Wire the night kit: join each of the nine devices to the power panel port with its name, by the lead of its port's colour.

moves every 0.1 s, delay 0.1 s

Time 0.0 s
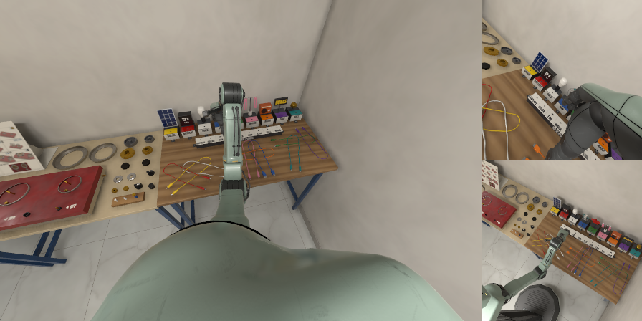C554 R476636399500600500458500591115t519487648i527625649m505626650r484626645e495639313 E475553

hold
Rm500498500
Ri497500500m500477498r500488501
Ri495500500m501448482r500451492
Ri493500499m502437455r502431465
Rm502456451r503443438
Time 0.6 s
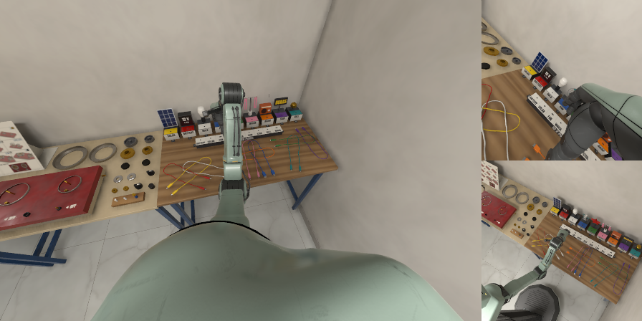C554 R476636399500600500458500591098t519487648i523624649m506583639r483589642e495639313 E475553

Rm502482466r504475446
Rr501495472
Rm500498492r500500492
Rm500500494
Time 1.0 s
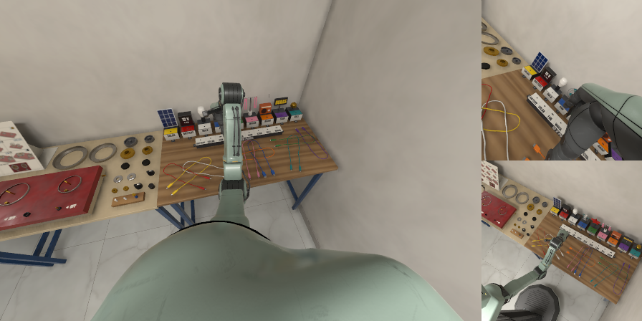C554 R476636399500600500458500591081t520487647i520621650m508553595r487548581e494639313 E475553

R500498500m500500496
R500493500e500493500
R500487500e500486499
R500481500e500481500
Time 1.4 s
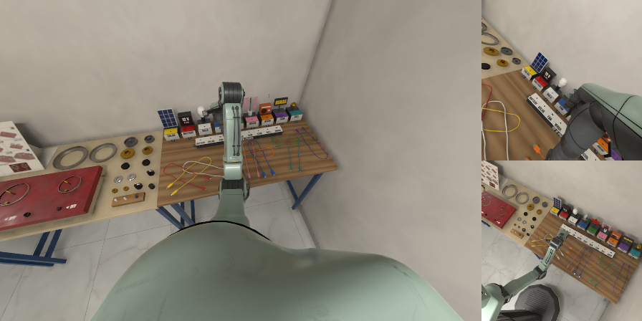C554 R476636399500600500458500591081t520487647i520621650m508553589r487549580e495638313 E475553

R500476499e500479502
R500474499e500478503
R500478500e500479501
R500481501e500480500
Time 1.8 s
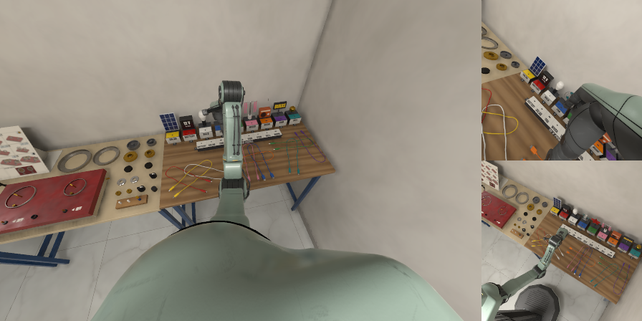C554 R476634398500600500458500591081t520487647i520621650m508553589r487549580e494637314 E475553

R500481500e500480500
R500480500e500480500
R500480500e500480500
R500480500e500481500
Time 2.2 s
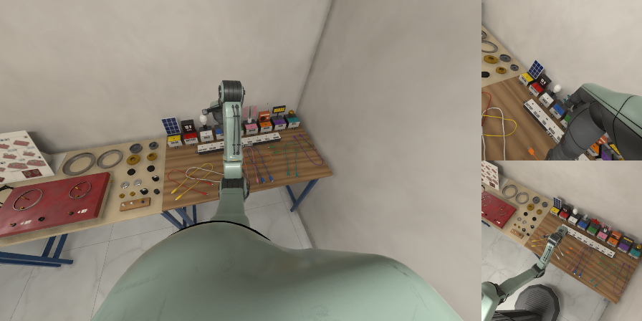C554 R476634399500600500458500591081t520487647i520621650m508553589r487549580e495637314 E475553

R500481500e500481500
R500481500e500481499
R500481500e500480499
R500480499e500480499
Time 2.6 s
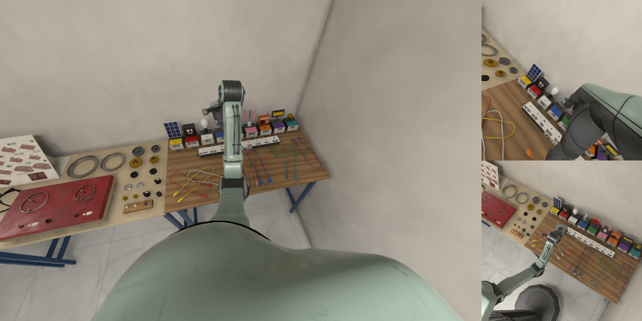C554 R476634399500600500458500591081t520487647i520621650m508553589r487549580e495638314 E475553

R500482499e500481498
R500488500e500485497
R500495500e500493498
hold
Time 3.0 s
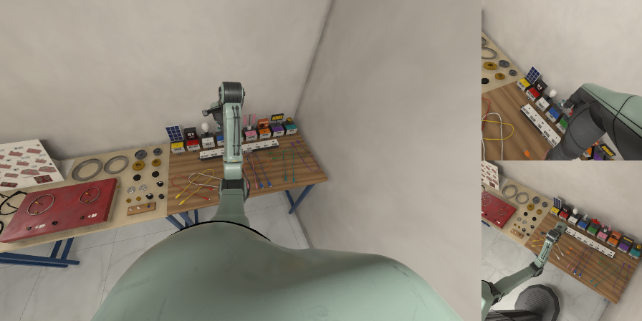C554 R476636399500600500458500591081t520487647i520621650m508553589r487549580e495639313 E475553

hold
hold
hold
R495509490499495499500t500501500i500499500
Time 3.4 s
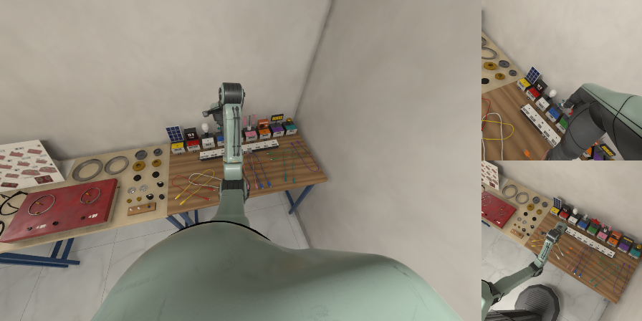C554 R476636399500600500458500591081t520487647i520621650m508553589r487549580e495639313 E475553

R489520478497490498500t500504501i500496500
R484530466496485498500t500507501i500494500
R482536457495481498500t500509501i500495499
R481538453495480498500t500510500i500498498
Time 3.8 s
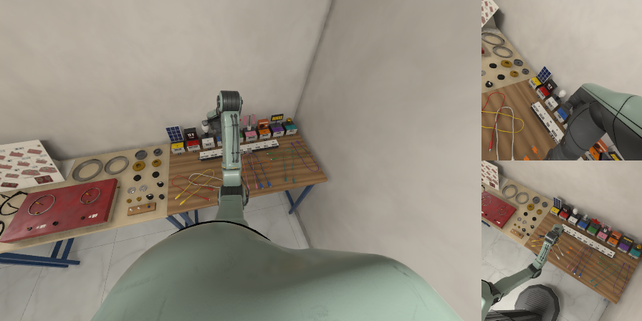C554 R471646387503600496443505582070t520493649i520611652m508552589r487549580e493648303 E475553

R481538453495479499500t500511500i500499498
R480539453495479500500t500511500i500497499
R480539454495479500500t500510499i500493500
R480538454496480501500t500509494i500490495
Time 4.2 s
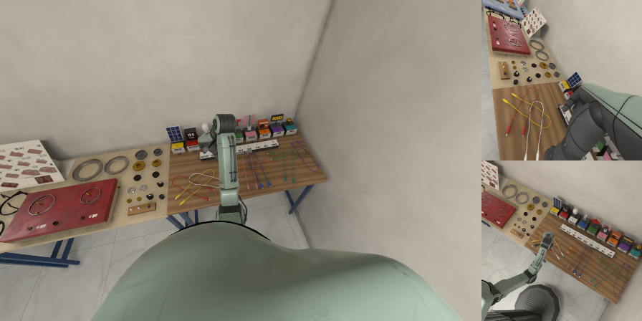C554 R462664366507599491420511559054t520507649i520607650m508552589r487549580e491658288 E475553

R480538453496480501500t501510486i500490489
R481538452495480502500t501510484i501491485
R482538452495480502500t501506488i502492486
R482538452495480502500t501506493i502491491
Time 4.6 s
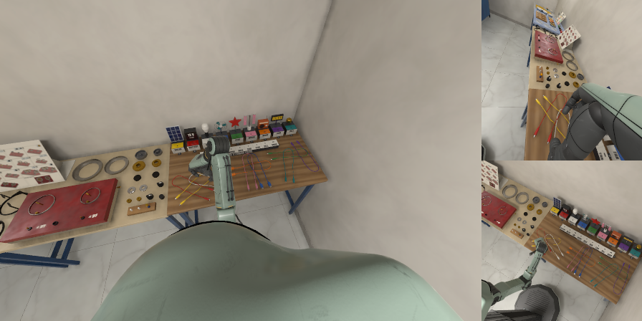C554 R454681344509599488406512531033t521521634i521593636m508552589r487549580e491664272 E475553

R483538451495481503500t501508496i501491496
R483537451495482504500t501505498i501497499
R482537452495482505500t500505499i500497500
R482537452496482506500t499497501i500497499
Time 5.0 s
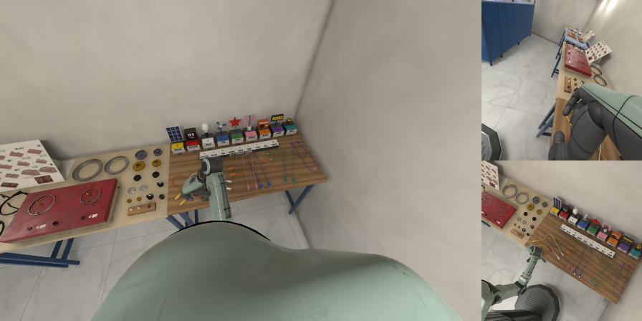C554 R446698322509598484400509501022t522528628i523584630m508552589r487549580e492668256 E475553

R484536453496483506500t501506498i502488496m500500497r500500497
R488529462497487505500t500501500i500498500m500500501r500499500
R492520473498491504500t501503500m500500501r500500501
R496510486498495502500t500505499i500497500m500500499r500500499
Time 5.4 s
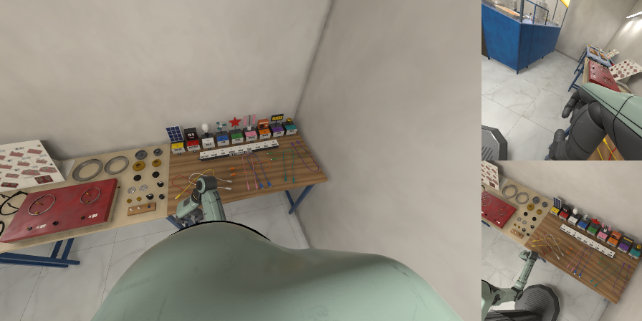C554 R439712303506598481403501477016t522531628i523578629m508552589r487548579e494669246 E475553

R499503496t500501500i500502501m500500501r500500501
Rm500500501r500500501
Rr500500501
hold
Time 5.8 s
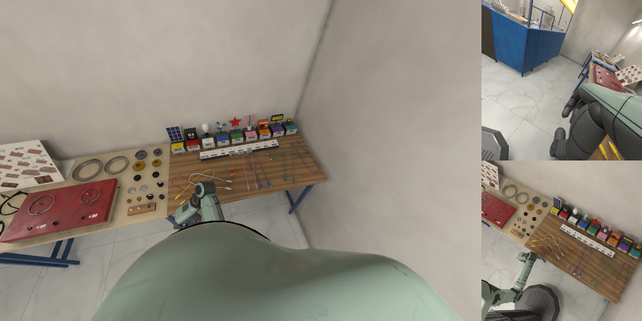C554 R439713301505598480403500474015t522533628i523580630m508552590r487548580e494669246 E475553

hold
B500500498
B500500492
B500500484
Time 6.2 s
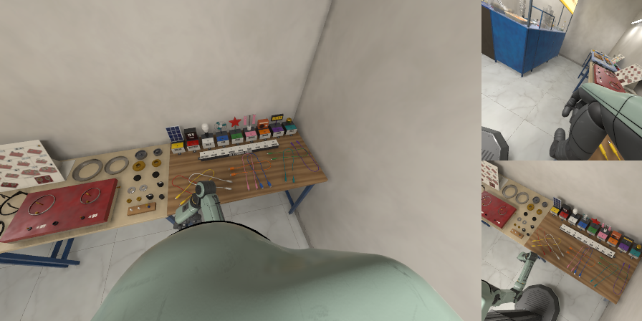C554 R439713301505598480403500475016t522532628i523581631m508552590r487548580e494669246 E475553

B500500475
B500500467
R501500501 B500500460
B500500454
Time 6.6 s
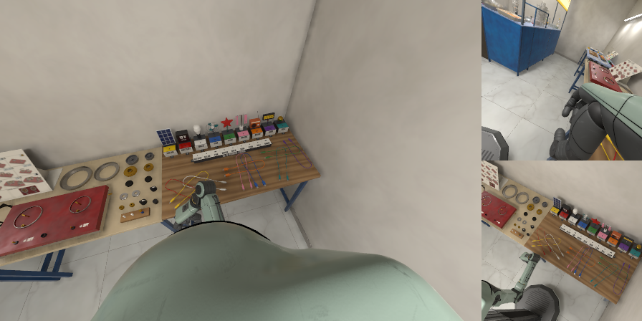C554 R439713301505598480403500475016t522532628i523581631m508552590r487548580e494669246 E475553

B500500449
B500500444
B500500440
B500500437
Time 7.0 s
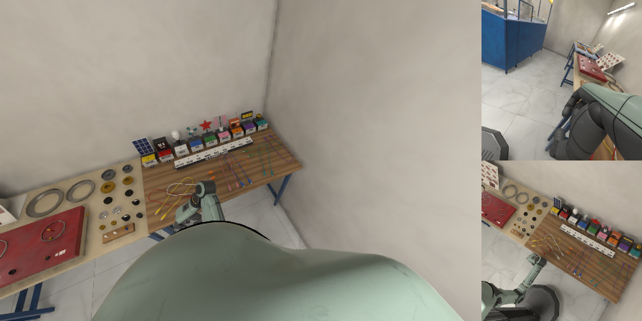C554 R439713301505598480403500475016t522532628i523581631m508552590r487548580e495669246 E475553

B500500436
B500500436
B500500436
B500500438
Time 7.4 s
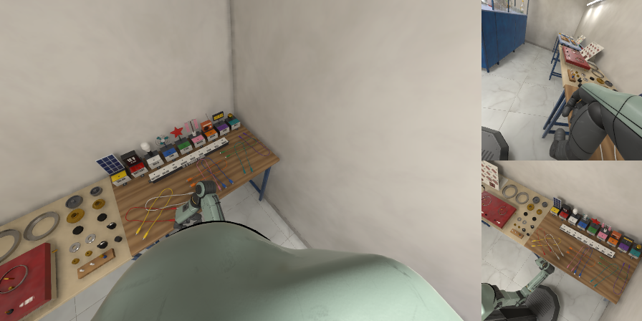C554 R439713301505598480403500475016t522532628i523581631m508552590r487548580e495669246 E475553

B500500440
B500500444
B500500449
B500500455
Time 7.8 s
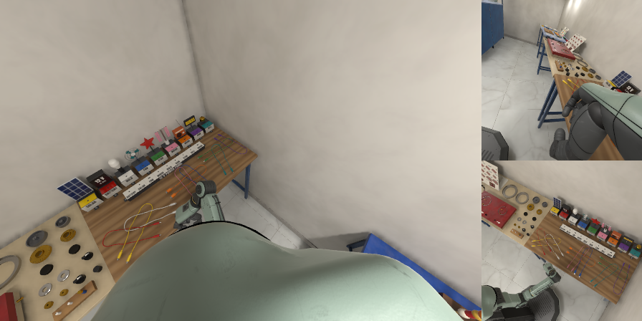C554 R439713301505598480403500475016t522532628i523581631m508552590r487548580e494669246 E475553

B500500462
B500500469
B500500476
B500500484
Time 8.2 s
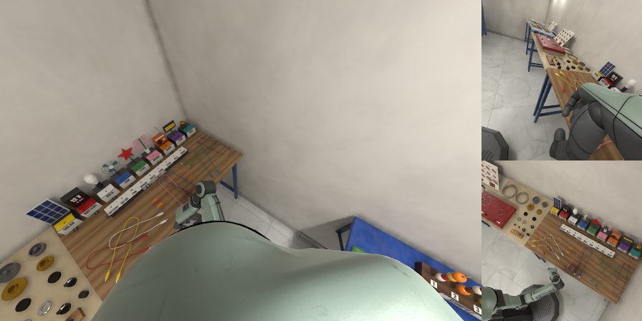C554 R439713301505598480403500475016t522532628i523581631m508552590r487548580e494669246 E475553

R499500499 B500500493
B503500498
B511500500
B521500501
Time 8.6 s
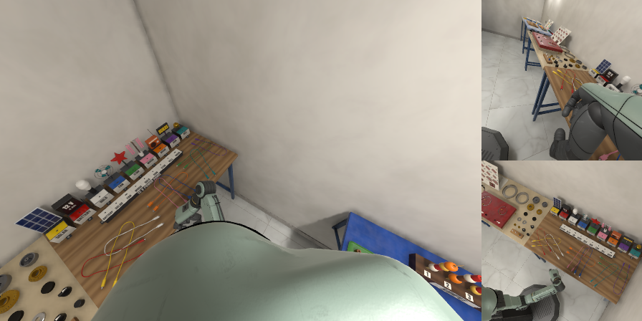C554 R438713301505598480403500475016t522532628i523581631m508552590r487548580e493669247 E475553

B531500501
B539500500
B546500500
B551500500
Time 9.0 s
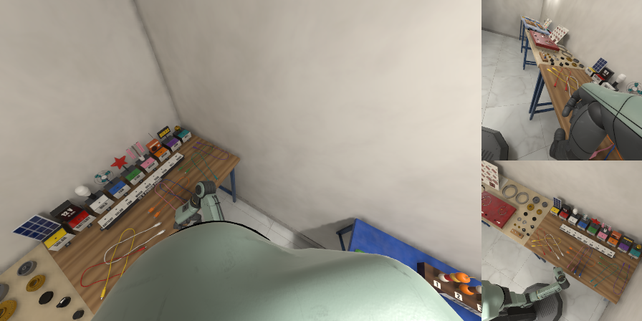C554 R439713301505598480403500475016t522532628i523581631m508552590r487548580e493669248 E475553

B555500499
B558500499
B558500500
B556500500
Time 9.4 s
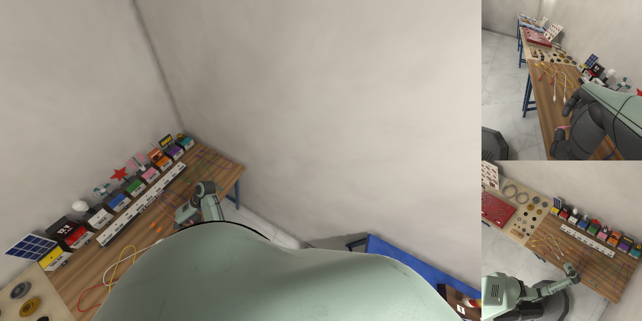C554 R439713301505598480403500475016t522532628i523581631m508552590r487548580e493669249 E475553

B553500500
B549500500
B543500499
B535500499
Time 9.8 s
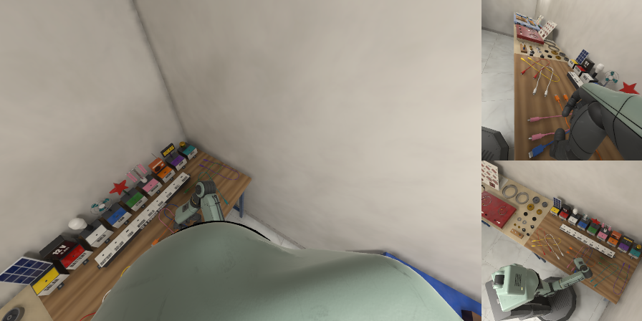C554 R439713301505598480403500475016t522532628i523581631m508552590r487548580e493669248 E475553

B526500500
B517500500
hold
hold
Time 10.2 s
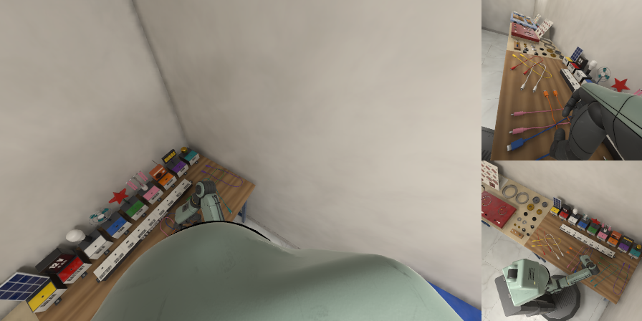C554 R439714301505598479403500475016t522532628i523581631m508552590r487548580e495669245 E475553

hold
hold
hold
hold
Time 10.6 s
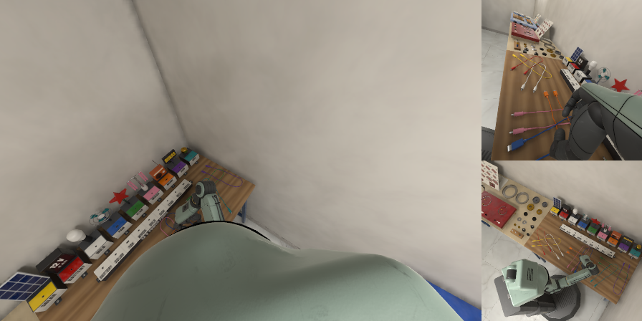C554 R439713301505598480403500475016t522532628i523581631m508552590r487548580e494669246 E475553

hold
hold
E501500
E514502
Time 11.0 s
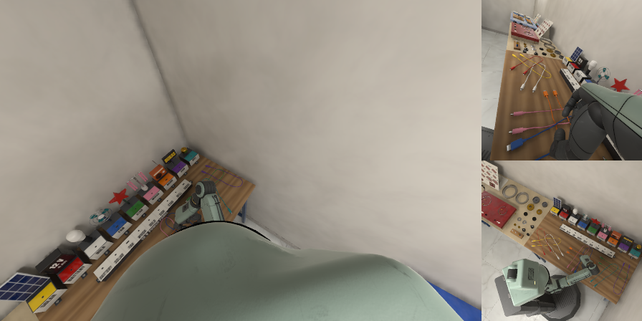C554 R439713301505598480403500475016t522532628i523581631m508552590r487548580e494669246 E475553

E540504
E573508
E604511
E627514
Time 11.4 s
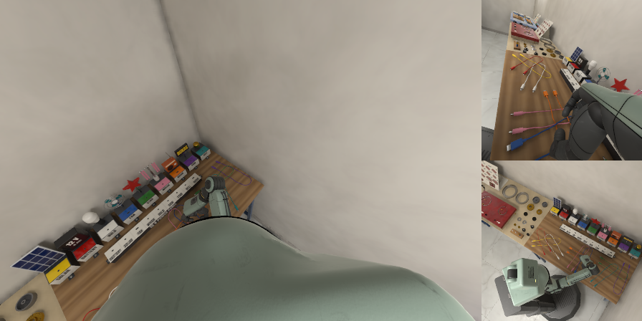C555 R454713312501598479400500495016t522532628i523581631m508552590r487548580e498669247 E487555

E640516
E640516
E627514
E603511
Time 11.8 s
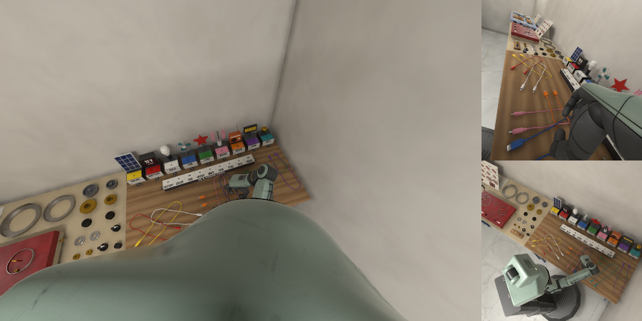C559 R510712325489598482415500552016t522532628i523581631m508552590r487548580e508668247 E521558

E569508
hold
hold
hold
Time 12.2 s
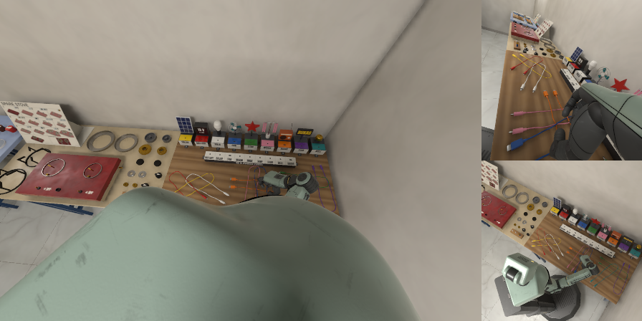C561 R537711319484598486434500575016t522532628i523581631m508552590r487548580e513667245 E539560

hold
hold
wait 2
R507513492497496501500t500496500i499503500
R514526484494491502500
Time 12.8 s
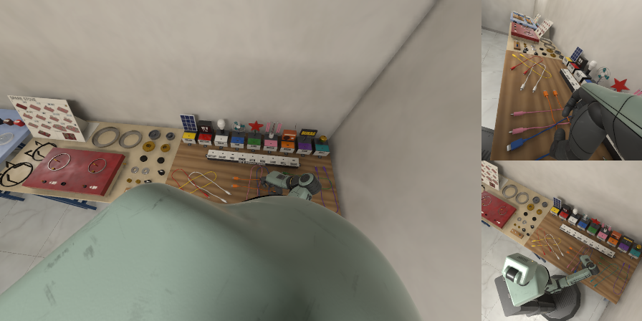C561 R538711319484598486435500576016t522532628i523581631m508552590r487548580e513667245 E539560

R517532481493488504500
R520533481493487506500i500501500
R519533480493488506500
R510531481493490506500
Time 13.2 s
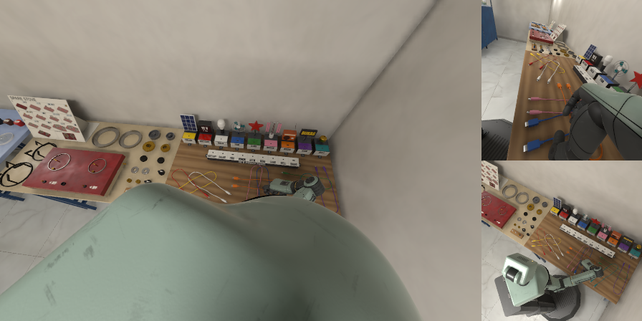C561 R546726309480594473421501562021t522528628i522584631m508552590r487548580e523665253 E539560

R500527484495492505500
R497516491497496503500
hold
R500500500500500499500
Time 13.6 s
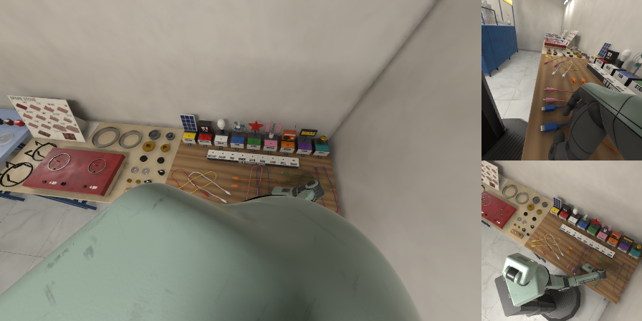C561 R547736303476590464416499554021t522528628i523584631m508552590r487548580e527664256 E539560

hold
hold
R493510494501500499500
R488520488
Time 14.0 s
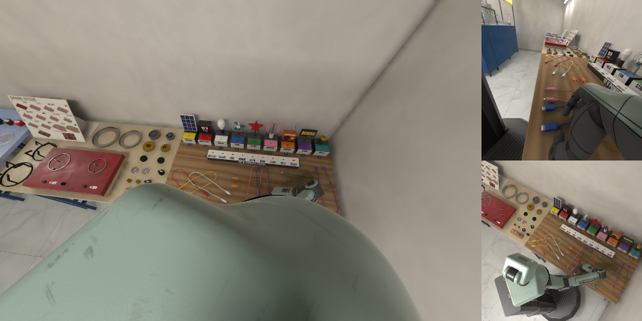C561 R547736303477591465416500554021t522528628i523584631m508552590r487548580e525665254 E539560

R490521490501500499500
R496515496t500501501i500498500
R499509499t500505500i501495500
R501505501i501495500
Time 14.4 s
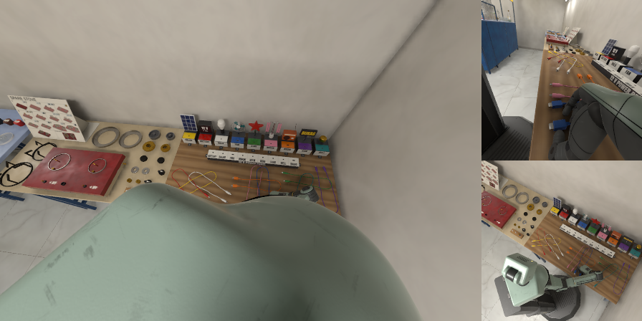C561 R543744299478591466416500554020t522529629i523583630m508552590r487548580e524665253 E539560

R500503500i501495500
Ri500495500
Rt499502501
Rt499503501i500496501
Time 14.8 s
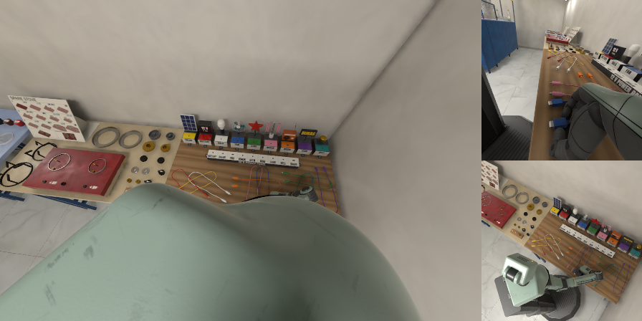C561 R544744300479592466416501554013t523533628i524576630m508552590r487548580e524665253 E539560

Rt499504501i500496501
Rt499504500i500495500
Rt499504500i500495500
Rt499500499i500499499
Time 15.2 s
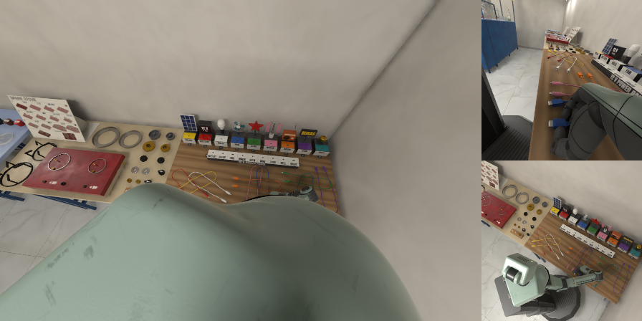C561 R544744300479592466416500554007t523536628i524572630m508552590r487548580e524665253 E539560

Rt500504498i501496497m500500497r500500498
Rt500508497i501492496m500499496r500500496
Rt500509497i501491496m500500496
Rt500510497i502491497m500500496r500500496
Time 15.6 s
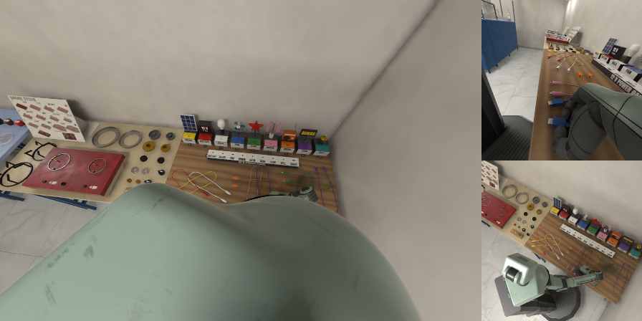C561 R544745299479592466416501554004t523538627i524570629m508552587r487548577e524665253 E539560

Rm500500496r500500497
Ri502490496m500500496r500500497
Rt500511496m500500496r500501497
hold
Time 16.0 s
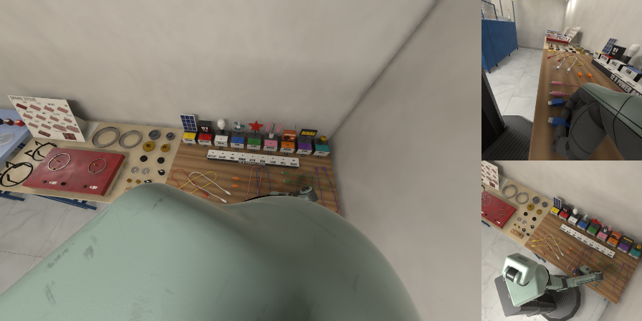C561 R544745300479592466416500554004t524538628i525570630m508552581r487548573e524665253 E539560

R500499500m500500496r500501497
R500486501500503501500
R501469503500508502500t500508497i501491496m500501497r500501497
R503455506501520504500t500507497i501492496
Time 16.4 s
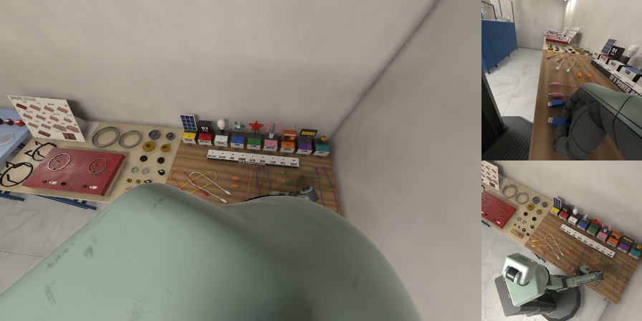C561 R543740300477591467418500557004t523539628i525570630m508552577r487550569e522666251 E539560

R505446508501532507500t500508497i501491496m500501499r500501498
R505441507501536511500t500510496i502490495r499501499
R505439506502535514500
R505437505503533515500i502489494r500501500
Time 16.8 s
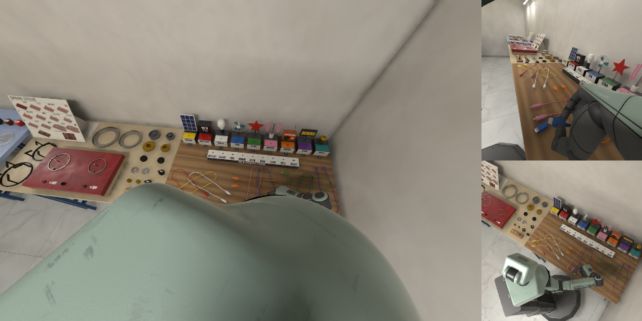C561 R545716304454588485453490588004t523539628i524570631m508554576r486551567e515667244 E539560

R505435506503530517500
R505434507503525518500
R504434507503520519500
R504434508504517520500
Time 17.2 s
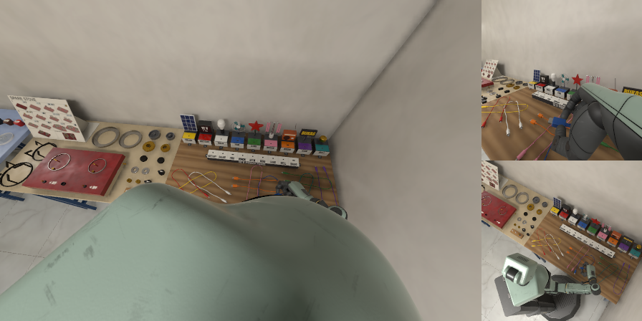C561 R546686308434574513497480598004t523539628i524570631m508554576r486552567e510667241 E539560

R505435509504514521500
R504435509504510522500
R503435509504507523500
R502435507503504524500
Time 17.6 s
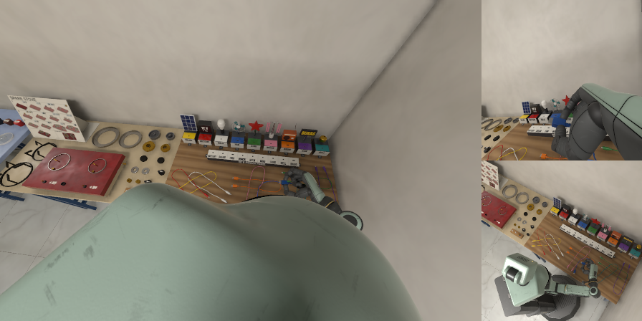C561 R547656313419550531522478595004t523539628i524570631m508554576r486552567e514667242 E539560

R502434504503502523500
R503433502503500521500
R503436501501497522500
R498450501496489530500
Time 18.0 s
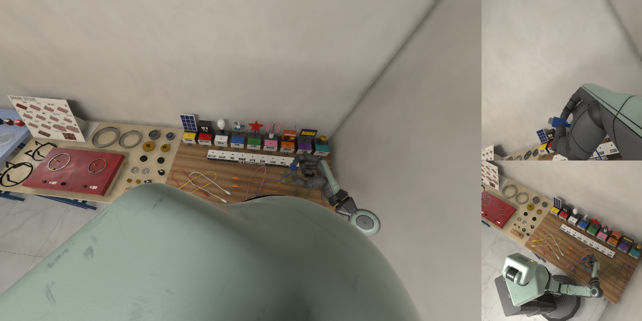C561 R548626314408520533530483594004t523539628i524570631m508554576r486552567e523666245 E539560

R494463501493483536500
R495469501495488525500
R498471500
R499475499
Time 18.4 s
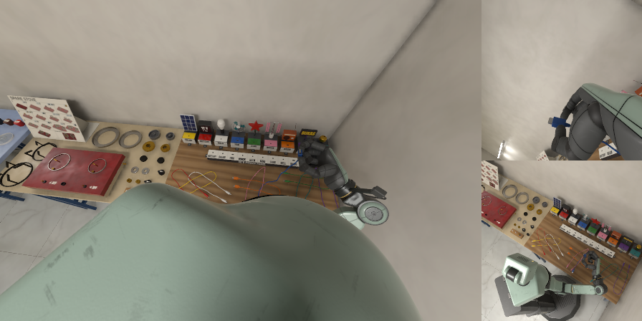C561 R546608314403485516517500599004t523539628i524570631m508554576r486552567e528665247 E539560

R500479499
R501483499
R500486500
R500487501
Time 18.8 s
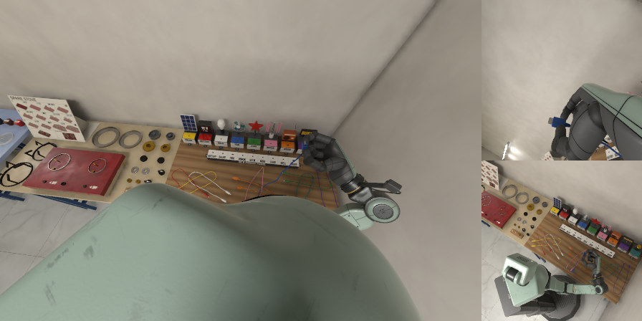C561 R546599314403485517517500599004t523539628i524570631m508554576r486552567e532664249 E539560

R500488500
R500489499
R500489500
R500487500
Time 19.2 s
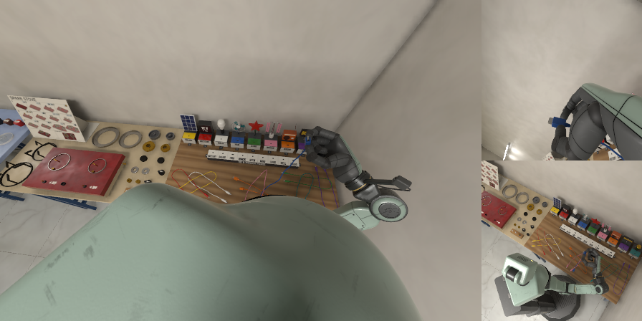C561 R546594314403485517517500599004t523539628i524570631m508554576r486552567e536663251 E539560

R500484500
R500478500
R500471500
R500464500
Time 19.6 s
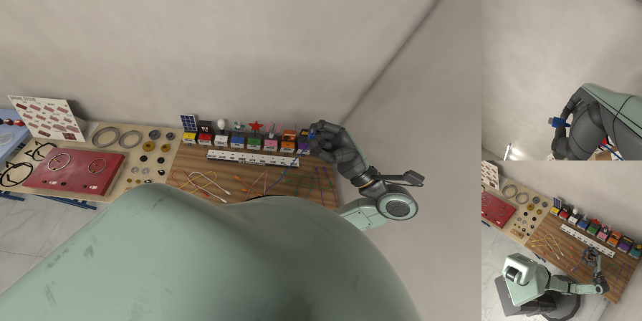C561 R546585314403485517517500599004t523539628i524570631m508554576r486552567e543660253 E539560

R500462500
R500465500
R500472500
R500484500
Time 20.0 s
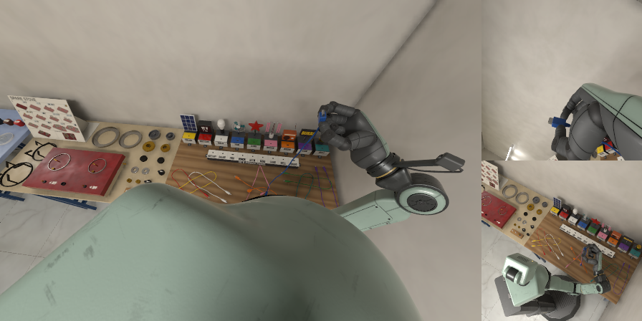C561 R546571314403485517517500599004t523539628i524570631m508554576r486552567e553656257 E539560

hold
hold
hold
hold
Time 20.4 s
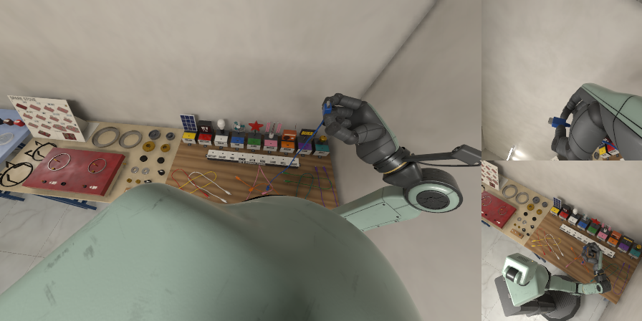C561 R546567314403485517517500599004t523539628i524570631m508554576r486552567e556654258 E539560

R500500500
hold
hold
hold
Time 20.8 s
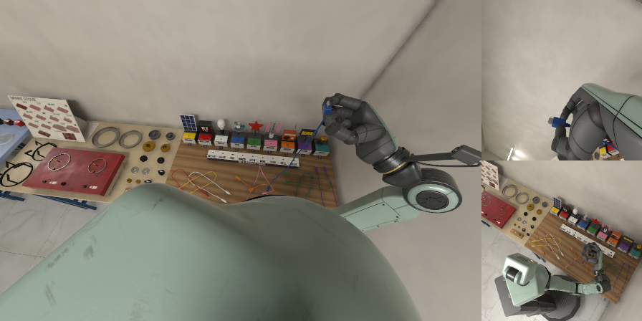C561 R546567314403485517517500599004t523539628i524570631m508554576r486552567e556654258 E539560

hold
hold
hold
R501492504
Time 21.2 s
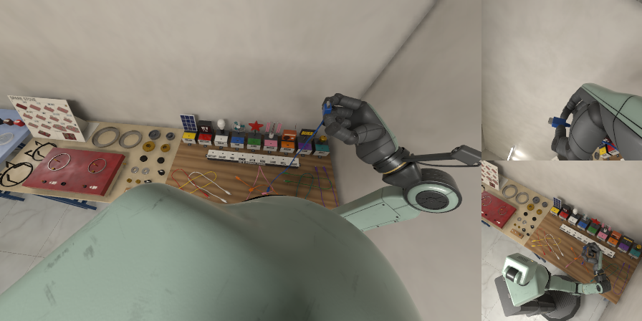C561 R546567314403485517517500599004t523539628i524570631m508554576r486552567e556654258 E539560

R502484508
R503476512
R503470515
R502467515
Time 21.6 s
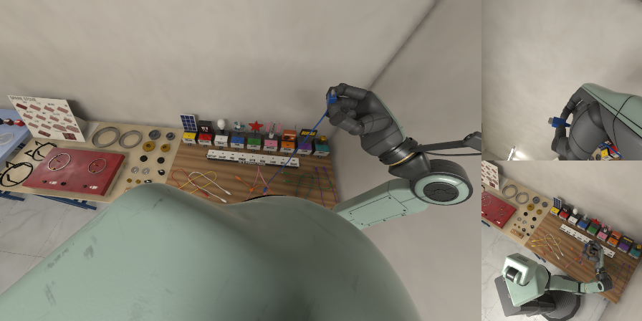C561 R547558318403485516517500599004t523539628i524570631m508554576r486552567e564647265 E539560

R500468513
R499473510
R499481506
R499490503
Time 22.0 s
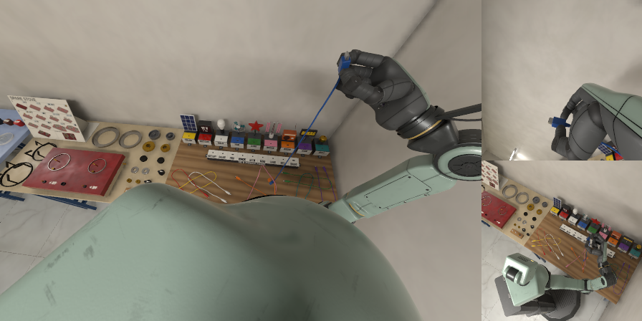C561 R547547323402485516517500599004t523539628i524570631m508554576r486552567e571640270 E539560

hold
hold
hold
hold
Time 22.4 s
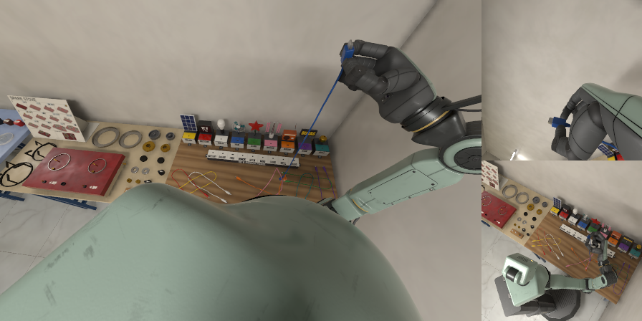C561 R547544324403485517517500599004t523539628i524570631m508554576r486552567e572639272 E539560

hold
hold
hold
hold
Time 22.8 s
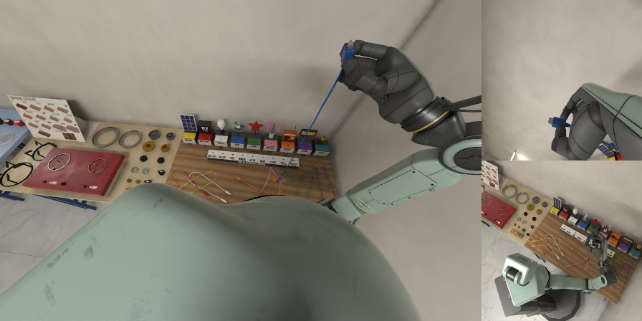C561 R547544324403485517517500599004t523539628i524570631m508554576r486552567e572639272 E539560

hold
hold
hold
hold
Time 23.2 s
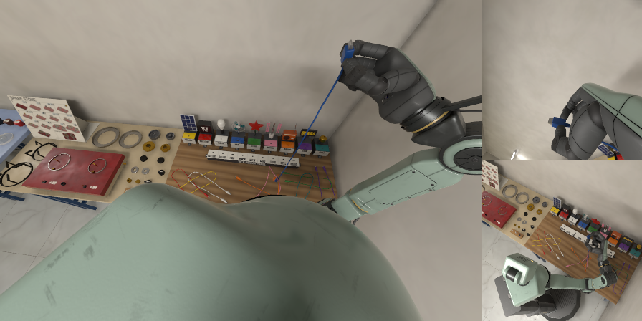C561 R547544324403485517517500599004t523539628i524570631m508554576r486552567e572639272 E539560

hold
hold
hold
hold
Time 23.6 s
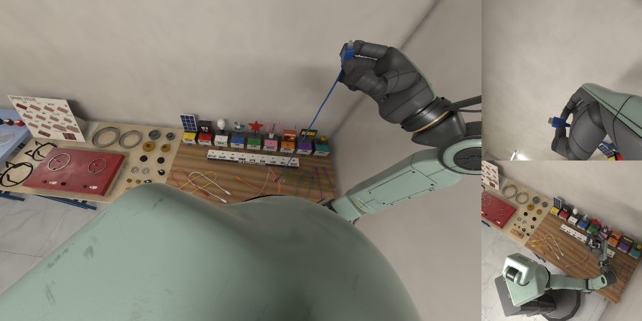C561 R547544324403485517517500599004t523539628i524570631m508554576r486552567e572639272 E539560

Rt501510496
hold
hold
hold
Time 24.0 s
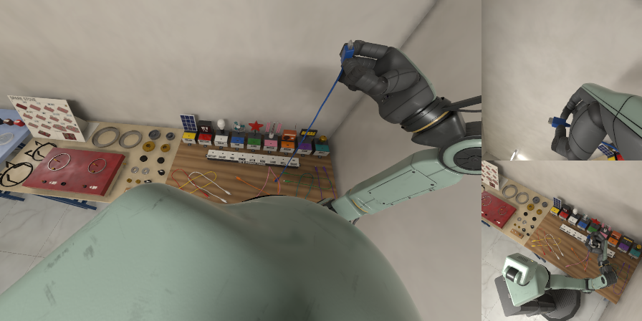C561 R547544324403485517517500599004t523539628i524570631m508554576r486552567e572639272 E539560

hold
hold
hold
hold
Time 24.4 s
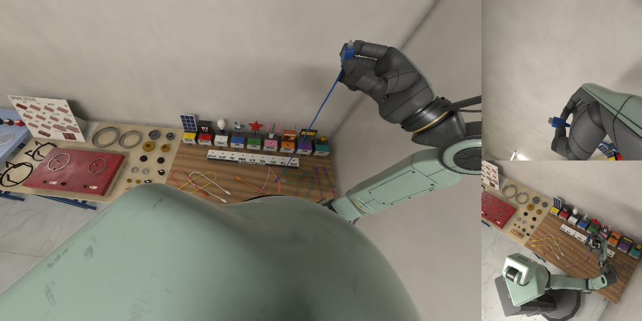C561 R547544324403485517517500599004t523539628i524570631m508554576r486552567e572639272 E539560

hold
hold
R501508500
R502517501
R502525502
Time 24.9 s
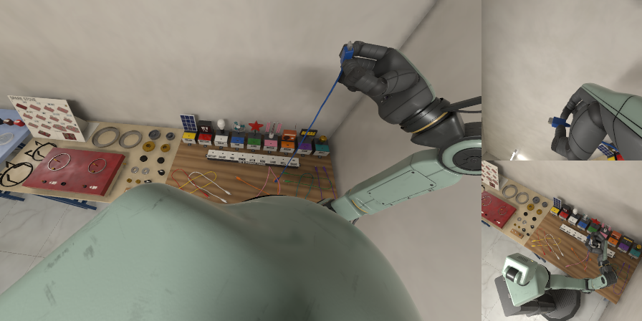C561 R547547324403485517517500599004t523539628i524570631m508554576r486552567e570641270 E539560

R502530502
R501533501
R501533502
R502531507
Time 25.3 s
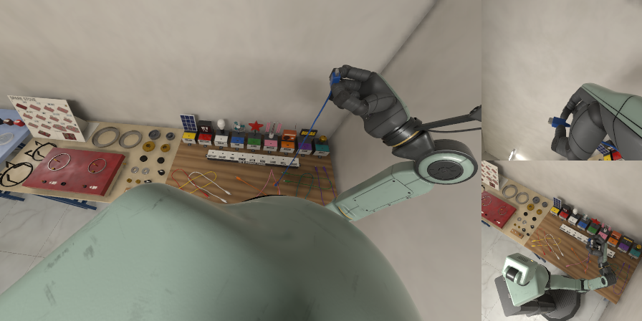C561 R548560324403484517517500599004t523539628i524570631m508554576r486552567e560650266 E539560

R503529514500500500500
R505523522
R506516528500500500500
R506509531
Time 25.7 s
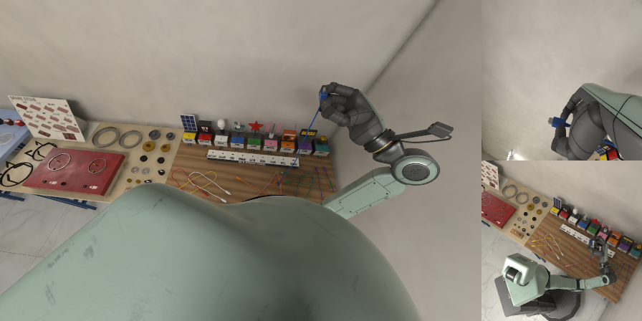C561 R550572332403484516517500599004t523539628i524570631m508554576r486552567e554653267 E539560

R506504532
R505501533
R503500533
R502500533
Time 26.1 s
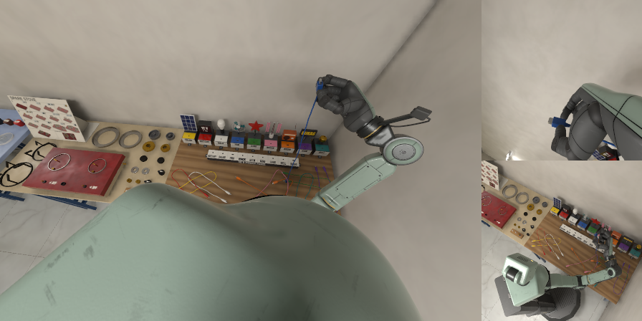C561 R552574347403484516516499599004t523539628i524570631m508554576r486552567e555650274 E539560

R501500532
R500500526
R499500518499501499500
R499500509
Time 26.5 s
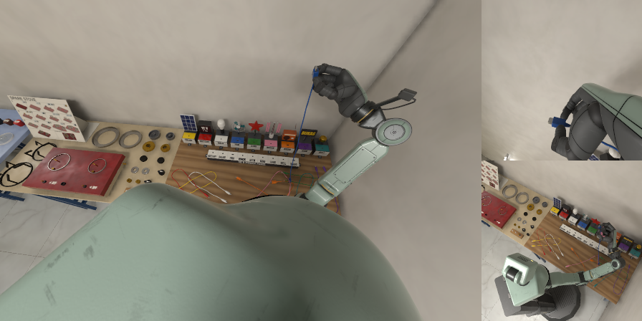C561 R553574359403484516516500599004t523539628i524570631m508554576r486552567e556647280 E539560

Rt501506498i501492496
Rt501503499i501495497
R500499499
hold
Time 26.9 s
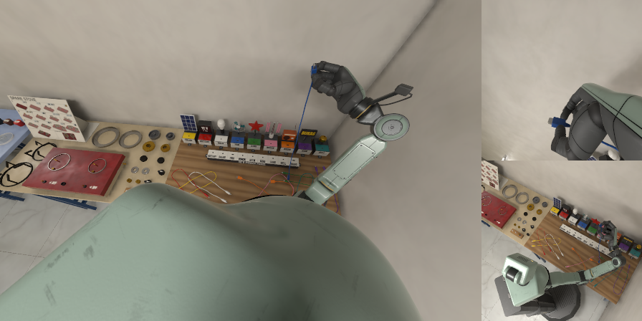C561 R552574361403485517517500599005t524538629i524570630m508554576r486552567e556647281 E539560

hold
hold
hold
hold
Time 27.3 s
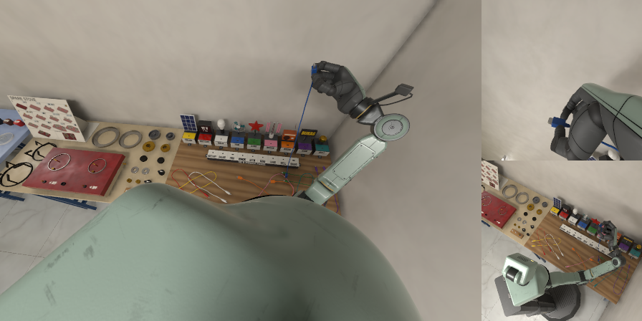C561 R552574361403485517517500599005t524538629i524569630m508554576r486552567e556647280 E539560

hold
hold
hold
hold
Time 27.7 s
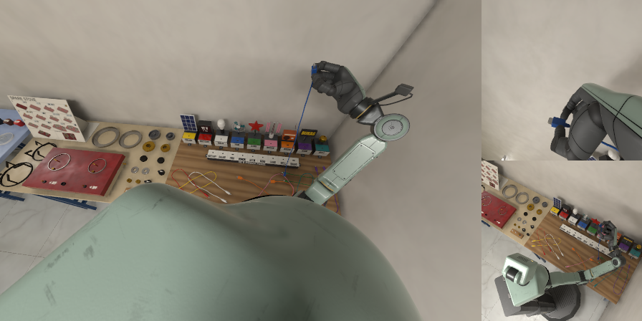C561 R552574361403485517517500599005t524538629i524569630m508554576r486552567e556647280 E539560

hold
hold
hold
hold
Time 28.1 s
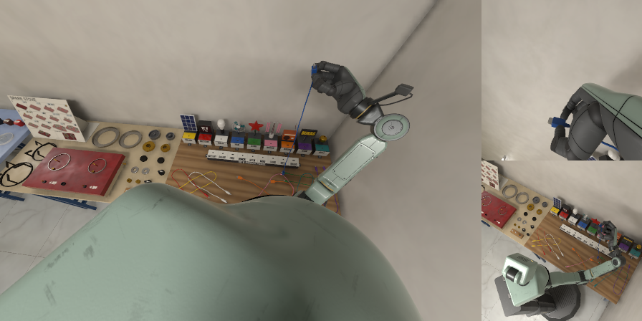C561 R552574361403485517517500599005t524538629i524569630m508554576r486552567e556647280 E539560

hold
hold
hold
hold
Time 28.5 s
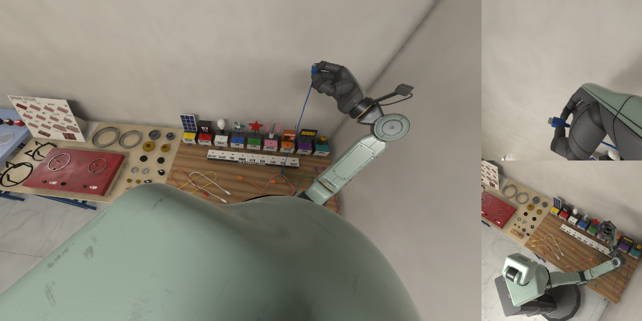C561 R552574361403485517517500599005t524538629i524569630m508554576r486552567e556647280 E539560

hold
hold
hold
hold
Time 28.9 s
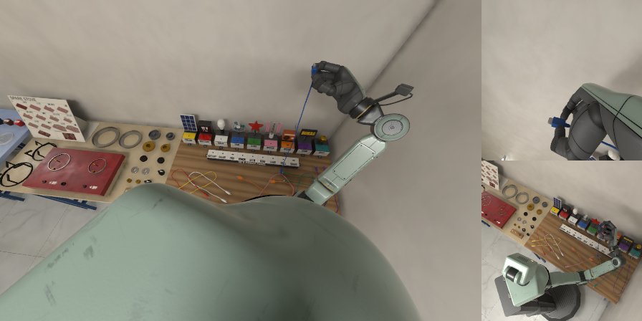C561 R552574361403485517517500599005t524538629i524569630m508554576r486552567e556647280 E539560

hold
hold
hold
hold
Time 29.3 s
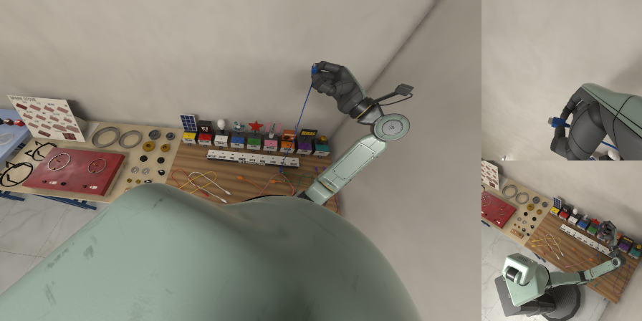C561 R552574361403485517517500599005t524538629i524569630m508554576r486552567e556647280 E539560

hold
hold
Rt500505498i501496498
hold
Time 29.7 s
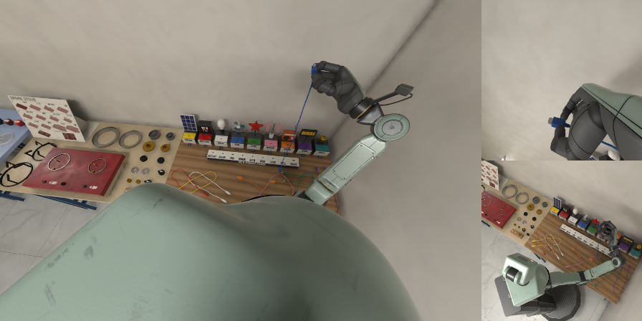C561 R552574361403485517517500599005t524538629i524569630m508554576r486552567e556647280 E539560

hold
hold
hold
hold
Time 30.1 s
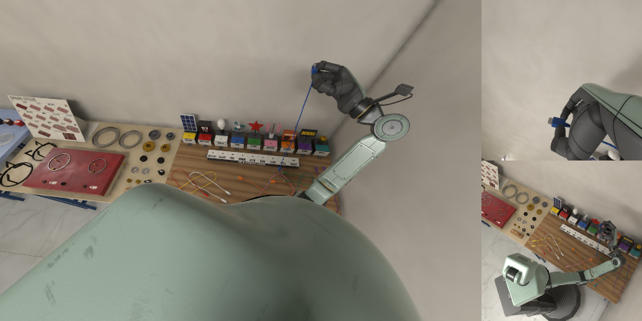C561 R552574361403485517517500599005t524538629i525570630m508554576r486552567e556647280 E539560

hold
hold
hold
hold
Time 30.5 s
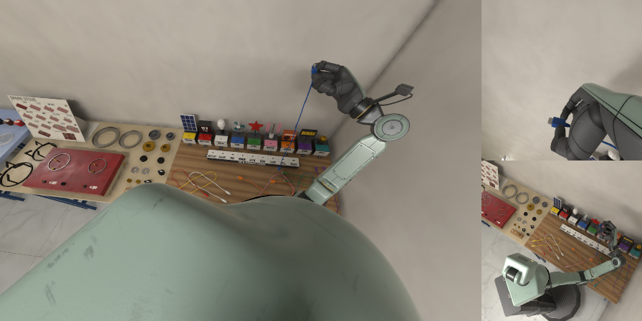C561 R552574361403485517517500599005t524538629i525570630m508554576r486552567e556647280 E539560

R462500502500492500500
R424501504501485501500
R409502506501483501500
R409502506500483500500t500506498i501494498
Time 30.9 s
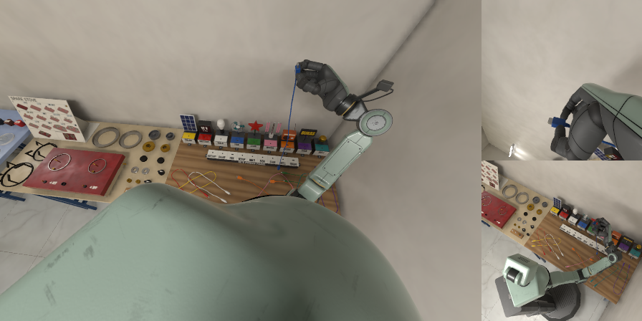C561 R531574361401484502502499600005t524538628i525570630m508554576r486552567e544650285 E539560

R413502505500484500500t500507497i501493497
R417503503500484500500t500509497i501492496
R418504503500484500500t500510496i501491495
R416505504500484500500t501511495i502490494
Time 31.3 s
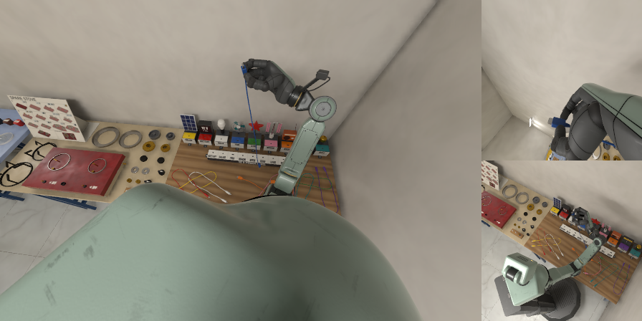C561 R493575362404484477477499597004t523538629i524570631m508554576r486552567e529651291 E539560

R414505505500484499500
R414506505500485499500
R415506504499485499500
R414507503499484500500
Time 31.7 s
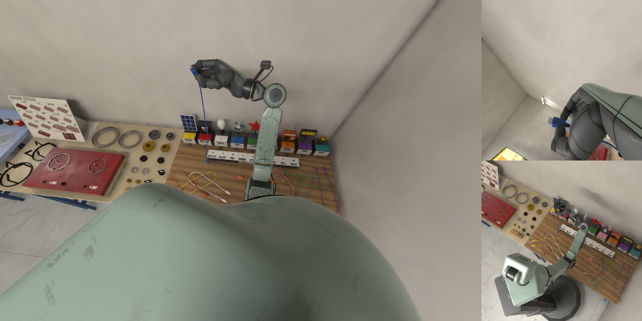C561 R456578363413484454453499588004t524538628i524570631m508554576r486552567e512648299 E539560

R413507504500484500500
R414508504500485499500
R437506503500490499500
R472503501500496499500
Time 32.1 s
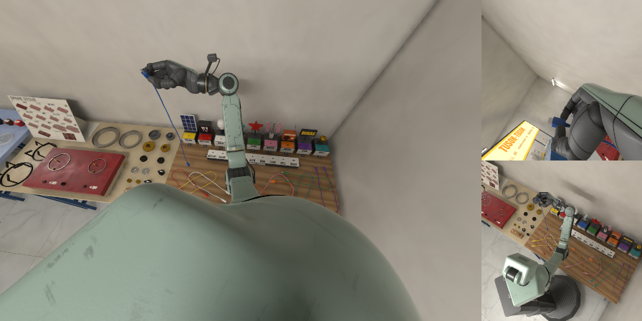C561 R420581364427484434433500574004t524538628i524570631m508554576r486552567e495640308 E539560

hold
hold
Rt500507497i501493496
Rt500504499i501496498
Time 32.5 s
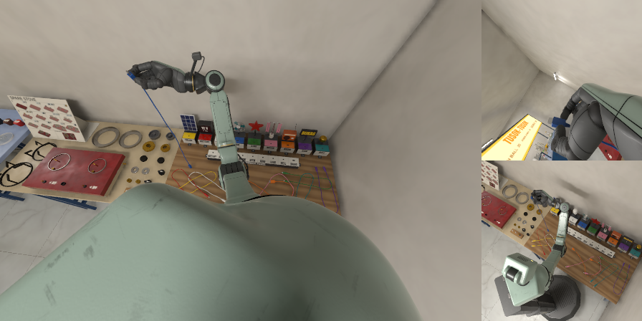C561 R416581364428484433432500573004t524538628i524570631m508554576r486552567e493640308 E539560

R497501501t500504498
R497501501
hold
hold
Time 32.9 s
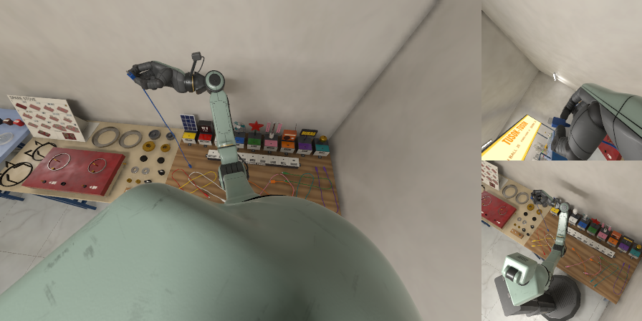C561 R416582364428484433432500573005t523538628i525570631m508554576r486552567e494640308 E539560

hold
R499500500
hold
R500502500
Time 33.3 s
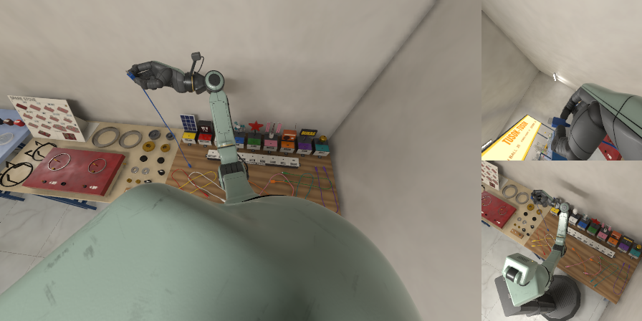C561 R416582364428484433432500573005t523538628i525570631m508554576r486552567e494640308 E539560

R501507500e500507500
R501515500e500515501
R500521500e500521500
R499525500e500522498
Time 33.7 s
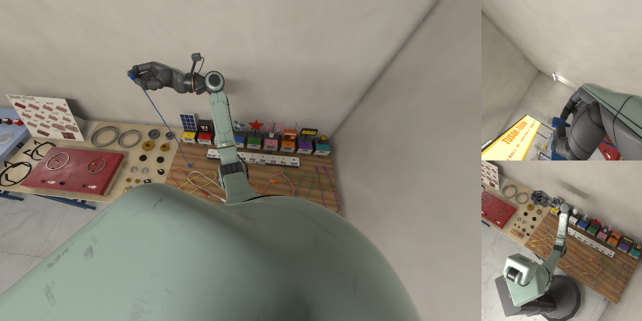C561 R416582364428484433432500573005t523538628i525570631m508554576r486552567e494641308 E539560

R500524500e500521498
R500520500e500519500
R501518499e500519501
R500517499e500519501
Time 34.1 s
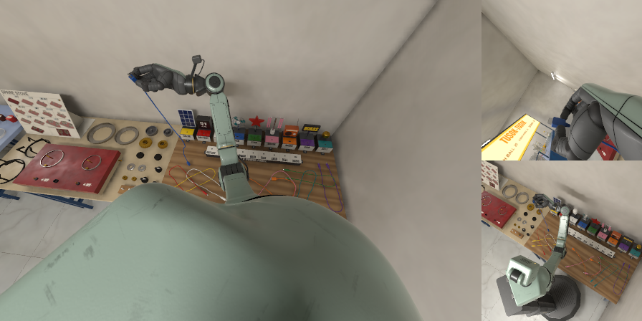C561 R416584364428484433432500573005t523538628i525570631m508554576r486552567e494641307 E539560

R500513500e499517503
R500506500e499510503
hold
hold
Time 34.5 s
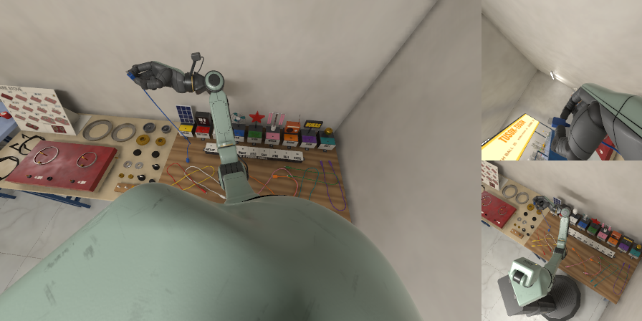C561 R416582364428484433432500573005t523538628i525570631m508554576r486552567e494639308 E539560

hold
hold
R500501500502501500500
R500505500508504498500
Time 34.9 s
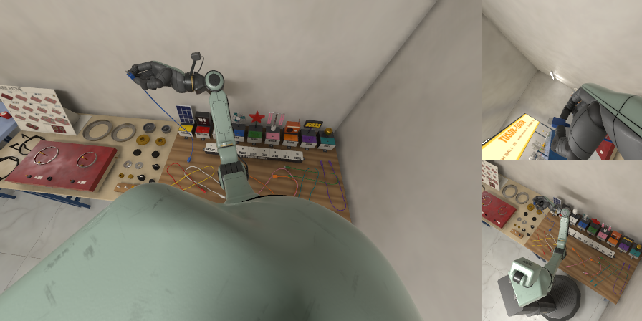C561 R416582364427485433432500573005t523538628i525570631m508554576r486552567e494640308 E539560

R500510499515508497500
R502514498524512496500
R503517498530514494500
R504518500532515492500
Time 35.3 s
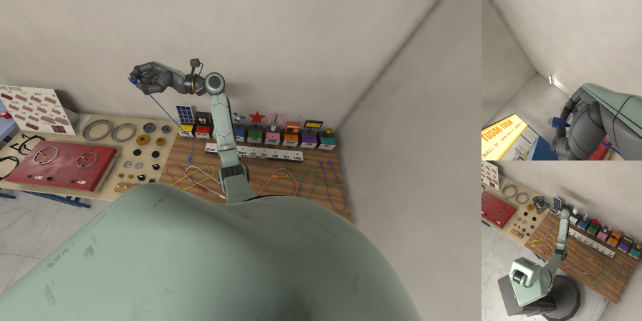C561 R416588364418507443443481580005t523538628i525570631m508554576r486552567e495644304 E539560

R506518501532515491500
R507518502532514489500
R508520502532513487500
R509521503532512486500
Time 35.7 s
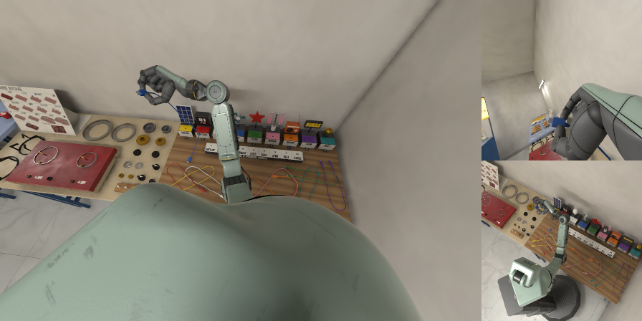C561 R418598366413542475455449574005t523538628i525570631m508554576r486552567e497649296 E539560

R509521504531511484500
R510522504530510482500
R511524504529508480500
R513525504529507478500
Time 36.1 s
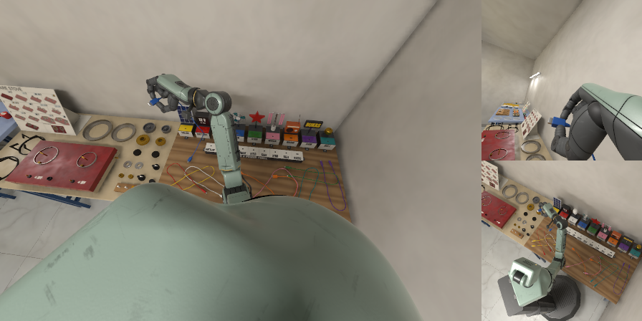C561 R422607370424564511451432555005t523538628i525570631m508554576r486552567e497653291 E539560

R516525504528507477500i501495497
R521526505527507476500t500504499
R526528507526506475500t500505498i501494497
R533532511524505474500i501495497
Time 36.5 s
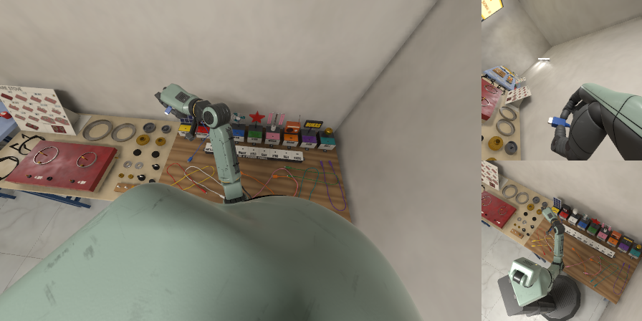C561 R433621374456572553429436529005t523538628i525570630m508554576r486552567e499659279 E539560

R539536514521504474500
R542540515517502477500t500504499i500495498
R543543515514501480500t500505498i501494497
R543545513512501481500t500504499i501495498
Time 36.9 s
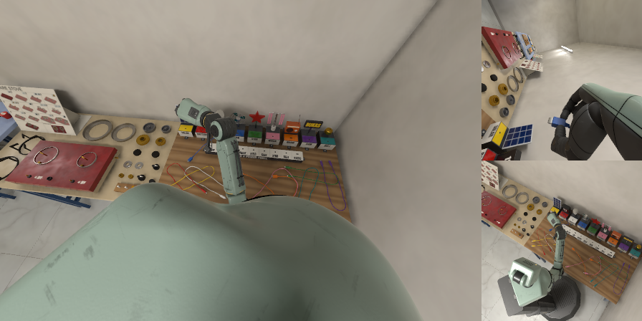C561 R449635380482565574412456517005t523538628i524570630m508554576r486552567e503662271 E539560

R543546511511501482500t500505498
R539549511509500484500t500506498i501494497
R535552511507499487500t500505498i501495497
R532555510505499491500
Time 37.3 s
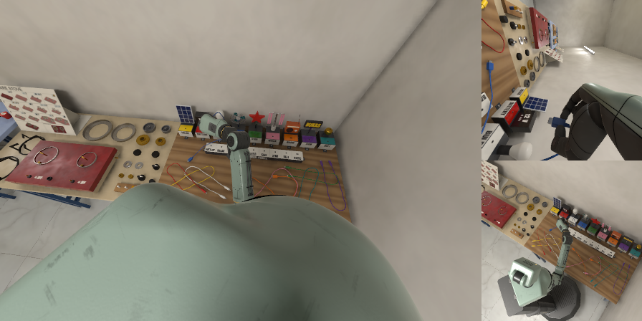C561 R470658387499553585403480511005t523538628i525570631m508554576r486552567e508665259 E539560

R529557509503500494500i501494497
R527557508502501496500t500507498i501493497
R526556506502502497500t500508497i501492496
R518546505t501509496
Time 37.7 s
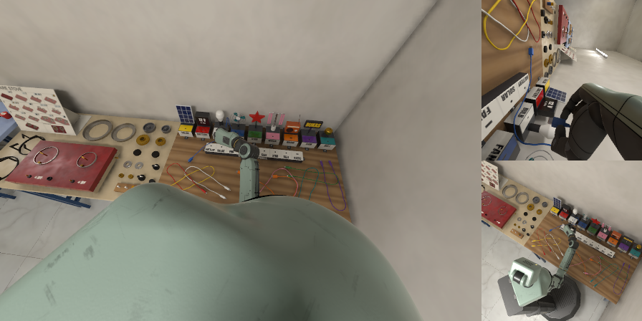C561 R484684391503549587401488510005t523538628i524570631m508554576r486552567e510666255 E539560

R508533505500501498500t501510496i502490495
R502517503i502490494
Rt501512495i502489494
R500500499t501510496i502490495
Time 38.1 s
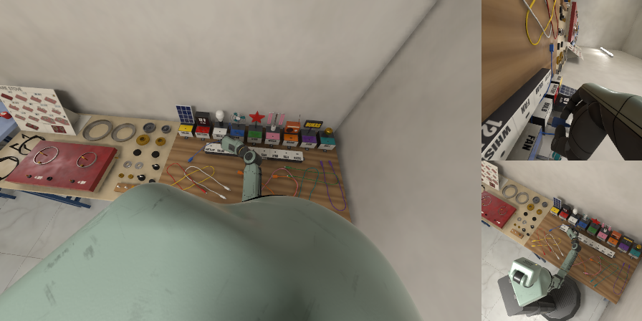C561 R487696393505548587401490511004t523538628i524569630m508554576r486552567e510666256 E539560

Rt500506498i501493497
Rt500505498i501494497
hold
hold
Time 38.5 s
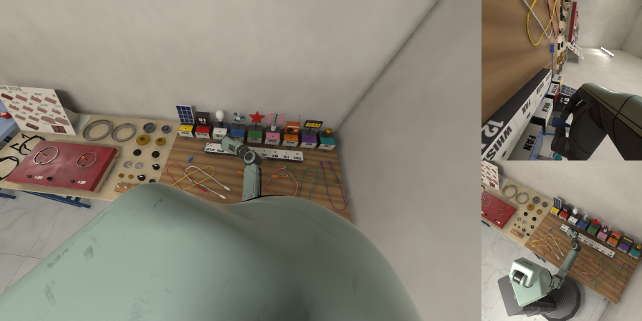C561 R487696393505548587401490511005t523538629i524570631m508554576r486552567e510666256 E539560

hold
R500499500
R502498500
hold
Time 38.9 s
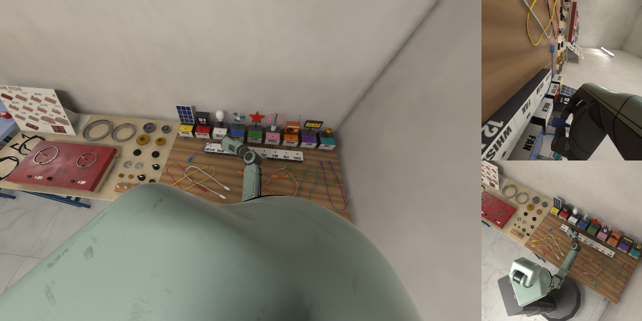C561 R488696393505548587401490511005t523538629i524570631m508554576r486552567e510666256 E539560

hold
hold
R500500499
hold
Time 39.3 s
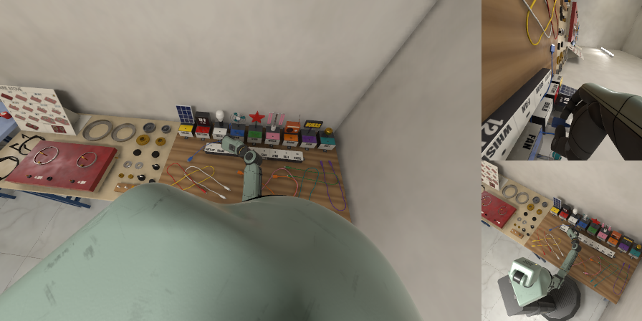C561 R488696393505548587401490511005t523538629i524570631m508554576r486552567e510666256 E539560

hold
hold
hold
hold
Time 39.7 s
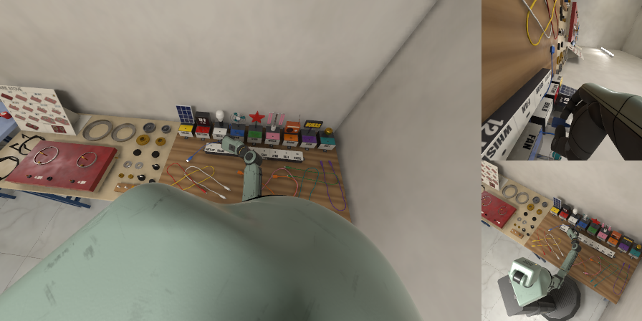C561 R488696392505548587401490511005t523538629i524570631m508554576r486552567e510666256 E539560

hold
hold
hold
hold
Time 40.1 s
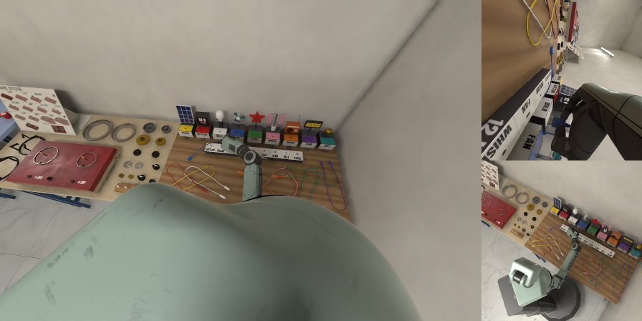C561 R488696392505548587401490511005t523538629i524570631m508554576r486552567e510666256 E539560

hold
R499512500505500502500
R498525500509501503500
R500526499507501502500t500506498i501493497
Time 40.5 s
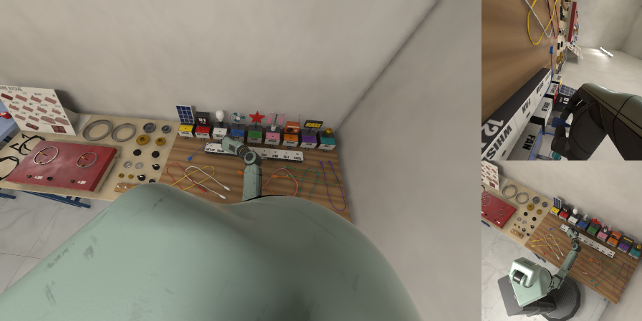C561 R487699393504544590401488511005t523538629i524570631m508554576r486552567e510666255 E539560

R501519499t500508497i501492496
R501513500t500507497
R500509500t500505498i501494497
R500506500
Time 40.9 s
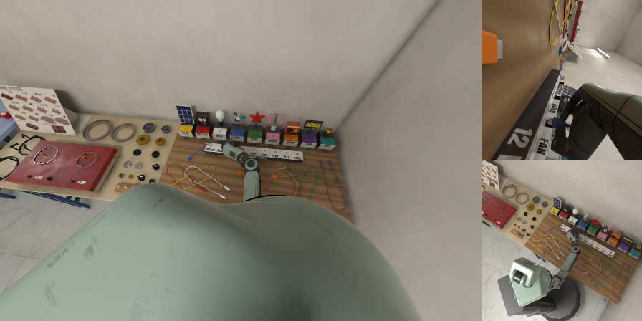C561 R488707392504540591402486511005t523538629i524569631m508554576r486552567e510666255 E539560

R500505500
Rt500506498
R500503499t501507498i501493497
Rt502508497i502492496
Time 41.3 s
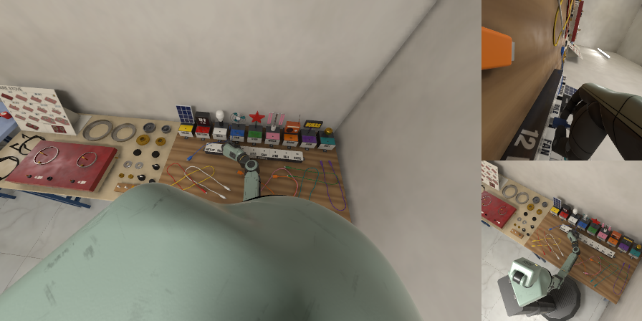C561 R488708393504540591402486511004t522538628i524570631m508554576r486552567e510666256 E539560

Rt502509497i502490495
Rt502510496
Rt502511496i502488494
hold
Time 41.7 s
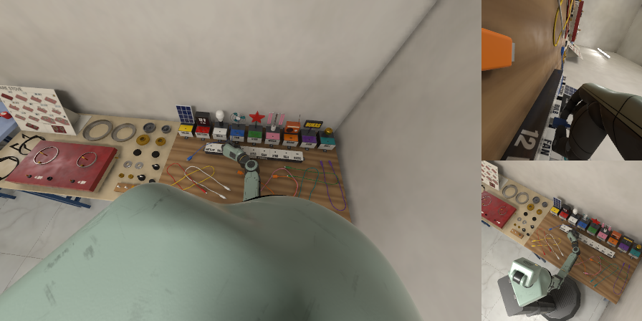C561 R488708393504540591402486511004t522538628i524569631m508554576r486552567e510666256 E539560

hold
hold
hold
Rt503518492i503483490m500500501r500499501
R500502500t504524487i505477484
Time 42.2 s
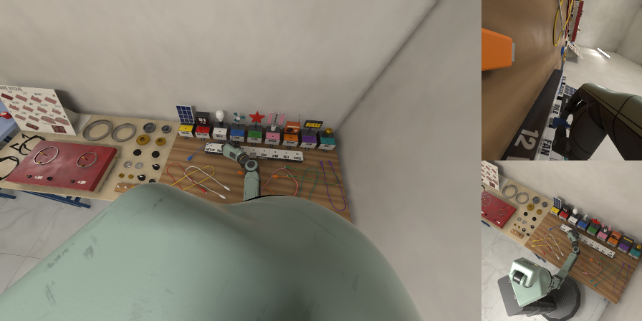C561 R488708393504540591402486511004t522539629i525569631m508554576r486552567e510666256 E539560

Rt504525487
Rt504525486i504476483r500501500
R501506500m500500499r500501499
R502511500
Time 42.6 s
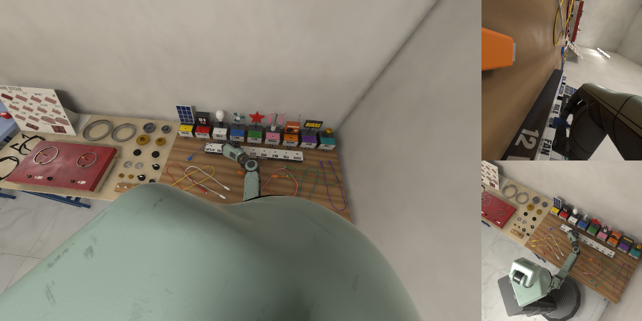C561 R488709393504540591402486511004t522539629i525570631m508554576r486552568e510666256 E539560

R502513500
R501514499
R500512499
R500511498
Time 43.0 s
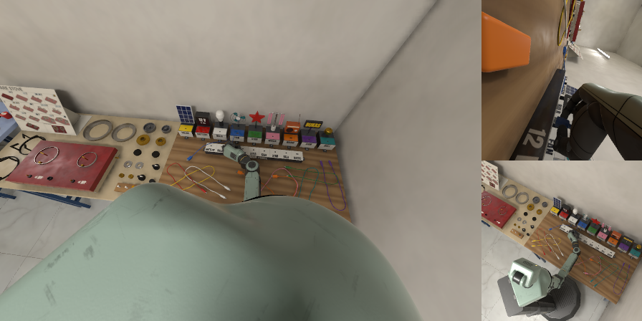C561 R488711394504540592402486511003t519540627i524570631m508554576r486552567e511666258 E539560

hold
hold
hold
Rt506523488i505476485
R499505498t503511495i502488494
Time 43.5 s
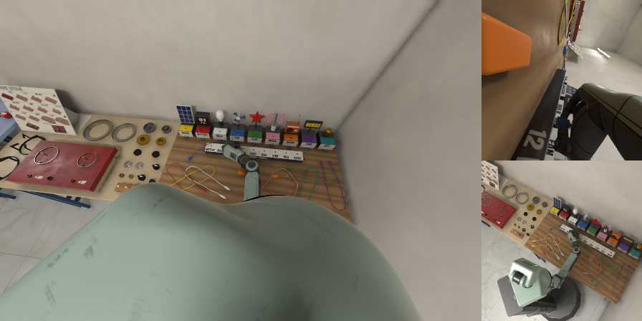C561 R488711394504540592402486511002t519541627i524570631m508554576r486552567e511666258 E539560

R498500497t500499500i500499500
R498499498i500501500
Rt501499500
hold
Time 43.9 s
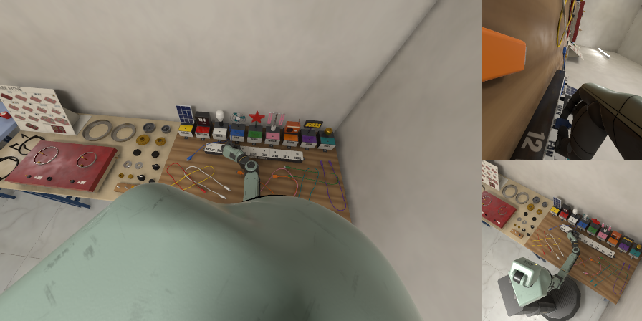C561 R487710392505541591402486511005t518539628i524572632m508554576r486552567e510666256 E539560

R500498500t501498500i500501500
R500491500t501494500i499506499m500500501r500499501
R500485501t502491500i499510498m500499507r500498506
R500488500t502494501i499507499m500498509r500497508
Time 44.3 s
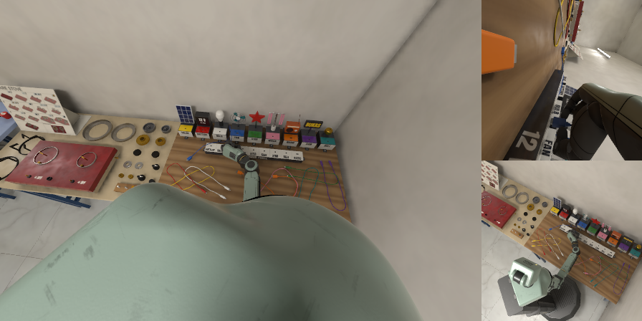C561 R487707392504541591402486511014t520533628i523577631m508553578r487551569e510666255 E539560

Rt502499501i500503500m500499509r500498508
Rt502503501i500499500m500500506r500499506
R500500501t501501500m500501505r500500505
Rt501503500i501495500
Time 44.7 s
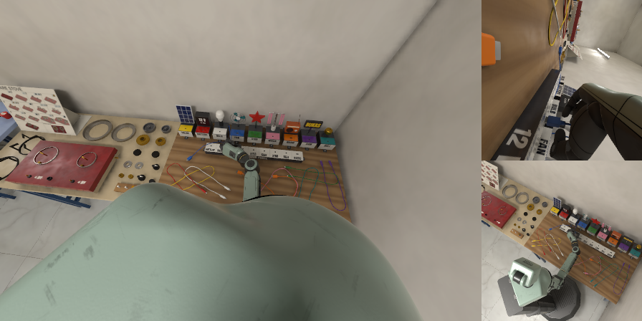C561 R487706392504540591402486511015t522532629i523580630m508552588r487548579e510666255 E539560

Rt500504500r500500501
Ri500495500
Rt500503500i500495500
Rt500502500i500495500
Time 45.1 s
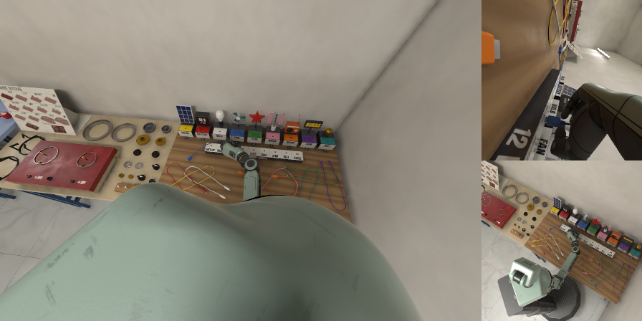C561 R487706392504540591402486511008t522536629i524574631m508553590r487549580e510666255 E539560

Rt500502500i501495500
Rt500503500i501495500
Rt500503500i501495500
Rt500504500i499500500
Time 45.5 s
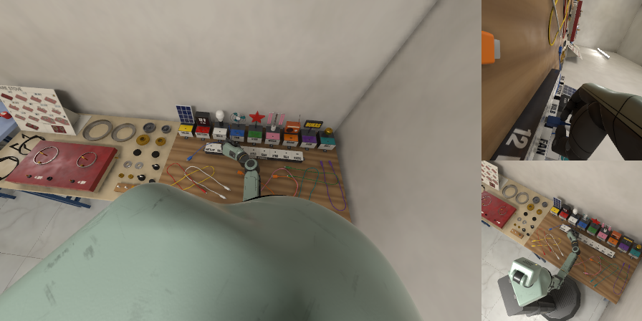C561 R487706392504540591402486511003t522539629i525568631m508553590r487548580e510666255 E539560

Rt501504497i501496497m500500499r500500499
Rt502513493i503487492m500500496r500500497
Rt503521488i505478486r500500496
Rt503523487i504476484m500500496
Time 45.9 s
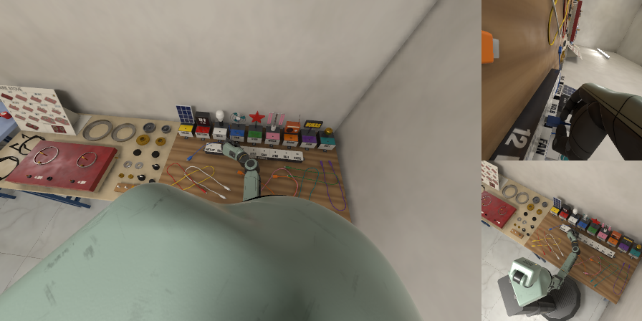C561 R487706393504540591402486511002t522540629i526569631m508553586r487549577e510666255 E539560

Rt503525486i504475483m500500496r500500497
Rm500500496r500500497
Rm500500496r500500497
Rt504525485m500500496r500501497
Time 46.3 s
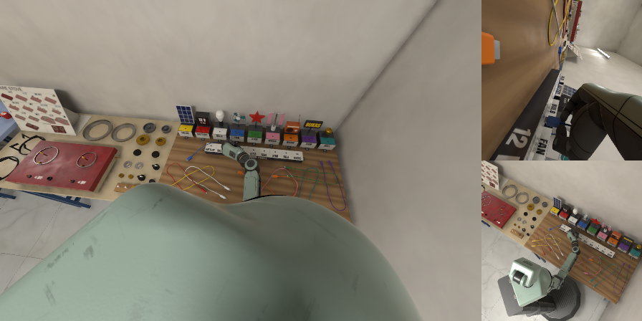C561 R487706392504540591402486511002t522540629i524568632m508553581r487549573e510666255 E539560

hold
Rm500500497r500501497
R501502500
R503506499m500501498r500501497
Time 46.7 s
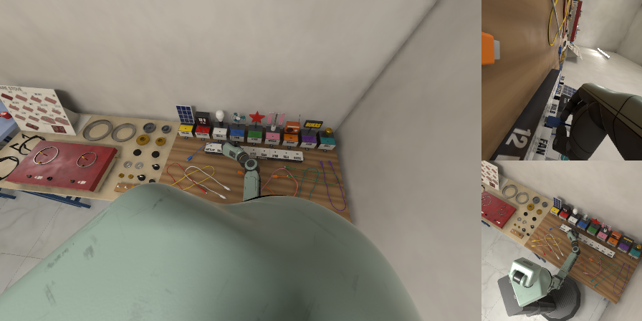C561 R487706392504540591402486511002t522540629i524568632m508553577r487550570e510666255 E539560

R506511498
R505516498
R503519498
R502517498
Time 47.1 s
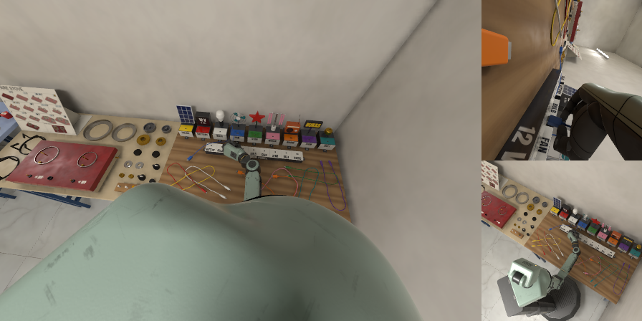C561 R489708393504540592402485511002t520541629i524570632m508554576r487551568e511666256 E539560

R502514499
hold
R502514499
hold
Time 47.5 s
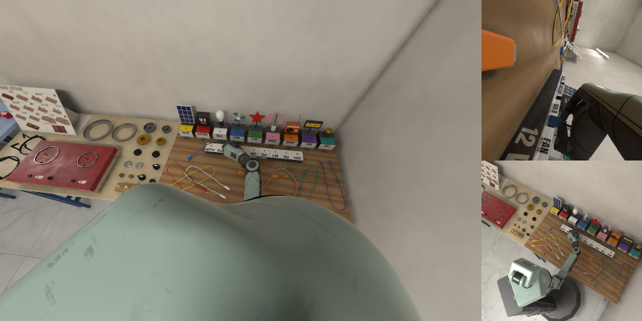C561 R489708393504539592402485511002t519541629i524570632m508554576r487551568e511666257 E539560

hold
R503516499
R503517499
hold
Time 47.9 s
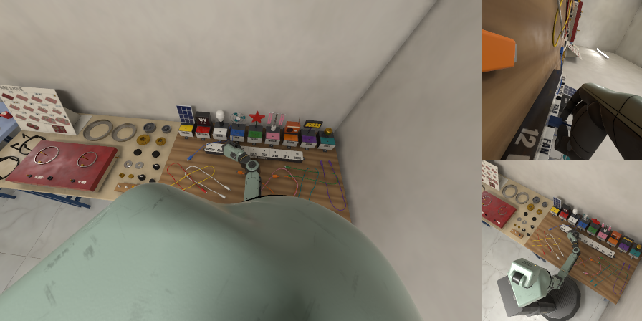C561 R489708393504539592402485511002t519542629i524571632m508554576r487551568e511666257 E539560

R504515499t505518490i504479487r500501500
R503508499t502506497i502492496
R502501499t500499500i500499500r500499500
R502500499i499500500r500499500
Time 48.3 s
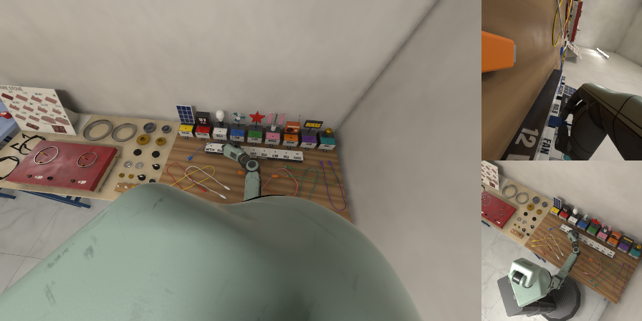C561 R489708392504540591402485511001t519542628i525572632m508554576r487551568e511666256 E539560

Rt500498500
Rt500498500i500500499
Rt500496500i500502499
Rt501493500i500505498m500499504r500499503
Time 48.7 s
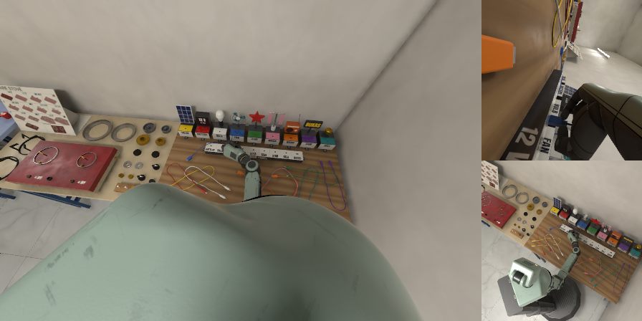C561 R489708392504541591402486511006t519540628i523575633m508554576r487550568e510666255 E539560

Rt502491502i499508498m500499508r500499506
Rt503494501i499508498m500498509r500498507
Rt502497500i499503499m500500507r500499507
Rm500500505r500500506
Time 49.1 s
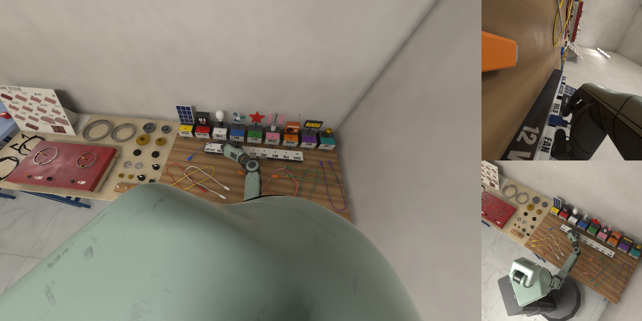C561 R489708392504540591402486511017t521532629i523583630m508552586r487548576e510666255 E539560

Ri500498500r500500504
R499499498t501500500m500500502
R498493488500500499500
R496485477498500498500
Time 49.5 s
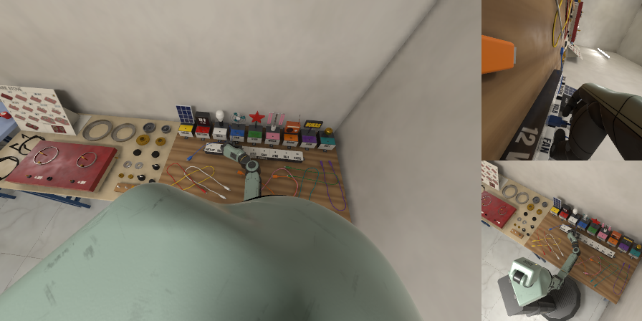C561 R488707389505540591401487511017t522531629i523581630m508552589r487548579e510666252 E539560

R493476475495499499500
R492469480491499502500
R486479491485500507500
R478496501480501512500
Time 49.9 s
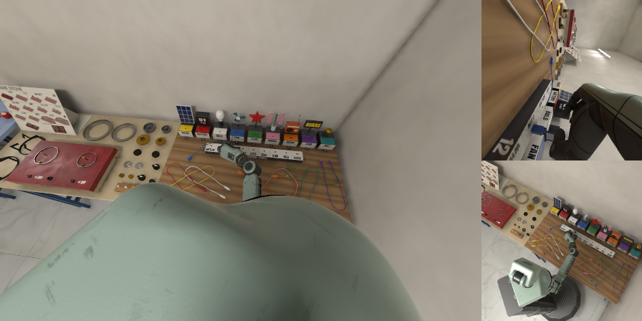C561 R484697381502553585402485512016t522531629i523581630m508552589r487548579e509667246 E539560

R471505506478502514500
R467508507476502515500
R465507506475503515500
R465503504474505514500
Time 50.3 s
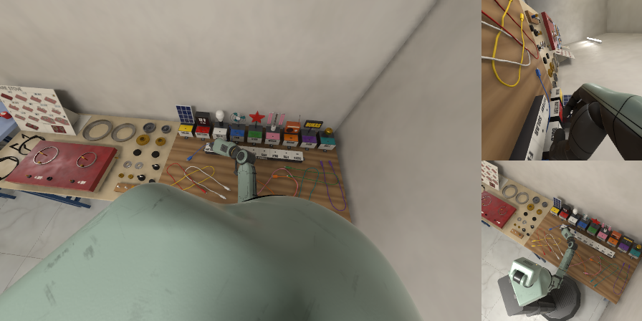C561 R469700382490579560408470525016t522531629i523581630m508552589r487548579e509665258 E539560

R464501503473506513500
R463501502472507512500
R462502502471509511500
R460505501470511510500
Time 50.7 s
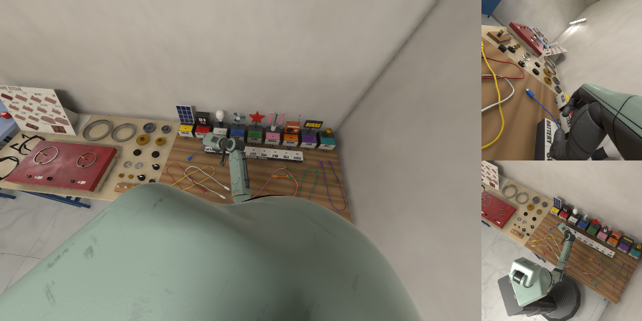C561 R452702382479595524418470548016t522531629i523581630m508552589r487548579e504662273 E539560

R458510499469512509500
R457516498469513507500
R458521497470514505500
R469524497478511503500
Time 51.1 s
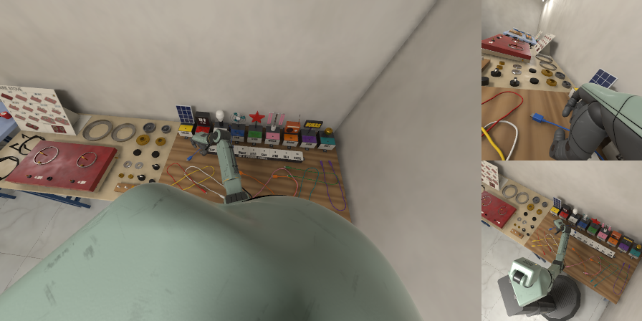C561 R433709379470594482432492573016t522531629i523581630m508552589r487548579e496654288 E539560

R483524497488507501500
R494515498495504501500
R499505499
R501500500
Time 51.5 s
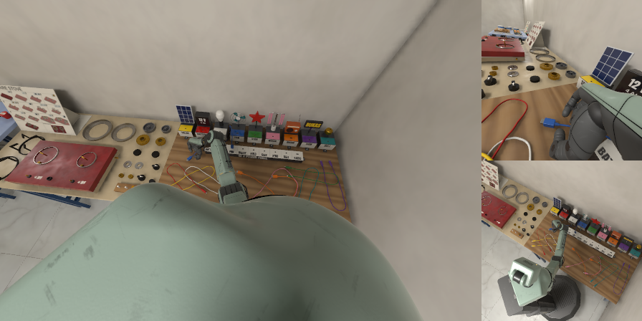C561 R428716378467591473438500578016t522531629i523581630m508552589r487548579e494652291 E539560

hold
hold
R488509497503498496500
R477518493505497493500
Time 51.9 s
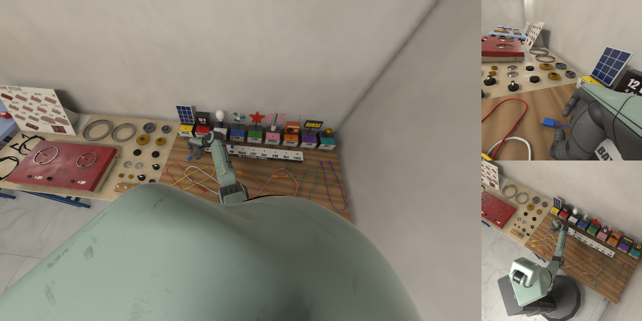C561 R426718377469592475437500577016t522531629i523581630m508552589r487548579e492652291 E539560

R482519494504498495500
R493515497t500501500i500499500
R500510499t500505500i501495500
R501505500
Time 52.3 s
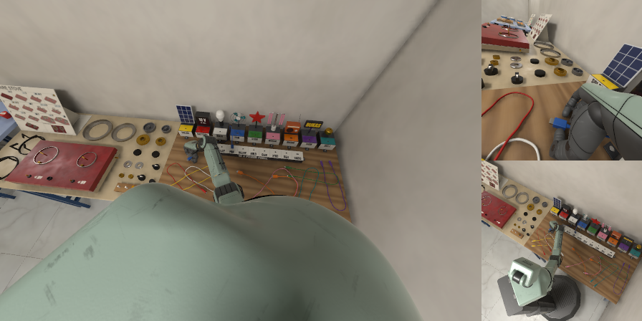C561 R422724376474594477435500576016t522532629i523580630m508552589r487548579e490651291 E539560

Ri500495500
Ri500496500
Rt499502500i500496500
Rt499502500i500495500
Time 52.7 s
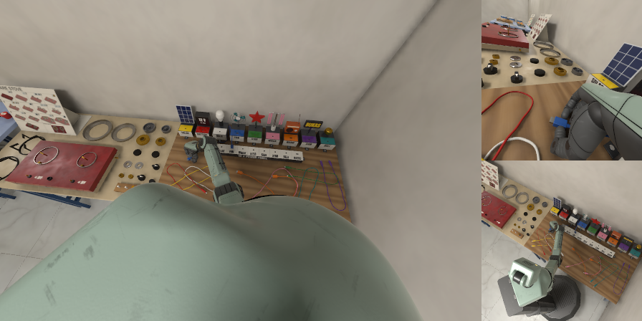C561 R421724376474594478435500576008t523537628i524574630m508552589r487548579e490651291 E539560

Rt499503500i500495500
Rt499503500i500495500
Rt500503499i501497498m500500499r500500499
Rt500507497i501493496m500500496r500500497
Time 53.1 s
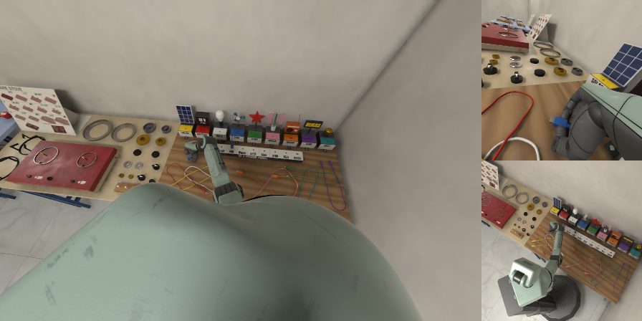C561 R421724376474594478435500576004t523538628i524570631m508552589r487548579e490651291 E539560

Rt501511495i502489494r500500496
Rm500500496r500500496
Rm500500496r500500497
Rm500500496r500500497
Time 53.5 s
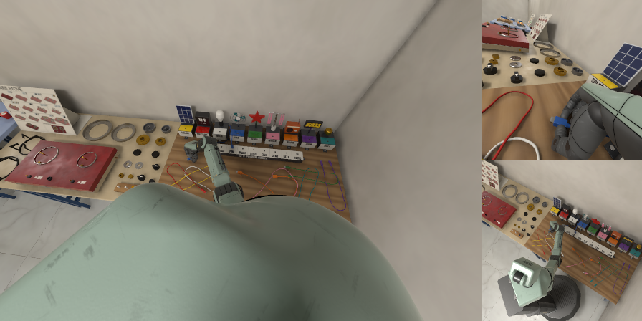C561 R421725376474594478435500576003t523539628i524570630m508552584r487548574e490651291 E539560

Rm500500496r500501497
R502495500500500500500
R503482502501499500500m500500496r500501497
R508466507505497500500t500507497i501492496r500501497
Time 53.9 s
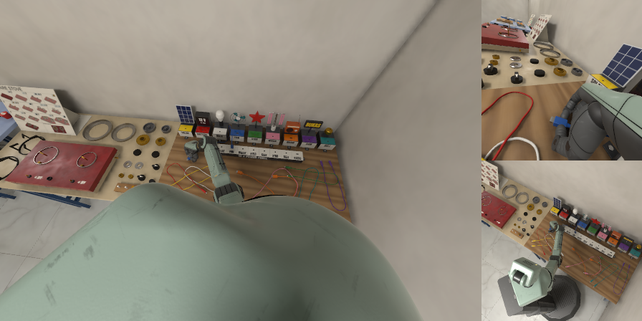C561 R422721376474594479435499576003t523539628i524570631m508552579r487549571e490652290 E539560

R518453513510495500500t500506498i501493497m500501497r500501497
R526449516514492499500t500507497i501492496r500501498
R531449517517491498500t501508497i502491496m500501499r500502498
R536453517520490497500t501509496i502490495m500501499
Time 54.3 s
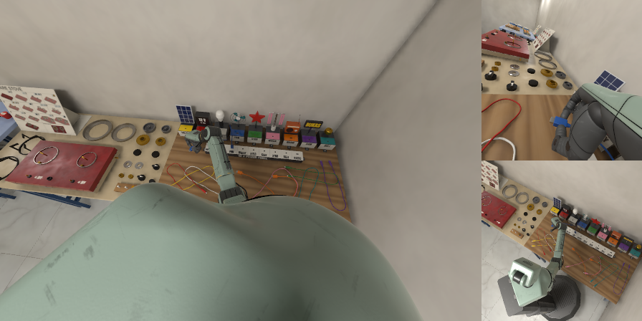C561 R432699384477597496427485567004t523539628i524570631m508554576r487551568e495654287 E539560

R542460518523489496500t501510496i502489494
R546469520525489495500
R547482521526489493500
R546491522527491491500
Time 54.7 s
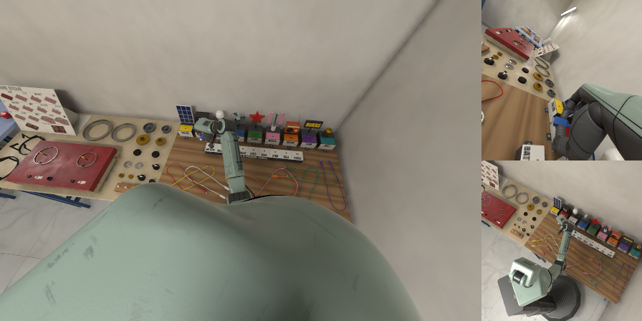C561 R452686394482594530416470545004t523539628i524570631m508554576r487552567e503657284 E539560

R544496523527493490500
R543499522526494489500
R542499522525495489500
R542498521525496488500t501507497i502492496
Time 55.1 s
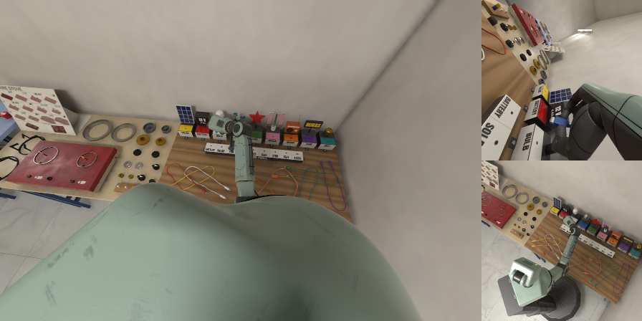C561 R472683406491577564408470523004t523539628i524570631m508554576r487552567e509659281 E539560

R541495520525497486500t500504499i501495498
R541491520524498485500
R536491518521500486500
R529492514517501488500i501495497
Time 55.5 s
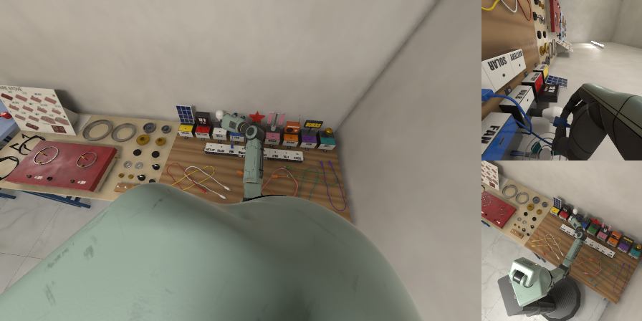C561 R490679415502550587402484512005t522539628i524570631m508554576r487552567e513659280 E539560

R519495508510501492500t501506498i501494497
Rt501504498i501495497
R501499500501500499500
Rt500504498
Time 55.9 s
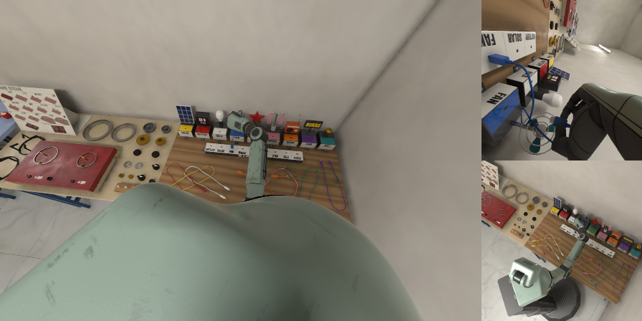C561 R496677418506541591401490511005t523539628i524570631m508554576r487552567e514659280 E539560

hold
R500503500e500503500
R500510500e500510500
R499517500e500517500
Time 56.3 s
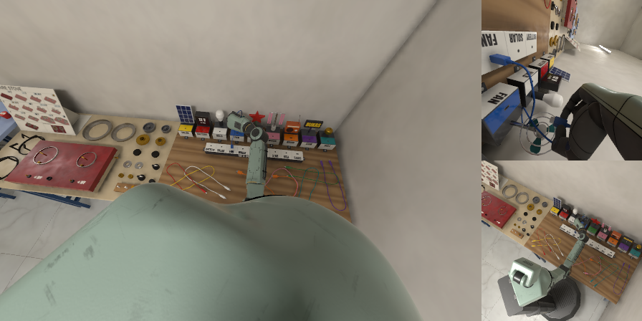C561 R496678418506541591401490511005t523539628i524570631m508554576r487552567e514659280 E539560

R499520500e500520500
R500518500e500520500
R501512500e500515500
hold
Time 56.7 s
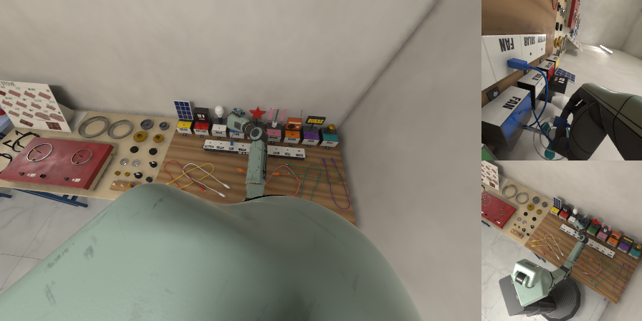C561 R495677418506541591401490511005t523539628i524570631m508554576r487552567e514659279 E539560

R500500500
hold
hold
hold
R500506500
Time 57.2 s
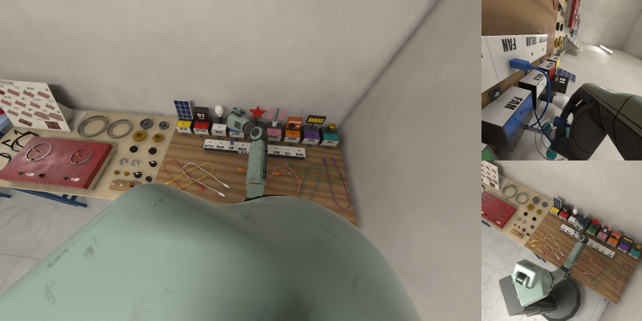C561 R495677418506541591401490511005t523539628i524570631m508554576r487552567e514659280 E539560

R500511499500500501500
R500508499
hold
hold
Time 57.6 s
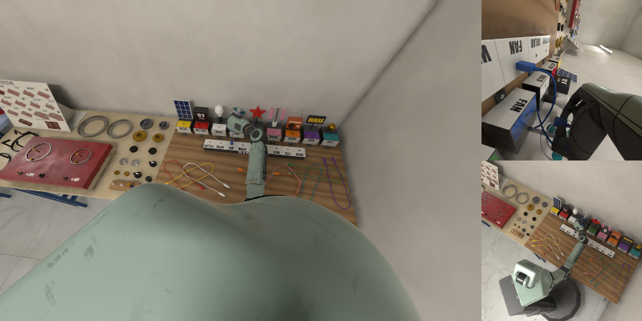C561 R495680418506541591401489511005t523539628i524570631m508554576r487552567e514659279 E539560

R500500500
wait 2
R500515501503501499500
R501529501507501498500
R501529500505501499500t501506498i501494497
R501520500t501505498i501495497
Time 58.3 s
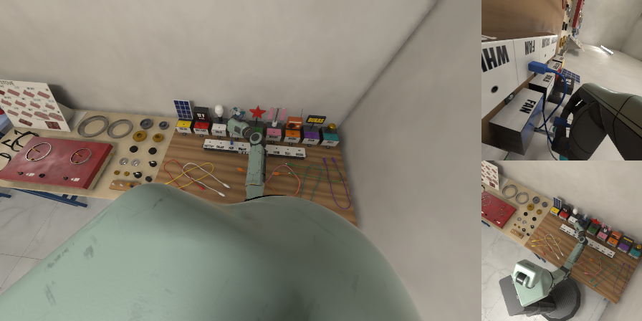C561 R495686418507537593401490511005t523539628i524570631m508554576r487552567e513660278 E539560

R500512500t501506498i501494497
R500508499t500504499i500495498
R500507499i501495498
R500507500t501505498
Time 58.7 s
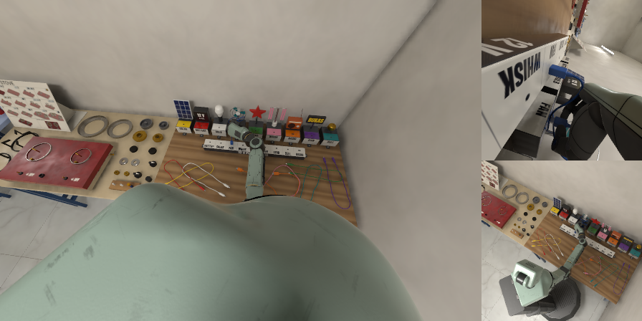C561 R496693418508535593401490512005t522539628i524570631m508554576r487552567e513659279 E539560

R499506500t502506498i501494497
Rt501508497i501492496
Rt501509497i501491496
Rt502510496i502490495
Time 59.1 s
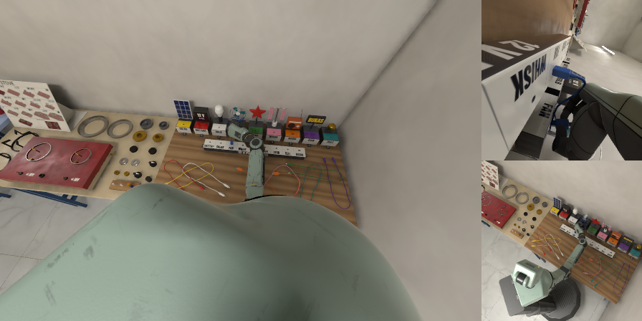C561 R496694418508536593401490512004t521539628i524570631m508554576r487552567e513659279 E539560

Rt502512495i502489494
hold
hold
R500499500
R500495500
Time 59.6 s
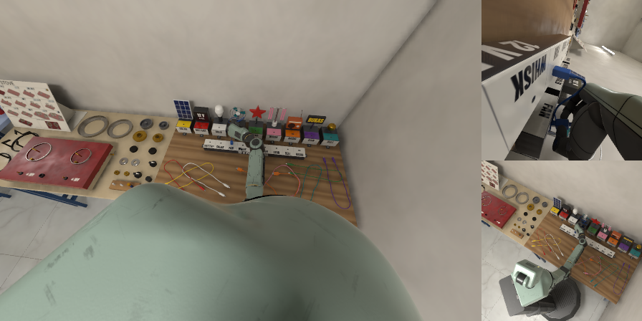C561 R496694418508536593401490512004t521539628i524570631m508554576r487552567e513659279 E539560

R499486501494499502500
R499478501488498504500t502508497i502492496
R500474501485498505500
R500475501485498505500t501505498i501494497
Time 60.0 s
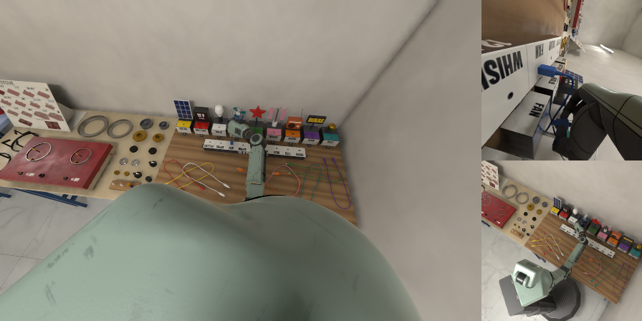C561 R495687418504547588401487511004t522539628i525570631m508554576r487552567e514658282 E539560

R501484501490499504500t501506498i501493497
R501495500i501494497
hold
hold
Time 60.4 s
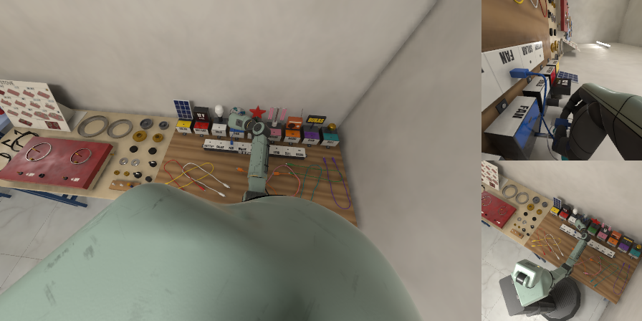C561 R495682418501557582402484512004t522539628i525570631m508554576r487552567e515656285 E539560

Rt501505498
hold
hold
R500514499500500498500
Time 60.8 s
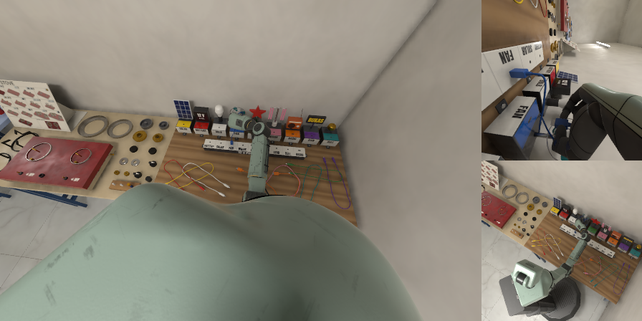C561 R495682418501557582402484512004t522539628i525570631m508554576r487552567e515656285 E539560

R500526498500499497500
R500525498
R501518499t501506498
R501513500
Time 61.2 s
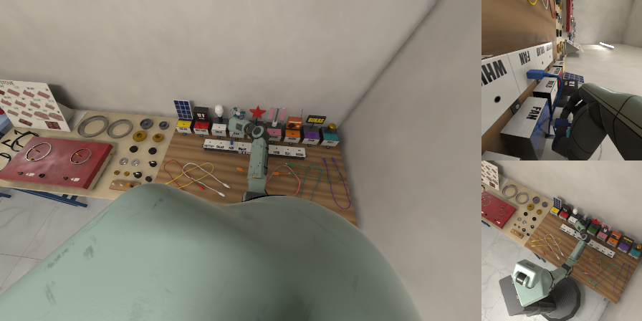C561 R495691417501557582401487511004t522539628i525570631m508554576r487552567e515657285 E539560

R500508500
R500506500
R499507499t501507498i501493497
R499507500t502508497i501492496
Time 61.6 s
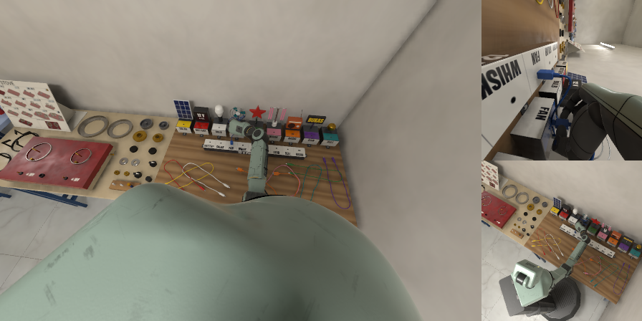C561 R496694418502556583402487511005t521539628i525570631m508554576r487552567e515657285 E539560

Rt502509497i501491496
Rt502510496i501490495
Rt502511496i502489494
Ri502488494
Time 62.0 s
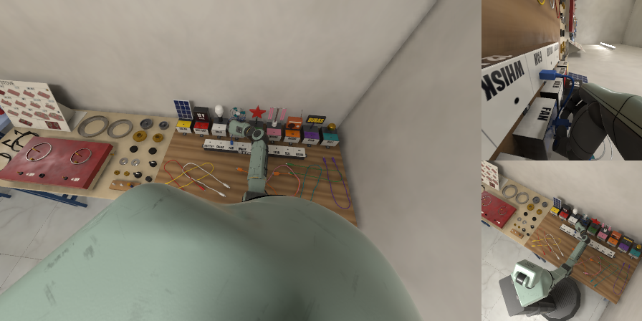C561 R496695418502557582401487511004t521539628i524570631m508554576r487552567e515657285 E539560

hold
Rt503512496
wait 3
R499499500
R500494500
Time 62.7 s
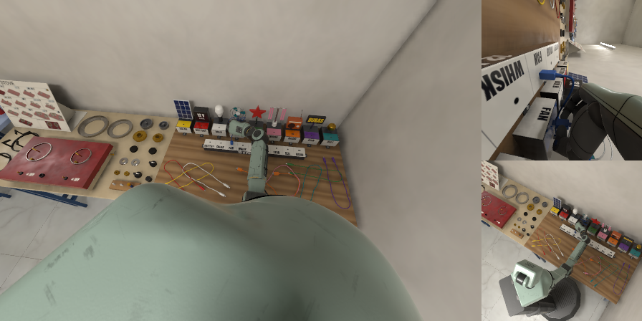C561 R496695418502557582401487511004t521539628i524570631m508554576r487552567e515656285 E539560

R500485501
R500476500501500501500t502509496i502491495
R500473499501500502500t501506498i501493497
R500476499
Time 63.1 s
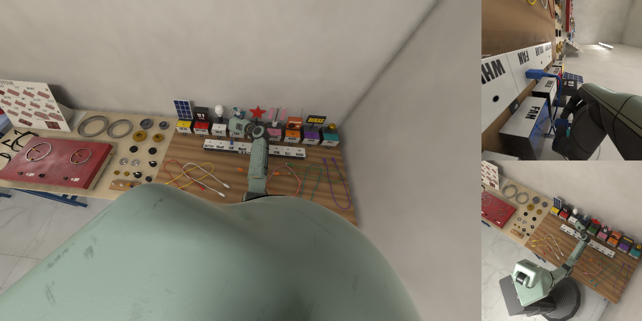C561 R496686417501557582402485511004t522539629i524570631m508554576r487552567e515657285 E539560

R500485501500500501500
hold
hold
hold
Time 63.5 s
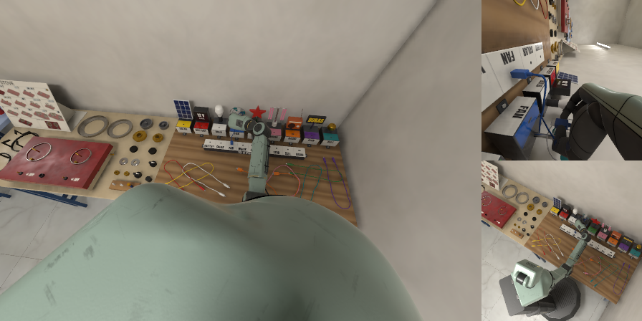C561 R495682417500557582402485511004t522539629i524570631m508554576r487552567e515657285 E539560

hold
R505506499500500498500
R509513498500501496500
R506516498
R502517499
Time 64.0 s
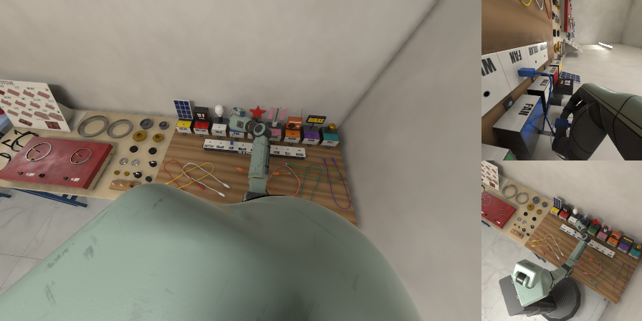C561 R498686417503556582401488512004t522539629i524570631m508554576r487552567e515657284 E539560

R500517500
R500515500
R500509500
R499504500499500500500
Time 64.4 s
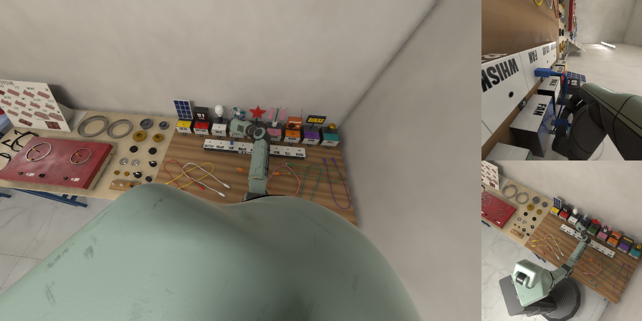C561 R498693417503557582401488512004t522539629i524570631m508554576r487552567e515657284 E539560

R496500500
R493499500
R494499500
R498500500
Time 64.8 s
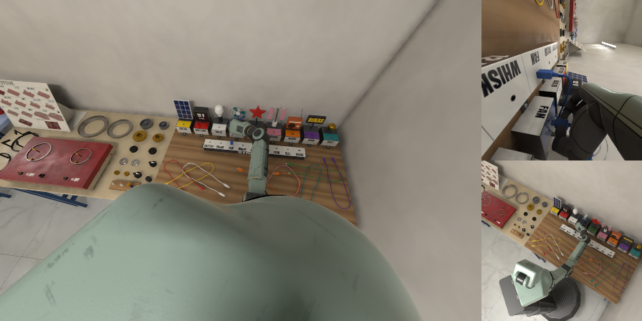C561 R496693417503557582401488512004t522539629i524570631m508554576r487552567e515657284 E539560

R500503500
R500506500
R500506500
R500505500
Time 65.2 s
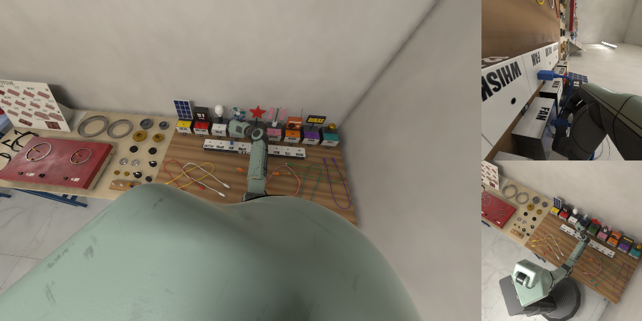C561 R496695417503557582401488512004t522539629i524570631m508554576r487552567e515657284 E539560

R500505500t501507497
Rt502508497i502492496
Rt502509496i502491495
Rt502510496i502489494
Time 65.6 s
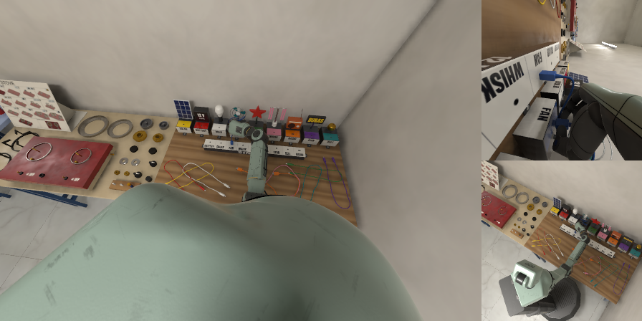C561 R496695417503557582401488512004t521539628i524570631m508554576r487552567e515657285 E539560

Rt503511496i502488494
Rt502512495
Rt503512495
Ri502487493
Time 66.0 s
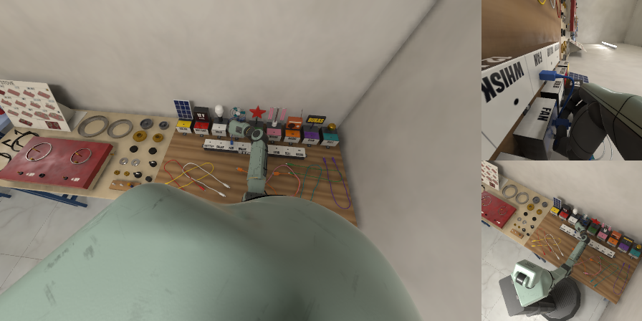C561 R496695417503557582401488512004t521539628i524570631m508554576r487552567e515657285 E539560

hold
hold
R500503500t503515494i503485492m500500501r500499501
Rt504522489i505478487
Rt505525486i506476484
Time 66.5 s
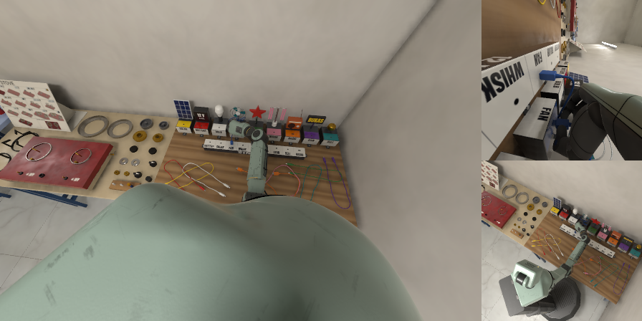C561 R496695417503557582401488512004t521539628i524570631m508554576r487552567e515657285 E539560

Ri506475483
R500505500t505526486
R500507501m500500499
R501509501
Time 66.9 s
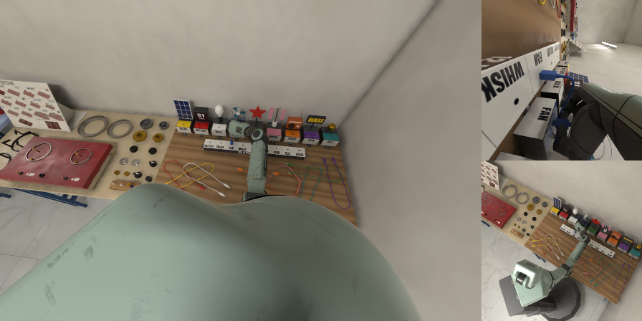C561 R496695417503557582401488512004t520540628i524570632m508554576r487551568e515657285 E539560

R501511500
hold
R501508501
R501506500
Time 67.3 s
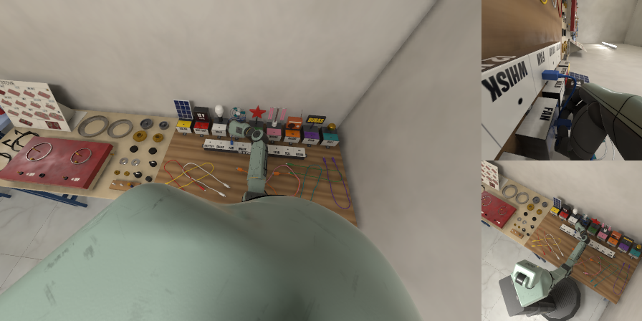C561 R496696418503557582401488512003t518540628i524570632m508554576r487551568e515657285 E539560

hold
hold
hold
hold
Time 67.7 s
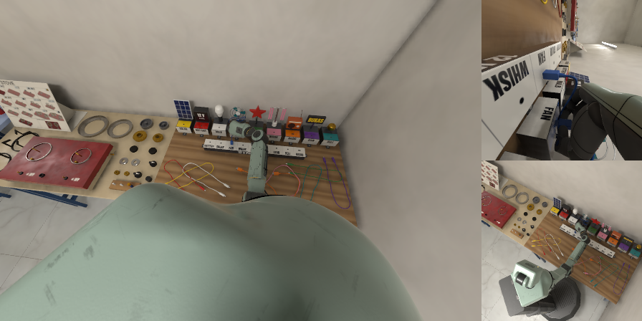C561 R496696418503557582401488512003t518540628i524570632m508554576r487551568e515657285 E539560

R500500499
R500494499t507522489i505477486r500501499
R500484500500500501500t506519491i504480488
R499475501501500502500t505516492i504483490m500500499
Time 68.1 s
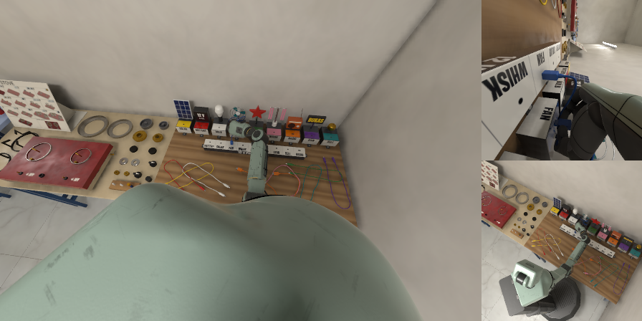C561 R496694417503557582401488512003t520540629i524570632m508554576r487552567e515657284 E539560

R499474500501500503500t503512495i502487493m500501498r499501498
R499476500t503508497i502491495
R500486500500500501500t502507497i502492496r500500499
Rm500499501r500500501
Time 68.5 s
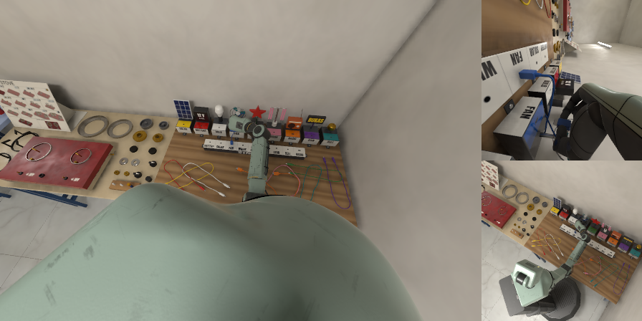C561 R496684417501557582402485512004t521539629i524570632m508555574r486553566e515657285 E539560

R500500500
hold
Rm500500501r500499501
hold
hold
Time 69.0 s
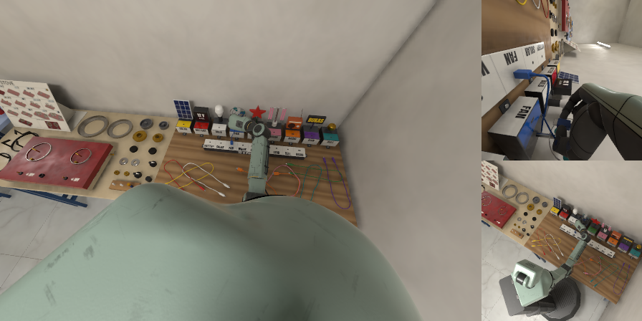C561 R496683417501557582402485512004t521539629i525570632m508554575r486552567e515657284 E539560

R499485498499499498500
R496471493496499496500
R492470480488500496500t502508497
R488477468480500497500
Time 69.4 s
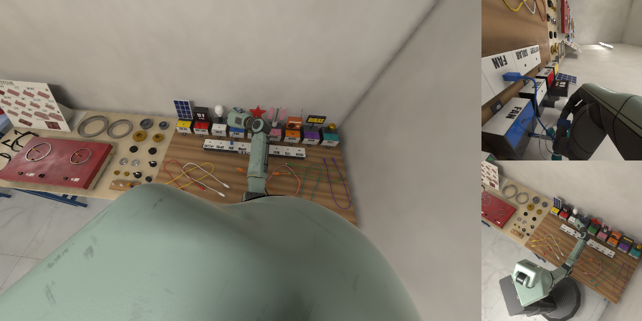C561 R494674412503563577401490512004t521539629i525570632m508554575r486552567e514657285 E539560

R481491472475505499500t502509497i501491495
R473507485472511501500t502510496i501490494
R466516493470514503500t503511495i502488493
R462520495470516507500t503513494
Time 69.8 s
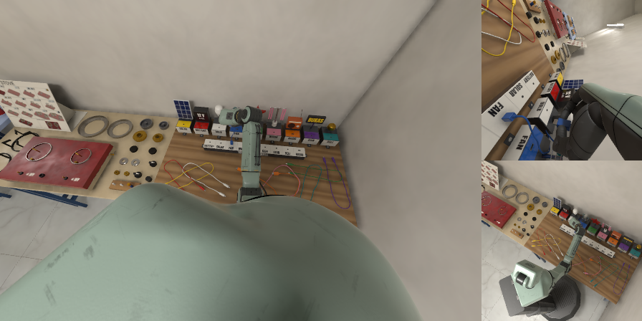C561 R483676403510589544404497528004t521539629i524569632m508554575r486552567e509653292 E539560

R460522494470518511500i503487493
R460522493470518513500
R460522494472517516500
R459523494473517519500
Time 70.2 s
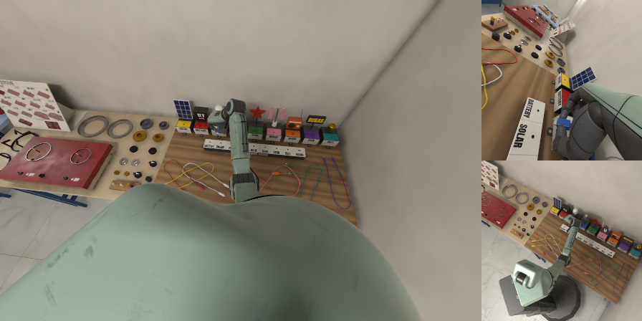C561 R464687398497600498416499554004t522539629i526569632m508554575r486552567e503646303 E539560

R458524492475517520500
R457525490477518521500
R456527484481516519500
R454528476488510513500
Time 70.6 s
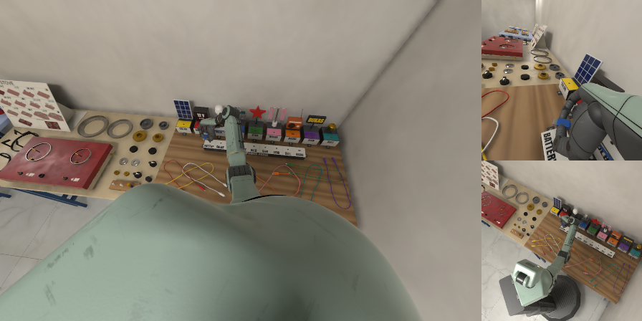C561 R443698392465588468433500574004t522539629i526569632m508554575r486552567e500643306 E539560

R454530469494506507500
R455530464
R460526465
R470520472t502512495i501488494
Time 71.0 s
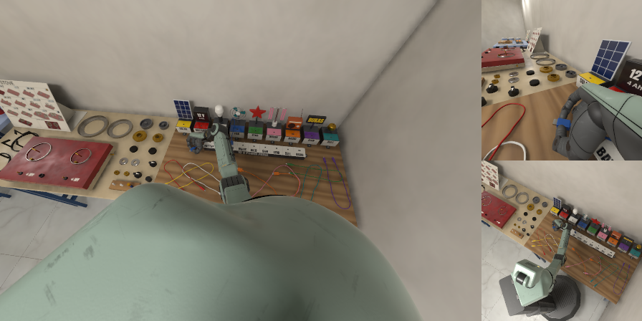C561 R424711377458584465437501577004t522539629i526569632m508554575r486552567e494650295 E539560

R481512482501500501500t502510496i500490494
R492505493t502509496i500491495
Rt502507498i500493497
hold
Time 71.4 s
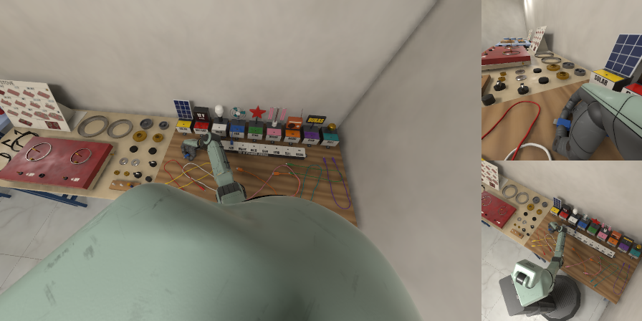C561 R418714372458584466437500577004t522539629i525569632m508554575r486552567e492652291 E539560

R500500500i501493496
Rt501507497
hold
hold
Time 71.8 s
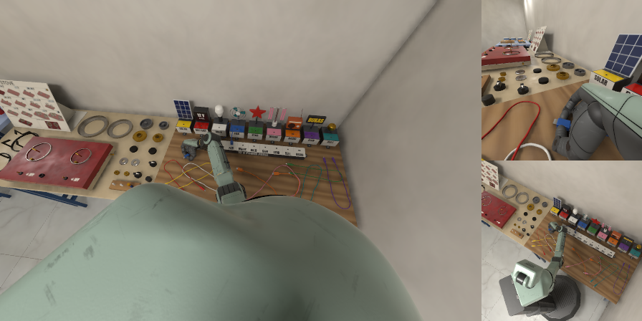C561 R418714372458584466437500577004t522539629i525570632m508554575r486552567e492652291 E539560

Rt501506498i501494497m500500501r500500501
Rt501501499i500500498m500499506r501498505
Rt501495501i499508499m500498509r500499506
Rt501492502i499511499m500497510r501497509
Rt500492502i498510500m500500508r500498509
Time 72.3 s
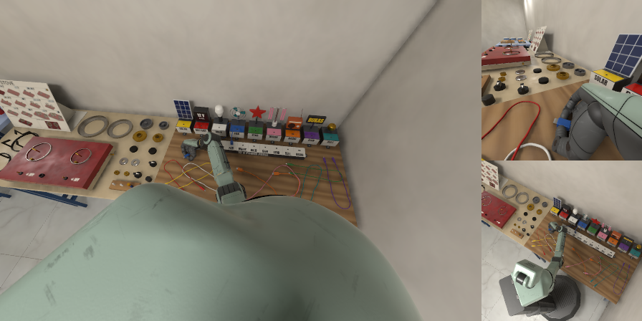C561 R418714372458584466437500577008t522536629i524574631m508552583r486550573e492652291 E539560

Rt500494500i499505500r500499508
Rt500496499i500501500r500500505
Rt499498498
Rt500501499
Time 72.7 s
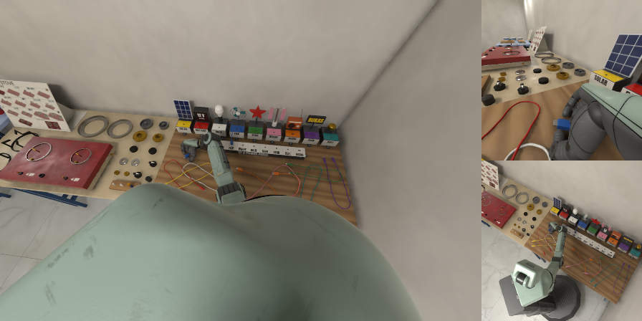C561 R418714372458584466437500577019t523529629i523582631m508553589r487548582e492652291 E539560

Rt500502500
Rt500502500
hold
Rr500501499
hold
Rr499501499
Rr499500499
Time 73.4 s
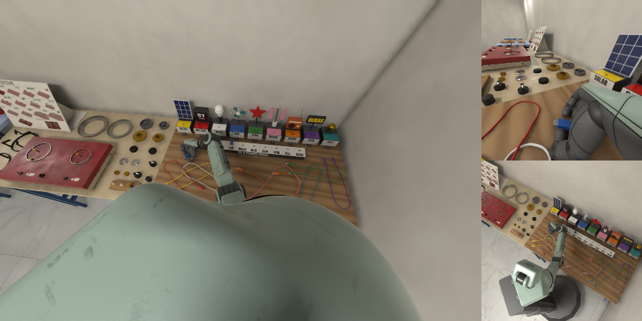C561 R418714372458584466437500577017t522532628i523581631m508553589r487549581e492652291 E539560

hold
R506493505502497497500r500500499
R517477514507491492500
R520472518508489491500
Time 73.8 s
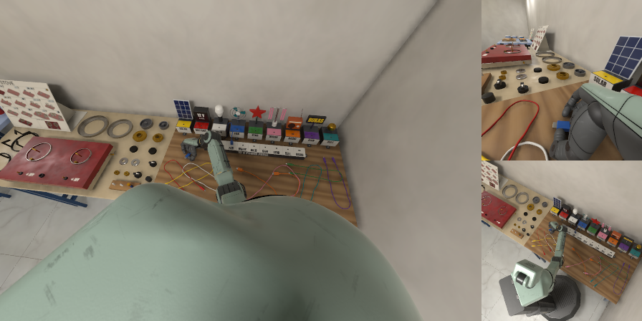C561 R422709375465588468432499573017t522531628i523581631m508553589r486549580e492650293 E539560

R512485510504494494500
hold
R500500499
hold
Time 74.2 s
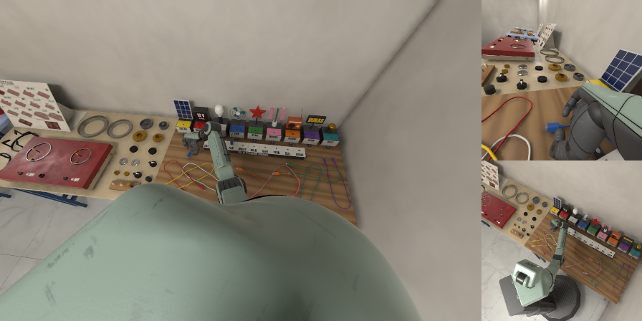C561 R426706378471591469428501570017t522531628i523581631m508553589r486549580e492649296 E539560

hold
hold
hold
R497506501500492500500
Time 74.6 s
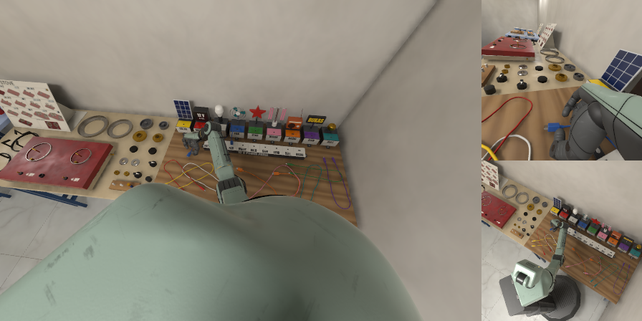C561 R425706378471591469428501570017t522531628i523581631m508553589r486549580e492649296 E539560

R494512501500484500500
R495510500500482500500
R496507498501482500500
R497506497501486501500
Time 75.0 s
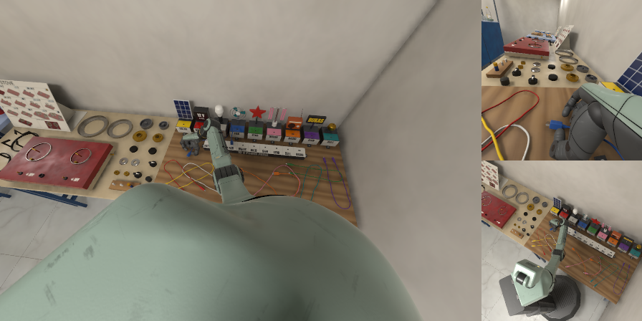C561 R424710377480591463412500548017t522531628i523581631m508553589r486549580e489638308 E539560

R498509496500493501500
R499511498t500503500i500497500
R499507499t500505500i500495500
R500503500i500495500
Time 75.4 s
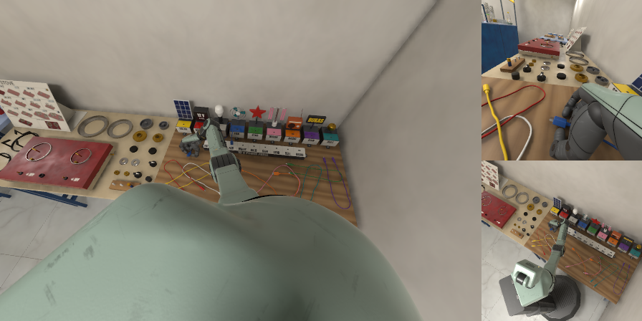C561 R423714376482591462410500543013t522534628i523579631m508553589r486549580e487633313 E539560

Ri501495500
Ri501495500
Rt500502500i501495500
Rt500499500i500498499
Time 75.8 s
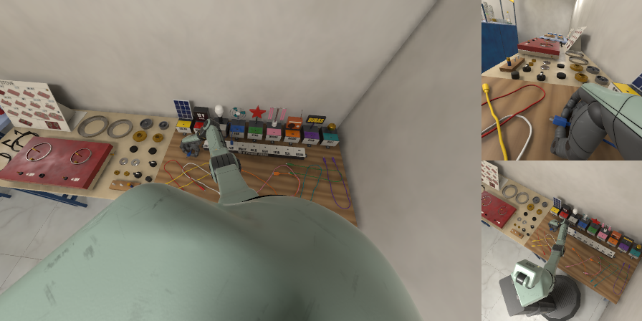C561 R423714376482591462410500543008t523536628i524573631m508553589r486549580e487633313 E539560

Rt500505498i501494497m500500498r501500497
Rt501510496i502490495m500500496
Rt501511496i502489495r500500496
Rm500500496r500500497
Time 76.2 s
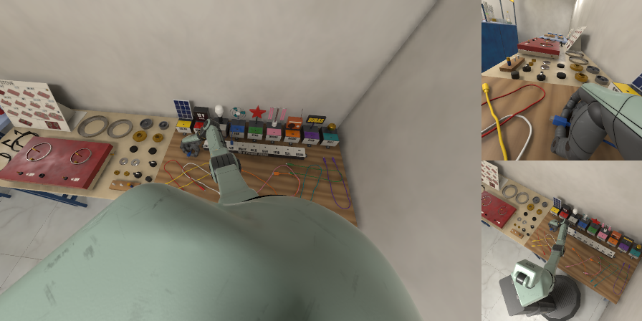C561 R423714376482591462410500543005t523537628i525570629m508553586r487549576e487633313 E539560

Ri501492497m500500496r500500497
Rt500511496i501492497m500500496r500500497
Ri501491497m500500496r500500497
Rm500500496r500501497
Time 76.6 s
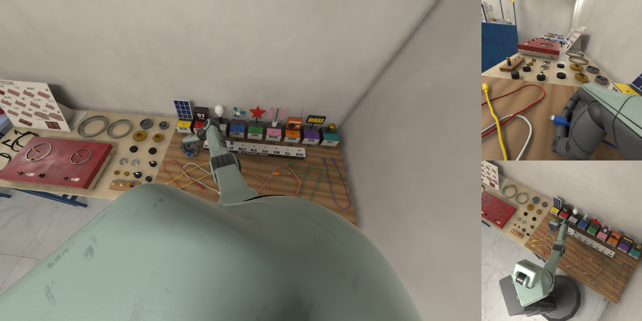C561 R423714376482591462410500543005t523538628i524570629m508553581r487549572e487633313 E539560

R500495502501500500500t501512495m500500497r500501497
R502481504502500500500i502490496m500501497r500501497
R505469508504499501500t501509497i501493498m500501497r500501497
R511464514509499502500t501508497i501494498
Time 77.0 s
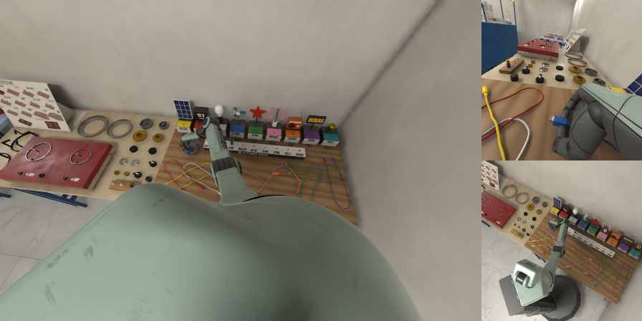C561 R424707378481592466409498542005t522538629i525569630m508554576r487550569e489637309 E539560

R515461519512498503500t501510496i501493497r500501499
R518461520514498503500t502511495i502491496
R524459522518498503500t502512495
R528459521521497502500t502513494i502490495
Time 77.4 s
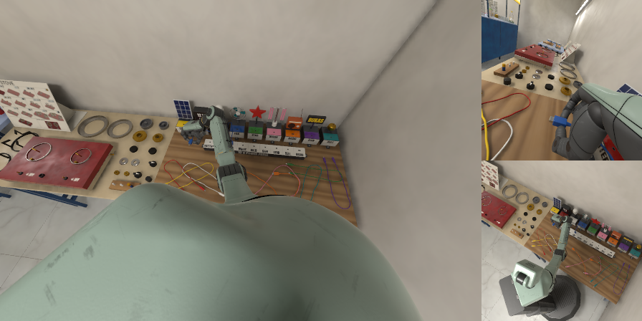C561 R432689388478597488409484538005t521538629i525569630m508554575r487551567e494642305 E539560

R537463525526497500500i501490496
R547470530532497499500
R553481530535497497500
R555493528535498495500
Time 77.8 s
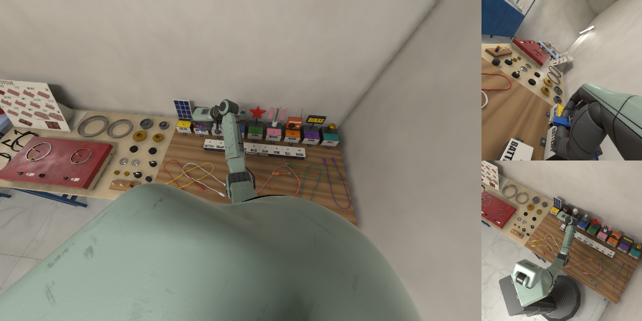C561 R452675403479593532407471523005t521538629i525569630m508554575r487551567e503648299 E539560

R555500524534500492500
R554503519532502490500
R552503515530503489500
R551503510528504488500
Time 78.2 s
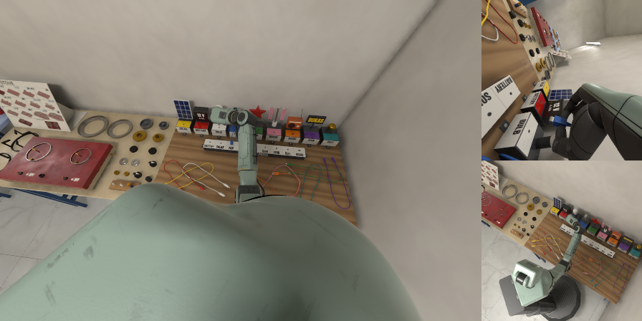C561 R473675413489572569404475511005t521538629i525569630m508554575r487551567e509654291 E539560

R551503506527504487500
R542508505521504489500
R526518506512503492500
R511519506505502496500
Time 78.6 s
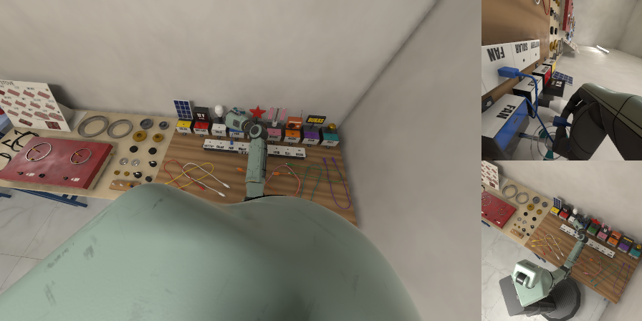C561 R495678417504543590401489510005t521538629i525569630m508554575r487551567e514659280 E539560

R503510503t502511495i501492497
Rt502510495i501493497
R500500499t502506497i501496499
hold
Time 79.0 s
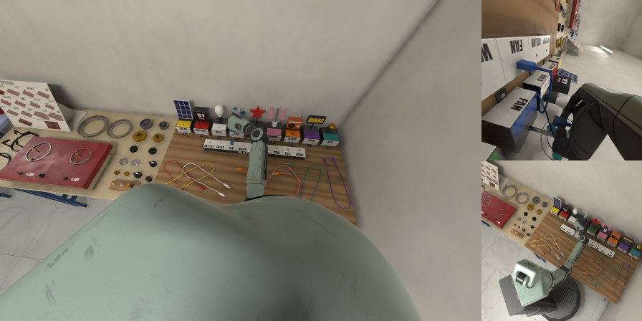C561 R496680418505542591401490511005t521537629i524569630m508554575r487551567e514659280 E539560

hold
hold
hold
R500514503501494501500
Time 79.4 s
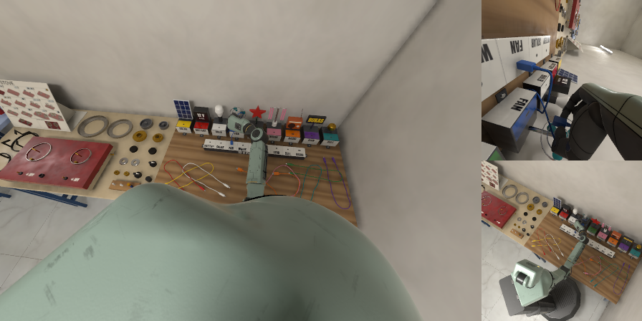C561 R496680418505542590401490511006t522537629i525569630m508554575r487551567e514659280 E539560

R500528506502489503500
R501526505501493503500
R501518502500498501500t501508497i500495498
R500512499500499500500t501507497i500496498
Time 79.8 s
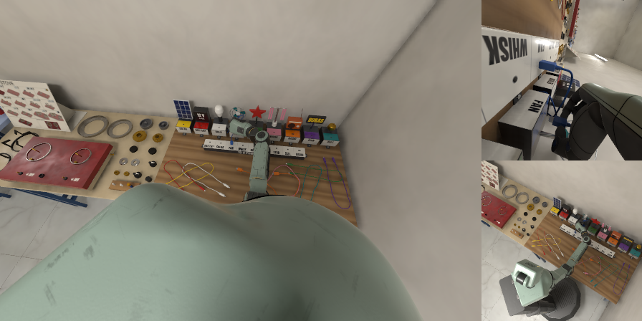C561 R495690419495541591401486501006t522537629i525569630m508554575r487551567e516656284 E539560

R500508499
R500507500t501508497i501495498
R500506500
hold
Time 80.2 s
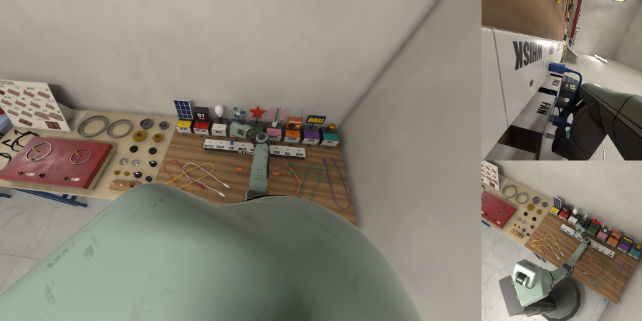C561 R495693420494540591401486500006t521537629i524569630m508554575r487551567e516656286 E539560

R500503499t501508497i501494498
Rt502510496i501493497
Rt502511495i501492496
Rt503512495i502491496
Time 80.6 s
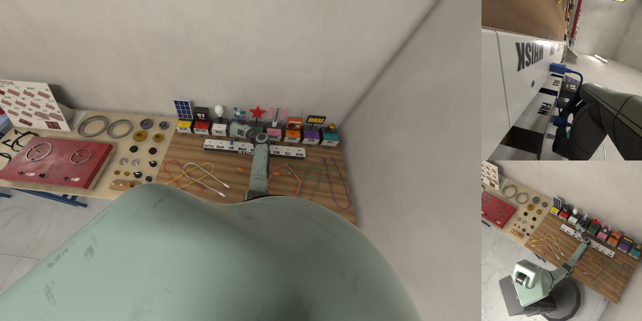C561 R495694420494541591401486500005t521538629i524569630m508554575r487551567e517656286 E539560

Rt503513494i502490495
Ri502489495
hold
Rt503515493i502488494m500500501
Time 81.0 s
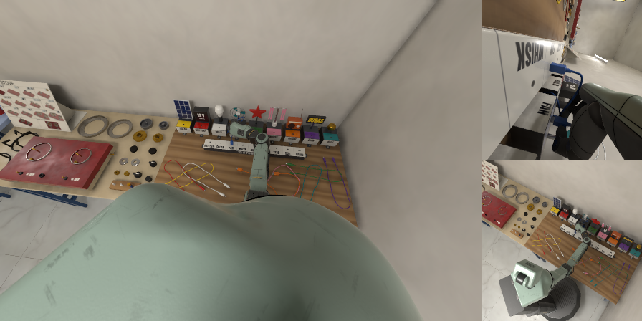C561 R495694420494541591401486500004t521538629i524569630m508554575r487551567e517656286 E539560

R500502500t504522488i504481489r500500501
Rt505526485i505478486
R500501500i505478487
R501502499r500500499
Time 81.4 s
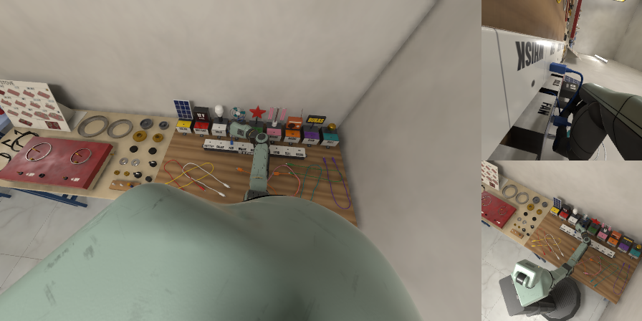C561 R495694420494541591401486500003t521539629i525568629m508554576r487551568e517656286 E539560

R502506499
R503510498
R503513497
R503516497
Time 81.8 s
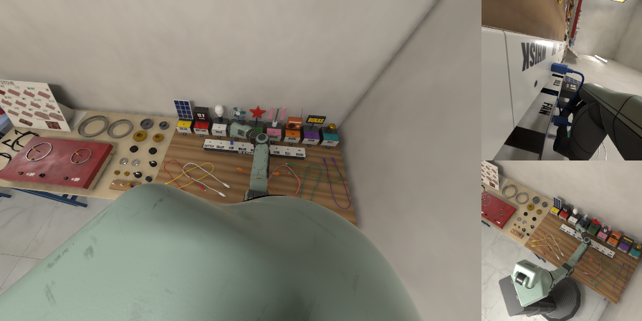C561 R496695420494540591401486500003t520540628i525569629m508554576r487551567e517656287 E539560

R503515498
hold
R502510499
hold
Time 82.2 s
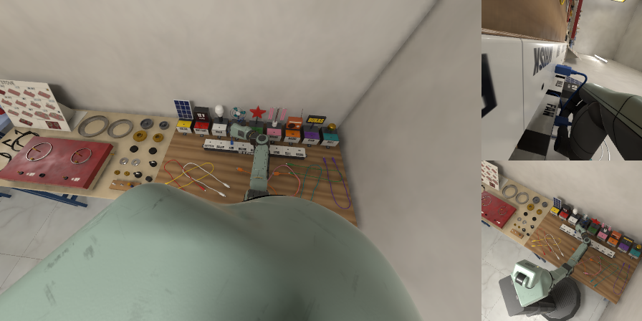C561 R496696420494540591401486500002t519540628i525569629m508554576r487551567e517656287 E539560

hold
R503512499
R503513499
hold
Rt507524487
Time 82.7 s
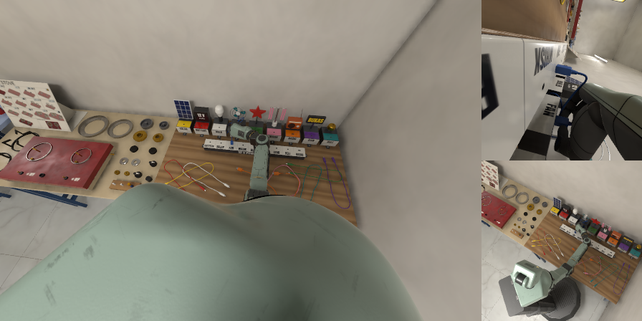C561 R496696420494540591401486500002t519540628i525569629m508554576r487551567e517656288 E539560

R502507499t506517492i503485492m500499503r500499503
R501501499t504503498i500500498m500500507r500499506
R501500500t504493501i499511501m500499512r500497511
Rt503491501i498512501m500499509
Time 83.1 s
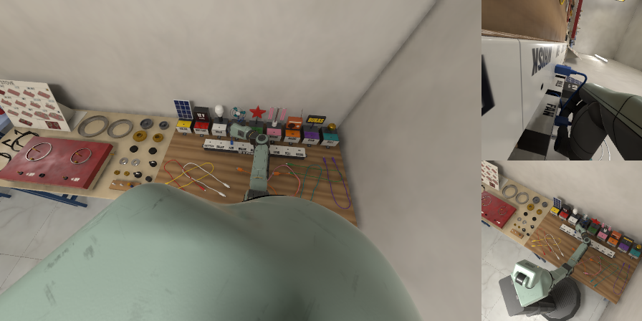C561 R496696419495541591401486500004t520540628i524571629m508553581r487550572e517656286 E539560

Rt502490502i498511502m499499506r500499506
Rt500496500i499504500m499500503
Ri500500501m500501502
Rt500501499i500498500m500501502
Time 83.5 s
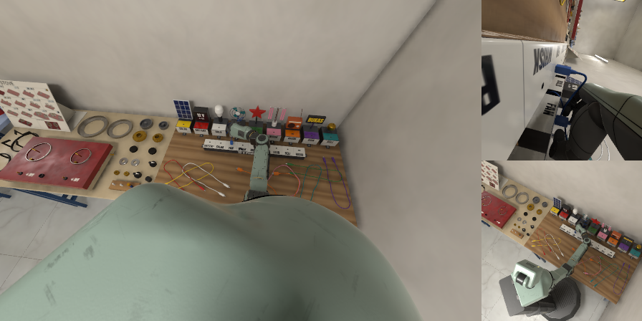C561 R496696419494541591401486500018t522530629i523582630m508552589r487548580e517656286 E539560

Rt500501500i500499500
hold
hold
R499494488500500498500t500499500i500501500m500500502
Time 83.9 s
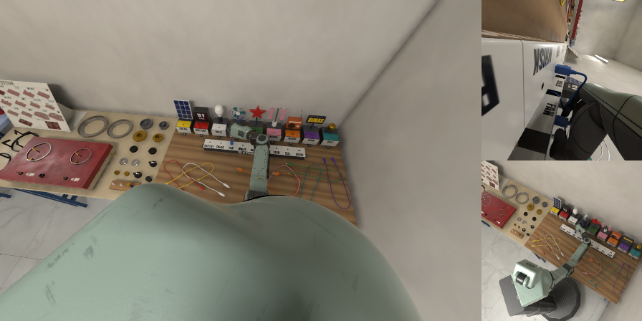C561 R496696419494541591401486500017t522531629i523581631m508552589r487548580e517656286 E539560

R499485476498500497500
R499474472494500499500m500500499
R501466473491501502500m500500499
R504471474486504506500m500500499
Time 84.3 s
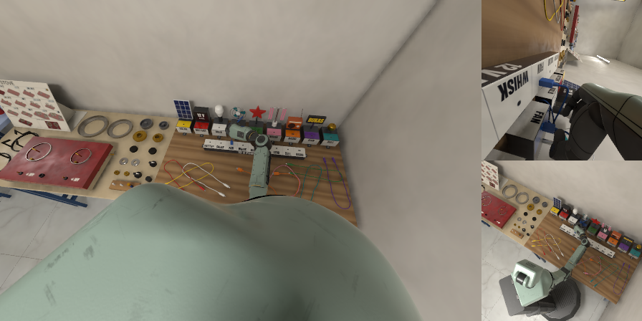C561 R496686408495548588401488502018t522531629i523582631m508553590r487548580e515661275 E539560

R506484474481508510500
R507493473479511512500
R508497472478513514500
R508499470477515515500
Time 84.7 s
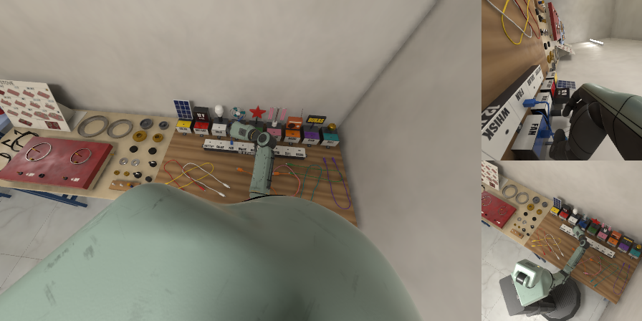C561 R499682394497572569406474523018t522531629i523582631m508552590r487548580e515663269 E539560

R508499470477517515500
R509500470478518515500
R509500470478520515500
R508500470478521516500
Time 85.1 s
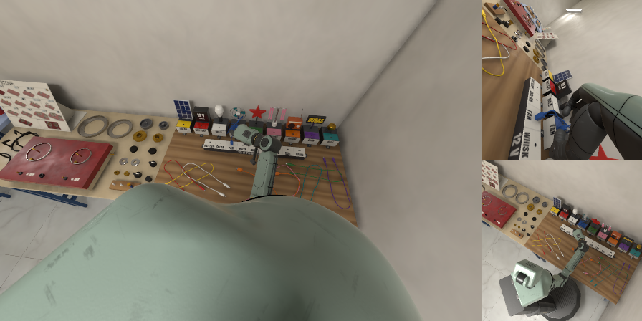C561 R502683379493590542425468558018t522531629i523582631m508552590r487548580e514665261 E539560

R508500469479523516500
R509500469480525515500
R509500468481526516500
R508500467481527516500
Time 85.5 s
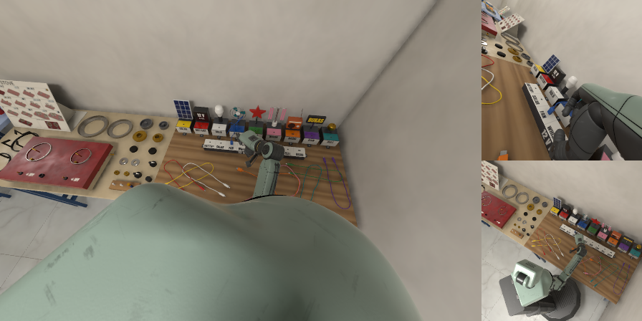C561 R505683366483596520456474586018t522531629i523582631m508552590r487548580e513666255 E539560

R508501467482528516500
R508501468484529516500
R507500473487526513500
R506499480491519510500
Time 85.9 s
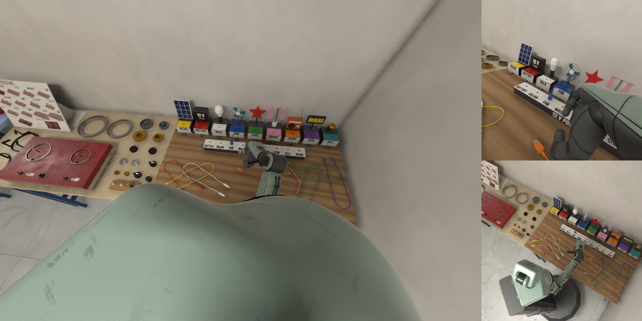C561 R509683350463593507506495600018t522531629i523582631m508552590r487548580e509667240 E539560

R503499489495511506500
R501500497
R500501500499500500500
hold
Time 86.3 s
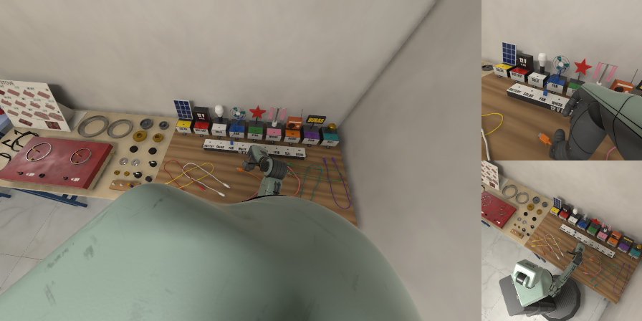C561 R509683347458591507516500599018t522531629i523582631m508552590r487548580e508667237 E539560

hold
R499503500
R500510500e500509500
R500518500e500518500
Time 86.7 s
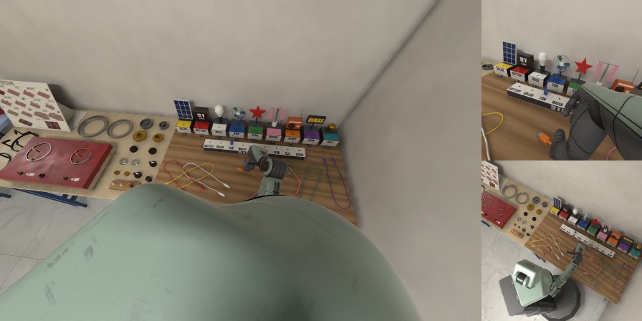C561 R509683347459591507516500599018t522531629i523582631m508552590r487548580e508667238 E539560

R500523500e500521499
R500524500e499520498
R500522500e500520499
R500519500e500520500
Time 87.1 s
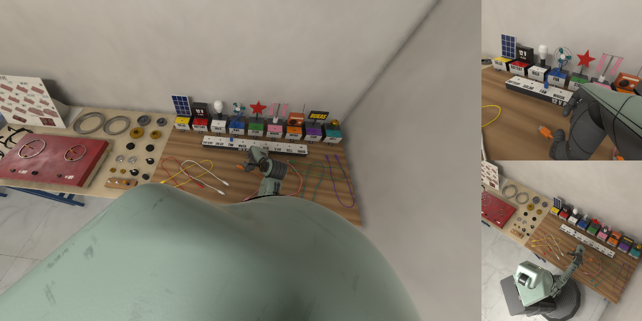C561 R509685347458591506516500599018t522531629i523582631m508552590r487548580e508666237 E539560

R500518500e500520501
R500517500e500520501
R500512500e501519503
hold
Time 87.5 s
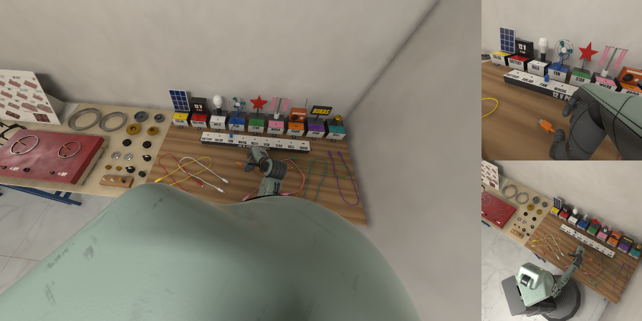C561 R509683347459591507516500599018t522531629i523582631m508552590r487548580e508667237 E539560

hold
hold
hold
hold
R486517506499500499500
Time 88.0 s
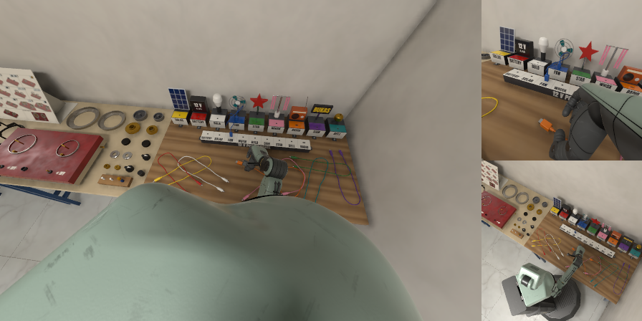C561 R509682347459591507516500599018t522531629i523582631m508552590r487548580e508667238 E539560

R475532511
R481529507500500499500
R492518502t500502500i500498500
R498510500t500505500i500495500
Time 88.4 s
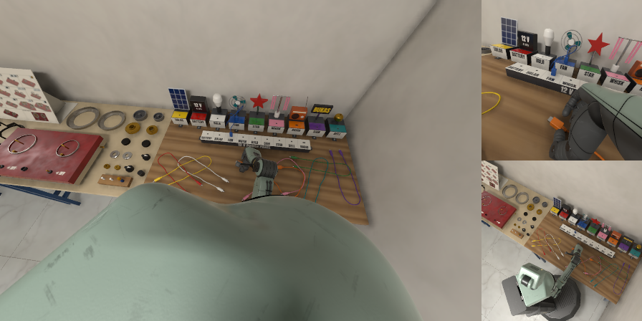C561 R502693350460591505515501599018t522531629i523582631m508552590r487548580e508667235 E539560

R500505500
Ri501495500
Ri500495500
Rt499502500i500495500
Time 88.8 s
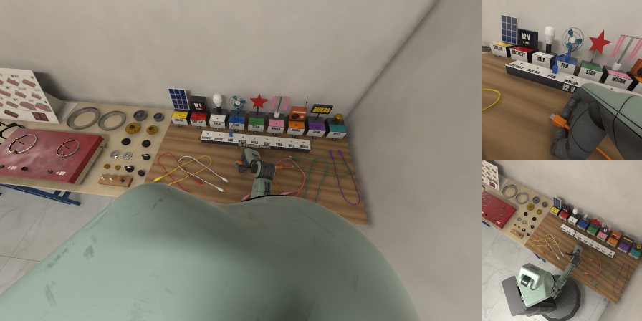C561 R502694350460591506516500599011t523535628i524576630m508552590r487548580e508667235 E539560

Rt499502500i500495500
Rt499503500i500495500
R500503500t499503501i500496501
Rt499501500i500499499
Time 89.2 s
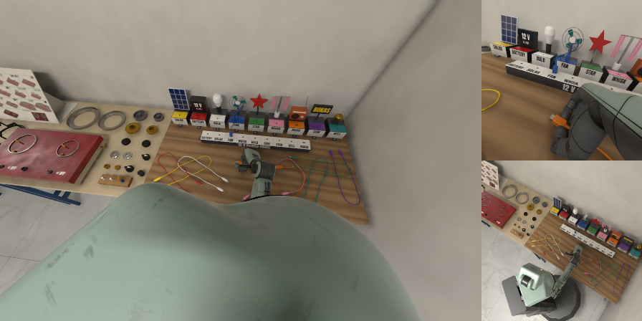C561 R502694350460591506516500599006t523537628i524571631m508552590r487548580e508667235 E539560

Rt500505498i501496497m500500497r500500497
Rt501509496i502492495m500499496r500500496
Ri502491496m500500496
Rt501510497i502490496m500500496r500500496
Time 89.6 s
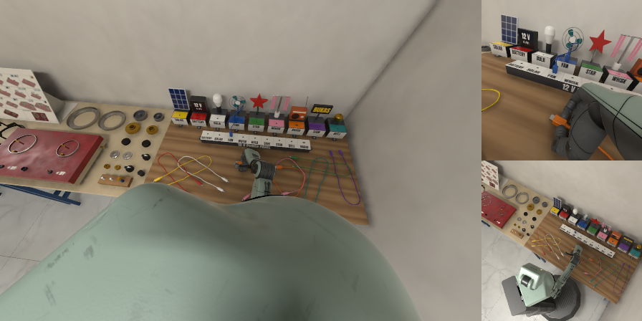C561 R502695350460591506516500599004t523538627i525570629m508552586r487548577e508667235 E539560

Ri501490496m500500496
R500500500500500499500m500500496r500500497
R500490499499501498500m500500496r500501497
R500479499499503496500
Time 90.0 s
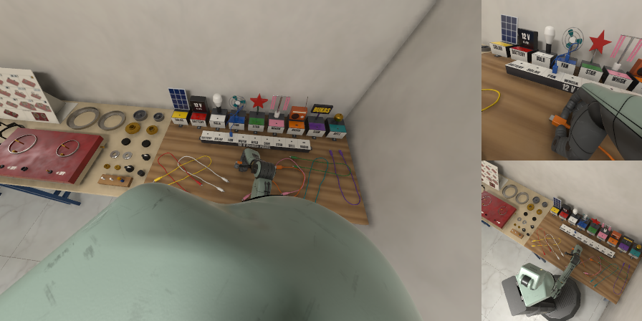C561 R502694350461592506516501599004t522539628i524570630m508552581r487549573e508667235 E539560

R500477498499507490500t501509497i502491495m500500496r500501497
R500481496500511485500t501510496i502490494r500501497
R501480496502514484500m500501497
R504475497505515485500r500501498
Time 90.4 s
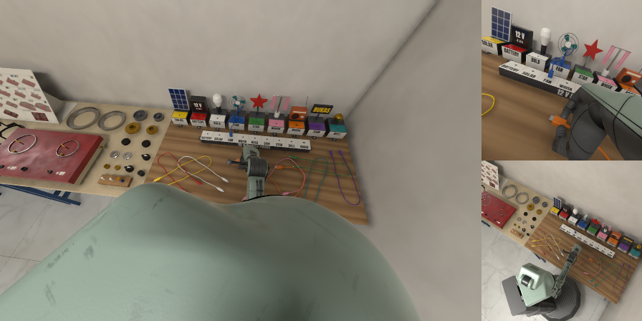C561 R503685349478597510529497596004t522539628i524570631m508552577r487550569e509667234 E539560

R505471496508515486500m500501499r500502499
R505463496512516488500
R506456496515516489500
R506449497518516490500
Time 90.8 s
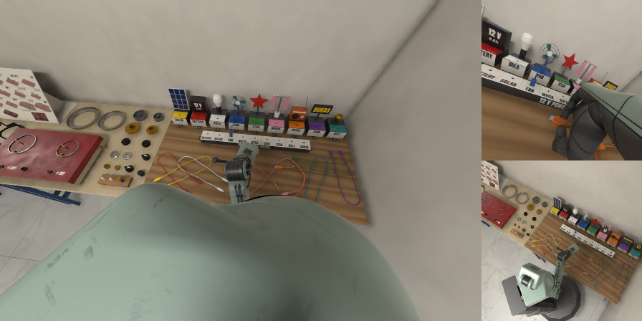C561 R506669348502596527549475584004t522539628i524570631m508554576r487552568e511667233 E539560

R506443497521516492500
R505439497523516494500
R505437496523515496500
R505438496523514498500
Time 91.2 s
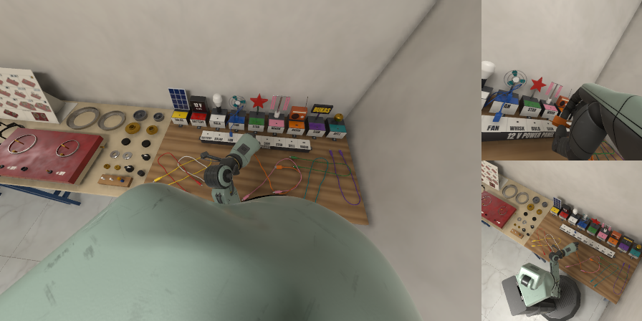C561 R509646347520584551561449560004t522539628i524570631m508554576r487552568e512667235 E539560

R505438495523514499500
R505439494523515501500
R506439494522516502500
R507439491522516503500
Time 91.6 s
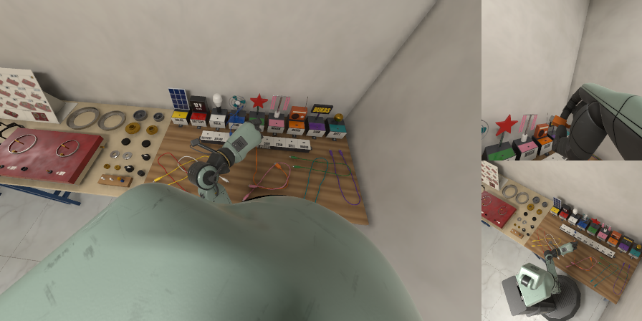C561 R512617345534561571570433524004t522539628i524570630m508554576r487552568e506667245 E539560

R507441486523516504500
R507442481524517505500
R506442478524518506500
R509450474526520510500
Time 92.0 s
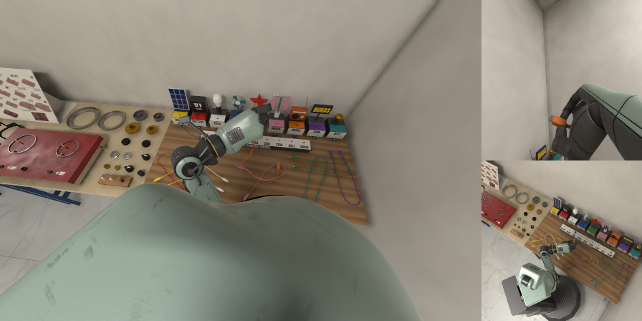C561 R516586338552535578576439477004t522539628i524570630m508554576r487552568e489662266 E539560

R513461469530523515500
R515468467532525517500
R515471469530524516500
R514472473527521514500t503510496
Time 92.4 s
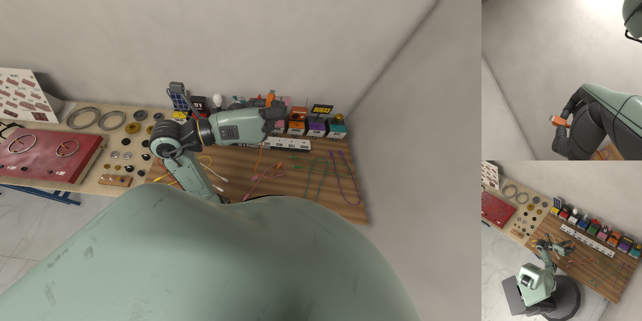C561 R522570325569517570571472436004t522539628i524570630m508554576r487552568e478654280 E539560

R509472484517514509500
R504471496
R502474500t502508497i502491495
R501478500t501505498i501494497m500501500r500500499
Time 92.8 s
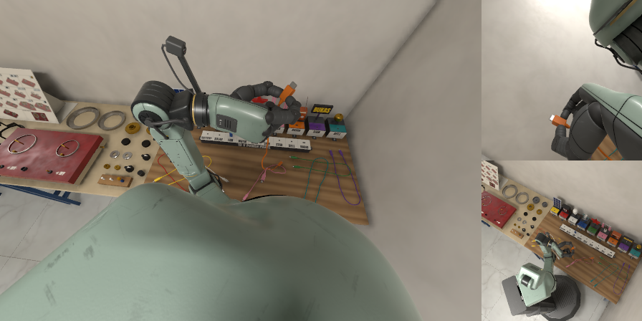C561 R526556317581511558558501419004t523539628i524570630m508554576r487552568e468638299 E539560

R500482500t501506498
R500485500t501507497i501493496
R500488501t501508497i501492496
R500488500t502509497i502491495
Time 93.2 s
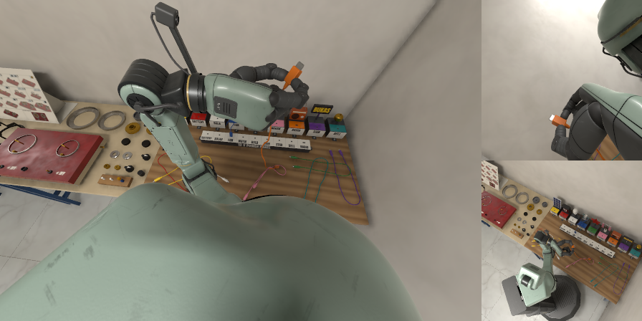C561 R526549317581511558558500419005t523539628i524570630m508554576r487552567e465633303 E539560

R500489500t502510497i502490495r500500501
R500489500t502511496i502489494
R500487500t501508497i501492496
R500484500t501504499i501495498
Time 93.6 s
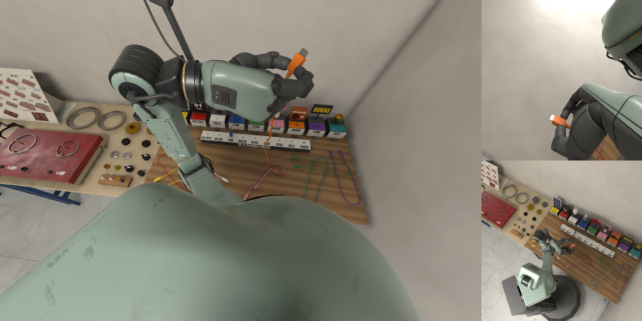C561 R526544317581511558558500419005t523539628i524570630m508555576r487552567e463628306 E539560

R500478500
R500472500
R501466500t501505498i501494497
R501462500t501507498i501493497
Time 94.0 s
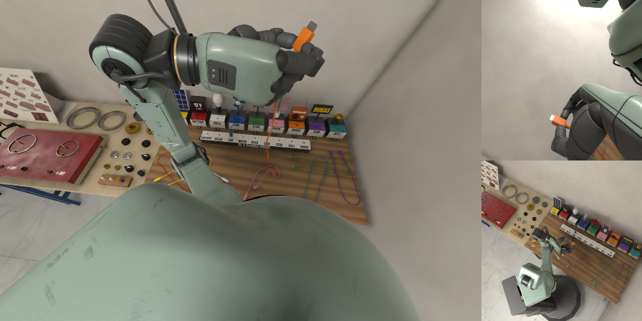C561 R526532317581511558558500418005t523538628i524570631m508555576r487552568e458614314 E539560

R500464499t501508497i501492496
R500470499t502509497i502491496
R500483500t502510496i502490494
R500495500t502511496i502489494
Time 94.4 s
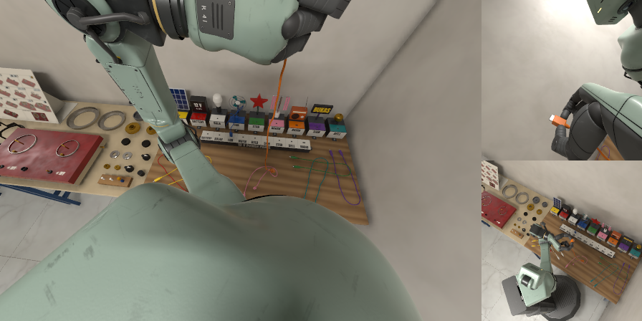C561 R526518317581511558558500418005t523539628i524570631m508555576r487552568e454600319 E539560

hold
hold
hold
hold
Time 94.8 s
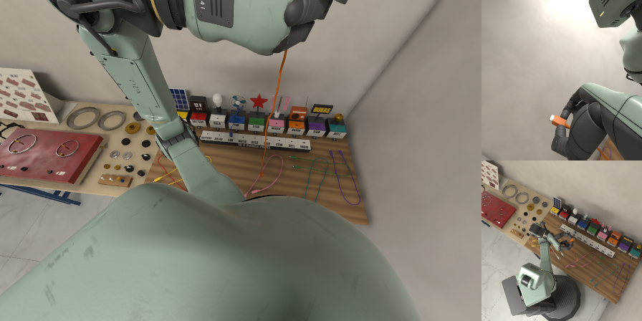C561 R526517317581511558558500419005t523539628i524570631m508555576r487552568e454601318 E539560

hold
hold
hold
hold
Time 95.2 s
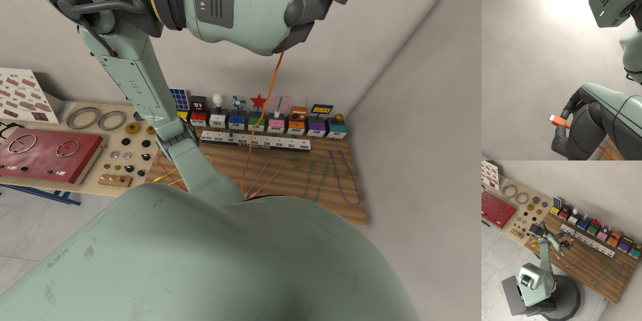C561 R526518317581511558558500419005t523539628i524570631m508555576r487552568e454601318 E539560

hold
hold
hold
hold
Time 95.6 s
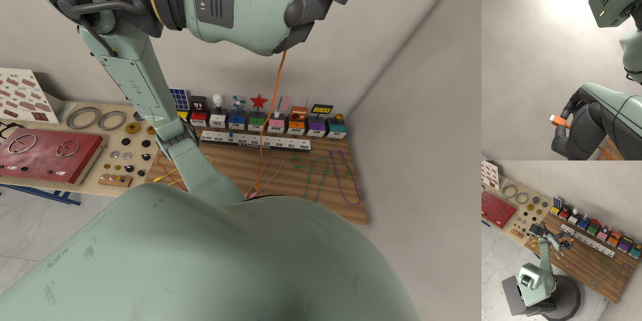C561 R526518317581511558558500419005t523539628i524570631m508555576r487552568e454601319 E539560

hold
hold
hold
hold
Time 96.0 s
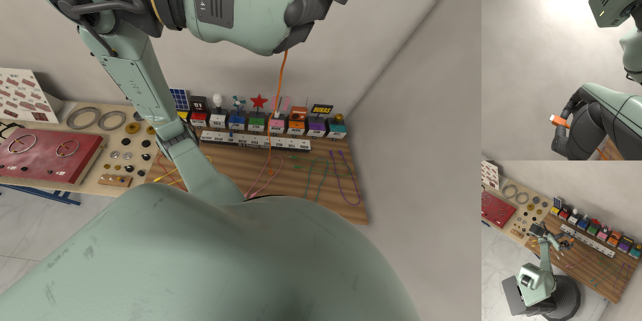C561 R526518317581511558558500419005t523539628i524570631m508555576r487552568e454601319 E539560

hold
hold
hold
hold
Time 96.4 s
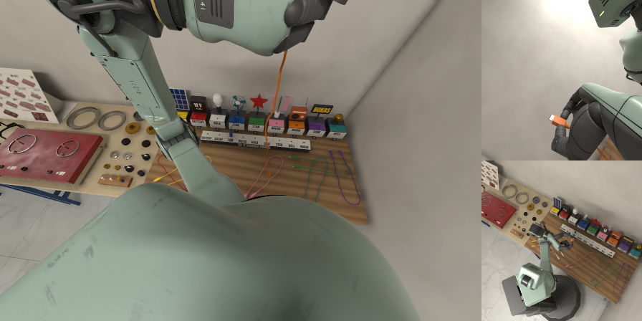C561 R526518317581511558558500419005t523539628i524570631m508555576r487552568e454601318 E539560

hold
hold
hold
hold
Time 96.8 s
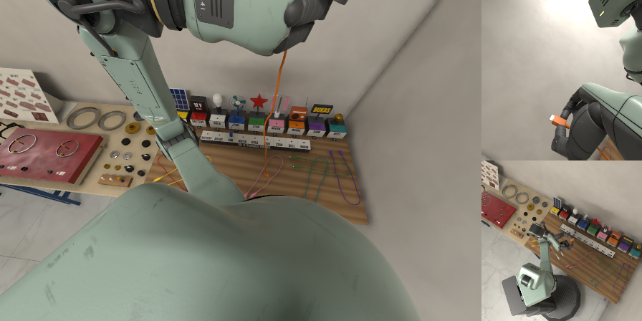C561 R526518317581511558558500419005t523539628i524570631m508555576r487552568e454601318 E539560

hold
hold
hold
hold
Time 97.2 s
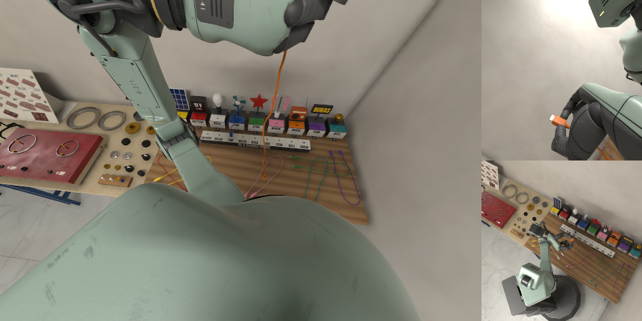C561 R526518317581511558558500419005t523539628i524570631m508555576r487552568e454601318 E539560

hold
hold
hold
hold
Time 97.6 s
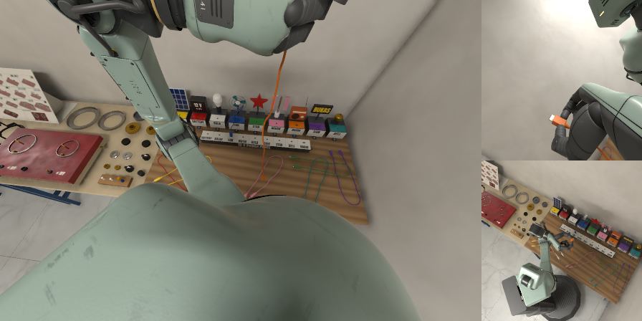C561 R526518317581511558558500419005t523539628i524570631m508555576r487552568e454601318 E539560

hold
R507500500500502500500
R513501499500503500500
R516503499500504500500
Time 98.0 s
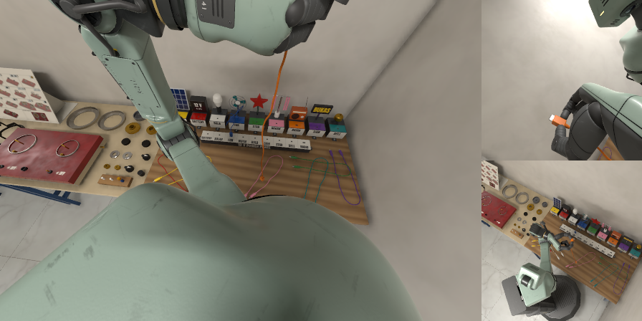C561 R528518317582511556556500417005t523539628i524570631m508555576r487552568e457601321 E539560

R516504499500504500500
R515505499500504500500
R514506499500504500500t502509497i502490495
R514508499500504500500t501506498i501493497r500500499
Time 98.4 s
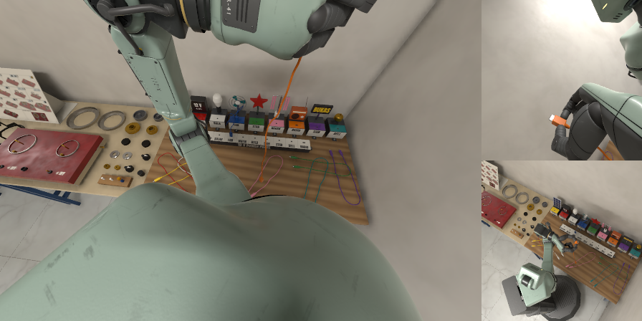C561 R534519316585510552552500415005t523539628i524570631m508555576r487552568e463603323 E539560

R515509499500504500500t501504498i501495497
R515510499500504500500
R515512500500504500500
R515514499500505501500
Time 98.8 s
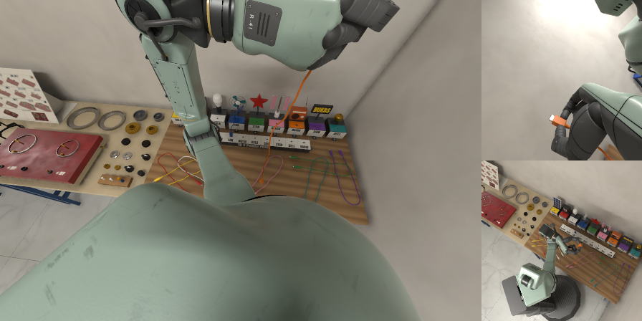C561 R542524315588510545546500411005t523538628i524570631m508555576r487552567e474609326 E539560

R515515499500505501500
R515515499500504500500
R514516500499503501500
R511514503492499504500
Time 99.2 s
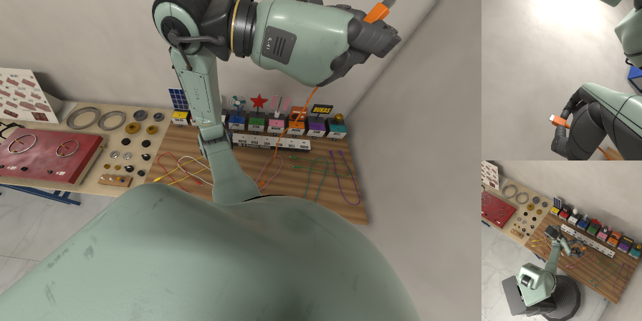C561 R549531315591511539540500408005t523538628i524570630m508555576r487552567e483616325 E539560

R507510506484495507500
R506511509477490510500t501505499r500500501
R506513510472487512500
R506513511470486512500i501494497
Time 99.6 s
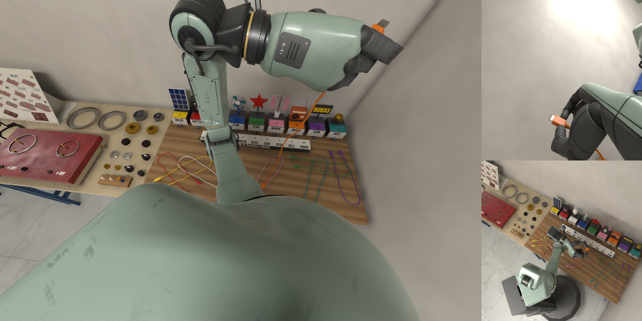C561 R552538318584533542550480416005t523538628i524570630m508555576r487552567e486613327 E539560

R505513510469485510500t501507498i501493497
R503512509469483508500t502509497i502492496
R501510508469482506500t502510496i502491495
R500508507469481504500t502511495i502489494
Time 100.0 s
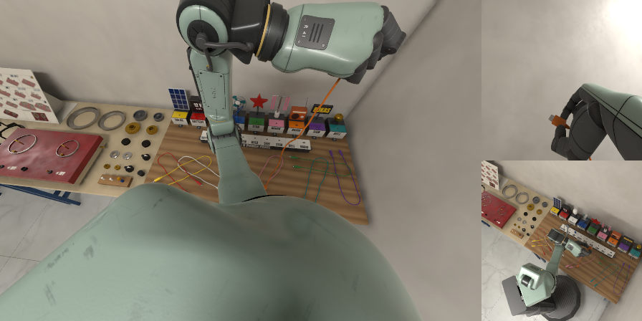C561 R553545323568564537572455446005t523539629i525570631m508555576r487552568e488608330 E539560

R500507506470481502500
R502505507470480499500
R503503508470478496500
R505499511472477493500
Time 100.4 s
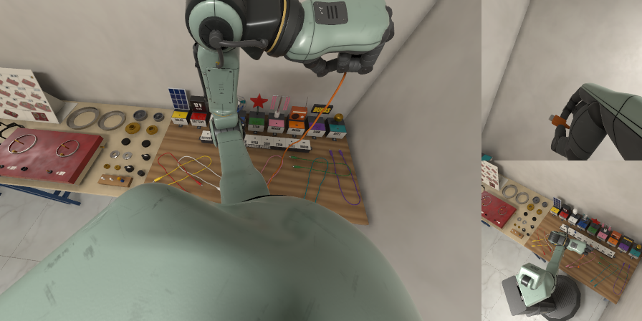C561 R553548325558578521581441495005t523539628i524570631m508555576r487552568e492604333 E539560

R507494515474476490500
R510490519476476486500
R512486522479476482500
R511484524483476480500
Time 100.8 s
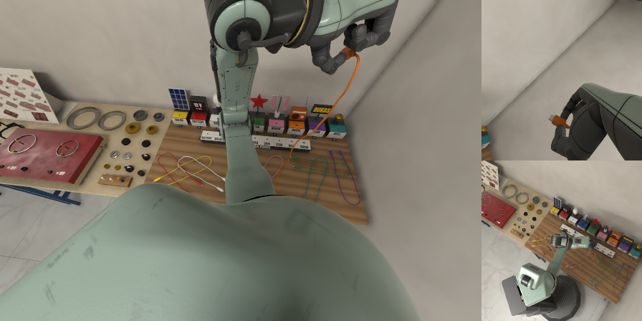C561 R557545333566574513562437547005t523539628i524570631m508555576r487552568e501601336 E539560

R510483525487477480500
R508484526490479481500
R505486526493480483500
R503488525495480485500
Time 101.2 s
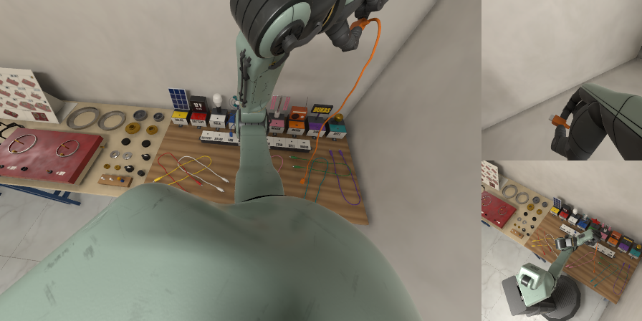C561 R561537343579557521526437573005t523539628i524570631m508555576r487552568e511601336 E539560

R501492523497480486500
R498496521498480488500
R496499520498480490500
R493503517497480492500
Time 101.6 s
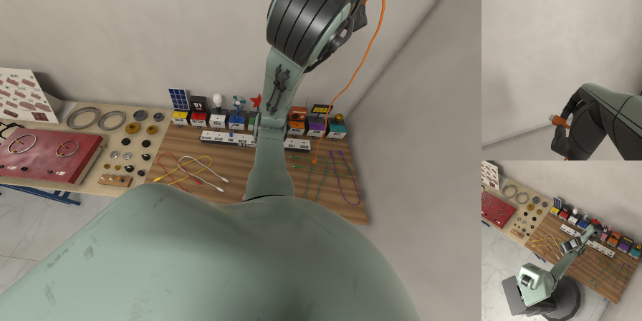C561 R561533354581542541490440580005t523539628i524570631m508555576r487552568e526604333 E539560

R491508515496480494500
R489512512496479496500
R488516507495479498500
R488520503494479499500
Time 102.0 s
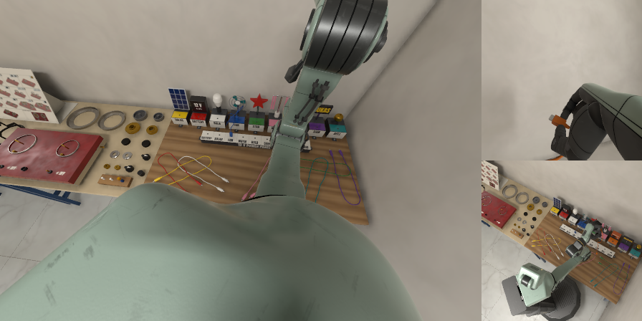C561 R556536362568536564457449575005t523539628i524570631m508555576r487552568e545609325 E539560

R488523498492479499500
R488526494491480500500
R489529491490480501500
R491530487489480501500
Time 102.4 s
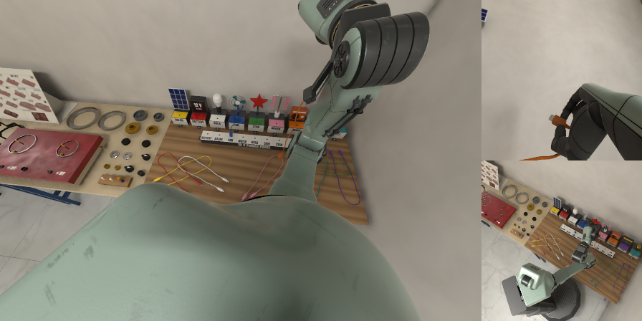C561 R550547361548543576435459564005t523539628i524570631m508555576r487552568e558614315 E539560

R492532483488481501500
R497535480488481501500
R504539480489480501500
R512541484490480500500
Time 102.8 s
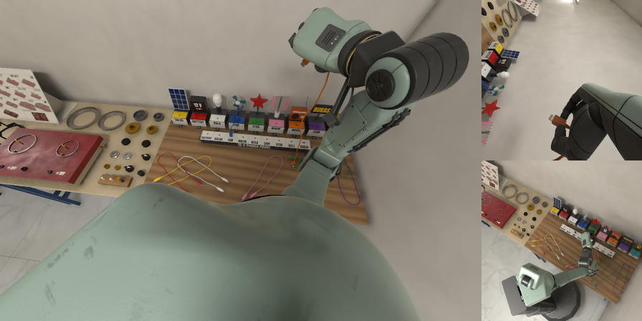C561 R546563354526556579418470548005t523539628i524570631m508555576r487552568e568622301 E539560

R525543500494485497500
R537545516498490494500
R540549521501492493500
R538552518502493493500
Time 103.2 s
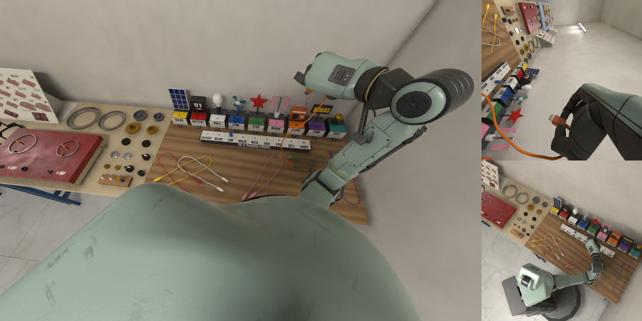C561 R558582356513560579407479531005t523539628i524570631m508555576r487552568e565636288 E539560

R535554514503494493500
R532556511504494493500
R529558511504495494500
R526560513504495495500
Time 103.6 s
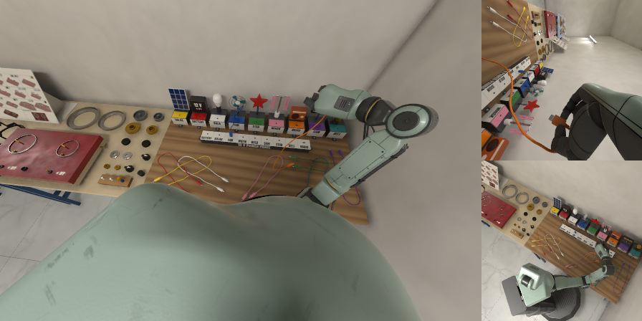C561 R573607362510554584403487520005t523539628i524570631m508555576r487552568e558646278 E539560

R524560518505496496500
R522559521505497498500
R520558523505498499500
R517559523504500499500
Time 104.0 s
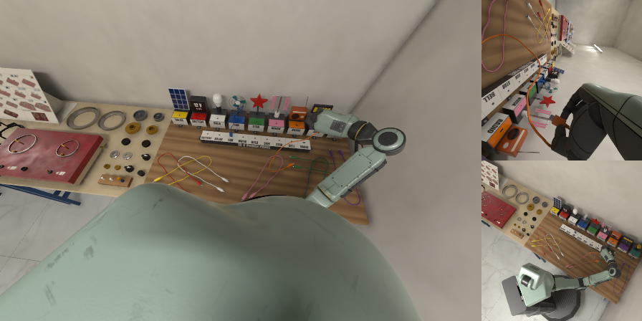C561 R583633370505547588401489512005t523539628i524570631m508555576r487552568e553651274 E539560

R514561521503501499500t500511495
R510560518503501499500
R505548513
R502533508
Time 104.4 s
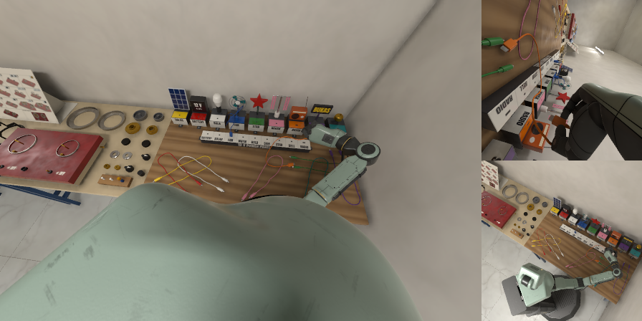C561 R589659379505541591401489511005t523539628i524570631m508555576r487552568e551652274 E539560

R500516504
R500504501
Rt501510496i502490495
Rt500506498i501493497r500500499
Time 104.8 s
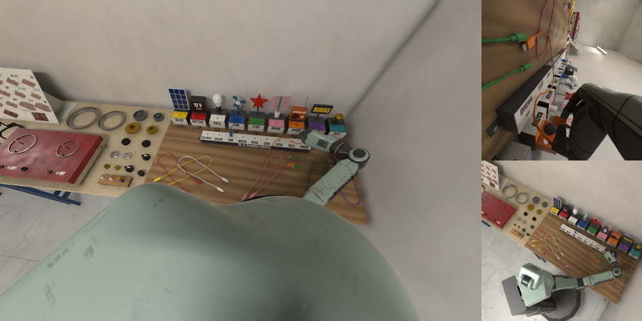C561 R589665381506542591401489512005t522539628i524570631m508555576r487552568e551652274 E539560

Rt500505498i501494497
hold
Ri501494497
hold
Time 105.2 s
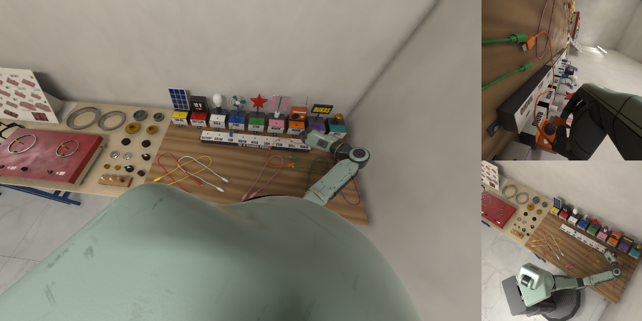C561 R589665381506542591401489512005t522539628i524570631m508555576r487552567e551652274 E539560

R500503500500500498500
R500516500501499493500
R500526500502499490500
R500524499501500493500
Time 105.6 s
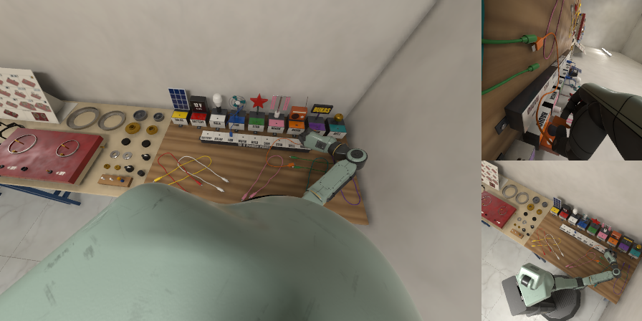C561 R589672381509540591401498511005t522539628i524570631m508555576r487552567e549653273 E539560

R500517499t501507498i501493497r500500501
R500512500500500500500t501505498i501494497
R500508500
R500506500
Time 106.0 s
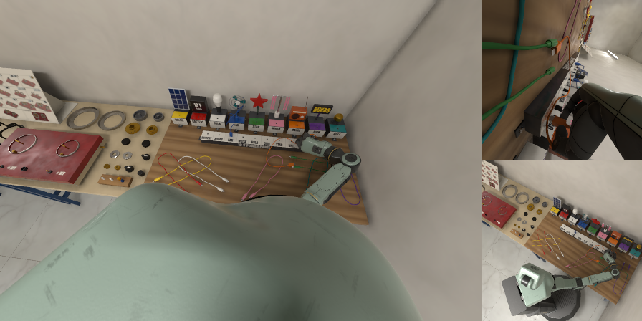C561 R589678381510539592401500511005t522539628i524570631m508555576r487552568e548654272 E539560

R500505500
R500504500t501506498i501493497
Rt501507498i501492497
Rt502508497i502491496
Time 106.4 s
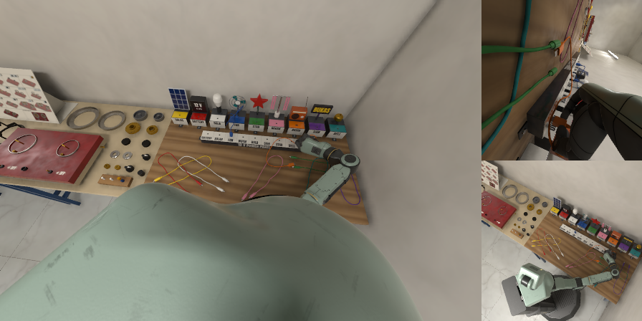C561 R589678381510539592401500511005t521539628i524570631m508555576r487552568e549654273 E539560

Rt502509497i502490495
Rt502511496i502489494
Rt502512496i502488494
hold
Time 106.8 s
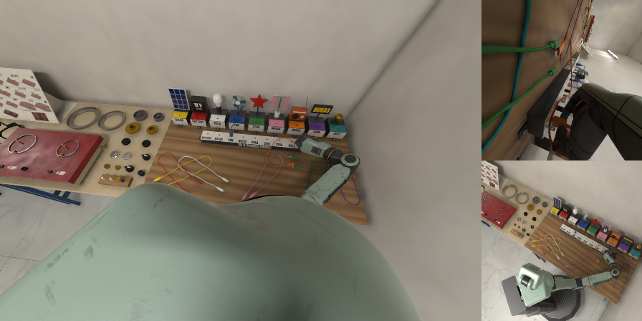C561 R589678381510539591401500511004t521539628i524570631m508555576r487552568e549654273 E539560

hold
Rt503514494i503485492m500499501
R501502501t504522489i505478486r500499501
Rt505525487i506476484r500499500
Rt505525486
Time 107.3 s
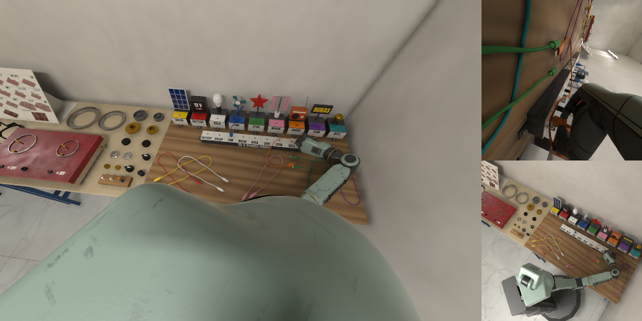C561 R590678381510539591401500511004t521539628i524570631m508554576r487551568e549654273 E539560

R502506500i506475483m500500499
R502511500
R502514500
R502515500
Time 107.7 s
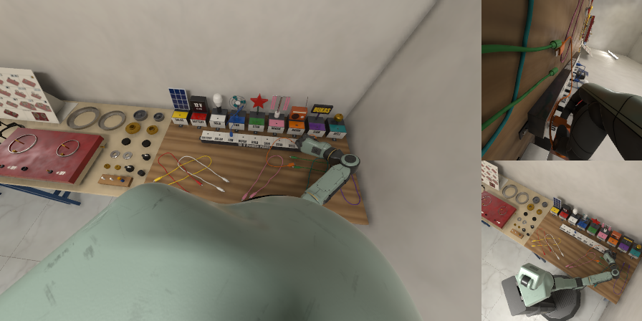C561 R590679381510539592401500511004t521540628i524570631m508554576r487551568e549653273 E539560

R502514500
R502510500
hold
hold
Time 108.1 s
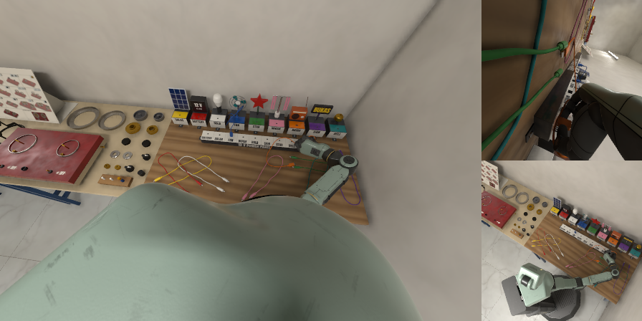C561 R590682381510539592401500511003t520541628i524571631m508554576r487551568e549653273 E539560

hold
R500503500t505522488i505477485m500500501r500500501
R498500500t504511495i503489492m500499506r500499505
R499499500t503497501i500504498m500498509r500500508
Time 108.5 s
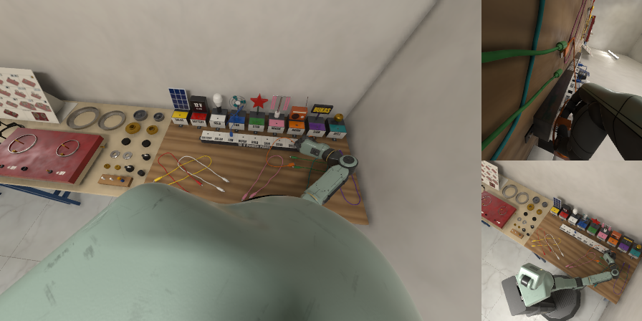C561 R589681381510539591401500511002t520541628i525570631m508553578r487551569e548654273 E539560

Rt502492503i498509499m500500508r500500508
Rt502491503i498510500m500501508r500499506
R499498500t501493500r500498504
R499488500t501498498i500502500m500500503
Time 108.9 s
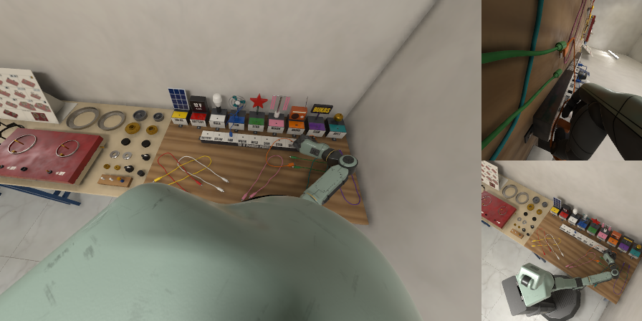C561 R589681381510539591401500511016t522532630i523581630m508553589r487549579e548654272 E539560

R500480499t500501499i500499500
R500486499
hold
hold
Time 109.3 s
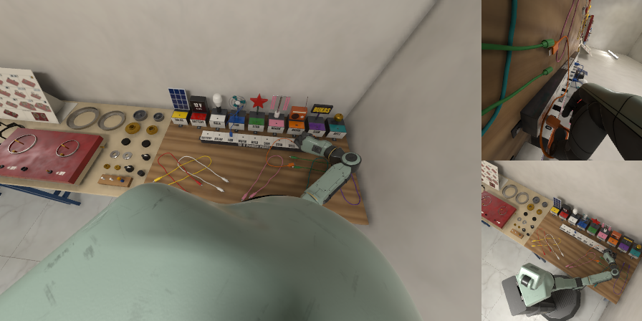C561 R589675380510539591401500511015t522533629i523580630m508553589r487549579e548654272 E539560

Rt500501500i500498500
Rt500504499i501495500
hold
Rt500504500i501495500
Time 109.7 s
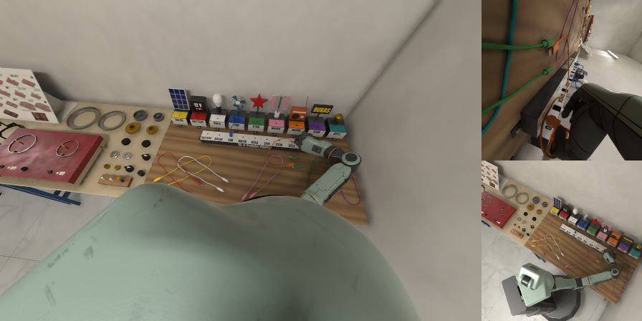C561 R589676380510539591401500511011t522535629i524577630m508553589r487549579e548654272 E539560

Ri500495500
Ri500495500
Rt500497500i500495500
Rt500496500i501495500
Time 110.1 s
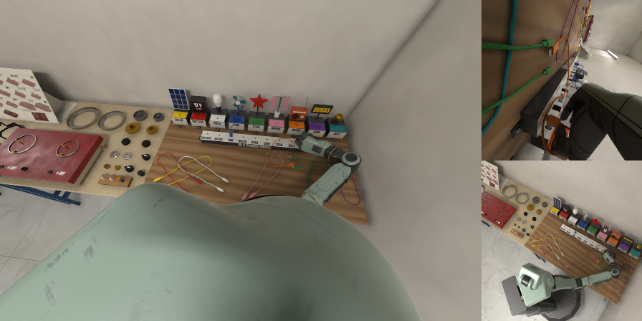C561 R589676380510539591401500511005t522537629i524570631m508553589r487549579e548654272 E539560

Ri501495500
Ri501495500
Rt500501500i500499500
Rt501511496i501492495m500500498r500500499
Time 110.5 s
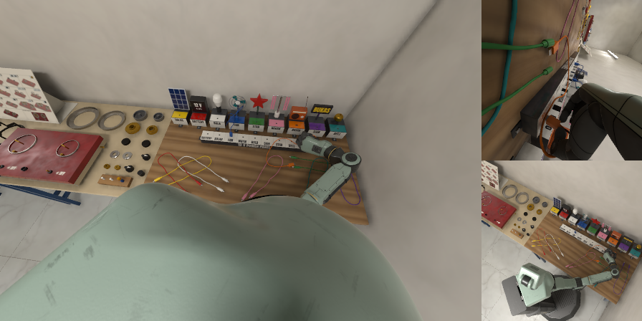C561 R589676380510539591401500511006t522534629i525565631m508553589r487549579e548654272 E539560

Rt502518492i503486490m500500496r500500496
Rt502515494i503488493
Rt502515492i503487491m500500496r500500496
Rt502516491i503485490m500500496r500500497
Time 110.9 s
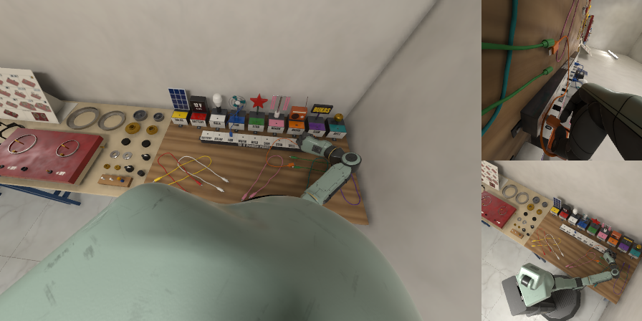C561 R589675380510539591401500511004t522537629i525565631m508553585r487549576e548654272 E539560

Rt502517491m500500496r500500497
Rt503519490i504483488m500500496r500501497
Rt503521488i504480486m500500496r500501497
Rt503522487i504479485m500500497r500501497
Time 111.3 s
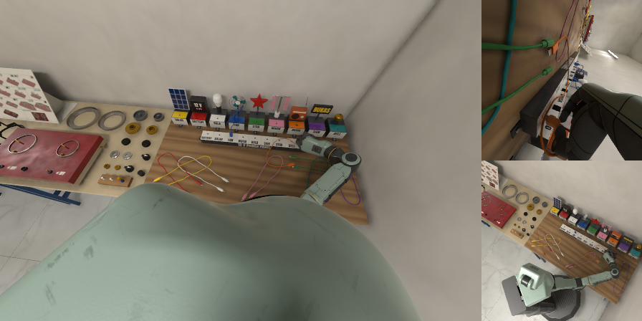C561 R589675380510539591401500511003t522537629i525565631m508553580r487549572e548654272 E539560

R500501501t503524486i505478484m500501497r500501497
R503506500
R506511499m500501498r500501498
R505515499
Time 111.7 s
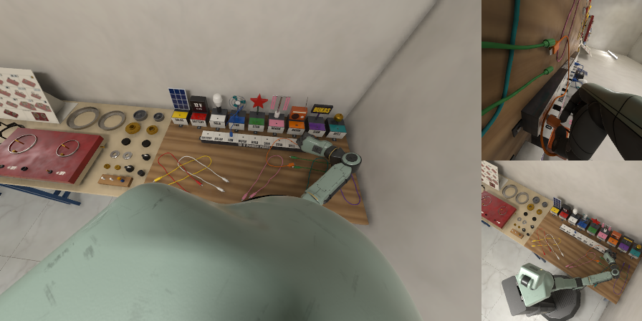C561 R590676381510539592401500511004t521537630i525566631m508554576r487551568e549653273 E539560

R503517500
R502516500
hold
R502513501
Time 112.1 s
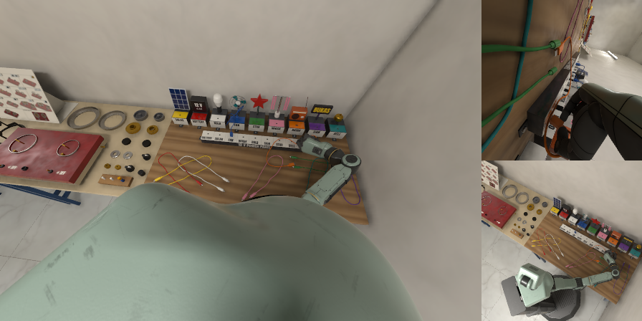C561 R591678381510538592401500511004t518538629i524568632m508554576r487551567e550653274 E539560

hold
hold
hold
hold
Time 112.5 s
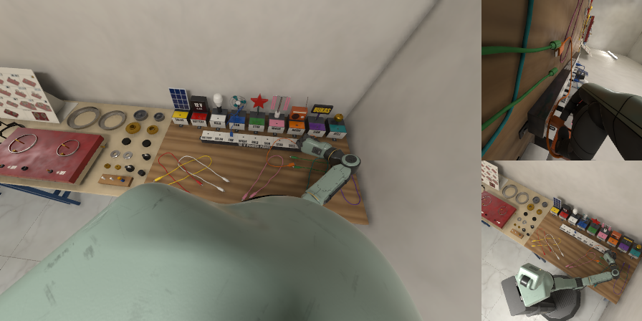C561 R590678381510539592401500511004t517539628i524568632m508554576r487551567e550653273 E539560

R505510500
R506511500
hold
R507510500
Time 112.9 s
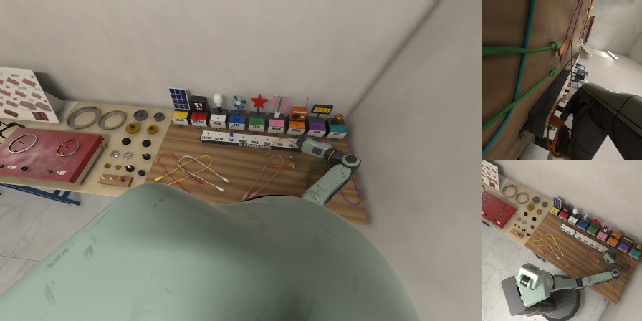C561 R591679381509539592401500510004t517539628i524569632m508554576r487551567e550653274 E539560

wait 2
R506510499
R505510498
R504510498
R503510499
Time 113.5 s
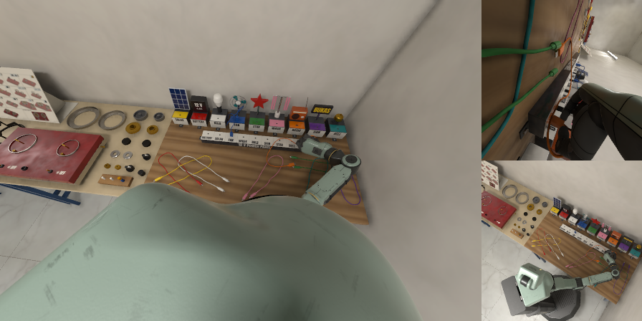C561 R591679380510539592401500511003t517539628i524569633m508554576r487551567e550653273 E539560

hold
R504510499
hold
hold
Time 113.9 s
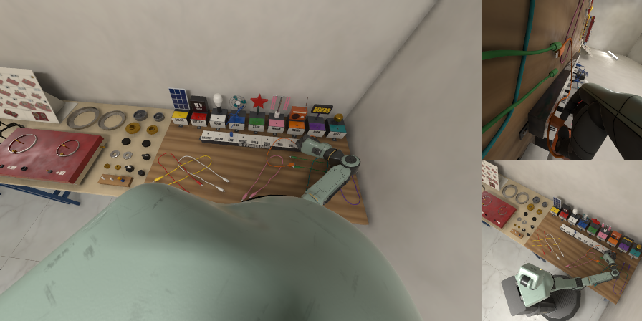C561 R590679380510539592401500511003t516539628i524569633m508554576r487551567e549654273 E539560

R504512499
R504513499
hold
R504512500t507517492i505480487
R503507500t502506497i501492496
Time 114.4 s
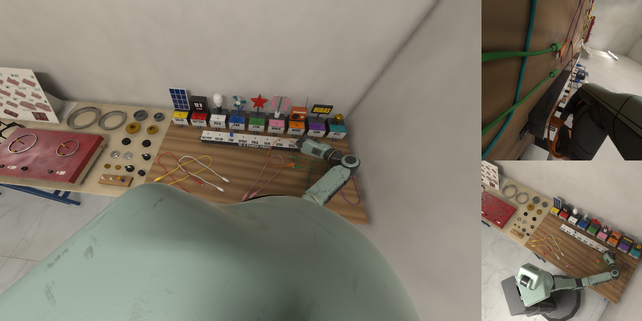C561 R590679380510538592401500511003t516539628i524569633m508554576r487551567e549654273 E539560

R503501500t500499500i500499500
R503500500i500501500
Rt501498500
R502500500i500500499
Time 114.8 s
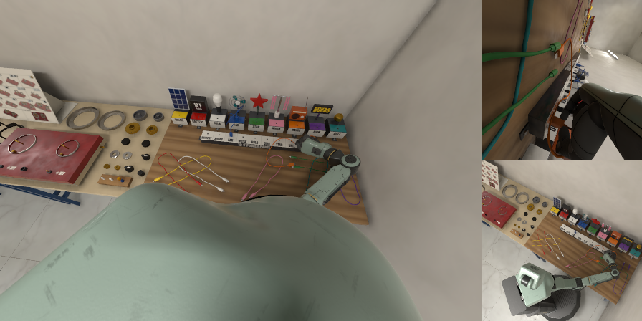C561 R590679379510540591401500511005t516539628i524571633m508554576r487551567e548654272 E539560

Rt500497500i500501499
Rt502494500i500507498m500499504r500499504
Rt504492501i499511497m500498508r500497507
Rt504494501i499510498m500498509r500498509
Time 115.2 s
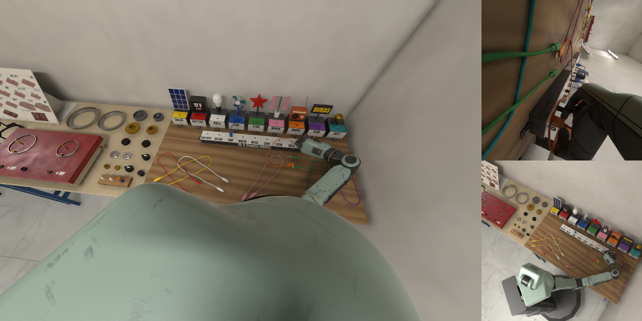C561 R590679380510539591401500511013t517533628i524576631m508553578r487550570e548654272 E539560

Rt503498501i499504500m500500507r500499507
Rt502501500i500499500m500500506r500500505
Rt501502500i500498500
R500499499500500501500
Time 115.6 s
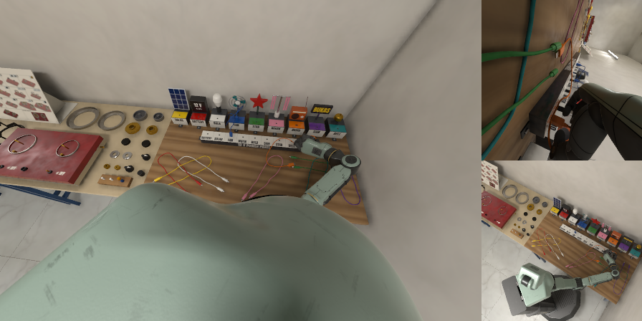C561 R590679380510539591401500511018t521530629i523582630m508552588r487548578e549654272 E539560

R499496490501500506500t501501500r500500501
R499490481501500510500
R498478478498499507500
R498469478495499503500
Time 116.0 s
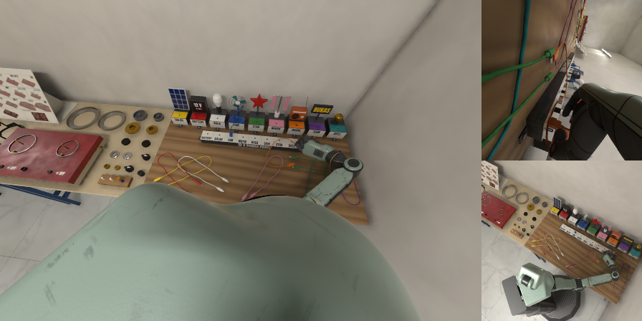C561 R590676375507539592401492511016t522532629i523582630m508552589r487548580e548655270 E539560

R497471483494499501500
R498478489495499501500
R499488495
hold
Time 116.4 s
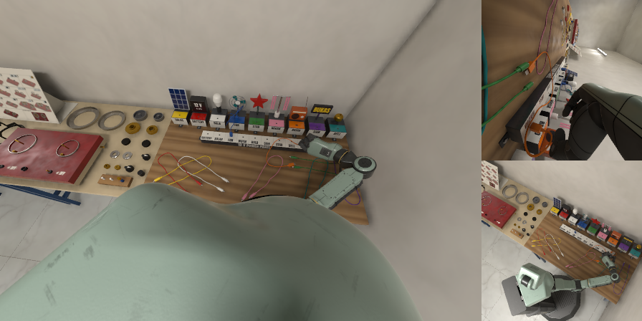C561 R589665367505546588401490511016t522532629i523582630m508552589r487548580e549655268 E539560

R500500501500500500500
hold
hold
R500497500e499497499
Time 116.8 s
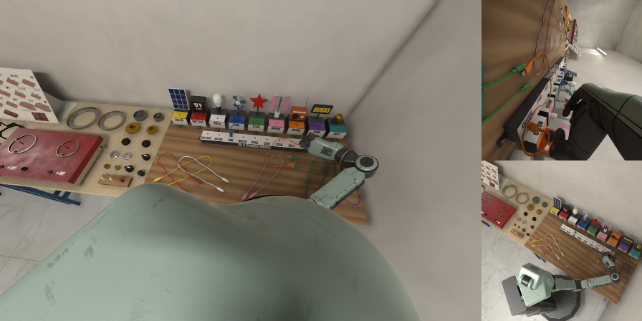C561 R589664367505547588401489511016t522532629i523582630m508552589r487548580e549655268 E539560

R500491500e499491499
R500485499e500485500
R500480499e500481500
R500476500e500479500
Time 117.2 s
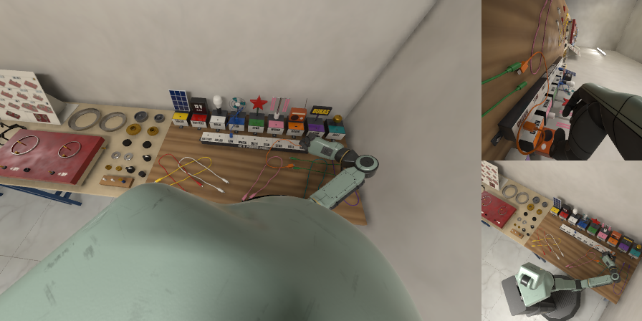C561 R589663367505547588401489511016t522532629i523582630m508552589r487548580e549654268 E539560

R500476501e500479500
R500478500e500480500
R500481500e500481500
R500481500e500481500
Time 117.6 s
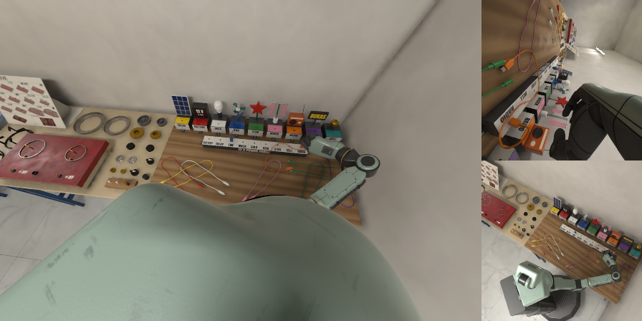C561 R589662367505547588401490511016t522532629i523582630m508552589r487548580e549654268 E539560

R500480500e500481500
R500481500e499481500
R500482500e499481500
R500482500e499481500
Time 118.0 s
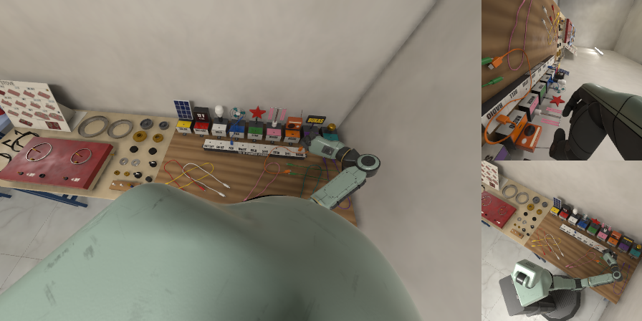C561 R589662367505547588401490511016t522532629i523582630m508552589r487548580e549654268 E539560

R500482500e499481500
R500481500e499481500
R500480500e500481500
R500481500e500481500
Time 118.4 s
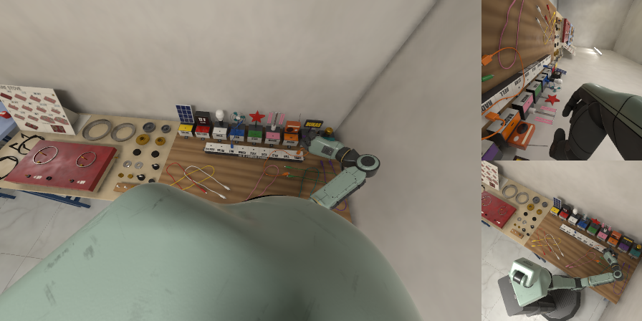C561 R589662367505547588401489511016t522532629i523582630m508552589r487548580e549654268 E539560

R500483500e499481499
R500487500e498481499
R500493500e498488499
hold
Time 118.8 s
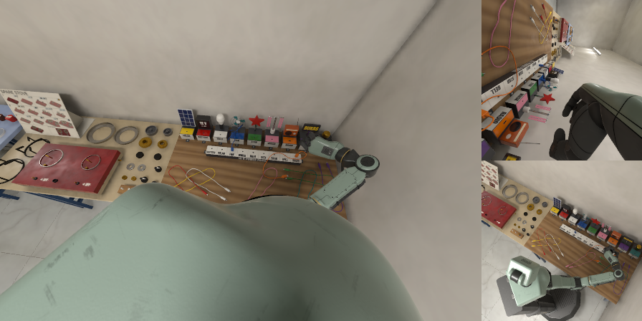C561 R589664367505547588401490511016t522532629i523582630m508552589r487548580e549655268 E539560

hold
hold
hold
R498504500493502505500
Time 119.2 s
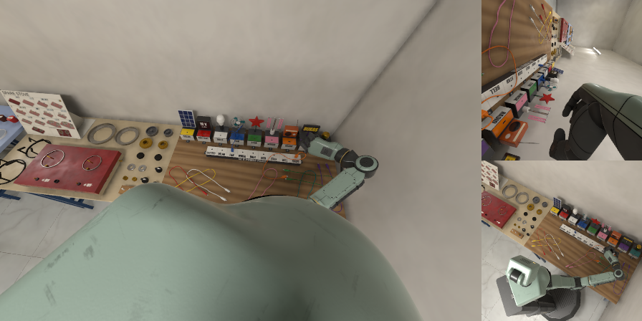C561 R589664367505547588401489511016t522532629i523582630m508552589r487548580e548655268 E539560

R497510500485504510500
R496515500477507514500
R496518499472509517500
R495516498470511517500
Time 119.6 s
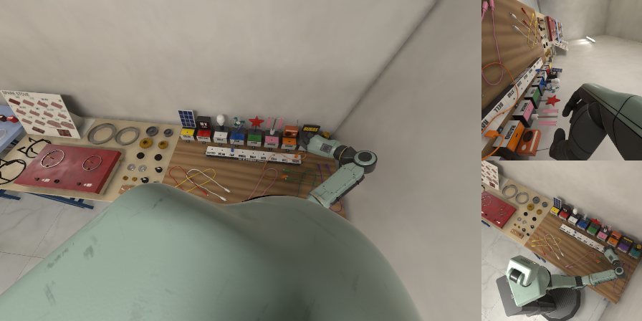C561 R587672366500573568407475526016t522532629i523582630m508552589r487548580e551653272 E539560

R495514497469513517500
R494512496470515516500
R494511496470516514500
R494509496470518513500
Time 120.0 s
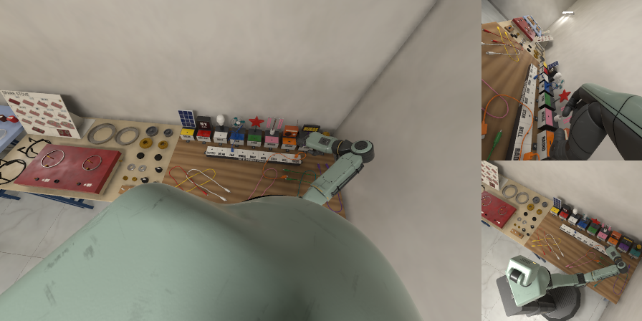C561 R584679363490595529423474558016t522532629i523582630m508552589r487548580e553649278 E539560

R494509496471519512500
R494509495471520510500
R494509495471522509500
R494509495472523508500
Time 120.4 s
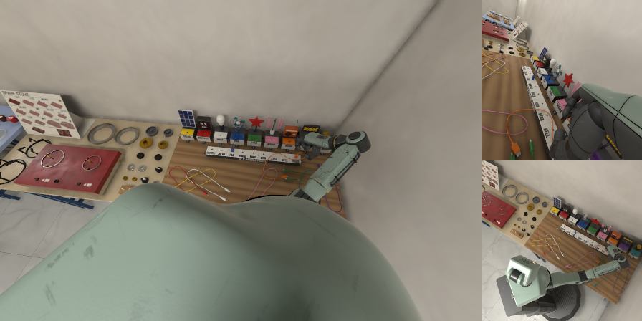C561 R581683359476596489449497586016t522532629i523582630m508552589r487548580e554646283 E539560

R494510496473524506500
R494511496474525504500
R493512496474525502500
R493512496474526501500
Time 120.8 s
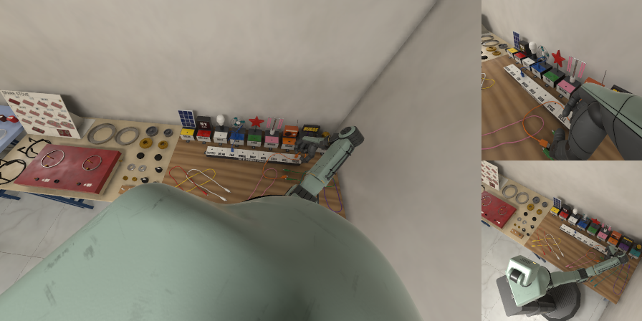C561 R577688356459584463483533593016t522532629i523582630m508552589r487548580e552645286 E539560

R493512497476527499500
R493513498477528497500
R493514498478529495500
R493514498479530493500
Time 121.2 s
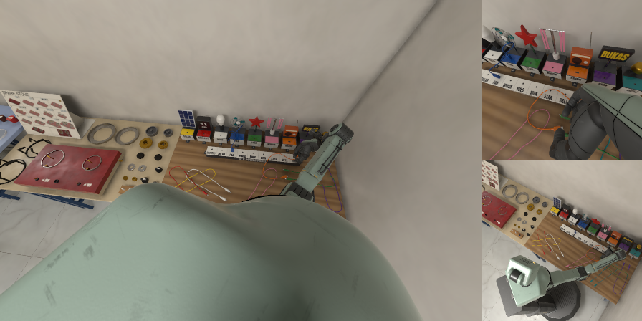C561 R574692354445571456518561577016t522532629i523582630m508552589r487548580e550645288 E539560

R492514498481530492500
R492514498483530490500
R493514499484531488500
R494514498485531486500
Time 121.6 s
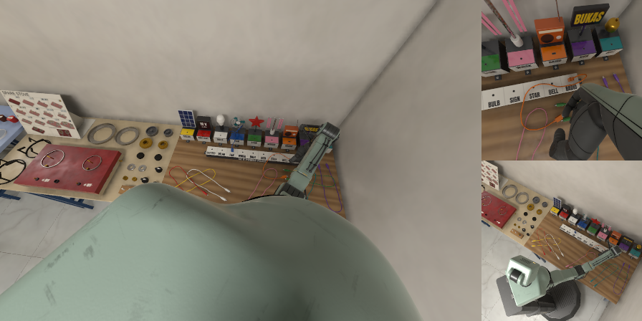C561 R570700354435568467560573533016t522532629i523582630m508552589r487548580e543649288 E539560

R494514498487531485500
R494514498489531484500
R493515497491531483500
R493515496493531482500
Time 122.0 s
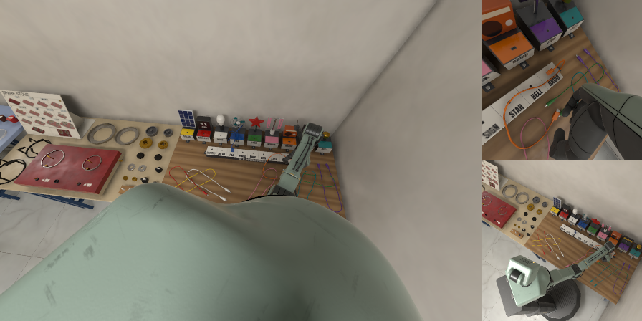C561 R567706353441580485581557486016t522532629i523582630m508552589r487548580e535652287 E539560

R493515496493531481500
R493515496495530480500
R493515495496528480500
R492514494498527479500
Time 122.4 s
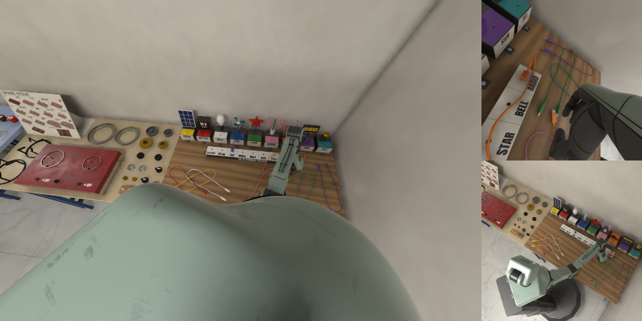C561 R565714352465594501578530445016t522532629i523582630m508552589r487548580e527655285 E539560

R491513493500527477500
R492512492501526477500
R492510492503524477500
R492509491505522475500
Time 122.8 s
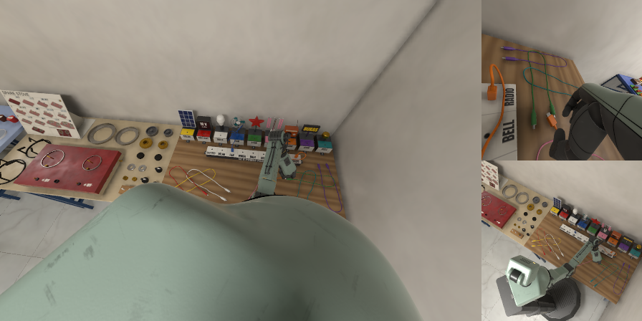C561 R564719349497600509559509420016t522532629i523582630m508552589r487548580e522656284 E539560

R492508491506521474500
R493509492507517478500
R495513495506511485500
R497513496503506492500
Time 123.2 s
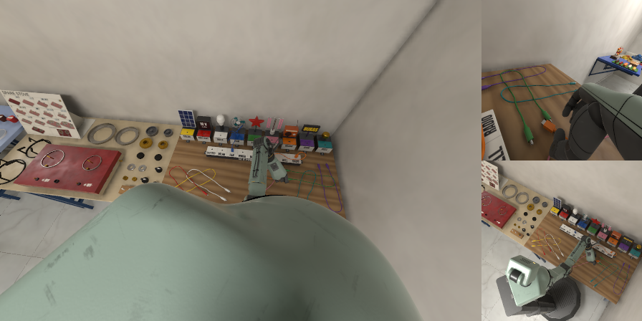C561 R562723346535593514536500407016t522532629i523582630m508552589r487548580e516658282 E539560

R500506499501503497500
R500501500
hold
hold
hold
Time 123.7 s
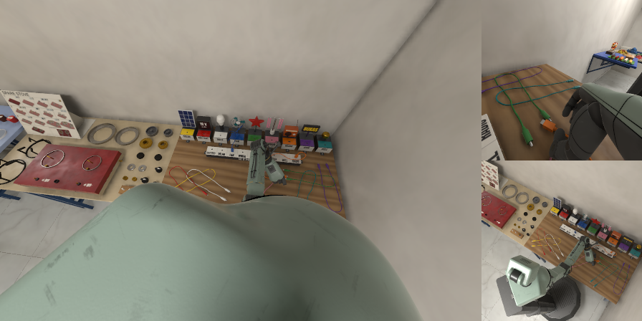C561 R562725345540591513532500405016t522532629i523582630m508552589r487548580e514658282 E539560

R508508503500506502500
R515516505500512503500
R515517505499513503500
R509515503
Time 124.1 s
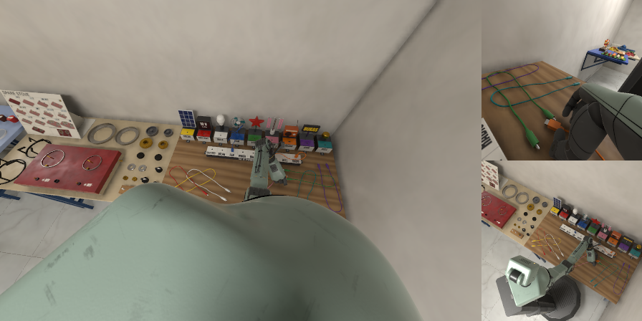C561 R566730346539592509521500402016t522532629i523582630m508552589r487548580e517655289 E539560

R504512501500502501500t500501500i500498500
R501508499t500504500i501495500
R500504500
Ri500495500
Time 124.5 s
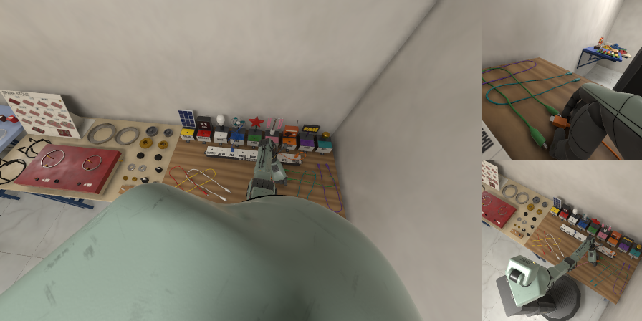C561 R568734347539592507516500401012t523534628i524577630m508552589r487548580e521650296 E539560

Rt499502500i500496500
Rt499502501i500496501
Rt499503501i500496501
Rt499503501i500496501
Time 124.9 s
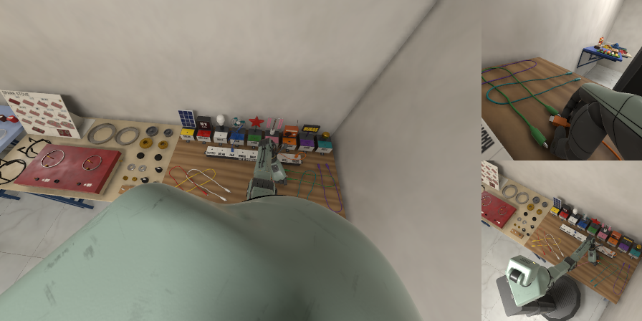C561 R568734347539592507516500401007t523536628i524573631m508552589r487548580e521650296 E539560

Rt499504500i500495500
Rt499499500i500499500
Rt500503499i501496498m500500499r500500499
Rt500507497i501493496m500500496r500500496
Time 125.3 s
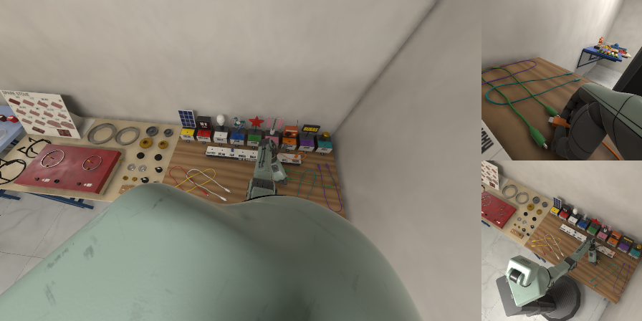C561 R568734347538592506516500401005t523538628i524571630m508552589r487548580e521650296 E539560

Rt501510496i502491495
Rm500500496r500500496
Rt500510497i502490496m500500496r500500497
Rm500500496r500500497
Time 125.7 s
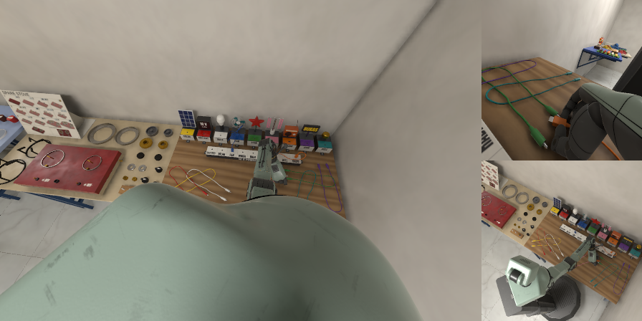C561 R568734347538592506516500401003t524539628i525570630m508552583r487549574e521650296 E539560

R501494501500498502500m500500496r500501497
R502483504499496506500
R504476510499491512500t500508497i501491495m500500496r500501497
R505476516498485519500t501506497i501492495r500501497
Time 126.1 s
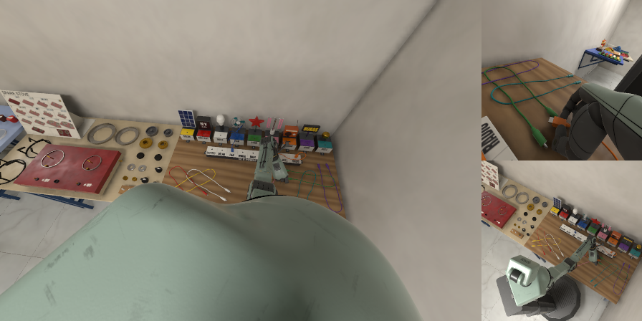C561 R568728349528596508524501403003t523539628i524570631m508552579r487550571e521651293 E539560

R505478519498481523500m500501497r500501497
R506478520500478524500t501507497r500501498
R507478519501476523500t500504499i501495498m500502499r500501498
R507476518503474522500
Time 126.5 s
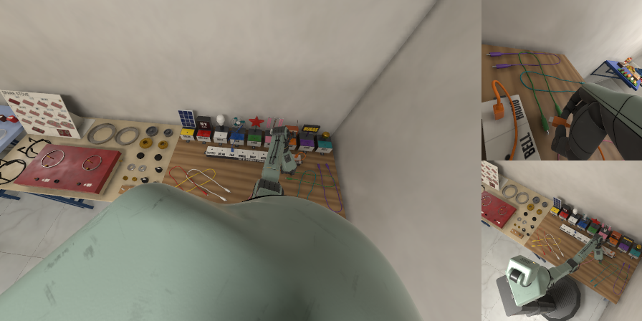C561 R568720357494599510548512413004t523539628i524570630m508553576r487551568e526650294 E539560

R507476517504473521500
R506476516504471520500
R505477514505470519500
R505479513507469518500
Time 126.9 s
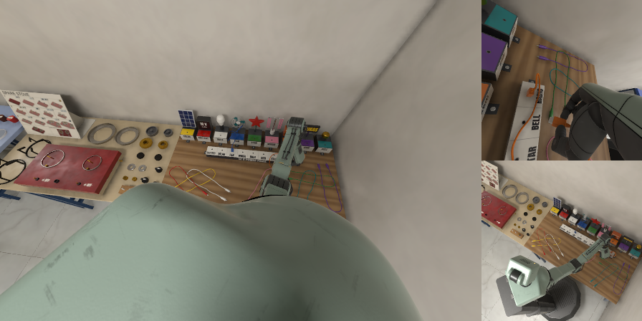C561 R570707365456590504575539446005t523539628i524570631m508554576r487551567e535646297 E539560

R505481512508467517500
R504483511509466516500
R504486510510466515500
R503489509511467514500t501506498i501493497
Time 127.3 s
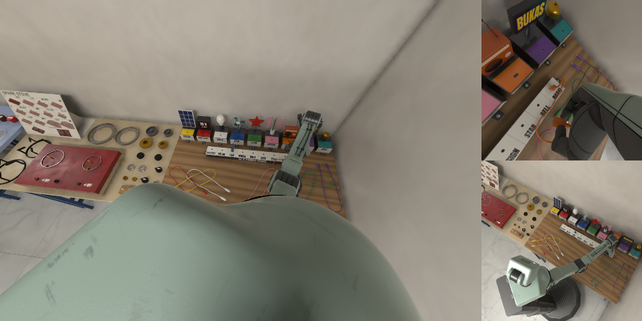C561 R571699369437576486578563494005t523539628i524570631m508554576r487551567e542641300 E539560

R502492509511467514500t501507497i501492496
R502493509513467513500t501508496i502491495
R502493509515467512500t501509496
R502492508517468510500t501510496i502490494
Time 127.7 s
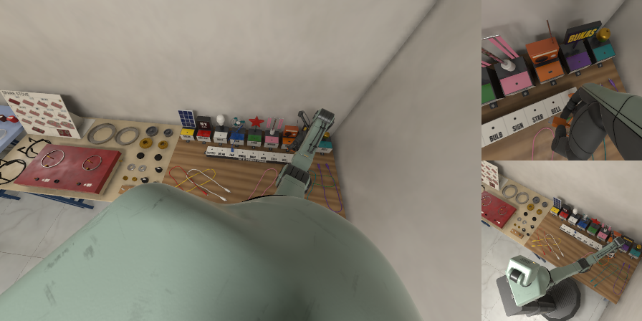C561 R572696372434568468558573537005t523539628i524570631m508554576r487551567e547637302 E539560

R502490509519469509500
R503490509521469507500
R503488510523469505500
R503488511524470503500
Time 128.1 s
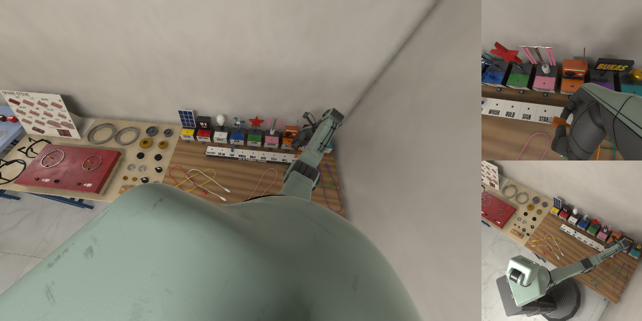C561 R573692376444572459520560577004t523539628i524570631m508554576r487551567e553632304 E539560

R504486512525472501500
R503485512526473499500
R503485512527473497500
R503486513527474495500
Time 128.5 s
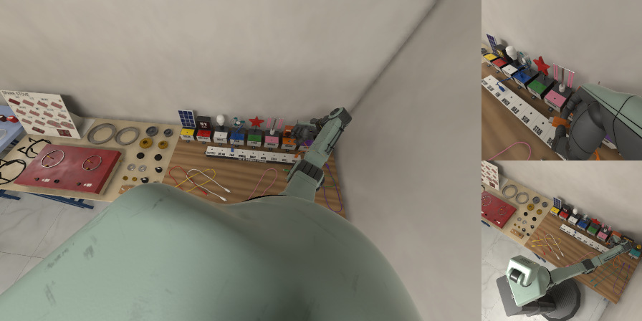C561 R576685383464589471475520595004t523539628i524570631m508554576r487551567e557630303 E539560

R503486514528476494500
R503486514528477492500
R503487514529477490500
R503487514529478489500
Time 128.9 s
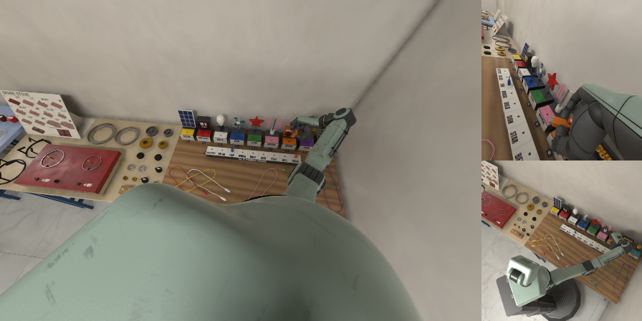C561 R578679391481598503442486580004t523539628i524570631m508554576r487551567e557632300 E539560

R504487515530480488500
R503487514530482487500
R503486514530483485500
R502485513531485484500
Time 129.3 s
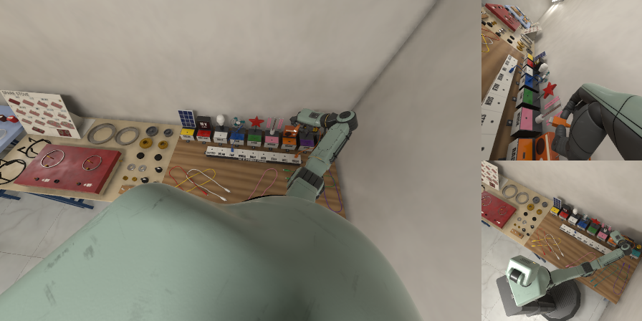C561 R580672399495590544418471549004t523539628i524570631m508554576r487551567e556636297 E539560

R502484512531486483500
R503481511531488481500
R503478510531490481500
R502481507527492483500
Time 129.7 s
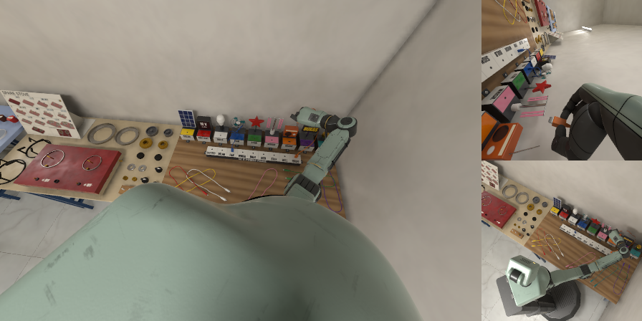C561 R581662406504559580404480520004t523539628i524570631m508554576r487551567e554641292 E539560

R502485505520495487500
R501491503512497492500
Rt501507497i501492495
Rt501504499i501495497
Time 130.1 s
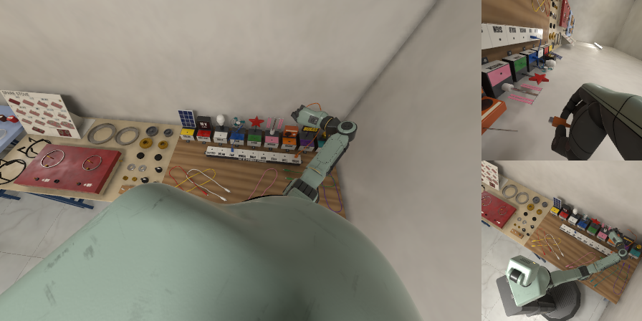C561 R582657408507541591401490512005t523539628i524570631m508554576r487551567e553642290 E539560

R500500500t501503499
hold
R500500500
R500505500i501496498e500504500
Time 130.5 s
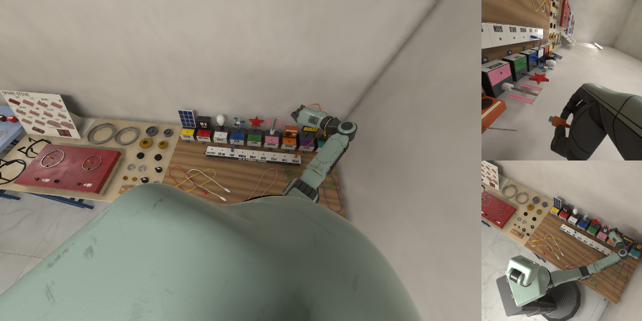C561 R582657408507541591401490512005t524538628i524570630m508554576r487551567e553642290 E539560

R500511500e500511500
R500517500e500518500
R500521500e500521500
R500525500e500521499
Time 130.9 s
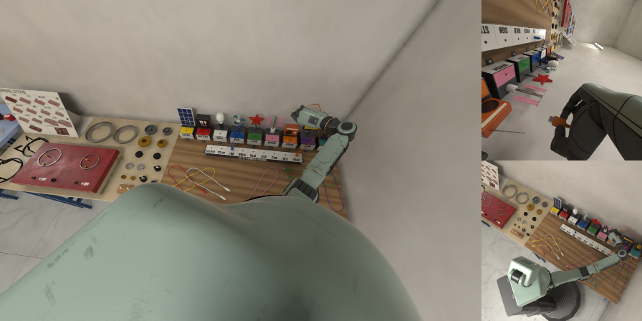C561 R582658408506541591401490512005t524538628i525570630m508554576r487551567e553642290 E539560

R500525500e500520499
R500522500e500520500
R500519500e500520500
R500519500e500520500
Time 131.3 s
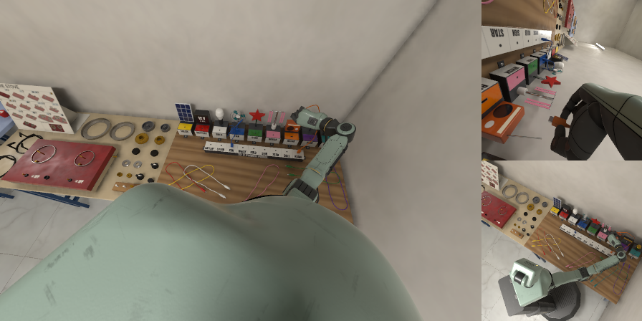C561 R582659408506541591401490512005t524538628i525570630m508554576r487551567e553641290 E539560

R500519500e500520500
R500520500e500520500
R500519500e500520500
R500518500e500520500
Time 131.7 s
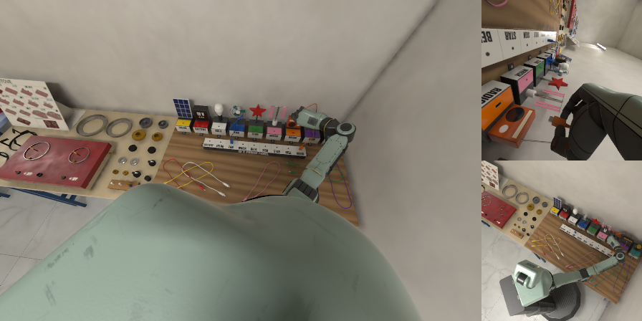C561 R582659408506541591401490512005t524538628i525570630m508554576r487551567e553641290 E539560

R500519500e500520500
R500520499e500520500
R500519499e500520500
R500517500e500520500
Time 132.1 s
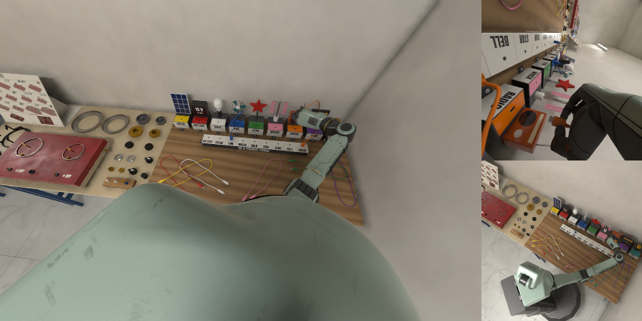C561 R582659408506541591401490512005t524538628i525570630m508554576r487551567e553643290 E539560

R500514500e501520501
R500509500e501514501
hold
hold
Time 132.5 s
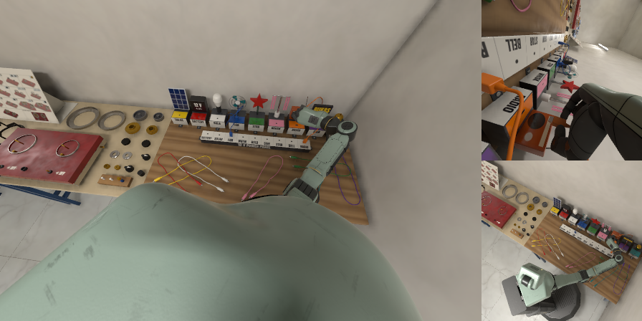C561 R582657408506541591401490512005t524538628i525570630m508554576r487551567e553642290 E539560

hold
hold
R500507500
R500513500500500501500
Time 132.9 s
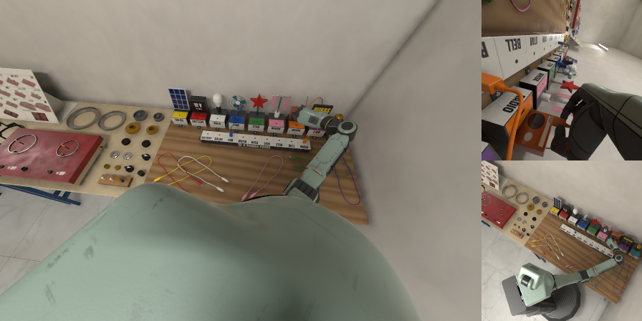C561 R582657408507541591401490512005t524538628i525570630m508554576r487551567e553642290 E539560

R499509500
R500502500
R500500500
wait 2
R500514501504500497500
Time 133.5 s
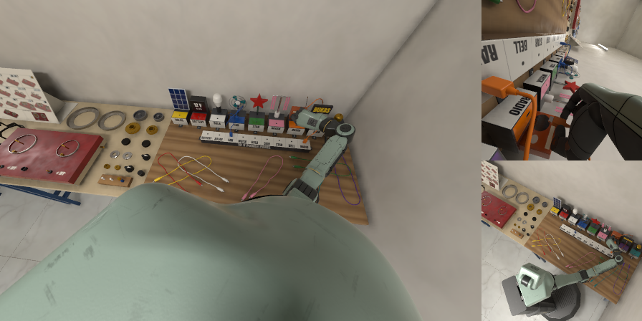C561 R582661408506541591401489512005t524538628i525570630m508554576r487551567e553642290 E539560

R500526501507500495500
R499525500505501497500t500505498i501495497
R500518500t499504499i500496498
R500513500
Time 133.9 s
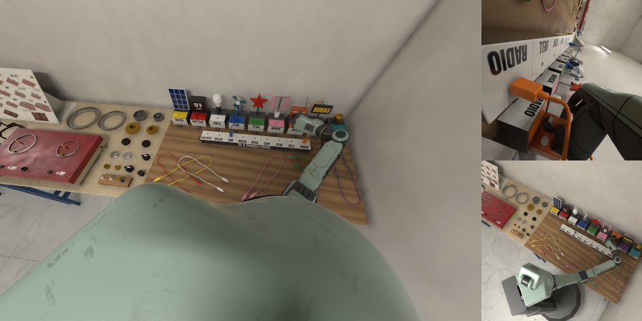C561 R582670408508535593401493512005t524538628i525570630m508554576r487551567e552644288 E539560

R500508500t500504499
R500506500
R500506500
hold
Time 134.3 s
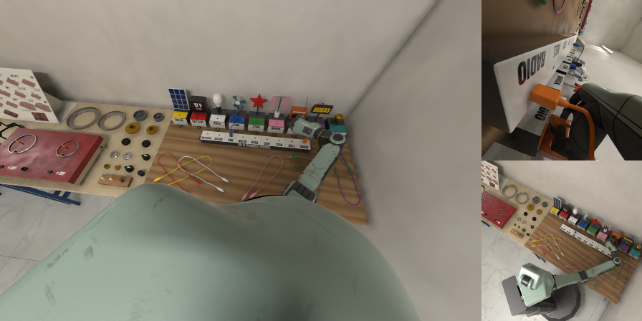C561 R582673408509534594401493512005t523538628i524570630m508554576r487551567e552644289 E539560

Rt501505498i501495497
Rt501506498i501493497
Rt501507497i501492496
Rt502508497
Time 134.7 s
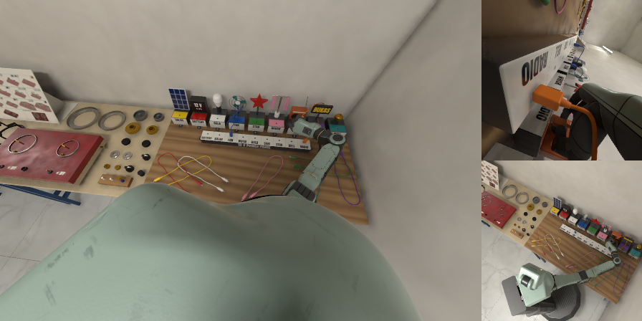C561 R582673408509534593401493512005t523538628i524570630m508554576r487551567e552644289 E539560

Rt502509496i502490495
Rt502510497
Rt502511496i502489494
Rt502513495i503487493r500500501
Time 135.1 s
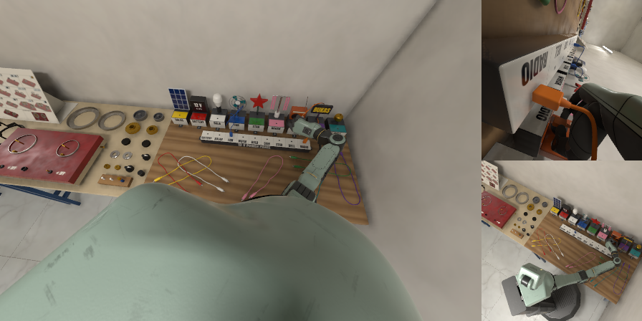C561 R582673408509534593401493512004t523539628i524570630m508554576r487551567e552644289 E539560

R499502500t503521490i504480488m500499501
Rt504524487i505477485
R500502500i504476484
R500502500t504524487m500500499
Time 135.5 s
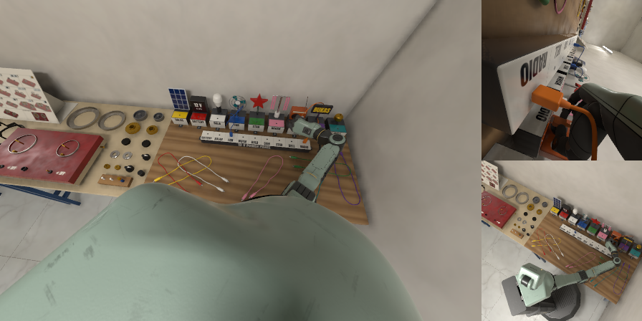C561 R582673408509535593401493512004t523539628i525570631m508553576r487551568e552644289 E539560

R501506500
R502511500
R502514499
R501515499
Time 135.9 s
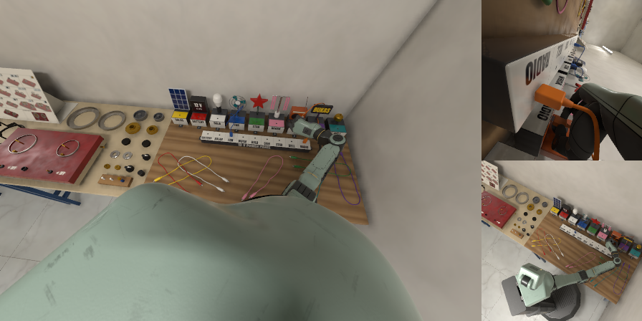C561 R583674409509534594401493512003t522540628i524570631m508554576r487551568e553643290 E539560

R500514500
hold
hold
R501509499
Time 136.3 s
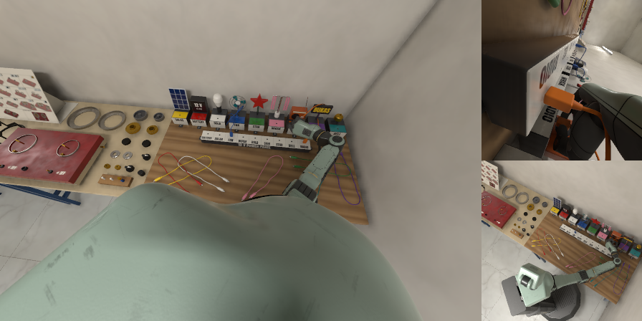C561 R583676409508534594401493511003t520540628i524570631m508554575r487551568e553643290 E539560

hold
hold
R499504499500500500500t504512495i503487493
R498500499t500499500i500499500
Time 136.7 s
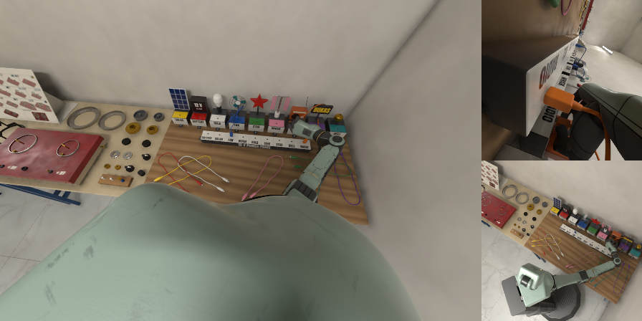C561 R583676408508534594401493511003t520540628i525570631m508554575r487551568e553643290 E539560

R498500499i499500500
Rt500499500i499501500
Ri500501500
R500498500t501499500i500501500
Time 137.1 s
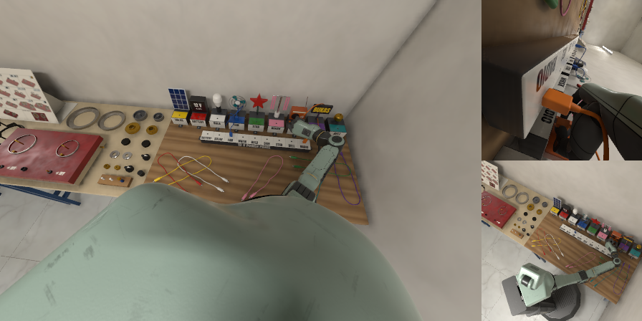C561 R582676408508534594401493511006t520538628i524572631m508554575r487551568e552644289 E539560

R500491501t501495501i500505499m500500501r500500501
R500484501t501492501i499510499m500499506r500498505
R500488500t501494500i499507499m500499507r500499506
Rt501499500m500500507r500499507
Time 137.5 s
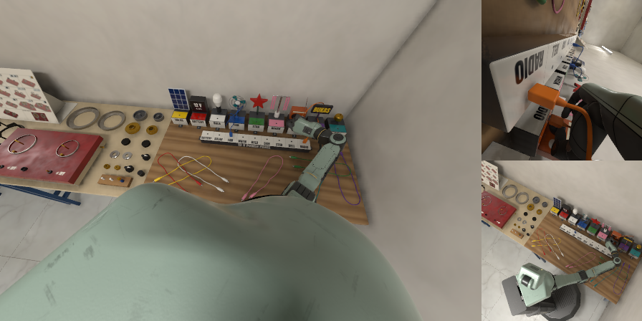C561 R582671408508534594401493511017t521531629i523580630m508552581r487550572e552644289 E539560

R500499500t501502500m500500507r500499506
Ri500499500m500500507r500499506
Rt501504500i501495501
Rt500504500
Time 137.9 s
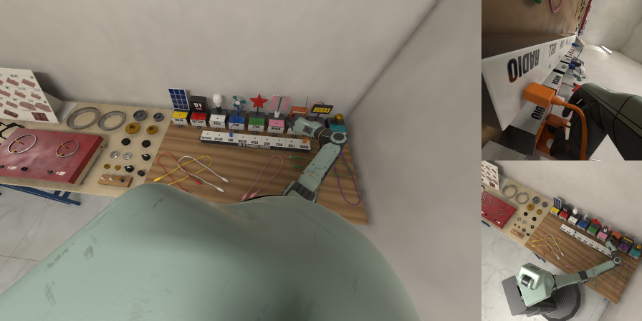C561 R582671408508534594401493511013t522533629i523579631m508552589r487549580e552644288 E539560

Rt500504500i500495500
Ri500494500
Rt500502500
Rt500502500i501495500
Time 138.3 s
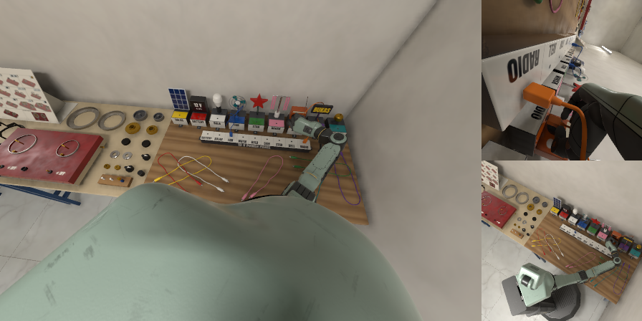C561 R582671408508534594401493511006t522537629i524572631m508552590r487549580e552644288 E539560

Rt500503500i501494500
Rt500498500i500497500
Rt501505497i501494496m500500498r500500498
Rt502513493i503489492m500499496r500500496
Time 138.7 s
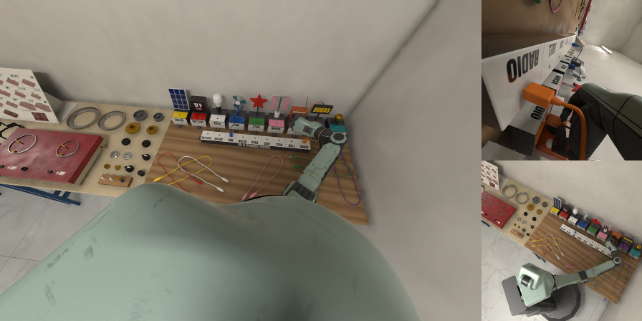C561 R582671408508534594401493511004t522538629i524568631m508552589r487549580e552644288 E539560

Rt502518491i503485490
Rt502519490i503483489m500500496r500500496
Rt502521488i502481487m500500496r500500497
Rt503523487i502479486m500500496r500500497
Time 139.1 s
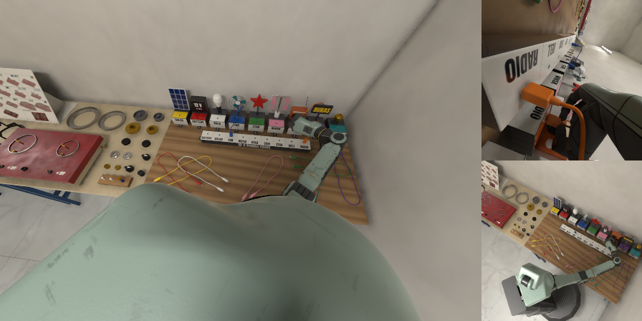C561 R582671408508534594401493512002t522539629i525568630m508552584r487549574e552644288 E539560

Rt503521488i503481487m500500496r500500497
Rt504523487i505479486m500500496r500501497
Rt504523486i504479485m500500496r500501497
R501503500m500501497r500501497
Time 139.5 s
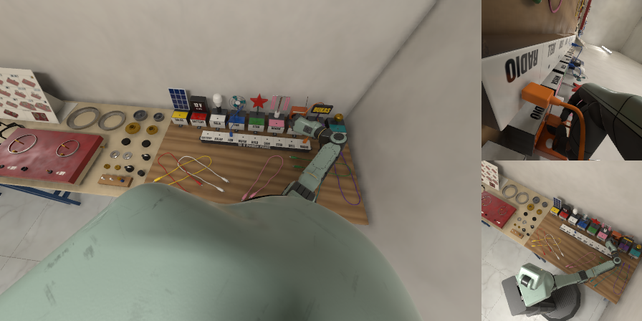C561 R582670408508534594401493512002t522539629i524568631m508552578r487550571e552644289 E539560

R504507499r500501497
R506512498
R505517498m500501499r500501499
R502518499
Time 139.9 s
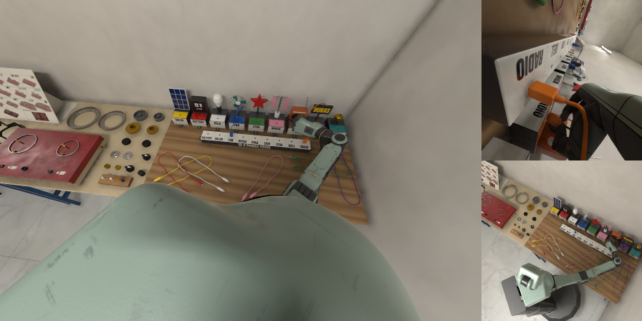C561 R584672408508533594401493511003t521539629i524569631m508553576r487551568e553643290 E539560

R500517499
hold
hold
hold
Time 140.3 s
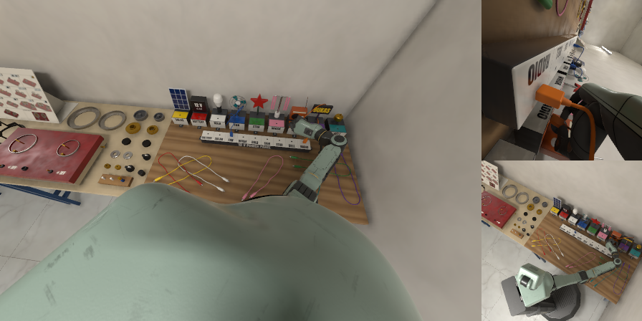C561 R584673408508533594401493511003t518540628i524570631m508554576r487551568e554644290 E539560

hold
Rt507521488i505476484
R502511500
Rt507524487i506474483
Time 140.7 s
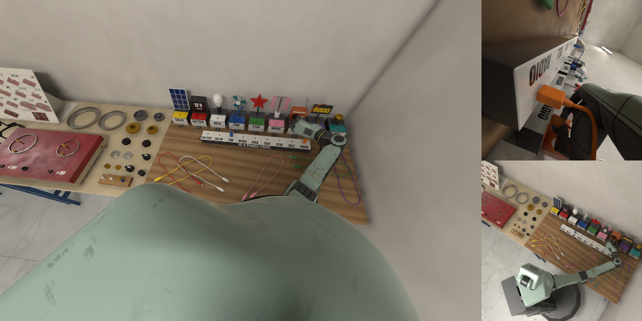C561 R584674408508534594401493511003t518540628i524571631m508554576r487551568e554643290 E539560

hold
hold
R504511500
R506511500
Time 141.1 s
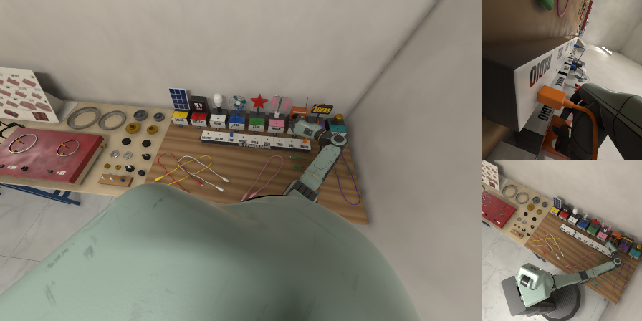C561 R584674408508534594401493511003t517541628i524571632m508554576r487551568e554643290 E539560

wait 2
R506512500
R506514500
hold
R506513500i506473483
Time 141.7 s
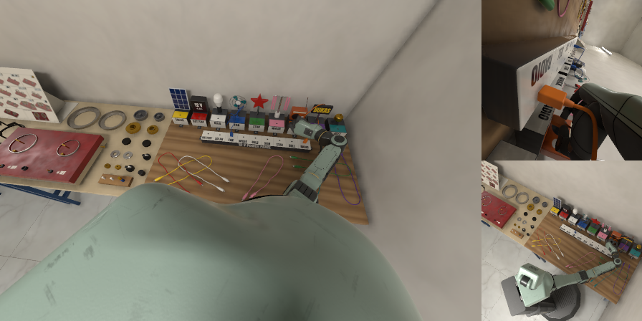C561 R584674408508533594401493511003t517541628i524571632m508554576r487551568e554643290 E539560

R504508501t507516492i504481488m500499503r500499502
R503502500t506502499i501497495m500499507r500497507
R503501500t505492501i499508499m500497510r500498508
Rt504489502i498510499m500499509r500499507
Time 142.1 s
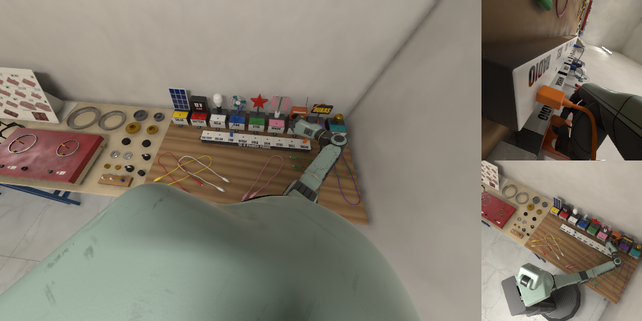C561 R584673407508535593401493511003t519541627i524573630m508552581r487549572e553644289 E539560

Rt502489502i498509500m499501507r500500506
Rt500496500i499505500
R499500501i500501500
Ri500499500
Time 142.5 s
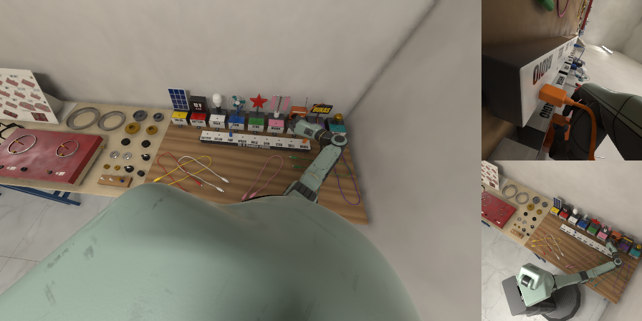C561 R584674407508534594401493512019t522530629i523583630m507553590r487549580e553644289 E539560

Rt500501500i500498500
hold
R500500499
hold
hold
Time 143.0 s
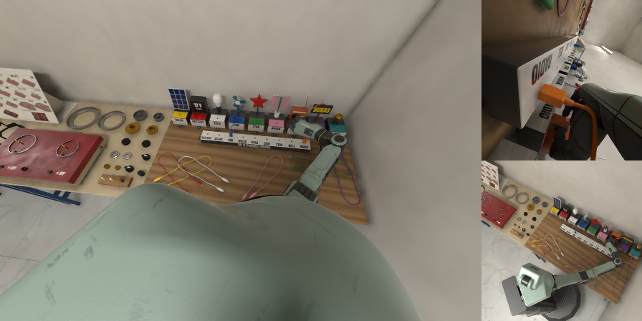C561 R584674407508534594401493511017t522532629i523581630m507553590r487549580e553644289 E539560

hold
R500501500
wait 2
R501500500
hold
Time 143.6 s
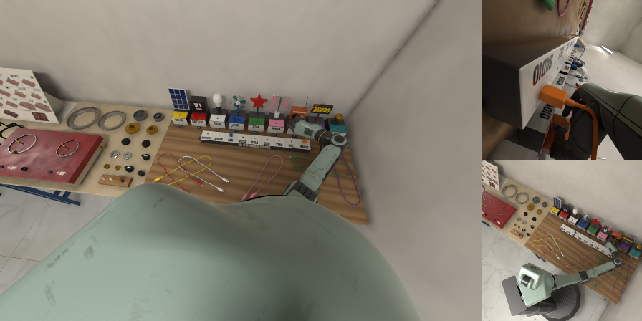C561 R584674407508534594401493511017t522532629i523581630m507553590r487549580e553644289 E539560

hold
R499496490500500502500t500501500i500498500
R498490480500500503500
R497478477497499503500t501505498i501494498m501500497r500500498
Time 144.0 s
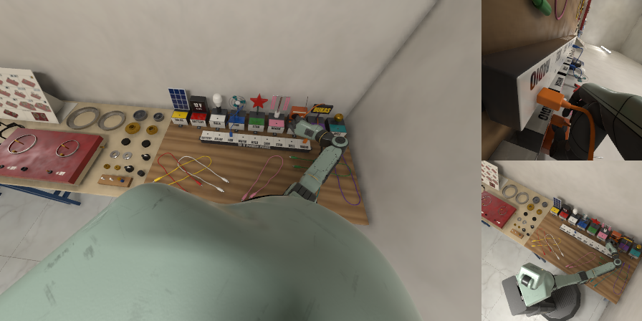C561 R584672403508535594401491512015t522532629i523580630m507553590r487549580e551646285 E539560

R497468478495499502500t500501500i500499500m501500500r500499500
R498470483495499501500t500503499i500497499m500500499r500500499
R498479489496499500500t500499501i500502501m500500501r500500501
R500488496497500500500
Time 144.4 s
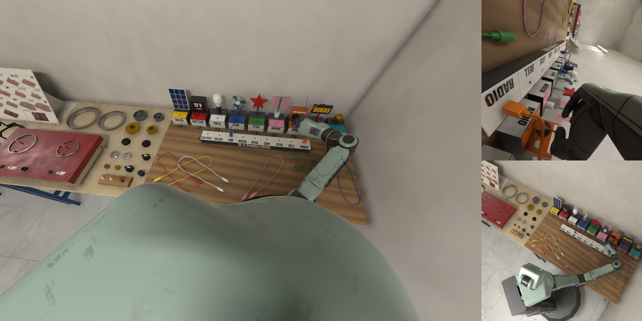C561 R583661396506541591401490511011t523535628i523577630m508553589r487548579e550649282 E539560

Rm500500501
hold
R499500500
hold
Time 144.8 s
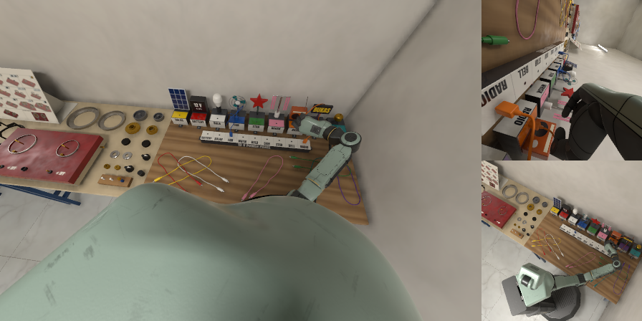C561 R583659395506543590401490512013t522534629i524579630m508553589r487548580e551649282 E539560

hold
R500496500e501495500
R500488500e501487500
R500480500e501481500
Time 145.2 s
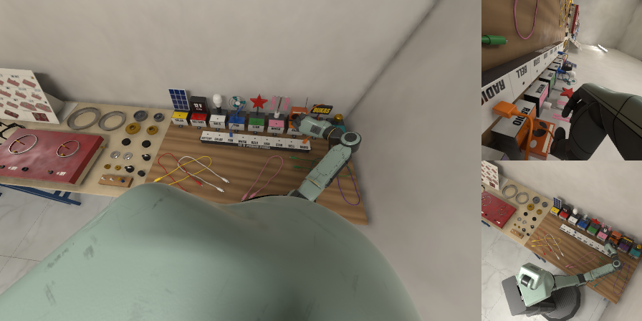C561 R582659395506542590401490512013t523534629i524579630m508553589r487548580e550649282 E539560

R500475500e501479501
R500475500e501479501
R500479500e501480500
R500481500e500480500
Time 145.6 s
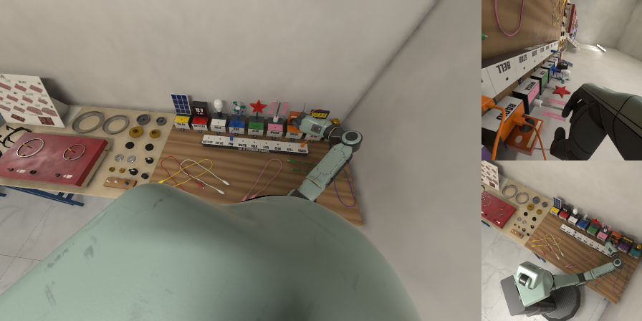C561 R582658395506542590401490512013t523534629i524579630m508553589r487548580e551648282 E539560

R500481500e500480500
R500484500e500480500
R500491500e500485499
hold
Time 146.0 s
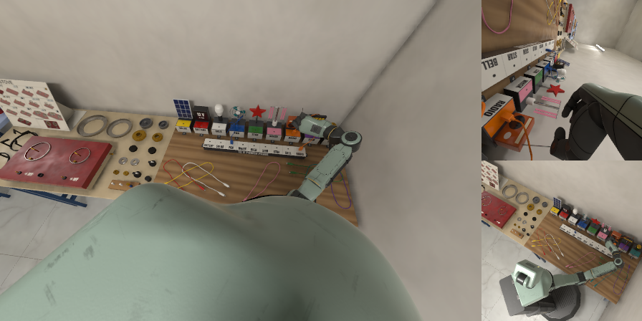C561 R583659395506542590401490512013t523534629i524579630m508553589r487548580e551649282 E539560

hold
hold
hold
R499500498499500501500
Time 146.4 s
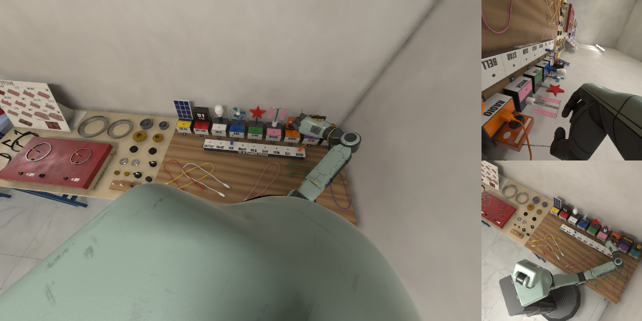C561 R582660395506542590401490512013t523534629i524579630m508553589r487548580e550649282 E539560

R492505488494500504500
R483513475488501508500
R474519462481503513500
R468522452476505516500
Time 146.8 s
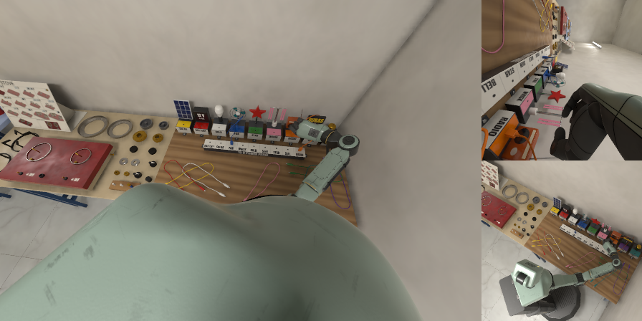C561 R575666384502559581403480517013t523534629i524579630m508553589r487548580e546653276 E539560

R466524448474506516500
R466526448473507516500
R466526449472509516500
R466526448471510515500
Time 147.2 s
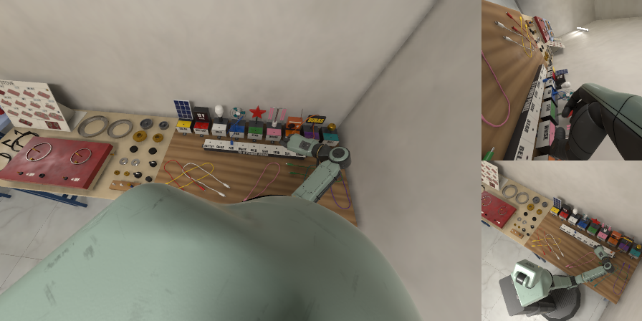C561 R560678360493585552413469539013t523534629i524579630m508553589r487548580e534661265 E539560

R466526448471511515500
R466527448471512514500
R466527447471513513500
R466527447471514512500
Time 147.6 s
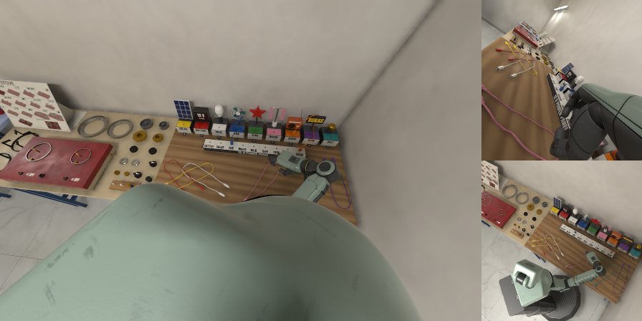C561 R544690335479597514430475567013t523534629i524579630m508553589r487548580e522666252 E539560

R466527447471515511500
R468527451472515510500
R476527464480511507500
R486524480488506503500
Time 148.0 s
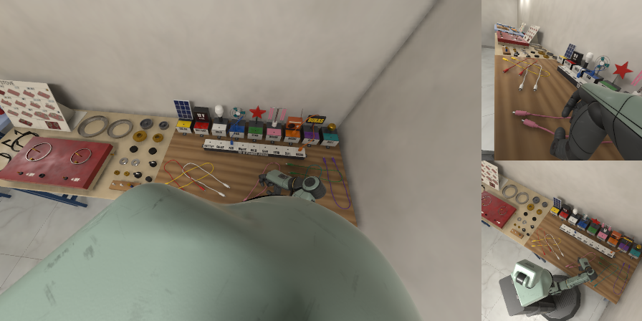C561 R530702313465592483449496586013t523534629i524579630m508553589r487548580e509667240 E539560

R494514492494503501500
R499504498
hold
R500500500
hold
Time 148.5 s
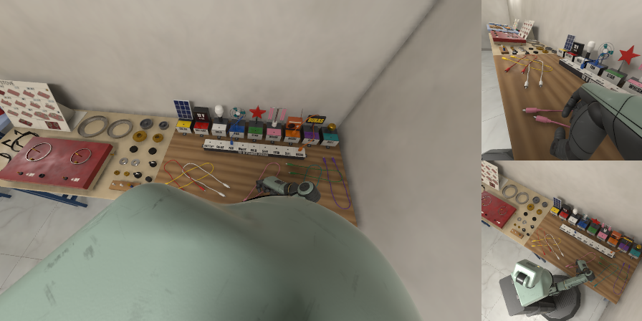C561 R528706310464591479451500587013t523534629i524579630m508553589r487548580e507667238 E539560

hold
R489504498502494498500
R478509496504489496500
R474510494504488495500
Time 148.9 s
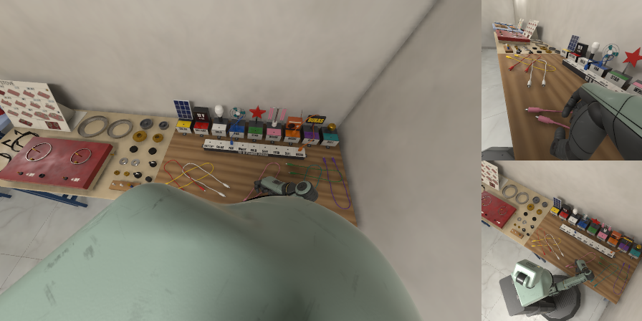C561 R523708309468592479444499583013t523534629i524579630m508553589r487548580e505667236 E539560

R476510493504489495500
R485512495503493497500
R494512497t500502500i500498500
R499509500500500500500t500505500i500495500
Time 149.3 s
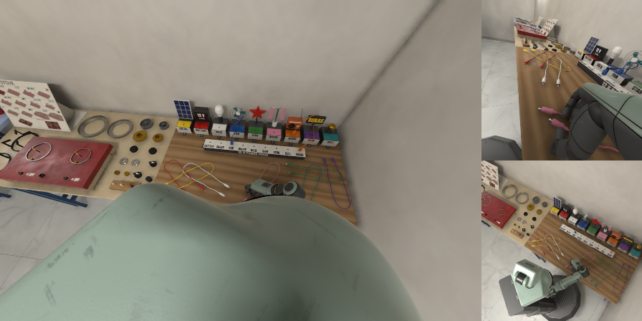C561 R517713307475595480435499576013t523534629i524579630m508553589r487548580e502666231 E539560

R500505500
Ri501495500
Ri501495500
hold
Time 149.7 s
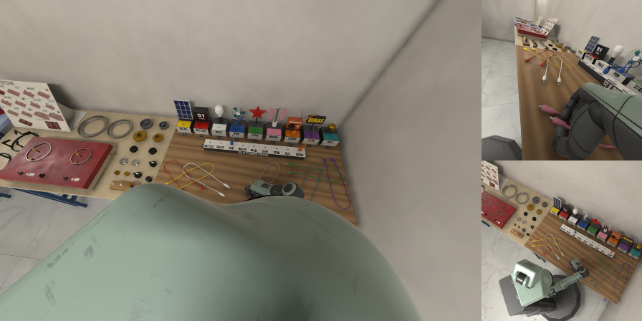C561 R517714307475595480435499576005t523539629i524573630m508553589r487548580e502666231 E539560

Rt500502500i500496500
Ri500496501
R500501500t500503500i500496501
Rt499504500i500495500
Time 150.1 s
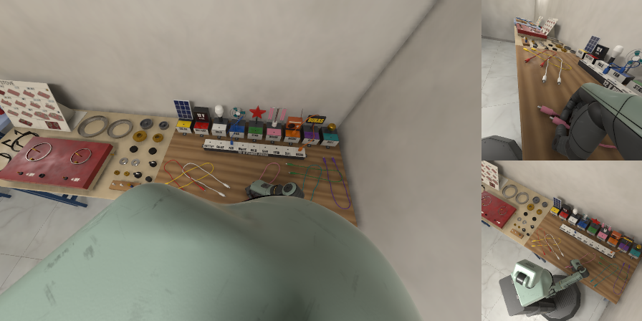C561 R517714307475595480435499576001t523541629i524569631m508553589r487548580e502666231 E539560

Rt500502499i500497499
Rt500507496i501493496m500500497r500500497
Rt501511494i502489494m500500496r500500496
Rt501512495m500500496
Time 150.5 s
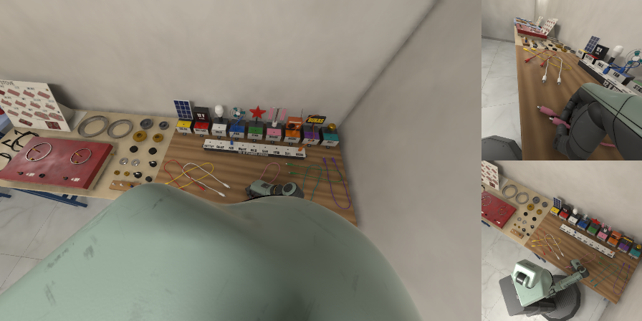C561 R517714307475595480435499576000t522542628i525568630m508553588r487548578e502666231 E539560

Rt502511495m500500496r500500497
R501499500m500500496r500500497
R501486503501499500500m500500496r500500497
R501470509505497499500m500500496r500501497
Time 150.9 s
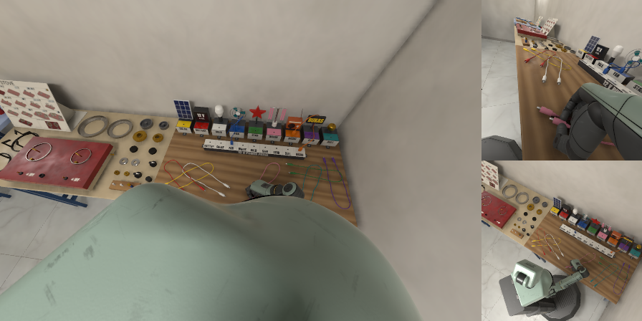C561 R517712308475595480434499575000t522543628i525567630m508553582r487548573e503666232 E539560

R501458523512493497500m500500496r500501497
R500452537519489495500
R498452545524486494500m500501497r500501497
R495456549528484494500
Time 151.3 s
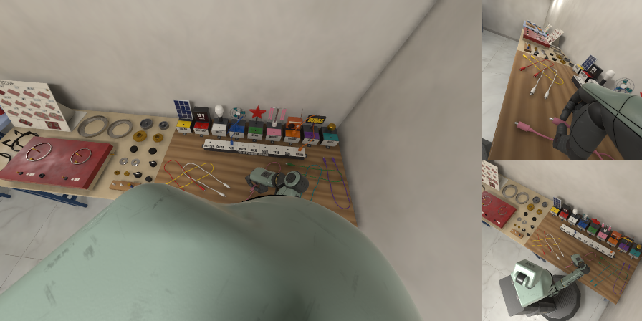C561 R517694321483599499425488565000t522543628i525567630m508553578r487550570e506667236 E539560

R492466553531483493500
R490477557533484492500r500502499
R489488560534485491500
R488495561535487491500
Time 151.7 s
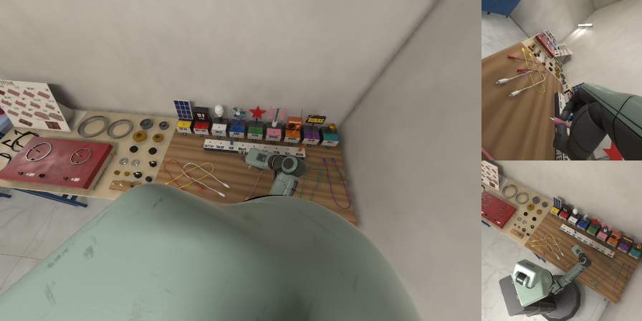C561 R513680350490588546408474530000t522543628i525567630m508554576r487552568e513667248 E539560

R487500558534489491500
R487503552531492490500
R488504548530494490500
R488504545528496490500
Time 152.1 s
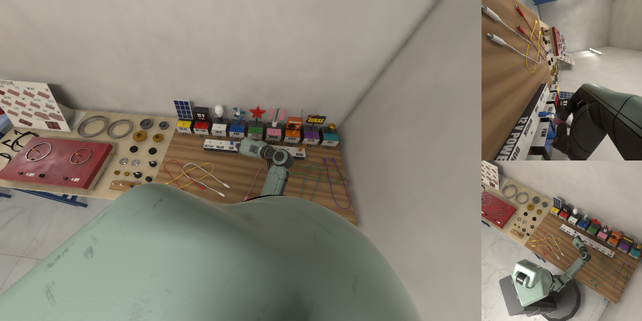C561 R507679376492559581402481505000t522543628i525567630m508554576r487552568e514666253 E539560

R490508540524498491500
R494517529516499494500
R498521516508500497500
R500514506
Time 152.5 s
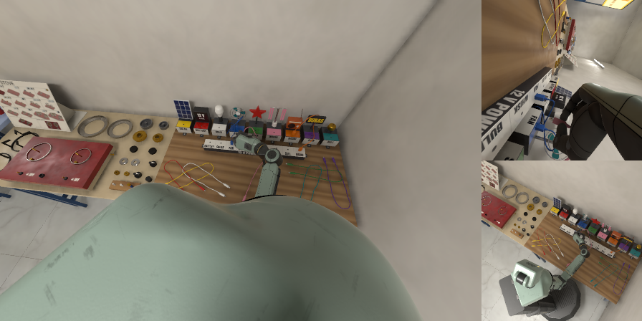C561 R504684390495537593401490499000t522543628i525567630m508554576r487552568e514666257 E539560

hold
hold
hold
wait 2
R500500500
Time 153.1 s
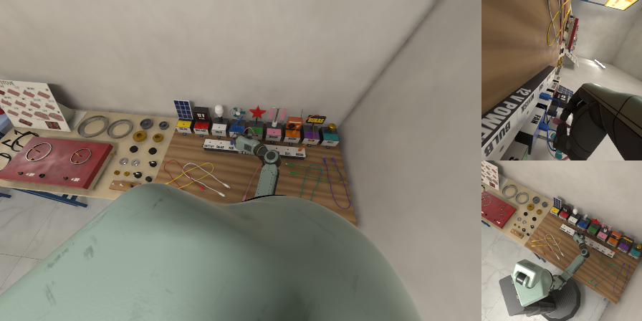C561 R504685390495537593401490499000t522543628i525567630m508554576r487552568e514666257 E539560

R500504500
R500517501502500498500
R501526501503500497500
R500524501
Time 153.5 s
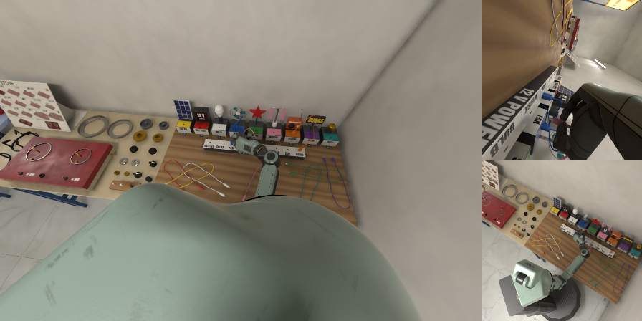C561 R505690390496535593400492499000t522543628i525567630m508554576r487552568e514666257 E539560

R500517500
R500511500
R500508500
R500507500
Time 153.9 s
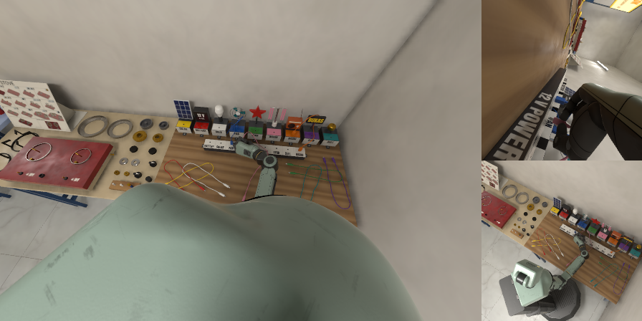C561 R505697391496534594400492499000t522543628i525567630m508554576r487552568e514665257 E539560

R500506499
R500505499
hold
hold
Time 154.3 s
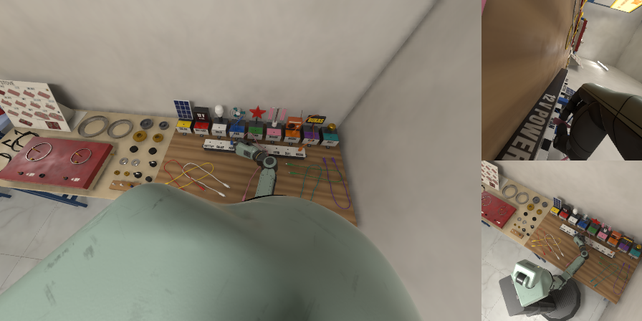C561 R505699391496534594400492499000t522543628i525567630m508554576r487552568e514665258 E539560

hold
hold
R500503500t503513494i503487493r500499500
R500504500t504520489i505480488m500500501
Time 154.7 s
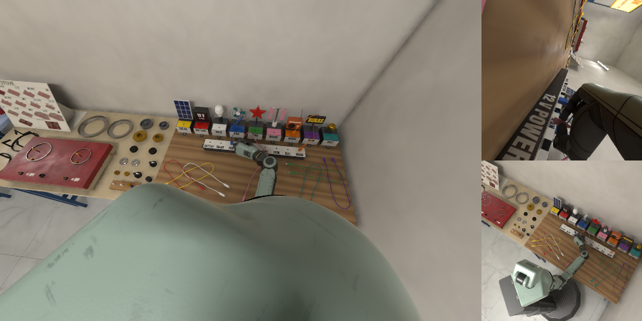C561 R505699391496534594400492499000t522543628i525567630m508554576r487552568e514665258 E539560

R500507500t504523487i504477485
R501511499t504524486i503476484m500500499
R500513498m500500499
R500514499
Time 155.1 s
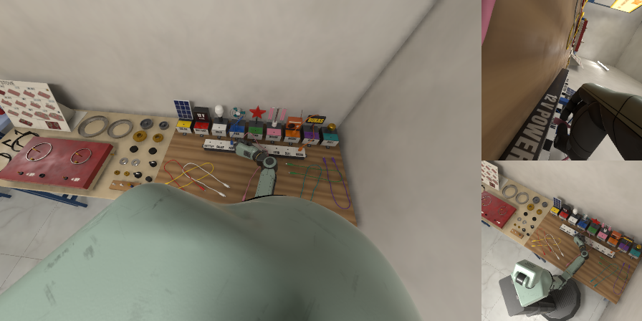C561 R505700391496534594400492499000t521544628i525568631m508554576r487551568e514665258 E539560

R500515499
hold
hold
hold
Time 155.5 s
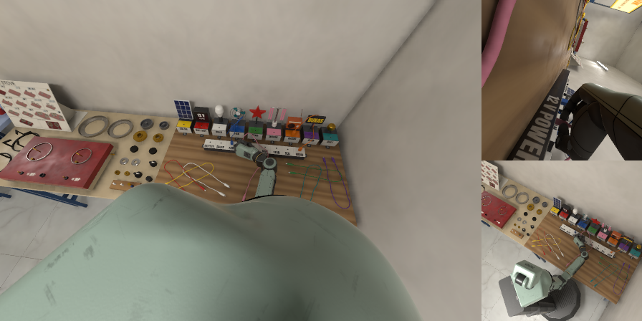C561 R505701391496534594400492499000t518544628i525568631m508554576r487551568e514665259 E539560

R500513500
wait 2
R500506500t504512494i502487493
R500501500t501500500i500499500
R500500501t500499500i501500500
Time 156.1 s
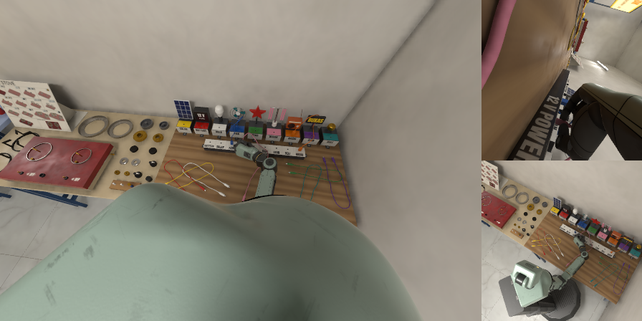C561 R505701390496535594400492499000t518544628i524568631m508554576r487551568e514666258 E539560

Ri500501500
Rt500499500
Ri500501500
Rt500495500i500505500m500500501r500500501
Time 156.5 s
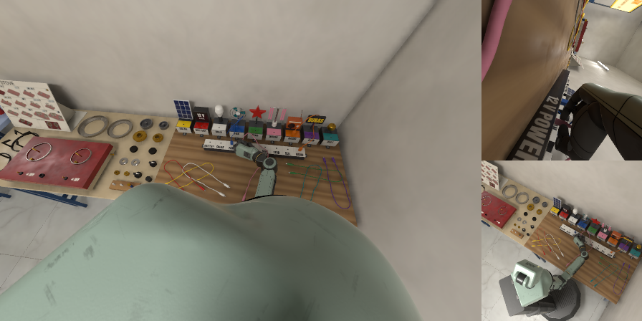C561 R505701390496535594400492499000t518542628i524570631m508554576r487551568e514665257 E539560

Rt502490502i499510499m500499506r500498505
Rt503489501i498510499m500498509r500497508
Rt503495500i499505499m500498509r500498508
Rt502500500m500500507r500499506
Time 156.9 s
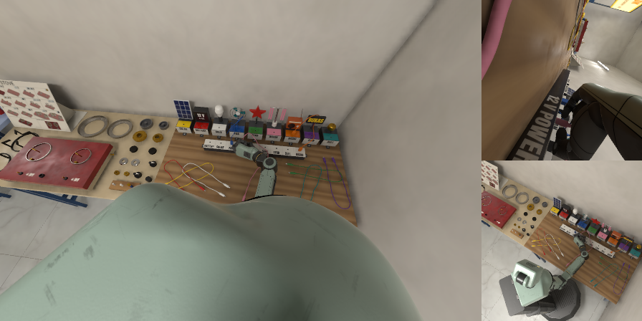C561 R505701390496535594400492499015t521532629i523580631m508552583r487549574e514665257 E539560

Rt501502500i500499500r500500504
R500499498t501498500i500502500m500501502
R500493487500500501500t500497500m500500501
R500485476499500503500
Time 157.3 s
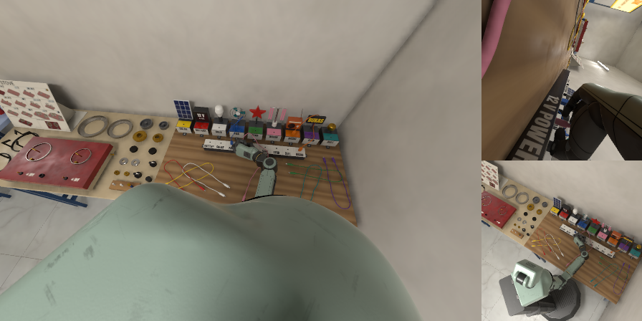C561 R505700389496535594400492499016t522532629i523581630m508552589r487548579e514666255 E539560

R501474471494500503500
R501466471489499503500
R502476469482500507500
R505492465475502511500
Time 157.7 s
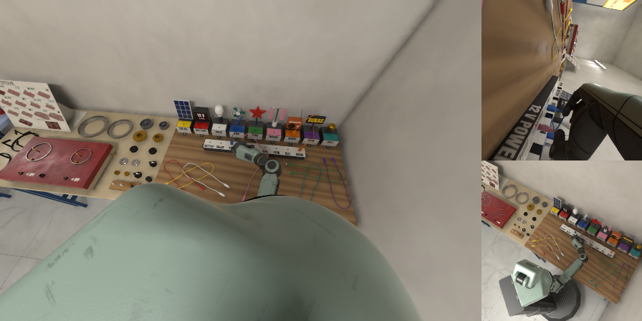C561 R505689376494546589401487500018t522530629i523582630m508552589r487548579e511667247 E539560

R507501461471503513500
R508503458469505513500
R508503456467507512500
R508502455467508511500
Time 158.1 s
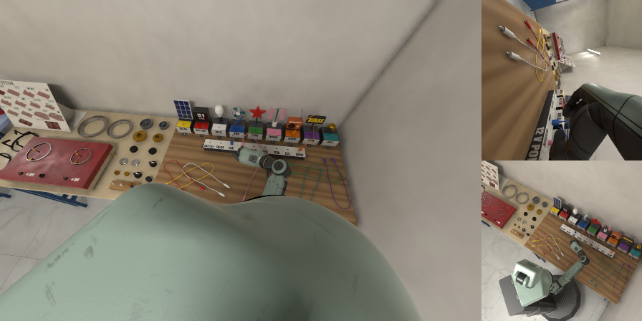C561 R507690357486578562406471516018t522530629i523582630m508552589r487548579e511667244 E539560

R509503455467510510500
R509505455466512509500
R509508456467513508500
R509512457467514507500
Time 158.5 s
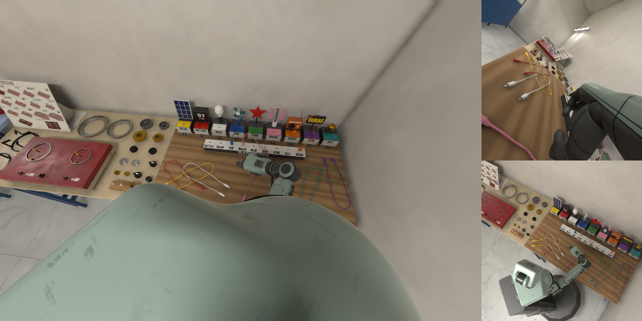C561 R511693335480596520415473545018t522530629i523582630m508552589r487548579e510667241 E539560

R508517457467514506500
R506521458468515506500
R504523466475512504500
R502524478484506502500
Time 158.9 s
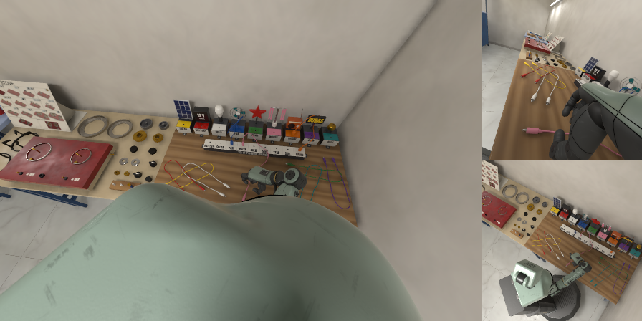C561 R514700314470594481430492571018t522530629i523582630m508552589r487548579e507667237 E539560

R501518489491502501500
R500507497
hold
hold
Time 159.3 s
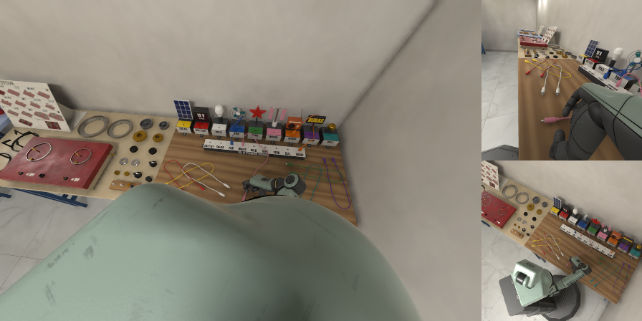C561 R514706310468590472433499574018t522530629i523582630m508552589r487548579e507667237 E539560

hold
R485508498499499500500t500501500
R473517497498497501500
R479518497
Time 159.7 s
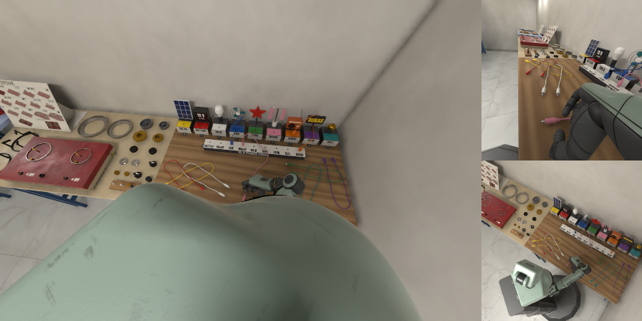C561 R509709309468590470432501573018t522531629i523582630m508552589r487548579e506667235 E539560

R492515498t500501500i500498500
R499510499t500505500i500495500
R500505500
Ri500495500
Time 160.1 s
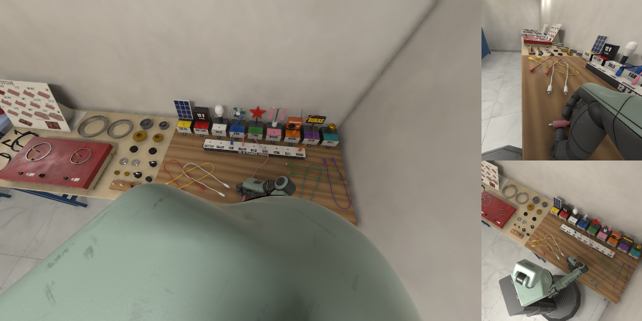C561 R506714309468590469431500572013t522534629i523579630m508552589r487548579e505667233 E539560

Ri501495500
Rt500501500i501495500
Rt500502500i501495500
Rt500503500i500495500
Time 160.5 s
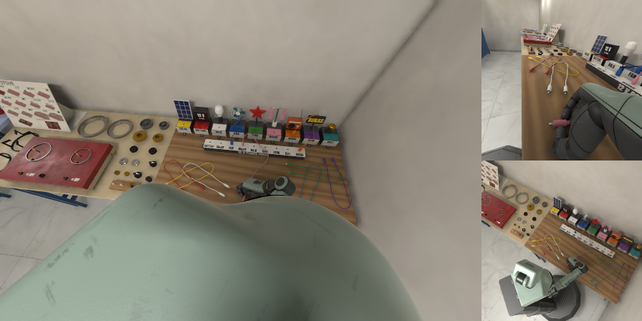C561 R506714309468590469431500572007t523536629i524573630m508552589r487548579e505667233 E539560

Rt499503500i500495500
Rt499503500i500495500
Rt500500499i501498499
Rt500505498i501494497m500500498r500500498
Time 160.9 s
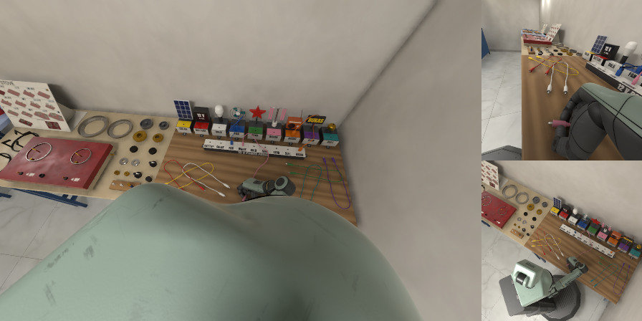C561 R506714309468590469431500572002t522539629i524568631m508552589r487548579e505667233 E539560

Rt501509496i502491495m500500496r500500496
Rt500507497i501494497
Rt500505499i500496499m500500496r500500496
Rm500500496r500500497
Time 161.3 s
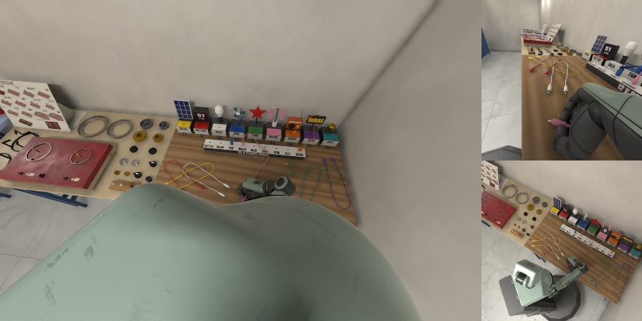C561 R506714309468590469431500572000t523540628i525566630m508552586r487548576e505667233 E539560

Rt500505498m500500496r500500497
R501498500t500506497i501494497m500500496r500501497
R502486503501499499500t500508496i501493496m500500496r500501497
R505472509503499497500t500505498i501496498m500500496r500501497
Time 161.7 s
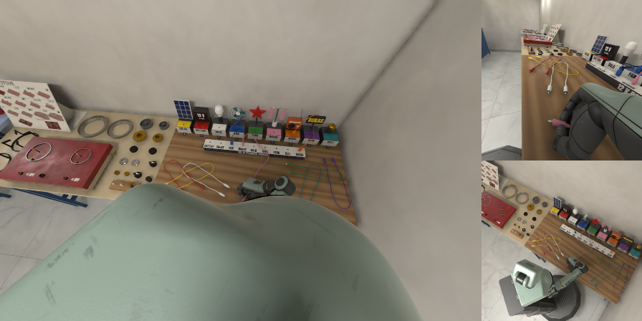C561 R506713309468590469431500572000t522540629i525566630m508552580r487549571e505667234 E539560

R511461523508497494500m500501497r500501497
R517456535512495490500t501506497i501495497
R519454541514494488500t501505498i501496498m500501499r500502498
R518455543515494488500t500505498m500501499
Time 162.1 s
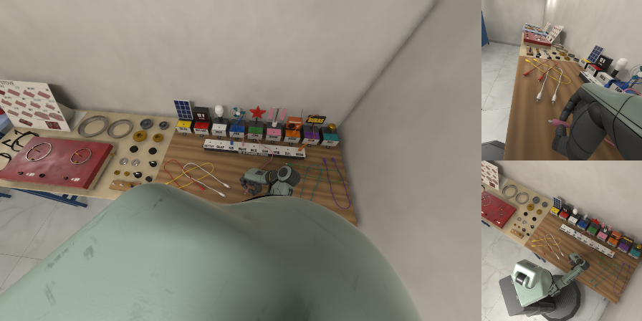C561 R512696321482597481427499568001t523540629i525566630m508553576r487550568e511667244 E539560

R519459545517493487500
R520464548520492486500t500506497i500495497
R522474552522491485500t501507497i501494497
R525485555523490485500t501508496i501493496
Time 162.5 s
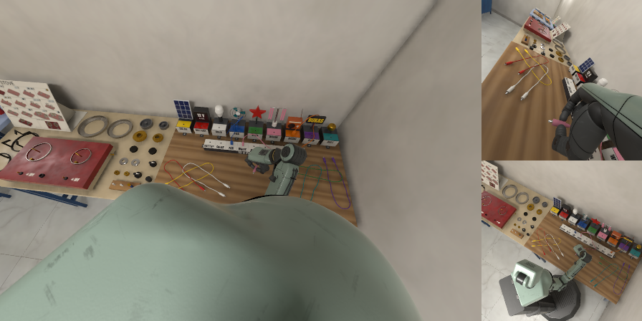C561 R522678343503600509419497558001t522540629i525566630m508554575r487552567e518665259 E539560

R525493556524489486500t501509496i502492496
R525498557526489488500t501510495i502491495
R526501557527490490500t501511495
R526502556528491491500t501512495i501489495
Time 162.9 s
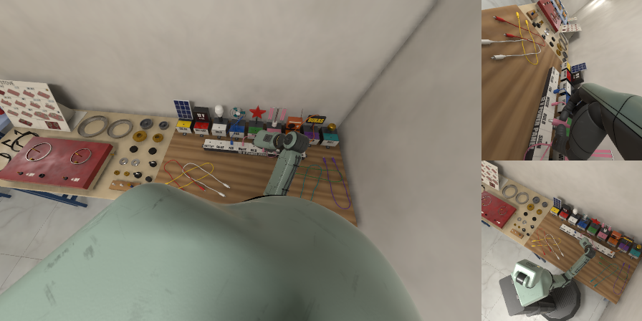C561 R534675371517587546410496542001t523540628i526566630m508554575r487552567e522663267 E539560

R524503553527491493500
R523503550526492494500
R523504547525494495500
R525505542523497496500
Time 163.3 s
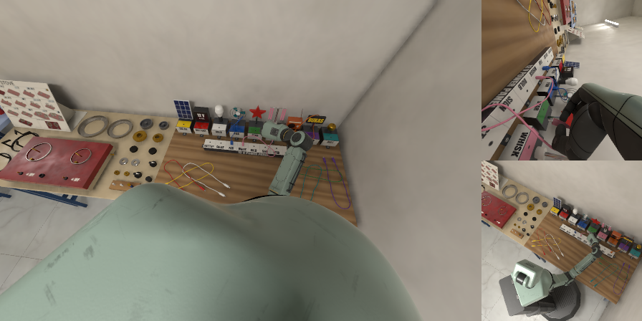C561 R544674396517561578404492527000t523540629i525565631m508554575r487552567e527660274 E539560

R524509535519499497500
R517518524512500498500
R510521513506501500500
R504513504502501500500
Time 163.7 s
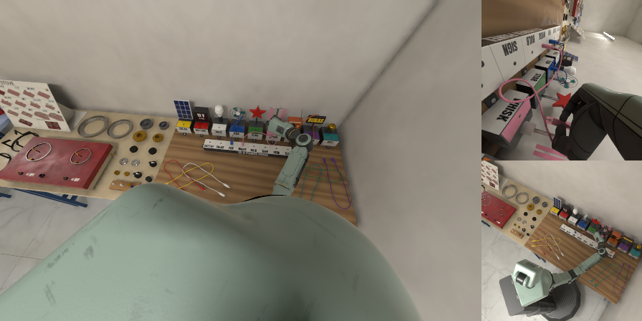C561 R553678410517540590403490523000t523540629i525565631m508554575r487552567e532656280 E539560

Rt500511495i502490494
Rt500510496i502491495
Rt500506497i501494497
Ri501495497
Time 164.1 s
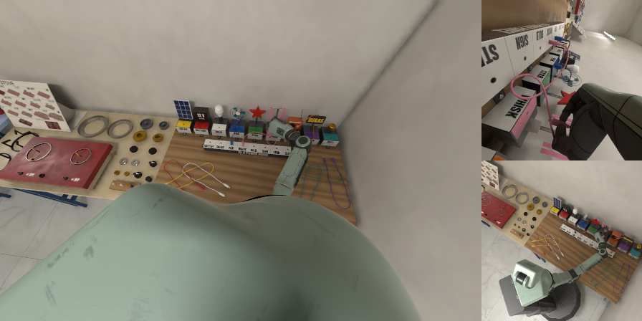C561 R554680411518539590403490523000t523540629i525565631m508554575r487552567e532656280 E539560

R500501500t500506497
hold
hold
R499514500499500501500
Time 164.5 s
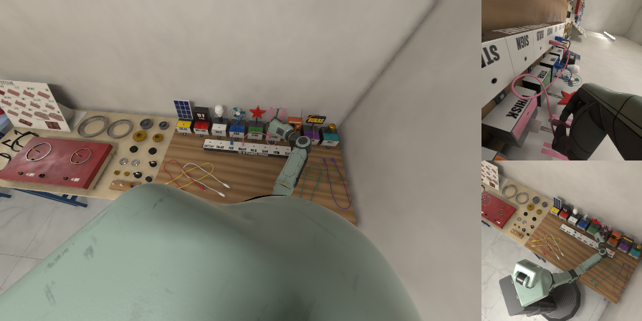C561 R554680411518540590403490523001t523540629i525566631m508554575r487552567e532656279 E539560

R499526501
R500525501500500501500
R500518500
R500512499
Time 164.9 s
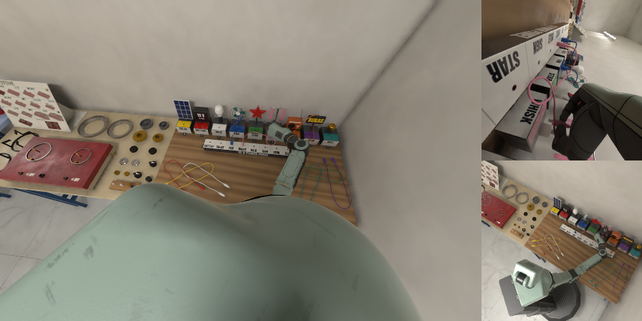C561 R553690411517540590404488523001t523540629i525566631m508554575r487552567e532656280 E539560

R500508499
R500507500
R500506500
R500505500t501507497i501494497
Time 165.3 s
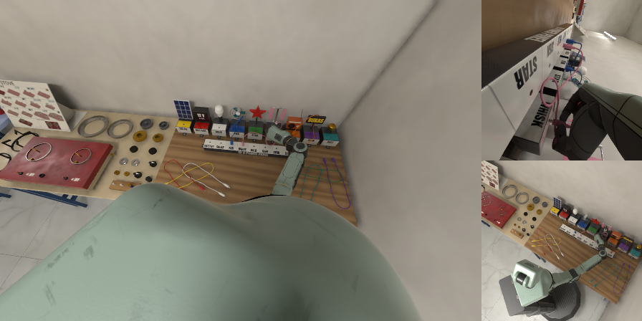C561 R553693411517540590404488523001t522540629i525566631m508554575r487552567e532656281 E539560

Rt501508497i501493497
Rt502509497i502491496
Rt502510496i502490495
Rt502511495i502489494
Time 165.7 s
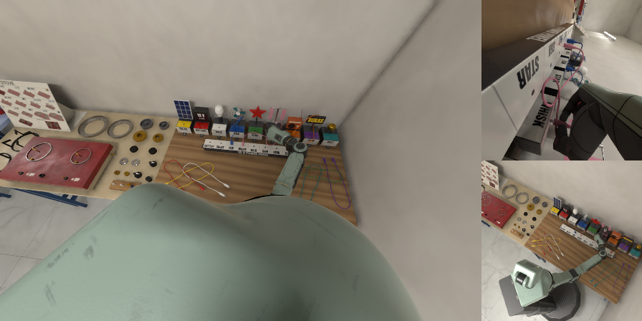C561 R553693411517540590404488524000t521541629i525566631m508554575r487552567e533656281 E539560

Rt503512494i502488493
hold
hold
R499504499t504518491i504483490m500500501r500500501
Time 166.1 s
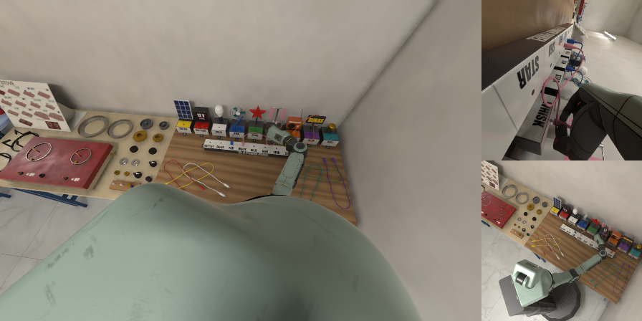C561 R553693411517540590404488524000t521541629i525566631m508554575r487552567e533656281 E539560

Rt504525486i505477484
R499506500t505525485
R499508500t505526485i506476483
R499509499
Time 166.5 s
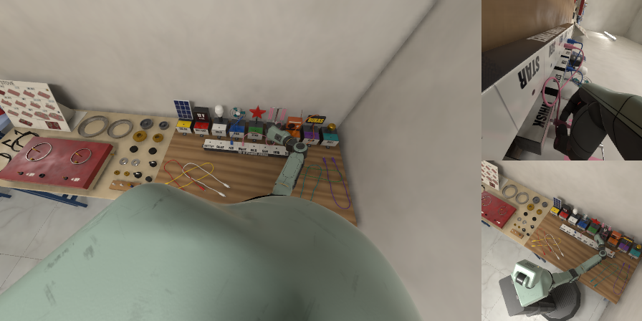C561 R553693412517540590404488524000t520542628i525566631m508554576r487552568e533655282 E539560

R500510499m500500499r500500499
hold
hold
hold
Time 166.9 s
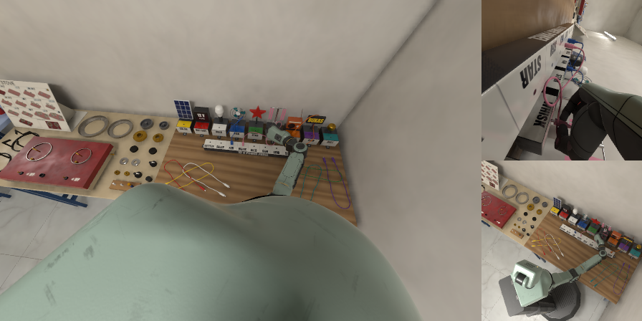C561 R554694412517540590404488524000t519543628i525566631m508554575r487552567e533655282 E539560

hold
R499502499t506523487i505476484
R499494499t506520489i505479487
R500484500501500499500t505518491i504482489
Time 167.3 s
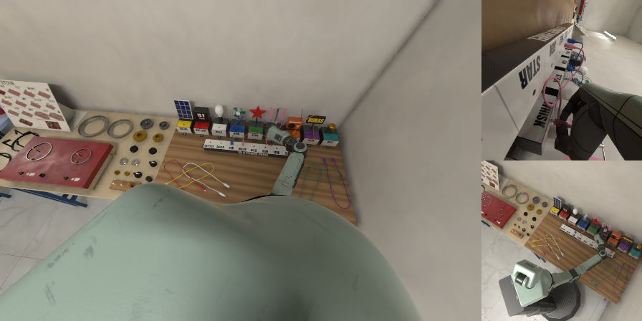C561 R554694412517541590404488524000t519542629i525566631m508554575r487552567e533656282 E539560

R500475500503500499500t504516492i503484490
R499474498504500499500t503512494i503488493m500500499r499501499
R499476498503500499500t502508497i501492496
R500485500502500499500t502507497
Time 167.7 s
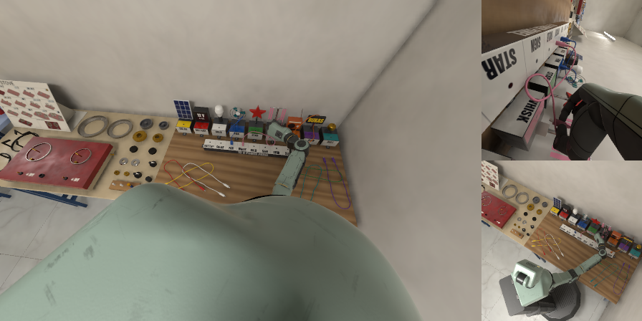C561 R553684411518538591403489523000t521542629i527565632m508554575r486552567e531657279 E539560

Rr500499500
Rm500500501r500499501
hold
hold
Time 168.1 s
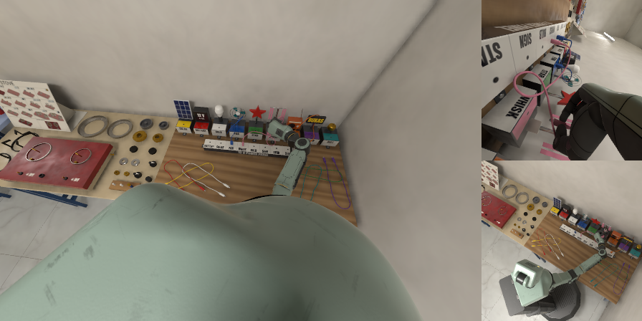C561 R553681411518536592403489523000t522541630i525566632m508554575r486552567e531657279 E539560

R501515500503501502500
R501528500505501504500
R501527499504501503500
R501518500502500501500t502510496i502490495
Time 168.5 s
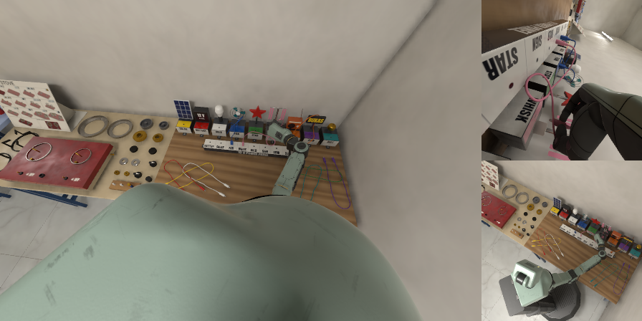C561 R553688411518532593404485524000t522541630i525566632m508554575r486552567e532657279 E539560

R500512500t502511495i502489494
R500508500t501507497i501493496
R500508500
R500508500
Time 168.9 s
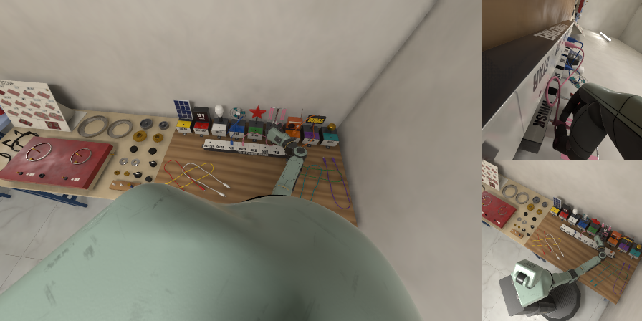C561 R554693411517531593404484523000t521541630i525566632m508554575r486552567e532656280 E539560

Rt502508496i502492495
Rt503509496i502491495
Rt503510495i502490494
Rt503511495i502489494
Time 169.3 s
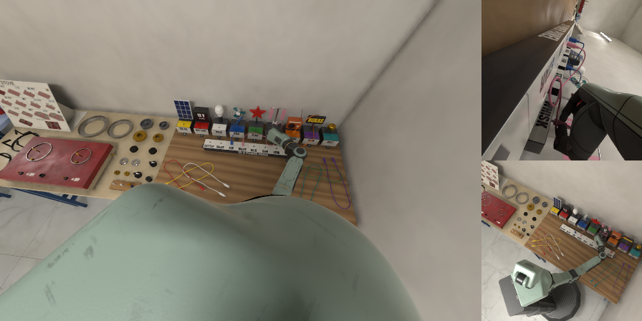C561 R554694412518531593404484523000t521542629i525566632m508554575r486552567e533656281 E539560

Rt503512494i502488493
Rt503513494i503487492
hold
hold
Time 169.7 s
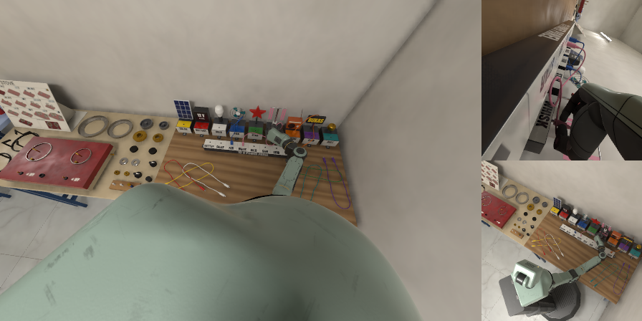C561 R554694412518531593404484523000t521542629i525566632m508554575r486552567e533656281 E539560

Rt504519490i503481488m500500501r500500501
R500506499t505525485i504475483
R500509499t505526484i504475482
R500512498
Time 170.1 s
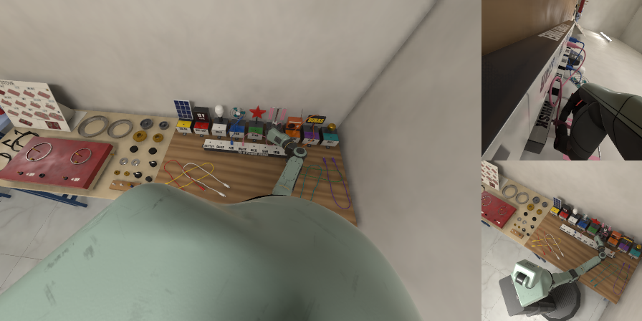C561 R554694412518531593404484523000t520542629i525566632m508554576r486552568e533656281 E539560

R499515498r500500499
R499517498i505475481m500500499
R499517498
R500513499
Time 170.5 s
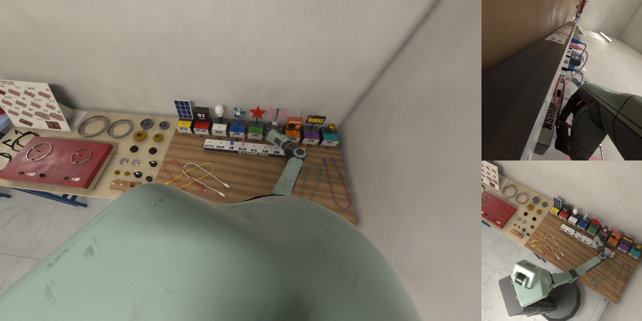C561 R554696412517530594404484523000t518543629i525566632m508554576r486552567e533656282 E539560

hold
hold
hold
R500506499t507522487i505477484m500500501r500500501
R500501499t506510495i502491492m500499506r501498505
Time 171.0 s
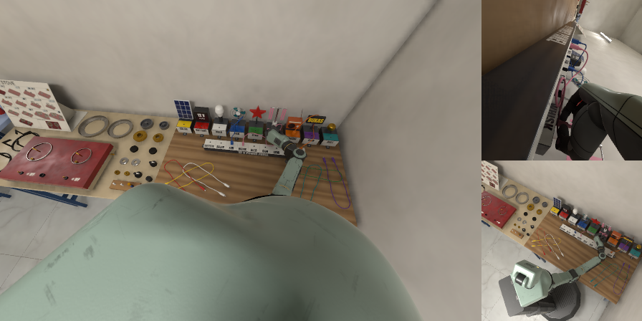C561 R554696412518531594404484523000t518543629i525566632m508554575r486552567e533656281 E539560

R500500500t504496499i499507497m500497510r501499506
R500500499t504491501i499513499m500499509r501497509
Rt503489502i498513500m499502505r500498508
Rt501492501i499508501m499501505
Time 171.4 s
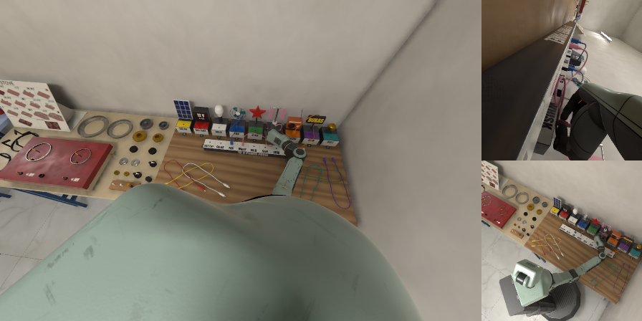C561 R553696411518532593404484523004t522540628i524573630m508552585r487549574e532656280 E539560

Rt500497499i499502500
Ri500499500m500500502
Rm500500501
hold
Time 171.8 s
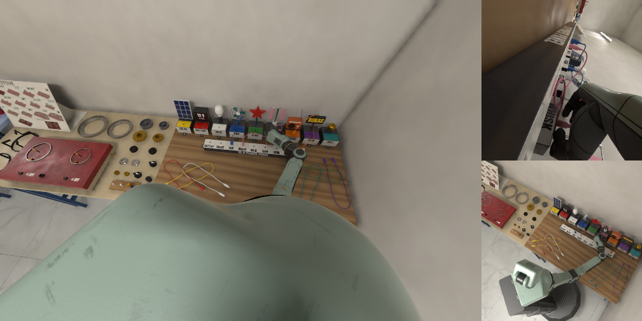C561 R553696410517531593404484523015t522533628i523580630m508553590r487548579e532656280 E539560

R500500500
Rt500501500
R500499498
R497494488499500498500
R494487478497500496500
R496477475494500499500
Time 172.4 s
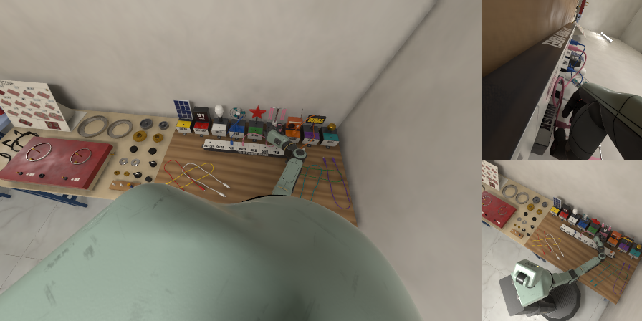C561 R552694407518533593404487523014t522533628i523580630m508553590r487548579e529659273 E539560

R499470476491500504500
R506477476487502509500
R517495474481507516500
R525508471478510521500
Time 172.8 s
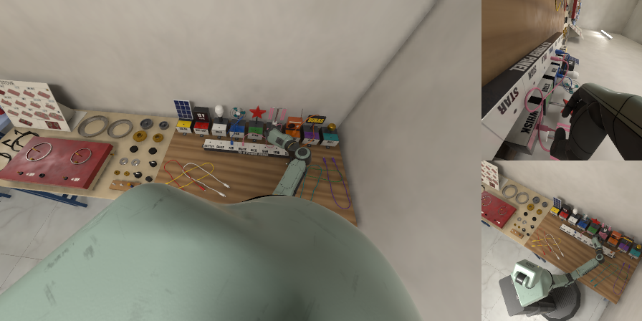C561 R553685397517546587405485527014t522533628i523580630m508553590r487548579e528661269 E539560

R527509469477512523500
R527507468476514524500
R526505466476515524500
R525503465476517523500
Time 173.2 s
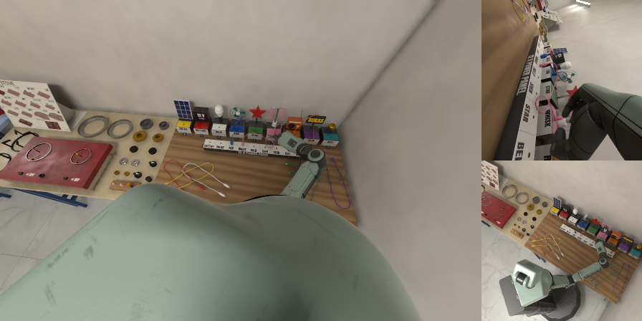C561 R565690380508580559424466555014t522533628i523580630m508553590r487548579e533661267 E539560

R525502464476519523500
R524504462476520523500
R523508462476521523500
R522512463476523522500
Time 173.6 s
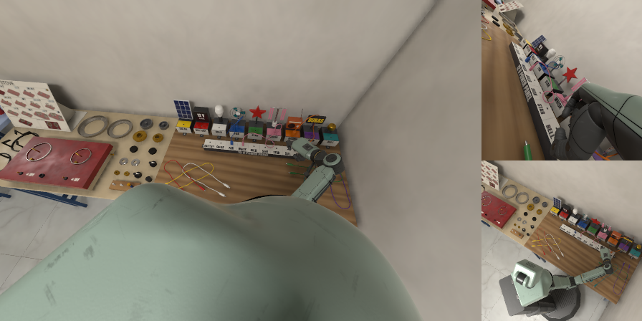C561 R574692364491595531452468582014t522533628i523580630m508553590r487548579e536660265 E539560

R521517463477524522500
R519521465478523521500
R514524474483517515500
R508524484490510508500
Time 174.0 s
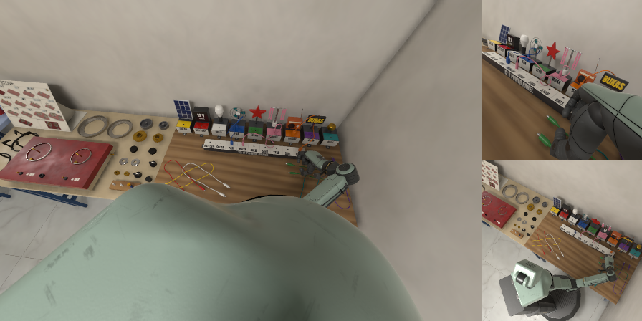C561 R582700345462592504496494600014t522533628i523580630m508553590r487548579e541659263 E539560

R503516493495505503500
hold
hold
hold
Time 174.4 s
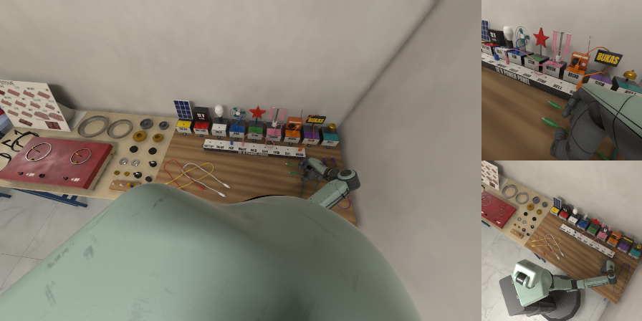C561 R583706342458591501503501600014t522533628i523580630m508553590r487548579e541659262 E539560

R500500500
hold
hold
R489509505500502498500
R479518510501503497500
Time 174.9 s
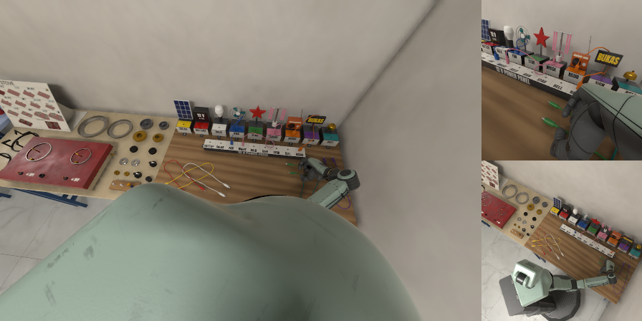C561 R583706342458591501503500600014t522533628i523580630m508553590r487548579e541660262 E539560

R483519507
R493515502t500501500i500498500
R499510500500501500500t500504500i500495500
R500505500t500504500
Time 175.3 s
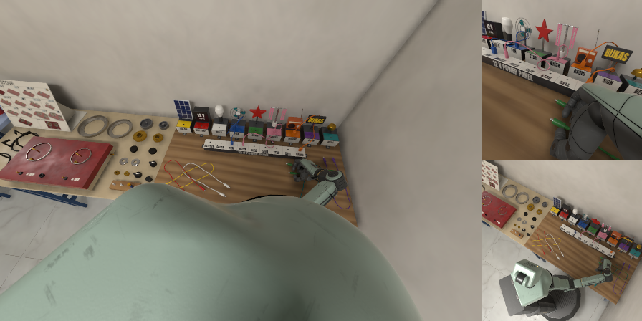C561 R577714345460592502506500600012t522535628i523578631m508553590r487548579e535662260 E539560

R500502500t500504500i501495500
Ri501495500
Ri501495500
Rt500502500i500495500
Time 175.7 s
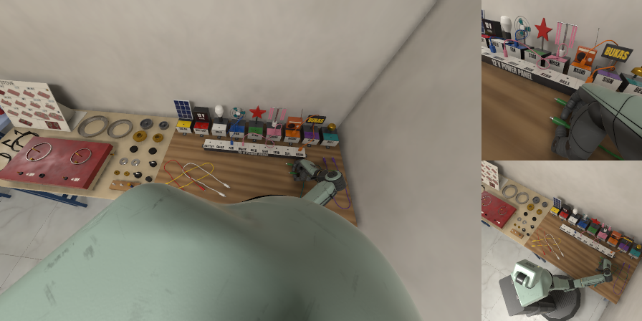C561 R577714345460592502506500600005t522538628i524571631m508553590r487548579e535662260 E539560

Rt500502500i500495500
Rt500503501i501495500
Rt500500499i501498499
Rt500504498i501495497m500500497r500501498
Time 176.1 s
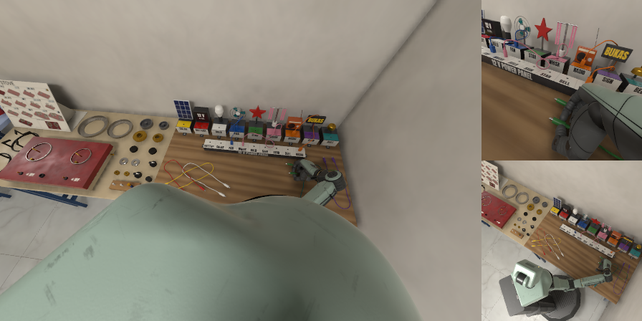C561 R577714345461592503506500600002t523540629i525568631m508553590r487548579e535662260 E539560

Rt501508496i501492495m500499496r500500496
Rt501506498i501494497
Rt500505499i500496498m500500496r500500497
Rm500500496r500500497
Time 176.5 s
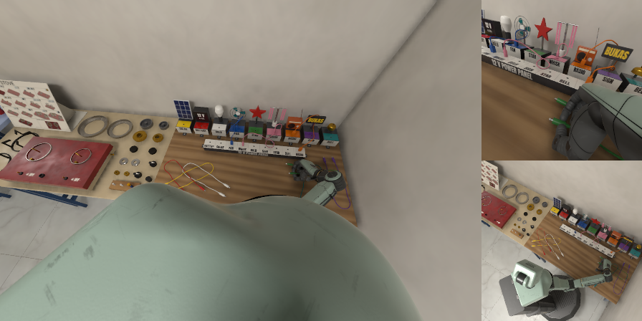C561 R577714345460592503506500600000t522540628i525567630m508552586r487548576e535662260 E539560

R500497500m500500496r500500497
R502484500499501499500i501496498m500500496r500501497
R504469500497503497500m500500496r500501497
R509457500493509494500t502505498i501495498m500500496r500501497
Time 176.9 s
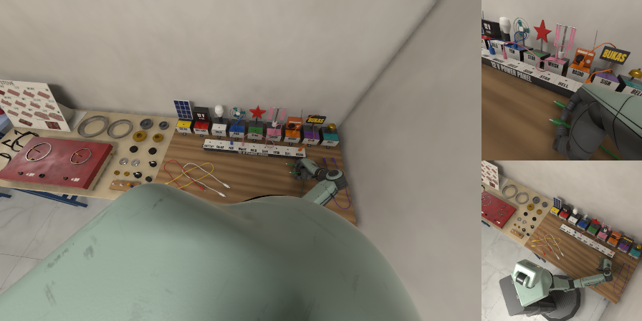C561 R578710345462592502507501600000t522540628i525567630m508552580r487549572e535662260 E539560

R514452500489515491500t502506497i501494497r500501497
R518448499488520489500t502508496i501493496m500501498
R519442498491526488500t501509496i501492496r500501498
R520438496495530487500t502511496i502490495m500502499r500502499
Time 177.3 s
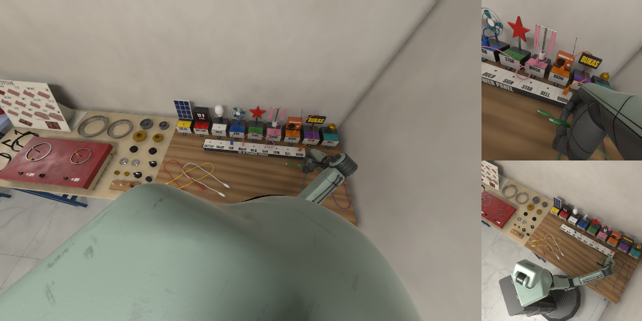C561 R586684344477597496540512591000t522541628i525566630m508553577r487550568e534661263 E539560

R520436494499532487500
R521435494504533489500i502490495
R522435494508534490500t502511495
R524436495511533491500
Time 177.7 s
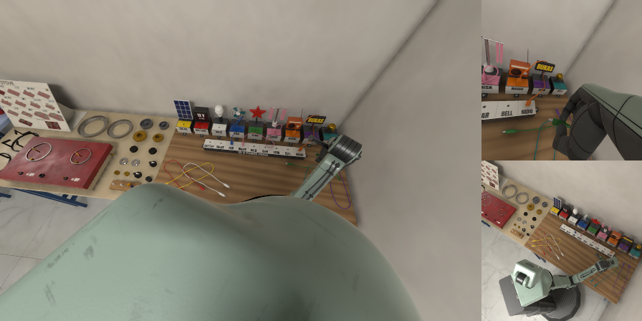C561 R596656342496599509580498560000t522541628i525566631m508554576r487552568e536659269 E539560

R525436495514532492500
R526438494515531492500
R526438494517529492500
R526438493519528492500
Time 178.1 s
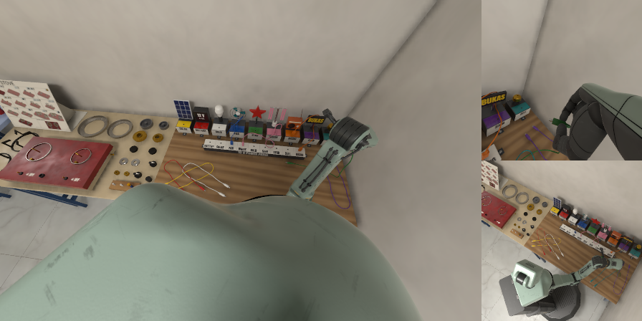C561 R609627340517594530597479514000t522542628i525566631m508554576r487552568e541654279 E539560

R523438490520527493500
R520437488521526493500
R518436489521524493500
R516444490523523493500
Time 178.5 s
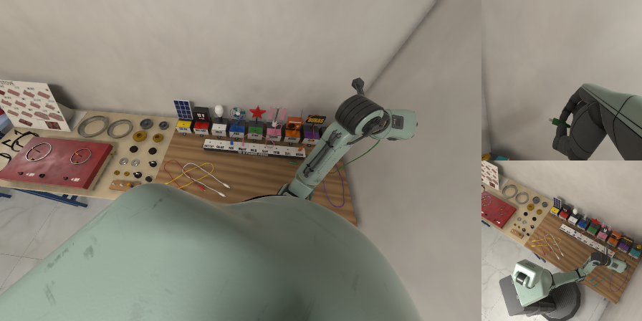C561 R619599336541578547590472468000t522541628i525566631m508554576r487552568e548645291 E539560

R514465490526524494500
R512481490528524494500
R511487490529523493500
R510488491529523493500
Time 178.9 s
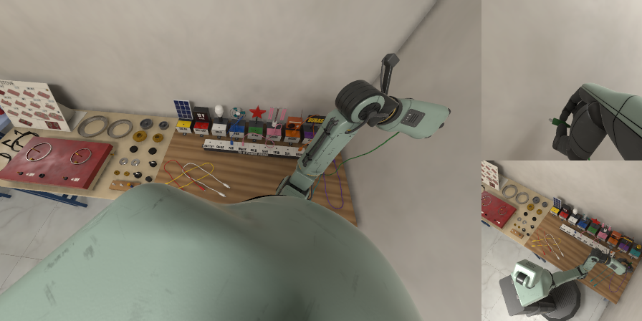C561 R625586331566550556570488429000t522541628i525566631m508554576r487552568e547644293 E539560

R507484494521517496500
R503477498509507498500
R501475500t503509496i501491496
R501477500t503506498i501495498m500500499
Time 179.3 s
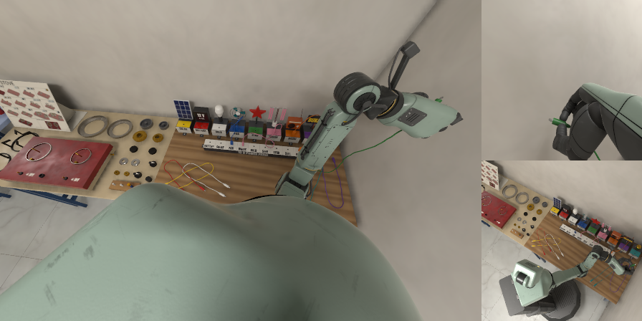C561 R628577330576537554558500418000t522541628i525566631m508554576r487552568e547641296 E539560

R500480500t502505498i501496498
R500484500
R500487500
R500488500
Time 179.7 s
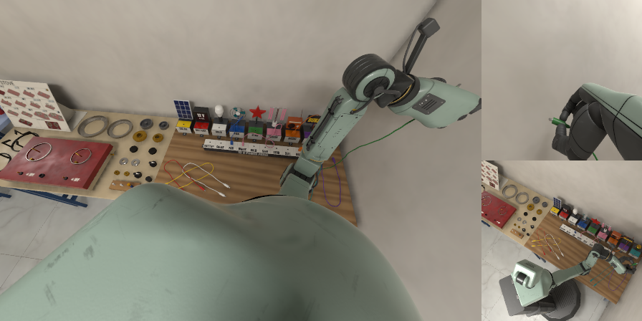C561 R628569330576537554558500418001t523541629i525567631m508554575r487552568e551634303 E539560

R500489500
R500489500
R500488500
R500485500
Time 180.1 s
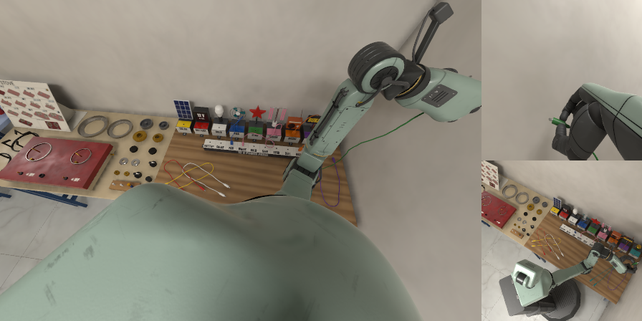C561 R628563330576537554558500418001t523541629i525567631m508554575r487552568e553630306 E539560

R500480500
R499474500
R499467500
R500461500
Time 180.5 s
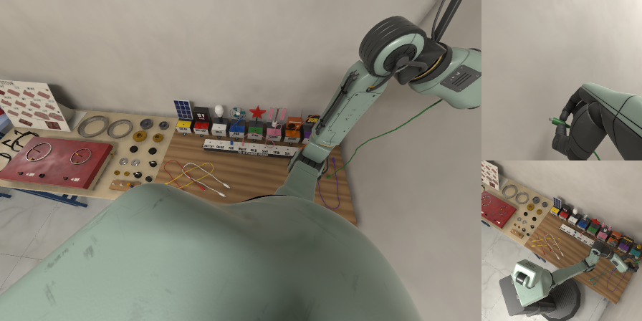C561 R628552330576537554558500418001t523541629i525567631m508554575r487552568e557620312 E539560

R500463500
R500468499
R500479499
hold
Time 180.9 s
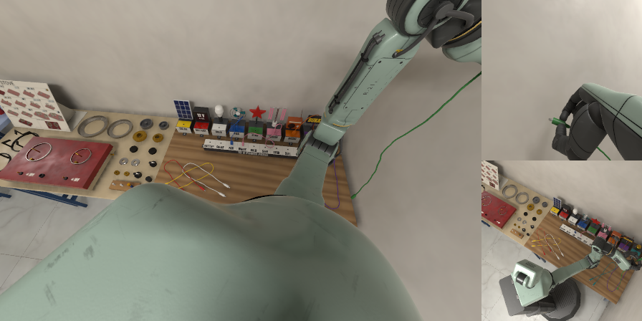C561 R628539330576537554558500418001t523541629i525567631m508554575r487552568e561608317 E539560

R500499500
hold
hold
hold
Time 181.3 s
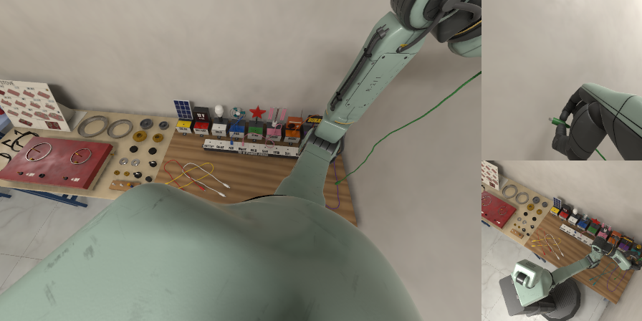C561 R628538330576537554558500418001t523541629i525567631m508554575r487552568e561607318 E539560

hold
hold
hold
hold
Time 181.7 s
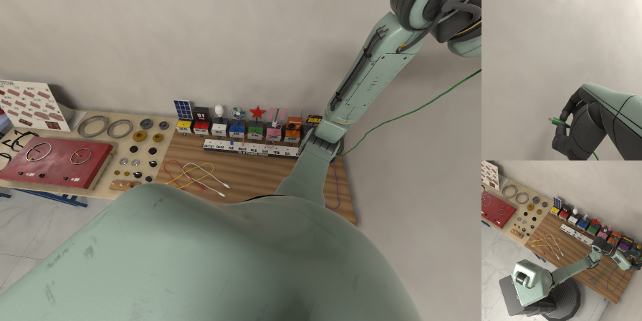C561 R628538330576537554558500418001t523541629i525567631m508554575r487552568e561607318 E539560

hold
hold
hold
hold
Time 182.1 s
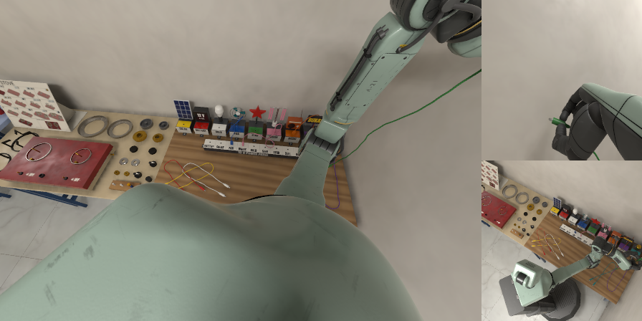C561 R628538330576537554558500418001t523541629i525567631m508554575r487552568e561607318 E539560

hold
hold
hold
hold
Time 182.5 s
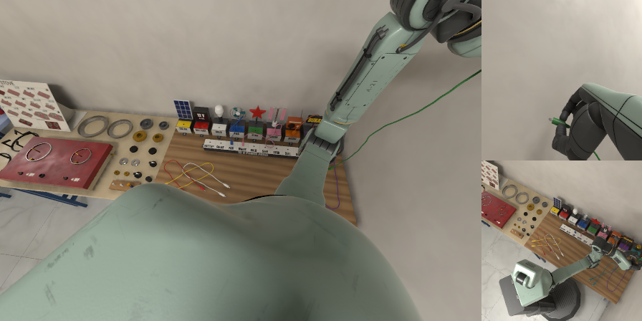C561 R628538330576537554558500418001t523541629i525567631m508554575r487552568e561607318 E539560

hold
hold
hold
hold
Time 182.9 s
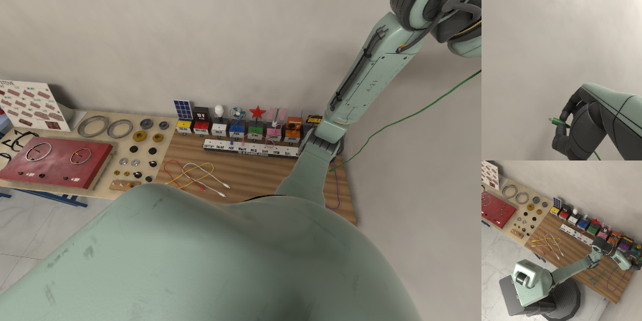C561 R628538330576537554558500418001t523541629i525567631m508554575r487552568e561607318 E539560

hold
hold
hold
hold
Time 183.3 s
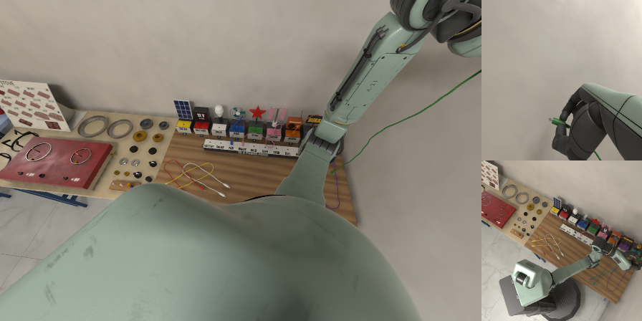C561 R628538330576537554558500418001t523541629i525567631m508554575r487552568e561607318 E539560

hold
hold
hold
hold
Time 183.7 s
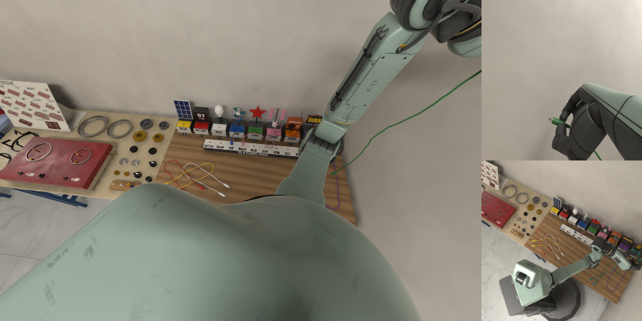C561 R628538330576537554558500418001t523541629i525567631m508554575r487552568e561607318 E539560

hold
hold
hold
hold
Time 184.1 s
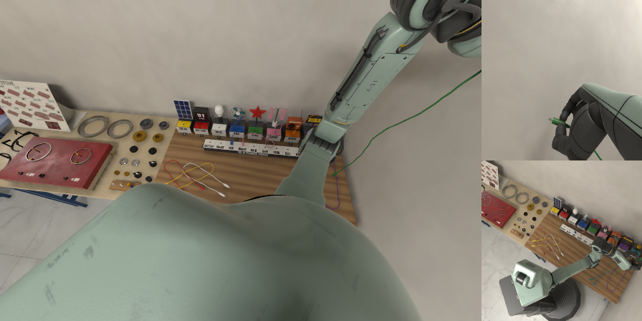C561 R628538330576537554558500418001t523541629i525567631m508554575r487552568e561607318 E539560

hold
R461500505500492500500
R423500510500485499500
R415499510500484498500t502507497i501494497
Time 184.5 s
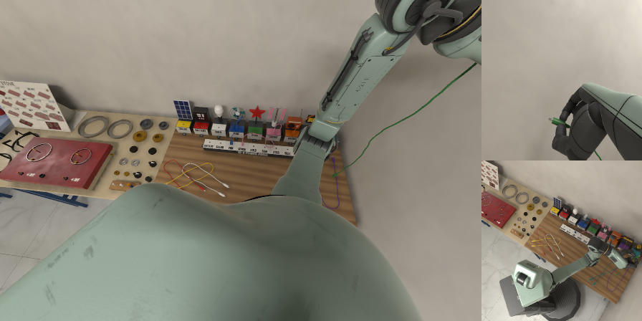C561 R610538332570536562567499425001t523541629i525567631m508554575r487552568e550607323 E539560

R423498509500485497500t502508497i501493496
R433499508500486498500t502509496i501491495
R440503507499487500500t502510496
R441505507499487501500t502511495i502490495
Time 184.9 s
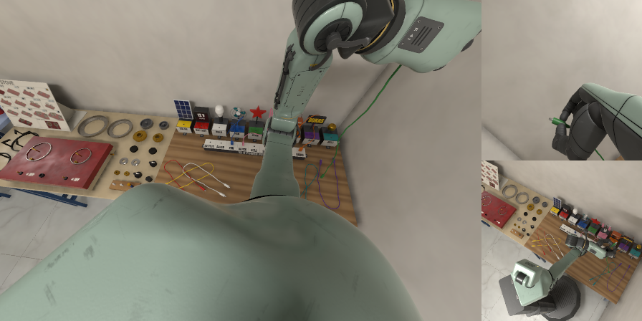C561 R580538336556534575581497441000t523541628i525567631m508554575r487552568e525606332 E539560

R438506509500487501500
R437507512498487501500i502490494
R438508515496487501500
R440509515496487501500
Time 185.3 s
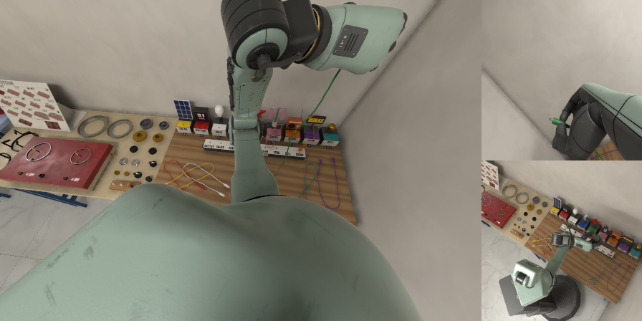C561 R552541342540537584591496458000t523542628i525566631m508554575r487552568e497606333 E539560

R441509512498488501500
R439508509499488501500
R437508507500487501500
R436509505501486501500
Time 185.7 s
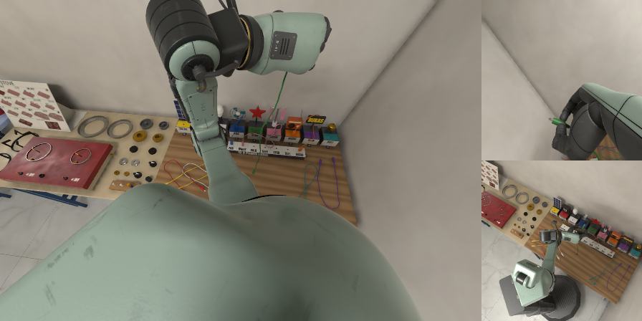C561 R524545346523539589597497476000t523542628i525566631m508554575r487552568e469610323 E539560

R435511504502485502500
R432513504502484502500
R423514507501483502500
R421515510499483500500
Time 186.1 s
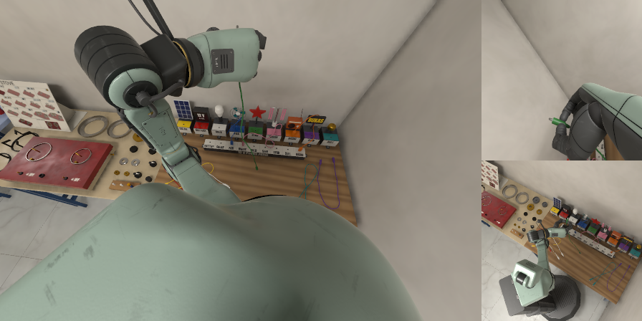C561 R491550349501536593600499500000t523542628i525566631m508554575r487552568e450619304 E539560

R449511509495485494500
R482507509491487487500
R500507510487486479500
R503508510484484472500
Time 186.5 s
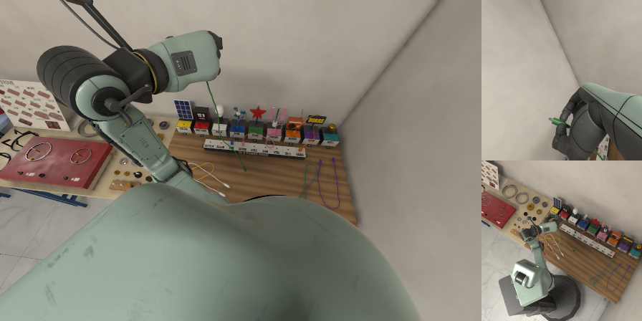C561 R476555352490547588597486518000t523542628i525566631m508554575r487552568e448622299 E539560

R501508508484483470500i502491495
R500508507485484469500i502490495
R502508506486484468500
R505508506486484468500
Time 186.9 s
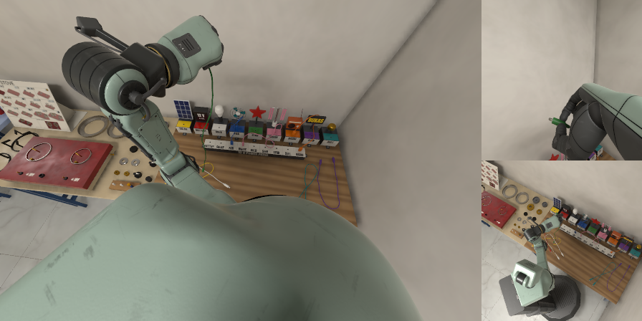C561 R477560356501572570569449552000t523542628i525566631m508554575r487552568e454622304 E539560

R507507507487484468500
R507507507488483468500
R507507508490483468500
R507507510491482468500
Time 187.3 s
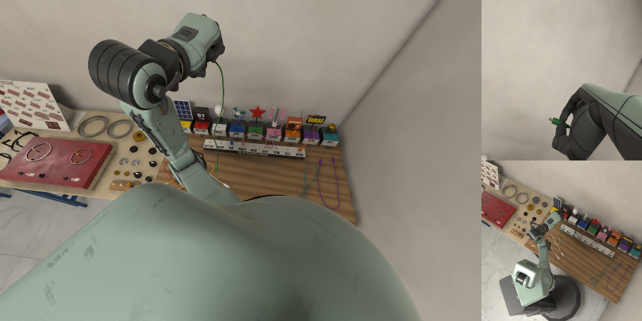C561 R480563358520578559529438573000t523542628i525566631m508554575r487552568e458622307 E539560

R508508513492481468500
R508510515493480468500
R507514517494478470500
R506517518495476472500
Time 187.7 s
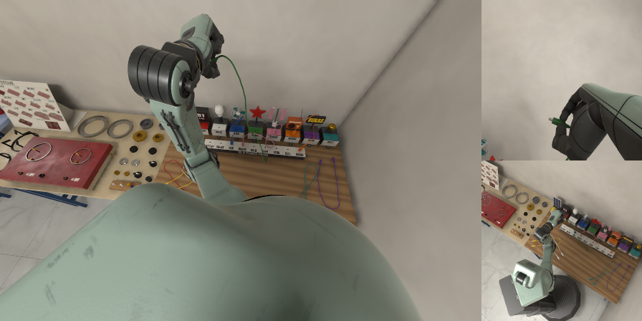C561 R485568365542568560469449580000t523542628i525566631m508554575r487552568e472627312 E539560

R504521515496476477500
R503525512496476483500
R502528508495477487500
R503530503495477489500
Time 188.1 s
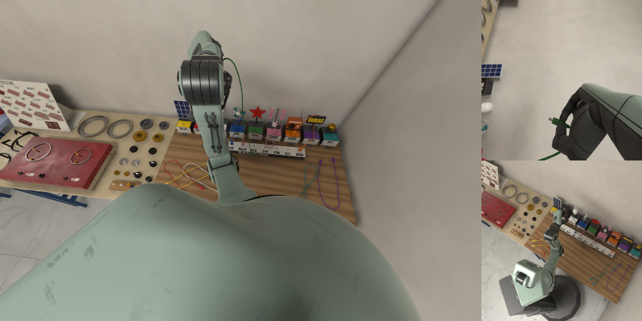C561 R486577371539560569433467567000t523542628i525566631m508554575r487552568e485633312 E539560

R504532500495477490500
R508534498495478491500
R512537497495479492500
R517539498496479493500
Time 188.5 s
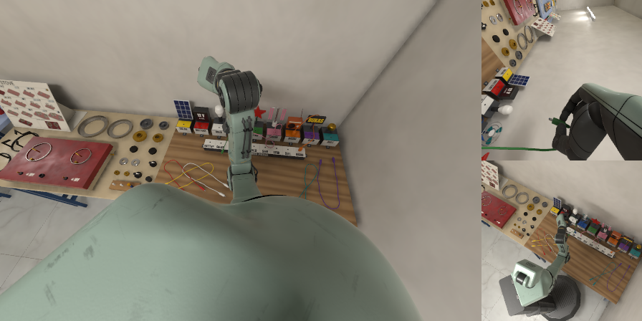C561 R488594371523560577409486538000t523542628i525566631m508554575r487552568e506644305 E539560

R528543503498481493500
R538547509500485494500
R545548511502489496500
R548547510503492497500
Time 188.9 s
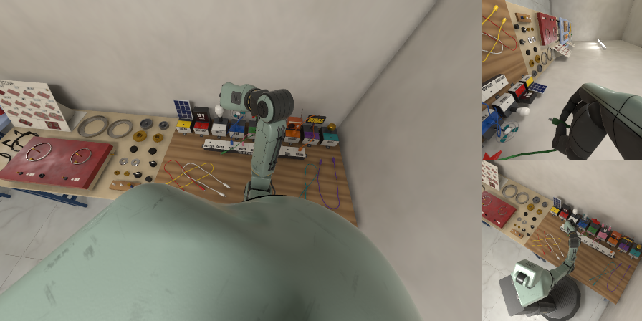C561 R503614374510558581401495515000t523542628i525566631m508554575r487552568e520654289 E539560

R549545507505495499500t502509495i501491495
R549545503507497501500t502506497i501495497r500500499
R550545500508499502500t502505498i501496498
R549546501509500502500t502506497i501495497
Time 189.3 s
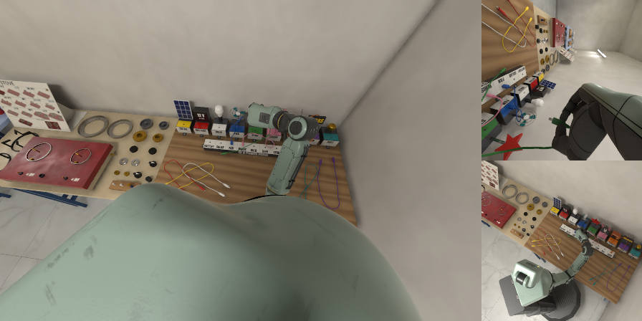C561 R525634376504550586401493508000t524541628i525567631m508554575r487552567e525661271 E539560

R545549505508501501500t501508497i501493497
R541552509506502501500t501509496i501492496r500500501
R536555512504502500500i502491495
R532558512504501499500t502511495i502490494
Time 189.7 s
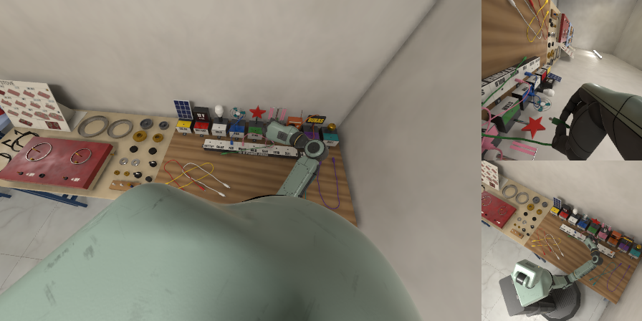C561 R544656380504541591401489509000t523542628i525567631m508554575r487552567e526663263 E539560

R528560509504502499500i502489494
R524558507502503500500t502512495
R515547506501502499500
R506533506
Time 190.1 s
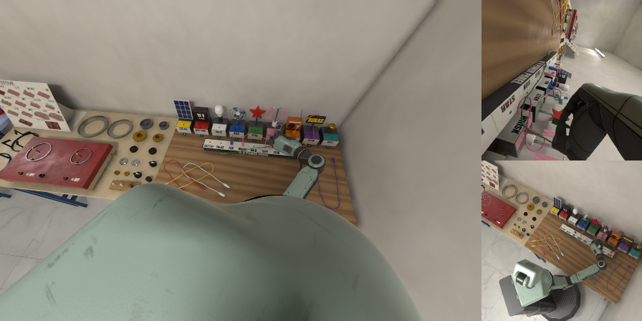C561 R555681383506536593401489511000t523542628i525566631m508554575r487552568e528663263 E539560

R501517504
hold
R499499500t502510495i502491495
Rt501506497i501494497r500500499
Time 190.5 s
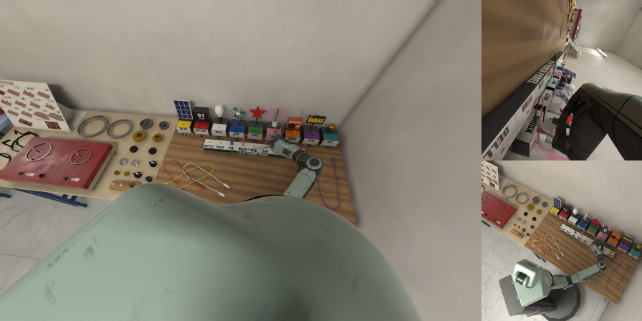C561 R555685384506536593401490511000t523542628i525567631m508554575r487552568e528662264 E539560

Rt501505498i501495498
hold
hold
R499513500499500496500i501494497
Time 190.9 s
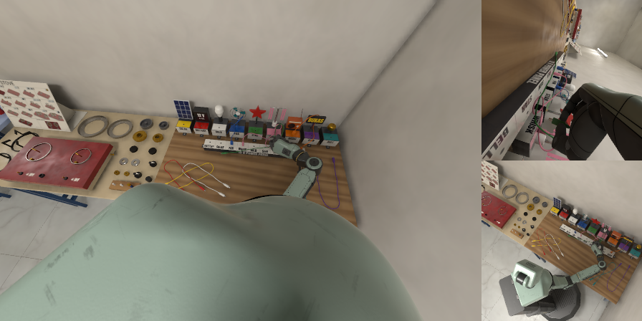C561 R555685384506537593401490511000t523541629i525567632m508554575r487552567e528662263 E539560

R499526501497500492500
R499525501498500494500
R500517500t501507497i501493497r500500501
R500512499t501506497i501494497
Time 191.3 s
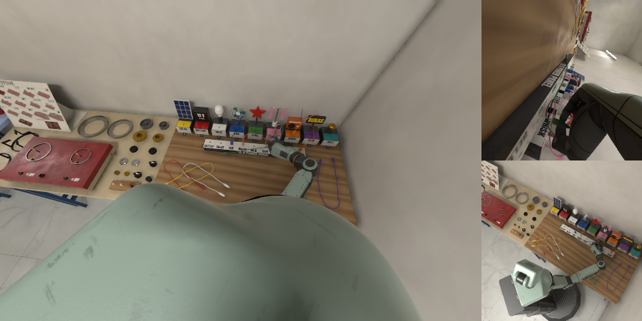C561 R555695385509538592401498511000t523541629i524567632m508554575r487552567e528663263 E539560

R501509499
R501507500
R500506500
R500505500
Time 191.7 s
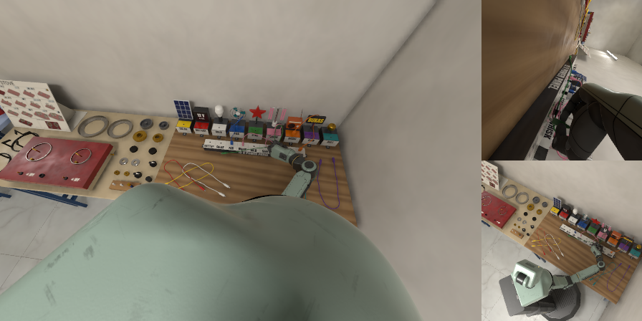C561 R555698385509538592401498511000t523541628i525567631m508554575r487552568e528662264 E539560

Rt501507497i501493496
Rt502508497i502492496
R500504501t502509496i502491495
Rt502510496i502490495
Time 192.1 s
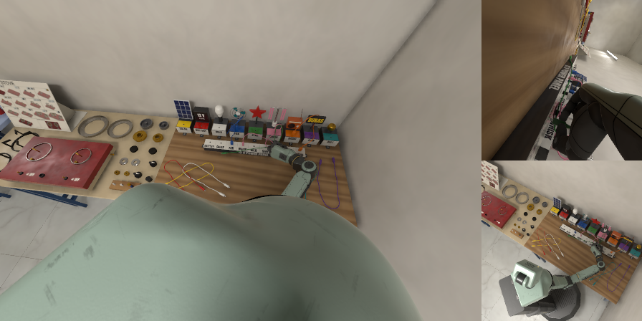C561 R555699385509538592401498511000t523542628i525567631m508554575r487552568e528662264 E539560

R500502500t502511495i502489494
hold
hold
Rt503514493i502486492m500500501
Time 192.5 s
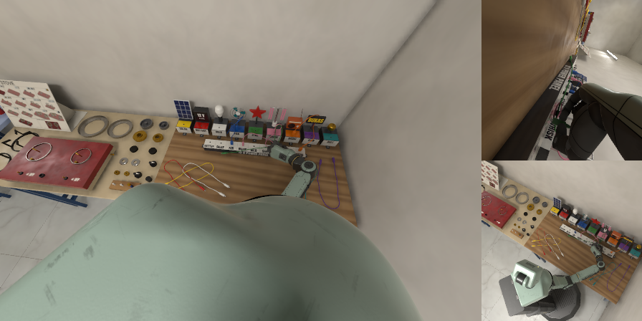C561 R555699385509538592401498511000t523542628i526567631m508554575r487552568e528663264 E539560

R501503500t503521488i503479486r500499501
R501507500t504524486i505477484r500499500
R500511500t504525486
R500514500
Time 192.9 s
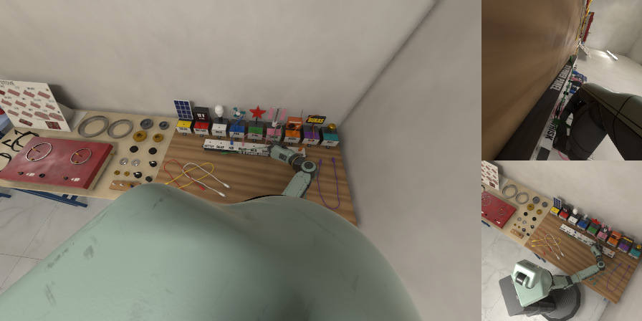C561 R555700385509538592401498511000t522543628i525566631m508554576r487551568e528662265 E539560

R500514500
R500513500
R500514501
hold
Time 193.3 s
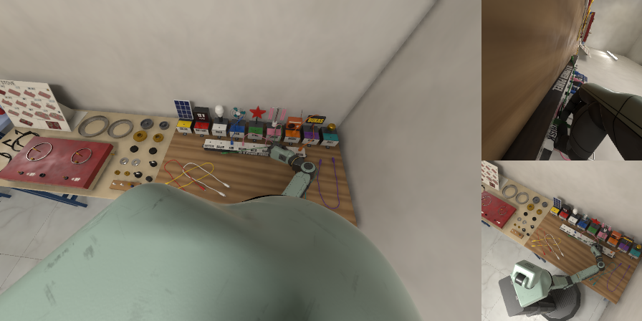C561 R556701386509537592401498511000t521543628i525567631m508554576r487551568e529662266 E539560

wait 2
R500506500t503512494i503487493
R500501500t501500500i500499500
R500500501t499500500i499500500
Rt499499500i498501500
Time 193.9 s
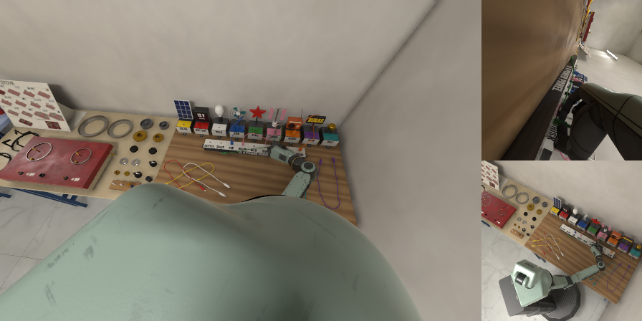C561 R555700384509539592401498511000t521542628i526568632m508554576r487551568e528662264 E539560

hold
Rt500499499i499501499
Rt500495500i498505499m500500501r500500501
Rt501490500i498511499m500499506r500498506
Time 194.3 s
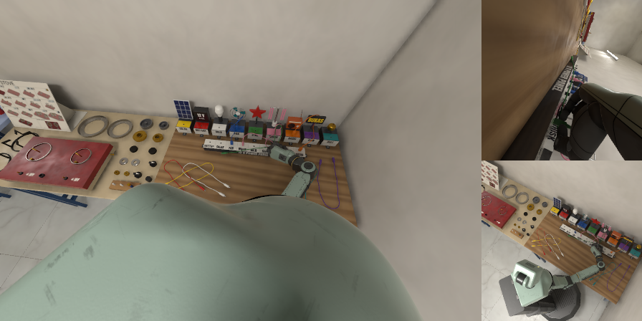C561 R555700384509538592401498511003t520540628i524569631m508554576r487551568e528662264 E539560

Rt502490502i499511499m500500507r500497508
R500500499t501496501i499505500m500500507r500498508
Rt501501500m500500506r500500505
Ri500499500m500499505r500500503
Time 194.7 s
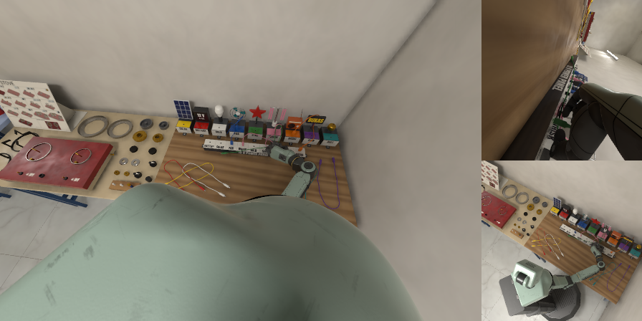C561 R555700385509538592401498511017t522531629i523580631m508554584r487548577e528662264 E539560

R500499498i500498500m500499504r500500502
R499492487500500504500i500499500
R497483475498500508500t501504499i501496499m500499500r500500499
R494475476494502507500t500501500i500499500m500500501r500500501
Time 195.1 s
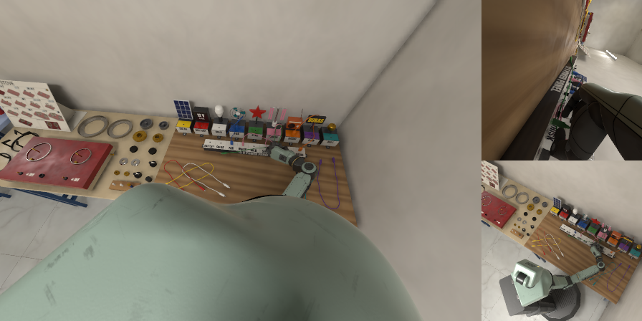C561 R555698380508539592401494511013t522533628i523578631m508553589r487548579e526664260 E539560

R492469482489503504500t500501500i500498499r500500501
R488473490485506502500t500505499i500495498m500500498r500500499
R484484499483512502500t500499500i500499500m500500501r500500501
R482491505483516502500t500499501i500502501m500500501r500500501
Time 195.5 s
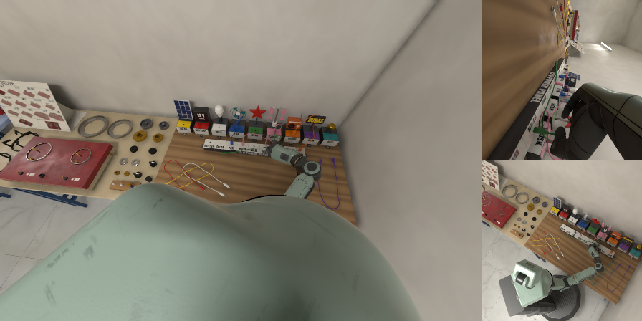C561 R551687373513556582403491521007t522537628i524574629m508552588r487548579e521665256 E539560

R483492506484518503500t500498501r500500501
R483493505485519504500
R483494506485519505500
R484496507485519506500
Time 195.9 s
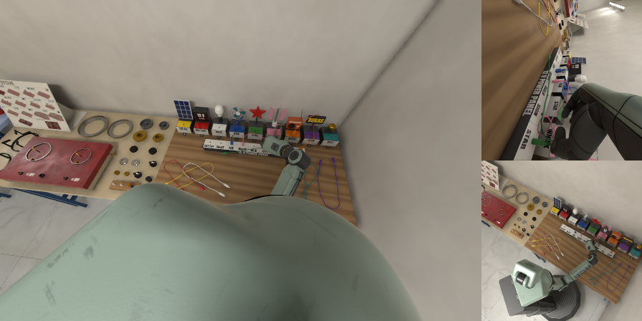C561 R544685375529575559413495549011t522535629i524577630m508552590r487548580e518665257 E539560

R483498507486520508500
R483498507487522511500
R482499506488523513500
R481502507488524515500
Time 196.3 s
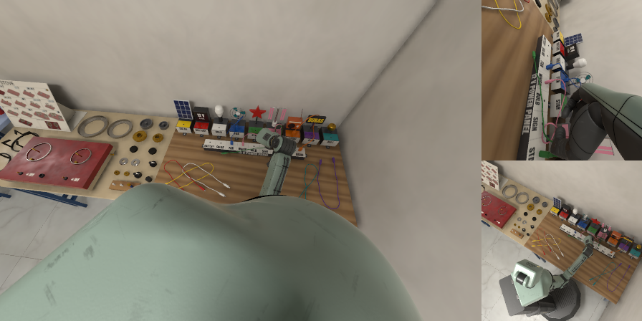C561 R537684377532590530434498575011t522535629i524577630m508552590r487548580e517664265 E539560

R480505507489525517500
R479509508491526519500
R479514507493526520500
R483519505495520516500
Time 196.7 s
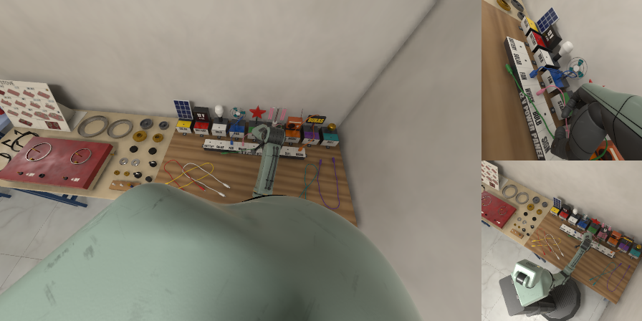C561 R527688379514599506469499595011t522535629i524577630m508552590r487548580e516662270 E539560

R489523503497513511500
R495517501
R499506500500502501500
hold
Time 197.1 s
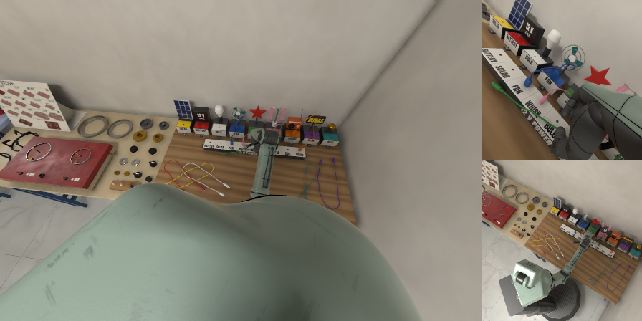C561 R522696380500600500485500599011t522535629i524577630m508552590r487548580e515663270 E539560

hold
hold
R490510501500503501500
R481520501500505501500
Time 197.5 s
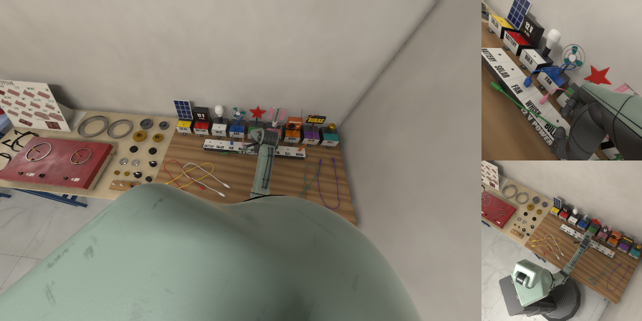C561 R520698380500600500488500599011t522535629i524577630m508552590r487548580e514663269 E539560

R485520500500503500500
R495514499t500502500i500498500
R500508500t500505500i500495500
R501505500
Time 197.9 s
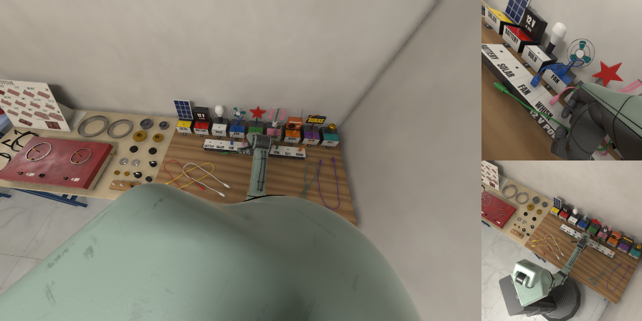C561 R516704380500600500491500600007t522537629i524575631m508552590r487548580e513663267 E539560

Ri501495500
Ri501495500
Rt500501500i501495500
Rt500502500i500495500
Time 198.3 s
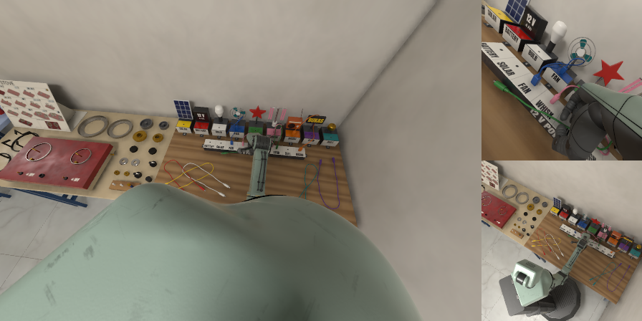C561 R517705380500600500491500600001t522541629i525569631m508552590r487548580e513663267 E539560

Rt500504500i500495500
Rt500504500i501495500
Rt500504500
Rt500504500i501496499
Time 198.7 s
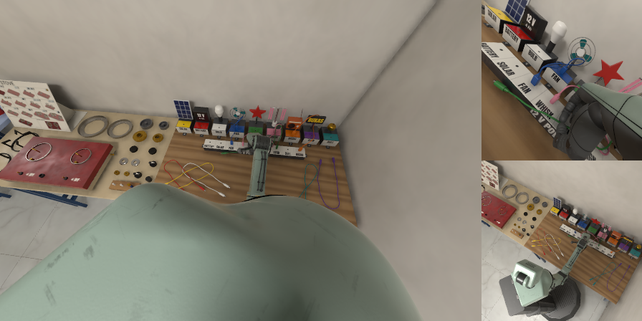C561 R516705380500600500491500600000t523544629i526564631m508552590r487548580e513663267 E539560

Rt499505499i500495498
Rt500505499
Rt500503498i500497498
Rt501507496i502493496m500500497r500500497
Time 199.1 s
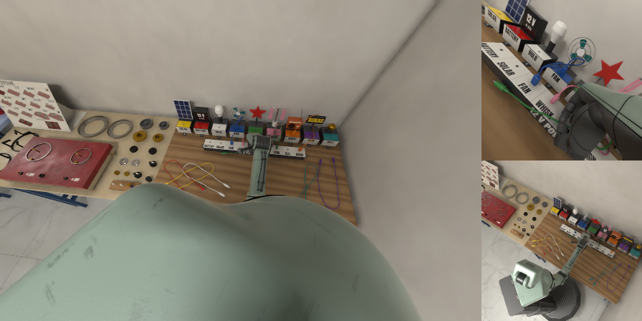C561 R516705380500600500491500600000t522546630i525563631m508552590r487548580e513663267 E539560

R500498500t501511493i502489493m500500496r500500496
R499489499t501512493i502488493m500500496
R497479497m500500496r500500496
R490472489500499500500m500500496
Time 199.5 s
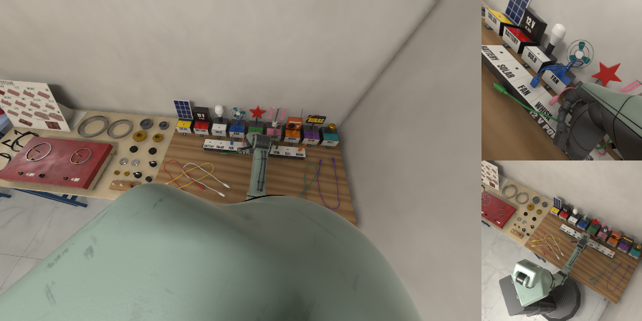C561 R516700379500600500491500600000t522547629i527562631m508552585r487548575e513663267 E539560

R483469480500497500500m500500496r500500497
R480472472500496500500m500500496r500501497
R481478466499497500500m500500496r500501497
R484488460499498500500m500500497r500501497
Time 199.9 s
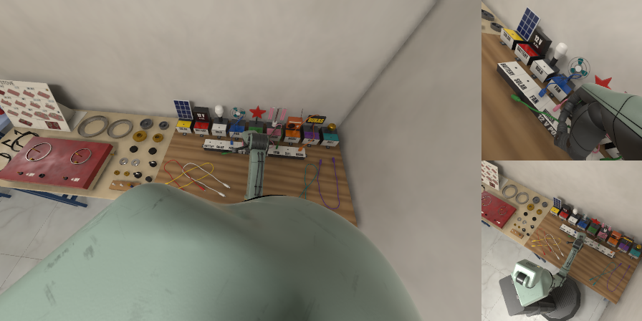C561 R508688368500600501486499599000t522547629i526562631m508552579r487549571e511665260 E539560

R488498458m500501497r500501497
R498511461499499501500
R508522467m500501498r500501498
R517531481499499500500r500502499
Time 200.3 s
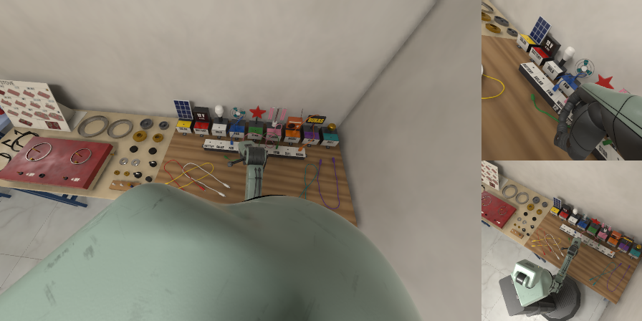C561 R507691351500600500485500599000t522547629i526562631m508554576r487550568e510667243 E539560

R524536494
R527538498
R526536498
R521528497
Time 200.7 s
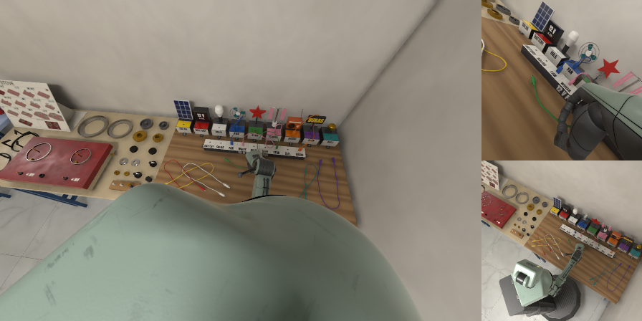C561 R518708349499600499484500599000t522547629i526562631m508554575r487552567e509667238 E539560

R515519497501501500500
R507510498
R502504499
hold
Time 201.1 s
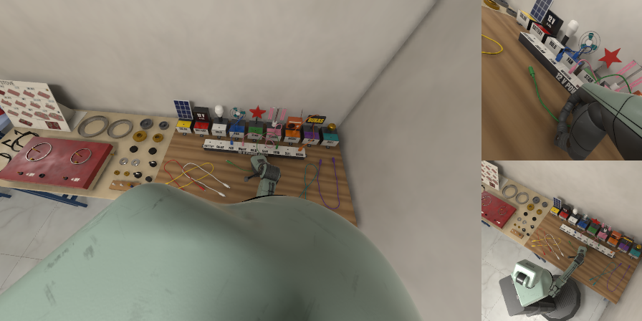C561 R522713348499600500485500599000t522547629i526562631m508554575r487552567e508667237 E539560

hold
Ri501490493
Rt501506496i500495496m500499503r500498503
Rt501497499i499506499m500499507r500497508
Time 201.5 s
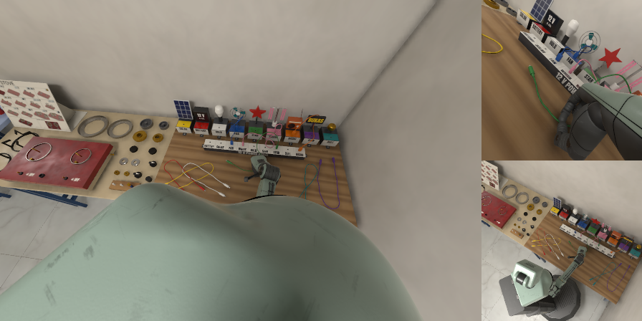C561 R522713348499600500485500599000t522547628i525562630m508553576r487552568e508667237 E539560

R500499501t500491500i498513500m500499512r500499508
Rt501490501i498513501m500500510r500498508
R500500500r500499505
Rm500500503
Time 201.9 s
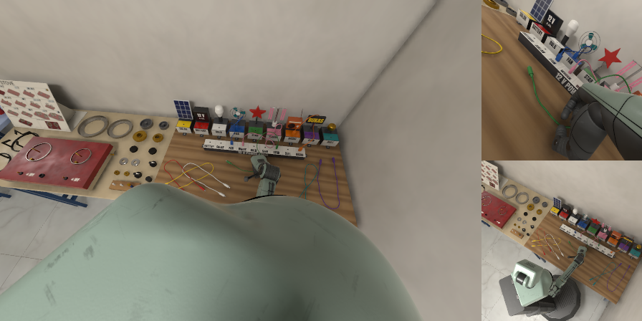C561 R522713348499600500485500599008t522537629i524576631m508553588r487548579e508667237 E539560

hold
hold
hold
hold
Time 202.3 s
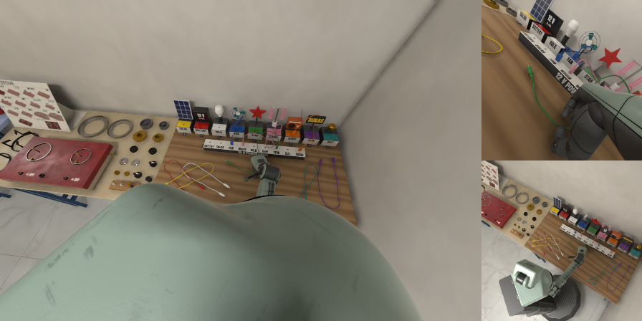C561 R522713348499600500485500599009t523536629i523577631m508552590r487549579e508667237 E539560

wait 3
R498485501t500497500i500503500
R495470502500502502500
R485459506500507506500i500502499
R474456511501512510500
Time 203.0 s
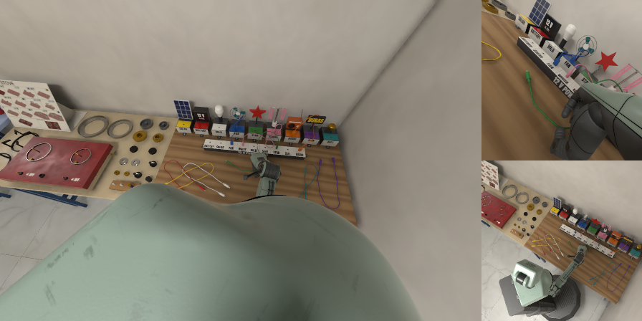C561 R521706349498600501486499599013t523534629i523579631m508552590r487549579e509667238 E539560

R464467514501517515500
R458486515501519518500
R456508515502519519500
R457525513502518520500
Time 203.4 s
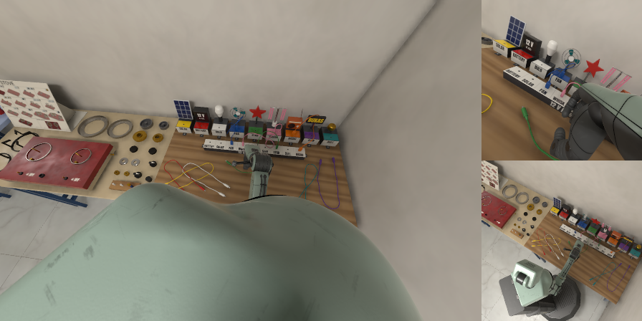C561 R502693356475597506515497599013t523533629i523579630m508552590r487549579e509667240 E539560

R470531508502512515500
R485529503502506507500
R495519500501503503500
hold
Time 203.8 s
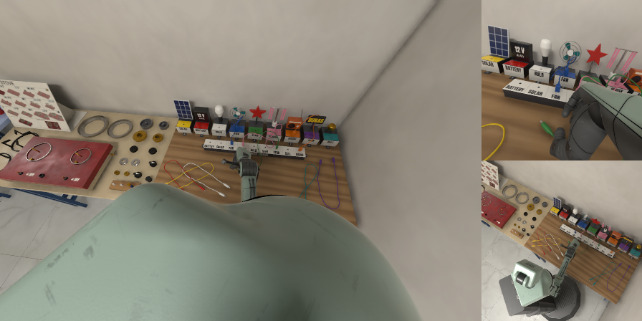C561 R491705359460591513530500595014t523533629i523579630m508552590r487549579e509667236 E539560

hold
R500500500
hold
hold
R489510505t500499500i500501500
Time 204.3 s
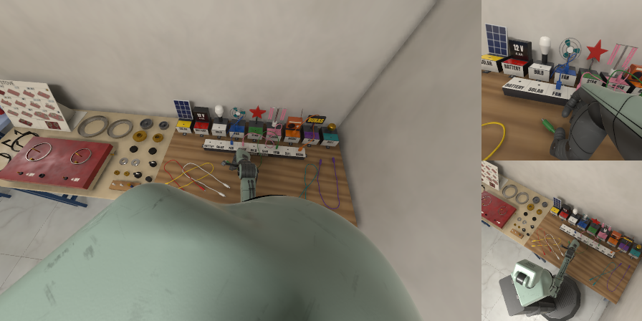C561 R490706359459590513531500595014t523533629i523579630m508552590r487549579e509667236 E539560

R479519509500501500500
R484519507
R494515503500501500500t500502500i500499500
R499509500t500505500i500495500
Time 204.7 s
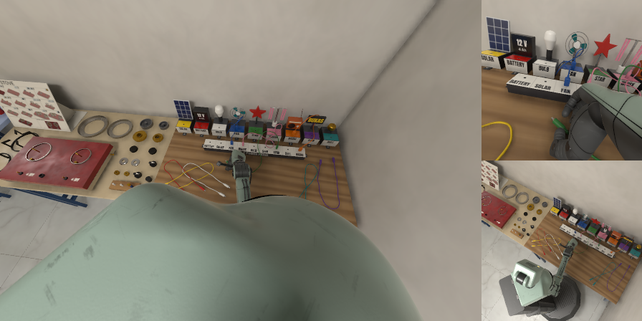C561 R484713361460591514532500595014t523533629i523580630m508552590r487549579e510667238 E539560

R500504499500500500500
Ri500495500
Ri500495500
Rt499501500i500495500
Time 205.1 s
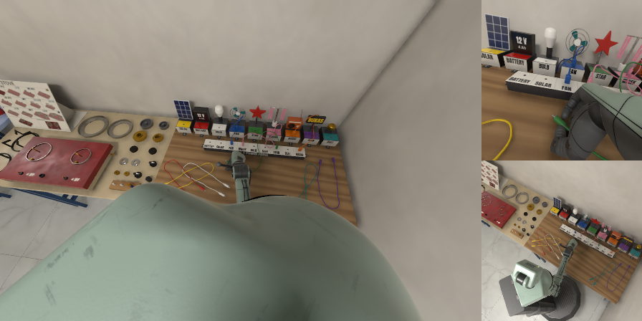C561 R484714361460590514532500595007t523538629i524574630m508552590r487549579e509667238 E539560

Rt499502500i500495500
Rt499503500i500495500
Ri500495500
Rt500501499i501498499m500500499
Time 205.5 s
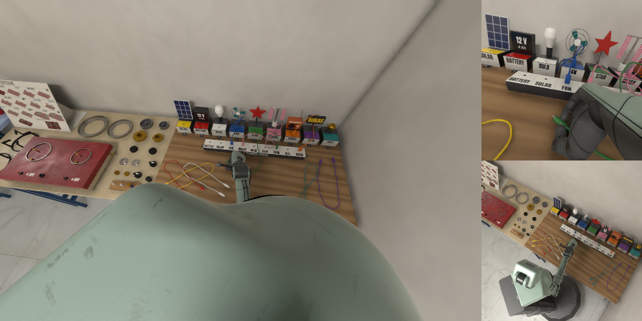C561 R484714361460590514532500595003t523539629i524569631m508552590r487549579e509667238 E539560

Rt500504497i501495496m500500497r500500497
Rt501509496i502492495m500499496
R500501500t501507497i501493496m500500496r500500496
Rt501505499i501495498m500500496r500500497
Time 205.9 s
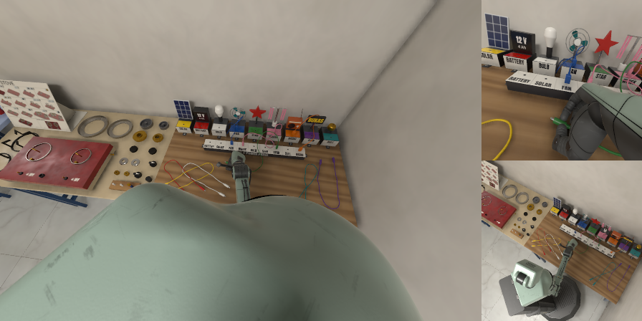C561 R484715361460591514532500595000t522541627i525567629m508552586r487549577e509667238 E539560

Rt501503500i500497499m500500496r500500497
Rm500500496r500500497
Rt501504499i501495498m500500496r500501497
R500498501t501506498i501494497m500500496r500501497
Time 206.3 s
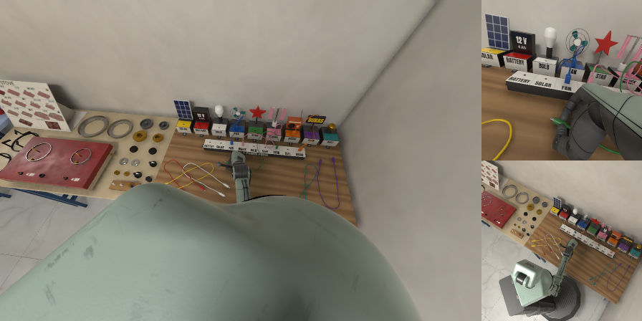C561 R484714361460591514532500595000t522541627i525567630m508552581r487549572e509667238 E539560

R501486503500499499500t501507498i501493497m500500496r500501497
R503470506501496498500t501504499i500496498m500501497r500501497
R508455515503488494500t501503499
R513446523504480490500i501496498m500502499r500501498
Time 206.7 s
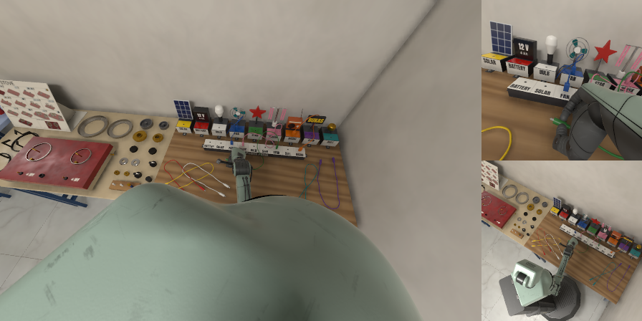C561 R486702365463592512524496597000t522541628i525567630m508553576r487550568e509667243 E539560

R516447525506475487500t502505498i501495497r500501499
R518453523508473486500t502507497i501493496
R519462521510474486500t502508497
R519471521512474486500t502509496i502491495
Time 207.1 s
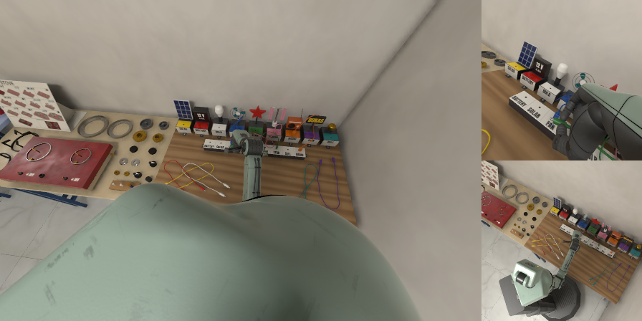C561 R493683374476596512488485598000t522541628i525567630m508554576r487551567e510666256 E539560

R519481521513475485500
R519489522515477485500t502510497i502490495
R518494523516478486500
R518497522517479486500
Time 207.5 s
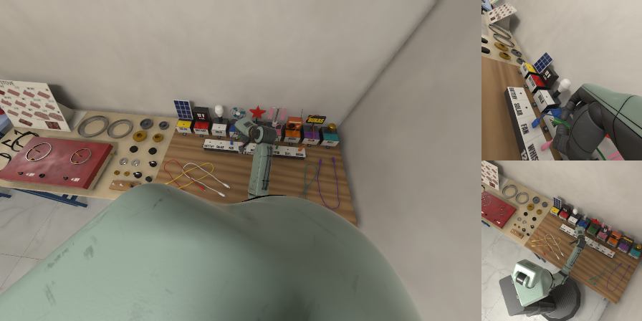C561 R502676384492596527448473581000t522542628i525567631m508554576r487551567e514663268 E539560

R518499521518481486500
R517501520518482486500
R516501520519483486500
R516502520520485486500
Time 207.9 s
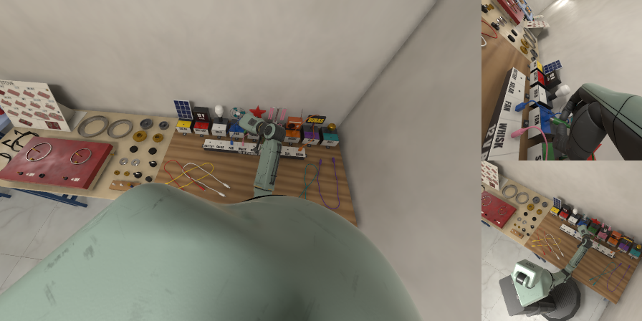C561 R510675395500586551421469553000t522542628i525567631m508554576r487551567e517661274 E539560

R515502519520487486500
R515501518521488485500
R515500518521489485500t502508496
R516502518520491486500t502507497i502491495
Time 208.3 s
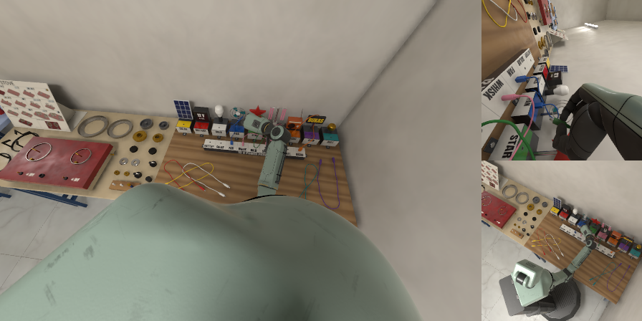C561 R518675406505562578406477524000t522542628i525567631m508554576r487551567e521660277 E539560

R516504518520493486500t502506498i501492496
R514509516517495488500t502503499i501495497m500500499
R509516512510497493500
R504517507505499496500i501495497
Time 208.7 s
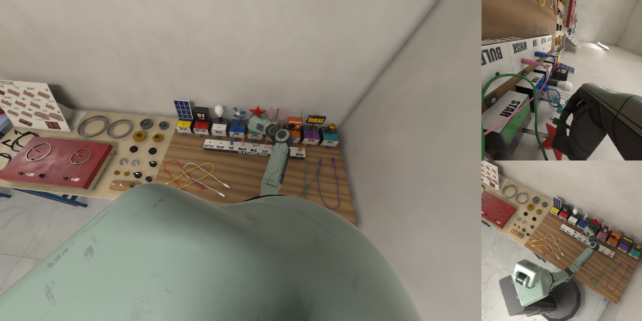C561 R524678413506541591401489512000t523541628i525567631m508554575r487551567e523658279 E539560

R501510503
Rm500500501
hold
hold
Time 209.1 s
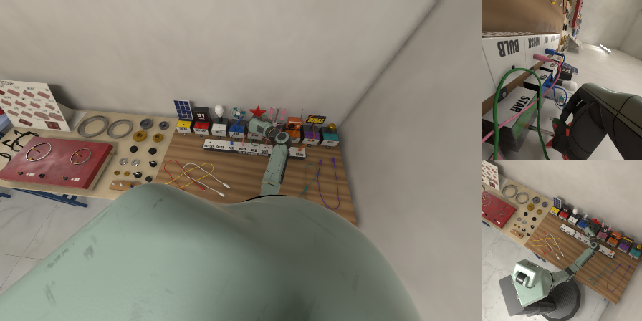C561 R525680414507540592401490512000t523541628i525567631m508554576r487551567e523658280 E539560

hold
R500513500500500495500
R500526500500500490500
R500525499500500492500
R501518499t501506498i501494497
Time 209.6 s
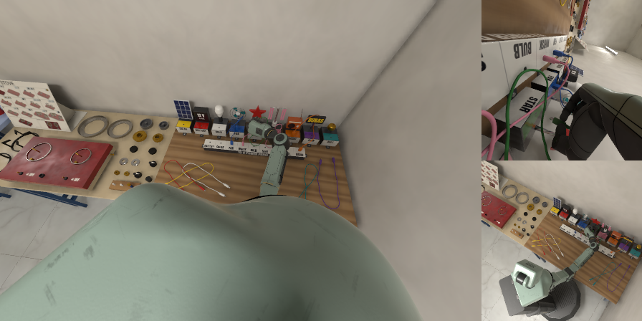C561 R525688414510539592401499512000t523541628i525567631m508554576r487551567e522658279 E539560

R500512499t501505498i501495497
R501508500
R500507500
R500507500
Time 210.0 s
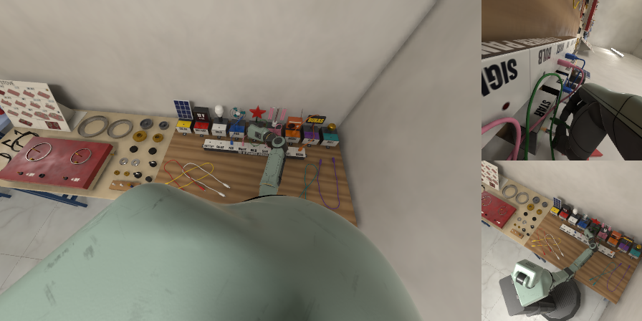C561 R525693414511538592401500512000t523541628i525567631m508554576r487551567e522658279 E539560

R500505500t500505498
Ri501494497
Rt500507498i501493497
Rt501508497i502492496
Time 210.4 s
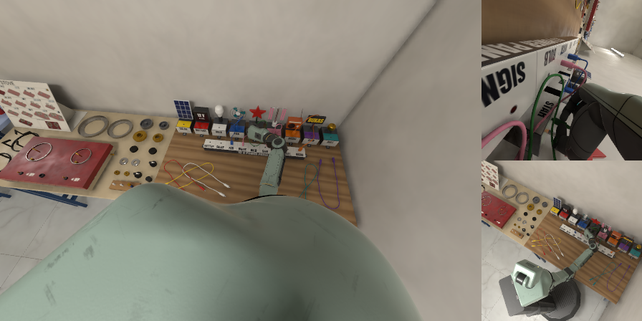C561 R525694414511538592401500512000t522541628i525567631m508554576r487551567e522658280 E539560

Ri502491495
Rt502509496i502489495
Rt502510495i502488493
hold
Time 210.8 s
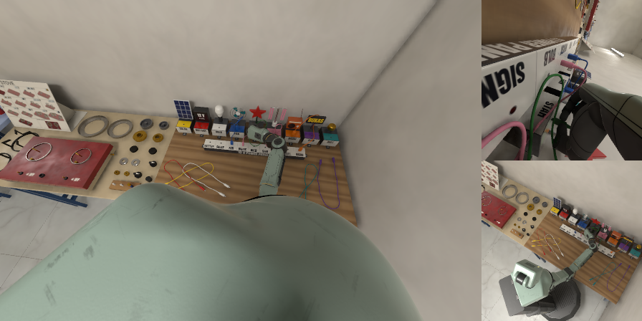C561 R525694414511539592401500512000t522542628i525567631m508554576r487551567e522658280 E539560

Rt502513494i502486492
Rt503520489i503479486m500499501r500500501
R501503499t504523486i504476483
R501506499t504524486
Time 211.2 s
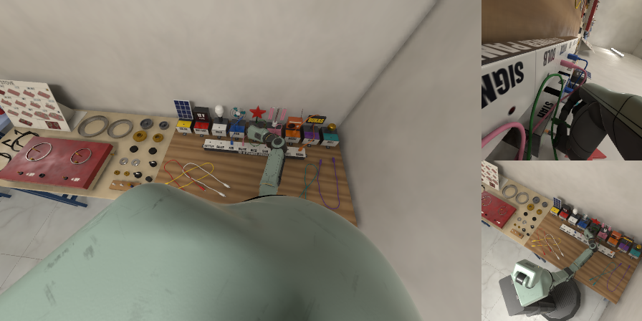C561 R525694414511539592401500512000t521543628i525567631m508554576r487551568e522658280 E539560

R500509500i505476483m500501499r500500499
R500512500
R500514499
R500513500
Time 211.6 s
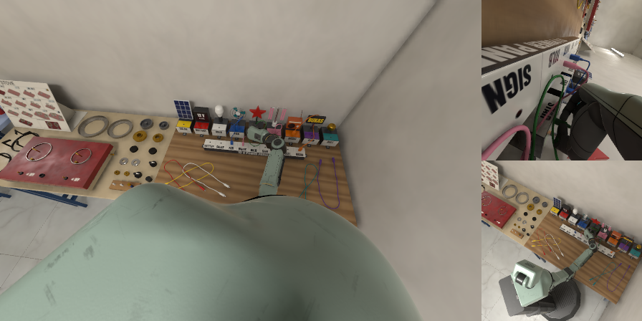C561 R525696415511538592401500512000t520543628i525567631m508554576r487551567e523658281 E539560

R500513500
hold
hold
hold
R500506500t506521488i505478485m500499501r500500501
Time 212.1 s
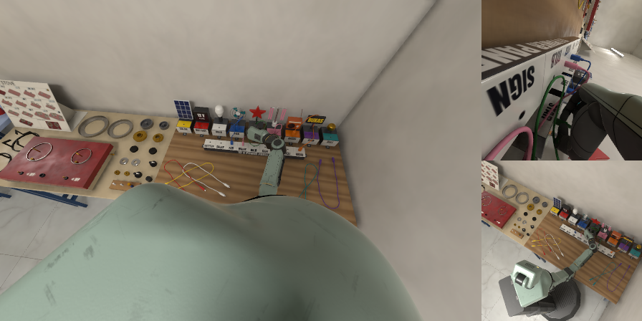C561 R525696415511538592401500512000t520543628i524567631m508554576r487551567e523658281 E539560

R500500500t504509496i502491493m500499506r500498505
R500499500t503495502i500506498m500497510r500497508
Rt502490501i499512500m500499508r500497509
Rt501489502i498513501r500499507
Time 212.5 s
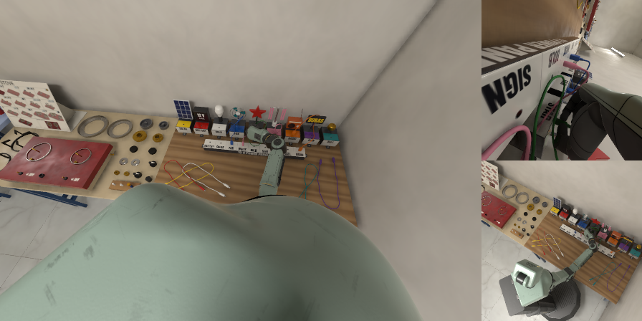C561 R524695414511539591401500512000t521543628i525568630m508552582r487549572e522658279 E539560

Rt500493500i499508501m500501505r500500505
Rt500498500i500502500
Rt500501500i500499500
Rt500501500
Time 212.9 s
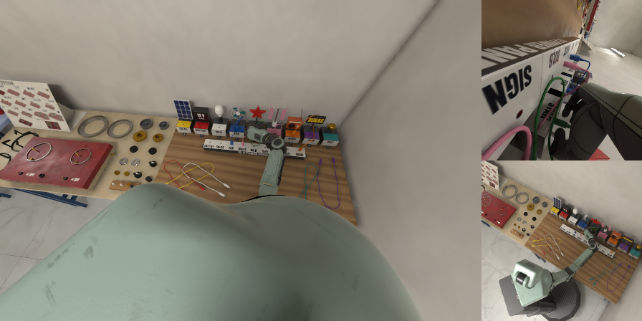C561 R524696414511539592401500512015t522533629i523580631m508553590r487548580e522658279 E539560

hold
hold
R499492487500499506500
R498483474499499510500
R501475473494502510500
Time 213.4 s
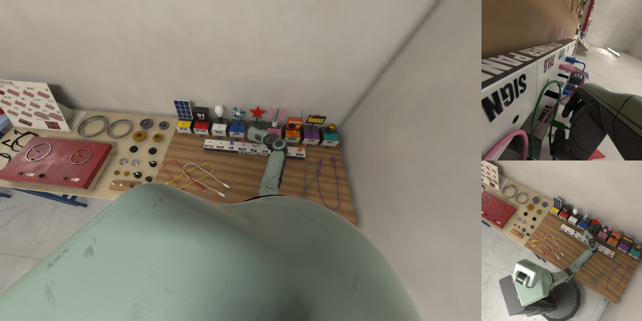C561 R524692408507540591401493511014t522534629i523579631m508553590r487548580e522660274 E539560

R505469477489504508500
R514477482485508509500
R524492486481513511500
R531500487479517513500
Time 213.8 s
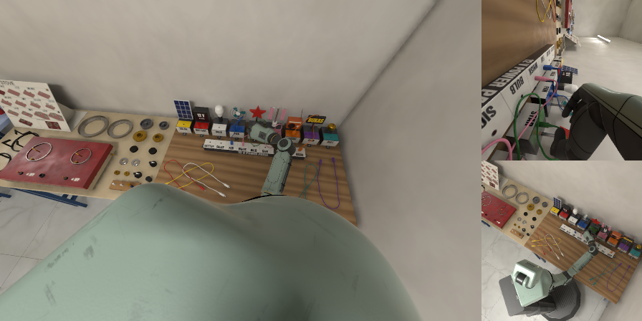C561 R530684399511561579405482526014t522534629i523579631m508553590r487548580e522662271 E539560

R535503486479521515500
R535505485480523515500
R536505485481526515500
R537505485482528516500
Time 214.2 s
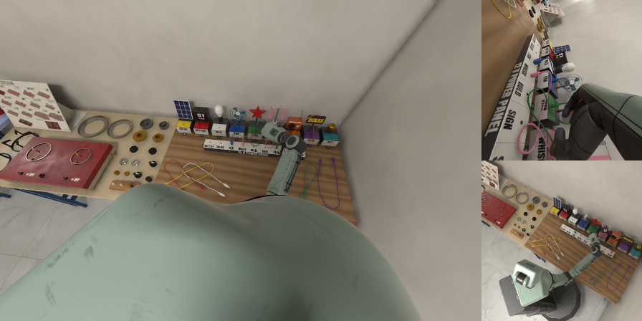C561 R546687392516584551426476563014t522534629i523579631m508553590r487548580e525661271 E539560

R538505485483529516500
R538506485485531516500
R538505484487533516500
R538504484489533515500
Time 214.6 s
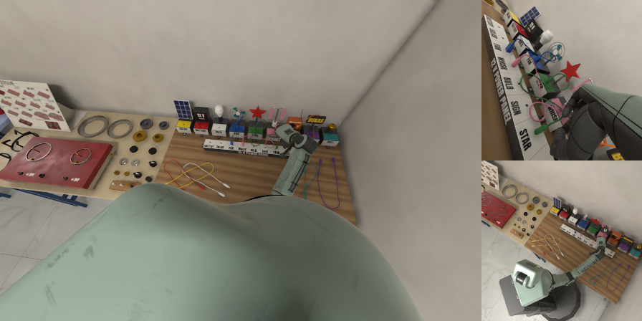C561 R563690383510597523471481594014t522534629i523579631m508553590r487548580e528660272 E539560

R537504484491534514500
R536504484493535513500
R537503483495536512500
R537503483497536511500
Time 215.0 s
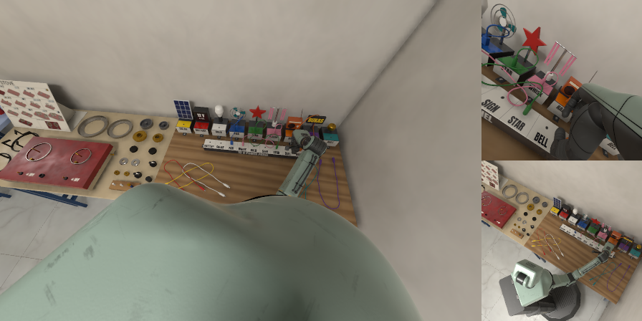C561 R579692375496599510526491596014t522534629i523579631m508553590r487548580e531660271 E539560

R536503483500536510500
R536505484501537509500
R536507484503537508500
R535509484505536507500
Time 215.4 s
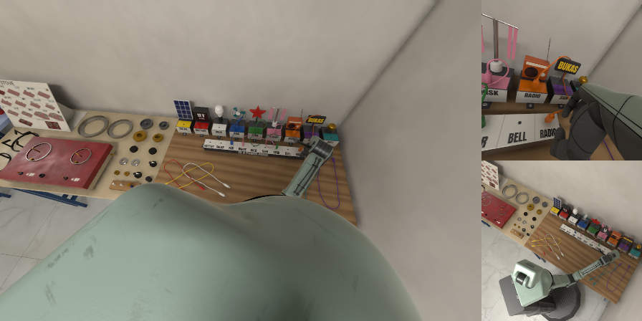C561 R596694368488598517575498566014t522534629i523579631m508553590r487548580e532660269 E539560

R534511484506536506500
R534512484507535504500
R533513483509534502500
R530514483510532501500
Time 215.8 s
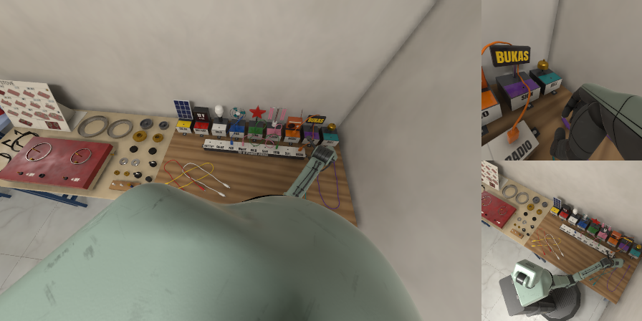C561 R611699361494594534598500518014t522534629i523579631m508553590r487548580e532661267 E539560

R522517487508524500500
R514520492505515499500
R506515496503507499500
hold
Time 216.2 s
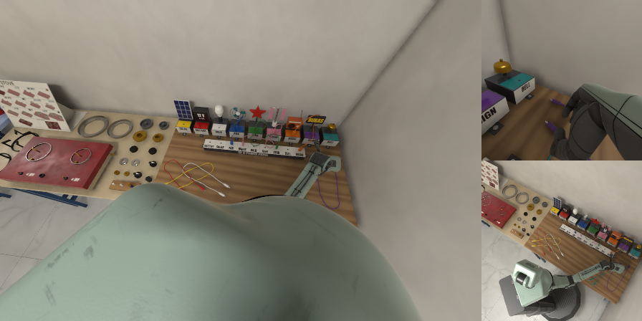C561 R619706358503590543600500492014t522534629i523579631m508553590r487548580e531661266 E539560

hold
hold
hold
R503510508499501501500t500499500
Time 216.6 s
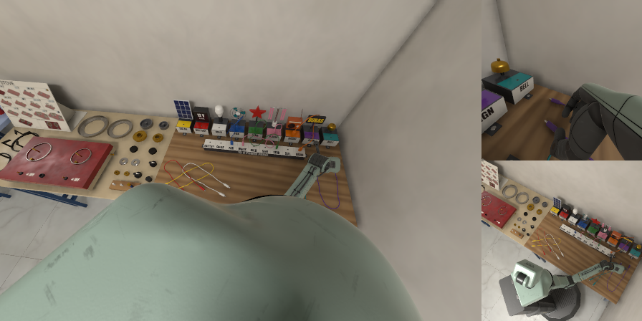C561 R619706358504590543600500492014t522534629i523579631m508553590r487548580e531661266 E539560

R505518514498502501500
R503519512
R501515506t500502500i500498500
R500509501t500505500i501495500
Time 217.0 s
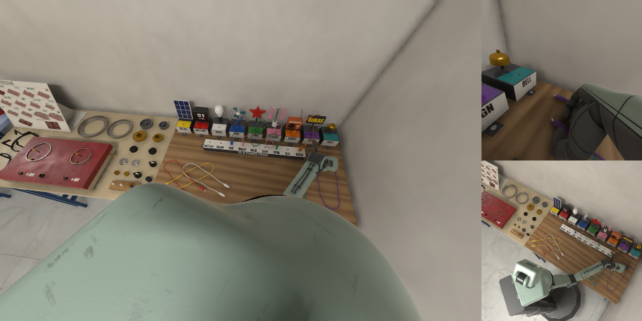C561 R620714362503591541600500490014t522533629i523579631m508553590r487548580e533659270 E539560

R500504499i501495500
Ri501495500
Ri500495500
Rt499502500i500495500
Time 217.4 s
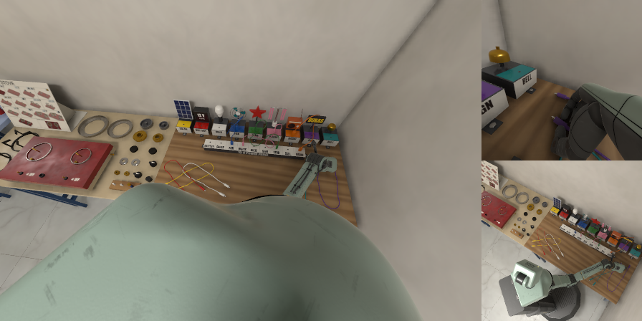C561 R620714362504591541600500490006t523538629i524572631m508553590r487548580e534659271 E539560

Ri500495500
Rt500503500i501495500
Rt500499500i500499499
Rt500503498i501497497m500500498r500500498
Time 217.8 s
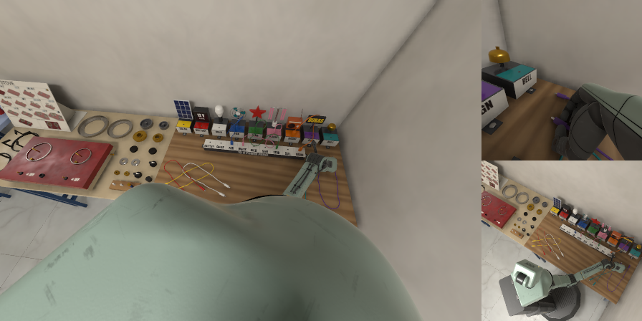C561 R620714362504591541600500490003t523539629i525568631m508553590r487548580e534659271 E539560

Rt500507496i501493495m500499496r500500496
Rt501510496i502491495
Rt501507497i501494497m500500496r500500496
Rt501505499i501496499m500500496r500500497
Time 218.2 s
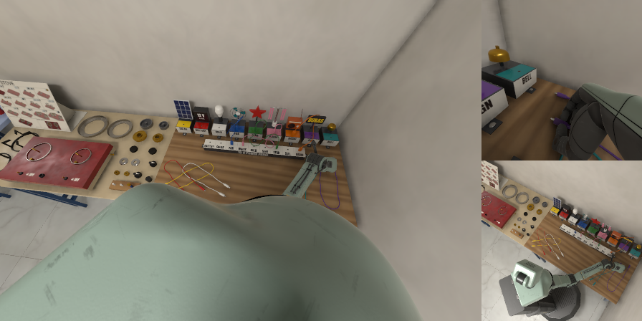C561 R620715362504591541600500490000t522541627i525566629m508552585r487548576e534659271 E539560

Rt500503500i500497500m500500496r500500497
R499498500t501503500m500500496r500501497
R496486501498498501500t501505499i501495498m500500496r500501497
R492472503496493501500t501504499i501496498m500500496r500501497
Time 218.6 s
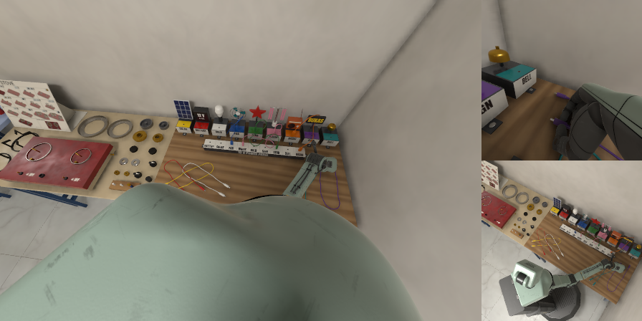C561 R619712362503592540600501492000t522540628i525567631m508552580r487549572e533659270 E539560

R483466506493484501500t501506498i501494497r500501497
R474467508490476502500t501507498i501493497m500501498
R468468509490472502500t501508497r500501498
R465470508490468502500t502509496i502492496m500502499r500502499
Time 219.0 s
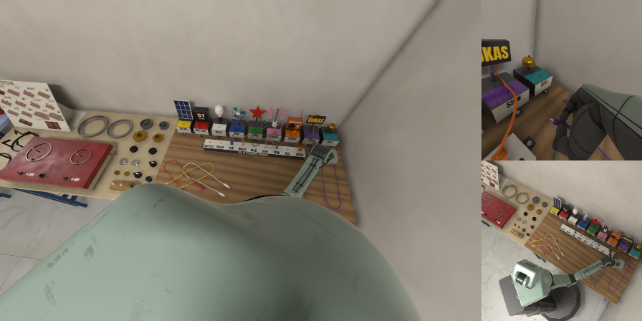C561 R608698364490596527597503523000t522541628i525566631m508553577r487550568e533659271 E539560

R463472507491465500500t503511495i502490494m500501499
R461474506493463499500
R461478505495461498500t502512495i501489494
R463482505498461496500
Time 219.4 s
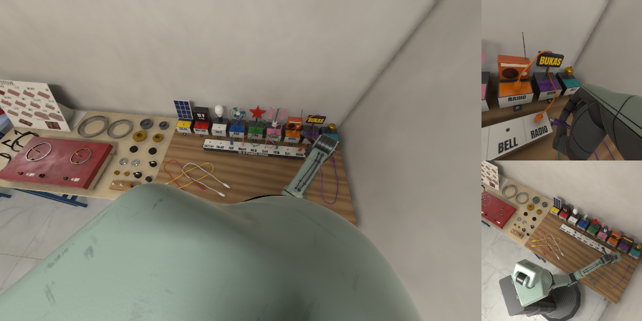C561 R591687366484598507570506571000t522541628i525566631m508554576r487552568e534659273 E539560

R464487505500461494500
R466491505502461493500
R468494505504462493500
R470497505506463492500
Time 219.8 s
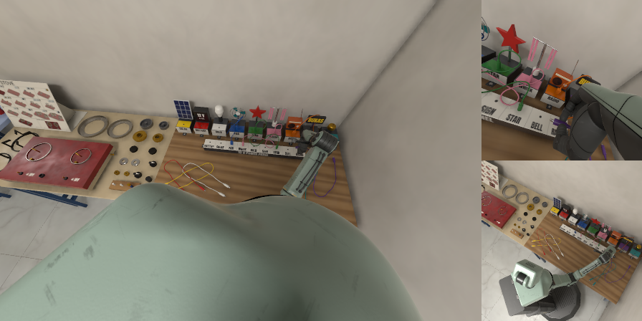C561 R578682368492600502526500596000t521542628i525566631m508554576r487552568e533659272 E539560

R471499506508464490500
R472500507510465489500
R473502507512466489500
R475504507515467489500
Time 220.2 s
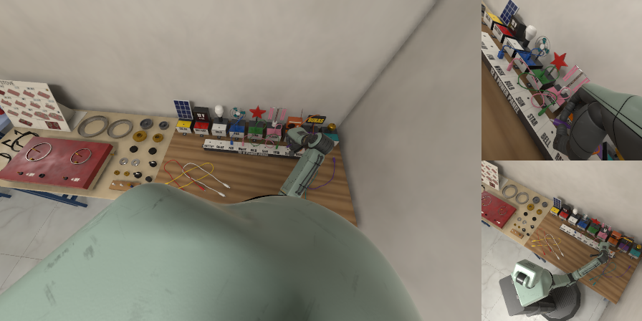C561 R565682372506598517465486593000t521542628i525566631m508554576r487552568e530660270 E539560

R476505508517469489500
R477504509518471488500
R477503509519473488500
R478502508520475488500
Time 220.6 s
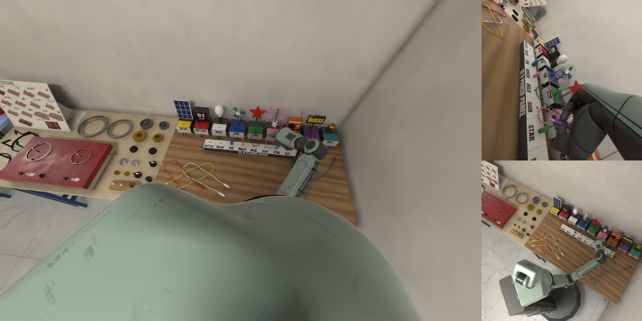C561 R554683377510588547425476561000t521542628i525566631m508554576r487552568e528662267 E539560

R480502508521477488500
R481500507522479488500t503511495
R481499507523480488500
R482498507524482488500
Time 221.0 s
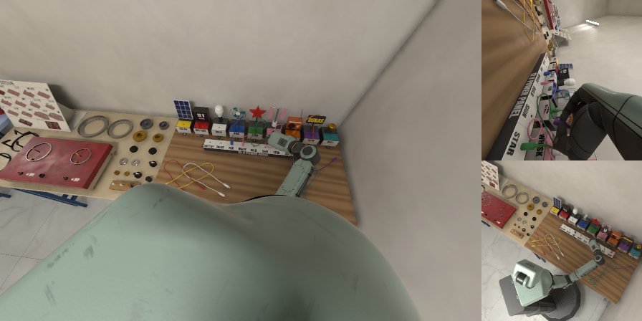C561 R546682381506569572407477529000t522542628i525566631m508554576r487552568e526663265 E539560

R483499507524485489500
R486503507522488490500
R491512508515492493500
R496516507508496496500t503511495i502490495r500500499
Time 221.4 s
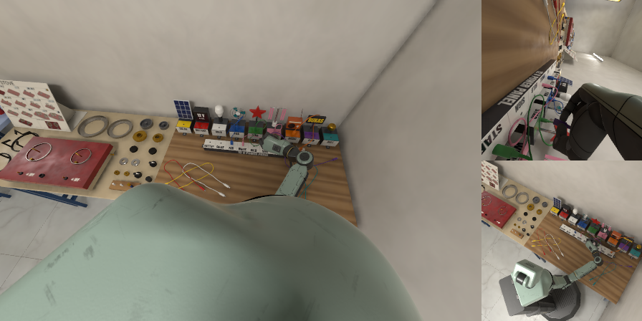C561 R538683385497539592401488501000t522542628i525566631m508554576r487552568e524663263 E539560

R499510504t503508497i501493497
Rt503505498i501495498
R500500499
hold
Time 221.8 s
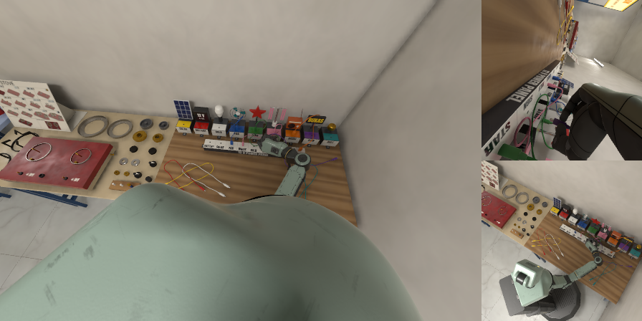C561 R538685386496536593401490500000t524541629i525567632m508554576r487552567e524663263 E539560

hold
hold
R500514500499500495500
R500528499498499490500
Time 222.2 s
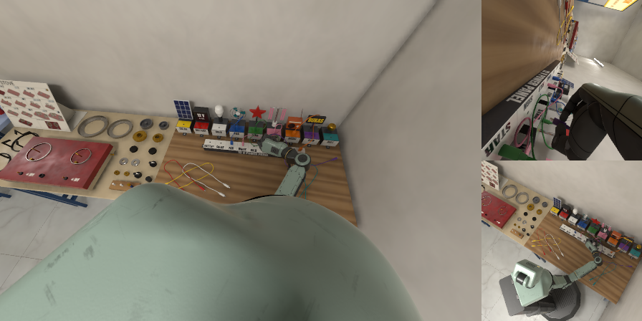C561 R538688386497537593400493500000t524541629i525567632m508554576r487552567e524663263 E539560

R499526499499499492500
R500518500t501507497i501493496
R500512500t501506498i501494497
R500508500
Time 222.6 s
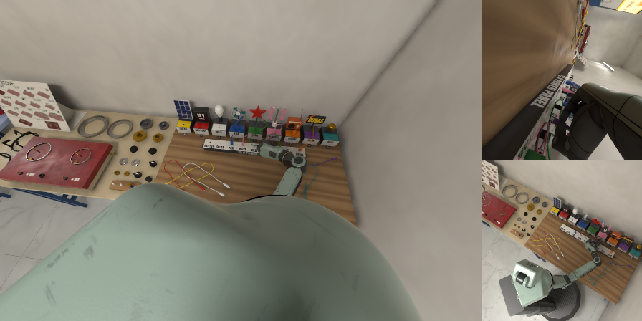C561 R538697386499538593400500499000t524541629i525566632m508554576r487552567e524663263 E539560

R500507500
R500507500
Ri501494496
Rt501507497i501493496
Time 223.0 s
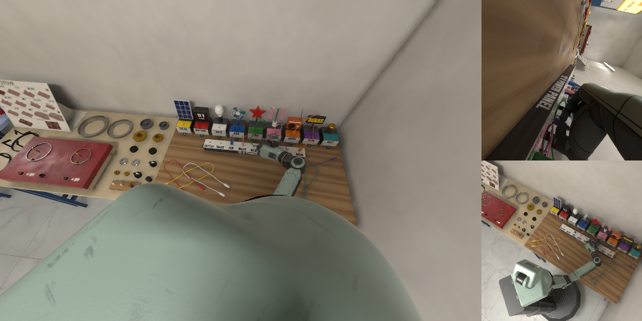C561 R538699386499538593400500499000t523541629i525566631m508554576r487552567e524663264 E539560

R500503500t502508496i502492495
Rt502509496i502491495
Rt502510496i502490494
Rt502511495i502488493
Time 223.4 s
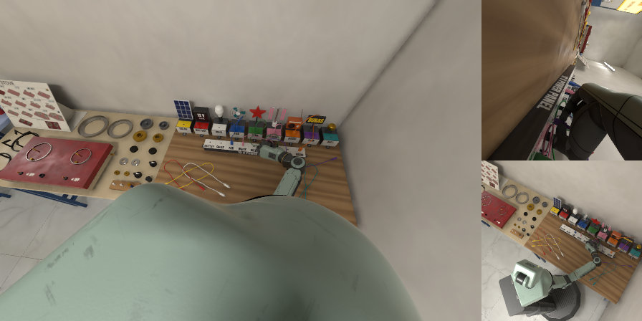C561 R538699386499538593400500499000t523542628i525566631m508554576r487552567e524663264 E539560

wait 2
Rt503517491i504483489m500500501r500500501
R500503500t504524487i505477484
R500507500t504524486
R500511500i506476483m500500499
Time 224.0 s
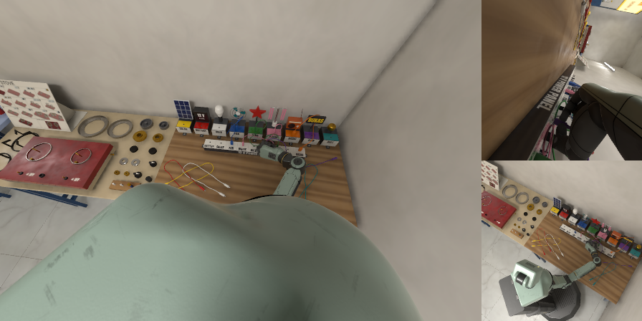C561 R538699386499538593400500499000t522542628i525566631m508554577r487552568e524663264 E539560

R499514499t505524486
R499514499
R499514499t504524486
R499514500
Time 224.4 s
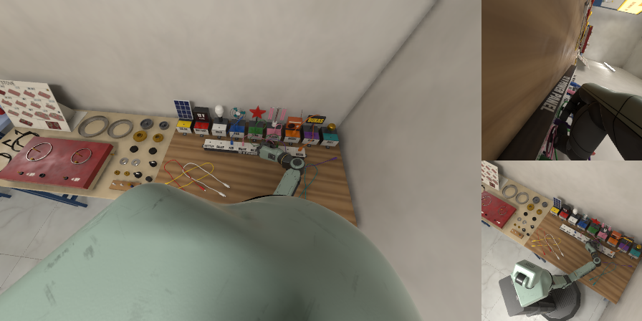C561 R538701387499537593400500499000t521543628i525567631m508554576r487552568e524663265 E539560

hold
hold
hold
R500506500t503512494i503486492
R500501500t501500500i500499500
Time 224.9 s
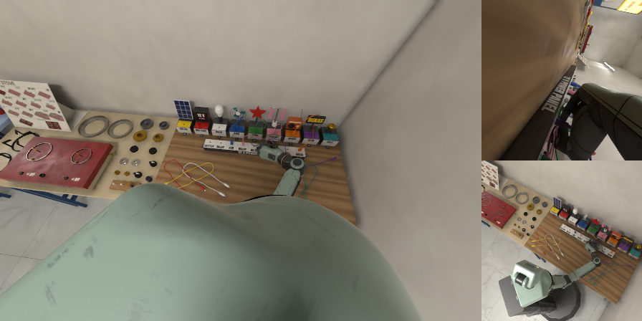C561 R538701387499537593400500499000t520543628i524567631m508554576r487552568e524663265 E539560

R500500501t500499500i500501500
R500500501
Rt500499500i500501500
hold
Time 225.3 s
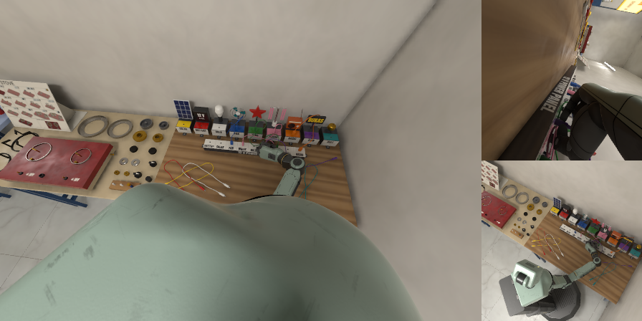C561 R538701386499538592400500499002t520541628i524569632m508554576r487552568e524663264 E539560

Rt500495500i500505499m500500501
Rt501490500i499511499m500499506r500498505
Rt501489502i498511499m500498509r500497508
Rt501495501i499506500m500498509r500497508
Rt501501500i500501500m500500507r500499506
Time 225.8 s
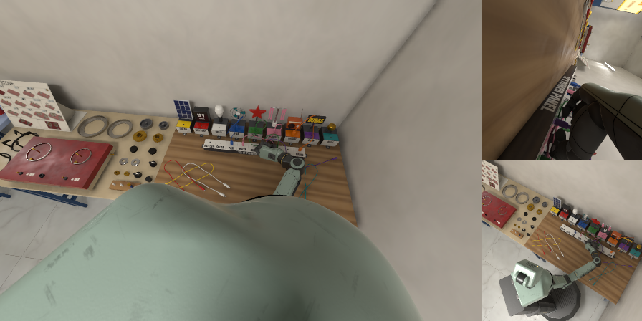C561 R538701386499538592400500499017t521530629i523580631m508552584r487549575e524663264 E539560

Rr500500504
R500499498500500501500t501500500i500501500m499501503
R501493487499500505500
R502485476497500509500m500500501
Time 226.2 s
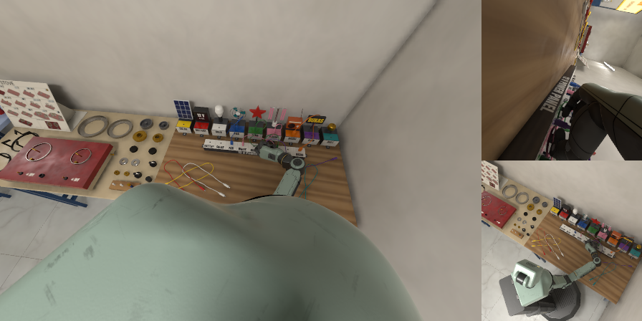C561 R538700384498539592400496499016t522532629i523581631m508553589r487549579e524664262 E539560

R504475475492502509500
R507470480485503508500
R514479488478507508500
R520494495474512509500
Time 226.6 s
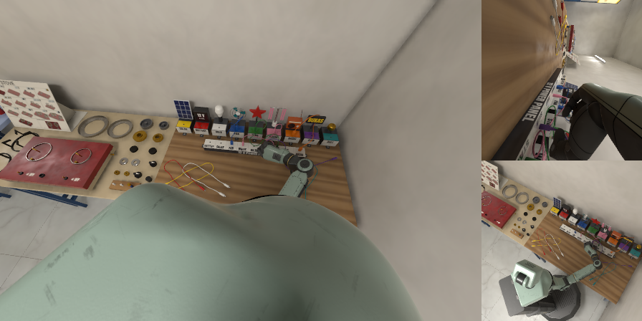C561 R542690375497557582402484508016t522532629i523581631m508553589r487549579e524664260 E539560

R525501499473515511500
R527502499473518511500
R527501499473521511500
R527501499474523511500
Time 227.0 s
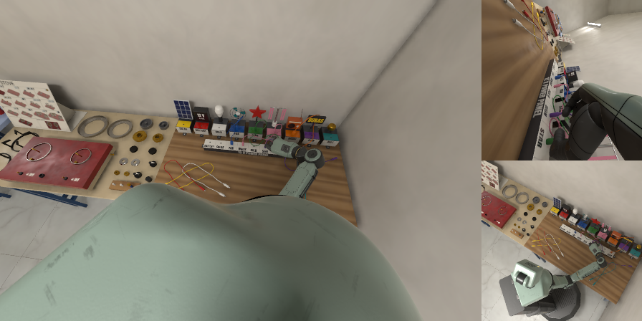C561 R553692372503586551412478542016t522532629i523581631m508553589r487549579e530661267 E539560

R528500499475525510500
R528500498476526509500
R529499498478528509500
R529499498479530508500
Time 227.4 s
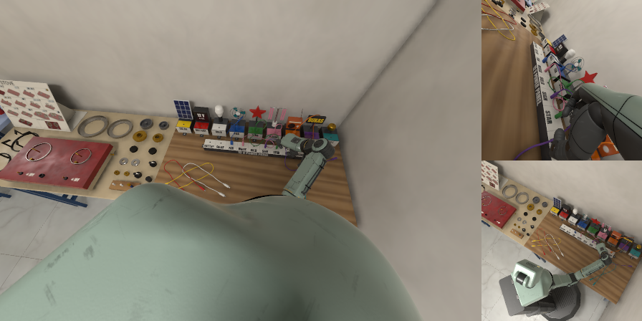C561 R566693370502599515440489579016t522531629i523581631m508553590r487549579e536657274 E539560

R528499498481531508500
R528499498483531507500
R528500498484532506500
R528499499485533504500
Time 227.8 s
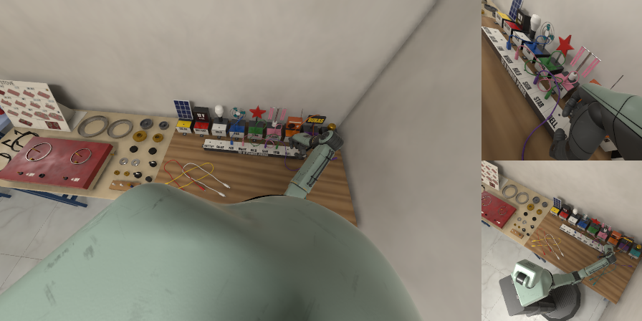C561 R579693368490599489485510598016t522531629i523581631m508553590r487549579e541653280 E539560

R527499498487534503500
R526500498488535503500
R527501498490535501500
R528501498492536499500
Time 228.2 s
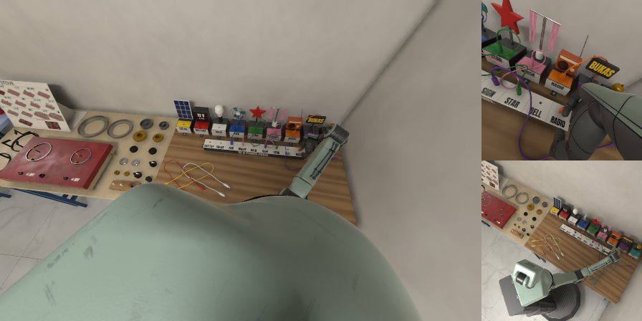C561 R590693367476595479535529589016t522531629i524580630m508553590r487549579e545650285 E539560

R530501497494537498500i499501500
R529502497496536498500
R528502497497536496500
R527504497498537495500
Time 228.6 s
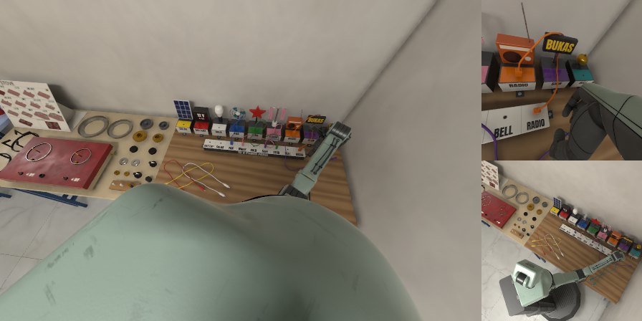C561 R603693366469594488578532554016t522531629i523581630m508553590r487549579e547648287 E539560

R527506498501536494500
R529507497502535492500
R529508497503535491500
R527509497505534490500
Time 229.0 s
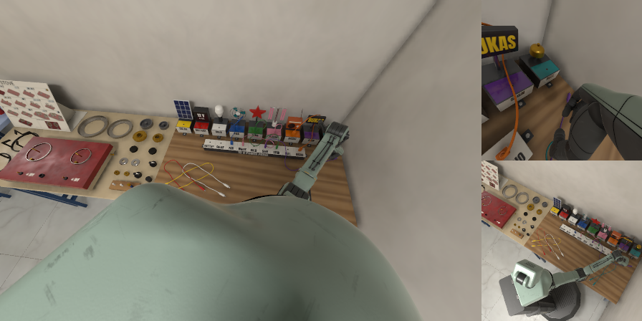C561 R616696365477597507597523504016t522531629i523581630m508553590r487549579e547646289 E539560

R526509497507532488500
R525509497508530487500
R524509497509528486500
R523509497511527485500
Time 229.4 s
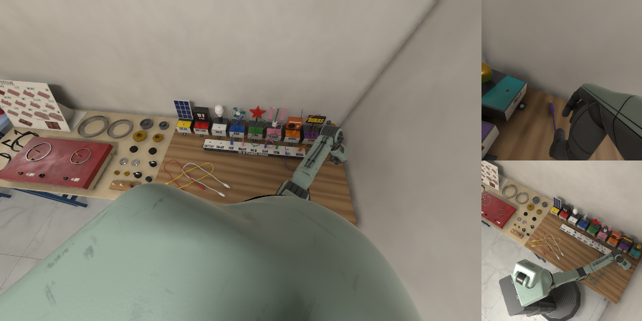C561 R630700364503597524591507460017t522531629i523581630m508553590r487549579e547646290 E539560

R520510498511523486500
R513514499509516490500
R506516499506509493500
R502511500
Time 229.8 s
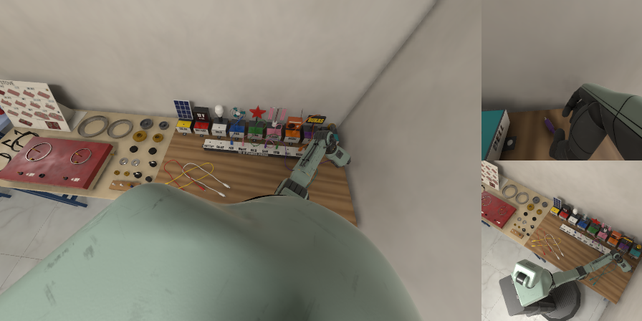C561 R637705364525591533578500438017t522531629i523581630m508553590r487549579e546645291 E539560

hold
hold
hold
hold
R505505503500503500500
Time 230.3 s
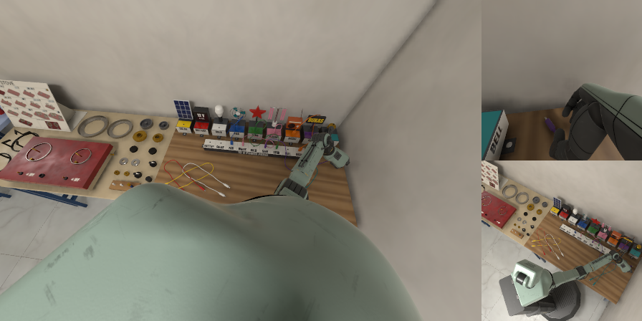C561 R637706364526591533578500438017t522531629i523581630m508553590r487549579e546645292 E539560

R509510507500505500500
R511511510500505500500
R509512508500504500500
R505512504
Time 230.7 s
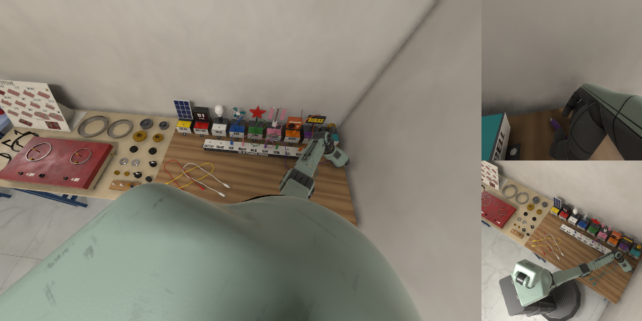C561 R642711367529591531574500432017t522531629i523581630m508553590r487549579e552635300 E539560

R501511501t500503500i500497500
R500507500t500505500i501495500
R500503501
R500502500i501495500
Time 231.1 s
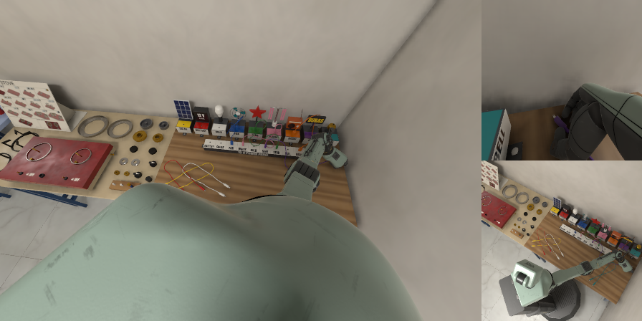C561 R642714368529591531573500432010t523535629i524577630m508553589r487549579e554632303 E539560

Ri500495500
Rt499502500i500495500
Rt499503500i500495500
Rt499503500i500495500
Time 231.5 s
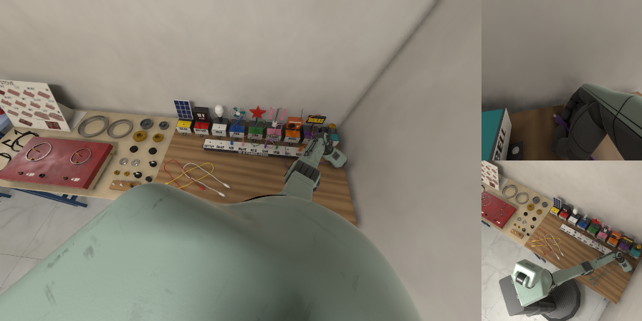C561 R642714368529590531573500432006t523537629i524572631m508553589r487549579e554632303 E539560

Rt499499500i500499500
Rt500503498i501497497m500500498r500500499
Rt501507496i502493495m500499496r500500496
R500501500t501509496i502492495
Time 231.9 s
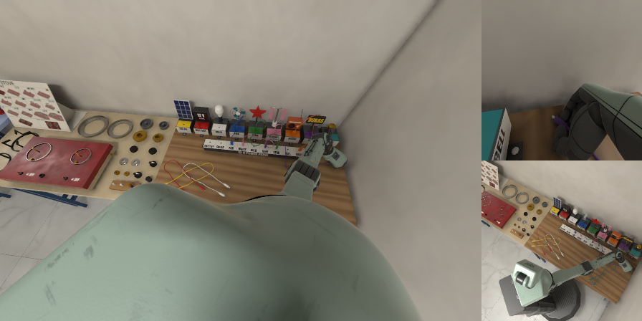C561 R642715368529591531573500432001t523540627i525568629m508552587r487549578e554632303 E539560

Rt501506498i501494498m500500496r500500496
Rt501504500i500496500m500500496r500500497
Rt501502500i500498500m500500496r500500497
Rm500500496r500501497
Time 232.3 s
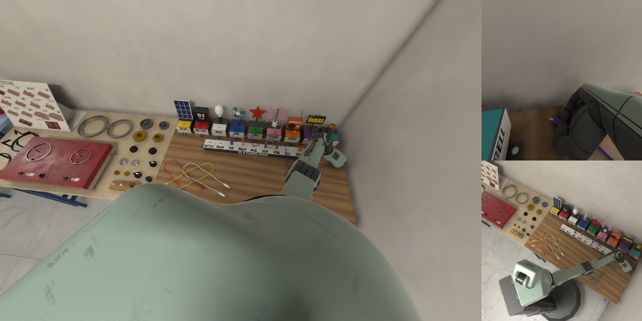C561 R642715368529591531573500432000t522541627i525567630m508552582r487549573e554631303 E539560

Rm500500496r500501497
R500496501m500500496r500501497
R501484501499498501500t501504500i500496499m500501497r500501497
R500474503497494503500
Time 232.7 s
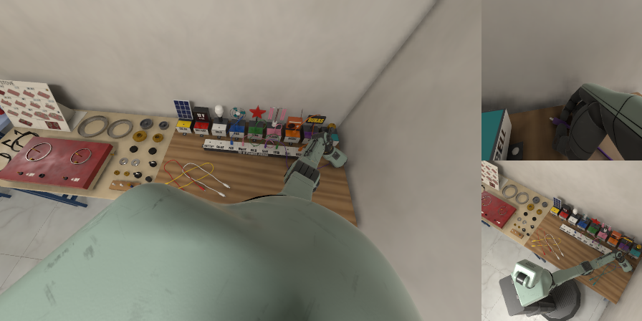C561 R642711368528591531574500433000t523541628i525567630m508552577r487550569e553634302 E539560

R498471506495488505500t501505499i501495498m500502499r500501498
R496470509494483507500m500501499
R495470510493479508500t501506497i501494497
R494470511493476508500t501505498i501495498r500501500
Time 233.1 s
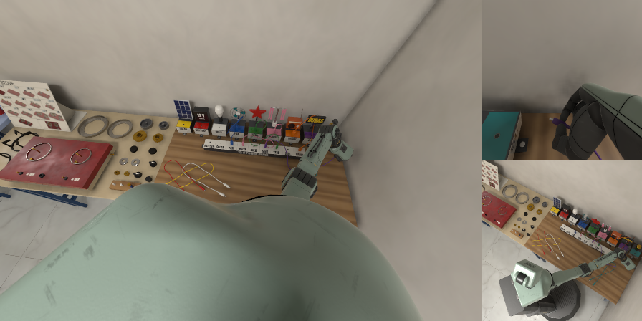C561 R640700371514595528586502449000t523541628i525567630m508554576r487551567e552637299 E539560

R493471510493473506500t501506498i501494497
R491471509494471504500t501507497
R489473509495470503500t501509496i501492495
R488475510495468501500t502509496i502491495
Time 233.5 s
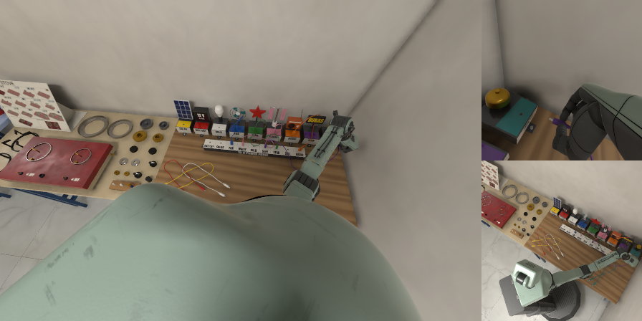C561 R635686376494598519600507494000t522542628i525567630m508554576r487552567e554638296 E539560

R488478510495466499500t502510496
R488484511496464496500t502511496i502489495
R487488512496463494500i501489494
R487492512497464492500
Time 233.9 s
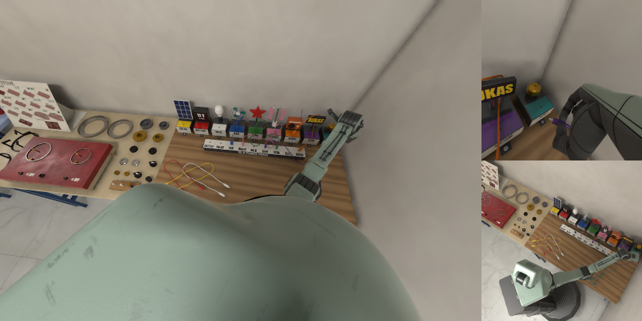C561 R629678380493600507588503547000t522542628i525566631m508554576r487552567e554639294 E539560

R488495512499465490500
R489498512500467487500
R489499512500468485500
R487501513501469484500
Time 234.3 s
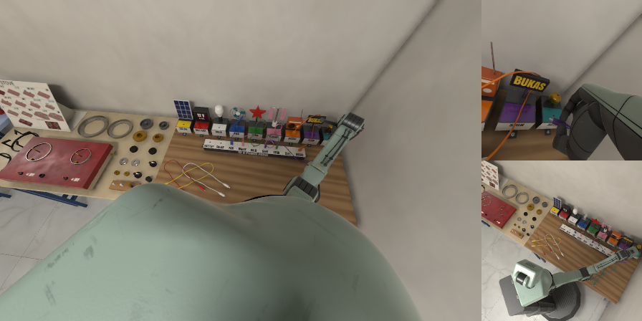C561 R625676386510599505552490585000t522542628i525566631m508554576r487552567e553642291 E539560

R487502513502471482500
R487502512503472480500
R487502512504474479500
R488502512504477478500
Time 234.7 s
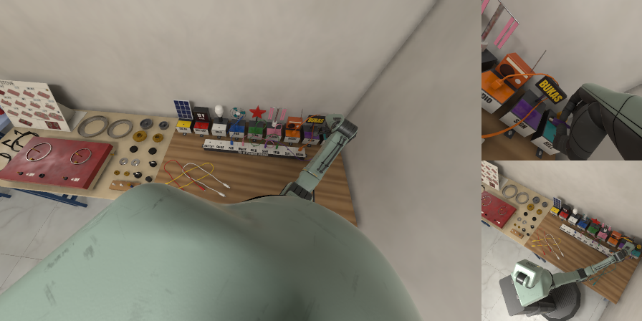C561 R620676392535592519507478597000t522542628i525566631m508554576r487552567e549647287 E539560

R488501512504479478500
R487501512504481478500
R488501511505483477500
R488501510505485476500
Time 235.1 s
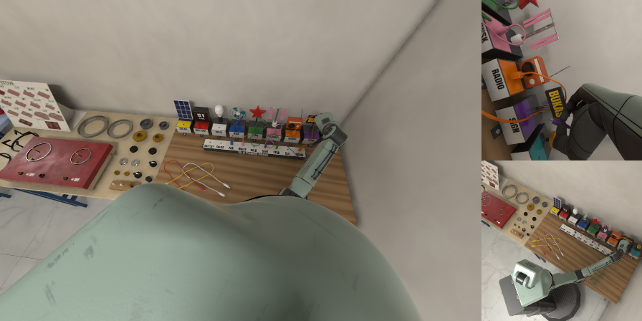C561 R615676398556574538470476592000t522542628i525566631m508554576r487552567e543651283 E539560

R489501509505487476500
R491502508505489477500
R493504506504491478500
R497509505503494482500
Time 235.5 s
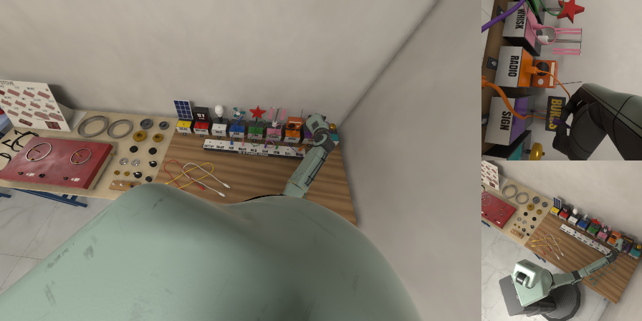C561 R612675403570548553447485584000t522542628i525566631m508554576r487552567e539655279 E539560

R501518504502497489500t503507497i501492496
R503516502t503504498i501495497
R502507501t500505498i501494497
hold
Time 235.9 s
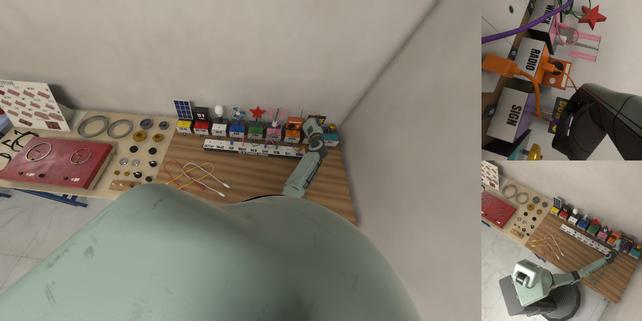C561 R612681404573540555444489582000t523541629i525567631m508554576r487552567e538655279 E539560

hold
hold
hold
R494506502497500496500
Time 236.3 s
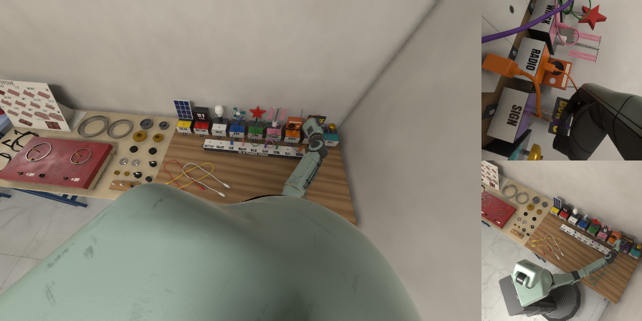C561 R612681404573540555444489582000t522542629i525566631m508554576r487552567e538655279 E539560

R489512504494500494500
R491513503495500496500
R497512501
R500513500
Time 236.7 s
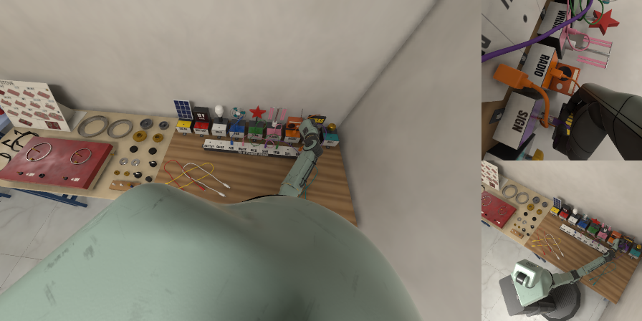C561 R609686405575539553443497582000t522542629i525566631m508554576r487552567e537655280 E539560

R501513500
R500512500
R500511500
R500507500
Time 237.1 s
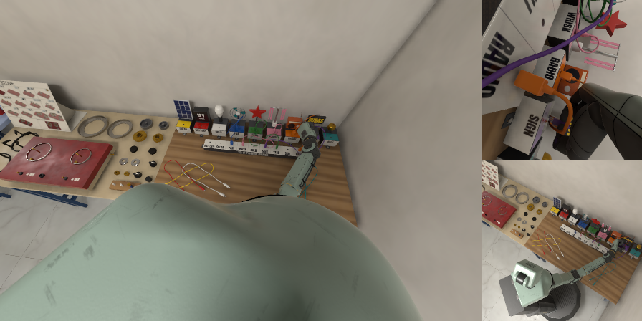C561 R609691405575539553443497582000t522542629i525566631m508554576r487552567e537655280 E539560

R500502499
R503500498
R506500497
R507500498
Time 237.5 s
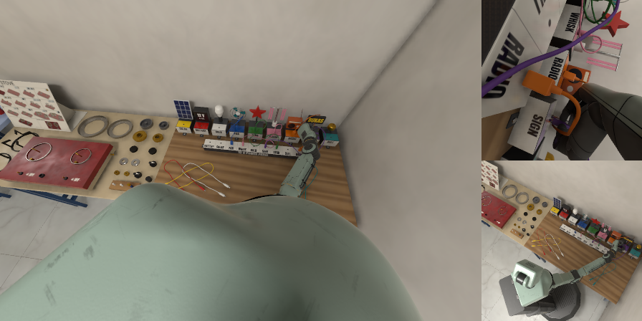C561 R611692404575539553443497582000t522542629i525566631m508554576r487552567e538654280 E539560

R506500498
hold
R501500499
R500501500
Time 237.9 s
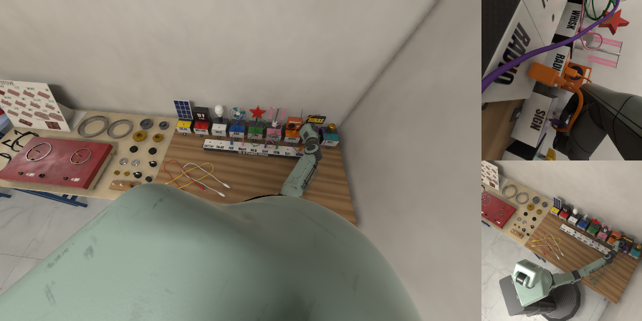C561 R612692404575539553443497582000t522542629i525566631m508554576r487552567e538654280 E539560

R500502500
R500504500
R500506500
hold
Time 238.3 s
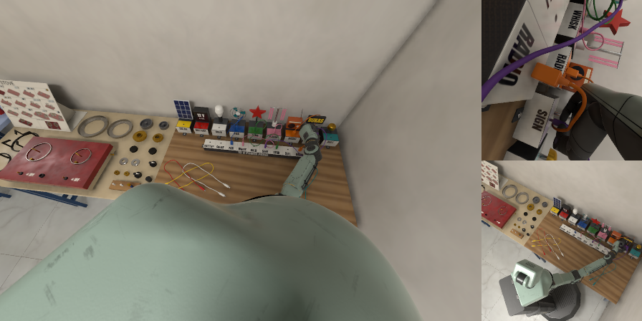C561 R613693404575539553444497582000t521542628i525567631m508554576r487552567e539654281 E539560

Rt502507497i502493496
Rt502508497i502492496
Rt502509496i502491495
Rt502510496i501490494
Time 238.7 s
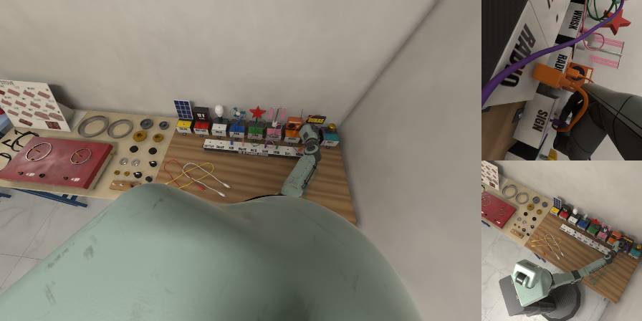C561 R613693404575539553444497583000t521542628i525567631m508554576r487552567e539654281 E539560

Rt502511495i501488493
hold
R500503500
hold
Rt503514494i503486492
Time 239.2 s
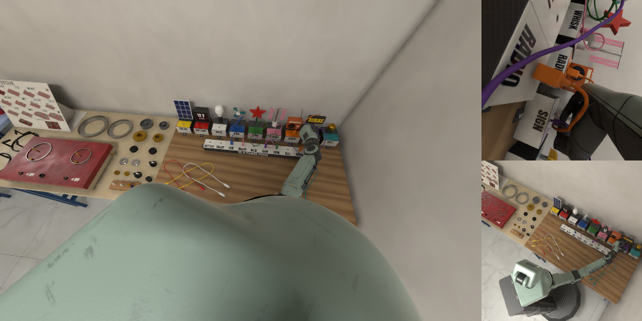C561 R613693404575539553444497582000t521542628i525567631m508554576r487552567e539654281 E539560

Rt505521488i505479486m500500501r500499501
R500504500t505524486i505476484
R500508500t505525486i506476483
R500512499m500500499r500501499
R500515499
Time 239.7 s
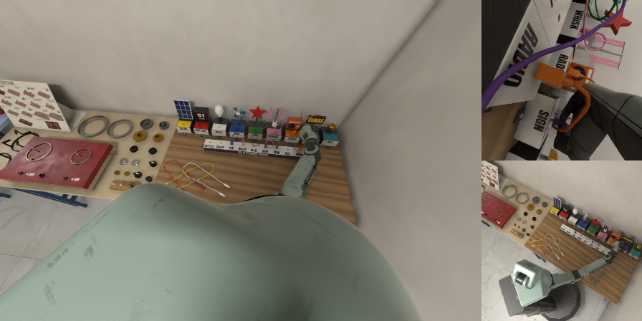C561 R613694404575538553444497582000t520543628i525567631m508554576r487551568e539654282 E539560

R500517499
R499516499
R500513499
hold
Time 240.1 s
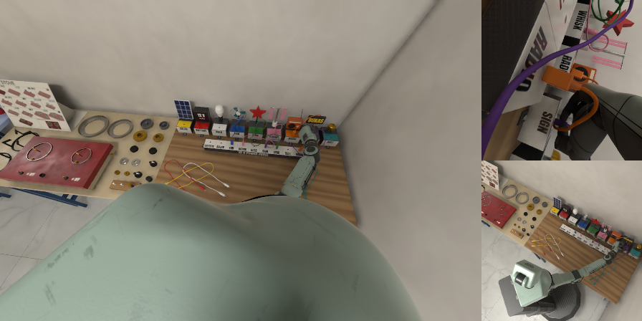C561 R613696405576538553444496583000t519543628i525567631m508554576r487552567e540653283 E539560

hold
hold
R500506499t506522488i505478485m500500501r500499501
R500501499t504510495i502491493m500499506r500498505
R500500499t503496499i500507498m500498509r500497510
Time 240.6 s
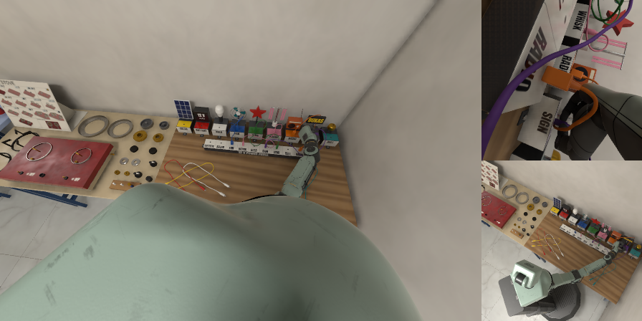C561 R613696404575539553444497583000t520543628i525567631m508554576r487551568e539654281 E539560

Rt502491501i499512499m500499507r500499508
Rt502489502i499513500m500500504r500499507
Ri499508501m500500506
Rt500498500i499502500
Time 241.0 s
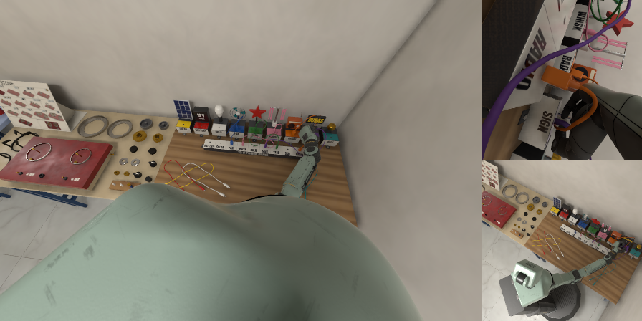C561 R612696404575539553443497582013t522534629i524579630m508552585r487549578e539654281 E539560

Ri500499500
hold
hold
R491495495504499502500t500499500i500501500
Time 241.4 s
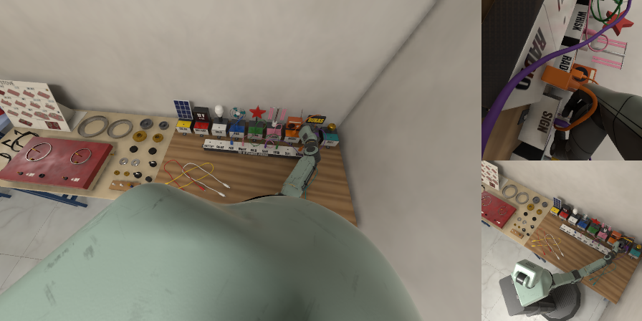C561 R612696404575539553443497582014t522533629i523579630m508552590r487549579e539654281 E539560

R482488489506499505500
R480480488503499505500
R482471491500498504500
R487473492498499504500
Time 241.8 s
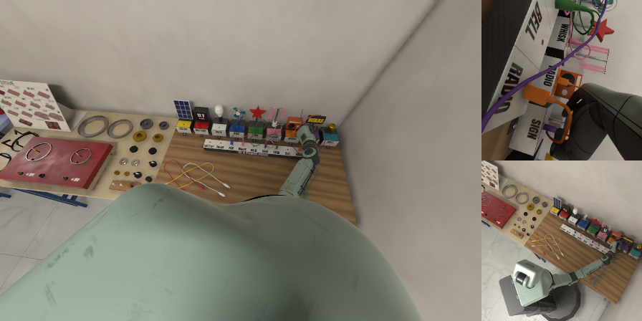C561 R604687399571542556442489581015t522532629i523580630m508552590r487549580e533658274 E539560

R493478492497501504500
R497487494497501503500
R499494498
hold
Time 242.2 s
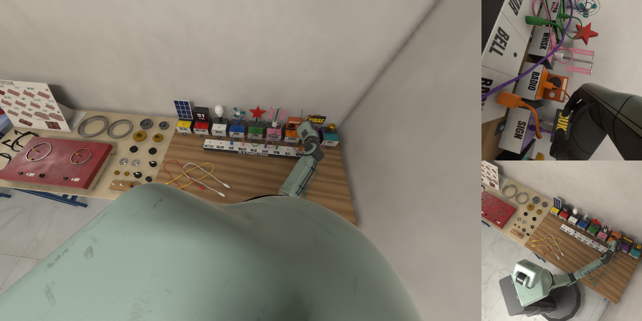C561 R602681397570547554443490582015t522532629i523580630m508552590r487549580e532659272 E539560

hold
hold
R500498500
R500492500e500493500
R500485500e500484500
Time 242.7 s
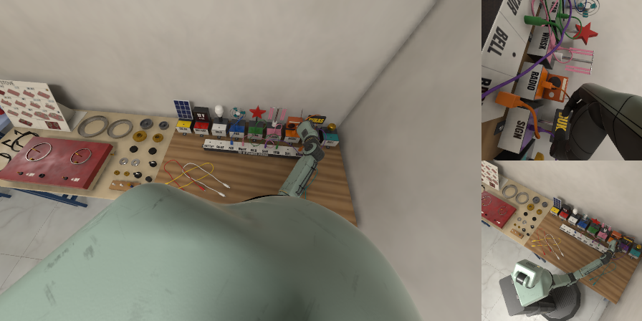C561 R602680397570547554443490582015t522532629i523580630m508552590r487549580e532658272 E539560

R500479500e500479500
R500475499e500479500
R500476500e500480500
R500480500e500481500
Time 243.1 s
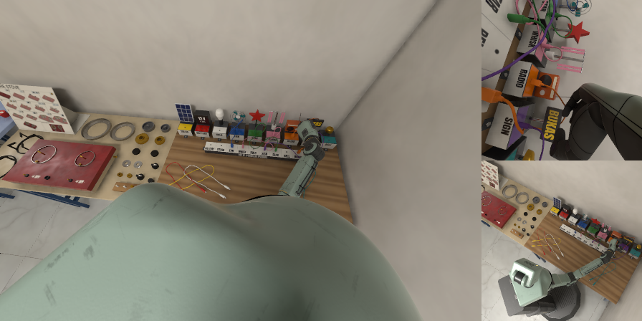C561 R602679397570546554443490582015t522532629i523580630m508552590r487549580e532658272 E539560

R500481500e500481500
R500481500e500481500
R500482500e500481500
R500481500e500481500
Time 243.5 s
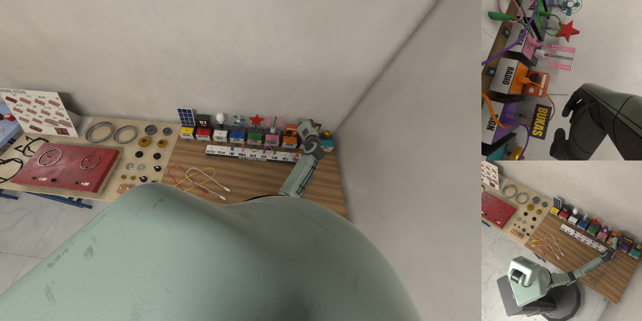C561 R602679397570547554443490582015t522532629i523580630m508552590r487549580e532658272 E539560

R500481500e500481500
R500482500e500481500
R500484500e499481499
R500488500e499482499
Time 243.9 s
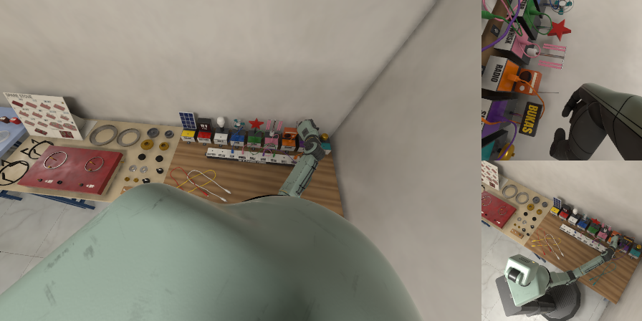C561 R602679397570546554443490582015t522532629i523580630m508552590r487549580e532658272 E539560

Re499490499
hold
hold
hold
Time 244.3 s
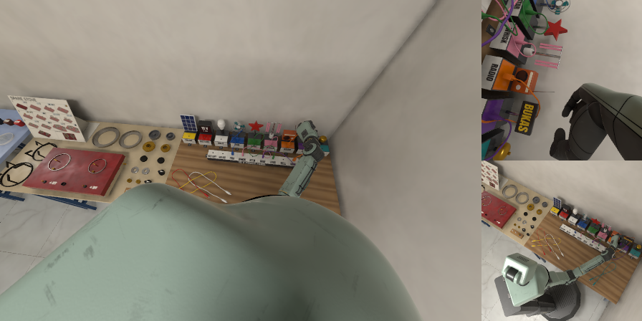C561 R602681397570547554443490582015t522532629i523580630m508552590r487549580e532659272 E539560

hold
R500507487495498504500
R499516473490495509500
R498521462486493513500
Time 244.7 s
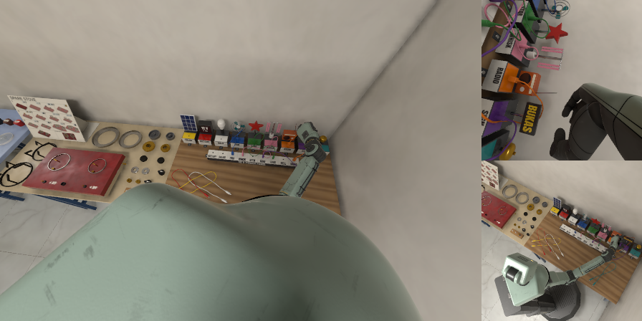C561 R602685391565555553441492580015t522532629i523580630m508552590r487549580e533660270 E539560

R497524454483493515500
R497527447481493516500
R496528445480492516500
R495528445480492517500
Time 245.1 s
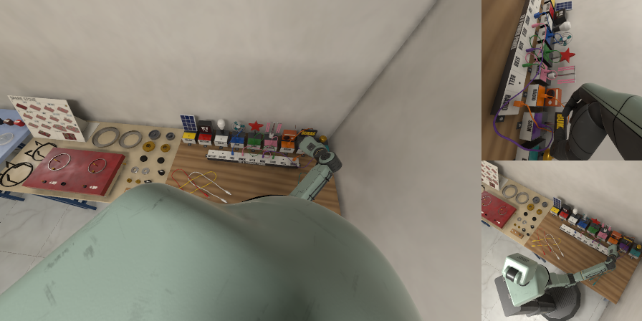C561 R599697368544580541433499574015t522532629i523580630m508552590r487549580e536660266 E539560

R495528444480493517500
R495528444480493517500
R496528444479493517500
R496528444478493517500
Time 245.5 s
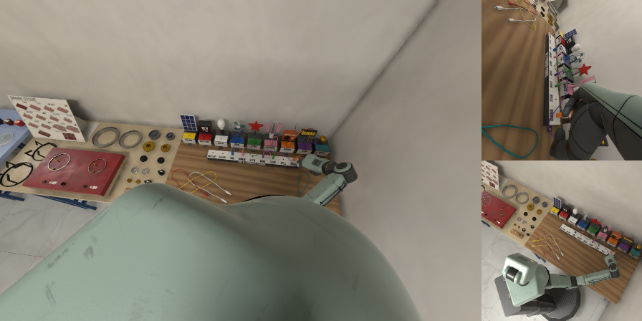C561 R596711343518597519425501566015t522532629i523580630m508552590r487549580e543658265 E539560

R495529444478493517500
R496529445479493516500
R496528446479494515500
R495524451480494513500
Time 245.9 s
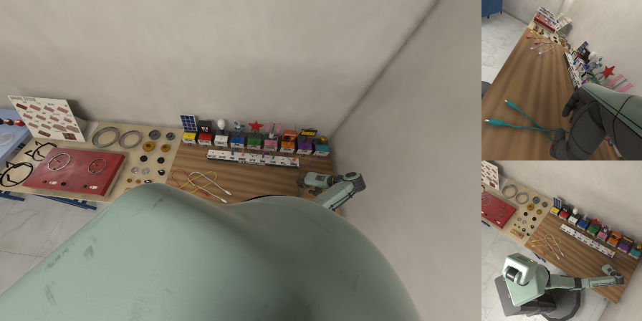C561 R592724317493599488418501557015t522532629i523580630m508552590r487549580e552654266 E539560

R494520457483494511500
R494519461484495510500
R495519471488496508500
R497519483493497505500
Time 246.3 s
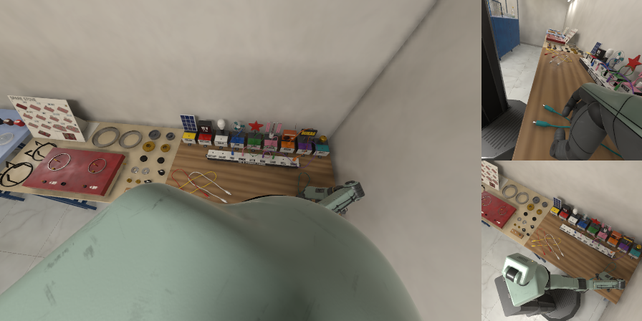C561 R589732299480592466414500551015t522532629i523580630m508552590r487549580e560649269 E539560

R498513492
hold
hold
R500500500
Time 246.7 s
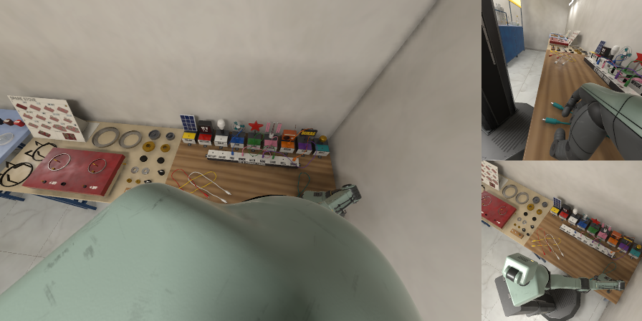C561 R589736297479591464413500550015t522532629i523580630m508552590r487549580e563647270 E539560

hold
hold
R493507496502507499500
R484514491504515497500
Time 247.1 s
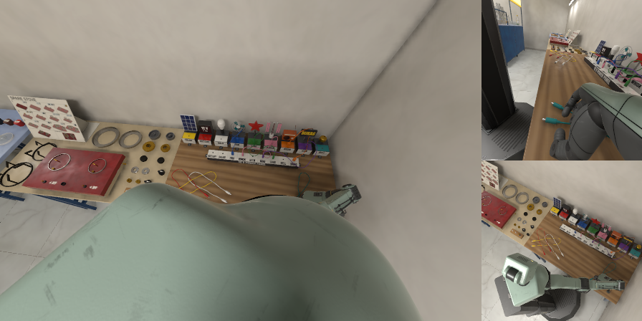C561 R588737296479591466415500553015t522532629i523580630m508552590r487549580e560649267 E539560

R482516490504514497500
R490514494
R497513498t500503500i500497500
R501509500500500500500t500505500i500495500
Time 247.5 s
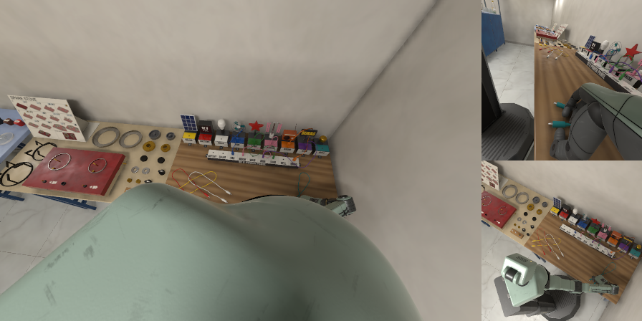C561 R584743295477593472423500563015t522532629i523580630m508552590r487549580e554655262 E539560

R501504500
Ri501495500
Ri500495500
Rt500501500i501495500
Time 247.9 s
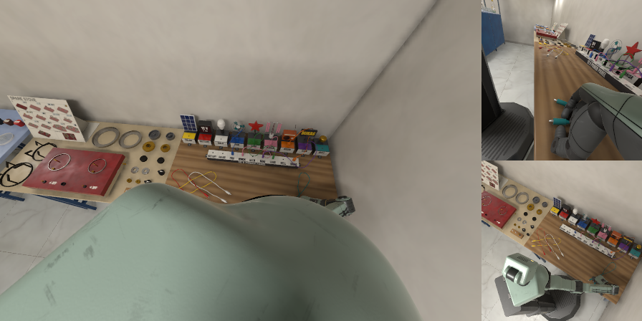C561 R583744294477593472423500564006t522537629i524573630m508552590r487549580e554654262 E539560

R500501501t500502500i501495500
Rt500503500i501495500
Ri500495500
Rt500500499i500499499
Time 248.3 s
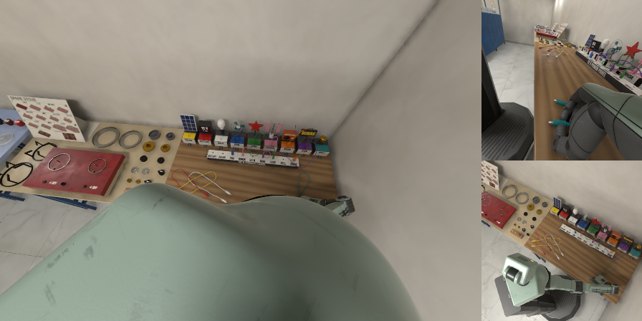C561 R583744294477593472423500564002t523539629i525568631m508552590r487549580e554654261 E539560

Rt500504498i501496497m500500497r500500498
Rt501508496i502492495m500499496r500500496
Rt500506497i501494497m500500496
Rt500504499i500496499m500500496r500500496
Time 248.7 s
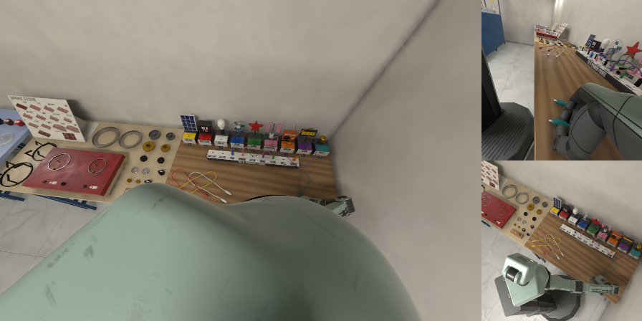C561 R583745294477593472423500564000t523540628i525566629m508552586r487549576e554654261 E539560

Rm500500496r500500497
Rm500500496r500500497
Rm500500496r500501497
R500494501501500500500
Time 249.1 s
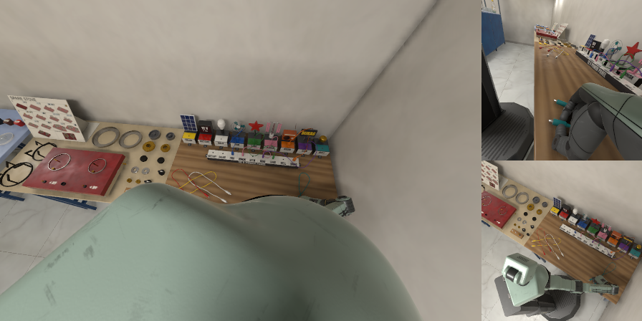C561 R583744294477593472423500564000t523540628i525567630m508552581r487549572e554654261 E539560

R501481504502500499500t500505498m500500496r500501497
R502470512505499498500
R502464524511498496500t500507498i501495498m500501498r500501497
R502462532515497495500t500508497i501493497m500502499
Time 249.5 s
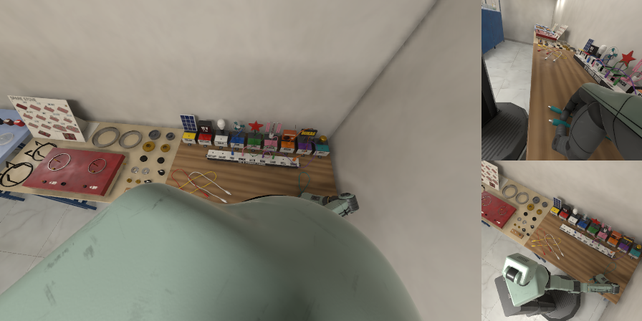C561 R584733300482596481422497562000t523540628i525567630m508552577r487550569e548658260 E539560

R499459537518495494500t500509496m500502499r499502499
R495456541522493493500t501510496i502491496
R490459543525491493500t501511495i502490495
R487464546528488493500
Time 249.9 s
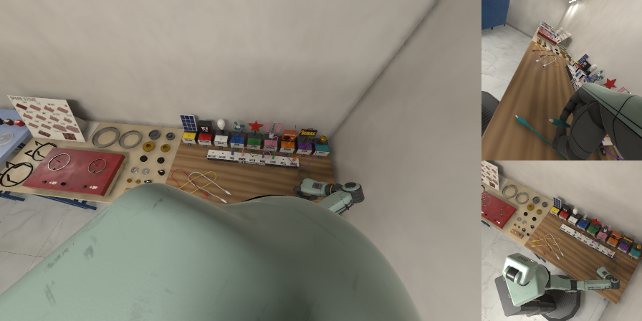C561 R583714319493599511415488551000t523541629i525566631m508554576r486552568e541660259 E539560

R485469549529487493500
R486471552530487493500
R489470551530489493500
R492466549529491493500
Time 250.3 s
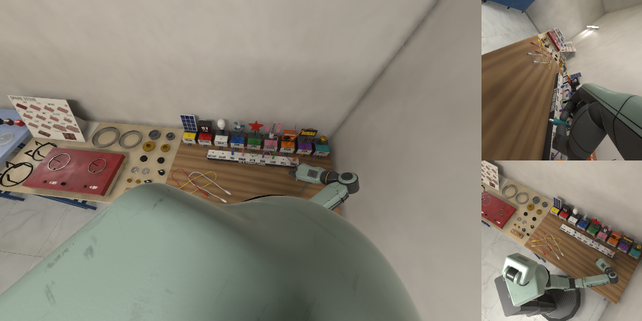C561 R577700343498586551405482527000t523541629i525566631m508554576r486552568e539661261 E539560

R492464548528491493500
R492463548527492493500
R492462548527493493500
R493464546526493494500
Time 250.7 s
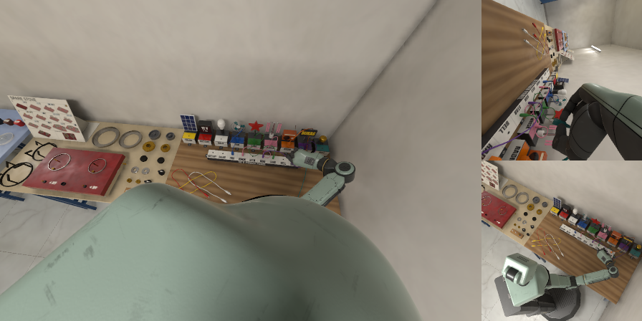C561 R573683365498559581401486508000t523541629i525566631m508554576r486552568e540659266 E539560

R495470537522495495500
R496478526516497497500
R498487513509499499500
Rt501509495i502492496
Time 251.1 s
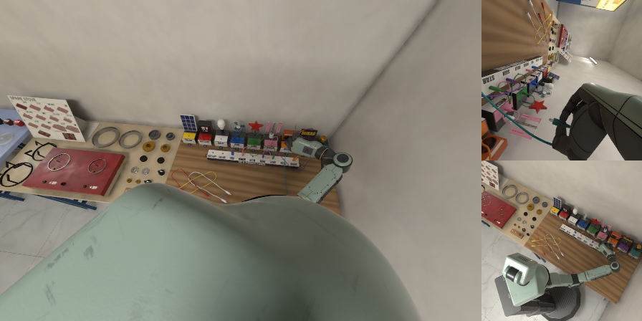C561 R571672377495539592401490499000t523541629i525566631m508554576r486552568e542657269 E539560

Rt501508496i501493497r500500499
Rt500505497i500496498m500500499
hold
R500502501
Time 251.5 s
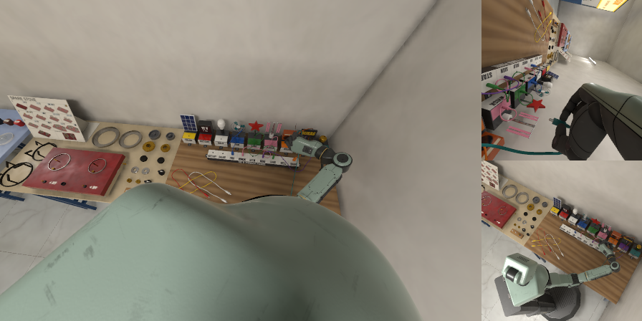C561 R571672378496538592401489500000t523541628i525567631m508554575r486552567e542657270 E539560

R500507500t500505498e500506500
R500512500e500514500
R500518500e500519500
R500522500e500520500
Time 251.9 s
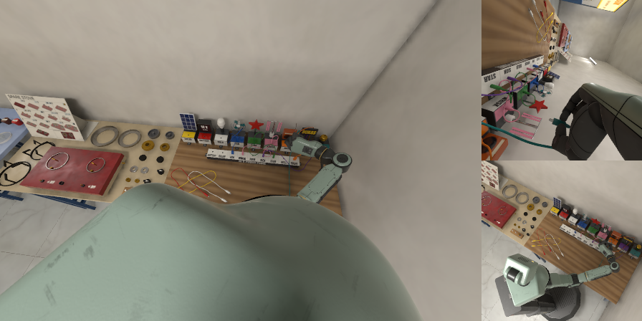C561 R571672378496538592401489500000t523541629i525567631m508554575r486552567e542657270 E539560

R500525500e500520500
R500522500e500520500
R500520500e500520500
R500519500e500520500
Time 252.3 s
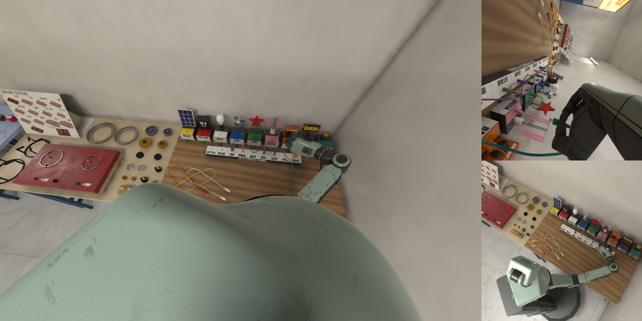C561 R571674378496538592401489500000t523541629i525567631m508554575r486552567e542657270 E539560

R500520500e500520500
R500520500e500520500
R500520500e500520500
R500519500e500520500
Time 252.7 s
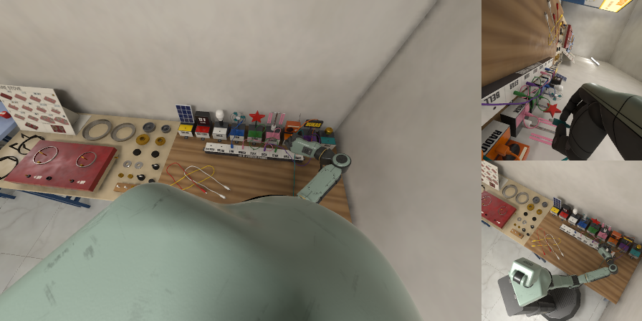C561 R571674378496538592401489500000t523541629i525567631m508554575r486552567e542657270 E539560

R500520500e500520500
R500520500e500520500
R500519500e500520500
R500519500e500520500
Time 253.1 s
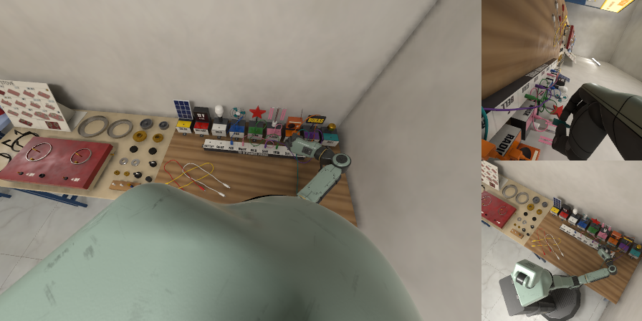C561 R571674378496538592401489500001t523541629i525567631m508554575r486552567e542657270 E539560

R500518500e500520500
R500514500e500520500
R500507500e500513500
hold
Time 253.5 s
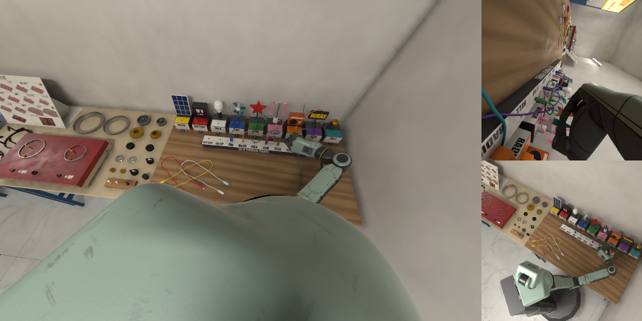C561 R571672378496538592401489500001t523541629i525567631m508554575r486552567e542657270 E539560

hold
hold
hold
R500508500
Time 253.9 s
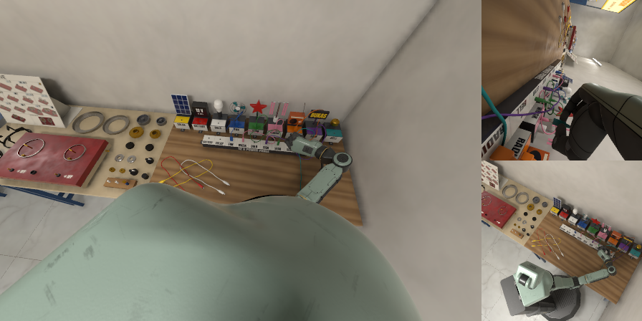C561 R571672378496538592401489500001t523541629i525567631m508554575r486552567e542657270 E539560

R499513499501500500500
R499509499
hold
hold
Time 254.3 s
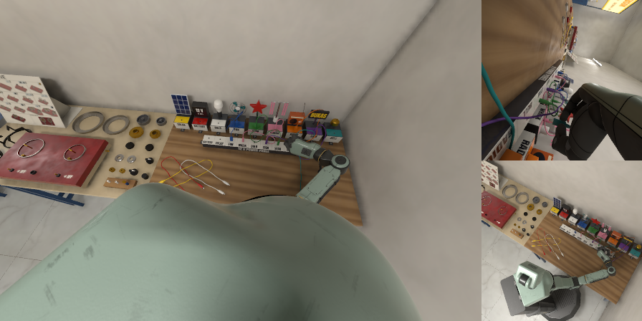C561 R571675378496537593401489499001t523541629i525567631m508554575r486552567e541657269 E539560

hold
hold
R501514510
R502527519499499500500
R501526514t500506497m500500501
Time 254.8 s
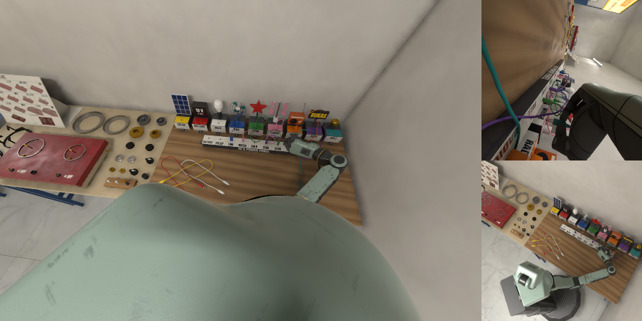C561 R572681382495537593401489499001t523541629i525567631m508554575r486552567e544656273 E539560

R500518505t500507497i501493496
R500511500t500506498i501494497
R500507499
R500508499
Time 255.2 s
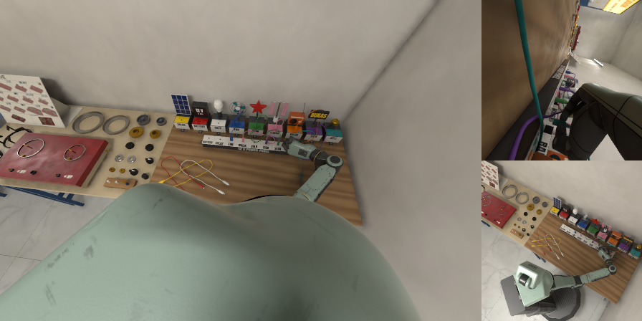C561 R572687383495538593401489499000t523541629i525567631m508554576r486552567e544655274 E539560

R500508500
R500505500
Rt501506497i501493497
Rt502508497i502492496
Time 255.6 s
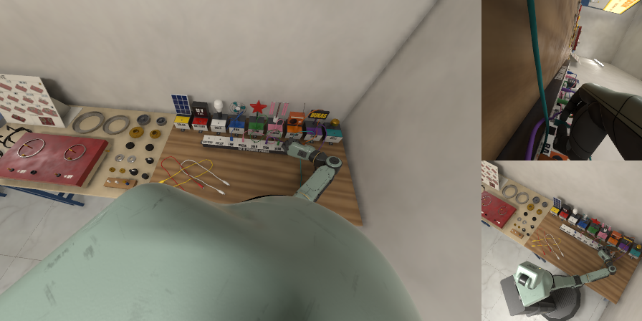C561 R572689383495538593401490499000t521541629i525567631m508554576r486552567e545655274 E539560

R500503500500500500500t502509496i502491495
Rt502510496i502490495
Rt502511495i502489494
Ri502488494
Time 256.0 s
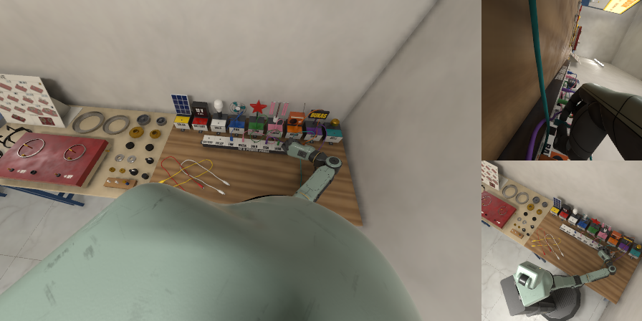C561 R572689383495538593401490499000t521542629i525567631m508554576r486552567e544655274 E539560

hold
Rt503514493i502486492r500499501
Rt504522488i504479486m500500501
R500503500t504525485i505476484
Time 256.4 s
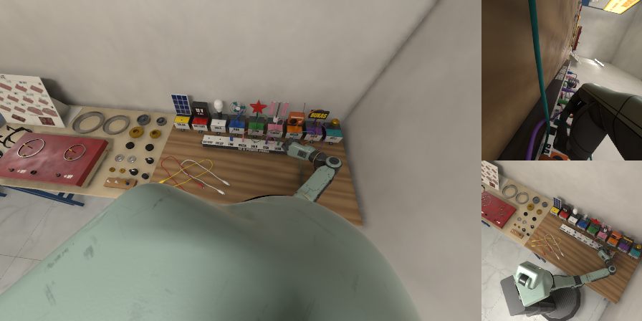C561 R572689383495538593401490499000t522542629i525566631m508554576r486551568e544655274 E539560

R500507500
R500511499t504525485i505476483m500500499
R500513499
R499515499
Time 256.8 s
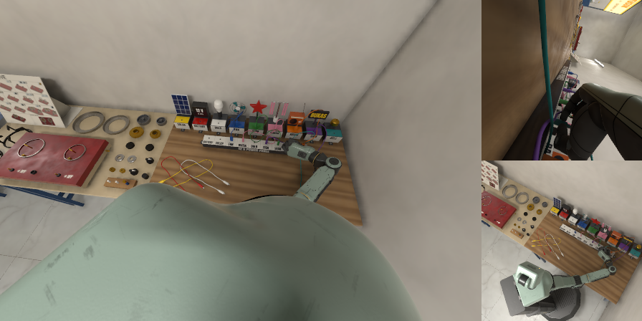C561 R572691383495537593401490499000t520543628i525567631m508554576r486551568e545654275 E539560

R499514500
hold
hold
hold
hold
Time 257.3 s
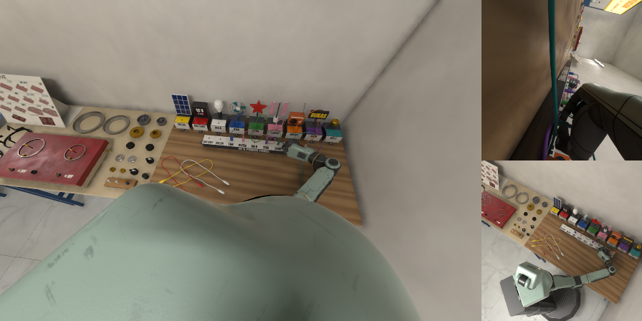C561 R572691383495537593401490499000t519543628i525567631m508554576r486551568e545655275 E539560

R500506500t507521488i505478485m500500501
R500501500t505510495i502491493m500499506r501499505
R500500501t504496499i499507498m499501509r501499506
Rt503490501i499512500m499499511r501497509
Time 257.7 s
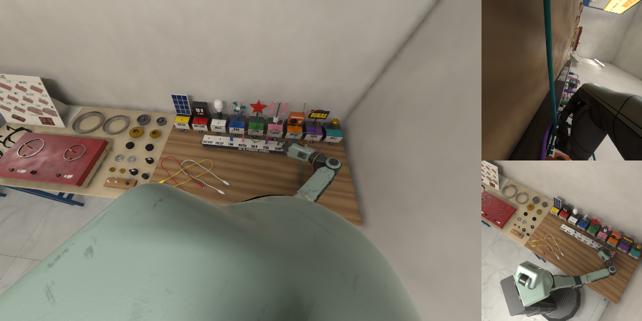C561 R572691382495538592401490499000t521543628i525568630m508553581r487550572e544655274 E539560

Rt502489502i498513501m500498506r500498508
Rt500493501i498510500m500499505
Rt500498500i499506500m500500502
hold
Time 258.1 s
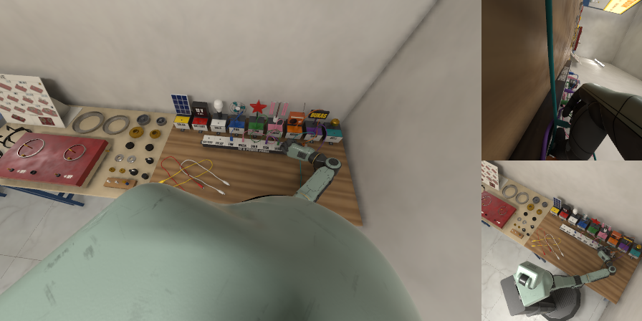C561 R572691383495538592401490499015t522533629i523582630m508552589r487548580e545655274 E539560

hold
R500496490t500496500i500503500
R500489480
R501477477497499500500i499500500
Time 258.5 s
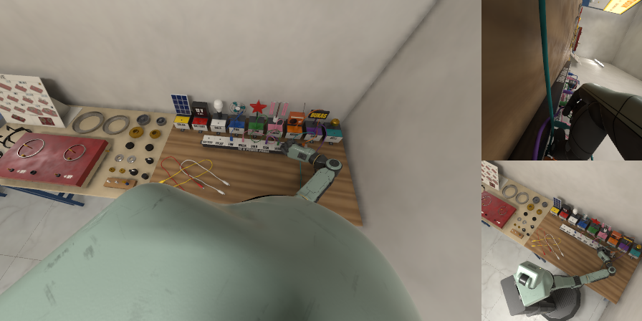C561 R572689378495538592401490499019t522531629i523585630m508552589r487548580e542657270 E539560

R501469478495499500500i500498500
R500471483494499500500t500501500i500497500
R499479489495500500500t500501500
R500488496498500500500i500499500
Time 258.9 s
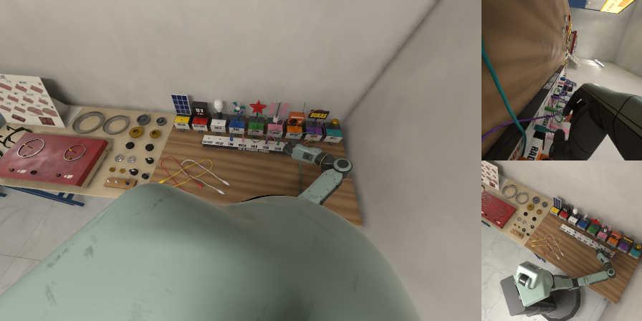C561 R572677370495545589400490499018t522530629i523583630m508552589r487548580e541658267 E539560

R500497499
R500500500
hold
hold
R500497500e500496501
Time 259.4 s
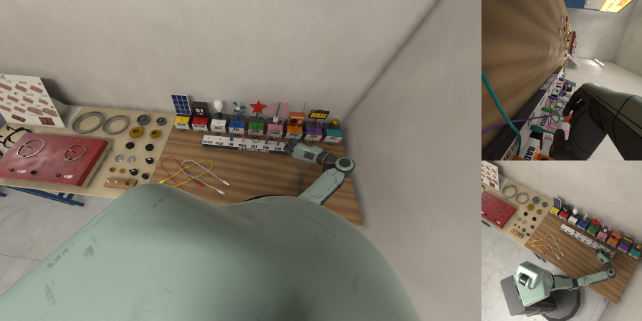C561 R572677370495545589401490499018t522531629i523582630m508552589r487548580e541658267 E539560

R500491500e500491501
R500485500e500485500
R500480500e500481501
R500475500e501479501
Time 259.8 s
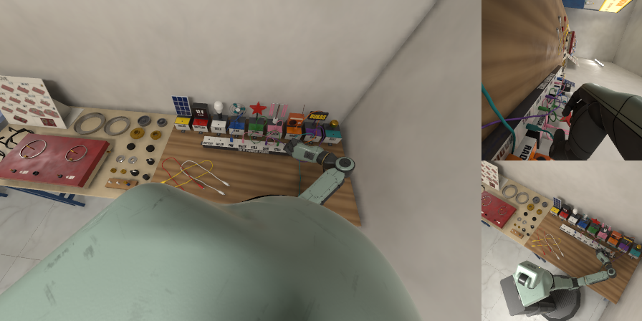C561 R572676370494545589401490499018t522531629i523582630m508552589r487548580e541658267 E539560

R500475500e501479501
R500477500e500479501
R500480500e500479500
R499480500e500479500
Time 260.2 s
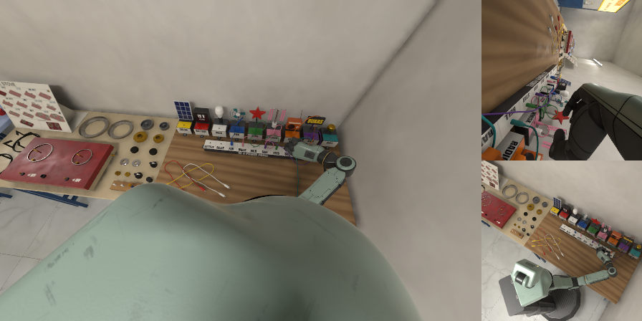C561 R572675370494545589401490499018t522531629i523582630m508552589r487548580e541657267 E539560

R499480500e500479500
R500479500e500479500
R500479500e501479500
R500479500e501479500
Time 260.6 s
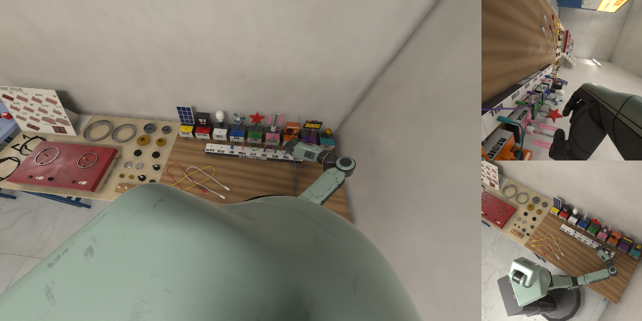C561 R572675370494545589401490499018t522531629i523582630m508552589r487548580e541657267 E539560

R500479500e500479500
R500480500e500479500
R500480500e500479500
R500482500e500479500
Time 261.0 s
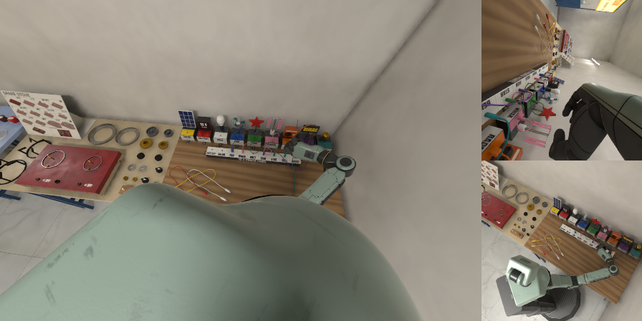C561 R572675370494545589401490499018t522531629i523582630m508552589r487548580e541657267 E539560

R500486500e500480500
R500492500e500487500
hold
hold
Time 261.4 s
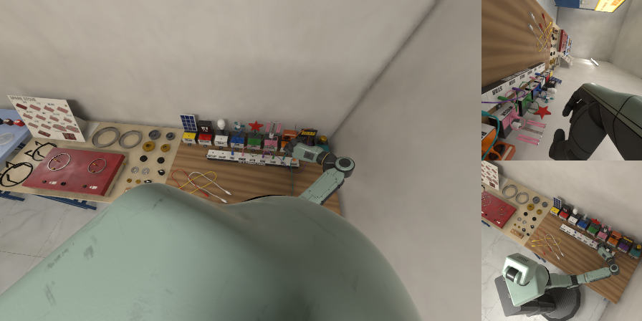C561 R572677370494545589401490499018t522531629i523582630m508552589r487548580e541658267 E539560

R500499500
hold
hold
R502510490492501502500
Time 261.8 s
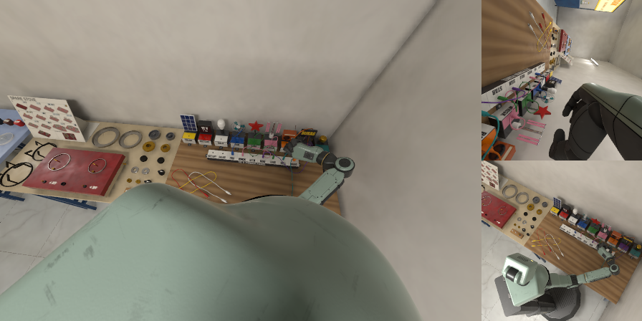C561 R572677370494545589401490499018t522531629i523582630m508552589r487548580e541658267 E539560

R505521479482503505500
R507530468474506507500
R509537460468508509500
R510540457466508510500
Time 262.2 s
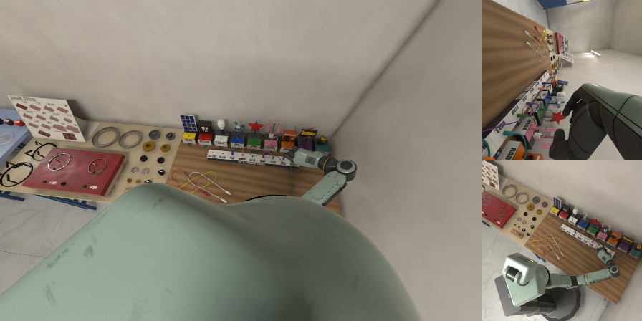C561 R574689358495570572402483510018t522531629i523582630m508552589r487548580e541659265 E539560

R511540458465508509500
R511541458465509508500
R511541459465510508500
R510539460467509507500
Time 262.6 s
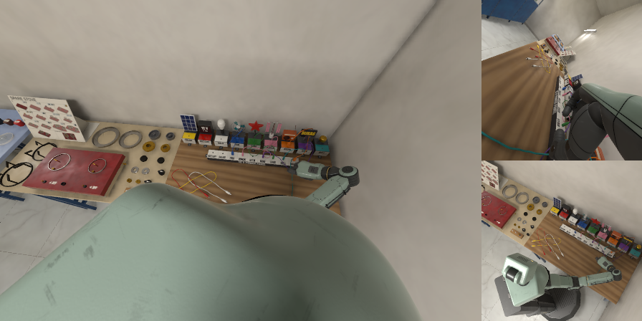C561 R579711335488597522409481536018t522531629i523582630m508552589r487548580e546657266 E539560

R510536463469508506500
R508532468472507505500
R506526473477505504500
R505523476480504503500
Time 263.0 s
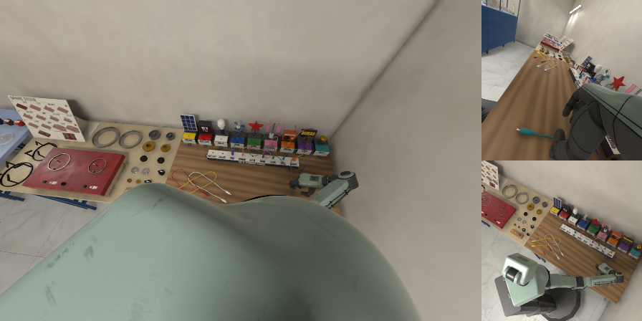C561 R582725318479596482415491552018t522531629i523582630m508552589r487548580e554652270 E539560

R504523478483504502500
R503522485488503501500
R501519491494501500500
R500511497498500499500
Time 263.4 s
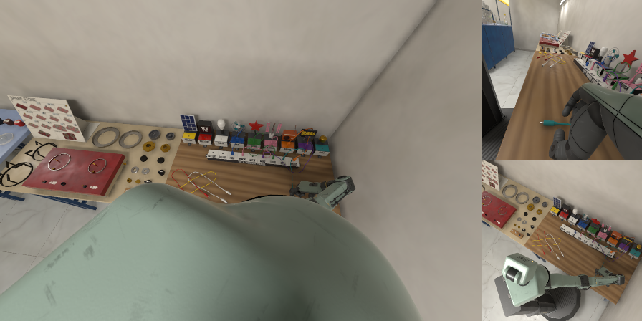C561 R583735310475590465417499556018t522531629i523582630m508552589r487548580e562645275 E539560

hold
hold
hold
hold
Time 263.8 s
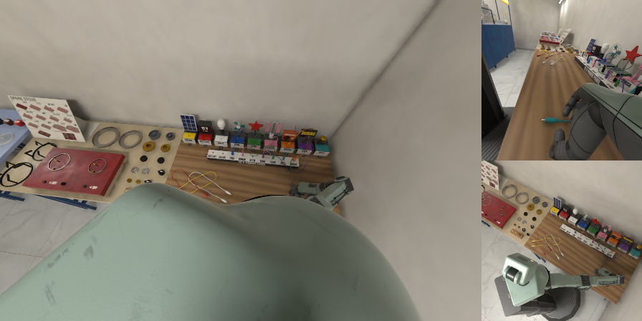C561 R583736310476591465417500556018t522531629i523582630m508552589r487548580e562645275 E539560

R498502499500501500500t500499500
R487510495498506501500t500500499i500499500
R477517491497510502500t500503499i501496499m500500498r500500498
R482518493498507502500t500501500i500499500m500500501r500501500
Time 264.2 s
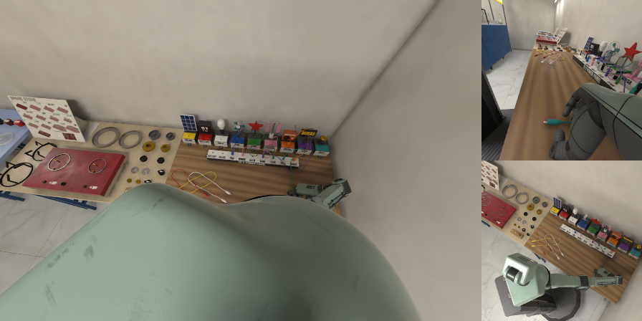C561 R577740308472589465422500563017t522531628i523581630m508552589r487548579e557649271 E539560

R493515497i500499500m500500501r500500501
R500509499t500503501i500497501r500500501
R501505500t500504500i501495500
Rt500504500i501495500
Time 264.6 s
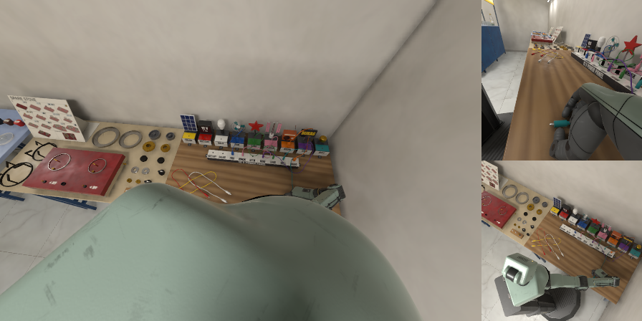C561 R576744307470589465424500564012t523534629i523577631m508552590r487548580e559648272 E539560

Rt499503500i500495500
Ri500495500
Rt499502500i500495500
R500501500t500503500i501495500
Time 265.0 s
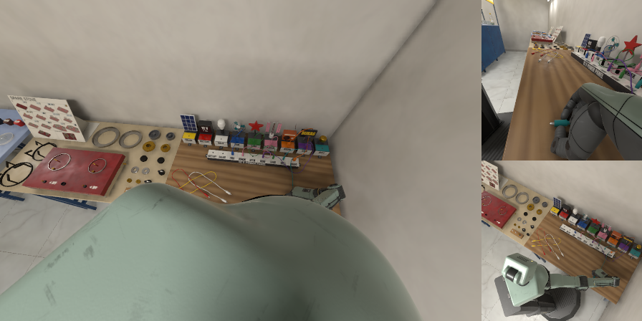C561 R576744307471589465424500564006t523537628i524572631m508552590r487548580e559648272 E539560

Ri501495500
Rt499503500i500500499
Rt499501500i500498499
Rt500505498i501493497m500500497r500500497
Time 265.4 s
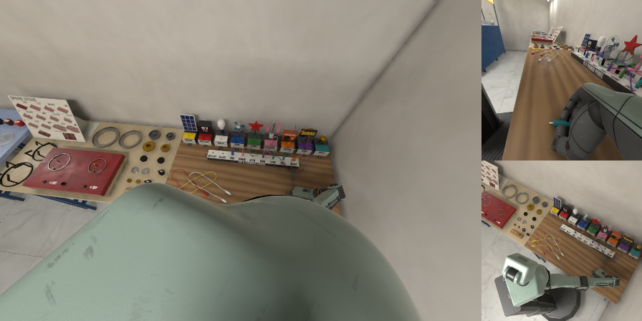C561 R576744307471589465424500564003t523539628i524569630m508552590r487548580e559648272 E539560

Rt501509496i502489495m500499496r500500496
Rt501510496i502489495m500500496
Rt501511496m500500496r500500496
Rm500500496
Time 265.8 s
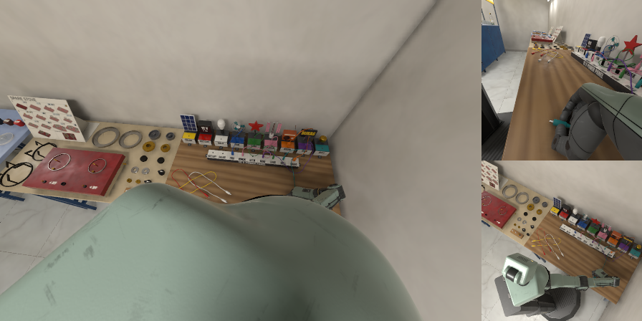C561 R576744307471589465423500564000t523540628i525566630m508552585r487548575e559648272 E539560

Rt500511495m500500496r500500497
R500499500i502490495m500500496r500501497
R501490502501501500500
R504479505502501499500t500507497i501493497m500500496r500501497
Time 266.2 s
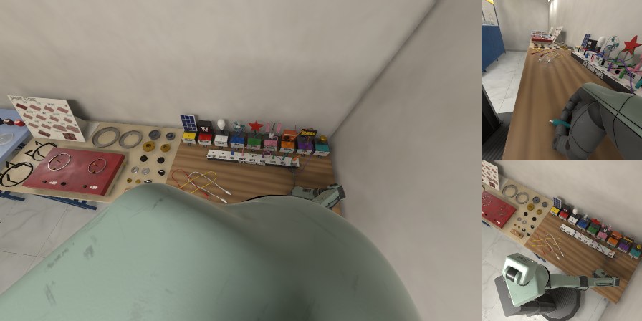C561 R576743307470589465424500565000t523541629i525566630m508552580r487549571e557649271 E539560

R510472512504502496500t500506497i501494497r500501497
R516468521506503493500t500507496i501493496m500501497
R520465526508503491500t500509496i501492496r500501498
R522460530510503490500t501510495i502491495m500502499r500502499
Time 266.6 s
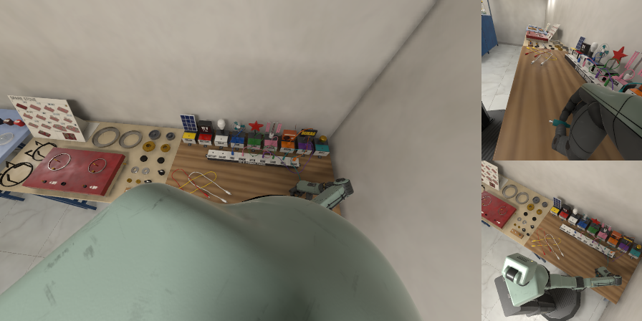C561 R583729316479594475426501568000t523540629i525566630m508553576r487550568e552653268 E539560

R523456534513504488500t501511495i502490495
R524455538515504486500
R524457540516505485500t500512495i501489494
R527464544517505483500i502489494
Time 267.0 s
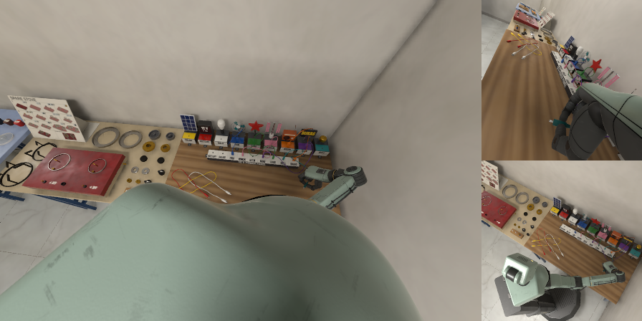C561 R594710333498600496431501573000t523541629i525566630m508554576r487552568e550655268 E539560

R530471547518505481500
R532474548517506481500
R533473548517506481500
R532469547517506481500
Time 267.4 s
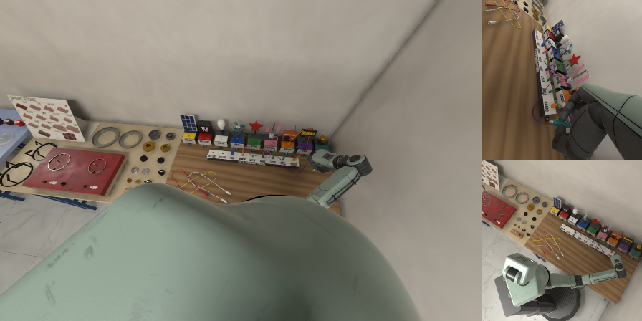C561 R609697355526594520438501578000t523541629i526566631m508555576r487552568e549654271 E539560

R531466545517506482500
R530464544516505482500
R529463544516505482500
R529463544516506482500
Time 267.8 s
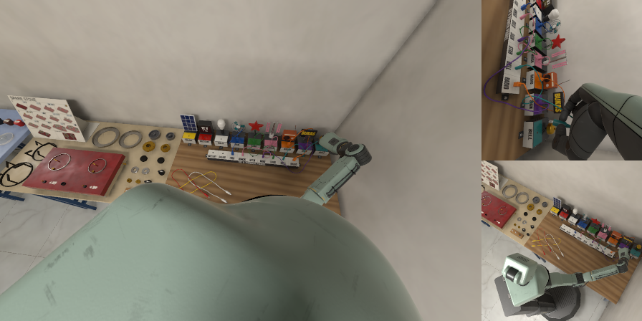C561 R624681376552577537444497583000t523541629i526566631m508555576r487552568e551651276 E539560

R528463543516506482500
R528462543516506482500
R527463540515507482500
R521469531512506485500
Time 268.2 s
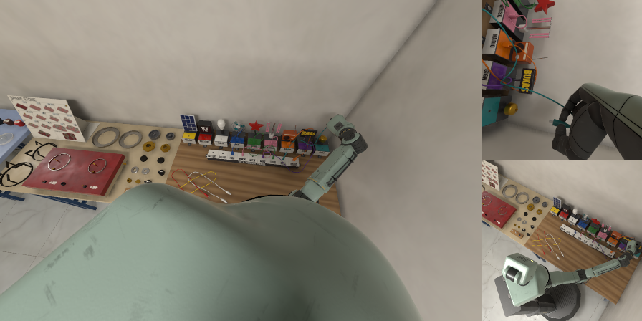C561 R637664395573551546451492587000t523541629i526566631m508555576r487552568e553647283 E539560

R514478520508505489500
R507488510505503494500
hold
Rt501510495i501490495
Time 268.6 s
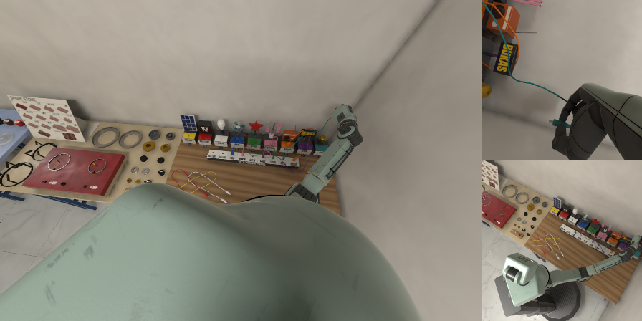C561 R641658400579541545455490588000t523541629i526566631m508555576r487552568e553645286 E539560

R501500500500500499500t501507497i500493497
Rt501505497i501495497
hold
R500501500
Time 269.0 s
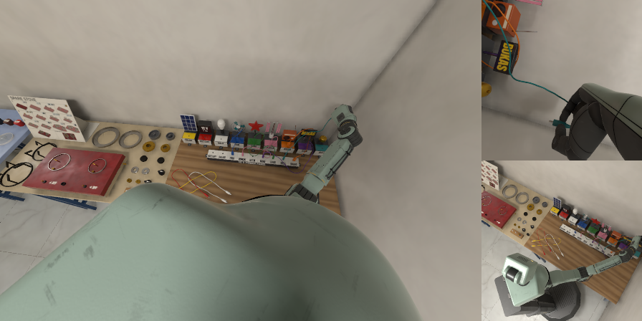C561 R641658400580540545454490588001t523540629i525566631m508555576r487552568e553645286 E539560

R500505499e500506500
R500511499e500513500
R500517500e500518500
R500521501e500520500
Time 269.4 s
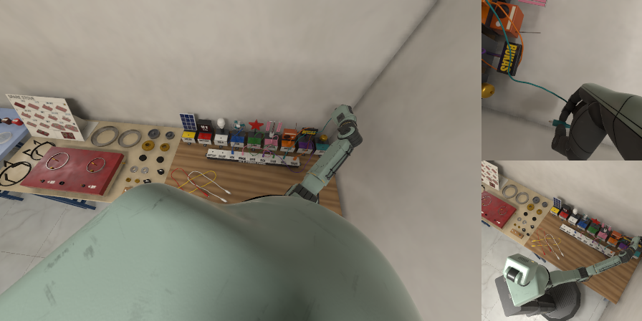C561 R641658400580540545455490588001t523540629i526565631m508555576r487552568e553645286 E539560

R500525501e500521500
R500525500e500521499
R500522499e500520499
R500518499e500519500
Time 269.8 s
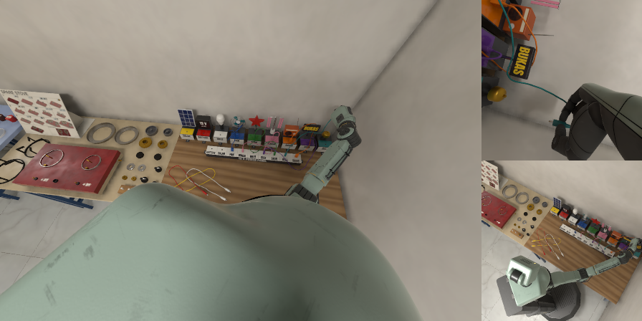C561 R641659400580540545455490588001t523540629i526565631m508555576r487552568e553645286 E539560

R500518500e500519500
R499518500e500519500
R499517500e500519500
R500519500e501519500
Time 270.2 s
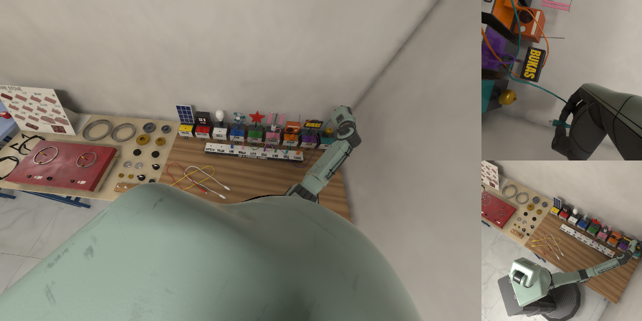C561 R641659400580540545454490588001t523540629i526565631m508555576r487552568e553645286 E539560

R500519500e501519500
R500519500e500519500
R500518500e501519500
R500518500e501519500
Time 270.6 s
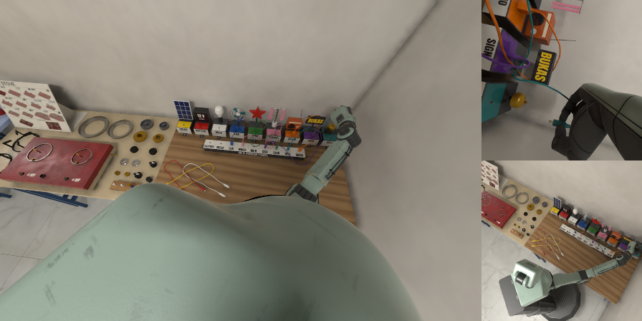C561 R641659400580540546454490588001t523540629i526565631m508555576r487552568e553645286 E539560

R500518500e501519500
R500520500e500519500
R500520500e500519500
R500518500e500519500
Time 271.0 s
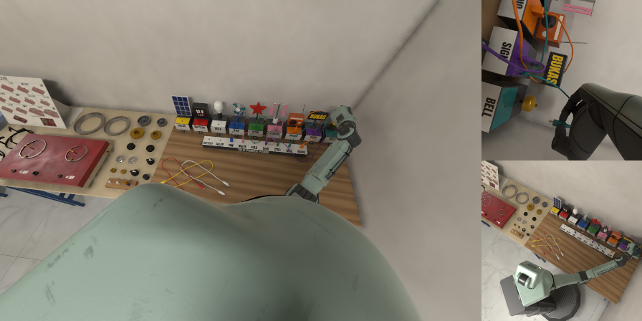C561 R641659400580540545455490588001t523540629i526565631m508555576r487552568e553645286 E539560

R500518500e500519500
R500517500e500519500
R500514500e501519500
R500509500e501515500
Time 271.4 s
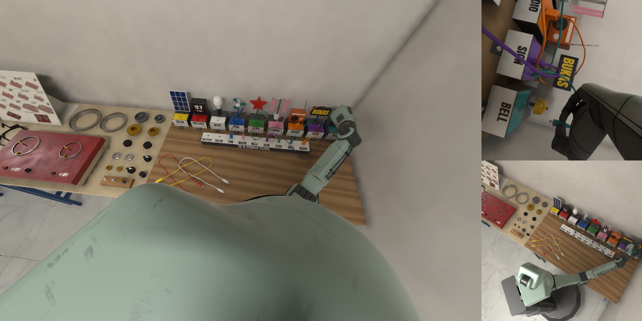C561 R641658400580540546454490588001t523540629i526565630m508555576r487552568e553645286 E539560

R500504500
hold
hold
hold
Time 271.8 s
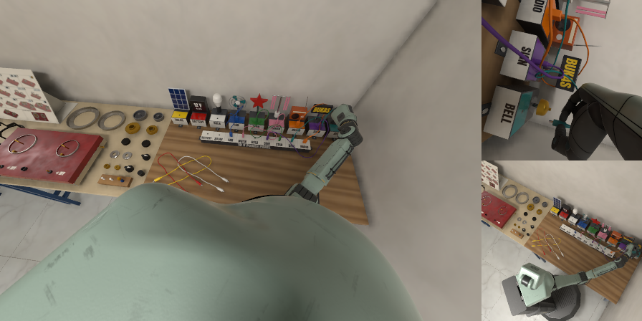C561 R641657400580540546454490588001t523540629i526565630m508555576r487552568e553645286 E539560

R500507500
R500512500
R500509500
R499503500500499500500
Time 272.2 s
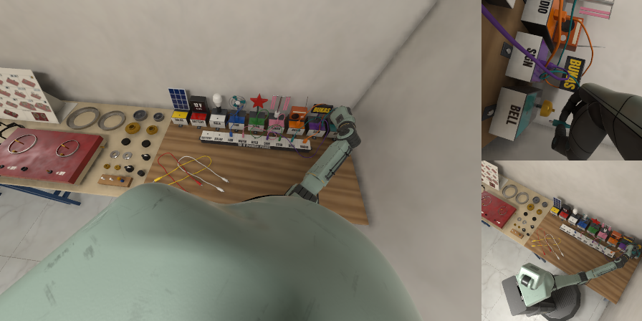C561 R641660400580540546455490588001t523540629i526565630m508555576r487552568e553645286 E539560

hold
hold
hold
R500514500503500502500
R499527501505500503500
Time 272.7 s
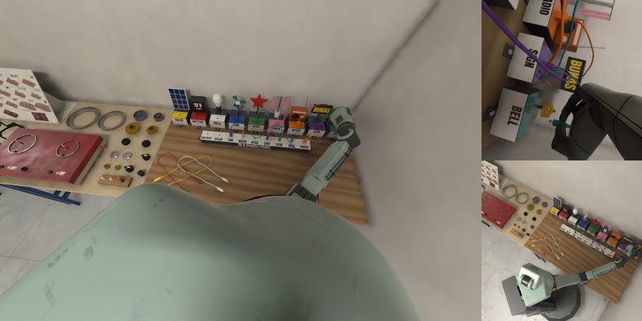C561 R641661400579540547454489588001t523540629i526565630m508555576r487552568e553645286 E539560

R500526500503501501500t499507497i500494497
R500518500t500508497i501493497
R499513500t500509496i501492496
R499509500t500506497i501495497
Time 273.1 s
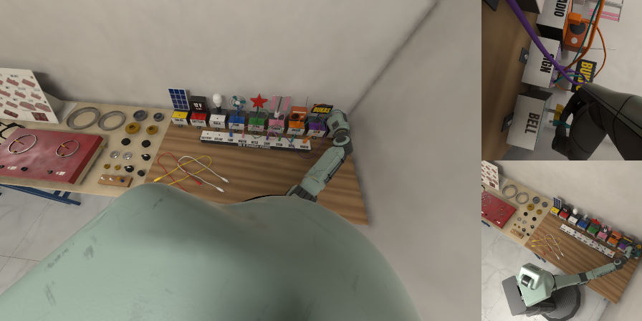C561 R641671401579540547455485588001t523540629i525565631m508555576r487552568e553646285 E539560

R500508500
R500507500
Rt500506498
R500504500t501507497i501493497
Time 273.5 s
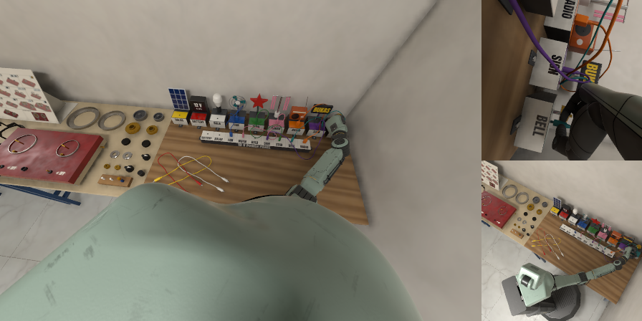C561 R641674401579539547455485588001t522540629i525566631m508555576r487552568e553646286 E539560

Rt501508497i501492496
Rt502509496i502491495
Rt502510496i502490495
Rt502511495i502489494
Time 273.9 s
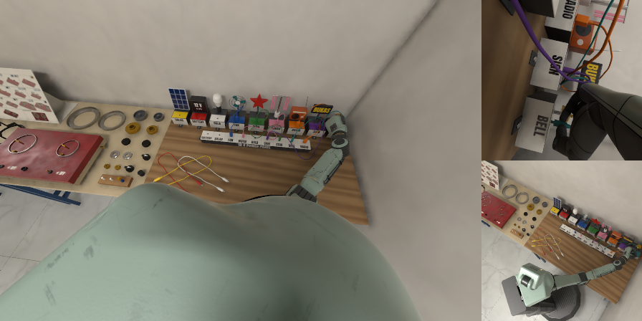C561 R641674401579540547455485588001t522540629i525566631m508555576r487552568e553645286 E539560

Rt502512495
hold
Rt502515493i503487492m500499501r500499500
Rt503522488i504480486r500499501
R499504500t504525486i505477484
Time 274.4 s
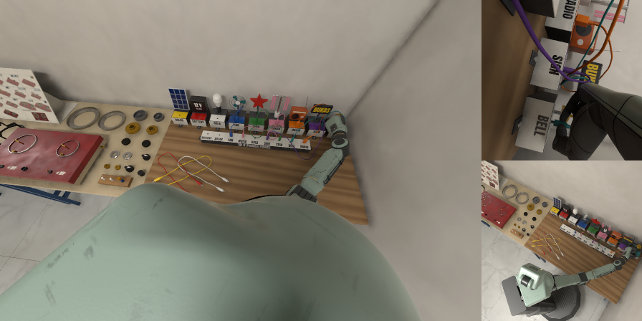C561 R641674401579540547455485588000t522541629i525565631m508554576r487552568e553645286 E539560

R500507500t504526485r499500500
R500511501i505477483m500501499
R499514501i505476483
R499516501
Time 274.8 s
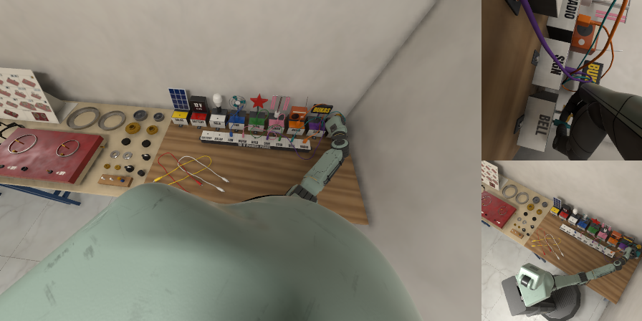C561 R642675401579539547455485588000t522541629i525566631m508554576r486551568e554645286 E539560

R499514501
hold
hold
hold
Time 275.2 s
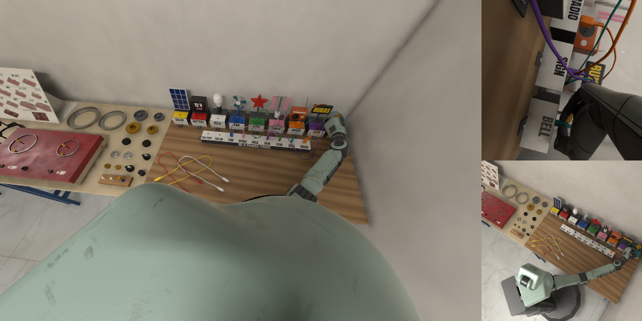C561 R642676401579539547455485588000t520542628i525566632m508555576r486551568e554645287 E539560

hold
R500506500t503513493i503487492
R500501500t501500500i500499500
R500500500t500499500i500501500
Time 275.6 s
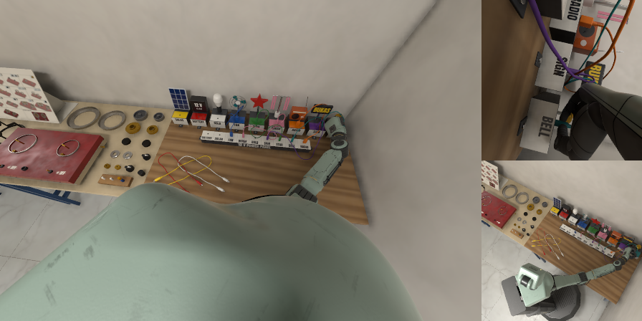C561 R641676400579540547455485588000t520541629i525566631m508554576r486551568e553645286 E539560

hold
Rt500499500i500501500
Ri500501500
Rt500495500i499505500m500500501r500500501
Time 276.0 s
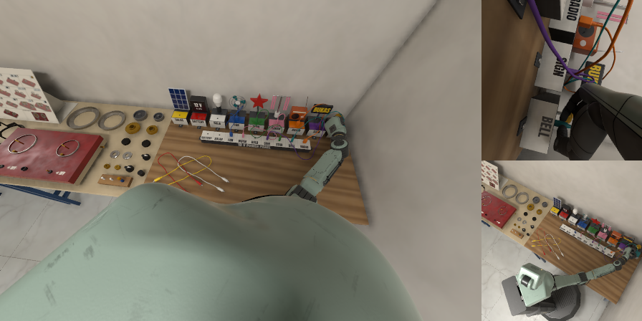C561 R641676400579540547455485588002t520540629i524568632m508554576r486551568e553646285 E539560

Rt501491500i498512499m500499506r501498505
Rt502491500i499512499m500499507r501499506
Rt502496500i500506499m500500507r500499507
Rt501501500i500501500m500500507r500499506
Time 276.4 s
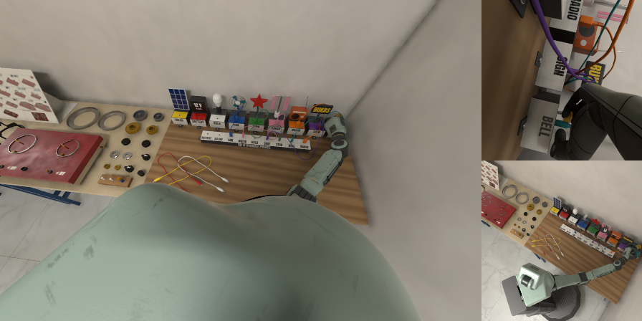C561 R641676400579540547455485588017t522531629i523580631m508554583r486550574e553646285 E539560

Rm500499506r500499505
R498499500t501500500i499501500m500499504r500499503
R491496497498499499500t500499500
R483490493496499499500t500499500i500501500m500500501
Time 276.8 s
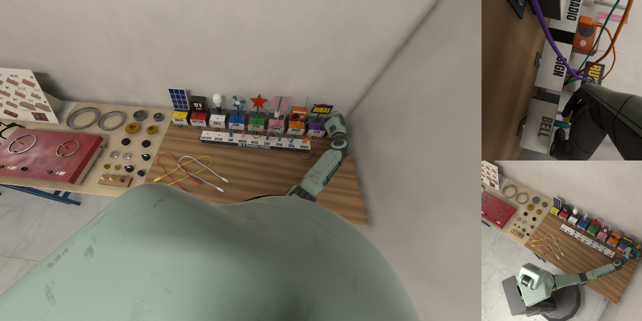C561 R639676400579540547454486588016t522532629i523580631m508553589r486548579e551647284 E539560

R479478491496499501500
R479468491497499504500
R485470492498500505500
R492478493498501504500
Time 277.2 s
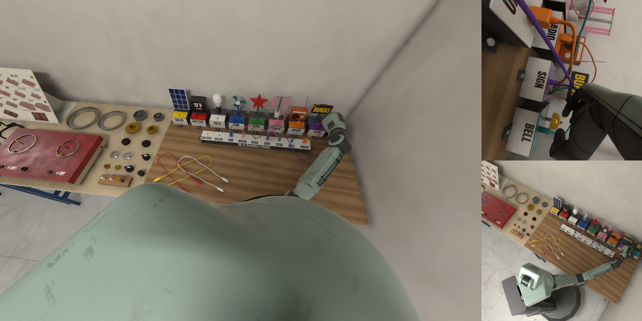C561 R631664396576545546454489588016t522532629i523581631m508553589r486548579e547651281 E539560

R496488496
R499496499499500501500
hold
hold
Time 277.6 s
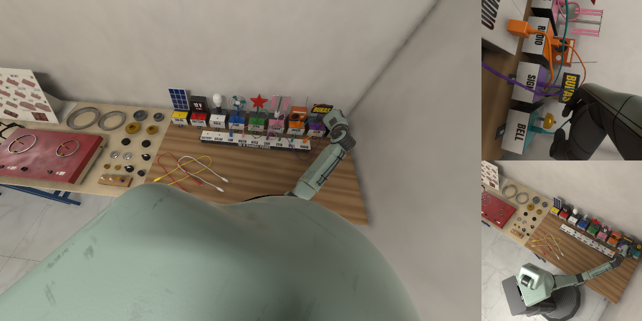C561 R630661394575548545454489588016t522532629i523581631m508553589r486548579e547651281 E539560

hold
R500498500
R500494500e500495500
R500489500e500488500
R500484500e500483500
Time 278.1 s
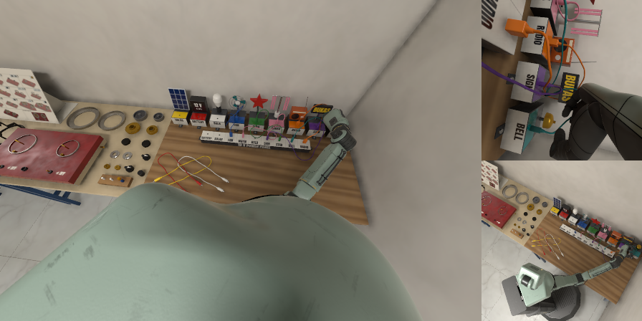C561 R630661394576548545454489588016t522532629i523581631m508553589r486548579e546650281 E539560

R499480500e500481500
R499475500e500480501
R500475500e501480501
R500479500e500481500
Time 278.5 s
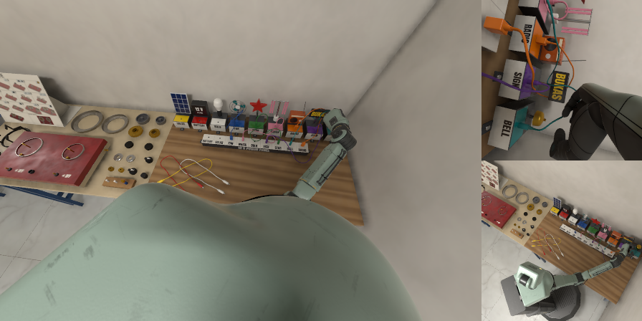C561 R630659395576548545454489588016t522532629i523581631m508553589r486548579e547650281 E539560

R500481500e500481500
R500482500e500481500
R500482500e500481500
R500482500e500481500
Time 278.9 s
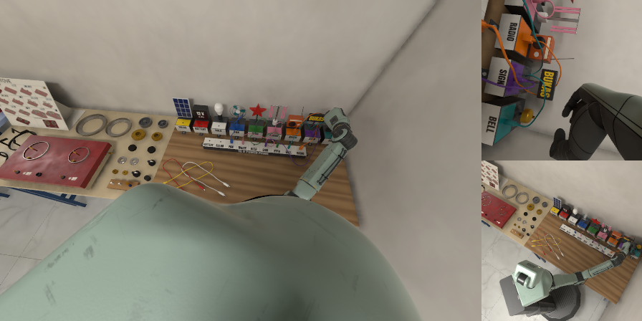C561 R630659395575548545454489588016t522532629i523581631m508553589r486548579e547650281 E539560

R500481500e500481500
R500481500e500481500
R500482500e500481499
R500481500e500481500
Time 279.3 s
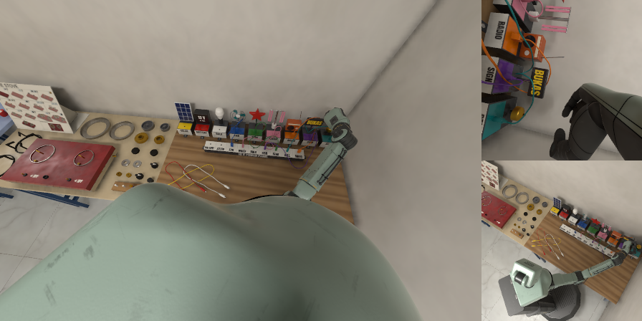C561 R630659395575548545454489588016t522532629i523581631m508553589r486548579e547650281 E539560

R500480500e500481500
R500481500e500481500
R500482500e500481499
R500481500e500481499
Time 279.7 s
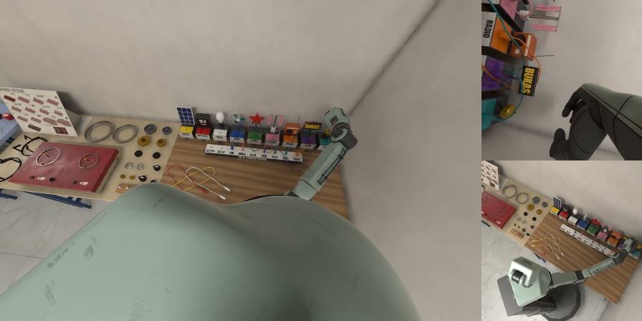C561 R630659395575548545454489588016t522532629i523581631m508553589r486548579e547649281 E539560

R500481500e500481499
R500481500e500481500
R500482500e500481499
R500485500e499481499
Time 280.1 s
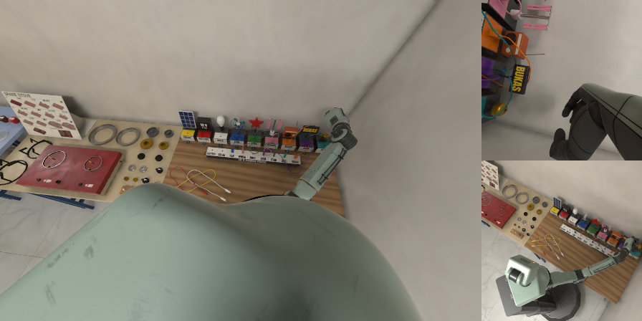C561 R630660395575548545454489588016t522532629i523581631m508553589r486548579e547649281 E539560

R500489500e499484499
Re499492499
hold
hold
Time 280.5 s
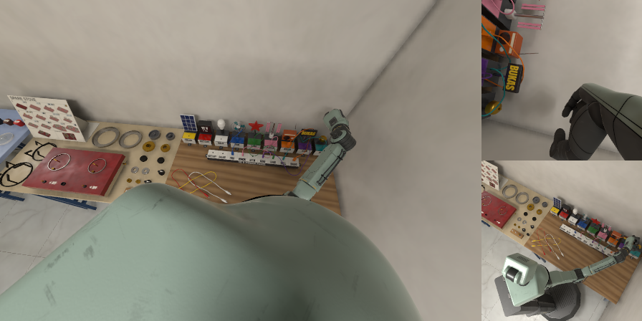C561 R630662395575548545454489588016t522532629i523581631m508553589r486548579e547651281 E539560

hold
hold
R486506497496496502500
R471514493492491504500
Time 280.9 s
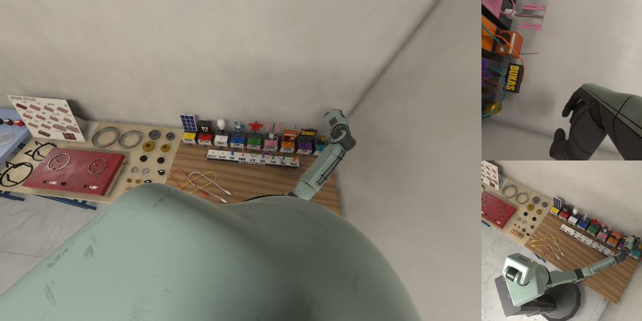C561 R628663394574550545452491587016t522532629i523581631m508553589r486548579e546651280 E539560

R457521488488487505500
R447524483485485506500
R443526480484484507500
R443526478484483507500
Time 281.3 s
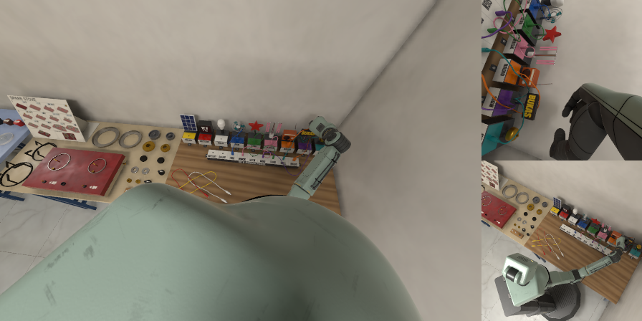C561 R605674387559565548435503576016t522532629i523581631m508553589r486548579e540655276 E539560

R443525477484483507500
R443525477483483507500
R443525478482482506500
R443526477482482505500
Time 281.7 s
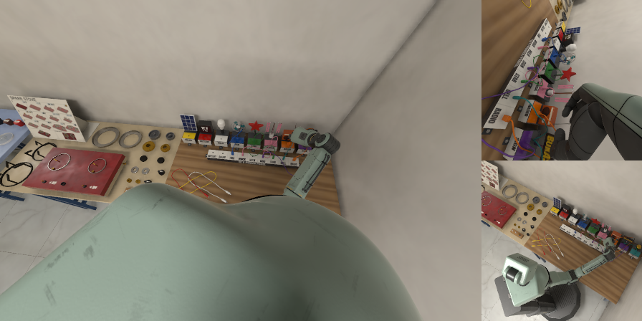C561 R579685377541581543417513554016t522532629i523581631m508553589r486548579e534658274 E539560

R443526477483483505500
R442525478483483505500
R442525478482482505500
R442526478482482505500
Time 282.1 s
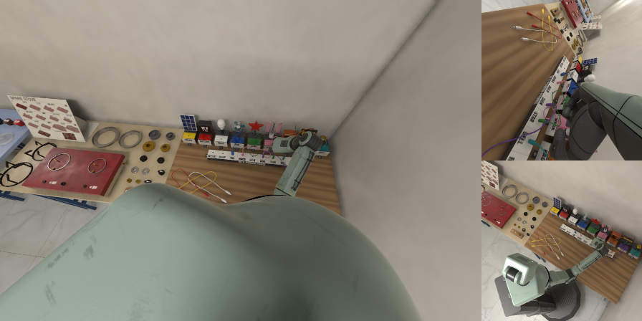C561 R553697366526592529405518526016t522532629i523581631m508553589r486548579e528659274 E539560

R442526478482483504500
R442526479482483503500
R441527479482482503500
R441527479482482502500
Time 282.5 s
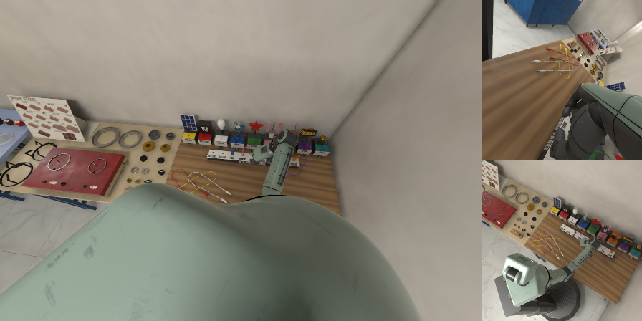C561 R530708357517598512402518499016t522532629i523581631m508553589r486548579e523660276 E539560

R441527479482483502500
R442527480482483502500
R443526479482483501500
R445524478483483500500
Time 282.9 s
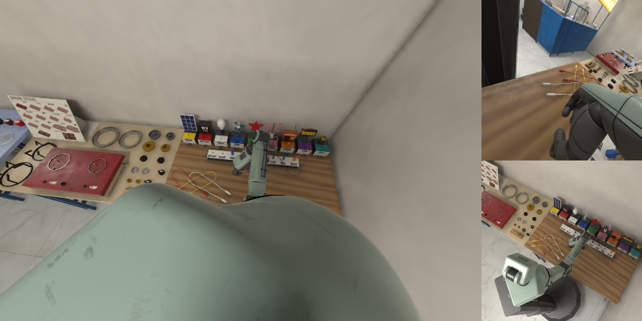C561 R501721345517598486407511465016t522532629i523581631m508553589r486548579e512657284 E539560

R450522476484485500500
R454520474485486500500
R463519476488488499500
R476520482492492499500
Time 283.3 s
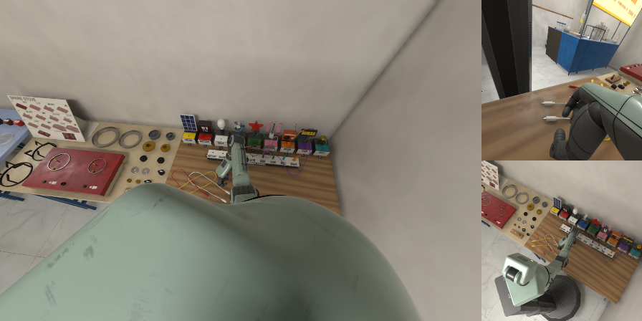C561 R481731334524592469418502443016t522532629i523581631m508553589r486548579e502652292 E539560

R487517489496496500500
R495508496
hold
hold
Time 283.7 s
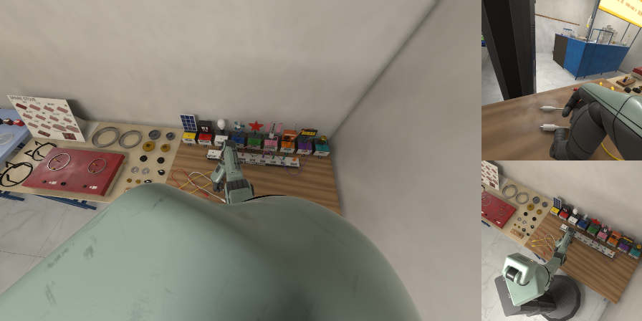C561 R478735331525591466420500440016t522532629i523581631m508553589r486548579e499651295 E539560

hold
hold
R505511491500499501500t500501500
R509520483501498502500
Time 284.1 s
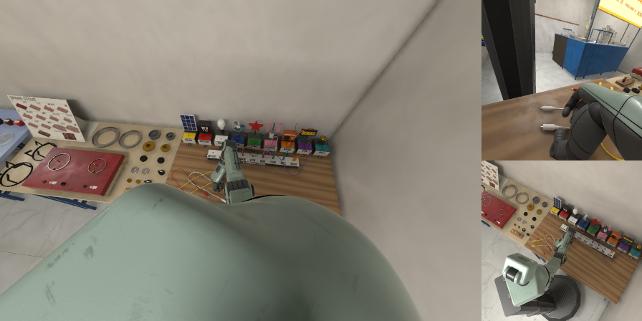C561 R479737329525591467420500440016t522532629i523581631m508553589r486548579e500651294 E539560

R508520486
R503514495t500501500i500498500
R500509499t500504500i500495500
R499505501t500504500i501495500
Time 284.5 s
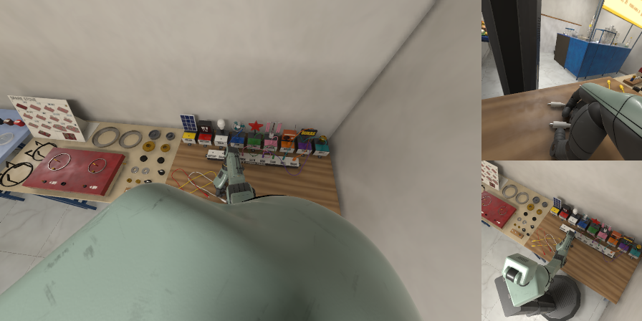C561 R481744326524591467421499439013t522533629i523579631m508553589r486548579e500652293 E539560

R500502501t500504500i501495500
Ri500495500
Ri500495500
Rt499502500i500495500
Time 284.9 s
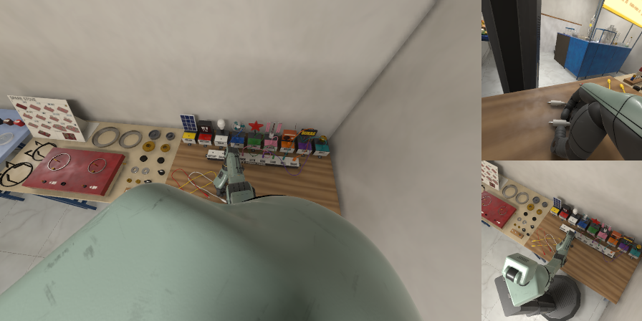C561 R481744326524592468421500439006t523537628i524572631m508553589r486548579e500652293 E539560

Rt500503500i501495500
Ri501495500
Rt499500501i500499500
Rt499502499i500497498m500500499r500500499
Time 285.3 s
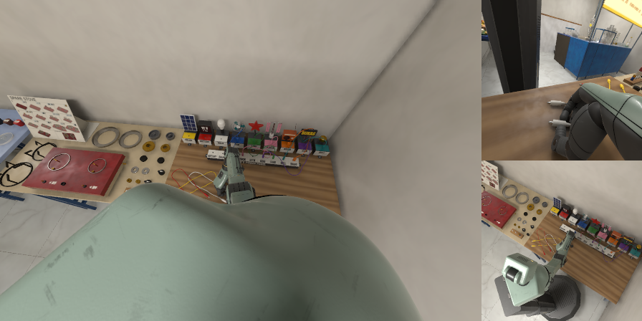C561 R481744326524592468421500439002t523539628i525568631m508553589r486548579e501652293 E539560

Rt500507497i501494496m500500496r500500497
Rt501510496i502491495r500500496
Rm500500496
Rt501510496i502491496m500500496r500500497
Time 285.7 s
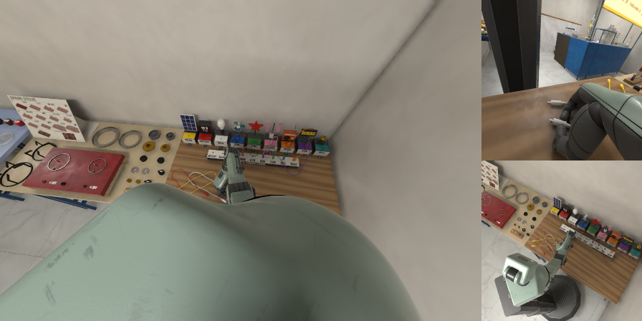C561 R481744326524592468421500439000t523540628i525566629m508553585r486548576e501652293 E539560

Rt500511496m500500496r500500497
Ri501491496m500500496r500501497
Rm500500496r500501497
hold
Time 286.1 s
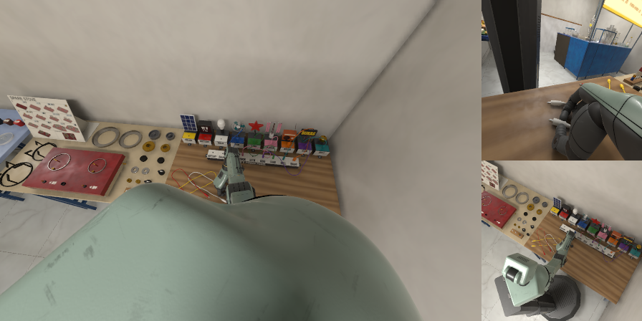C561 R481744326524592468421500439000t523541628i525566630m508553580r486549572e501652293 E539560

R499500499m500500497r500501497
R497489501500501500500
R494475504500504500500t501511495m500501498r500501497
R483462512499512499500t501509495i502491496r500501498
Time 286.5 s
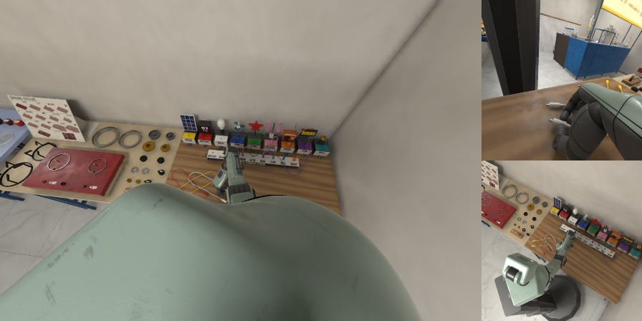C561 R479739327523592468419500441000t523541628i525566630m508553577r486550569e501654289 E539560

R469455520498522499500t501511495i502490495r500501499
R461452524497526501500
R460451523495527502500
R460448521492526503500
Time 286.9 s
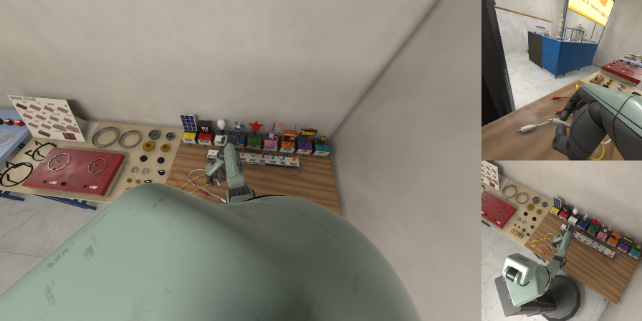C561 R463718336510590458403498474000t523541629i525566630m508554576r486551568e501654289 E539560

R462446518491524505500
R464445516489522506500
R465444515487520507500
R465444515485518507500
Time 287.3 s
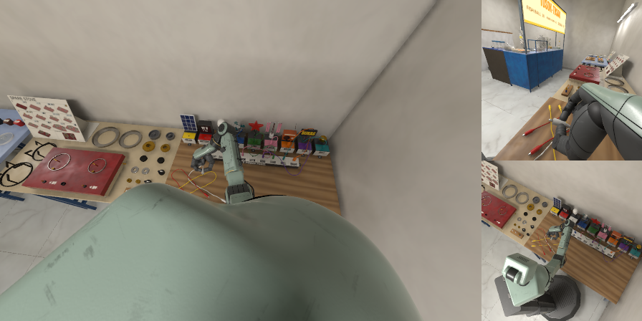C561 R448696342490584446401491504000t523541629i525566630m508554576r486551568e500653291 E539560

R465444514483516508500
R466443514482514509500
R467443513480512509500
R468443514479510508500
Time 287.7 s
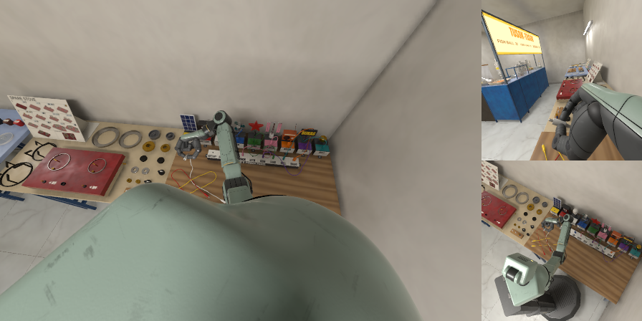C561 R430667348465562430407484532000t523541629i525566630m508554576r486551568e497648298 E539560

R470442514478509508500
R473440514478507508500
R476439514479505508500
R481437513481504507500
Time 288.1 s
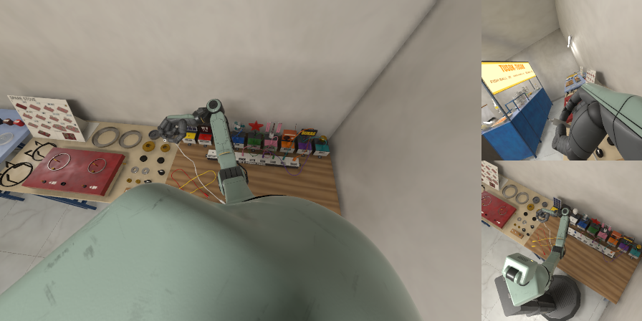C561 R417639354452532418412487546000t523541629i525566630m508554576r486551568e492641306 E539560

R485437511481502506500
R489446505474496506500
R492459499466490507500
R495468498474492505500
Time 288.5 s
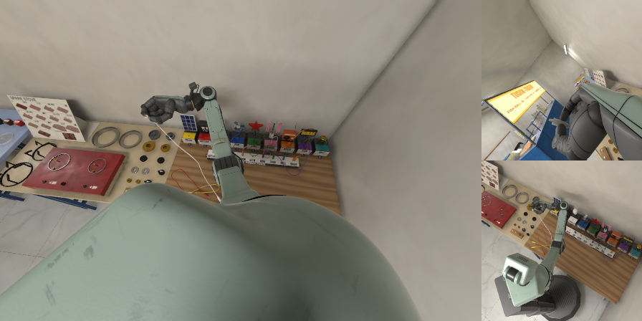C561 R411614357456493410410498544000t523541629i525566630m508554576r486551568e488634313 E539560

R498471500
R501474499t501508495i501493497
R502478499t500505497i500497499m500500499r500501499
R501482499
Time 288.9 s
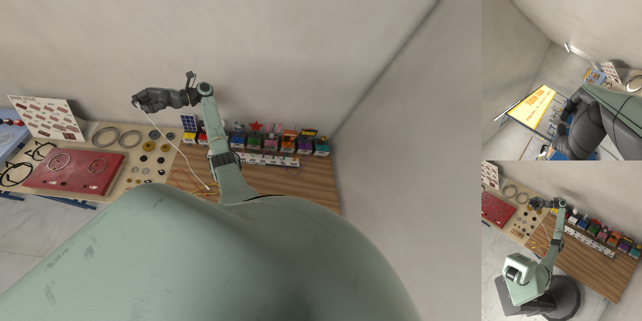C561 R411602356458485410409500542000t523541628i525566631m508554576r486552567e487632314 E539560

R500486500
R499488500
R500489500499500501500
R500488500
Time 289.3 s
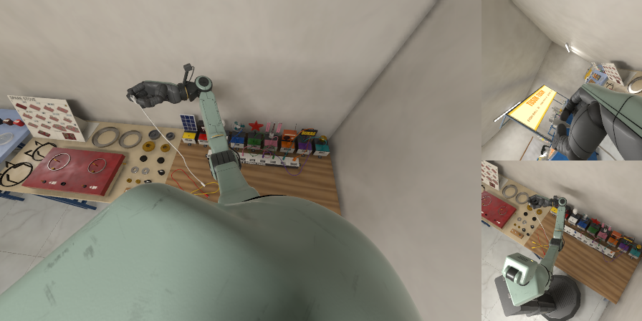C561 R411596356458484410409500542000t523541628i525567631m508554575r486552567e487631315 E539560

R501488500500500500500
R500487500
R500486500
R500479499
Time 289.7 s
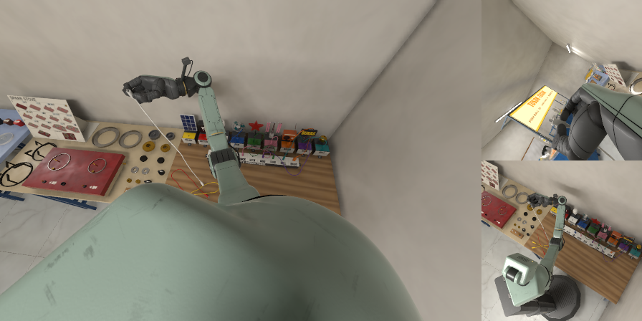C561 R411590356458484410409500542000t523541628i525567631m508554575r486552567e486629316 E539560

R500472499
R500465500
R501461500
R501464500
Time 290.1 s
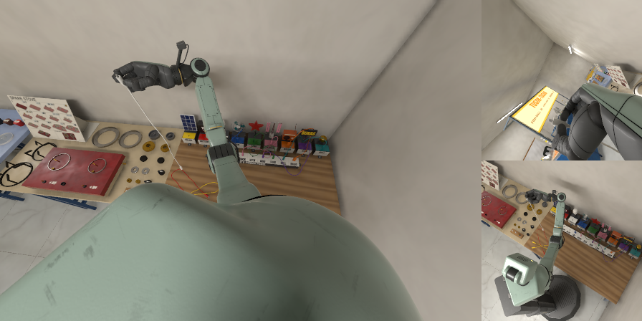C561 R411575356458485410409500542000t523541628i525567631m508554575r486552567e485624320 E539560

R500470500t501505498i501495498r500500501
R500481500t501507497i501494497m500500501
Rt501506497
Rt501505498i501495498
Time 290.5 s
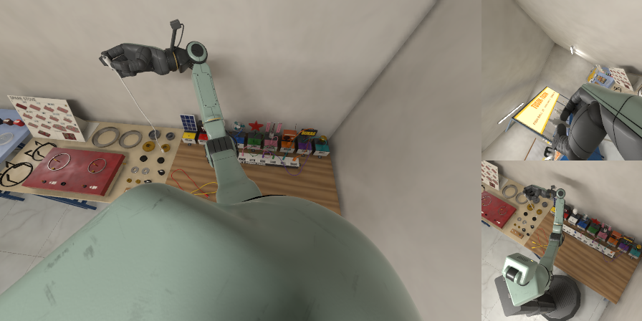C561 R411567356458485410409500542000t523541628i525567631m508554576r486552568e485621322 E539560

Ri501496498
R500500499
hold
hold
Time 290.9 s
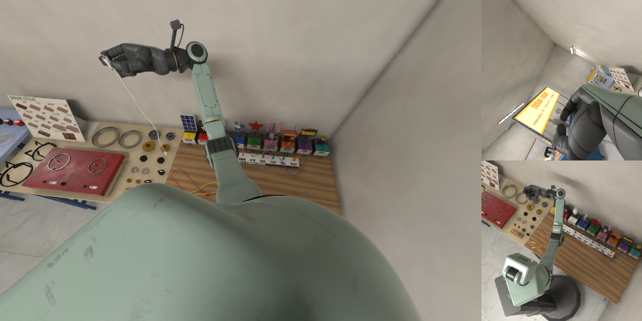C561 R411567356458484410409500542000t523541628i525567631m508554576r486552568e485621322 E539560

hold
hold
hold
hold
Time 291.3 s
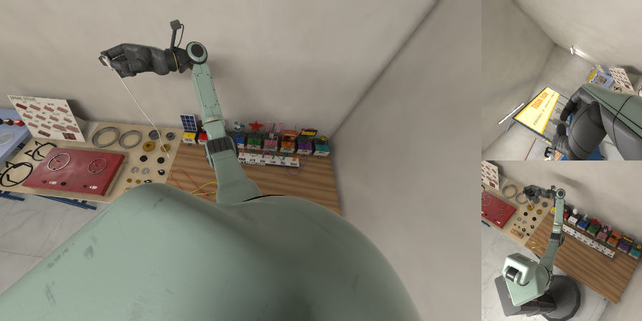C561 R411567356458484410409500542000t523541628i525567631m508554576r486552568e485621322 E539560

hold
hold
hold
hold
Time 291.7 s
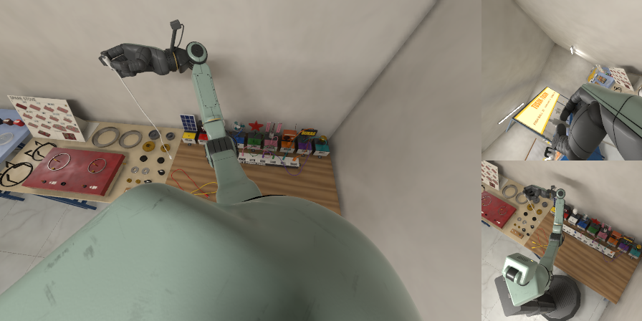C561 R411567356458484410409500542000t523541628i525567631m508554576r486552568e485621322 E539560

hold
hold
hold
hold
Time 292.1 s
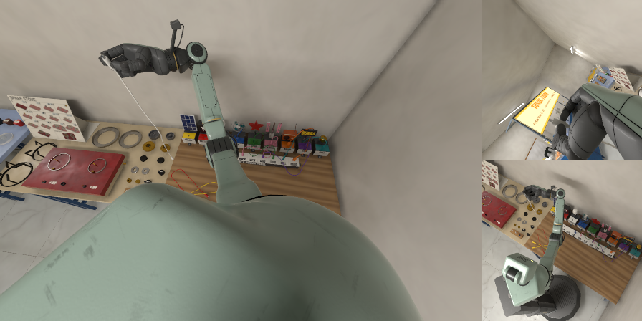C561 R411567356458484410409500542000t523541628i525567631m508554576r486552568e485621322 E539560

hold
hold
hold
hold
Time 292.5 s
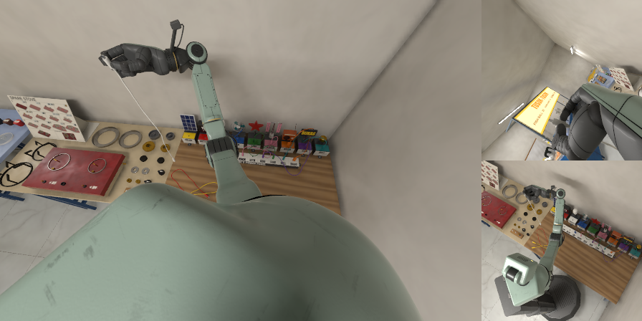C561 R411567356458484410409500542000t523541628i525567631m508554576r486552568e485621322 E539560

hold
hold
hold
hold
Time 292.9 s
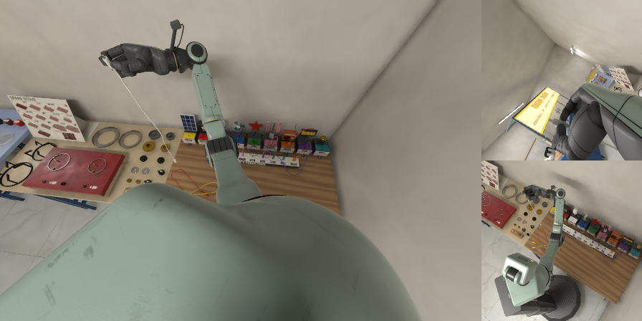C561 R411567356458484410409500542000t523541628i525567631m508554576r486552568e485621322 E539560

hold
hold
hold
hold
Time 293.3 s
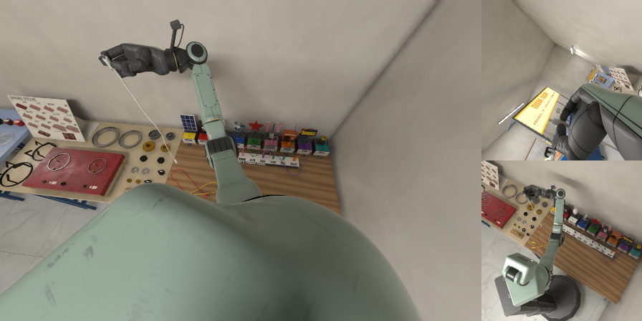C561 R411567356458484410409500542000t523541628i525567631m508554576r486552568e485621322 E539560

hold
hold
hold
hold
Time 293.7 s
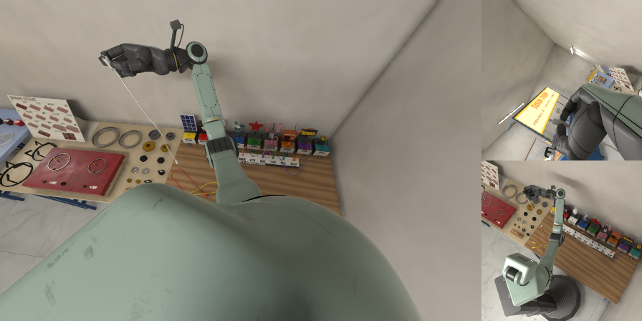C561 R411567356458484410409500542000t523541628i525567631m508554576r486552568e485621322 E539560

hold
hold
hold
hold
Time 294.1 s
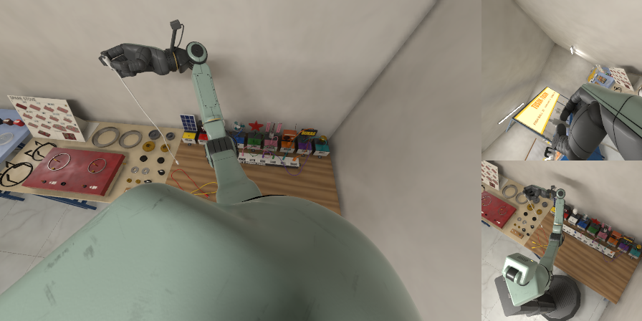C561 R411567356458484410409500542000t523541628i525567631m508554576r486552568e485621322 E539560

hold
hold
hold
hold
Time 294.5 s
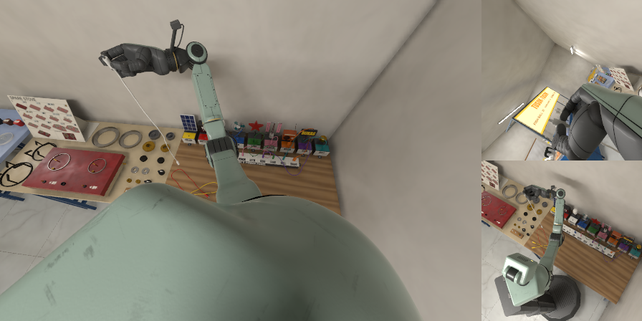C561 R411567356458484410409500542000t523541628i525567631m508554576r486552568e485621322 E539560

hold
hold
hold
hold
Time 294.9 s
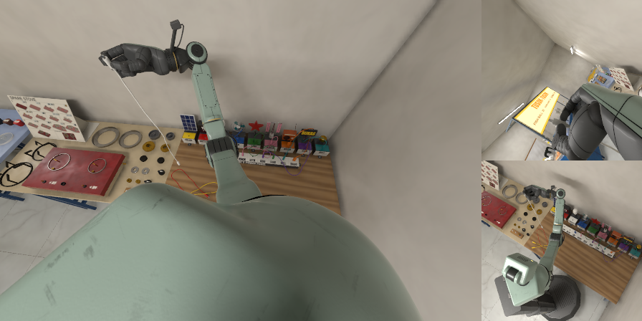C561 R411567356458484410409500542000t523541628i525567631m508554576r486552568e485621322 E539560

hold
hold
hold
hold
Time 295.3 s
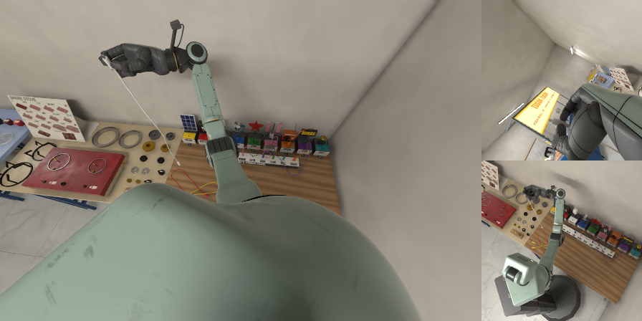C561 R411567356458484410409500542000t523541628i525567631m508554576r486552568e485621322 E539560

hold
hold
hold
hold
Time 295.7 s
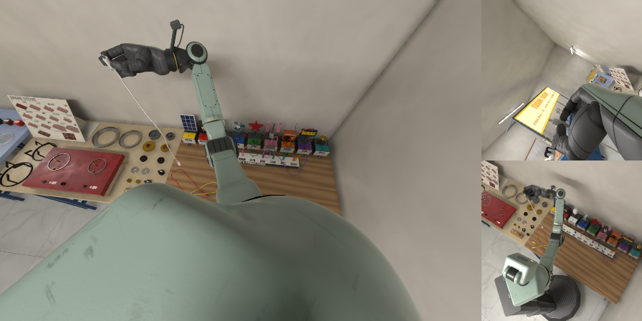C561 R411567356458484410409500542000t523541628i525567631m508554576r486552568e485621322 E539560

hold
hold
hold
hold
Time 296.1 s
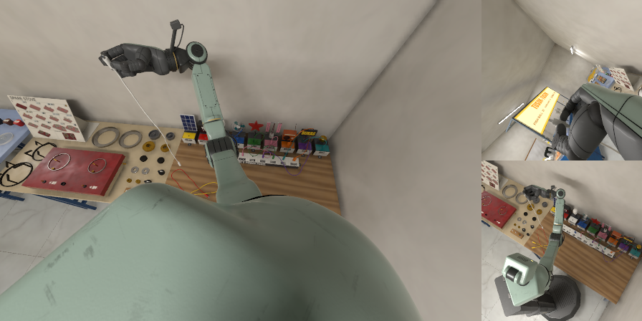C561 R411567356458484410409500542000t523541628i525567631m508554576r486552568e485621322 E539560

hold
hold
hold
R517500491500503500500
R533501482500506501500
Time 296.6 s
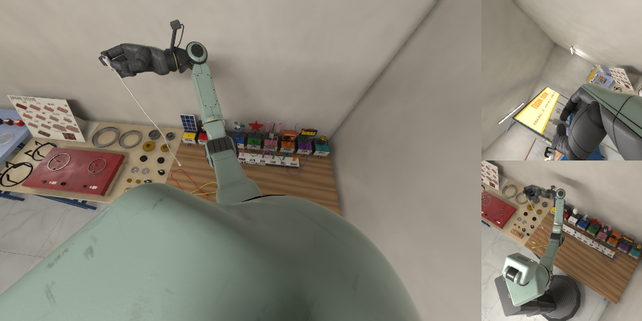C561 R414567355457485411410500544000t523541628i525567631m508554576r486552568e487624320 E539560

R541502478499508502500t500506497i501494497
R546501476499508502500t500507496i501493496
R548503474500508501500t500509496i501492496
R549505473500509501500t501510495i502491495
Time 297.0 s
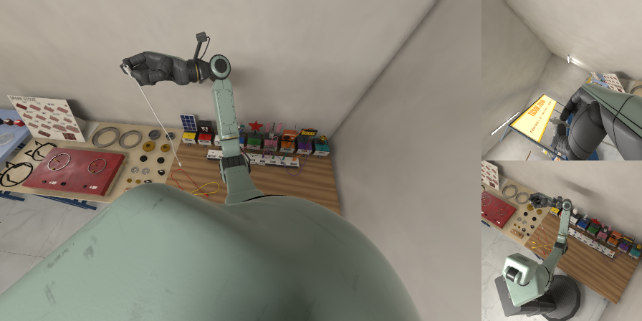C561 R433568345445483418417499556000t523541628i525566631m508554576r486552568e498639310 E539560

R551507472500509501500t501511495i502490495
R554508471500508501500
R554509471500508500500t501512494i502490495
R554511471500509500500
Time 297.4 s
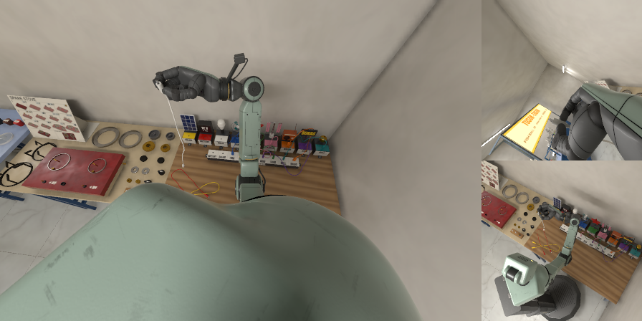C561 R456571332433483427427499568000t523541628i525566631m508554576r486552568e512650296 E539560

R553512471500508500500
R552513471500508500500
R552515472500508500500
R551516473500507499500
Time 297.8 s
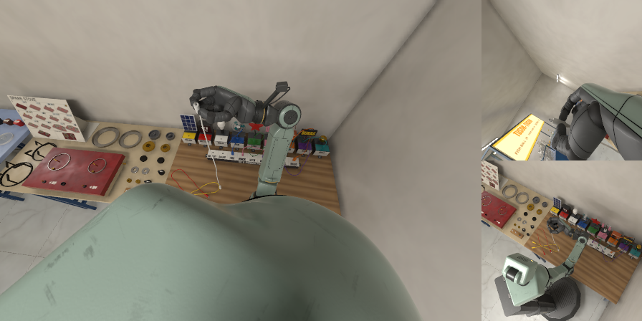C561 R476576322424483437436499577000t523541628i526566631m508554576r486552568e521656284 E539560

R548515474501507499500
R532510483501504499500
R512504494
hold
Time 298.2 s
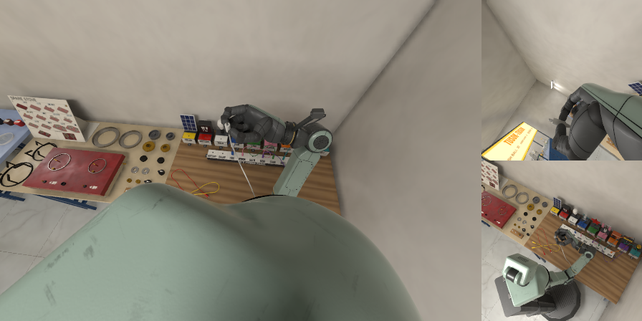C561 R492581313418484445444500583000t523541628i526566631m508554576r486552568e527661272 E539560

R498501502500499500500t501509496i500492497m500500499
Rt501506497i499496498r500500499
R501501499
R501505499e500506501
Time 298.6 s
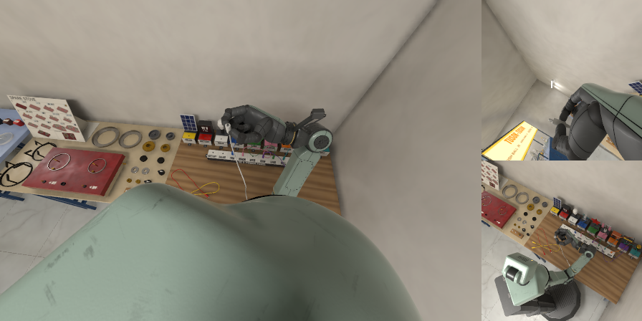C561 R492582313418484444444500583000t524541628i525567631m508554575r486552567e527661271 E539560

R500513500e501513501
R500520501e500519500
R500524501e499521497
R500524500e498521497
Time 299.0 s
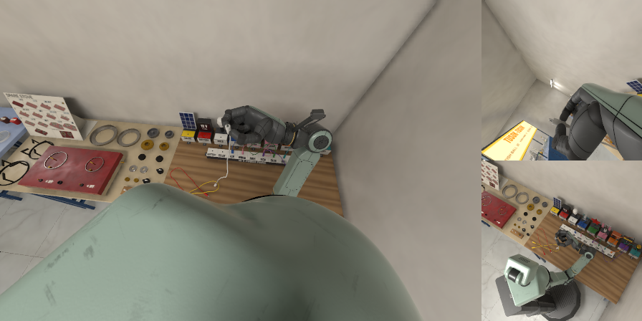C561 R492583313418484444444500583000t524541628i525567631m508554575r486552567e527661270 E539560

R500520499e500520499
R500520499e500520500
R500520500e500520501
R500520501e500520501
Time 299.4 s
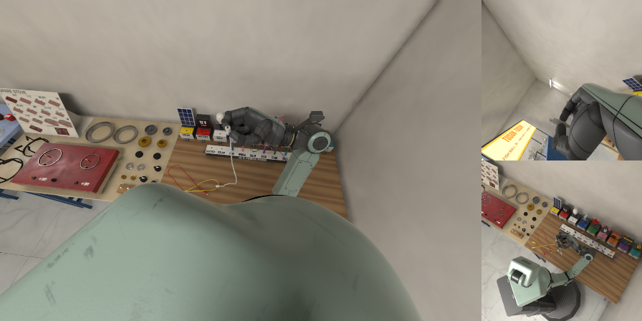C561 R492584313418484444444500583000t524541628i525567631m508554575r486552567e527660270 E539560

R500519501e501520501
R500519500e500520501
R500519499e500520500
R500517500e501519502
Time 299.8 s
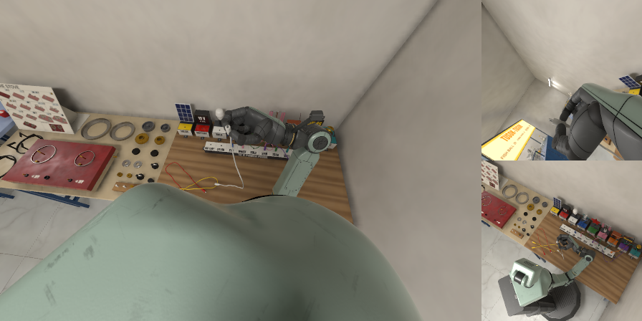C561 R492583313418484444444500583000t524541628i525567631m508554575r486552567e527660270 E539560

R500511500e503515505
hold
hold
hold
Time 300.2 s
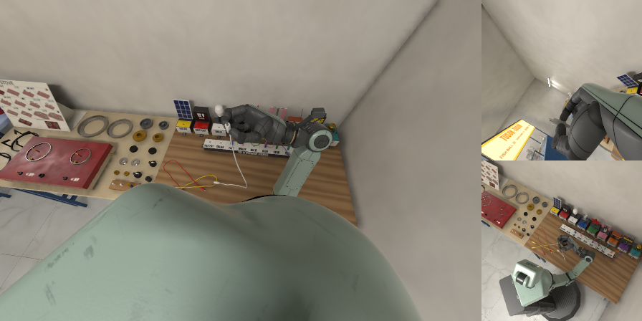C561 R492581313418484444444500583000t524541628i525567631m508554575r486552567e527660271 E539560

hold
hold
R501504501508504500500
R501507501517508499500
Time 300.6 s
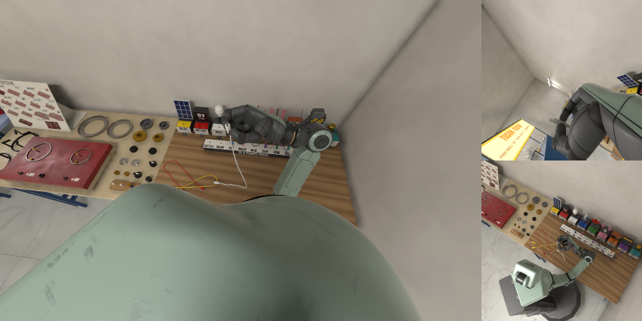C561 R492582313417487446446496584000t524541628i525567631m508554575r486552567e527661270 E539560

R501510501524512497500t500506497i501494497r500500501
R501512502530515496500t500507497i501493497
R502514503532516495500t500508496i501492496
R502515505532516493500t501510496i502491496
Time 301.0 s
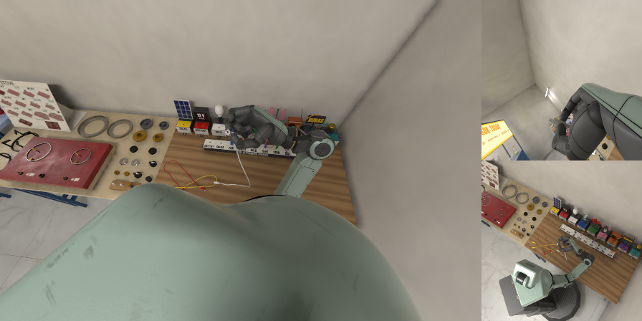C561 R492589315407513465463461584000t523541628i525566631m508554575r486552568e526663265 E539560

R502516507532516490500t501511495i502490495
R502517509532516488500t501510496i502492496
R502518510531515486500t500508496
R502520511530514484500t500507496i501494497
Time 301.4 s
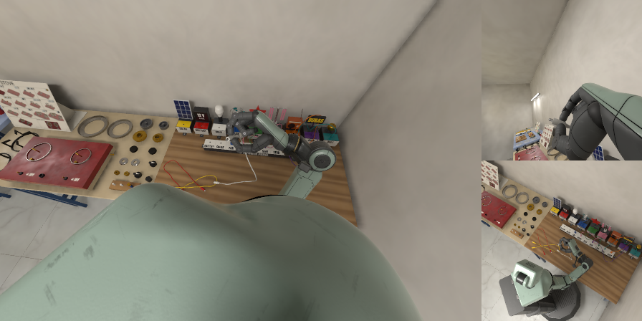C561 R493596320407536496471433568000t524541629i525566631m508554575r486552568e524664260 E539560

R503521513529513482500t500505497i500495498r500500499
R503522514528513480500
R504523514527512478500
R506523514526511476500
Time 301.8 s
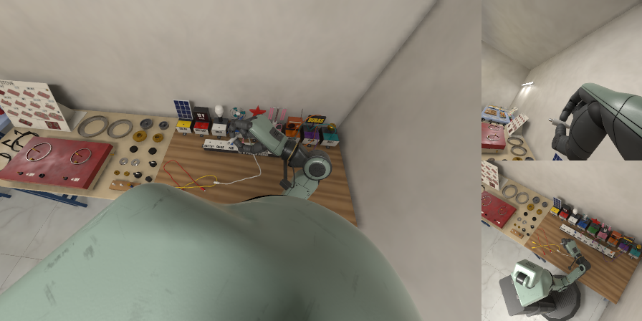C561 R496608328426556539458418538000t523541629i525566631m508554575r486552567e519666253 E539560

R508523516525510475500t500507497
R510523519523509475500
R513524523522508475500r500500501
R516526527521507475500t501508496i501493496
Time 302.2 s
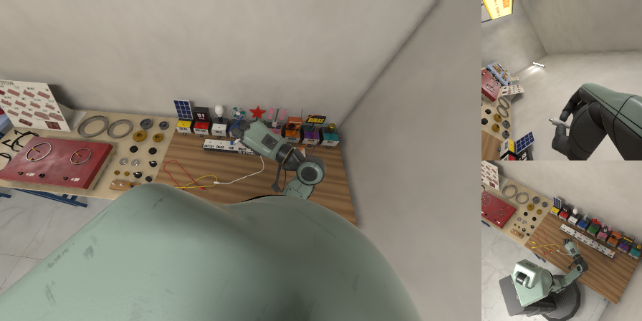C561 R501619338456558569431429517000t523541629i525566632m508554575r486552567e515666249 E539560

R518530534519505475500t501509496i502492496
R518535541517503476500t501510495i502491495
R517539545515502477500t501511495i502490495
R516542545513502477500t501512494i502489494
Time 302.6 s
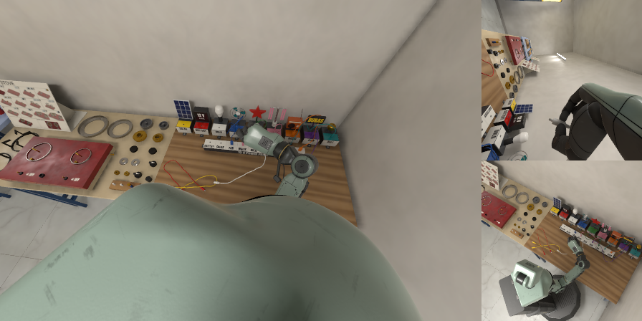C561 R509632354478550584412452506000t523541628i525566631m508554575r486552568e515666249 E539560

R515545543511501479500
R513548540509500482500
R512551536506499487500
R512553533504499491500
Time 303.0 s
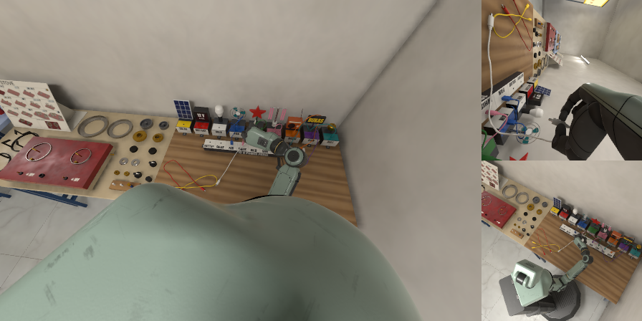C561 R517655375492540591402481500000t524541629i527566631m508554575r486552568e516666254 E539560

R511556530503500494500
R509558526502501495500
R506550519501501496500
R503538512
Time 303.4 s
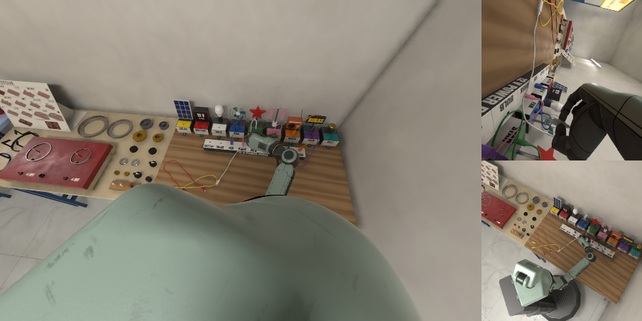C561 R521679386495537593401489499000t524541629i527566631m508554575r486552568e518665259 E539560

R502522506
R501508502
R500501500i500490495
Rt501508496i499493497r500500499
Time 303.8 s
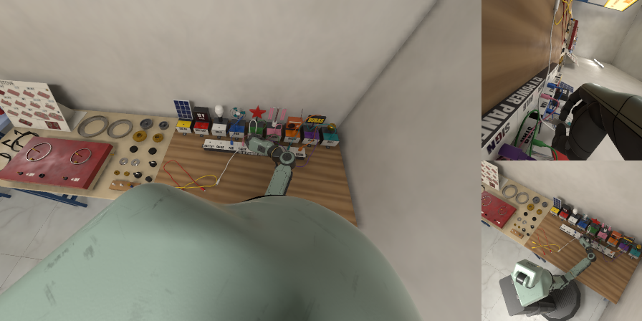C561 R521685388495537593401490499000t524541629i526566631m508554575r486552568e518665260 E539560

Rt501506497i500496498
Ri501496498
hold
hold
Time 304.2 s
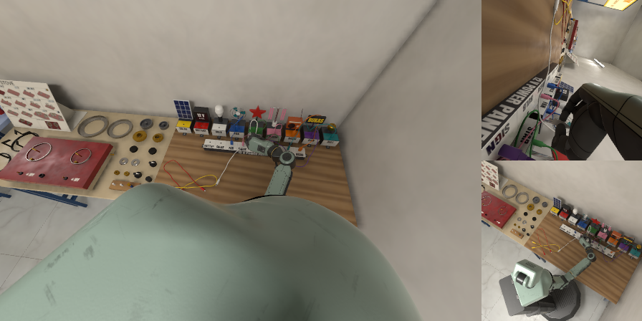C561 R521685388496537593401489499000t524541629i525566632m508554575r486552567e518665260 E539560

R499512497502500499500
R498524495504500498500
R499524496503500498500
R500518498
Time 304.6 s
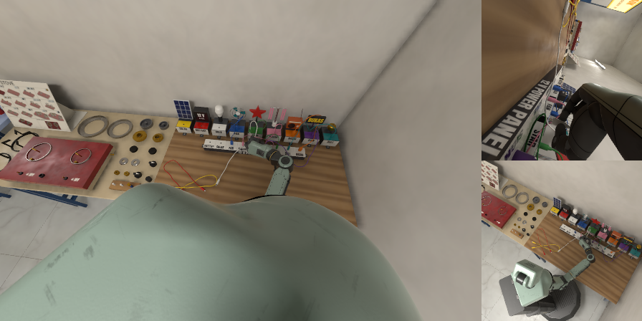C561 R521693387496534594400492499000t524541629i525566632m508554575r486552567e518665258 E539560

R500512500
R500507502
R501503505
R501501508
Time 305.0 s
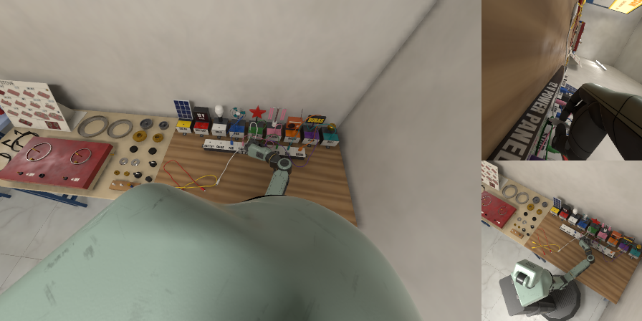C561 R521697388496534594400492499000t524541629i525566632m508554575r486552567e518665259 E539560

R501500510
R501500509
hold
hold
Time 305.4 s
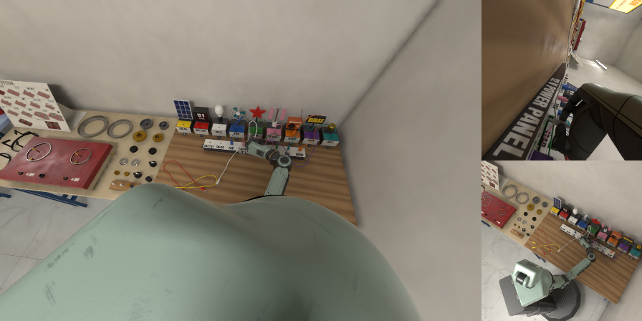C561 R521697391496534594400492499000t524541629i525566632m508554575r486552567e519664262 E539560

R500497496
R499495493
R499491494
R499488495
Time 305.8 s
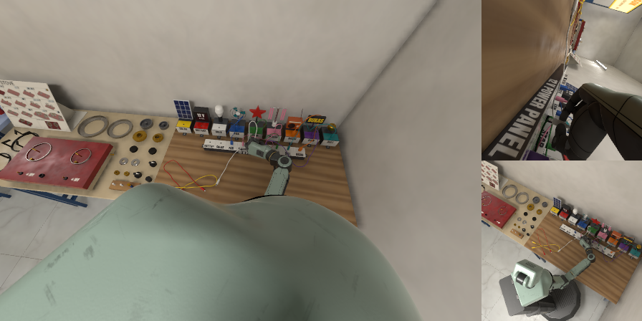C561 R521695389496534594400492499000t524541629i525566632m508554575r486552567e519665261 E539560

R500491497
hold
R500500501
hold
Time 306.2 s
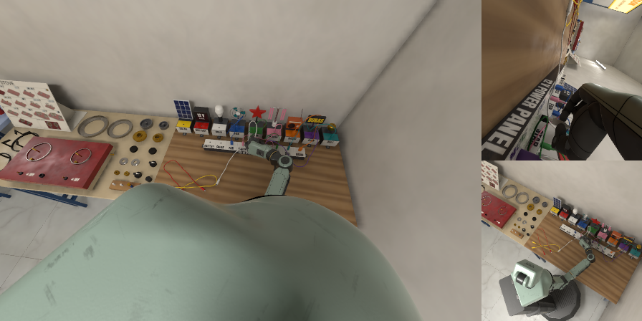C561 R521692388496534594400492499000t524541629i525566632m508554575r486552567e518665259 E539560

hold
hold
R500503500
R501507500500500501500
R501509500
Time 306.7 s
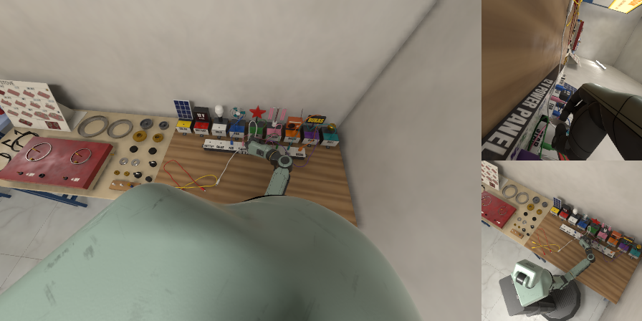C561 R521693389496534594400492499000t524541629i525566632m508554575r486552567e518665259 E539560

R500508500
R500507499
R500507499
R500507500
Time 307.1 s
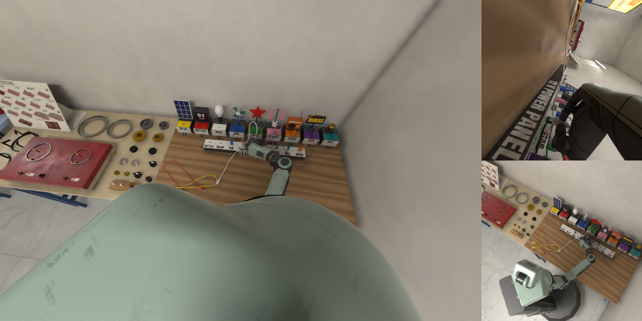C561 R521697388496534594400491499000t524541629i525566632m508554575r486552567e518665260 E539560

R500507500
hold
R500503500i501493496r500500501
Rt501507497i501492496
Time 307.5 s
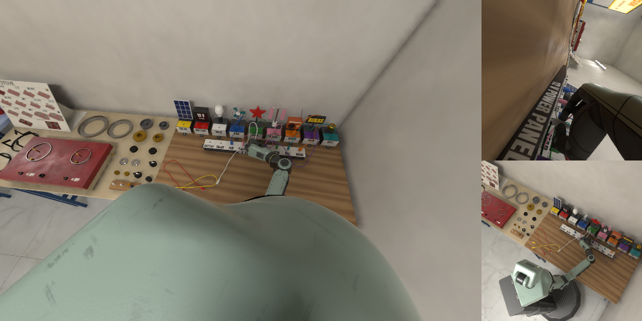C561 R521698389496533594400491499000t523541628i525567632m508554575r486552567e519665260 E539560

Rt501508496i501491495
Rt501510496i502490495
Rt501511495i502489494
hold
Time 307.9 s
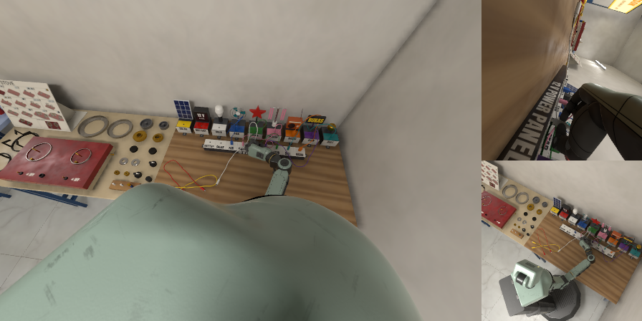C561 R521699389496534594400491499000t523541628i525566631m508554575r486552568e519665260 E539560

hold
Rt503517491i504484490m500500501r500499501
R500503500t503524486i505478485
R500507500
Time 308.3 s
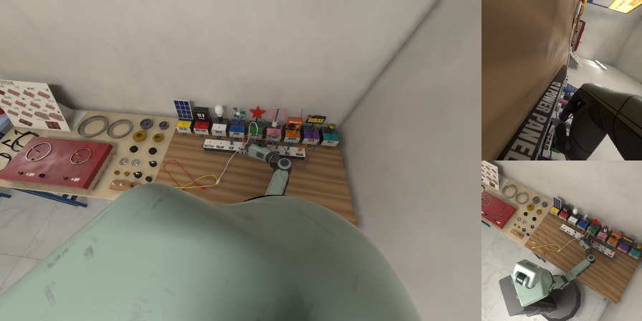C561 R521699389496534594400491499000t523542628i525566631m508554576r486551568e519665260 E539560

R500511499t503525485i505477484r500500499
R499513499t504525485
R499514499
R499514499
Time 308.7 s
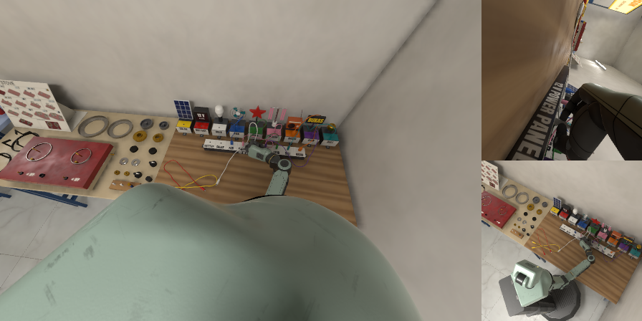C561 R521701389496533594400491499000t521543628i525566631m508554576r486551567e519665261 E539560

Rt504524486i505476483
hold
hold
hold
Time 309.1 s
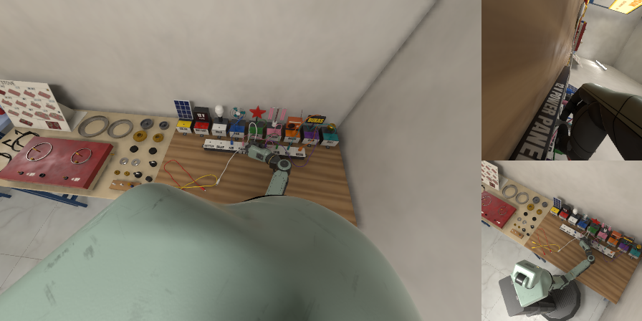C561 R521701389496533594400491499000t519543628i525567631m508554576r486551567e519665261 E539560

R500505500t505518490i504481488
R500500500t502506497i501493496
R500500500t500499500i501500500
R500500500i500501500
Ri500501500
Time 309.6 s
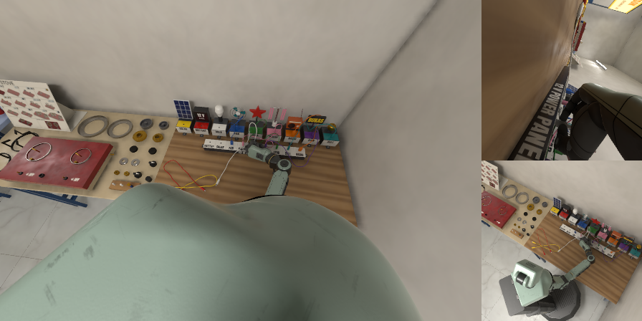C561 R521701388496534594400491499000t520542628i525567631m508554576r486551567e519665260 E539560

Rt500499500
Rt500497500i500503500
Rt501493501i499509499m500499504r500499503
Rt501489502i498513499m500499508r500497507
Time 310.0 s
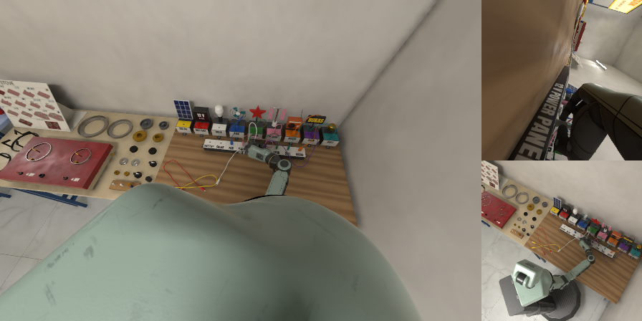C561 R521701388496534594400491499004t520539628i525570631m508554576r486551568e519665260 E539560

Rt502494500i499508499m500498509r500497508
Rt502499499m500500507r500499507
Rt501502499i500499500m500500505r500500505
R500499498m500501503
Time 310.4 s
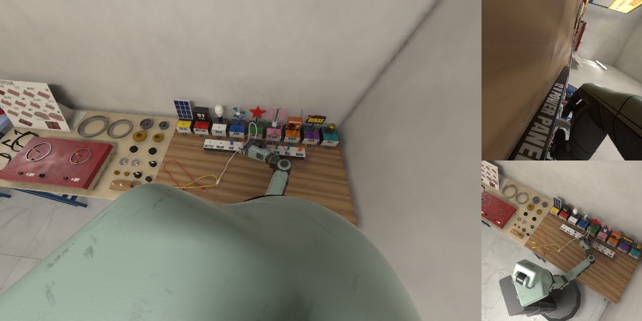C561 R521701388496534594400491499015t522532629i523580630m508552587r486548577e519665260 E539560

R500492487499500501500m500500502r500500502
R499485475498500501500
R493478473493500501500
R486474477487501500500
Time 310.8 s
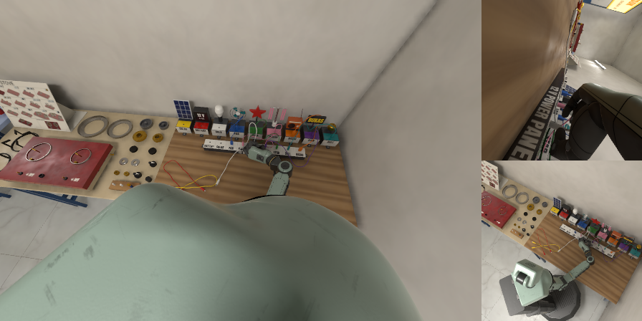C561 R521696381496537593401490499013t522533629i523579630m508552589r486548579e515666252 E539560

R476483481483504500500
R467499484480507499500
R463505484481510499500
R464503483484512499500
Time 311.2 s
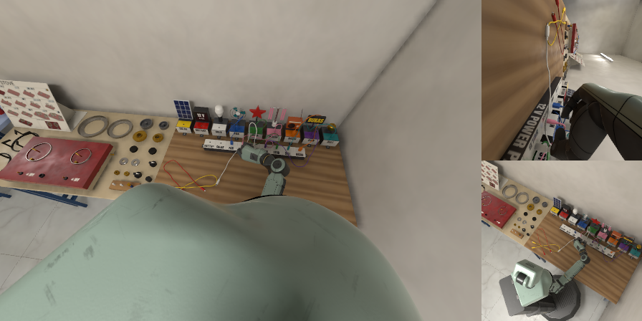C561 R509692372504561579401493510013t522533628i523579630m508552589r486548580e510667244 E539560

R466501483486513500500
R466498484488514502500
R466496484489514503500
R466496484489514504500
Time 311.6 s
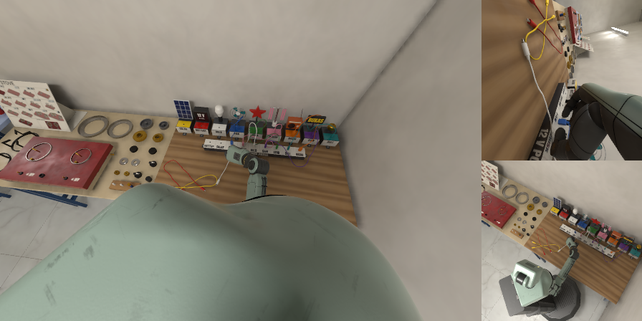C561 R494693364518576563405496532013t522533628i523579630m508552589r486548580e509667238 E539560

R465496484489514505500
R465497484488514506500
R465498484488514506500
R464499484488515507500
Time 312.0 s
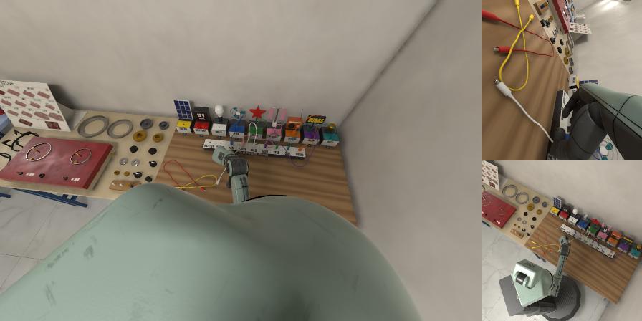C561 R479692355525587543415498553013t522533628i523579630m508552589r486548580e510667239 E539560

R463498483488517509500
R461498482489518511500
R459499481489519512500
R458500481490520513500
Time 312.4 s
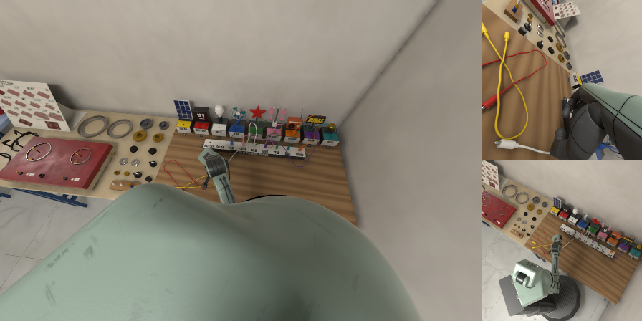C561 R462692347521595521432498574013t522533628i523579630m508552589r486548580e508667243 E539560

R456501480490519515500
R455502479491519516500
R455505480492519516500
R456508480493519517500
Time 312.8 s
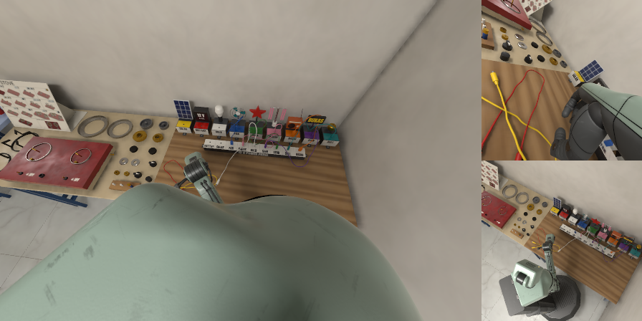C561 R444692338505600505455498589013t522533628i523579630m508552589r486548580e506667245 E539560

R458509481495519517500
R459511481496518517500
R459513480496517517500
R460514478497516517500
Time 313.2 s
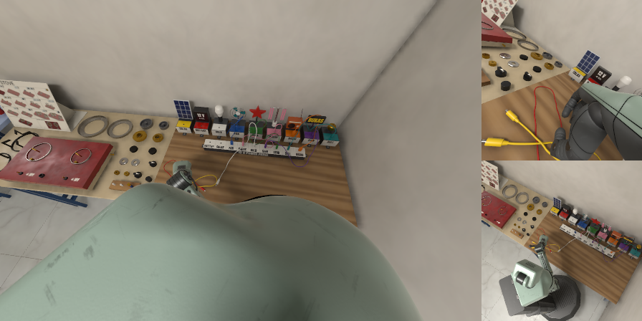C561 R421697328478598499486498599013t522533628i523579630m508552589r486548580e504667245 E539560

R467516480498513516500
R478519486499509511500
R489517493499505506500
R496508497
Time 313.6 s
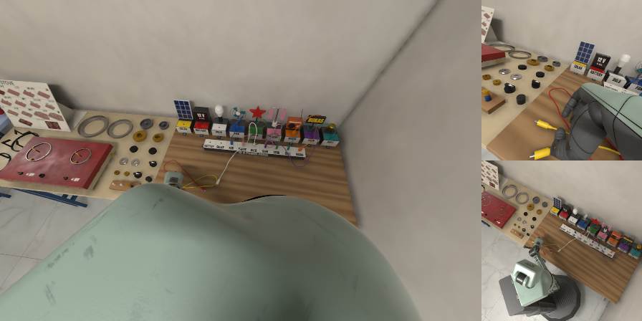C561 R407705321460592502504499600013t522533628i523579630m508552589r486548580e505667243 E539560

hold
hold
hold
hold
R487509506500501499500
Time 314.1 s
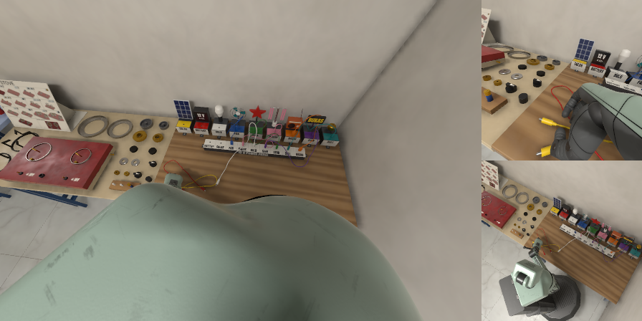C561 R407706320459591502505500600013t522533628i523579630m508552589r486548580e505667243 E539560

R475518510500502498500
R481519507500502498500
R493515503t500501500i500498500
R499509500t500504500i500495500
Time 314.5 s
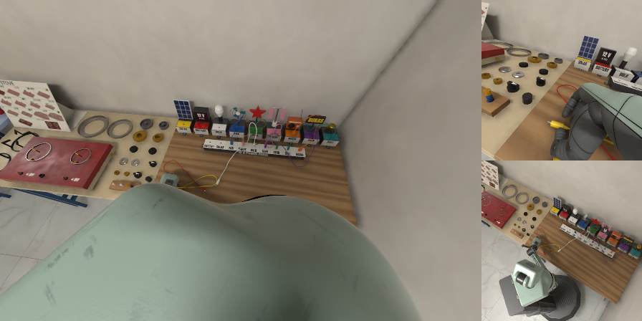C561 R400713323461592503507500600013t522533629i523579630m508552589r486548580e498666247 E539560

R501504499t500504500
Rt500504500i500495500
Ri500495500
Ri501495500
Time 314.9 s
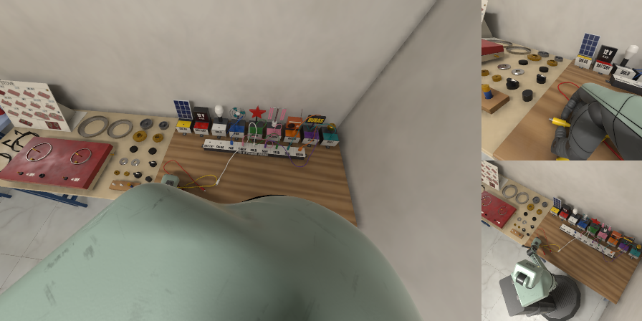C561 R399714323461592503507500600007t522537628i524574631m508552589r486548580e497666247 E539560

Rt500502500i501495500
Rt500502500i501495500
Rt500503500i500495500
Rt500501500i500499499
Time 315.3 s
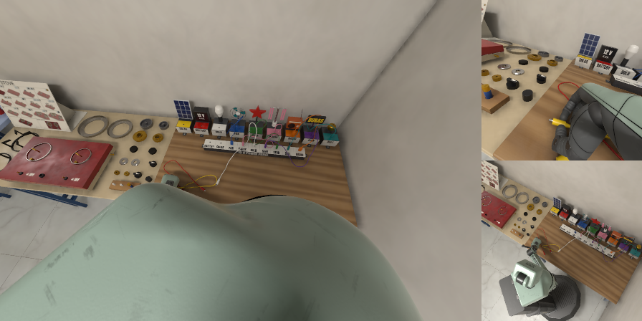C561 R399714323461592503507500600002t522540628i525568631m508552589r486548580e498666247 E539560

Rt501505498i501495497m500500498r500500498
Rt501509496i502492495m500500496r500500496
Rt501510496i502491495
Rm500500496r500500496
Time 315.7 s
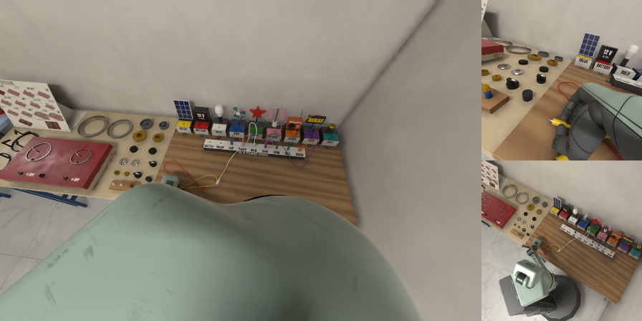C561 R399714323461592503507500600000t523541628i525566630m508552586r486549577e498666247 E539560

Rt500506498i500494498m500500496r500500497
R500498501t500504498i500496498m500500496r500500497
R501485504500499499500t500505498i500495498m500500496r500501497
R502469508501498497500m500500496r500501497
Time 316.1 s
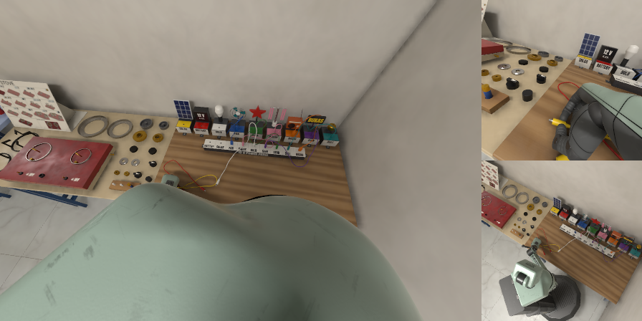C561 R400713323461592503507500600000t522541628i525567631m508552581r486549573e497666247 E539560

R507454518503494492500m500500496r500501497
R513445527504490487500m500501497r500501497
R518442529504487484500t501506498i501494497r500501498
R522442528504486483500t501508497i502493496m500501499r500502498
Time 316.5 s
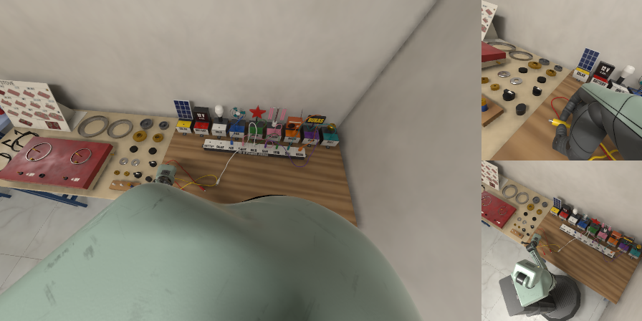C561 R404692332474597504495495600000t522541628i525567631m508553577r486550569e491664254 E539560

R527443526503485483500t501509496i502492495
R531444522503484483500t501510495i502491495
R535446519503482483500t501511495i501490495
R538448517504480482500
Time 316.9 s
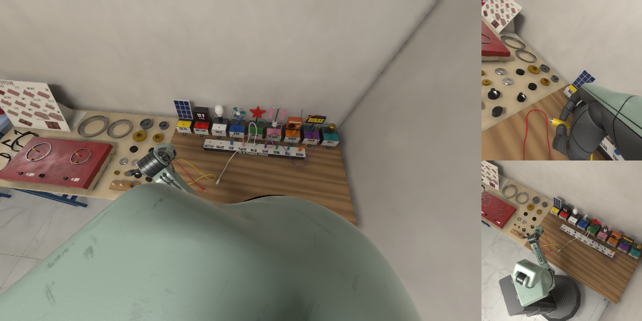C561 R418668343498600506470494595000t522541628i526566630m508554576r486552567e483660265 E539560

R540457517506479482500i501489495
R540468518507478481500
R538489524510476481500
R536512533515475481500
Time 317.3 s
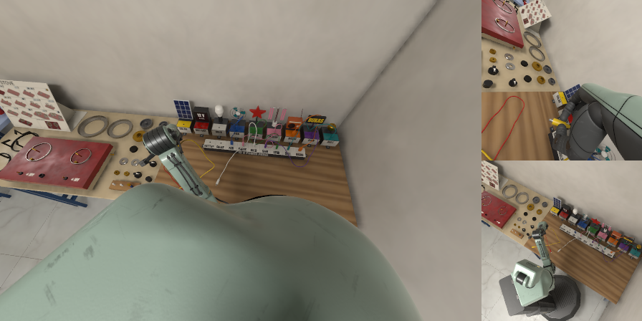C561 R436651351521596519439498579000t522541629i525566631m508554576r486552567e484658273 E539560

R532525535518475484500i502490495
R529528533519476488500i502490494
R526528531519478491500
R522526527518480494500
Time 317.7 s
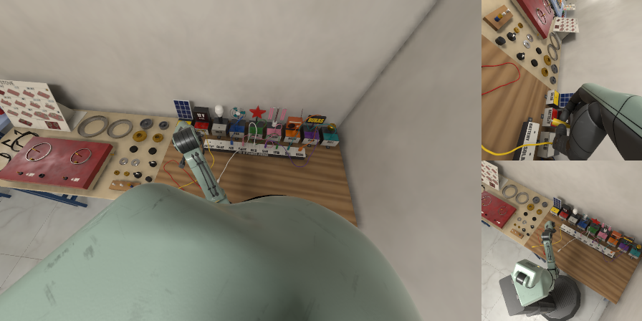C561 R450661368528580553414497550000t522541629i525566631m508554576r486552567e497664264 E539560

R520525524518481497500
R519523522516483498500
R518520519514486499500
R516518517513488500500i502491495
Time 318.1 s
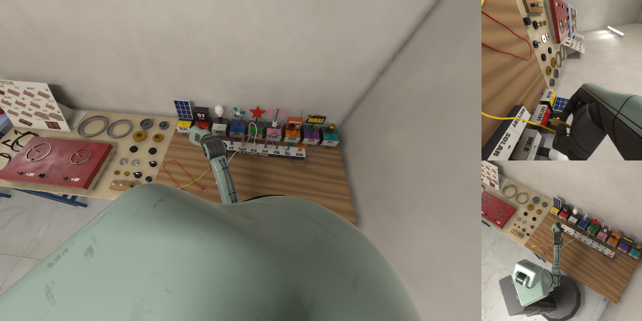C561 R459670380514563576403493523000t522541629i525566631m508554576r486552567e505666256 E539560

R515518516512488500500i502490494
R516517517512489500500t501508496i501493496
R518514517512492500500t501505498i501495498m500501499
R518514517512494500500
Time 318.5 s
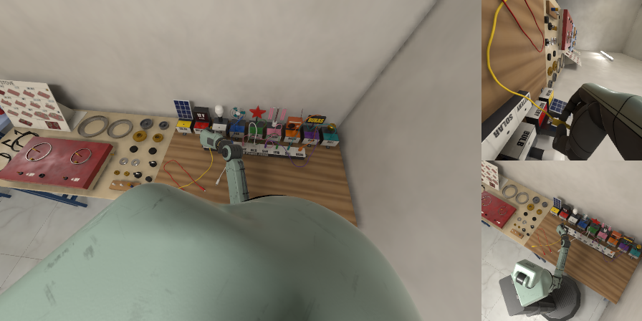C561 R464676387501550587401490507000t522541629i525566631m508554576r486552567e507666255 E539560

R514517515509496500500
R509522512505499500500t501506497
R504516506502500500500
R501506502
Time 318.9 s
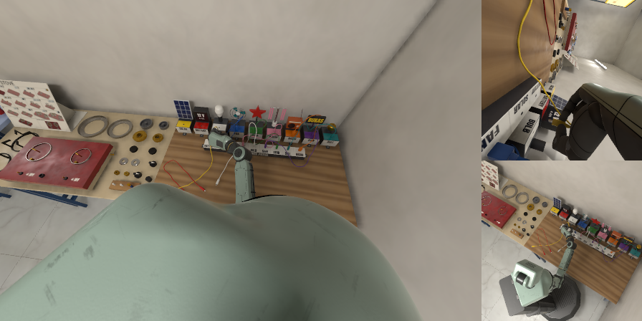C561 R470685394496538593401490500000t522541629i525566631m508555575r486552567e508666258 E539560

R500500500m500500501
hold
hold
hold
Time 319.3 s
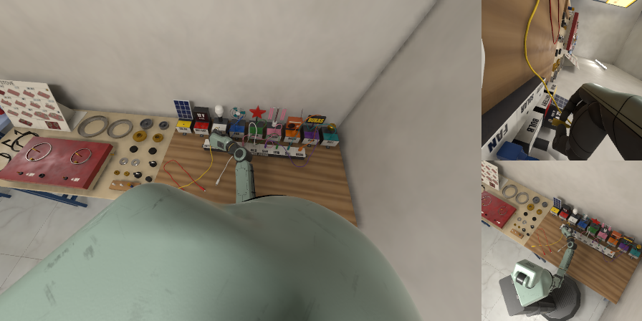C561 R471685394496537593401490500000t522541629i525566631m508555576r486552567e508665258 E539560

R498513499501500500500
R498526499502500500500
R499525499502500500500
R500518500
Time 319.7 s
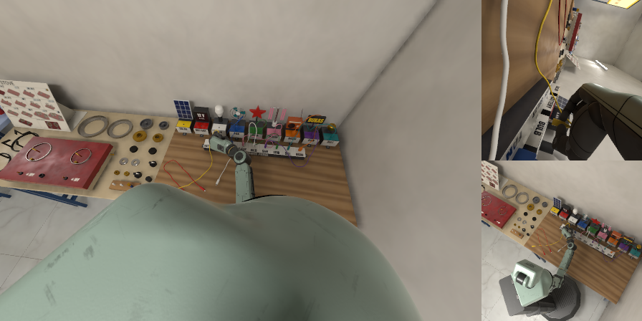C561 R470693394496535593401490499000t522541629i525566631m508555576r486552567e508666257 E539560

R500513500
R500509500
R500507500
R500506499
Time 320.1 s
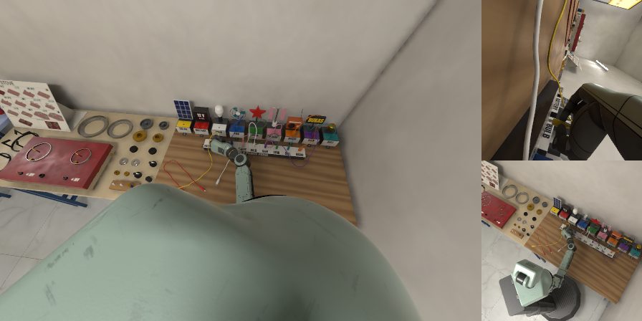C561 R470698394496535594401490499000t522541629i525566631m508555576r486552567e508665258 E539560

R500505499
Rt502507496i501493496
Rt502509496i501492496
Rt502510496i501491496
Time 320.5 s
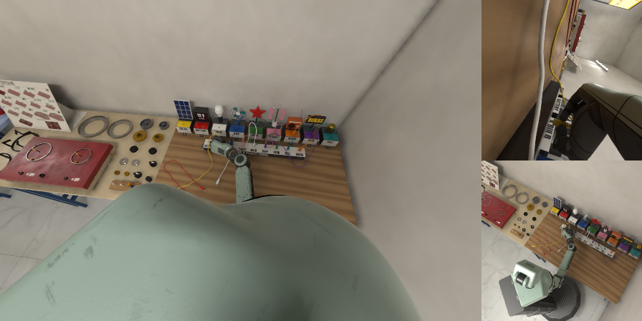C561 R470698394496535594401490499000t521541628i525566631m508555576r486552567e508666258 E539560

Rt503511495i502491495
Rt503512494i502490494
hold
Rt503512495
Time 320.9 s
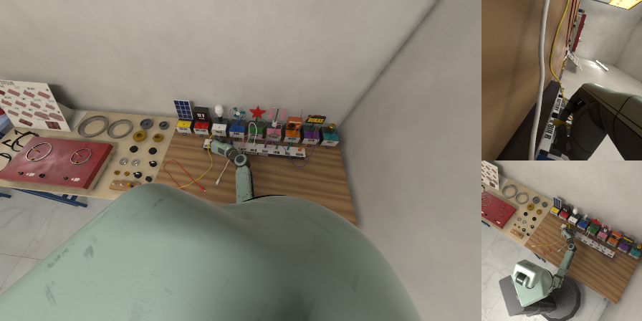C561 R470698394496535594401490499000t521541628i525566631m508555576r486552567e508666258 E539560

Rt503514493i502487493m500499500r500500501
Rt504522488i504481487m500499501
Rt505525486i505478485
R499505500t505526485
R499507500i505477484m500500499
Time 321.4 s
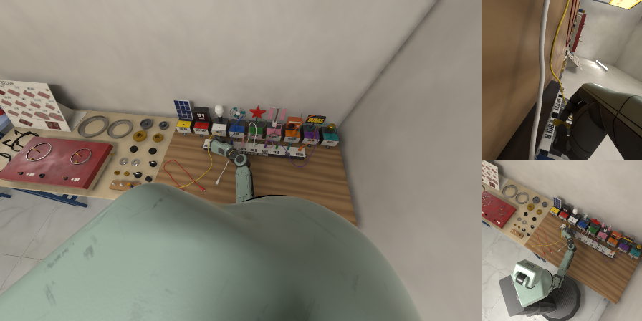C561 R470698394496535594401490499000t521542628i525566631m508554577r486552568e508665258 E539560

R499508500r500500499
R499509500
hold
R498506501
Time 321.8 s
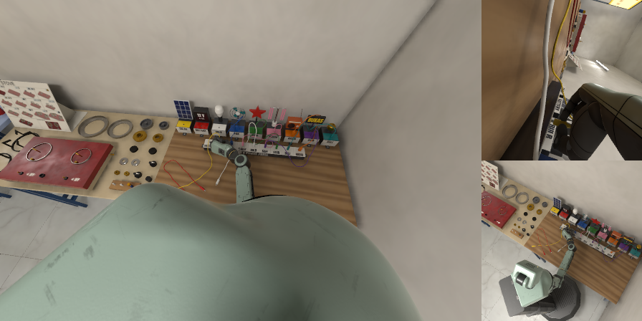C561 R470699394496535594401490499000t521542628i525566631m508554576r486552567e508666258 E539560

hold
hold
R498510501
R499515501
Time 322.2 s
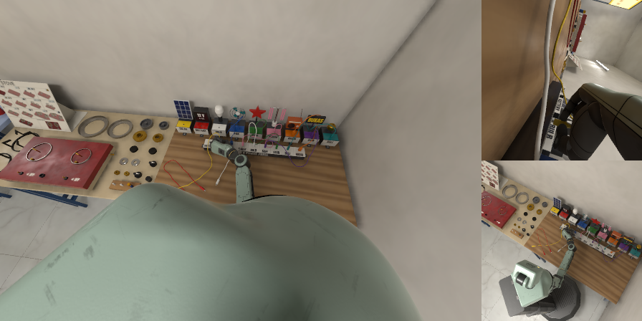C561 R470699394496535594401490499000t521542628i525566631m508554576r486552567e508665259 E539560

R499516500
R499514500
R499515500
Rt506524486
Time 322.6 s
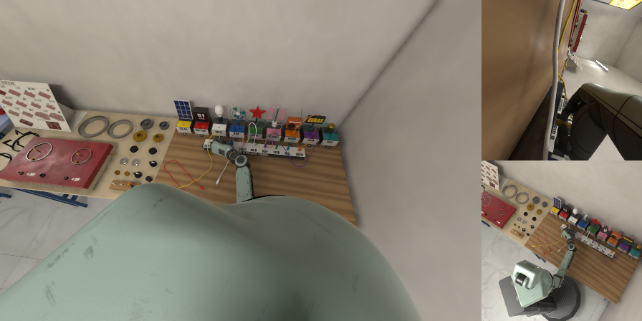C561 R470701395496534594401489499000t519542628i525566631m508554576r486552567e508665260 E539560

hold
R498514500
hold
hold
R499506500t506518490i504482488
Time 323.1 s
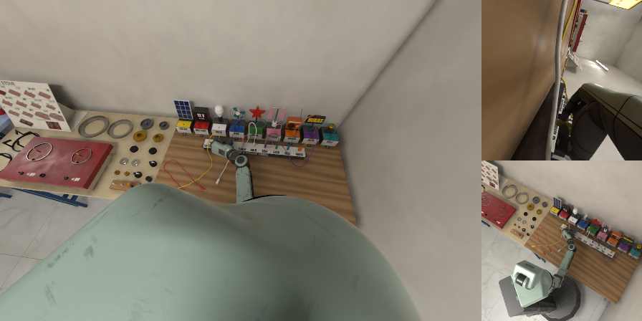C561 R470701395496535594401489499000t518543628i525566631m508554576r486552567e508665260 E539560

R499501500t502506498i501493497
R499500500t500499500i500499500
Ri500501500
hold
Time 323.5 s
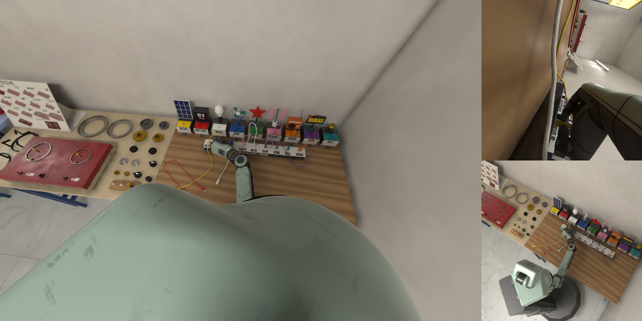C561 R470701394496536593401490499000t518541628i525566631m508554576r486552567e508665258 E539560

R500500501t500500499i500501499
Rt500498500i500503500
Rt502493500i499509500m500499504r500498503
Rt503489501i498513499m500498508r500497507
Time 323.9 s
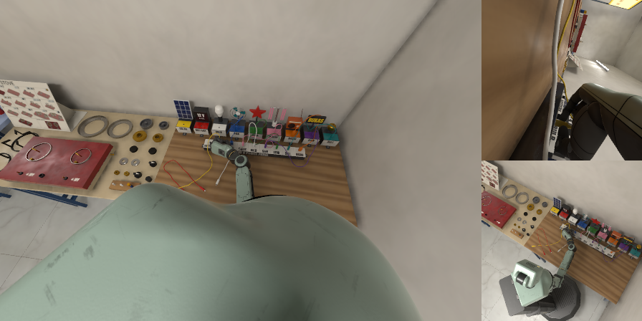C561 R470701394496535593401490499006t518538628i524571631m508553577r486551568e508665258 E539560

Rt504492501i499509500m500498509r500497508
Rt502498500i499503500m500500508r500499507
Rt502500500m500501505r500500505
R501500498t502497501i500502500m500501503r500500504
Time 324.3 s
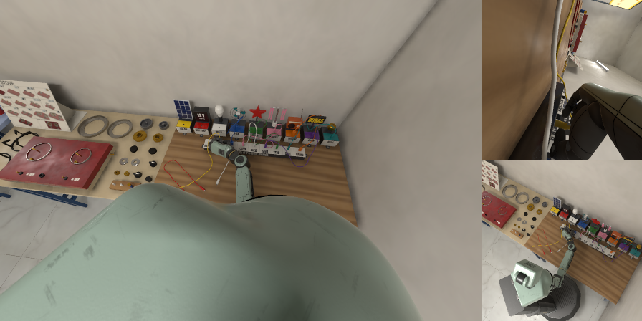C561 R470701394496535593401490499015t522532628i523579631m508552587r486549577e508665258 E539560

R500495489t501496501m500500502
R500489480499499500500
R500477476497499500500t500497500i500501500
R499468478495499501500t500501500
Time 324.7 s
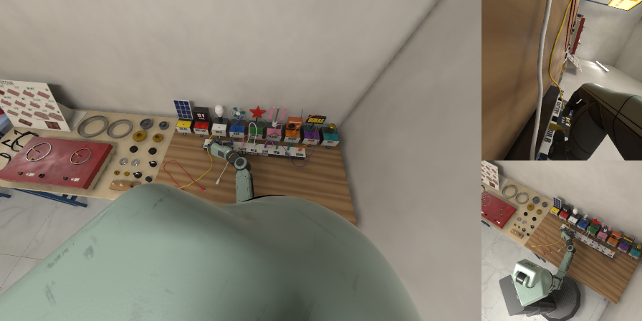C561 R470697388495537593401490499020t523528629i523582631m508552589r486548580e509666253 E539560

R500471484495499500500
R501480491496500500500
R501490496497501500500
hold
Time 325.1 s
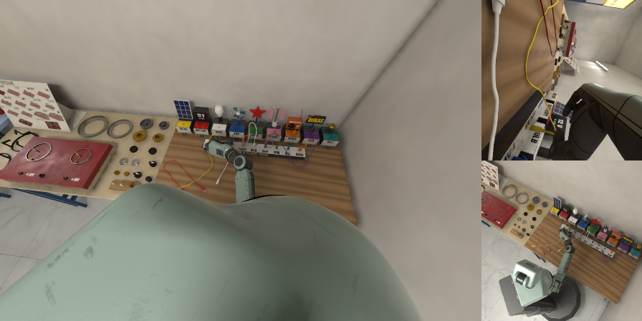C561 R470686381495543590401490499019t523530629i523582631m508552589r486548580e509667247 E539560

hold
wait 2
R500499500
R500494500e500495501
R500487500e500487501
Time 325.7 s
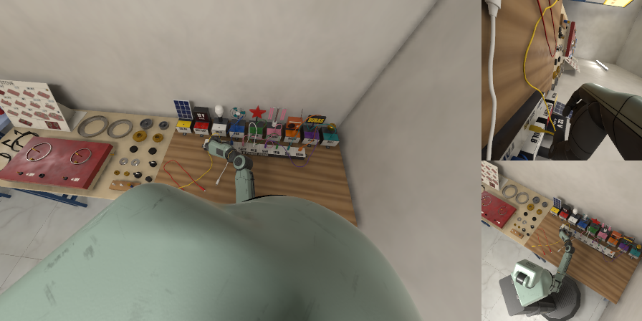C561 R470686381495544590401490500019t523530629i523582631m508552589r486548580e509667247 E539560

R500481500e500481501
R500480500e500479500
R500483500e500481500
R500491500e500489500
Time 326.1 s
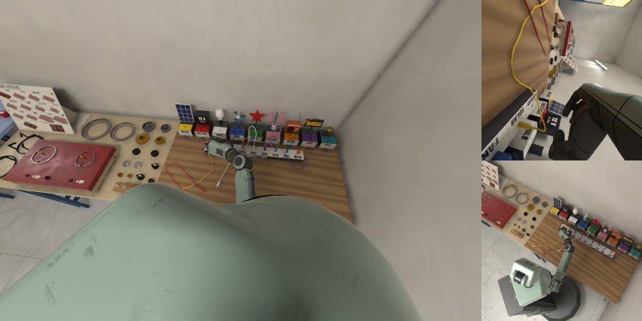C561 R470686381495544590401490500019t523530629i523582631m508552589r486548580e509667247 E539560

hold
hold
hold
hold
R494504492493495501500
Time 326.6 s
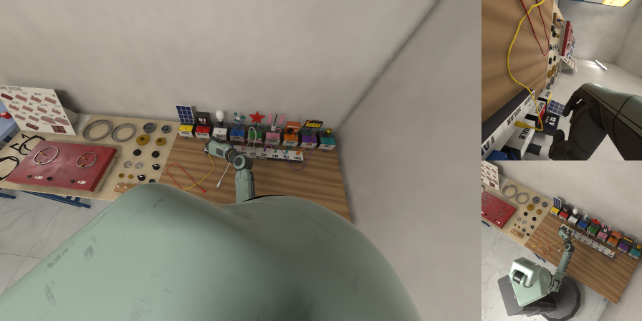C561 R470686381495544590401490500019t523530629i523582631m508552589r486548580e509667247 E539560

R488509483485490502500
R486512475478487501500
R485514469472486500500
R484516464468486498500
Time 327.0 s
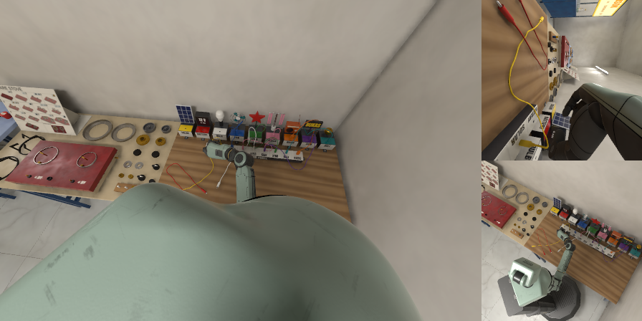C561 R465692372482564574402486487019t523530629i523582631m508552589r486548580e509666253 E539560

R483517462466486496500
R483515462465487493500
R483512463464488490500
R483512463465490488500
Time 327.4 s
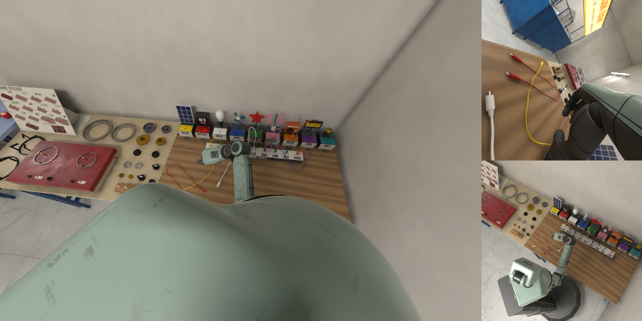C561 R457700353478593529404485476019t523530629i523582631m508552589r486548580e506663267 E539560

R483513464466491486500
R483516465468492484500
R484520466471493482500
R487523471477494484500
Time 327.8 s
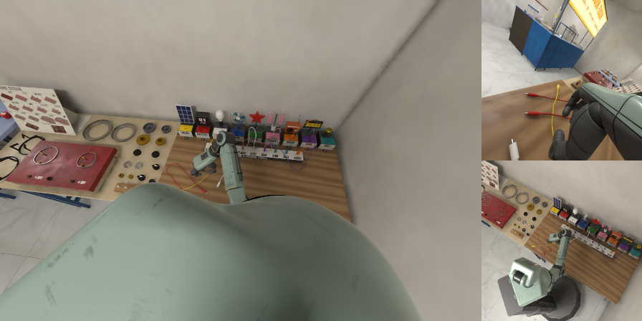C561 R451706337495599485405491470019t523530629i523582631m508552589r486548580e501660277 E539560

R493524480485495490500
R498518488492497495500
R500508495497499498500
hold
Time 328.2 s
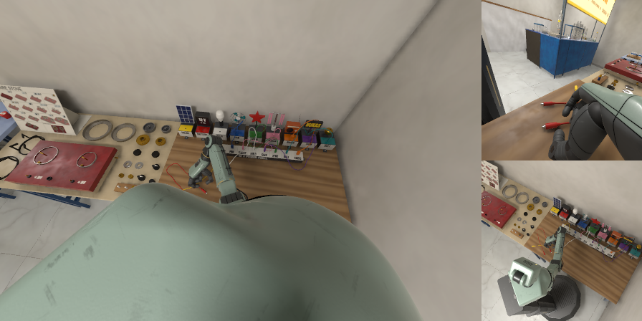C561 R449715327515591461407499464019t523530629i523582631m508552589r486548580e495656284 E539560

hold
hold
hold
R498509491501498500500t500501500
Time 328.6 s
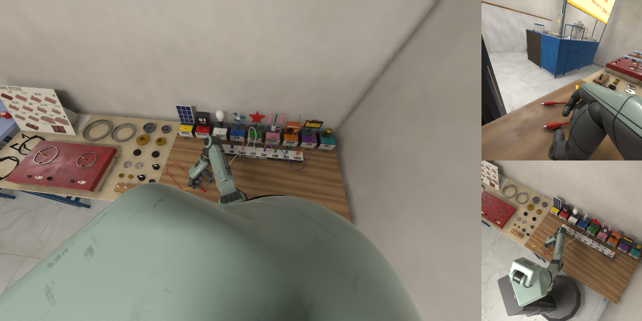C561 R449716327515591461407500464019t523530629i523582631m508552589r486548580e495656284 E539560

R497518483502496500500
R498518487502497500500
R500514495t499502500i500498500
R501509499t499505500i500495500
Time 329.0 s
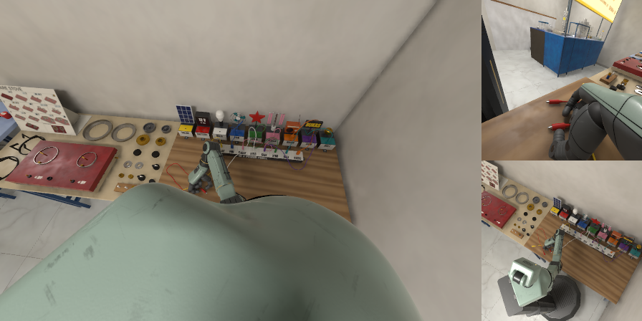C561 R448723322517591463408501460017t523531629i523582631m508552589r486548580e494658281 E539560

R500505500
Ri501495500
R500501499t500502500i501495500
Rt500502500i501495500
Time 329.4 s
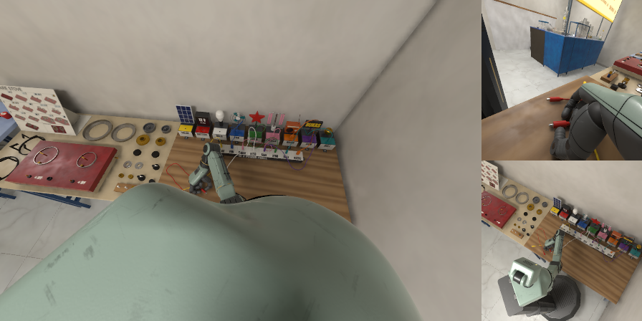C561 R448724322516592463408501460009t522535629i524575631m508552589r486548580e494658280 E539560

R500501500t500502500i501495500
Rt499503500i500495500
Rt499503500i500495500
Rt499503500i500495500
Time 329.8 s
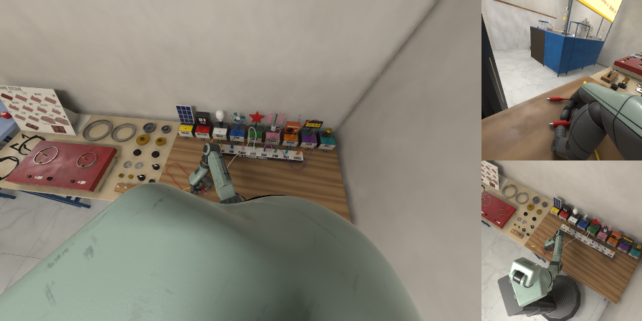C561 R448724322516592463408500460004t523538629i524569631m508552589r486548580e494658280 E539560

Rt500499500i500499500
Rt500502499i501497498m500500499r500500499
Rt500507497i501493496m500500496r500500496
Rt501510496i502491495
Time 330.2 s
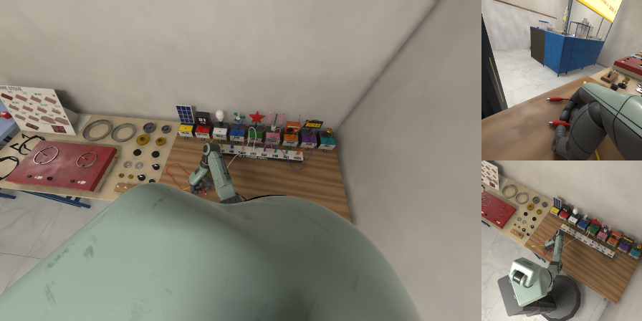C561 R448724322516592463408500460002t523539628i525567630m508552589r486548579e494658280 E539560

Rt500507497i501494497m500500496r500500496
Rt500506498i501495498m500500496r500500497
Rt500505498i500496499m500500496r500500497
Rm500500496r500501497
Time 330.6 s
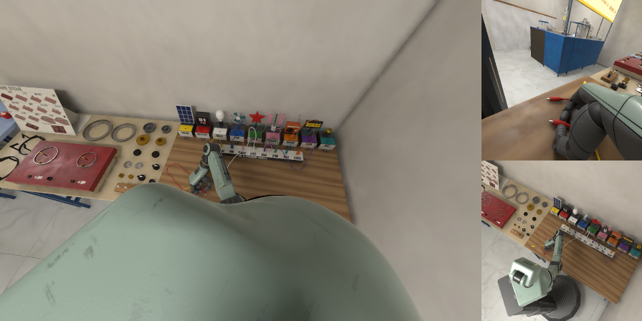C561 R448724322516592463408500460000t523540628i525566630m508552583r486549574e494658280 E539560

R500491502t500507498i501494498m500500496r500501497
R500477505502500501500t500505498i501495498m500500496r500501497
R499465513507502504500i501496498r500501497
R500458523513504507500m500501498
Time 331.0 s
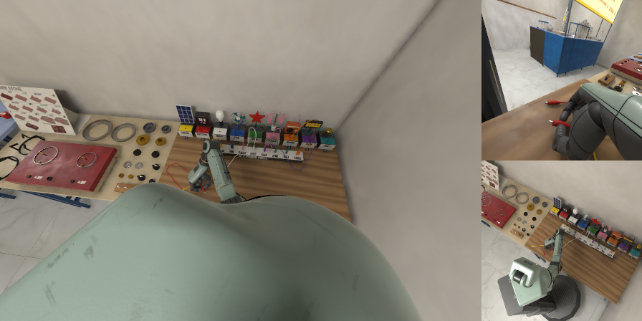C561 R448715325513594468408500461000t523540629i525566631m508552577r486550569e496658279 E539560

R501455531518505508500t501507497i501494497r500501498
R502454536522506510500t501509496i501493496m500502499r500501499
R502458539525507511500t501510495i501492495r500501499
R503469544529508512500t501511494i502491495
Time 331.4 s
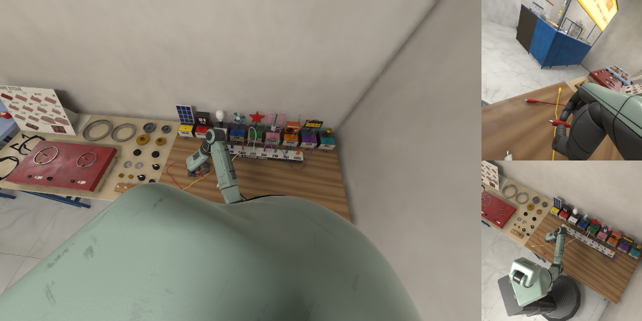C561 R447696342497600500405497470001t523540629i525566630m508554576r486551568e499660276 E539560

R503478548532509512500
R503479551534510511500t501512495i502490496
R503476553535510509500
R503471553534510508500
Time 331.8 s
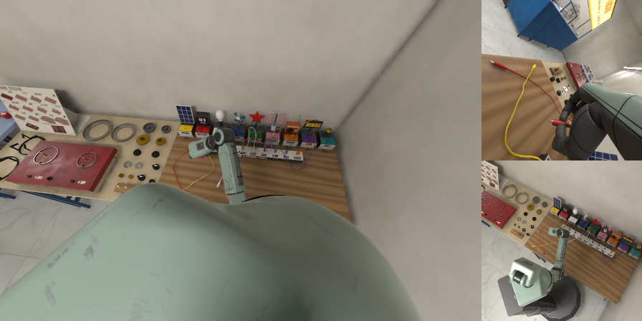C561 R448685366485586548402494481000t523540629i526565631m508554576r486551567e503663269 E539560

R502467551534511507500
R502466548533511506500
R503467544531511505500
R504472535525510503500
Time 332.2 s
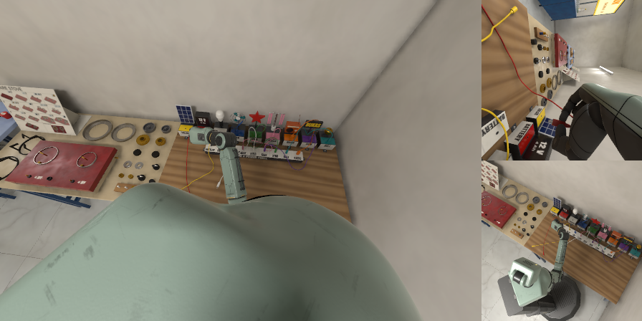C561 R449669389489553584401490494000t523540629i526565631m508554576r486551567e504664266 E539560

R504478525519508502500
R503487513512505501500
hold
Rt501511494i501492496
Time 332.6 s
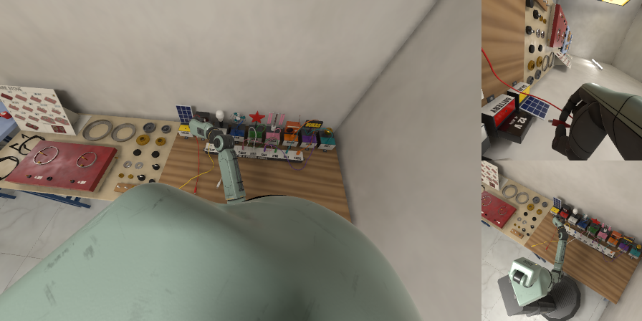C561 R451662396496537593401490499000t523540629i526565631m508554576r486551567e503664265 E539560

Rt501507496i500495498m500500499
Rt501506496i500496498
R500503501
R500508501e500508501
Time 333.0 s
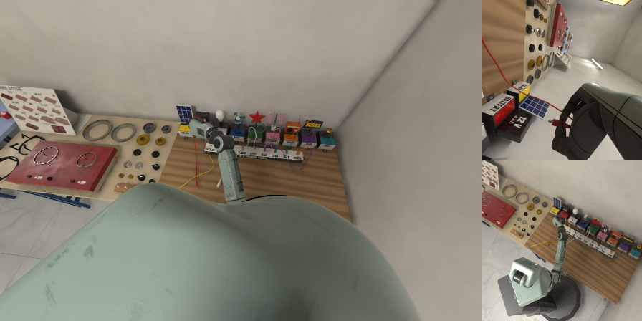C561 R451663396496536593401490499001t523540629i525566631m508554575r486551567e503664265 E539560

R500514500t500506497e500516501
R500520500e500520499
R500525500e501520498
R500524500e500520499
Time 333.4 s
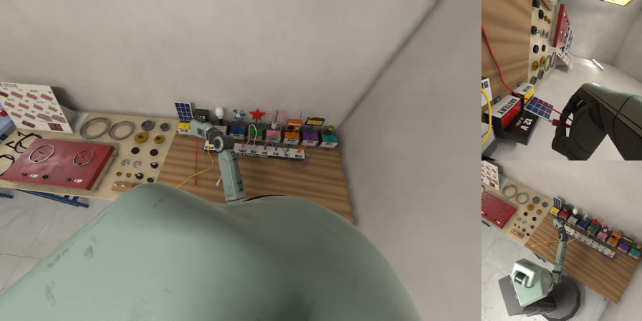C561 R451664396496537593401490500001t523540629i525566631m508554575r486551567e503664265 E539560

R500519500e500520500
R500519500e500520500
R500519499e500520500
R500520500e500520500
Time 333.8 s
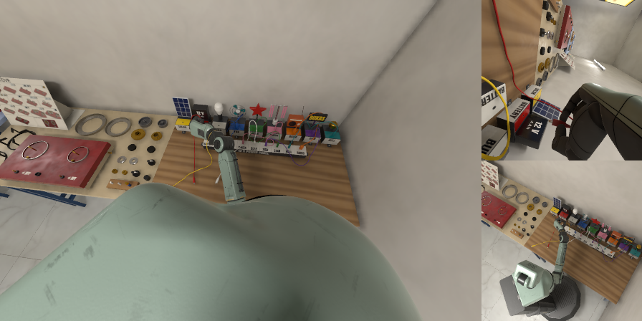C561 R450664396496536593401490499001t523540629i525566631m508554575r486551567e503664265 E539560

R501519500e500520500
R501519500e500520500
R500519500e500520500
R500516500e500520501
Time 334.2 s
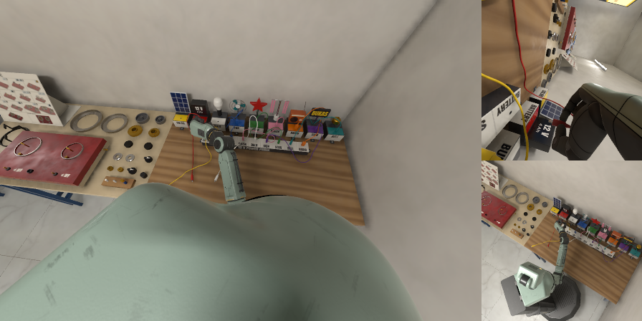C561 R451664396496536593401490499001t523540629i525566631m508554575r486551567e503663265 E539560

R500510500e500516502
R500503500
hold
hold
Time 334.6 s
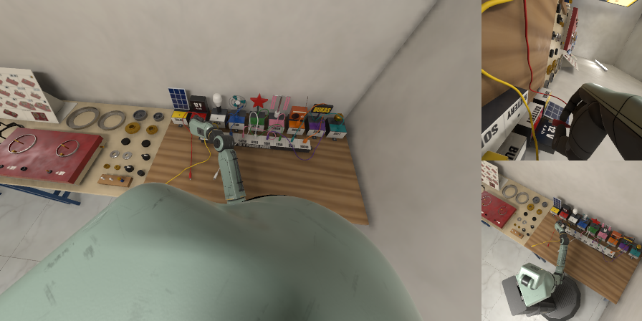C561 R451662396496536593401490499001t523540629i525566631m508554575r486551567e503664265 E539560

hold
hold
R500507500
R500512499499500500500
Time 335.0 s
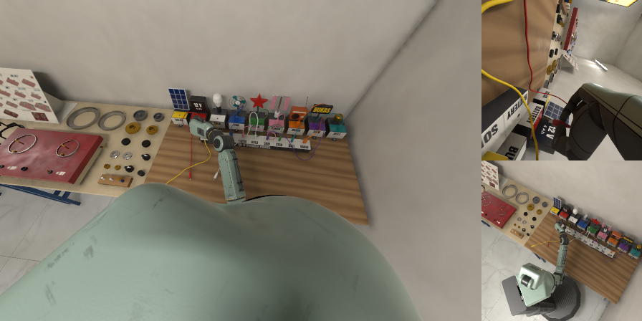C561 R451663396496537593401490500001t523540629i525566631m508554575r486551567e503664265 E539560

R500509499
hold
hold
hold
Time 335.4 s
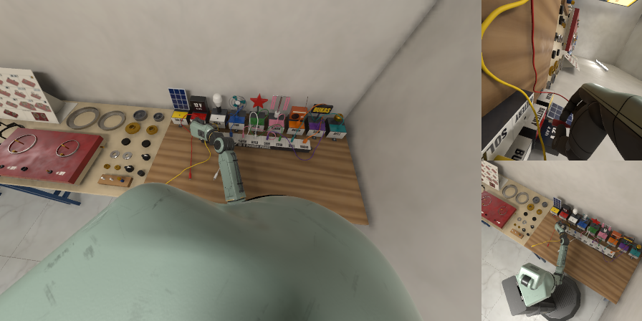C561 R451666396496537593401490500001t523540629i525566631m508554575r486551567e503664264 E539560

hold
R509505499500500503500
R516510497500499505500
R512514498500499504500t501507497i501495498m500500501
R504516499
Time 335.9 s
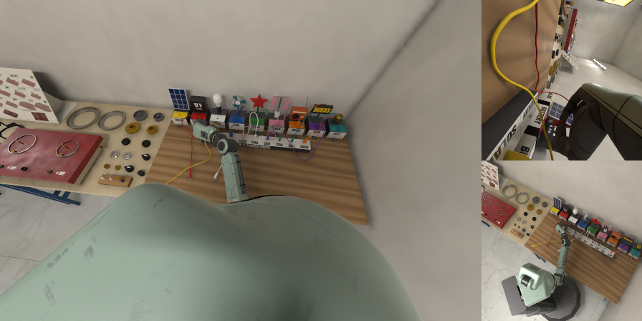C561 R455669395493537593401485499001t523540629i525566631m508554575r486551567e505665262 E539560

R500517500
R499516500t500506497
R500510500
R500502500
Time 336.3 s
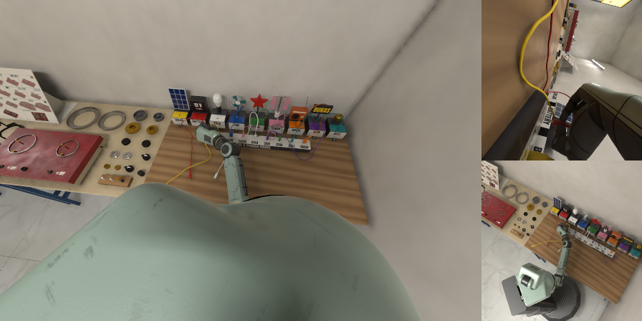C561 R455675395493537593401484499001t523540629i525566631m508554576r486551567e506665261 E539560

R497499502
R494500503
R495500502
R498500500
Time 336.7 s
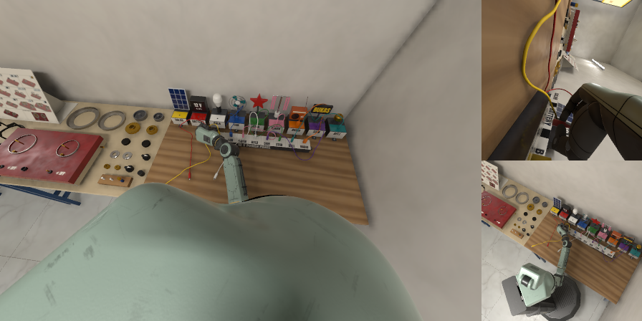C561 R454676396493537593401484499001t523540629i525566631m508554576r486551567e505665262 E539560

R500503500
R500506500
R500507500
R500508500
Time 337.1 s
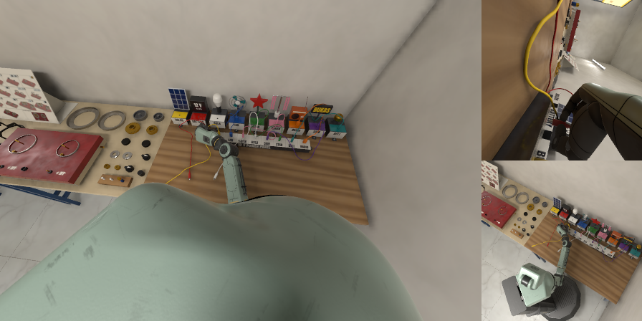C561 R453677396493537593401484499001t523540629i525566631m508554576r486551567e505665262 E539560

Rt500506498i501494497
Rt501507497i501493496
Rt501508497i501492496
Rt502509496i502491495
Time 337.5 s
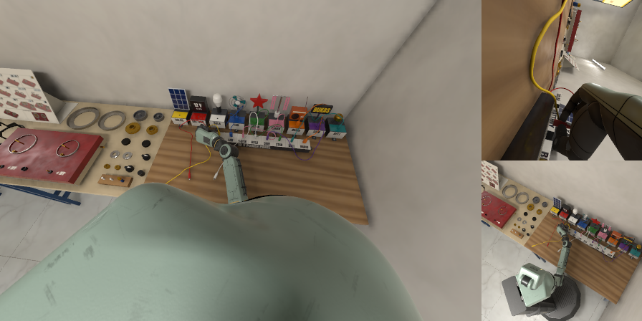C561 R453678397493537593401484499001t522540628i525566631m508554576r486551567e505665262 E539560

Rt502510496i502490495
Rt502512495i502489494
Ri502488494
hold
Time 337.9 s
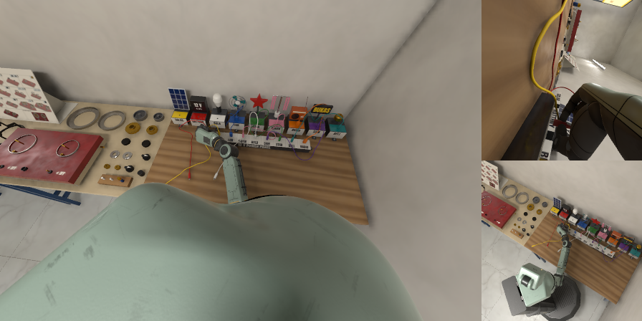C561 R453678397493537593401484499000t522541629i525566631m508554576r486551567e505665262 E539560

Rt502515493i503486492
Rt504523488i505479486m500499501r500500501
R500504500t504526485i505476483
R500507500t504526485m499500500
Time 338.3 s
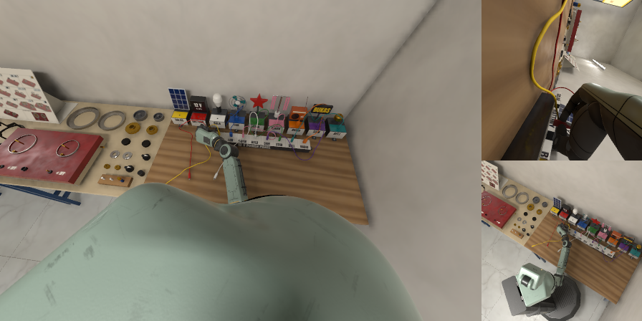C561 R453679397493537593401484499000t522541629i525565631m508554576r486551568e505665262 E539560

R499511499m500501499r500500499
R499514499i505476482
R499516498t505526485i505475482
R499515499
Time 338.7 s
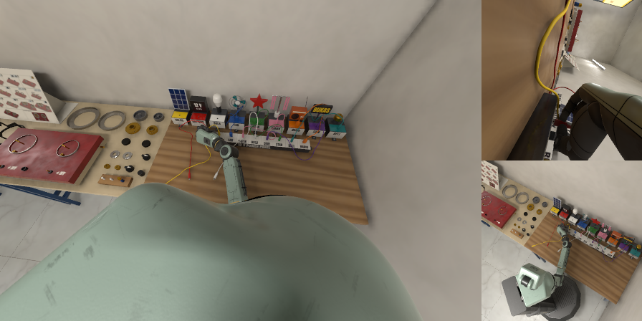C561 R453681397493536593401484499000t520542629i525565631m508554576r486551567e505665262 E539560

R499513500
hold
hold
hold
R500506500t507523487i505478485m500499501r500500501
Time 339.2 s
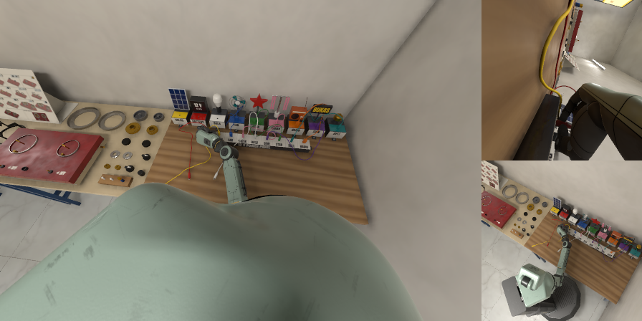C561 R453681397493536593401484499000t519542629i525565632m508554576r486551567e505665263 E539560

R500500500t505511494i502491492m500499506r500498505
R500499501t503497499i499508498m500499507r500497508
Rt503492500i499514499m500499507r500499507
Rt502491501i498514500r500499507
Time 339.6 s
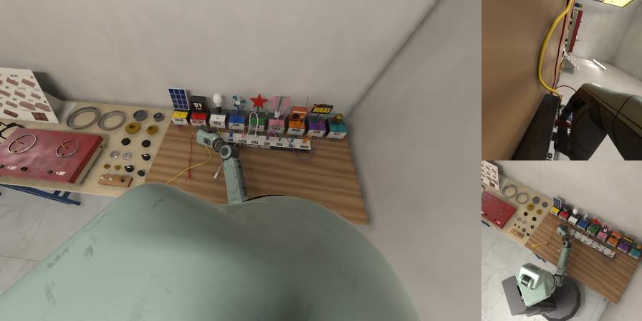C561 R454681396493537593401484499002t521541628i525569629m508553582r486549574e505665261 E539560

Rt501493501i499508501m499500506r500499505
Rt500498500i499502500m499500505
hold
Rt500501500i500499500
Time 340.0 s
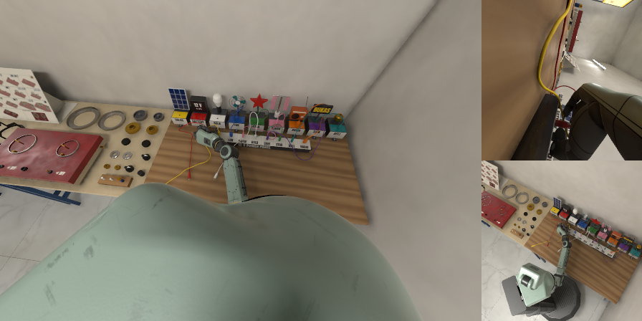C561 R453681396493537593401484499014t522533629i523580630m508552589r486548579e505665261 E539560

hold
hold
R499492486499500498500t500499500i500501500
R499483473498499496500
R500473471492499498500
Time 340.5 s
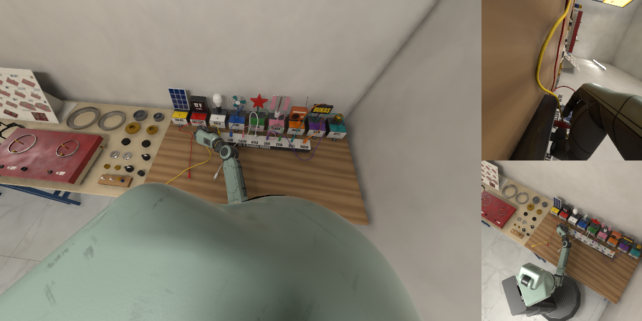C561 R453679393493538592401486499014t522533629i523580630m508552589r486548579e505665259 E539560

R503466474485500502500
R508476475477501506500
R513495474470503510500i500499500
R516503472465505512500
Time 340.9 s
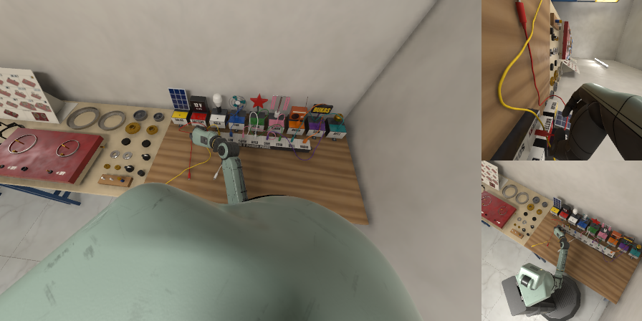C561 R454669381492557582401483501015t522533629i523581630m508552589r486548579e506666257 E539560

R517501470464506512500
R518500468464507510500
R519502465463508509500
R520505464463509508500
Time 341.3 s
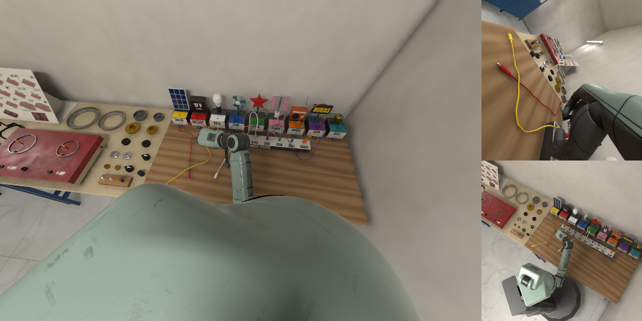C561 R462671363483591538407472526015t522532629i523580630m508552589r486548579e508665262 E539560

R522509462463510506500
R524515461462510504500
R524522461463511502500
R519525469471509501500
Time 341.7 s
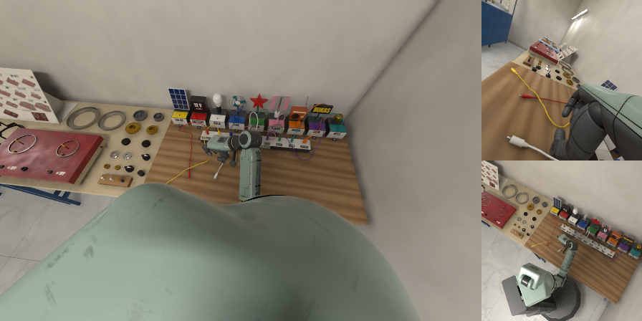C561 R472677344477596488416486552015t522532629i523580630m508552589r486548579e510665262 E539560

R512526480481505500500
R506519491490502500500
R502508497
hold
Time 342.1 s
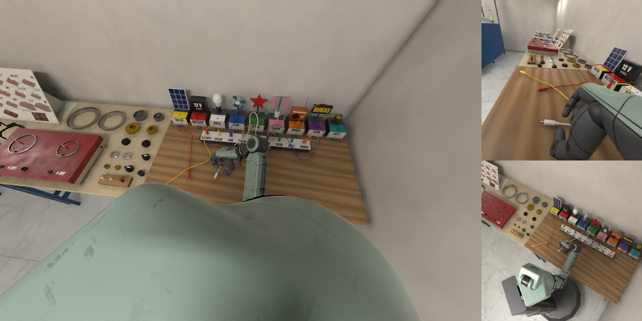C561 R476686335474590466420499560015t522532629i523580630m508552589r486548579e511665260 E539560

hold
hold
R487509495
R477518491499501500500
R483519492
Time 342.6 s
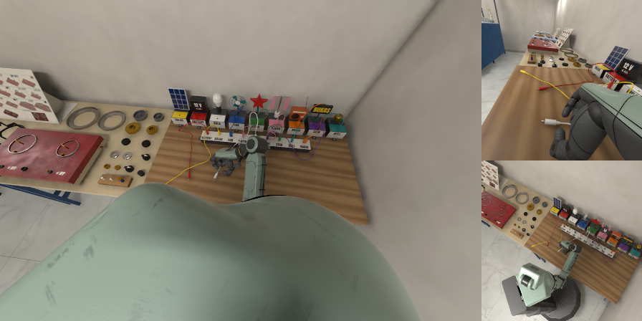C561 R472688334475590466420500560015t522532629i523580630m508552589r486548579e510666256 E539560

R494514497t500502500i500498500
R499509499500500501500t500505500i500495500
R500505500
R500502500i501495500
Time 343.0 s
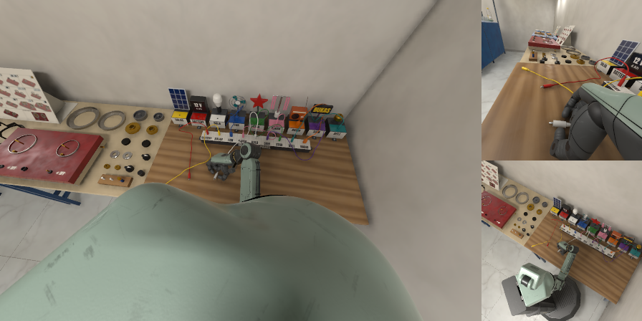C561 R469694332474590465420500560010t522536629i523577631m508552589r486548579e509666254 E539560

Ri501495500
Rt500501500i501495500
Rt499502500i500495500
Rt499503500i500495500
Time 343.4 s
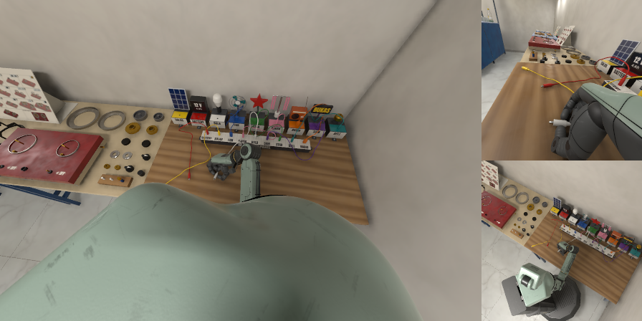C561 R470694332474590465420500560005t523538628i524571631m508552589r486548579e510666254 E539560

Ri500495500
Rt500501500i500499500
Rt501504499i501496498m500500499r500501499
Rt501508496i502491495m500500496r500500497
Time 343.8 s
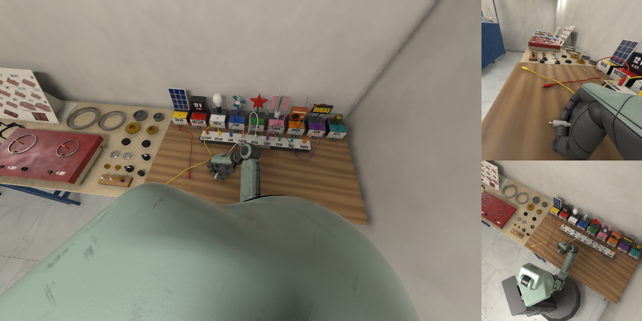C561 R470694332474590465420500560002t522539629i524568631m508552589r486548579e510666255 E539560

Rt501511495i502488494r500500496
Rt500508497i501492497m500500496
Rt500505498i501496498m500500496r500500497
Rr500500497
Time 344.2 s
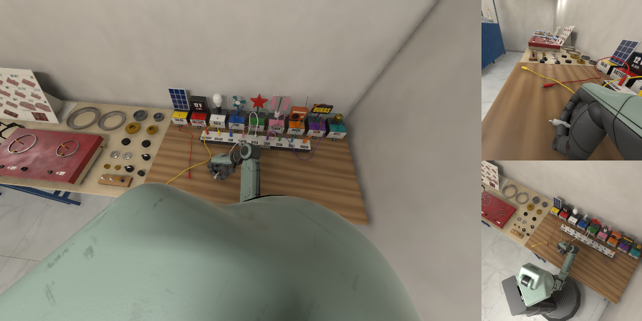C561 R470694332474590465420500560000t523540629i525566630m508552584r486548575e510666255 E539560

Rm500500496r500501497
R500498501m501500496r500501497
R500486503502499499500r500501497
R501471508506497496500m500501497r500501497
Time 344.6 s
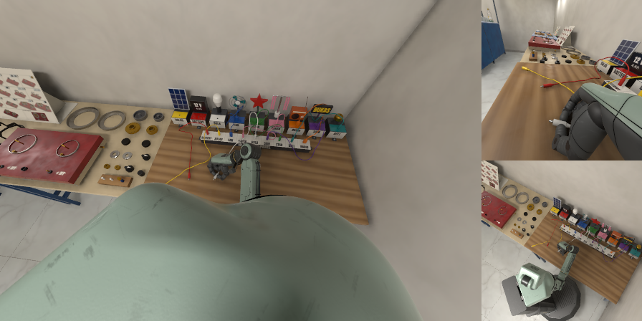C561 R470693333474590465420500560000t523540629i525566630m508553579r486549571e510666255 E539560

R501457519514494491500r500501497
R502448529522491487500t500506497i501494497m500501498r500501498
R501444533525489485500t500508497i501493497r500502499
R499444533526490486500t500505498i500496498r500502499
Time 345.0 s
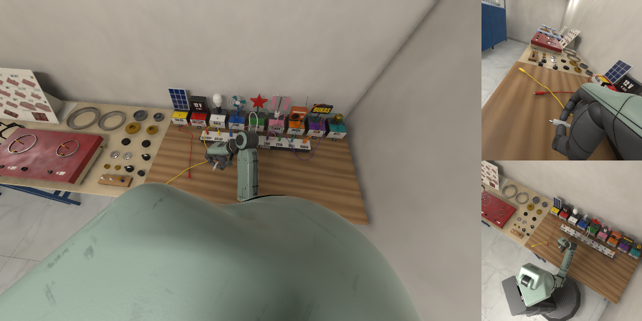C561 R471673343491599489414498551000t523540629i525566630m508554576r486551568e508663269 E539560

R498446534527490488500
R497451536528489490500i501495497
R496470546528488495500i501495498
R495491556528487499500t500506497i501494497
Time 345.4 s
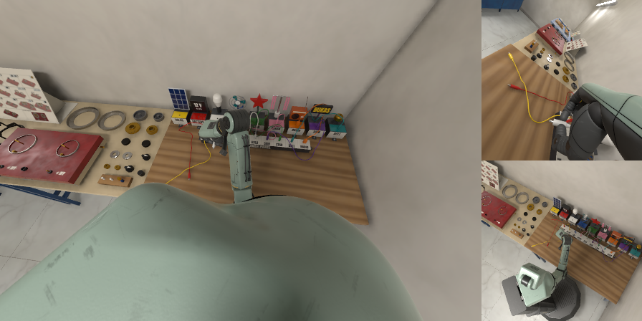C561 R470650362507595531406495534001t523540629i525566630m508554576r486552567e504659281 E539560

R496504561528488500500t500507497
R496508562528491500500t501508496i502492496
R495509560528494499500t501509495i502491495
R496509559528497498500t501511495i502490495
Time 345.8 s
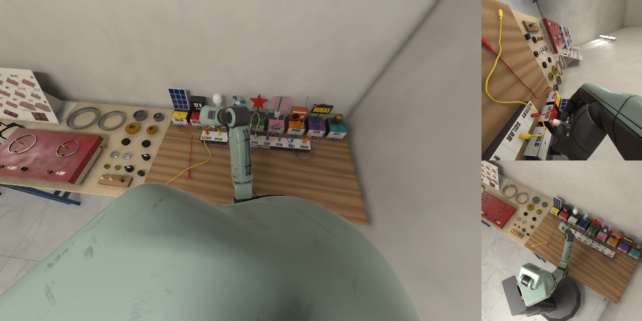C561 R468651390500574567402487515000t523541629i525566630m508554576r486552567e505658282 E539560

R496510557526500497500
R496513555525503495500t501512495i502489495
R498519542518504496500i501489494
R501526524509502498500
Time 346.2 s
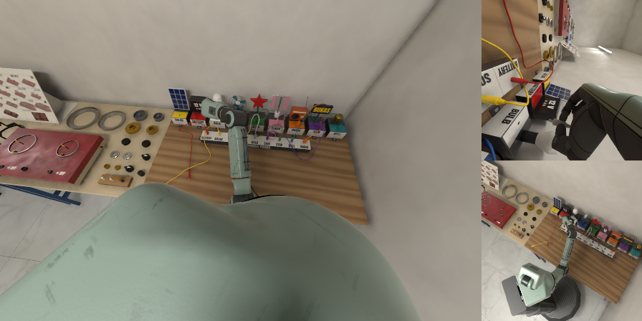C561 R466654416505545589401489511000t523541629i527566631m508554576r486552567e504657285 E539560

R502520510504501500500
R502510502
Ri502490494
R500501499500500500500t500508496i502493496
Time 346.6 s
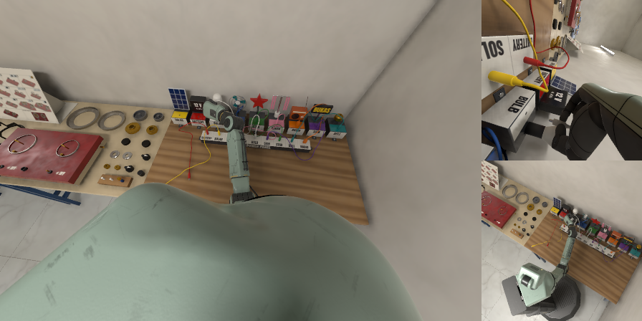C561 R467660421506540592401489511000t523541629i525566631m508554576r486552567e504657285 E539560

Rt500506497i501495497m500500499
R500501500
hold
hold
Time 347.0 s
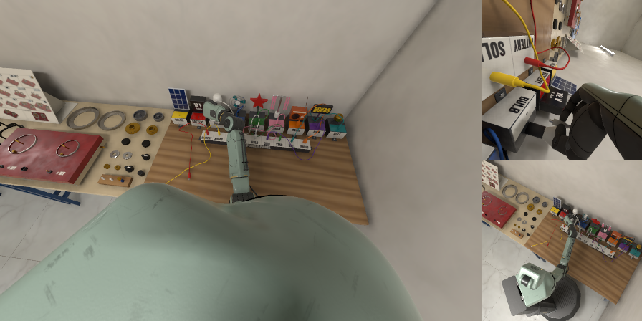C561 R467660421506540592401490511000t523541629i525566631m508554575r486552567e504657284 E539560

R500514499502500500500
R501528498504500500500
R501528498i501494497
R500518500
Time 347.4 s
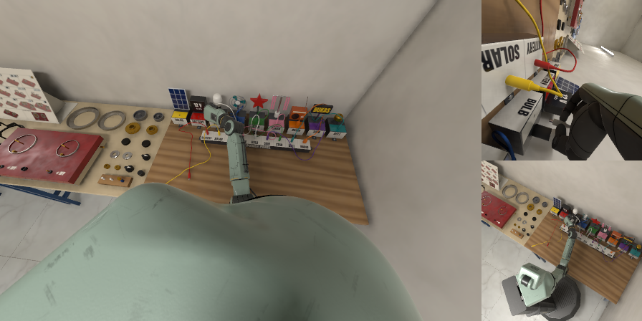C561 R467668420506537593401489511000t523541629i525566631m508554575r486552567e504658281 E539560

R500512500t500507497i501493497m500500501
R500509499t500506497i501494497
R500508500
R500507500
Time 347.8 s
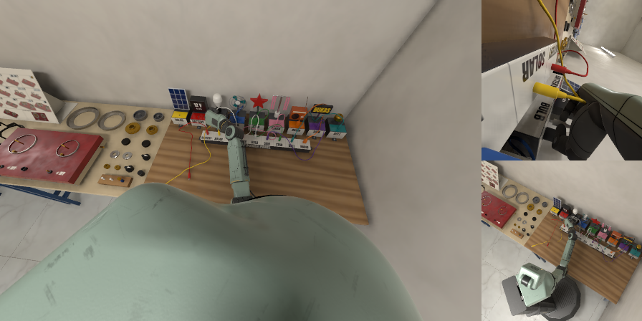C561 R467673421506536593401489511000t523541629i525566631m508554576r486552567e504658281 E539560

Rt500507497i501493497
R500504500500500500500t501508497i502492496
Rt501509496
Rt501510496i502490495
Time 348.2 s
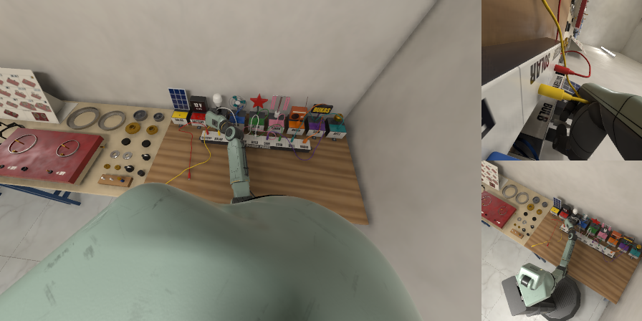C561 R467674421506536593401489511000t522541629i525566631m508554576r486552567e504658281 E539560

Rt501511495i501489494
Rt502512494i502488493
hold
hold
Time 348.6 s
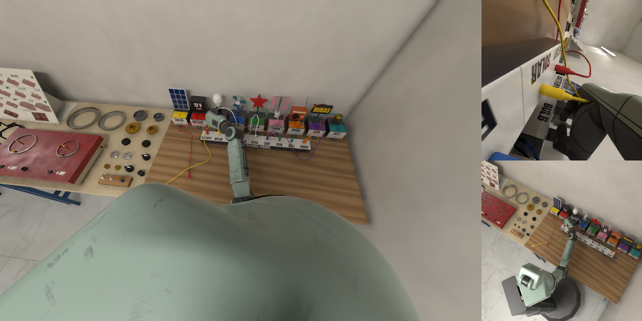C561 R467674421506536593401489511000t522542629i526566631m508554576r486552567e504658281 E539560

hold
hold
Rt502514493i499486491r500499501
R501504499t503522488i501479486m500500501
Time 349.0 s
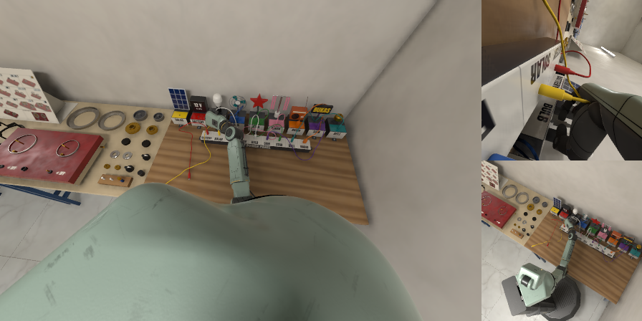C561 R467674421506536593401489511000t522542629i528566631m508554576r486552567e504658281 E539560

R501507500t504525485i500476483
R502510500i501476483m499500500
R501512500t507525485i504475482m500500499r500500499
R500514500
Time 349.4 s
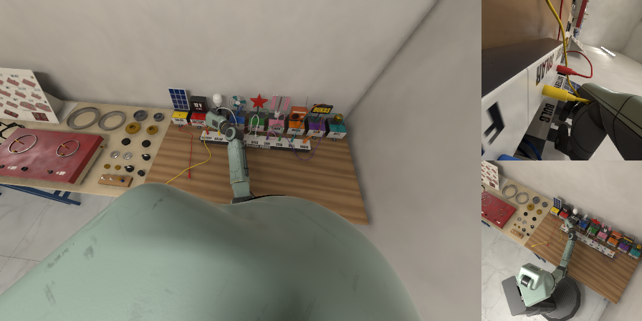C561 R467675421506536593401489511000t519543628i525566632m508554577r486551568e504658282 E539560

R499514500
hold
R500513500
hold
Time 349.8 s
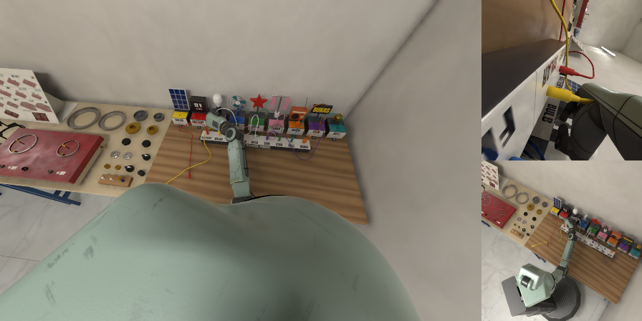C561 R467676421507536593401489511000t519543628i525566632m508554576r486551567e504658282 E539560

hold
R500512500
R500513500
hold
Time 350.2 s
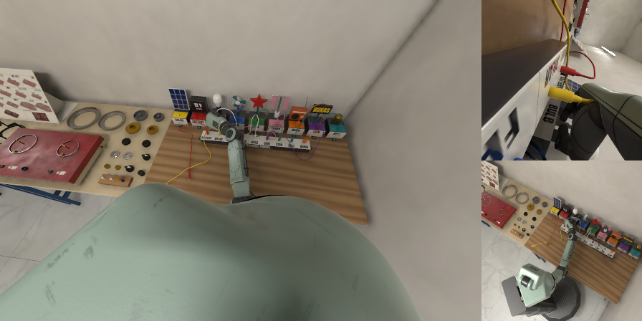C561 R467677422507536593401489511000t519543628i524566632m508554576r486551567e504658282 E539560

R500512500i506475482
R500507500t506517491i504483488m500500503r500499503
R500502500t504503497i501499495m500499507r500499506
R500501500t504492502i499511499m500497510r500500509
Rt503490503i498513500m500499506r500499507
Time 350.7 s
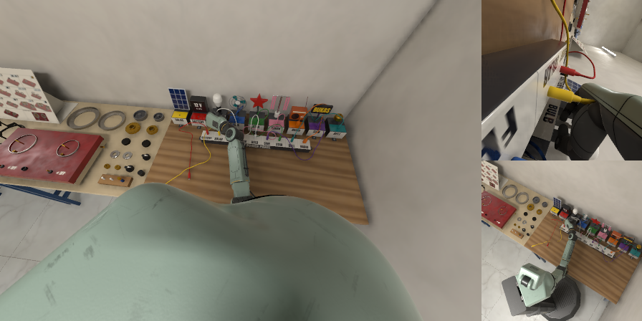C561 R467676421507537593401489511000t520542627i525568630m508553581r486550572e504658281 E539560

Rt502489503i498512501m499500507r500499506
Rt500496499i499504500r500498504
Rm500501503
hold
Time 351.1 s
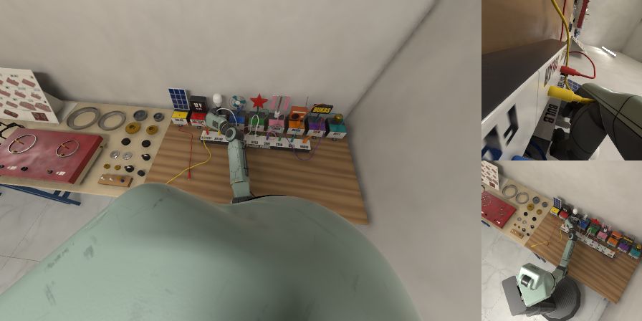C561 R467677421506537593401489511015t522533629i523580630m508552589r486548580e504658281 E539560

Rt500501500i500499500
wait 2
R498493487
R495484474499499500500
R490474469495498500500
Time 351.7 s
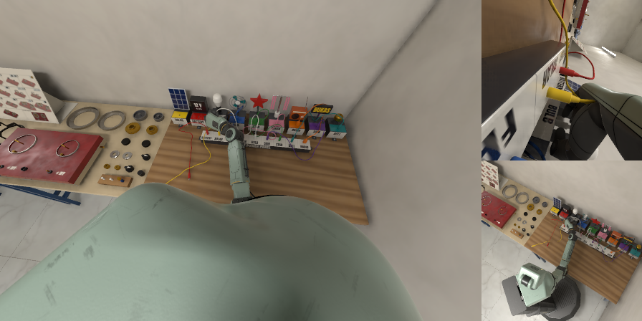C561 R466675416506537593401489511014t522533629i523579630m508553589r486548580e505660276 E539560

R486467470490498501500
R481476469485500501500
R476492464480502500500
R472501459477504500500
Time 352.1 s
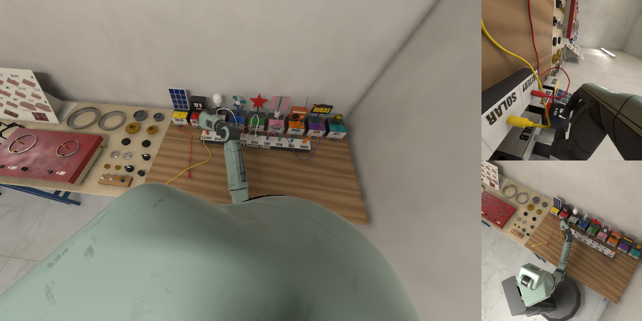C561 R459665402504553584401490511014t522533629i523579630m508553589r486548580e502661273 E539560

R470505454475507501500
R469506451473509502500
R468506450472509503500
R467506449473508505500
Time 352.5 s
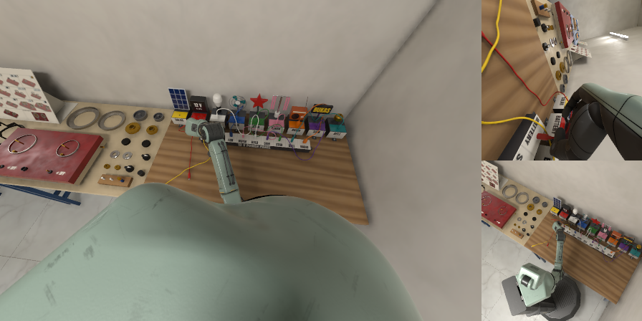C561 R446668380511581557403495525014t522533629i523579630m508553589r486548580e496661273 E539560

R466506448473508507500
R465504448473508508500
R465504448474508510500
R465505448474508511500
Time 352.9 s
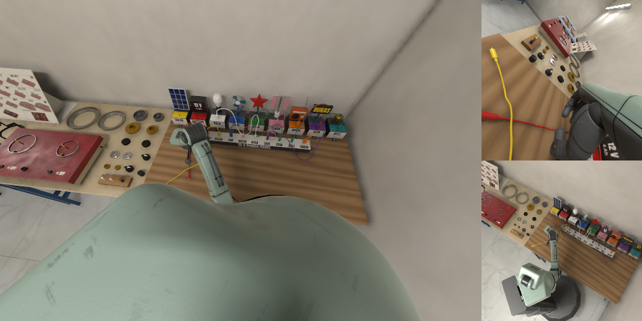C561 R431671355506598520408497538014t522533629i523579630m508553589r486548580e492660272 E539560

R466509449475507511500
R466513450476507512500
R467518449476508513500
R470521453477507512500
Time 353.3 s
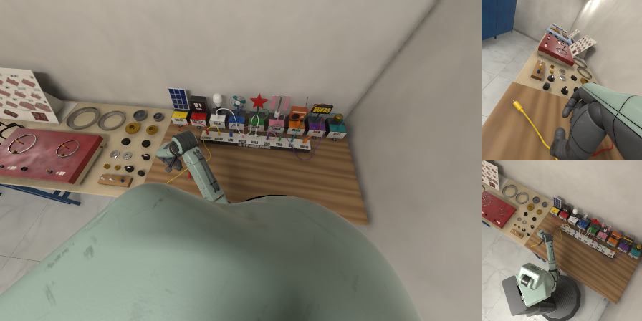C561 R415676331489598484413498550014t522534629i523579630m508553589r486548580e493663265 E539560

R480523467484505509500
R489522482491503506500
R496514493
hold
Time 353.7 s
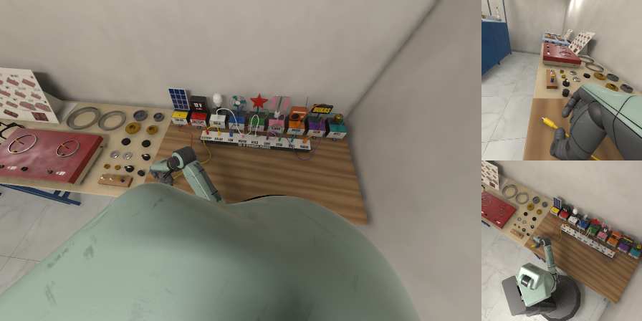C561 R408685318477591466417500556014t522534629i523579630m508553589r486548580e496664259 E539560

R500500500
hold
hold
R489509495497500501500
R480518491495499502500
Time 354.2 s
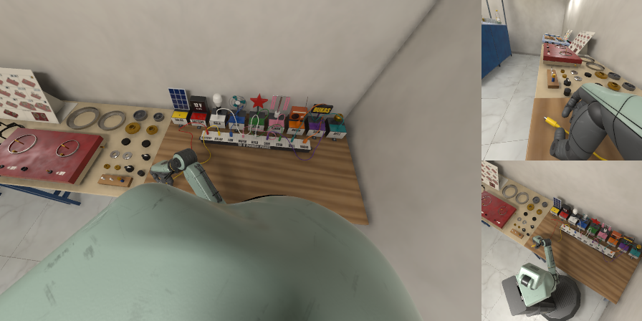C561 R405687316476590464417500556014t522534629i523579630m508553589r486548580e495664259 E539560

R485519492497499502500
R495515497t500501500i500498500
R500509499t500504500i501495500
R501504499
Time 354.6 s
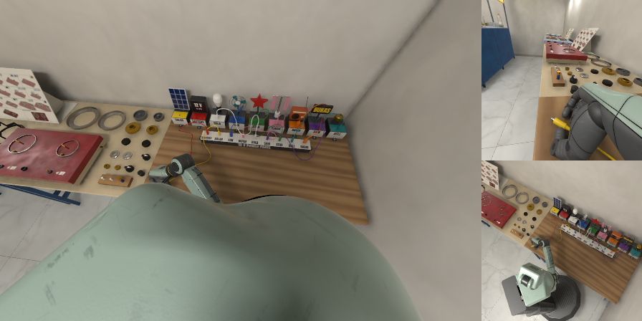C561 R401694314475589461416500555011t522535629i523577631m508553589r486548580e495664258 E539560

R500502500t500504500i501495500
Ri500495500
Ri500495500
Rt499502500i500495500
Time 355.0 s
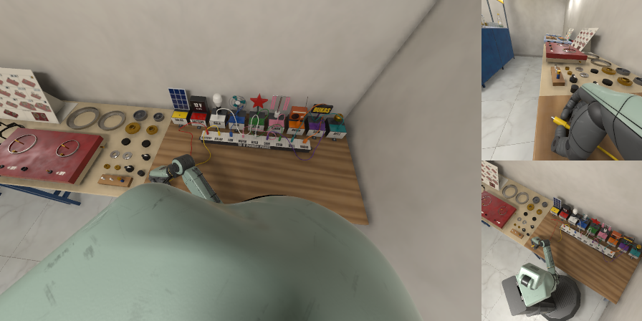C561 R401694314475589461416500555005t523538629i524572631m508553589r486548580e496665258 E539560

Rt500502500i501495500
Rt499503500i500498500
Rt500502498i501497498m500500499r500500499
Rt500506497i501494496m500500496r500500496
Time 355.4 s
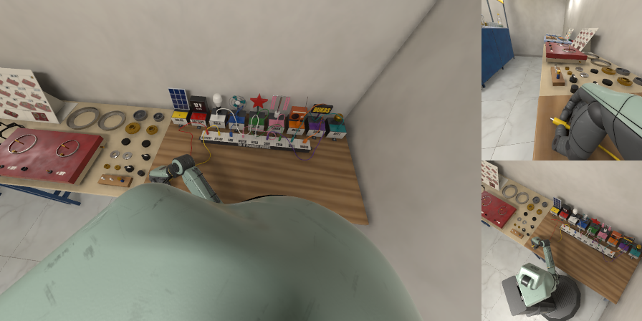C561 R401694314475589461416500555002t523540629i524568631m508553589r486548580e495665258 E539560

Rt501508496i502492495
Rt501504498i501496498m500500496r500500496
Rt501504499m500500496r500500497
Ri500496499m500500496r500500497
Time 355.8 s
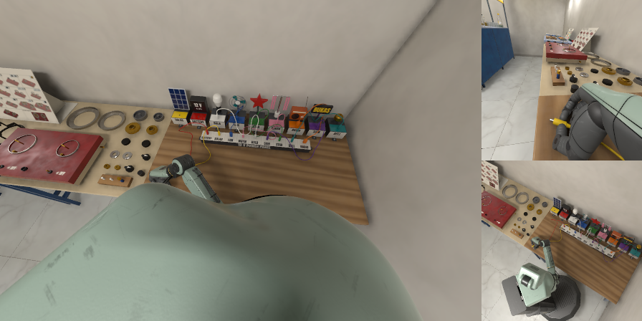C561 R401694314475589461416500555000t522541628i525567630m508553584r486548575e496665258 E539560

Rm500500496r500501497
R500491502501500500500m500500496r500501497
R499478507504499499500
R499466521511495496500t501505498m500500497r500501497
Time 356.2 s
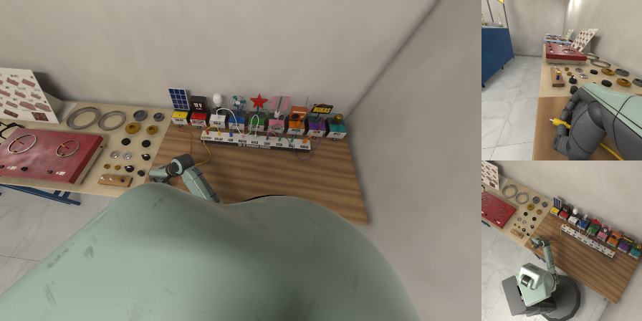C561 R401690316475590464416499555000t522541628i525567631m508553579r486549571e494664259 E539560

R499459538518492493500t501506498i501494497m500501497r500501497
R501456548522491491500t501507497i501493496
R503456550523491490500t501506498i501494497r500502498
R505455549523492489500t501507497
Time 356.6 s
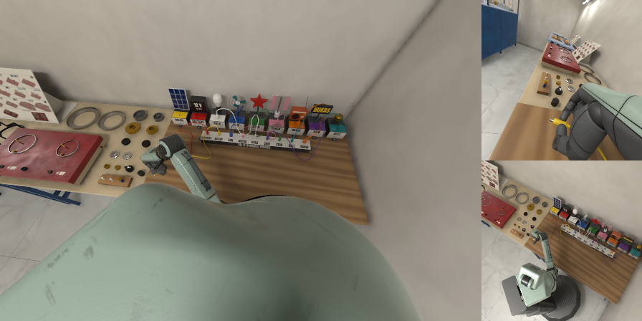C561 R403671336490599491409495542000t522541628i525566630m508554576r486551568e484658273 E539560

R506454547522492490500t502506498i501495497
R507456547522492491500t502507497i501494496
R509461550522491492500t502506498i501495497
R507475555523489496500t501504498i501496498
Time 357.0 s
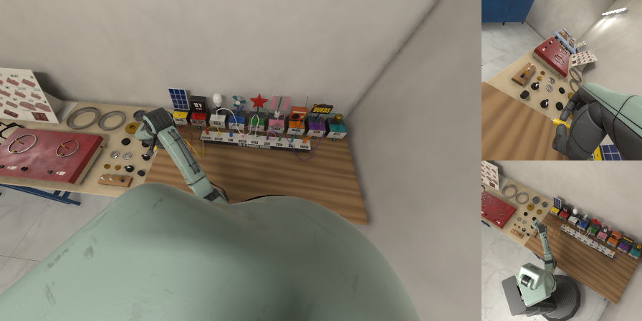C561 R406652360503597525404496528000t523541628i525567630m508554576r486552567e475649287 E539560

R504492560525487501500
R503503563526487503500t501506498i501495497
R502508563526489504500t501507497i501494496
R502508562527492503500t501508497i501493496
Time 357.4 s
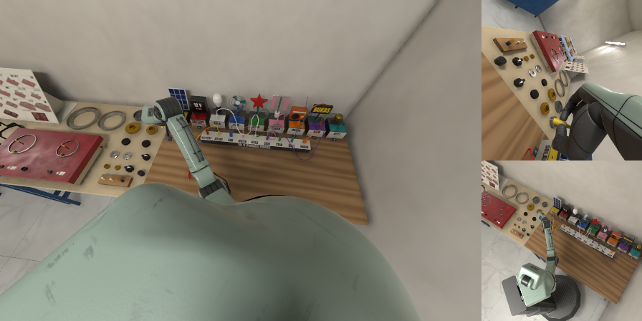C561 R407650389494581559401488506000t522541628i525567630m508554576r486552567e479647293 E539560

R502508561528496502500t502509496i502492496
R502509558527499501500t502510496i502491495
R502510554524502499500t502511496i502490495
R502513548521503498500
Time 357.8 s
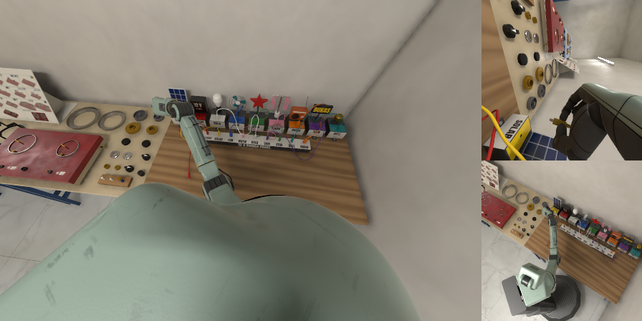C561 R408653417492553585401488498000t523542628i526567630m508554576r486552567e480644298 E539560

R502520534514503499500
R502524518507502500500
R502516506
R501506500
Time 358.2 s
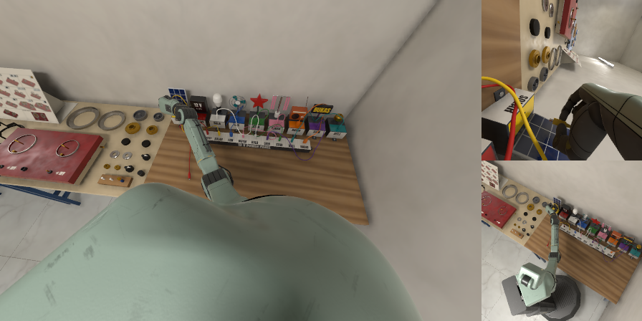C561 R409660428495541591401490500000t523542628i526567631m508554576r486552567e480642300 E539560

Rt502508496i501490495
R500501499500500500500t502505498i500493497
Rt502504498i500495497
hold
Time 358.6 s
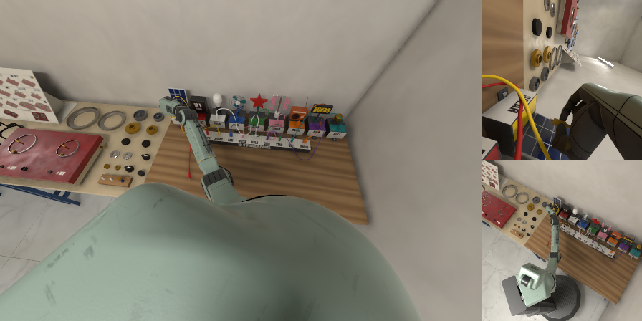C561 R409660427495540591401490500000t523541629i525567631m508554576r486552567e480642300 E539560

hold
hold
hold
R499514499499500494500
R498526499498500489500
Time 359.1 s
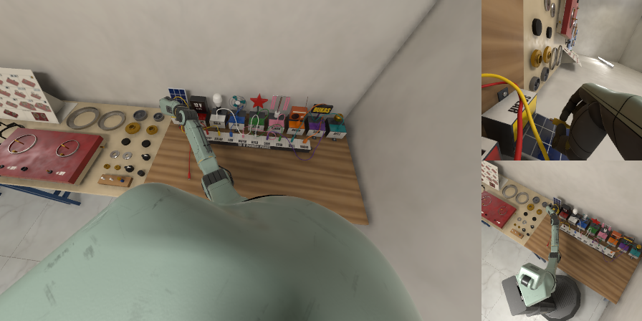C561 R409661427496541591400491500000t523541629i525567631m508554576r486552567e479642301 E539560

R499525500
R500518500499500498500t501506498i501494497
R501512499t501505498i501495497
R500507500
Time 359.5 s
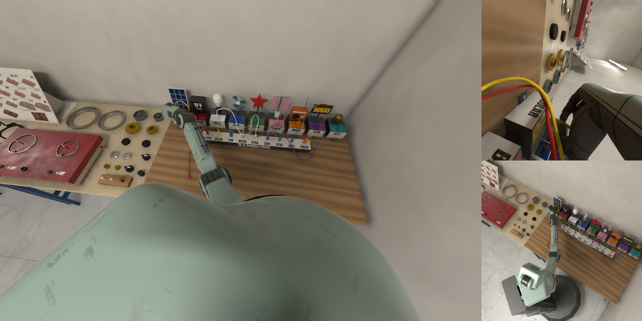C561 R409671427500543590400500500000t523541629i525567631m508554576r486552567e479641301 E539560

R500508500
R500507500
hold
Rt502506498i501494497
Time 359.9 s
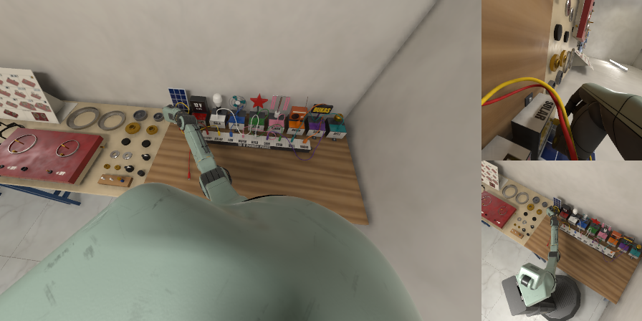C561 R409674427500543591400499500000t523541628i525567630m508554576r486552567e478641302 E539560

R500503500t502507497i501493496
Rt502508497i501492496
Rt502509496i501491495
Rt503510496i502490495
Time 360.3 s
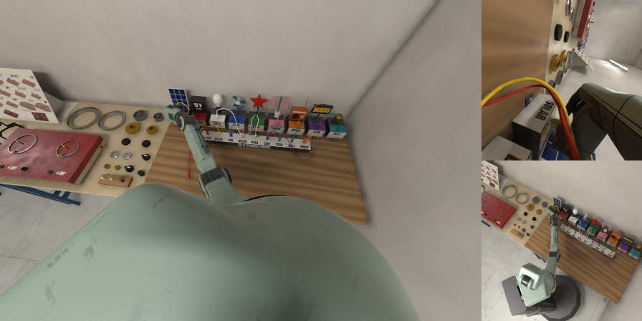C561 R409674427500543590400500500000t523541628i525566630m508554576r486552567e478641302 E539560

Rt503511496
hold
Rt503513494i503487493r500500501
Rt504520489i504480487m500500501r500499501
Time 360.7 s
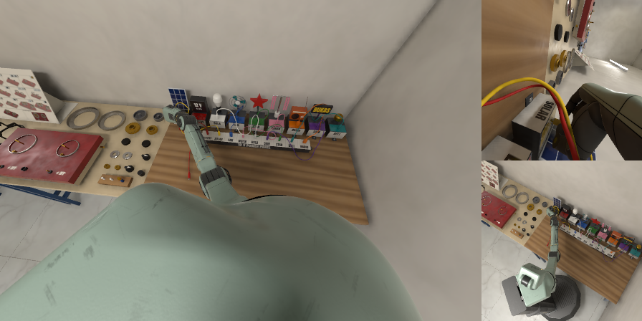C561 R409674427499543590400499500000t523542628i525567631m508554576r486552567e478641302 E539560

R501504499t504523487i502476483
R502507499t505525486i500474481
R501509500m500500499
R500512500i505476482r500501499
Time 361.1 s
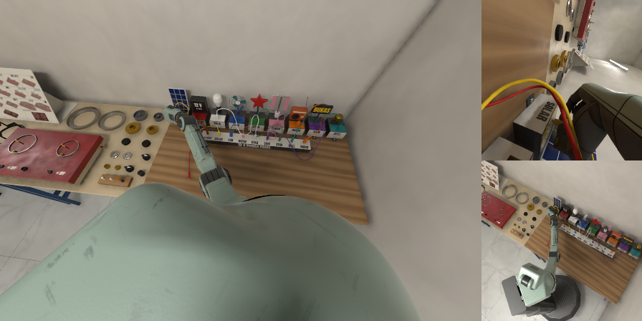C561 R409675427499542591400499500000t521543628i525566632m508554577r486551568e478640302 E539560

R500515500
R500515499
Rt505525486
R500512499499499499500
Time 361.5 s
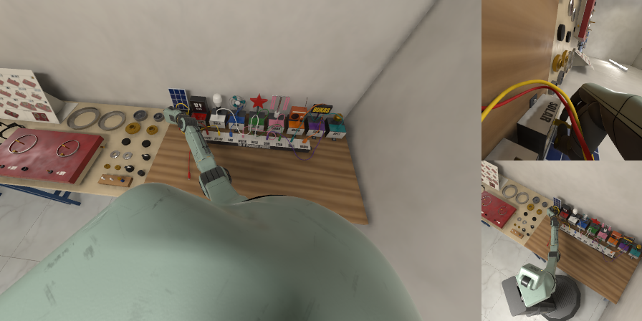C561 R408676428499542591400499500000t520543628i525566631m508554576r486552567e478640303 E539560

hold
hold
R500513500
R500514500
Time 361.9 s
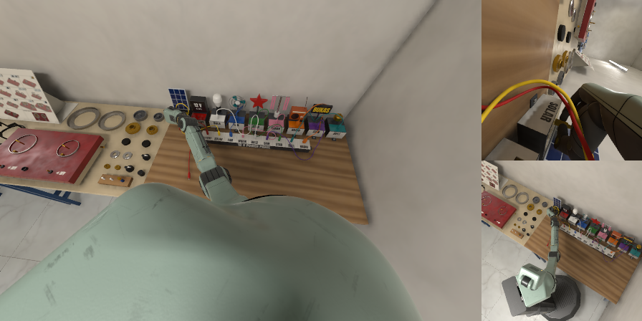C561 R408676428499542591400499499000t520543628i525567631m508554576r486552567e478640303 E539560

R500514499499500499500
R500513499t504519490i504481488
R500507500t501507497i501493496
R500501500t500499500i500500501
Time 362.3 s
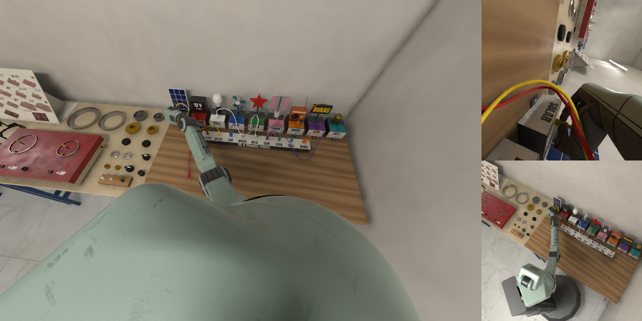C561 R409676428499542591400499500000t520542628i525567632m508554576r486552567e478640303 E539560

R500500500i500501500
Rt500499500i500501500
hold
Rt501497500i500503500
Rt502493500i499509499m500499504r500498503
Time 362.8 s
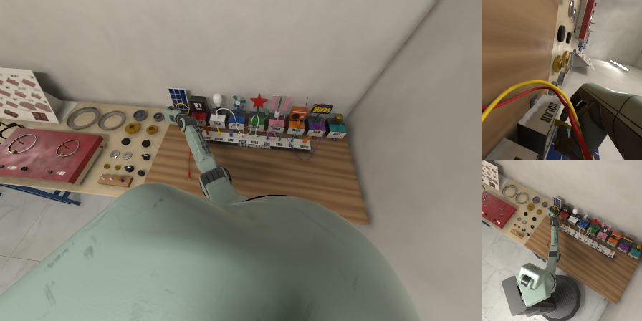C561 R409676427499543590400500499002t519540628i524569632m508554576r486552567e478641302 E539560

Rt502489501i498513498m500499507r500497507
Rt502493500i499508499m500500507r500497508
Rt501498500m500500507r500498507
Rt501502500i500499500m500500507r500500505
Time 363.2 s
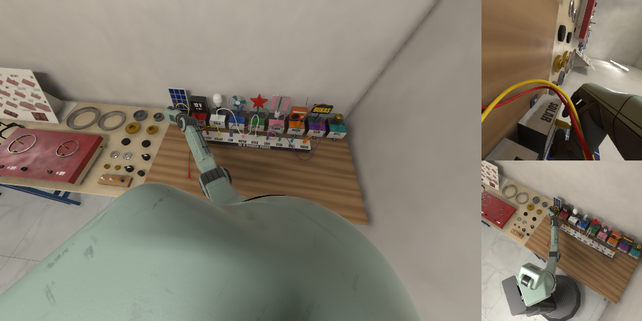C561 R409676427499543590400500499017t522531628i523580630m508553584r486548576e478641302 E539560

Rr500500504
R500498498500500501500t500500501i500501500
R500491488500500505500t500499500
R499481478499499509500
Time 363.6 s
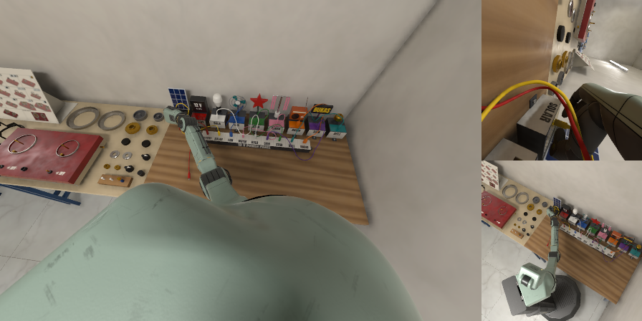C561 R409674425498543590400496499016t522532629i523580630m508553589r486548580e480643299 E539560

R499465476495499507500
R499451479492499503500
R502454477488499502500
R506465471482499501500
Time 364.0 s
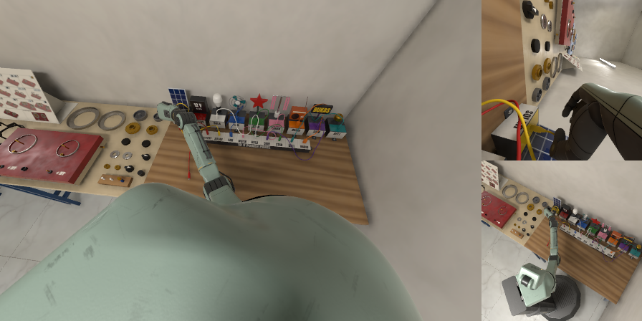C561 R408657414493553585401489498016t522532629i523581630m508553589r486548580e481647295 E539560

R510477465478500501500
R517497456472501503500
R523516448467502505500
R525524446466502505500
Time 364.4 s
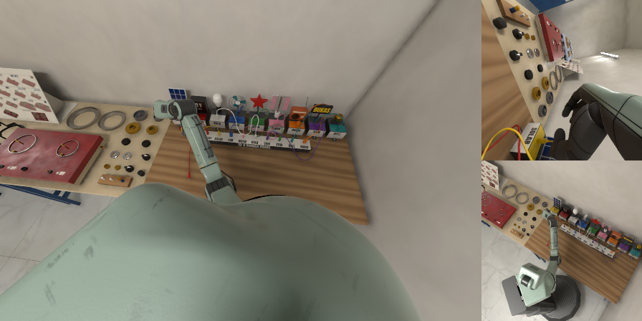C561 R415656394490581557401484505016t522532629i523581630m508553589r486548580e485648294 E539560

R524525446466502503500
R524524445466502502500
R525524445466502501500
R525525445466502500500
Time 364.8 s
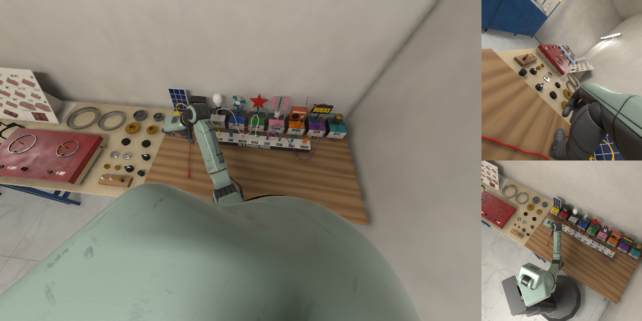C561 R424666371487597518402484515016t522532629i523581630m508553589r486548580e489652290 E539560

R525525445467502499500
R524527446468501497500
R522529451472500497500
R515529466481500498500
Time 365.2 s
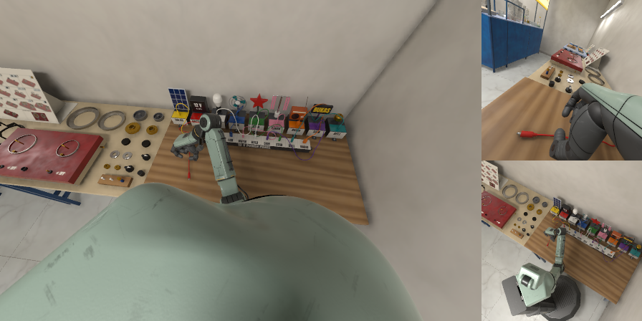C561 R436679342489594468403496522016t522532629i523581630m508553589r486548580e497658281 E539560

R508525483490500498500
R503514493495500499500
hold
hold
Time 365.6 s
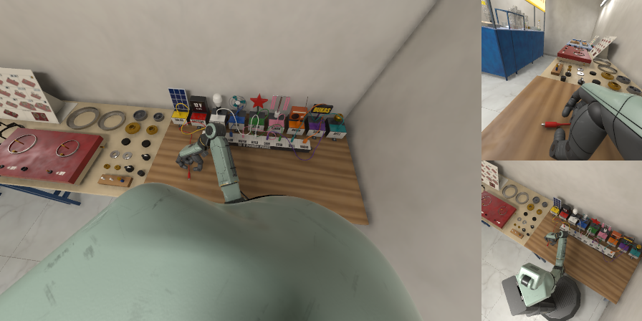C561 R438686337490591459403499523016t522532629i523581630m508553589r486548580e498659279 E539560

hold
hold
R494509492498499500500
R488518486496498500500
R491519488497498500500
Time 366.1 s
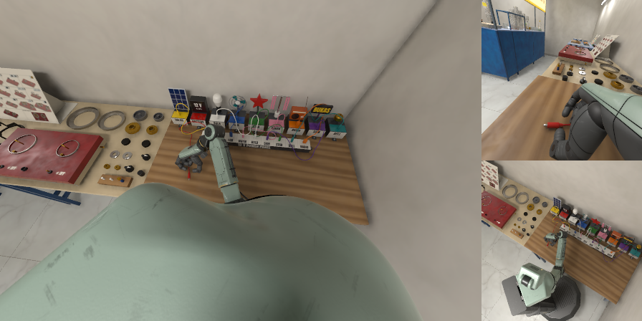C561 R436689334490590457402500522016t522532629i523581630m508553589r486548580e498659278 E539560

R497515495t500502500i500498500
R500510499t500505500i500495500
R501505500
Ri501495500
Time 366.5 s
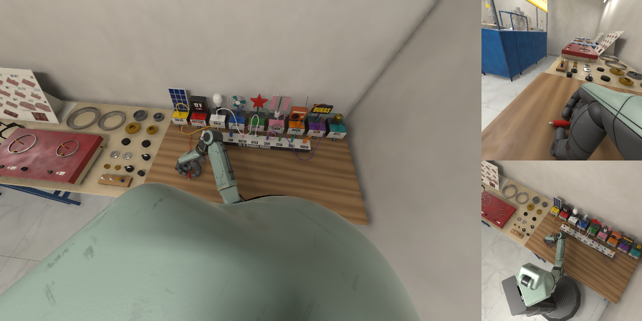C561 R435694332491589455402500520011t523535628i523577630m508553589r486548580e497660276 E539560

Ri501495500
Rt500502500i501495500
Rt499502500i500495500
Rt499503500i500495500
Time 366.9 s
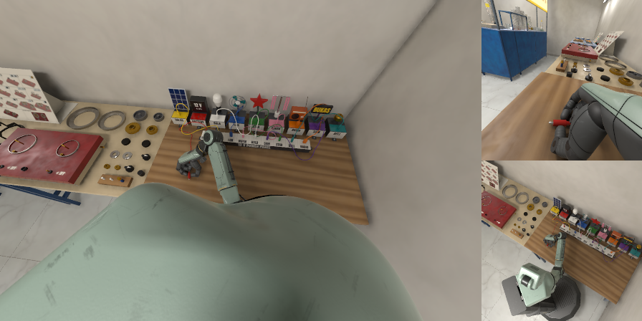C561 R435694333491589455402500521005t523538628i524571631m508553589r486548580e497660276 E539560

Rt499503500i500495500
Rt499499500i500499500
Rt500504499i501495498m500500499r500500499
Rt501509496i502491495m500500496r500500496
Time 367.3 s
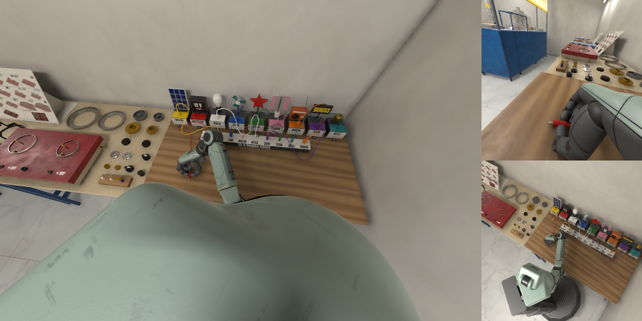C561 R435694333491589455402500521003t523539628i525568631m508553589r486548579e497660276 E539560

Rt501512495i502489494
Rm500500496r500500496
Rt500508497i501494497m500500496r500500497
Rt500506498i501495498m500500496r500500497
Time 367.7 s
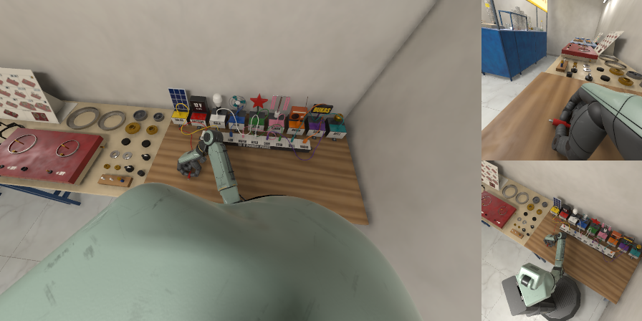C561 R435694333491589455402500521000t523540628i525566630m508553583r486548574e497660276 E539560

Rt500508497i501493497m500500496r500501497
R499498500t501509496i502492496m500500496r500501497
R499487504503500499500t501510495i502491495r500501497
R499473511507500498500t500507497i501494497m500500497r500501497
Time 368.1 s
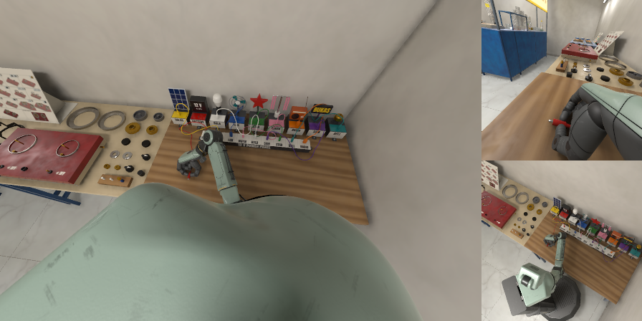C561 R435692333492590457402501521000t523540628i526566630m508553578r486549570e497660276 E539560

R499463526518499497500t500506498i500495498m500501497
R498458540528499495500t500507497i501494497r500501498
R498455544531499493500t500508496i501493496r500502499
R500454543530500493500t501510495i502492495
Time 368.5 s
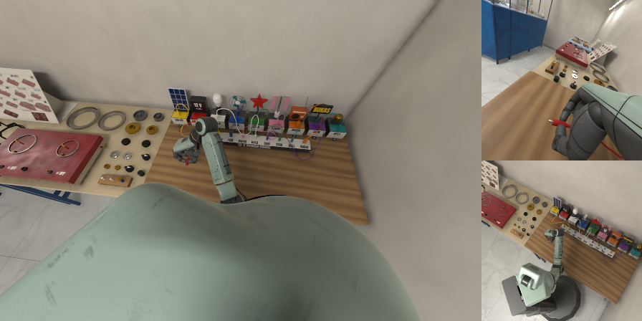C561 R434677348497599486402500520001t523540629i525566630m508554576r486551568e495658281 E539560

R501452542530501494500t501511495i502491495
R502452540530501494500
R503458543530501494500
R504469547529502494500i501490495
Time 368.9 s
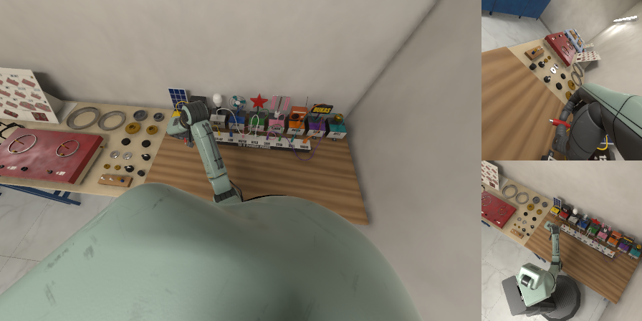C561 R436654371508593537402500522000t523540629i525566630m508554575r486552568e489653288 E539560

R503486552527502496500
R501502555526501498500
R501509553524501499500
R502510549523501500500
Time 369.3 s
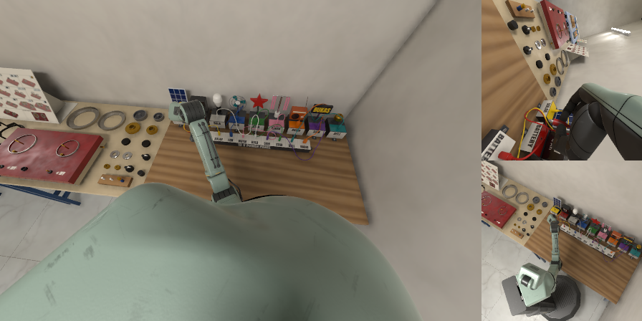C561 R437650396513572568403496523000t523540629i525565630m508554575r486552568e489653287 E539560

R502510547522501500500
R501511547522502499500
R502512546521502498500
R502520535515501498500
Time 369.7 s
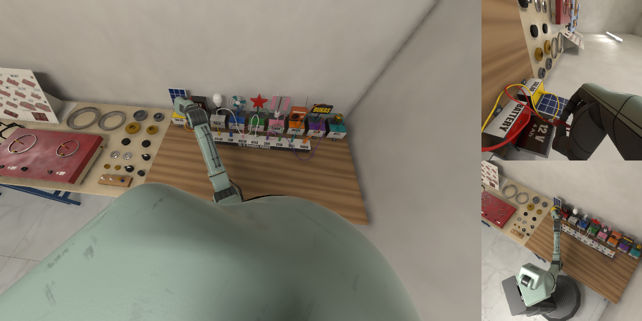C561 R437652416516550585403491524000t523540629i525565630m508554575r486552568e489653288 E539560

R503526520508501499500
R502520508
R501509502
Rt501510495i502491495
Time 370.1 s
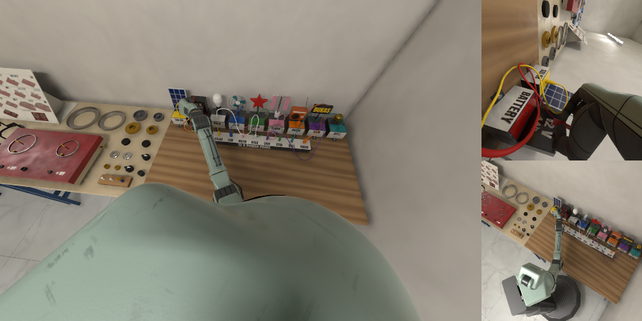C561 R438660424518540590403490524000t523540629i525565630m508554575r486552568e490652289 E539560

Rt501507497i501495497r500500499
Rt501505498i501496498
Rt500505498
hold
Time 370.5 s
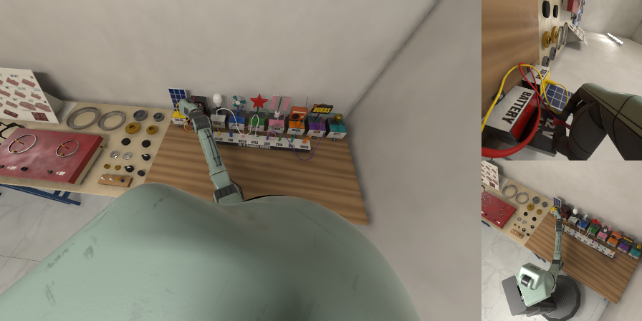C561 R438660424518540590403490524001t523540629i525566630m508554575r486552567e490652289 E539560

hold
hold
R499515499506500501500
R499529499510500502500
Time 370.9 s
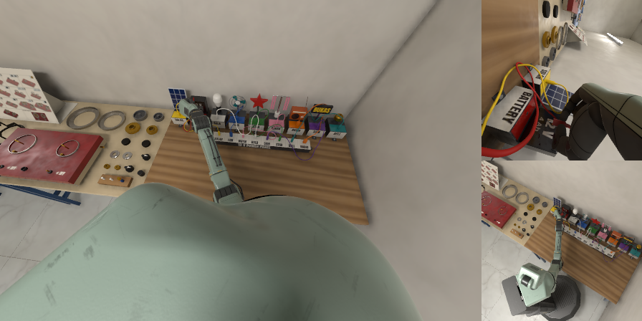C561 R438662424518537591404488524001t522540629i525566630m508554575r486552567e490653288 E539560

R500528499507501502500t501506497i501495497r500500501
R501518500503501501500t501508497i501492497
R500513499t500509496i501491496
R500509499t500506498i501495498
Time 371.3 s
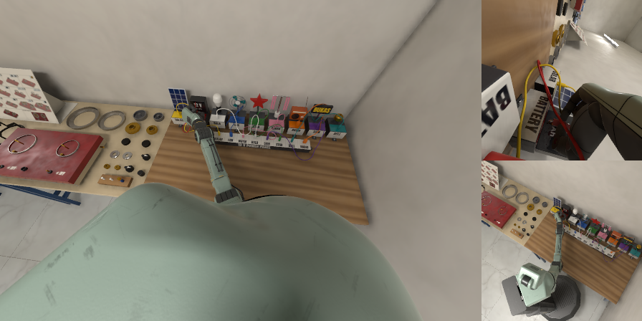C561 R438672424518531593404485524001t523540629i525565631m508554575r486552568e491654286 E539560

R500507499i501495498
R501507500
R500506500t501507497
Rt501508497i501493497
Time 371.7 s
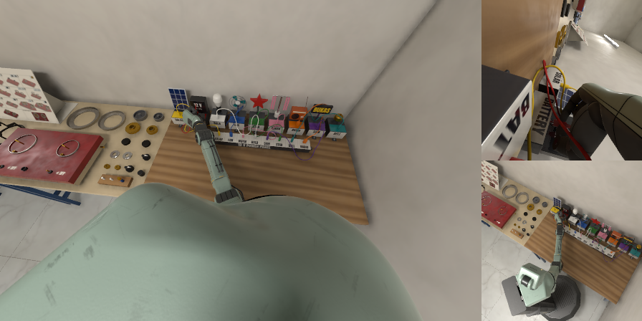C561 R438673424518531593404485524000t521540629i525566631m508554575r486552568e491654286 E539560

Rt502509496i501492496
Rt503510496i502491495
Rt503511495i502490494
Rt503512495i502489494
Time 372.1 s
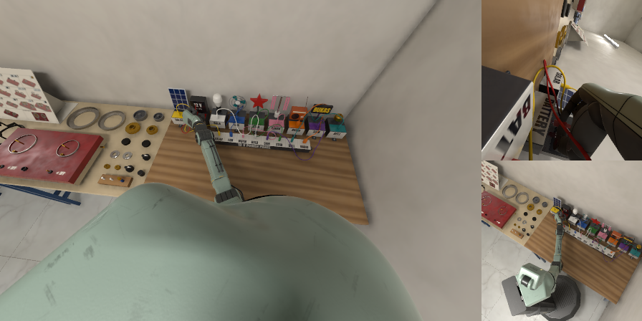C561 R438674424518531593404485524000t521541629i525566631m508554575r486552568e491654286 E539560

Rt502513494i502488494
hold
Rt503515493i503486492m500500501
Rt504523487i504479486r500499501
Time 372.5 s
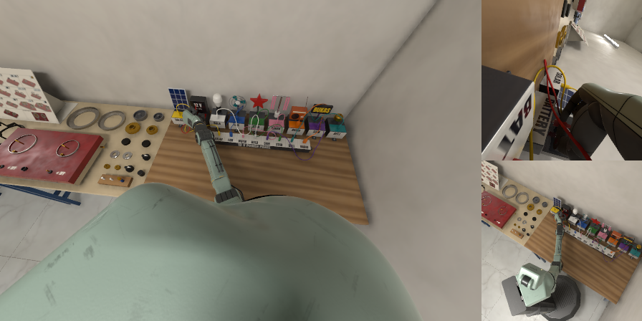C561 R438674424518531593404485524000t521541629i525566631m508554576r486552568e491654286 E539560

R501504500t505526485i506476483r500499500
R501508500
R500512500i505476483r500500499
R500514500m500500499
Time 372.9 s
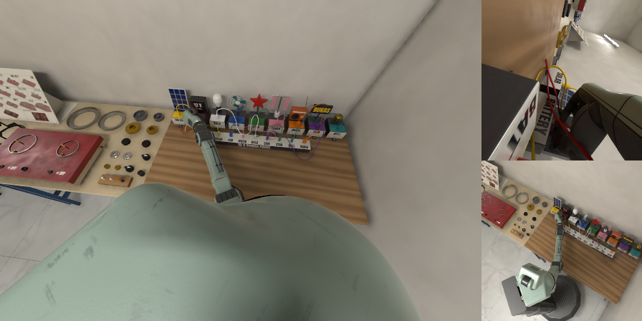C561 R438674425518531593404484524000t521542629i525565631m508554576r486551568e490654286 E539560

R500516500
R500514500
R500514500
hold
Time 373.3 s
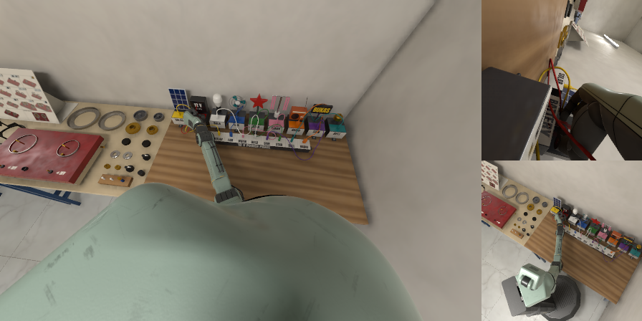C561 R438676425518530594404484524000t520542629i525566631m508554575r486551567e490654287 E539560

hold
hold
R500507500t506523487i505479485m500500501r500500501
R500501500t504511495i502492493m500499506r500498505
R500500500t502497499i499507498m500499507r500499506
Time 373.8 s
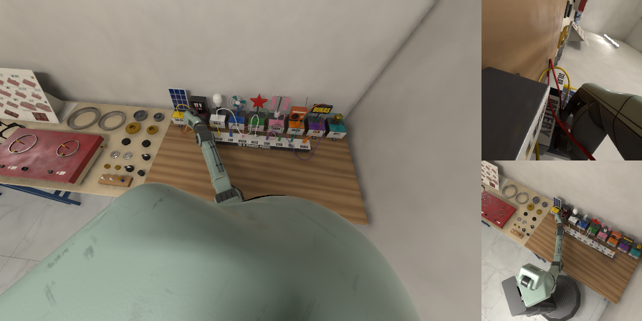C561 R438675424518532593404485524000t520542629i525566631m508553577r486551569e491654286 E539560

Rt502492500i499513499m499498510r500497509
Rt501490501i498514501r500498508
Ri499508501r500499506
Rt500498500i499502501m500501503
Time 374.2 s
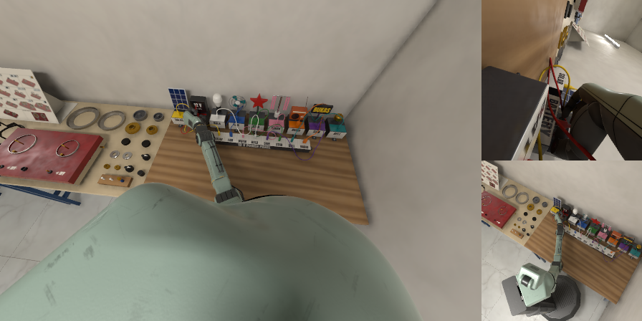C561 R438676424518532593404485524013t522534629i523579630m508551587r486548579e491654286 E539560

Ri500499500
hold
hold
R496493489500499498500t500497500i499504500
R493483479498499496500t500493500i499507500
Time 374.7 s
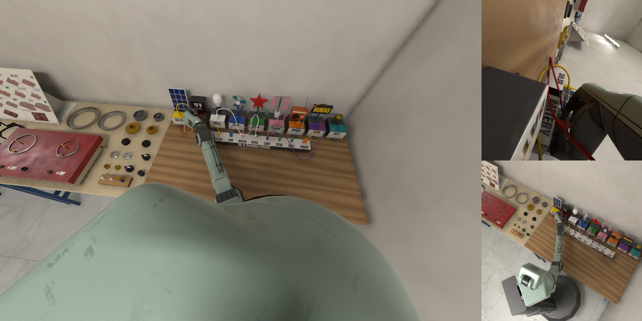C561 R438675424518531593404485523014t522533629i523579630m508552589r486548580e491655284 E539560

R495466478495499498500t500490501i499509500
R497451481493500500500t500492500
R497450477490501502500t500497500
R499456469487502503500
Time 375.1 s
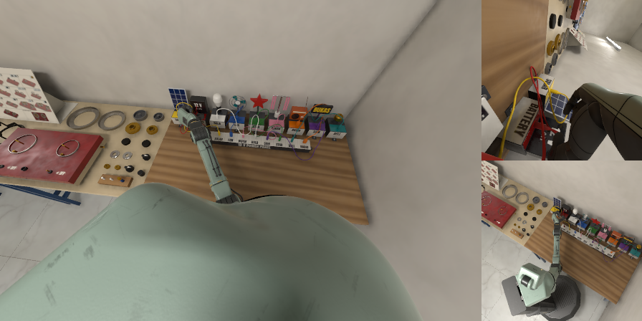C561 R435659414517539591403490523029t522523629i522589631m508552589r486548580e490657281 E539560

R506467460487506503500
R518484450489513503500
R527498443491518503500
R531502442493520502500
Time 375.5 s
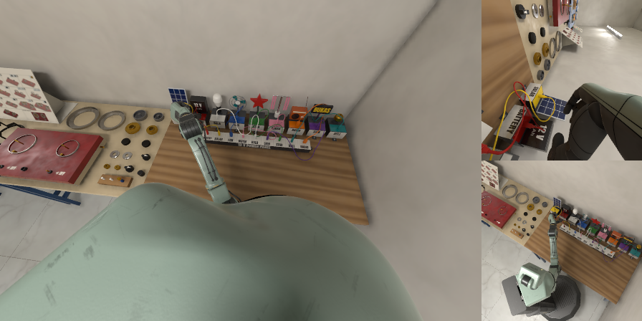C561 R441649393526555579408490537029t522524629i522589631m508552589r486548580e492660272 E539560

R532503443493521502500
R531504442493521502500
R531504442493521502500
R532504442493521503500
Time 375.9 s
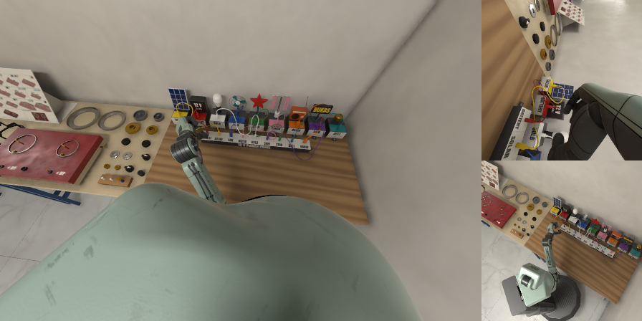C561 R456651367545563563424491564029t522523629i522589631m508552589r486548580e497665257 E539560

R529503448493520503500
R522502460495516502500
R514502475496510501500
R506501489498505500500
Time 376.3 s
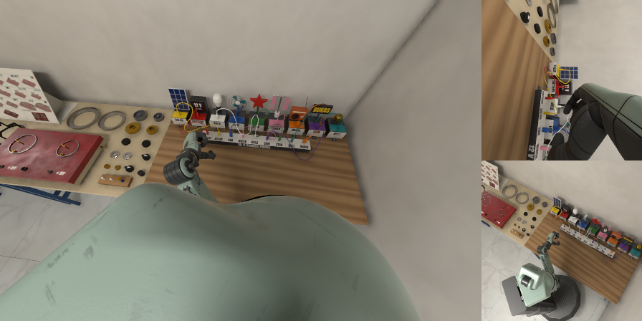C561 R467652346555570545442493582029t522523629i522589631m508552589r486548580e501666249 E539560

hold
hold
hold
hold
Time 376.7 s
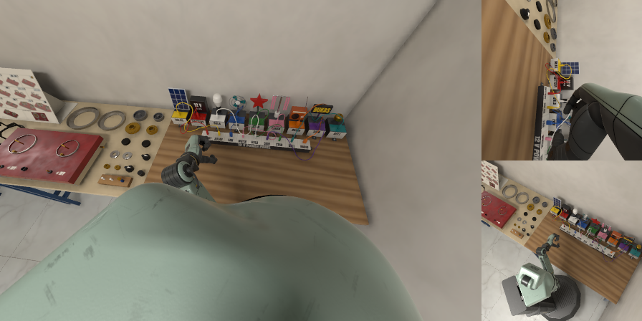C561 R468652344557570543445494583029t522523629i522589631m508552589r486548580e500666249 E539560

hold
hold
hold
hold
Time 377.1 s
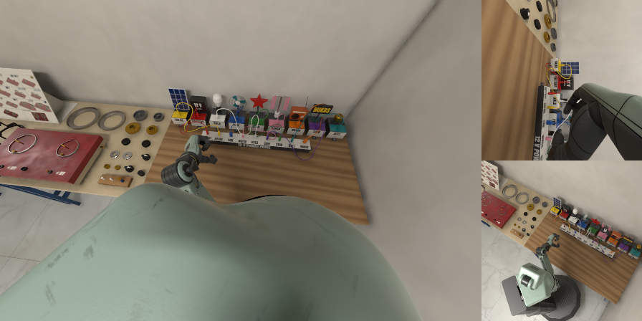C561 R468652344557570542445495583029t522523629i522589631m508552589r486548580e500666249 E539560

hold
hold
hold
hold
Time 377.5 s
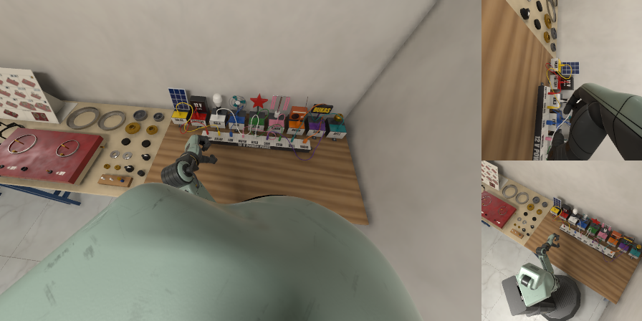C561 R468652344557570542445495583029t522523629i522589631m508552589r486548580e500666250 E539560

done
